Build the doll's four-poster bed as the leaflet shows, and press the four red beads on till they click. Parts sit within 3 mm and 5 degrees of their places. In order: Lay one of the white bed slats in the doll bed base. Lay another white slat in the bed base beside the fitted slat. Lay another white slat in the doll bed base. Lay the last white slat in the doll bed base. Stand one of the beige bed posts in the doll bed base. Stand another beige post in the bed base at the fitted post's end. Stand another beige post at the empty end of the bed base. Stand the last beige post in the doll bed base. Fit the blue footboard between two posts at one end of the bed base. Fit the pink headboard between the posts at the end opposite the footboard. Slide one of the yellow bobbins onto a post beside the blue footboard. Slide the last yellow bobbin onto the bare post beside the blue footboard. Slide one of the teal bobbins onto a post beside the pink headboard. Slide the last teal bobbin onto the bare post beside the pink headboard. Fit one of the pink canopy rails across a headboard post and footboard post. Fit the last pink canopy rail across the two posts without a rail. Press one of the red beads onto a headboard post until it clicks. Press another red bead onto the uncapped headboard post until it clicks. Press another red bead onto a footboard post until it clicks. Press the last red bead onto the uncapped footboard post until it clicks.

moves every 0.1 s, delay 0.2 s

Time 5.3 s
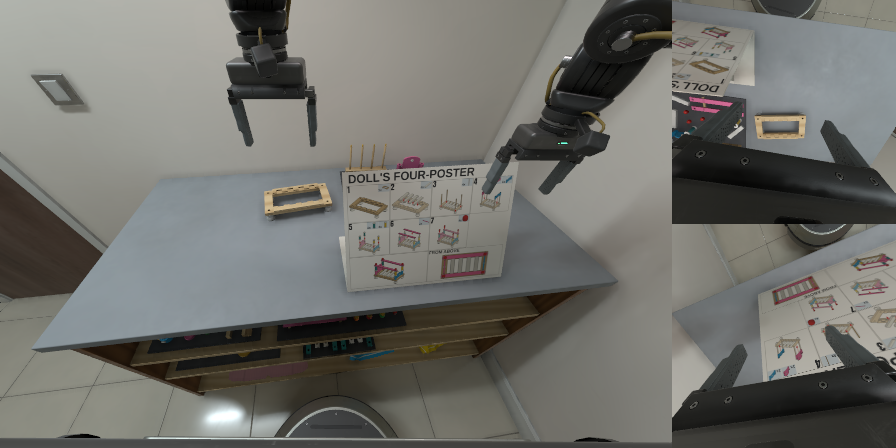C546 R594574344500600500400500502110e618498287 L474552353500600500400500502110e438484298 E500545

hold
R500498500 L500498500
R500493500e500494500 L500493500e500494500
R500487500e500487500 L500487500e499487500
R500481500e500481500 L500481500e499481500
R500476499e499478500 L499476499e502478499
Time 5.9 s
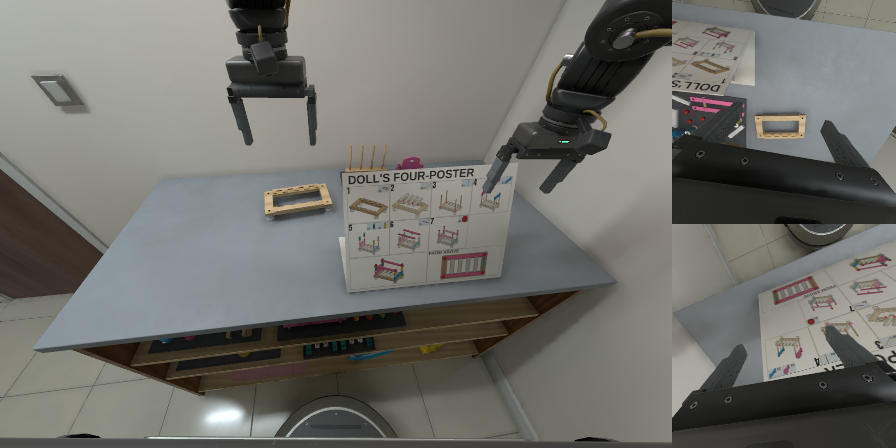C546 R594574344500600500400500502110e617498287 L474552353500600500400500502110e438484298 E500545

R499473499e498476499 L500473499e504477497
R499476499e499478499 L500476500e502478498
R500478500e500479500 L500478500e501479500
R500481500e501480500 L500481500e499479501
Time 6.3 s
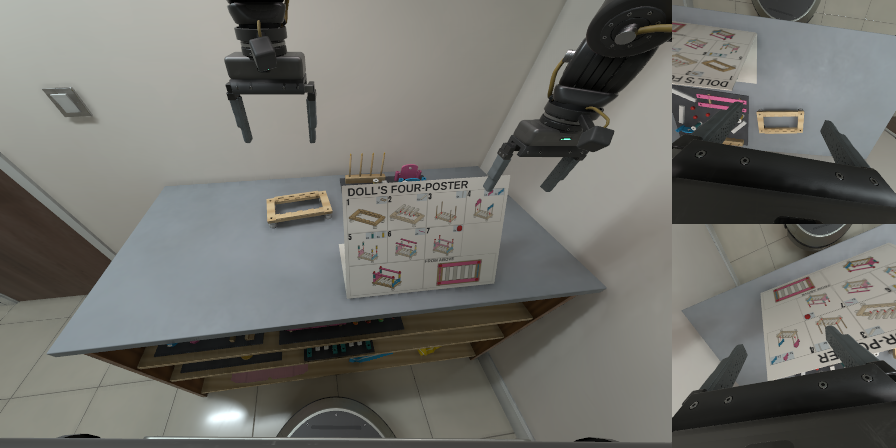C546 R593572344500600500400500502110e617499287 L474550353500600500400500502110e439485298 E500545

R500480500e500479500 L500480500e499479501
R500479500e500479500 L499480500e499479501
R500478500e500479500 L500478500e499479500
R500479500e500479500 L500478499e500478500
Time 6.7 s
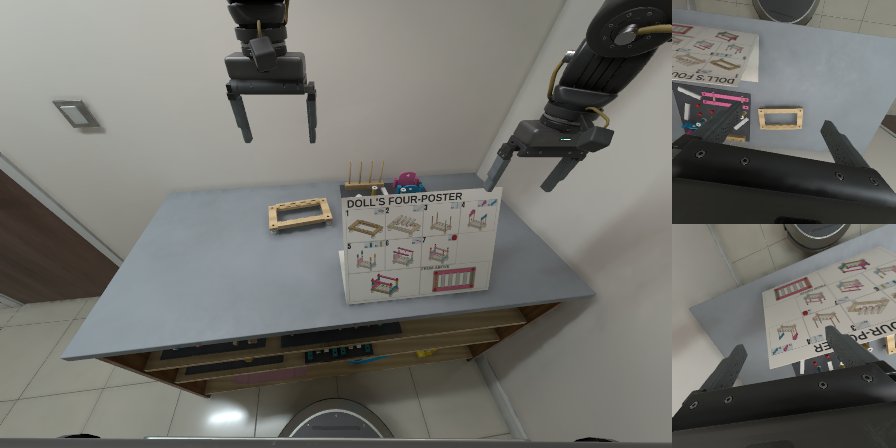C546 R594573344500600500400500502110e617498286 L474550353500600500400500502110e439484298 E500545

R500478500e500478500 L500478499e501478500
R500479500e500479500 L500479500e500479500
R500479499e500479500 L500479500e500479500
R500479499e500479500 L500479500e500479500
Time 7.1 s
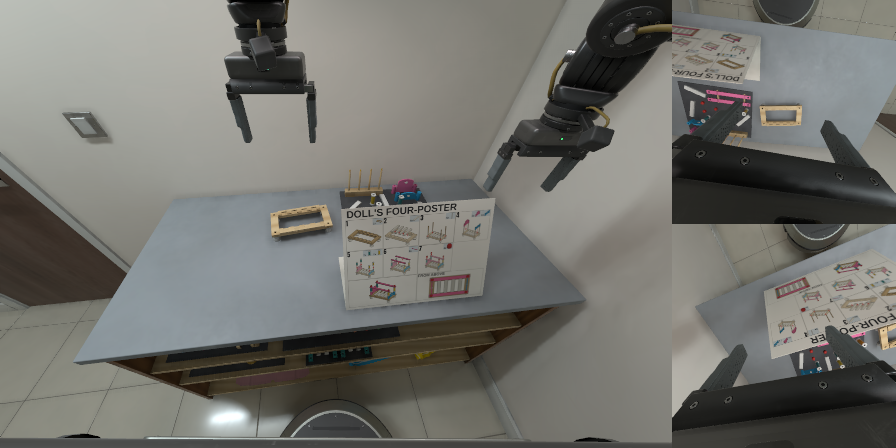C546 R594573344500600500400500502110e617499287 L474550353500600500400500502110e439485298 E500545

R500479500e500479500 L500480500e499479500
R500482500e501481501 L500483500e497480502
R500488500e502484501 L499488500e495484503
R499495500e502492501 L499494500e497492502
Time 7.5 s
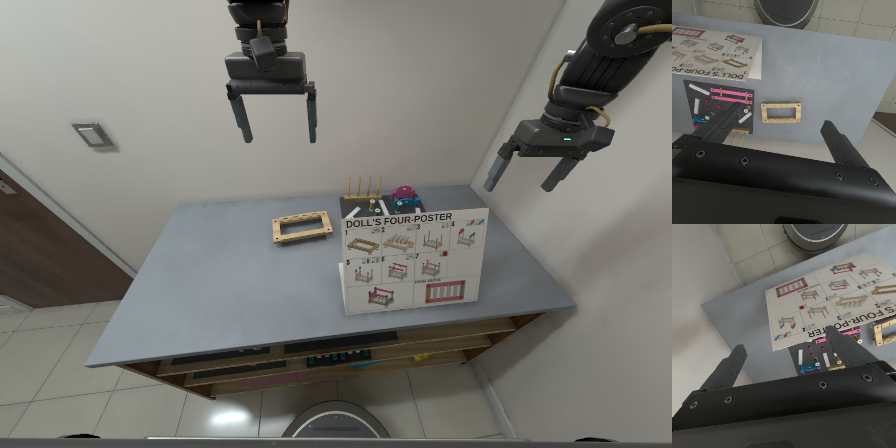C546 R594573344500600500400500502110e617499287 L474550353500600500400500502110e439485298 E500545

hold
hold
hold
hold
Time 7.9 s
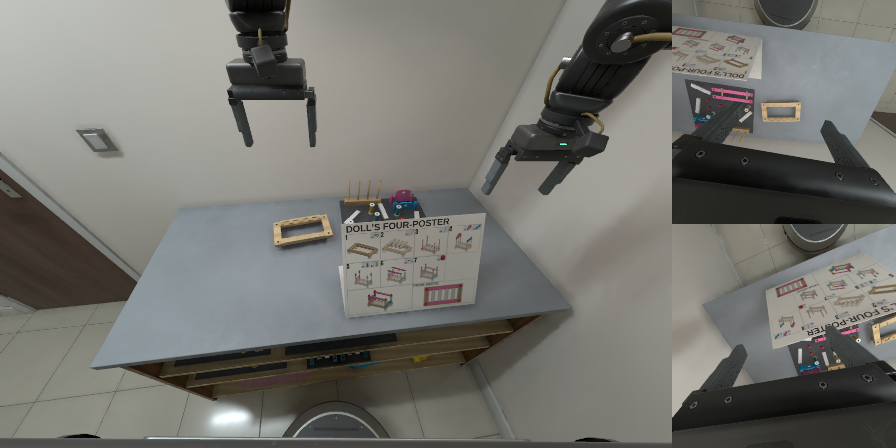C546 R594575344500600500400500502110e618499287 L474552353500600500400500502110e438484298 E500545

hold
B500500503
B500500508
L500500500 B500500514
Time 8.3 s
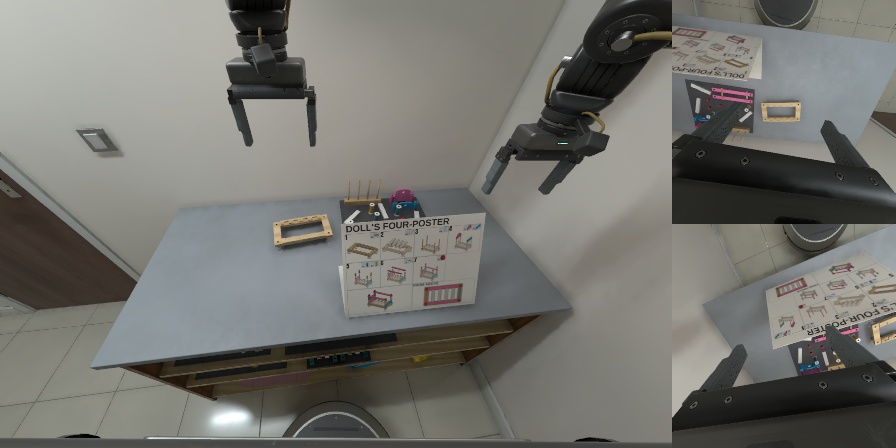C546 R593574344500600500400500502110e618499287 L474552353500600500400500502110e438484299 E500545

B500500520
L498500500 B500500526
B500500532
B500500538
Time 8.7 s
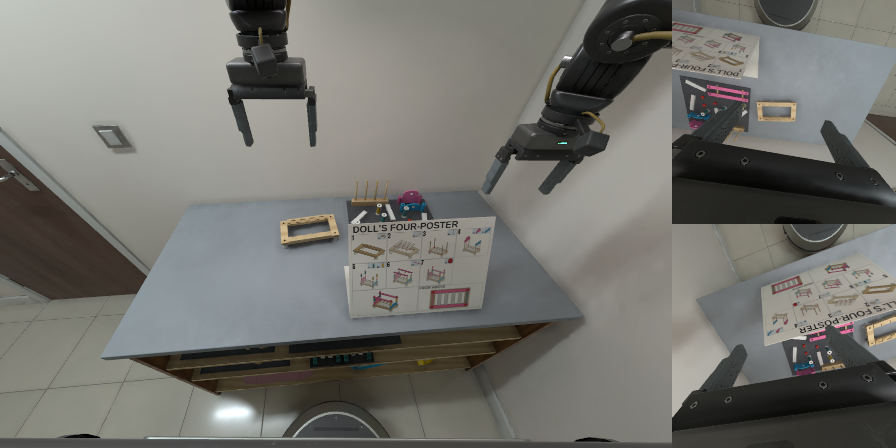C546 R593574344500600500400500502110e617498287 L474552353500600500400500502110e437484298 E500545

B500500543
R499499501 B500500548
B500500554
R498500500 B500500558
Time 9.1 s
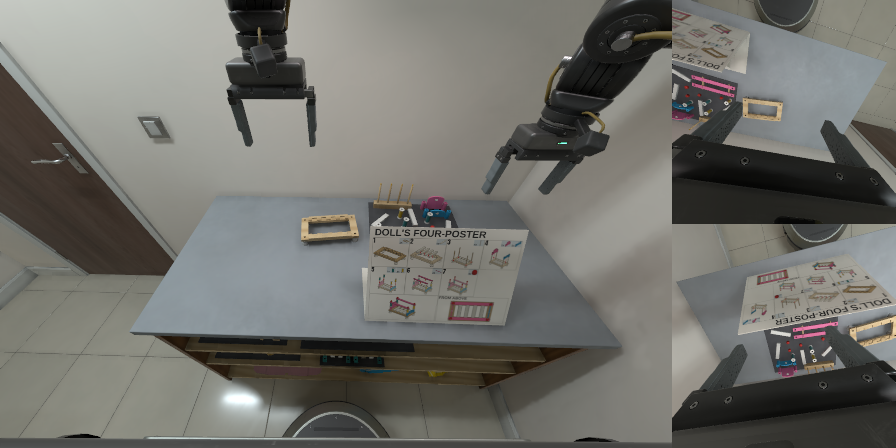C546 R593574344500600500400500502110e619498285 L474552353500600500400500502110e439484300 E500545

L498500499 B500500562
B500500566
L499499499 B500500571
R499499500 B500500573
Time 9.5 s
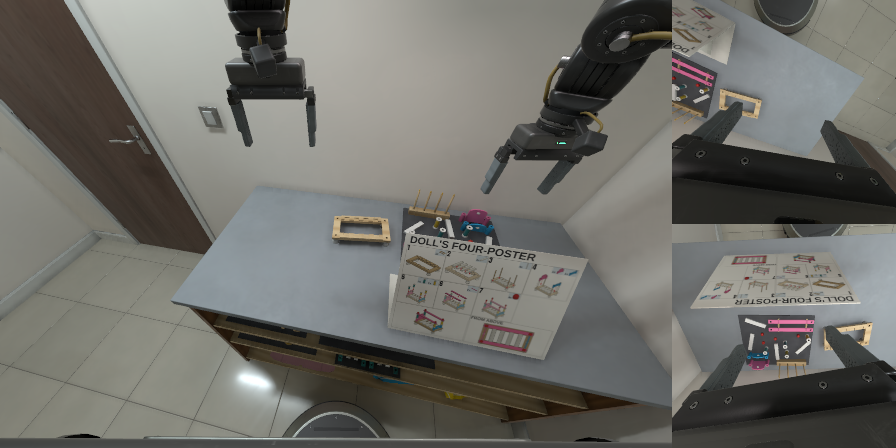C546 R593575344500600500400500502110e619499284 L473552353500600500400500502110e439484300 E500545

B500500577
B500500580
B500500583
B500500584
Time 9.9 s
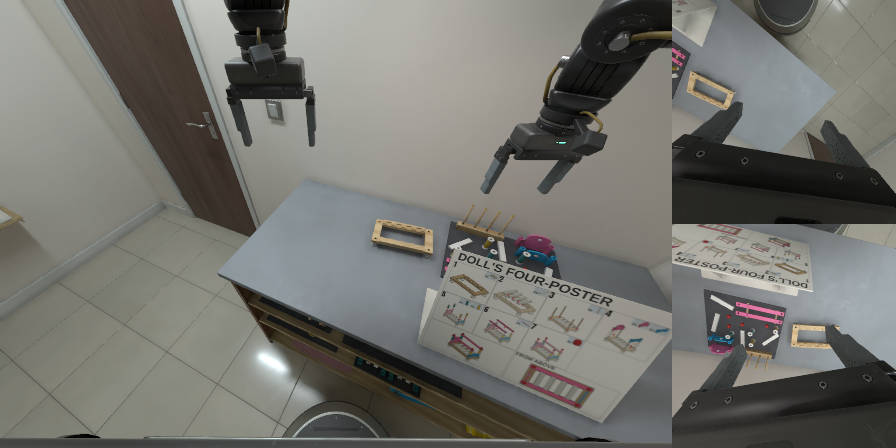C546 R593575344500600500400500502110e617498287 L473552353500600500400500502110e437484298 E500545

B500500586
B500500586
B500500588
L499500499 B500500588
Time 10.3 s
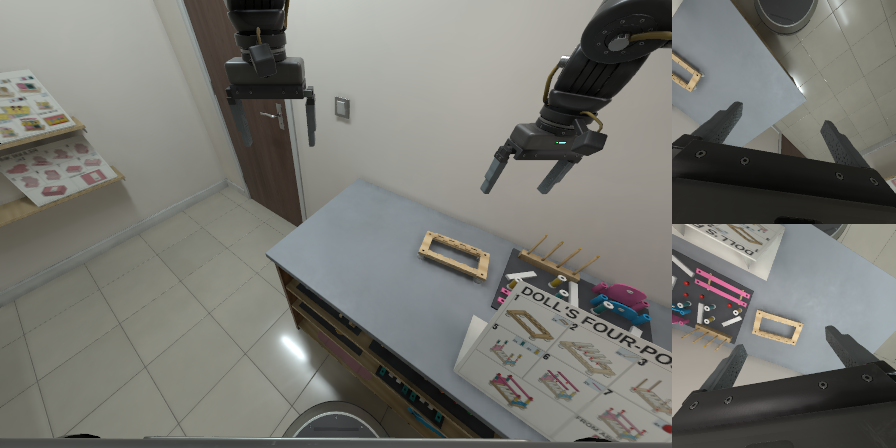C546 R593574344500600500400500502110e619498283 L473552353500600500400500502110e440484300 E500545

B500500587
B500500587
B500500585
B500500585
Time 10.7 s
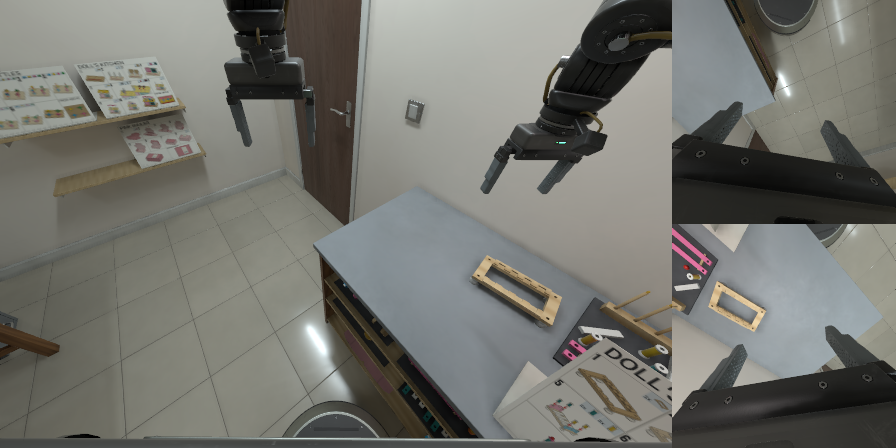C546 R593574344500600500400500502110e619498283 L473552353500600500400500502110e440484300 E500545

B500500582
B500500580
B500500579
B500500574
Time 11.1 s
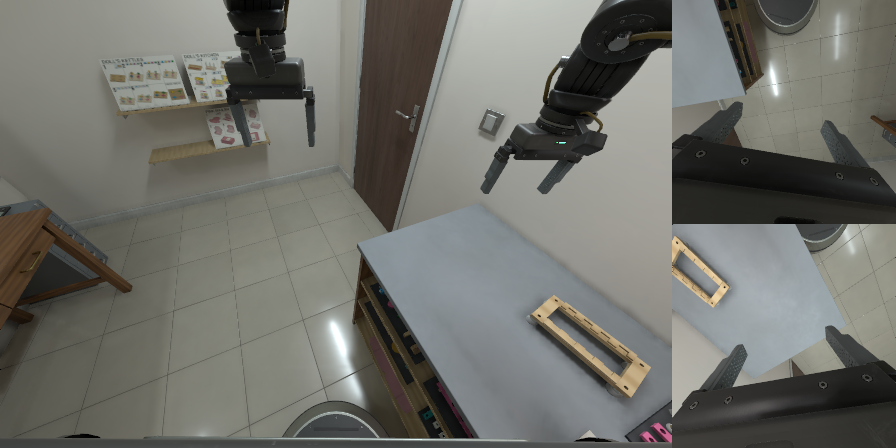C546 R593574344500600500400500502110e619498283 L473552353500600500400500502110e439484300 E500545

B500500571
B500500568
L501499499 B500500564
B500500559
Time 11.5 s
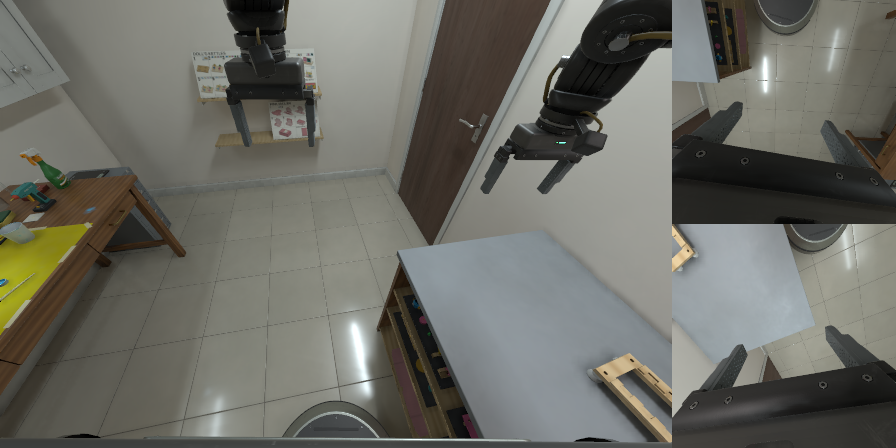C546 R593574344500600500400500502110e617498287 L473552353500600500400500502110e437484298 E500545

B500500555
L501500500 B500500549
R501500499 B500500544
B500500538
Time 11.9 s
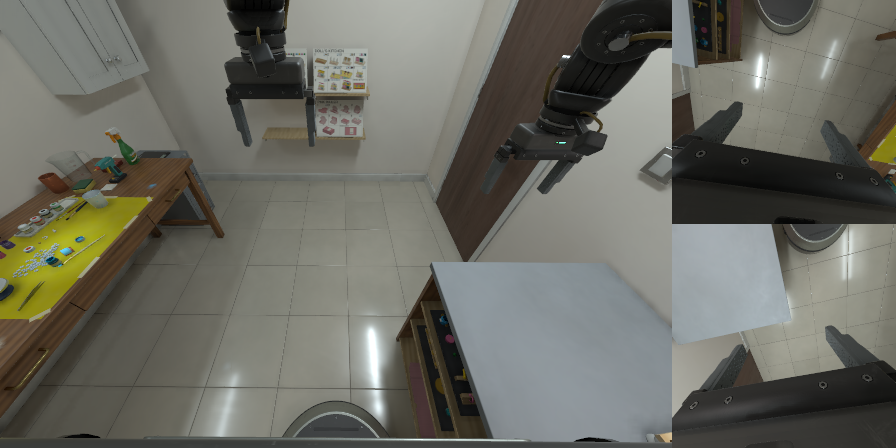C546 R593574344500600500400500502110e617498287 L474552353500600500400500502110e437484298 E500545

B500500533
R501499499 B500500528
B500500522
B500500515
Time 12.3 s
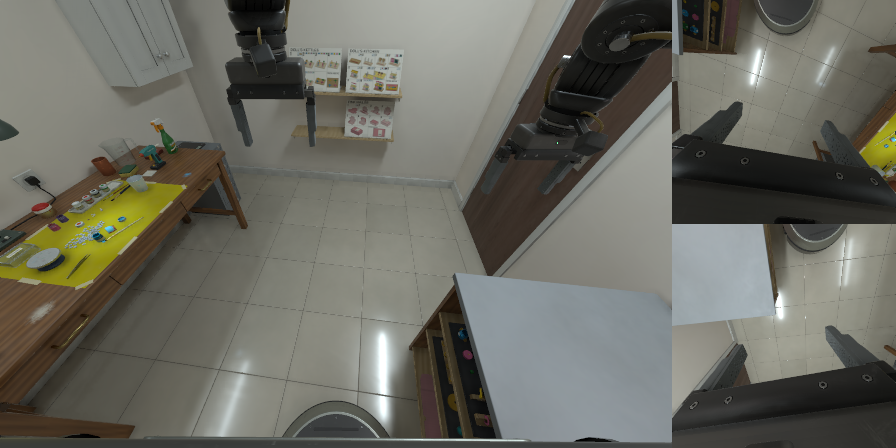C546 R593574344500600500400500502110e618498286 L474552353500600500400500502110e438484299 E500545

R501500499 L502499500 B500500509
B499500503
B494500493
L500500499 B484500479
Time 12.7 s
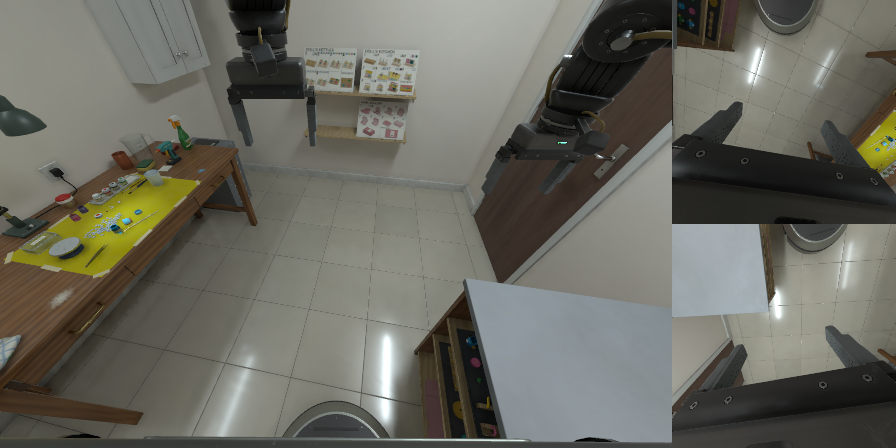C546 R594574344500600500400500502110e618498287 L474552353500600500400500502110e438484298 E500545

R501499497 L501499497 B473501464
R503498493 B464502451
B455503440
R503498494 L503497495 B449503434
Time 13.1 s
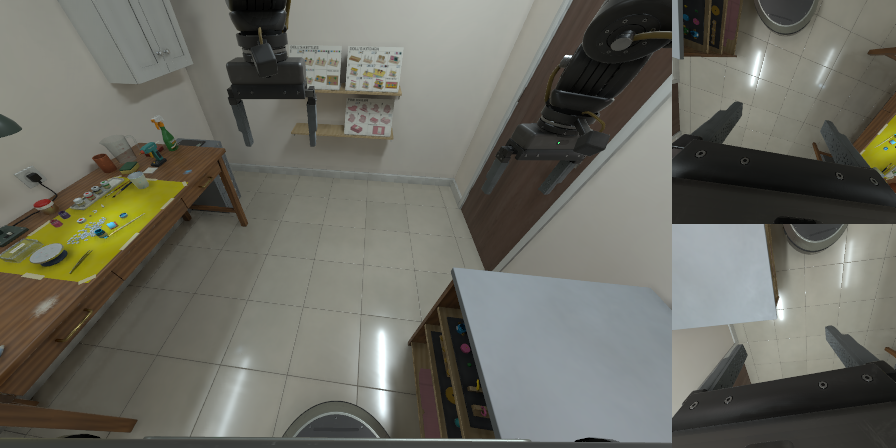C546 R594575344500600499400500502110e618498285 L474552353500600499400500502110e439484297 E500545

L501499498 B444504429
R498499499 B442504426
B441504425
B443504429
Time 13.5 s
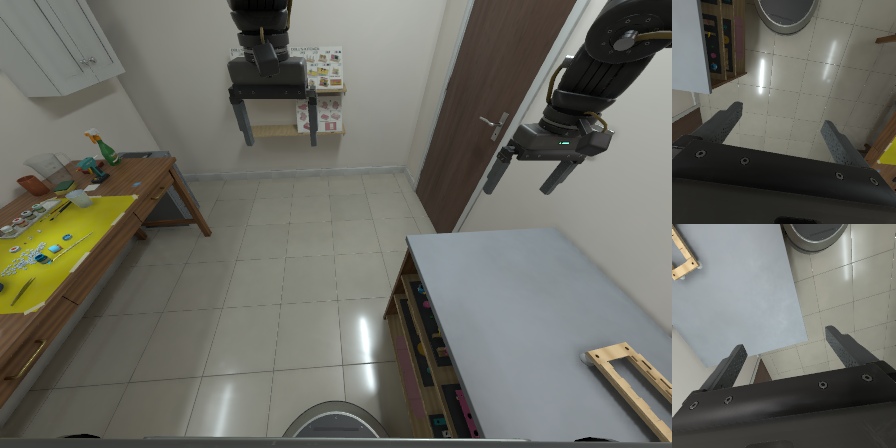C546 R594575344500600500400500502110e618499286 L474552353500600500400500502110e438484298 E500545

B447503433
B454503441
B463502452
L496503505 B471502463
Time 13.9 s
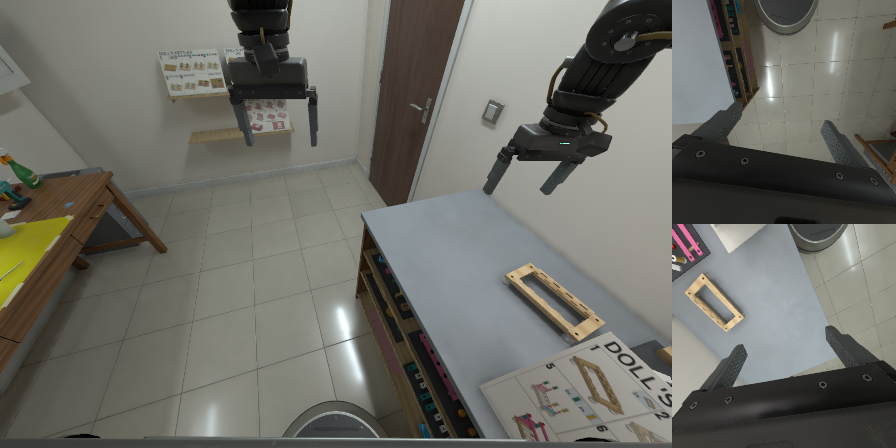C546 R594574344500600500400500502110e617499288 L474551353500600500400500502110e437484300 E500545

R496501505 B482501478
L496502504
R497501504
hold
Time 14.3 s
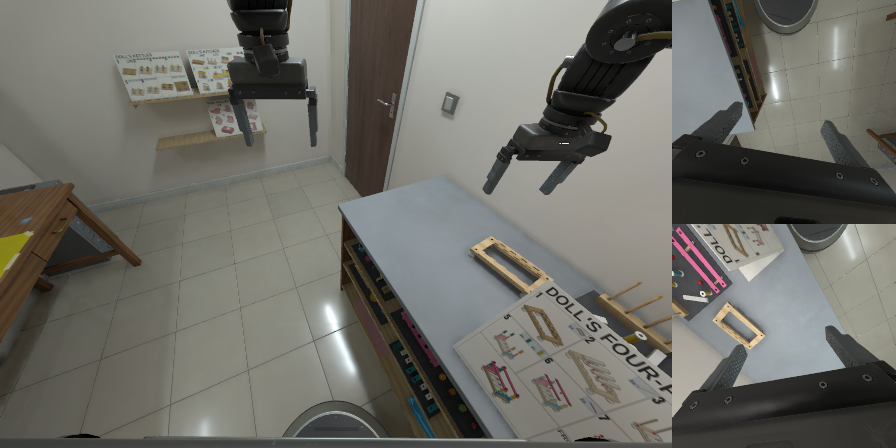C546 R594574344500600500400500502110e617499288 L474552353500600500400500502110e437485300 E500545

hold
hold
hold
hold
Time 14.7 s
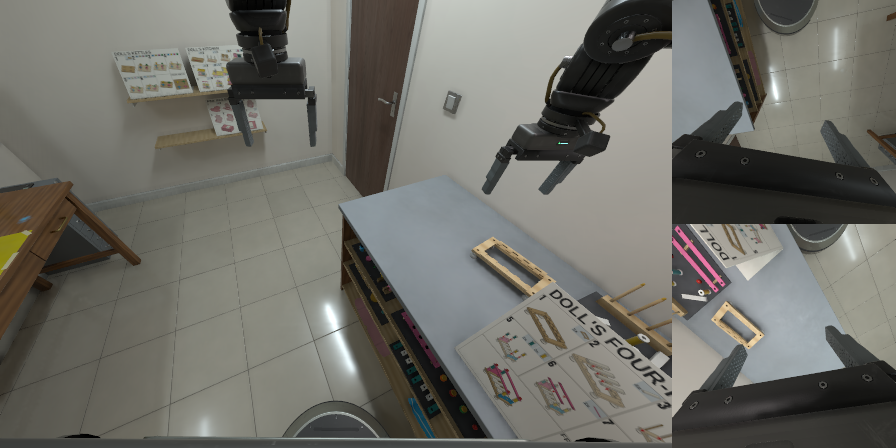C546 R594575344500600500400500502110e618499286 L474552353500600500400500502110e438484298 E500545

hold
hold
hold
hold
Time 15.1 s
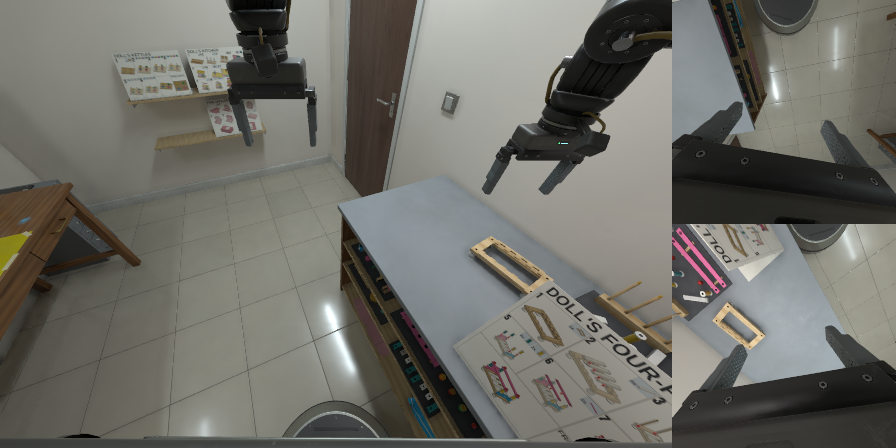C546 R594574344500600500400500502110e618499287 L474552353500600500400500502110e438484299 E500545

B501500497
B505500488
B511500474
R501501502 B517499459
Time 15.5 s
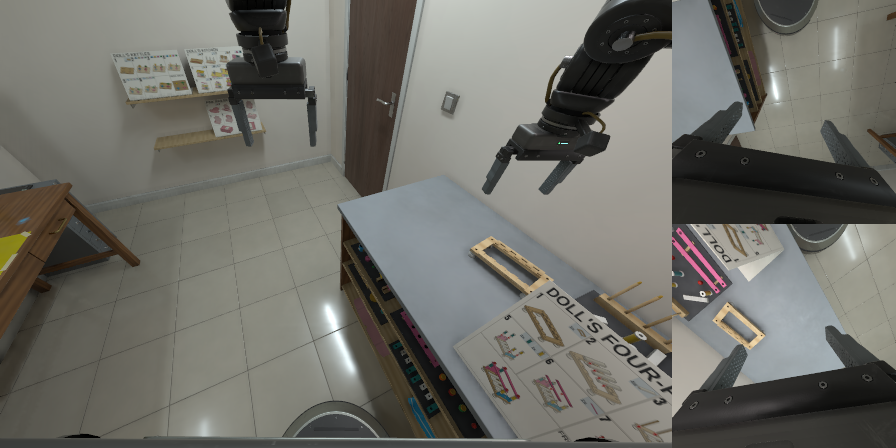C546 R594574344500600500400500502110e618499287 L474552353500600500400500502110e438484299 E500545

R503502502 L503501504 B522499446
L505501503 B526498436
B530498428
R502500499 B532497422
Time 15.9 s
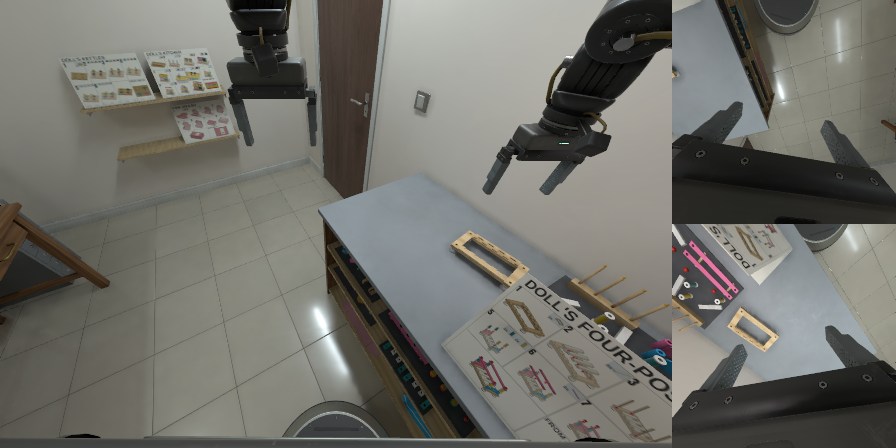C546 R594574344500600500400500502110e617499288 L474552353500600500400500502110e437484296 E500545

B533497421
B533497419
B532497425
B530497428
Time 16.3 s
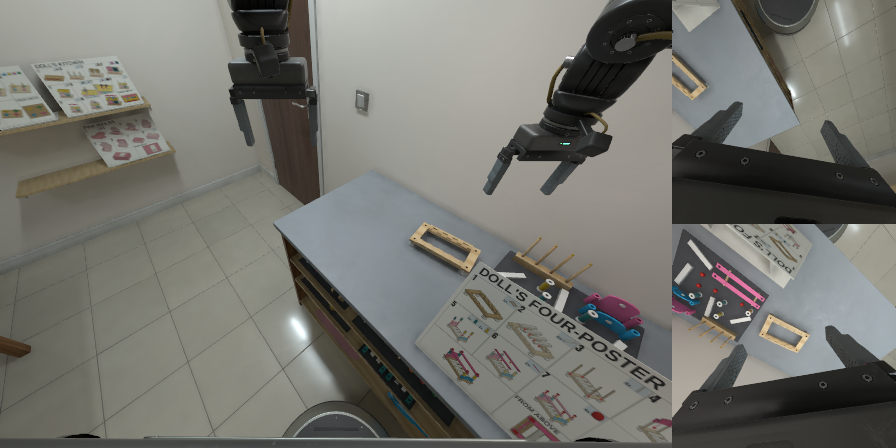C546 R594574344500600500400500502110e618499286 L474552353500600500400500502110e439485299 E500545

B527498437
B523498446
B519498458
B513499470
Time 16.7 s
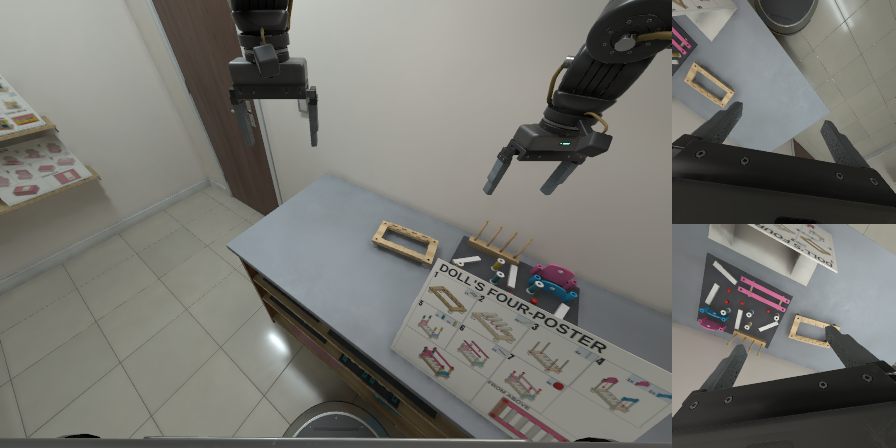C546 R594575344500600500400500502110e616499287 L474552353500600500400500502110e436484296 E500545

R497499499 L497499498 B507499486
R496499500 L496499498
hold
hold
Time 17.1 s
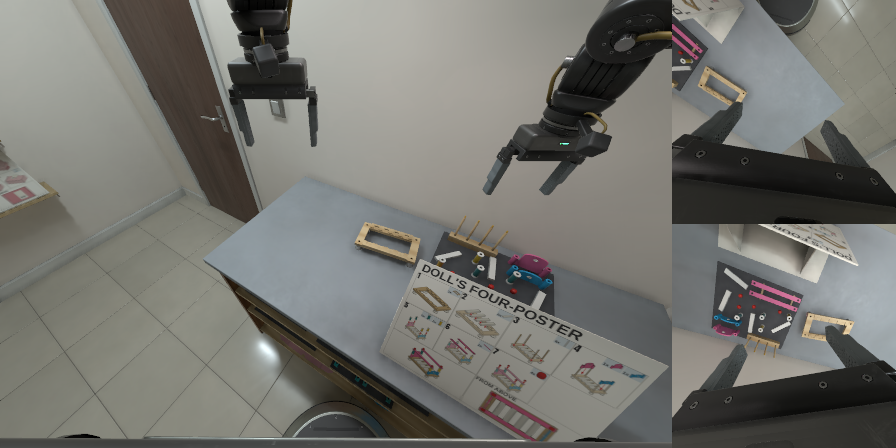C546 R594575344500600500400500502110e617499286 L474552353500600500400500502110e437484298 E500545

hold
hold
hold
hold
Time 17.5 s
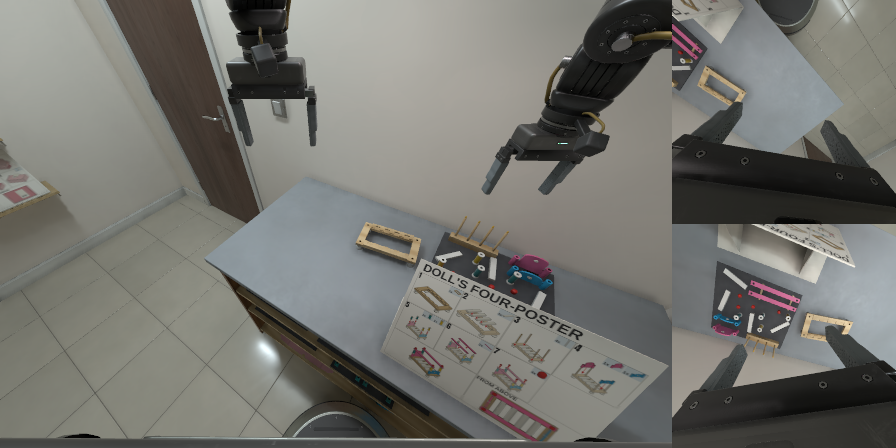C546 R594574344500600500400500502110e618499287 L474552353500600500400500502110e438484299 E500545

R499499499 L499500499
hold
hold
B500500500 E498500
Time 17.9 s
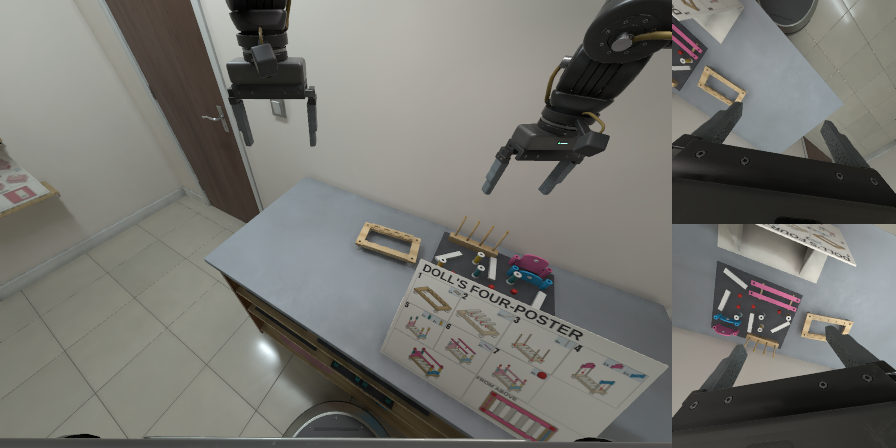C546 R594574344500600500400500502110e618499287 L474552353500600500400500502110e438484299 E500545

E481500
E452499
E418498
E395497
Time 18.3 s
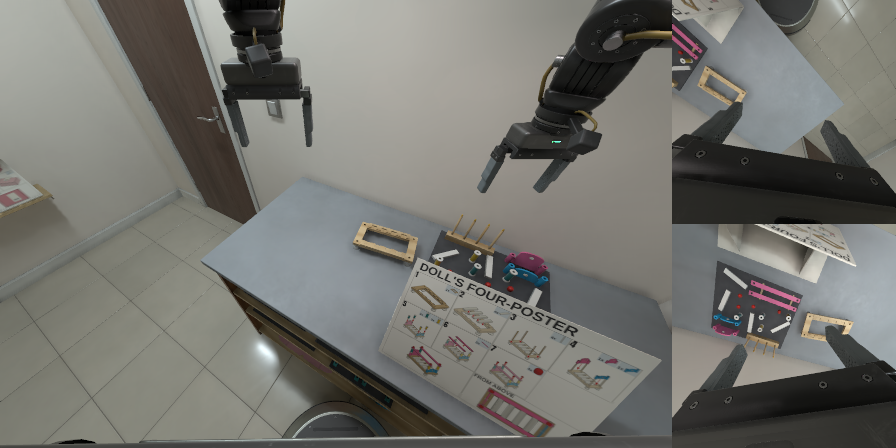C546 R586575350500600500400500495110e613499295 L466552351500600500400500495110e433484294 E496545

E388497
E403498
E434499
hold
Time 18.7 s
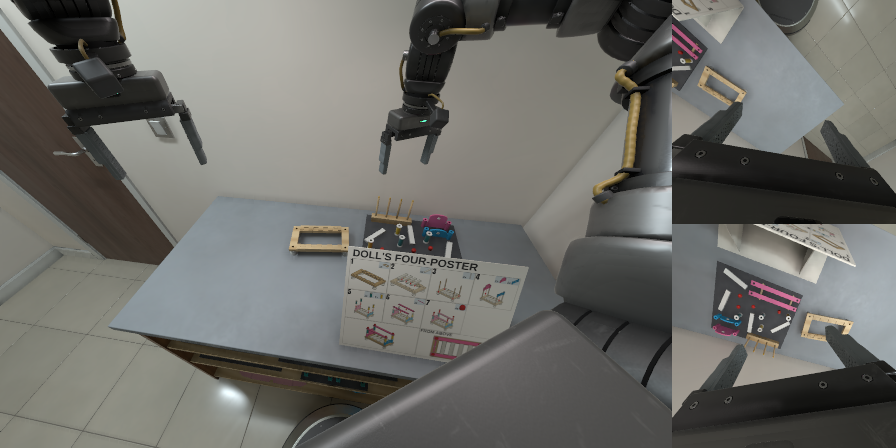C545 R526575376500600500412500453110e575499338 L417552326500600500412500453110e412485260 E471545

hold
hold
hold
hold
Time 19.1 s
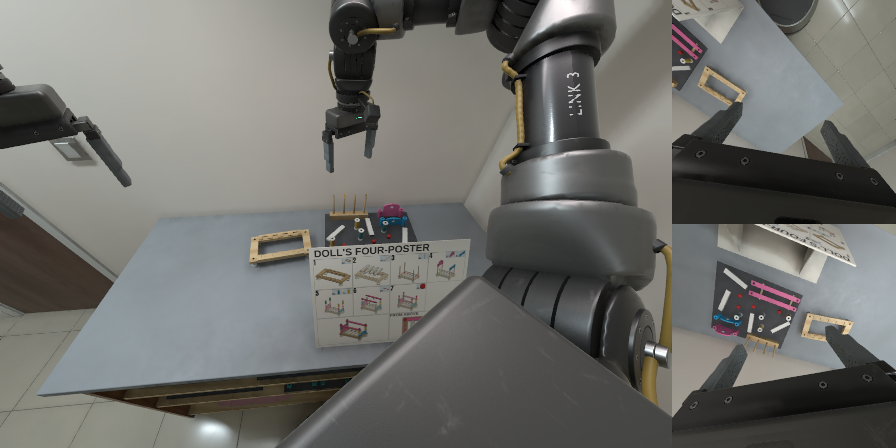C545 R508575378500600500418500443110e561499346 L406552315500600500418500443110e409485250 E464545

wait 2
B498500504
B495500513
B490500524
R499499498 L499499497 B486500535
R498498497 B482499544
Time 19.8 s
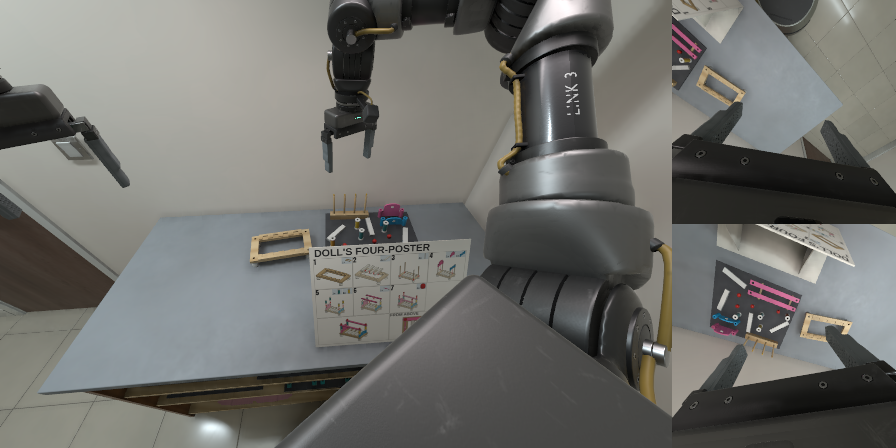C545 R508575378500600500418500443110e560499345 L406552315500600500418500443110e409485247 E464545

L499499496 B478499553
B474499561
B472498566
R500500499 L501499499 B471498572
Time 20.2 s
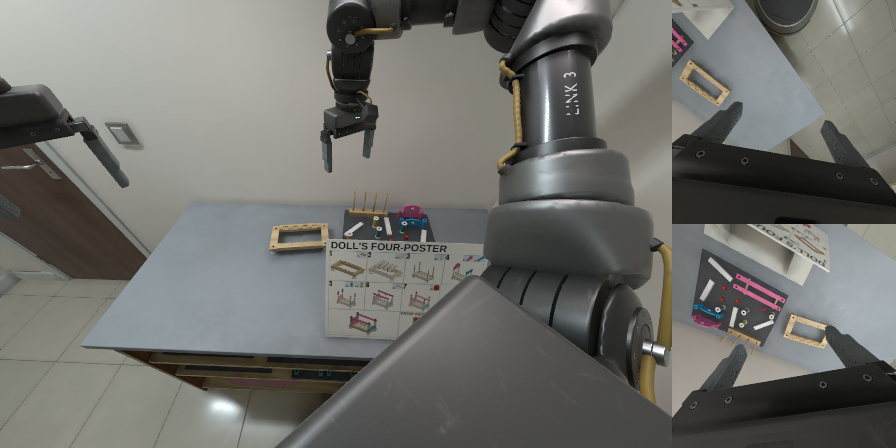C545 R508575378500600500418500442110e561499346 L406552315500600500418500442110e409485249 E464545

B469498576
B468498578
L500500499 B467498582
R501499499 B467497582
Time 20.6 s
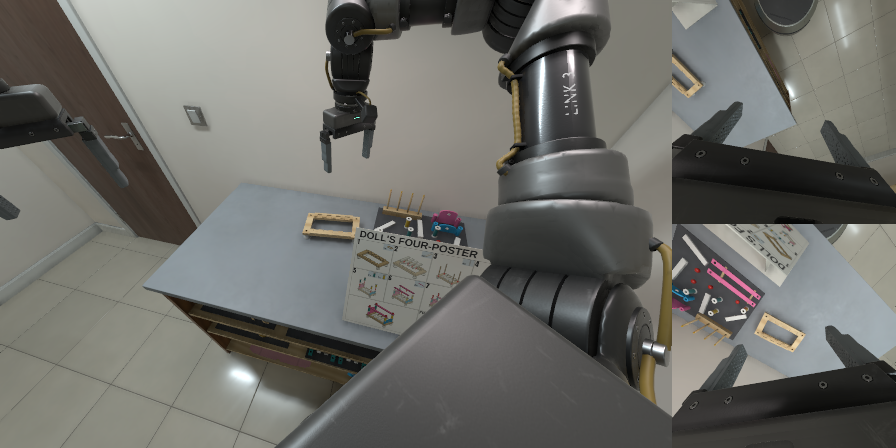C545 R508575378500600500418500443110e561499346 L406552315500600500418500443110e409485249 E464545

B468497580
B470498573
B472498567
B474498562
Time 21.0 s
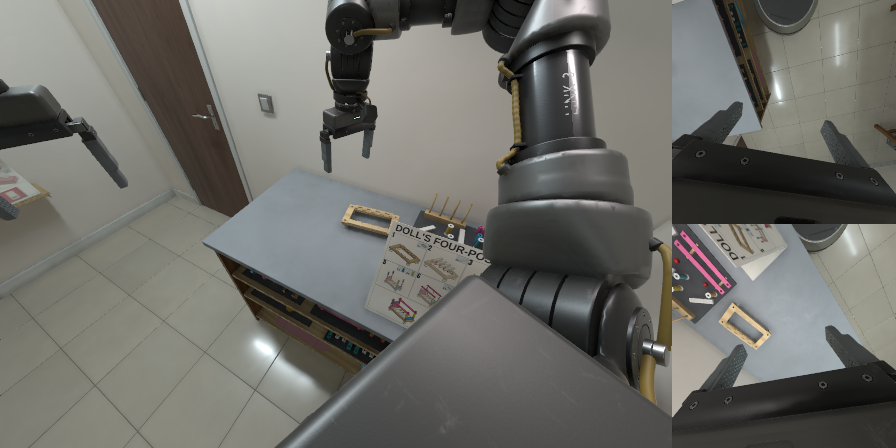C545 R508575378500600500418500442110e559499347 L406552315500600500418500442110e409485246 E464545

B478498556
R501500500 L501500501 B482499545
B486499536
B489499527
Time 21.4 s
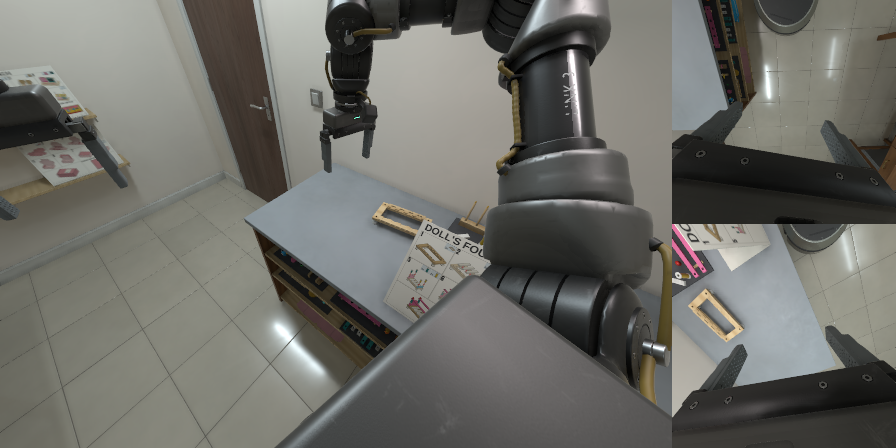C545 R508575378500600500418500443110e559499347 L406552315500600500418500442110e409485248 E464545

R502501502 B494499516
L502500502 B498499504
B500499492
B501499479
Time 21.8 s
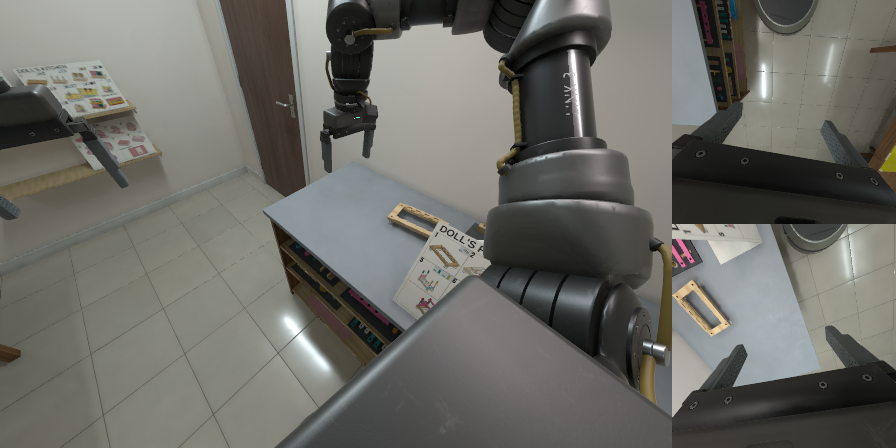C545 R508575378500600500418500443110e561499347 L406552315500600500418500442110e409485250 E464545

R502500500 L501500501 B501499465
B500499453
R504500500 L503499501 B499499442
B500499433
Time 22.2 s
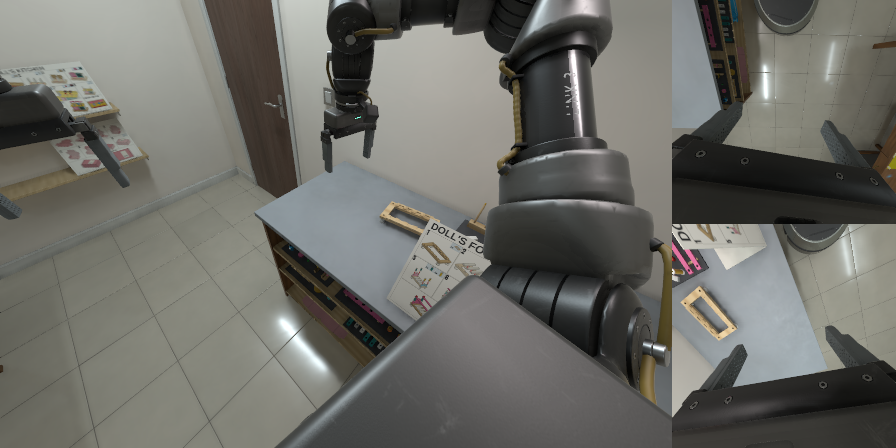C545 R509575378500600500418500443110e565499345 L406552315500600500418500443110e410485251 E464545

B500499426
R501500500 B500499424
B499499424
B499499425
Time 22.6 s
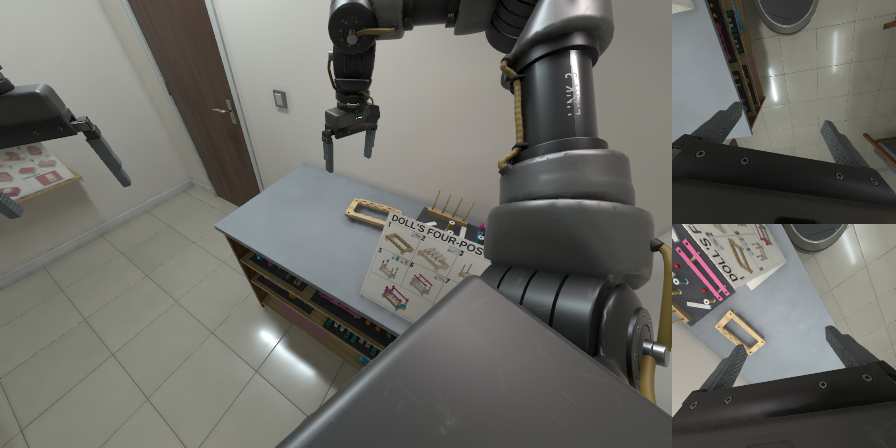C545 R509575378500600500418500443110e565499344 L406552315500600500418500443110e410485252 E464545

B499499429
B500499434
B500499443
B499499455
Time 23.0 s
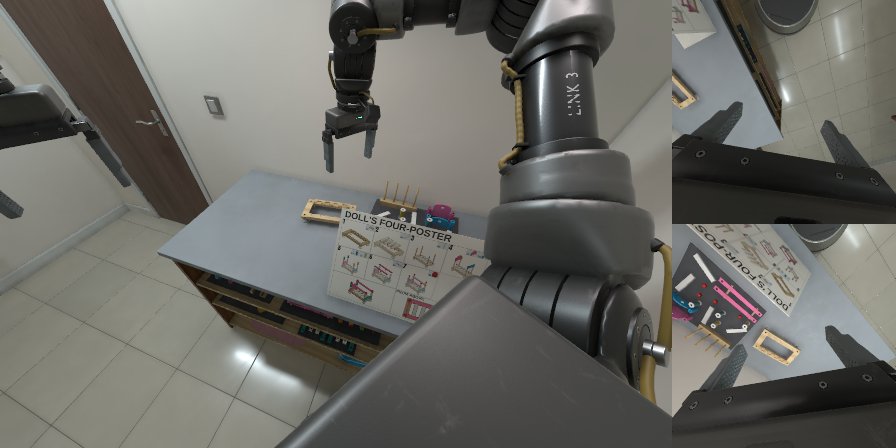C545 R509575378500600500418500443110e565499345 L406552315500600500418500443110e410485252 E464545

R497500500 B499499468
B499499480
L498500497
R497499499 L497500498
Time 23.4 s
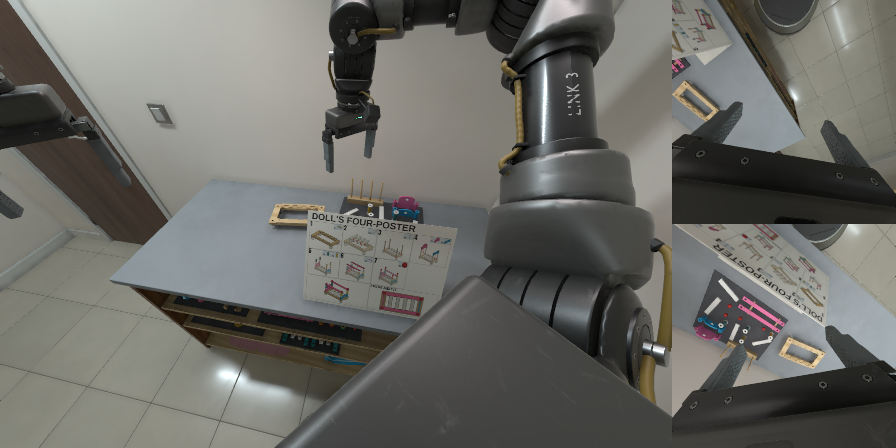C545 R509575378500600500418500443110e561499346 L406552315500600500418500443110e409485249 E464545

hold
hold
L501500500
hold
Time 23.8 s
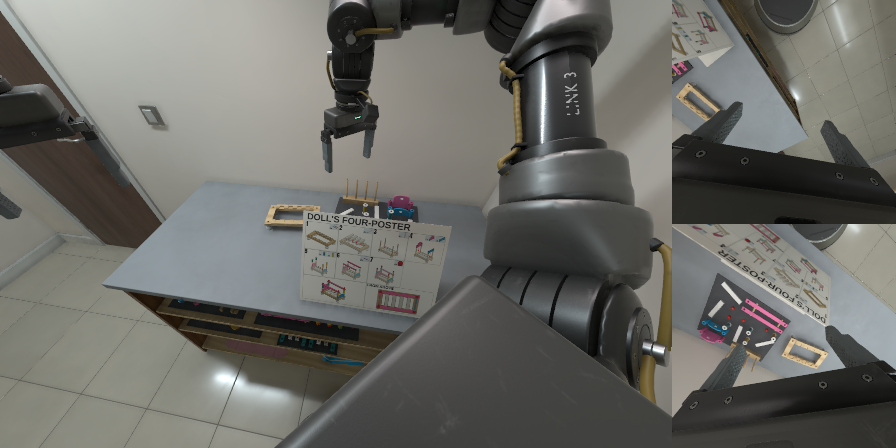C545 R508575378500600500418500442110e562499346 L406552315500600500418500442110e409485250 E464545

hold
hold
hold
hold
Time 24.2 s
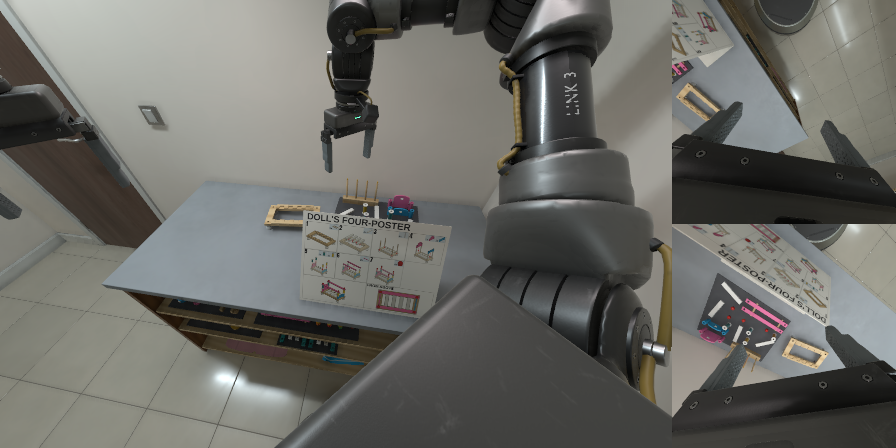C545 R508575378500600500418500443110e561499346 L406552315500600500418500442110e409485250 E464545

B500500500
B505500500
B517500499
B533500501
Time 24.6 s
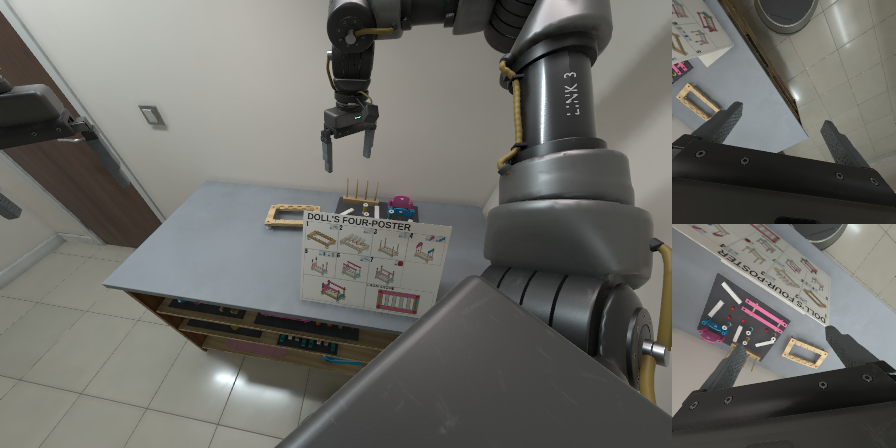C545 R508575378500600500418500443110e562499346 L406552315500600500418500442110e409485251 E464545

B545501507
B554501509
B557502507
B554502505
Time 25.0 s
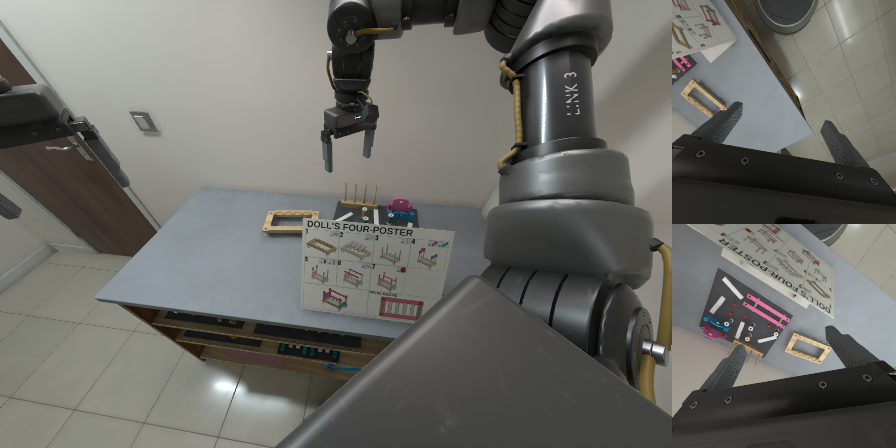C545 R508574378499600500418500442110e560499348 L406551315499600500418500442110e407485251 E464545

B548502504
B535502502
B521502502
hold
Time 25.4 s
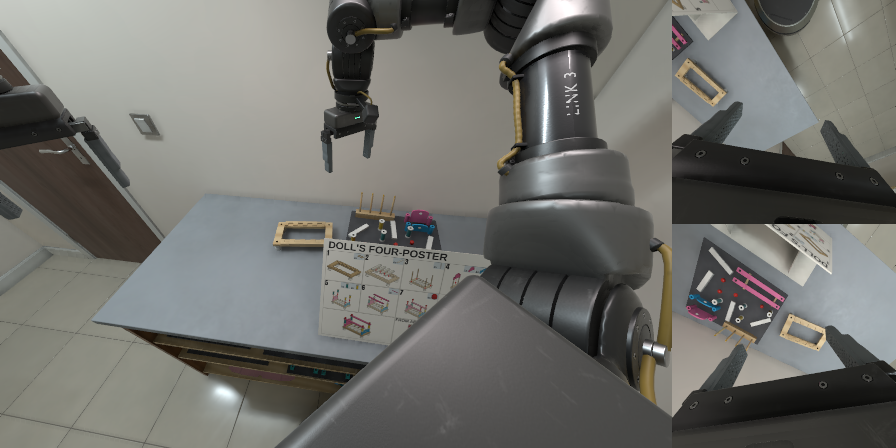C545 R508575378500600500418500443110e561499346 L406553315500600500418500443110e409485250 E464545

hold
hold
hold
hold
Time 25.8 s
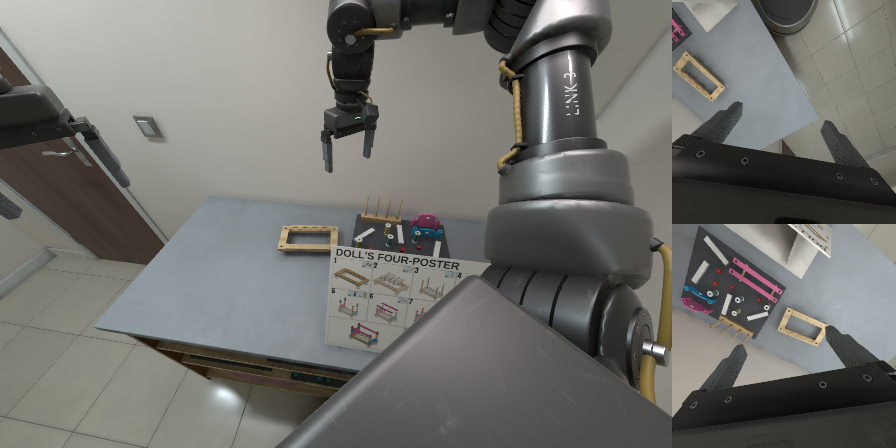C545 R508575378500600500418500443110e562499346 L406552315500600500418500443110e409485249 E464545

hold
hold
hold
hold
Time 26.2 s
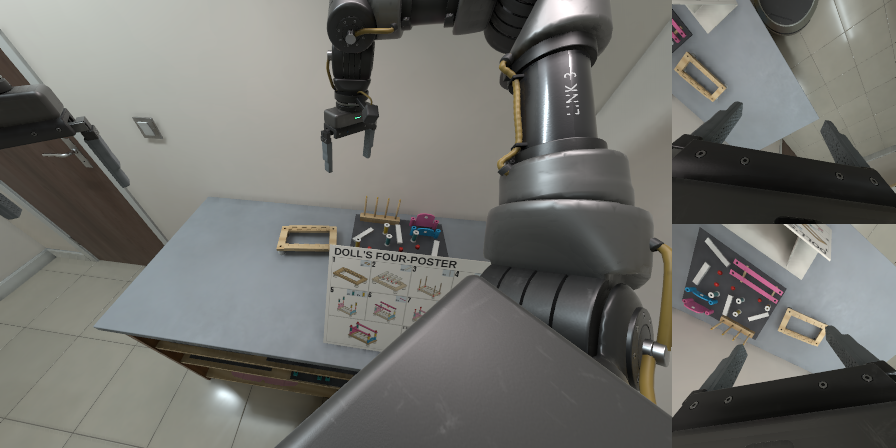C545 R508575378500600500418500443110e561499346 L406552315500600500418500443110e409485249 E464545

hold
B500500500 E499500
E488499
E471498
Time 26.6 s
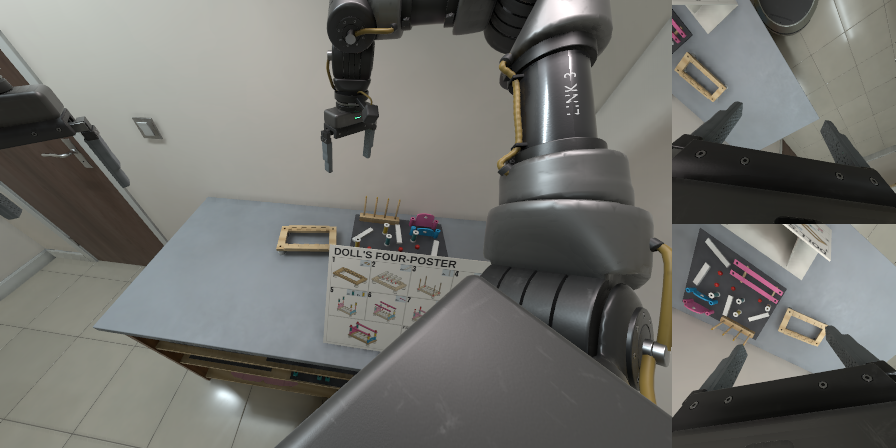C545 R508575378500600500418500443110e561499347 L406552315500600500418500442110e409485250 E464545

E461498
E468498
hold
hold
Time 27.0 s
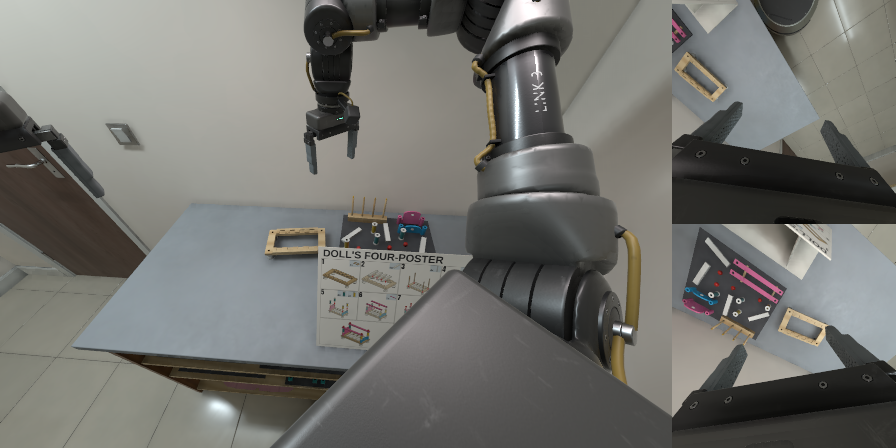C545 R495575378500600500424500435110e551499351 L399552306500600500424500435110e408485241 E459544

hold
hold
hold
hold
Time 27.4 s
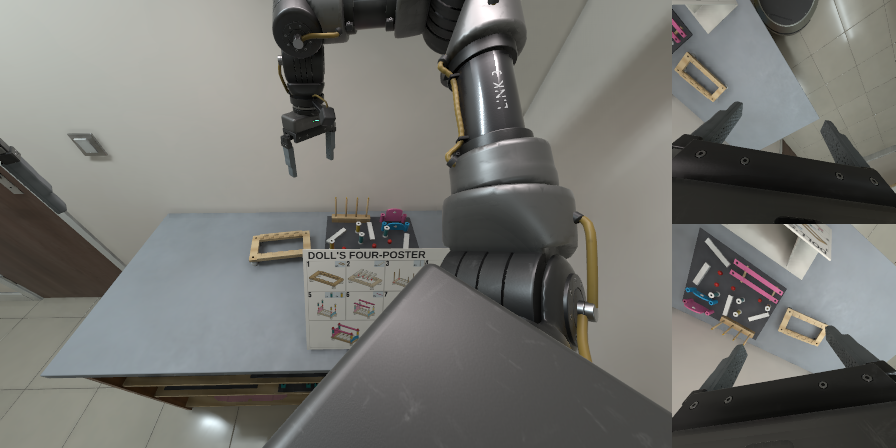C544 R485575378500600500428500431110e543499354 L394552300500600500428500431110e407485236 E455544

R501496500500499500500
R501496502500497500460
R502506505499493499460
R504520508499488499460
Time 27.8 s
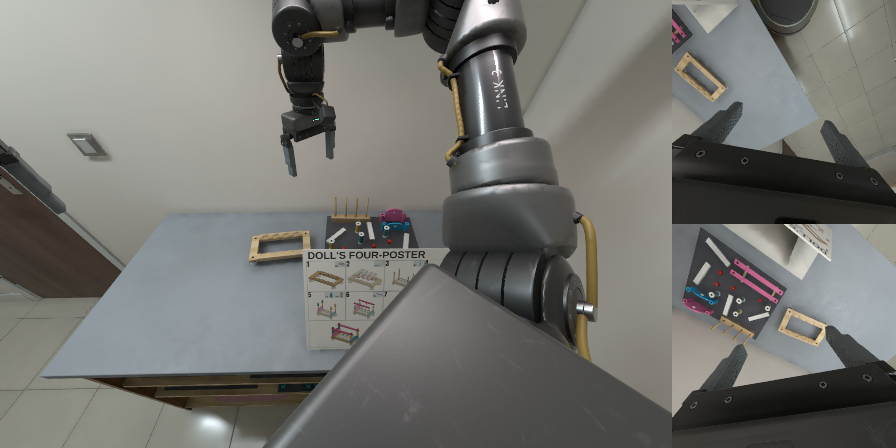C544 R485574378500600500429500429105e543499354 L394552300500600500428500431110e407485236 E455544

R505531511499485498460
R506536513499483498460
R507537513499482498472
R506537512499481498500e495515509
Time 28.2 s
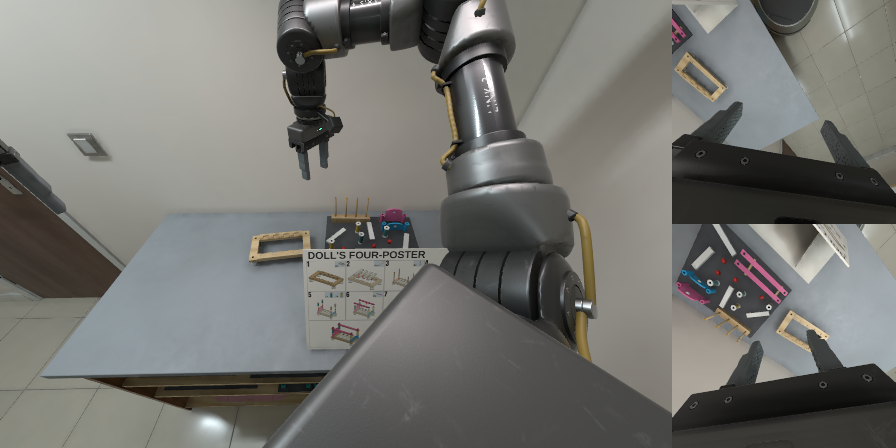C544 R487583382502600499442500418055e542502357 L394552300500600500428500431110e407485236 E455544

R506536512499482498500e494517510
R506536512499482498500e495523512
R506537513500482498500e497526513
R506537513500482498500e497528513
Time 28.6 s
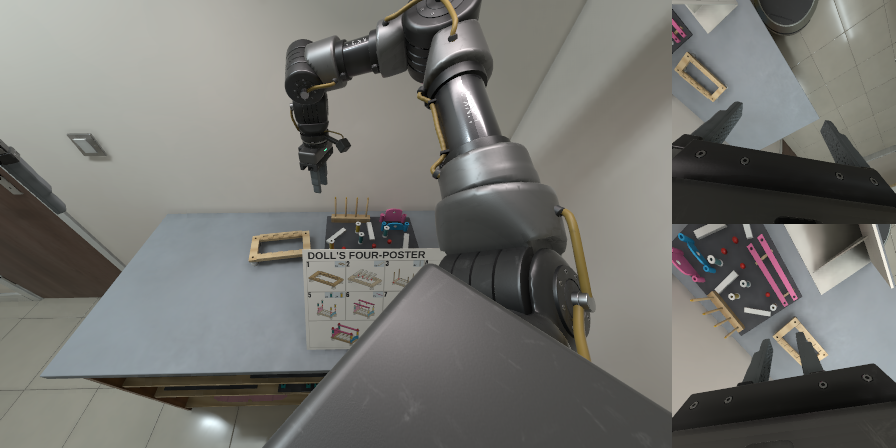C544 R490599387506600498466500406034e539510361 L394552300500600500428500431110e407485236 E455544

R507537513500482498500
R507537513500482498500e495526510
R506536513500481498500e495527509
R506536513501481498500e495529509
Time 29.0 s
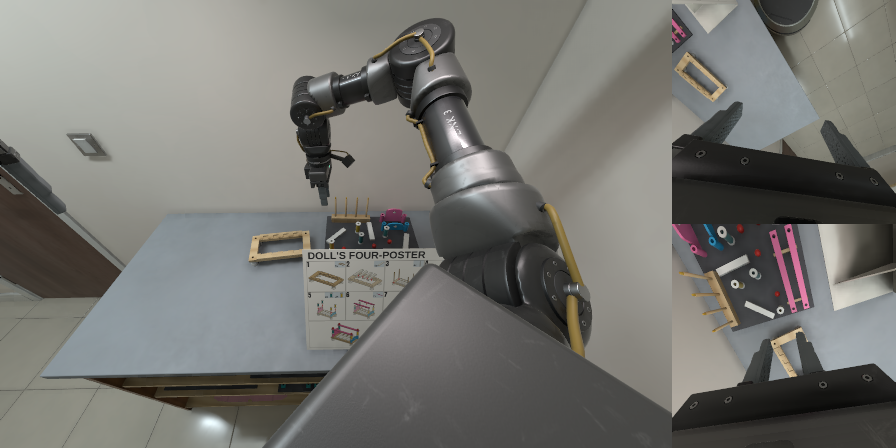C544 R493615392509600499492500400034e537521366 L394552300500600500428500431110e407485235 E455544

R506537514501482498500e495528508
R506537514501482498500e496528507
R506537513501482498500e497530506
R506536513501482498500e497531505
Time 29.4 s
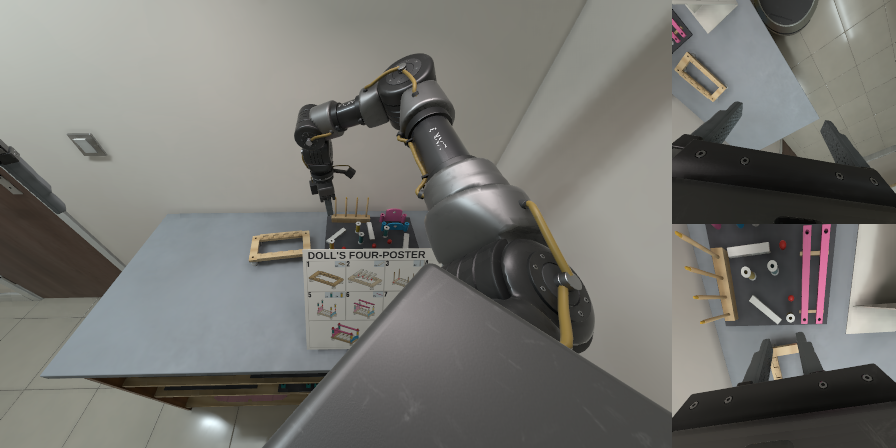C544 R495630398513599502519500402034e535533370 L394552300500600500428500431110e407485236 E455544

R506536513501482498500e497530504
R506536514502482498500e500530504
R505536514502482498500e499529502 Le498499500
R506537513502482498500e499530502
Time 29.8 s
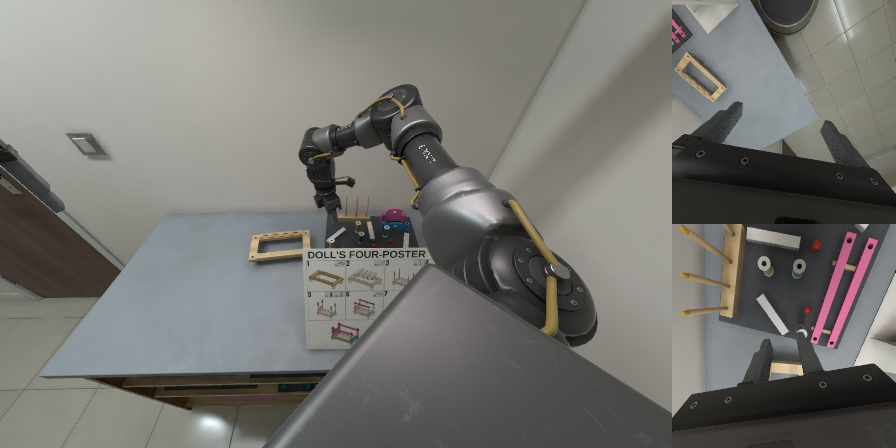C544 R498645404515599507544500410034e533545372 L394552300500600500428500431110e407485236 E455544

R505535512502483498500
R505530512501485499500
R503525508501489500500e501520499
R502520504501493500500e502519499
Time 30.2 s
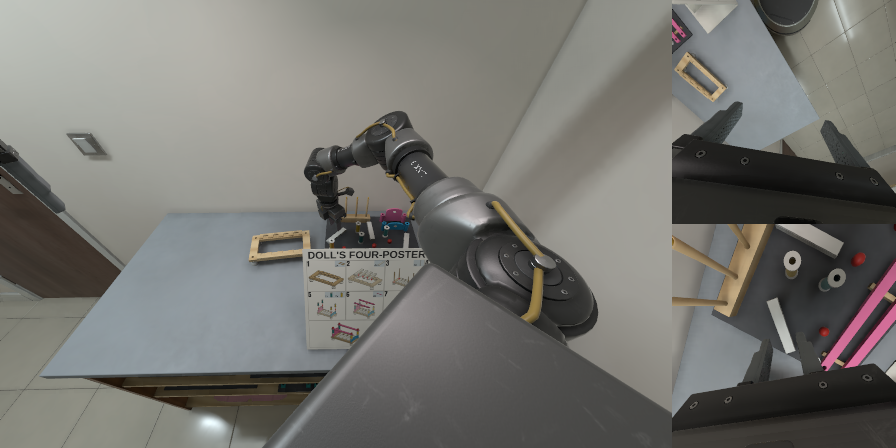C544 R501662410515598513567500426034e532559373 L394552300500600500428500431110e407485235 E455544

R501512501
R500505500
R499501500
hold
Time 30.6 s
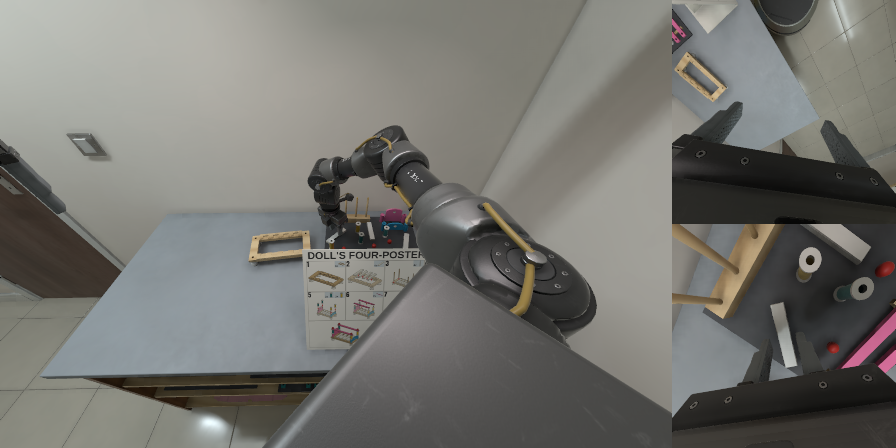C544 R501668411514598515572500430034e532564372 L394552300500600500428500431110e407485236 E455544

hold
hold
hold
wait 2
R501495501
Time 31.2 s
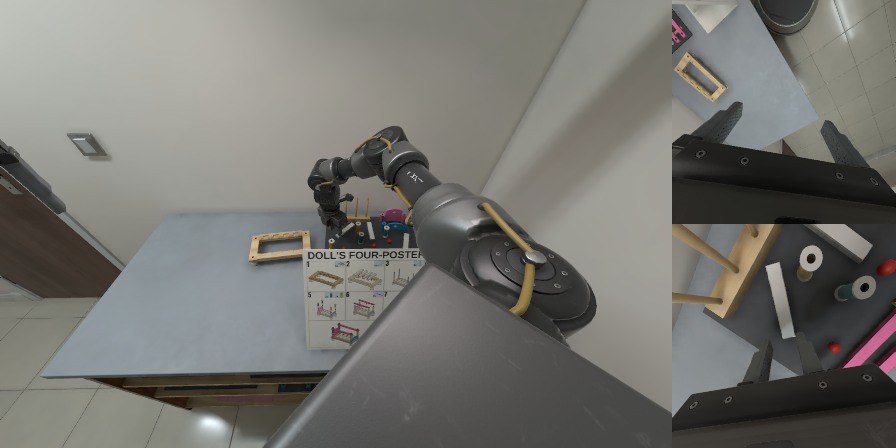C544 R501668411514598515572500430034e532565372 L394552300500600500428500431110e407485236 E455544

R505491503
R514491510
R522496517
R520503516
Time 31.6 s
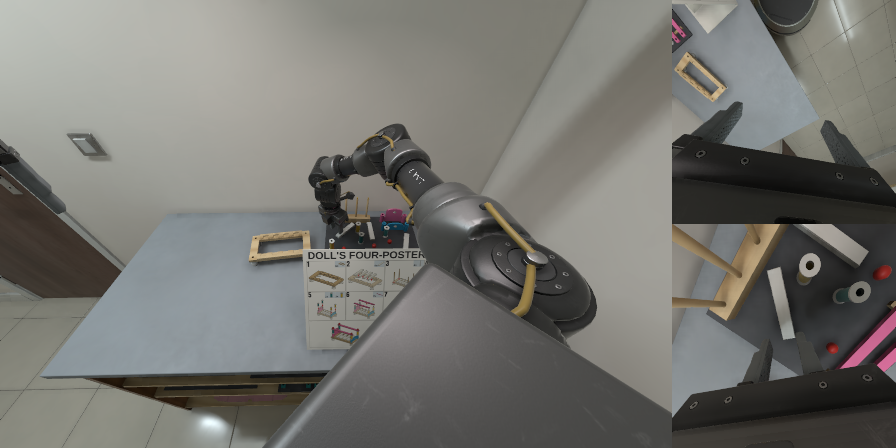C544 R502666412514598515572500430034e533564373 L394552300500600500428500431110e407485236 E455544

R514508510
R507507505
R501504501
hold
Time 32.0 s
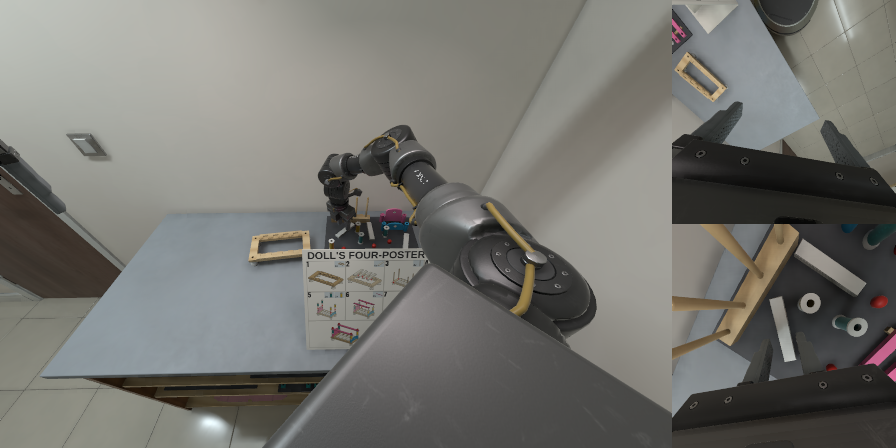C544 R510668418514598515572500430034e536564373 L394552300500600500428500431110e407485235 E455544

hold
hold
R501500500
hold
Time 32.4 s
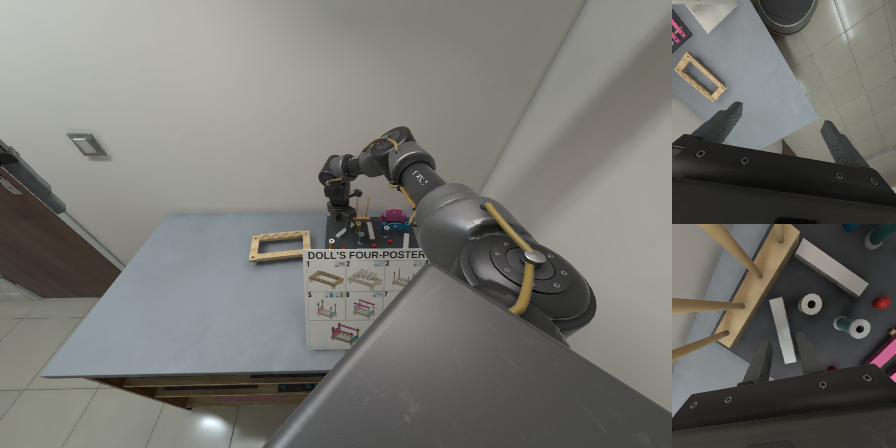C544 R510668418514598515572500430034e536565373 L394552300500600500428500431110e407485236 E455544

hold
hold
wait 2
R500505500
R499511500
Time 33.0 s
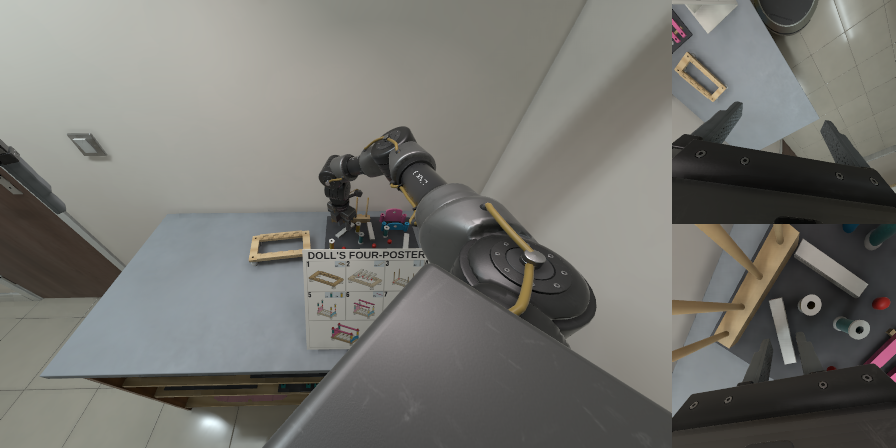C544 R510668418514598515572500430034e537565373 L394552300500600500428500431110e407485236 E455544

R499514499500499499500
R500513499
R500510499500500500500
R500505500
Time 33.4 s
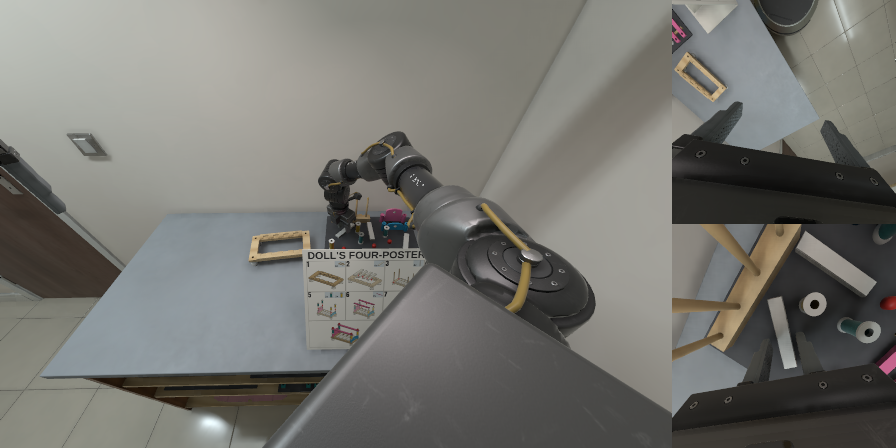C544 R510673418515598515572500431034e535568372 L394552300500600500428500431110e407485236 E455544

hold
R500500500
R500499500500500500466
hold
hold
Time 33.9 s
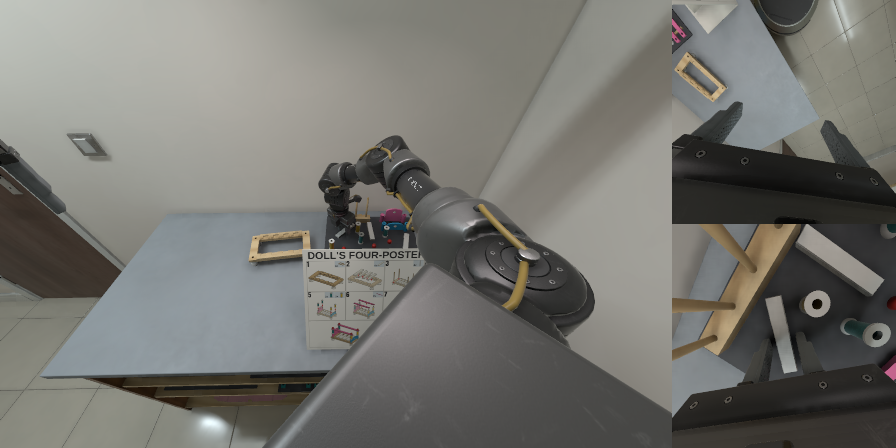C544 R510675418515598515572500431034e534570372 L394552300500600500428500431110e407485236 E455544

hold
hold
hold
hold
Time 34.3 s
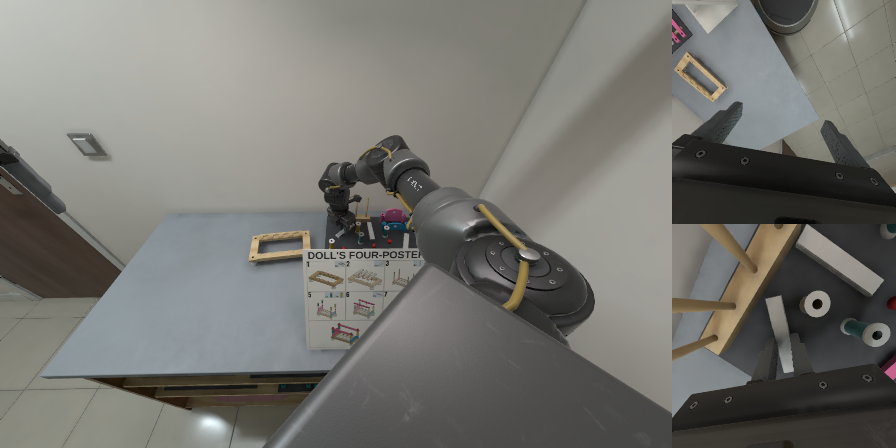C544 R510675418515598515572500431019e534570372 L394552300500600500428500431110e407485236 E455544

hold
R500494500
R497487499500499500500
R487480495500496500500
R473477490500491500500
R459481485500487500500e480483499
R449488482500484500500
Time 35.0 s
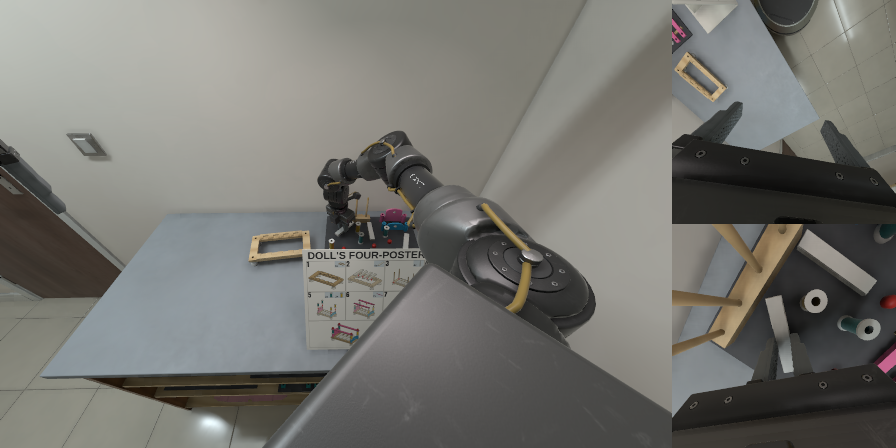C544 R508670417514598515574500432019e535567372 L394552300500600500428500431110e407485235 E455544

R445492480500482499500
R445493481500482500500
R444492481500482501500
R447493481500482500500
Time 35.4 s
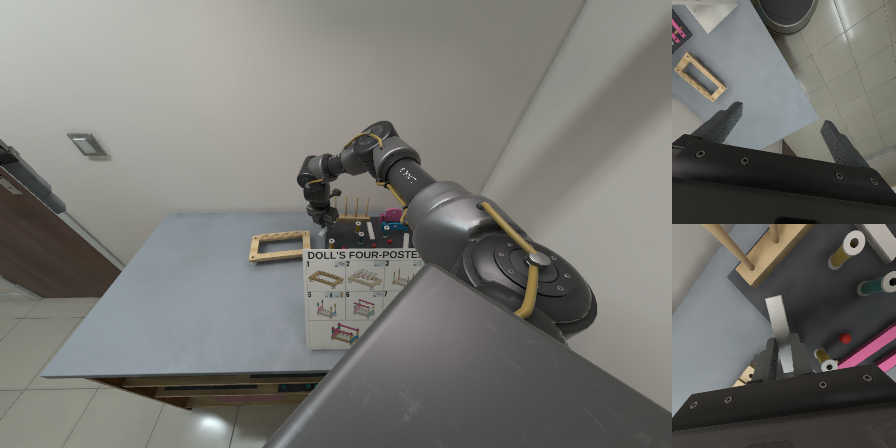C544 R489664410511598518587499450019e524562372 L394552300500600500428500431110e407485236 E455544

R446493480500482500500
R444493479500482500500
R445492480500483500500
R446492480500482501500e459495480
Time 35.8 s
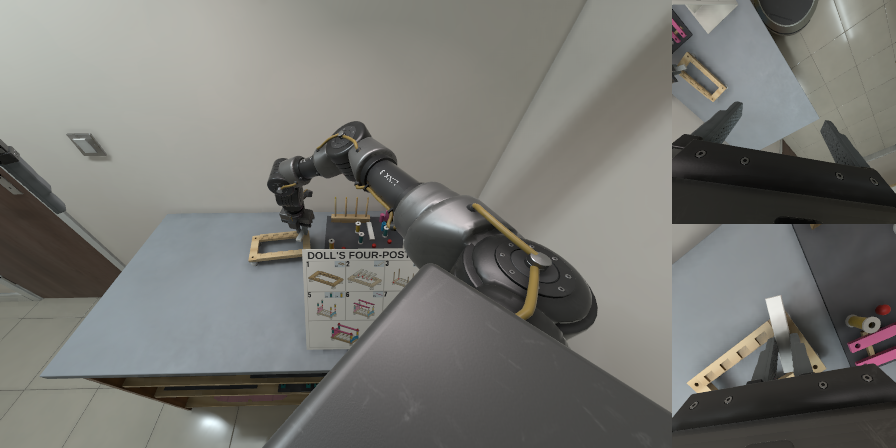C544 R465661402506598520597500475019e508561367 L394552300500600500428500431110e407485236 E455544

R448493481500483501500e461497477 Le500499500
R452494483501484501500e465503478
R465501486500488500500e474513481 Le504504500
R478504493500493500500
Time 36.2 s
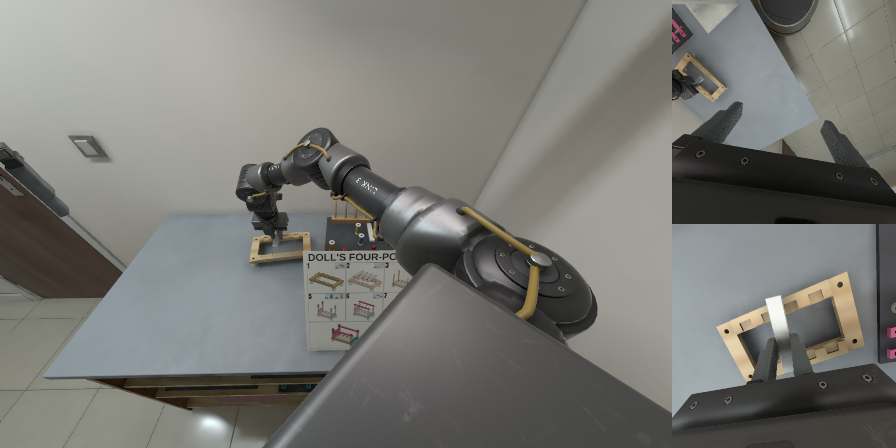C544 R440659394499598520600500503019e488561356 L394553300500600500428500431110e407485236 E455544

R491508496500497500500
R497503500
hold
hold
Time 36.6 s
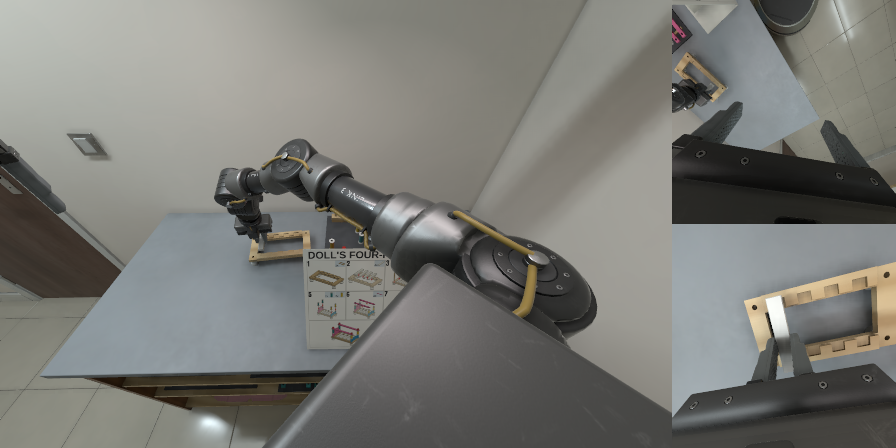C544 R431659391498598521599500512019e483563352 L394552300500600500428500431110e407485236 E455544

hold
hold
hold
hold
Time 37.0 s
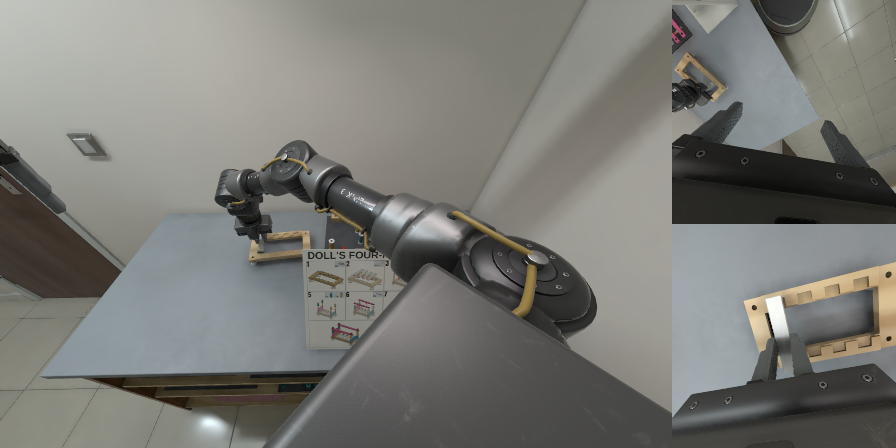C544 R431660391497598521599500512019e483564352 L394552300500600500428500431110e407485236 E455544

hold
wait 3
R501504500
R501508499500499500500
R501510499
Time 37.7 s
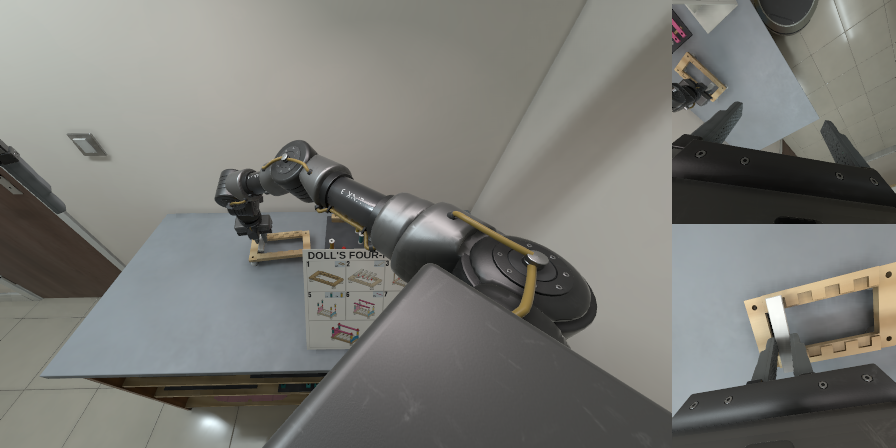C544 R431660391497598521599500512019e483564352 L394552300500600500428500431110e407485236 E455544

R501510500
R501509500499500500500
R501508499
R500506499
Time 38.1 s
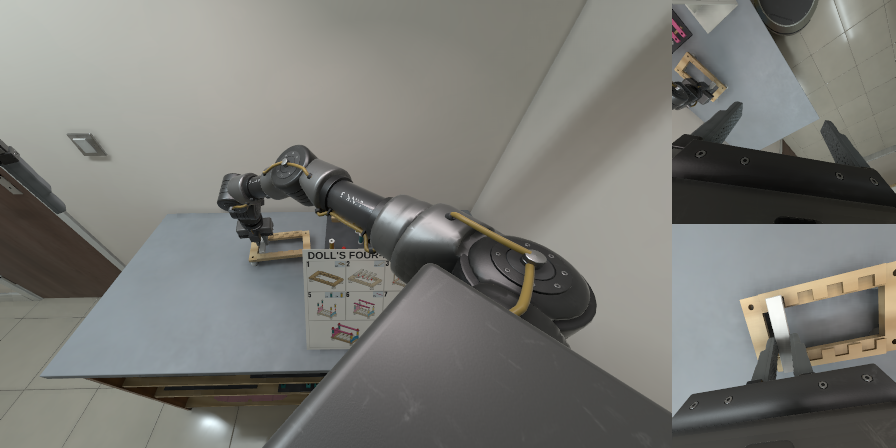C544 R432664391497598520599500513019e483568352 L394552300500600500428500431110e407485236 E455544

R500505500
R500504500
R500505500
hold
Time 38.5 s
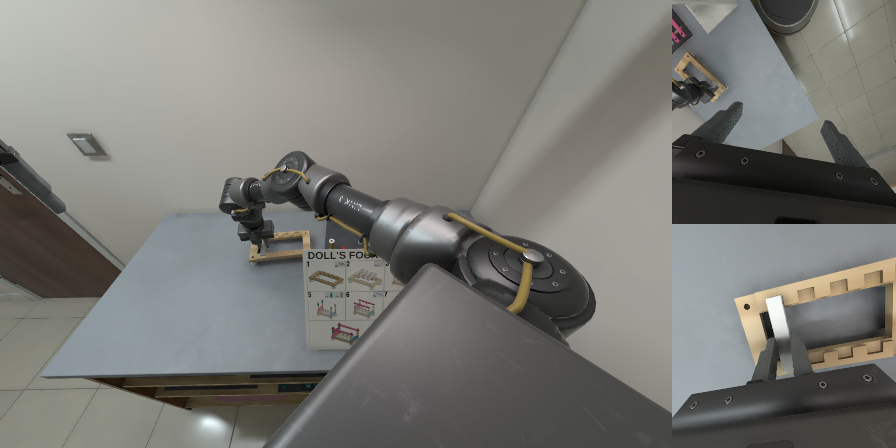C544 R432666391497598520599500513019e482569351 L394552300500600500428500431110e407485236 E455544

hold
R500501500500500500510
hold
hold
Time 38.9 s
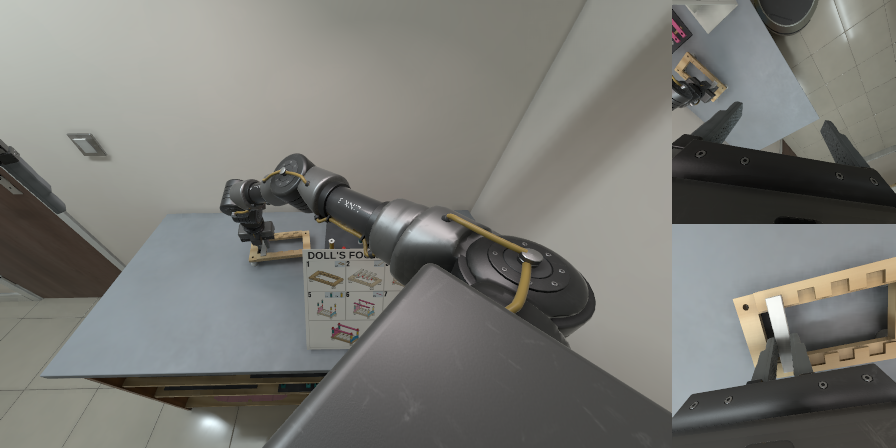C544 R432667391497598520599500513019e482570351 L394552300500600500428500431110e407485236 E455544

hold
hold
hold
hold
R500494500
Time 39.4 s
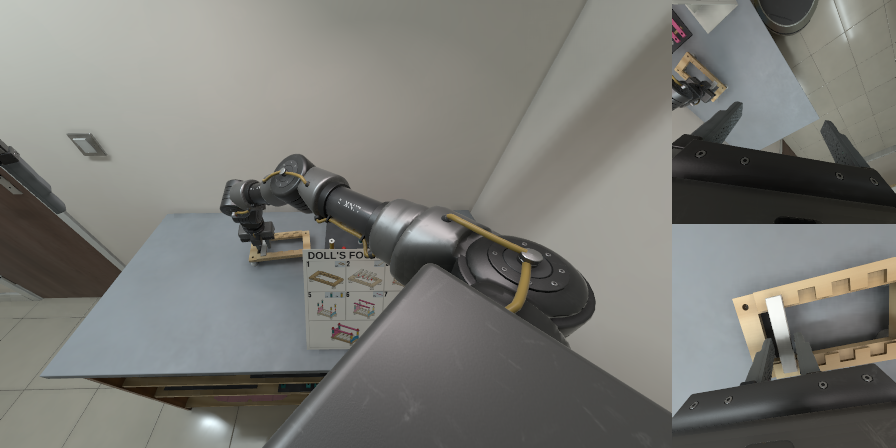C544 R432667390497598520599500513029e482570351 L394552300500600500428500431110e407485236 E455544

R503489501500500500505
R514485504
R527486507500501500500
R541490511
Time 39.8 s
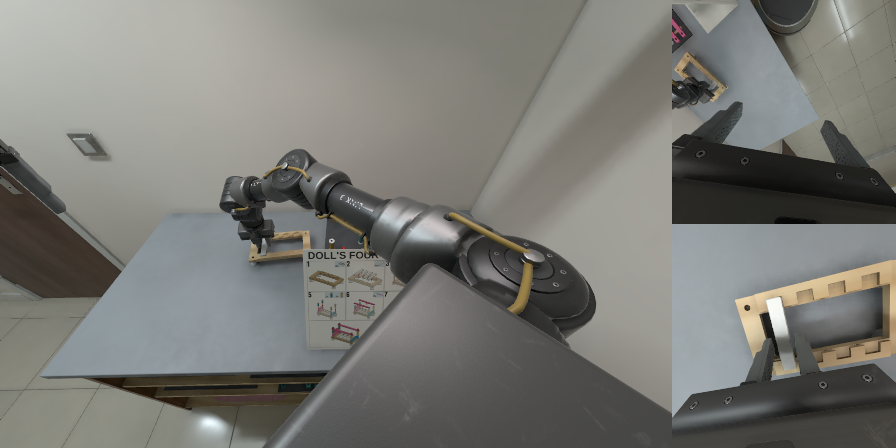C544 R433665391497598520599500513029e483568352 L394552300500600500428500431110e407485236 E455544

R550496513500501500500
R554499515500501500500
R553498514500502500500
R554498514e552496519
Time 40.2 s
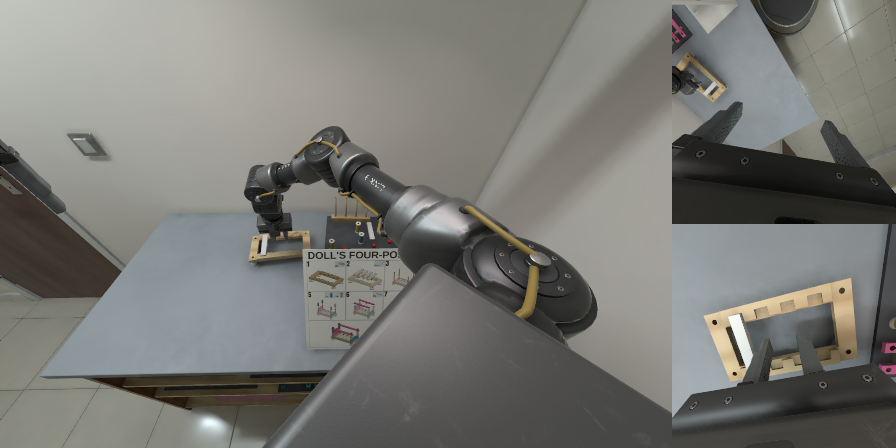C544 R450661395498598520599500512034e499561363 L394552300500600500428500431110e407485235 E455544

R552498513e551498515
R553498514500502500500
R554498515
R553498515
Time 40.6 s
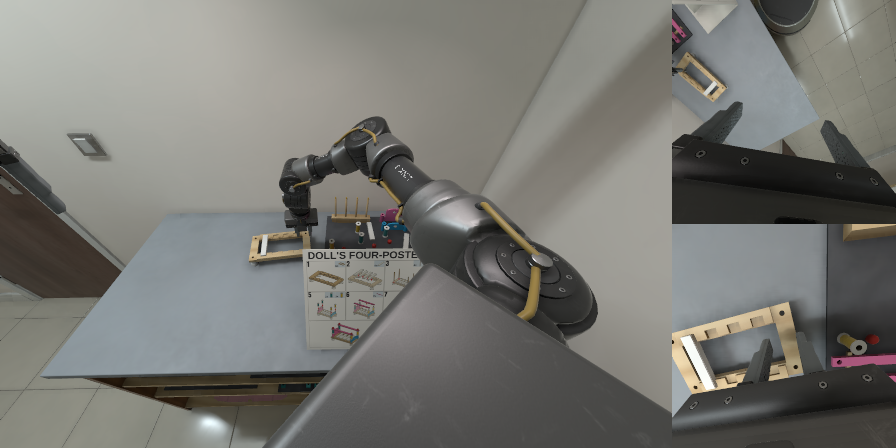C544 R473660401498598521600500510034e521559371 L394552300500600500428500431110e407485236 E455544

R553498514499502499500
R554498514e548503500
R553498514500502500500e548503498
R553499514
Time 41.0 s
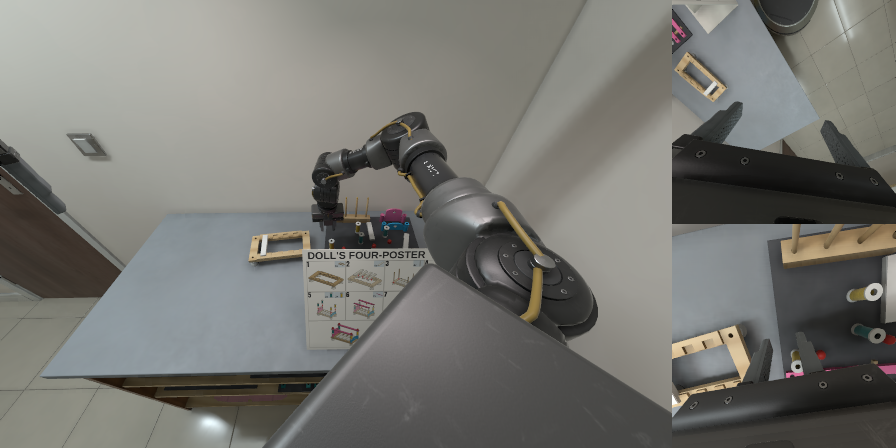C544 R495660407499598520600500507034e541558373 L394552300500600500428500431110e407485235 E455544

R553498514501501500500
R553498514500501500500
R551499514500502500500
R545508513
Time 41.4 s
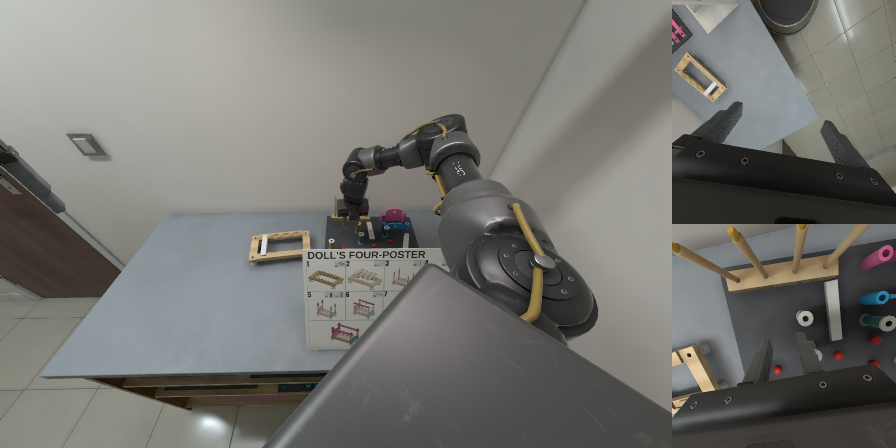C544 R521659413499598520600500505034e565558370 L394552300500600500428500431110e407485236 E455544

R537518510
R523522506500501500500
R510519503
R502512500
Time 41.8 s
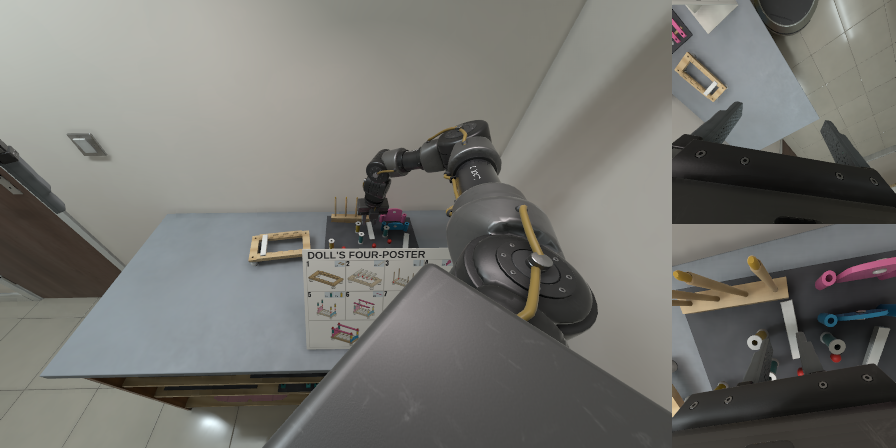C544 R536663417499598520600500504034e572560368 L394552300500600500428500431110e407485236 E455544

R500506499
hold
hold
hold
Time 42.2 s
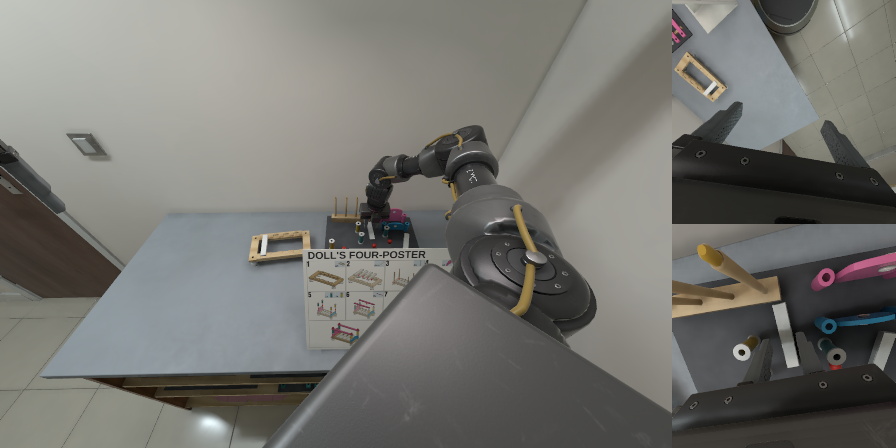C544 R537668418499598520600500503034e572563368 L394552300500600500428500431110e407485235 E455544

hold
hold
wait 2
R501505500
R502510500
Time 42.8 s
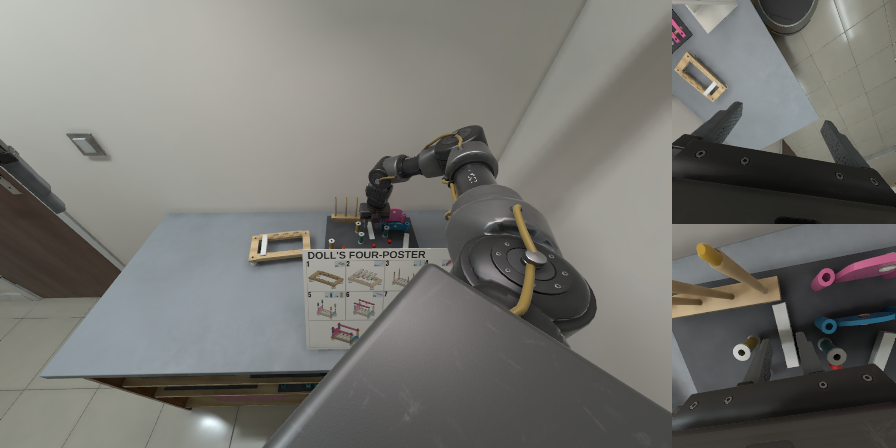C544 R537668418499598520600500503034e572563368 L394552300500600500428500431110e407485236 E455544

R503514500
R501514501
R501510500
R500505500501500500500
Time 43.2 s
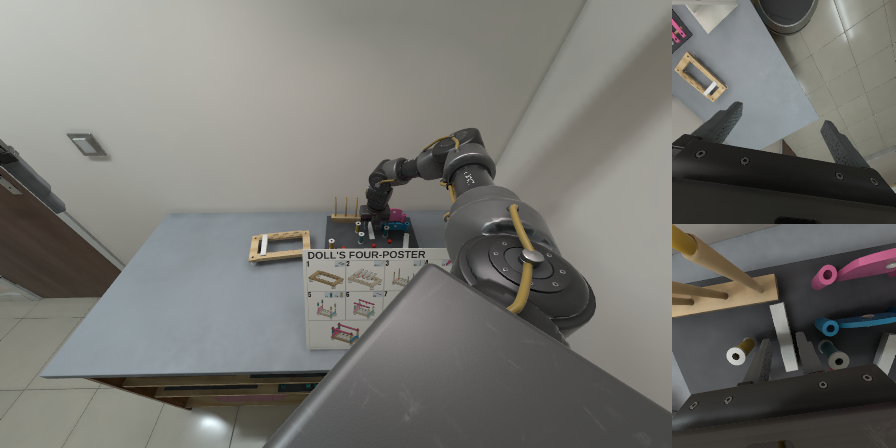C544 R538672418499598520600500503034e571565368 L394552300500600500428500431110e407485236 E455544

hold
hold
hold
R500499500500500500466
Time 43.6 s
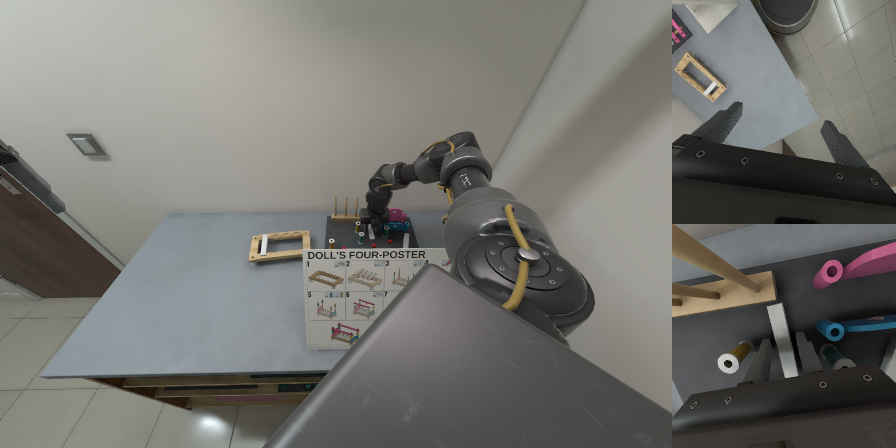C544 R538675418499598521600500503034e570566368 L394552300500600500428500431110e407485235 E455544

hold
hold
hold
hold
hold
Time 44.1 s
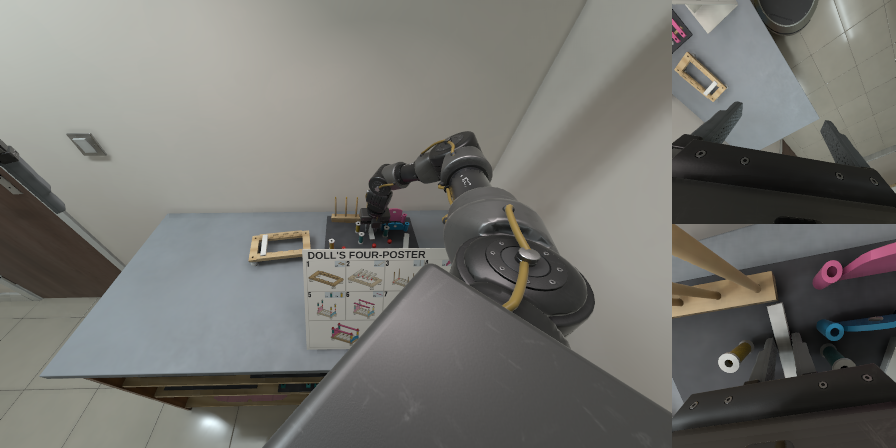C544 R538674418499598521600500503019e570566368 L394552300500600500428500431110e407485236 E455544

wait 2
R500495500
R499488499
R496476499
R491467497500499500500
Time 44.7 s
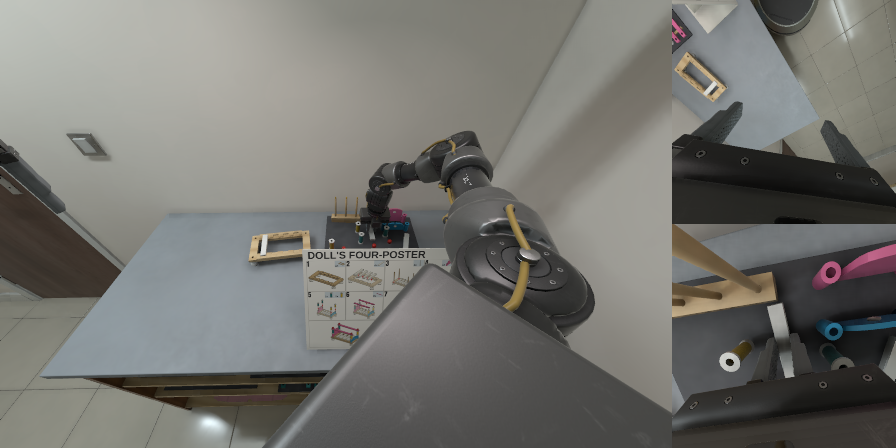C544 R538672418499598521600500503019e571565368 L394552300500600500428500431110e407485235 E455544

R480464495
R469468492
R459476489499499499500
R452484488500498499500
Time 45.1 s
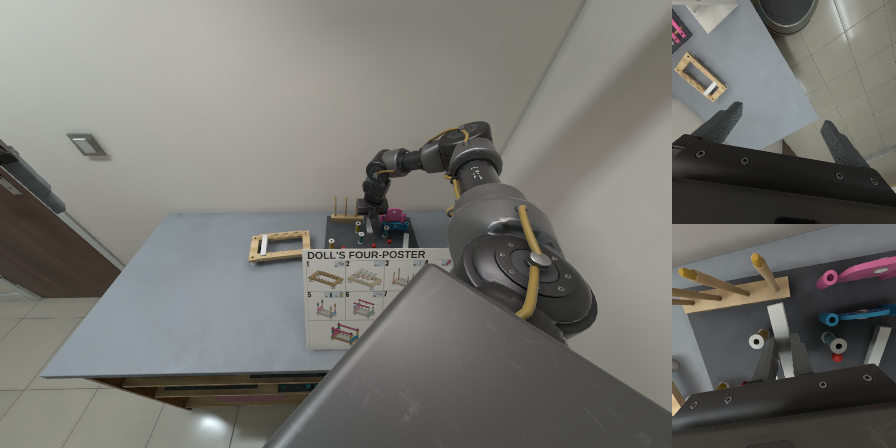C544 R530659416499598521600500504019e572559369 L394552300500600500428500431110e407485236 E455544

R448490487
R448492486500499500500
R449494486499498500500
R448496486
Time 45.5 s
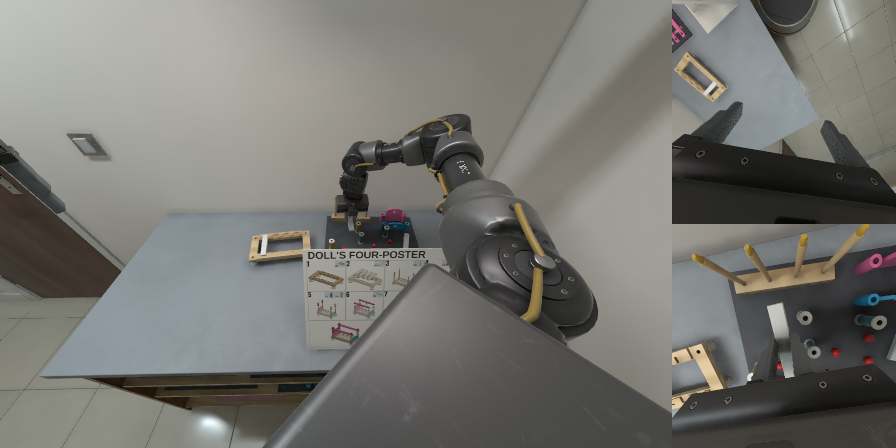C544 R512654411499598521600499506019e562557371 L394552300500600500428500431110e407485235 E455544

R448498486500499500500
R448500486500498500500e455500500
R448502487e454500497
R448504487500499501500e454503495
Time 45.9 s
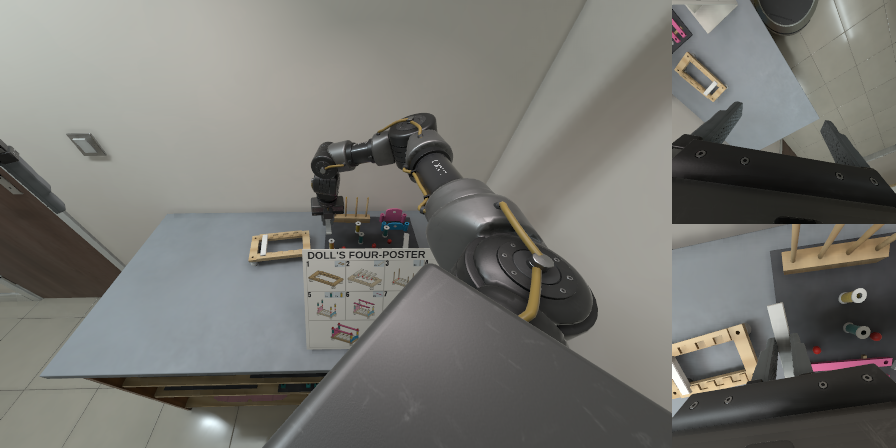C544 R490652406499598521600499508019e545558373 L394552300500600500428500431110e407485236 E455544

R448506486501499501500
R449507486501498500500
R449509486
R450510487500498500500
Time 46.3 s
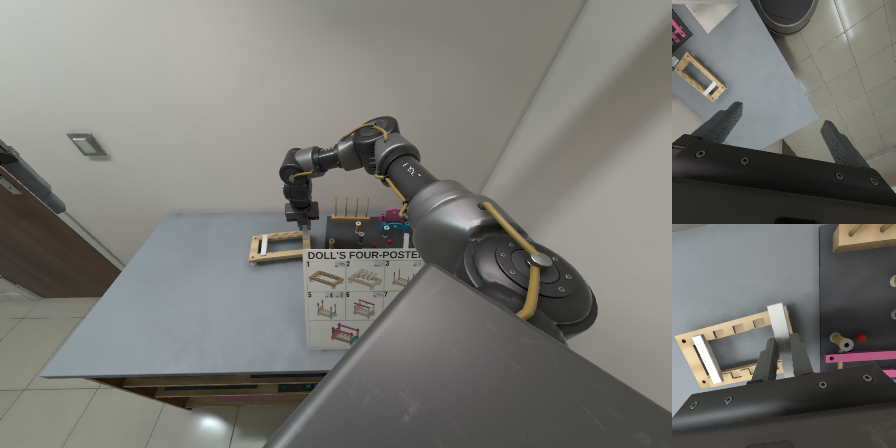C544 R468655401498598521599500510019e525559372 L394552300500600500428500431110e407485236 E455544

R453509488
R458509489
R471510492
R484512495500499500500
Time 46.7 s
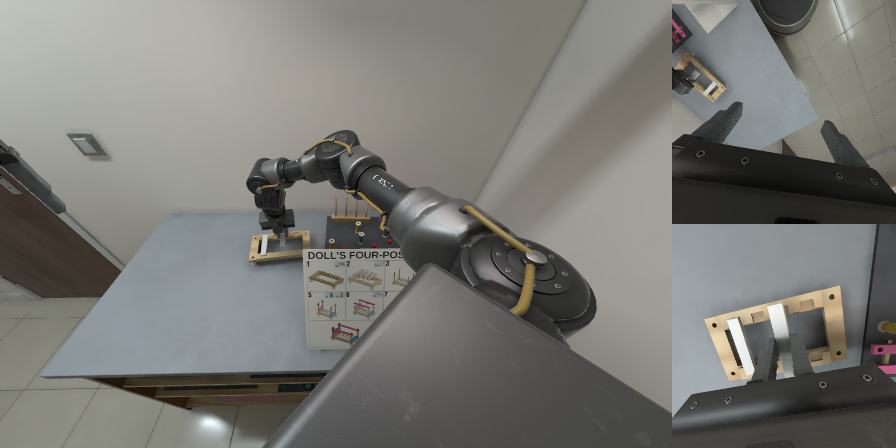C544 R446659395498598521599500512019e500565363 L394552300500600500428500431110e407485236 E455544

R494508499
R499504500
hold
hold
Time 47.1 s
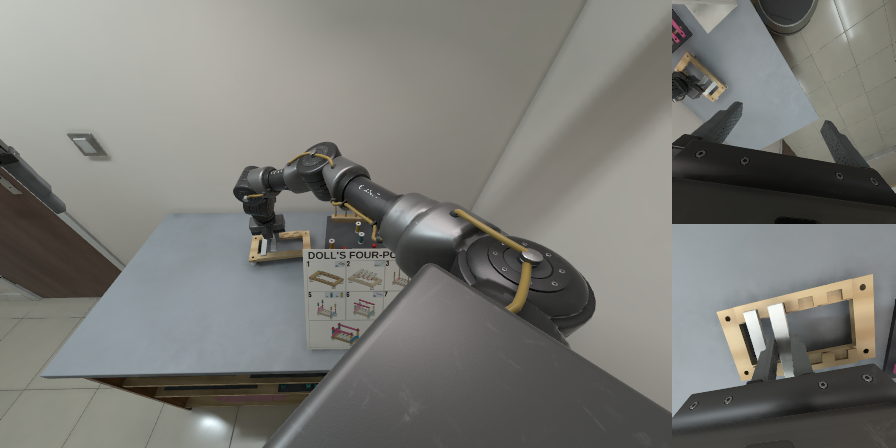C544 R442663394498598521599500513019e494568360 L394552300500600500428500431110e407485235 E455544

R500500500
hold
hold
hold
hold
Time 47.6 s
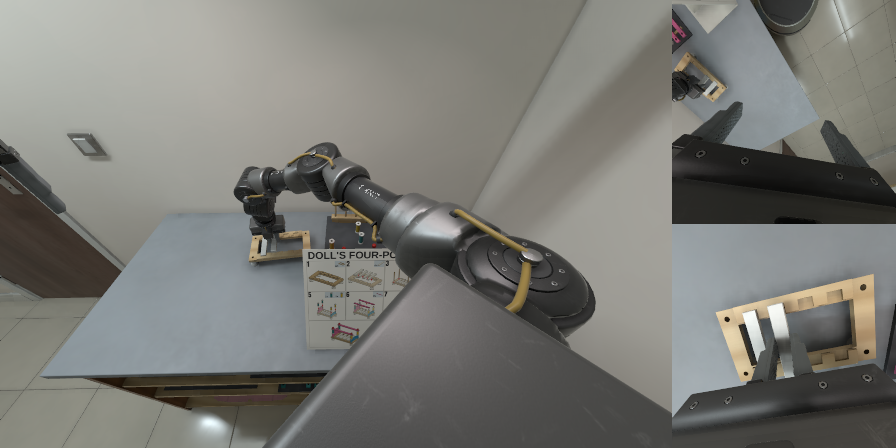C544 R442663394498598521599500513019e494568360 L394552300500600500428500431110e407485236 E455544

hold
R500502499
R500505499
R500506500
R500506500
R501505500
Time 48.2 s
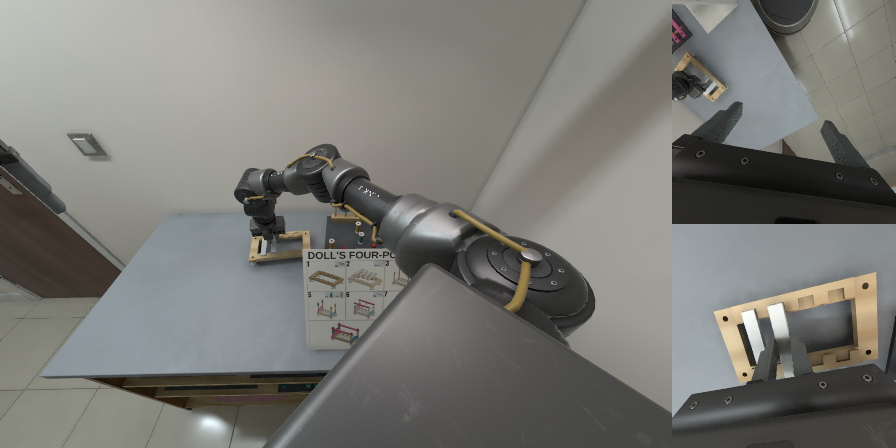C544 R442664394498598521599500513019e494569359 L394552300500600500428500431110e407485236 E455544

R501505500
R500504500
R500504499
hold
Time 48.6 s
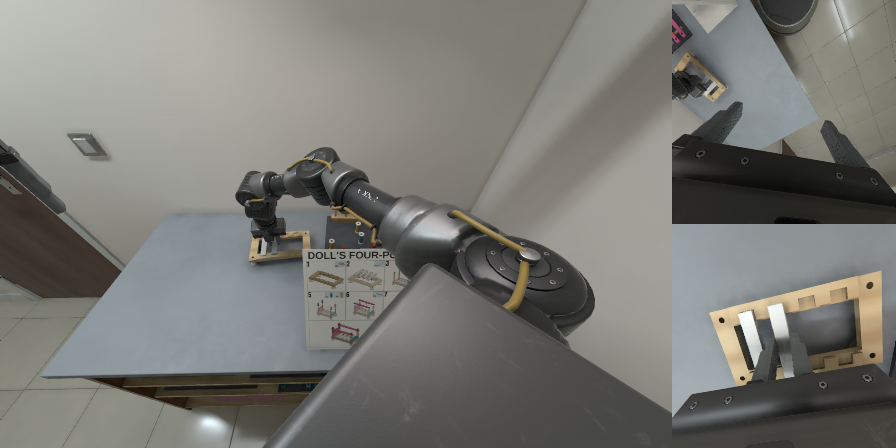C544 R442667394498598521599500513019e493571359 L394552300500600500428500431110e407485236 E455544

hold
R500501500500500501510
hold
R500501500500500500500
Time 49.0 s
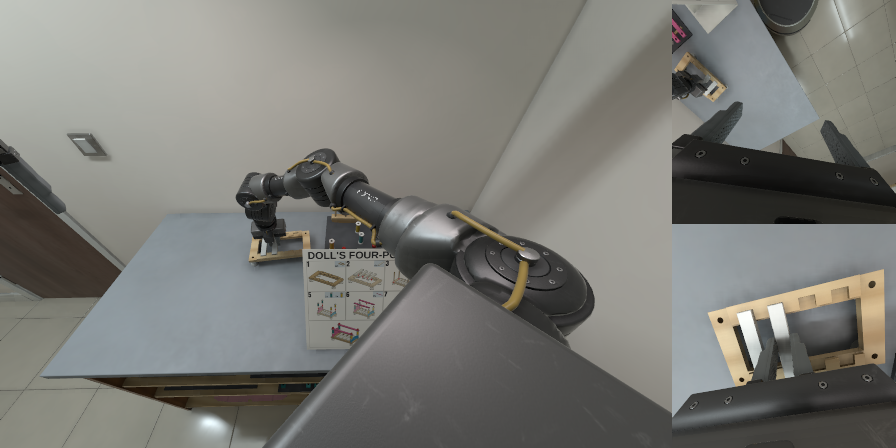C544 R442667394497598521599500513019e493571359 L394552300500600500428500431110e407485236 E455544

hold
R500499500
hold
hold
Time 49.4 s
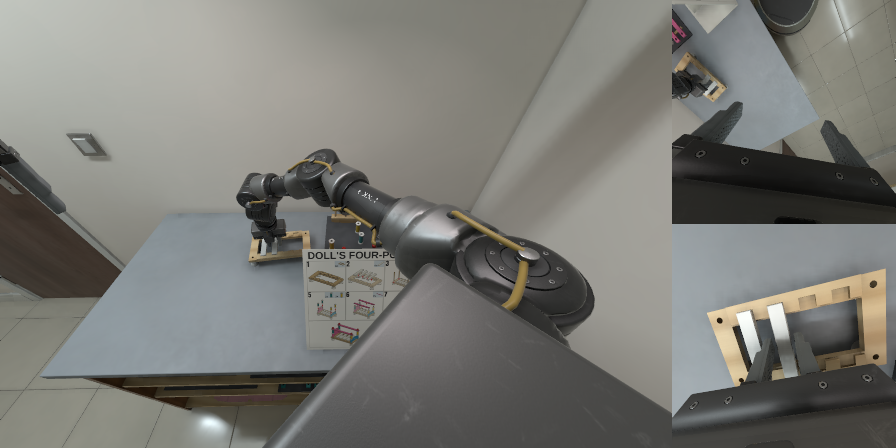C544 R442667394497598521599500513029e494571359 L394552300500600500428500431110e407485235 E455544

hold
hold
R500494500
R502489500500500500505
R513484501500501500500
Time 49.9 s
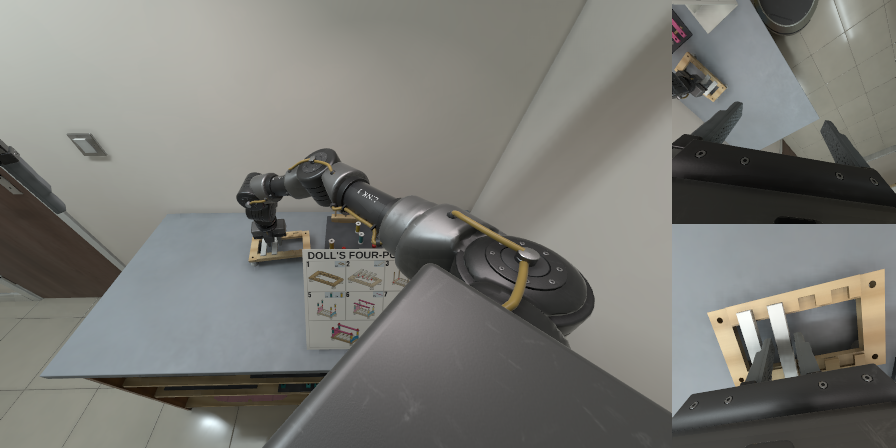C544 R442667394497598521599500513029e494571359 L394552300500600500428500431110e407485235 E455544

R527484501499503500500
R540487504498504500500
R550492504497505500500e545487521
R554493504497505500500
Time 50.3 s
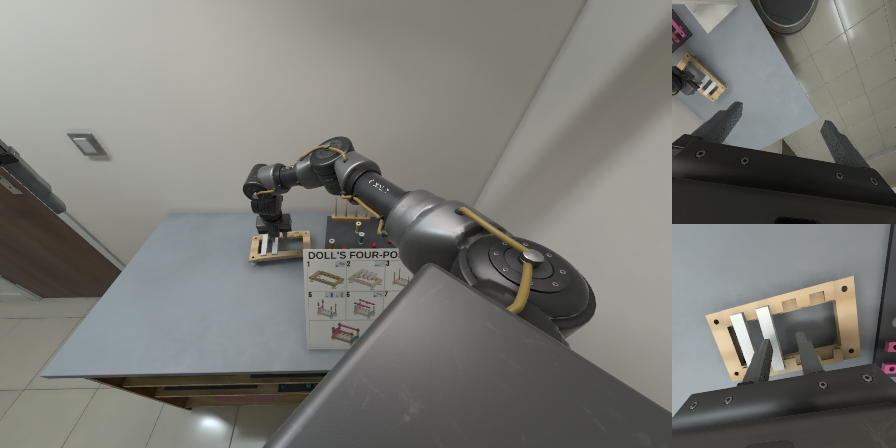C544 R449661394498598520599500510034e501567364 L394552300500600500428500431110e407485236 E455544

R555493504497505499500
R553493504497505499500
R553493504497505500500
R554494504497505500500
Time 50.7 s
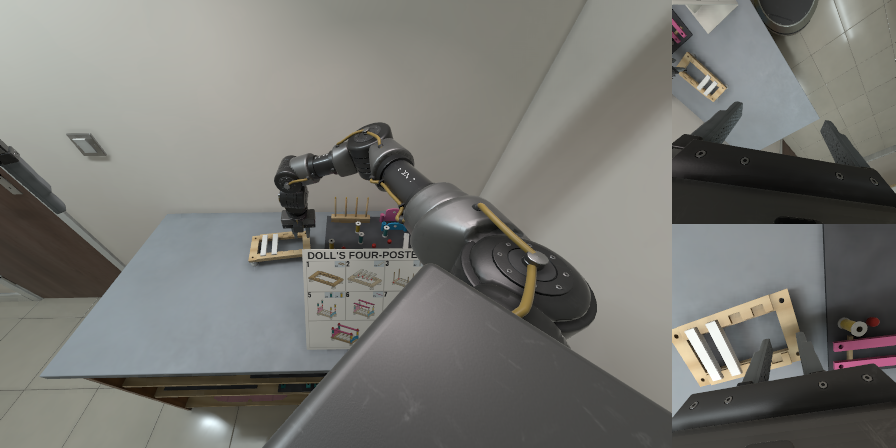C544 R471658396499599517600500503034e522562371 L394552300500600500428500431110e407485235 E455544

R556495504497505500500
R554497504497505500500
R555498504497505500500
R553500504497505500500
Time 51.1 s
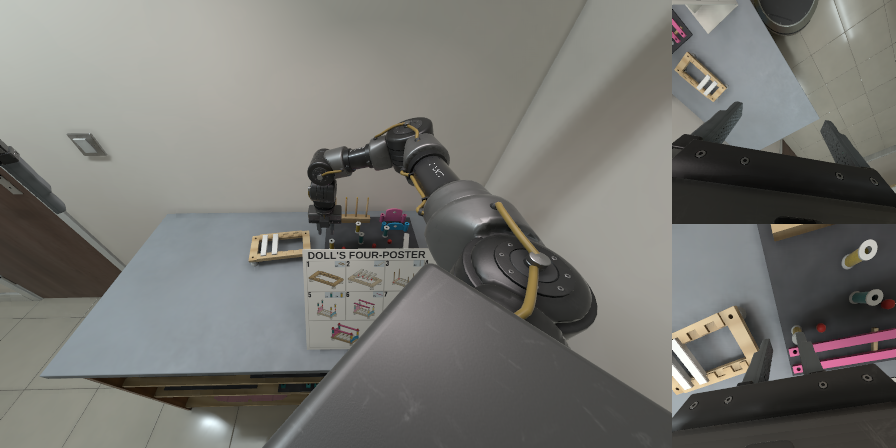C544 R494656397500599513600501496034e543560373 L394552300500600500428500431110e407485235 E455544

R554501504497505500500
R554502504498505500500
R553503504498505500500e540498489
R554505504497506500500e536497488
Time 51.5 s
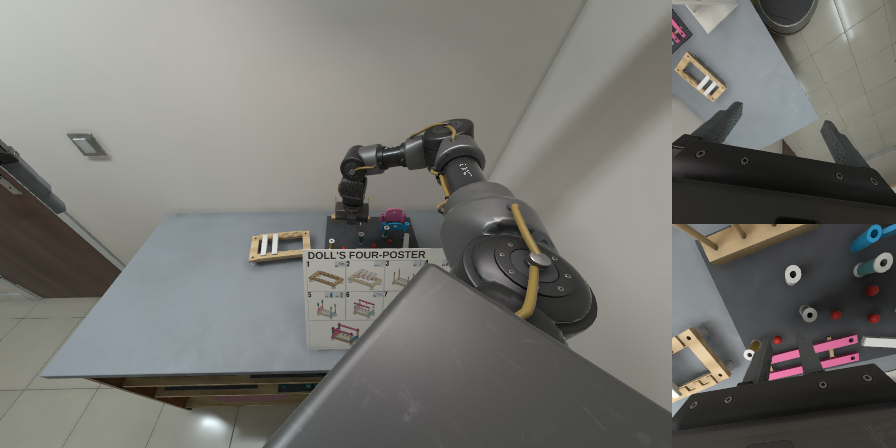C544 R517656399500600509599501489034e564559371 L394552300500600500428500431110e407485236 E455544

R554506504497506500500
R553507504498505500500
R554508504498505500500
R553507504497505500500
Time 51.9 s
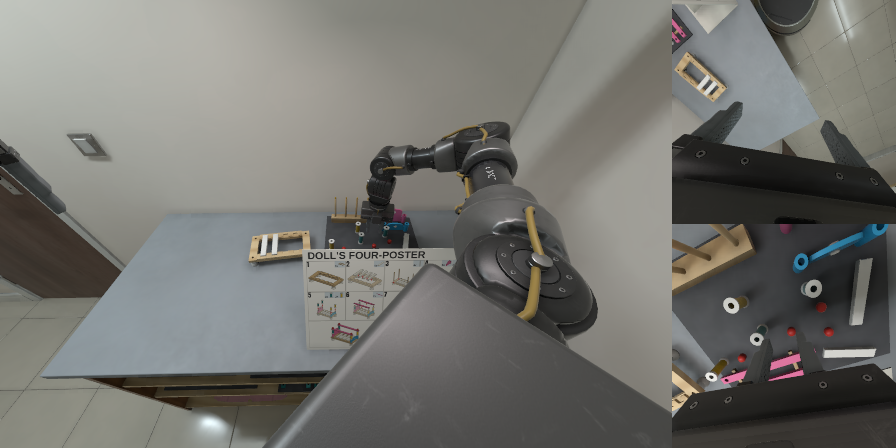C544 R540658400501600505598501481034e580559365 L394552300500600500428500431110e407485235 E455544

R552508504497505500500
R548510503498504500500
R542514503499504500500
R526516502
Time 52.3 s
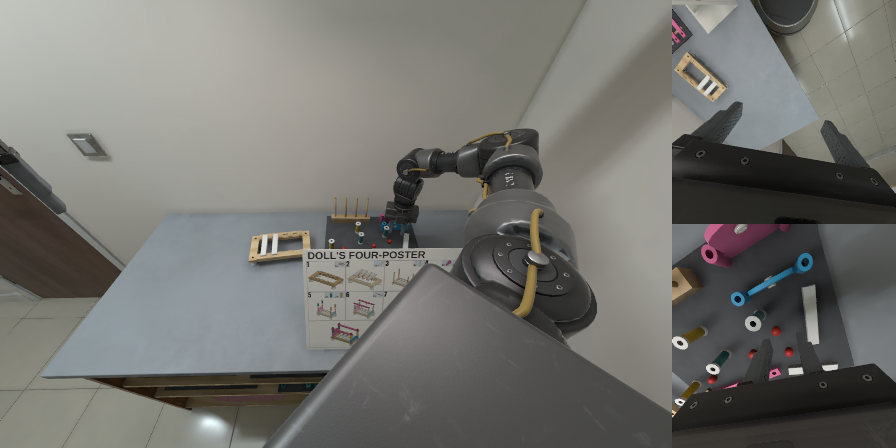C544 R564662402500600501596500473034e593561358 L394552300500600500428500431110e407485235 E455544

R512516501500501500500
R502511500
R500505500
hold
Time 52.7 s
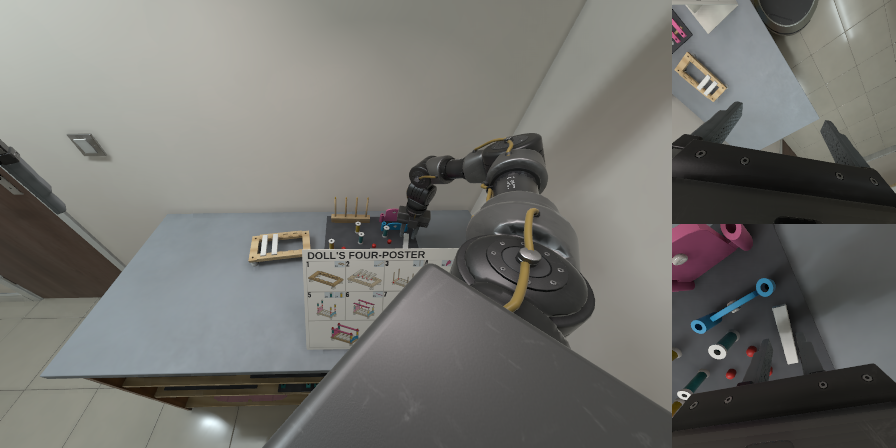C544 R572668402500600500596500471034e594562357 L394552300500600500428500431110e407485235 E455544

hold
hold
hold
hold
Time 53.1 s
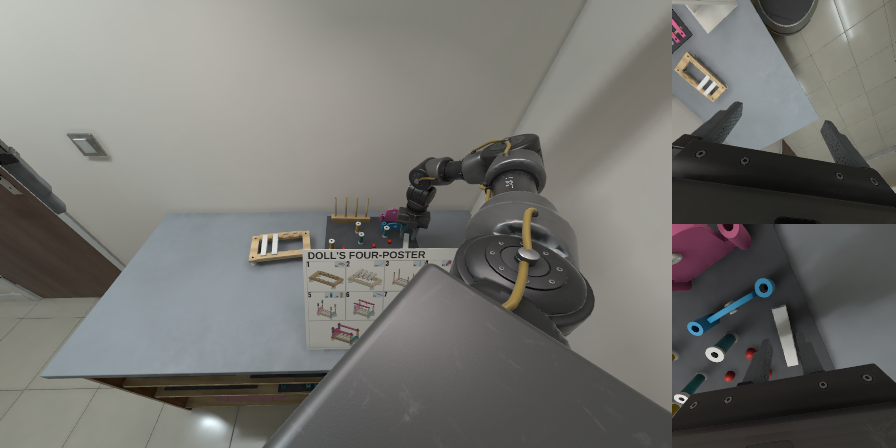C544 R572669402500600501596500471034e594563358 L394552300500600500428500431110e407485236 E455544

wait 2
R501505500
R502510500499500500500
R502514499
R500514499
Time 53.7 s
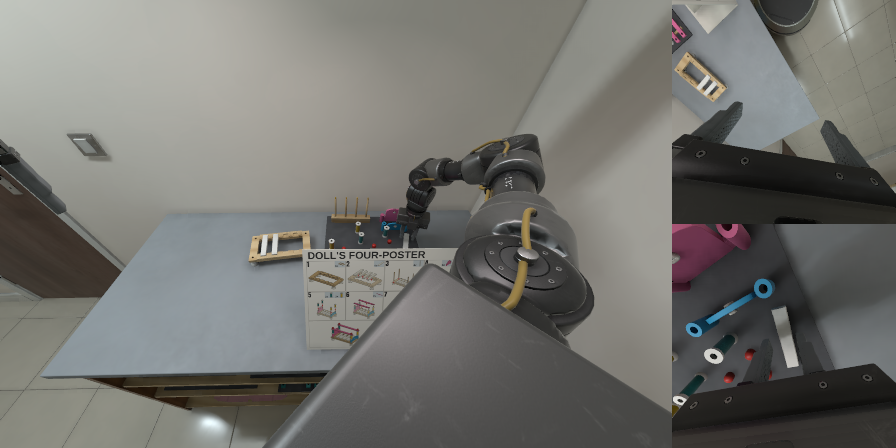C544 R572671403500600500596500471034e593563358 L394552300500600500428500431110e407485236 E455544

R500510500
R500505500
hold
hold
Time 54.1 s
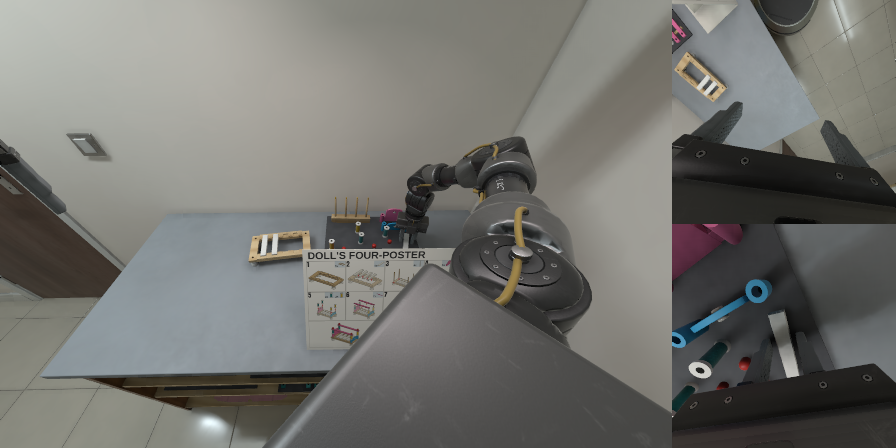C544 R572675402500600499596500471034e591565359 L394552300500600500428500431110e407485235 E455544

R500500500500500500466
hold
hold
hold
hold
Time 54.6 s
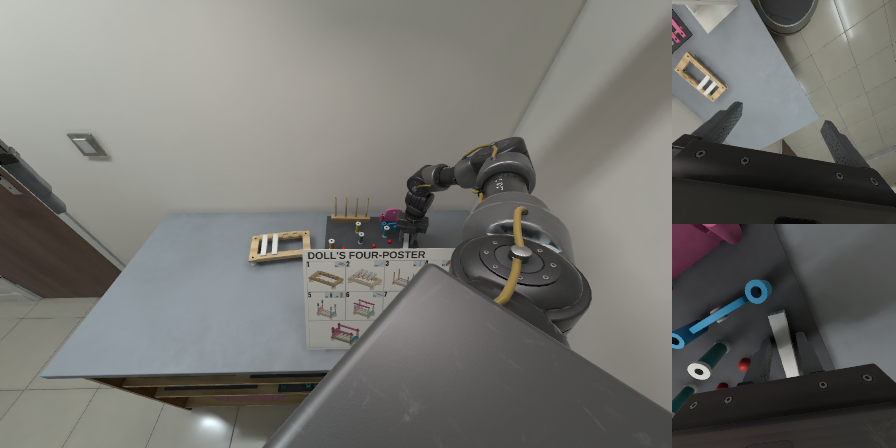C544 R572675402500600500596500471020e591565359 L394552300500600500428500431110e407485235 E455544

hold
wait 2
R500494500
R499486499
R492474499500499500500
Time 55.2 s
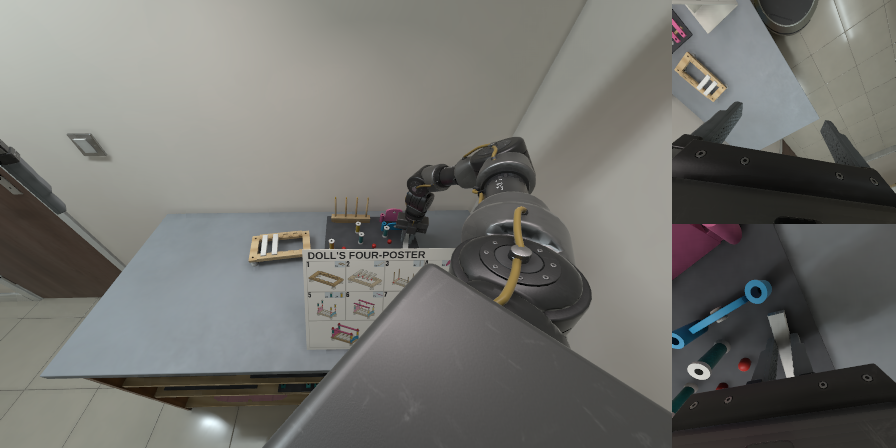C544 R572675402500600499596500471019e591565359 L394552300500600500428500431110e407485235 E455544

R483467499500498500500
R469468498500497500500
R456474497500496500500
R448479497500495500500e479492514
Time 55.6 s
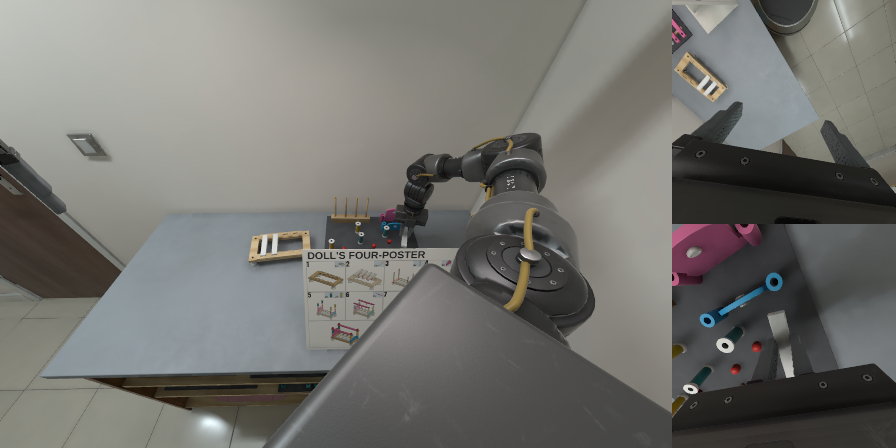C544 R568664402500600500596500473019e593562358 L394552300500600500428500431110e407485236 E455544

R446482497499494500500
R444483498500494500500
R446484497500495500500
R446486496500495500500
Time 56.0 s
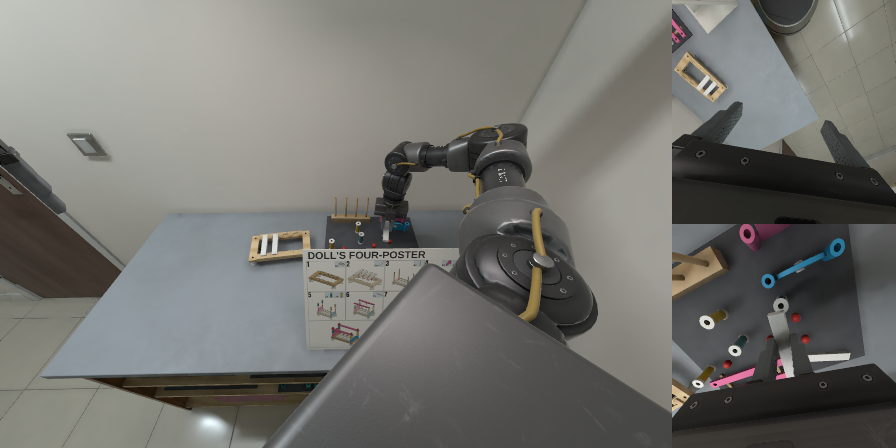C544 R546655401500600500598500480019e586559362 L394552300500600500428500431110e407485235 E455544

R445488496499494500500
R444491497499494500500
R443494497500494500500e453494511
R442498496500494500500
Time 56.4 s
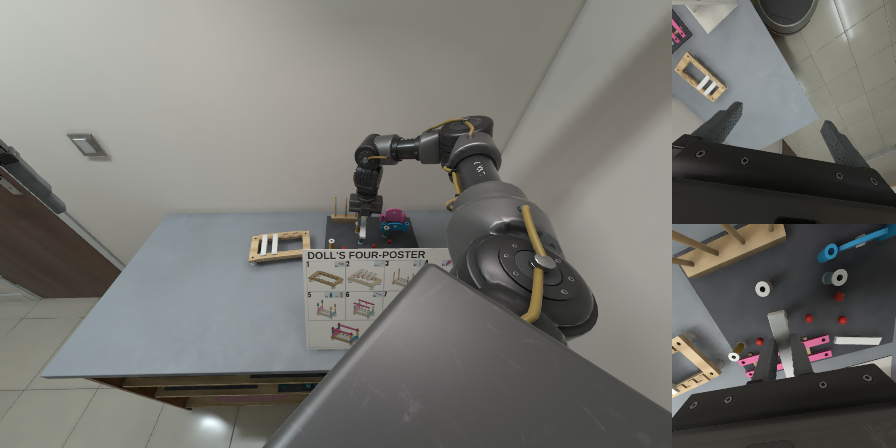C544 R523650400500600500599500488019e571557369 L394552300500600500428500431110e407485236 E455544

R443501496500494500500
R443505496500495501500
R444507497501495501500
R445510497500494500500
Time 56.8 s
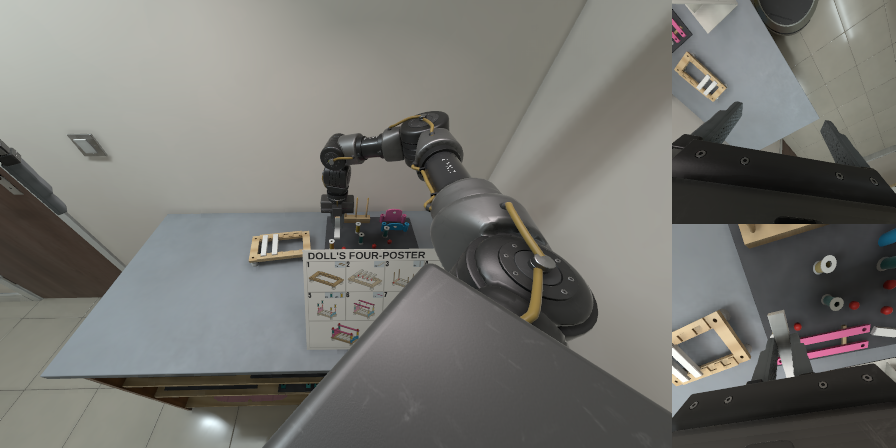C544 R496650399500600499600500497019e545557373 L394553300500600500428500431110e407485236 E455544

R444512497500494500500
R445514497500495500500
R446514497501495500500
R448514497501494500500
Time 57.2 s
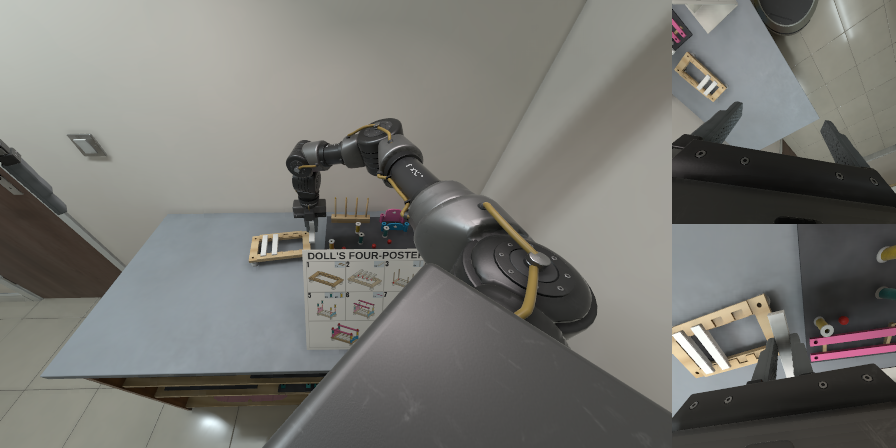C544 R476654398500600499600500505019e527560372 L394553300500600500428500431110e407485235 E455544

R452513497501495501500
R466513498501497501500
R480513499500498500500
R492509500500499500500
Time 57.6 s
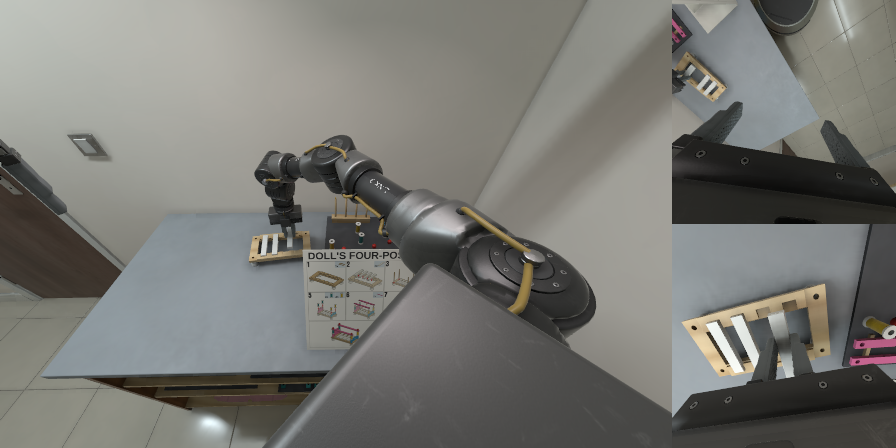C544 R455660397500600499599500512019e502566364 L394553300500600500428500431110e407485236 E455544

R498505500
R501502501
hold
hold
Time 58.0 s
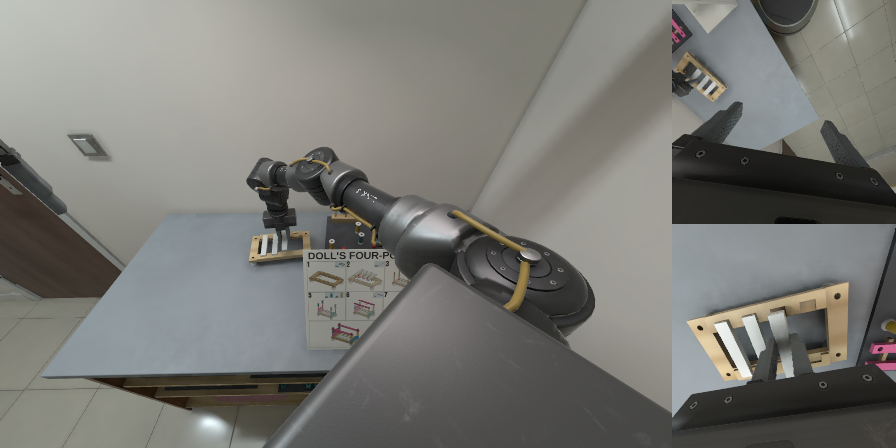C544 R451664397500600500599500513019e493570359 L394553300500600500428500431110e407485235 E455544

hold
hold
hold
hold
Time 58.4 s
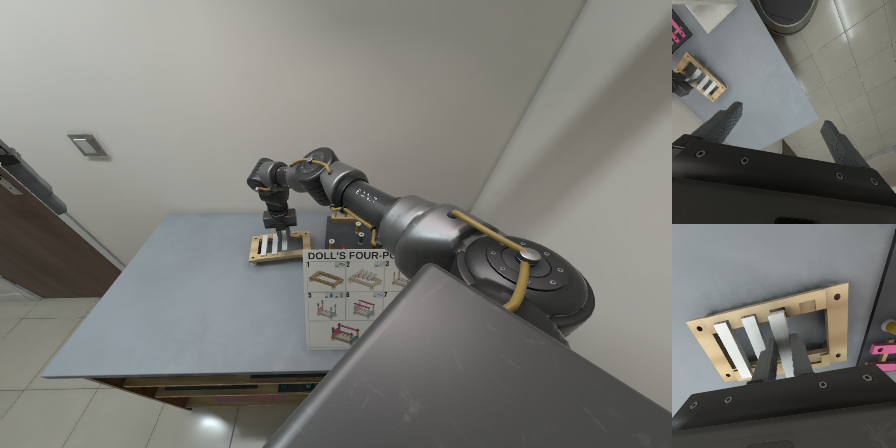C544 R451664397500600500599500513019e493571359 L394553300500600500428500431110e407485236 E455544

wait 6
R500503500
R500505500
R500507499
R500506500
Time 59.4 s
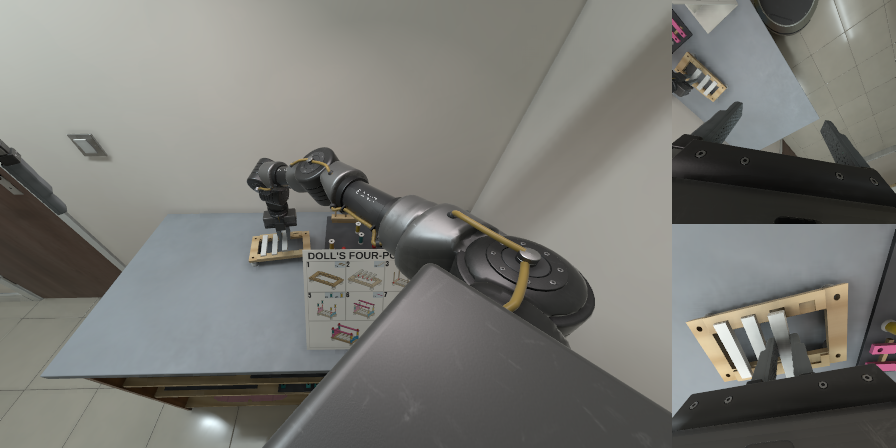C544 R451664397500600500599500513019e493571358 L394553300500600500428500431110e407485236 E455544

R500505500
R500504500
R500504500
R500504500
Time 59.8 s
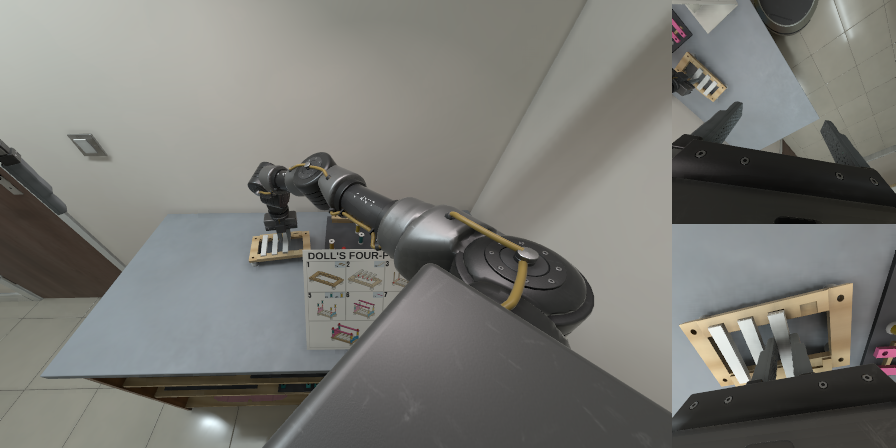C544 R451667397500600499599500513019e492573357 L394553300500600500428500431110e407485235 E455544

hold
hold
R500501500500500500510
hold
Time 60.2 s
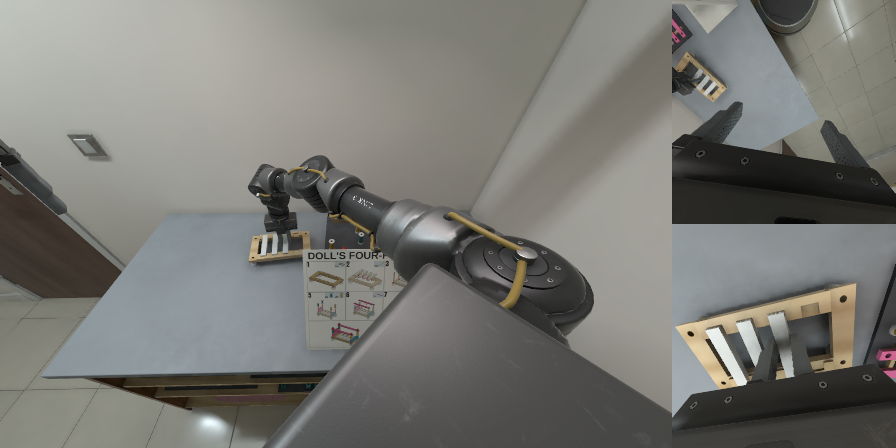C544 R451668397500600500599500513019e491574357 L394553300500600500428500431110e407485236 E455544

hold
hold
hold
hold
R500493499
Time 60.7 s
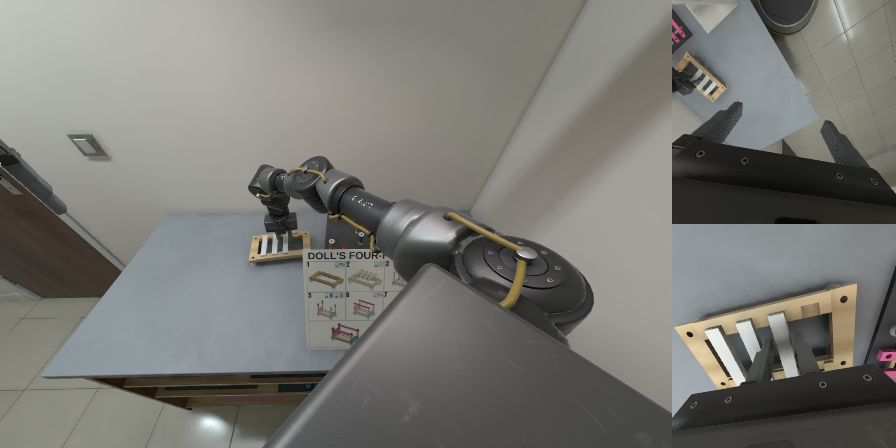C544 R451669397500600500599500513029e491575356 L394553300500600500428500431110e407485235 E455544

R503488499500500500505
R514484497499496500500
R528484494498492500500
R543486492498489500500
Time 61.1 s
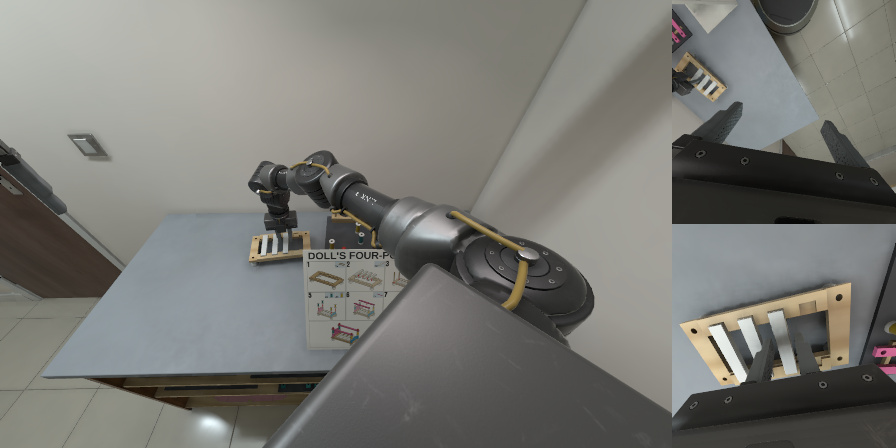C544 R454665397500600499599500515029e497570361 L394553300500600500428500431110e407485236 E455544

R551490489497486499500e558480524
R556492488497485499500
R556493487497485499500
R555494487497485498500
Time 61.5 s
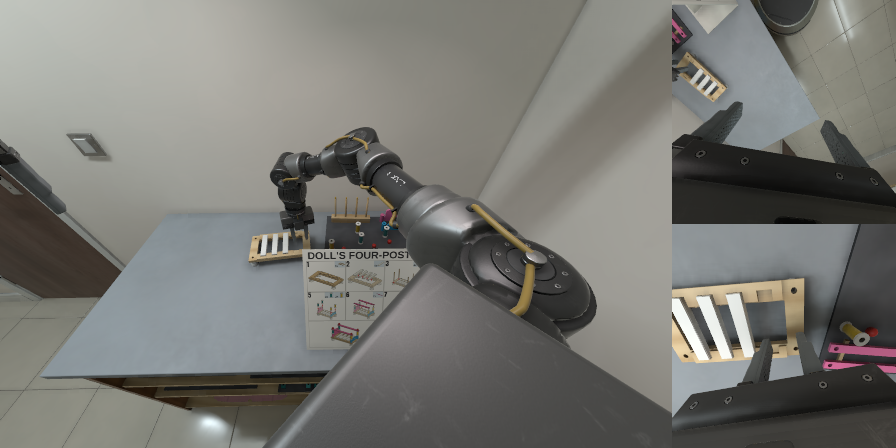C544 R470660393501600497595500531034e514563369 L394552300500600500428500431110e407485235 E455544

R556495487497485498500
R555497488497485498500
R555498489497485498500
R555500489497485498500
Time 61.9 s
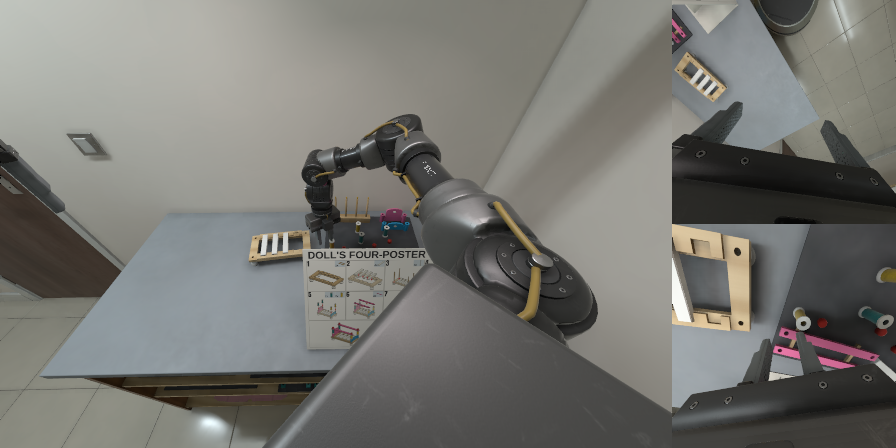C544 R496657387505600494585500553034e543558373 L394552300500600500428500431110e407485236 E455544

R556502488497485498500
R556504488497485498500e542495493
R555505488497486498500
R555507488498485497500
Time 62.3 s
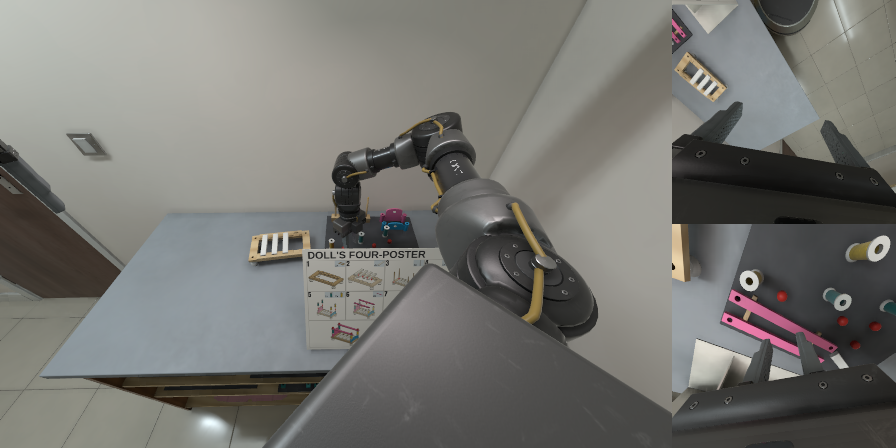C544 R519658382509599491571500570034e562556371 L394552300500600500428500431110e407485236 E455544

R554508489498485497500
R555509489498485497500
R554509489499486498500
R552509490499487498500
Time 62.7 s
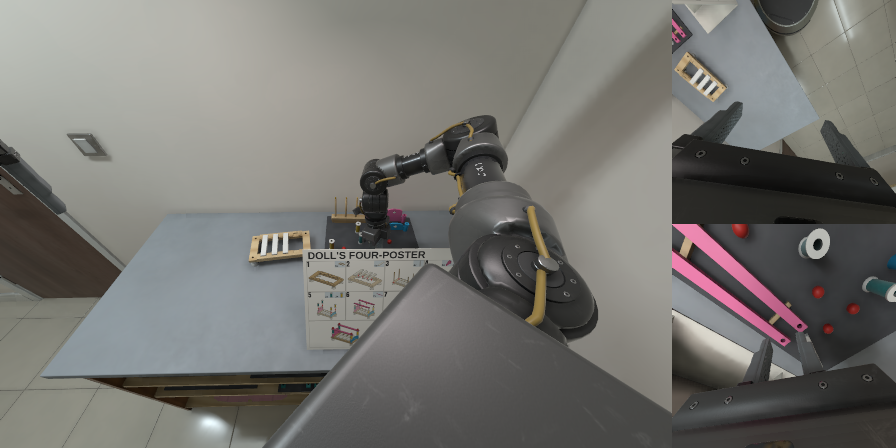C544 R543662377514599491554500584034e579558366 L394553300500600500428500431110e407485236 E455544

R546509491499488497500
R533510493499491498500
R518511496500495499500e510508493
R508509498500498499500e504508497
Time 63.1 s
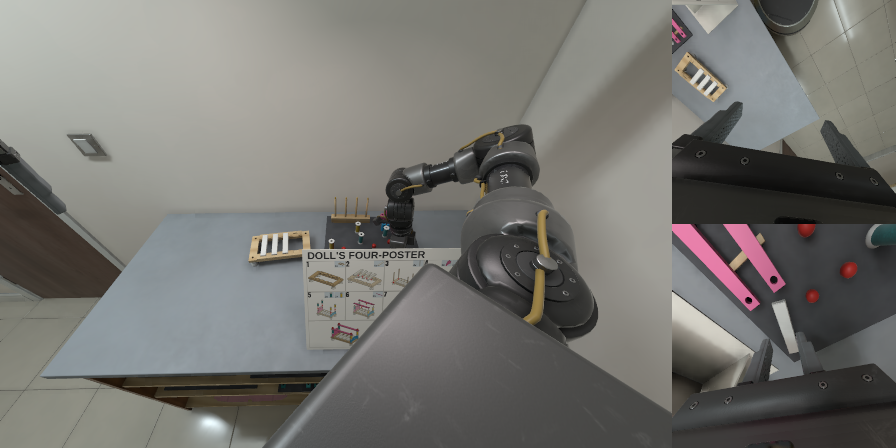C544 R560665373518598492540500592034e589559360 L394552300500600500428500431110e407485236 E455544

R503505500
hold
R499500500
hold
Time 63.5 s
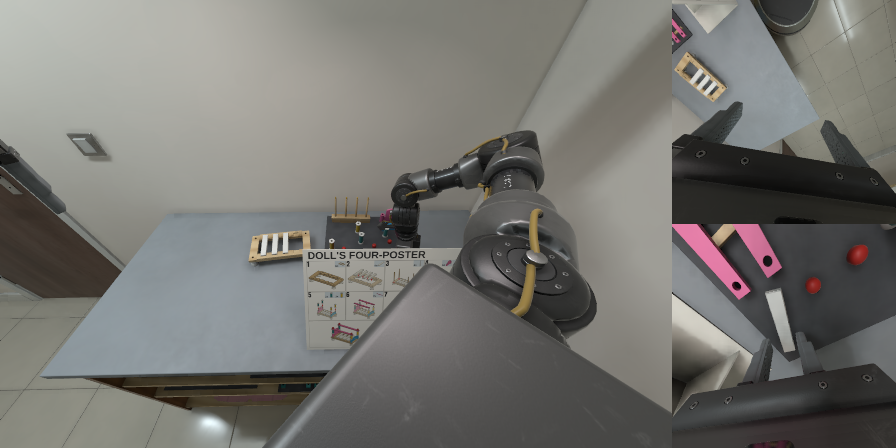C544 R564668372520598492537500593034e593561358 L394552300500600500428500431110e407485235 E455544

hold
hold
R500500500
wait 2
R501505500
R502510501
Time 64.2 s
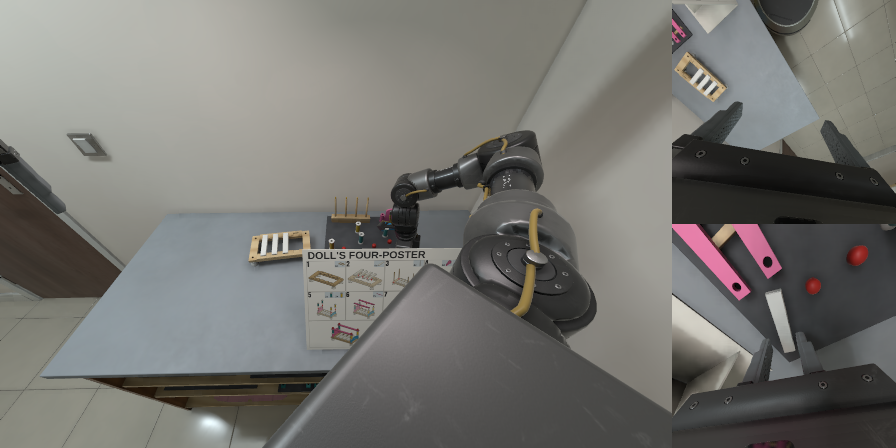C544 R564668372519598492537500593034e592561359 L394552300500600500428500431110e407485236 E455544

R501514501
R500514500
R500510500
R500505500
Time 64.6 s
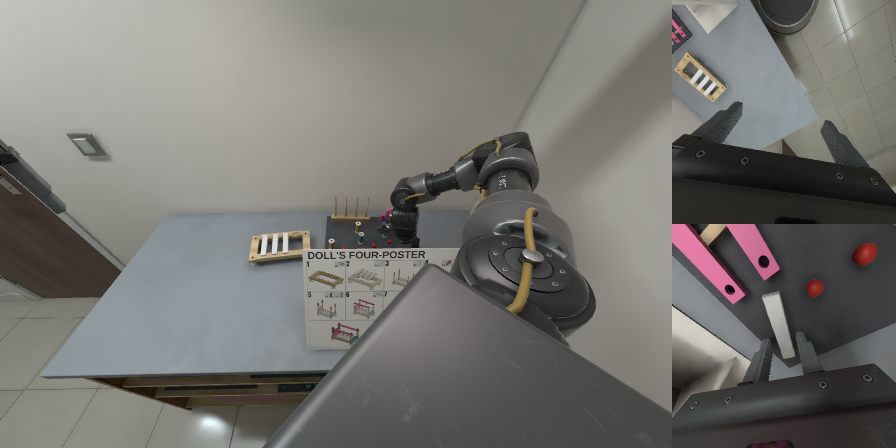C544 R564673373519598492537500593034e591563359 L394552300500600500428500431110e407485236 E455544

hold
hold
R500500499500500500466
hold
hold
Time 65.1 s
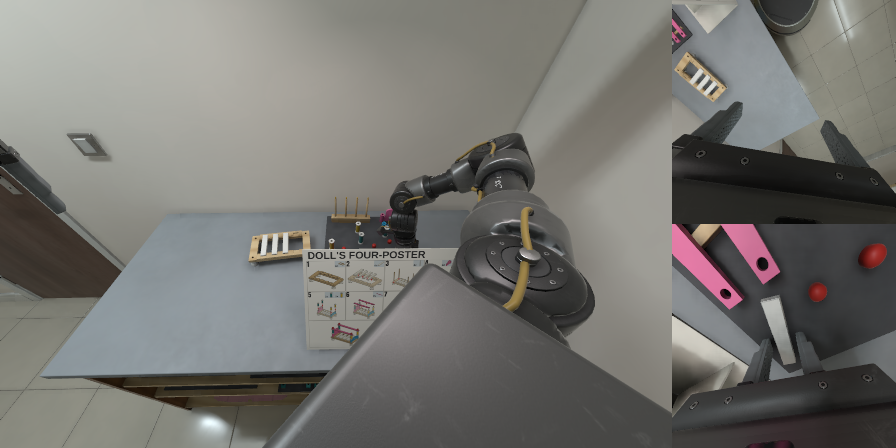C544 R564675373519598492537500593034e590564360 L394552300500600500428500431110e407485236 E455544

hold
hold
hold
hold
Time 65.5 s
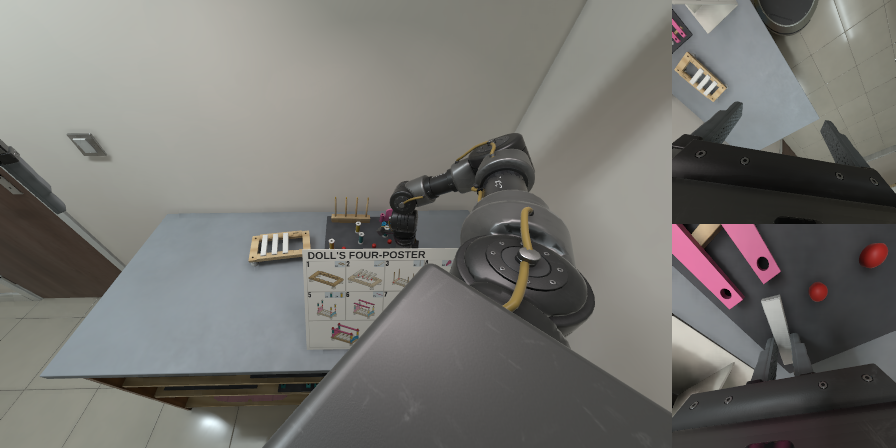C544 R564675373519598492537500593019e590564360 L394552300500600500428500431110e407485235 E455544

hold
R500493500
R498486501
R488479502500503500500
R475475504500507500500
R461478507500512500500
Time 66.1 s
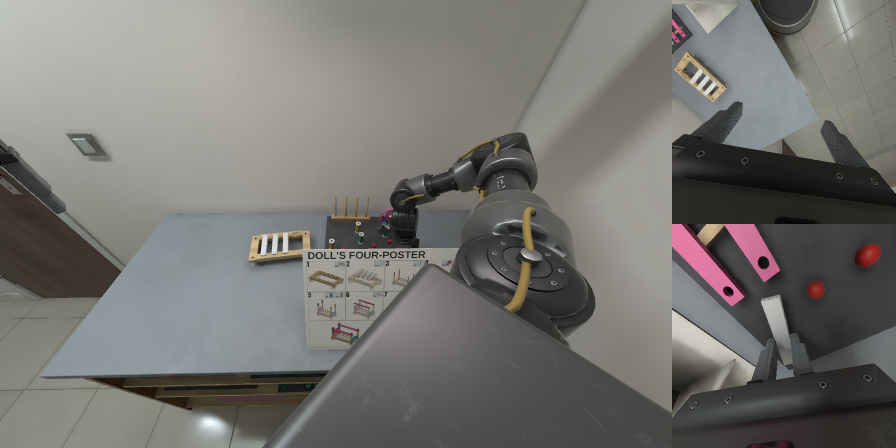C544 R564672373519598492537500593019e591563359 L394552300500600500428500431110e407485235 E455544

R449483510499515500500
R444486511499516499500
R444487510500516499500
R444488510500517500500
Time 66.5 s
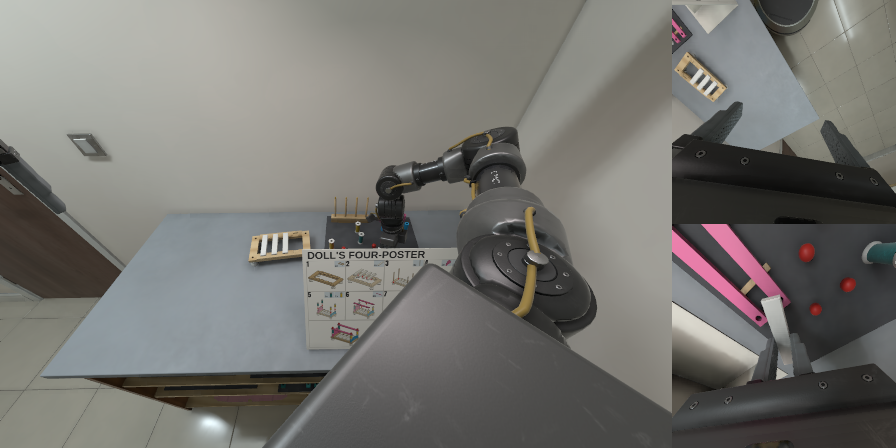C544 R549663376517598489551500586019e582561364 L394552300500600500428500431110e407485236 E455544

R445490509500517501500e453493514
R444492510500517500500e448491511
R444493511501516500500e450495508
R442496511501516500500e449501505
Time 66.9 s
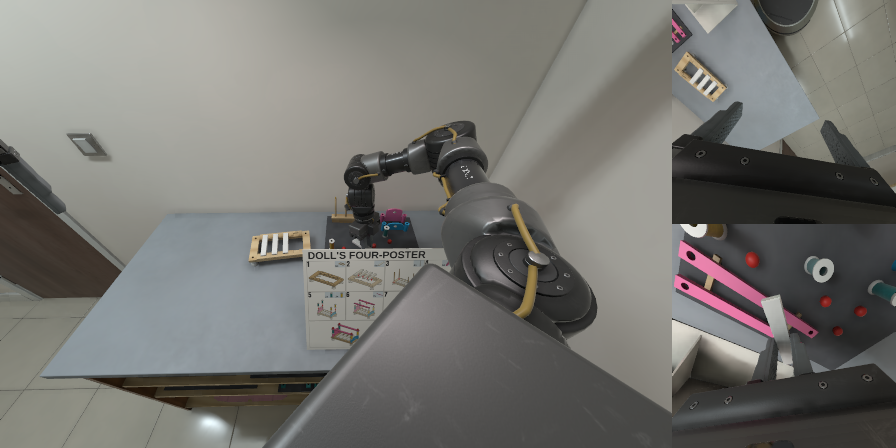C544 R525658380515598485570501571019e563560371 L394552300500600500428500431110e407485236 E455544

R443499511500517500500
R444501511500517500500
R444503510500517501500
R444504510501516501500
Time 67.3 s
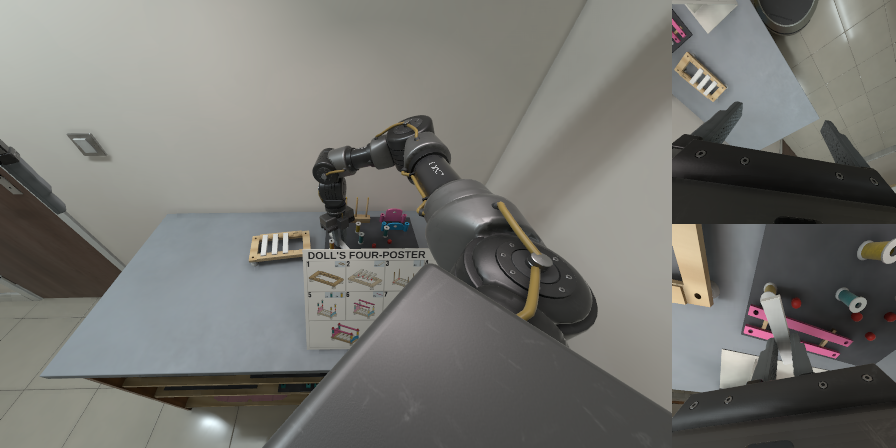C544 R502657385511598482585500552019e541559373 L394552300500600500428500431110e407485236 E455544

R444505511501516500500
R447505511501516500500
R452507509500515500500e435515473
R464509507500511500500e445515473
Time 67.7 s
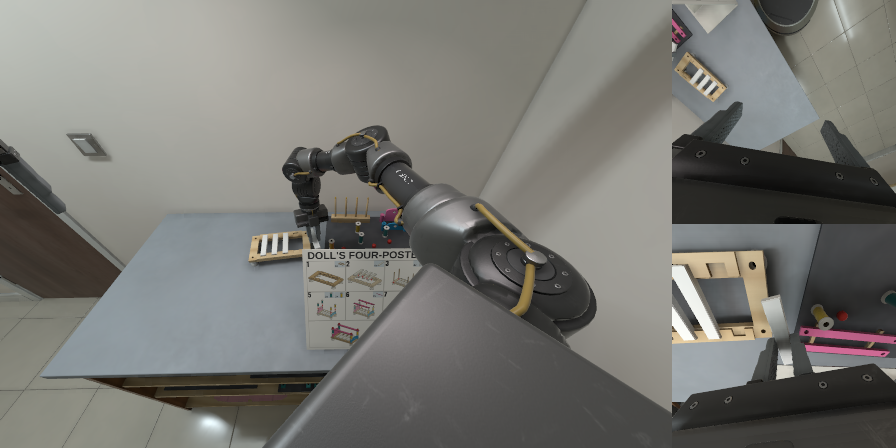C544 R475658391506598479596500527019e510566367 L394552300500600500428500431110e407485235 E455544

R478510506501506500500e462516477
R491508504e481512487
R498504502e494505495
Re500502499
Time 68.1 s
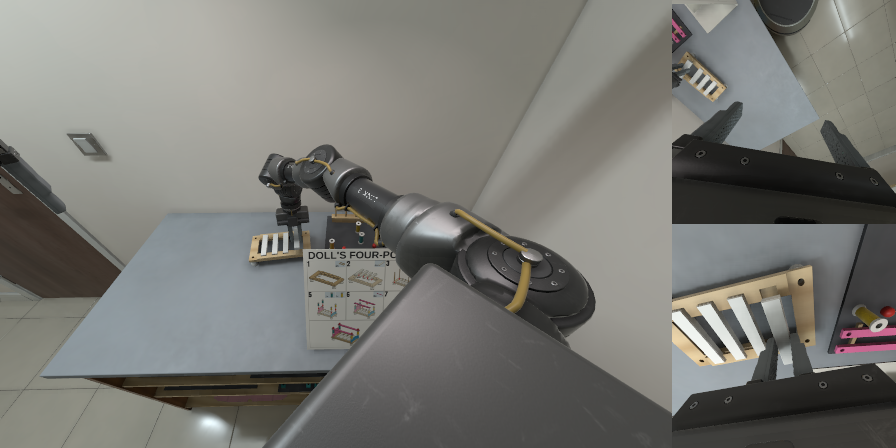C544 R462662393503598479599500514019e493572358 L394552300500600500428500431110e408485236 E455544

hold
hold
hold
hold
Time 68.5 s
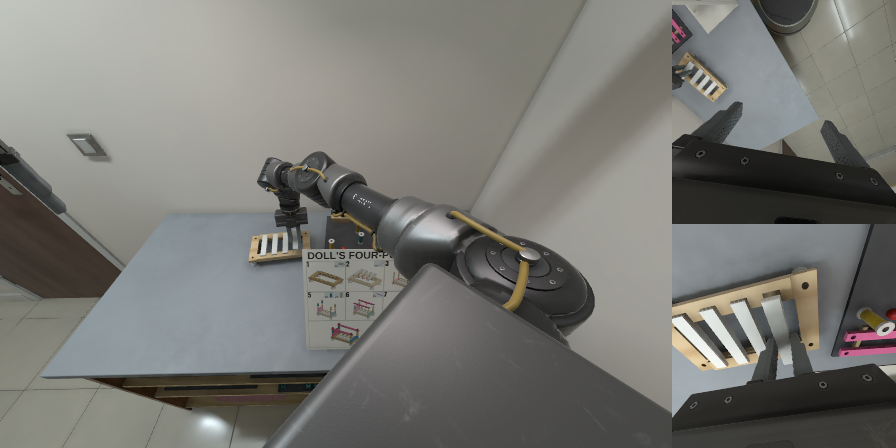C544 R462663394503598479599500514019e493572358 L394552300500600500428500431110e407485235 E455544

hold
hold
hold
hold
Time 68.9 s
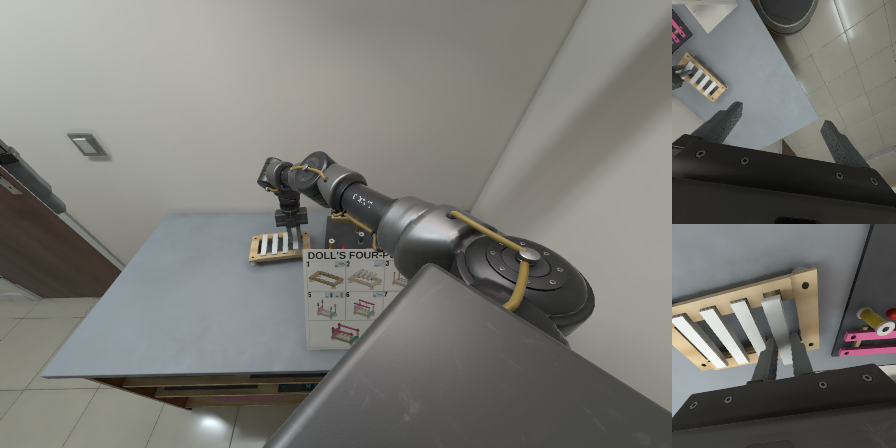C544 R462663394503598479599500514019e493572358 L394552300500600500428500431110e407485235 E455544

hold
R500503500
R500506500
R500507500
R499505500
R499505500
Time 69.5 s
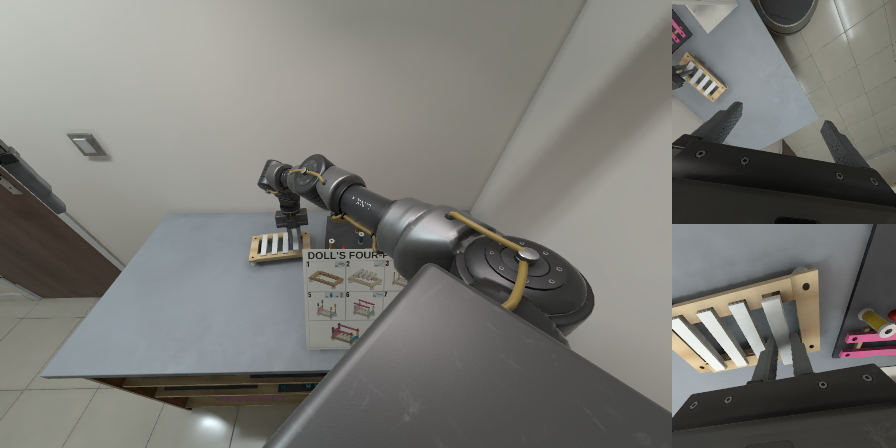C544 R462665394503598479599500514019e492574357 L394552300500600500428500431110e407485236 E455544

R500505500
R500505500
R500504500
hold
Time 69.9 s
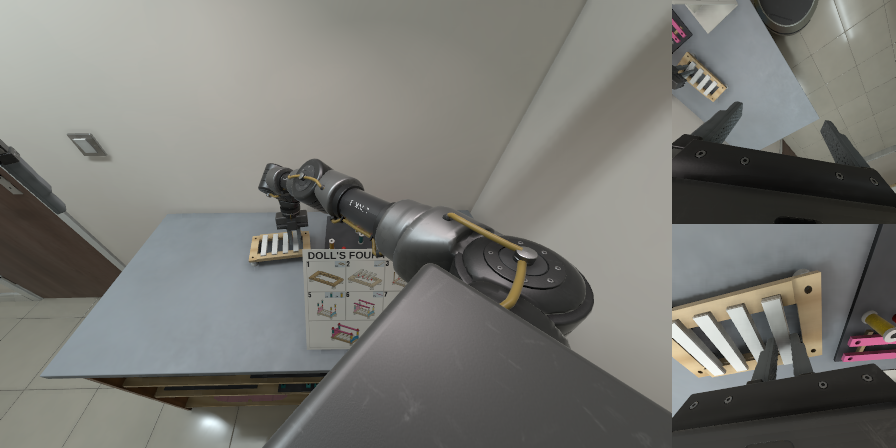C544 R462667394503598479599500513019e491576356 L394552300500600500428500431110e407485236 E455544

R500501500
hold
hold
R500501500500501500510
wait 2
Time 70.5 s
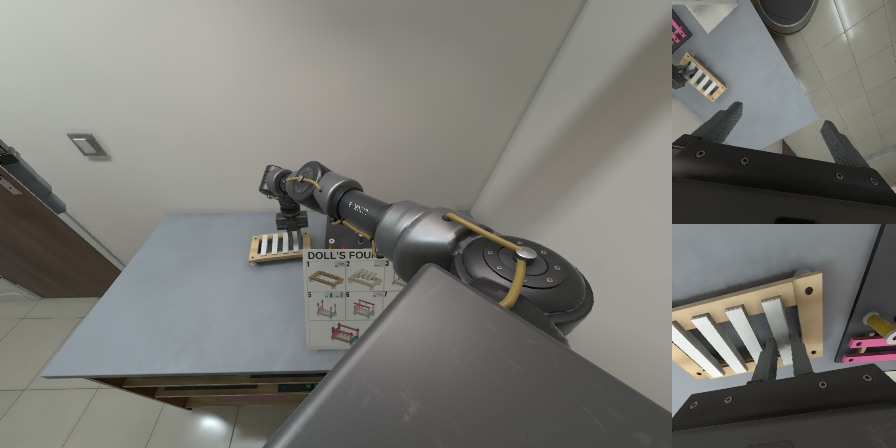C544 R462667394503598479599500513019e491577356 L394552300500600500428500431110e407485236 E455544

hold
hold
hold
hold
hold
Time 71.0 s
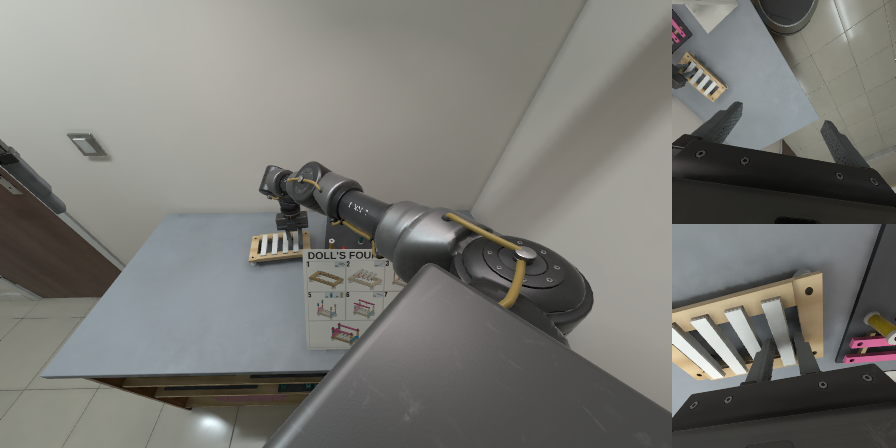C544 R462668394503598479599500513029e491577356 L394552300500600500428500431110e407485236 E455544

R500494500
R501487501501500500500
R507477507503501500500
R514471515505501501497
R524471527509503501500
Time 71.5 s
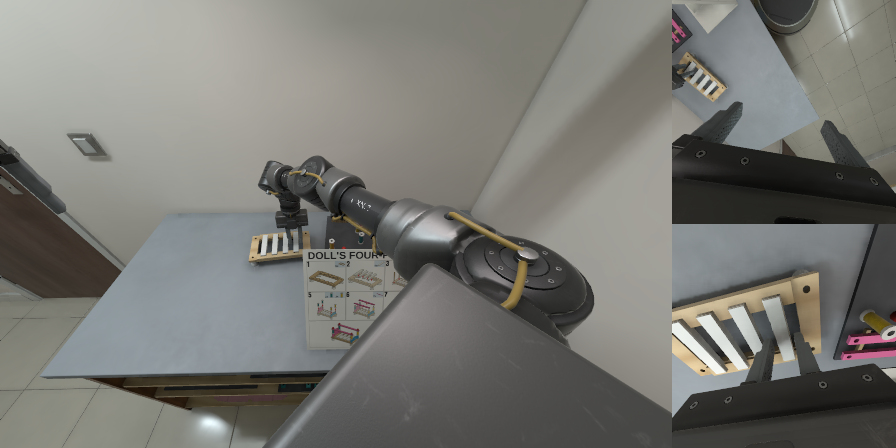C544 R462664394503598480599500513029e492574357 L394552300500600500428500431110e407485235 E455544

R533477537513504502500
R537480543515505502500
R537481543515505501500
R536481542514505501500
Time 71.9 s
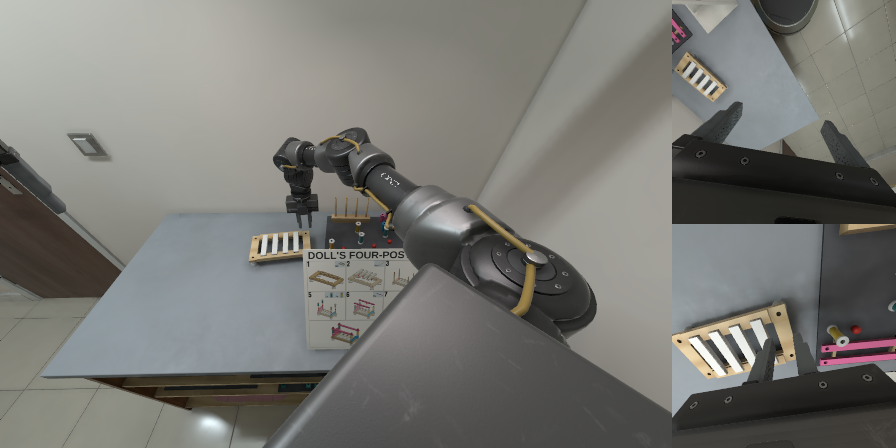C544 R473653407500600495600500508026e510563367 L394552300500600500428500431110e407485236 E455544

R536481541515504501500
R536482540515504500500
R533483538513504500500
R527487530510504500500
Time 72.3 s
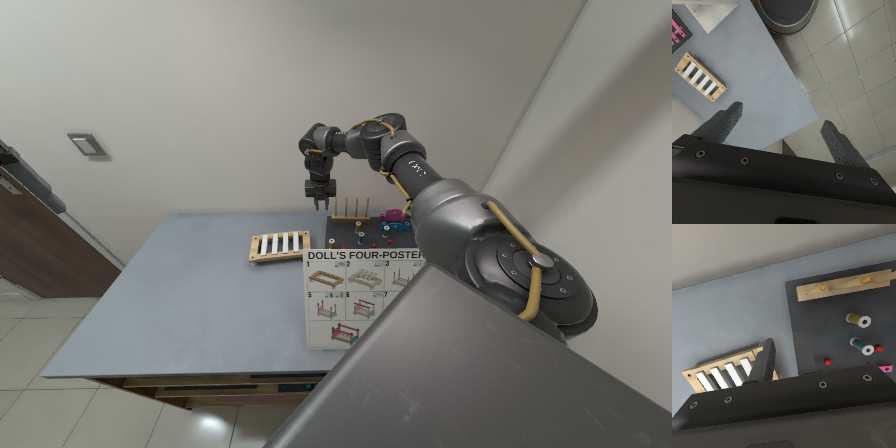C544 R491644426500598519600500500026e532556373 L394552300500600500428500431110e407485236 E455544

R520490522508503500500
R510494512505501500500
R504497505
R501499501
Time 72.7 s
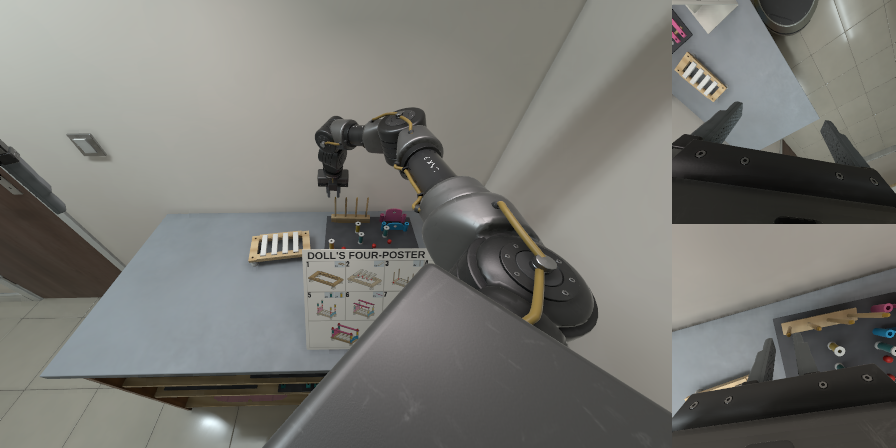C544 R499640436501595530600500496026e538555373 L394552300500600500428500431110e407485235 E455544

hold
hold
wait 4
R502505500
R503512501
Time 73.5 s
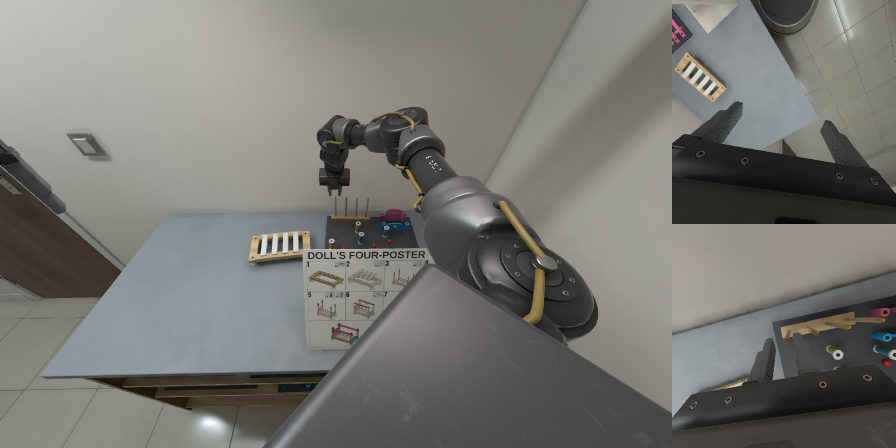C544 R500640436501595531600500497026e539555373 L394552300500600500428500431110e407485236 E455544

R503521501
R500527501501500500500
R500526500
R500520500
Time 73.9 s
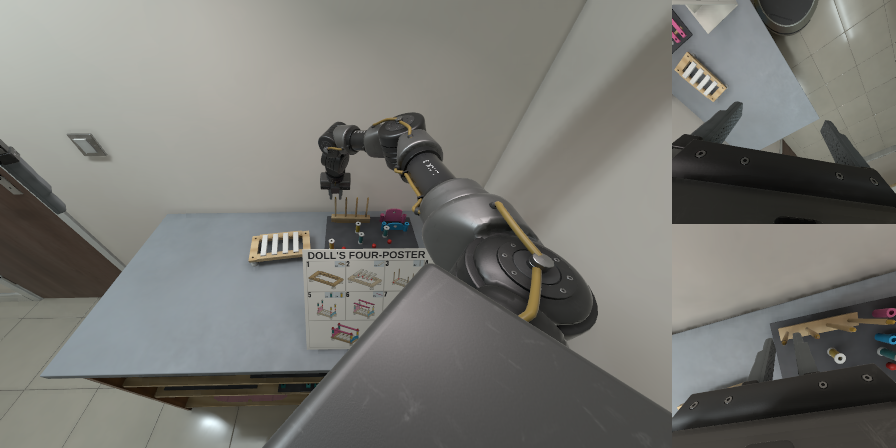C544 R501648437501595531600500497026e538559373 L394552300500600500428500431110e407485236 E455544

R500511499500500500500
R500505499
hold
hold
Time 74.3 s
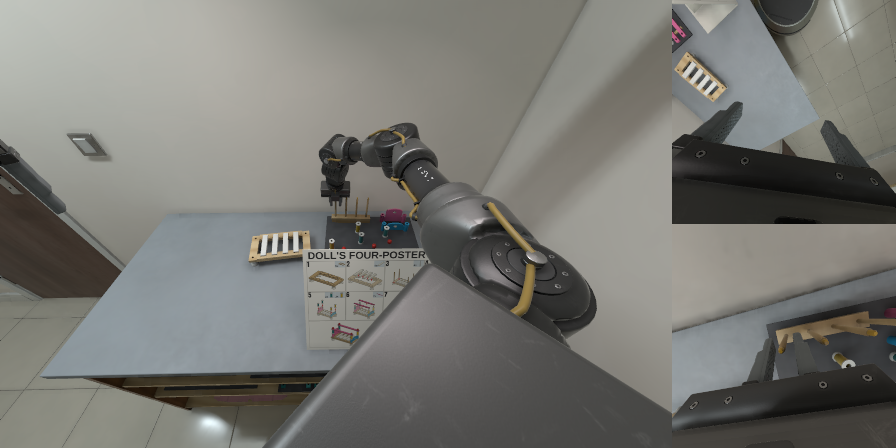C544 R501653437501595531600500496026e537563373 L394552300500600500428500431110e407485235 E455544

R500500500500500500474
hold
hold
hold
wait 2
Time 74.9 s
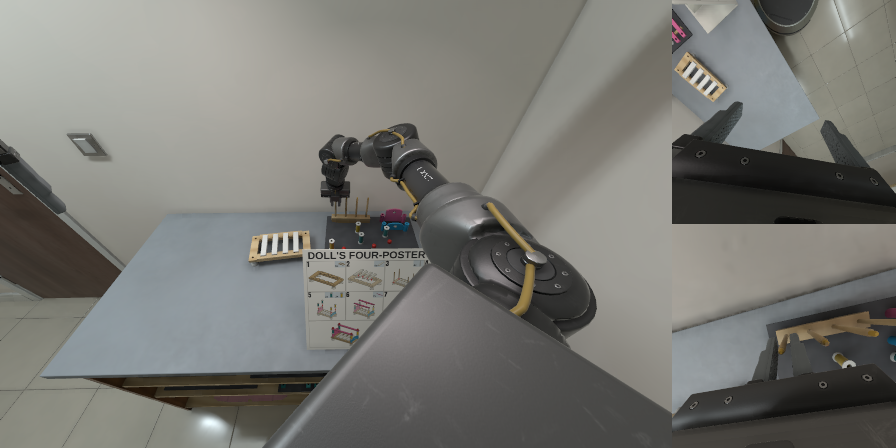C544 R501654437501595531600500496011e537563373 L394552300500600500428500431110e407485235 E455544

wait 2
R500494499
R500488499
R500478500
R497471499
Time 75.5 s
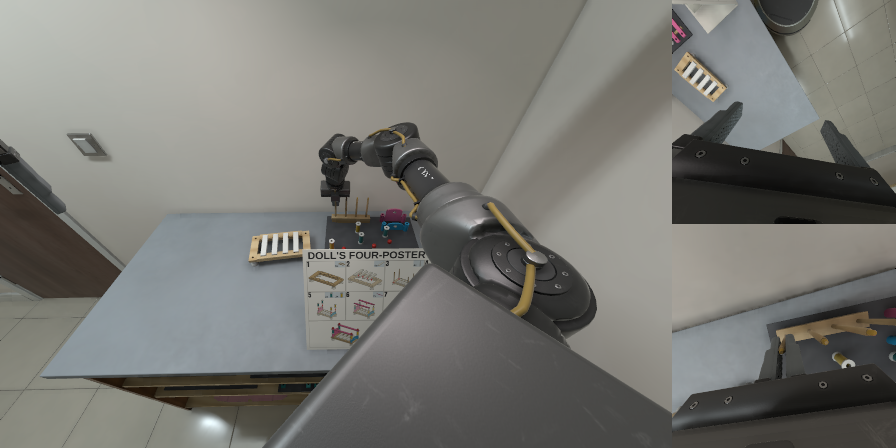C544 R501652437501595531600500496007e537563373 L394552300500600500428500431110e407485235 E455544

R486470494500497500500e498479500
R474473488500493500500
R462480483500491500500
R453487480500489500500
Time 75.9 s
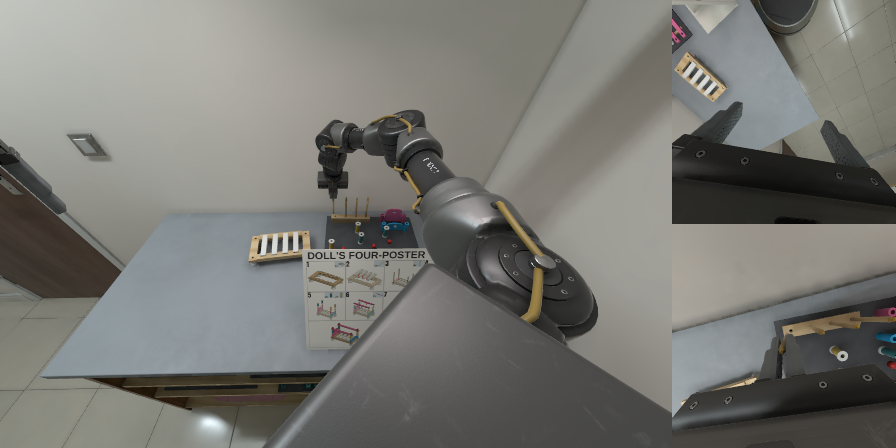C544 R495640434500595531600500501007e537554373 L394552300500600500428500431110e407485236 E455544

R449490479500488500500
R450492479500487500500
R451494478499487500500
R449496478500487500500
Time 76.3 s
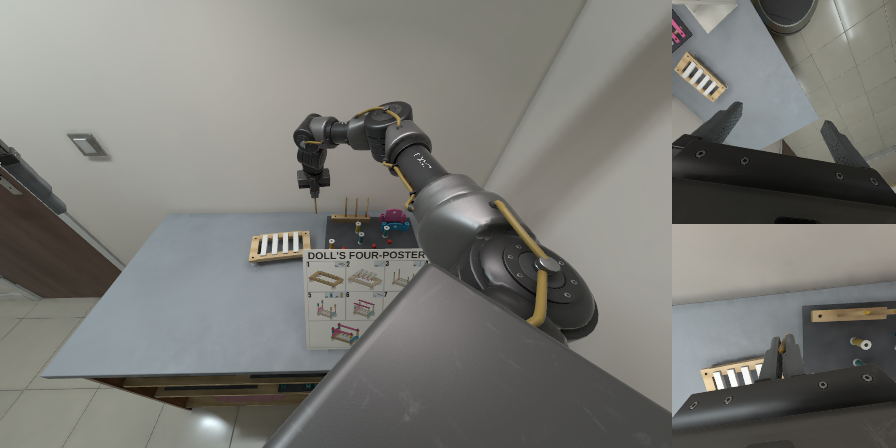C544 R475635426494595531598500518007e527551372 L394553300500600500428500431110e407485236 E455544

R450499478500488500500
R449502478500488500500
R450505479500488500500
R450507479500488500500
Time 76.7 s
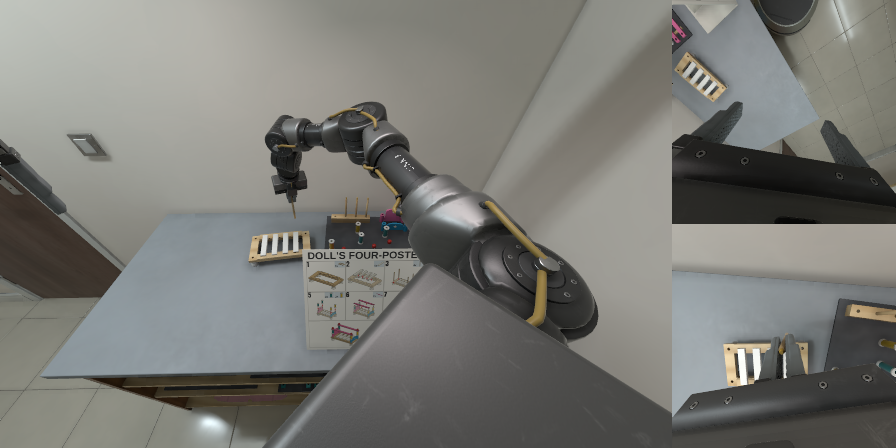C544 R454635417489595529593500536007e512552368 L394553300500600500428500431110e407485236 E455544

R450509478500487501500
R451510478500488501500
R456510480501489500500
R460510482501490500500
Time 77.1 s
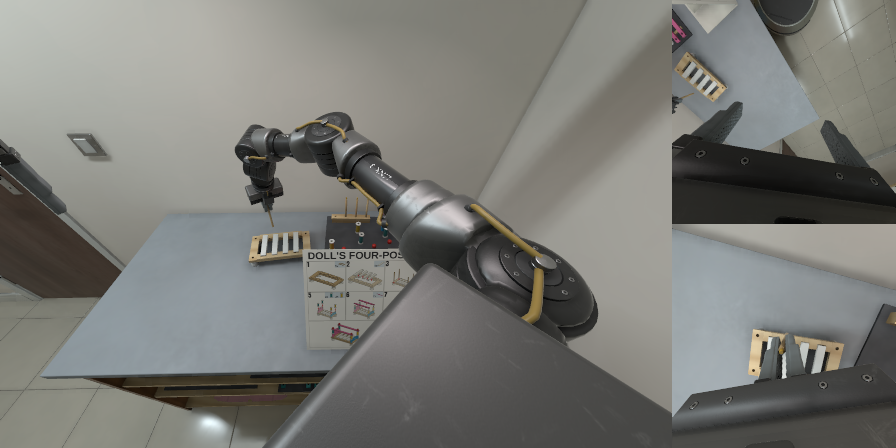C544 R435638410484595526587500550007e499554363 L394553300500600500428500431110e407485236 E455544

R472511488500493500500
R484512493500496500500
R494509498
R499505500
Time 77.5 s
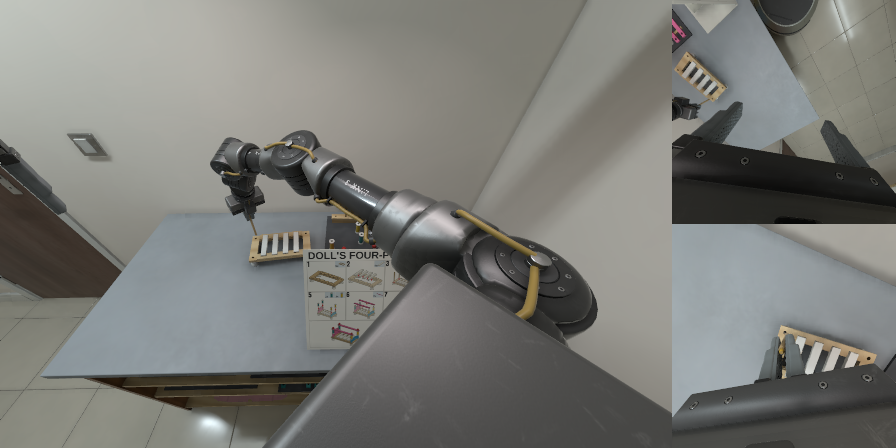C544 R420643403482595525579500561007e482561352 L394553300500600500428500431110e407485236 E455544

hold
hold
hold
hold
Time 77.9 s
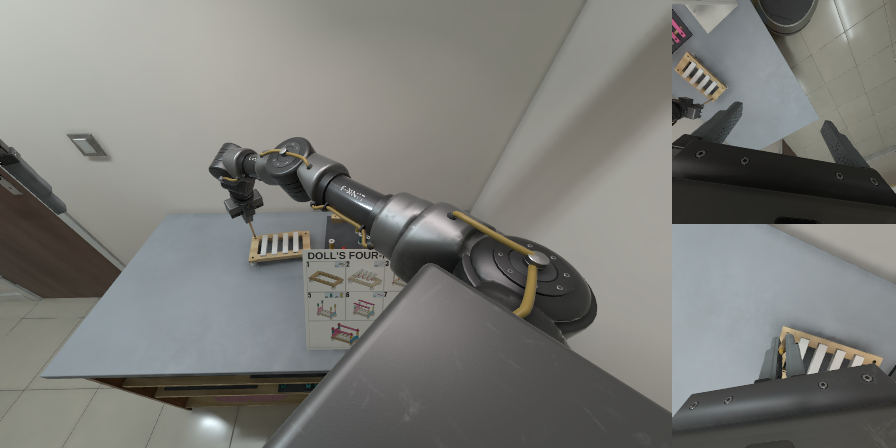C544 R420644403481595525579500561007e481562351 L394553300500600500428500431110e407485235 E455544

hold
hold
hold
hold
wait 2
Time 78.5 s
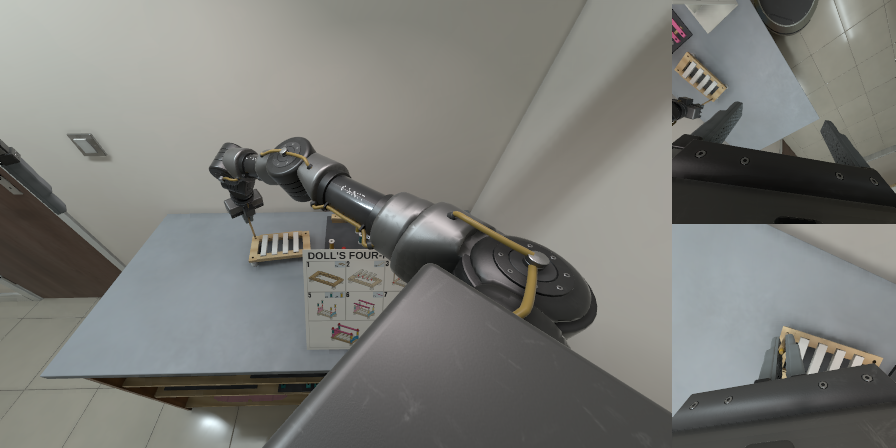C544 R420644403481595525579500561007e481562351 L394553300500600500428500431110e407485236 E455544

R500501500
R500503500
R501505499
R501506499
R500506500
R499506500
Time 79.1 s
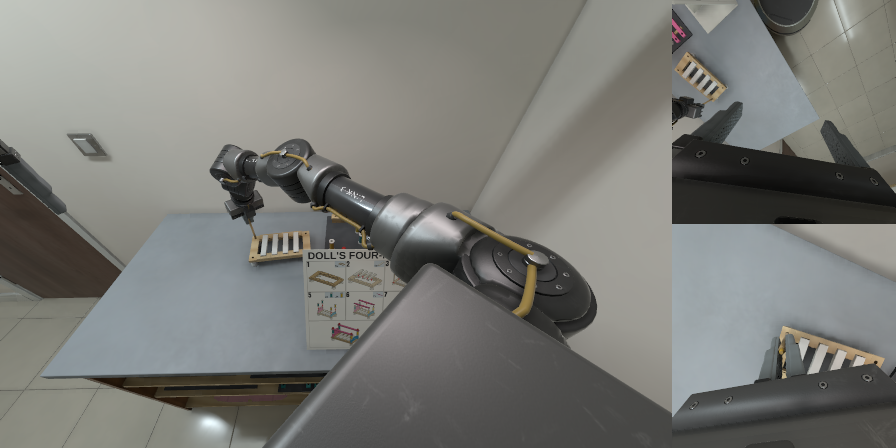C544 R420646403482595525579500561007e481563351 L394553300500600500428500431110e407485236 E455544

R500506500
R500505500
R500505500
R500505500
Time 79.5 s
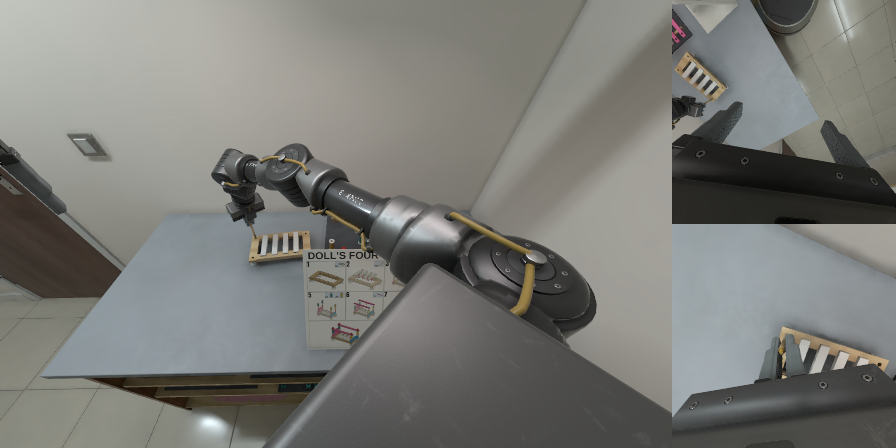C544 R420649403481595525579500561007e481565350 L394553300500600500428500431110e407485236 E455544

R500506499
R500506499
R500505500
R500504500
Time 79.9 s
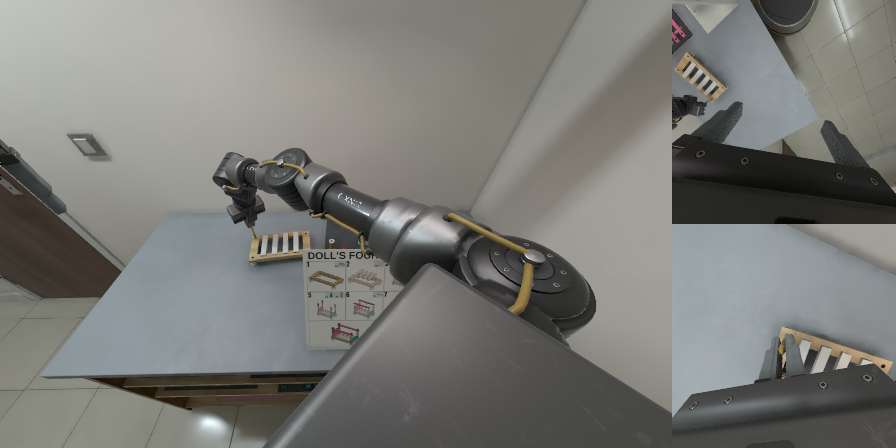C544 R420651403481595525579500561007e480567349 L394553300500600500428500431110e407485236 E455544

R500504500
hold
hold
hold
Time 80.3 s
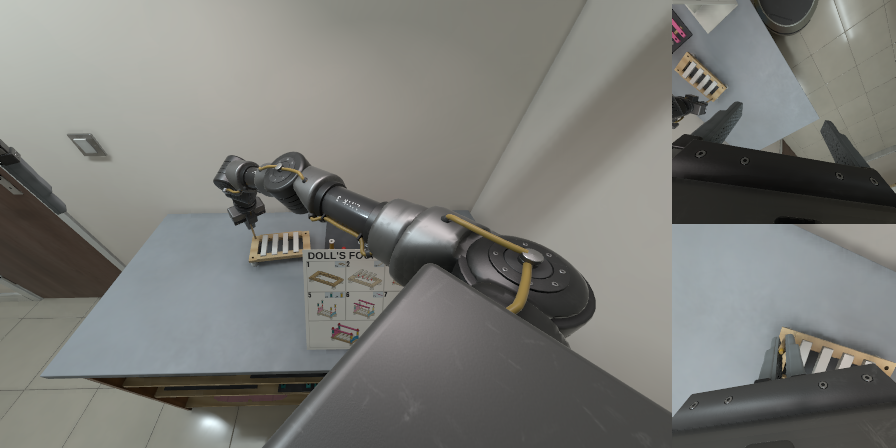C544 R420652403481595525579500561007e479568349 L394553300500600500428500431110e407485236 E455544

R500501500500500500510
hold
hold
hold
hold
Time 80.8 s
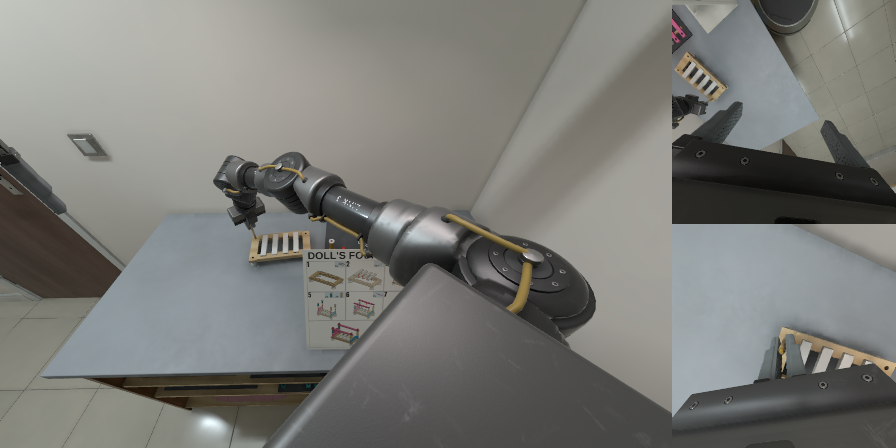C544 R420653403481595525579500561017e479568349 L394553300500600500428500431110e407485236 E455544

hold
hold
hold
hold
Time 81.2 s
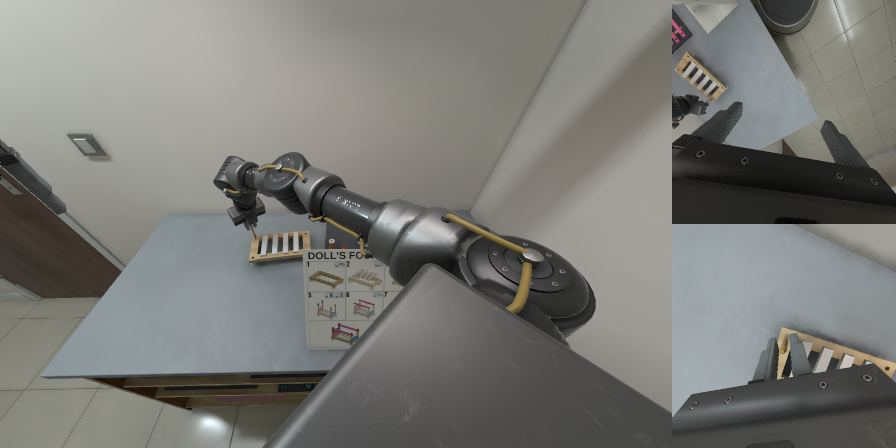C544 R420653403481595525579500561017e479568349 L394553300500600500428500431110e407485236 E455544

R500494500
R501486500
R501473500
R503464501499499500509
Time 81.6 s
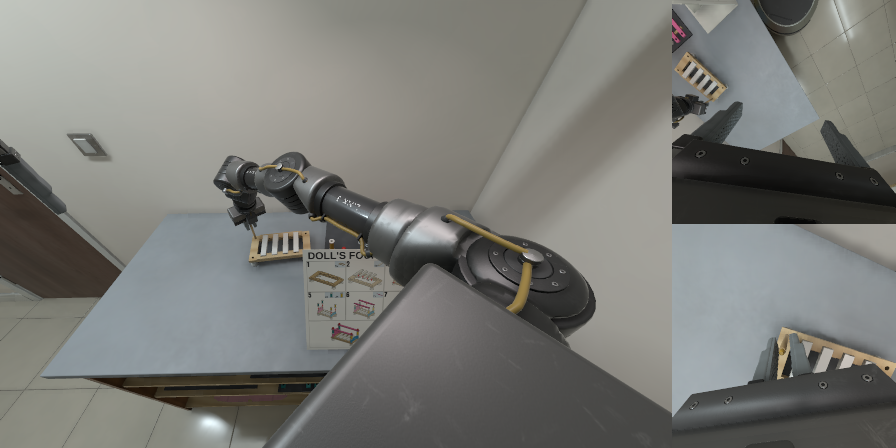C544 R420651403481595525579500561017e480566350 L394553300500600500428500431110e407485235 E455544

R519469507499496500500e529468523
R537482513499493499500e544473533
R550493518498491498500e551483533
R553497520497490499500
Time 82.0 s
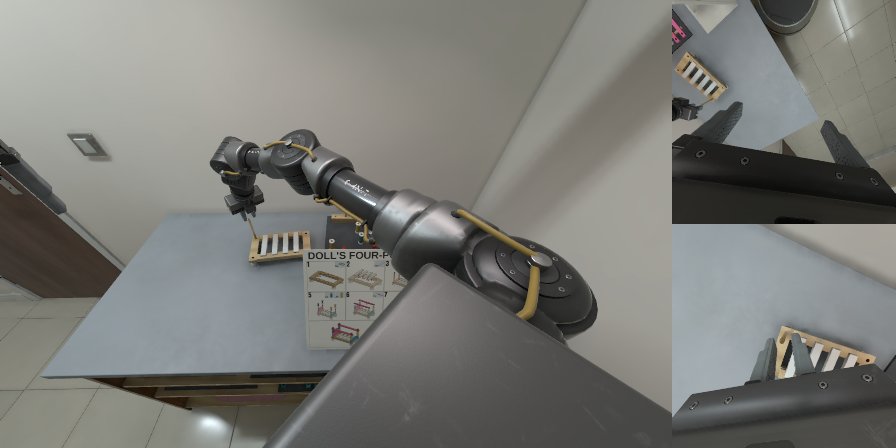C544 R423640404481595524578500563026e486557355 L394553300500600500428500431110e407485236 E455544

R555500520497489498500
R553499519498489498500
R553499519499490498500
R553498519499490498500
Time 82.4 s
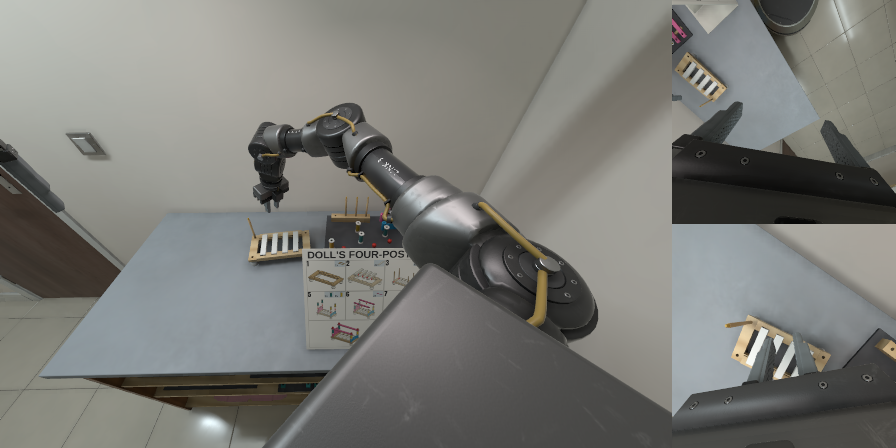C545 R447637413480596518567500575026e512550368 L394552300500600500428500431110e407485235 E455544

R555499520498489498500
R554500520498489498500
R554499521499490498500
R554499520499490498500
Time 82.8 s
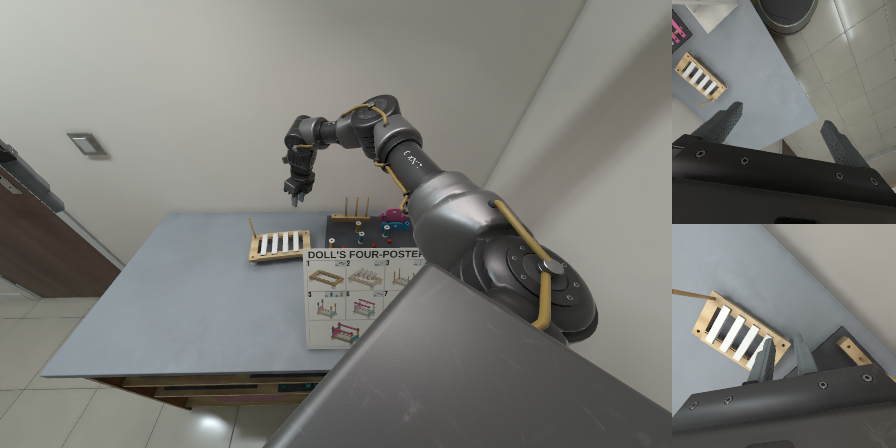C544 R467637420480597514556500583026e525549372 L394552300500600500428500431110e408485236 E455544

R554499519499490497500e524503503
R552499519499490497500e517507502
R551500519499490498500e514507502
R548501518499491498500e507508500
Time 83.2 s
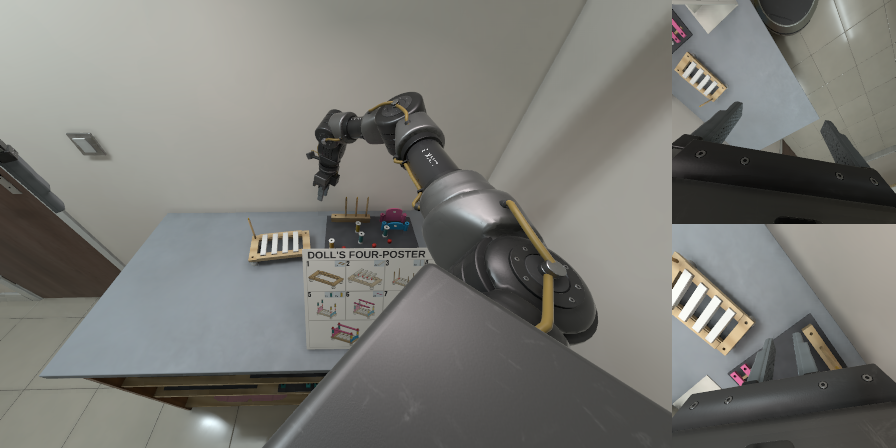C544 R493637429481598509541500591026e539550373 L394553300500600500428500431110e407485235 E455544

R535503513500493498500e502510499
R521508507500496498500e498509500
R509507503500498499500
R502504501
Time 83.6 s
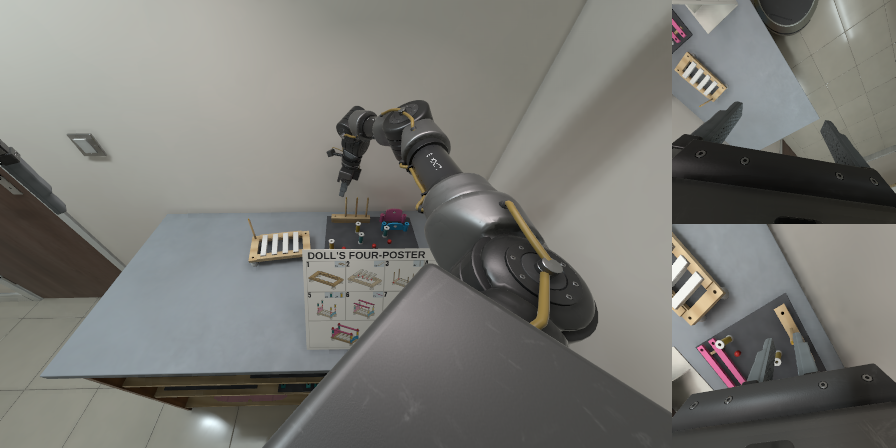C544 R510638435483598505530500595026e541553373 L394552300500600500428500431110e407485235 E455544

hold
hold
hold
hold
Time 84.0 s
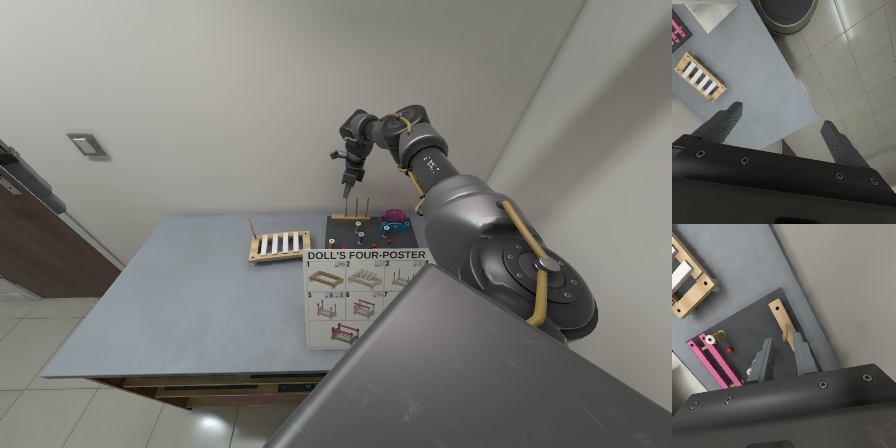C544 R512640436483598505529500596026e541554373 L394552300500600500428500431110e407485236 E455544

hold
hold
R500505500
R500512500
R500522500
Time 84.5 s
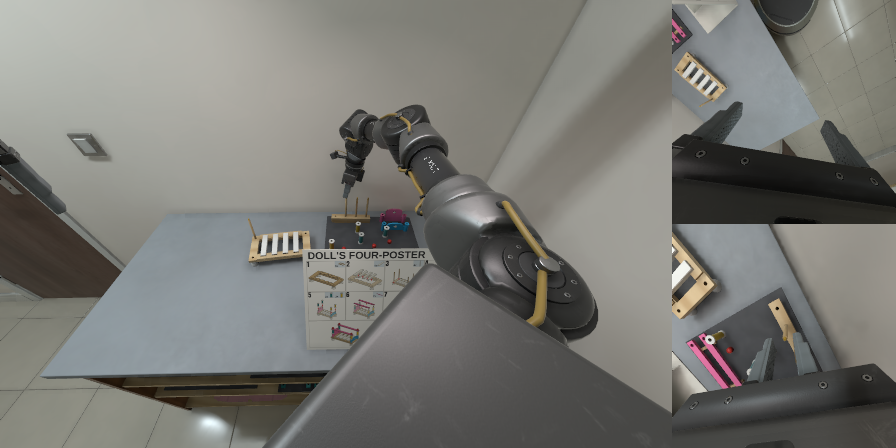C544 R511641436483598505529500596026e540555373 L394552300500600500428500431110e407485236 E455544

R500527500
R500525500
R500519500
R500512500
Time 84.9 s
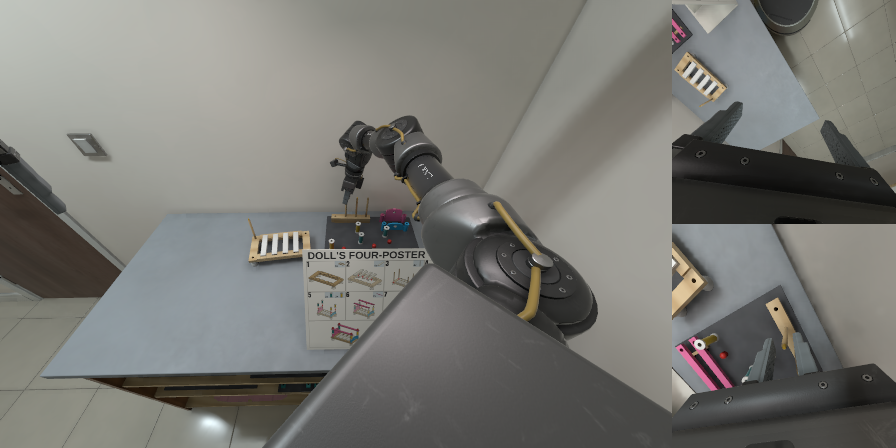C544 R511651436483598505529500596026e538561373 L394552300500600500428500431110e407485235 E455544

R500506500
hold
hold
R500499500500500500474
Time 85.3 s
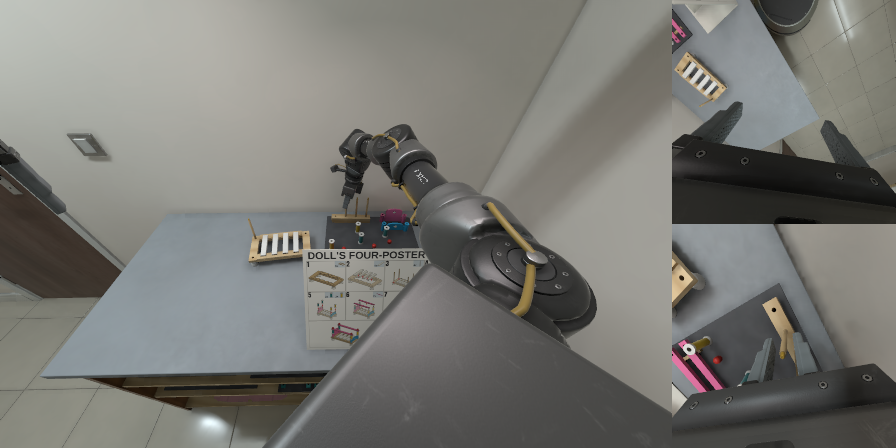C544 R511654436483598505529500596026e537564373 L394552300500600500428500431110e407485236 E455544

hold
hold
hold
hold
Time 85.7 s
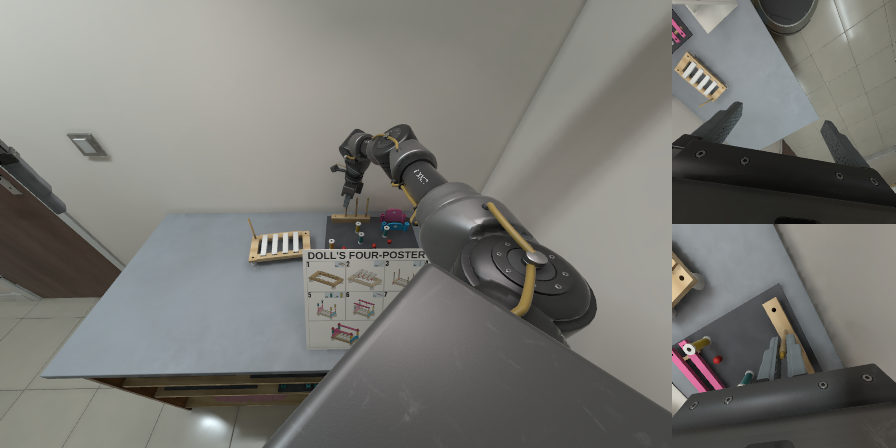C544 R511654436483598505529500596007e537564373 L394552300500600500428500431110e407485236 E455544

hold
R500494499
R500487499
R499477499
R495472496
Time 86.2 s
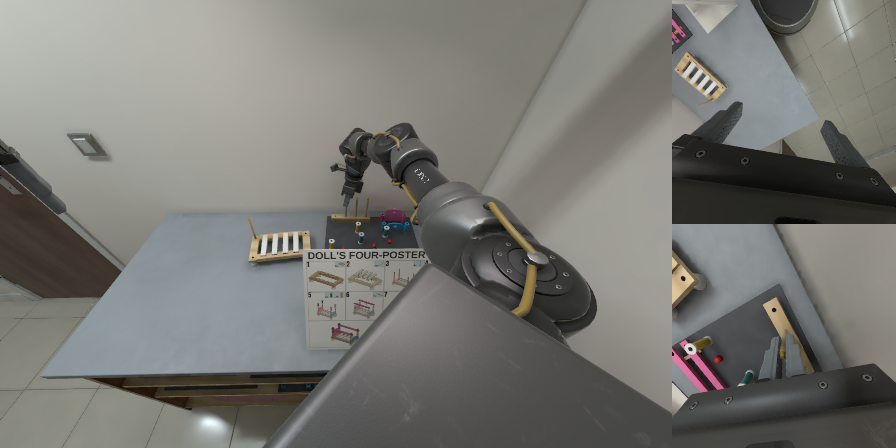C544 R511652436483598505529500596007e538563373 L394552300500600500428500431110e407485235 E455544

R481475486500501500500
R466483477
R456487471499501500500
R454489470499501500500
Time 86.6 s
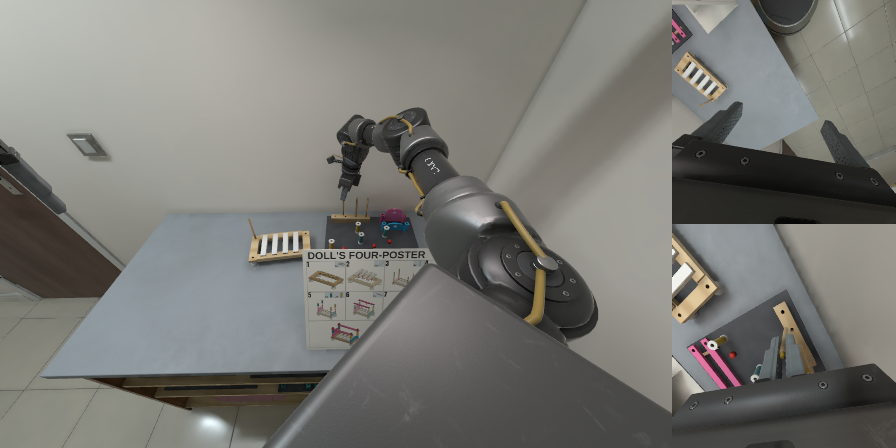C544 R504642431484598506530499595007e542554373 L394552300500600500428500431110e407485236 E455544

R455491470500502500500
R454491470
R454492469
R454494469499501500500
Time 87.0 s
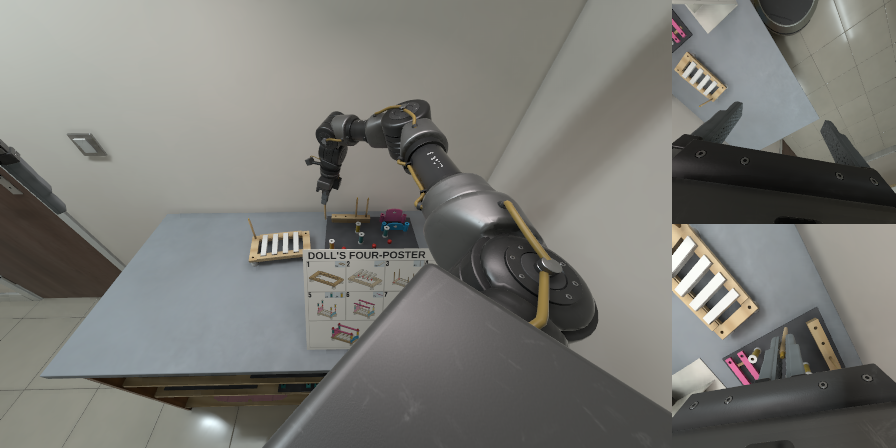C544 R487638420484598506532500595007e540551373 L394553300500600500428500431110e407485236 E455544

R454496469499502500500
R453498469
R453501469500501500500
R454502469500501500500
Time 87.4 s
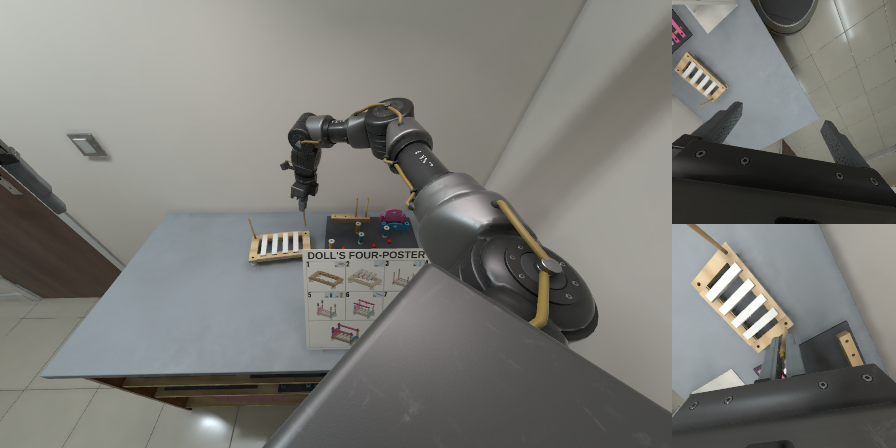C544 R467636408484599506534500594007e530550372 L394552300500600500428500431110e407485236 E455544

R454504469500502500500
R455506470
R454507469500501501500
R454507470500501501500
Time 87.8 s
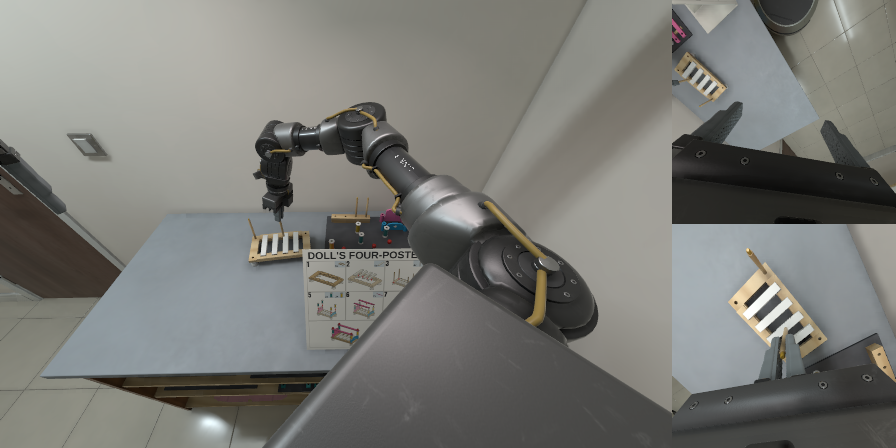C544 R448637395484599506536500593007e515551369 L394552300500600500428500431110e407485236 E455544

R458507472
R462508474500501500500
R472509482501501500500
R484511490
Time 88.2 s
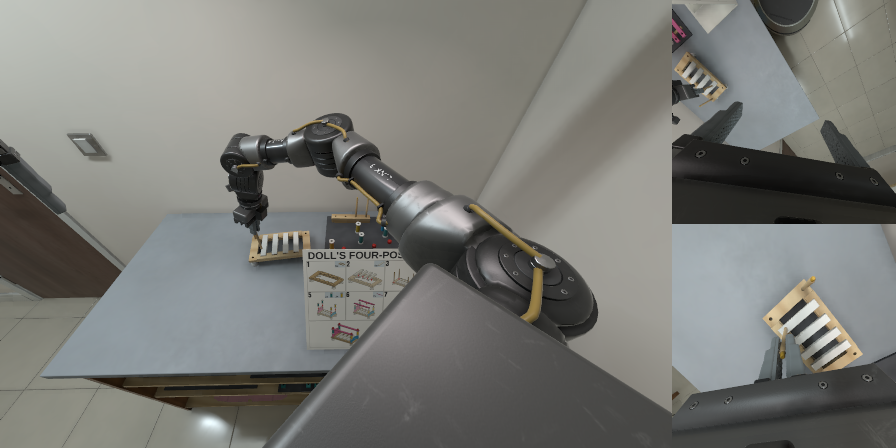C544 R429640383484599506537500593007e499554363 L394552300500600500428500431110e407485236 E455544

R494509496
R499505499
hold
hold
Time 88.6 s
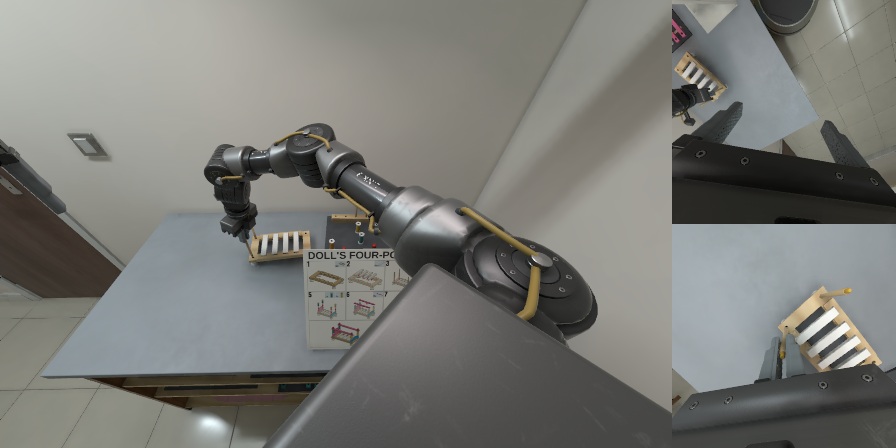C544 R423644379484598507538500593007e490558358 L394552300500600500428500431110e407485236 E455544

hold
hold
hold
hold
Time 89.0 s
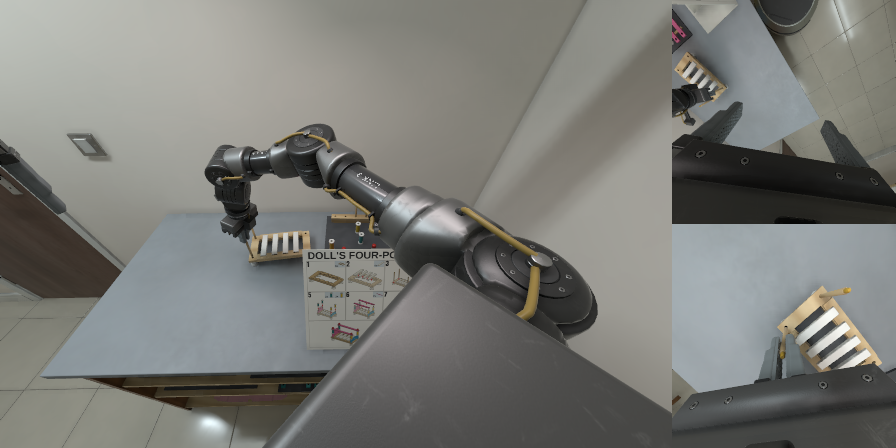C544 R423644379484598507538500593007e490558358 L394552300500600500428500431110e407485236 E455544

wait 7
R500501500
R500503500
R500505500500501501500
R500506500
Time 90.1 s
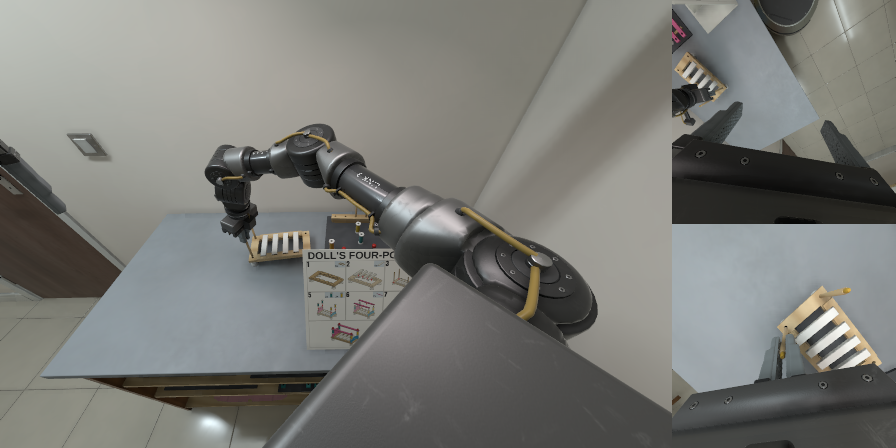C544 R423645379484598507538500593007e490558358 L394552300500600500428500431110e407485236 E455544

R501506500
R500506500
R500505500
R500505499
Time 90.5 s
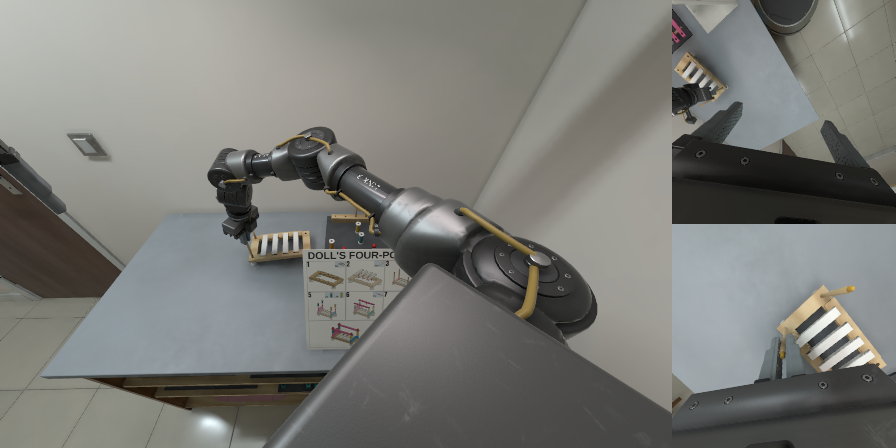C544 R423647379483598507539500592007e490560358 L394552300500600500428500431110e407485236 E455544

R500505499
R500506500
R501506500
R501506500
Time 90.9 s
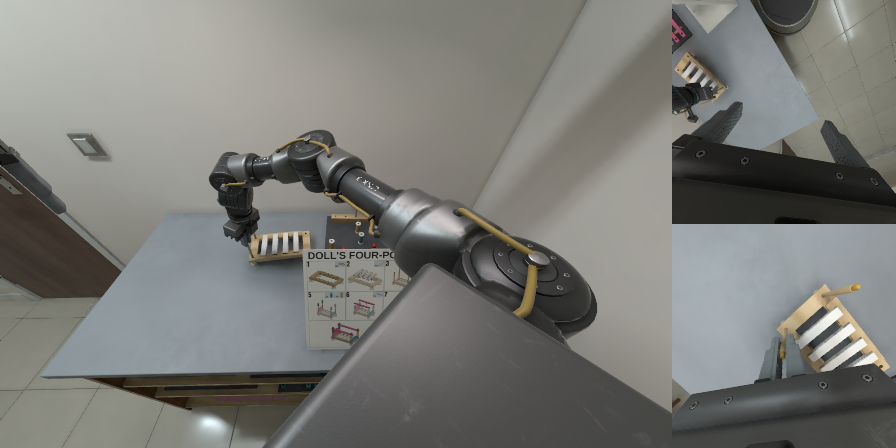C544 R423649379483598507539500592007e490561358 L394552300500600500428500431110e407485236 E455544

R500505500
R500505500
R500504500
hold
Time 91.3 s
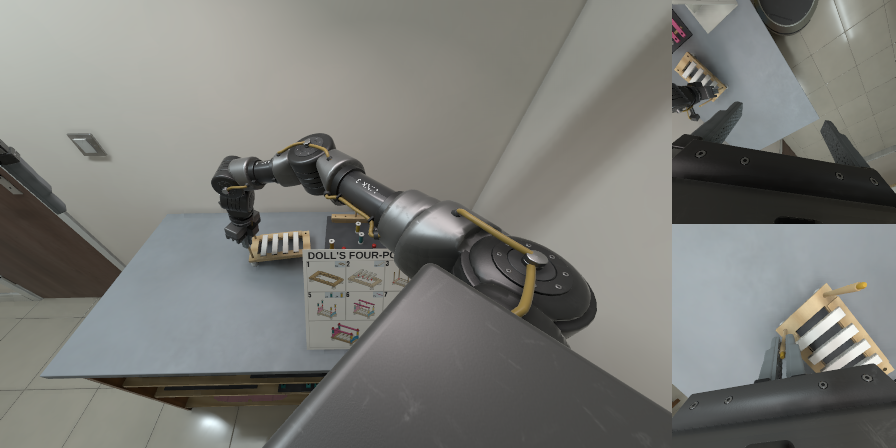C544 R423652379483598507539500592007e490563358 L394552300500600500428500431110e407485236 E455544

hold
hold
R500501500500500500510
hold
hold
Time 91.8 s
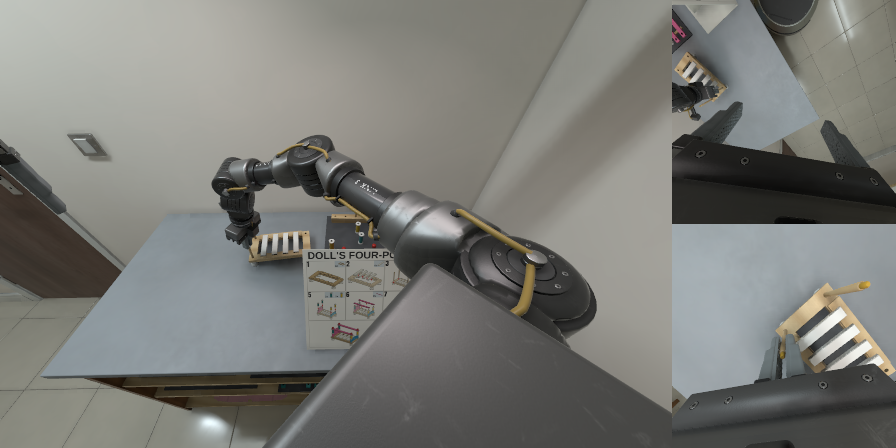C544 R423652379483598507539500592007e490563358 L394552300500600500428500431110e407485236 E455544

hold
hold
hold
hold
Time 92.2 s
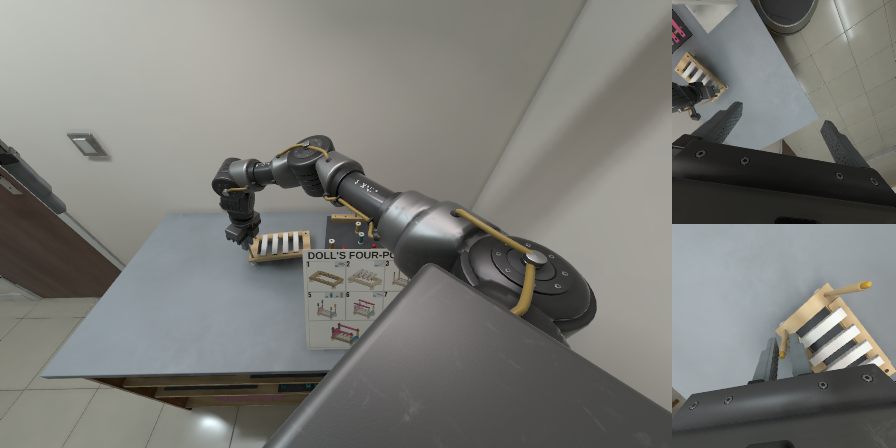C544 R423653379483598507539500592017e490563357 L394552300500600500428500431110e407485235 E455544

hold
R500494500
R500486500
R500472500
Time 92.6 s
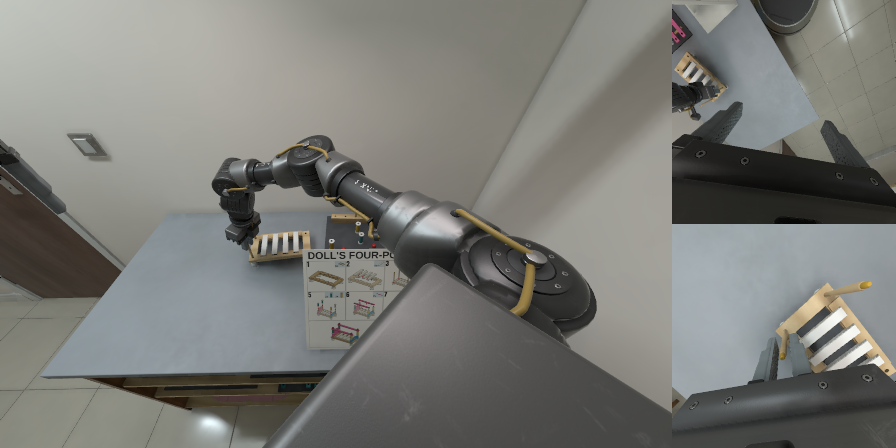C544 R423652379483598507539500592017e490563358 L394552300500600500428500431110e407485236 E455544

R504465501500500500509
R519471510500499500500e519477512
R535483520 Le500500500
R546494528499499500500e543491522
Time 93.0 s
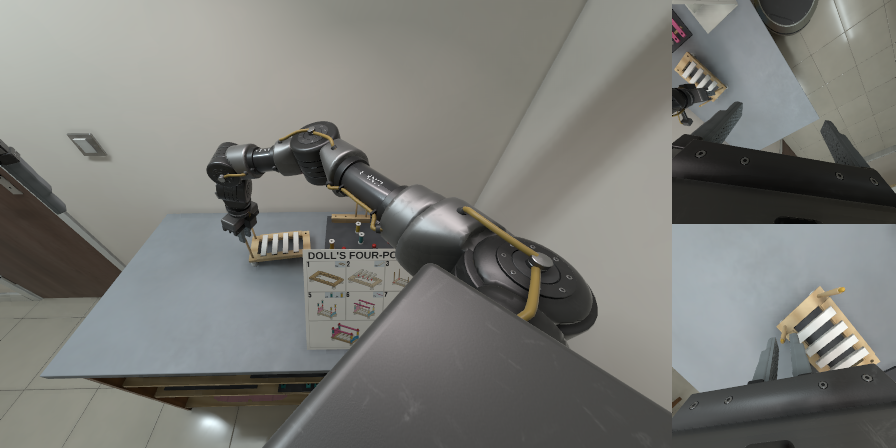C544 R424641380483598507538500592017e492557359 L394553300500600500428500431110e407485236 E455544

R551501529499498499500
R550498531
R550502527
R549500528500499500500
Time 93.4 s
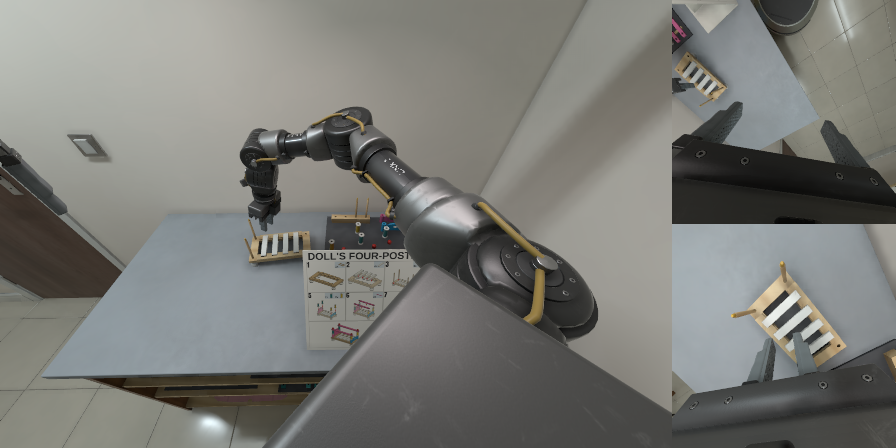C545 R446639392483598506536500593026e512553368 L394553300500600500428500431110e406485235 E455544

R550500528500498500500
R551501529500498500500
R551502530
R550501530500499500500
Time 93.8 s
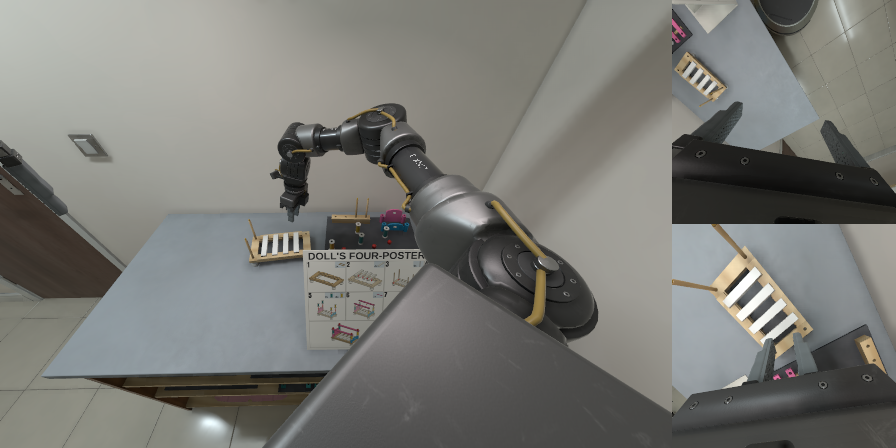C544 R465640403483598506535500594026e527552372 L394553300500600500428500431110e407485236 E455544

R549500529500498499500
R549500528
R549500528500499500500
R550501529500499500500
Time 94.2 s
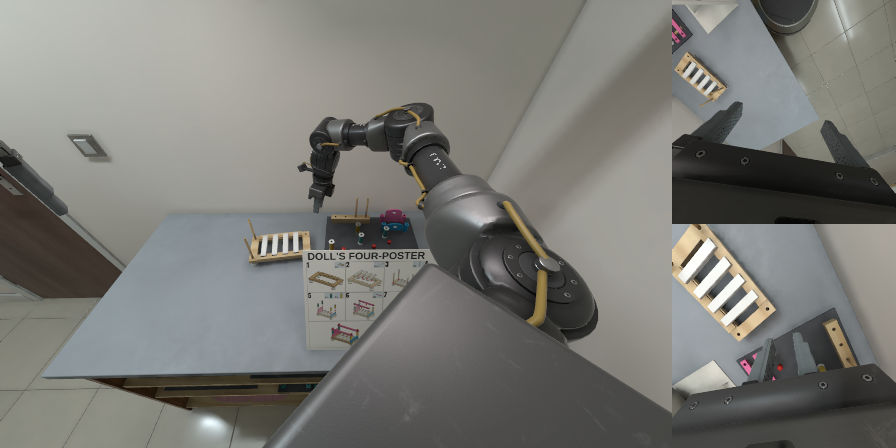C544 R486640415483598506532500595026e541552373 L394553300500600500428500431110e406485235 E455544

R550501529
R549501529500499500500
R545500527500498500500
R535500521
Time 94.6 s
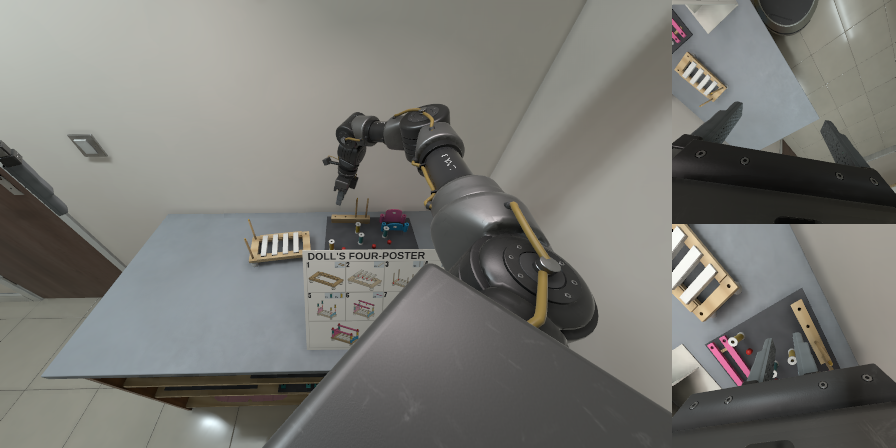C544 R510640428483598505531501595026e550553373 L394553300500600500428500431110e406485235 E455544

R525500514
R514500508
R507500504
hold
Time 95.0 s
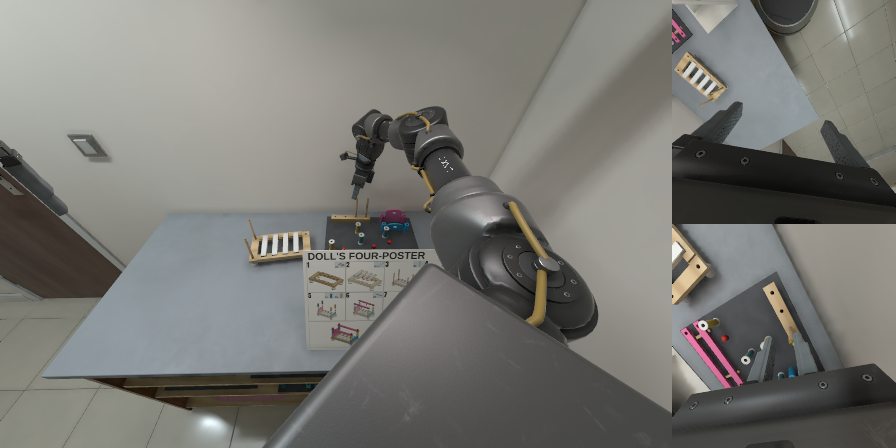C544 R521641434483598505530501596026e550554373 L394553300500600500428500431110e406485235 E455544

hold
hold
hold
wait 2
R499499499
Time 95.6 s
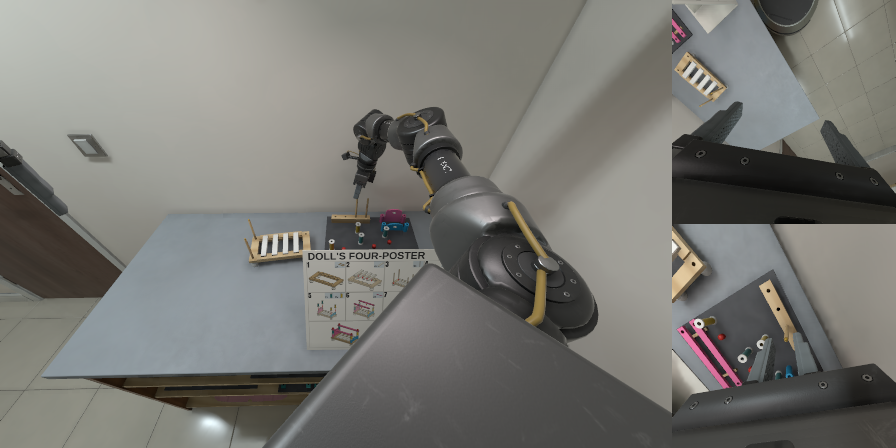C544 R522641435483598505530500596026e549555373 L394553300500600500428500431110e406485235 E455544

hold
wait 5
R502506501
R503512501
R503521501
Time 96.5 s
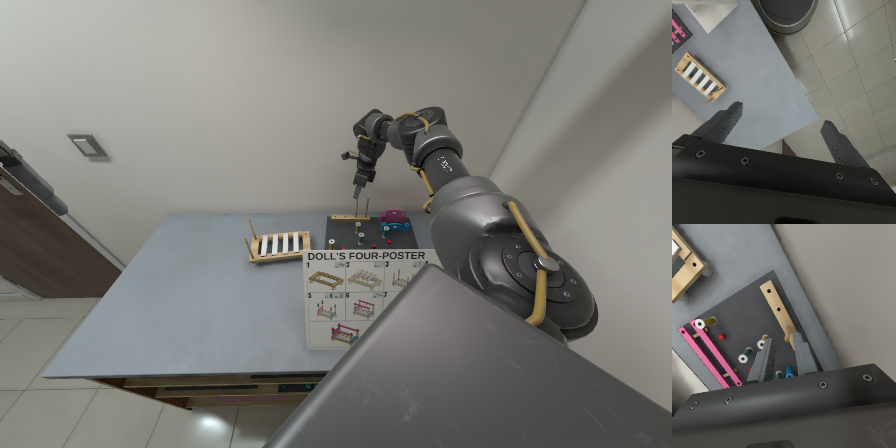C544 R522640435483598505530500596026e549555373 L394553300500600500428500431110e406485235 E455544

R501527501
R500526500
R500520500501500500500
R500512500
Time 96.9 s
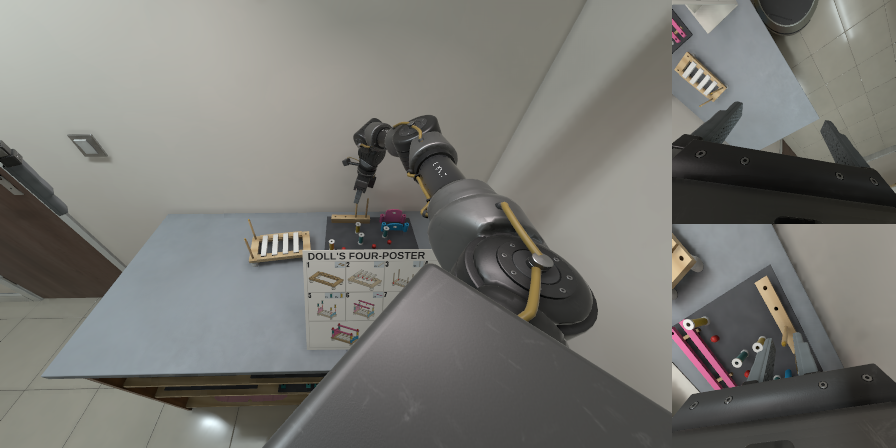C544 R523648435483598505530501596026e547560373 L394553300500600500428500431110e406485236 E455544

R500506499
hold
R500500500
hold
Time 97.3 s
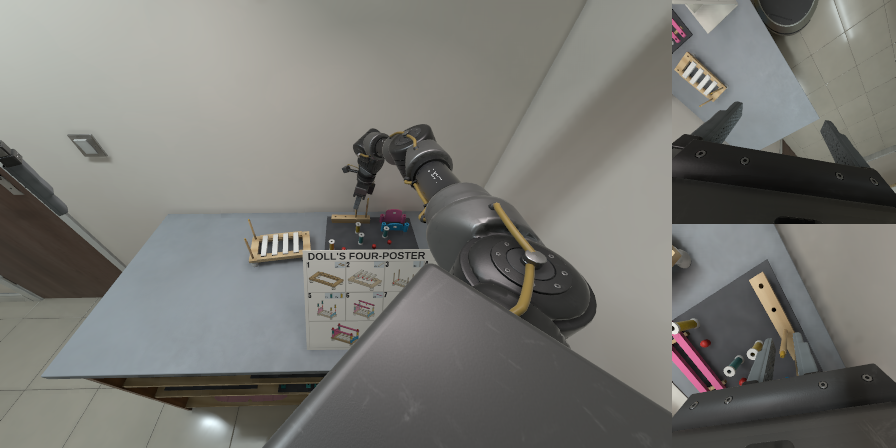C544 R523655435483598505530500596026e547564373 L394553300500600500428500431110e406485235 E455544

R500500500500500500474
hold
hold
hold
hold
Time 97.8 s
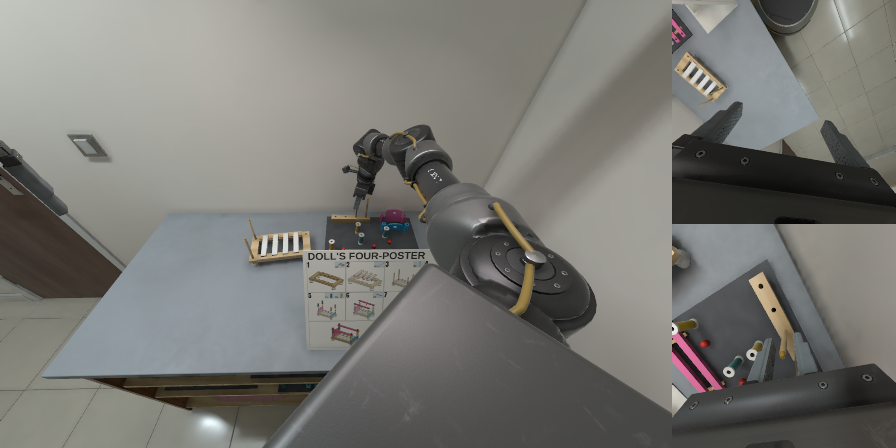C544 R523655435483598505530500596015e547564373 L394553300500600500428500431110e406485235 E455544

hold
hold
hold
R500494500
R500487500
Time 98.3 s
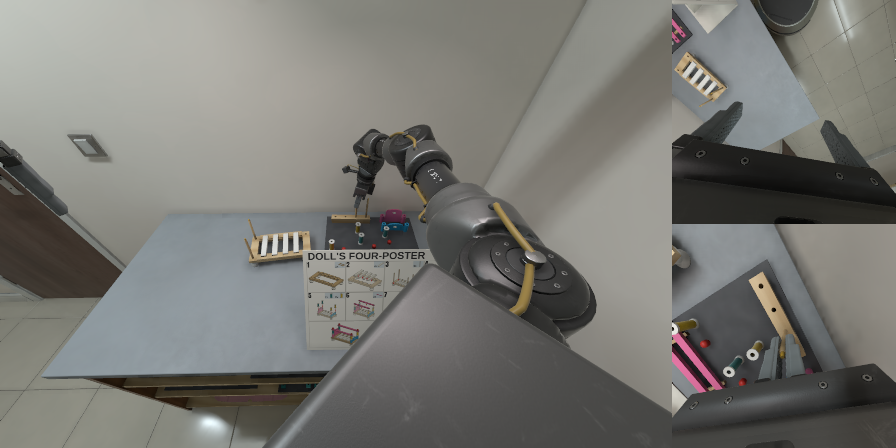C544 R523655435483598505530500596007e547564373 L394553300500600500428500431110e406485235 E455544

R498477499
R494472496
R478478489500501500500
R463489481500502500500
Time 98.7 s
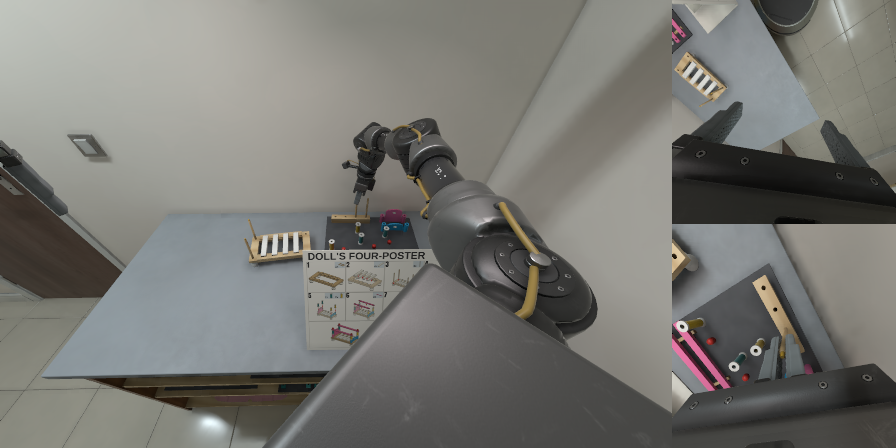C544 R522648435483598506530499595007e548561373 L394553300500600500428500431110e406485235 E455544

R454495476500502500500
R450497475499502500500
R450498474499502500500e483495501
R450499474500503500500e480496500
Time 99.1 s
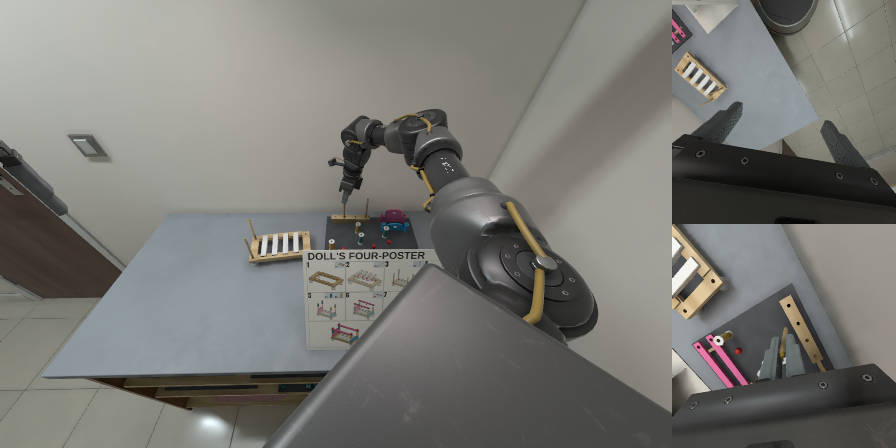C544 R504643426483598506532500595007e548555373 L394553300500600500428500431110e406485236 E455544

R452498475500503500500e478497501
R452497475
R454498476500502500500
R458499478500502501500
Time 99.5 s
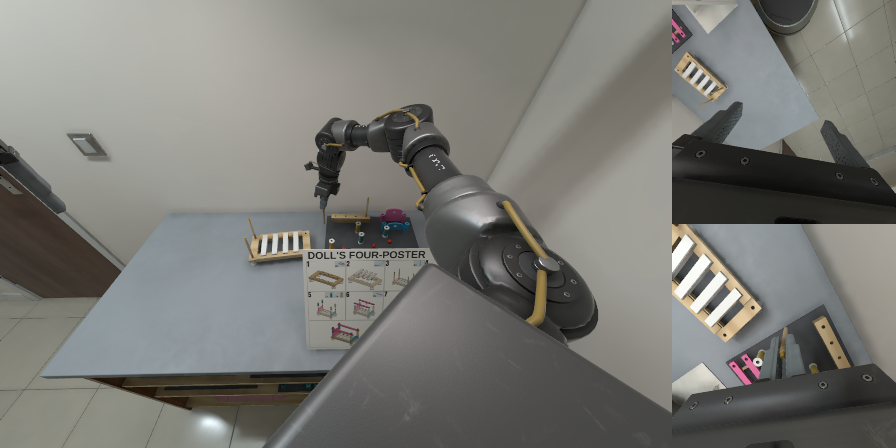C544 R483642416484598506536500593007e538553373 L394552300500600500428500431110e407485236 E455544

R470504485
R483508491500501500500
R493508496
R498504499
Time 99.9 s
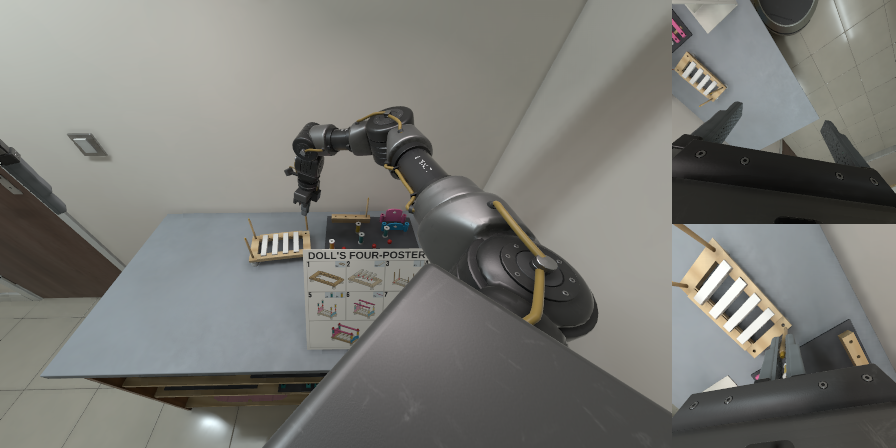C544 R470643410484598507538500593007e530555373 L394553300500600500428500431110e407485236 E455544

hold
hold
hold
hold
hold
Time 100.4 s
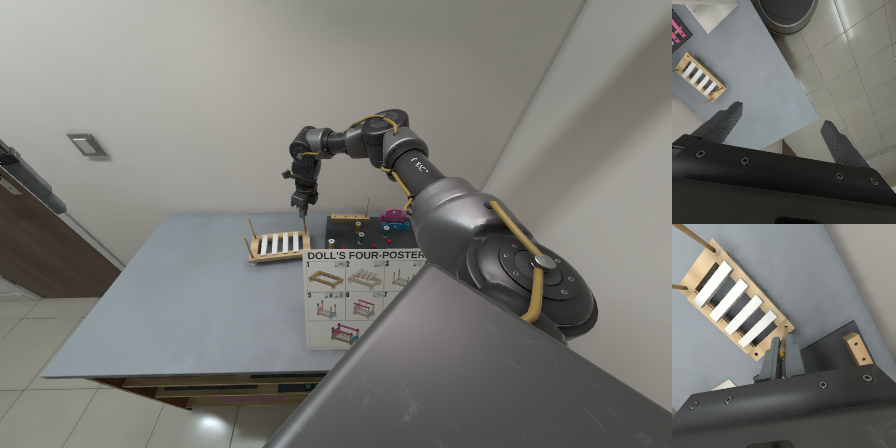C544 R469645409484598507538500592007e529555372 L394553300500600500428500431110e407485236 E455544

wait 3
R501500500
hold
hold
R500500500
hold
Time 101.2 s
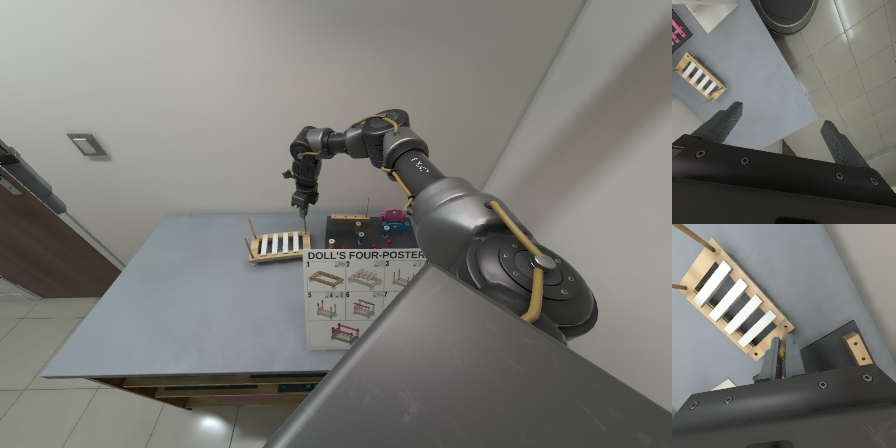C544 R470645409484598507538500592007e529555372 L394553300500600500428500431110e407485236 E455544

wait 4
R500501500
R500503499500500501500
R500505499
R500506500
R500506500
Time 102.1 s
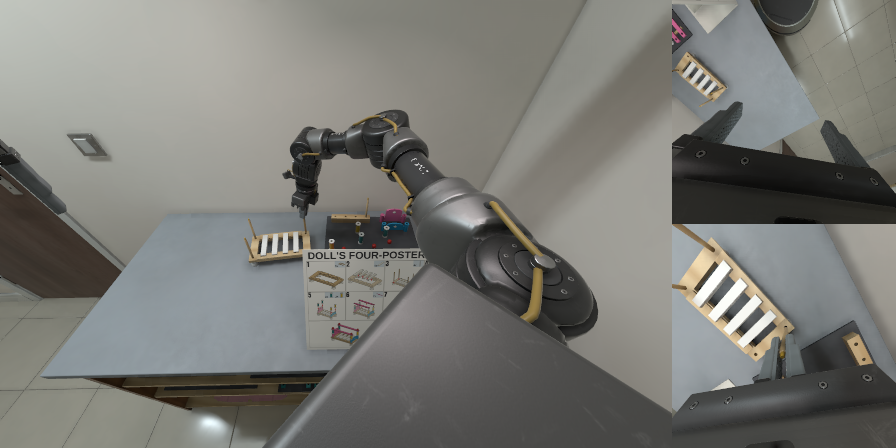C544 R470645409483598507538500592007e530556373 L394553300500600500428500431110e407485236 E455544

R500505500
R500505499
R500505499
R500506500
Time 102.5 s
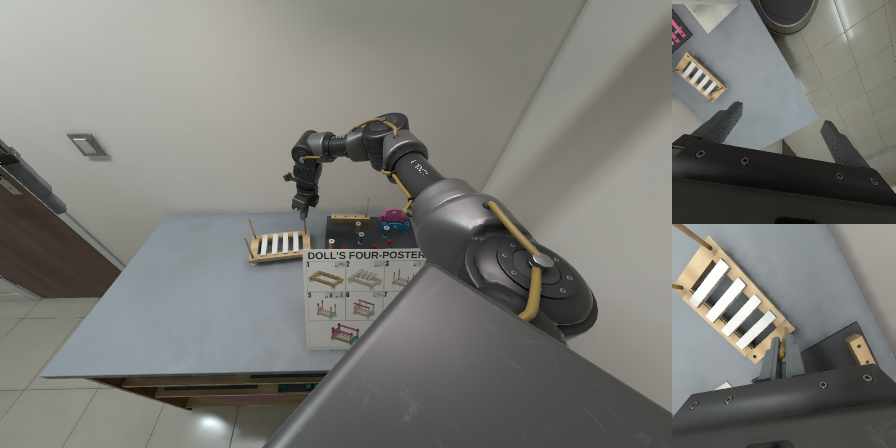C544 R470648409483598507538500592007e529558372 L394553300500600500428500431110e407485236 E455544

R500506500
R500506500
R500505499
R500505499
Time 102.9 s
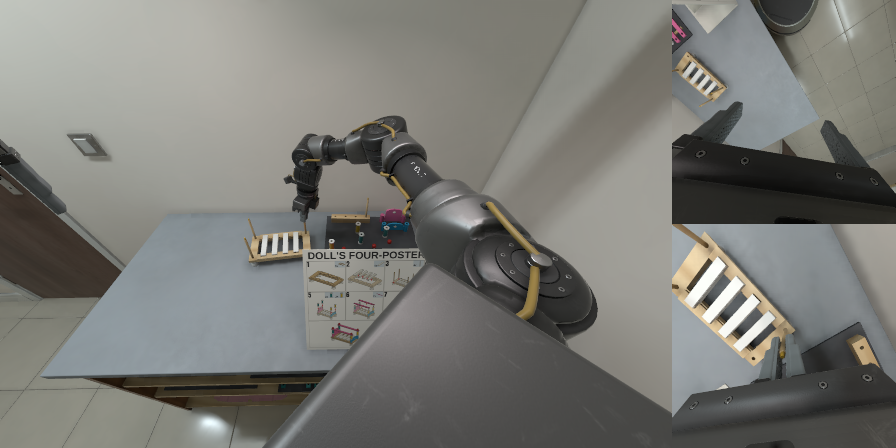C544 R470650409483598507538500592007e529559372 L394553300500600500428500431110e407485236 E455544

R500505500
R500504500
hold
hold
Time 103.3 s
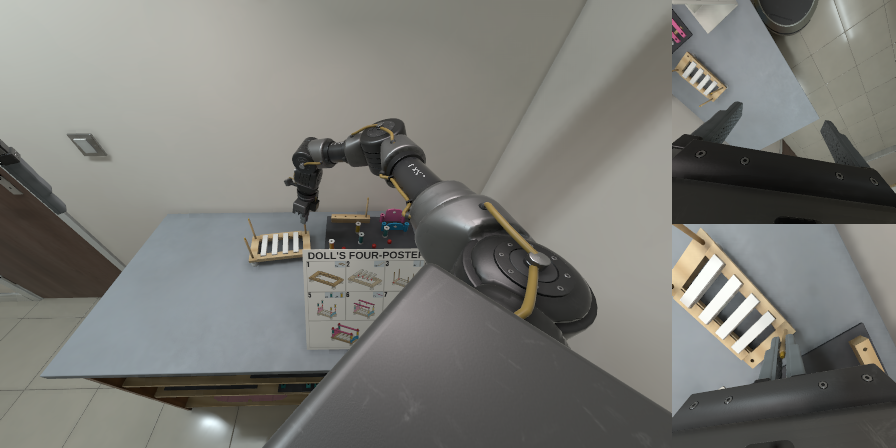C544 R470653409483598507538500592007e528560372 L394553300500600500428500431110e407485236 E455544

hold
R501501500500500500510
hold
hold
hold
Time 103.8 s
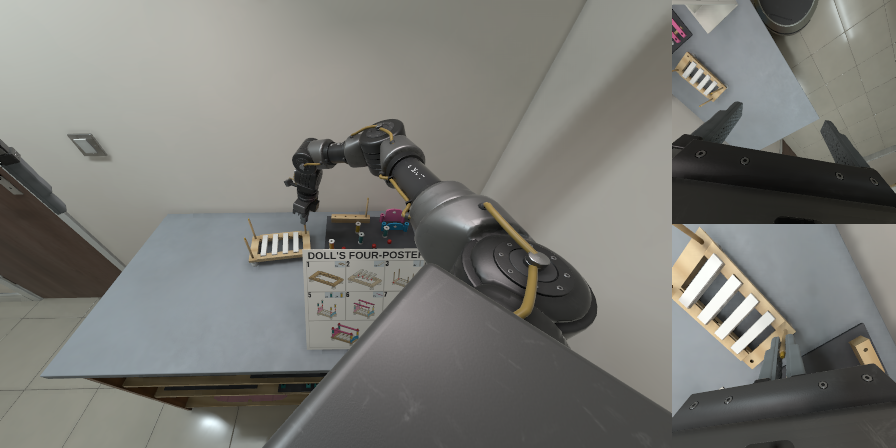C544 R470653409483598507538500592007e528560372 L394553300500600500428500431110e407485236 E455544

hold
hold
R499494500
R500487500
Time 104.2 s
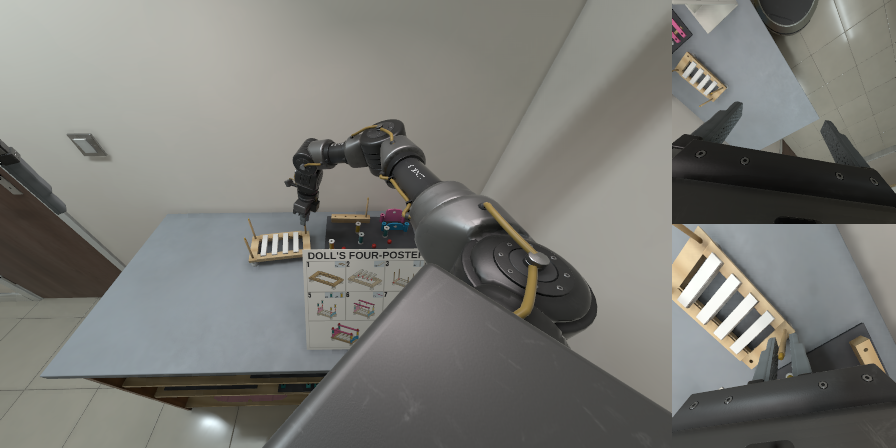C544 R470653409483598507538500592017e529561372 L394553300500600500428500431110e407485235 E455544

R500475500
R503467500500500500509
R516469506500499500500
R532479512
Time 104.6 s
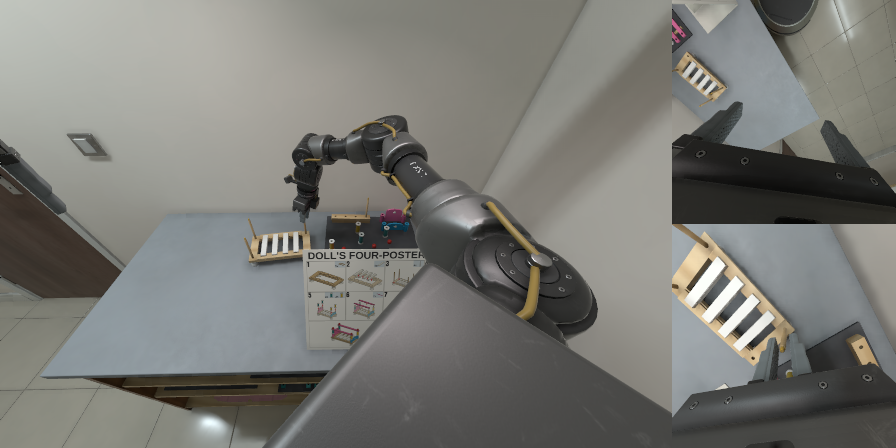C544 R470646409483598507538500592017e531555373 L394553300500600500428500431110e407485235 E455544

R544490518499498500500
R550496521
R552500522500498500500
R551499522500498500500
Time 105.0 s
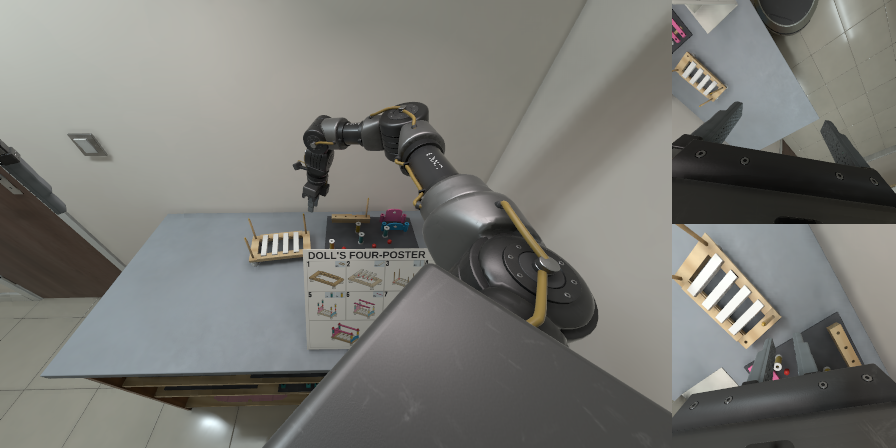C544 R481638414483598507537500593026e540552374 L394553300500600500428500431110e407485236 E455544

R550498520500497499500
R551498520
R550499520500498500500
R550499521500498500500
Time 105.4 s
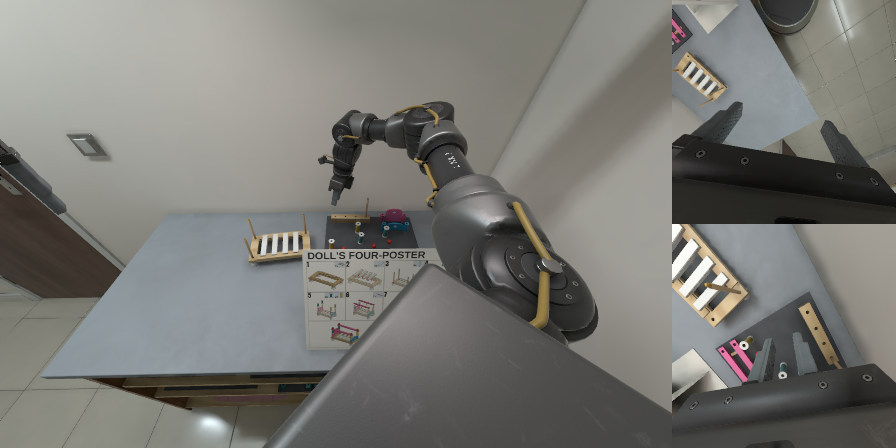C544 R503638423483598506533500594026e552552373 L394553300500600500428500431110e407485235 E455544

R548499521500498499500
R542500518500498499500
R530504512
R518507507
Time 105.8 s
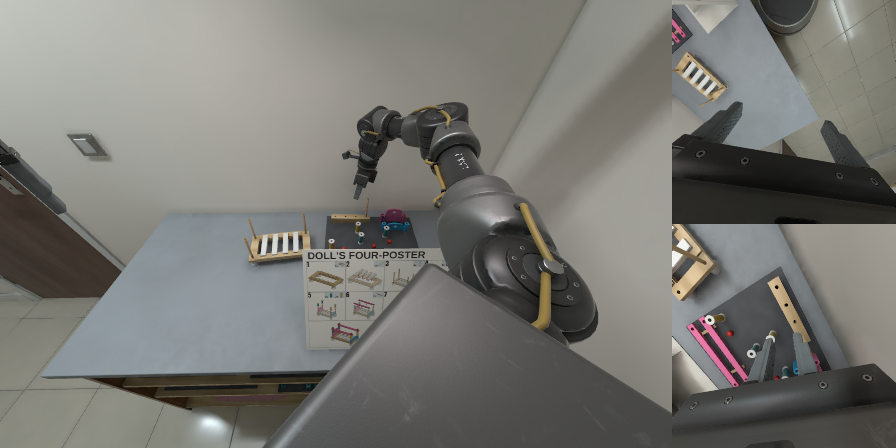C544 R524637431483598505531500595026e558552372 L394552300500600500428500431110e407485235 E455544

R507507503
R502504501
hold
R500500500
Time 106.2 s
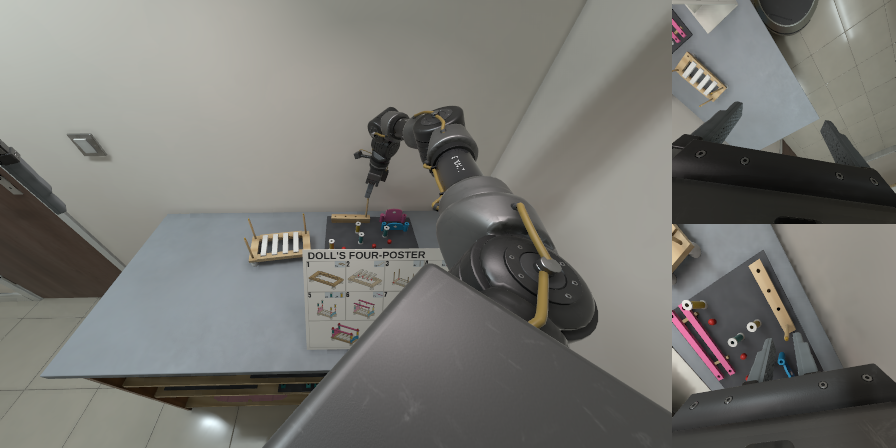C544 R533640435483598505530500596026e558554372 L394553300500600500428500431110e407485236 E455544

hold
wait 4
R501505500
R502512501
R502521501
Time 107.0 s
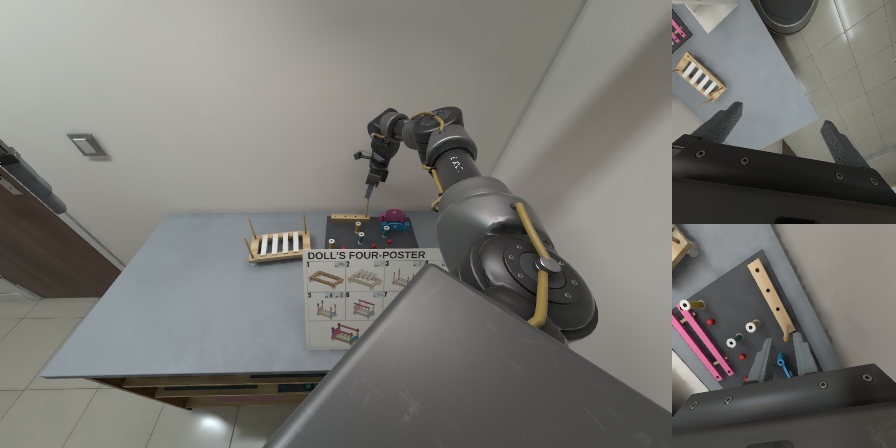C544 R533640435483598505530500596026e557555372 L394553300500600500428500431110e407485236 E455544

R501527500
R500526500
R500520500
R500511500
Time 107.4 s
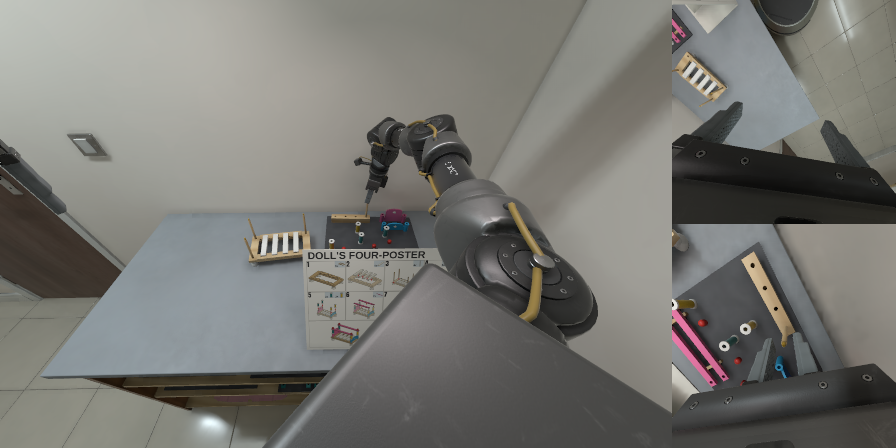C544 R534648435484599505530500596026e556559372 L394553300500600500428500431110e407485236 E455544

R500505499
hold
hold
R500500500
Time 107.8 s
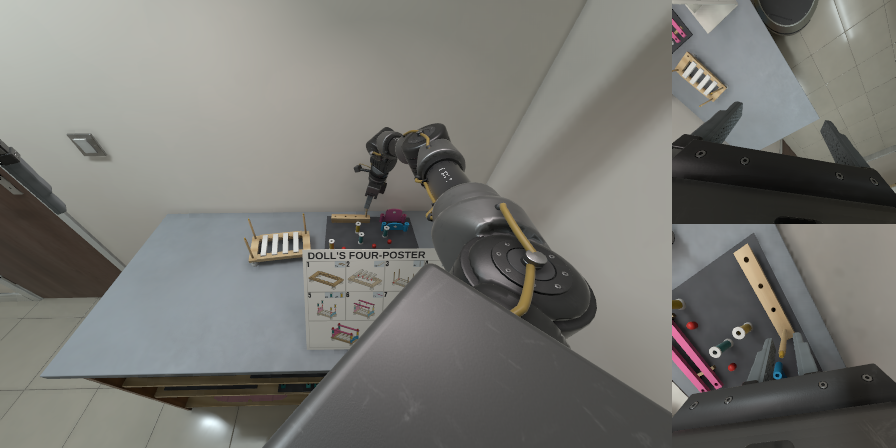C544 R534654435484599505530500596026e554563372 L394553300500600500428500431110e407485236 E455544

R500500500500500500474
hold
hold
hold
hold
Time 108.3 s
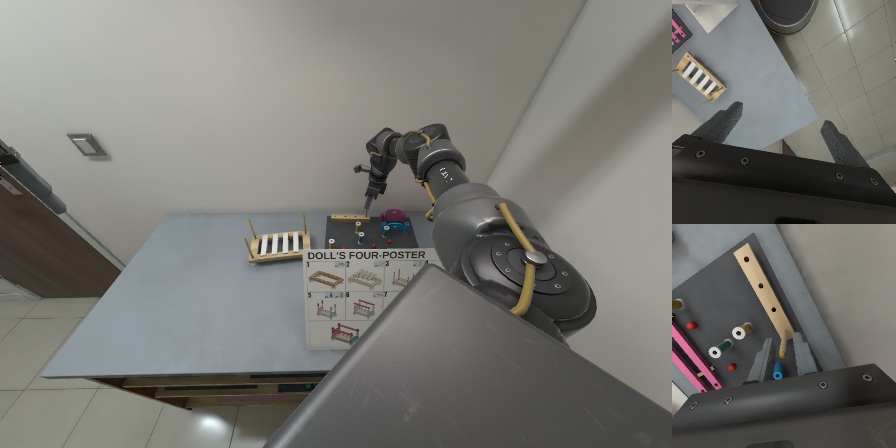C544 R534654435483598505530500595020e554563372 L394553300500600500428500431110e407485235 E455544

hold
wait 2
R500494500
R500487500
R499478499
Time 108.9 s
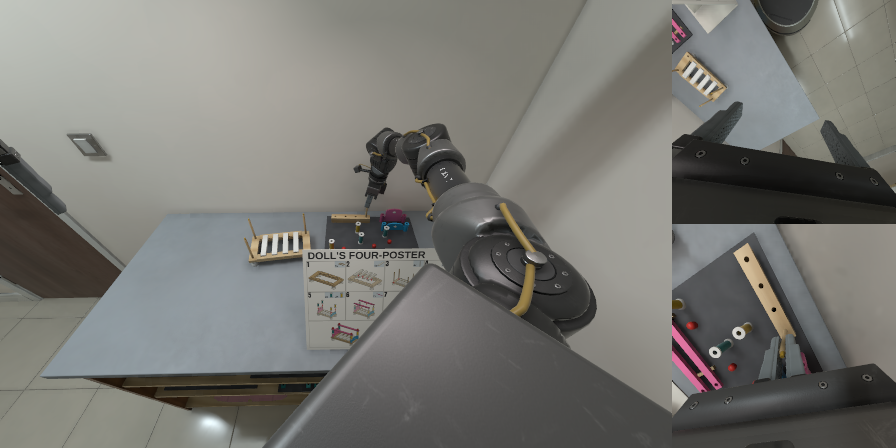C544 R534654435483598505530500596007e554563372 L394553300500600500428500431110e407485235 E455544

R496472496
R483474486
R471480475500501500500e520480496
R463484468500502500500
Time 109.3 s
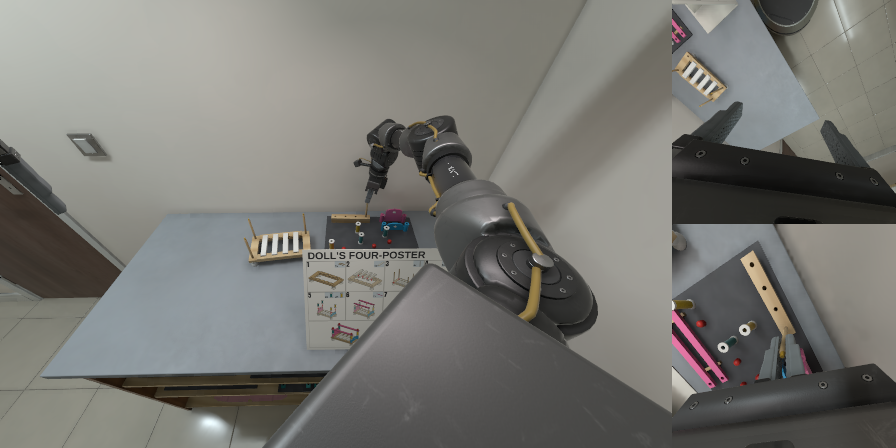C544 R533644434484598505530500595007e559556372 L394553300500600500428500431110e407485235 E455544

R460486466
R459488465499501500500
R459491465499502500500
R458494466
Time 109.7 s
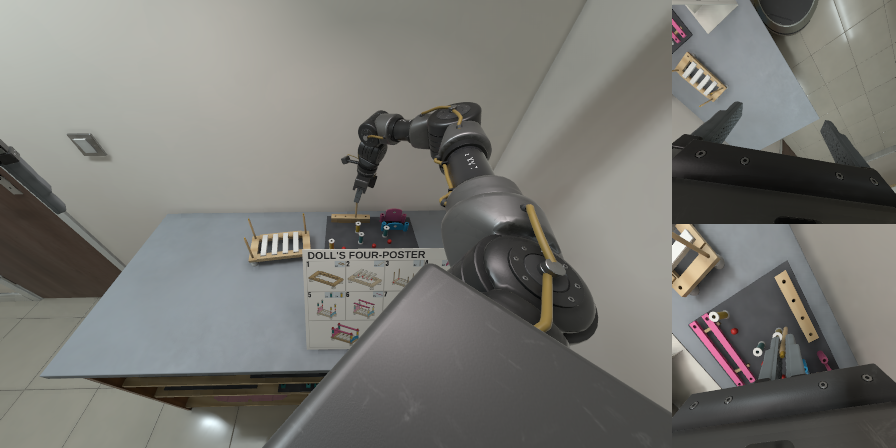C544 R517638421484598506532499595007e564550371 L394552300500600500428500431110e407485236 E455544

R458498466500502500500
R458501465
R459504465499502501500
R460507465e474499503
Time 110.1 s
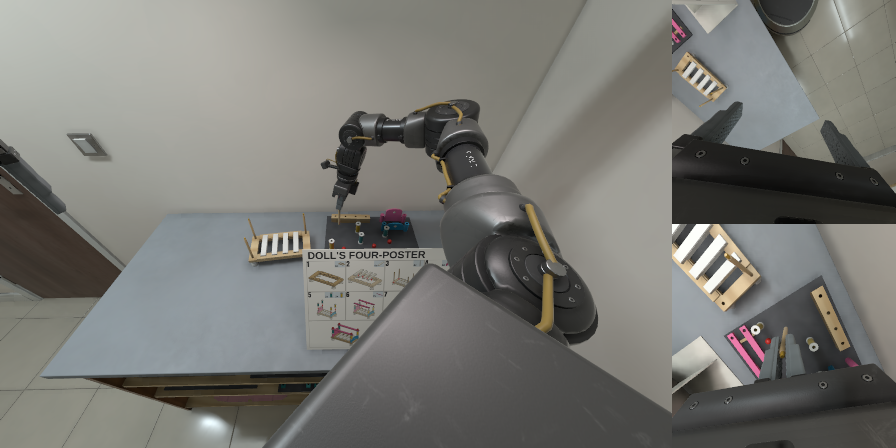C544 R499636407484599507535499594007e558550372 L394552300500600500428500431110e407485236 E455544

R459509466500502500500e469500503
R462509468
R466509472500501500500
R476511480
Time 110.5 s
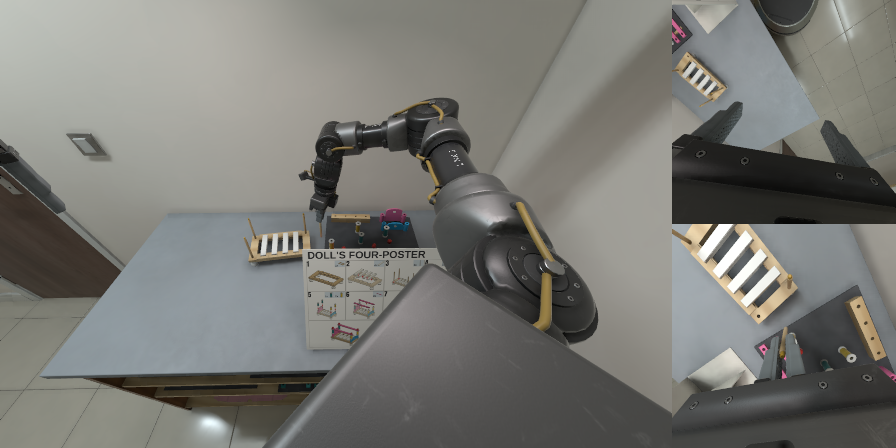C544 R484638394484599507537500593007e550550373 L394552300500600500428500431110e407485236 E455544

R487512488
R495509496500501501500
R499504499
R501501500
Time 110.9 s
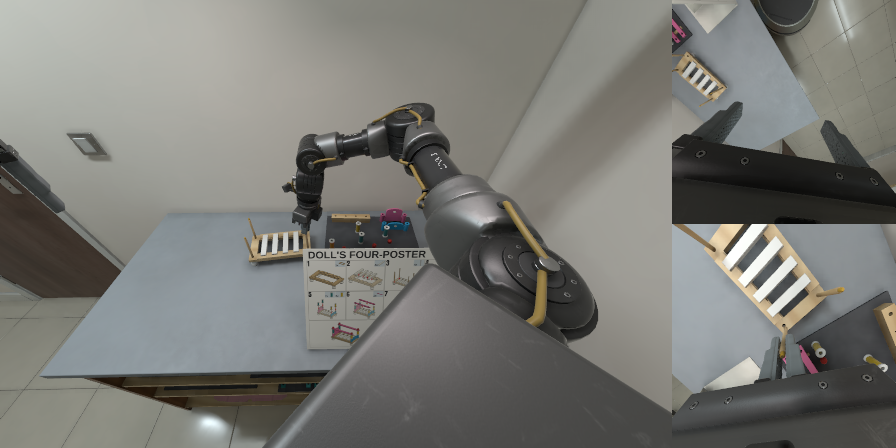C544 R473643385484599507538500593007e541553373 L394552300500600500428500431110e408485236 E455544

hold
hold
hold
hold
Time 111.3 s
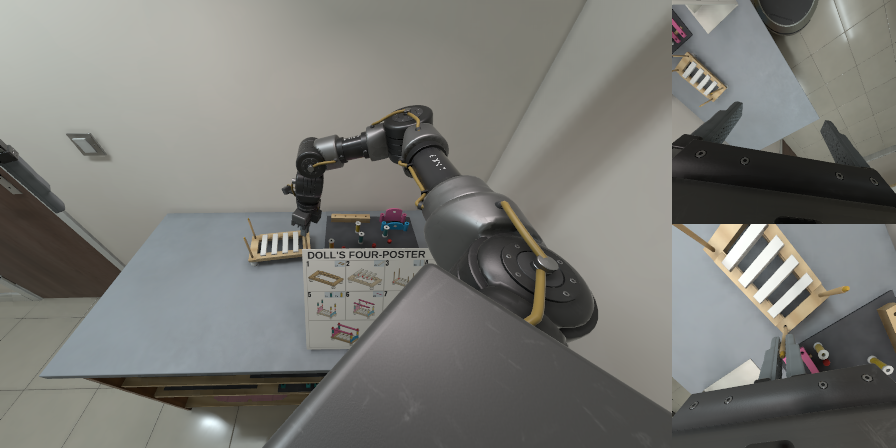C544 R473644385484598507538500592007e541553373 L394552300500600500428500431110e407485236 E455544

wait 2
R500501500
R499503499
R499505499
R500506500
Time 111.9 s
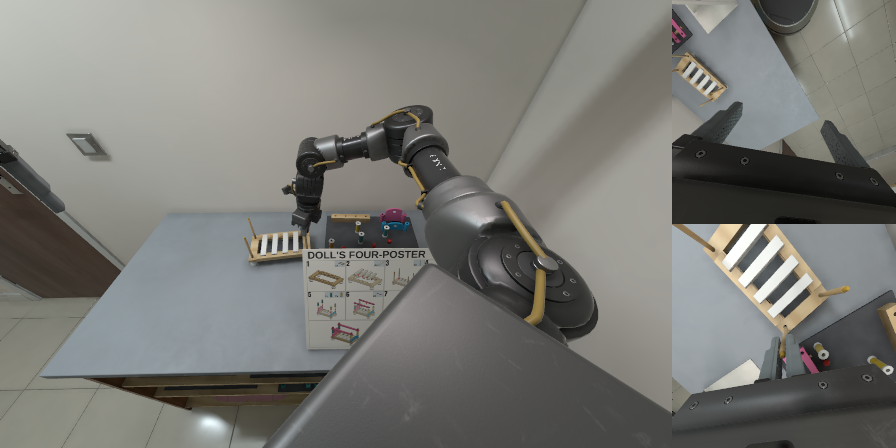C544 R473644386484598507538500592007e540554373 L394552300500600500428500431110e407485236 E455544

R500506500
R500506500
R500506500
R500506500
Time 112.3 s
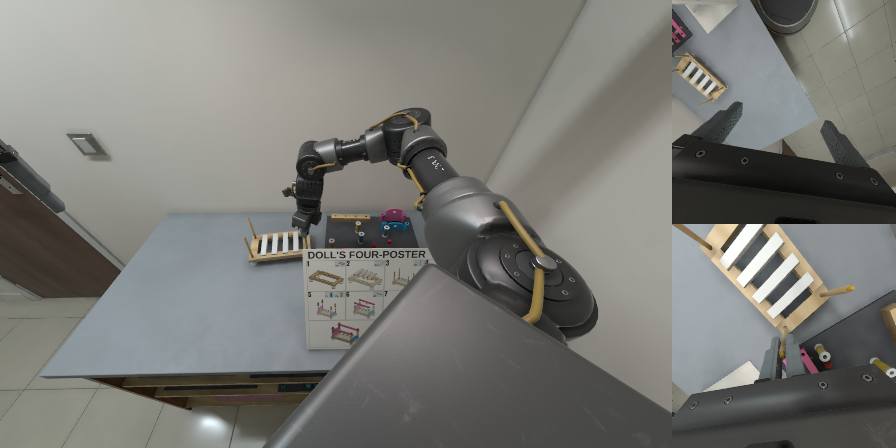C544 R473646385484598507538500592007e540555373 L394552300500600500428500431110e407485236 E455544

R500505499
R500505499
R500505500
R500506500
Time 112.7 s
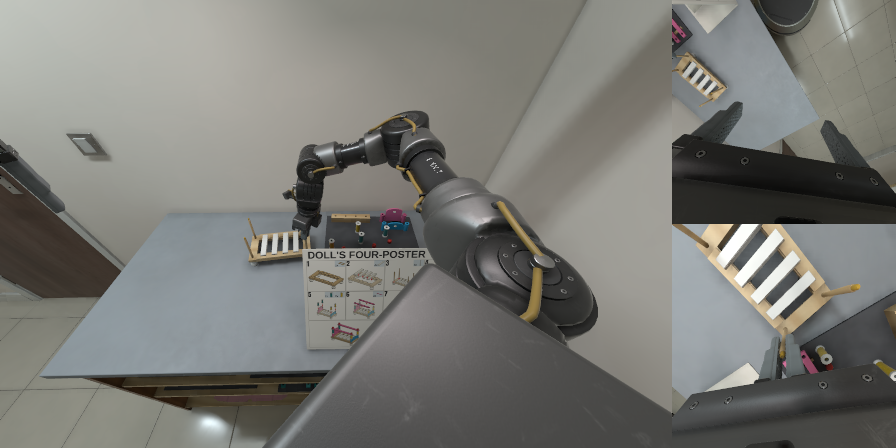C544 R473649385484598507538500592007e540557373 L394552300500600500428500431110e407485236 E455544

R500506500
R500505500
R500504499
hold
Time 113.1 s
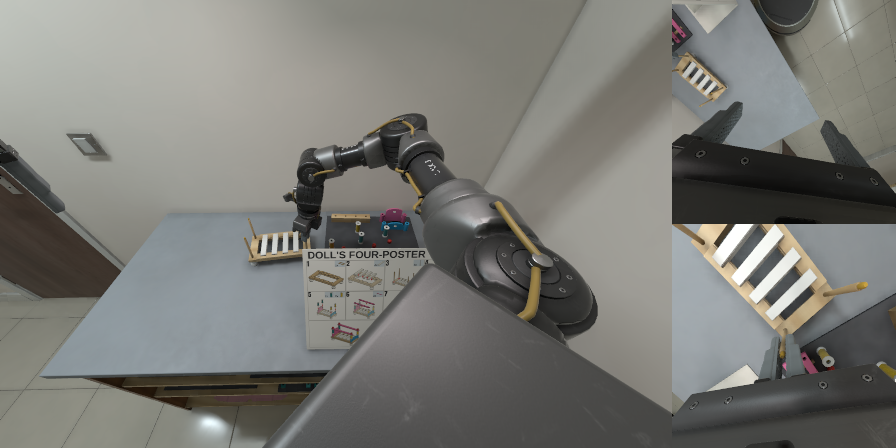C544 R473652385484598507538500592007e539558373 L394552300500600500428500431110e407485236 E455544

hold
hold
R501502500499499500510
hold
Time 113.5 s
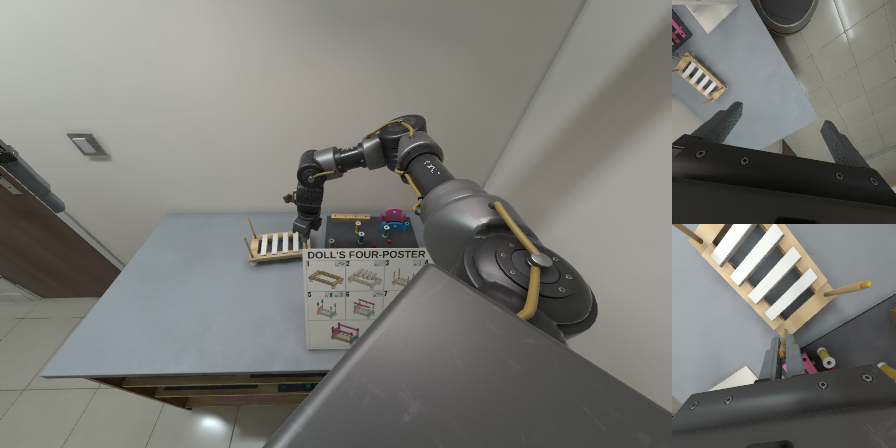C544 R473652385484598507538499592007e539558373 L394552300500600500428500431110e407485236 E455544

hold
hold
R499499499
hold
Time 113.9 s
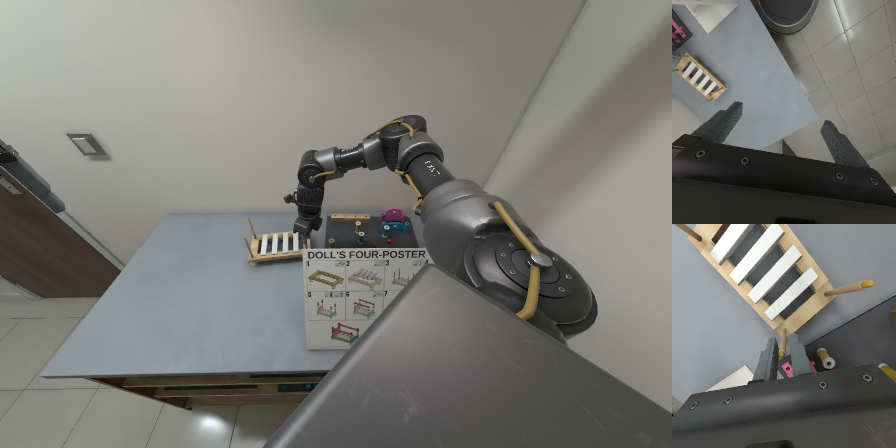C544 R473653385484598506538500593017e539559373 L394552300500600500428500431110e407485236 E455544

hold
hold
R500494500
R500486500
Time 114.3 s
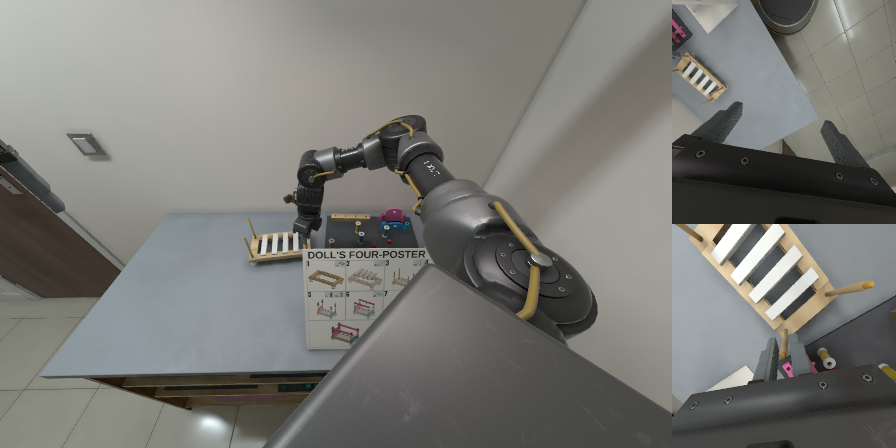C544 R473652385484598506538500593017e539558373 L394552300500600500428500431110e407485236 E455544

R500473500
R503464501500500500507
R516468506500499500500
R530480512500497500500
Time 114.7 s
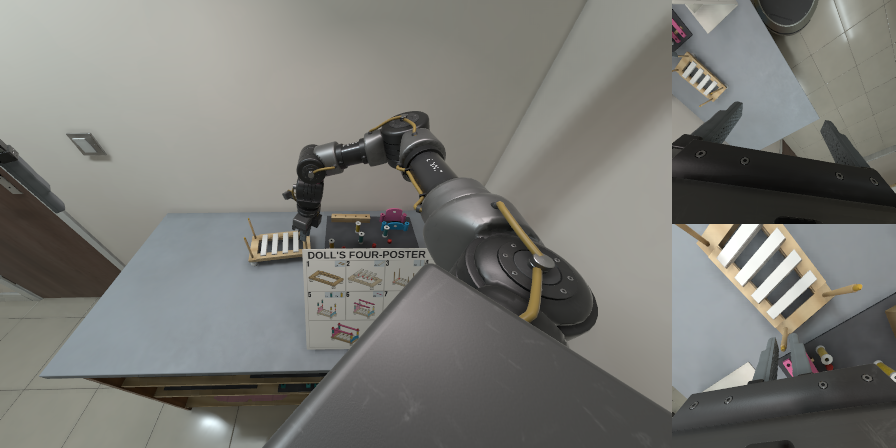C544 R473647385483598506538500593017e540555373 L394552300500600500428500431110e407485235 E455544

R542496518500495500500e538495498
R549508521500494500500e540501496 Le499499500
R552515522500494500500e540505494
R551516521500494500500
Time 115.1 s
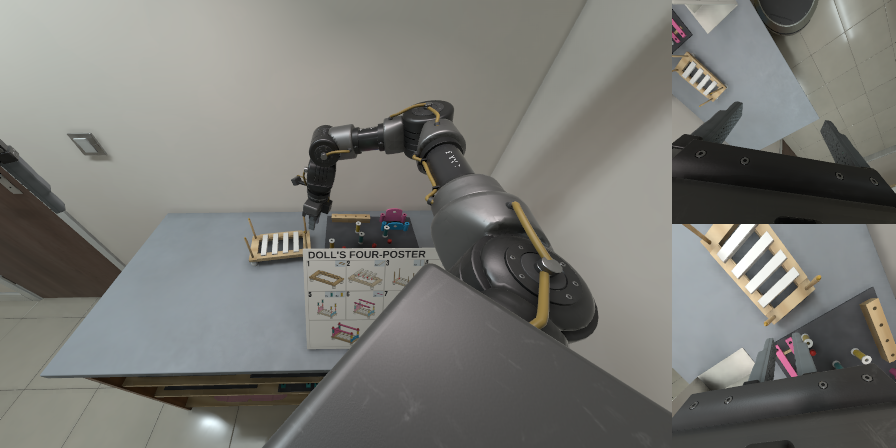C544 R484638390483598506534500594024e552551373 L394553300500600500428500431110e407485236 E455544

R551514522500494500500
R551515521500494499500
R551514521500494499500
R550514521500494500500
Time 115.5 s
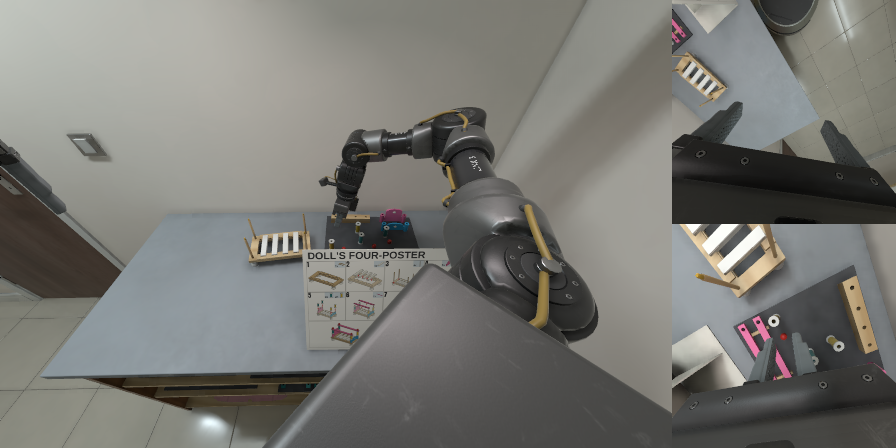C544 R505645399482598504525500597024e568554370 L394553300500600500428500431110e407485235 E455544

R551514522500494500500
R552515522501494500500
R551514522501494500500
R550514521500494500500
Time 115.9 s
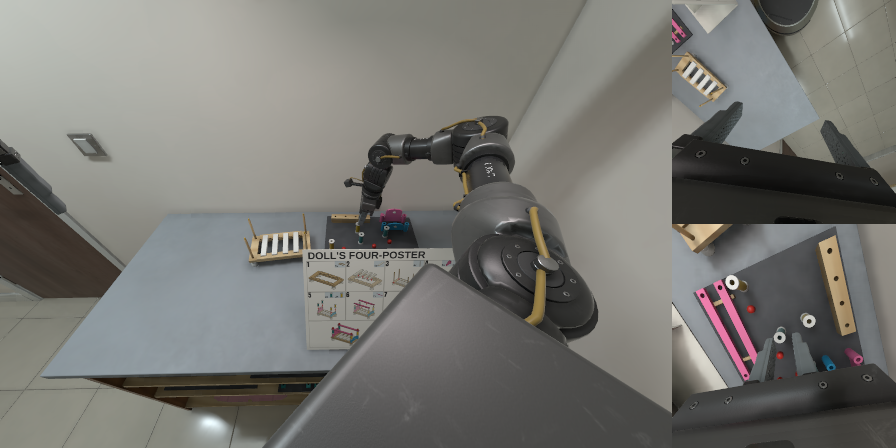C544 R530651409483598502515501599024e580557365 L394553300500600500428500431110e407485235 E455544

R548513520500494500500
R544513518501495499500
R532513514501496499500
R519513508
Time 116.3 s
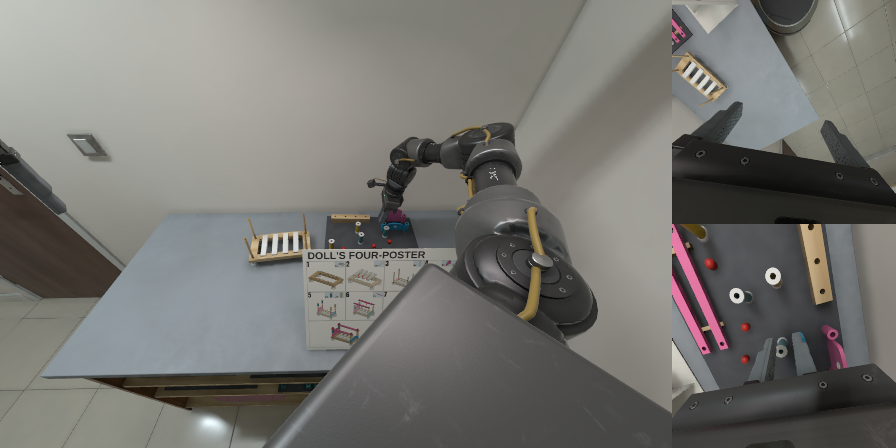C544 R551657417482598501507501600024e582560364 L394553300500600500428500431110e407485236 E455544

R507510503500499500500
R502505501
hold
hold
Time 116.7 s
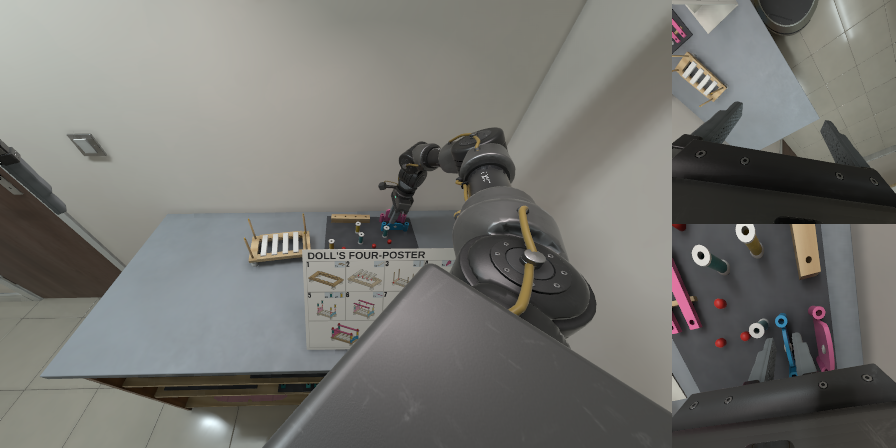C544 R558662420482598500504500600024e580563365 L394553300500600500428500431110e407485235 E455544

R499500499
hold
hold
hold
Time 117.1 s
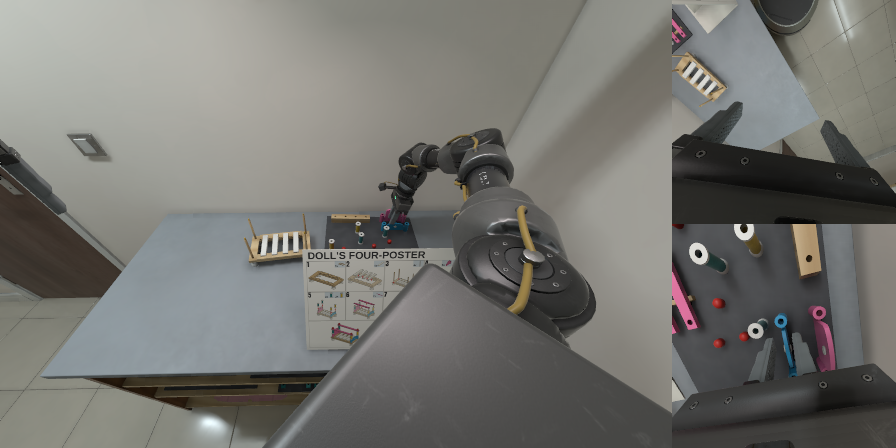C544 R558662420483598501504500600024e580563365 L394553300500600500428500431110e407485235 E455544

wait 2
R502505500
R503512501
R503517501
R501518501
R500513500
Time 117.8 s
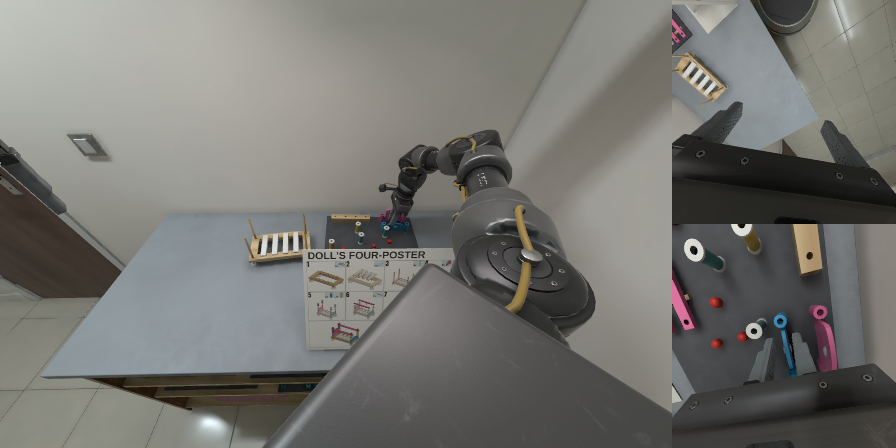C544 R559666421482598500504500600024e578566366 L394553300500600500428500431110e407485236 E455544

R500506499
hold
hold
R500500500500500500476
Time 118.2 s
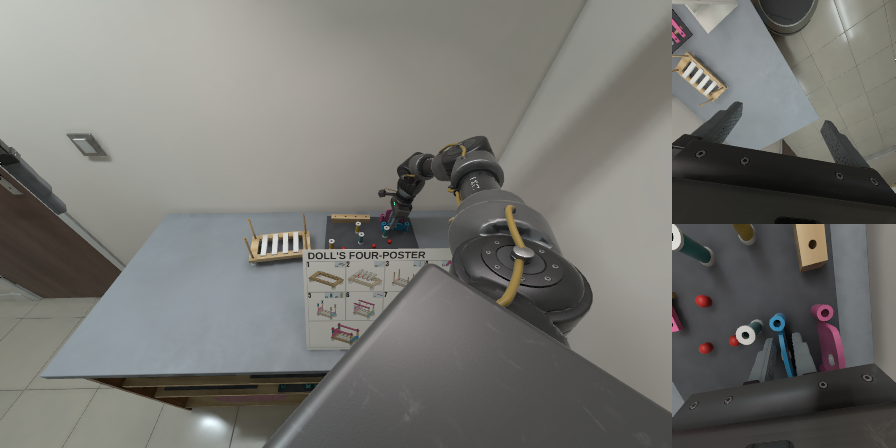C544 R559670420483598500504500600024e577568366 L394553300500600500428500431110e407485235 E455544

hold
hold
hold
hold
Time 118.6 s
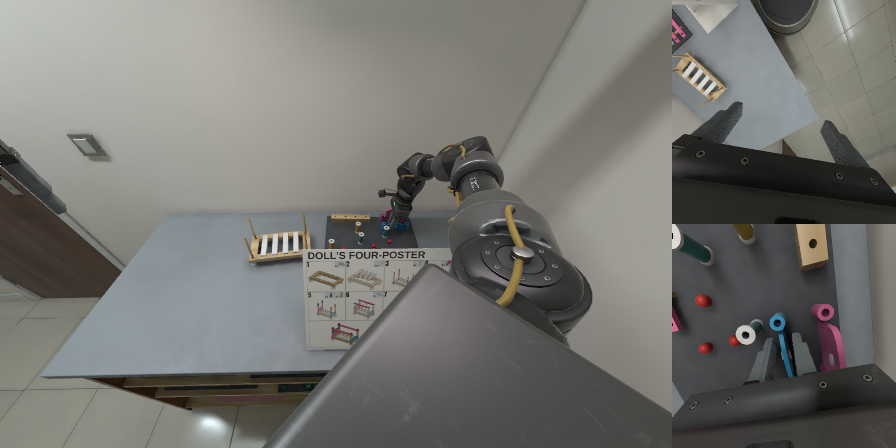C544 R559670420482598500504500600021e577568366 L394553300500600500428500431110e407485236 E455544

hold
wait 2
R500494500
R499487499
R497475499500501500500
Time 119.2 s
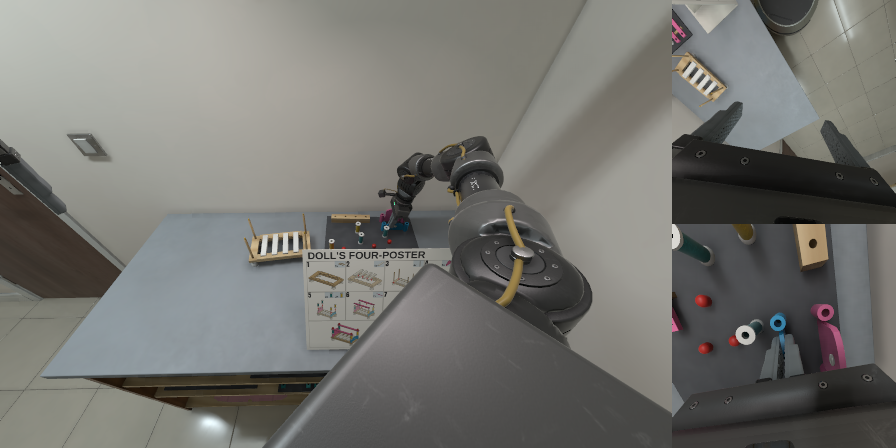C544 R559670420483598500504500600005e577568366 L394553300500600500428500431110e407485236 E455544

R492467498500504500500e511478496
R479467495500509500500
R468473492500514500500
R461477491500517500500
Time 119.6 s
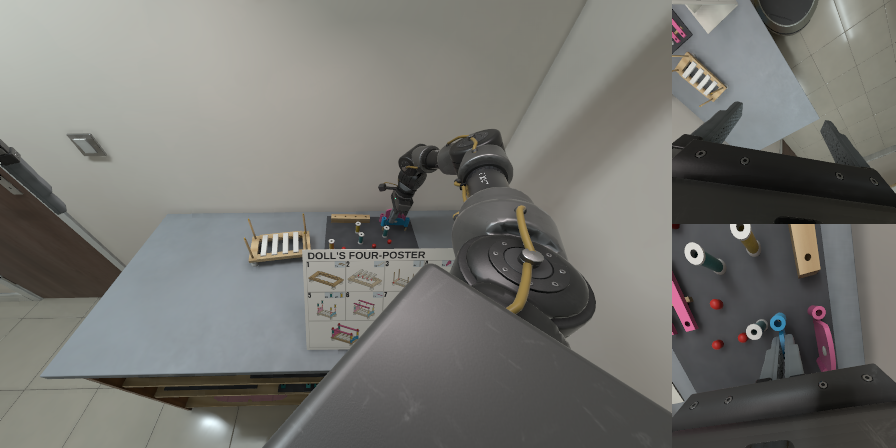C544 R557661420482598501506500600005e580562365 L394552300500600500428500431110e407485235 E455544

R460480491500519500500
R459481491499519500500
R459481491499518500500
R459481491500518500500
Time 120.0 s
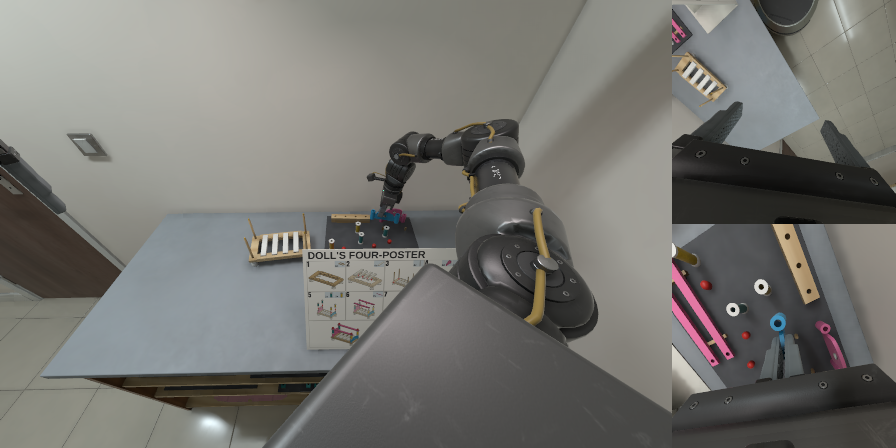C544 R541650417484598506532499595005e581556365 L394552300500600500428500431110e407485236 E455544

R460483491500518500500
R460485491500518500500
R460487491500518500500
R460488491500518500500
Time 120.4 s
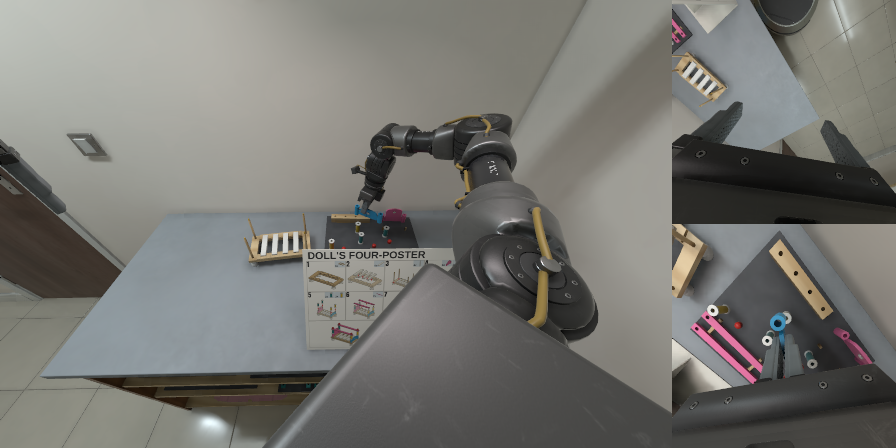C544 R526643414486598510553500585005e577555367 L394552300500600500428500431110e407485236 E455544

R461489491500518500500e471494508
R461491491500519500500e469492507
R460492491500519501500
R460493491500518500500
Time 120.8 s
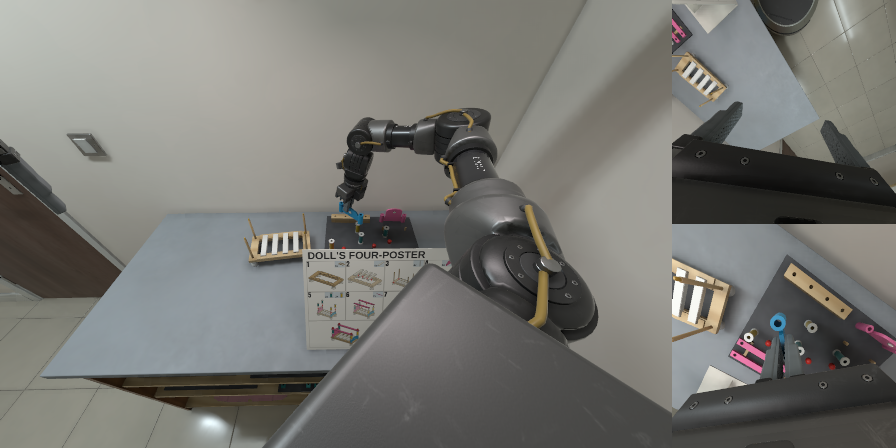C544 R507638410489598513576500565005e562552371 L394553300500600500428500431110e407485235 E455544

R460494491500518500500
R460497491500519500500
R461497491500518500500
R462497490500517500500e458493499
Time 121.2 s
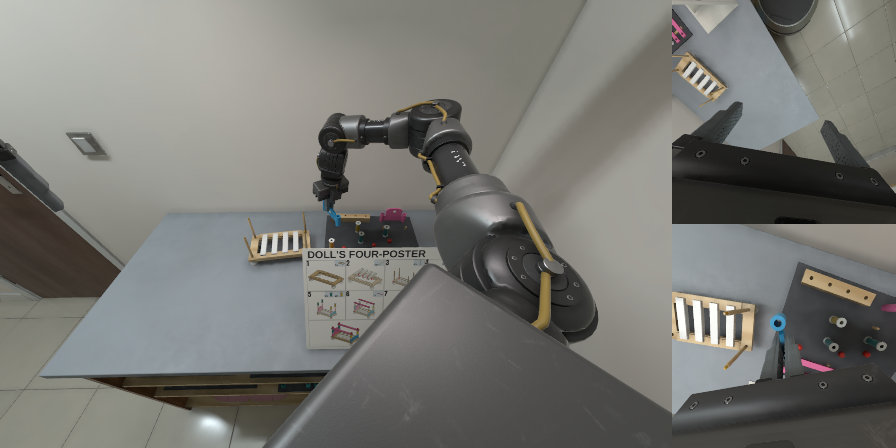C544 R492634407492598516589500546005e551550373 L394551300500600500428500431110e408485236 E455544

R465496491500516500500e460490497
R474496494500512500500e468489496
R482498495500509500500e477491496
R490498498500505501500
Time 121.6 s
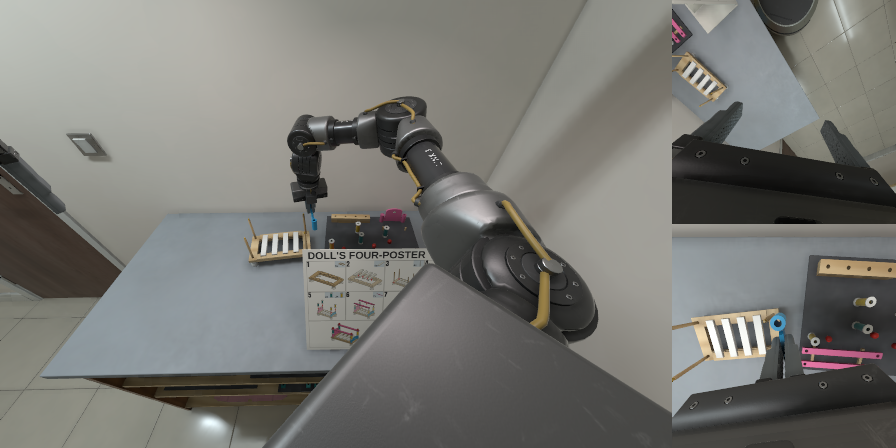C544 R476634403496598517598500522005e533549373 L394552300500600500428500431110e407485235 E455544

hold
R500500500500501500500
hold
hold
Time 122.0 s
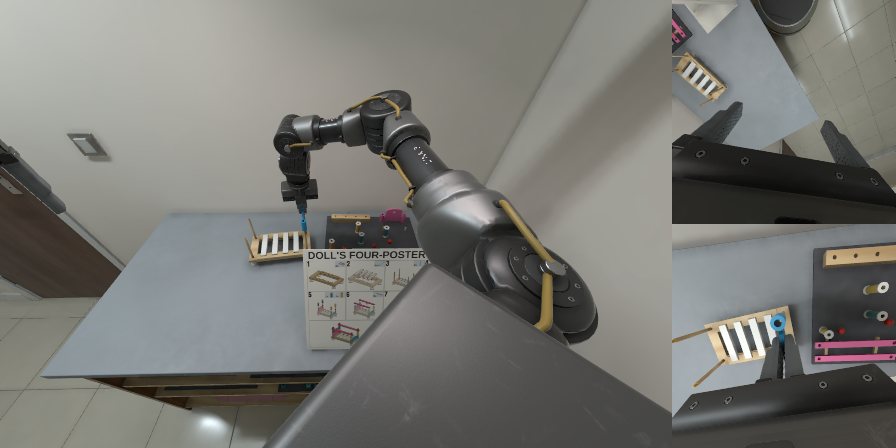C544 R471633402497598517599500514005e527546372 L394552300500600500428500431110e407485236 E455544

hold
hold
hold
hold
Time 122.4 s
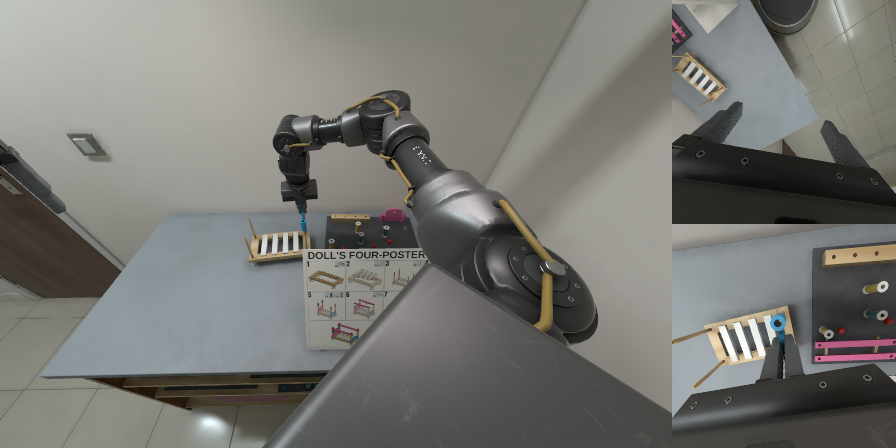C544 R471633402498598517599500513005e527546372 L394552300500600500428500431110e407485236 E455544

hold
hold
hold
R500503499
R500506499
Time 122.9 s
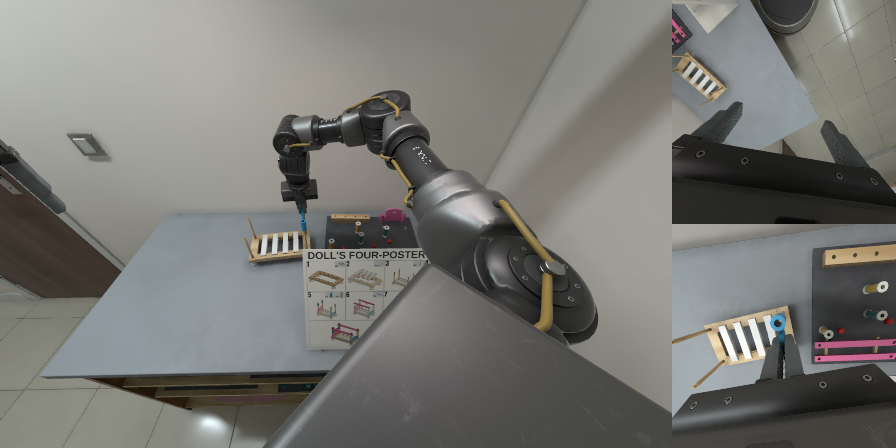C544 R471633402498598517599500513005e527546372 L394552300500600500428500431110e407485236 E455544

R500508500
R499508500
R500509500
R500509500
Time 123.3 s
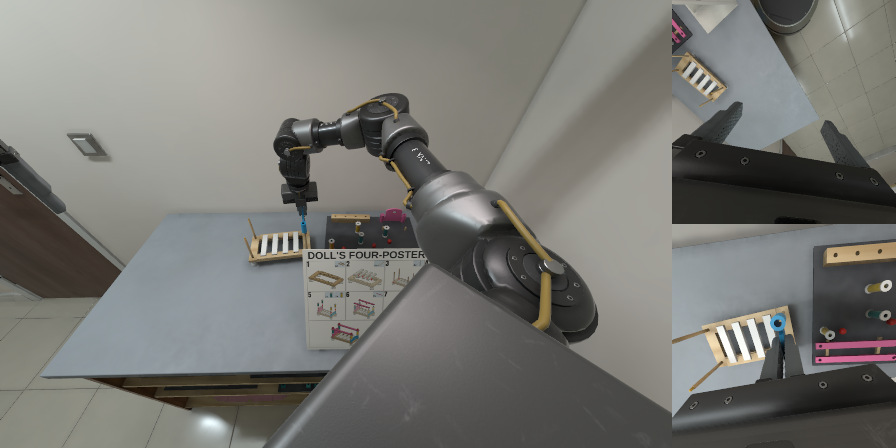C544 R471637402498598517599500513005e526548372 L394552300500600500428500431110e407485236 E455544

R500512499
R500516499
R500519500
R500522500
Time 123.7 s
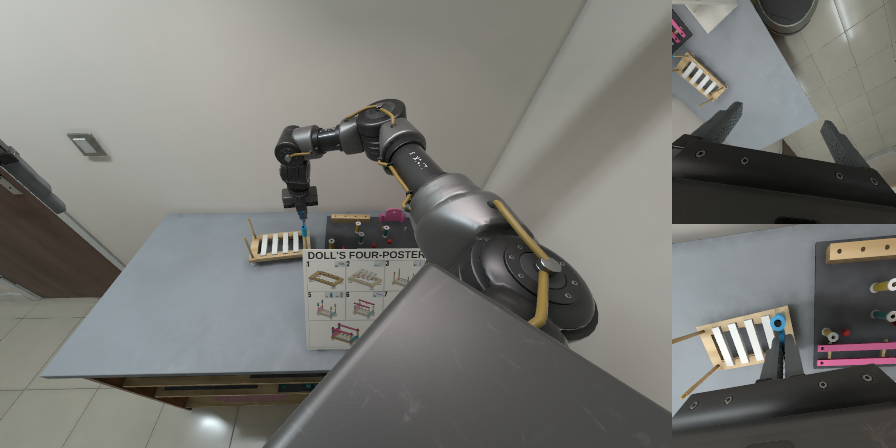C544 R471641402498598517599500513005e526550372 L394552300500600500428500431110e407485236 E455544

R500523500
R500523500
R500523500
R500523499
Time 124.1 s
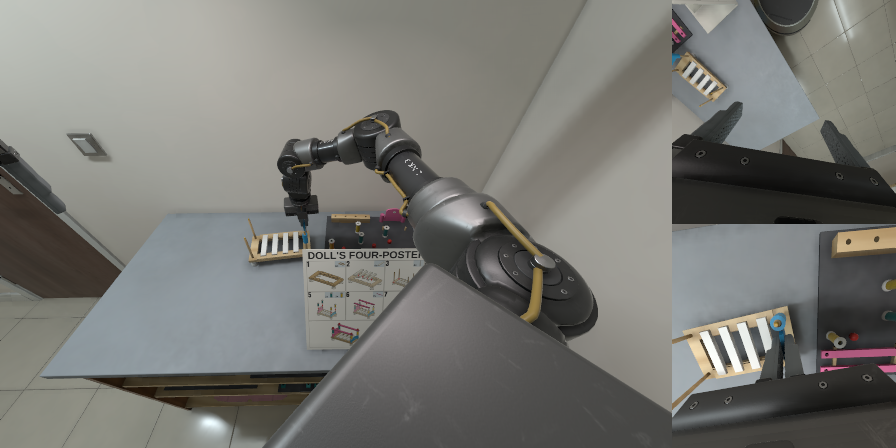C544 R471651402498598517599500513005e524557372 L394552300500600500428500431110e407485236 E455544

R500522500
R500519500
R500514500
R500508499
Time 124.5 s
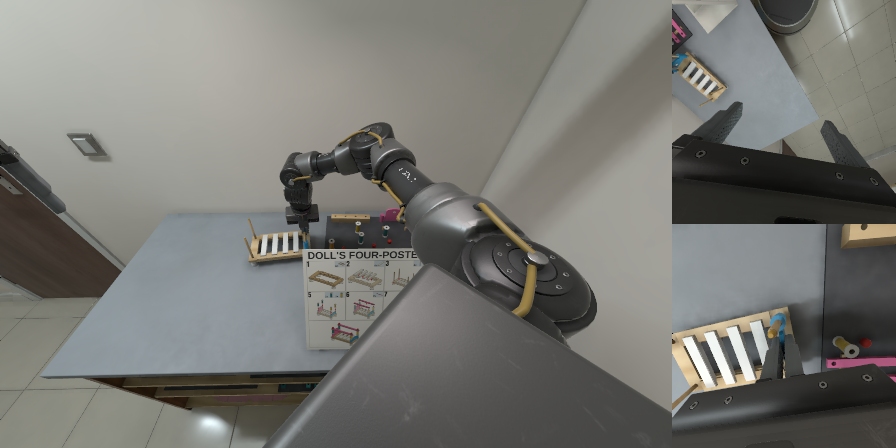C544 R471660402498598517599500513005e523562371 L394552300500600500428500431110e407485236 E455544

hold
R500501499
hold
hold
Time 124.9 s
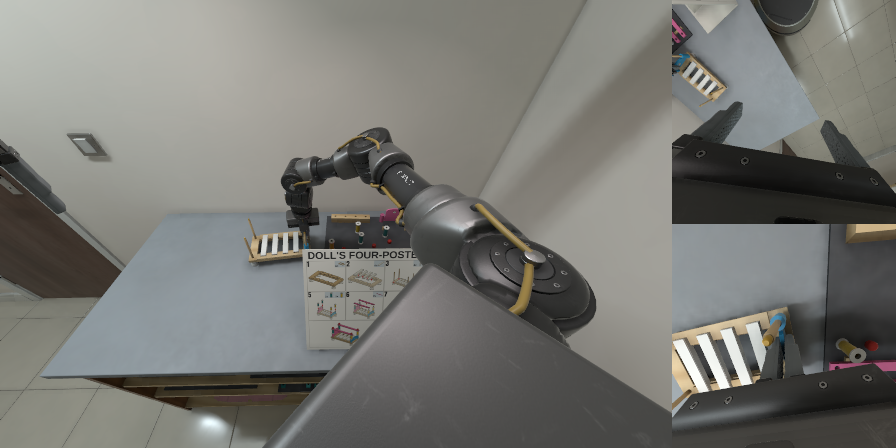C544 R471663402498598517599500513005e522565371 L394552300500600500428500431110e407485236 E455544

R500501500500500500511
hold
hold
hold
hold
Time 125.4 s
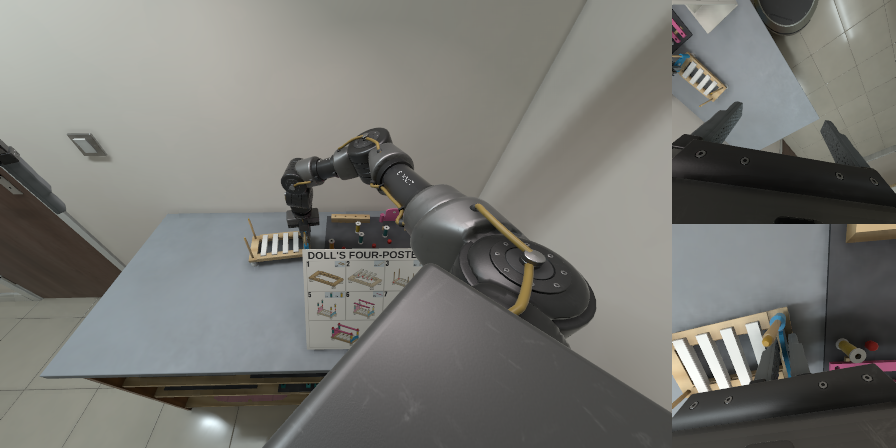C544 R471663402498598517599500513016e522565371 L394552300500600500428500431110e407485236 E455544

hold
R500494500
R501488500500499500508
R506481502501497500500
R514478505501494500500
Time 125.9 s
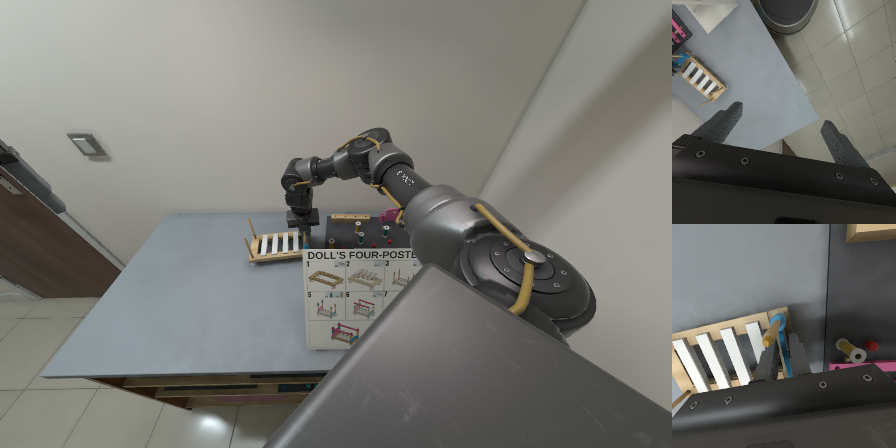C544 R471662402498598518599500513016e523563371 L394552300500600500428500431110e407485236 E455544

R526483510501489500500e530483505
R535492514502484500500
R540498516502482501500
R540499516502481501500
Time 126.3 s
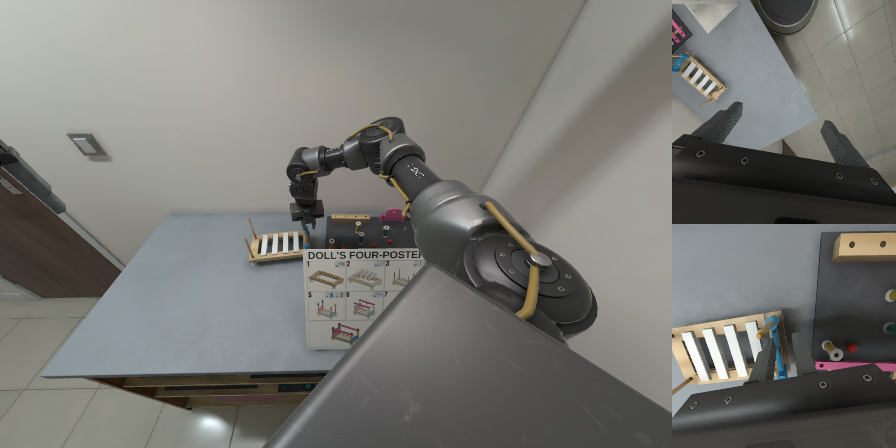C544 R479655405496598519597499525024e534558373 L394553300500600500428500431110e407485236 E455544

R540499515502482501500
R539498515502482501500
R539498515502482501500
R538498515502482502500
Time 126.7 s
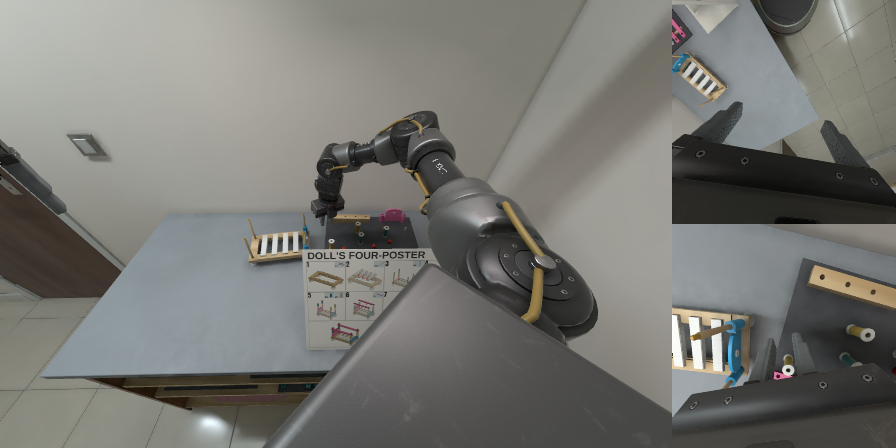C544 R495654411489597520587500550024e553556373 L394553300500600500428500431110e407485235 E455544

R539498515501482502500
R540499515501482501500
R539498515502481502500
R539498515502481502500
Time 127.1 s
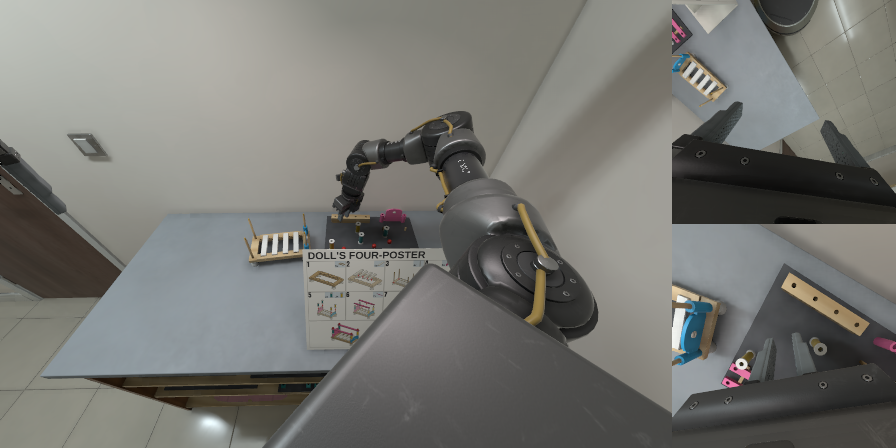C544 R512653417482597518571500571024e567556370 L394553300500600500428500431110e407485236 E455544

R539498515501482502500
R538498514501482502500e516505493
R539498514501482502500e513507496
R540499514501482502500
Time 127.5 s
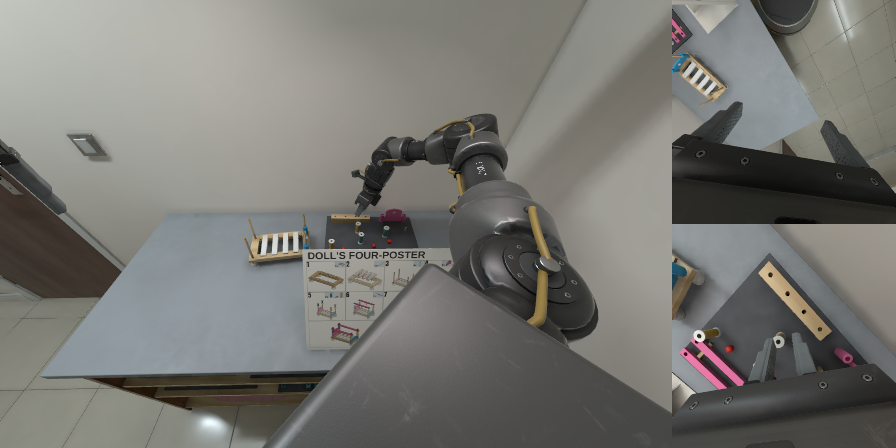C544 R526653423475596515552500586024e575556367 L394553300500600500428500431110e407485236 E455544

R539499515501481502500
R539499514501481501500
R536499513500483501500
R533499512500485502500
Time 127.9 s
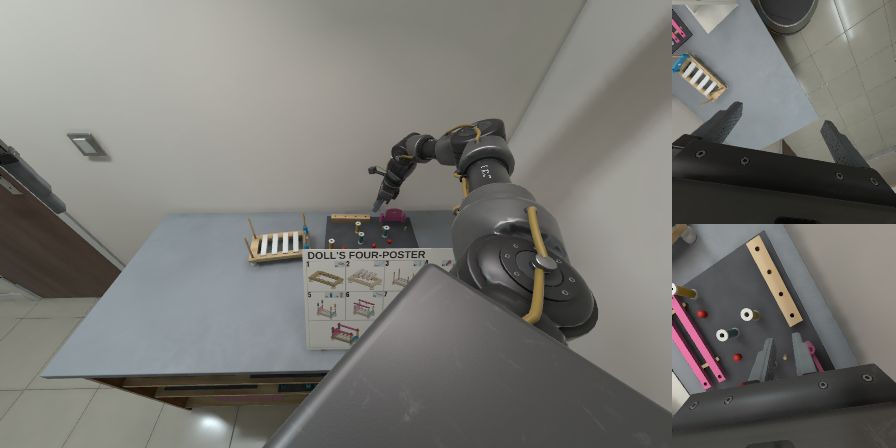C544 R545652430469595508524500597024e576559367 L394552300500600500428500431110e407485236 E455544

R523503508501489502500e481518505
R513507504501493500500e486516504
R506508502500497500500e492511501
R502504501e497505501
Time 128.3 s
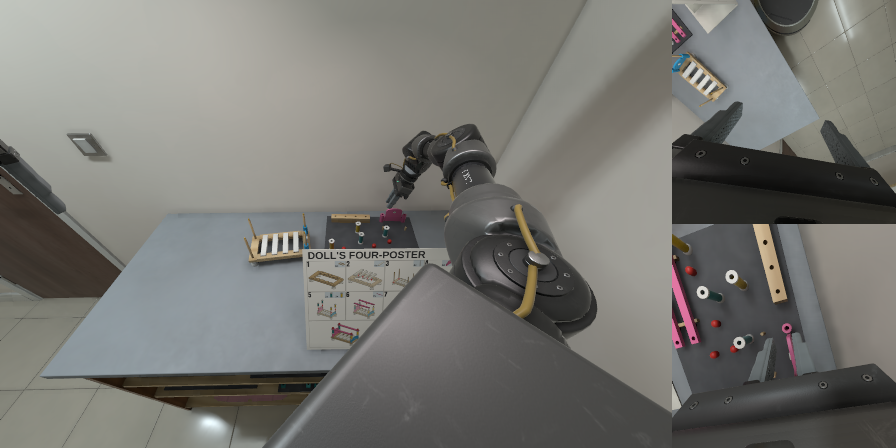C544 R557653433465594502505500600024e569566369 L394553300500600500428500431110e407485235 E455544

Re499502500
R499500499
hold
hold
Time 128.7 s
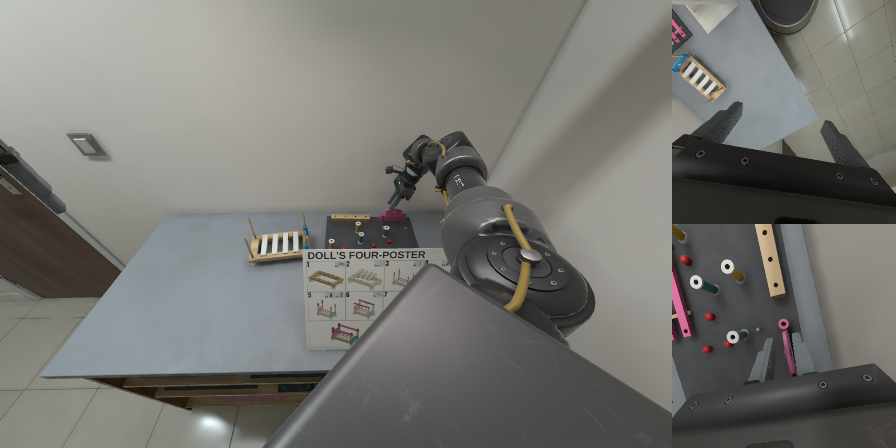C544 R558654434466594501503500600024e568567369 L394552300500600500428500431110e407485236 E455544

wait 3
R501503500
R502508501
R502515500
R502519501
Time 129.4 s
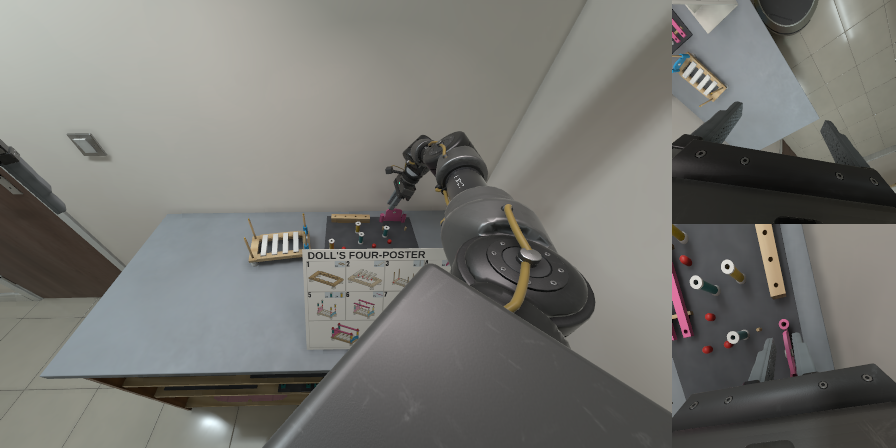C544 R558655434466594501504500600024e567568369 L394552300500600500428500431110e407485236 E455544

R501518500
R500512500
R500507500
hold
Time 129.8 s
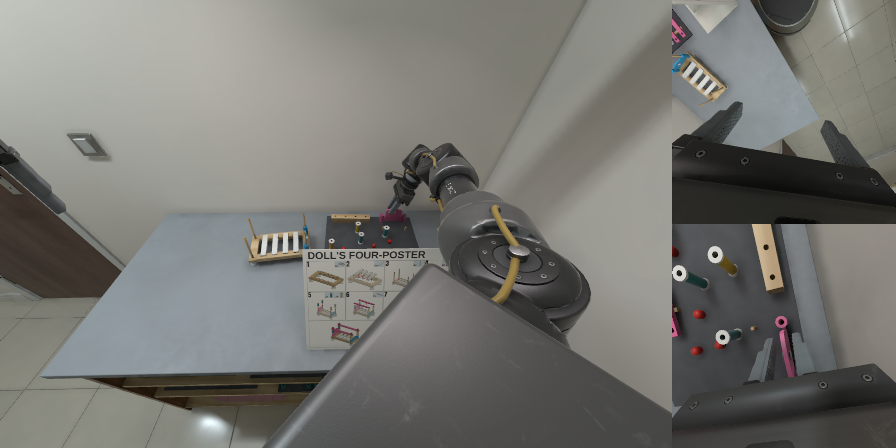C544 R559662434466594501503500600024e565575368 L394552300500600500428500431110e407485235 E455544

hold
R500500500
R500500500500500499476
hold
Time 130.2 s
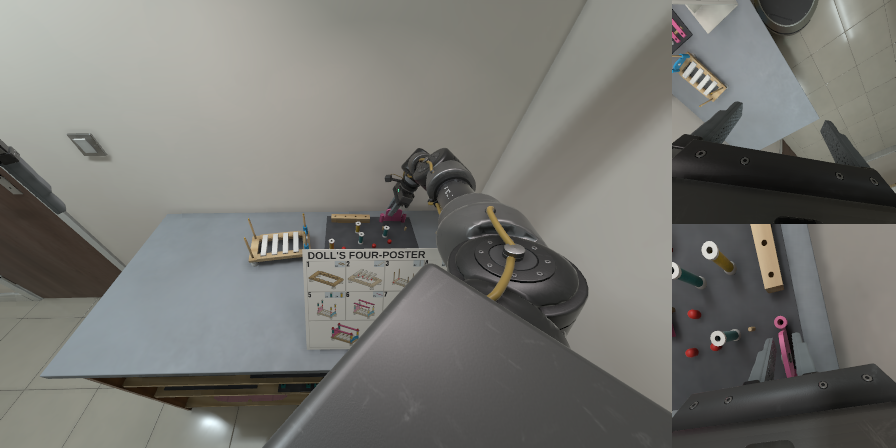C544 R559664434466594501503500600024e564576368 L394552300500600500428500431110e407485236 E455544

R499499500500500500500
hold
R500500499
hold
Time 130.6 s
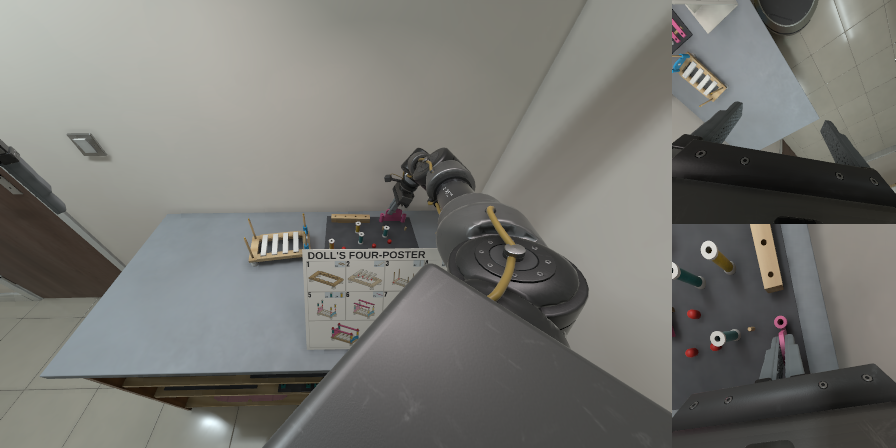C544 R559664434466594501504500600005e564576369 L394552300500600500428500431110e407485236 E455544

hold
R500500500
hold
hold
R500494500
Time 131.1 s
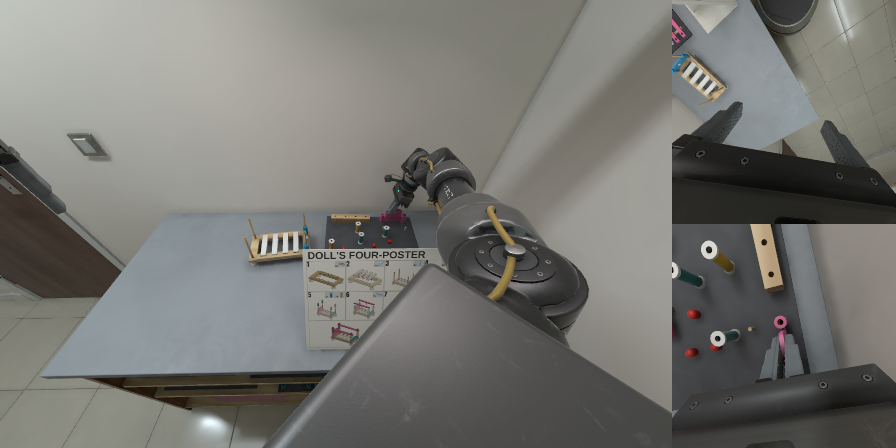C544 R559664434466594501504500600005e564576369 L394552300500600500428500431110e407485236 E455544

R500487500
R498475499500501500500
R494465498500502500500
R482461494500505500500
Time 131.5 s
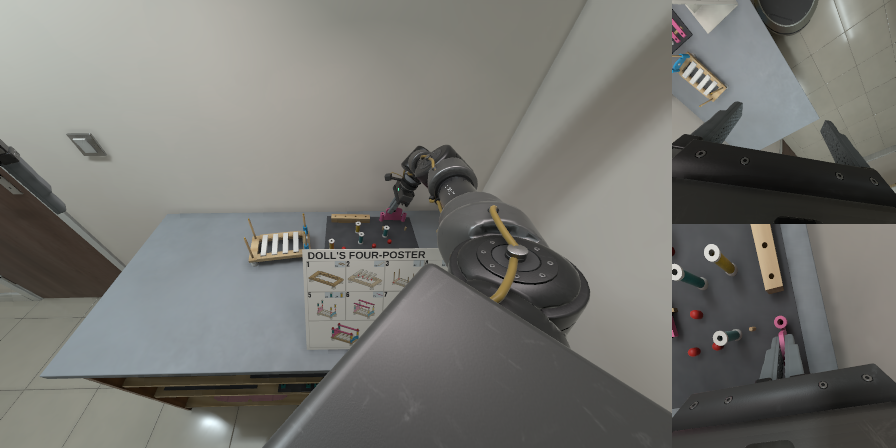C544 R559661434466594501504500600005e565573369 L394552300500600500428500431110e407485235 E455544

R470463490500508500500
R459470487500511500500
R453475487499513500500
R452479487499514500500
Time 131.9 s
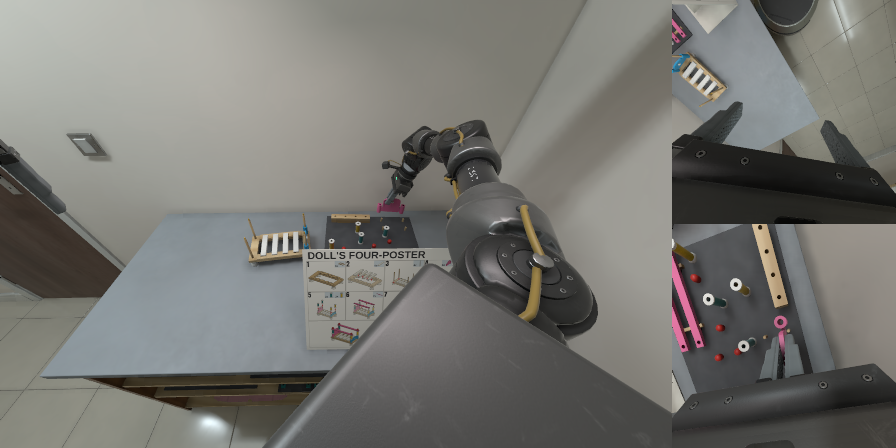C544 R550645432466594505513499599005e577556367 L394552300500600500428500431110e407485236 E455544

R451479487500514500500
R451479486500514500500
R450478485500514501500
R450479485500514501500
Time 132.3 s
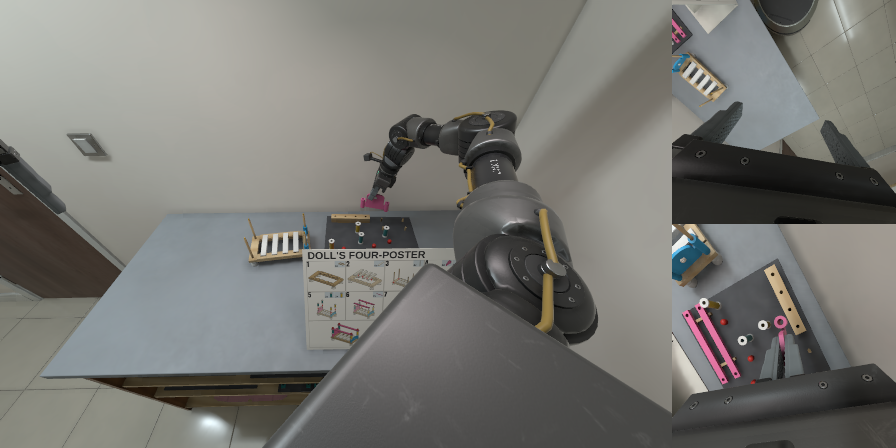C544 R532637427468594510530500595005e579553365 L394552300500600500428500431110e407485236 E455544

R451480486500514500500
R450482486500514500500
R450484486499515500500
R449486485499515500500
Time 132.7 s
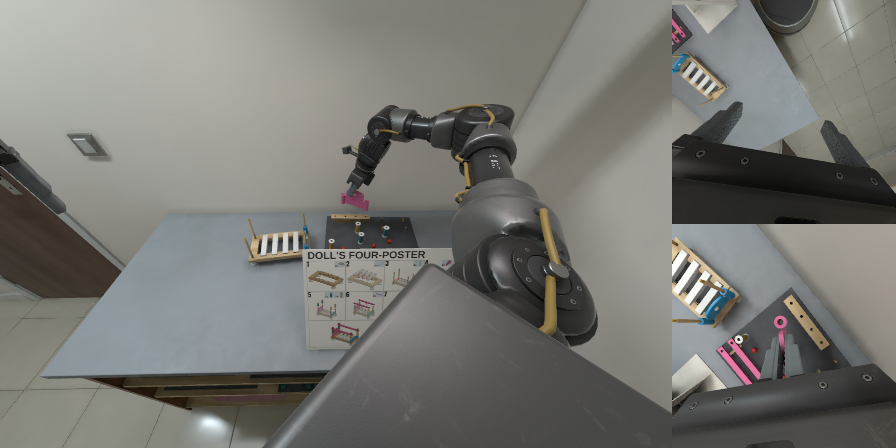C544 R511628422470594517549500587005e574550367 L394552300500600500428500431110e407485236 E455544

R449488485500515500500e459489508
R449491484500515500500
R448493484500515500500
R449497485500515500500
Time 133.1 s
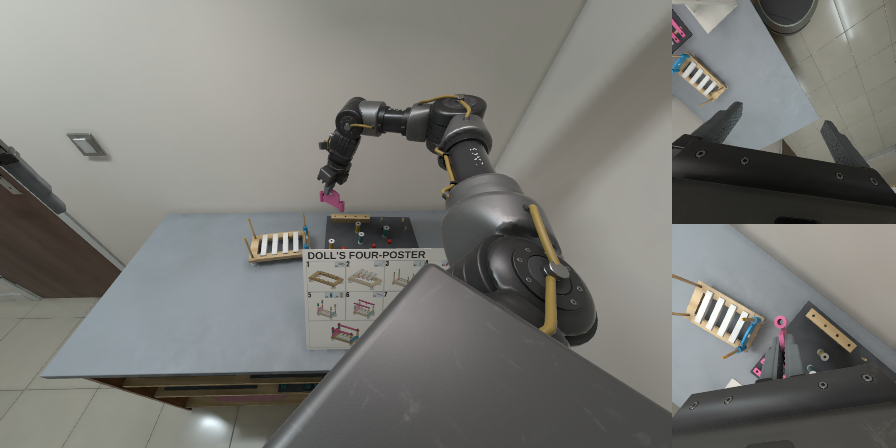C544 R490623416475594523567500574005e560546371 L394552300500600500428500431110e407485236 E455544

R448499485500516500500
R448501484500516500500
R449502484500515500500
R448503484500515500500
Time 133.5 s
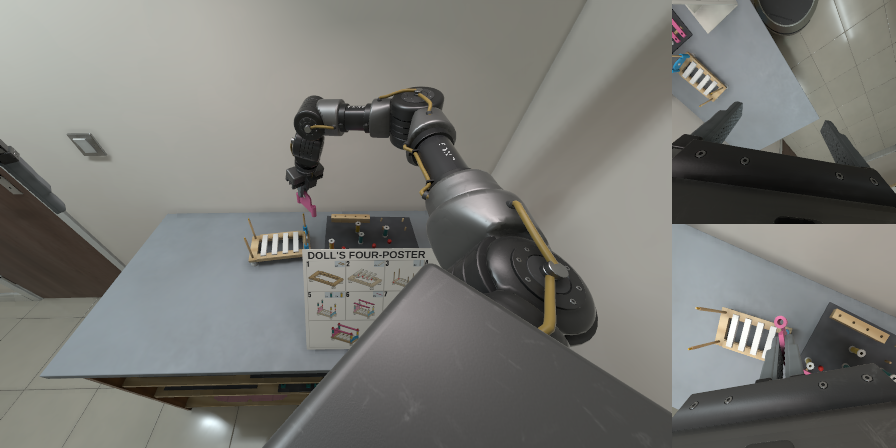C544 R468621410481594528582500558005e538544373 L394552300500600500428500431110e407485236 E455544

R449503484501515500500
R448504484501515500500
R449503485500515500500
R452503485500514500500
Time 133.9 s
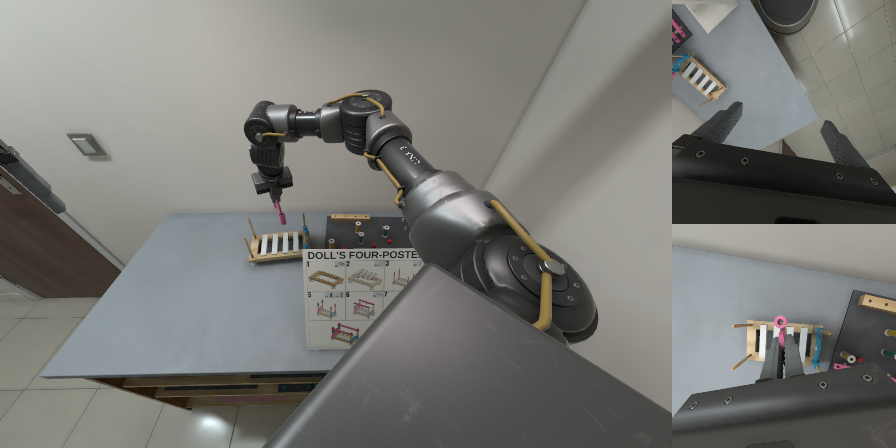C544 R446622403487594531592500538005e512545368 L394552300500600500428500431110e407485236 E455544

R457504486501513500500
R470506490501509500500
R482509494500505501500
R494508499500502501500
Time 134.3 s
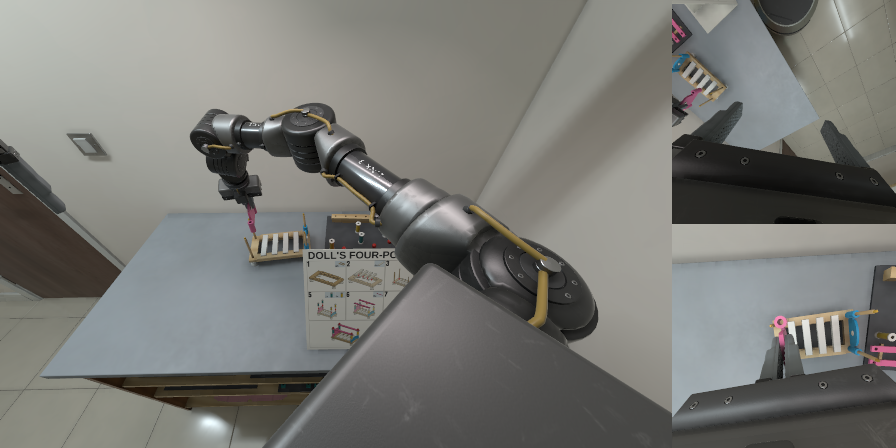C544 R424624397495594533599500516005e482550351 L394552300500600500428500431110e407485236 E455544

R499504501
hold
R500500500
R500500500
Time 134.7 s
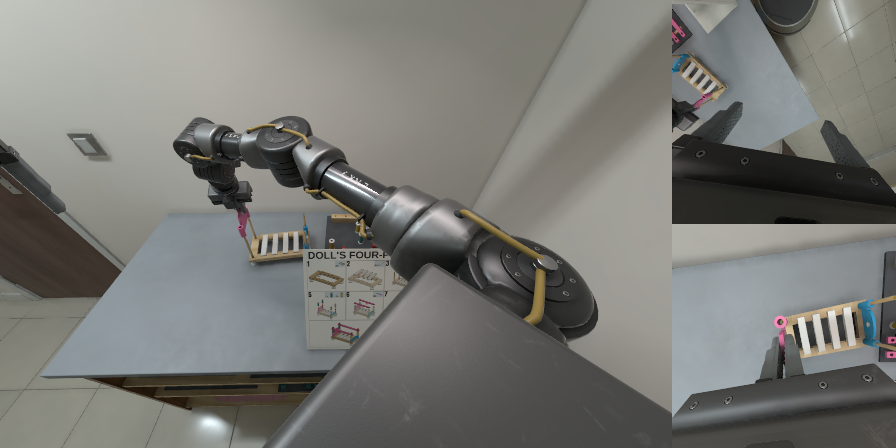C544 R421627396495594534599500513005e479551349 L394552300500600500428500431110e407485235 E455544

hold
hold
hold
hold
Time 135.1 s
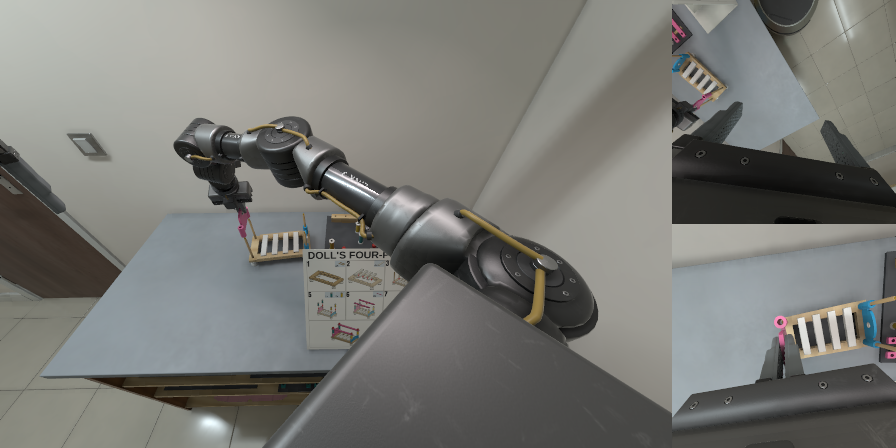C544 R421627396495594534599500514005e479552349 L394552300500600500428500431110e407485236 E455544

hold
hold
hold
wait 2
R500503499500501499500
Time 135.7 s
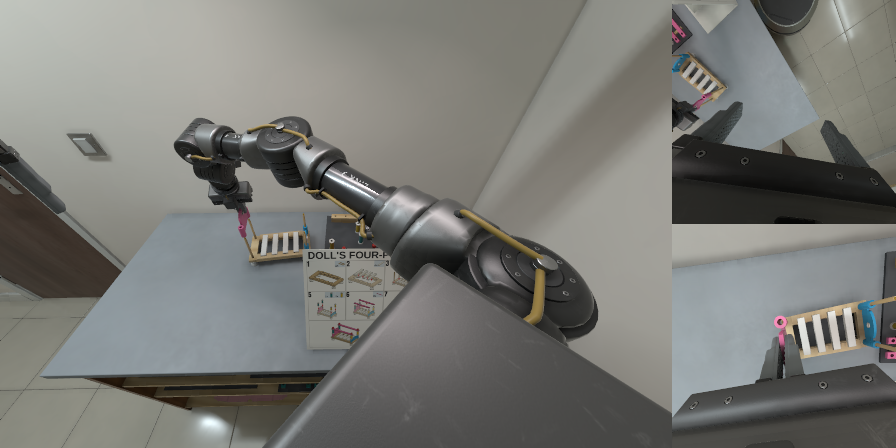C544 R421627396495594534599500514005e479552349 L394552300500600500428500431110e407485236 E455544

R500506499
R500508499
R500508500
R500508500
R500509500
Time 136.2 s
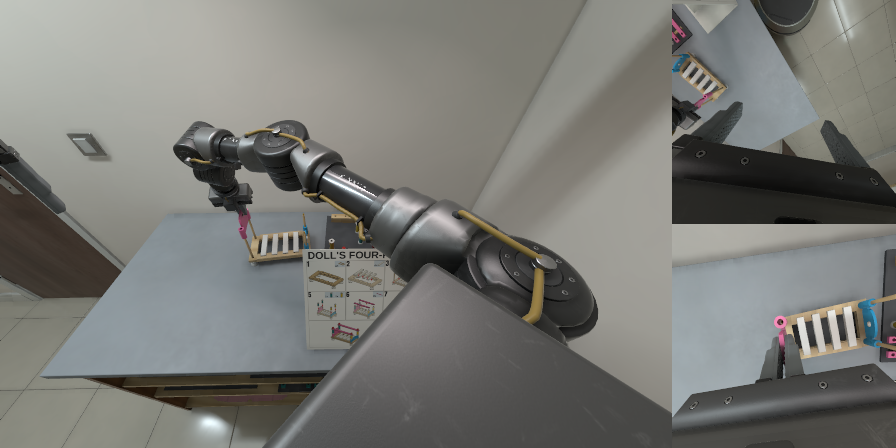C544 R421630396496594534599499513005e478554348 L394552300500600500428500431110e407485236 E455544

R500512500
R500516499
R500520499
R500522500
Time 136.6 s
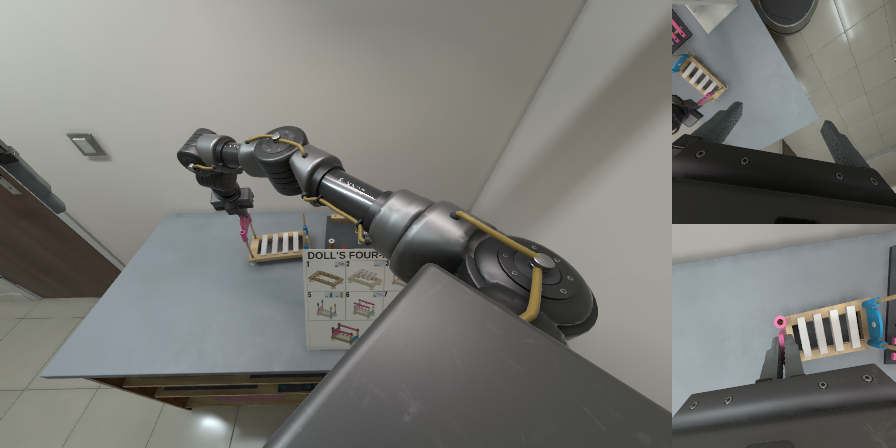C544 R421633396496594534599499513005e477556348 L394552300500600500428500431110e407485236 E455544

R500524500
R500523500
R500523500
R500523500
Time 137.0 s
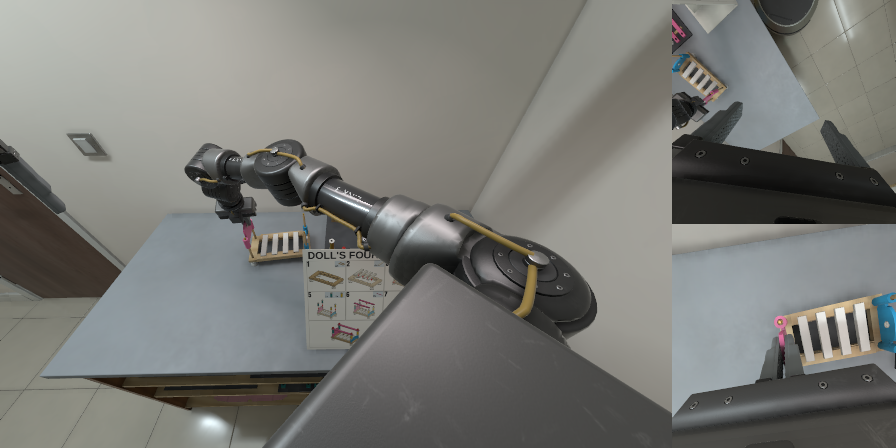C544 R421642396496594534599499513005e476562347 L394552300500600500428500431110e407485236 E455544

R500522500
R500519500
R500513500
R500508499
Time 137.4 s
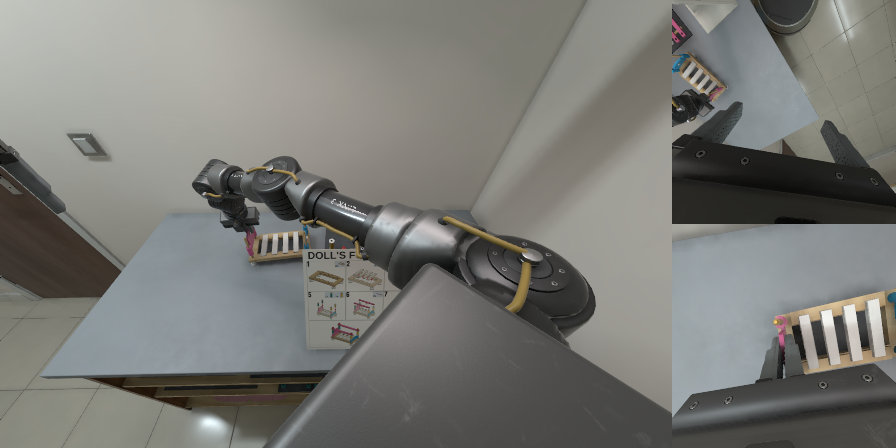C544 R421652396496594533599499513005e474569344 L394552300500600500428500431110e407485236 E455544

R500503500
R500501500
hold
hold
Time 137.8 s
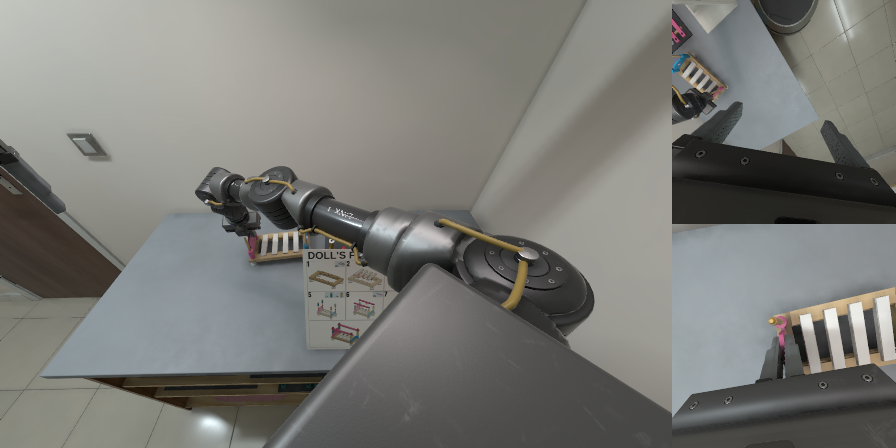C544 R421656396496594534599499513005e473572341 L394552300500600500428500431110e407485236 E455544

R500501500500500500511
hold
hold
hold
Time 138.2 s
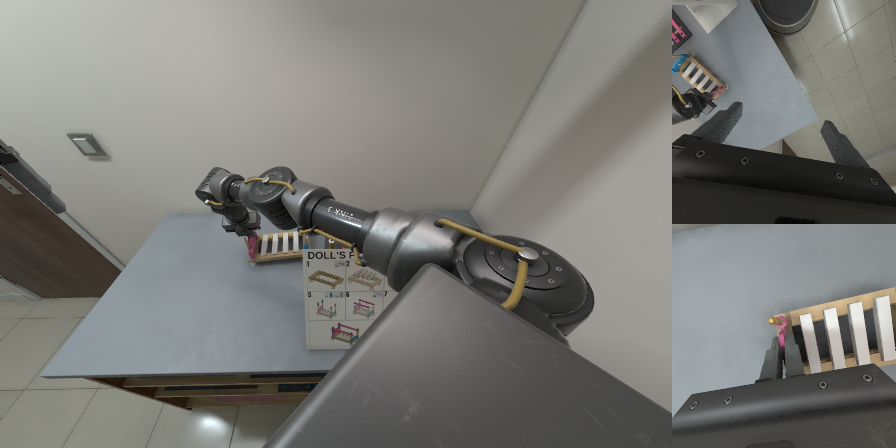C544 R421656396496594534599499513013e473572341 L394552300500600500428500431110e407485236 E455544

hold
hold
R500493500
R501486500
R504474500
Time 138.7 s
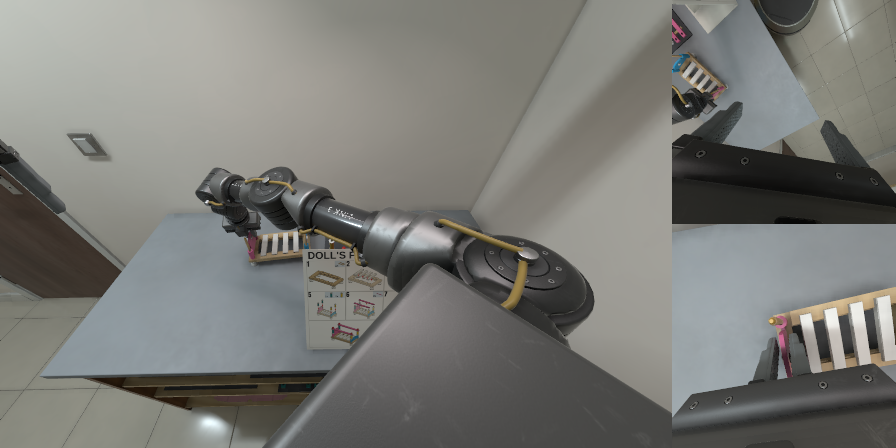C544 R421656396496594534599499513016e473572341 L394552300500600500428500431110e407485236 E455544

R511468499499500500520
R528478500496500500500e536476536
R546494500493500499500e549485540
R556507500492499499500e556494539
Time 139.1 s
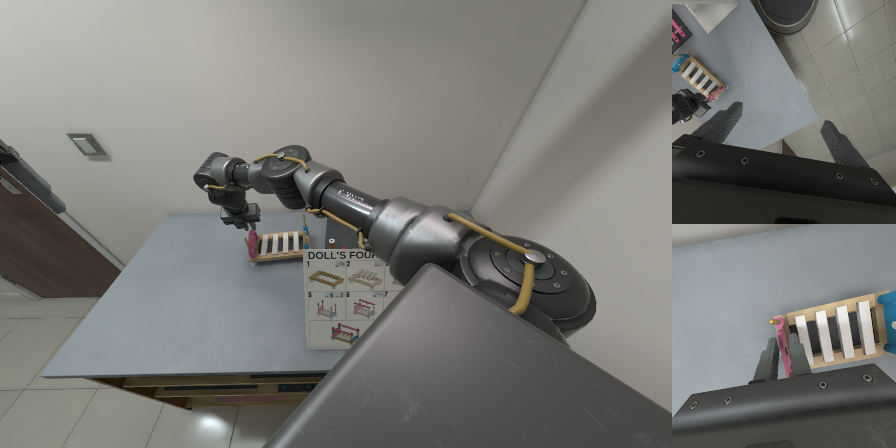C544 R424646396496594533599500513018e479565349 L394552300500600500428500431110e407485236 E455544

R558510500492499499500
R558512499492500499500
R559512498491500498500
R558511498491500498500
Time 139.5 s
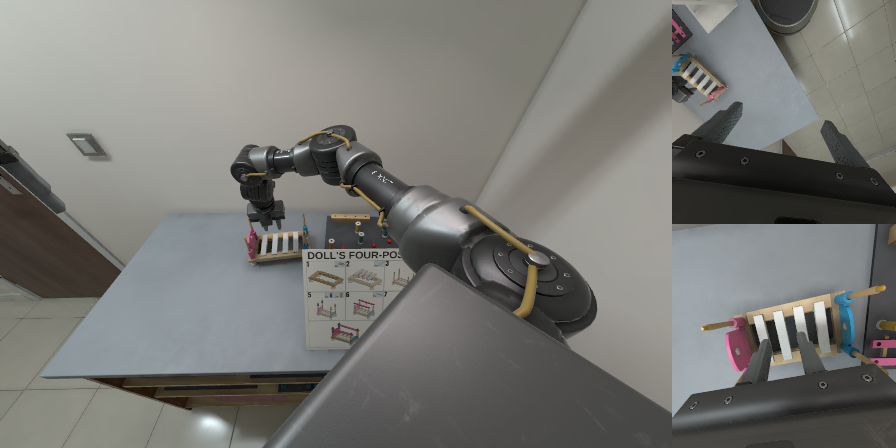C545 R449648395497598522599500514036e506561366 L394552300500600500428500431110e407485235 E455544

R556511499492499499500
R557511499492500499500
R557511499492500499500
R554510499493500499500
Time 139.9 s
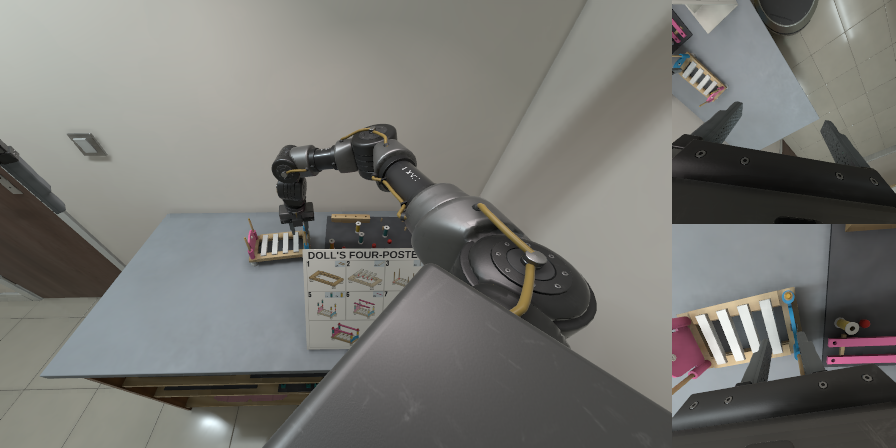C544 R471653395498599512599500514036e523562371 L394552300500600500428500431110e407485236 E455544

R549510499493499499500
R534510499495499499500
R521512499497500499500
R509509499
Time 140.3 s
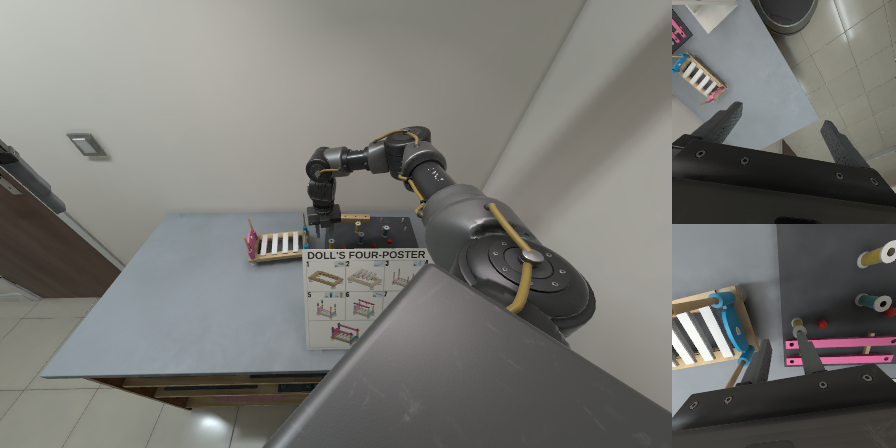C544 R492657394499600502599500515036e543564373 L394552300500600500428500431110e407485236 E455544

R502505500
hold
hold
hold
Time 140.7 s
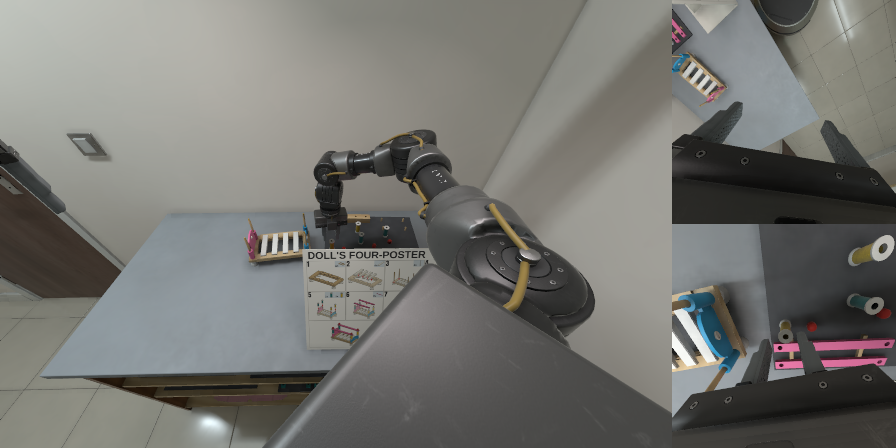C544 R496660394500600500599500515036e547566373 L394552300500600500428500431110e407485236 E455544

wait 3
R501506500
R502512500
R503516500
R501516501
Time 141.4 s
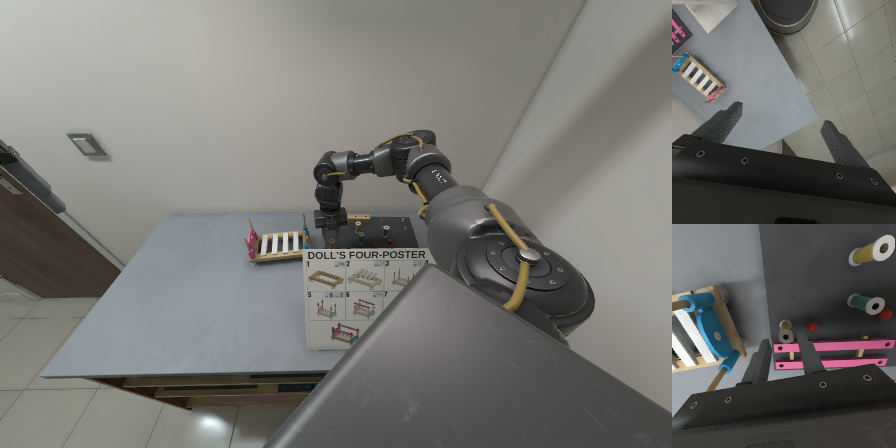C544 R496661394500600500599500515036e546566373 L394552300500600500428500431110e407485236 E455544

R500512500
R500506499
hold
hold
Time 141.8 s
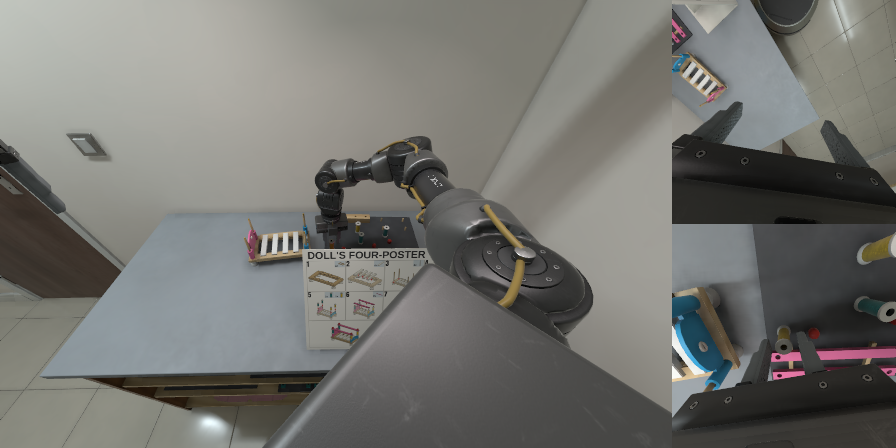C544 R496667394500600500599500515036e545570372 L394552300500600500428500431110e407485235 E455544

R500500500500500500464
hold
hold
hold
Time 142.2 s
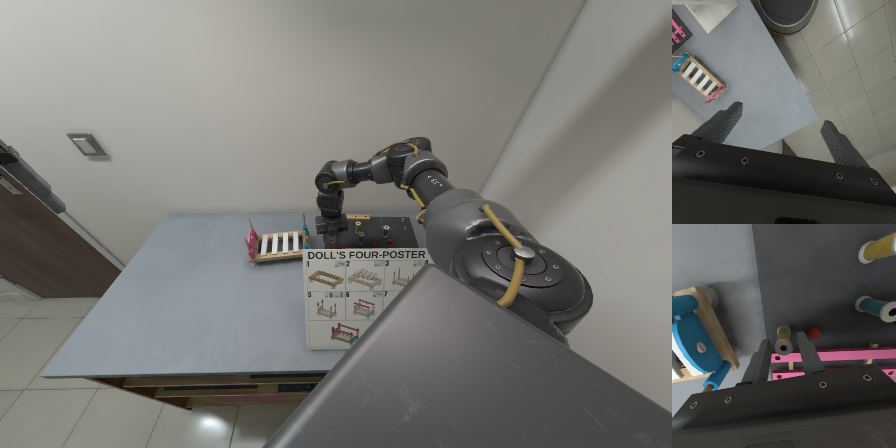C544 R496668394500600500599500515036e545570372 L394552300500600500428500431110e407485236 E455544

hold
hold
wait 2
R500495500
R500488500
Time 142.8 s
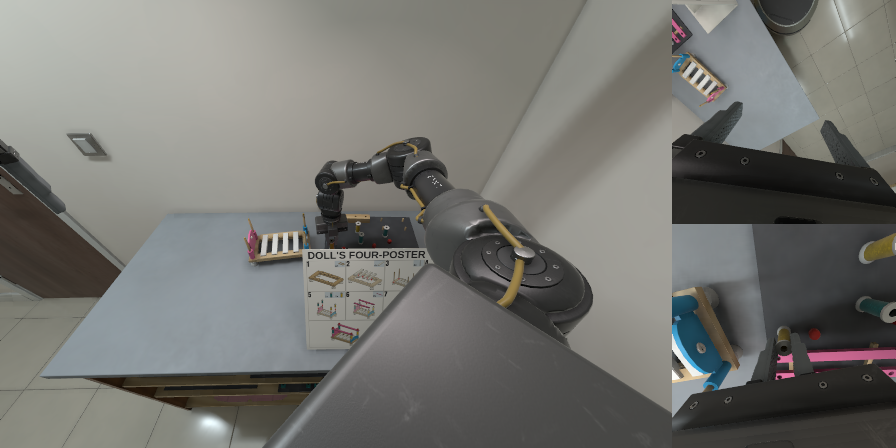C544 R496668394500600500599500515020e545570372 L394552300500600500428500431110e407485236 E455544

R497478501
R494469503e498480502
R487461506e489472503
R481458510e481466502
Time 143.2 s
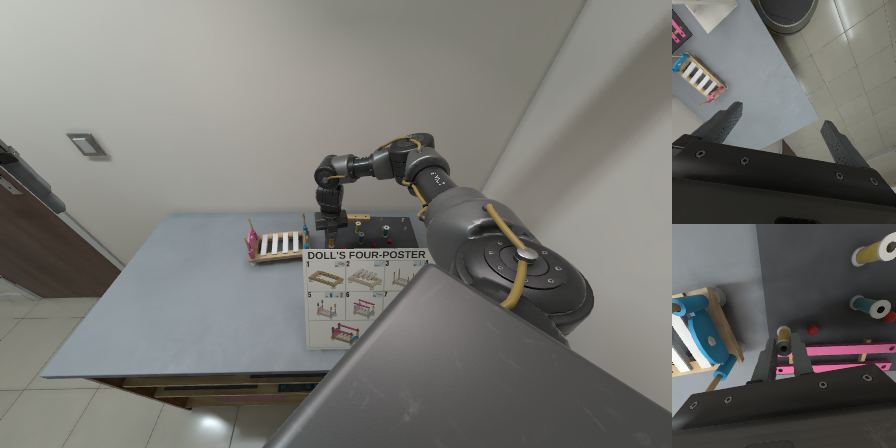C544 R496662394500600500599500515020e546568372 L394552300500600500428500431110e407485236 E455544

R476456512e476464501
R476457513e473463498
R472461515500501500500e467471496
R468465518e461479494
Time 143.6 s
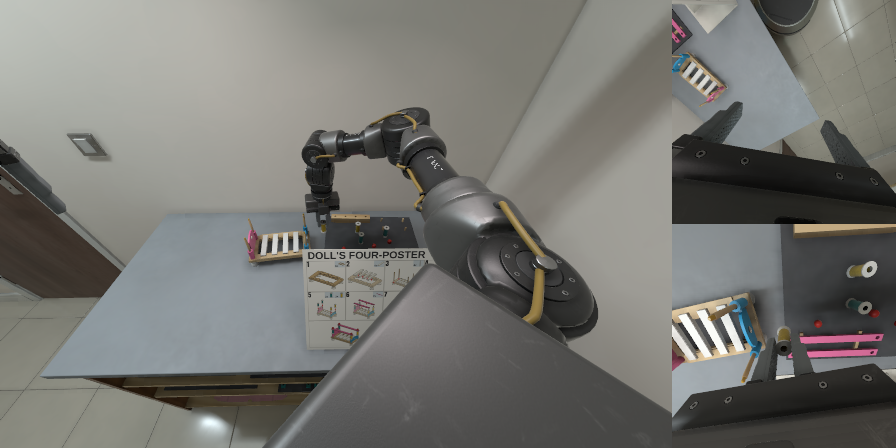C544 R487642399500600500599500515020e537551373 L394552300500600500428500431110e407485236 E455544

R467473518500501500500
R469481517
R478493512
R487502507
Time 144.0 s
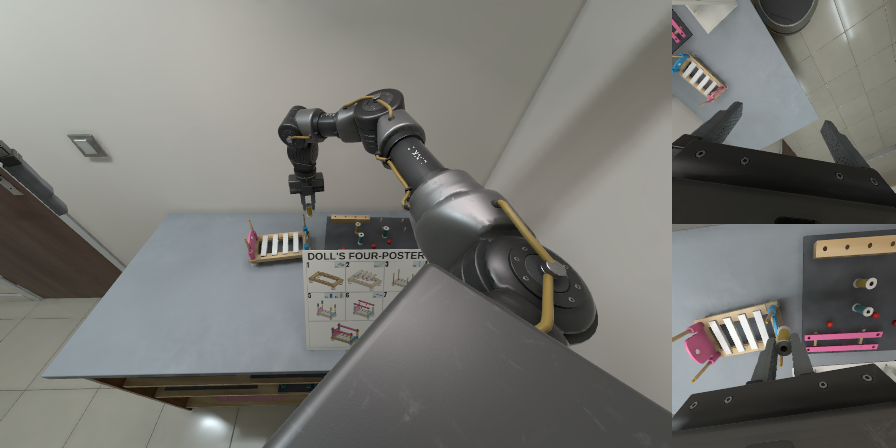C544 R474631407500600500599500513020e520545370 L394553300500600500428500431110e406485236 E455544

R495506503
hold
hold
R500500500
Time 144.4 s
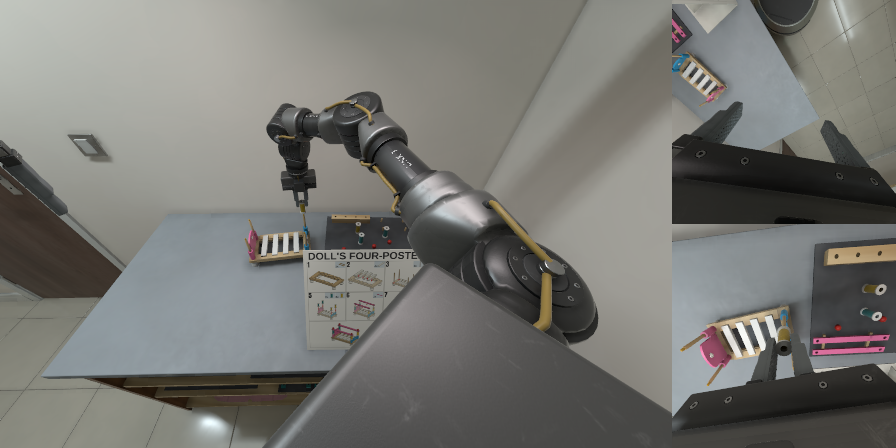C544 R470632409500600500599500513020e513547368 L394553300500600500428500431110e406485235 E455544

hold
hold
hold
hold
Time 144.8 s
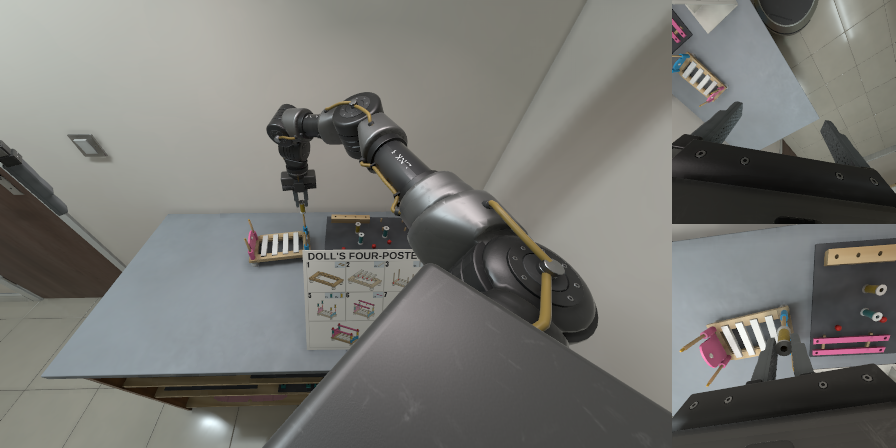C544 R470632409500600500599500513020e514547369 L394553300500600500428500431110e406485236 E455544

hold
R500503500
R500506500
R500508500
R500508500
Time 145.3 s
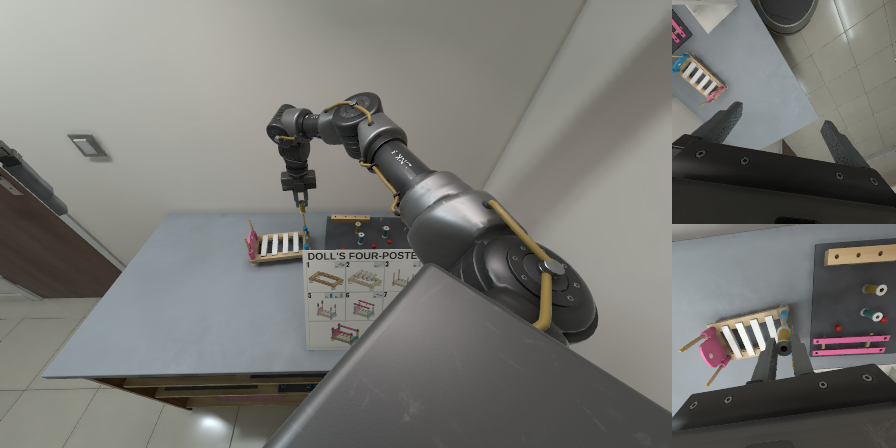C544 R470632409500600500599500513020e513547369 L394553300500600500428500431110e406485236 E455544

R500509500
R500509500
R500512500
R500516500
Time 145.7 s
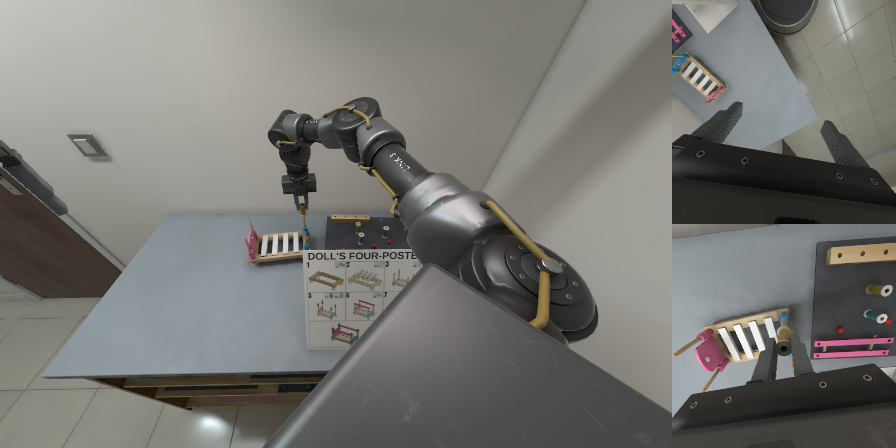C544 R470636409500600500599500513020e513550369 L394553300500600500428500431110e406485235 E455544

R500520499
R501522500
R501522500
R500520500
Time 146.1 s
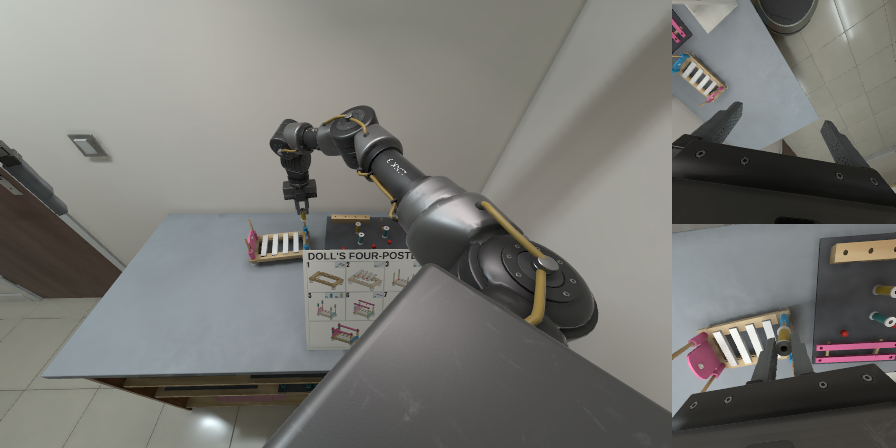C544 R470642409500600500599500513020e512554369 L394553300500600500428500431110e406485236 E455544

R499514500
R500509500
hold
hold
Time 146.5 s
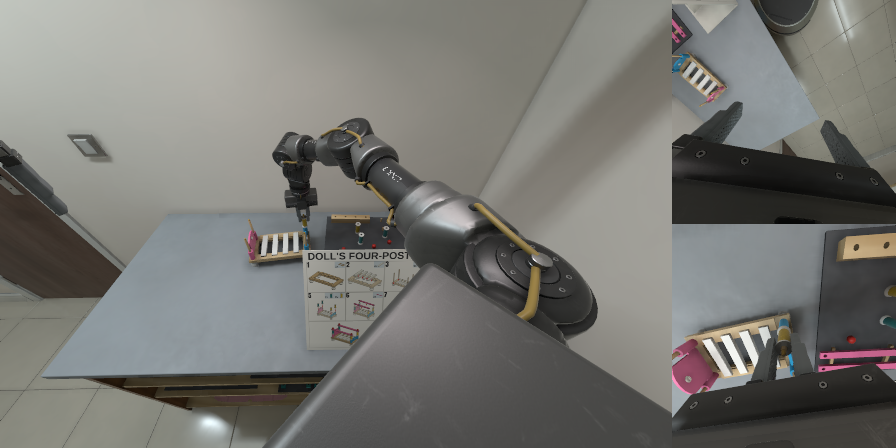C544 R470651409500600500599500513020e511559368 L394553300500600500428500431110e406485235 E455544

hold
hold
R500501499500500499511
hold
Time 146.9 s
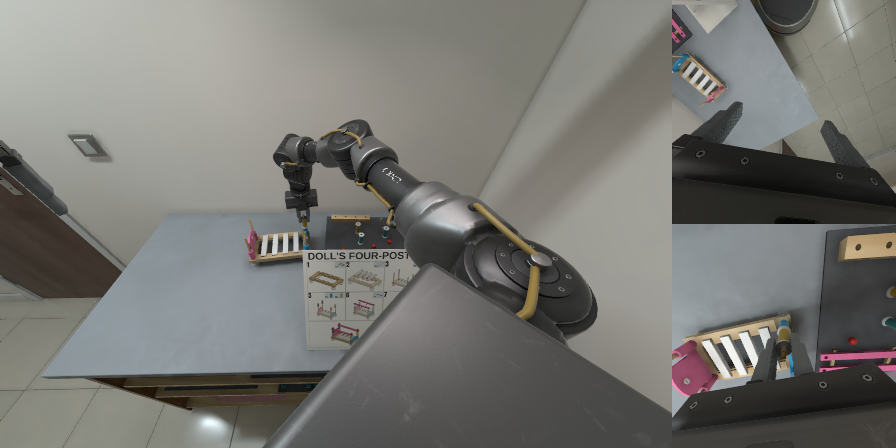C544 R470651409499600500599500513020e511560368 L394553300500600500428500431110e406485236 E455544

hold
hold
hold
hold
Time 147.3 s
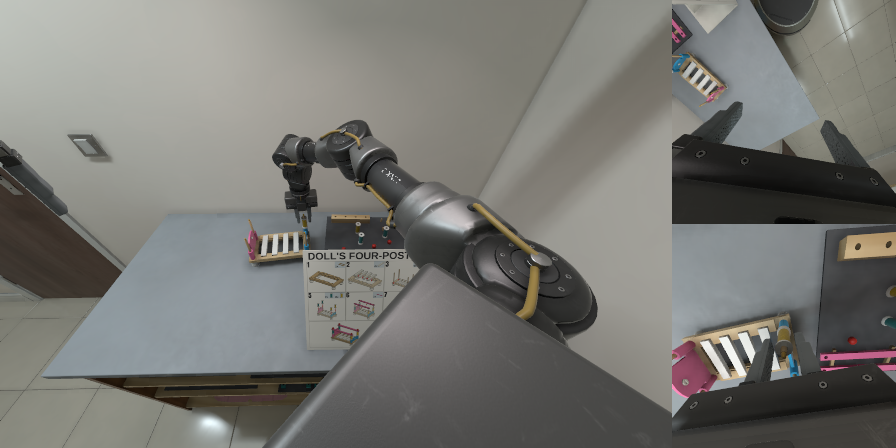C544 R470652409500600500599500513031e510560368 L394553300500600500428500431110e406485236 E455544

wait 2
R500494500
R501486500
R503474501
R509467502500500501505
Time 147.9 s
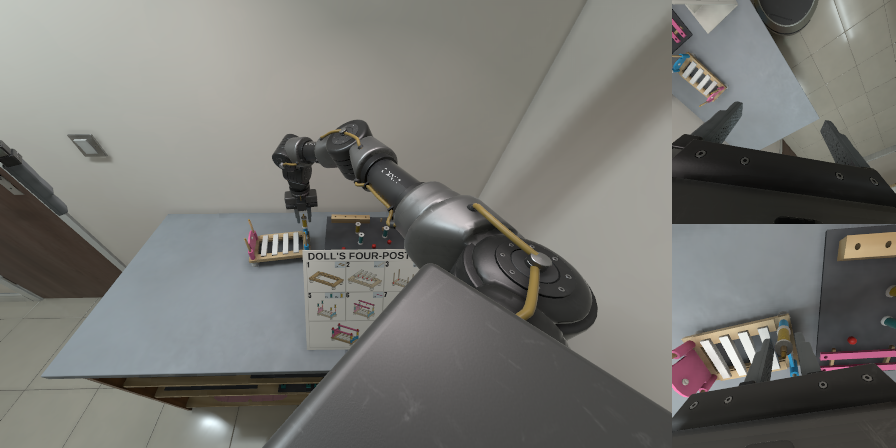C544 R470650409500600500599500513031e511558368 L394553300500600500428500431110e406485235 E455544

R525471504
R542483506
R551496509
R554506510
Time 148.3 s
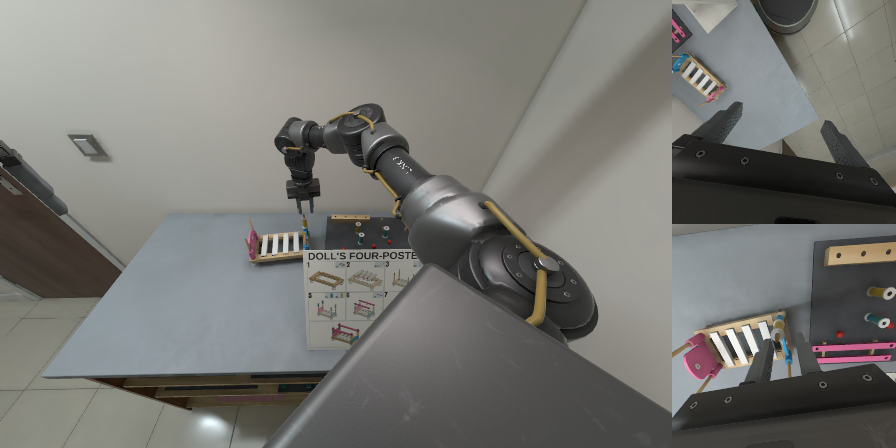C544 R477639410500600501599500513036e524550372 L394553300500600500428500431110e407485236 E455544

R553515509
R551520508500499499500
R549526508e533511501
R545529508e528511501
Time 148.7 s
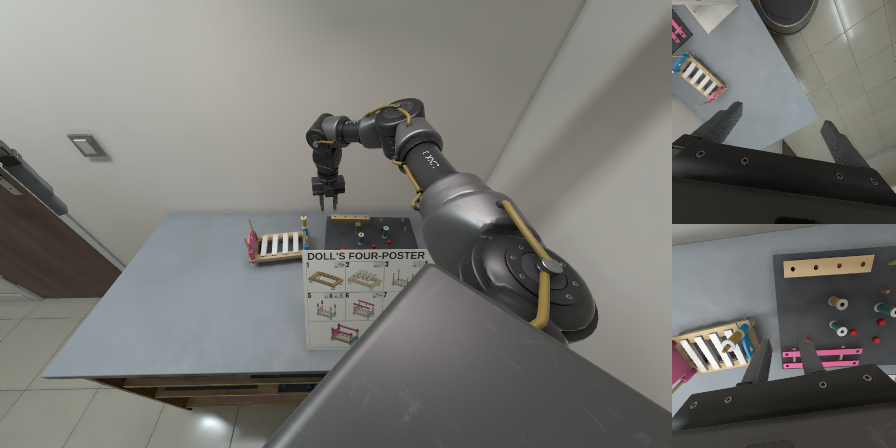C544 R499642414500600500599500513036e542552373 L394553300500600500428500431110e406485235 E455544

R543530507
R538527507
R527524505
R515519502
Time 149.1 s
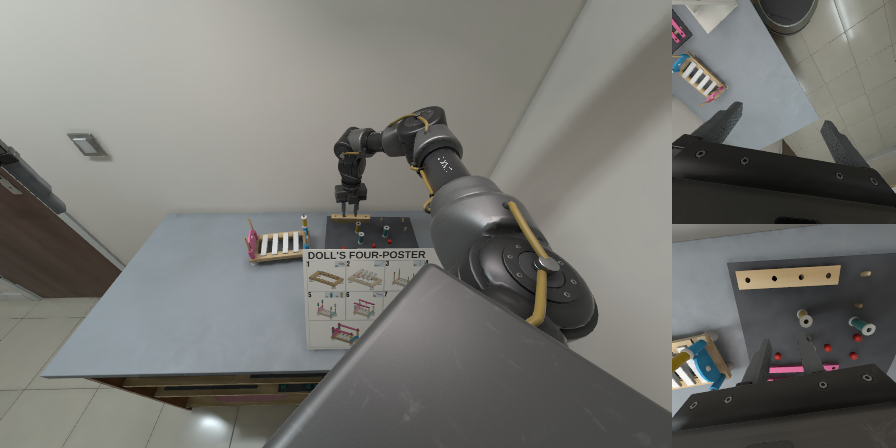C544 R518653417500600500599500514036e552557373 L394552300500600500428500431110e407485236 E455544

R505511500500499500500
R501505500
hold
R500500500
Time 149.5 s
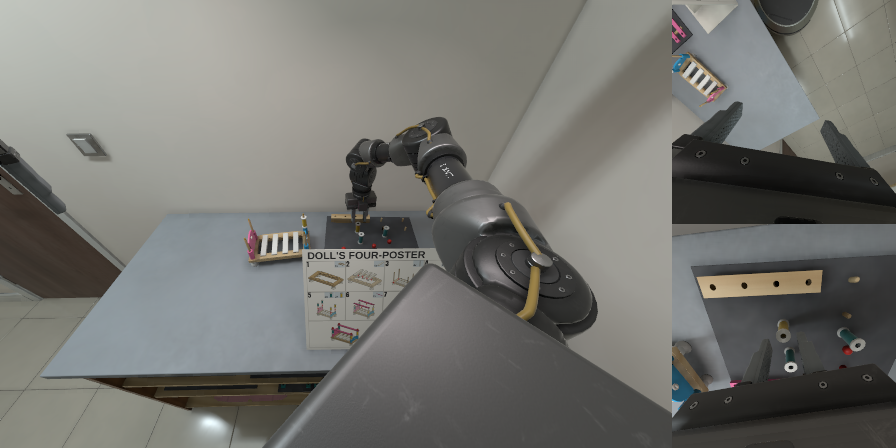C544 R524660418500600500599500515036e554560372 L394552300500600500428500431110e407485235 E455544

hold
hold
hold
hold
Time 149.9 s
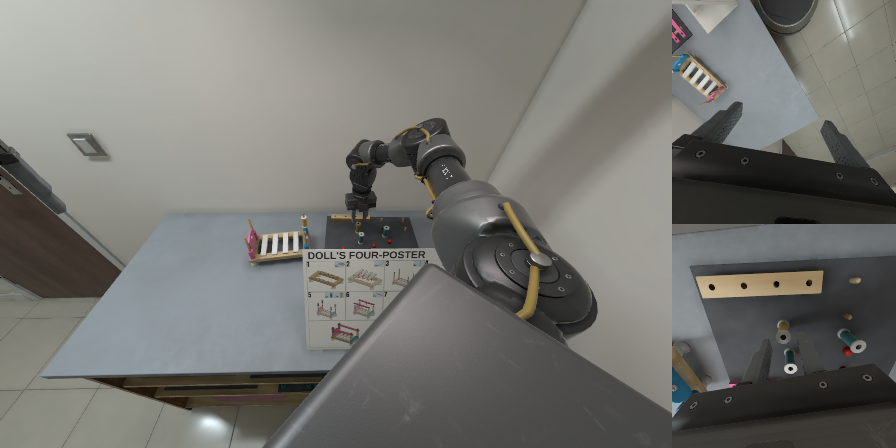C544 R524661418500600500599500515036e553560373 L394552300500600500428500431110e407485236 E455544

hold
R500505500
R499512500
R499516500
R499516500
R500512499
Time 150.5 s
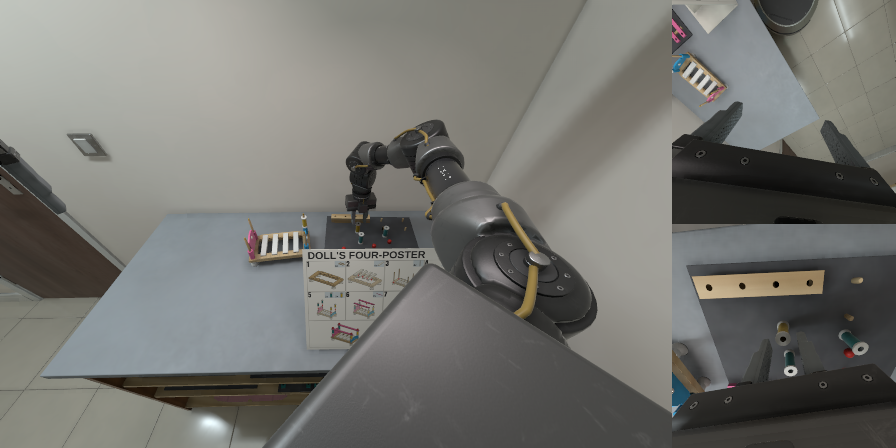C544 R524664418500600500599500515036e552563373 L394552300500600500428500431110e407485236 E455544

R500506499
hold
hold
R500500500500501500464
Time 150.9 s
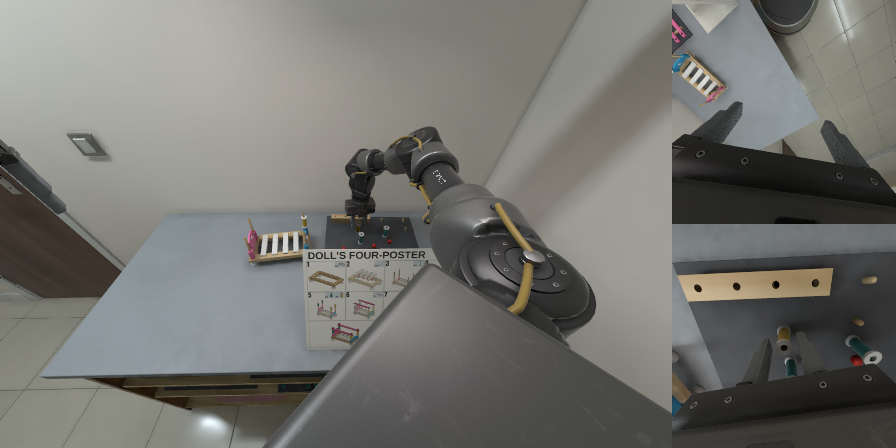C544 R524668418500600500599500515036e551565372 L394552300500600500428500431110e407485235 E455544

hold
hold
hold
hold
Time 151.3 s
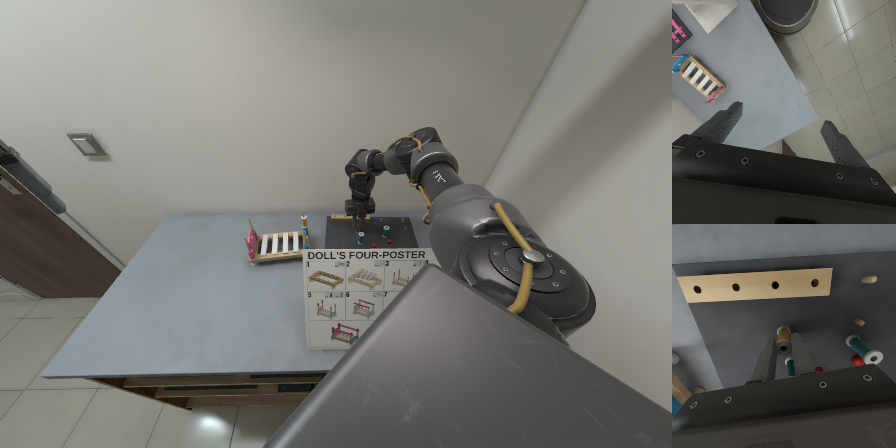C544 R524668418500600500599500514021e551565372 L394552300500600500428500431110e407485236 E455544

hold
R500493500
R499486499
R492476495
R483469488
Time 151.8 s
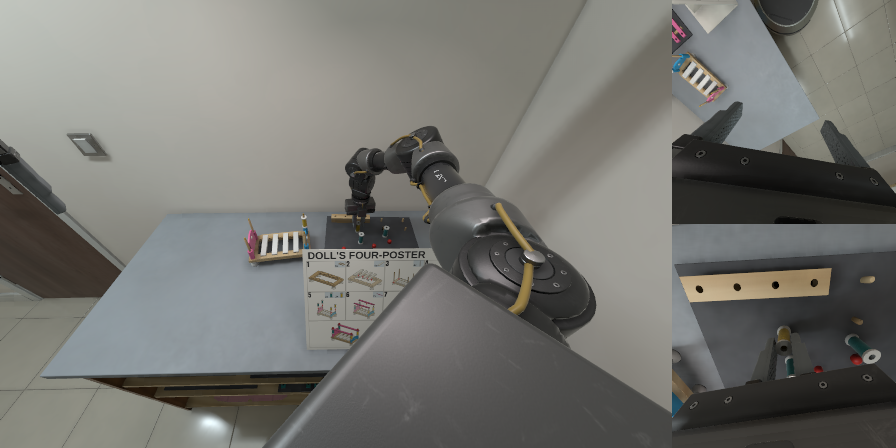C544 R524666418500600500599500514021e551565372 L394552300500600500428500431110e407485235 E455544

R471467481
R463471475
R458473472
R457473472e484483501
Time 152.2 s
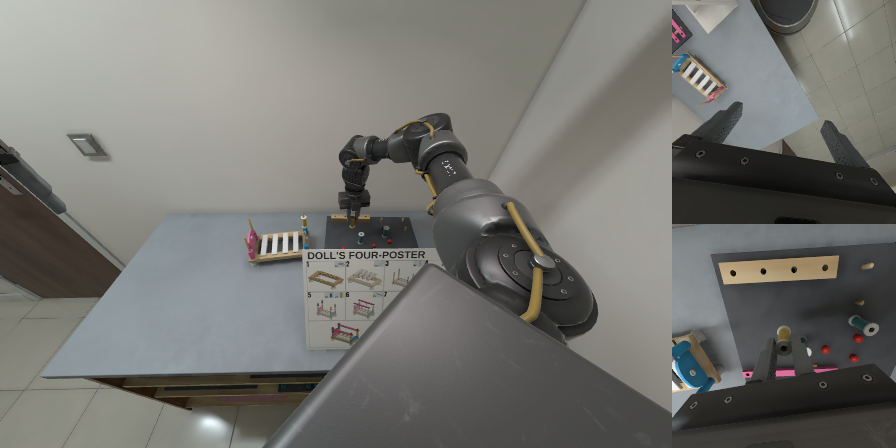C544 R513653411500600500599500514021e552556373 L394552300500600500428500431110e407485236 E455544

R458474472e481483501
R457474471499501500500e477484500
R457474471
R458474472e473483498
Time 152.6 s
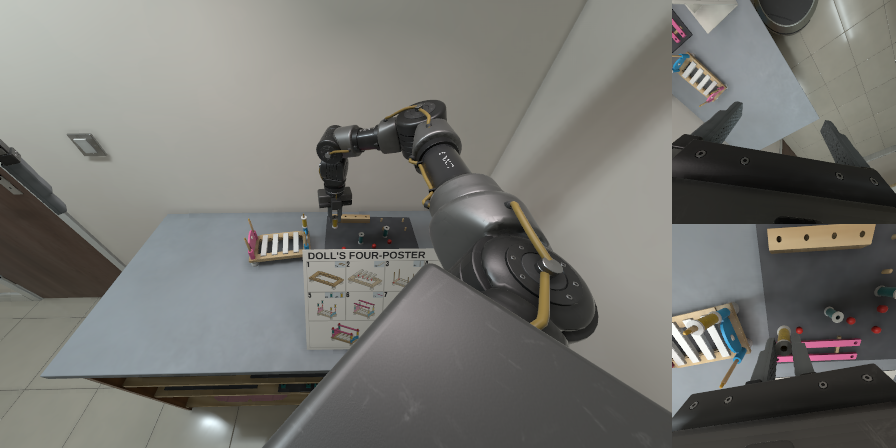C544 R497643401500600500599500514021e547551373 L394553300500600500428500431110e407485235 E455544

R459474473e470478496
R463478475e471481495
R472488481
R482497488
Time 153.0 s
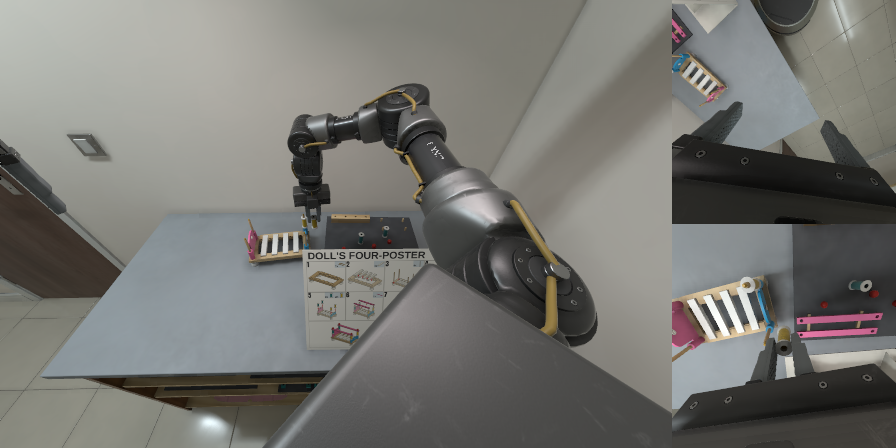C544 R478631388500600500599500513021e533542372 L394552300500600500428500431110e407485236 E455544

R493503495
R498503499
hold
hold
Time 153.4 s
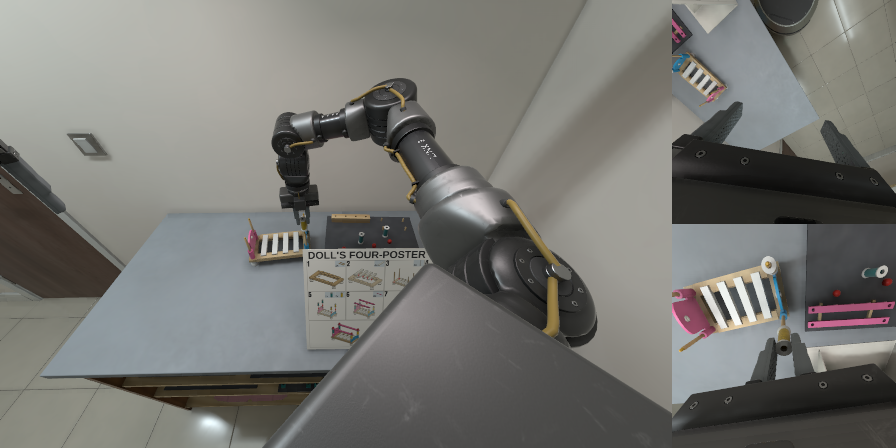C544 R473631385500600499599500513021e529541371 L394552300500600500428500431110e407485236 E455544

hold
hold
hold
hold
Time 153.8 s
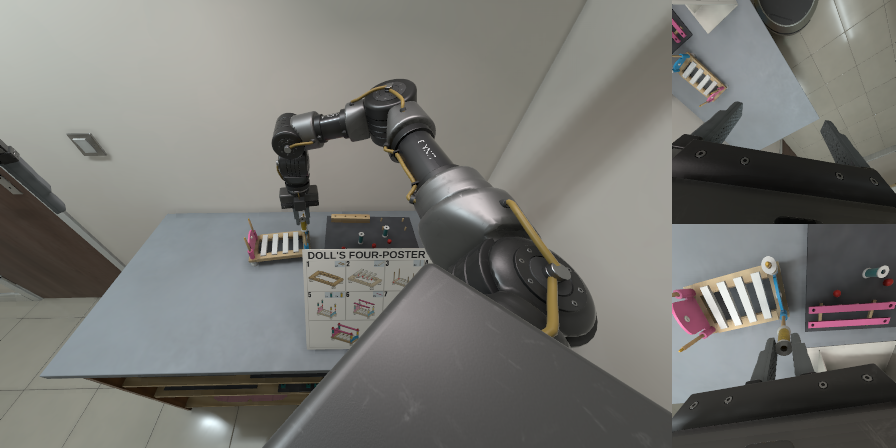C544 R473631385500600499599500513021e529542371 L394552300500600500428500431110e407485236 E455544

hold
hold
R500503500
R500506500501501501500
R500508500
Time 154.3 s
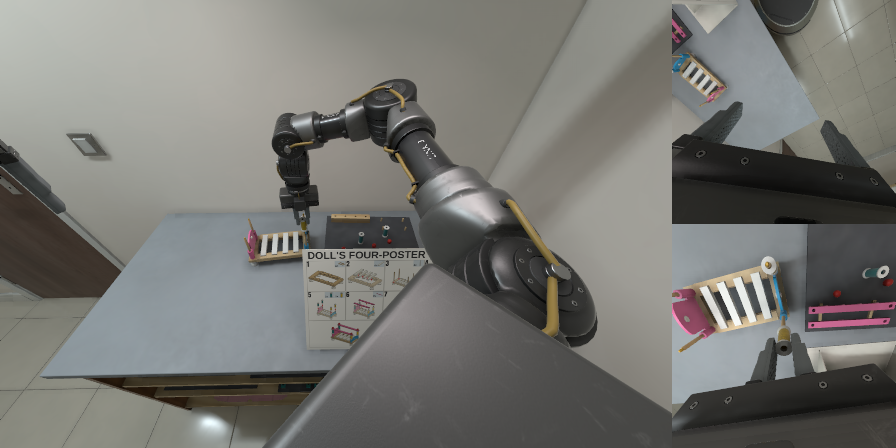C544 R473631385500600499599500513021e528542371 L394552300500600500428500431110e407485236 E455544

R500509500
R500509500
R499509500
R499512499
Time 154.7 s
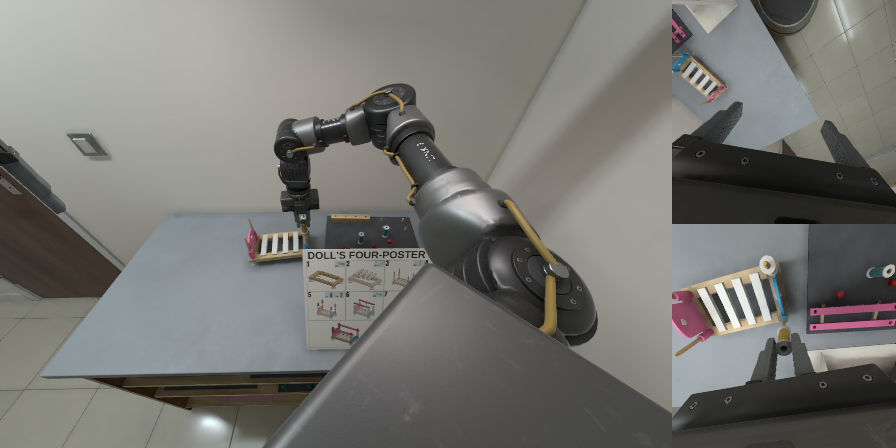C544 R473635385499600500599501512021e529544372 L394552300500600500428500431110e407485236 E455544

R500516499
R500520500
R500522500
R501522500
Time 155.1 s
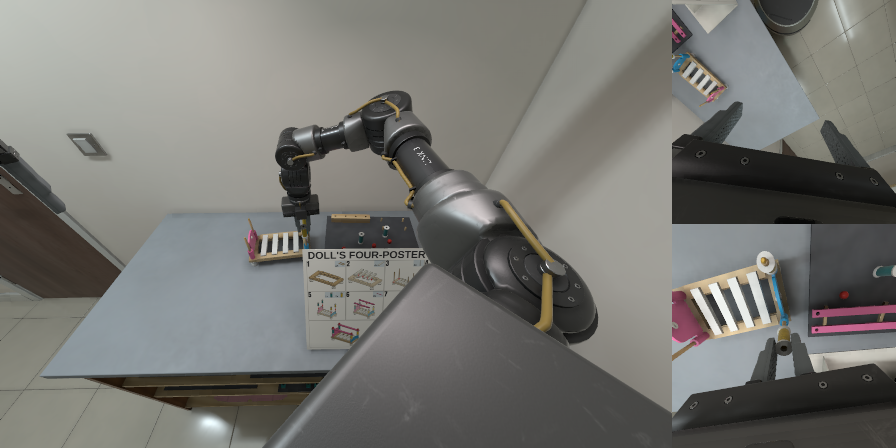C544 R473640385499600500599501512021e528547372 L394552300500600500428500431110e407485236 E455544

R500519500
R500514500
R500509500
hold
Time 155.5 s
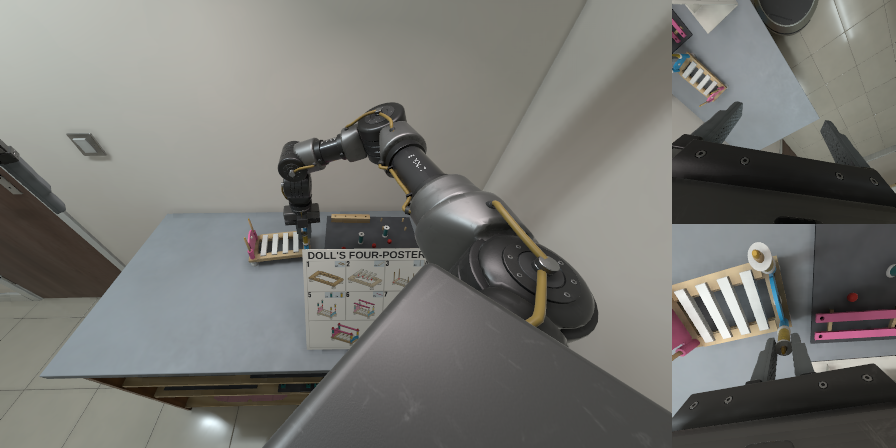C544 R473649385500600500599500513021e527552372 L394552300500600500428500431110e407485236 E455544

hold
hold
R500501500500500500511
hold
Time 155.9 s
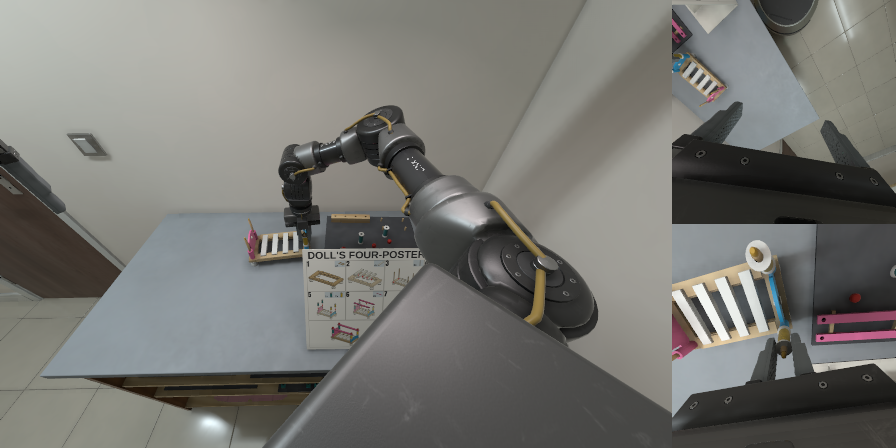C544 R473650385499600501599501512021e526554372 L394552300500600500428500431110e407485236 E455544

hold
hold
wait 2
R500494500
R501486500
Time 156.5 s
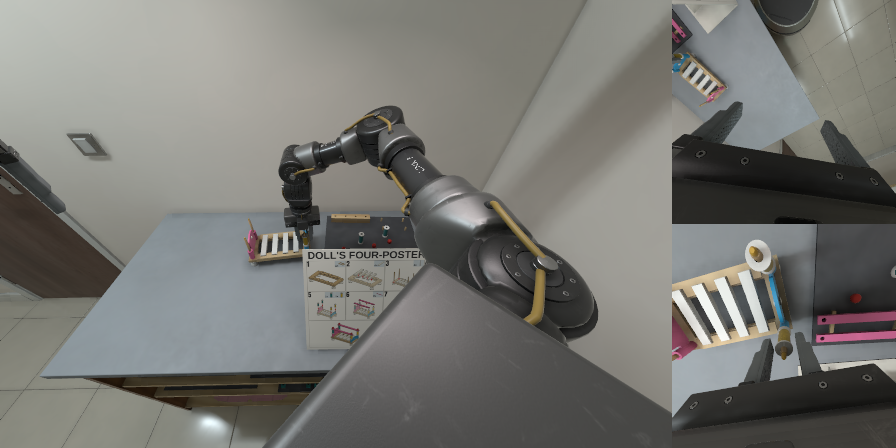C544 R473651385499600500599501513032e526554372 L394552300500600500428500431110e407485236 E455544

R504474501500499500500
R509467503501498500504e512475500
R524472508504496500500e526477501
R539483513507494501500
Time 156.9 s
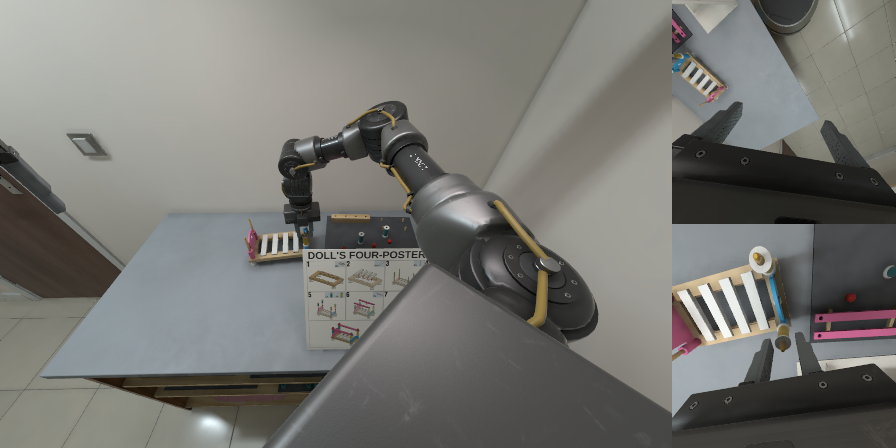C544 R474643386499600501599501513032e530547372 L394552300500600500428500431110e407485235 E455544

R549496517508493502500
R552506519508492502500
R551515518508492502500
R549520517508493502500
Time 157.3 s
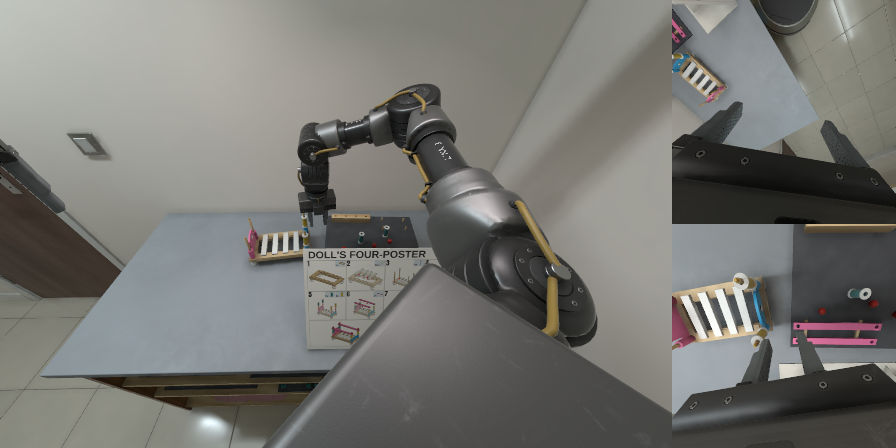C544 R491637391497599510598501522036e550545373 L394552300500600500428500431110e407485236 E455544

R545525516508493502500
R542529515508493502500
R540530514507494502500
R538528513506495502500
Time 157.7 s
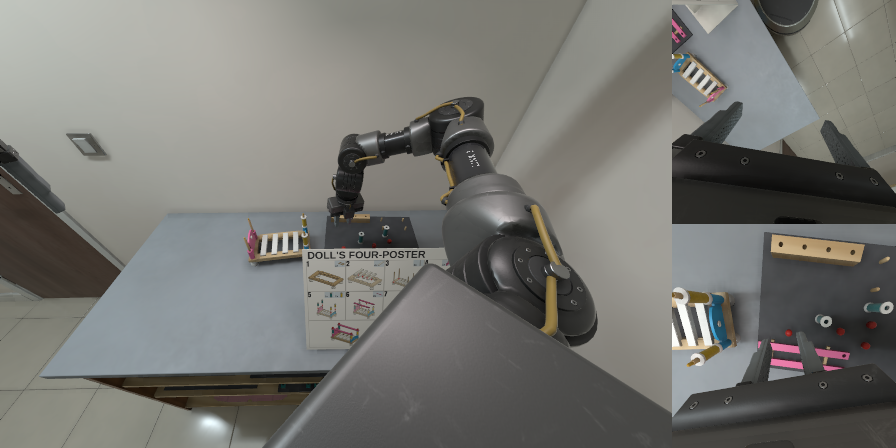C544 R511647398492597521594500533036e571552369 L394552300500600500428500431110e407485236 E455544

R526523509504496502500
R515519505503498501500
R504511502
R501505500
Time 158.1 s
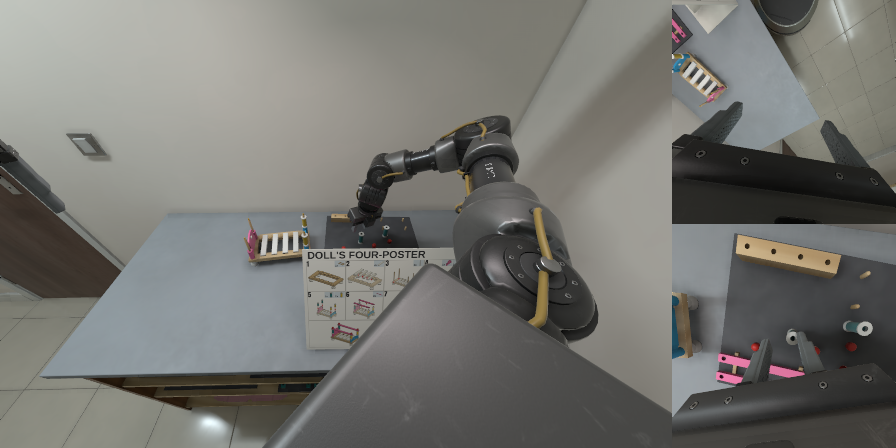C544 R524658403488595528592500539036e580558365 L394552300500600500428500431110e407485236 E455544

hold
hold
R500500500
hold
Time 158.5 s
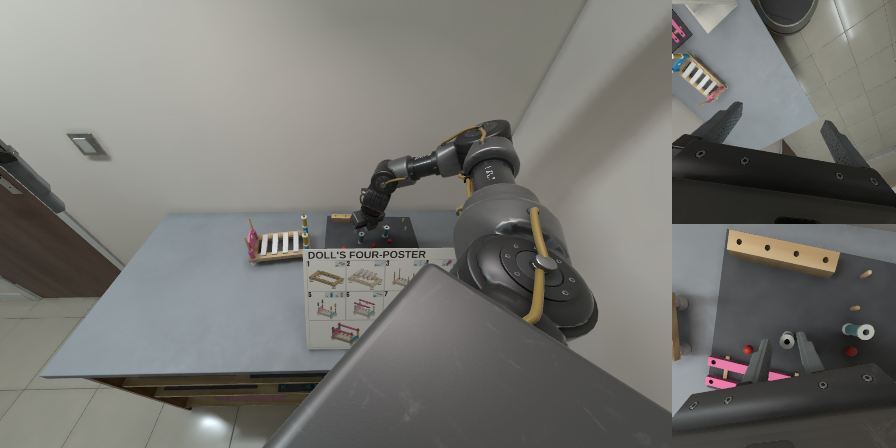C544 R525660403488595529592500539036e581558365 L394552300500600500428500431110e407485236 E455544

hold
hold
hold
R499500499
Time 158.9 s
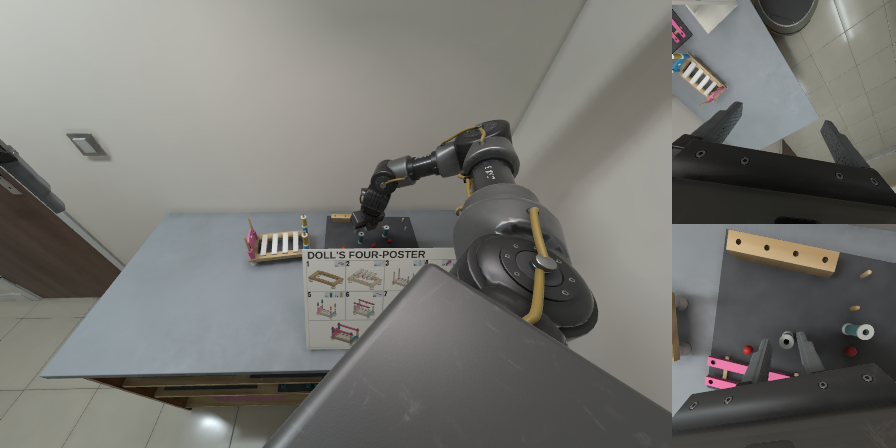C544 R525660403488595529592500539036e581558365 L394552300500600500428500431110e407485236 E455544

hold
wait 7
R501500500
hold
hold
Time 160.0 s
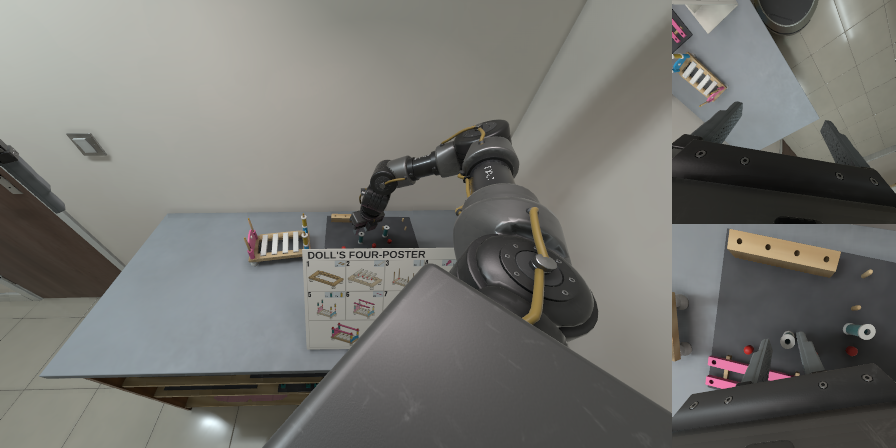C544 R525660403488595529592500539036e580558365 L394552300500600500428500431110e407485236 E455544

hold
R502505500500499500500
R503511500
R503515500
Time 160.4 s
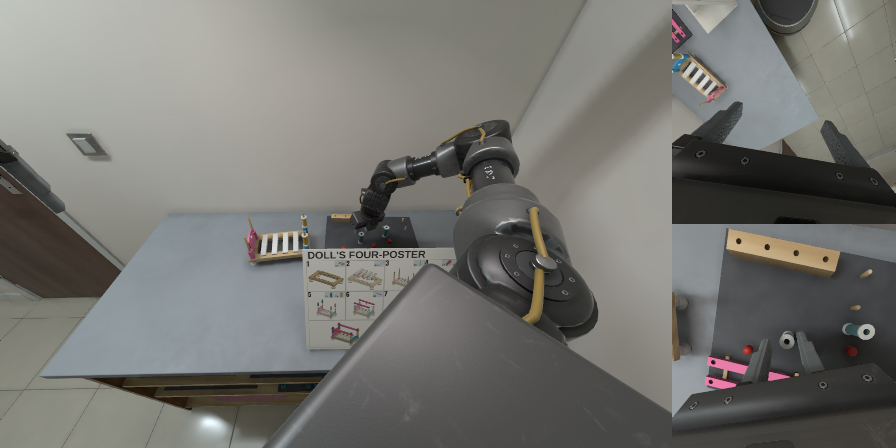C544 R525660403488595529592500539036e581558365 L394552300500600500428500431110e407485236 E455544

R501516500
R500512500
R500506500
R500501500500500501500
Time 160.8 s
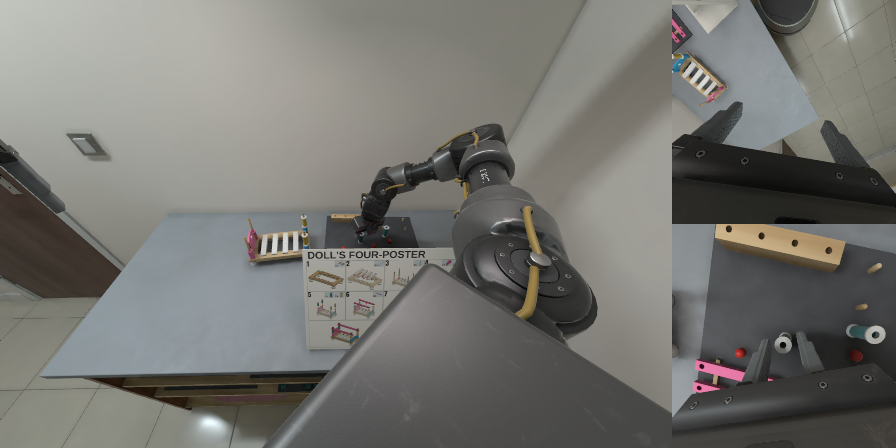C544 R526667403488595528592500540036e579561365 L394552300500600500428500431110e407485236 E455544

hold
hold
R500500500500500500465
hold
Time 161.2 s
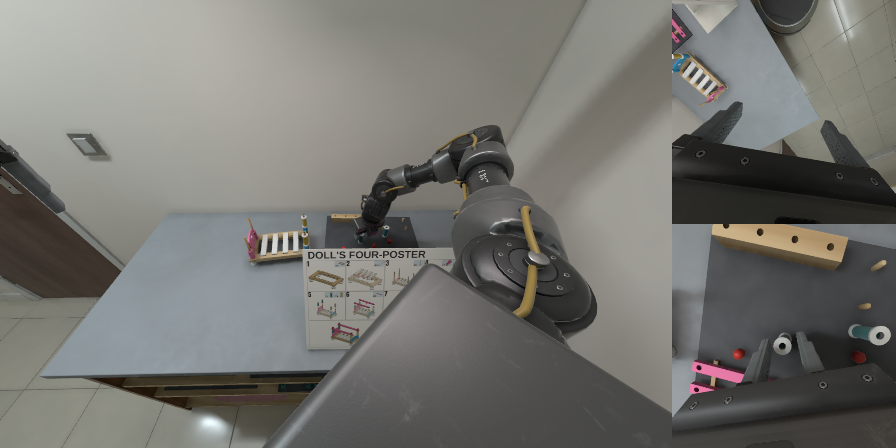C544 R526667403487595528592500540036e579562366 L394552300500600500428500431110e407485236 E455544

hold
hold
hold
hold
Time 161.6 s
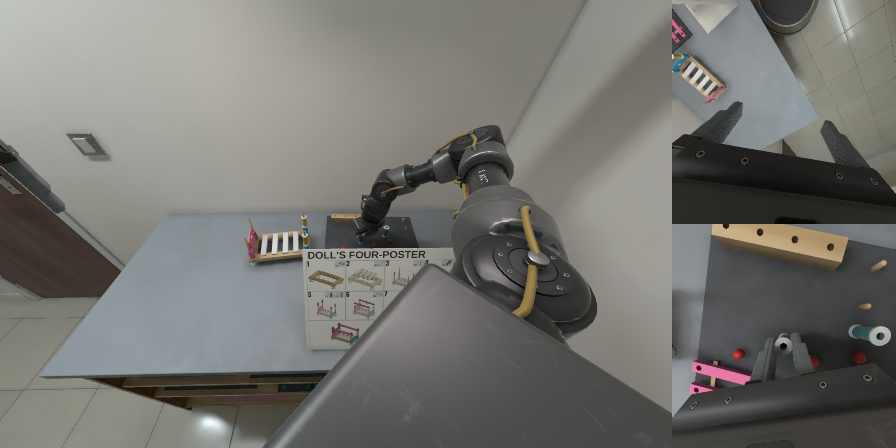C544 R526668403487595528592500540021e579562365 L394552300500600500428500431110e407485236 E455544

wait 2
R500494500
R498486499
R491476499
R482468499500499500500
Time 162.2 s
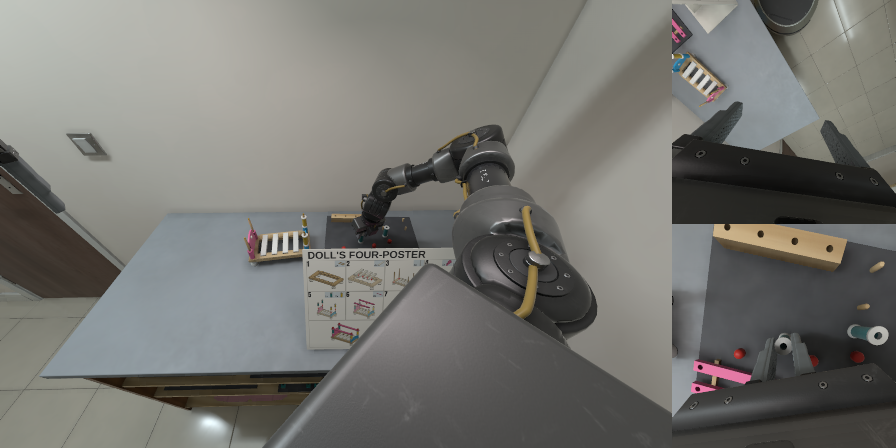C544 R526666403487595528592500540021e580561365 L394552300500600500428500431110e407485236 E455544

R469466500500498499500
R458468500500497499500
R452470500500497500500
R451470499500497500500
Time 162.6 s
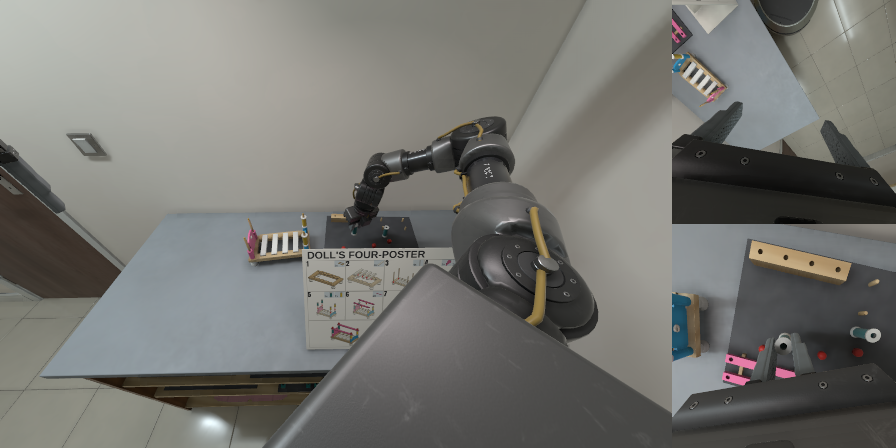C544 R514652403487595528591500542021e574556368 L394552300500600500428500431110e407485236 E455544

R451470499500497500500
R451470499500497500500e457482508
R450472499500496500500e455482506
R448474499500496500500e455483503
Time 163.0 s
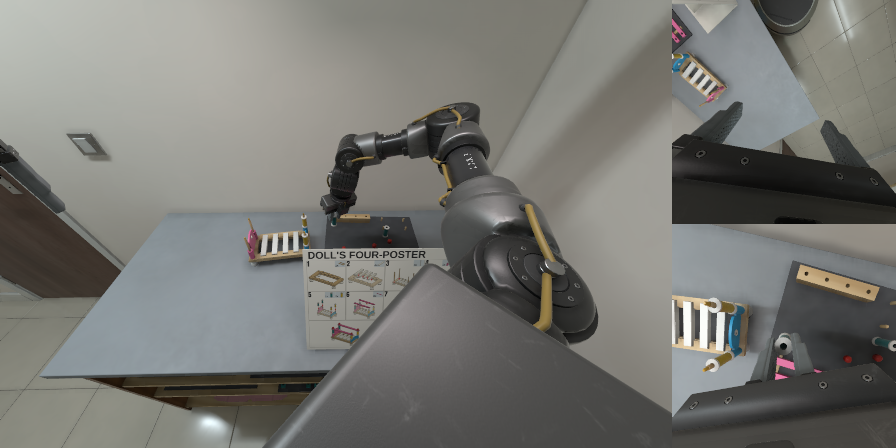C544 R494640403485595527589500546021e558550372 L394552300500600500428500431110e407485236 E455544

R447479498500497500500
R447482499500497500500
R445486499500496500500
R445491499500496500500
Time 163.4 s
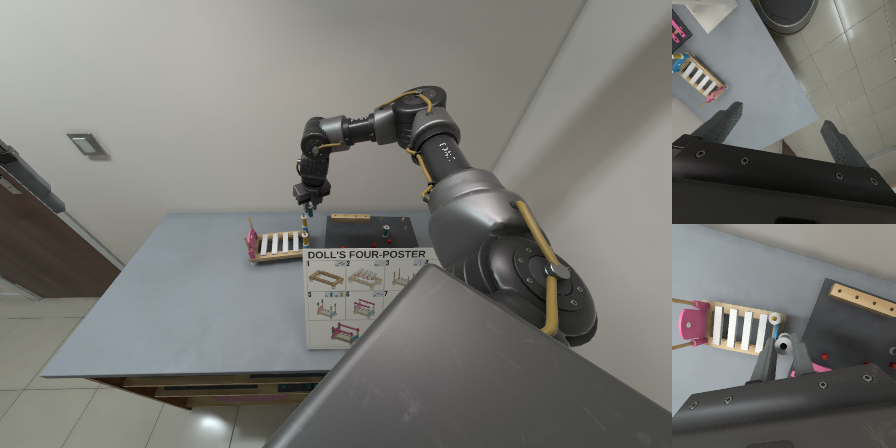C544 R471630403484595526586500551021e539544372 L394552300500600500428500431110e407485236 E455544

R444494499501496500500
R444497499501496500500
R444500499500496500500
R444502499500497500500
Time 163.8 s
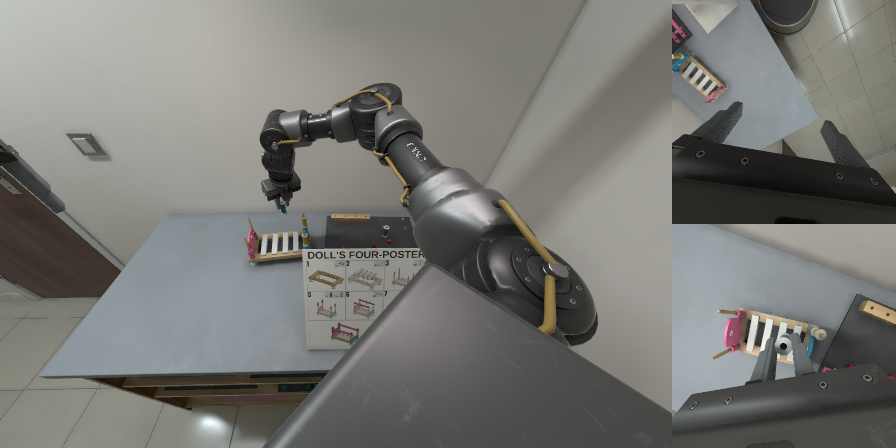C544 R451627403483595526583500555021e522543370 L394552300500600500428500431110e407485236 E455544

R447501499501497501500
R452502499501497501500
R465505500
R479508500501498500500
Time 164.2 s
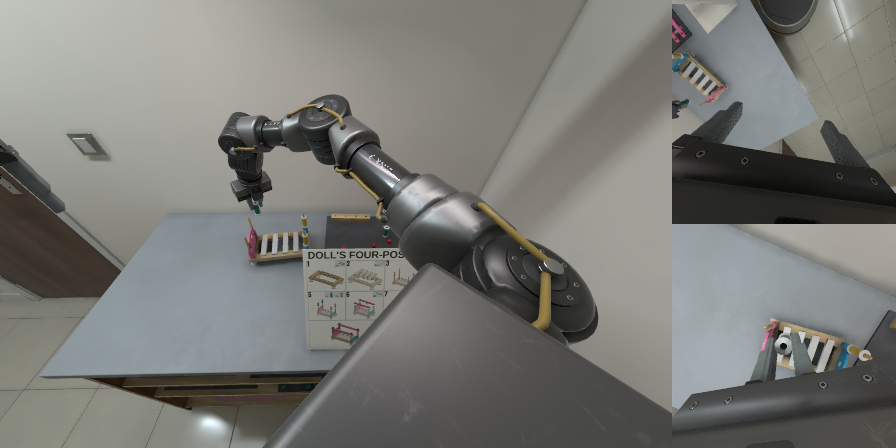C544 R428628403482595525581500559021e497546361 L394552300500600500428500431110e407485236 E455544

R492507501
R499505501500500500500
hold
hold
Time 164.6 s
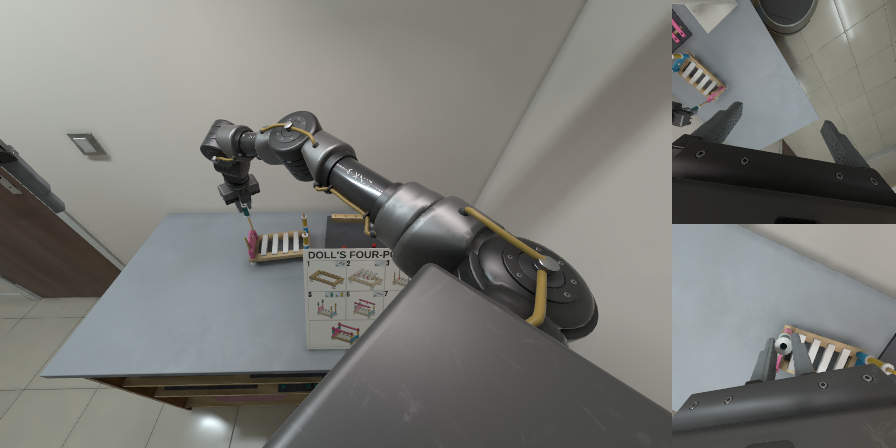C544 R420631403481595525579500561021e484551353 L394552300500600500428500431110e407485236 E455544

hold
hold
hold
R500500500
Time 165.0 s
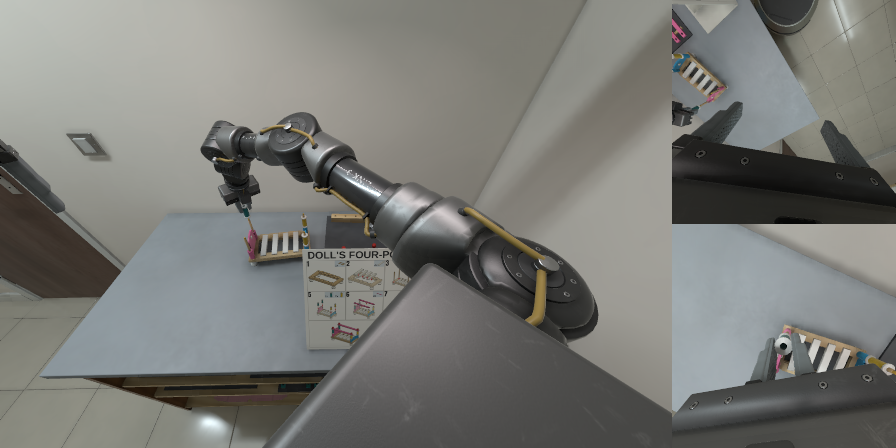C544 R420631403481595525579500561021e484552353 L394552300500600500428500431110e407485236 E455544

hold
hold
hold
R500501500501500499500
R500503500502500499500
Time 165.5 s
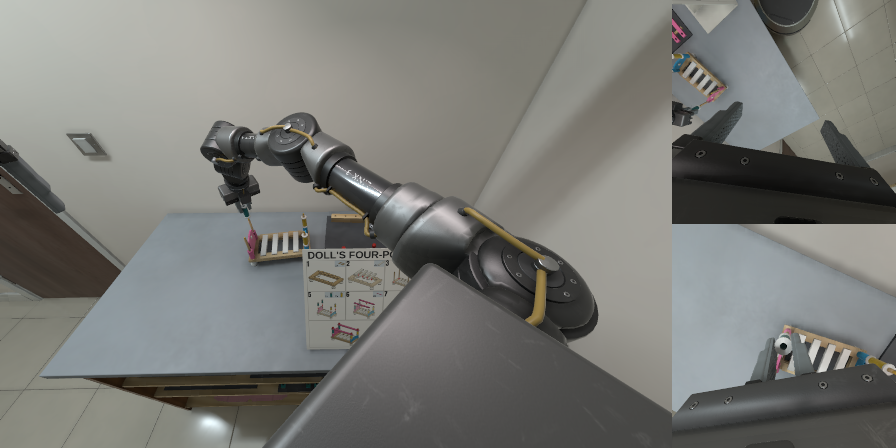C544 R420631403481595525579500561021e484552353 L394552300500600500428500431110e407485236 E455544

R500506500
R501508501
R501509501
R501510500
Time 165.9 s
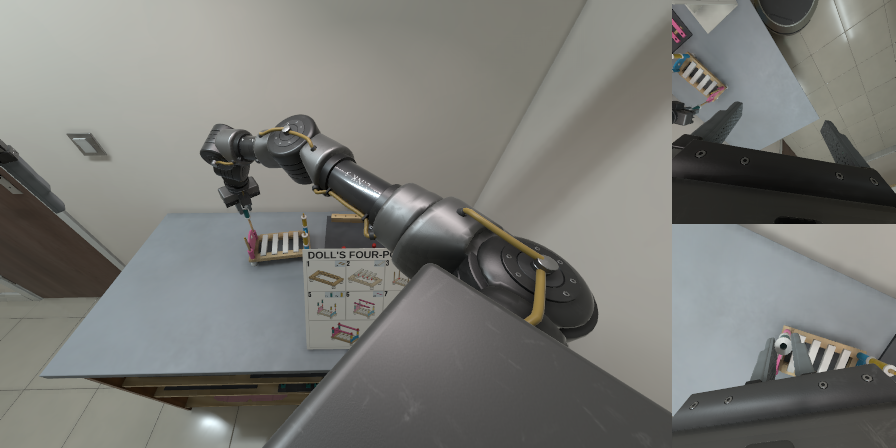C544 R420633403482595526579498561021e483553353 L394552300500600500428500431110e407485236 E455544

R500512499
R500515500
R500519500
R500523500
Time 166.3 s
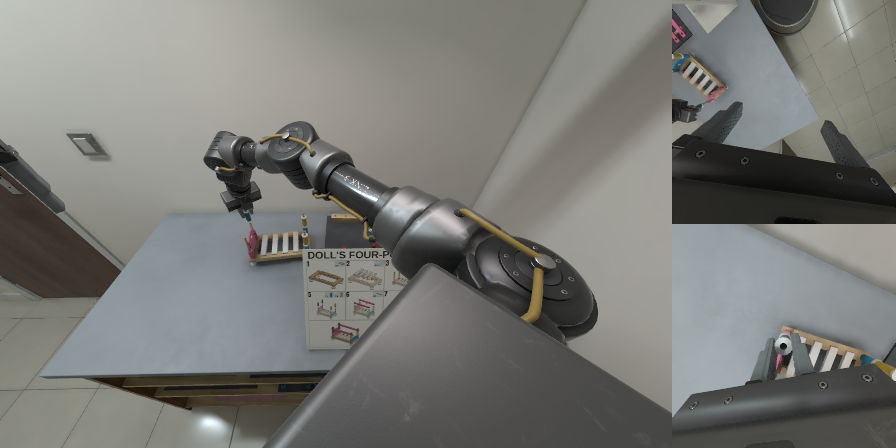C544 R420638403482595526579498561021e483556353 L394552300500600500428500431110e407485236 E455544

R500524500
R499521499
R500515499
R500510500
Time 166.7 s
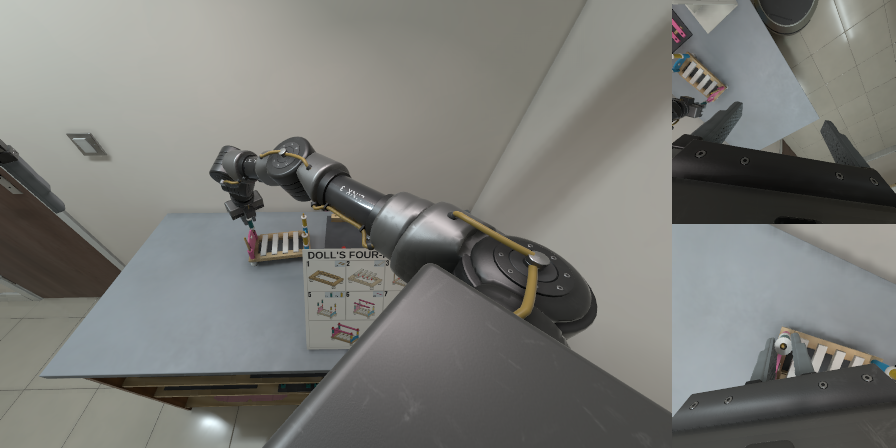C544 R420648403482595526579498561021e481563351 L394552300500600500428500431110e407485236 E455544

hold
hold
hold
R501501500500500499510
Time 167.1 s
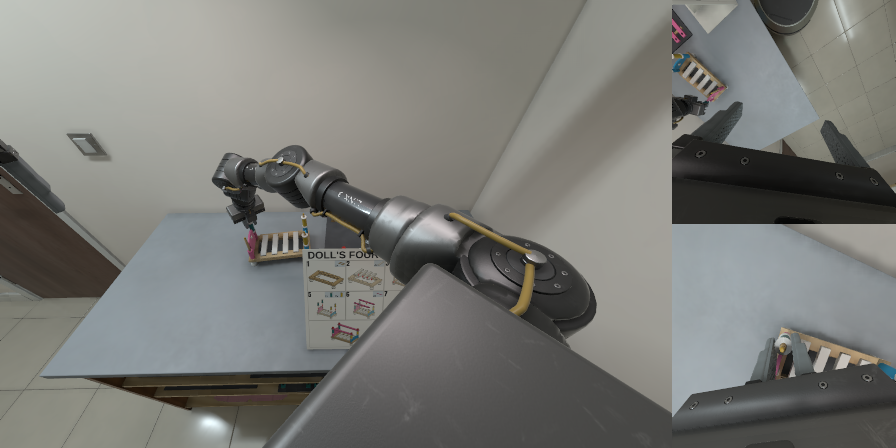C544 R420650403482595526579498561021e480565350 L394552300500600500428500431110e407485236 E455544

hold
hold
hold
hold
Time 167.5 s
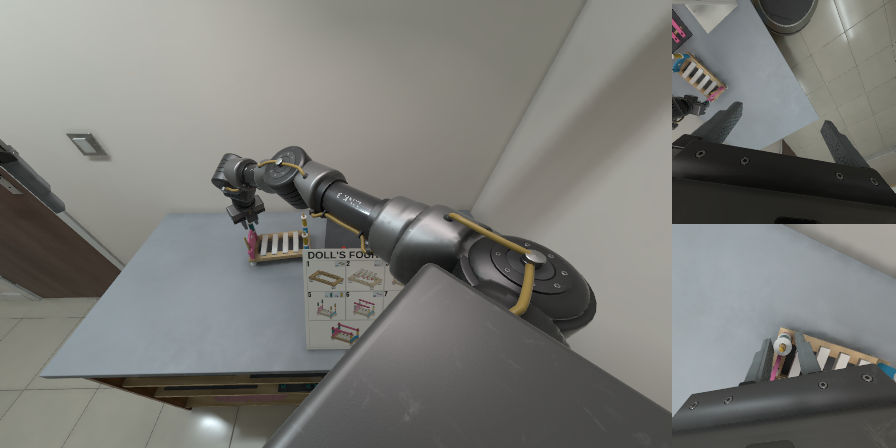C544 R420650403483595527579497561031e480566349 L394552300500600500428500431110e407485236 E455544

hold
R500494499
R500486499
R506474501
R515468502499501500505
R532474503498502499500
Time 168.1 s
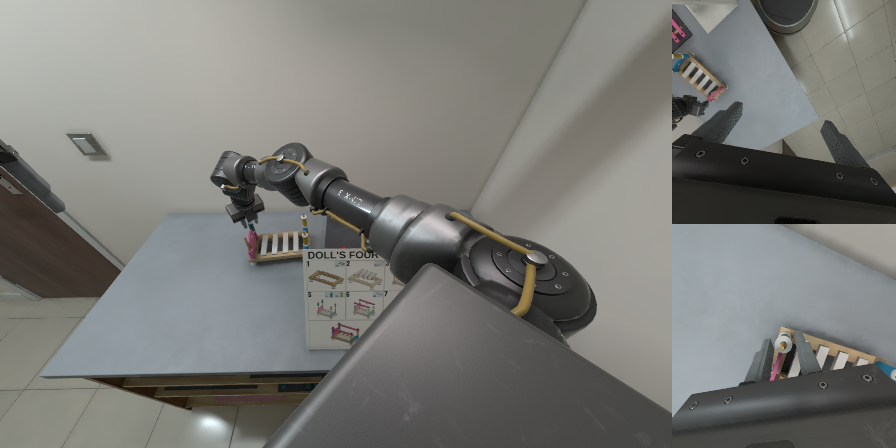C544 R420648403483595526579497561031e481563350 L394552300500600500428500431110e407485236 E455544

R548484503497502498500e549474531
R557491504496503498500
R558493505496503498500
R558494504496503498500
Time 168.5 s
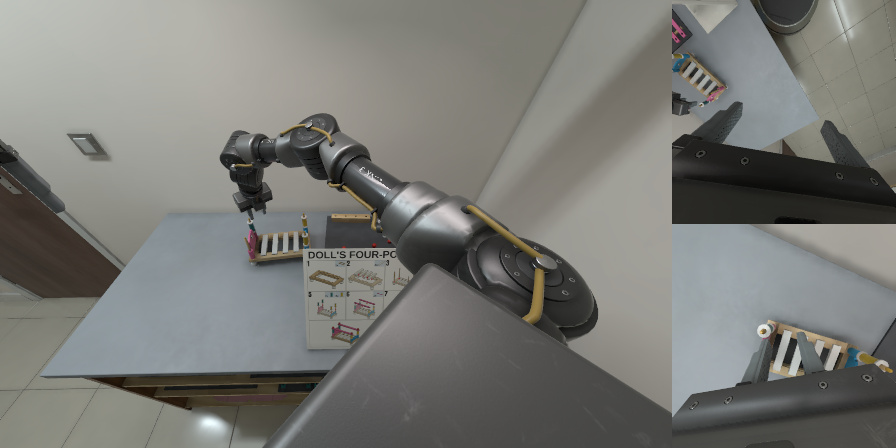C544 R435637404485596525581497559036e501550364 L394552300500600500428500431110e407485236 E455544

R557493504496503498500
R557494504496503497500
R557496504496503497500
R558500504496503498500
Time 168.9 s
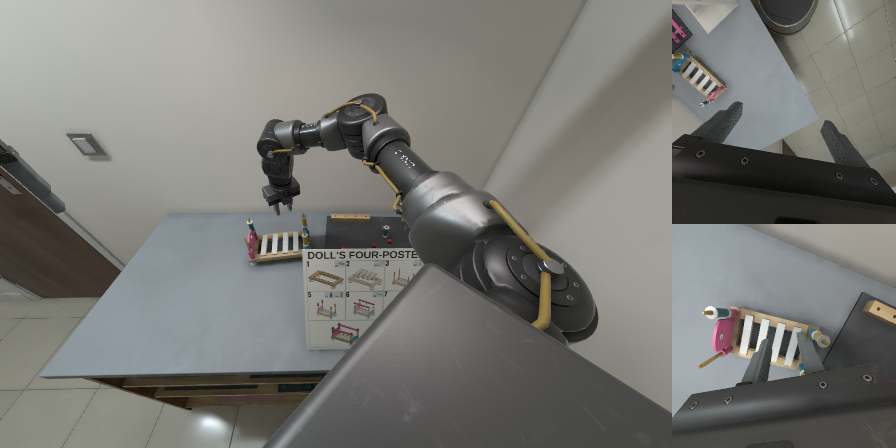C544 R459634406488597520583499555036e523546371 L394552300500600500428500431110e407485236 E455544

R558502505496503498500
R558505505496503498500
R556508504496503498500
R555511503496503498500e539503498
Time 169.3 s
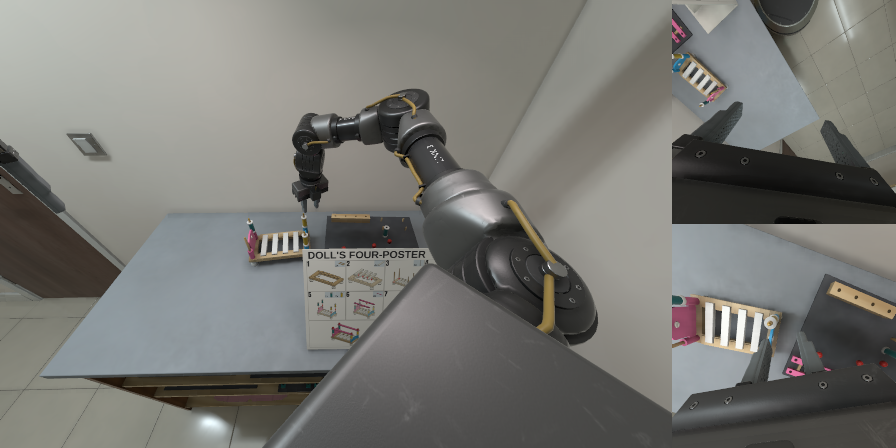C544 R481634407492598516585499552036e539546373 L394552300500600500428500431110e407485236 E455544

R555514504496503498500
R554516504496503498500
R554519504497503498500
R553520504497503498500
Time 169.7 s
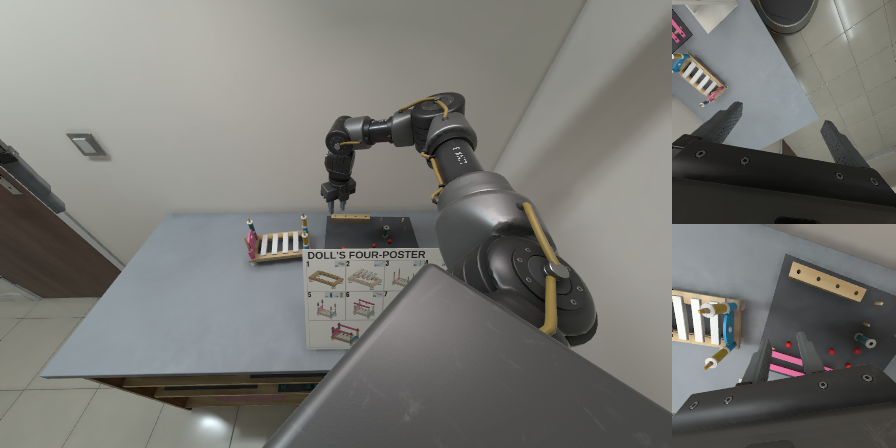C544 R507639409495599510588500548036e560549371 L394552300500600500428500431110e407485236 E455544

R553521504497503498500
R554521503496503498500
R552520503497503499500
R549520504497503499500
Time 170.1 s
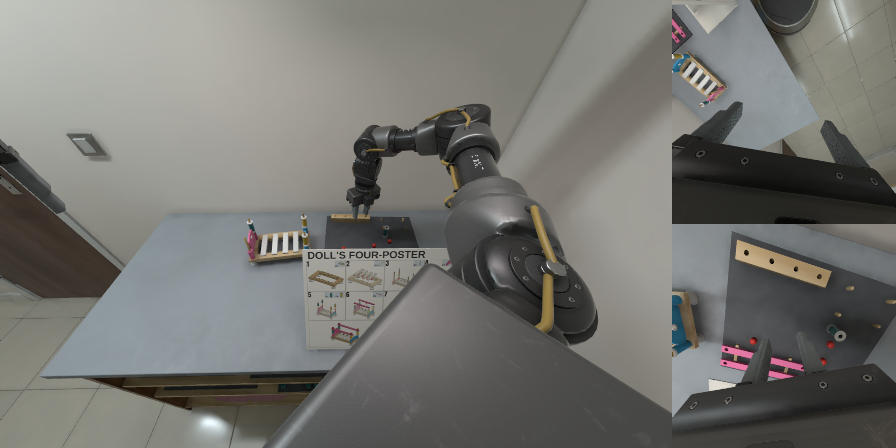C544 R527647410498600506590500545036e570552369 L394552300500600500428500431110e407485236 E455544

R545519504497503499500
R532517502498502499500
R519515501499501499500
R507510500
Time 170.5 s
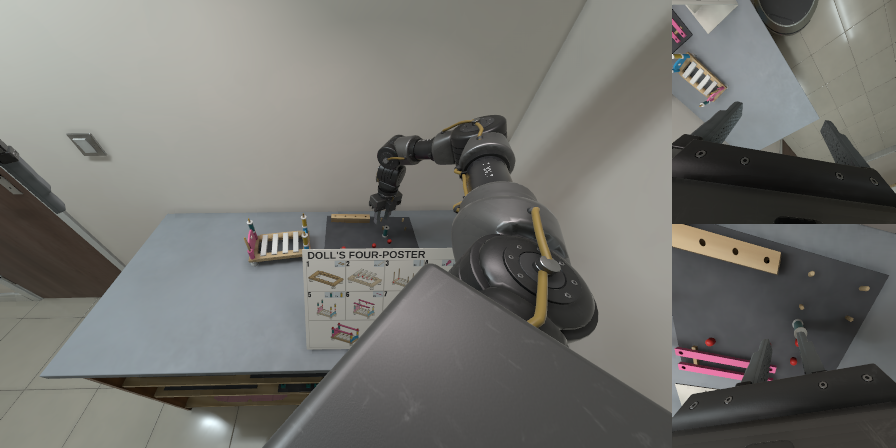C544 R549656412499600500592501540036e579558366 L394552300500600500428500431110e407485236 E455544

R501505500
hold
hold
hold
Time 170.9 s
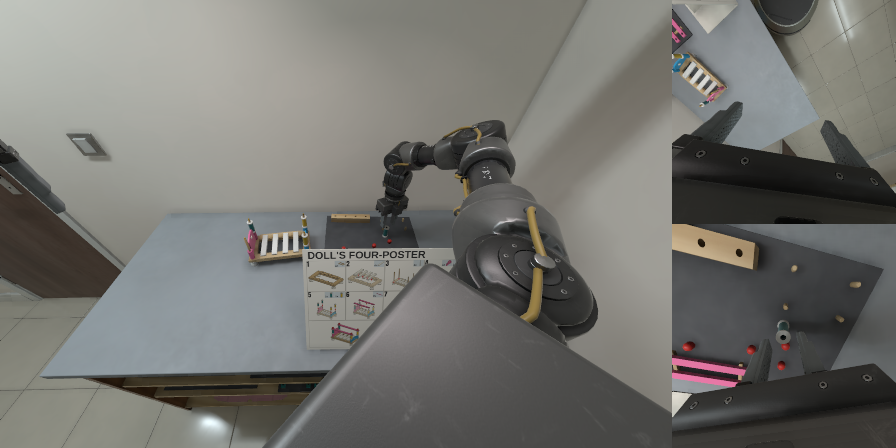C544 R553660412500600500592500540036e579559366 L394552300500600500428500431110e407485236 E455544

hold
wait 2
R500506499
R500512499
R500516500
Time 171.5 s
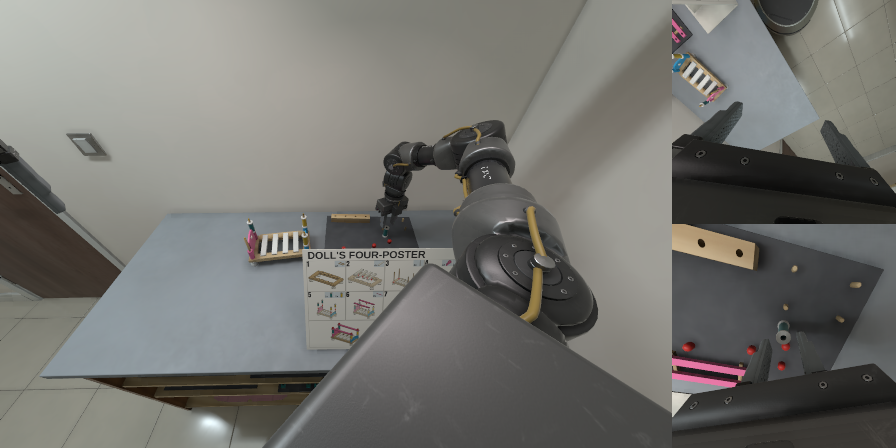C544 R552660412500600500592500540036e579559366 L394552300500600500428500431110e407485236 E455544

R499516500
R499512500
R500506499
R500501500
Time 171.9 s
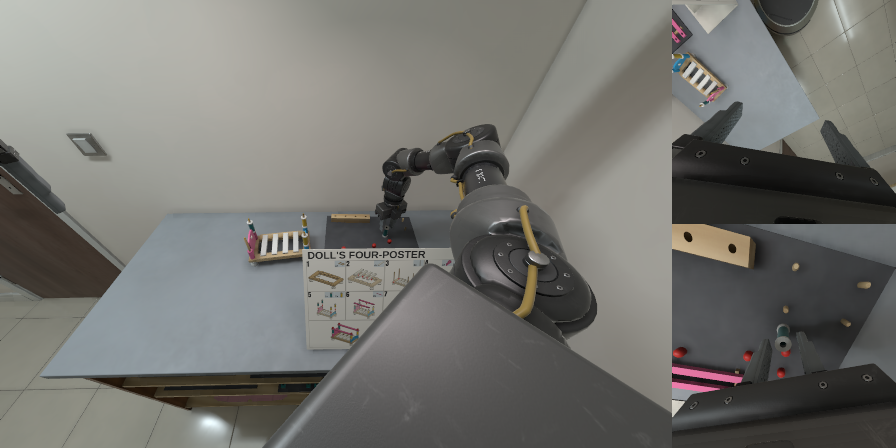C544 R552667411500600500592500540036e576562367 L394552300500600500428500431110e407485236 E455544

hold
R500499500500500500464
hold
hold
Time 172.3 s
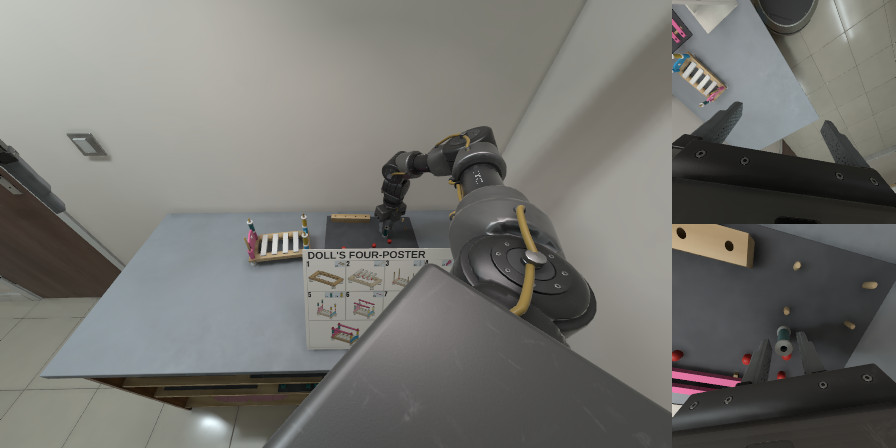C544 R552668412500600500592500540036e576563367 L394552300500600500428500431110e407485236 E455544

hold
hold
hold
hold
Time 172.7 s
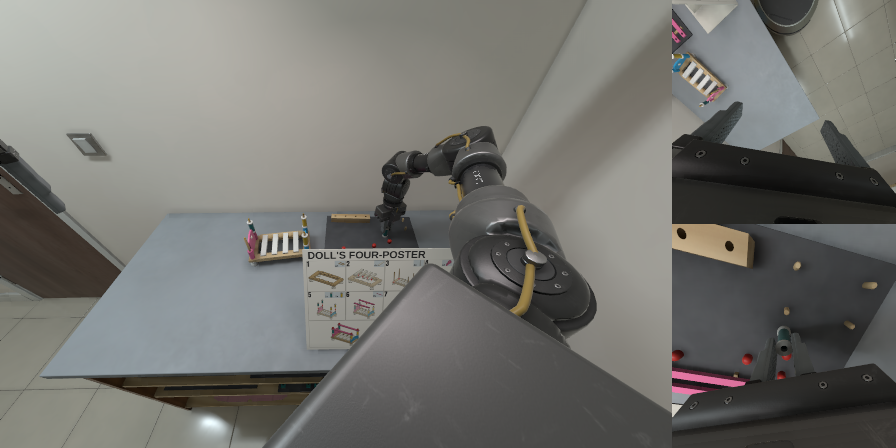C544 R552668412500600500592500540021e576563367 L394552300500600500428500431110e407485236 E455544

hold
R500494500
R498487499
R487480496
R474476492
R461473490
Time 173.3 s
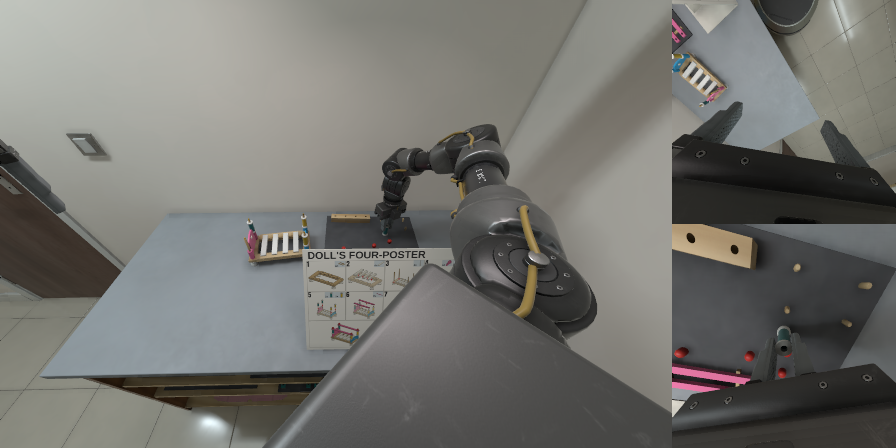C544 R550663411500600500592500540021e577560366 L394552300500600500428500431110e407485236 E455544

R454473488
R451473486
R452474486
R451474487
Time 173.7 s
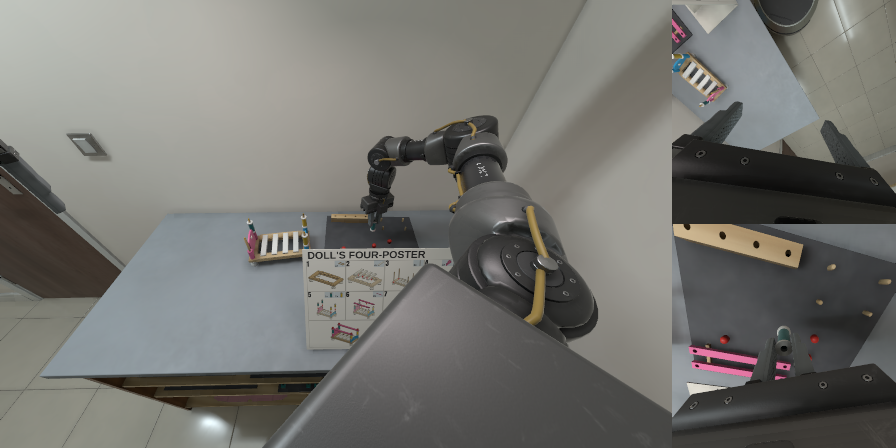C544 R535653407500600500592500540021e574557368 L394552300500600500428500431110e407485236 E455544

R452474487
R451474487500501500500
R451476486e465480505
R449477486e458479504
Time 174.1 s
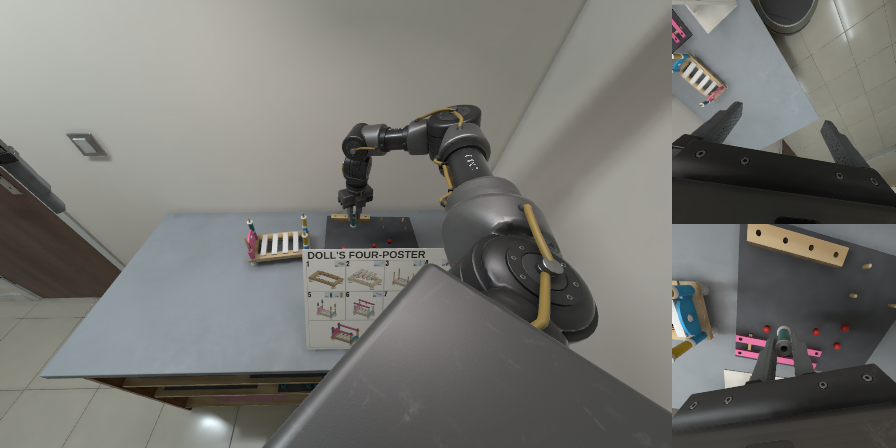C544 R515642402500600500592500540021e564552371 L394552300500600500428500431110e407485236 E455544

R448479486e457481502
R449483486e455481499
R448486486e454484497
R447488486
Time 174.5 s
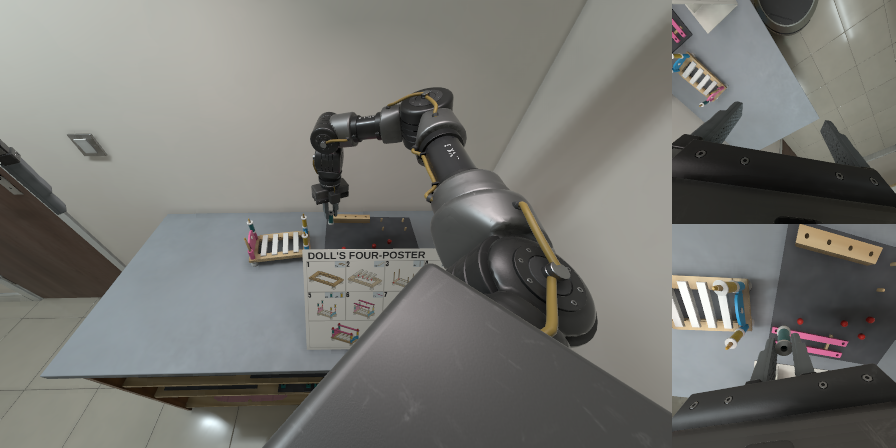C544 R493633396500600500592500539021e548545373 L394553300500600500428500431110e407485236 E455544

R447491486
R446494486
R445496485
R445498485
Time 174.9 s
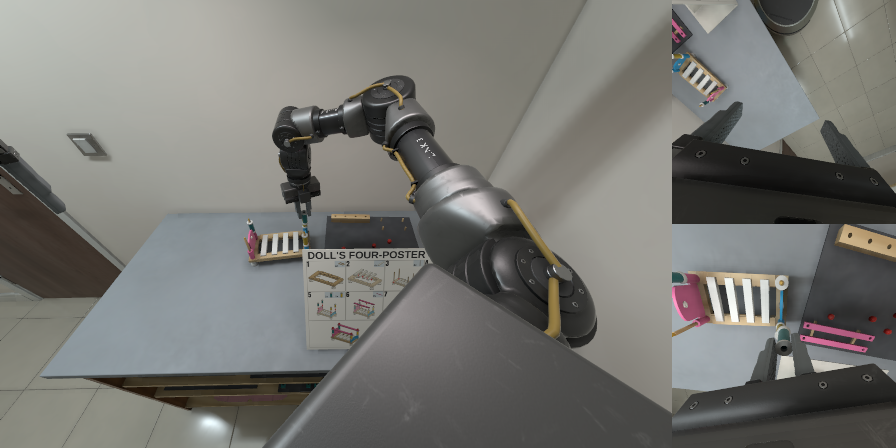C544 R471629391500600500592500539021e527540371 L394552300500600500428500431110e407485236 E455544

R446499485
R445500485
R445500485500501501500
R449500486
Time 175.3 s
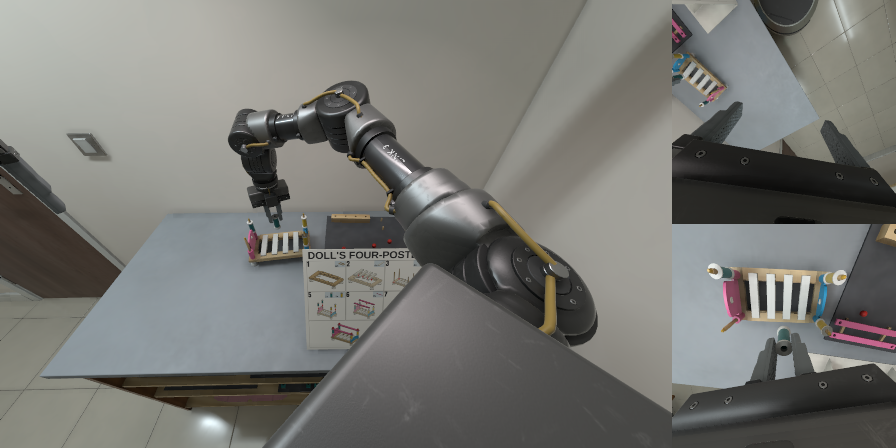C544 R445628384500600500592500539021e499542362 L394552300500600500428500431110e407485236 E455544

R454501488500500500500
R466504491
R479508494
R491507499
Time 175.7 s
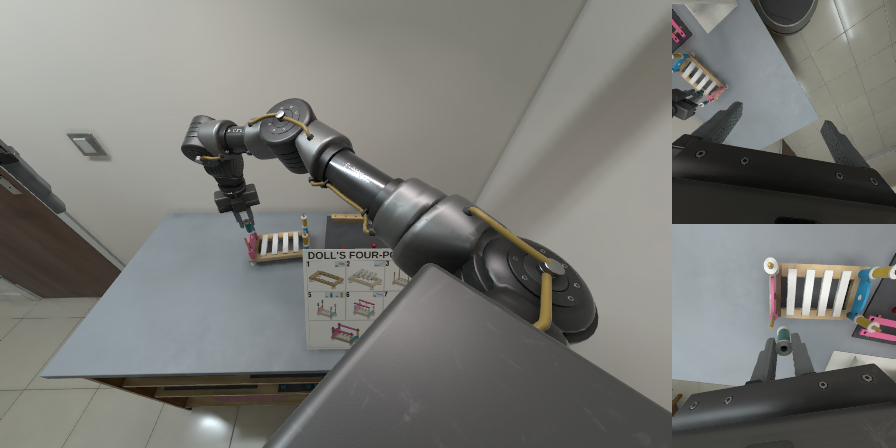C544 R427628380500600499592500539021e482545351 L394552300500600500428500431110e407485236 E455544

R498505500
R501502501
hold
hold
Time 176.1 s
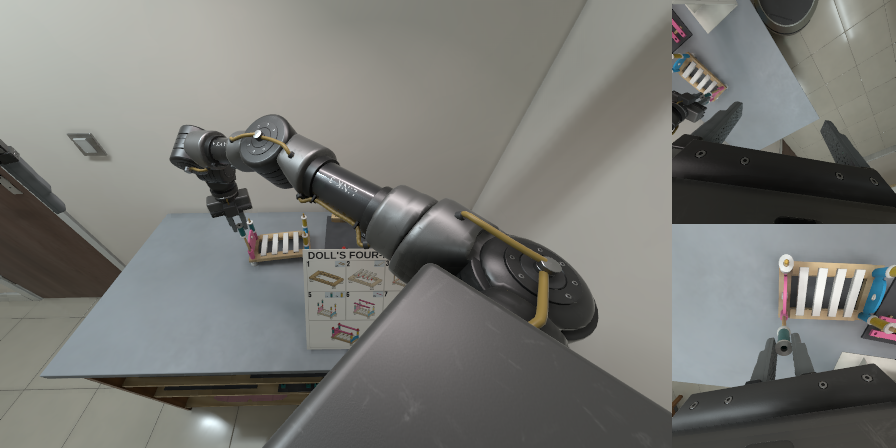C544 R423631379500600500592500538021e474550345 L394552300500600500428500431110e407485236 E455544

hold
hold
hold
hold
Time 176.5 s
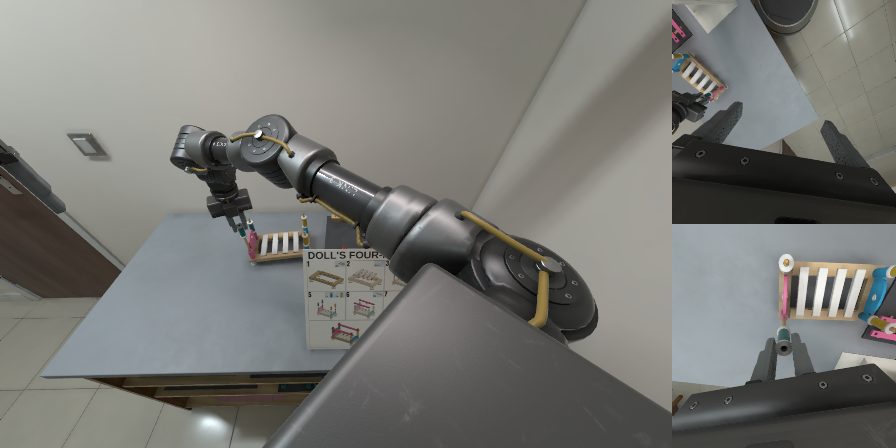C544 R424631379500600500592500538021e474550345 L394552300500600500428500431110e407485236 E455544

hold
hold
R500503500
R500506501501500499500
R500508500
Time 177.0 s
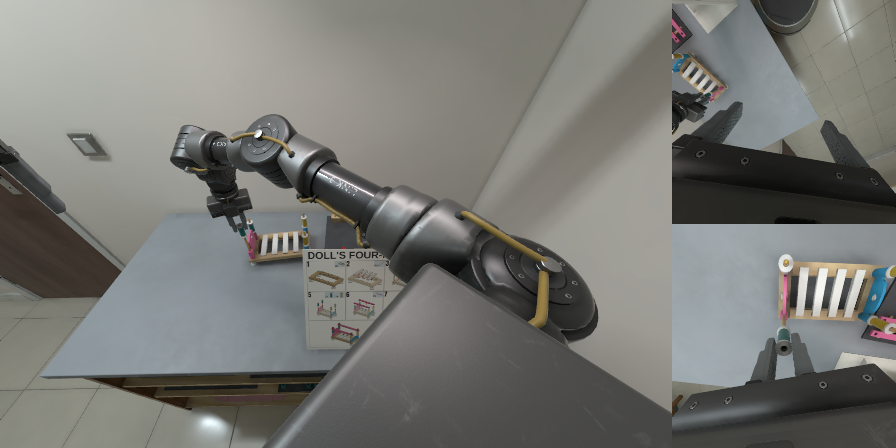C544 R424631379500600500592500538021e474550345 L394552300500600500428500431110e407485236 E455544

R500508500
R500509500
R500510500
R500512500
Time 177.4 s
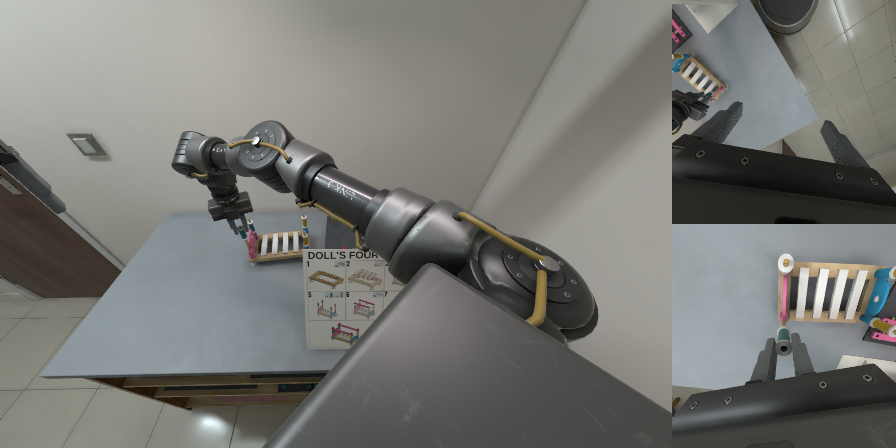C544 R424635379501600500592499538021e473552344 L394552300500600500428500431110e407485236 E455544

R500516500
R500520500
R500522500
R500521500
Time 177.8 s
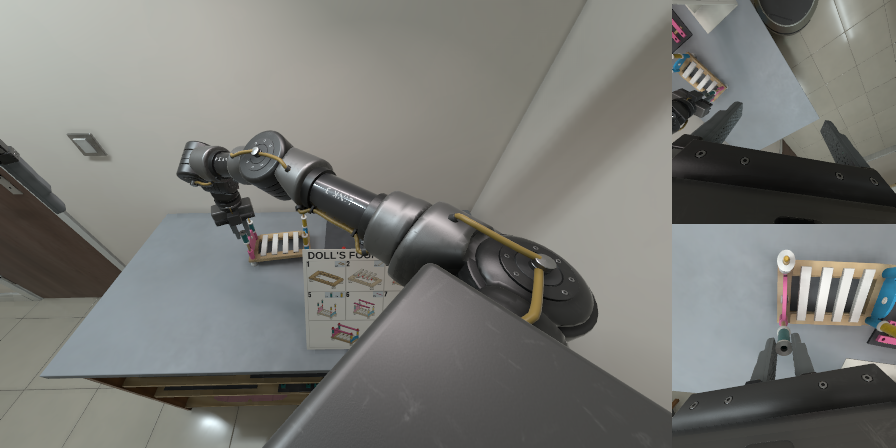C544 R424642379501600500592499538021e472557343 L394552300500600500428500431110e407485236 E455544

R500519500
R500514500
R500509500
hold
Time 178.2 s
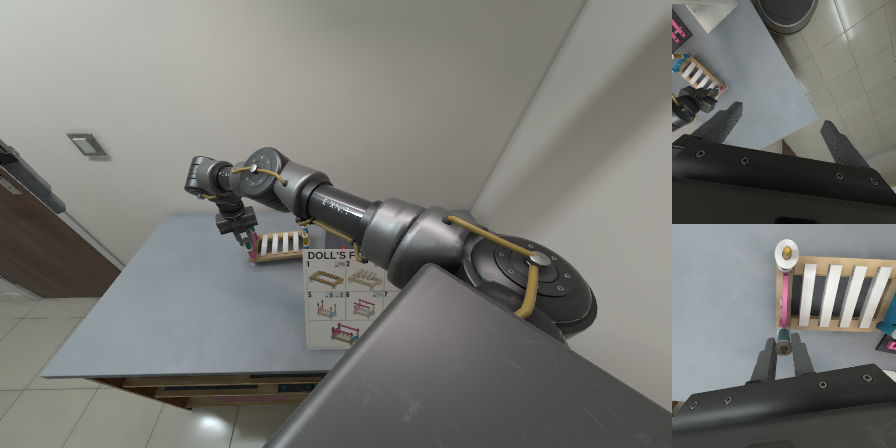C544 R424650379501600500592499539021e471563341 L394552300500600500428500431110e407485236 E455544

hold
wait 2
R500501500500500500510
hold
hold
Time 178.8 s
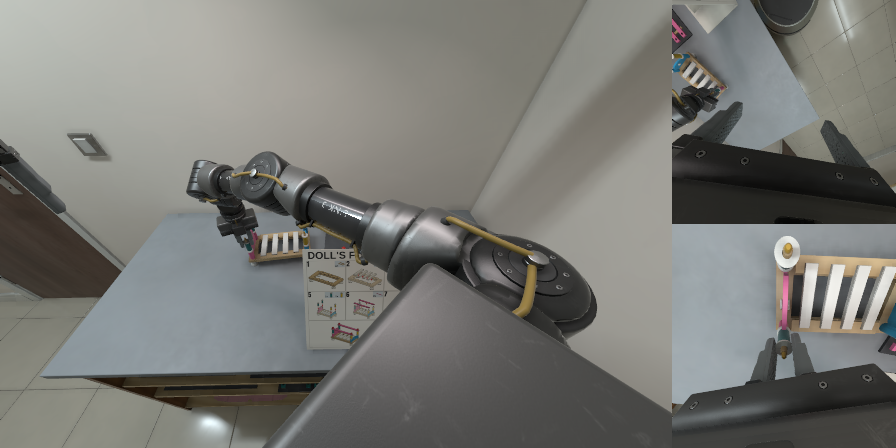C544 R424650379501600500592499538021e471564341 L394552300500600500428500431110e407485236 E455544

hold
hold
hold
R500493500
R501486500500501500500
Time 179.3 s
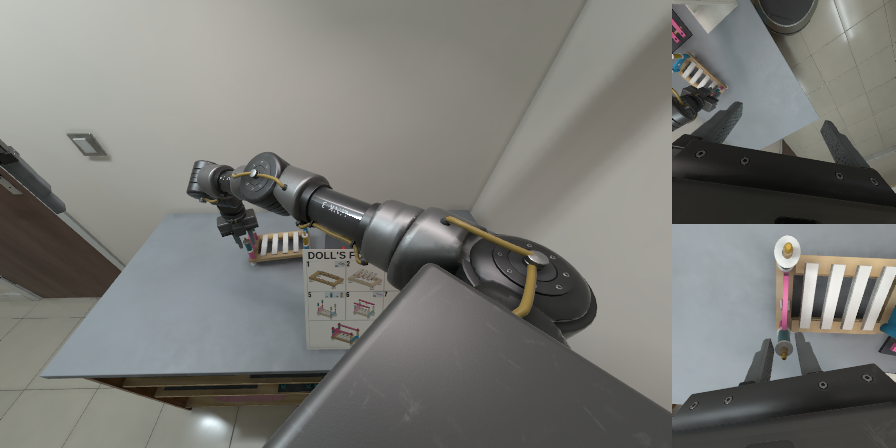C544 R424651379501600500592499538031e471564341 L394552300500600500428500431110e407485236 E455544

R505475500500503500500
R510469500500506500500
R521475501500511500500
R531486501500516500500e542480536
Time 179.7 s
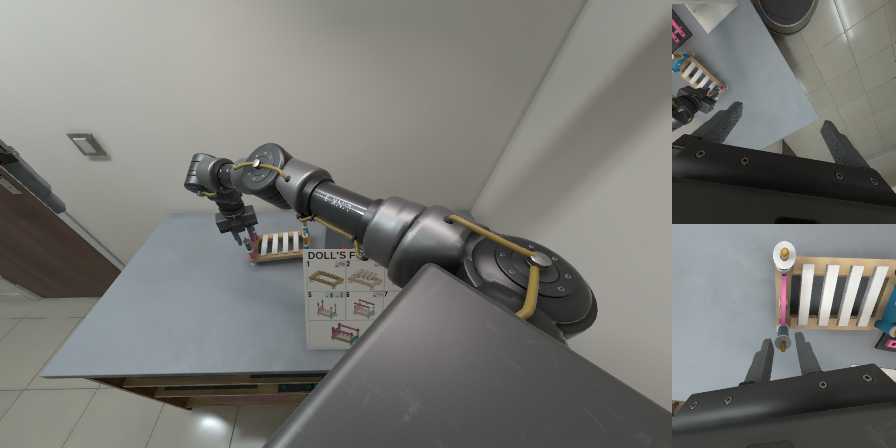C544 R425643379501600501593499536031e476556346 L394552300500600500428500431110e407485236 E455544

R535493502500518500500e544484534
R535495502499519500500e542486528
R535495501499519500500e538487522
R534495500499519500500e537490519
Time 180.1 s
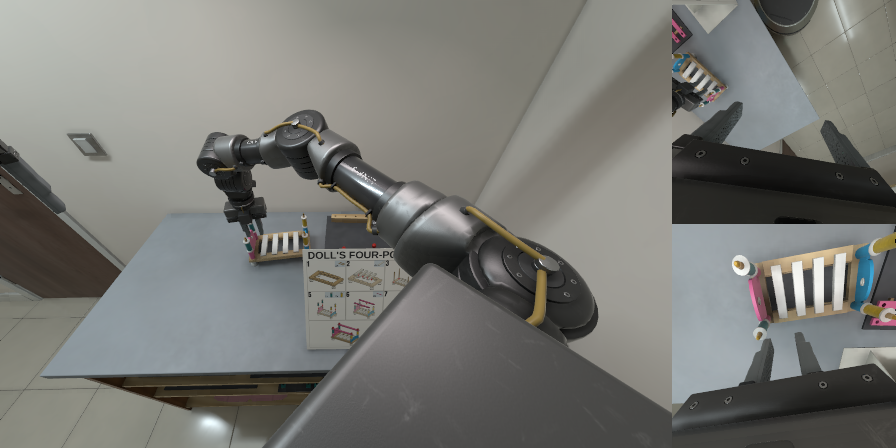C544 R437638380501600501599499514031e493549359 L394553300500600500428500431110e407485235 E455544

R534495500500519500500e537492517
R535496501500519500500e535492514
R534496502499519500500e532490511
R535497502499520500500
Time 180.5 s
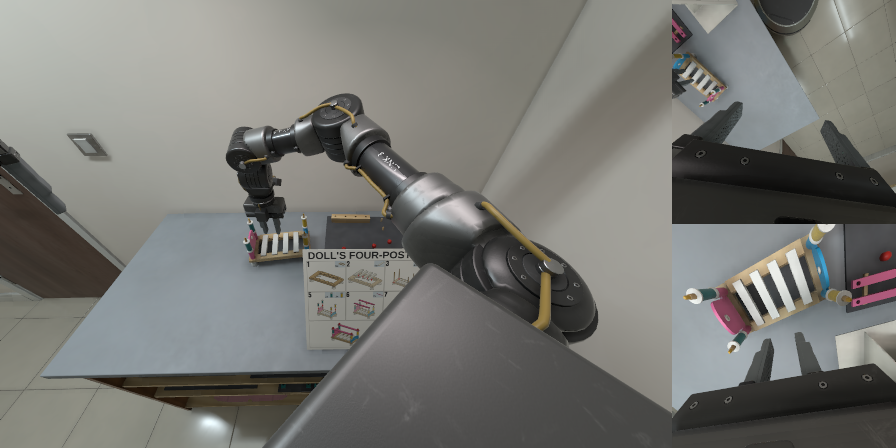C544 R450636380500600501599500489031e505546366 L394552300500600500428500431110e407485236 E455544

R535498501499520500500
R535500501500519500500
R535503501500519499500
R534505502500519499500
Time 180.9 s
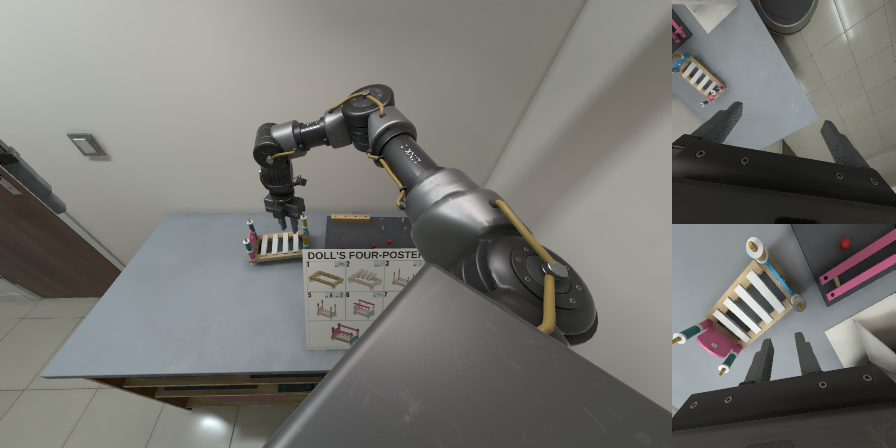C544 R464635380500600500592500461031e520544370 L394552300500600500428500431110e407485236 E455544

R534507502499519500500
R534509502500519500500
R535512501500519500500
R535514501500519500500
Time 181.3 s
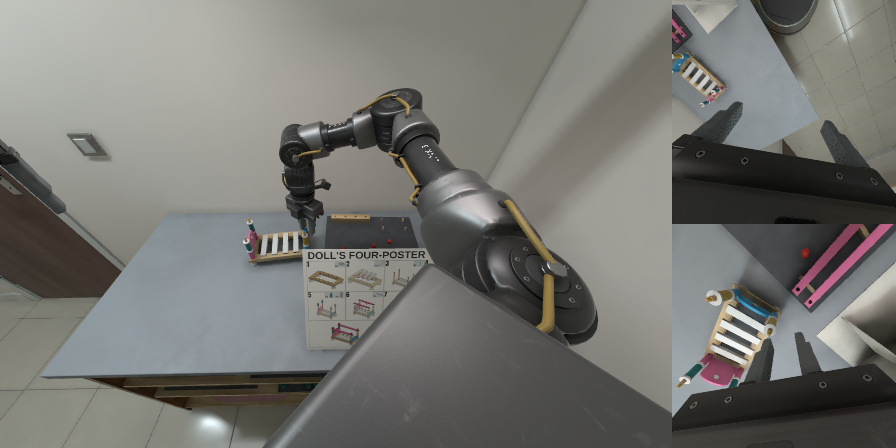C544 R479637381500600500578500438031e534546373 L394552300500600500428500431110e407485236 E455544

R534516501500519500500
R534517502500519500500e528508498
R534518502500518500500
R534518501500518500500
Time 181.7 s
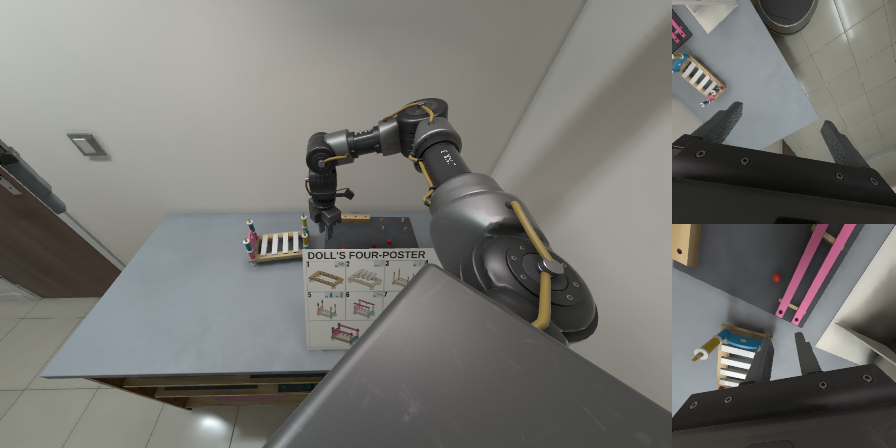C544 R493642381500600500557500418031e548551373 L394552300500600500428500431110e407485236 E455544

R535519501500519500500
R535519501500519500500
R534518502500519500500
R533519502500519500500
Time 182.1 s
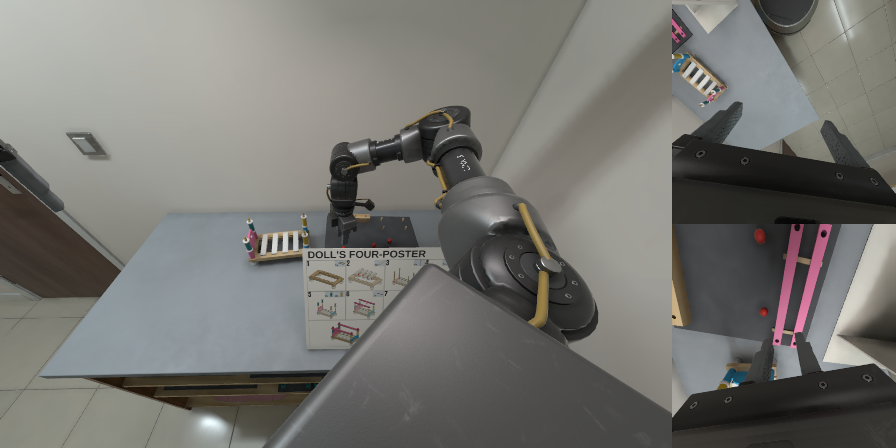C544 R508649382500600500533500406031e561554371 L394552300500600500428500431110e408485236 E455544

R532521502500518500500
R528522501500516500500
R520522500500510500500
R509520500500505500500
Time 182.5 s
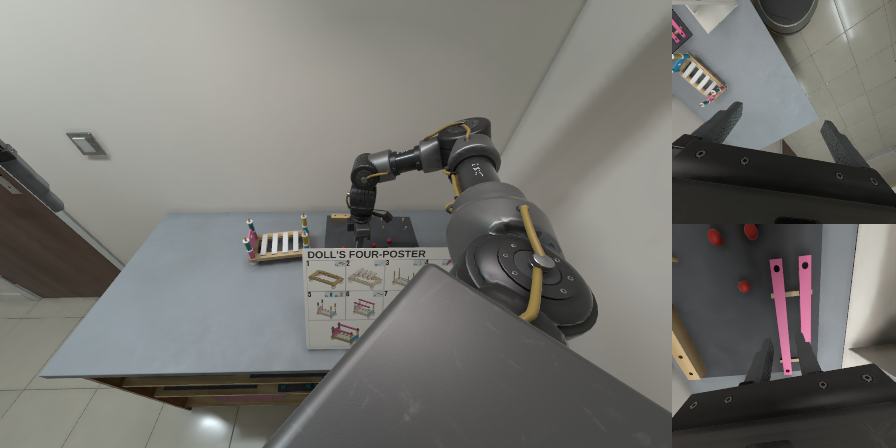C544 R523659383500600500503500400031e575560367 L394552300500600500428500431110e407485236 E455544

R502513500
R500506500
hold
R500500500
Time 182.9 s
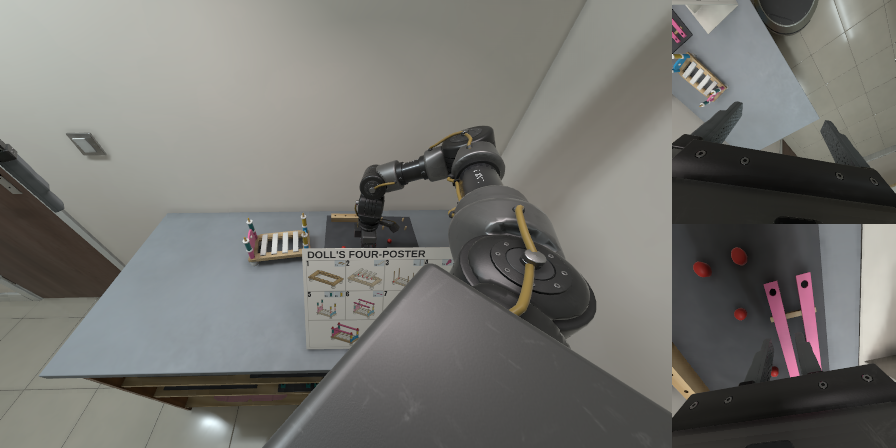C544 R527666383500600500496500400031e575562367 L394552300500600500428500431110e407485236 E455544

hold
hold
hold
hold
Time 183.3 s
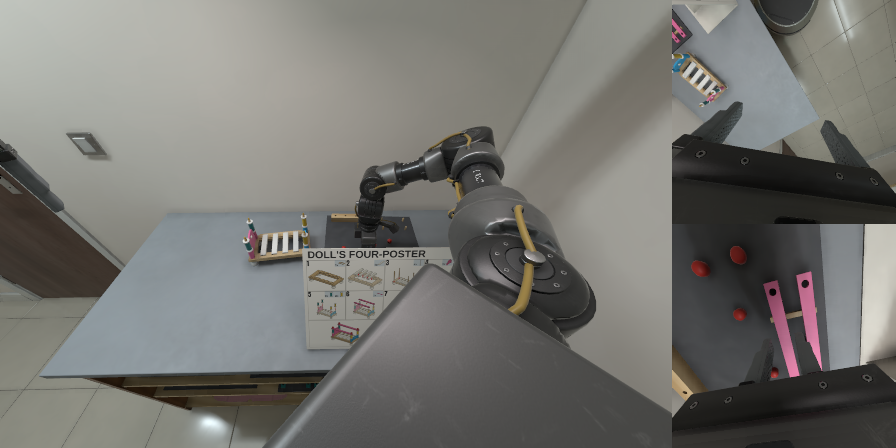C544 R527666383500600500496500400031e575562367 L394552300500600500428500431110e407485236 E455544

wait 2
R500505499
R499510499
R499513500
R499513500
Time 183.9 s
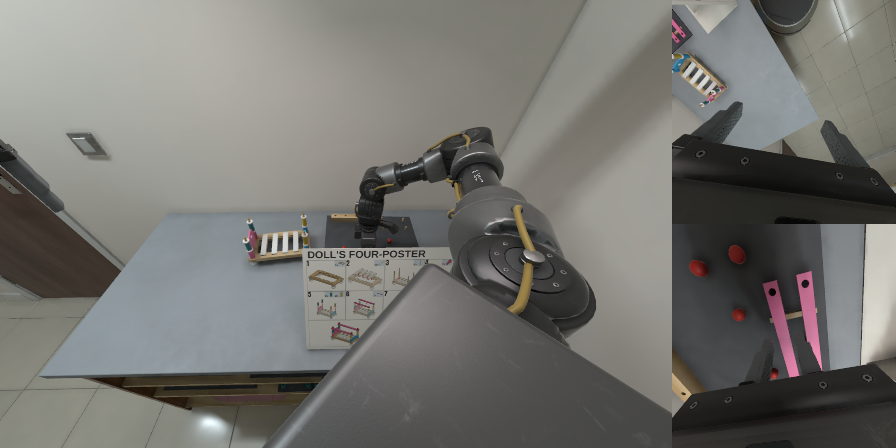C544 R527668383500600500496500400031e575563367 L394552300500600500428500431110e407485236 E455544

R500510500
R500506500
hold
R500500499
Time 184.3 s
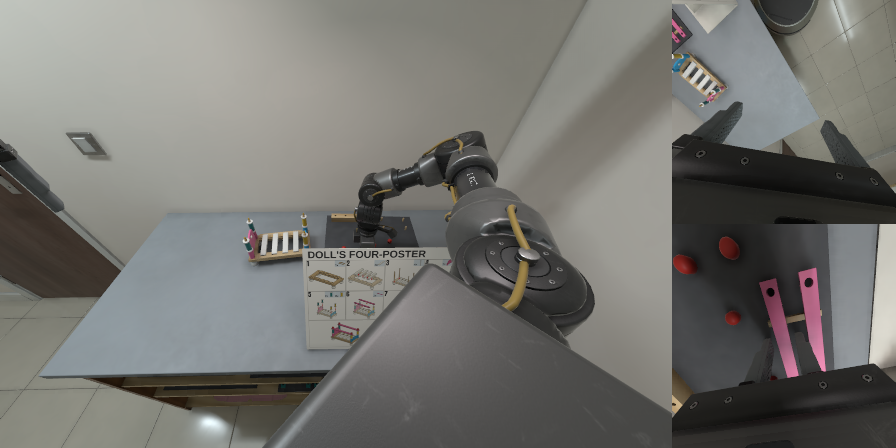C544 R527672383500600500496500400031e573565368 L394552300500600500428500431110e408485236 E455544

R500499499500500500469
hold
hold
hold
hold
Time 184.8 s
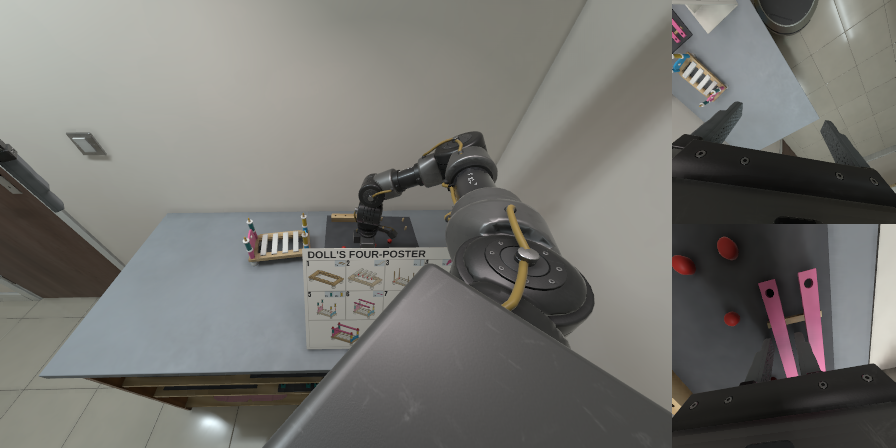C544 R527673383500600500496500400018e573566368 L394552300500600500428500431110e408485236 E455544

hold
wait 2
R500494500
R500485500
R500473500
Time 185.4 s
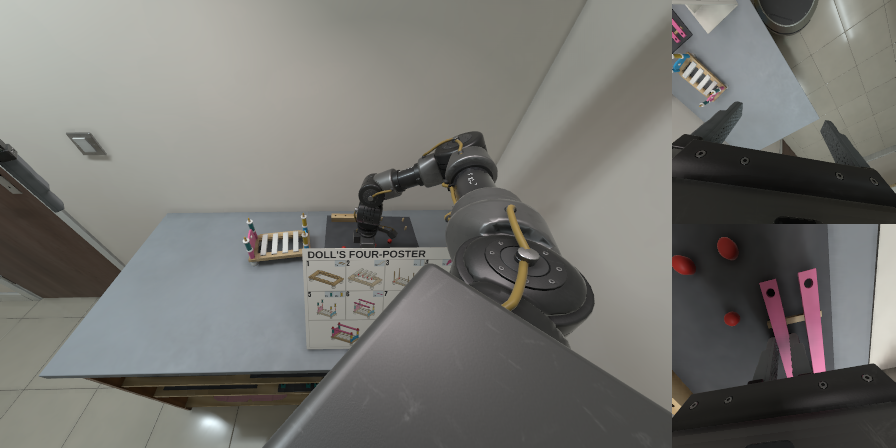C544 R527672383500600500496500400017e573566368 L394552300500600500428500431110e407485236 E455544

R499463500
R495455501500499500500
R491452502e502479501
R484453505
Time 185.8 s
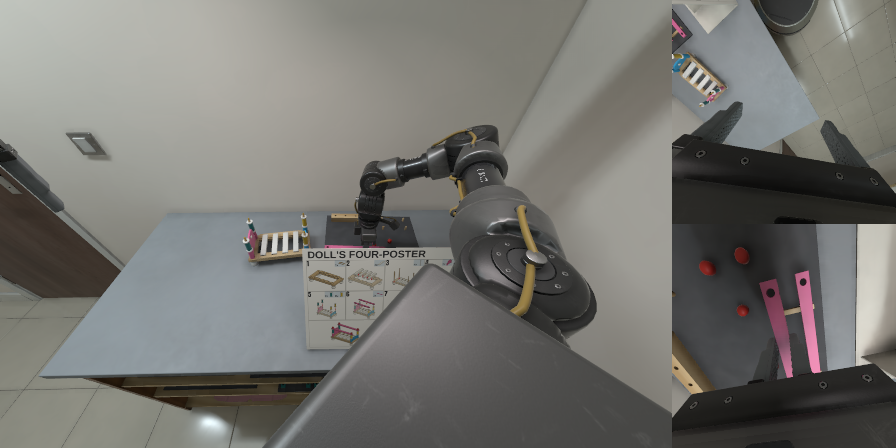C544 R526658383500600500497500400017e577560366 L394552300500600500428500431110e407485236 E455544

R476455508500499500500e482477505
R467459510500498499500e470471509
R461462512500497499500e463468509
R456468514500497500500e454471508
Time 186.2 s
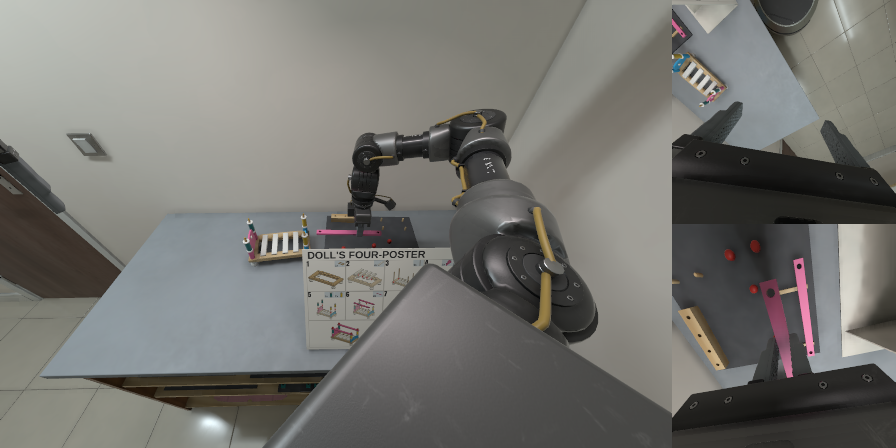C544 R519641385500600500498500400017e574553368 L394552300500600500428500431110e407485236 E455544

R452473515500497500500e453473505
R449479516500497500500e447481504
R447487517500496500500e444489502
R445496517500496500500e440495499
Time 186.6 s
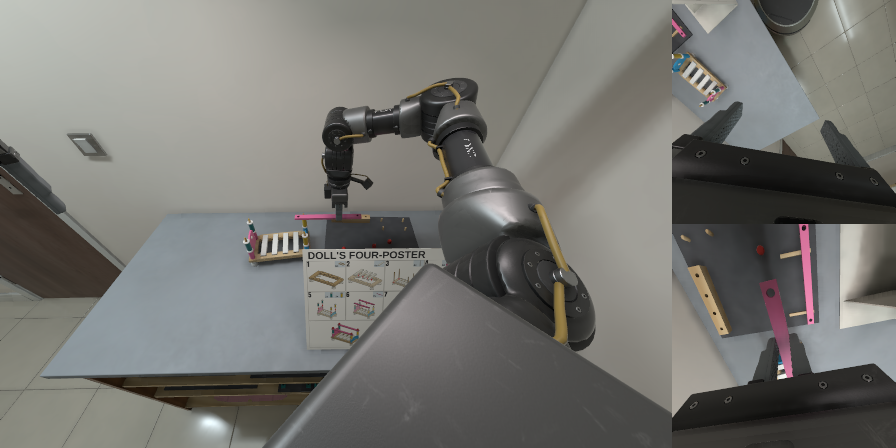C544 R498627393500600500503500400017e551539371 L394552300500600500428500431110e407485236 E455544

R445503518501496500500
R446510517501497500500
R448515517501497501500
R451518516501497500500
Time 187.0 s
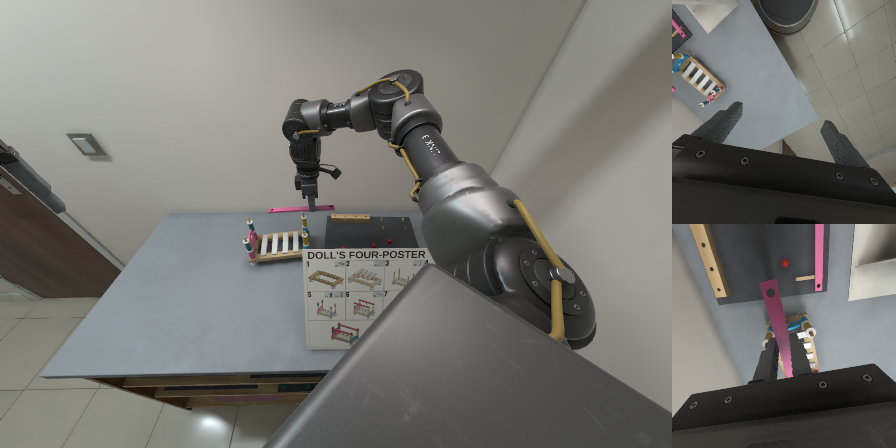C544 R475628400501600500508499400017e524539370 L394552300500600500428500431110e407485236 E455544

R456519515501497500500
R467518511
R480516507501498500500
R492511503
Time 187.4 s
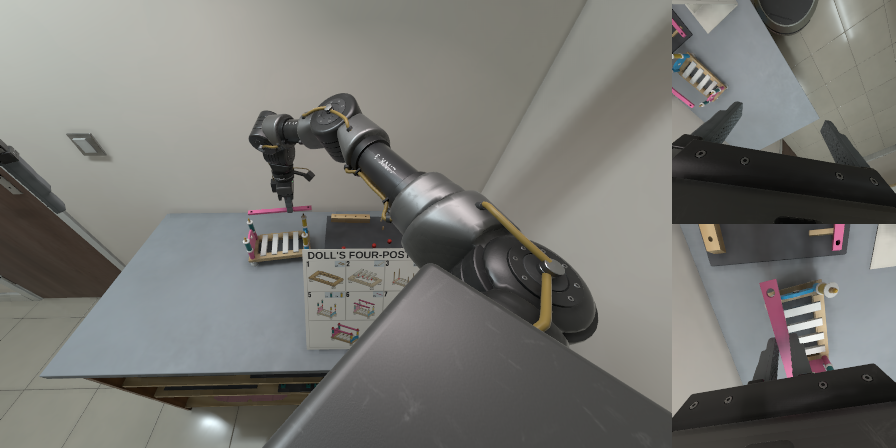C544 R457635406501600500512500401017e498549362 L394552300500600500428500431110e407485236 E455544

R499506501500500501500
hold
hold
hold
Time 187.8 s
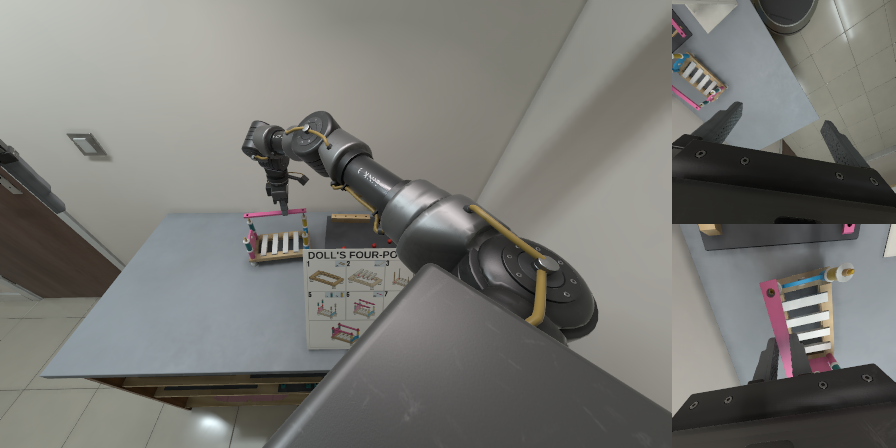C544 R454638407500600500513500401017e494553360 L394552300500600500428500431110e407485236 E455544

hold
hold
hold
hold
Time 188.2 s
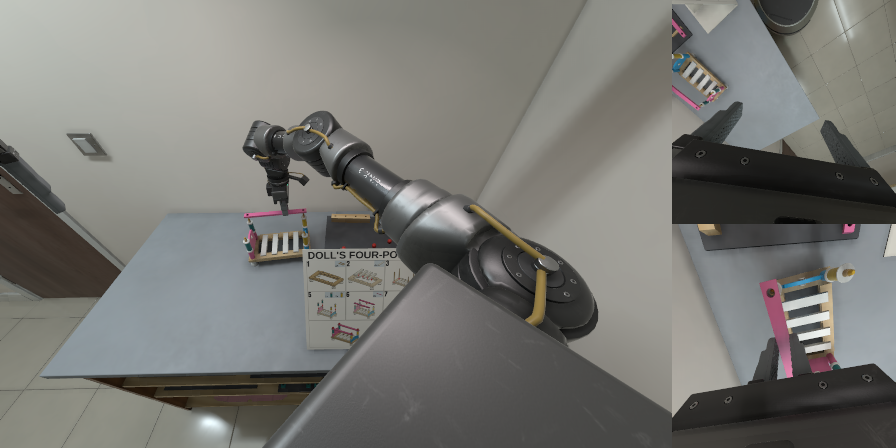C544 R454638407500600500513500401017e494553360 L394552300500600500428500431110e407485236 E455544

hold
hold
hold
R499503500
R499507500500499499500
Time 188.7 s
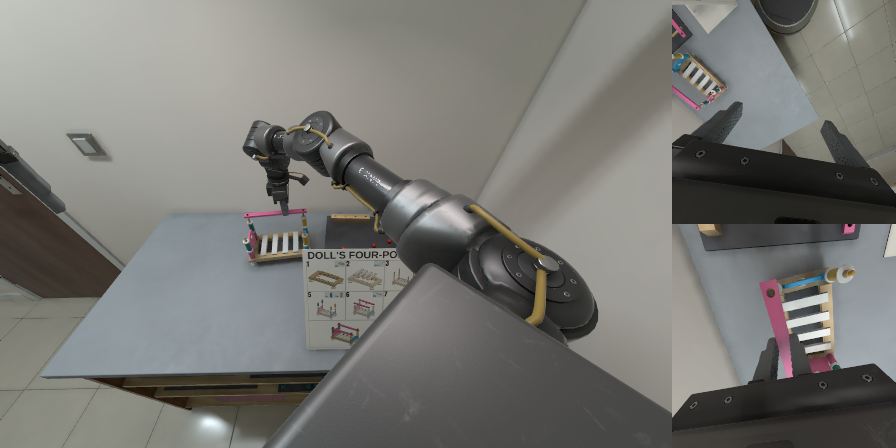C544 R454638407500600500513500401017e494553360 L394552300500600500428500431110e407485236 E455544

R500509500
R500509500
R500509500
R500509500
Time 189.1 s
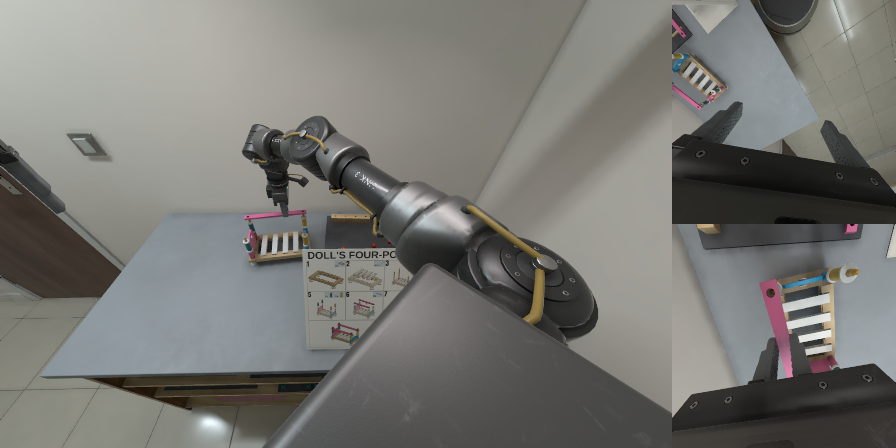C544 R454641407501600500514500401017e492555359 L394552300500600500428500431110e407485236 E455544

R500508500
R500507500
hold
hold
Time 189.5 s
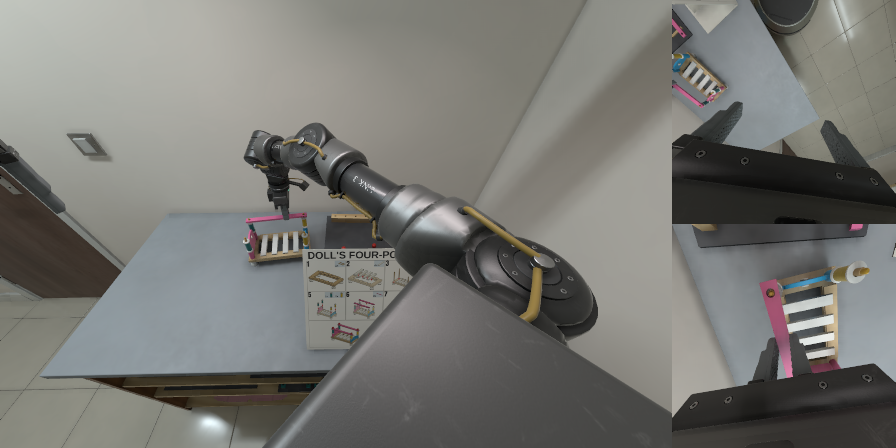C544 R454644407501600500514500401017e491558359 L394552300500600500428500431110e407485236 E455544

hold
hold
R500501500500500500510
hold
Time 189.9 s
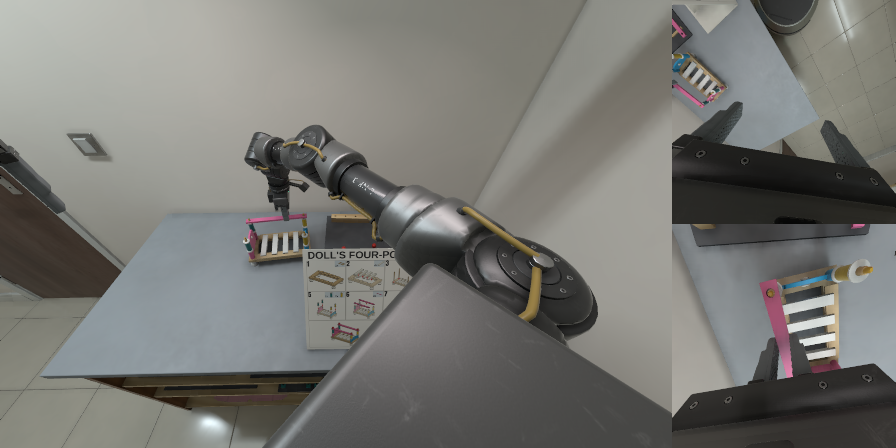C544 R454645407501600500514500401017e491559359 L394552300500600500428500431110e407485236 E455544

hold
hold
R500500500
hold
hold
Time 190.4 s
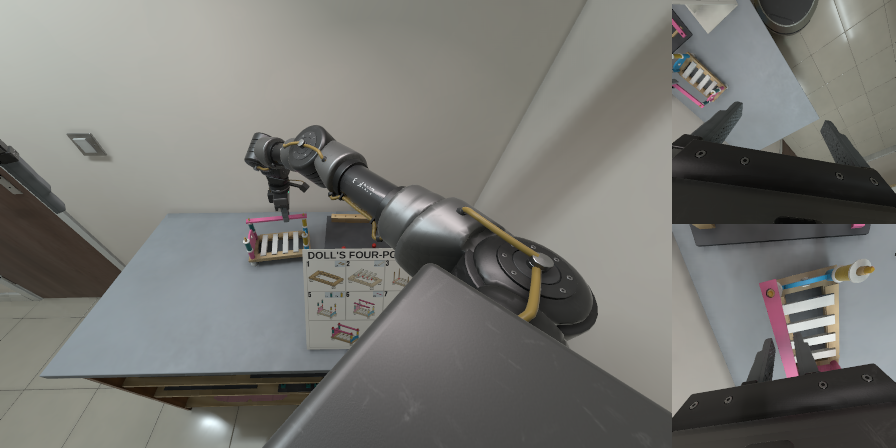C544 R454646407501600500514500401027e491559359 L394552300500600500428500431110e407485236 E455544

R500493500
R502487499
R511480495500501500500
R522477490500502500505
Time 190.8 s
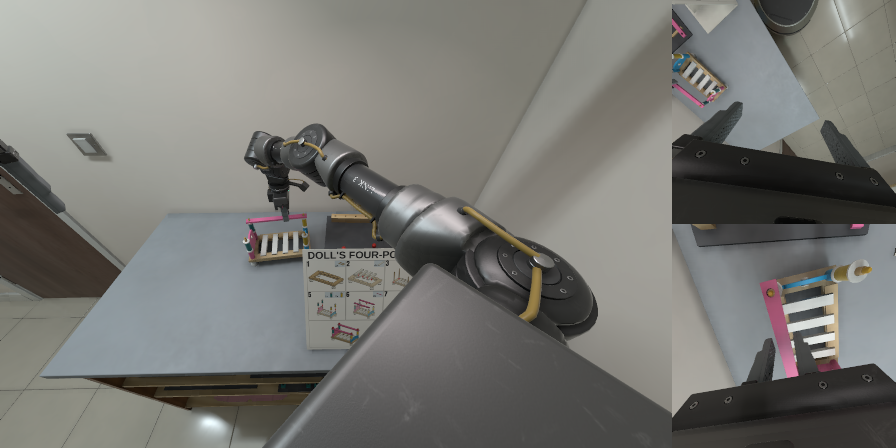C544 R454643407501600500514500401027e493557359 L394552300500600500428500431110e407485236 E455544

R536480484500502500500
R546488479499503500500
R551494476499503500500
R551498476499503500500e566494513
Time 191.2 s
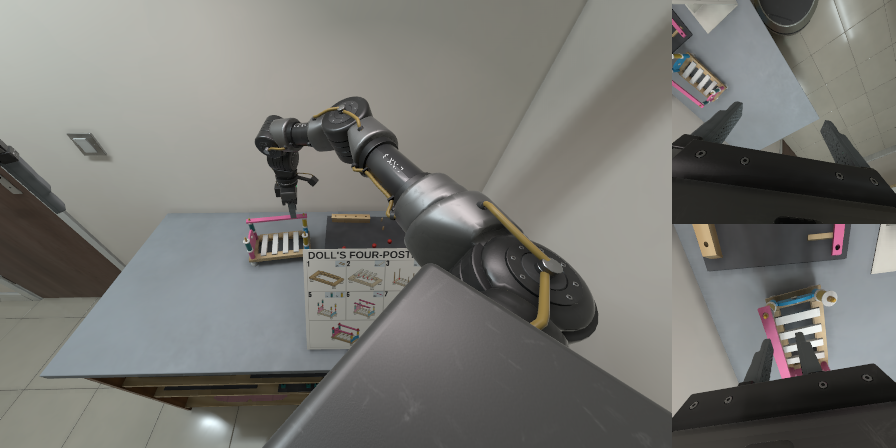C544 R468636401501600501510500401032e516547369 L394552300500600500428500431110e407485236 E455544

R551503475499503500500e562498508
R550509475499504500500e558503504
R549517476499504500500e553509501
R547522478499503500500e545511498
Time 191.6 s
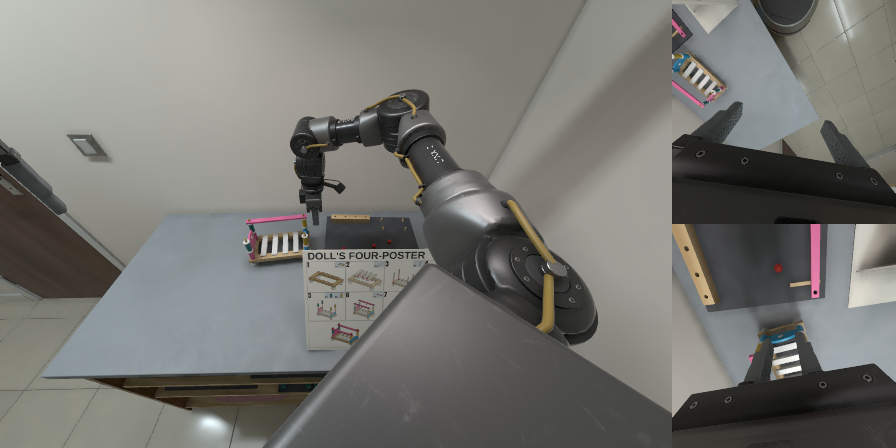C544 R489637391500600501505501400032e543547373 L394553300500600500428500431110e407485236 E455544

R545528479499503499500
R543531480500503500500
R541533480500503500500
R541534480
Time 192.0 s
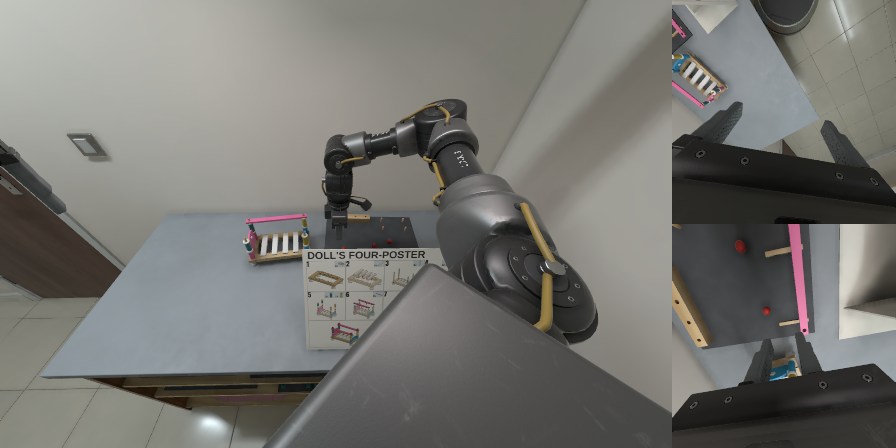C544 R507648382500600500501500400032e561552371 L394552300500600500428500431110e407485236 E455544

R538532482500502500500
R535530484500503500500
R523524489
R513519494
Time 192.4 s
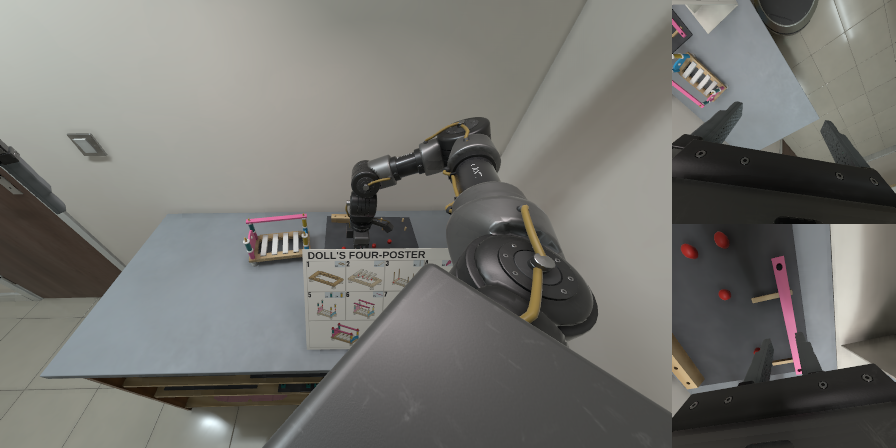C544 R523661374500600501497501400032e574560368 L394552300500600500428500431110e407485236 E455544

R504511498
R501505499
hold
hold
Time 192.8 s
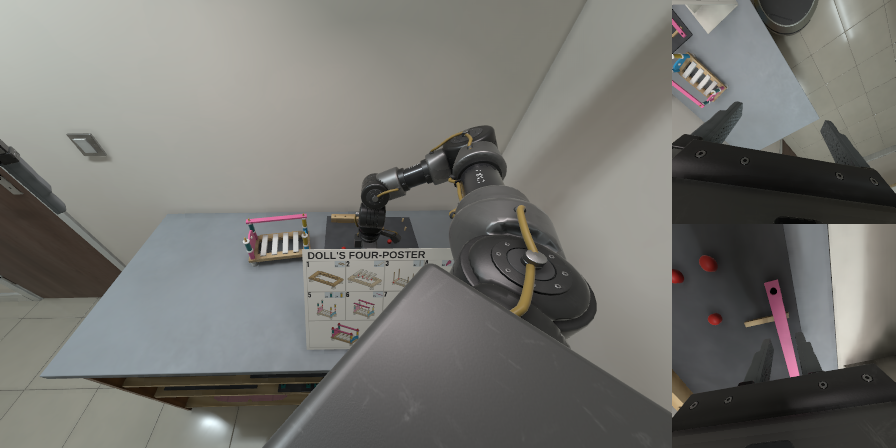C544 R527667372500600500497500400032e576562367 L394552300500600500428500431110e407485236 E455544

R500500500
hold
hold
hold
hold
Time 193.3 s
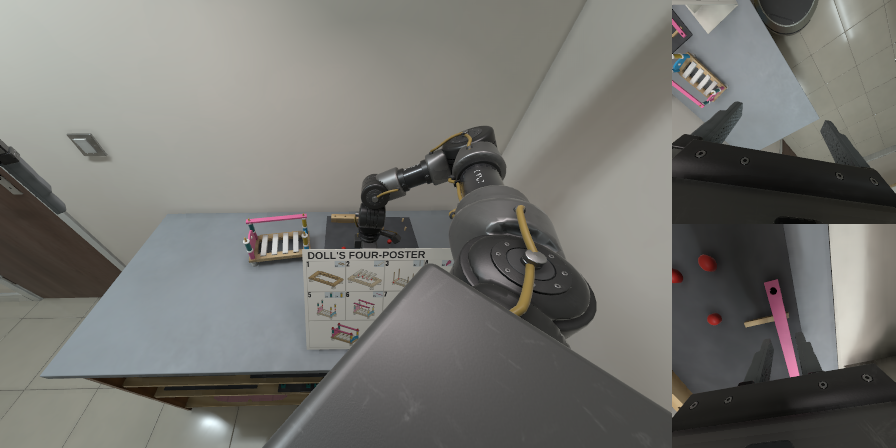C544 R526667372500600500497500400032e576562367 L394552300500600500428500431110e407485236 E455544

hold
R500505499
R500511499
R501514499e494503502
R500514500
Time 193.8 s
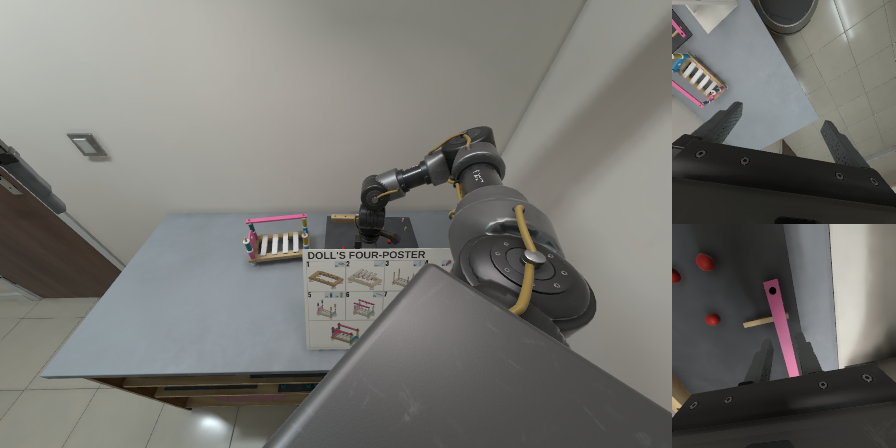C544 R526669372500600500497500400032e575563367 L394552300500600500428500431110e407485236 E455544

R500509500
R500505499
hold
hold
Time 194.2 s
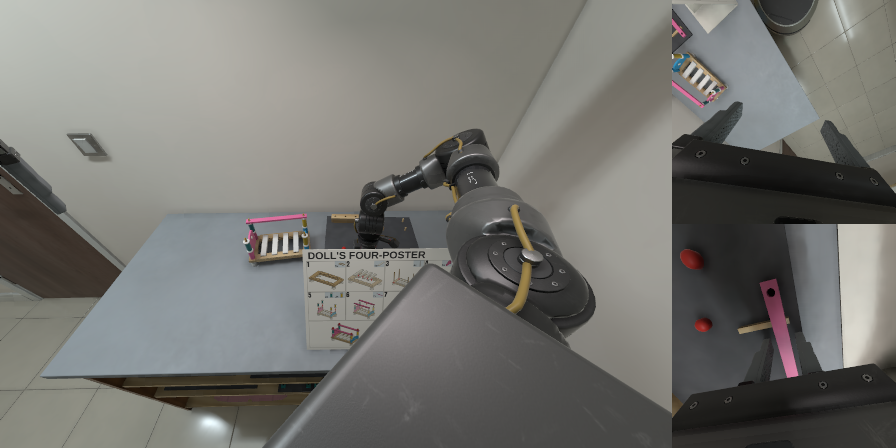C544 R527673372500600500497500400032e573564368 L394553300500600500428500431110e407485236 E455544

R500500500499500501468
hold
R500500500500501500500
R500499500
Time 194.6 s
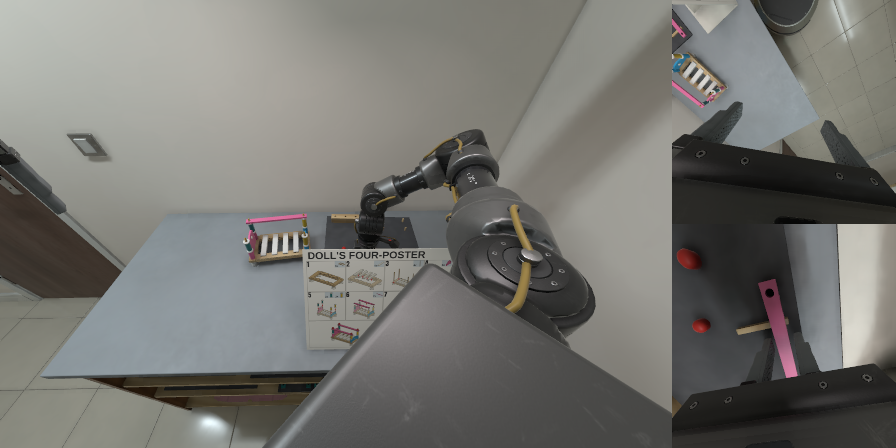C544 R527674372500600499497499400018e574565367 L394553300500600500428500431110e407485236 E455544

hold
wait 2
R500494500
R499486500
R494474500500499500500
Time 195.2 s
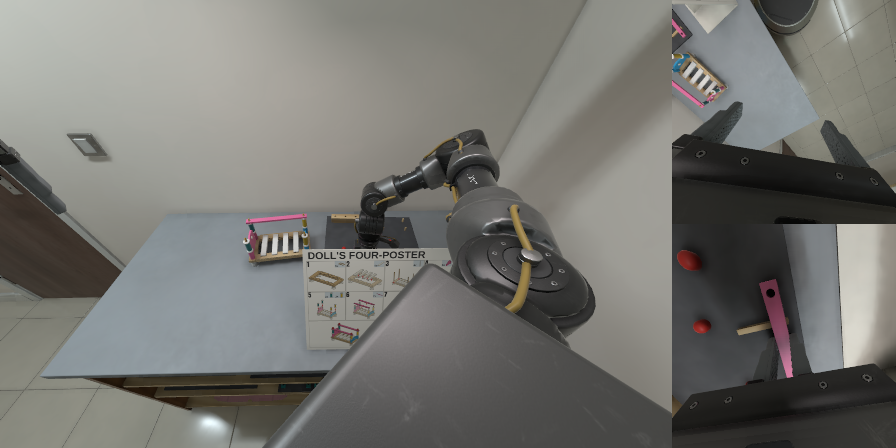C544 R527673372500600500496500400017e574564367 L394552300500600500428500431110e407485236 E455544

R487465501
R475462503500498500500
R463464505500497500500
R455467507500497499500e461481511
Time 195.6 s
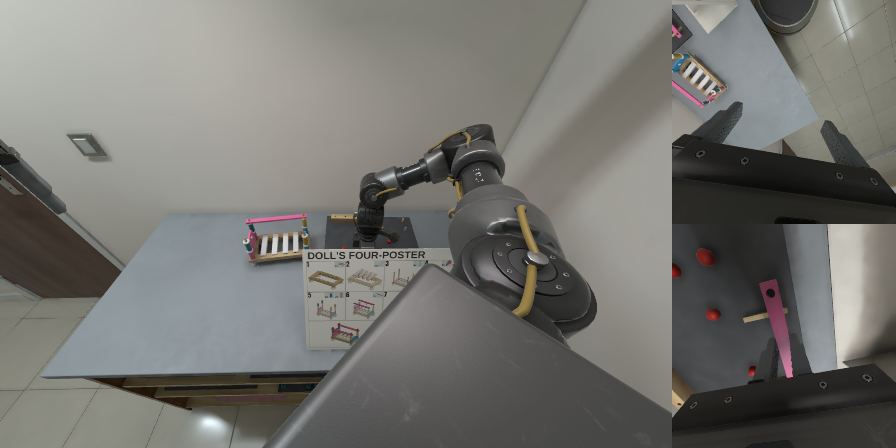C544 R524664372500600500497500400017e575561367 L394552300500600500428500431110e407485236 E455544

R452469508500497499500
R450472507500497500500
R450475507500496500500
R449478507500496500500
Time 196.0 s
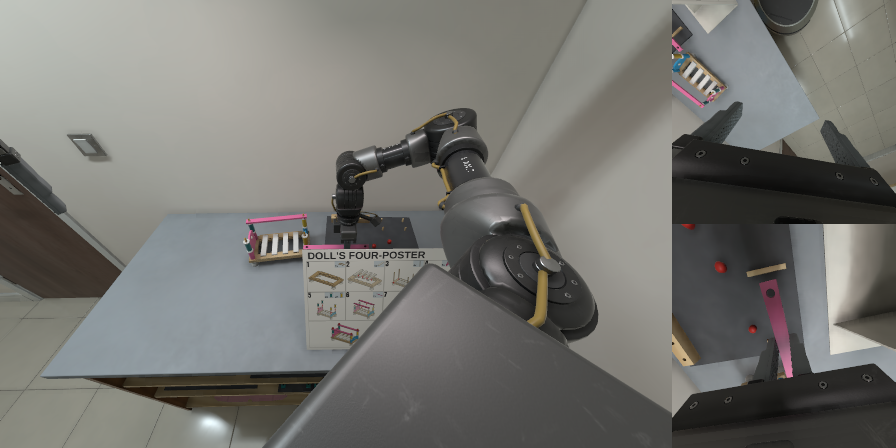C544 R507650375500600500501500400017e561553371 L394553300500600500428500431110e407485236 E455544

R447481508500496500500
R445486508500496500500e446489497
R444490508500496500500
R447492507500497500500
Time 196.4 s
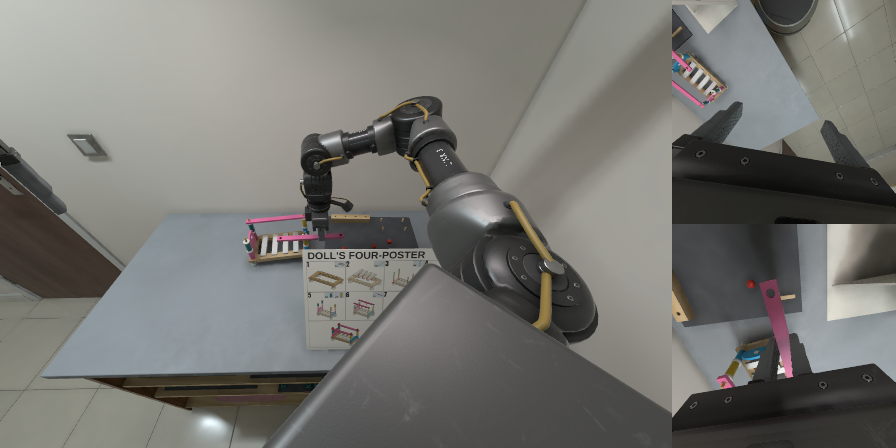C544 R485640379500600500507500400017e541549373 L394553300500600500428500431110e406485236 E455544

R452494507501497501500
R464500505
R479506503500498500500
R491506502500499500500
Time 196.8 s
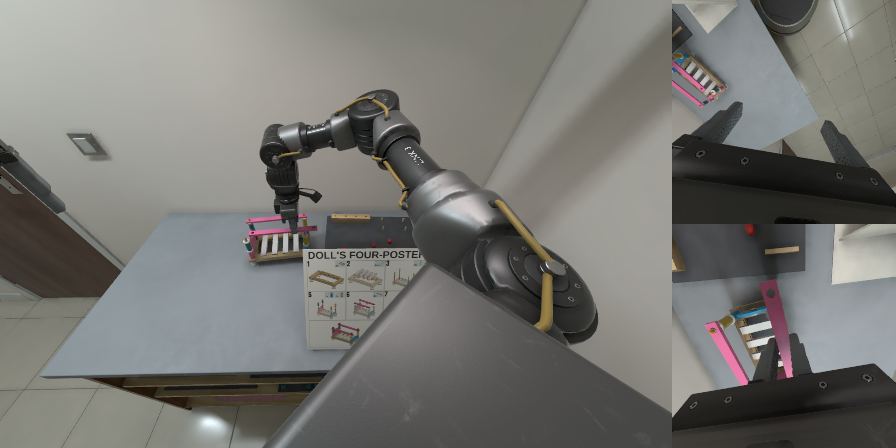C544 R461636383500600500512500401017e516546369 L394552300500600500428500431110e407485236 E455544

R497504501
hold
hold
hold
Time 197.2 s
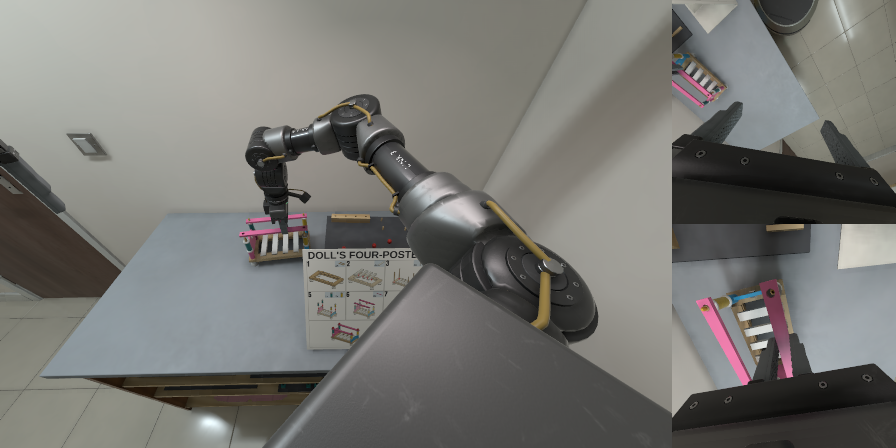C544 R457638383500600500513500401017e512548368 L394552300500600500428500431110e407485236 E455544

hold
hold
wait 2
R501503500
R500506500
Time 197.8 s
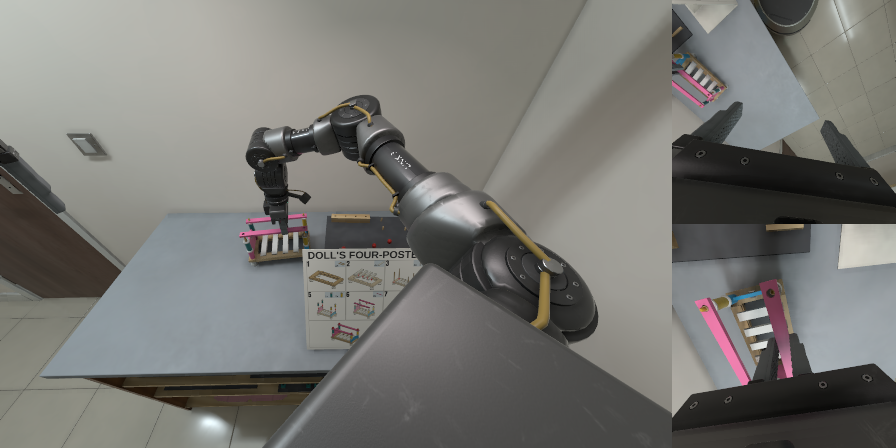C544 R457638383500600500513500401017e512548368 L394552300500600500428500431110e407485236 E455544

R500509500
R500509500
R500509500
R500508500
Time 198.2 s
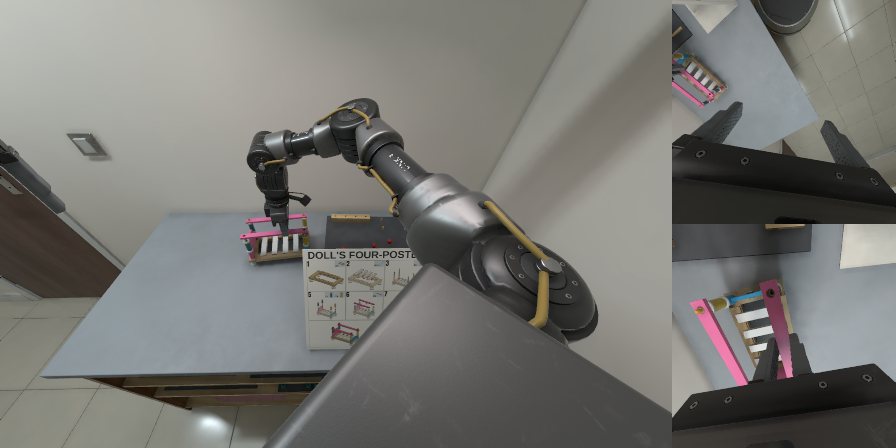C544 R457642383500600500513500401017e512550368 L394552300500600500428500431110e407485236 E455544

R500508499
R500507499
R500504500
hold
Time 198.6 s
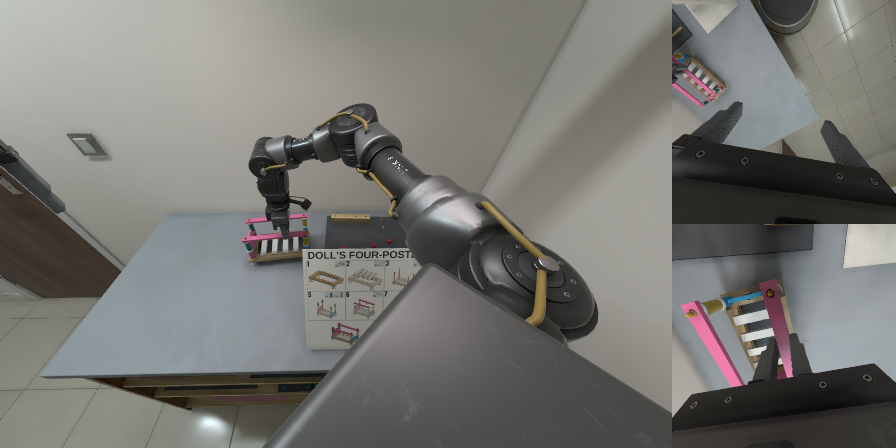C544 R457645383500600500513500401017e511552368 L394552300500600500428500431110e407485236 E455544

hold
hold
R500501500500500500510
hold
hold
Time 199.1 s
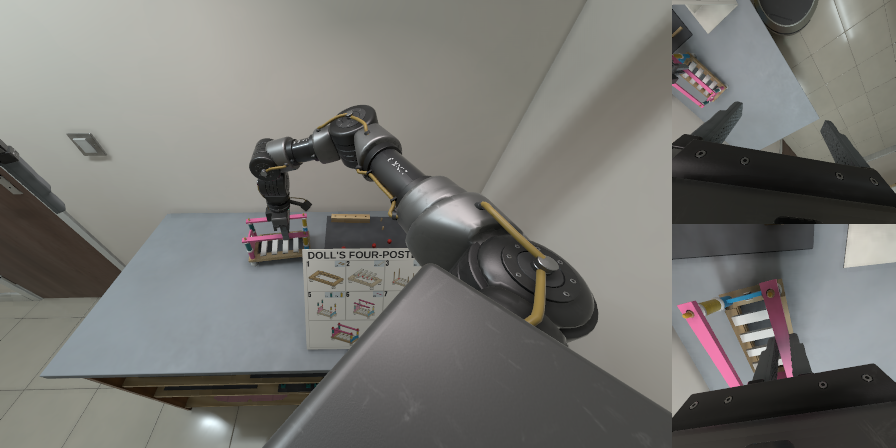C544 R457645383500600500513500401017e511552368 L394552300500600500428500431110e407485236 E455544

hold
hold
hold
R500494499
R502488500500500500504
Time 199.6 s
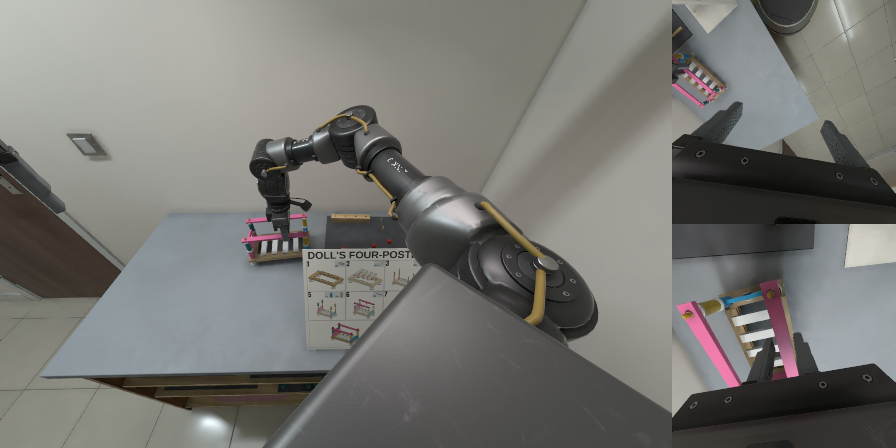C544 R457646383500600500513500401027e511553368 L394552300500600500428500431110e407485236 E455544

R513484503500504502500
R526483505500508504500e538488510
R540486507500511506500
R548491509499513507500
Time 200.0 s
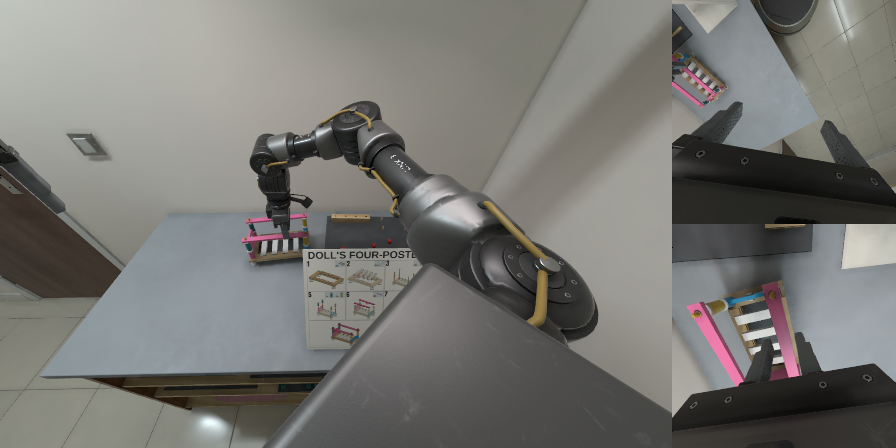C544 R460642384499600500511500401031e515550369 L394552300500600500428500431110e408485236 E455544

R552501510499514507500
R549510510500514507500
R544522509501513507500
R539531508501512506500
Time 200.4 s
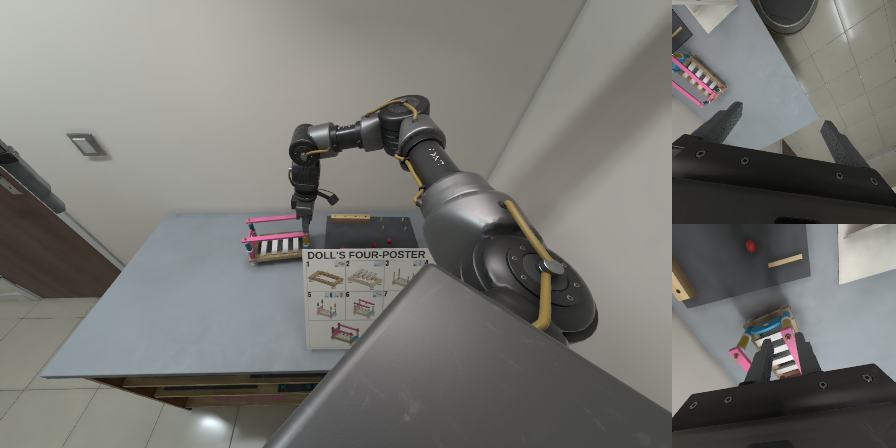C544 R480639388488599501490500400031e547551373 L394552300500600500428500431110e407485236 E455544

R537538507501511505500e539518494
R534539507501510505500
R532537507501509505500
R529534506501508504500
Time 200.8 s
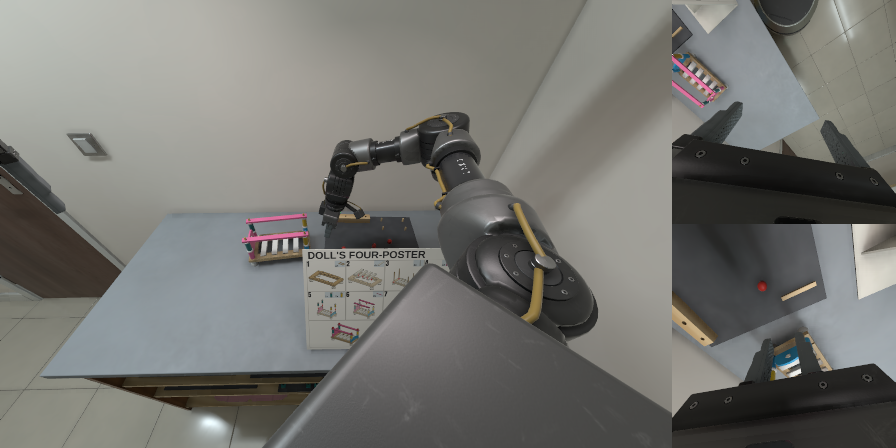C544 R495650391481598505475500403031e562557371 L394552300500600500428500431110e407485236 E455544

R520527504501506503500
R510520502501503502500
R503511501
R500505500
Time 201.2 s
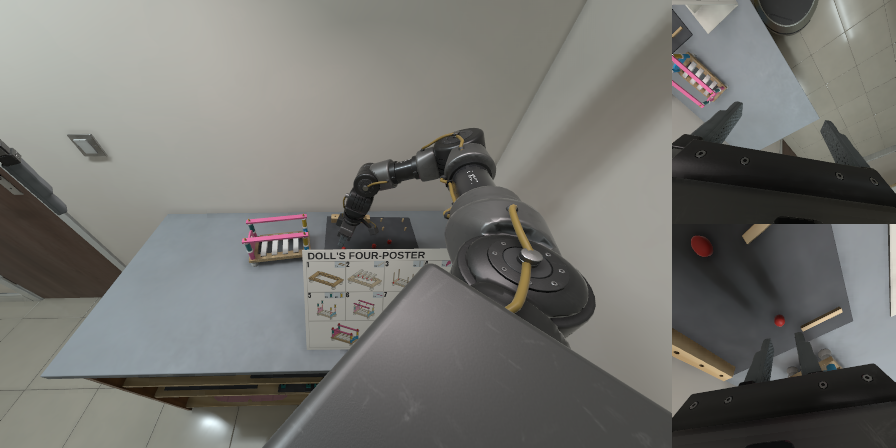C544 R507665393477597509464500407031e571564368 L394553300500600500428500431110e406485236 E455544

hold
hold
hold
hold
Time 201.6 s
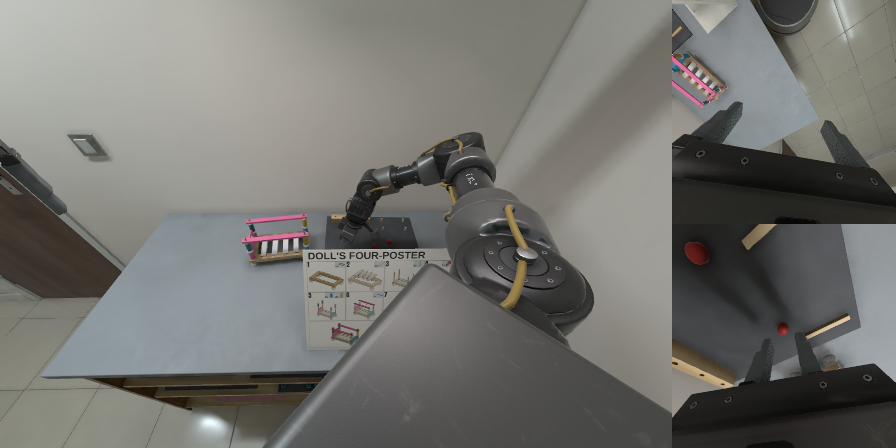C544 R508668393476597509463500407031e572566368 L394553300500600500428500431110e407485236 E455544

hold
hold
R500505499
R500511499
R500515499
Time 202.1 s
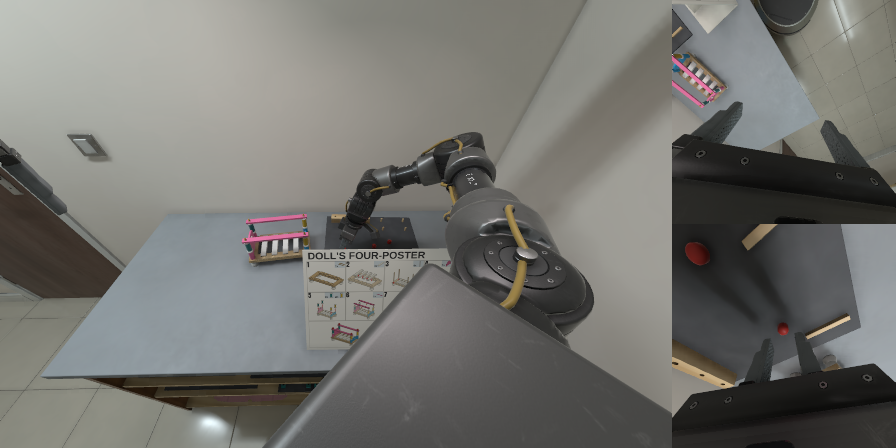C544 R508668393476597509463500407031e572566368 L394553300500600500428500431110e407485236 E455544

R500515500
R500511500
R500505500
R500502499
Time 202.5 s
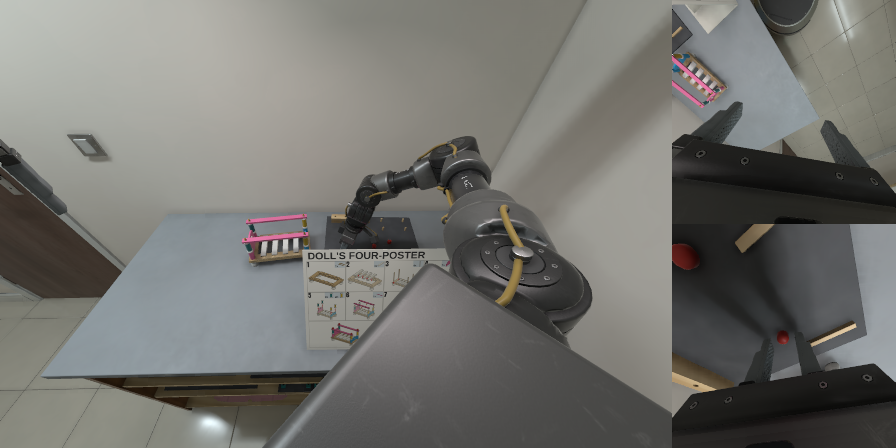C544 R508674393476597509463500407031e570569368 L394553300500600500428500431110e407485236 E455544

hold
hold
R500500500500500500469
hold
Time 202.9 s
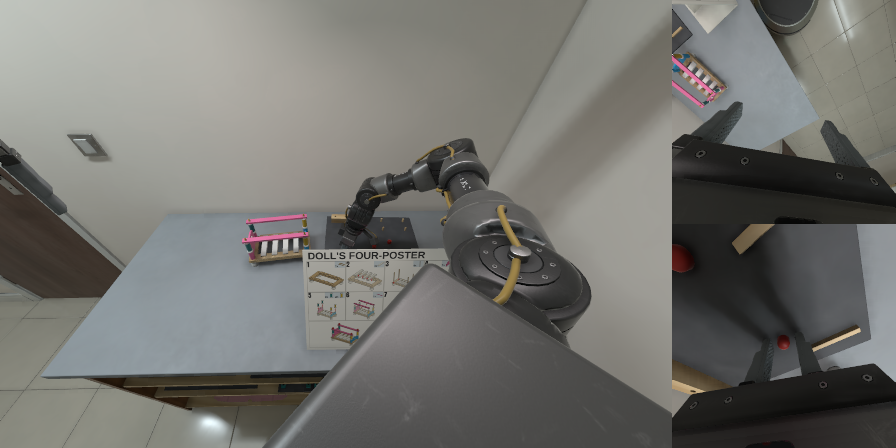C544 R508675393476597509463500407031e570570368 L394553300500600500428500431110e406485236 E455544

hold
hold
hold
hold
hold
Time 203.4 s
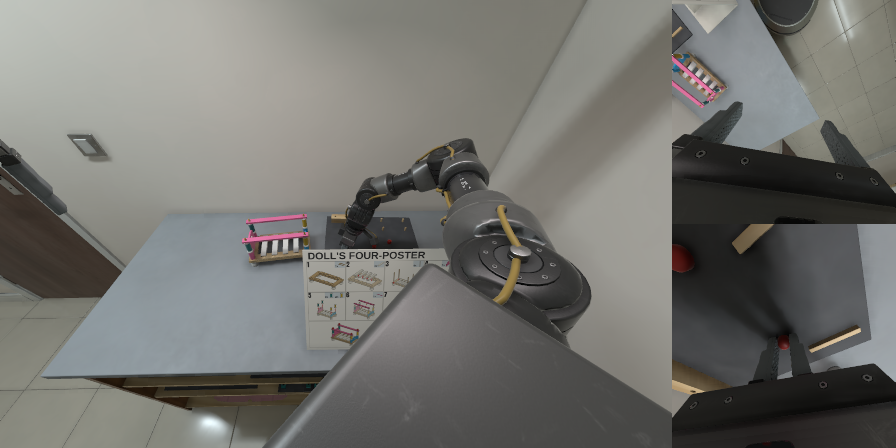C544 R508675393476597509463500407016e570570368 L394553300500600500428500431110e407485236 E455544

hold
R500494500
R499486500
R495475500500501500500
R488467501e497483503
R475465503500502500500
R463467504500503500500
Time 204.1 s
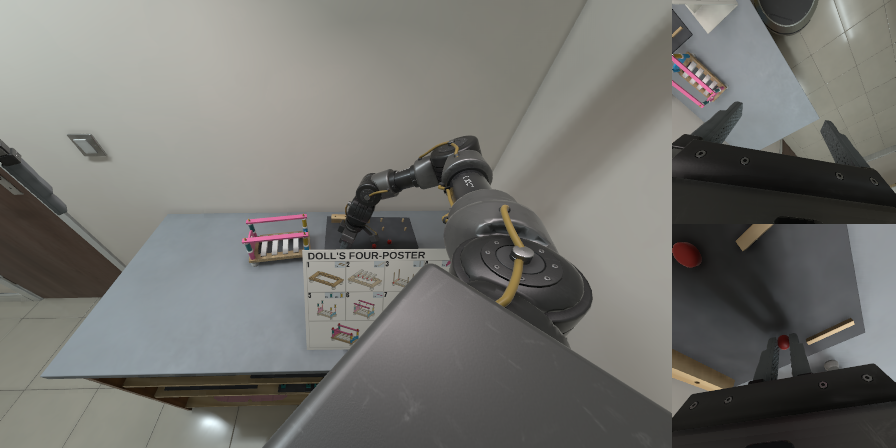C544 R506668393476597510463500407016e571565368 L394553300500600500428500431110e406485236 E455544

R455471504500504499500
R452474505500505499500
R451475505500505500500
R452476505500504500500
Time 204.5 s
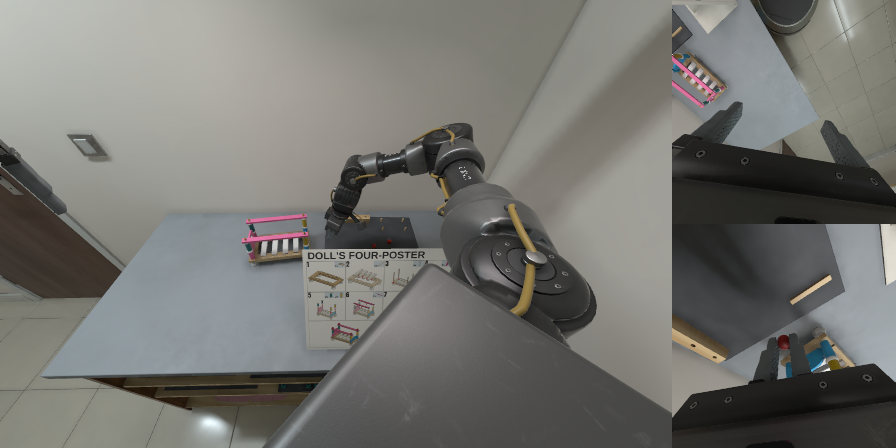C544 R491655395477597511459500409016e558560372 L394553300500600500428500431110e407485236 E455544

R451477505500504500500e453487503
R449479505500505500500
R449482505501505500500
R447484505501505500500
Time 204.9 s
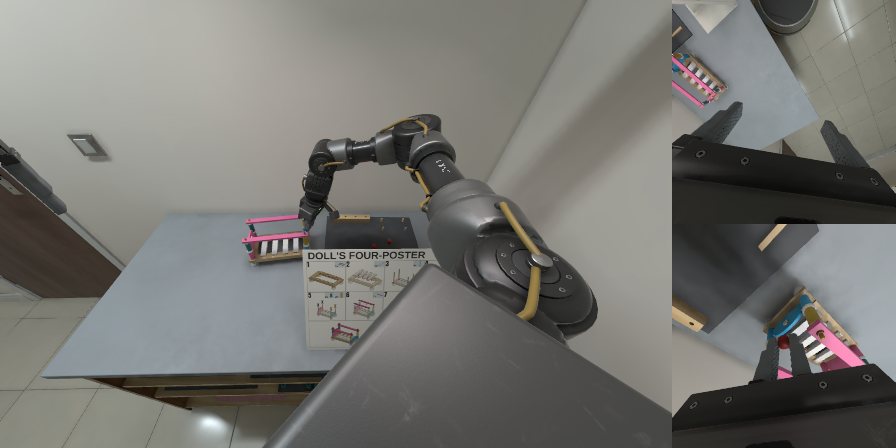C544 R470645397477597512453500412016e538556373 L394553300500600500428500431110e407485236 E455544

R447486506500505500500
R446488506500504500500
R446490505501504500500
R447492505501505500500
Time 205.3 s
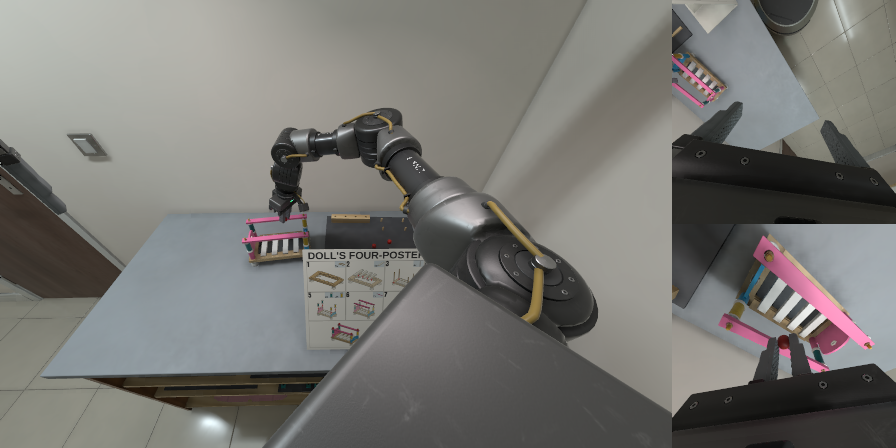C544 R451639400478597513447500415016e521554371 L394553300500600500428500431110e407485236 E455544

R450494505501505500500
R456496505500504500500e434505458
R468501504501503500500e447509462
R480504504501502501500e465514472
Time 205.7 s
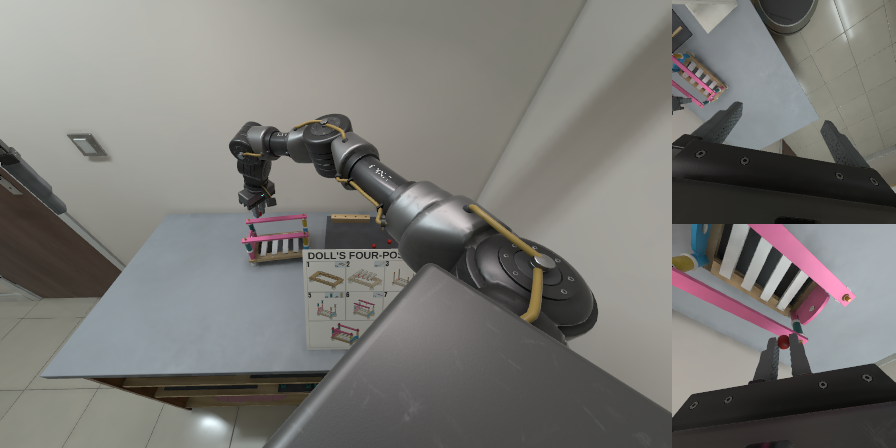C544 R429636402480597515442500419016e494555361 L394553300500600500428500431110e407485236 E455544

R492506502e483513484
R499504502e494507494
Re499502500
hold
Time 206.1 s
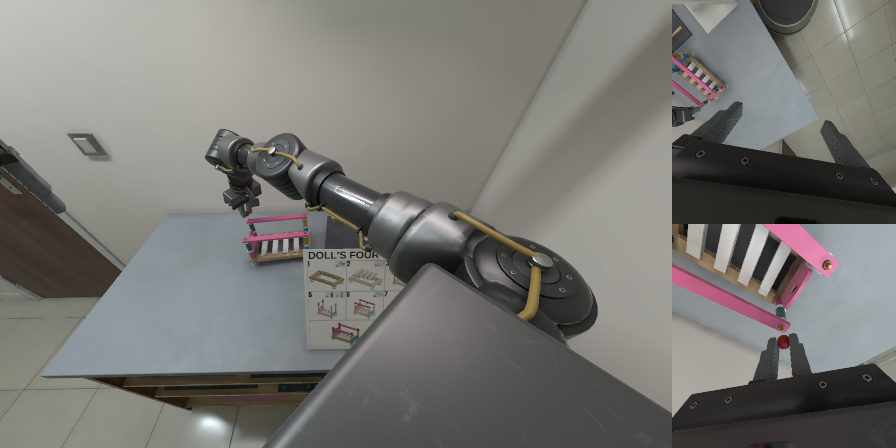C544 R420637403480597515439500421016e478559348 L394552300500600500428500431110e407485236 E455544

hold
hold
hold
hold
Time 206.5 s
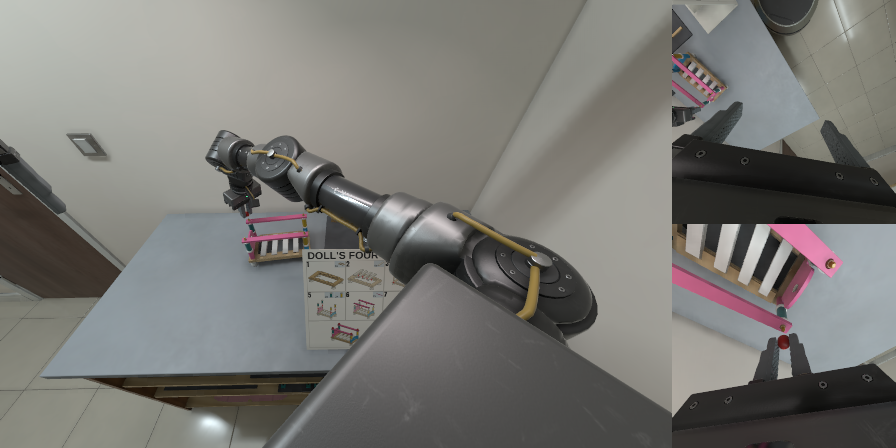C544 R420637403479597515439500421016e477560348 L394552300500600500428500431110e407485236 E455544

R500500500
hold
hold
hold
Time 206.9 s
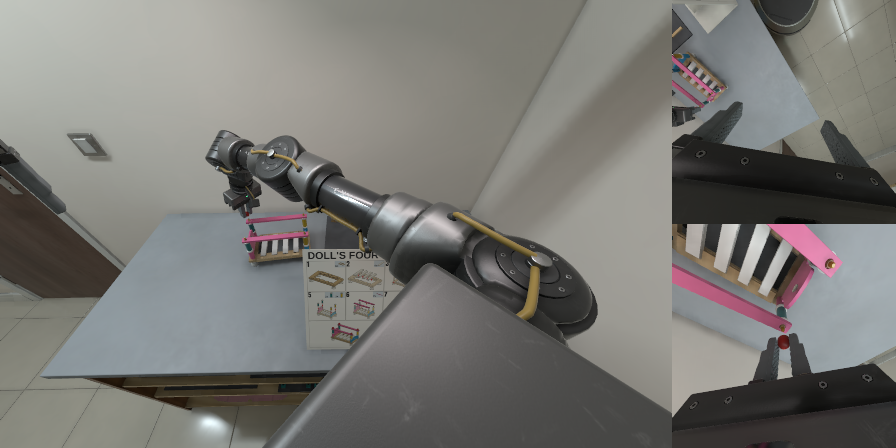C544 R419637403479597515439499421016e477560348 L394552300500600500428500431110e407485236 E455544

hold
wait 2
R501501500
R501503499
R502505499
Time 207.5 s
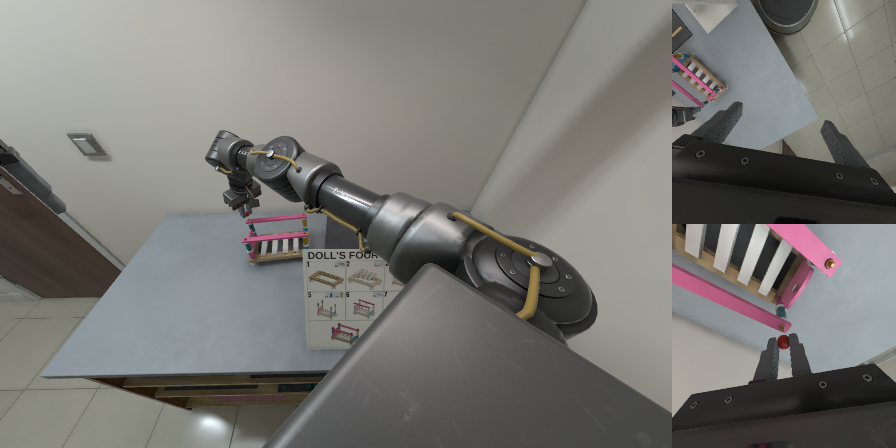C544 R419637403479597515439500421016e477560348 L394552300500600500428500431110e407485236 E455544

R502505498
R501505499
R500505500
R500506500
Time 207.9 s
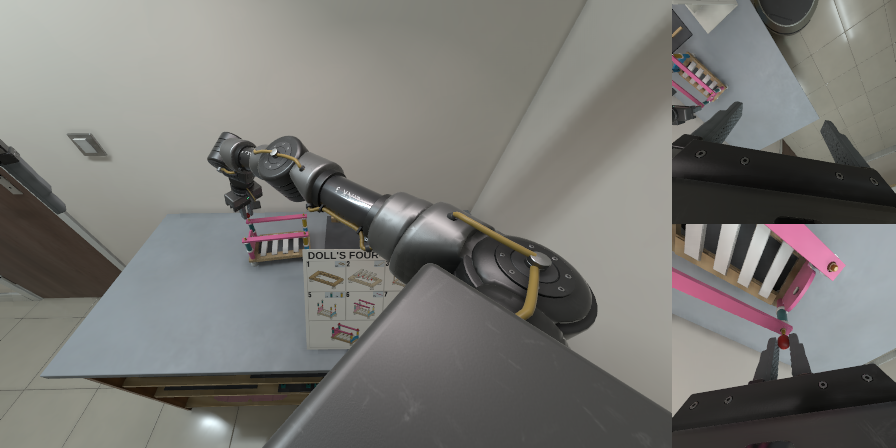C544 R420639403479597515439500421016e479560349 L394552300500600500428500431110e407485236 E455544

R500505499
R500505499
R500504500
R500503500
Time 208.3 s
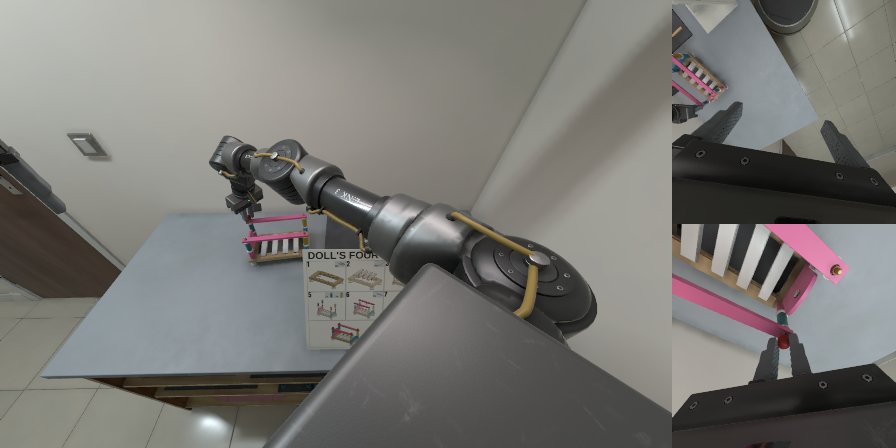C544 R420642403479597515439500421016e478562349 L394552300500600500428500431110e407485236 E455544

hold
hold
hold
R500503500
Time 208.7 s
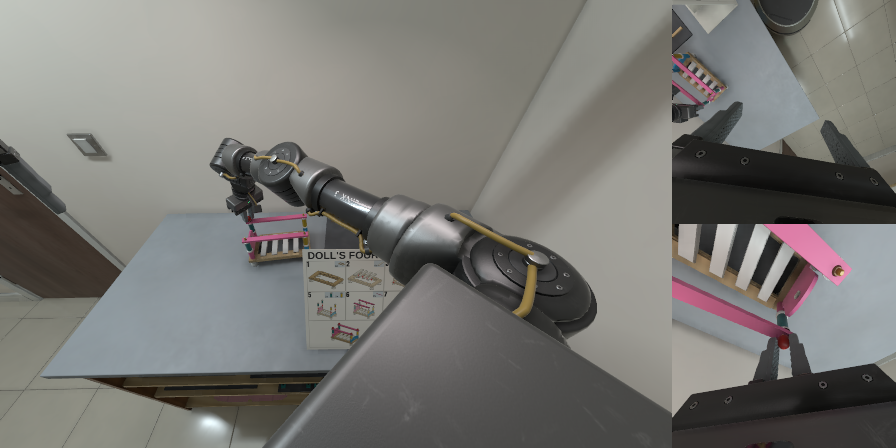C544 R420642403479597515439500421016e478563348 L394552300500600500428500431110e407485236 E455544

R500506500
R500508500
R501509500500500499500
R501509500
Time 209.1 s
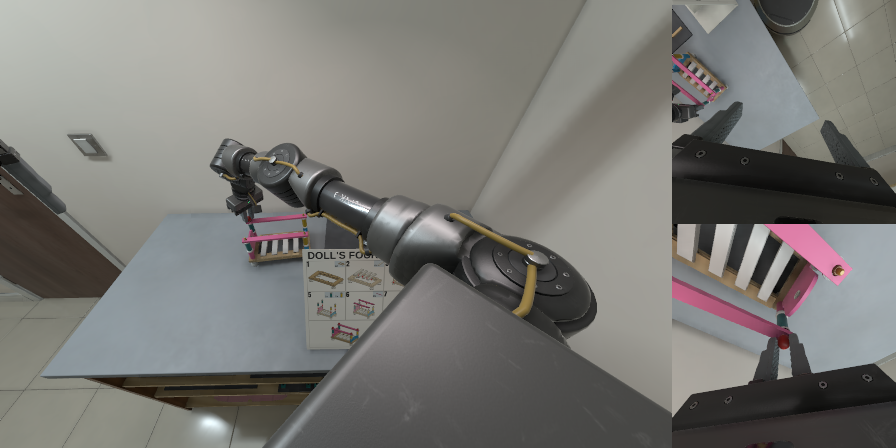C544 R420643403479596516439500421016e477563348 L394552300500600500428500431110e407485236 E455544

R501509500
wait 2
R501504500
R501500499
R501496500
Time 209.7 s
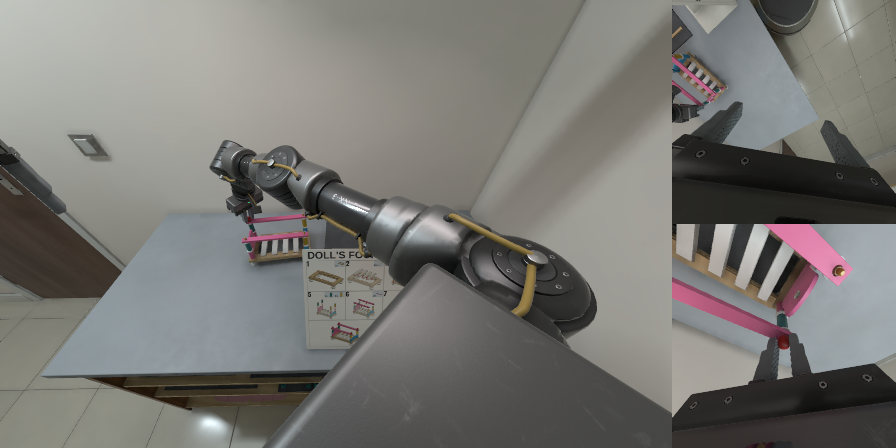C544 R419643404479596516439500421016e477564348 L394552300500600500428500431110e406485236 E455544

R501492500
R501491499
R501493499
hold
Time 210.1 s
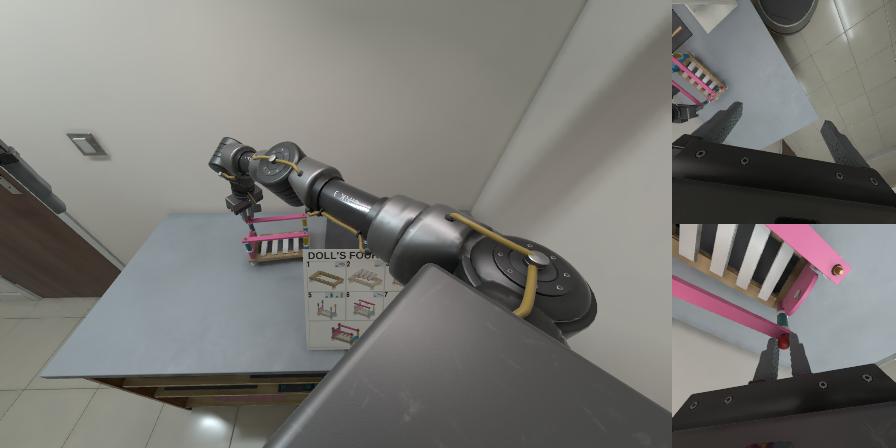C545 R420641403480597516439500421016e478562348 L394552300500600500428500431110e407485235 E455544

hold
hold
R500502500
R500504500
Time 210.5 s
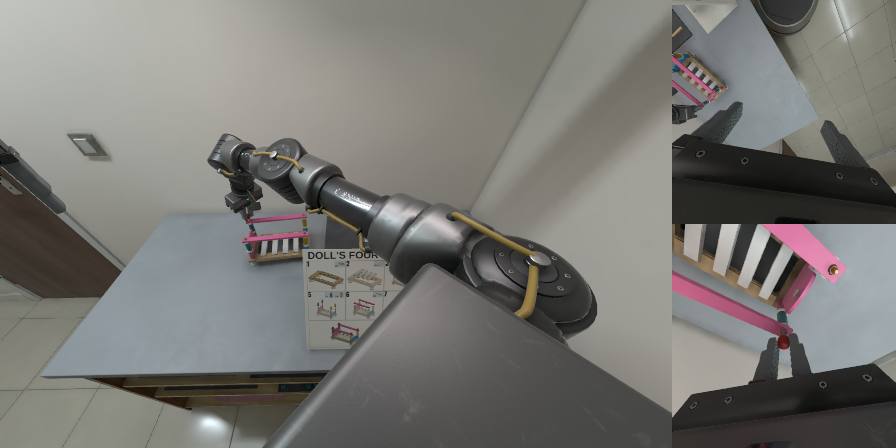C544 R420640403480597516439500421016e478561348 L394552300500600500428500431110e407485236 E455544

R500506499
R500506499
R500505500
R500503500500500500510
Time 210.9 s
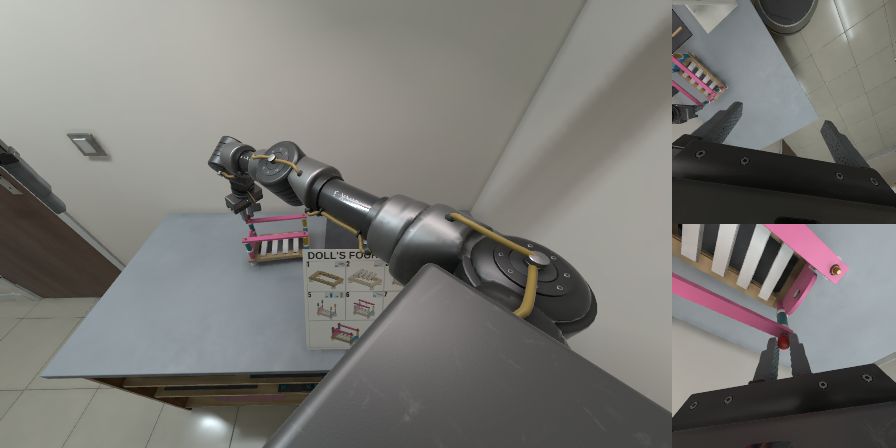C544 R420641403480597516439500421016e477563348 L394552300500600500428500431110e407485236 E455544

hold
R501500500
hold
hold
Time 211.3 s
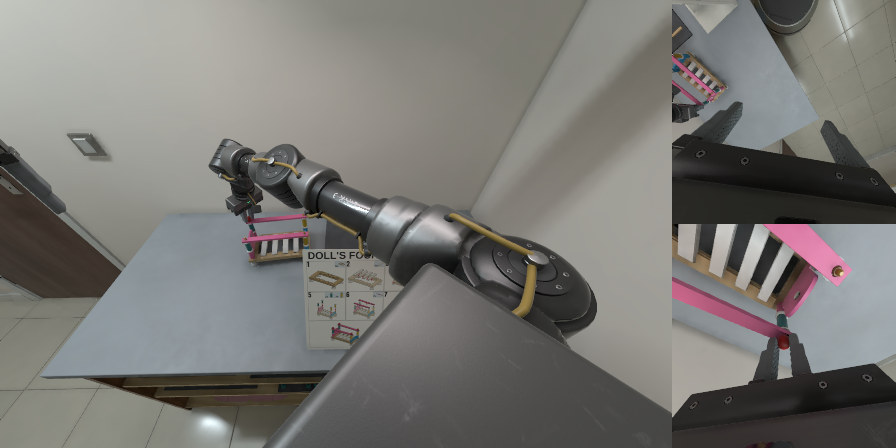C544 R420643403480597516439500421024e477564347 L394552300500600500428500431110e407485236 E455544

hold
R500494500
R502488500500500500505
R512483499500499499500
R524482498499498499500
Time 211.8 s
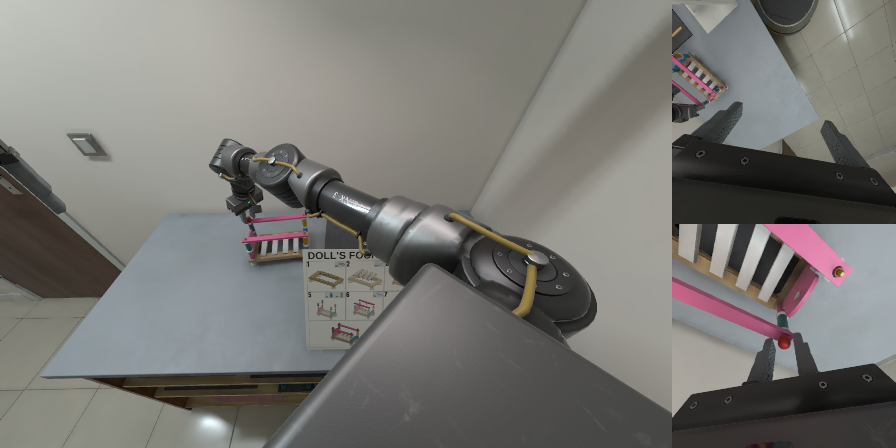C544 R420642403480597516439500421026e477563348 L394552300500600500428500431110e407485236 E455544

R539485499498497499500
R552492498498497498500e562482537
R558497498498496497500e562485531 Le501499500
R556498497498496497500
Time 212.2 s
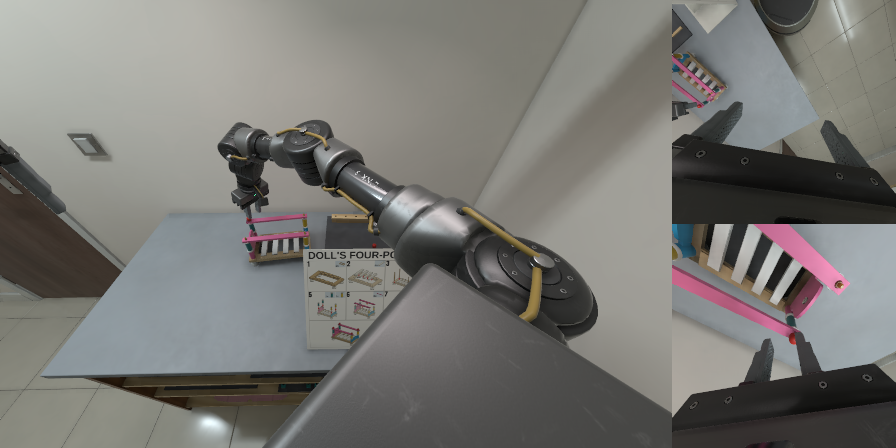C544 R429635403481597514441500419031e493555359 L394552300500600500428500431110e407485236 E455544

R558501495497496496500
R556498497497496497500
R557503497497496497500
R557506497497496497500
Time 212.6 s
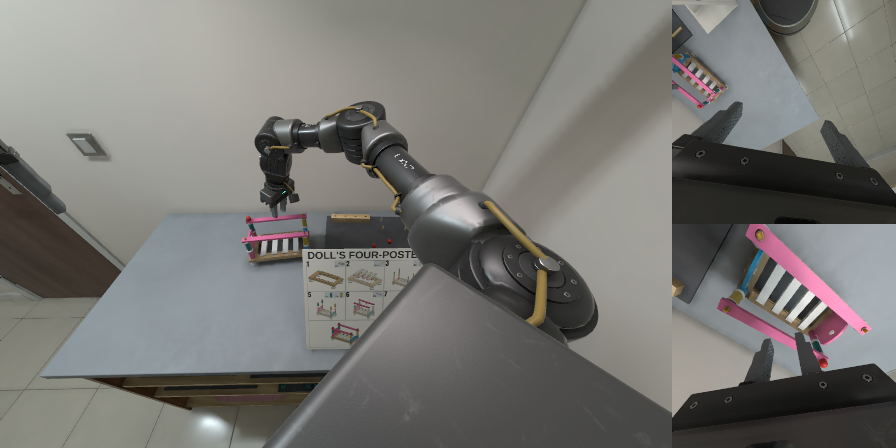C544 R453634401484598511445501416031e518550370 L394552300500600500428500431110e407485236 E455544

R556510497498496496500
R555513498498497496500
R553515497498497497500e542504500
R553518497498496497500e541504498
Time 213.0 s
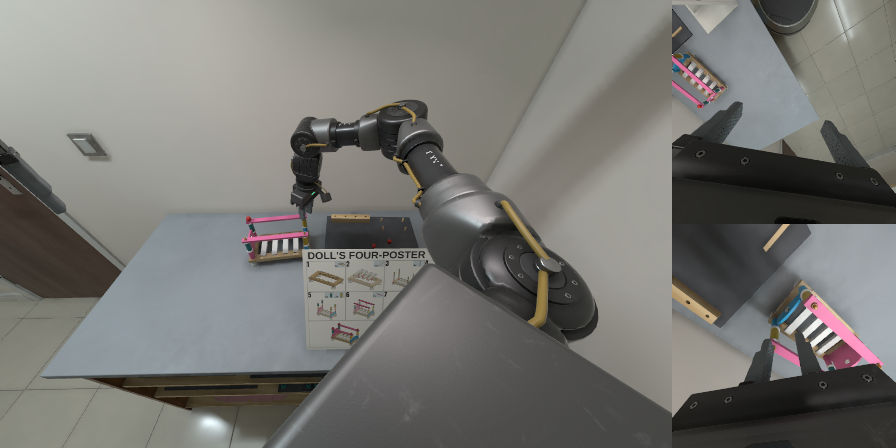C544 R476637400488599507451500413031e539551373 L394552300500600500428500431110e407485235 E455544

R551521497498496497500e535507496
R551524498498497497500
R550525498499497497500
R550527498499497497500
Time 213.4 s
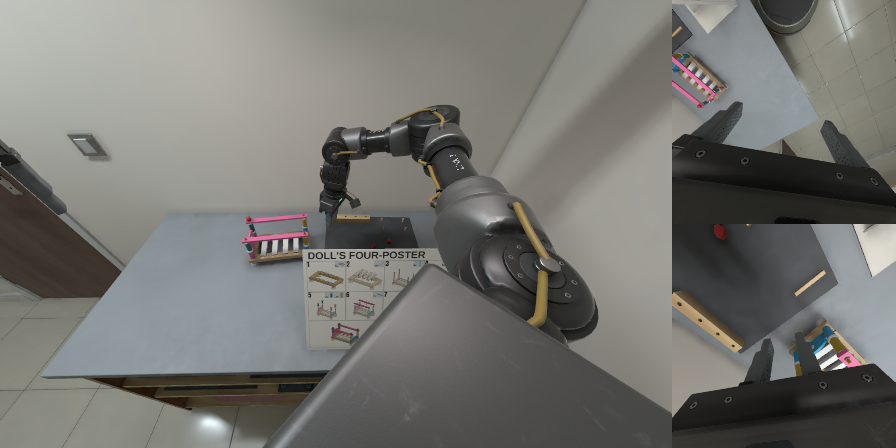C544 R501646398492600504456500410031e559554372 L394552300500600500428500431110e407485236 E455544

R549527498499497497500
R549527498499497497500
R546525498499497497500
R541523498499497497500
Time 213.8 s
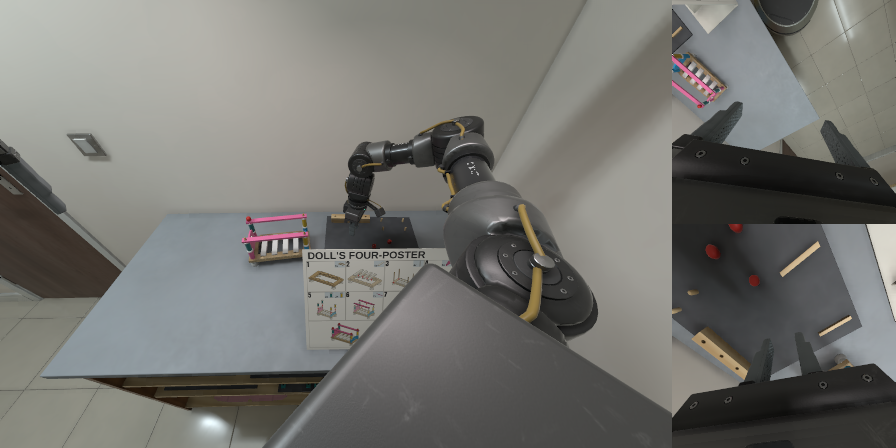C544 R522657397497600502460500408031e572559368 L394552300500600500428500431110e407485235 E455544

R528520498499498498500
R515516499
R506510500
R501505500
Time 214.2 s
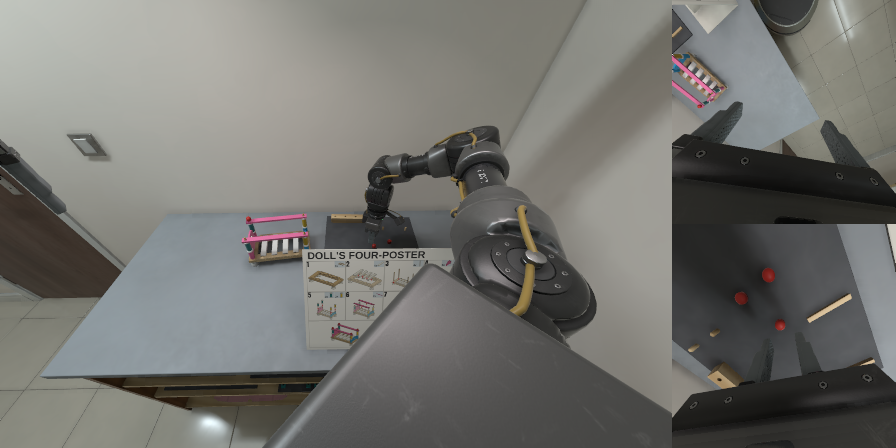C544 R536666396500600500463500407031e577562366 L394552300500600500428500431110e407485236 E455544

hold
hold
hold
hold
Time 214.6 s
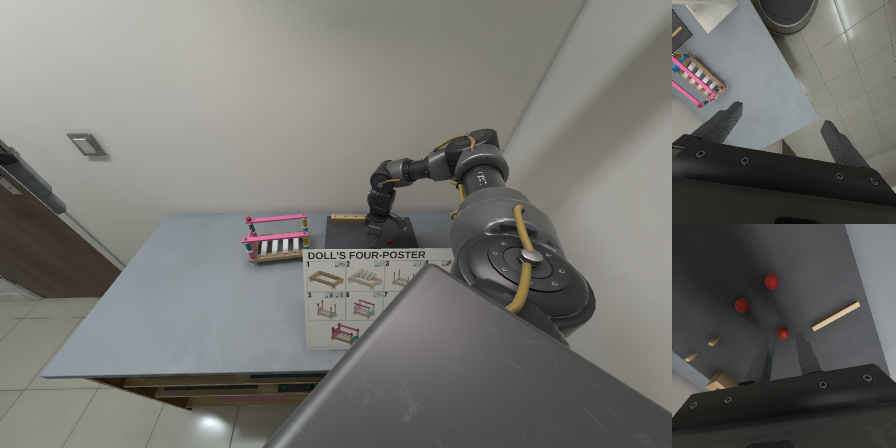C544 R538669396500600500463500407031e578563366 L394552300500600500428500431110e407485236 E455544

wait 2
R501505500
R503511500e494502503
R502515500
R501515500
R501511500
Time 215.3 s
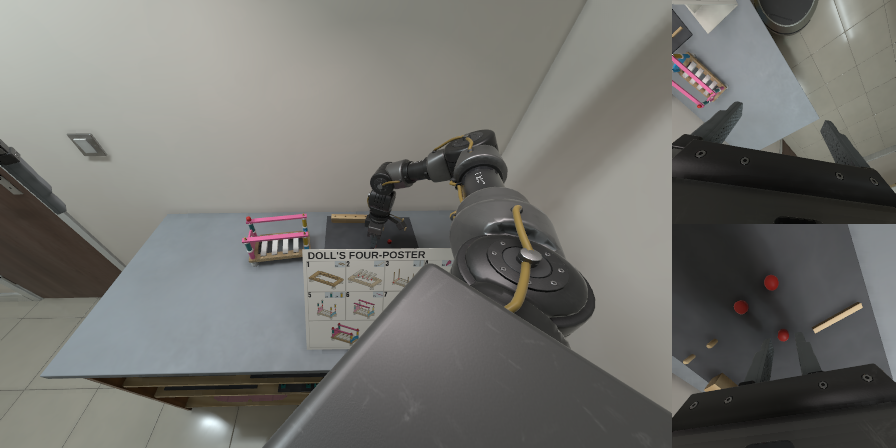C544 R539672396500600500463500407031e576564367 L394553300500600500428500431110e407485236 E455544

R500505500
hold
hold
R500500500500500500469
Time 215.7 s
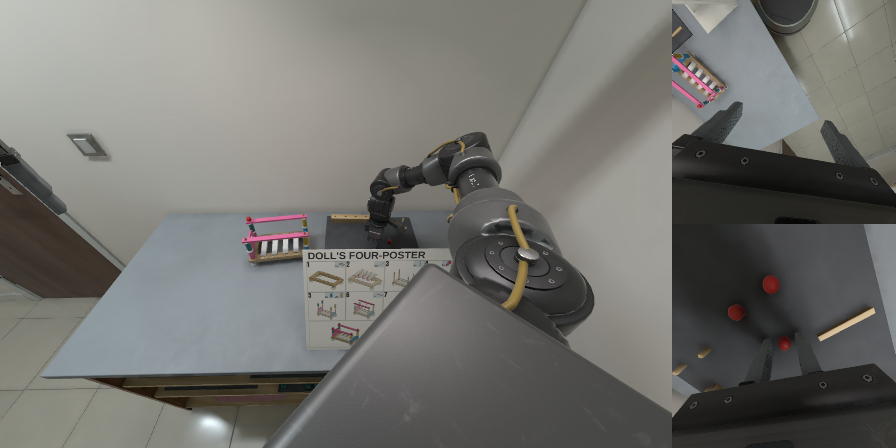C544 R539676396500600500463500407031e575566367 L394553300500600500428500431110e407485235 E455544

R500500500
hold
hold
hold
hold
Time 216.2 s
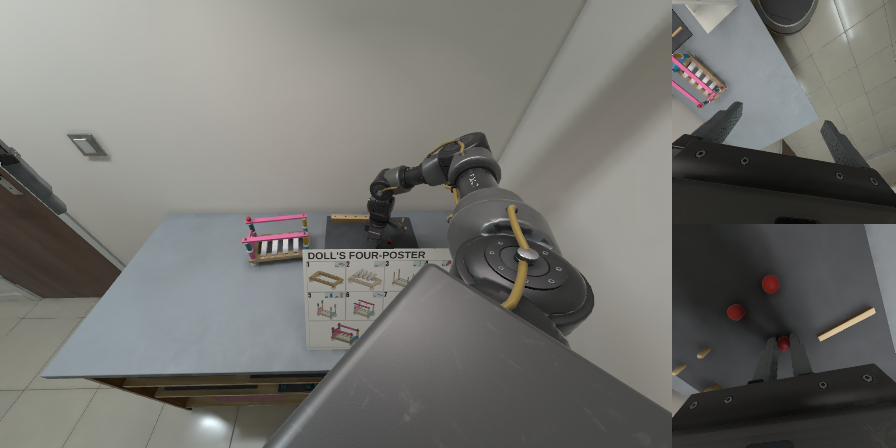C544 R539676396500600500463500407016e575566367 L394553300500600500428500431110e407485235 E455544

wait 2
R500494500
R498486499
R491476498
R481469496
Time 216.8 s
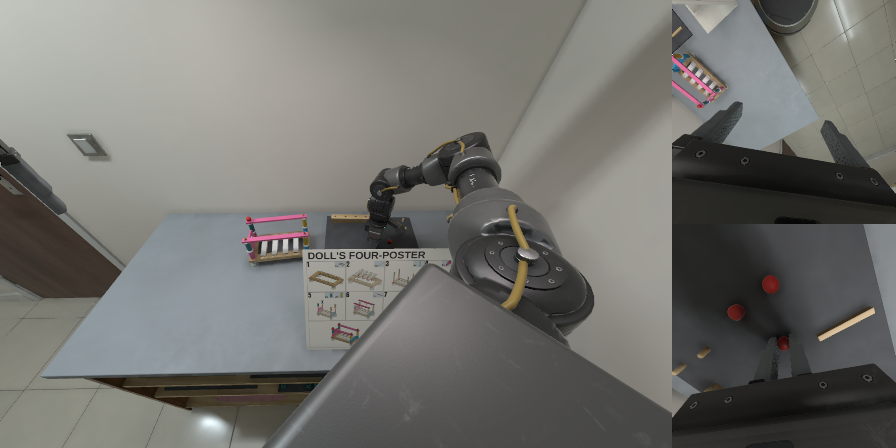C544 R539675396500600500463500407016e575565367 L394553300500600500428500431110e407485235 E455544

R467468495
R456470493
R451472492
R450472492e466486510
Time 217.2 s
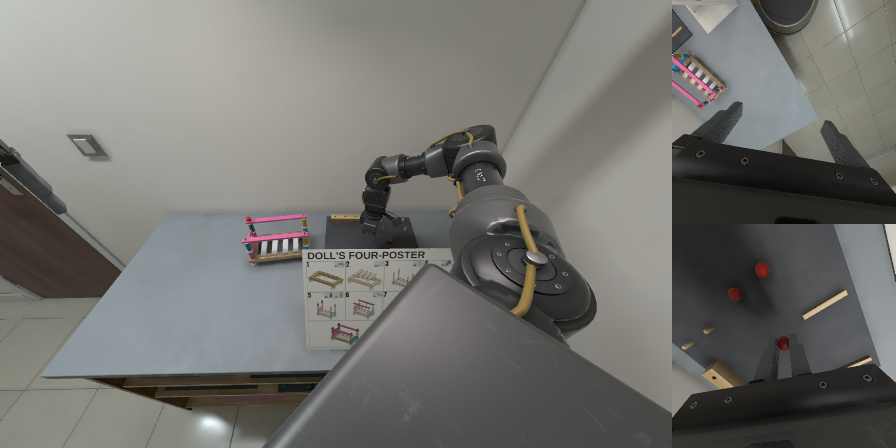C544 R531664395499600500463500407016e574561367 L394553300500600500428500431110e407485236 E455544

R452472492
R452472492
R451473492
R450476492
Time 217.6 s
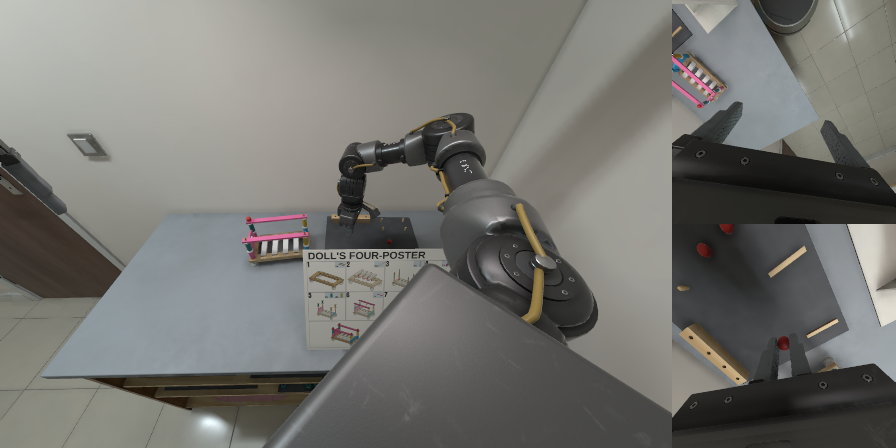C544 R511652392500600500463500407016e561556371 L394553300500600500428500431110e407485235 E455544

R448478492e453481501
R447481492e449479498
R447483492
R447487491500501500500e450490493
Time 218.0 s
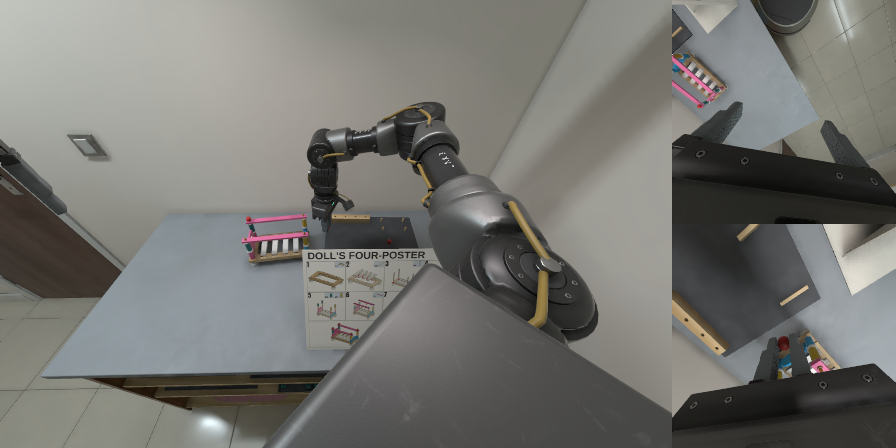C544 R489641389500600500463500407016e543550373 L394553300500600500428500431110e407485235 E455544

R445490491e446488489
R444493491e443491485
R444496491
R444499491
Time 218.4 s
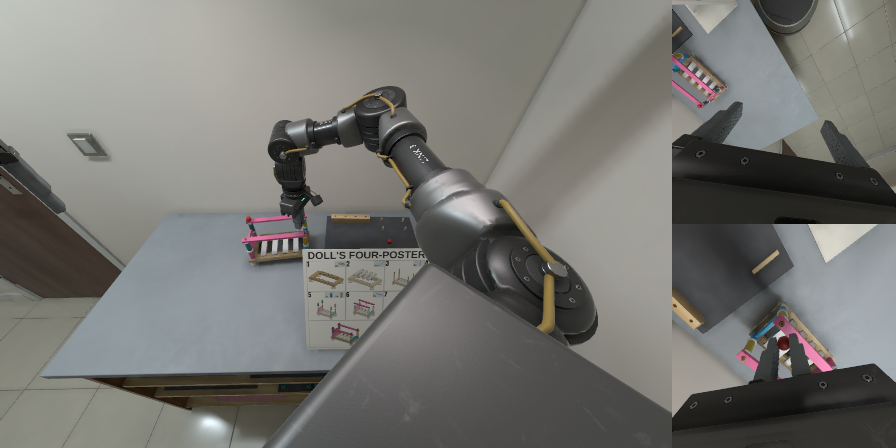C544 R467635386500600500462500408016e521544370 L394552300500600500428500431110e407485236 E455544

R444501491
R446501491
R448501492
R453502493501501500500
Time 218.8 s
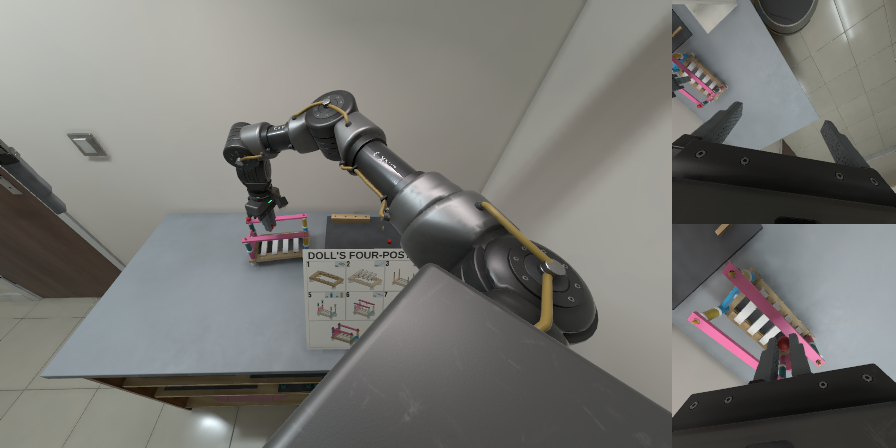C544 R440635382500600499462499407016e491547358 L394553300500600500428500431110e407485235 E455544

R465505495
R479508497
R491507500
R498504501
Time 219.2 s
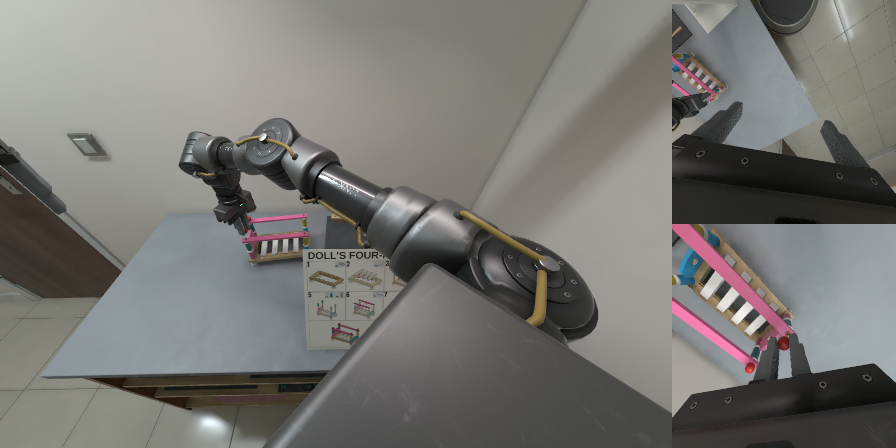C544 R424636380501600500462500408016e474553345 L394553300500600500428500431110e407485236 E455544

hold
hold
hold
hold
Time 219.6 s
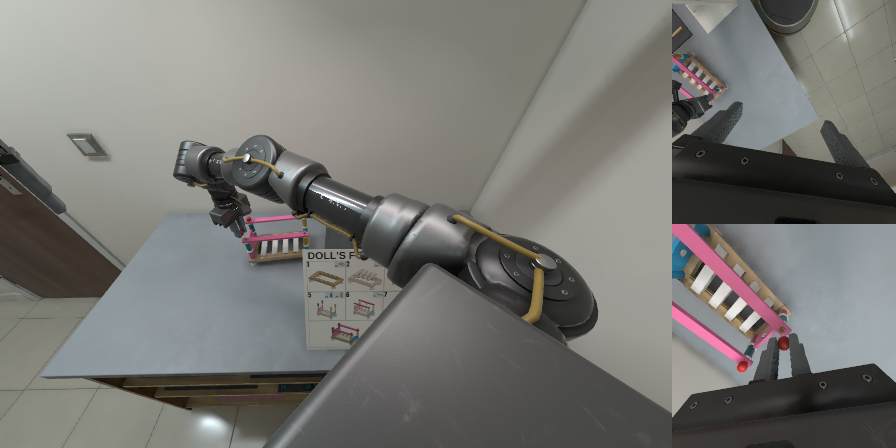C544 R422638380500600500461500408016e470556340 L394552300500600500428500431110e407485235 E455544

R500500500
hold
hold
hold
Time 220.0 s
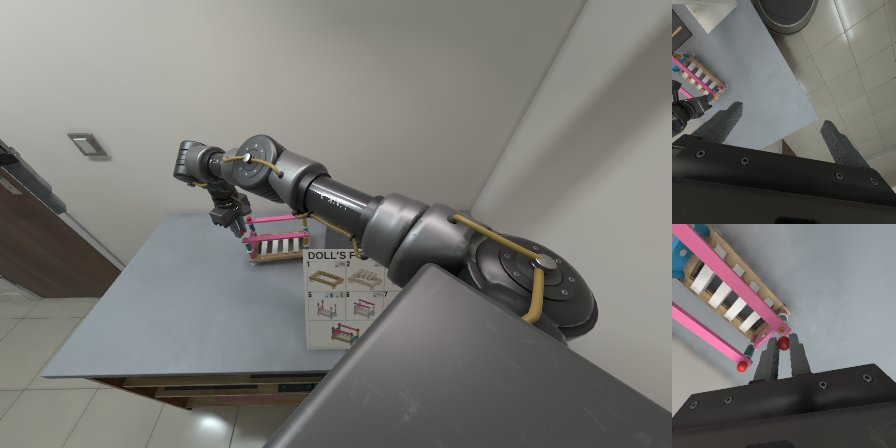C544 R422638380500600500461500408016e470556341 L394553300500600500428500431110e407485236 E455544

hold
hold
R502501499
R504503499
R505503500
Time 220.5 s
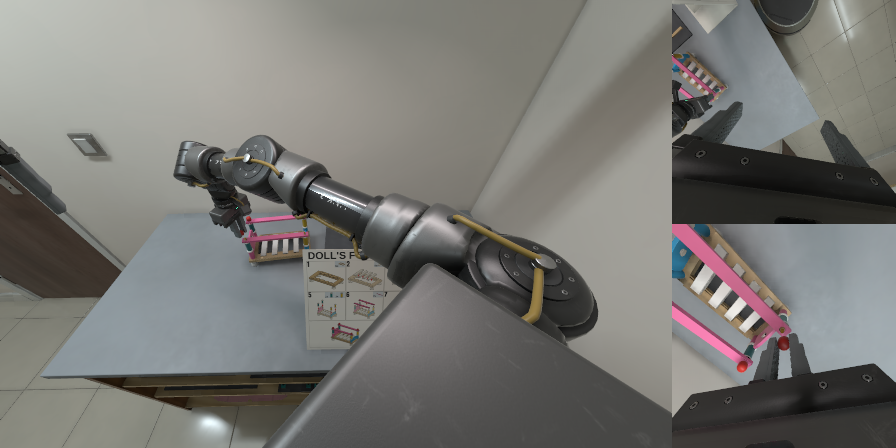C544 R422638380500600500461500408016e470556341 L394553300500600500428500431110e407485236 E455544

R504504500
R503505499
R502505499
R501504500
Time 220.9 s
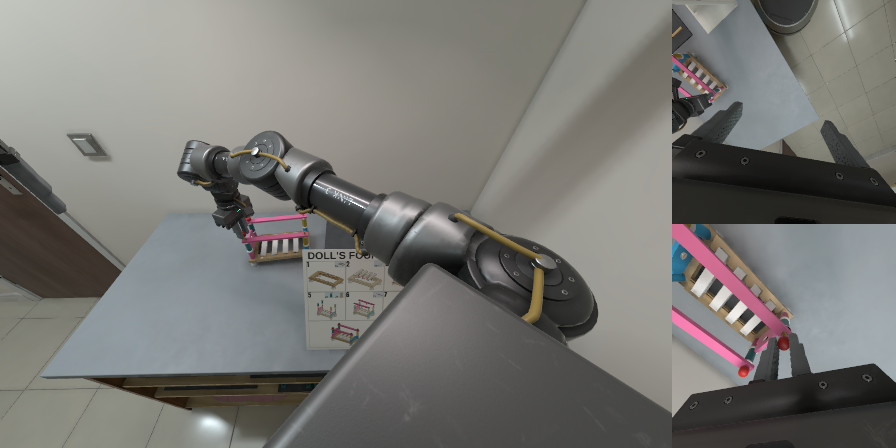C544 R423640379500600500461500408016e472556343 L394552300500600500428500431110e407485235 E455544

R500505500
R500505499500499500500
R500505500
R500504500
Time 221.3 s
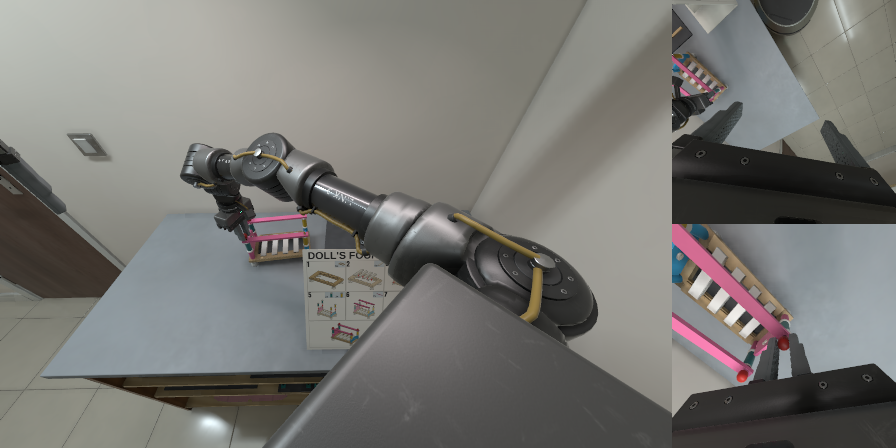C544 R424642379500600500462500408016e473557344 L394552300500600500428500431110e407485236 E455544

R500503500
hold
hold
hold
R500503500
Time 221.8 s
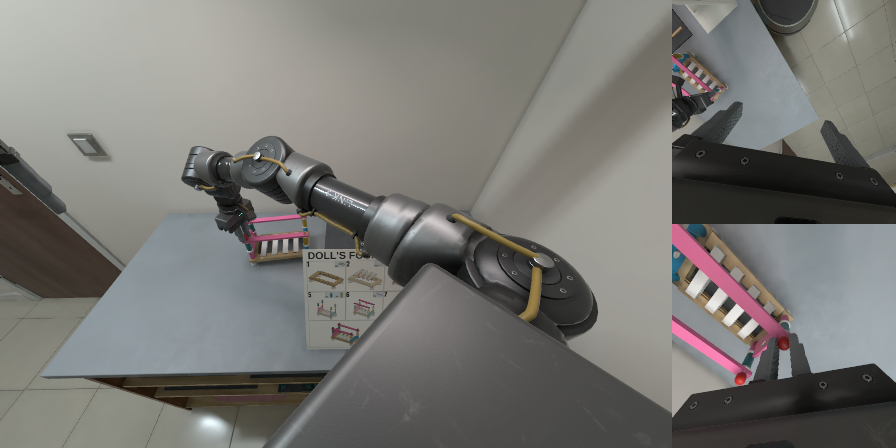C544 R424643379500600500462500407016e473558344 L394552300500600500428500431110e407485236 E455544

R500505500
R500508500
R501509500
R501510500
R500508501
R500504500
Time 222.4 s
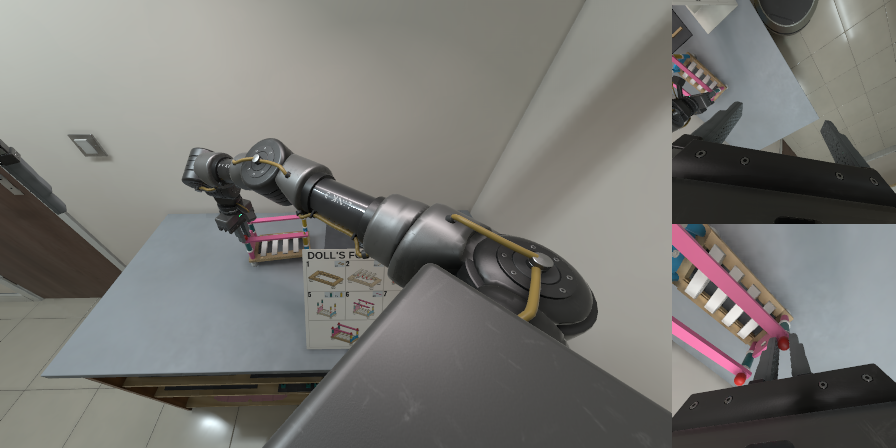C544 R423643380500600501462500407016e472559344 L394552300500600500428500431110e407485236 E455544

R500499500
R500495500
R501491500
R501491499
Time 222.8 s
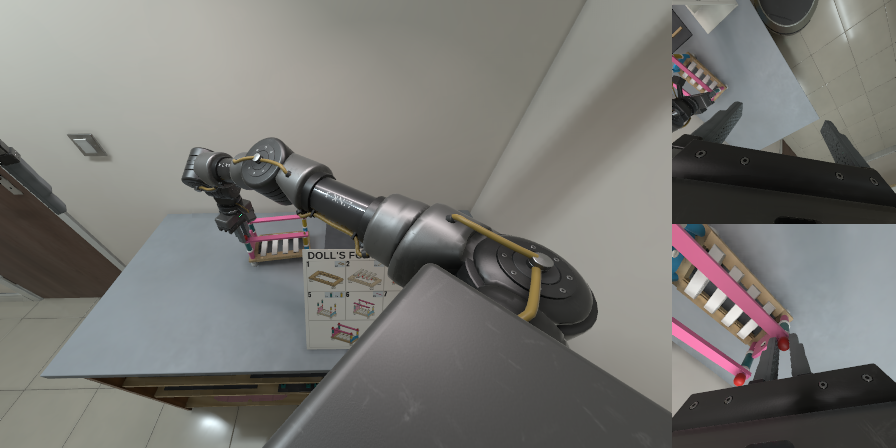C544 R423643379500600500462500407016e473559343 L394553300500600500428500431110e407485236 E455544

R501494499
hold
hold
hold
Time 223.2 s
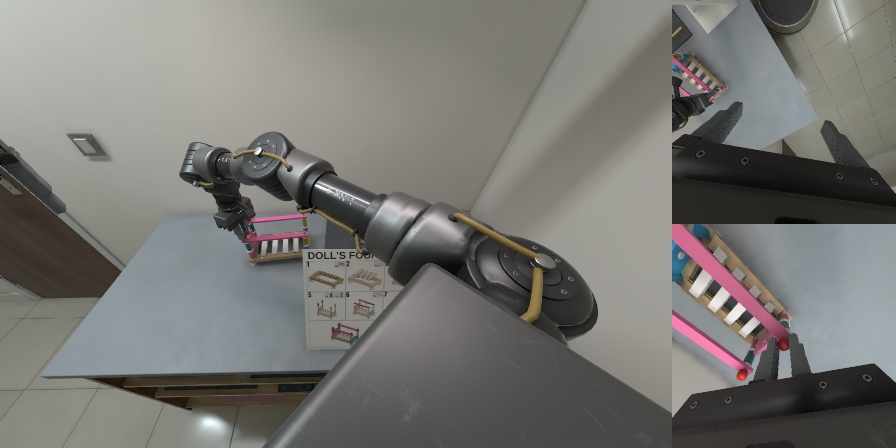C544 R424640379500600500462500407016e473556344 L394552300500600500428500431110e407485236 E455544

R500502500
R500505500
R500506499
R500506500
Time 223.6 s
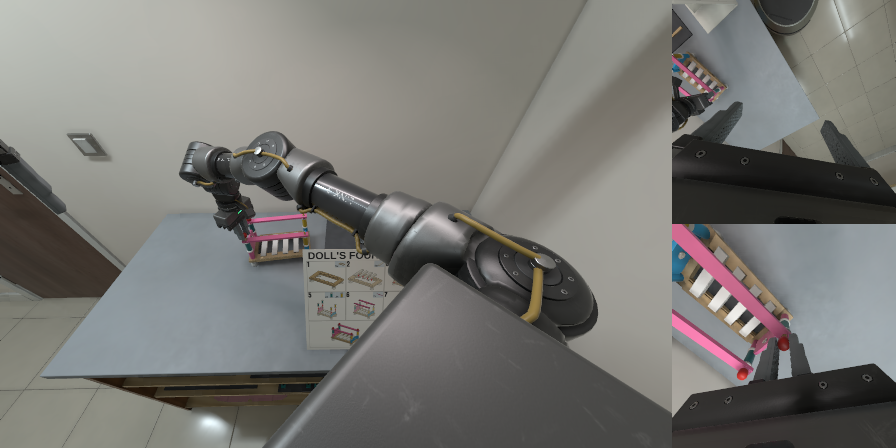C544 R424641379500600500462500407016e473557344 L394552300500600500428500431110e407485236 E455544

R500505500
R500503500500500500510
hold
R501500500
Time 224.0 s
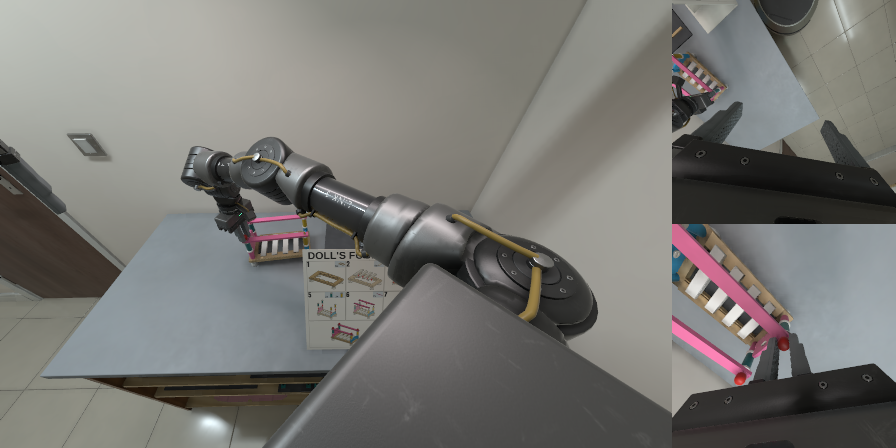C544 R424643379500600500462500407016e473559343 L394552300500600500428500431110e407485235 E455544

hold
hold
hold
R500494500
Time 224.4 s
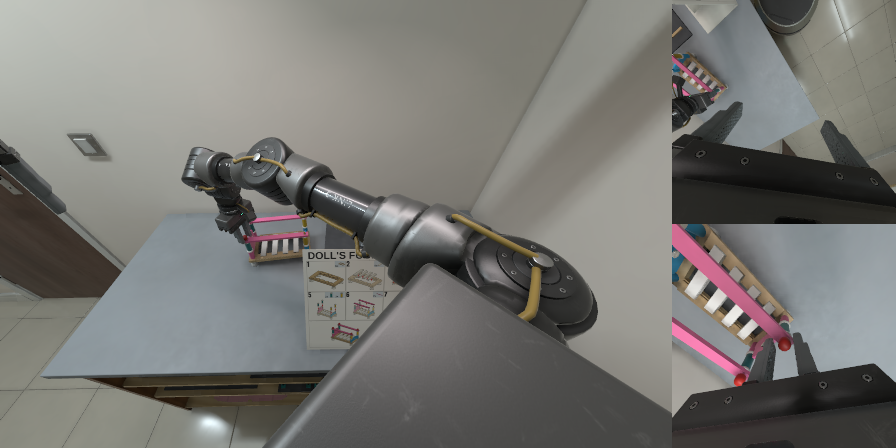C544 R424643379500600500462500407026e473559343 L394552300500600500428500431110e407485236 E455544

R502488500500500500505
R512482502
R526482504e536476532
R541486508e553475543
R552493509
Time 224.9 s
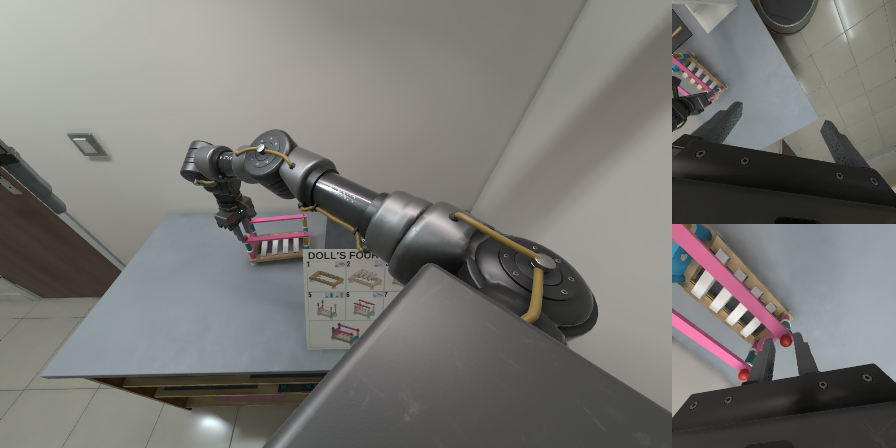C544 R426640380501600500462500407031e476555347 L394553300500600500428500431110e407485236 E455544

R555497510
R556498510
R556498509
R555497509
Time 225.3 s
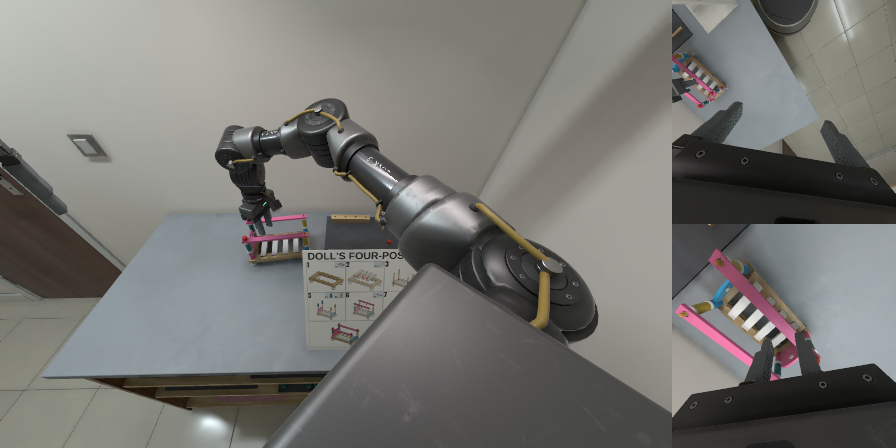C544 R448636383500600501462500407031e506547366 L394553300500600500428500431110e406485235 E455544

R556499510e555496514
R555503510e553497510
R556506510e552500507
R555508510e550501504
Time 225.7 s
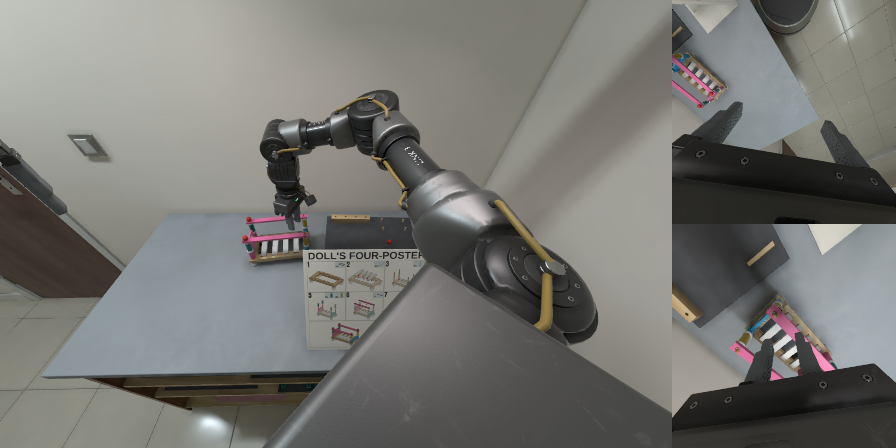C544 R468635387500600501462500407031e524546371 L394553300500600500428500431110e407485236 E455544

R555511509
R553513509500499500500
R553516510
R552519510
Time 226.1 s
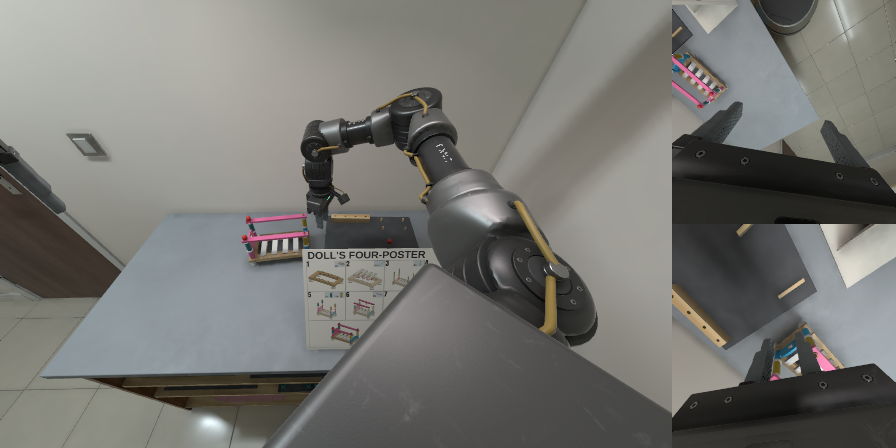C544 R495638391500600500462500407031e550547372 L394552300500600500428500431110e407485236 E455544

R552521510
R552523509
R551524509
R549524509e531509491
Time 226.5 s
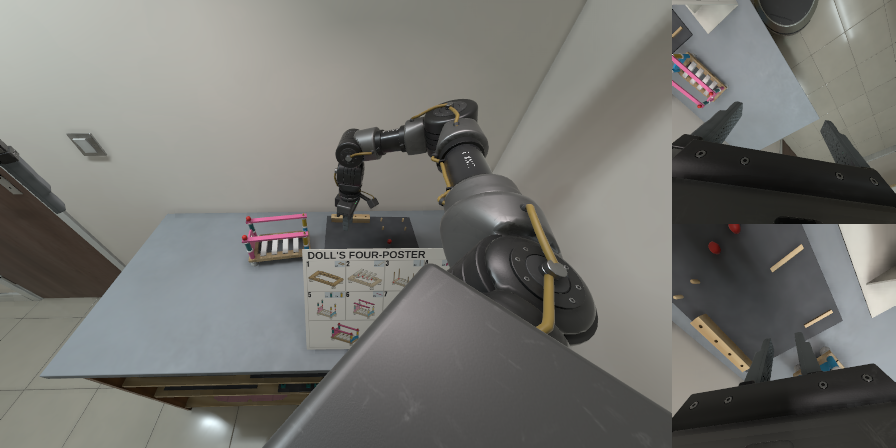C544 R514645395500600500463500407031e564551371 L394552300500600500428500431110e407485236 E455544

R550525509
R549524509
R548523508
R543521508
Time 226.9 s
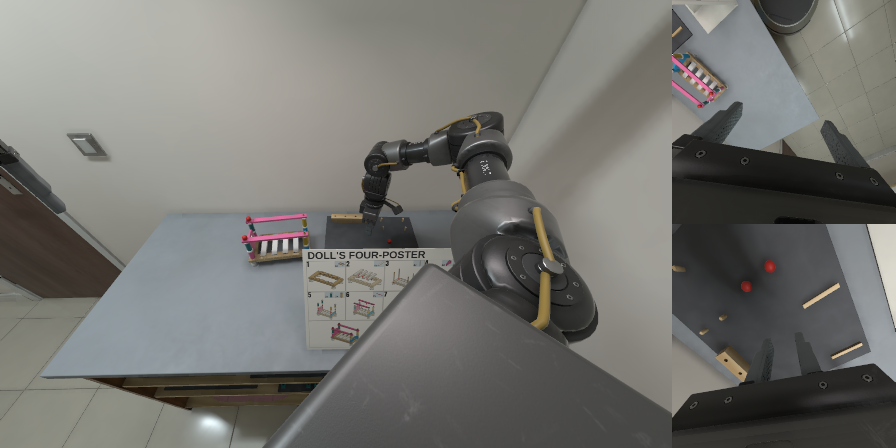C544 R538657399500600500463500407031e580557365 L394552300500600500428500431110e407485236 E455544

R530519505
R517516503
R507511501
R501505501
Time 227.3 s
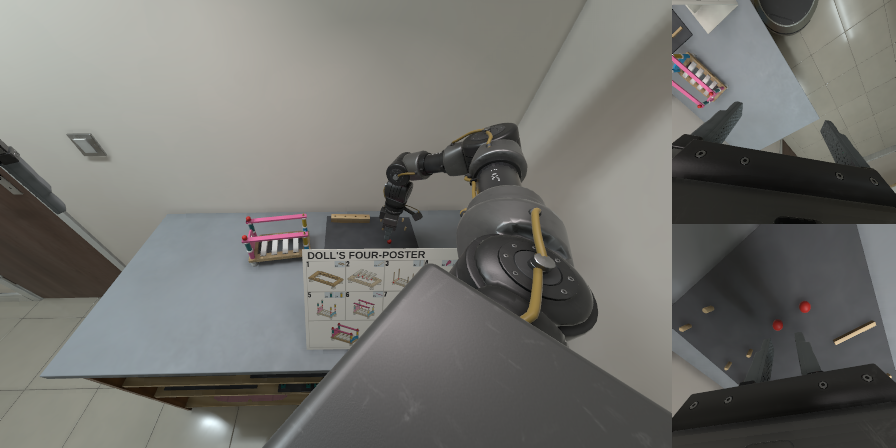C544 R553665401500600500463500407031e584560363 L394552300500600500428500431110e407485236 E455544

hold
hold
hold
hold
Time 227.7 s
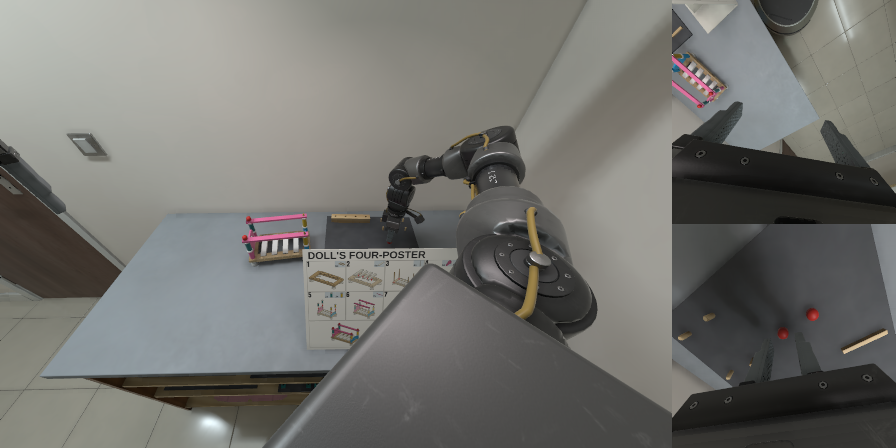C544 R555668402500600500463500407031e584561363 L394552300500600500428500431110e407485236 E455544

hold
hold
R501505500
R502511500500499500500
R502515500
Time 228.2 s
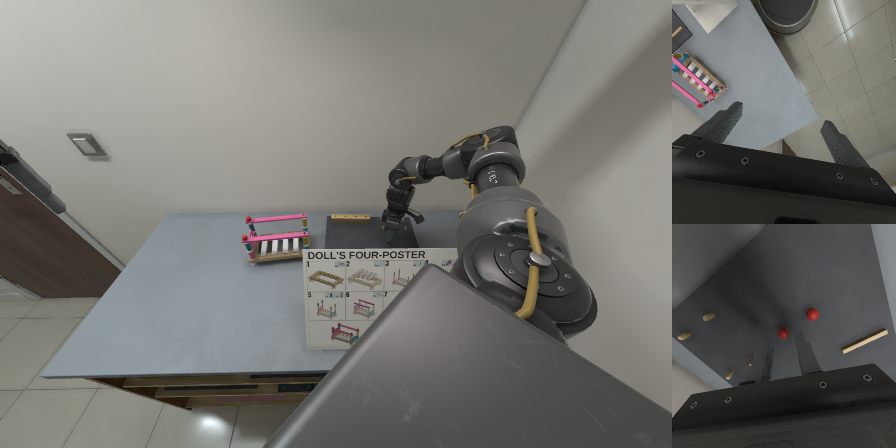C544 R555669402500600500463500407031e584561363 L394552300500600500428500431110e407485236 E455544

R501515500
R500511500
R500506500
R500502499
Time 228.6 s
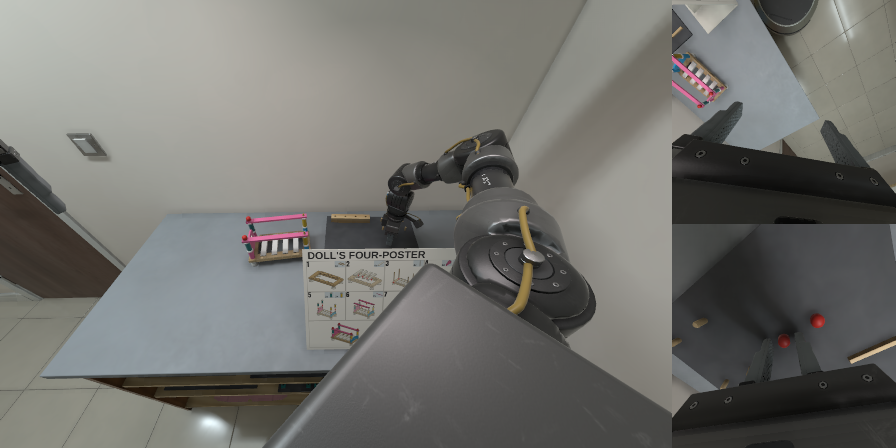C544 R555675402500600500464500407031e582563364 L394552300500600500428500431110e407485235 E455544

hold
hold
R500500500500500500469
hold
hold
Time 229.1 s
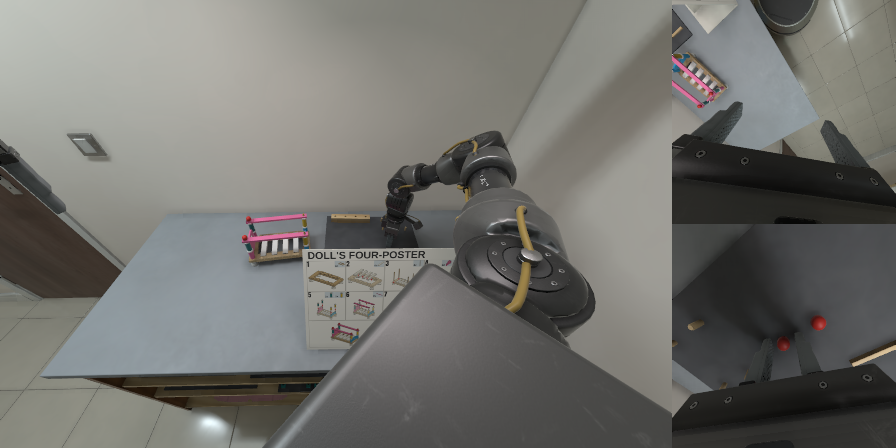C544 R555676402500600500464500407031e582564364 L394552300500600500428500431110e407485236 E455544

R500499500
hold
hold
hold
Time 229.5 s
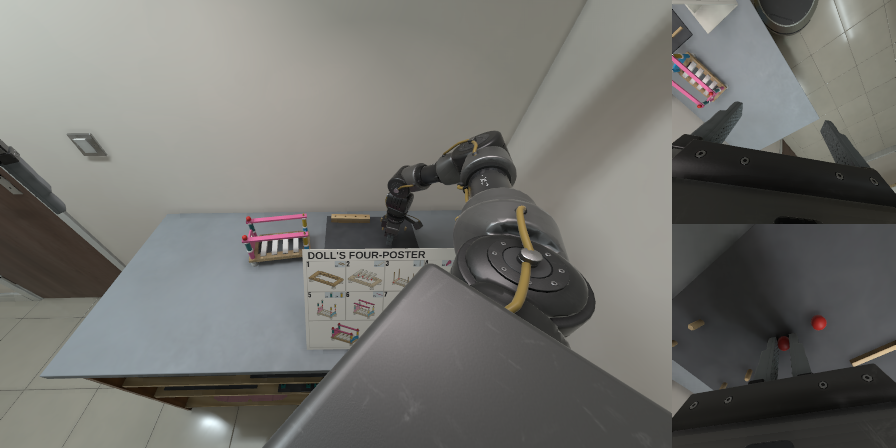C544 R555675402500600500464500407016e582564364 L394552300500600500428500431110e407485236 E455544

hold
R500494500
R498487500
R489478500
R478473501
R464474502
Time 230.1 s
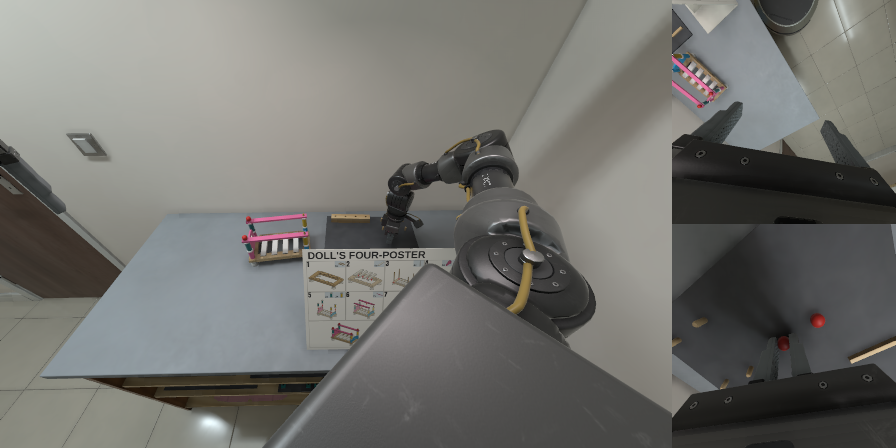C544 R555673402500600500464500407016e583563364 L394552300500600500428500431110e407485235 E455544

R452478504
R447482504499501499500
R446482504
R447482504
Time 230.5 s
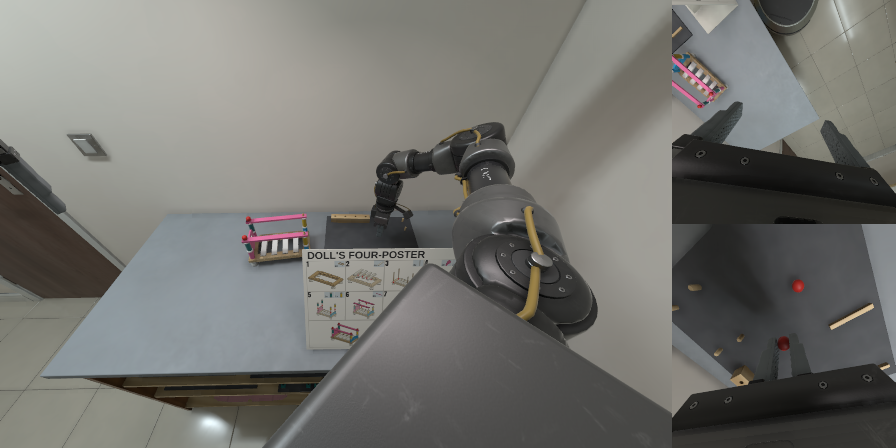C544 R541663403500600500464500407016e577560367 L394552300500600500428500431110e407485236 E455544

R448482504
R447481504
R447481504e455490507
R447482504e453490504
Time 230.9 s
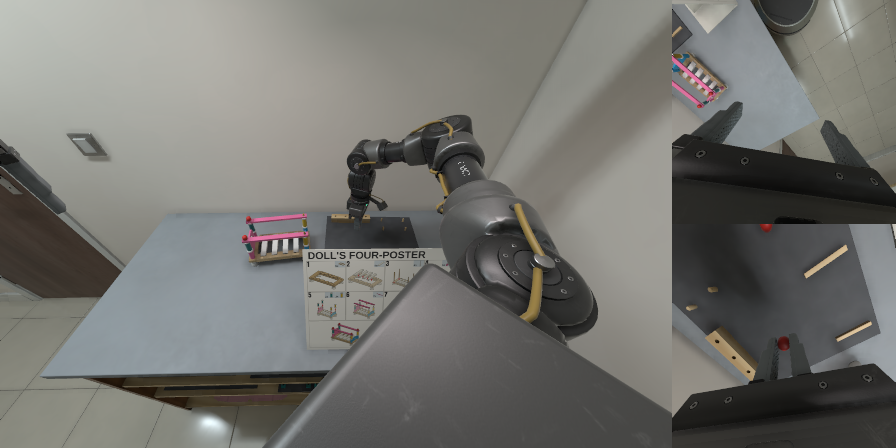C544 R516654406500600499463500407016e556557372 L394552300500600500428500431110e407485236 E455544

R447482504e452492502
R447482504501501500500e451493499
R448482504e448492495
R450482503e448494492
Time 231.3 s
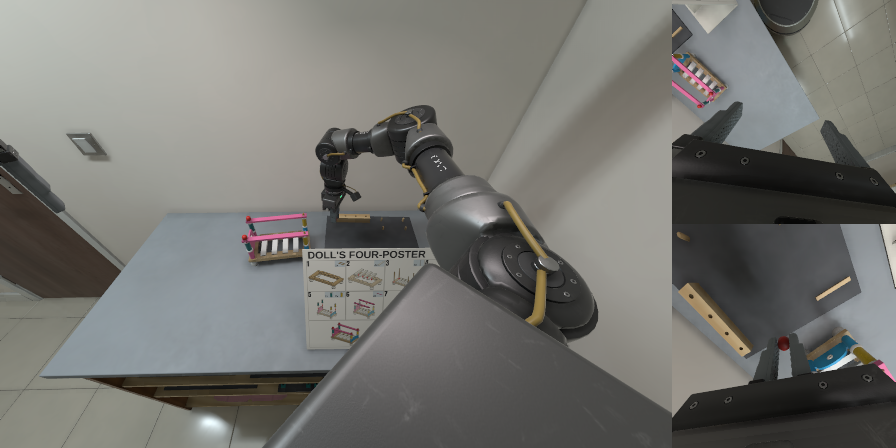C544 R494646407500600499463500407016e536553373 L394552300500600500428500431110e407485235 E455544

R454484503
R463488503
R473491503500500501500
R486495501
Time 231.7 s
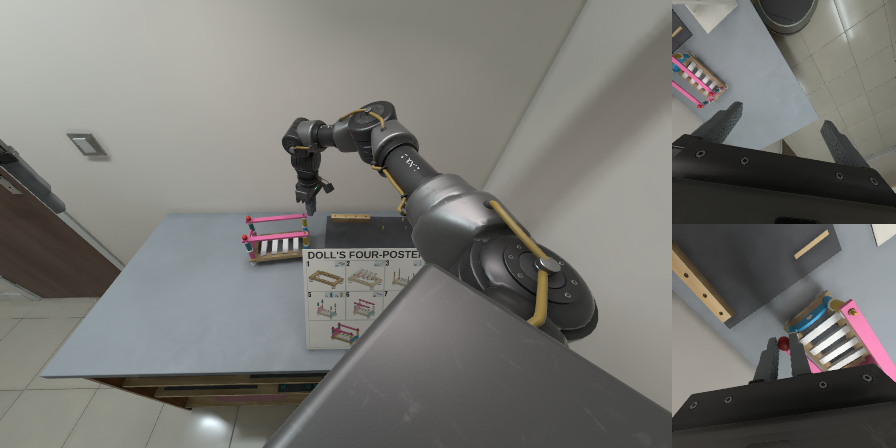C544 R476640409501600500462500408016e519551371 L394552300500600500428500431110e407485236 E455544

R495497501
R499499500
hold
hold
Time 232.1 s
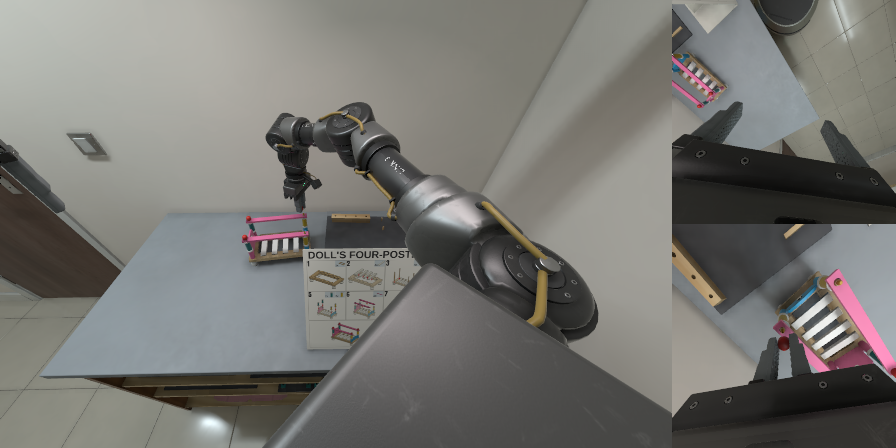C544 R468637410500600500462500408016e510551368 L394552300500600500428500431110e407485236 E455544

hold
hold
hold
hold
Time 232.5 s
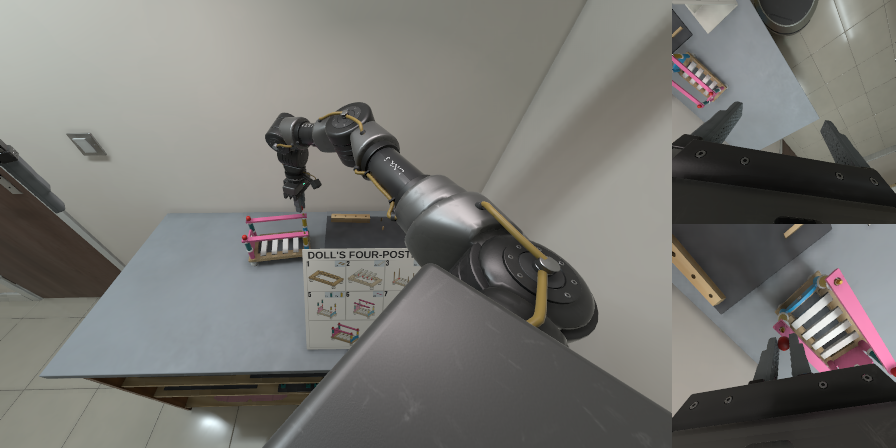C544 R468637410500600500462500407016e510551368 L394552300500600500428500431110e407485236 E455544

R501501500
R503502499
R504503498
R504503498
R503504498
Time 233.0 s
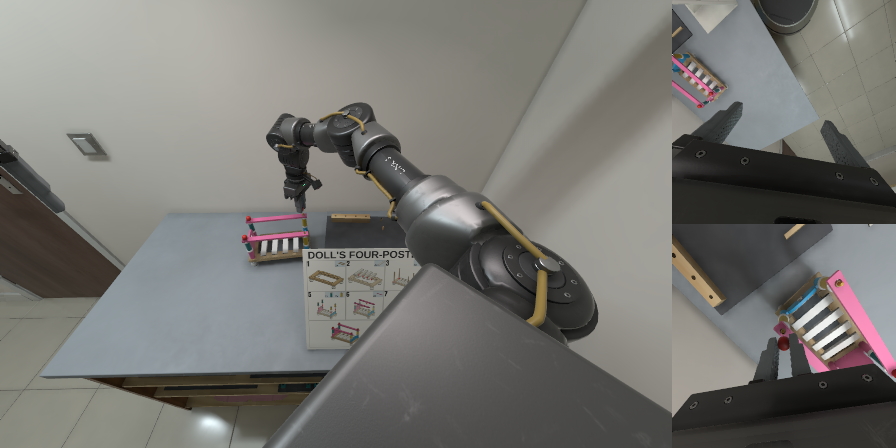C544 R469638410500600500462500408016e511551368 L394552300500600500428500431110e407485236 E455544

R502505499
R501506499
R500505500
R500504500
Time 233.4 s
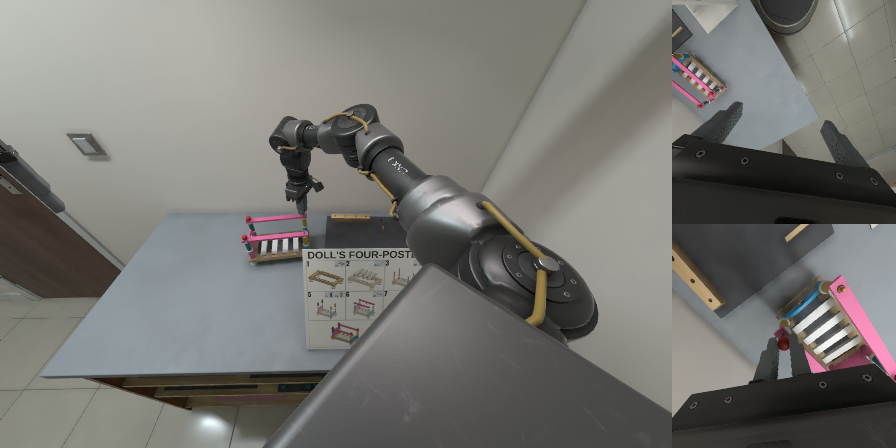C544 R470640409500600500462500408016e513552369 L394552300500600500428500431110e407485236 E455544

R500504500
R500504500
R500504500
hold
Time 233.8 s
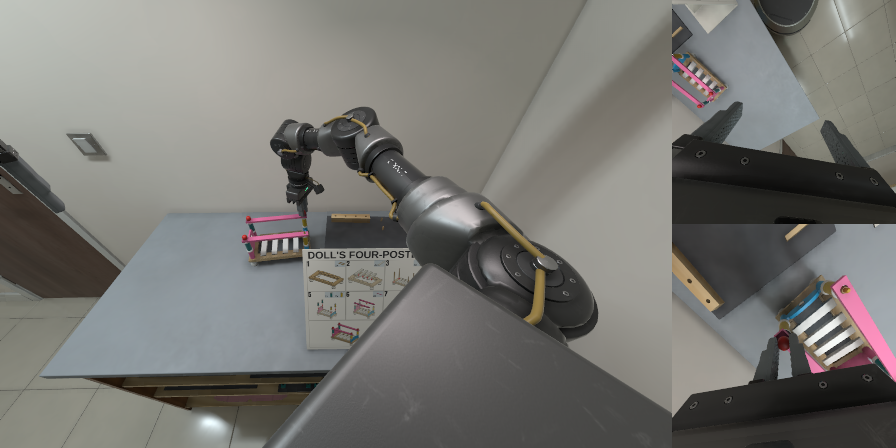C544 R470642409500600500462500407016e512554369 L394552300500600500428500431110e407485236 E455544

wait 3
R500503500
R500505500
R501507499
R501509500
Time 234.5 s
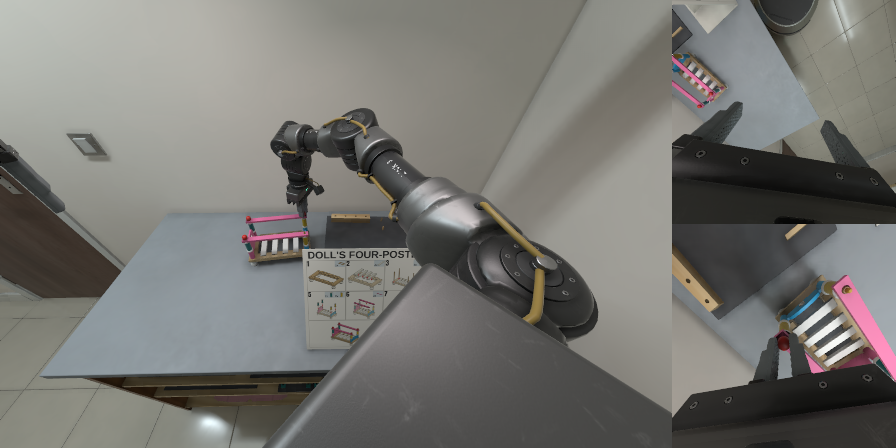C544 R470643409500600500462500408016e512554369 L394552300500600500428500431110e407485236 E455544

R501510501
R501508501499500499500
R501504500
R500499500
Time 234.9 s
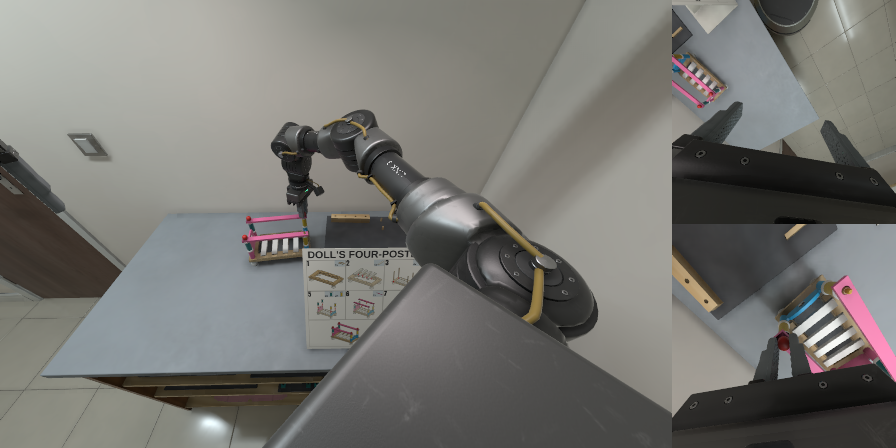C544 R470643410499600501462500408016e512555369 L394552300500600500428500431110e407485236 E455544

R500495500
R500491500
R500491499
R500494499
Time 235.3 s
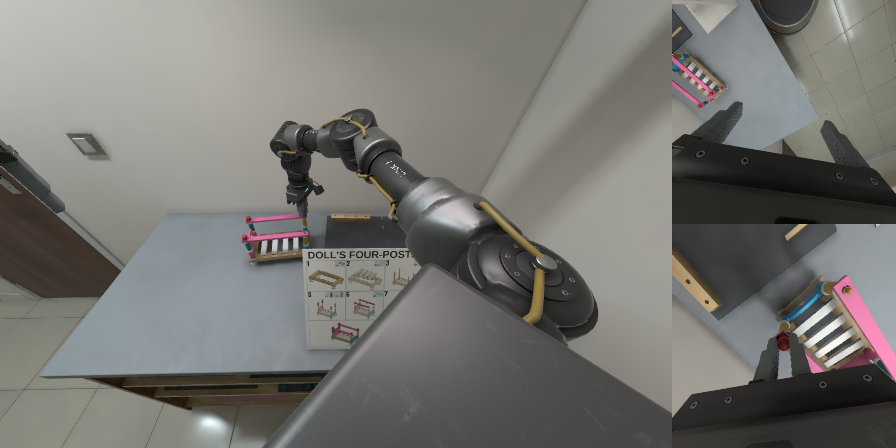C545 R470642409500600499462500408016e512554368 L394552300500600500428500431110e408485235 E455544

hold
hold
hold
R500502500
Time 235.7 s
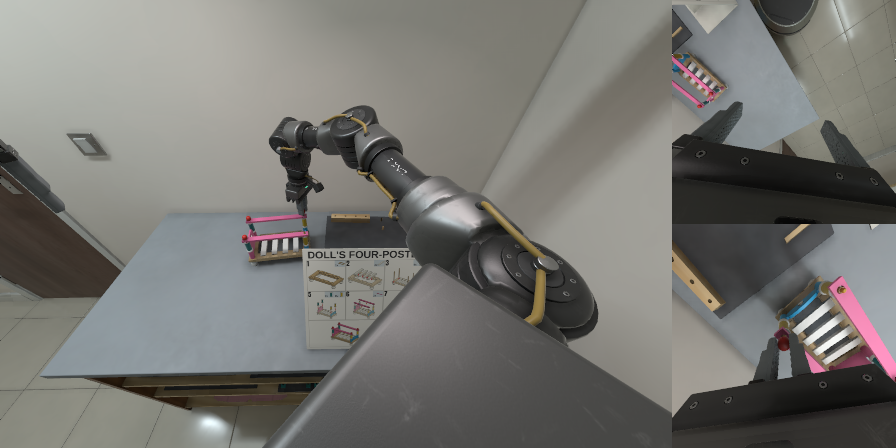C544 R470640409500600500462500408016e512553369 L394552300500600500428500431110e407485236 E455544

R500504500
R500506499
R500506499
R500505500
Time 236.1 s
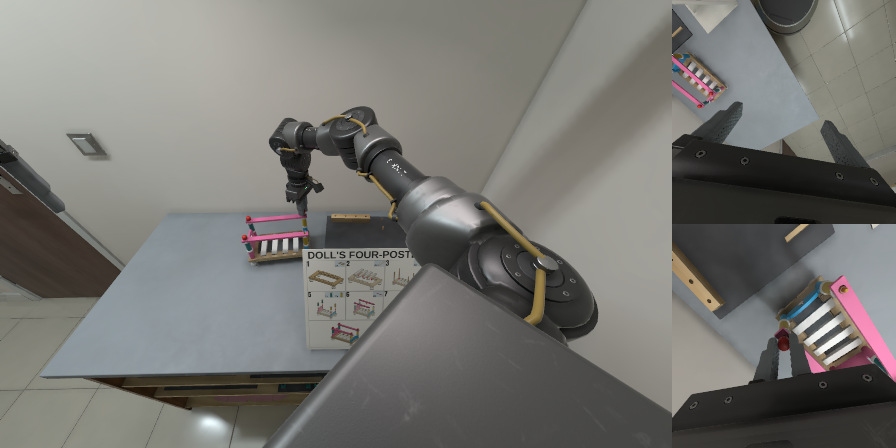C544 R470641409500600500462500408016e512554368 L394552300500600500428500431110e407485236 E455544

R500503500500500500510
hold
hold
hold
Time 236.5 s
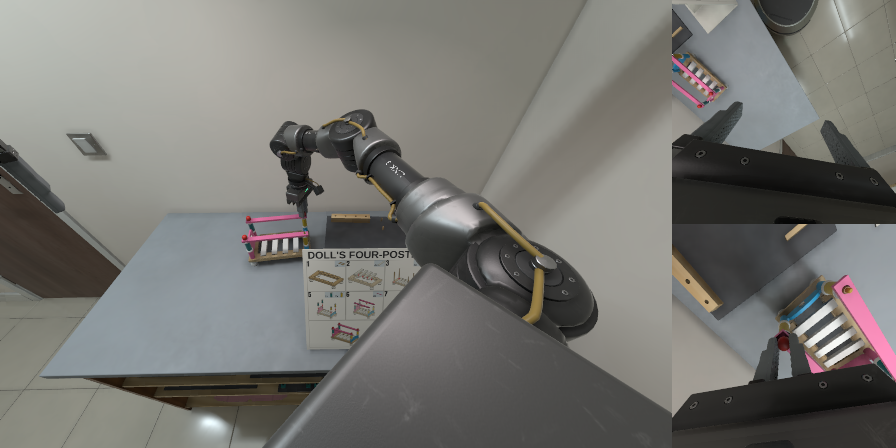C544 R470643409500600500462500408025e512555368 L394552300500600500428500431110e407485236 E455544

hold
hold
R500494500
R502488499500500500505
R512487497
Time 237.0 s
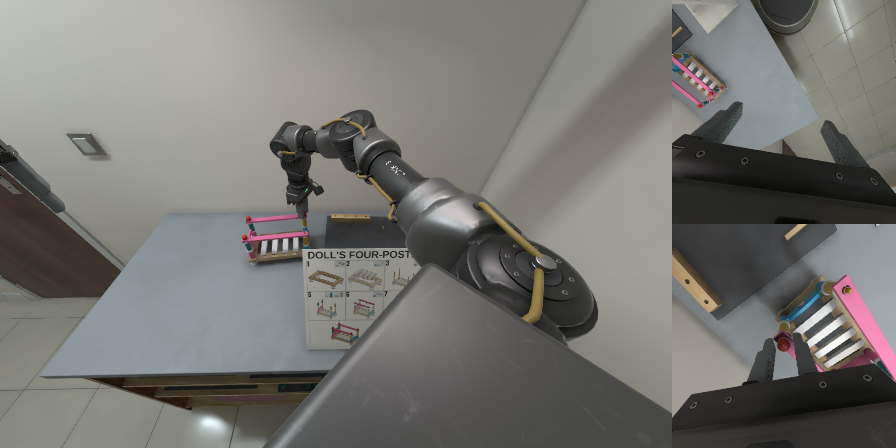C544 R470643409500600500462500408026e512555368 L394552300500600500428500431110e407485236 E455544

R526491494
R540501492e551492512
R549512490
R554518488
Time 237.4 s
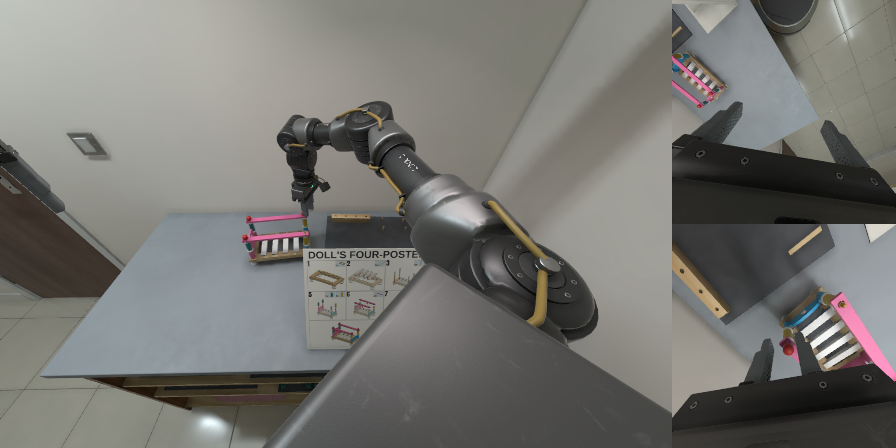C544 R477639407500600500462500408031e520551371 L394552300500600500428500431110e408485236 E455544

R553518488
R553518488
R553518488
R552517488500499500500e549504494
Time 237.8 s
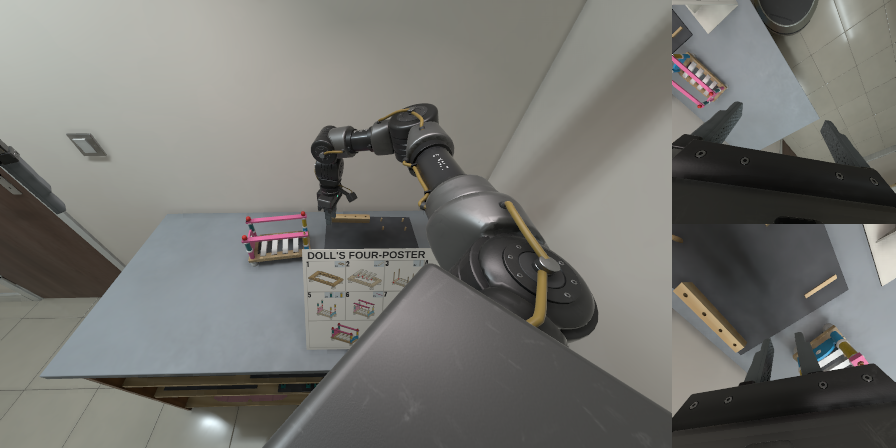C544 R499646402500600500462500408031e544553373 L394552300500600500428500431110e407485235 E455544

R553517488
R553518488
R553518488
R552517488
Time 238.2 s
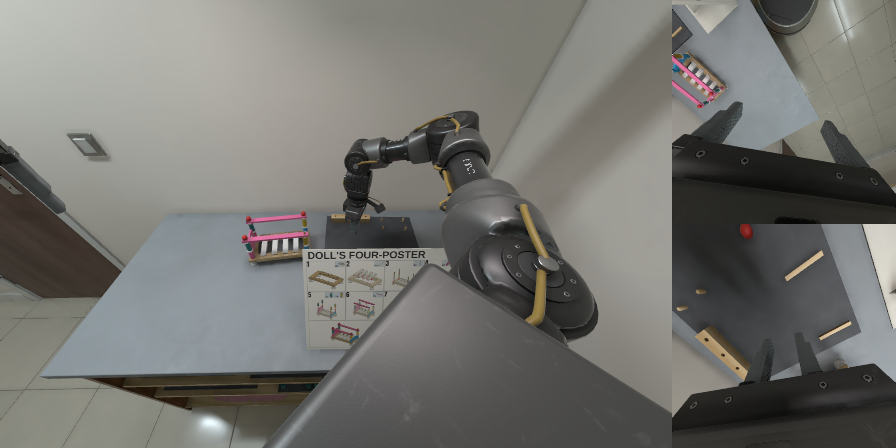C544 R524655397500600500463500407031e570557369 L394552300500600500428500431110e407485236 E455544

R553518488
R550517489
R545516490500499500500
R532515493
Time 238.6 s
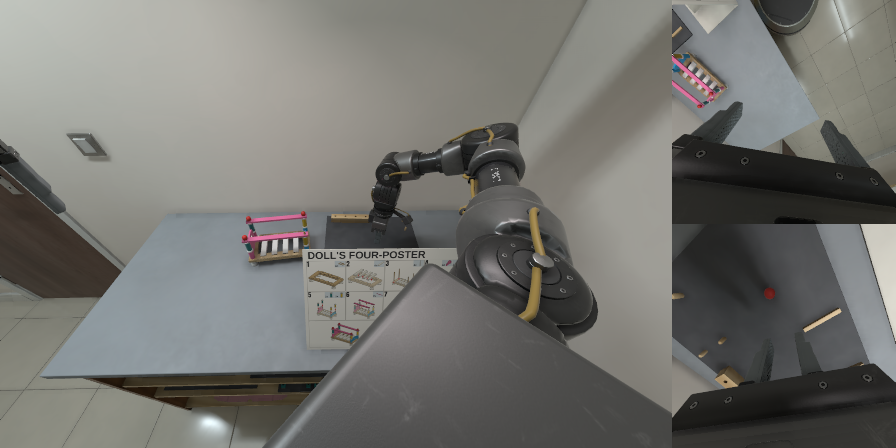C544 R546662391500600500463500407031e587560362 L394552300500600500428500431110e407485236 E455544

R520515495
R508510498
R502505500
hold
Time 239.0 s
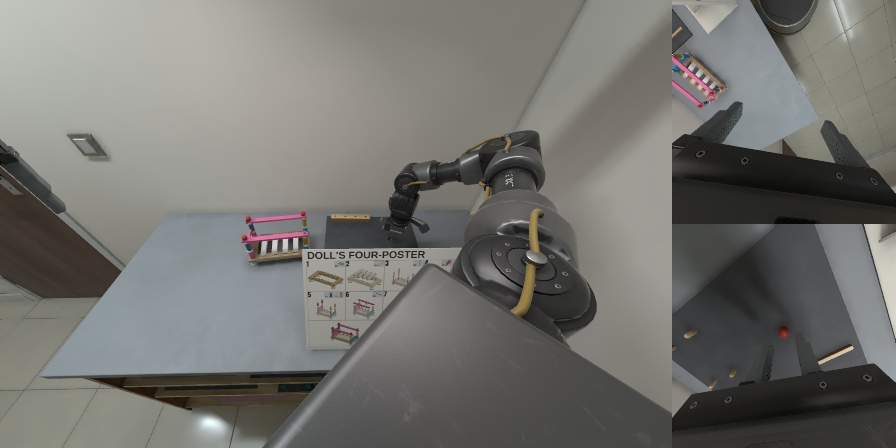C544 R555668389500600500464500407031e593561358 L394552300500600500428500431110e407485236 E455544

hold
hold
hold
hold
hold
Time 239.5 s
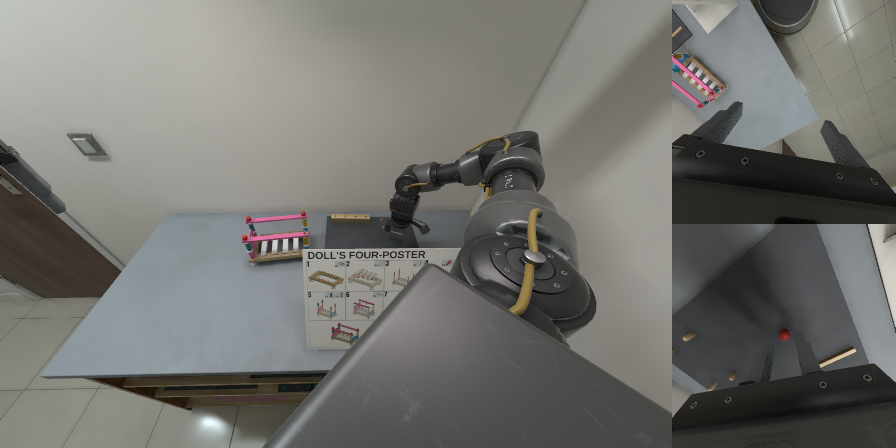C544 R555668389500600500463500407031e593561358 L394552300500600500428500431110e407485236 E455544

R499505499
R499511499
R500515500
R500515500
R500511500
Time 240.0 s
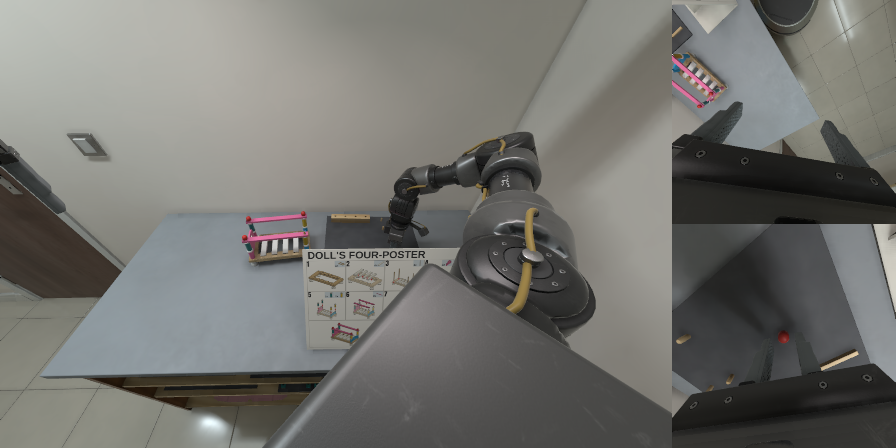C544 R555672389500600500463500407031e591563359 L394552300500600500428500431110e407485236 E455544

R500506499
hold
hold
R500499500500500500469
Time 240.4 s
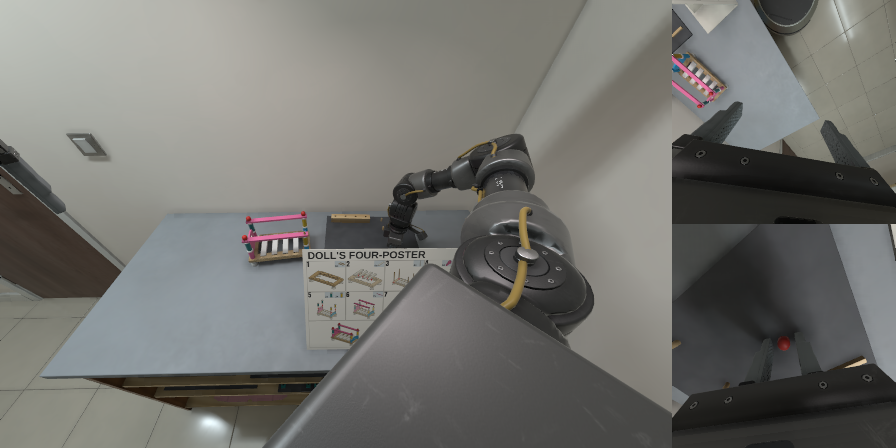C544 R555675389500600500464500407031e590564360 L394552300500600500428500431110e407485235 E455544

hold
hold
R500500500
hold
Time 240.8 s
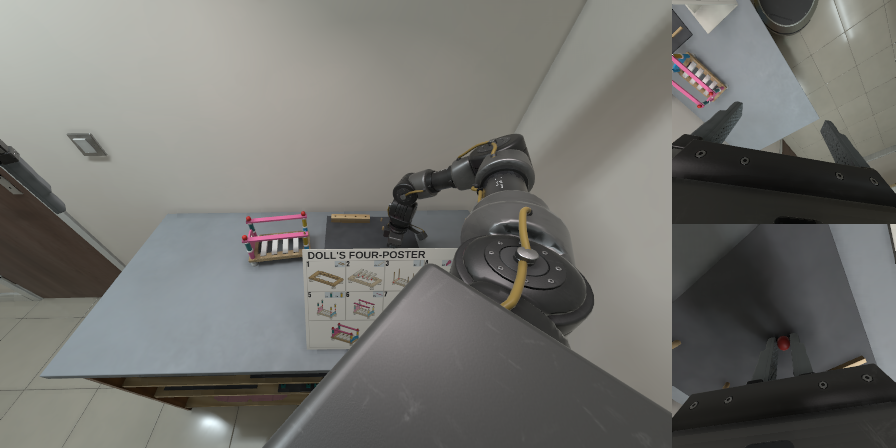C544 R555675389500600500464500407016e590564360 L394552300500600500428500431110e407485235 E455544

hold
R500494500
R498487499
R489478499
R478472499
R464473499
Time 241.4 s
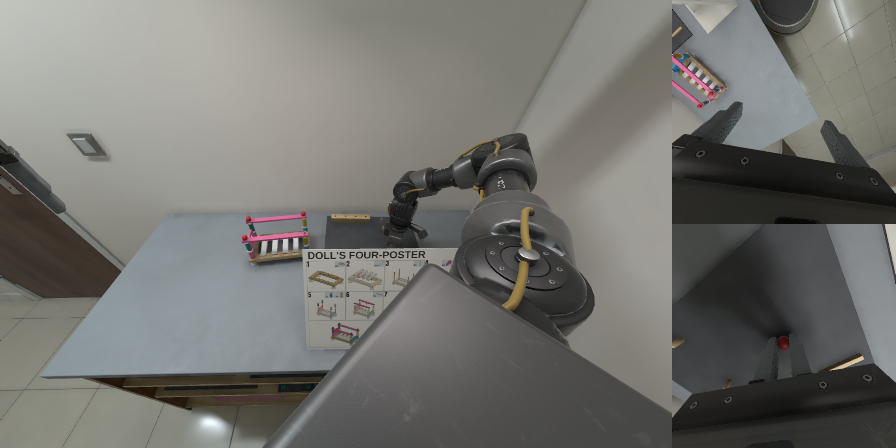C544 R555672389500600500463500407016e591562359 L394552300500600500428500431110e407485235 E455544

R453477498500501500500
R448479497
R448479497
R447479497499500500500
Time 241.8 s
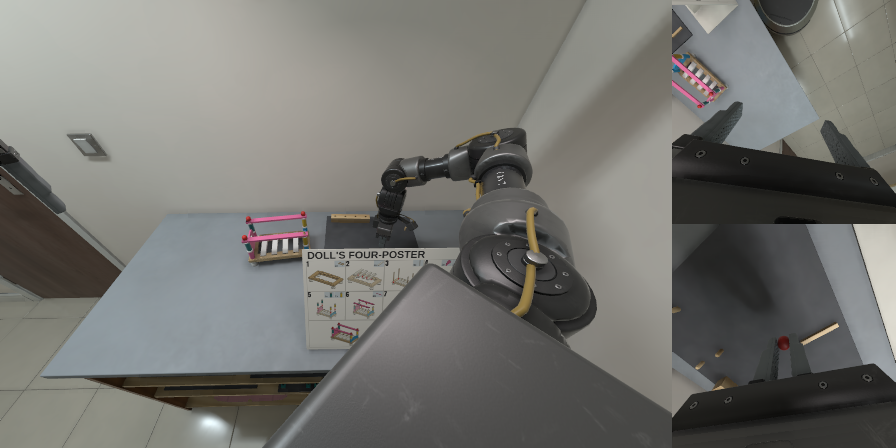C544 R539661389500600500463500407016e583560364 L394552300500600500428500431110e407485236 E455544

R447480497
R448480498e457490513
R448480498e456488511
R447479497e454488508
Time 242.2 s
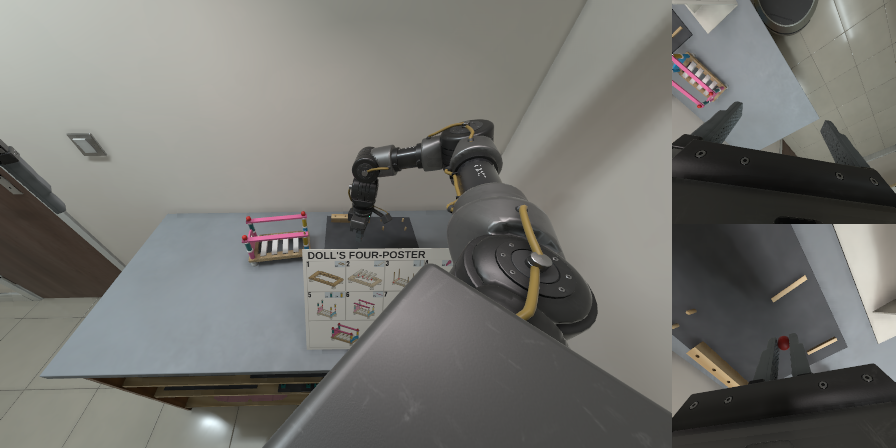C544 R519653388500600500463500407016e570558369 L394552300500600500428500431110e407485236 E455544

R448479496e451483505
R448479497500501500500e451483503
R449479498e451482500
R450480498e452480497
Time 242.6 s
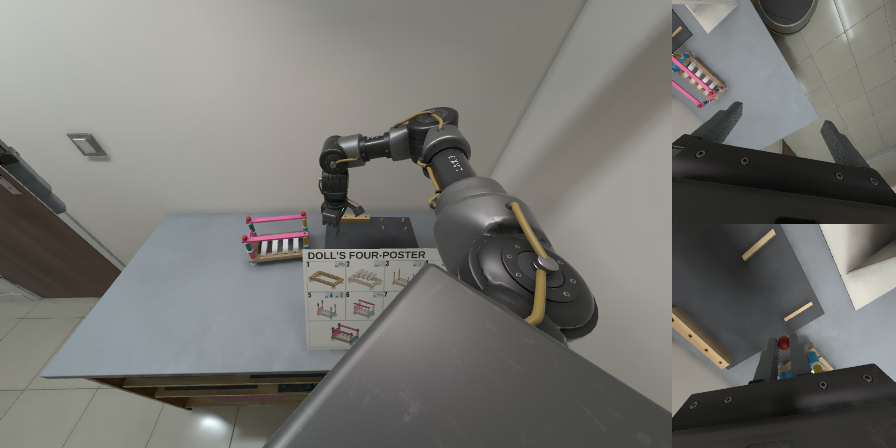C544 R497645387500600499463499407016e551552373 L394552300500600500428500431110e407485235 E455544

R455484498e457484495
R467492498
R479500499
R492504500
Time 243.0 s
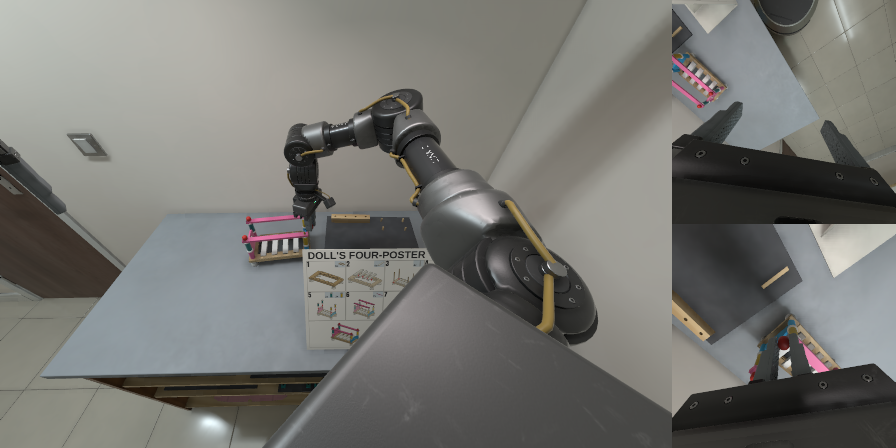C544 R477637386500600499462500408016e531545372 L394553300500600500428500431110e407485236 E455544

R498503500
hold
hold
hold
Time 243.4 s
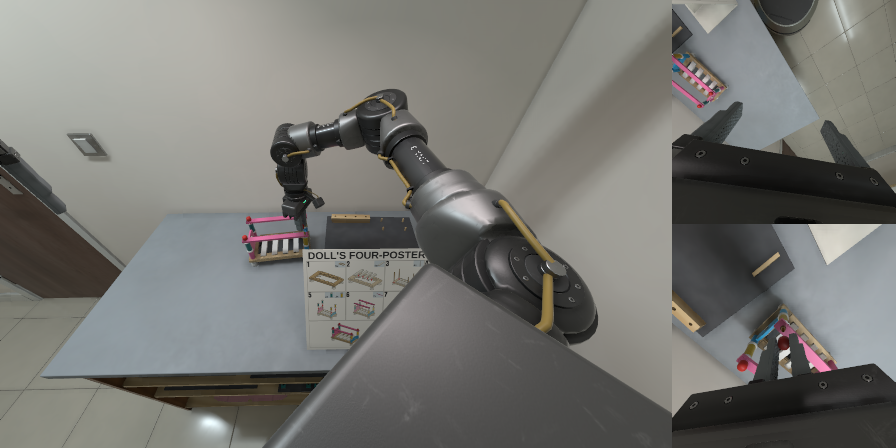C544 R471638386500600499462500408016e525546371 L394553300500600500428500431110e407485235 E455544

hold
hold
hold
hold
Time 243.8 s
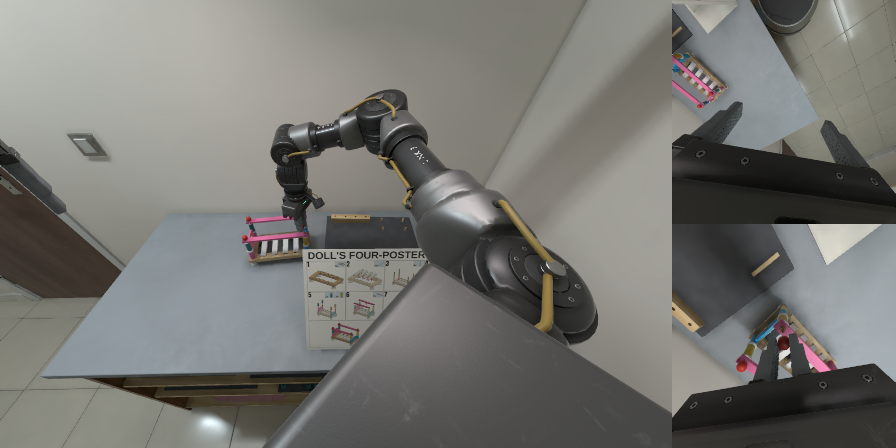C544 R471638386500600499462500408016e526546371 L394553300500600500428500431110e407485236 E455544

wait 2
R501501500
R503502499
R504503498
R504504498
R503505499
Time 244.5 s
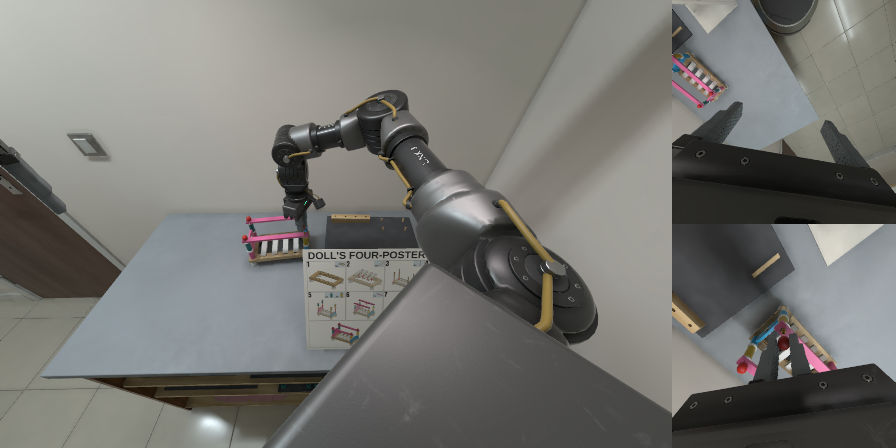C544 R472639386500600499462500408016e527547372 L394553300500600500428500431110e407485236 E455544

R502505499
R501505499
R500505499
R500505500
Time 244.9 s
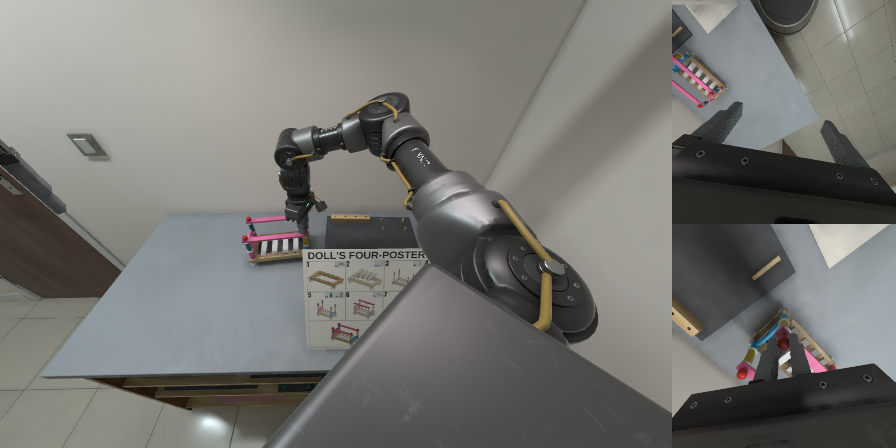C544 R473641385500600499462500408016e527548372 L394553300500600500428500431110e407485236 E455544

R500504500
R500504500
R500503500
R500502500
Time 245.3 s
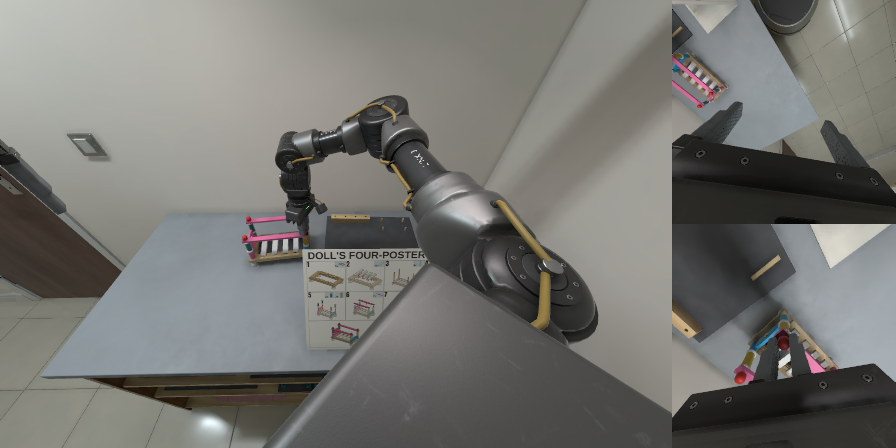C544 R473642385500600499462500408016e527549372 L394553300500600500428500431110e407485236 E455544

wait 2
R501504500
R501506500
R502508500
R502510501
R502510501500500499500
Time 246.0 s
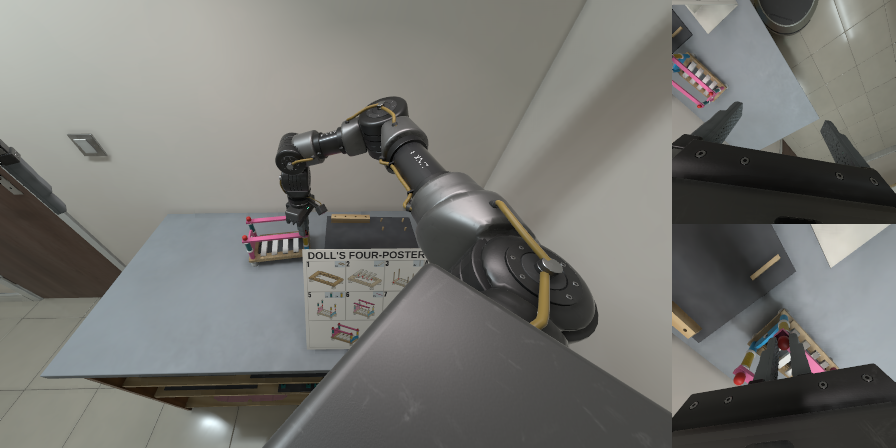C544 R473643386500600500462500408016e527550372 L394552300500600500428500431110e407485236 E455544

hold
R501504501
R500499500
R500495500
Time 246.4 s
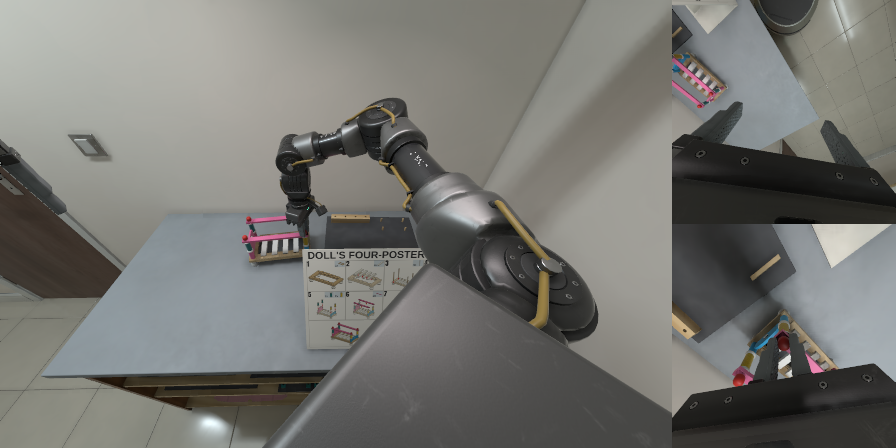C544 R473644386500600500462500408016e527550373 L394552300500600500428500431110e407485236 E455544

R500491500
R500491499
R500494499
hold
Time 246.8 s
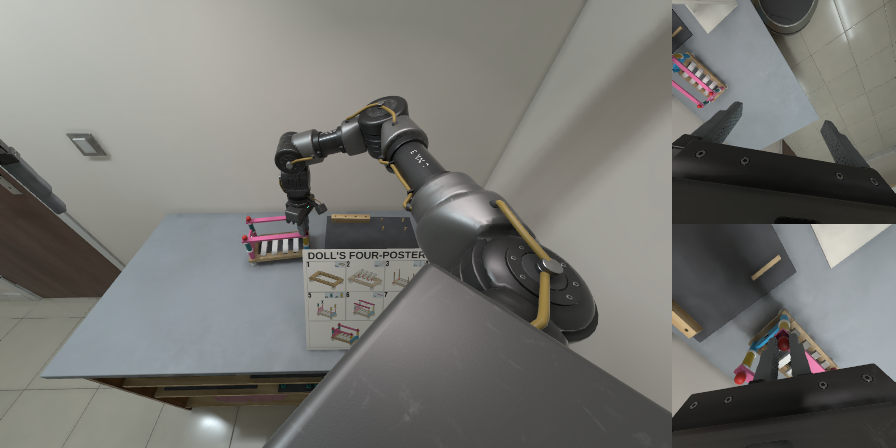C545 R473641385501600500462500408016e527548372 L394553300500600500428500431110e407485235 E455544

hold
hold
R500502500
R500505500
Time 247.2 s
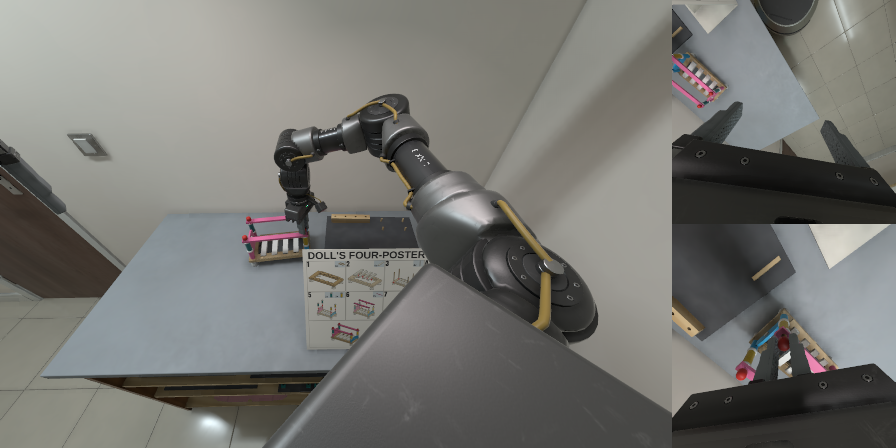C544 R473641385501600500462500408016e527548372 L394552300500600500428500431110e407485236 E455544

R500507499
R500507500
R500505500
R500503500500500500510
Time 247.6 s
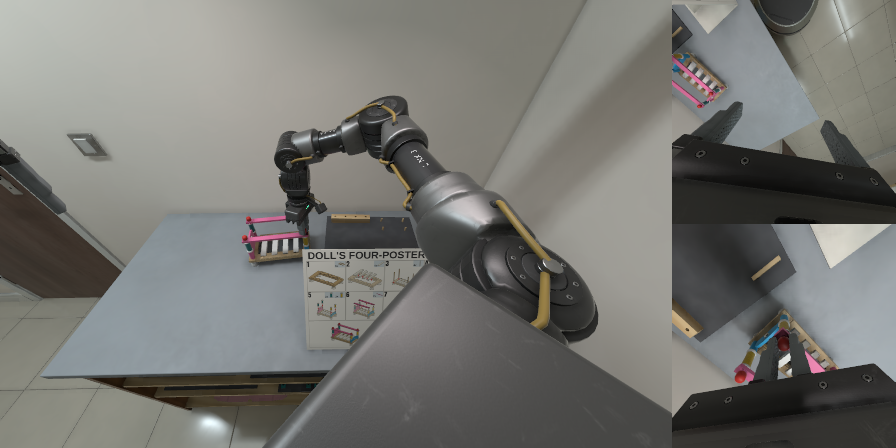C544 R473643385501600500462500408016e527550372 L394552300500600500428500431110e407485236 E455544

hold
hold
hold
hold
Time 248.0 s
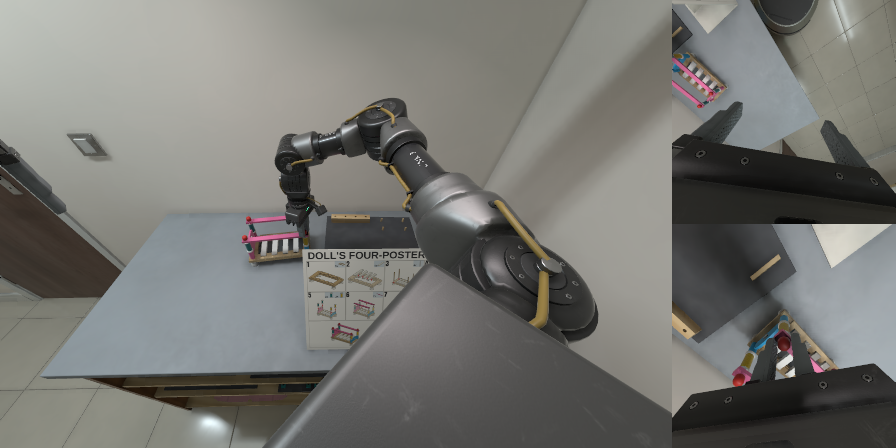C544 R473644385501600500462500408026e526550372 L394552300500600500428500431110e407485236 E455544

hold
R500494500
R501487500
R503476499e508483500
R508468498500500500540e512476499
R521468497500500500540e523472499
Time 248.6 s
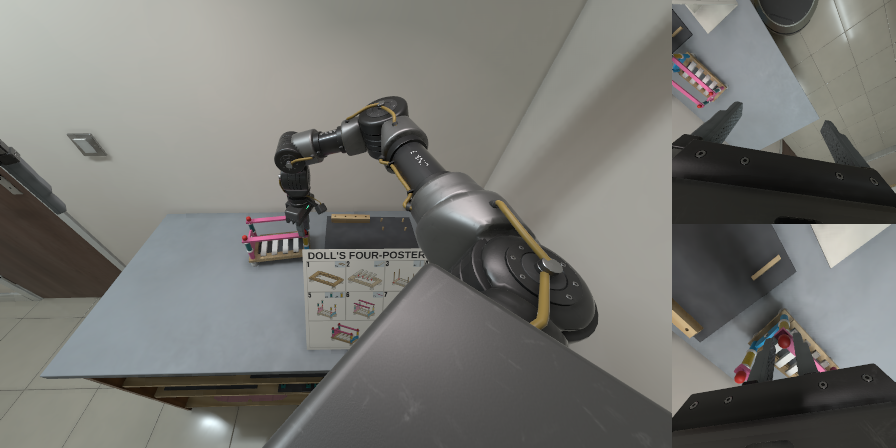C544 R473641385501600500462500408026e527549372 L394553300500600500428500431110e407485235 E455544

R532475496500500500540e535479500
R532483497500500500540e533486500
R524490498499500500539
R513495499
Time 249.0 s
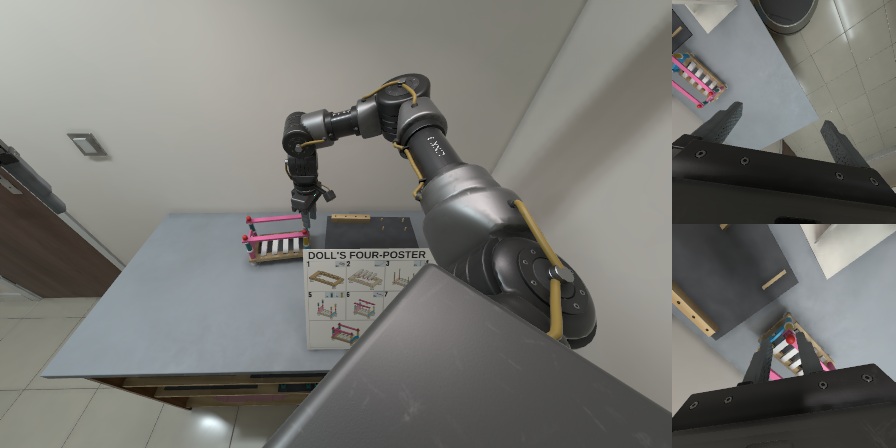C544 R481629385500600500462500408041e537539372 L394552300500600500428500431110e407485236 E455544

R505498499
R501499499
hold
hold
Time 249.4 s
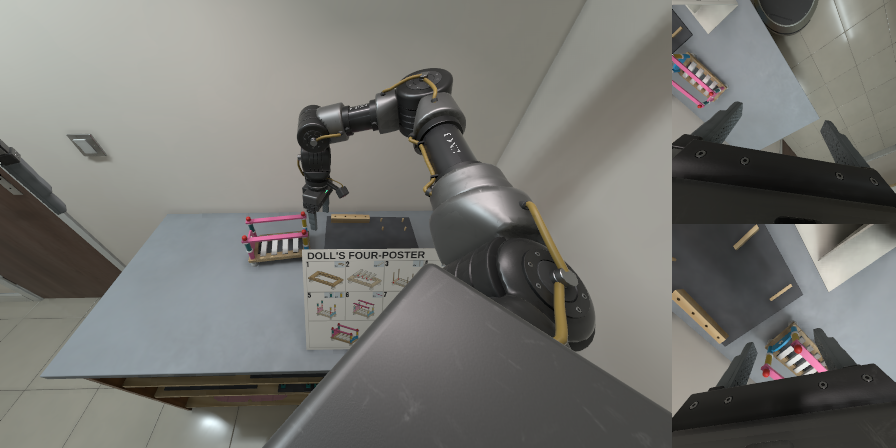C544 R488627384500600499462499408080e543537371 L394553300500600500428500431110e407485235 E455544

hold
hold
hold
hold
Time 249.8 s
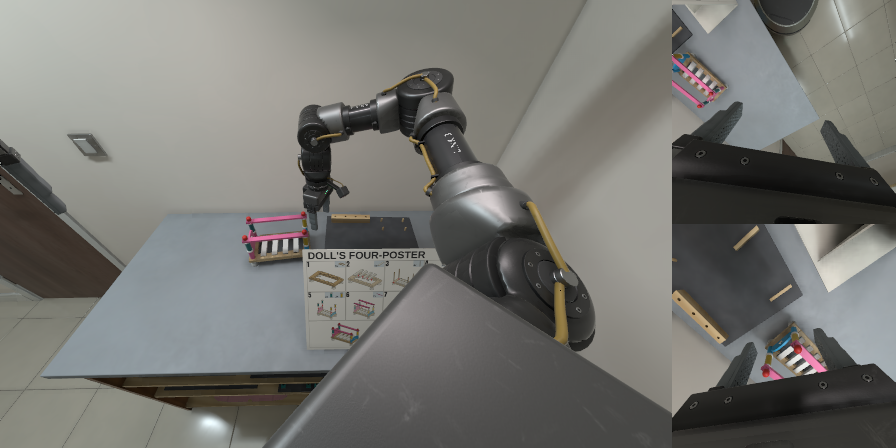C544 R488626384500600499462500408080e544537371 L394553300500600500428500431110e407485236 E455544

hold
hold
hold
hold
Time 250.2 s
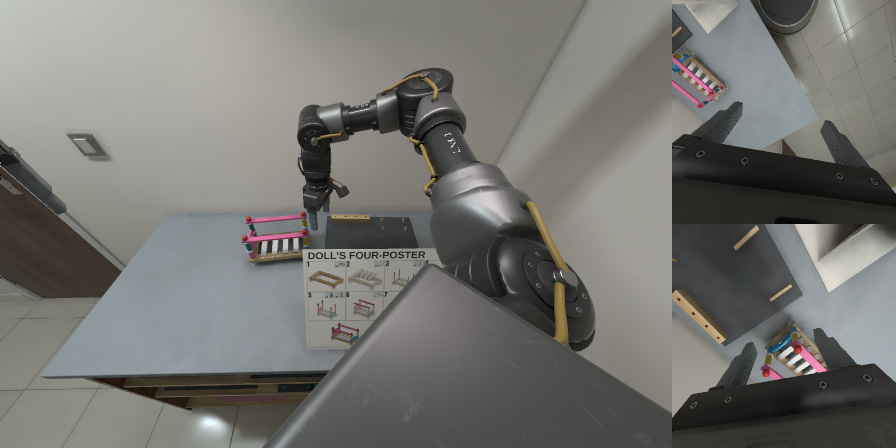C544 R488626384500600499462500408080e544537371 L394553300500600500428500431110e407485236 E455544

hold
hold
hold
hold
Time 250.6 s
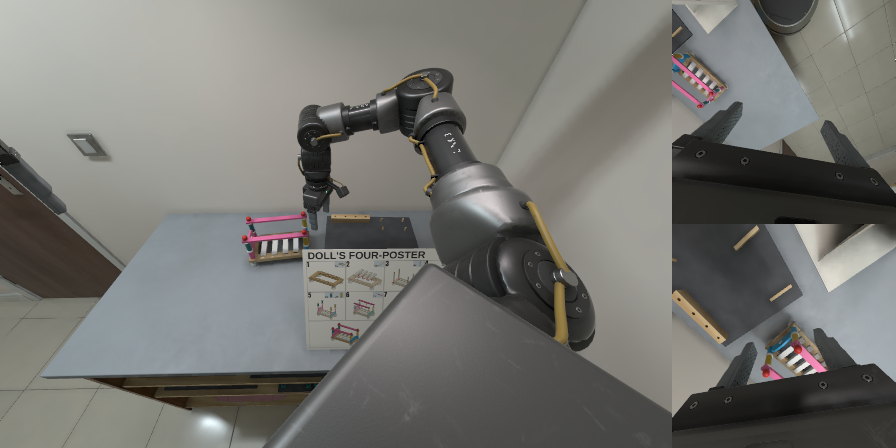C544 R488626384500600499462500408080e544537371 L394553300500600500428500431110e407485236 E455544

hold
hold
hold
hold
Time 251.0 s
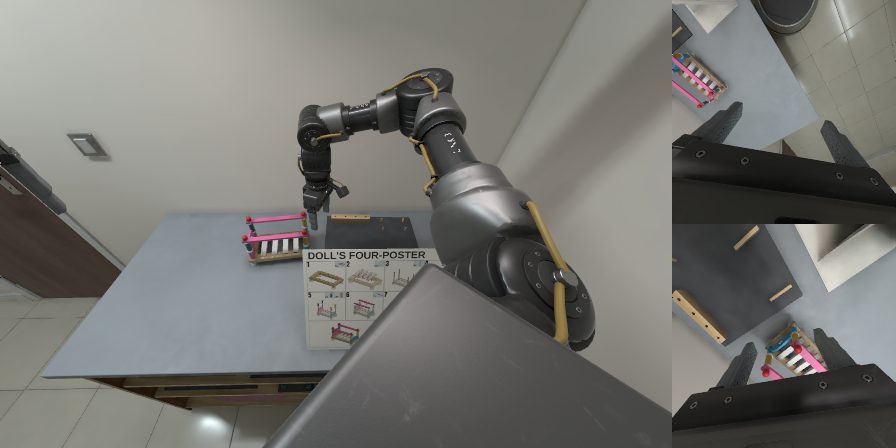C544 R488626384500600499462500408080e544537371 L394553300500600500428500431110e407485236 E455544

done
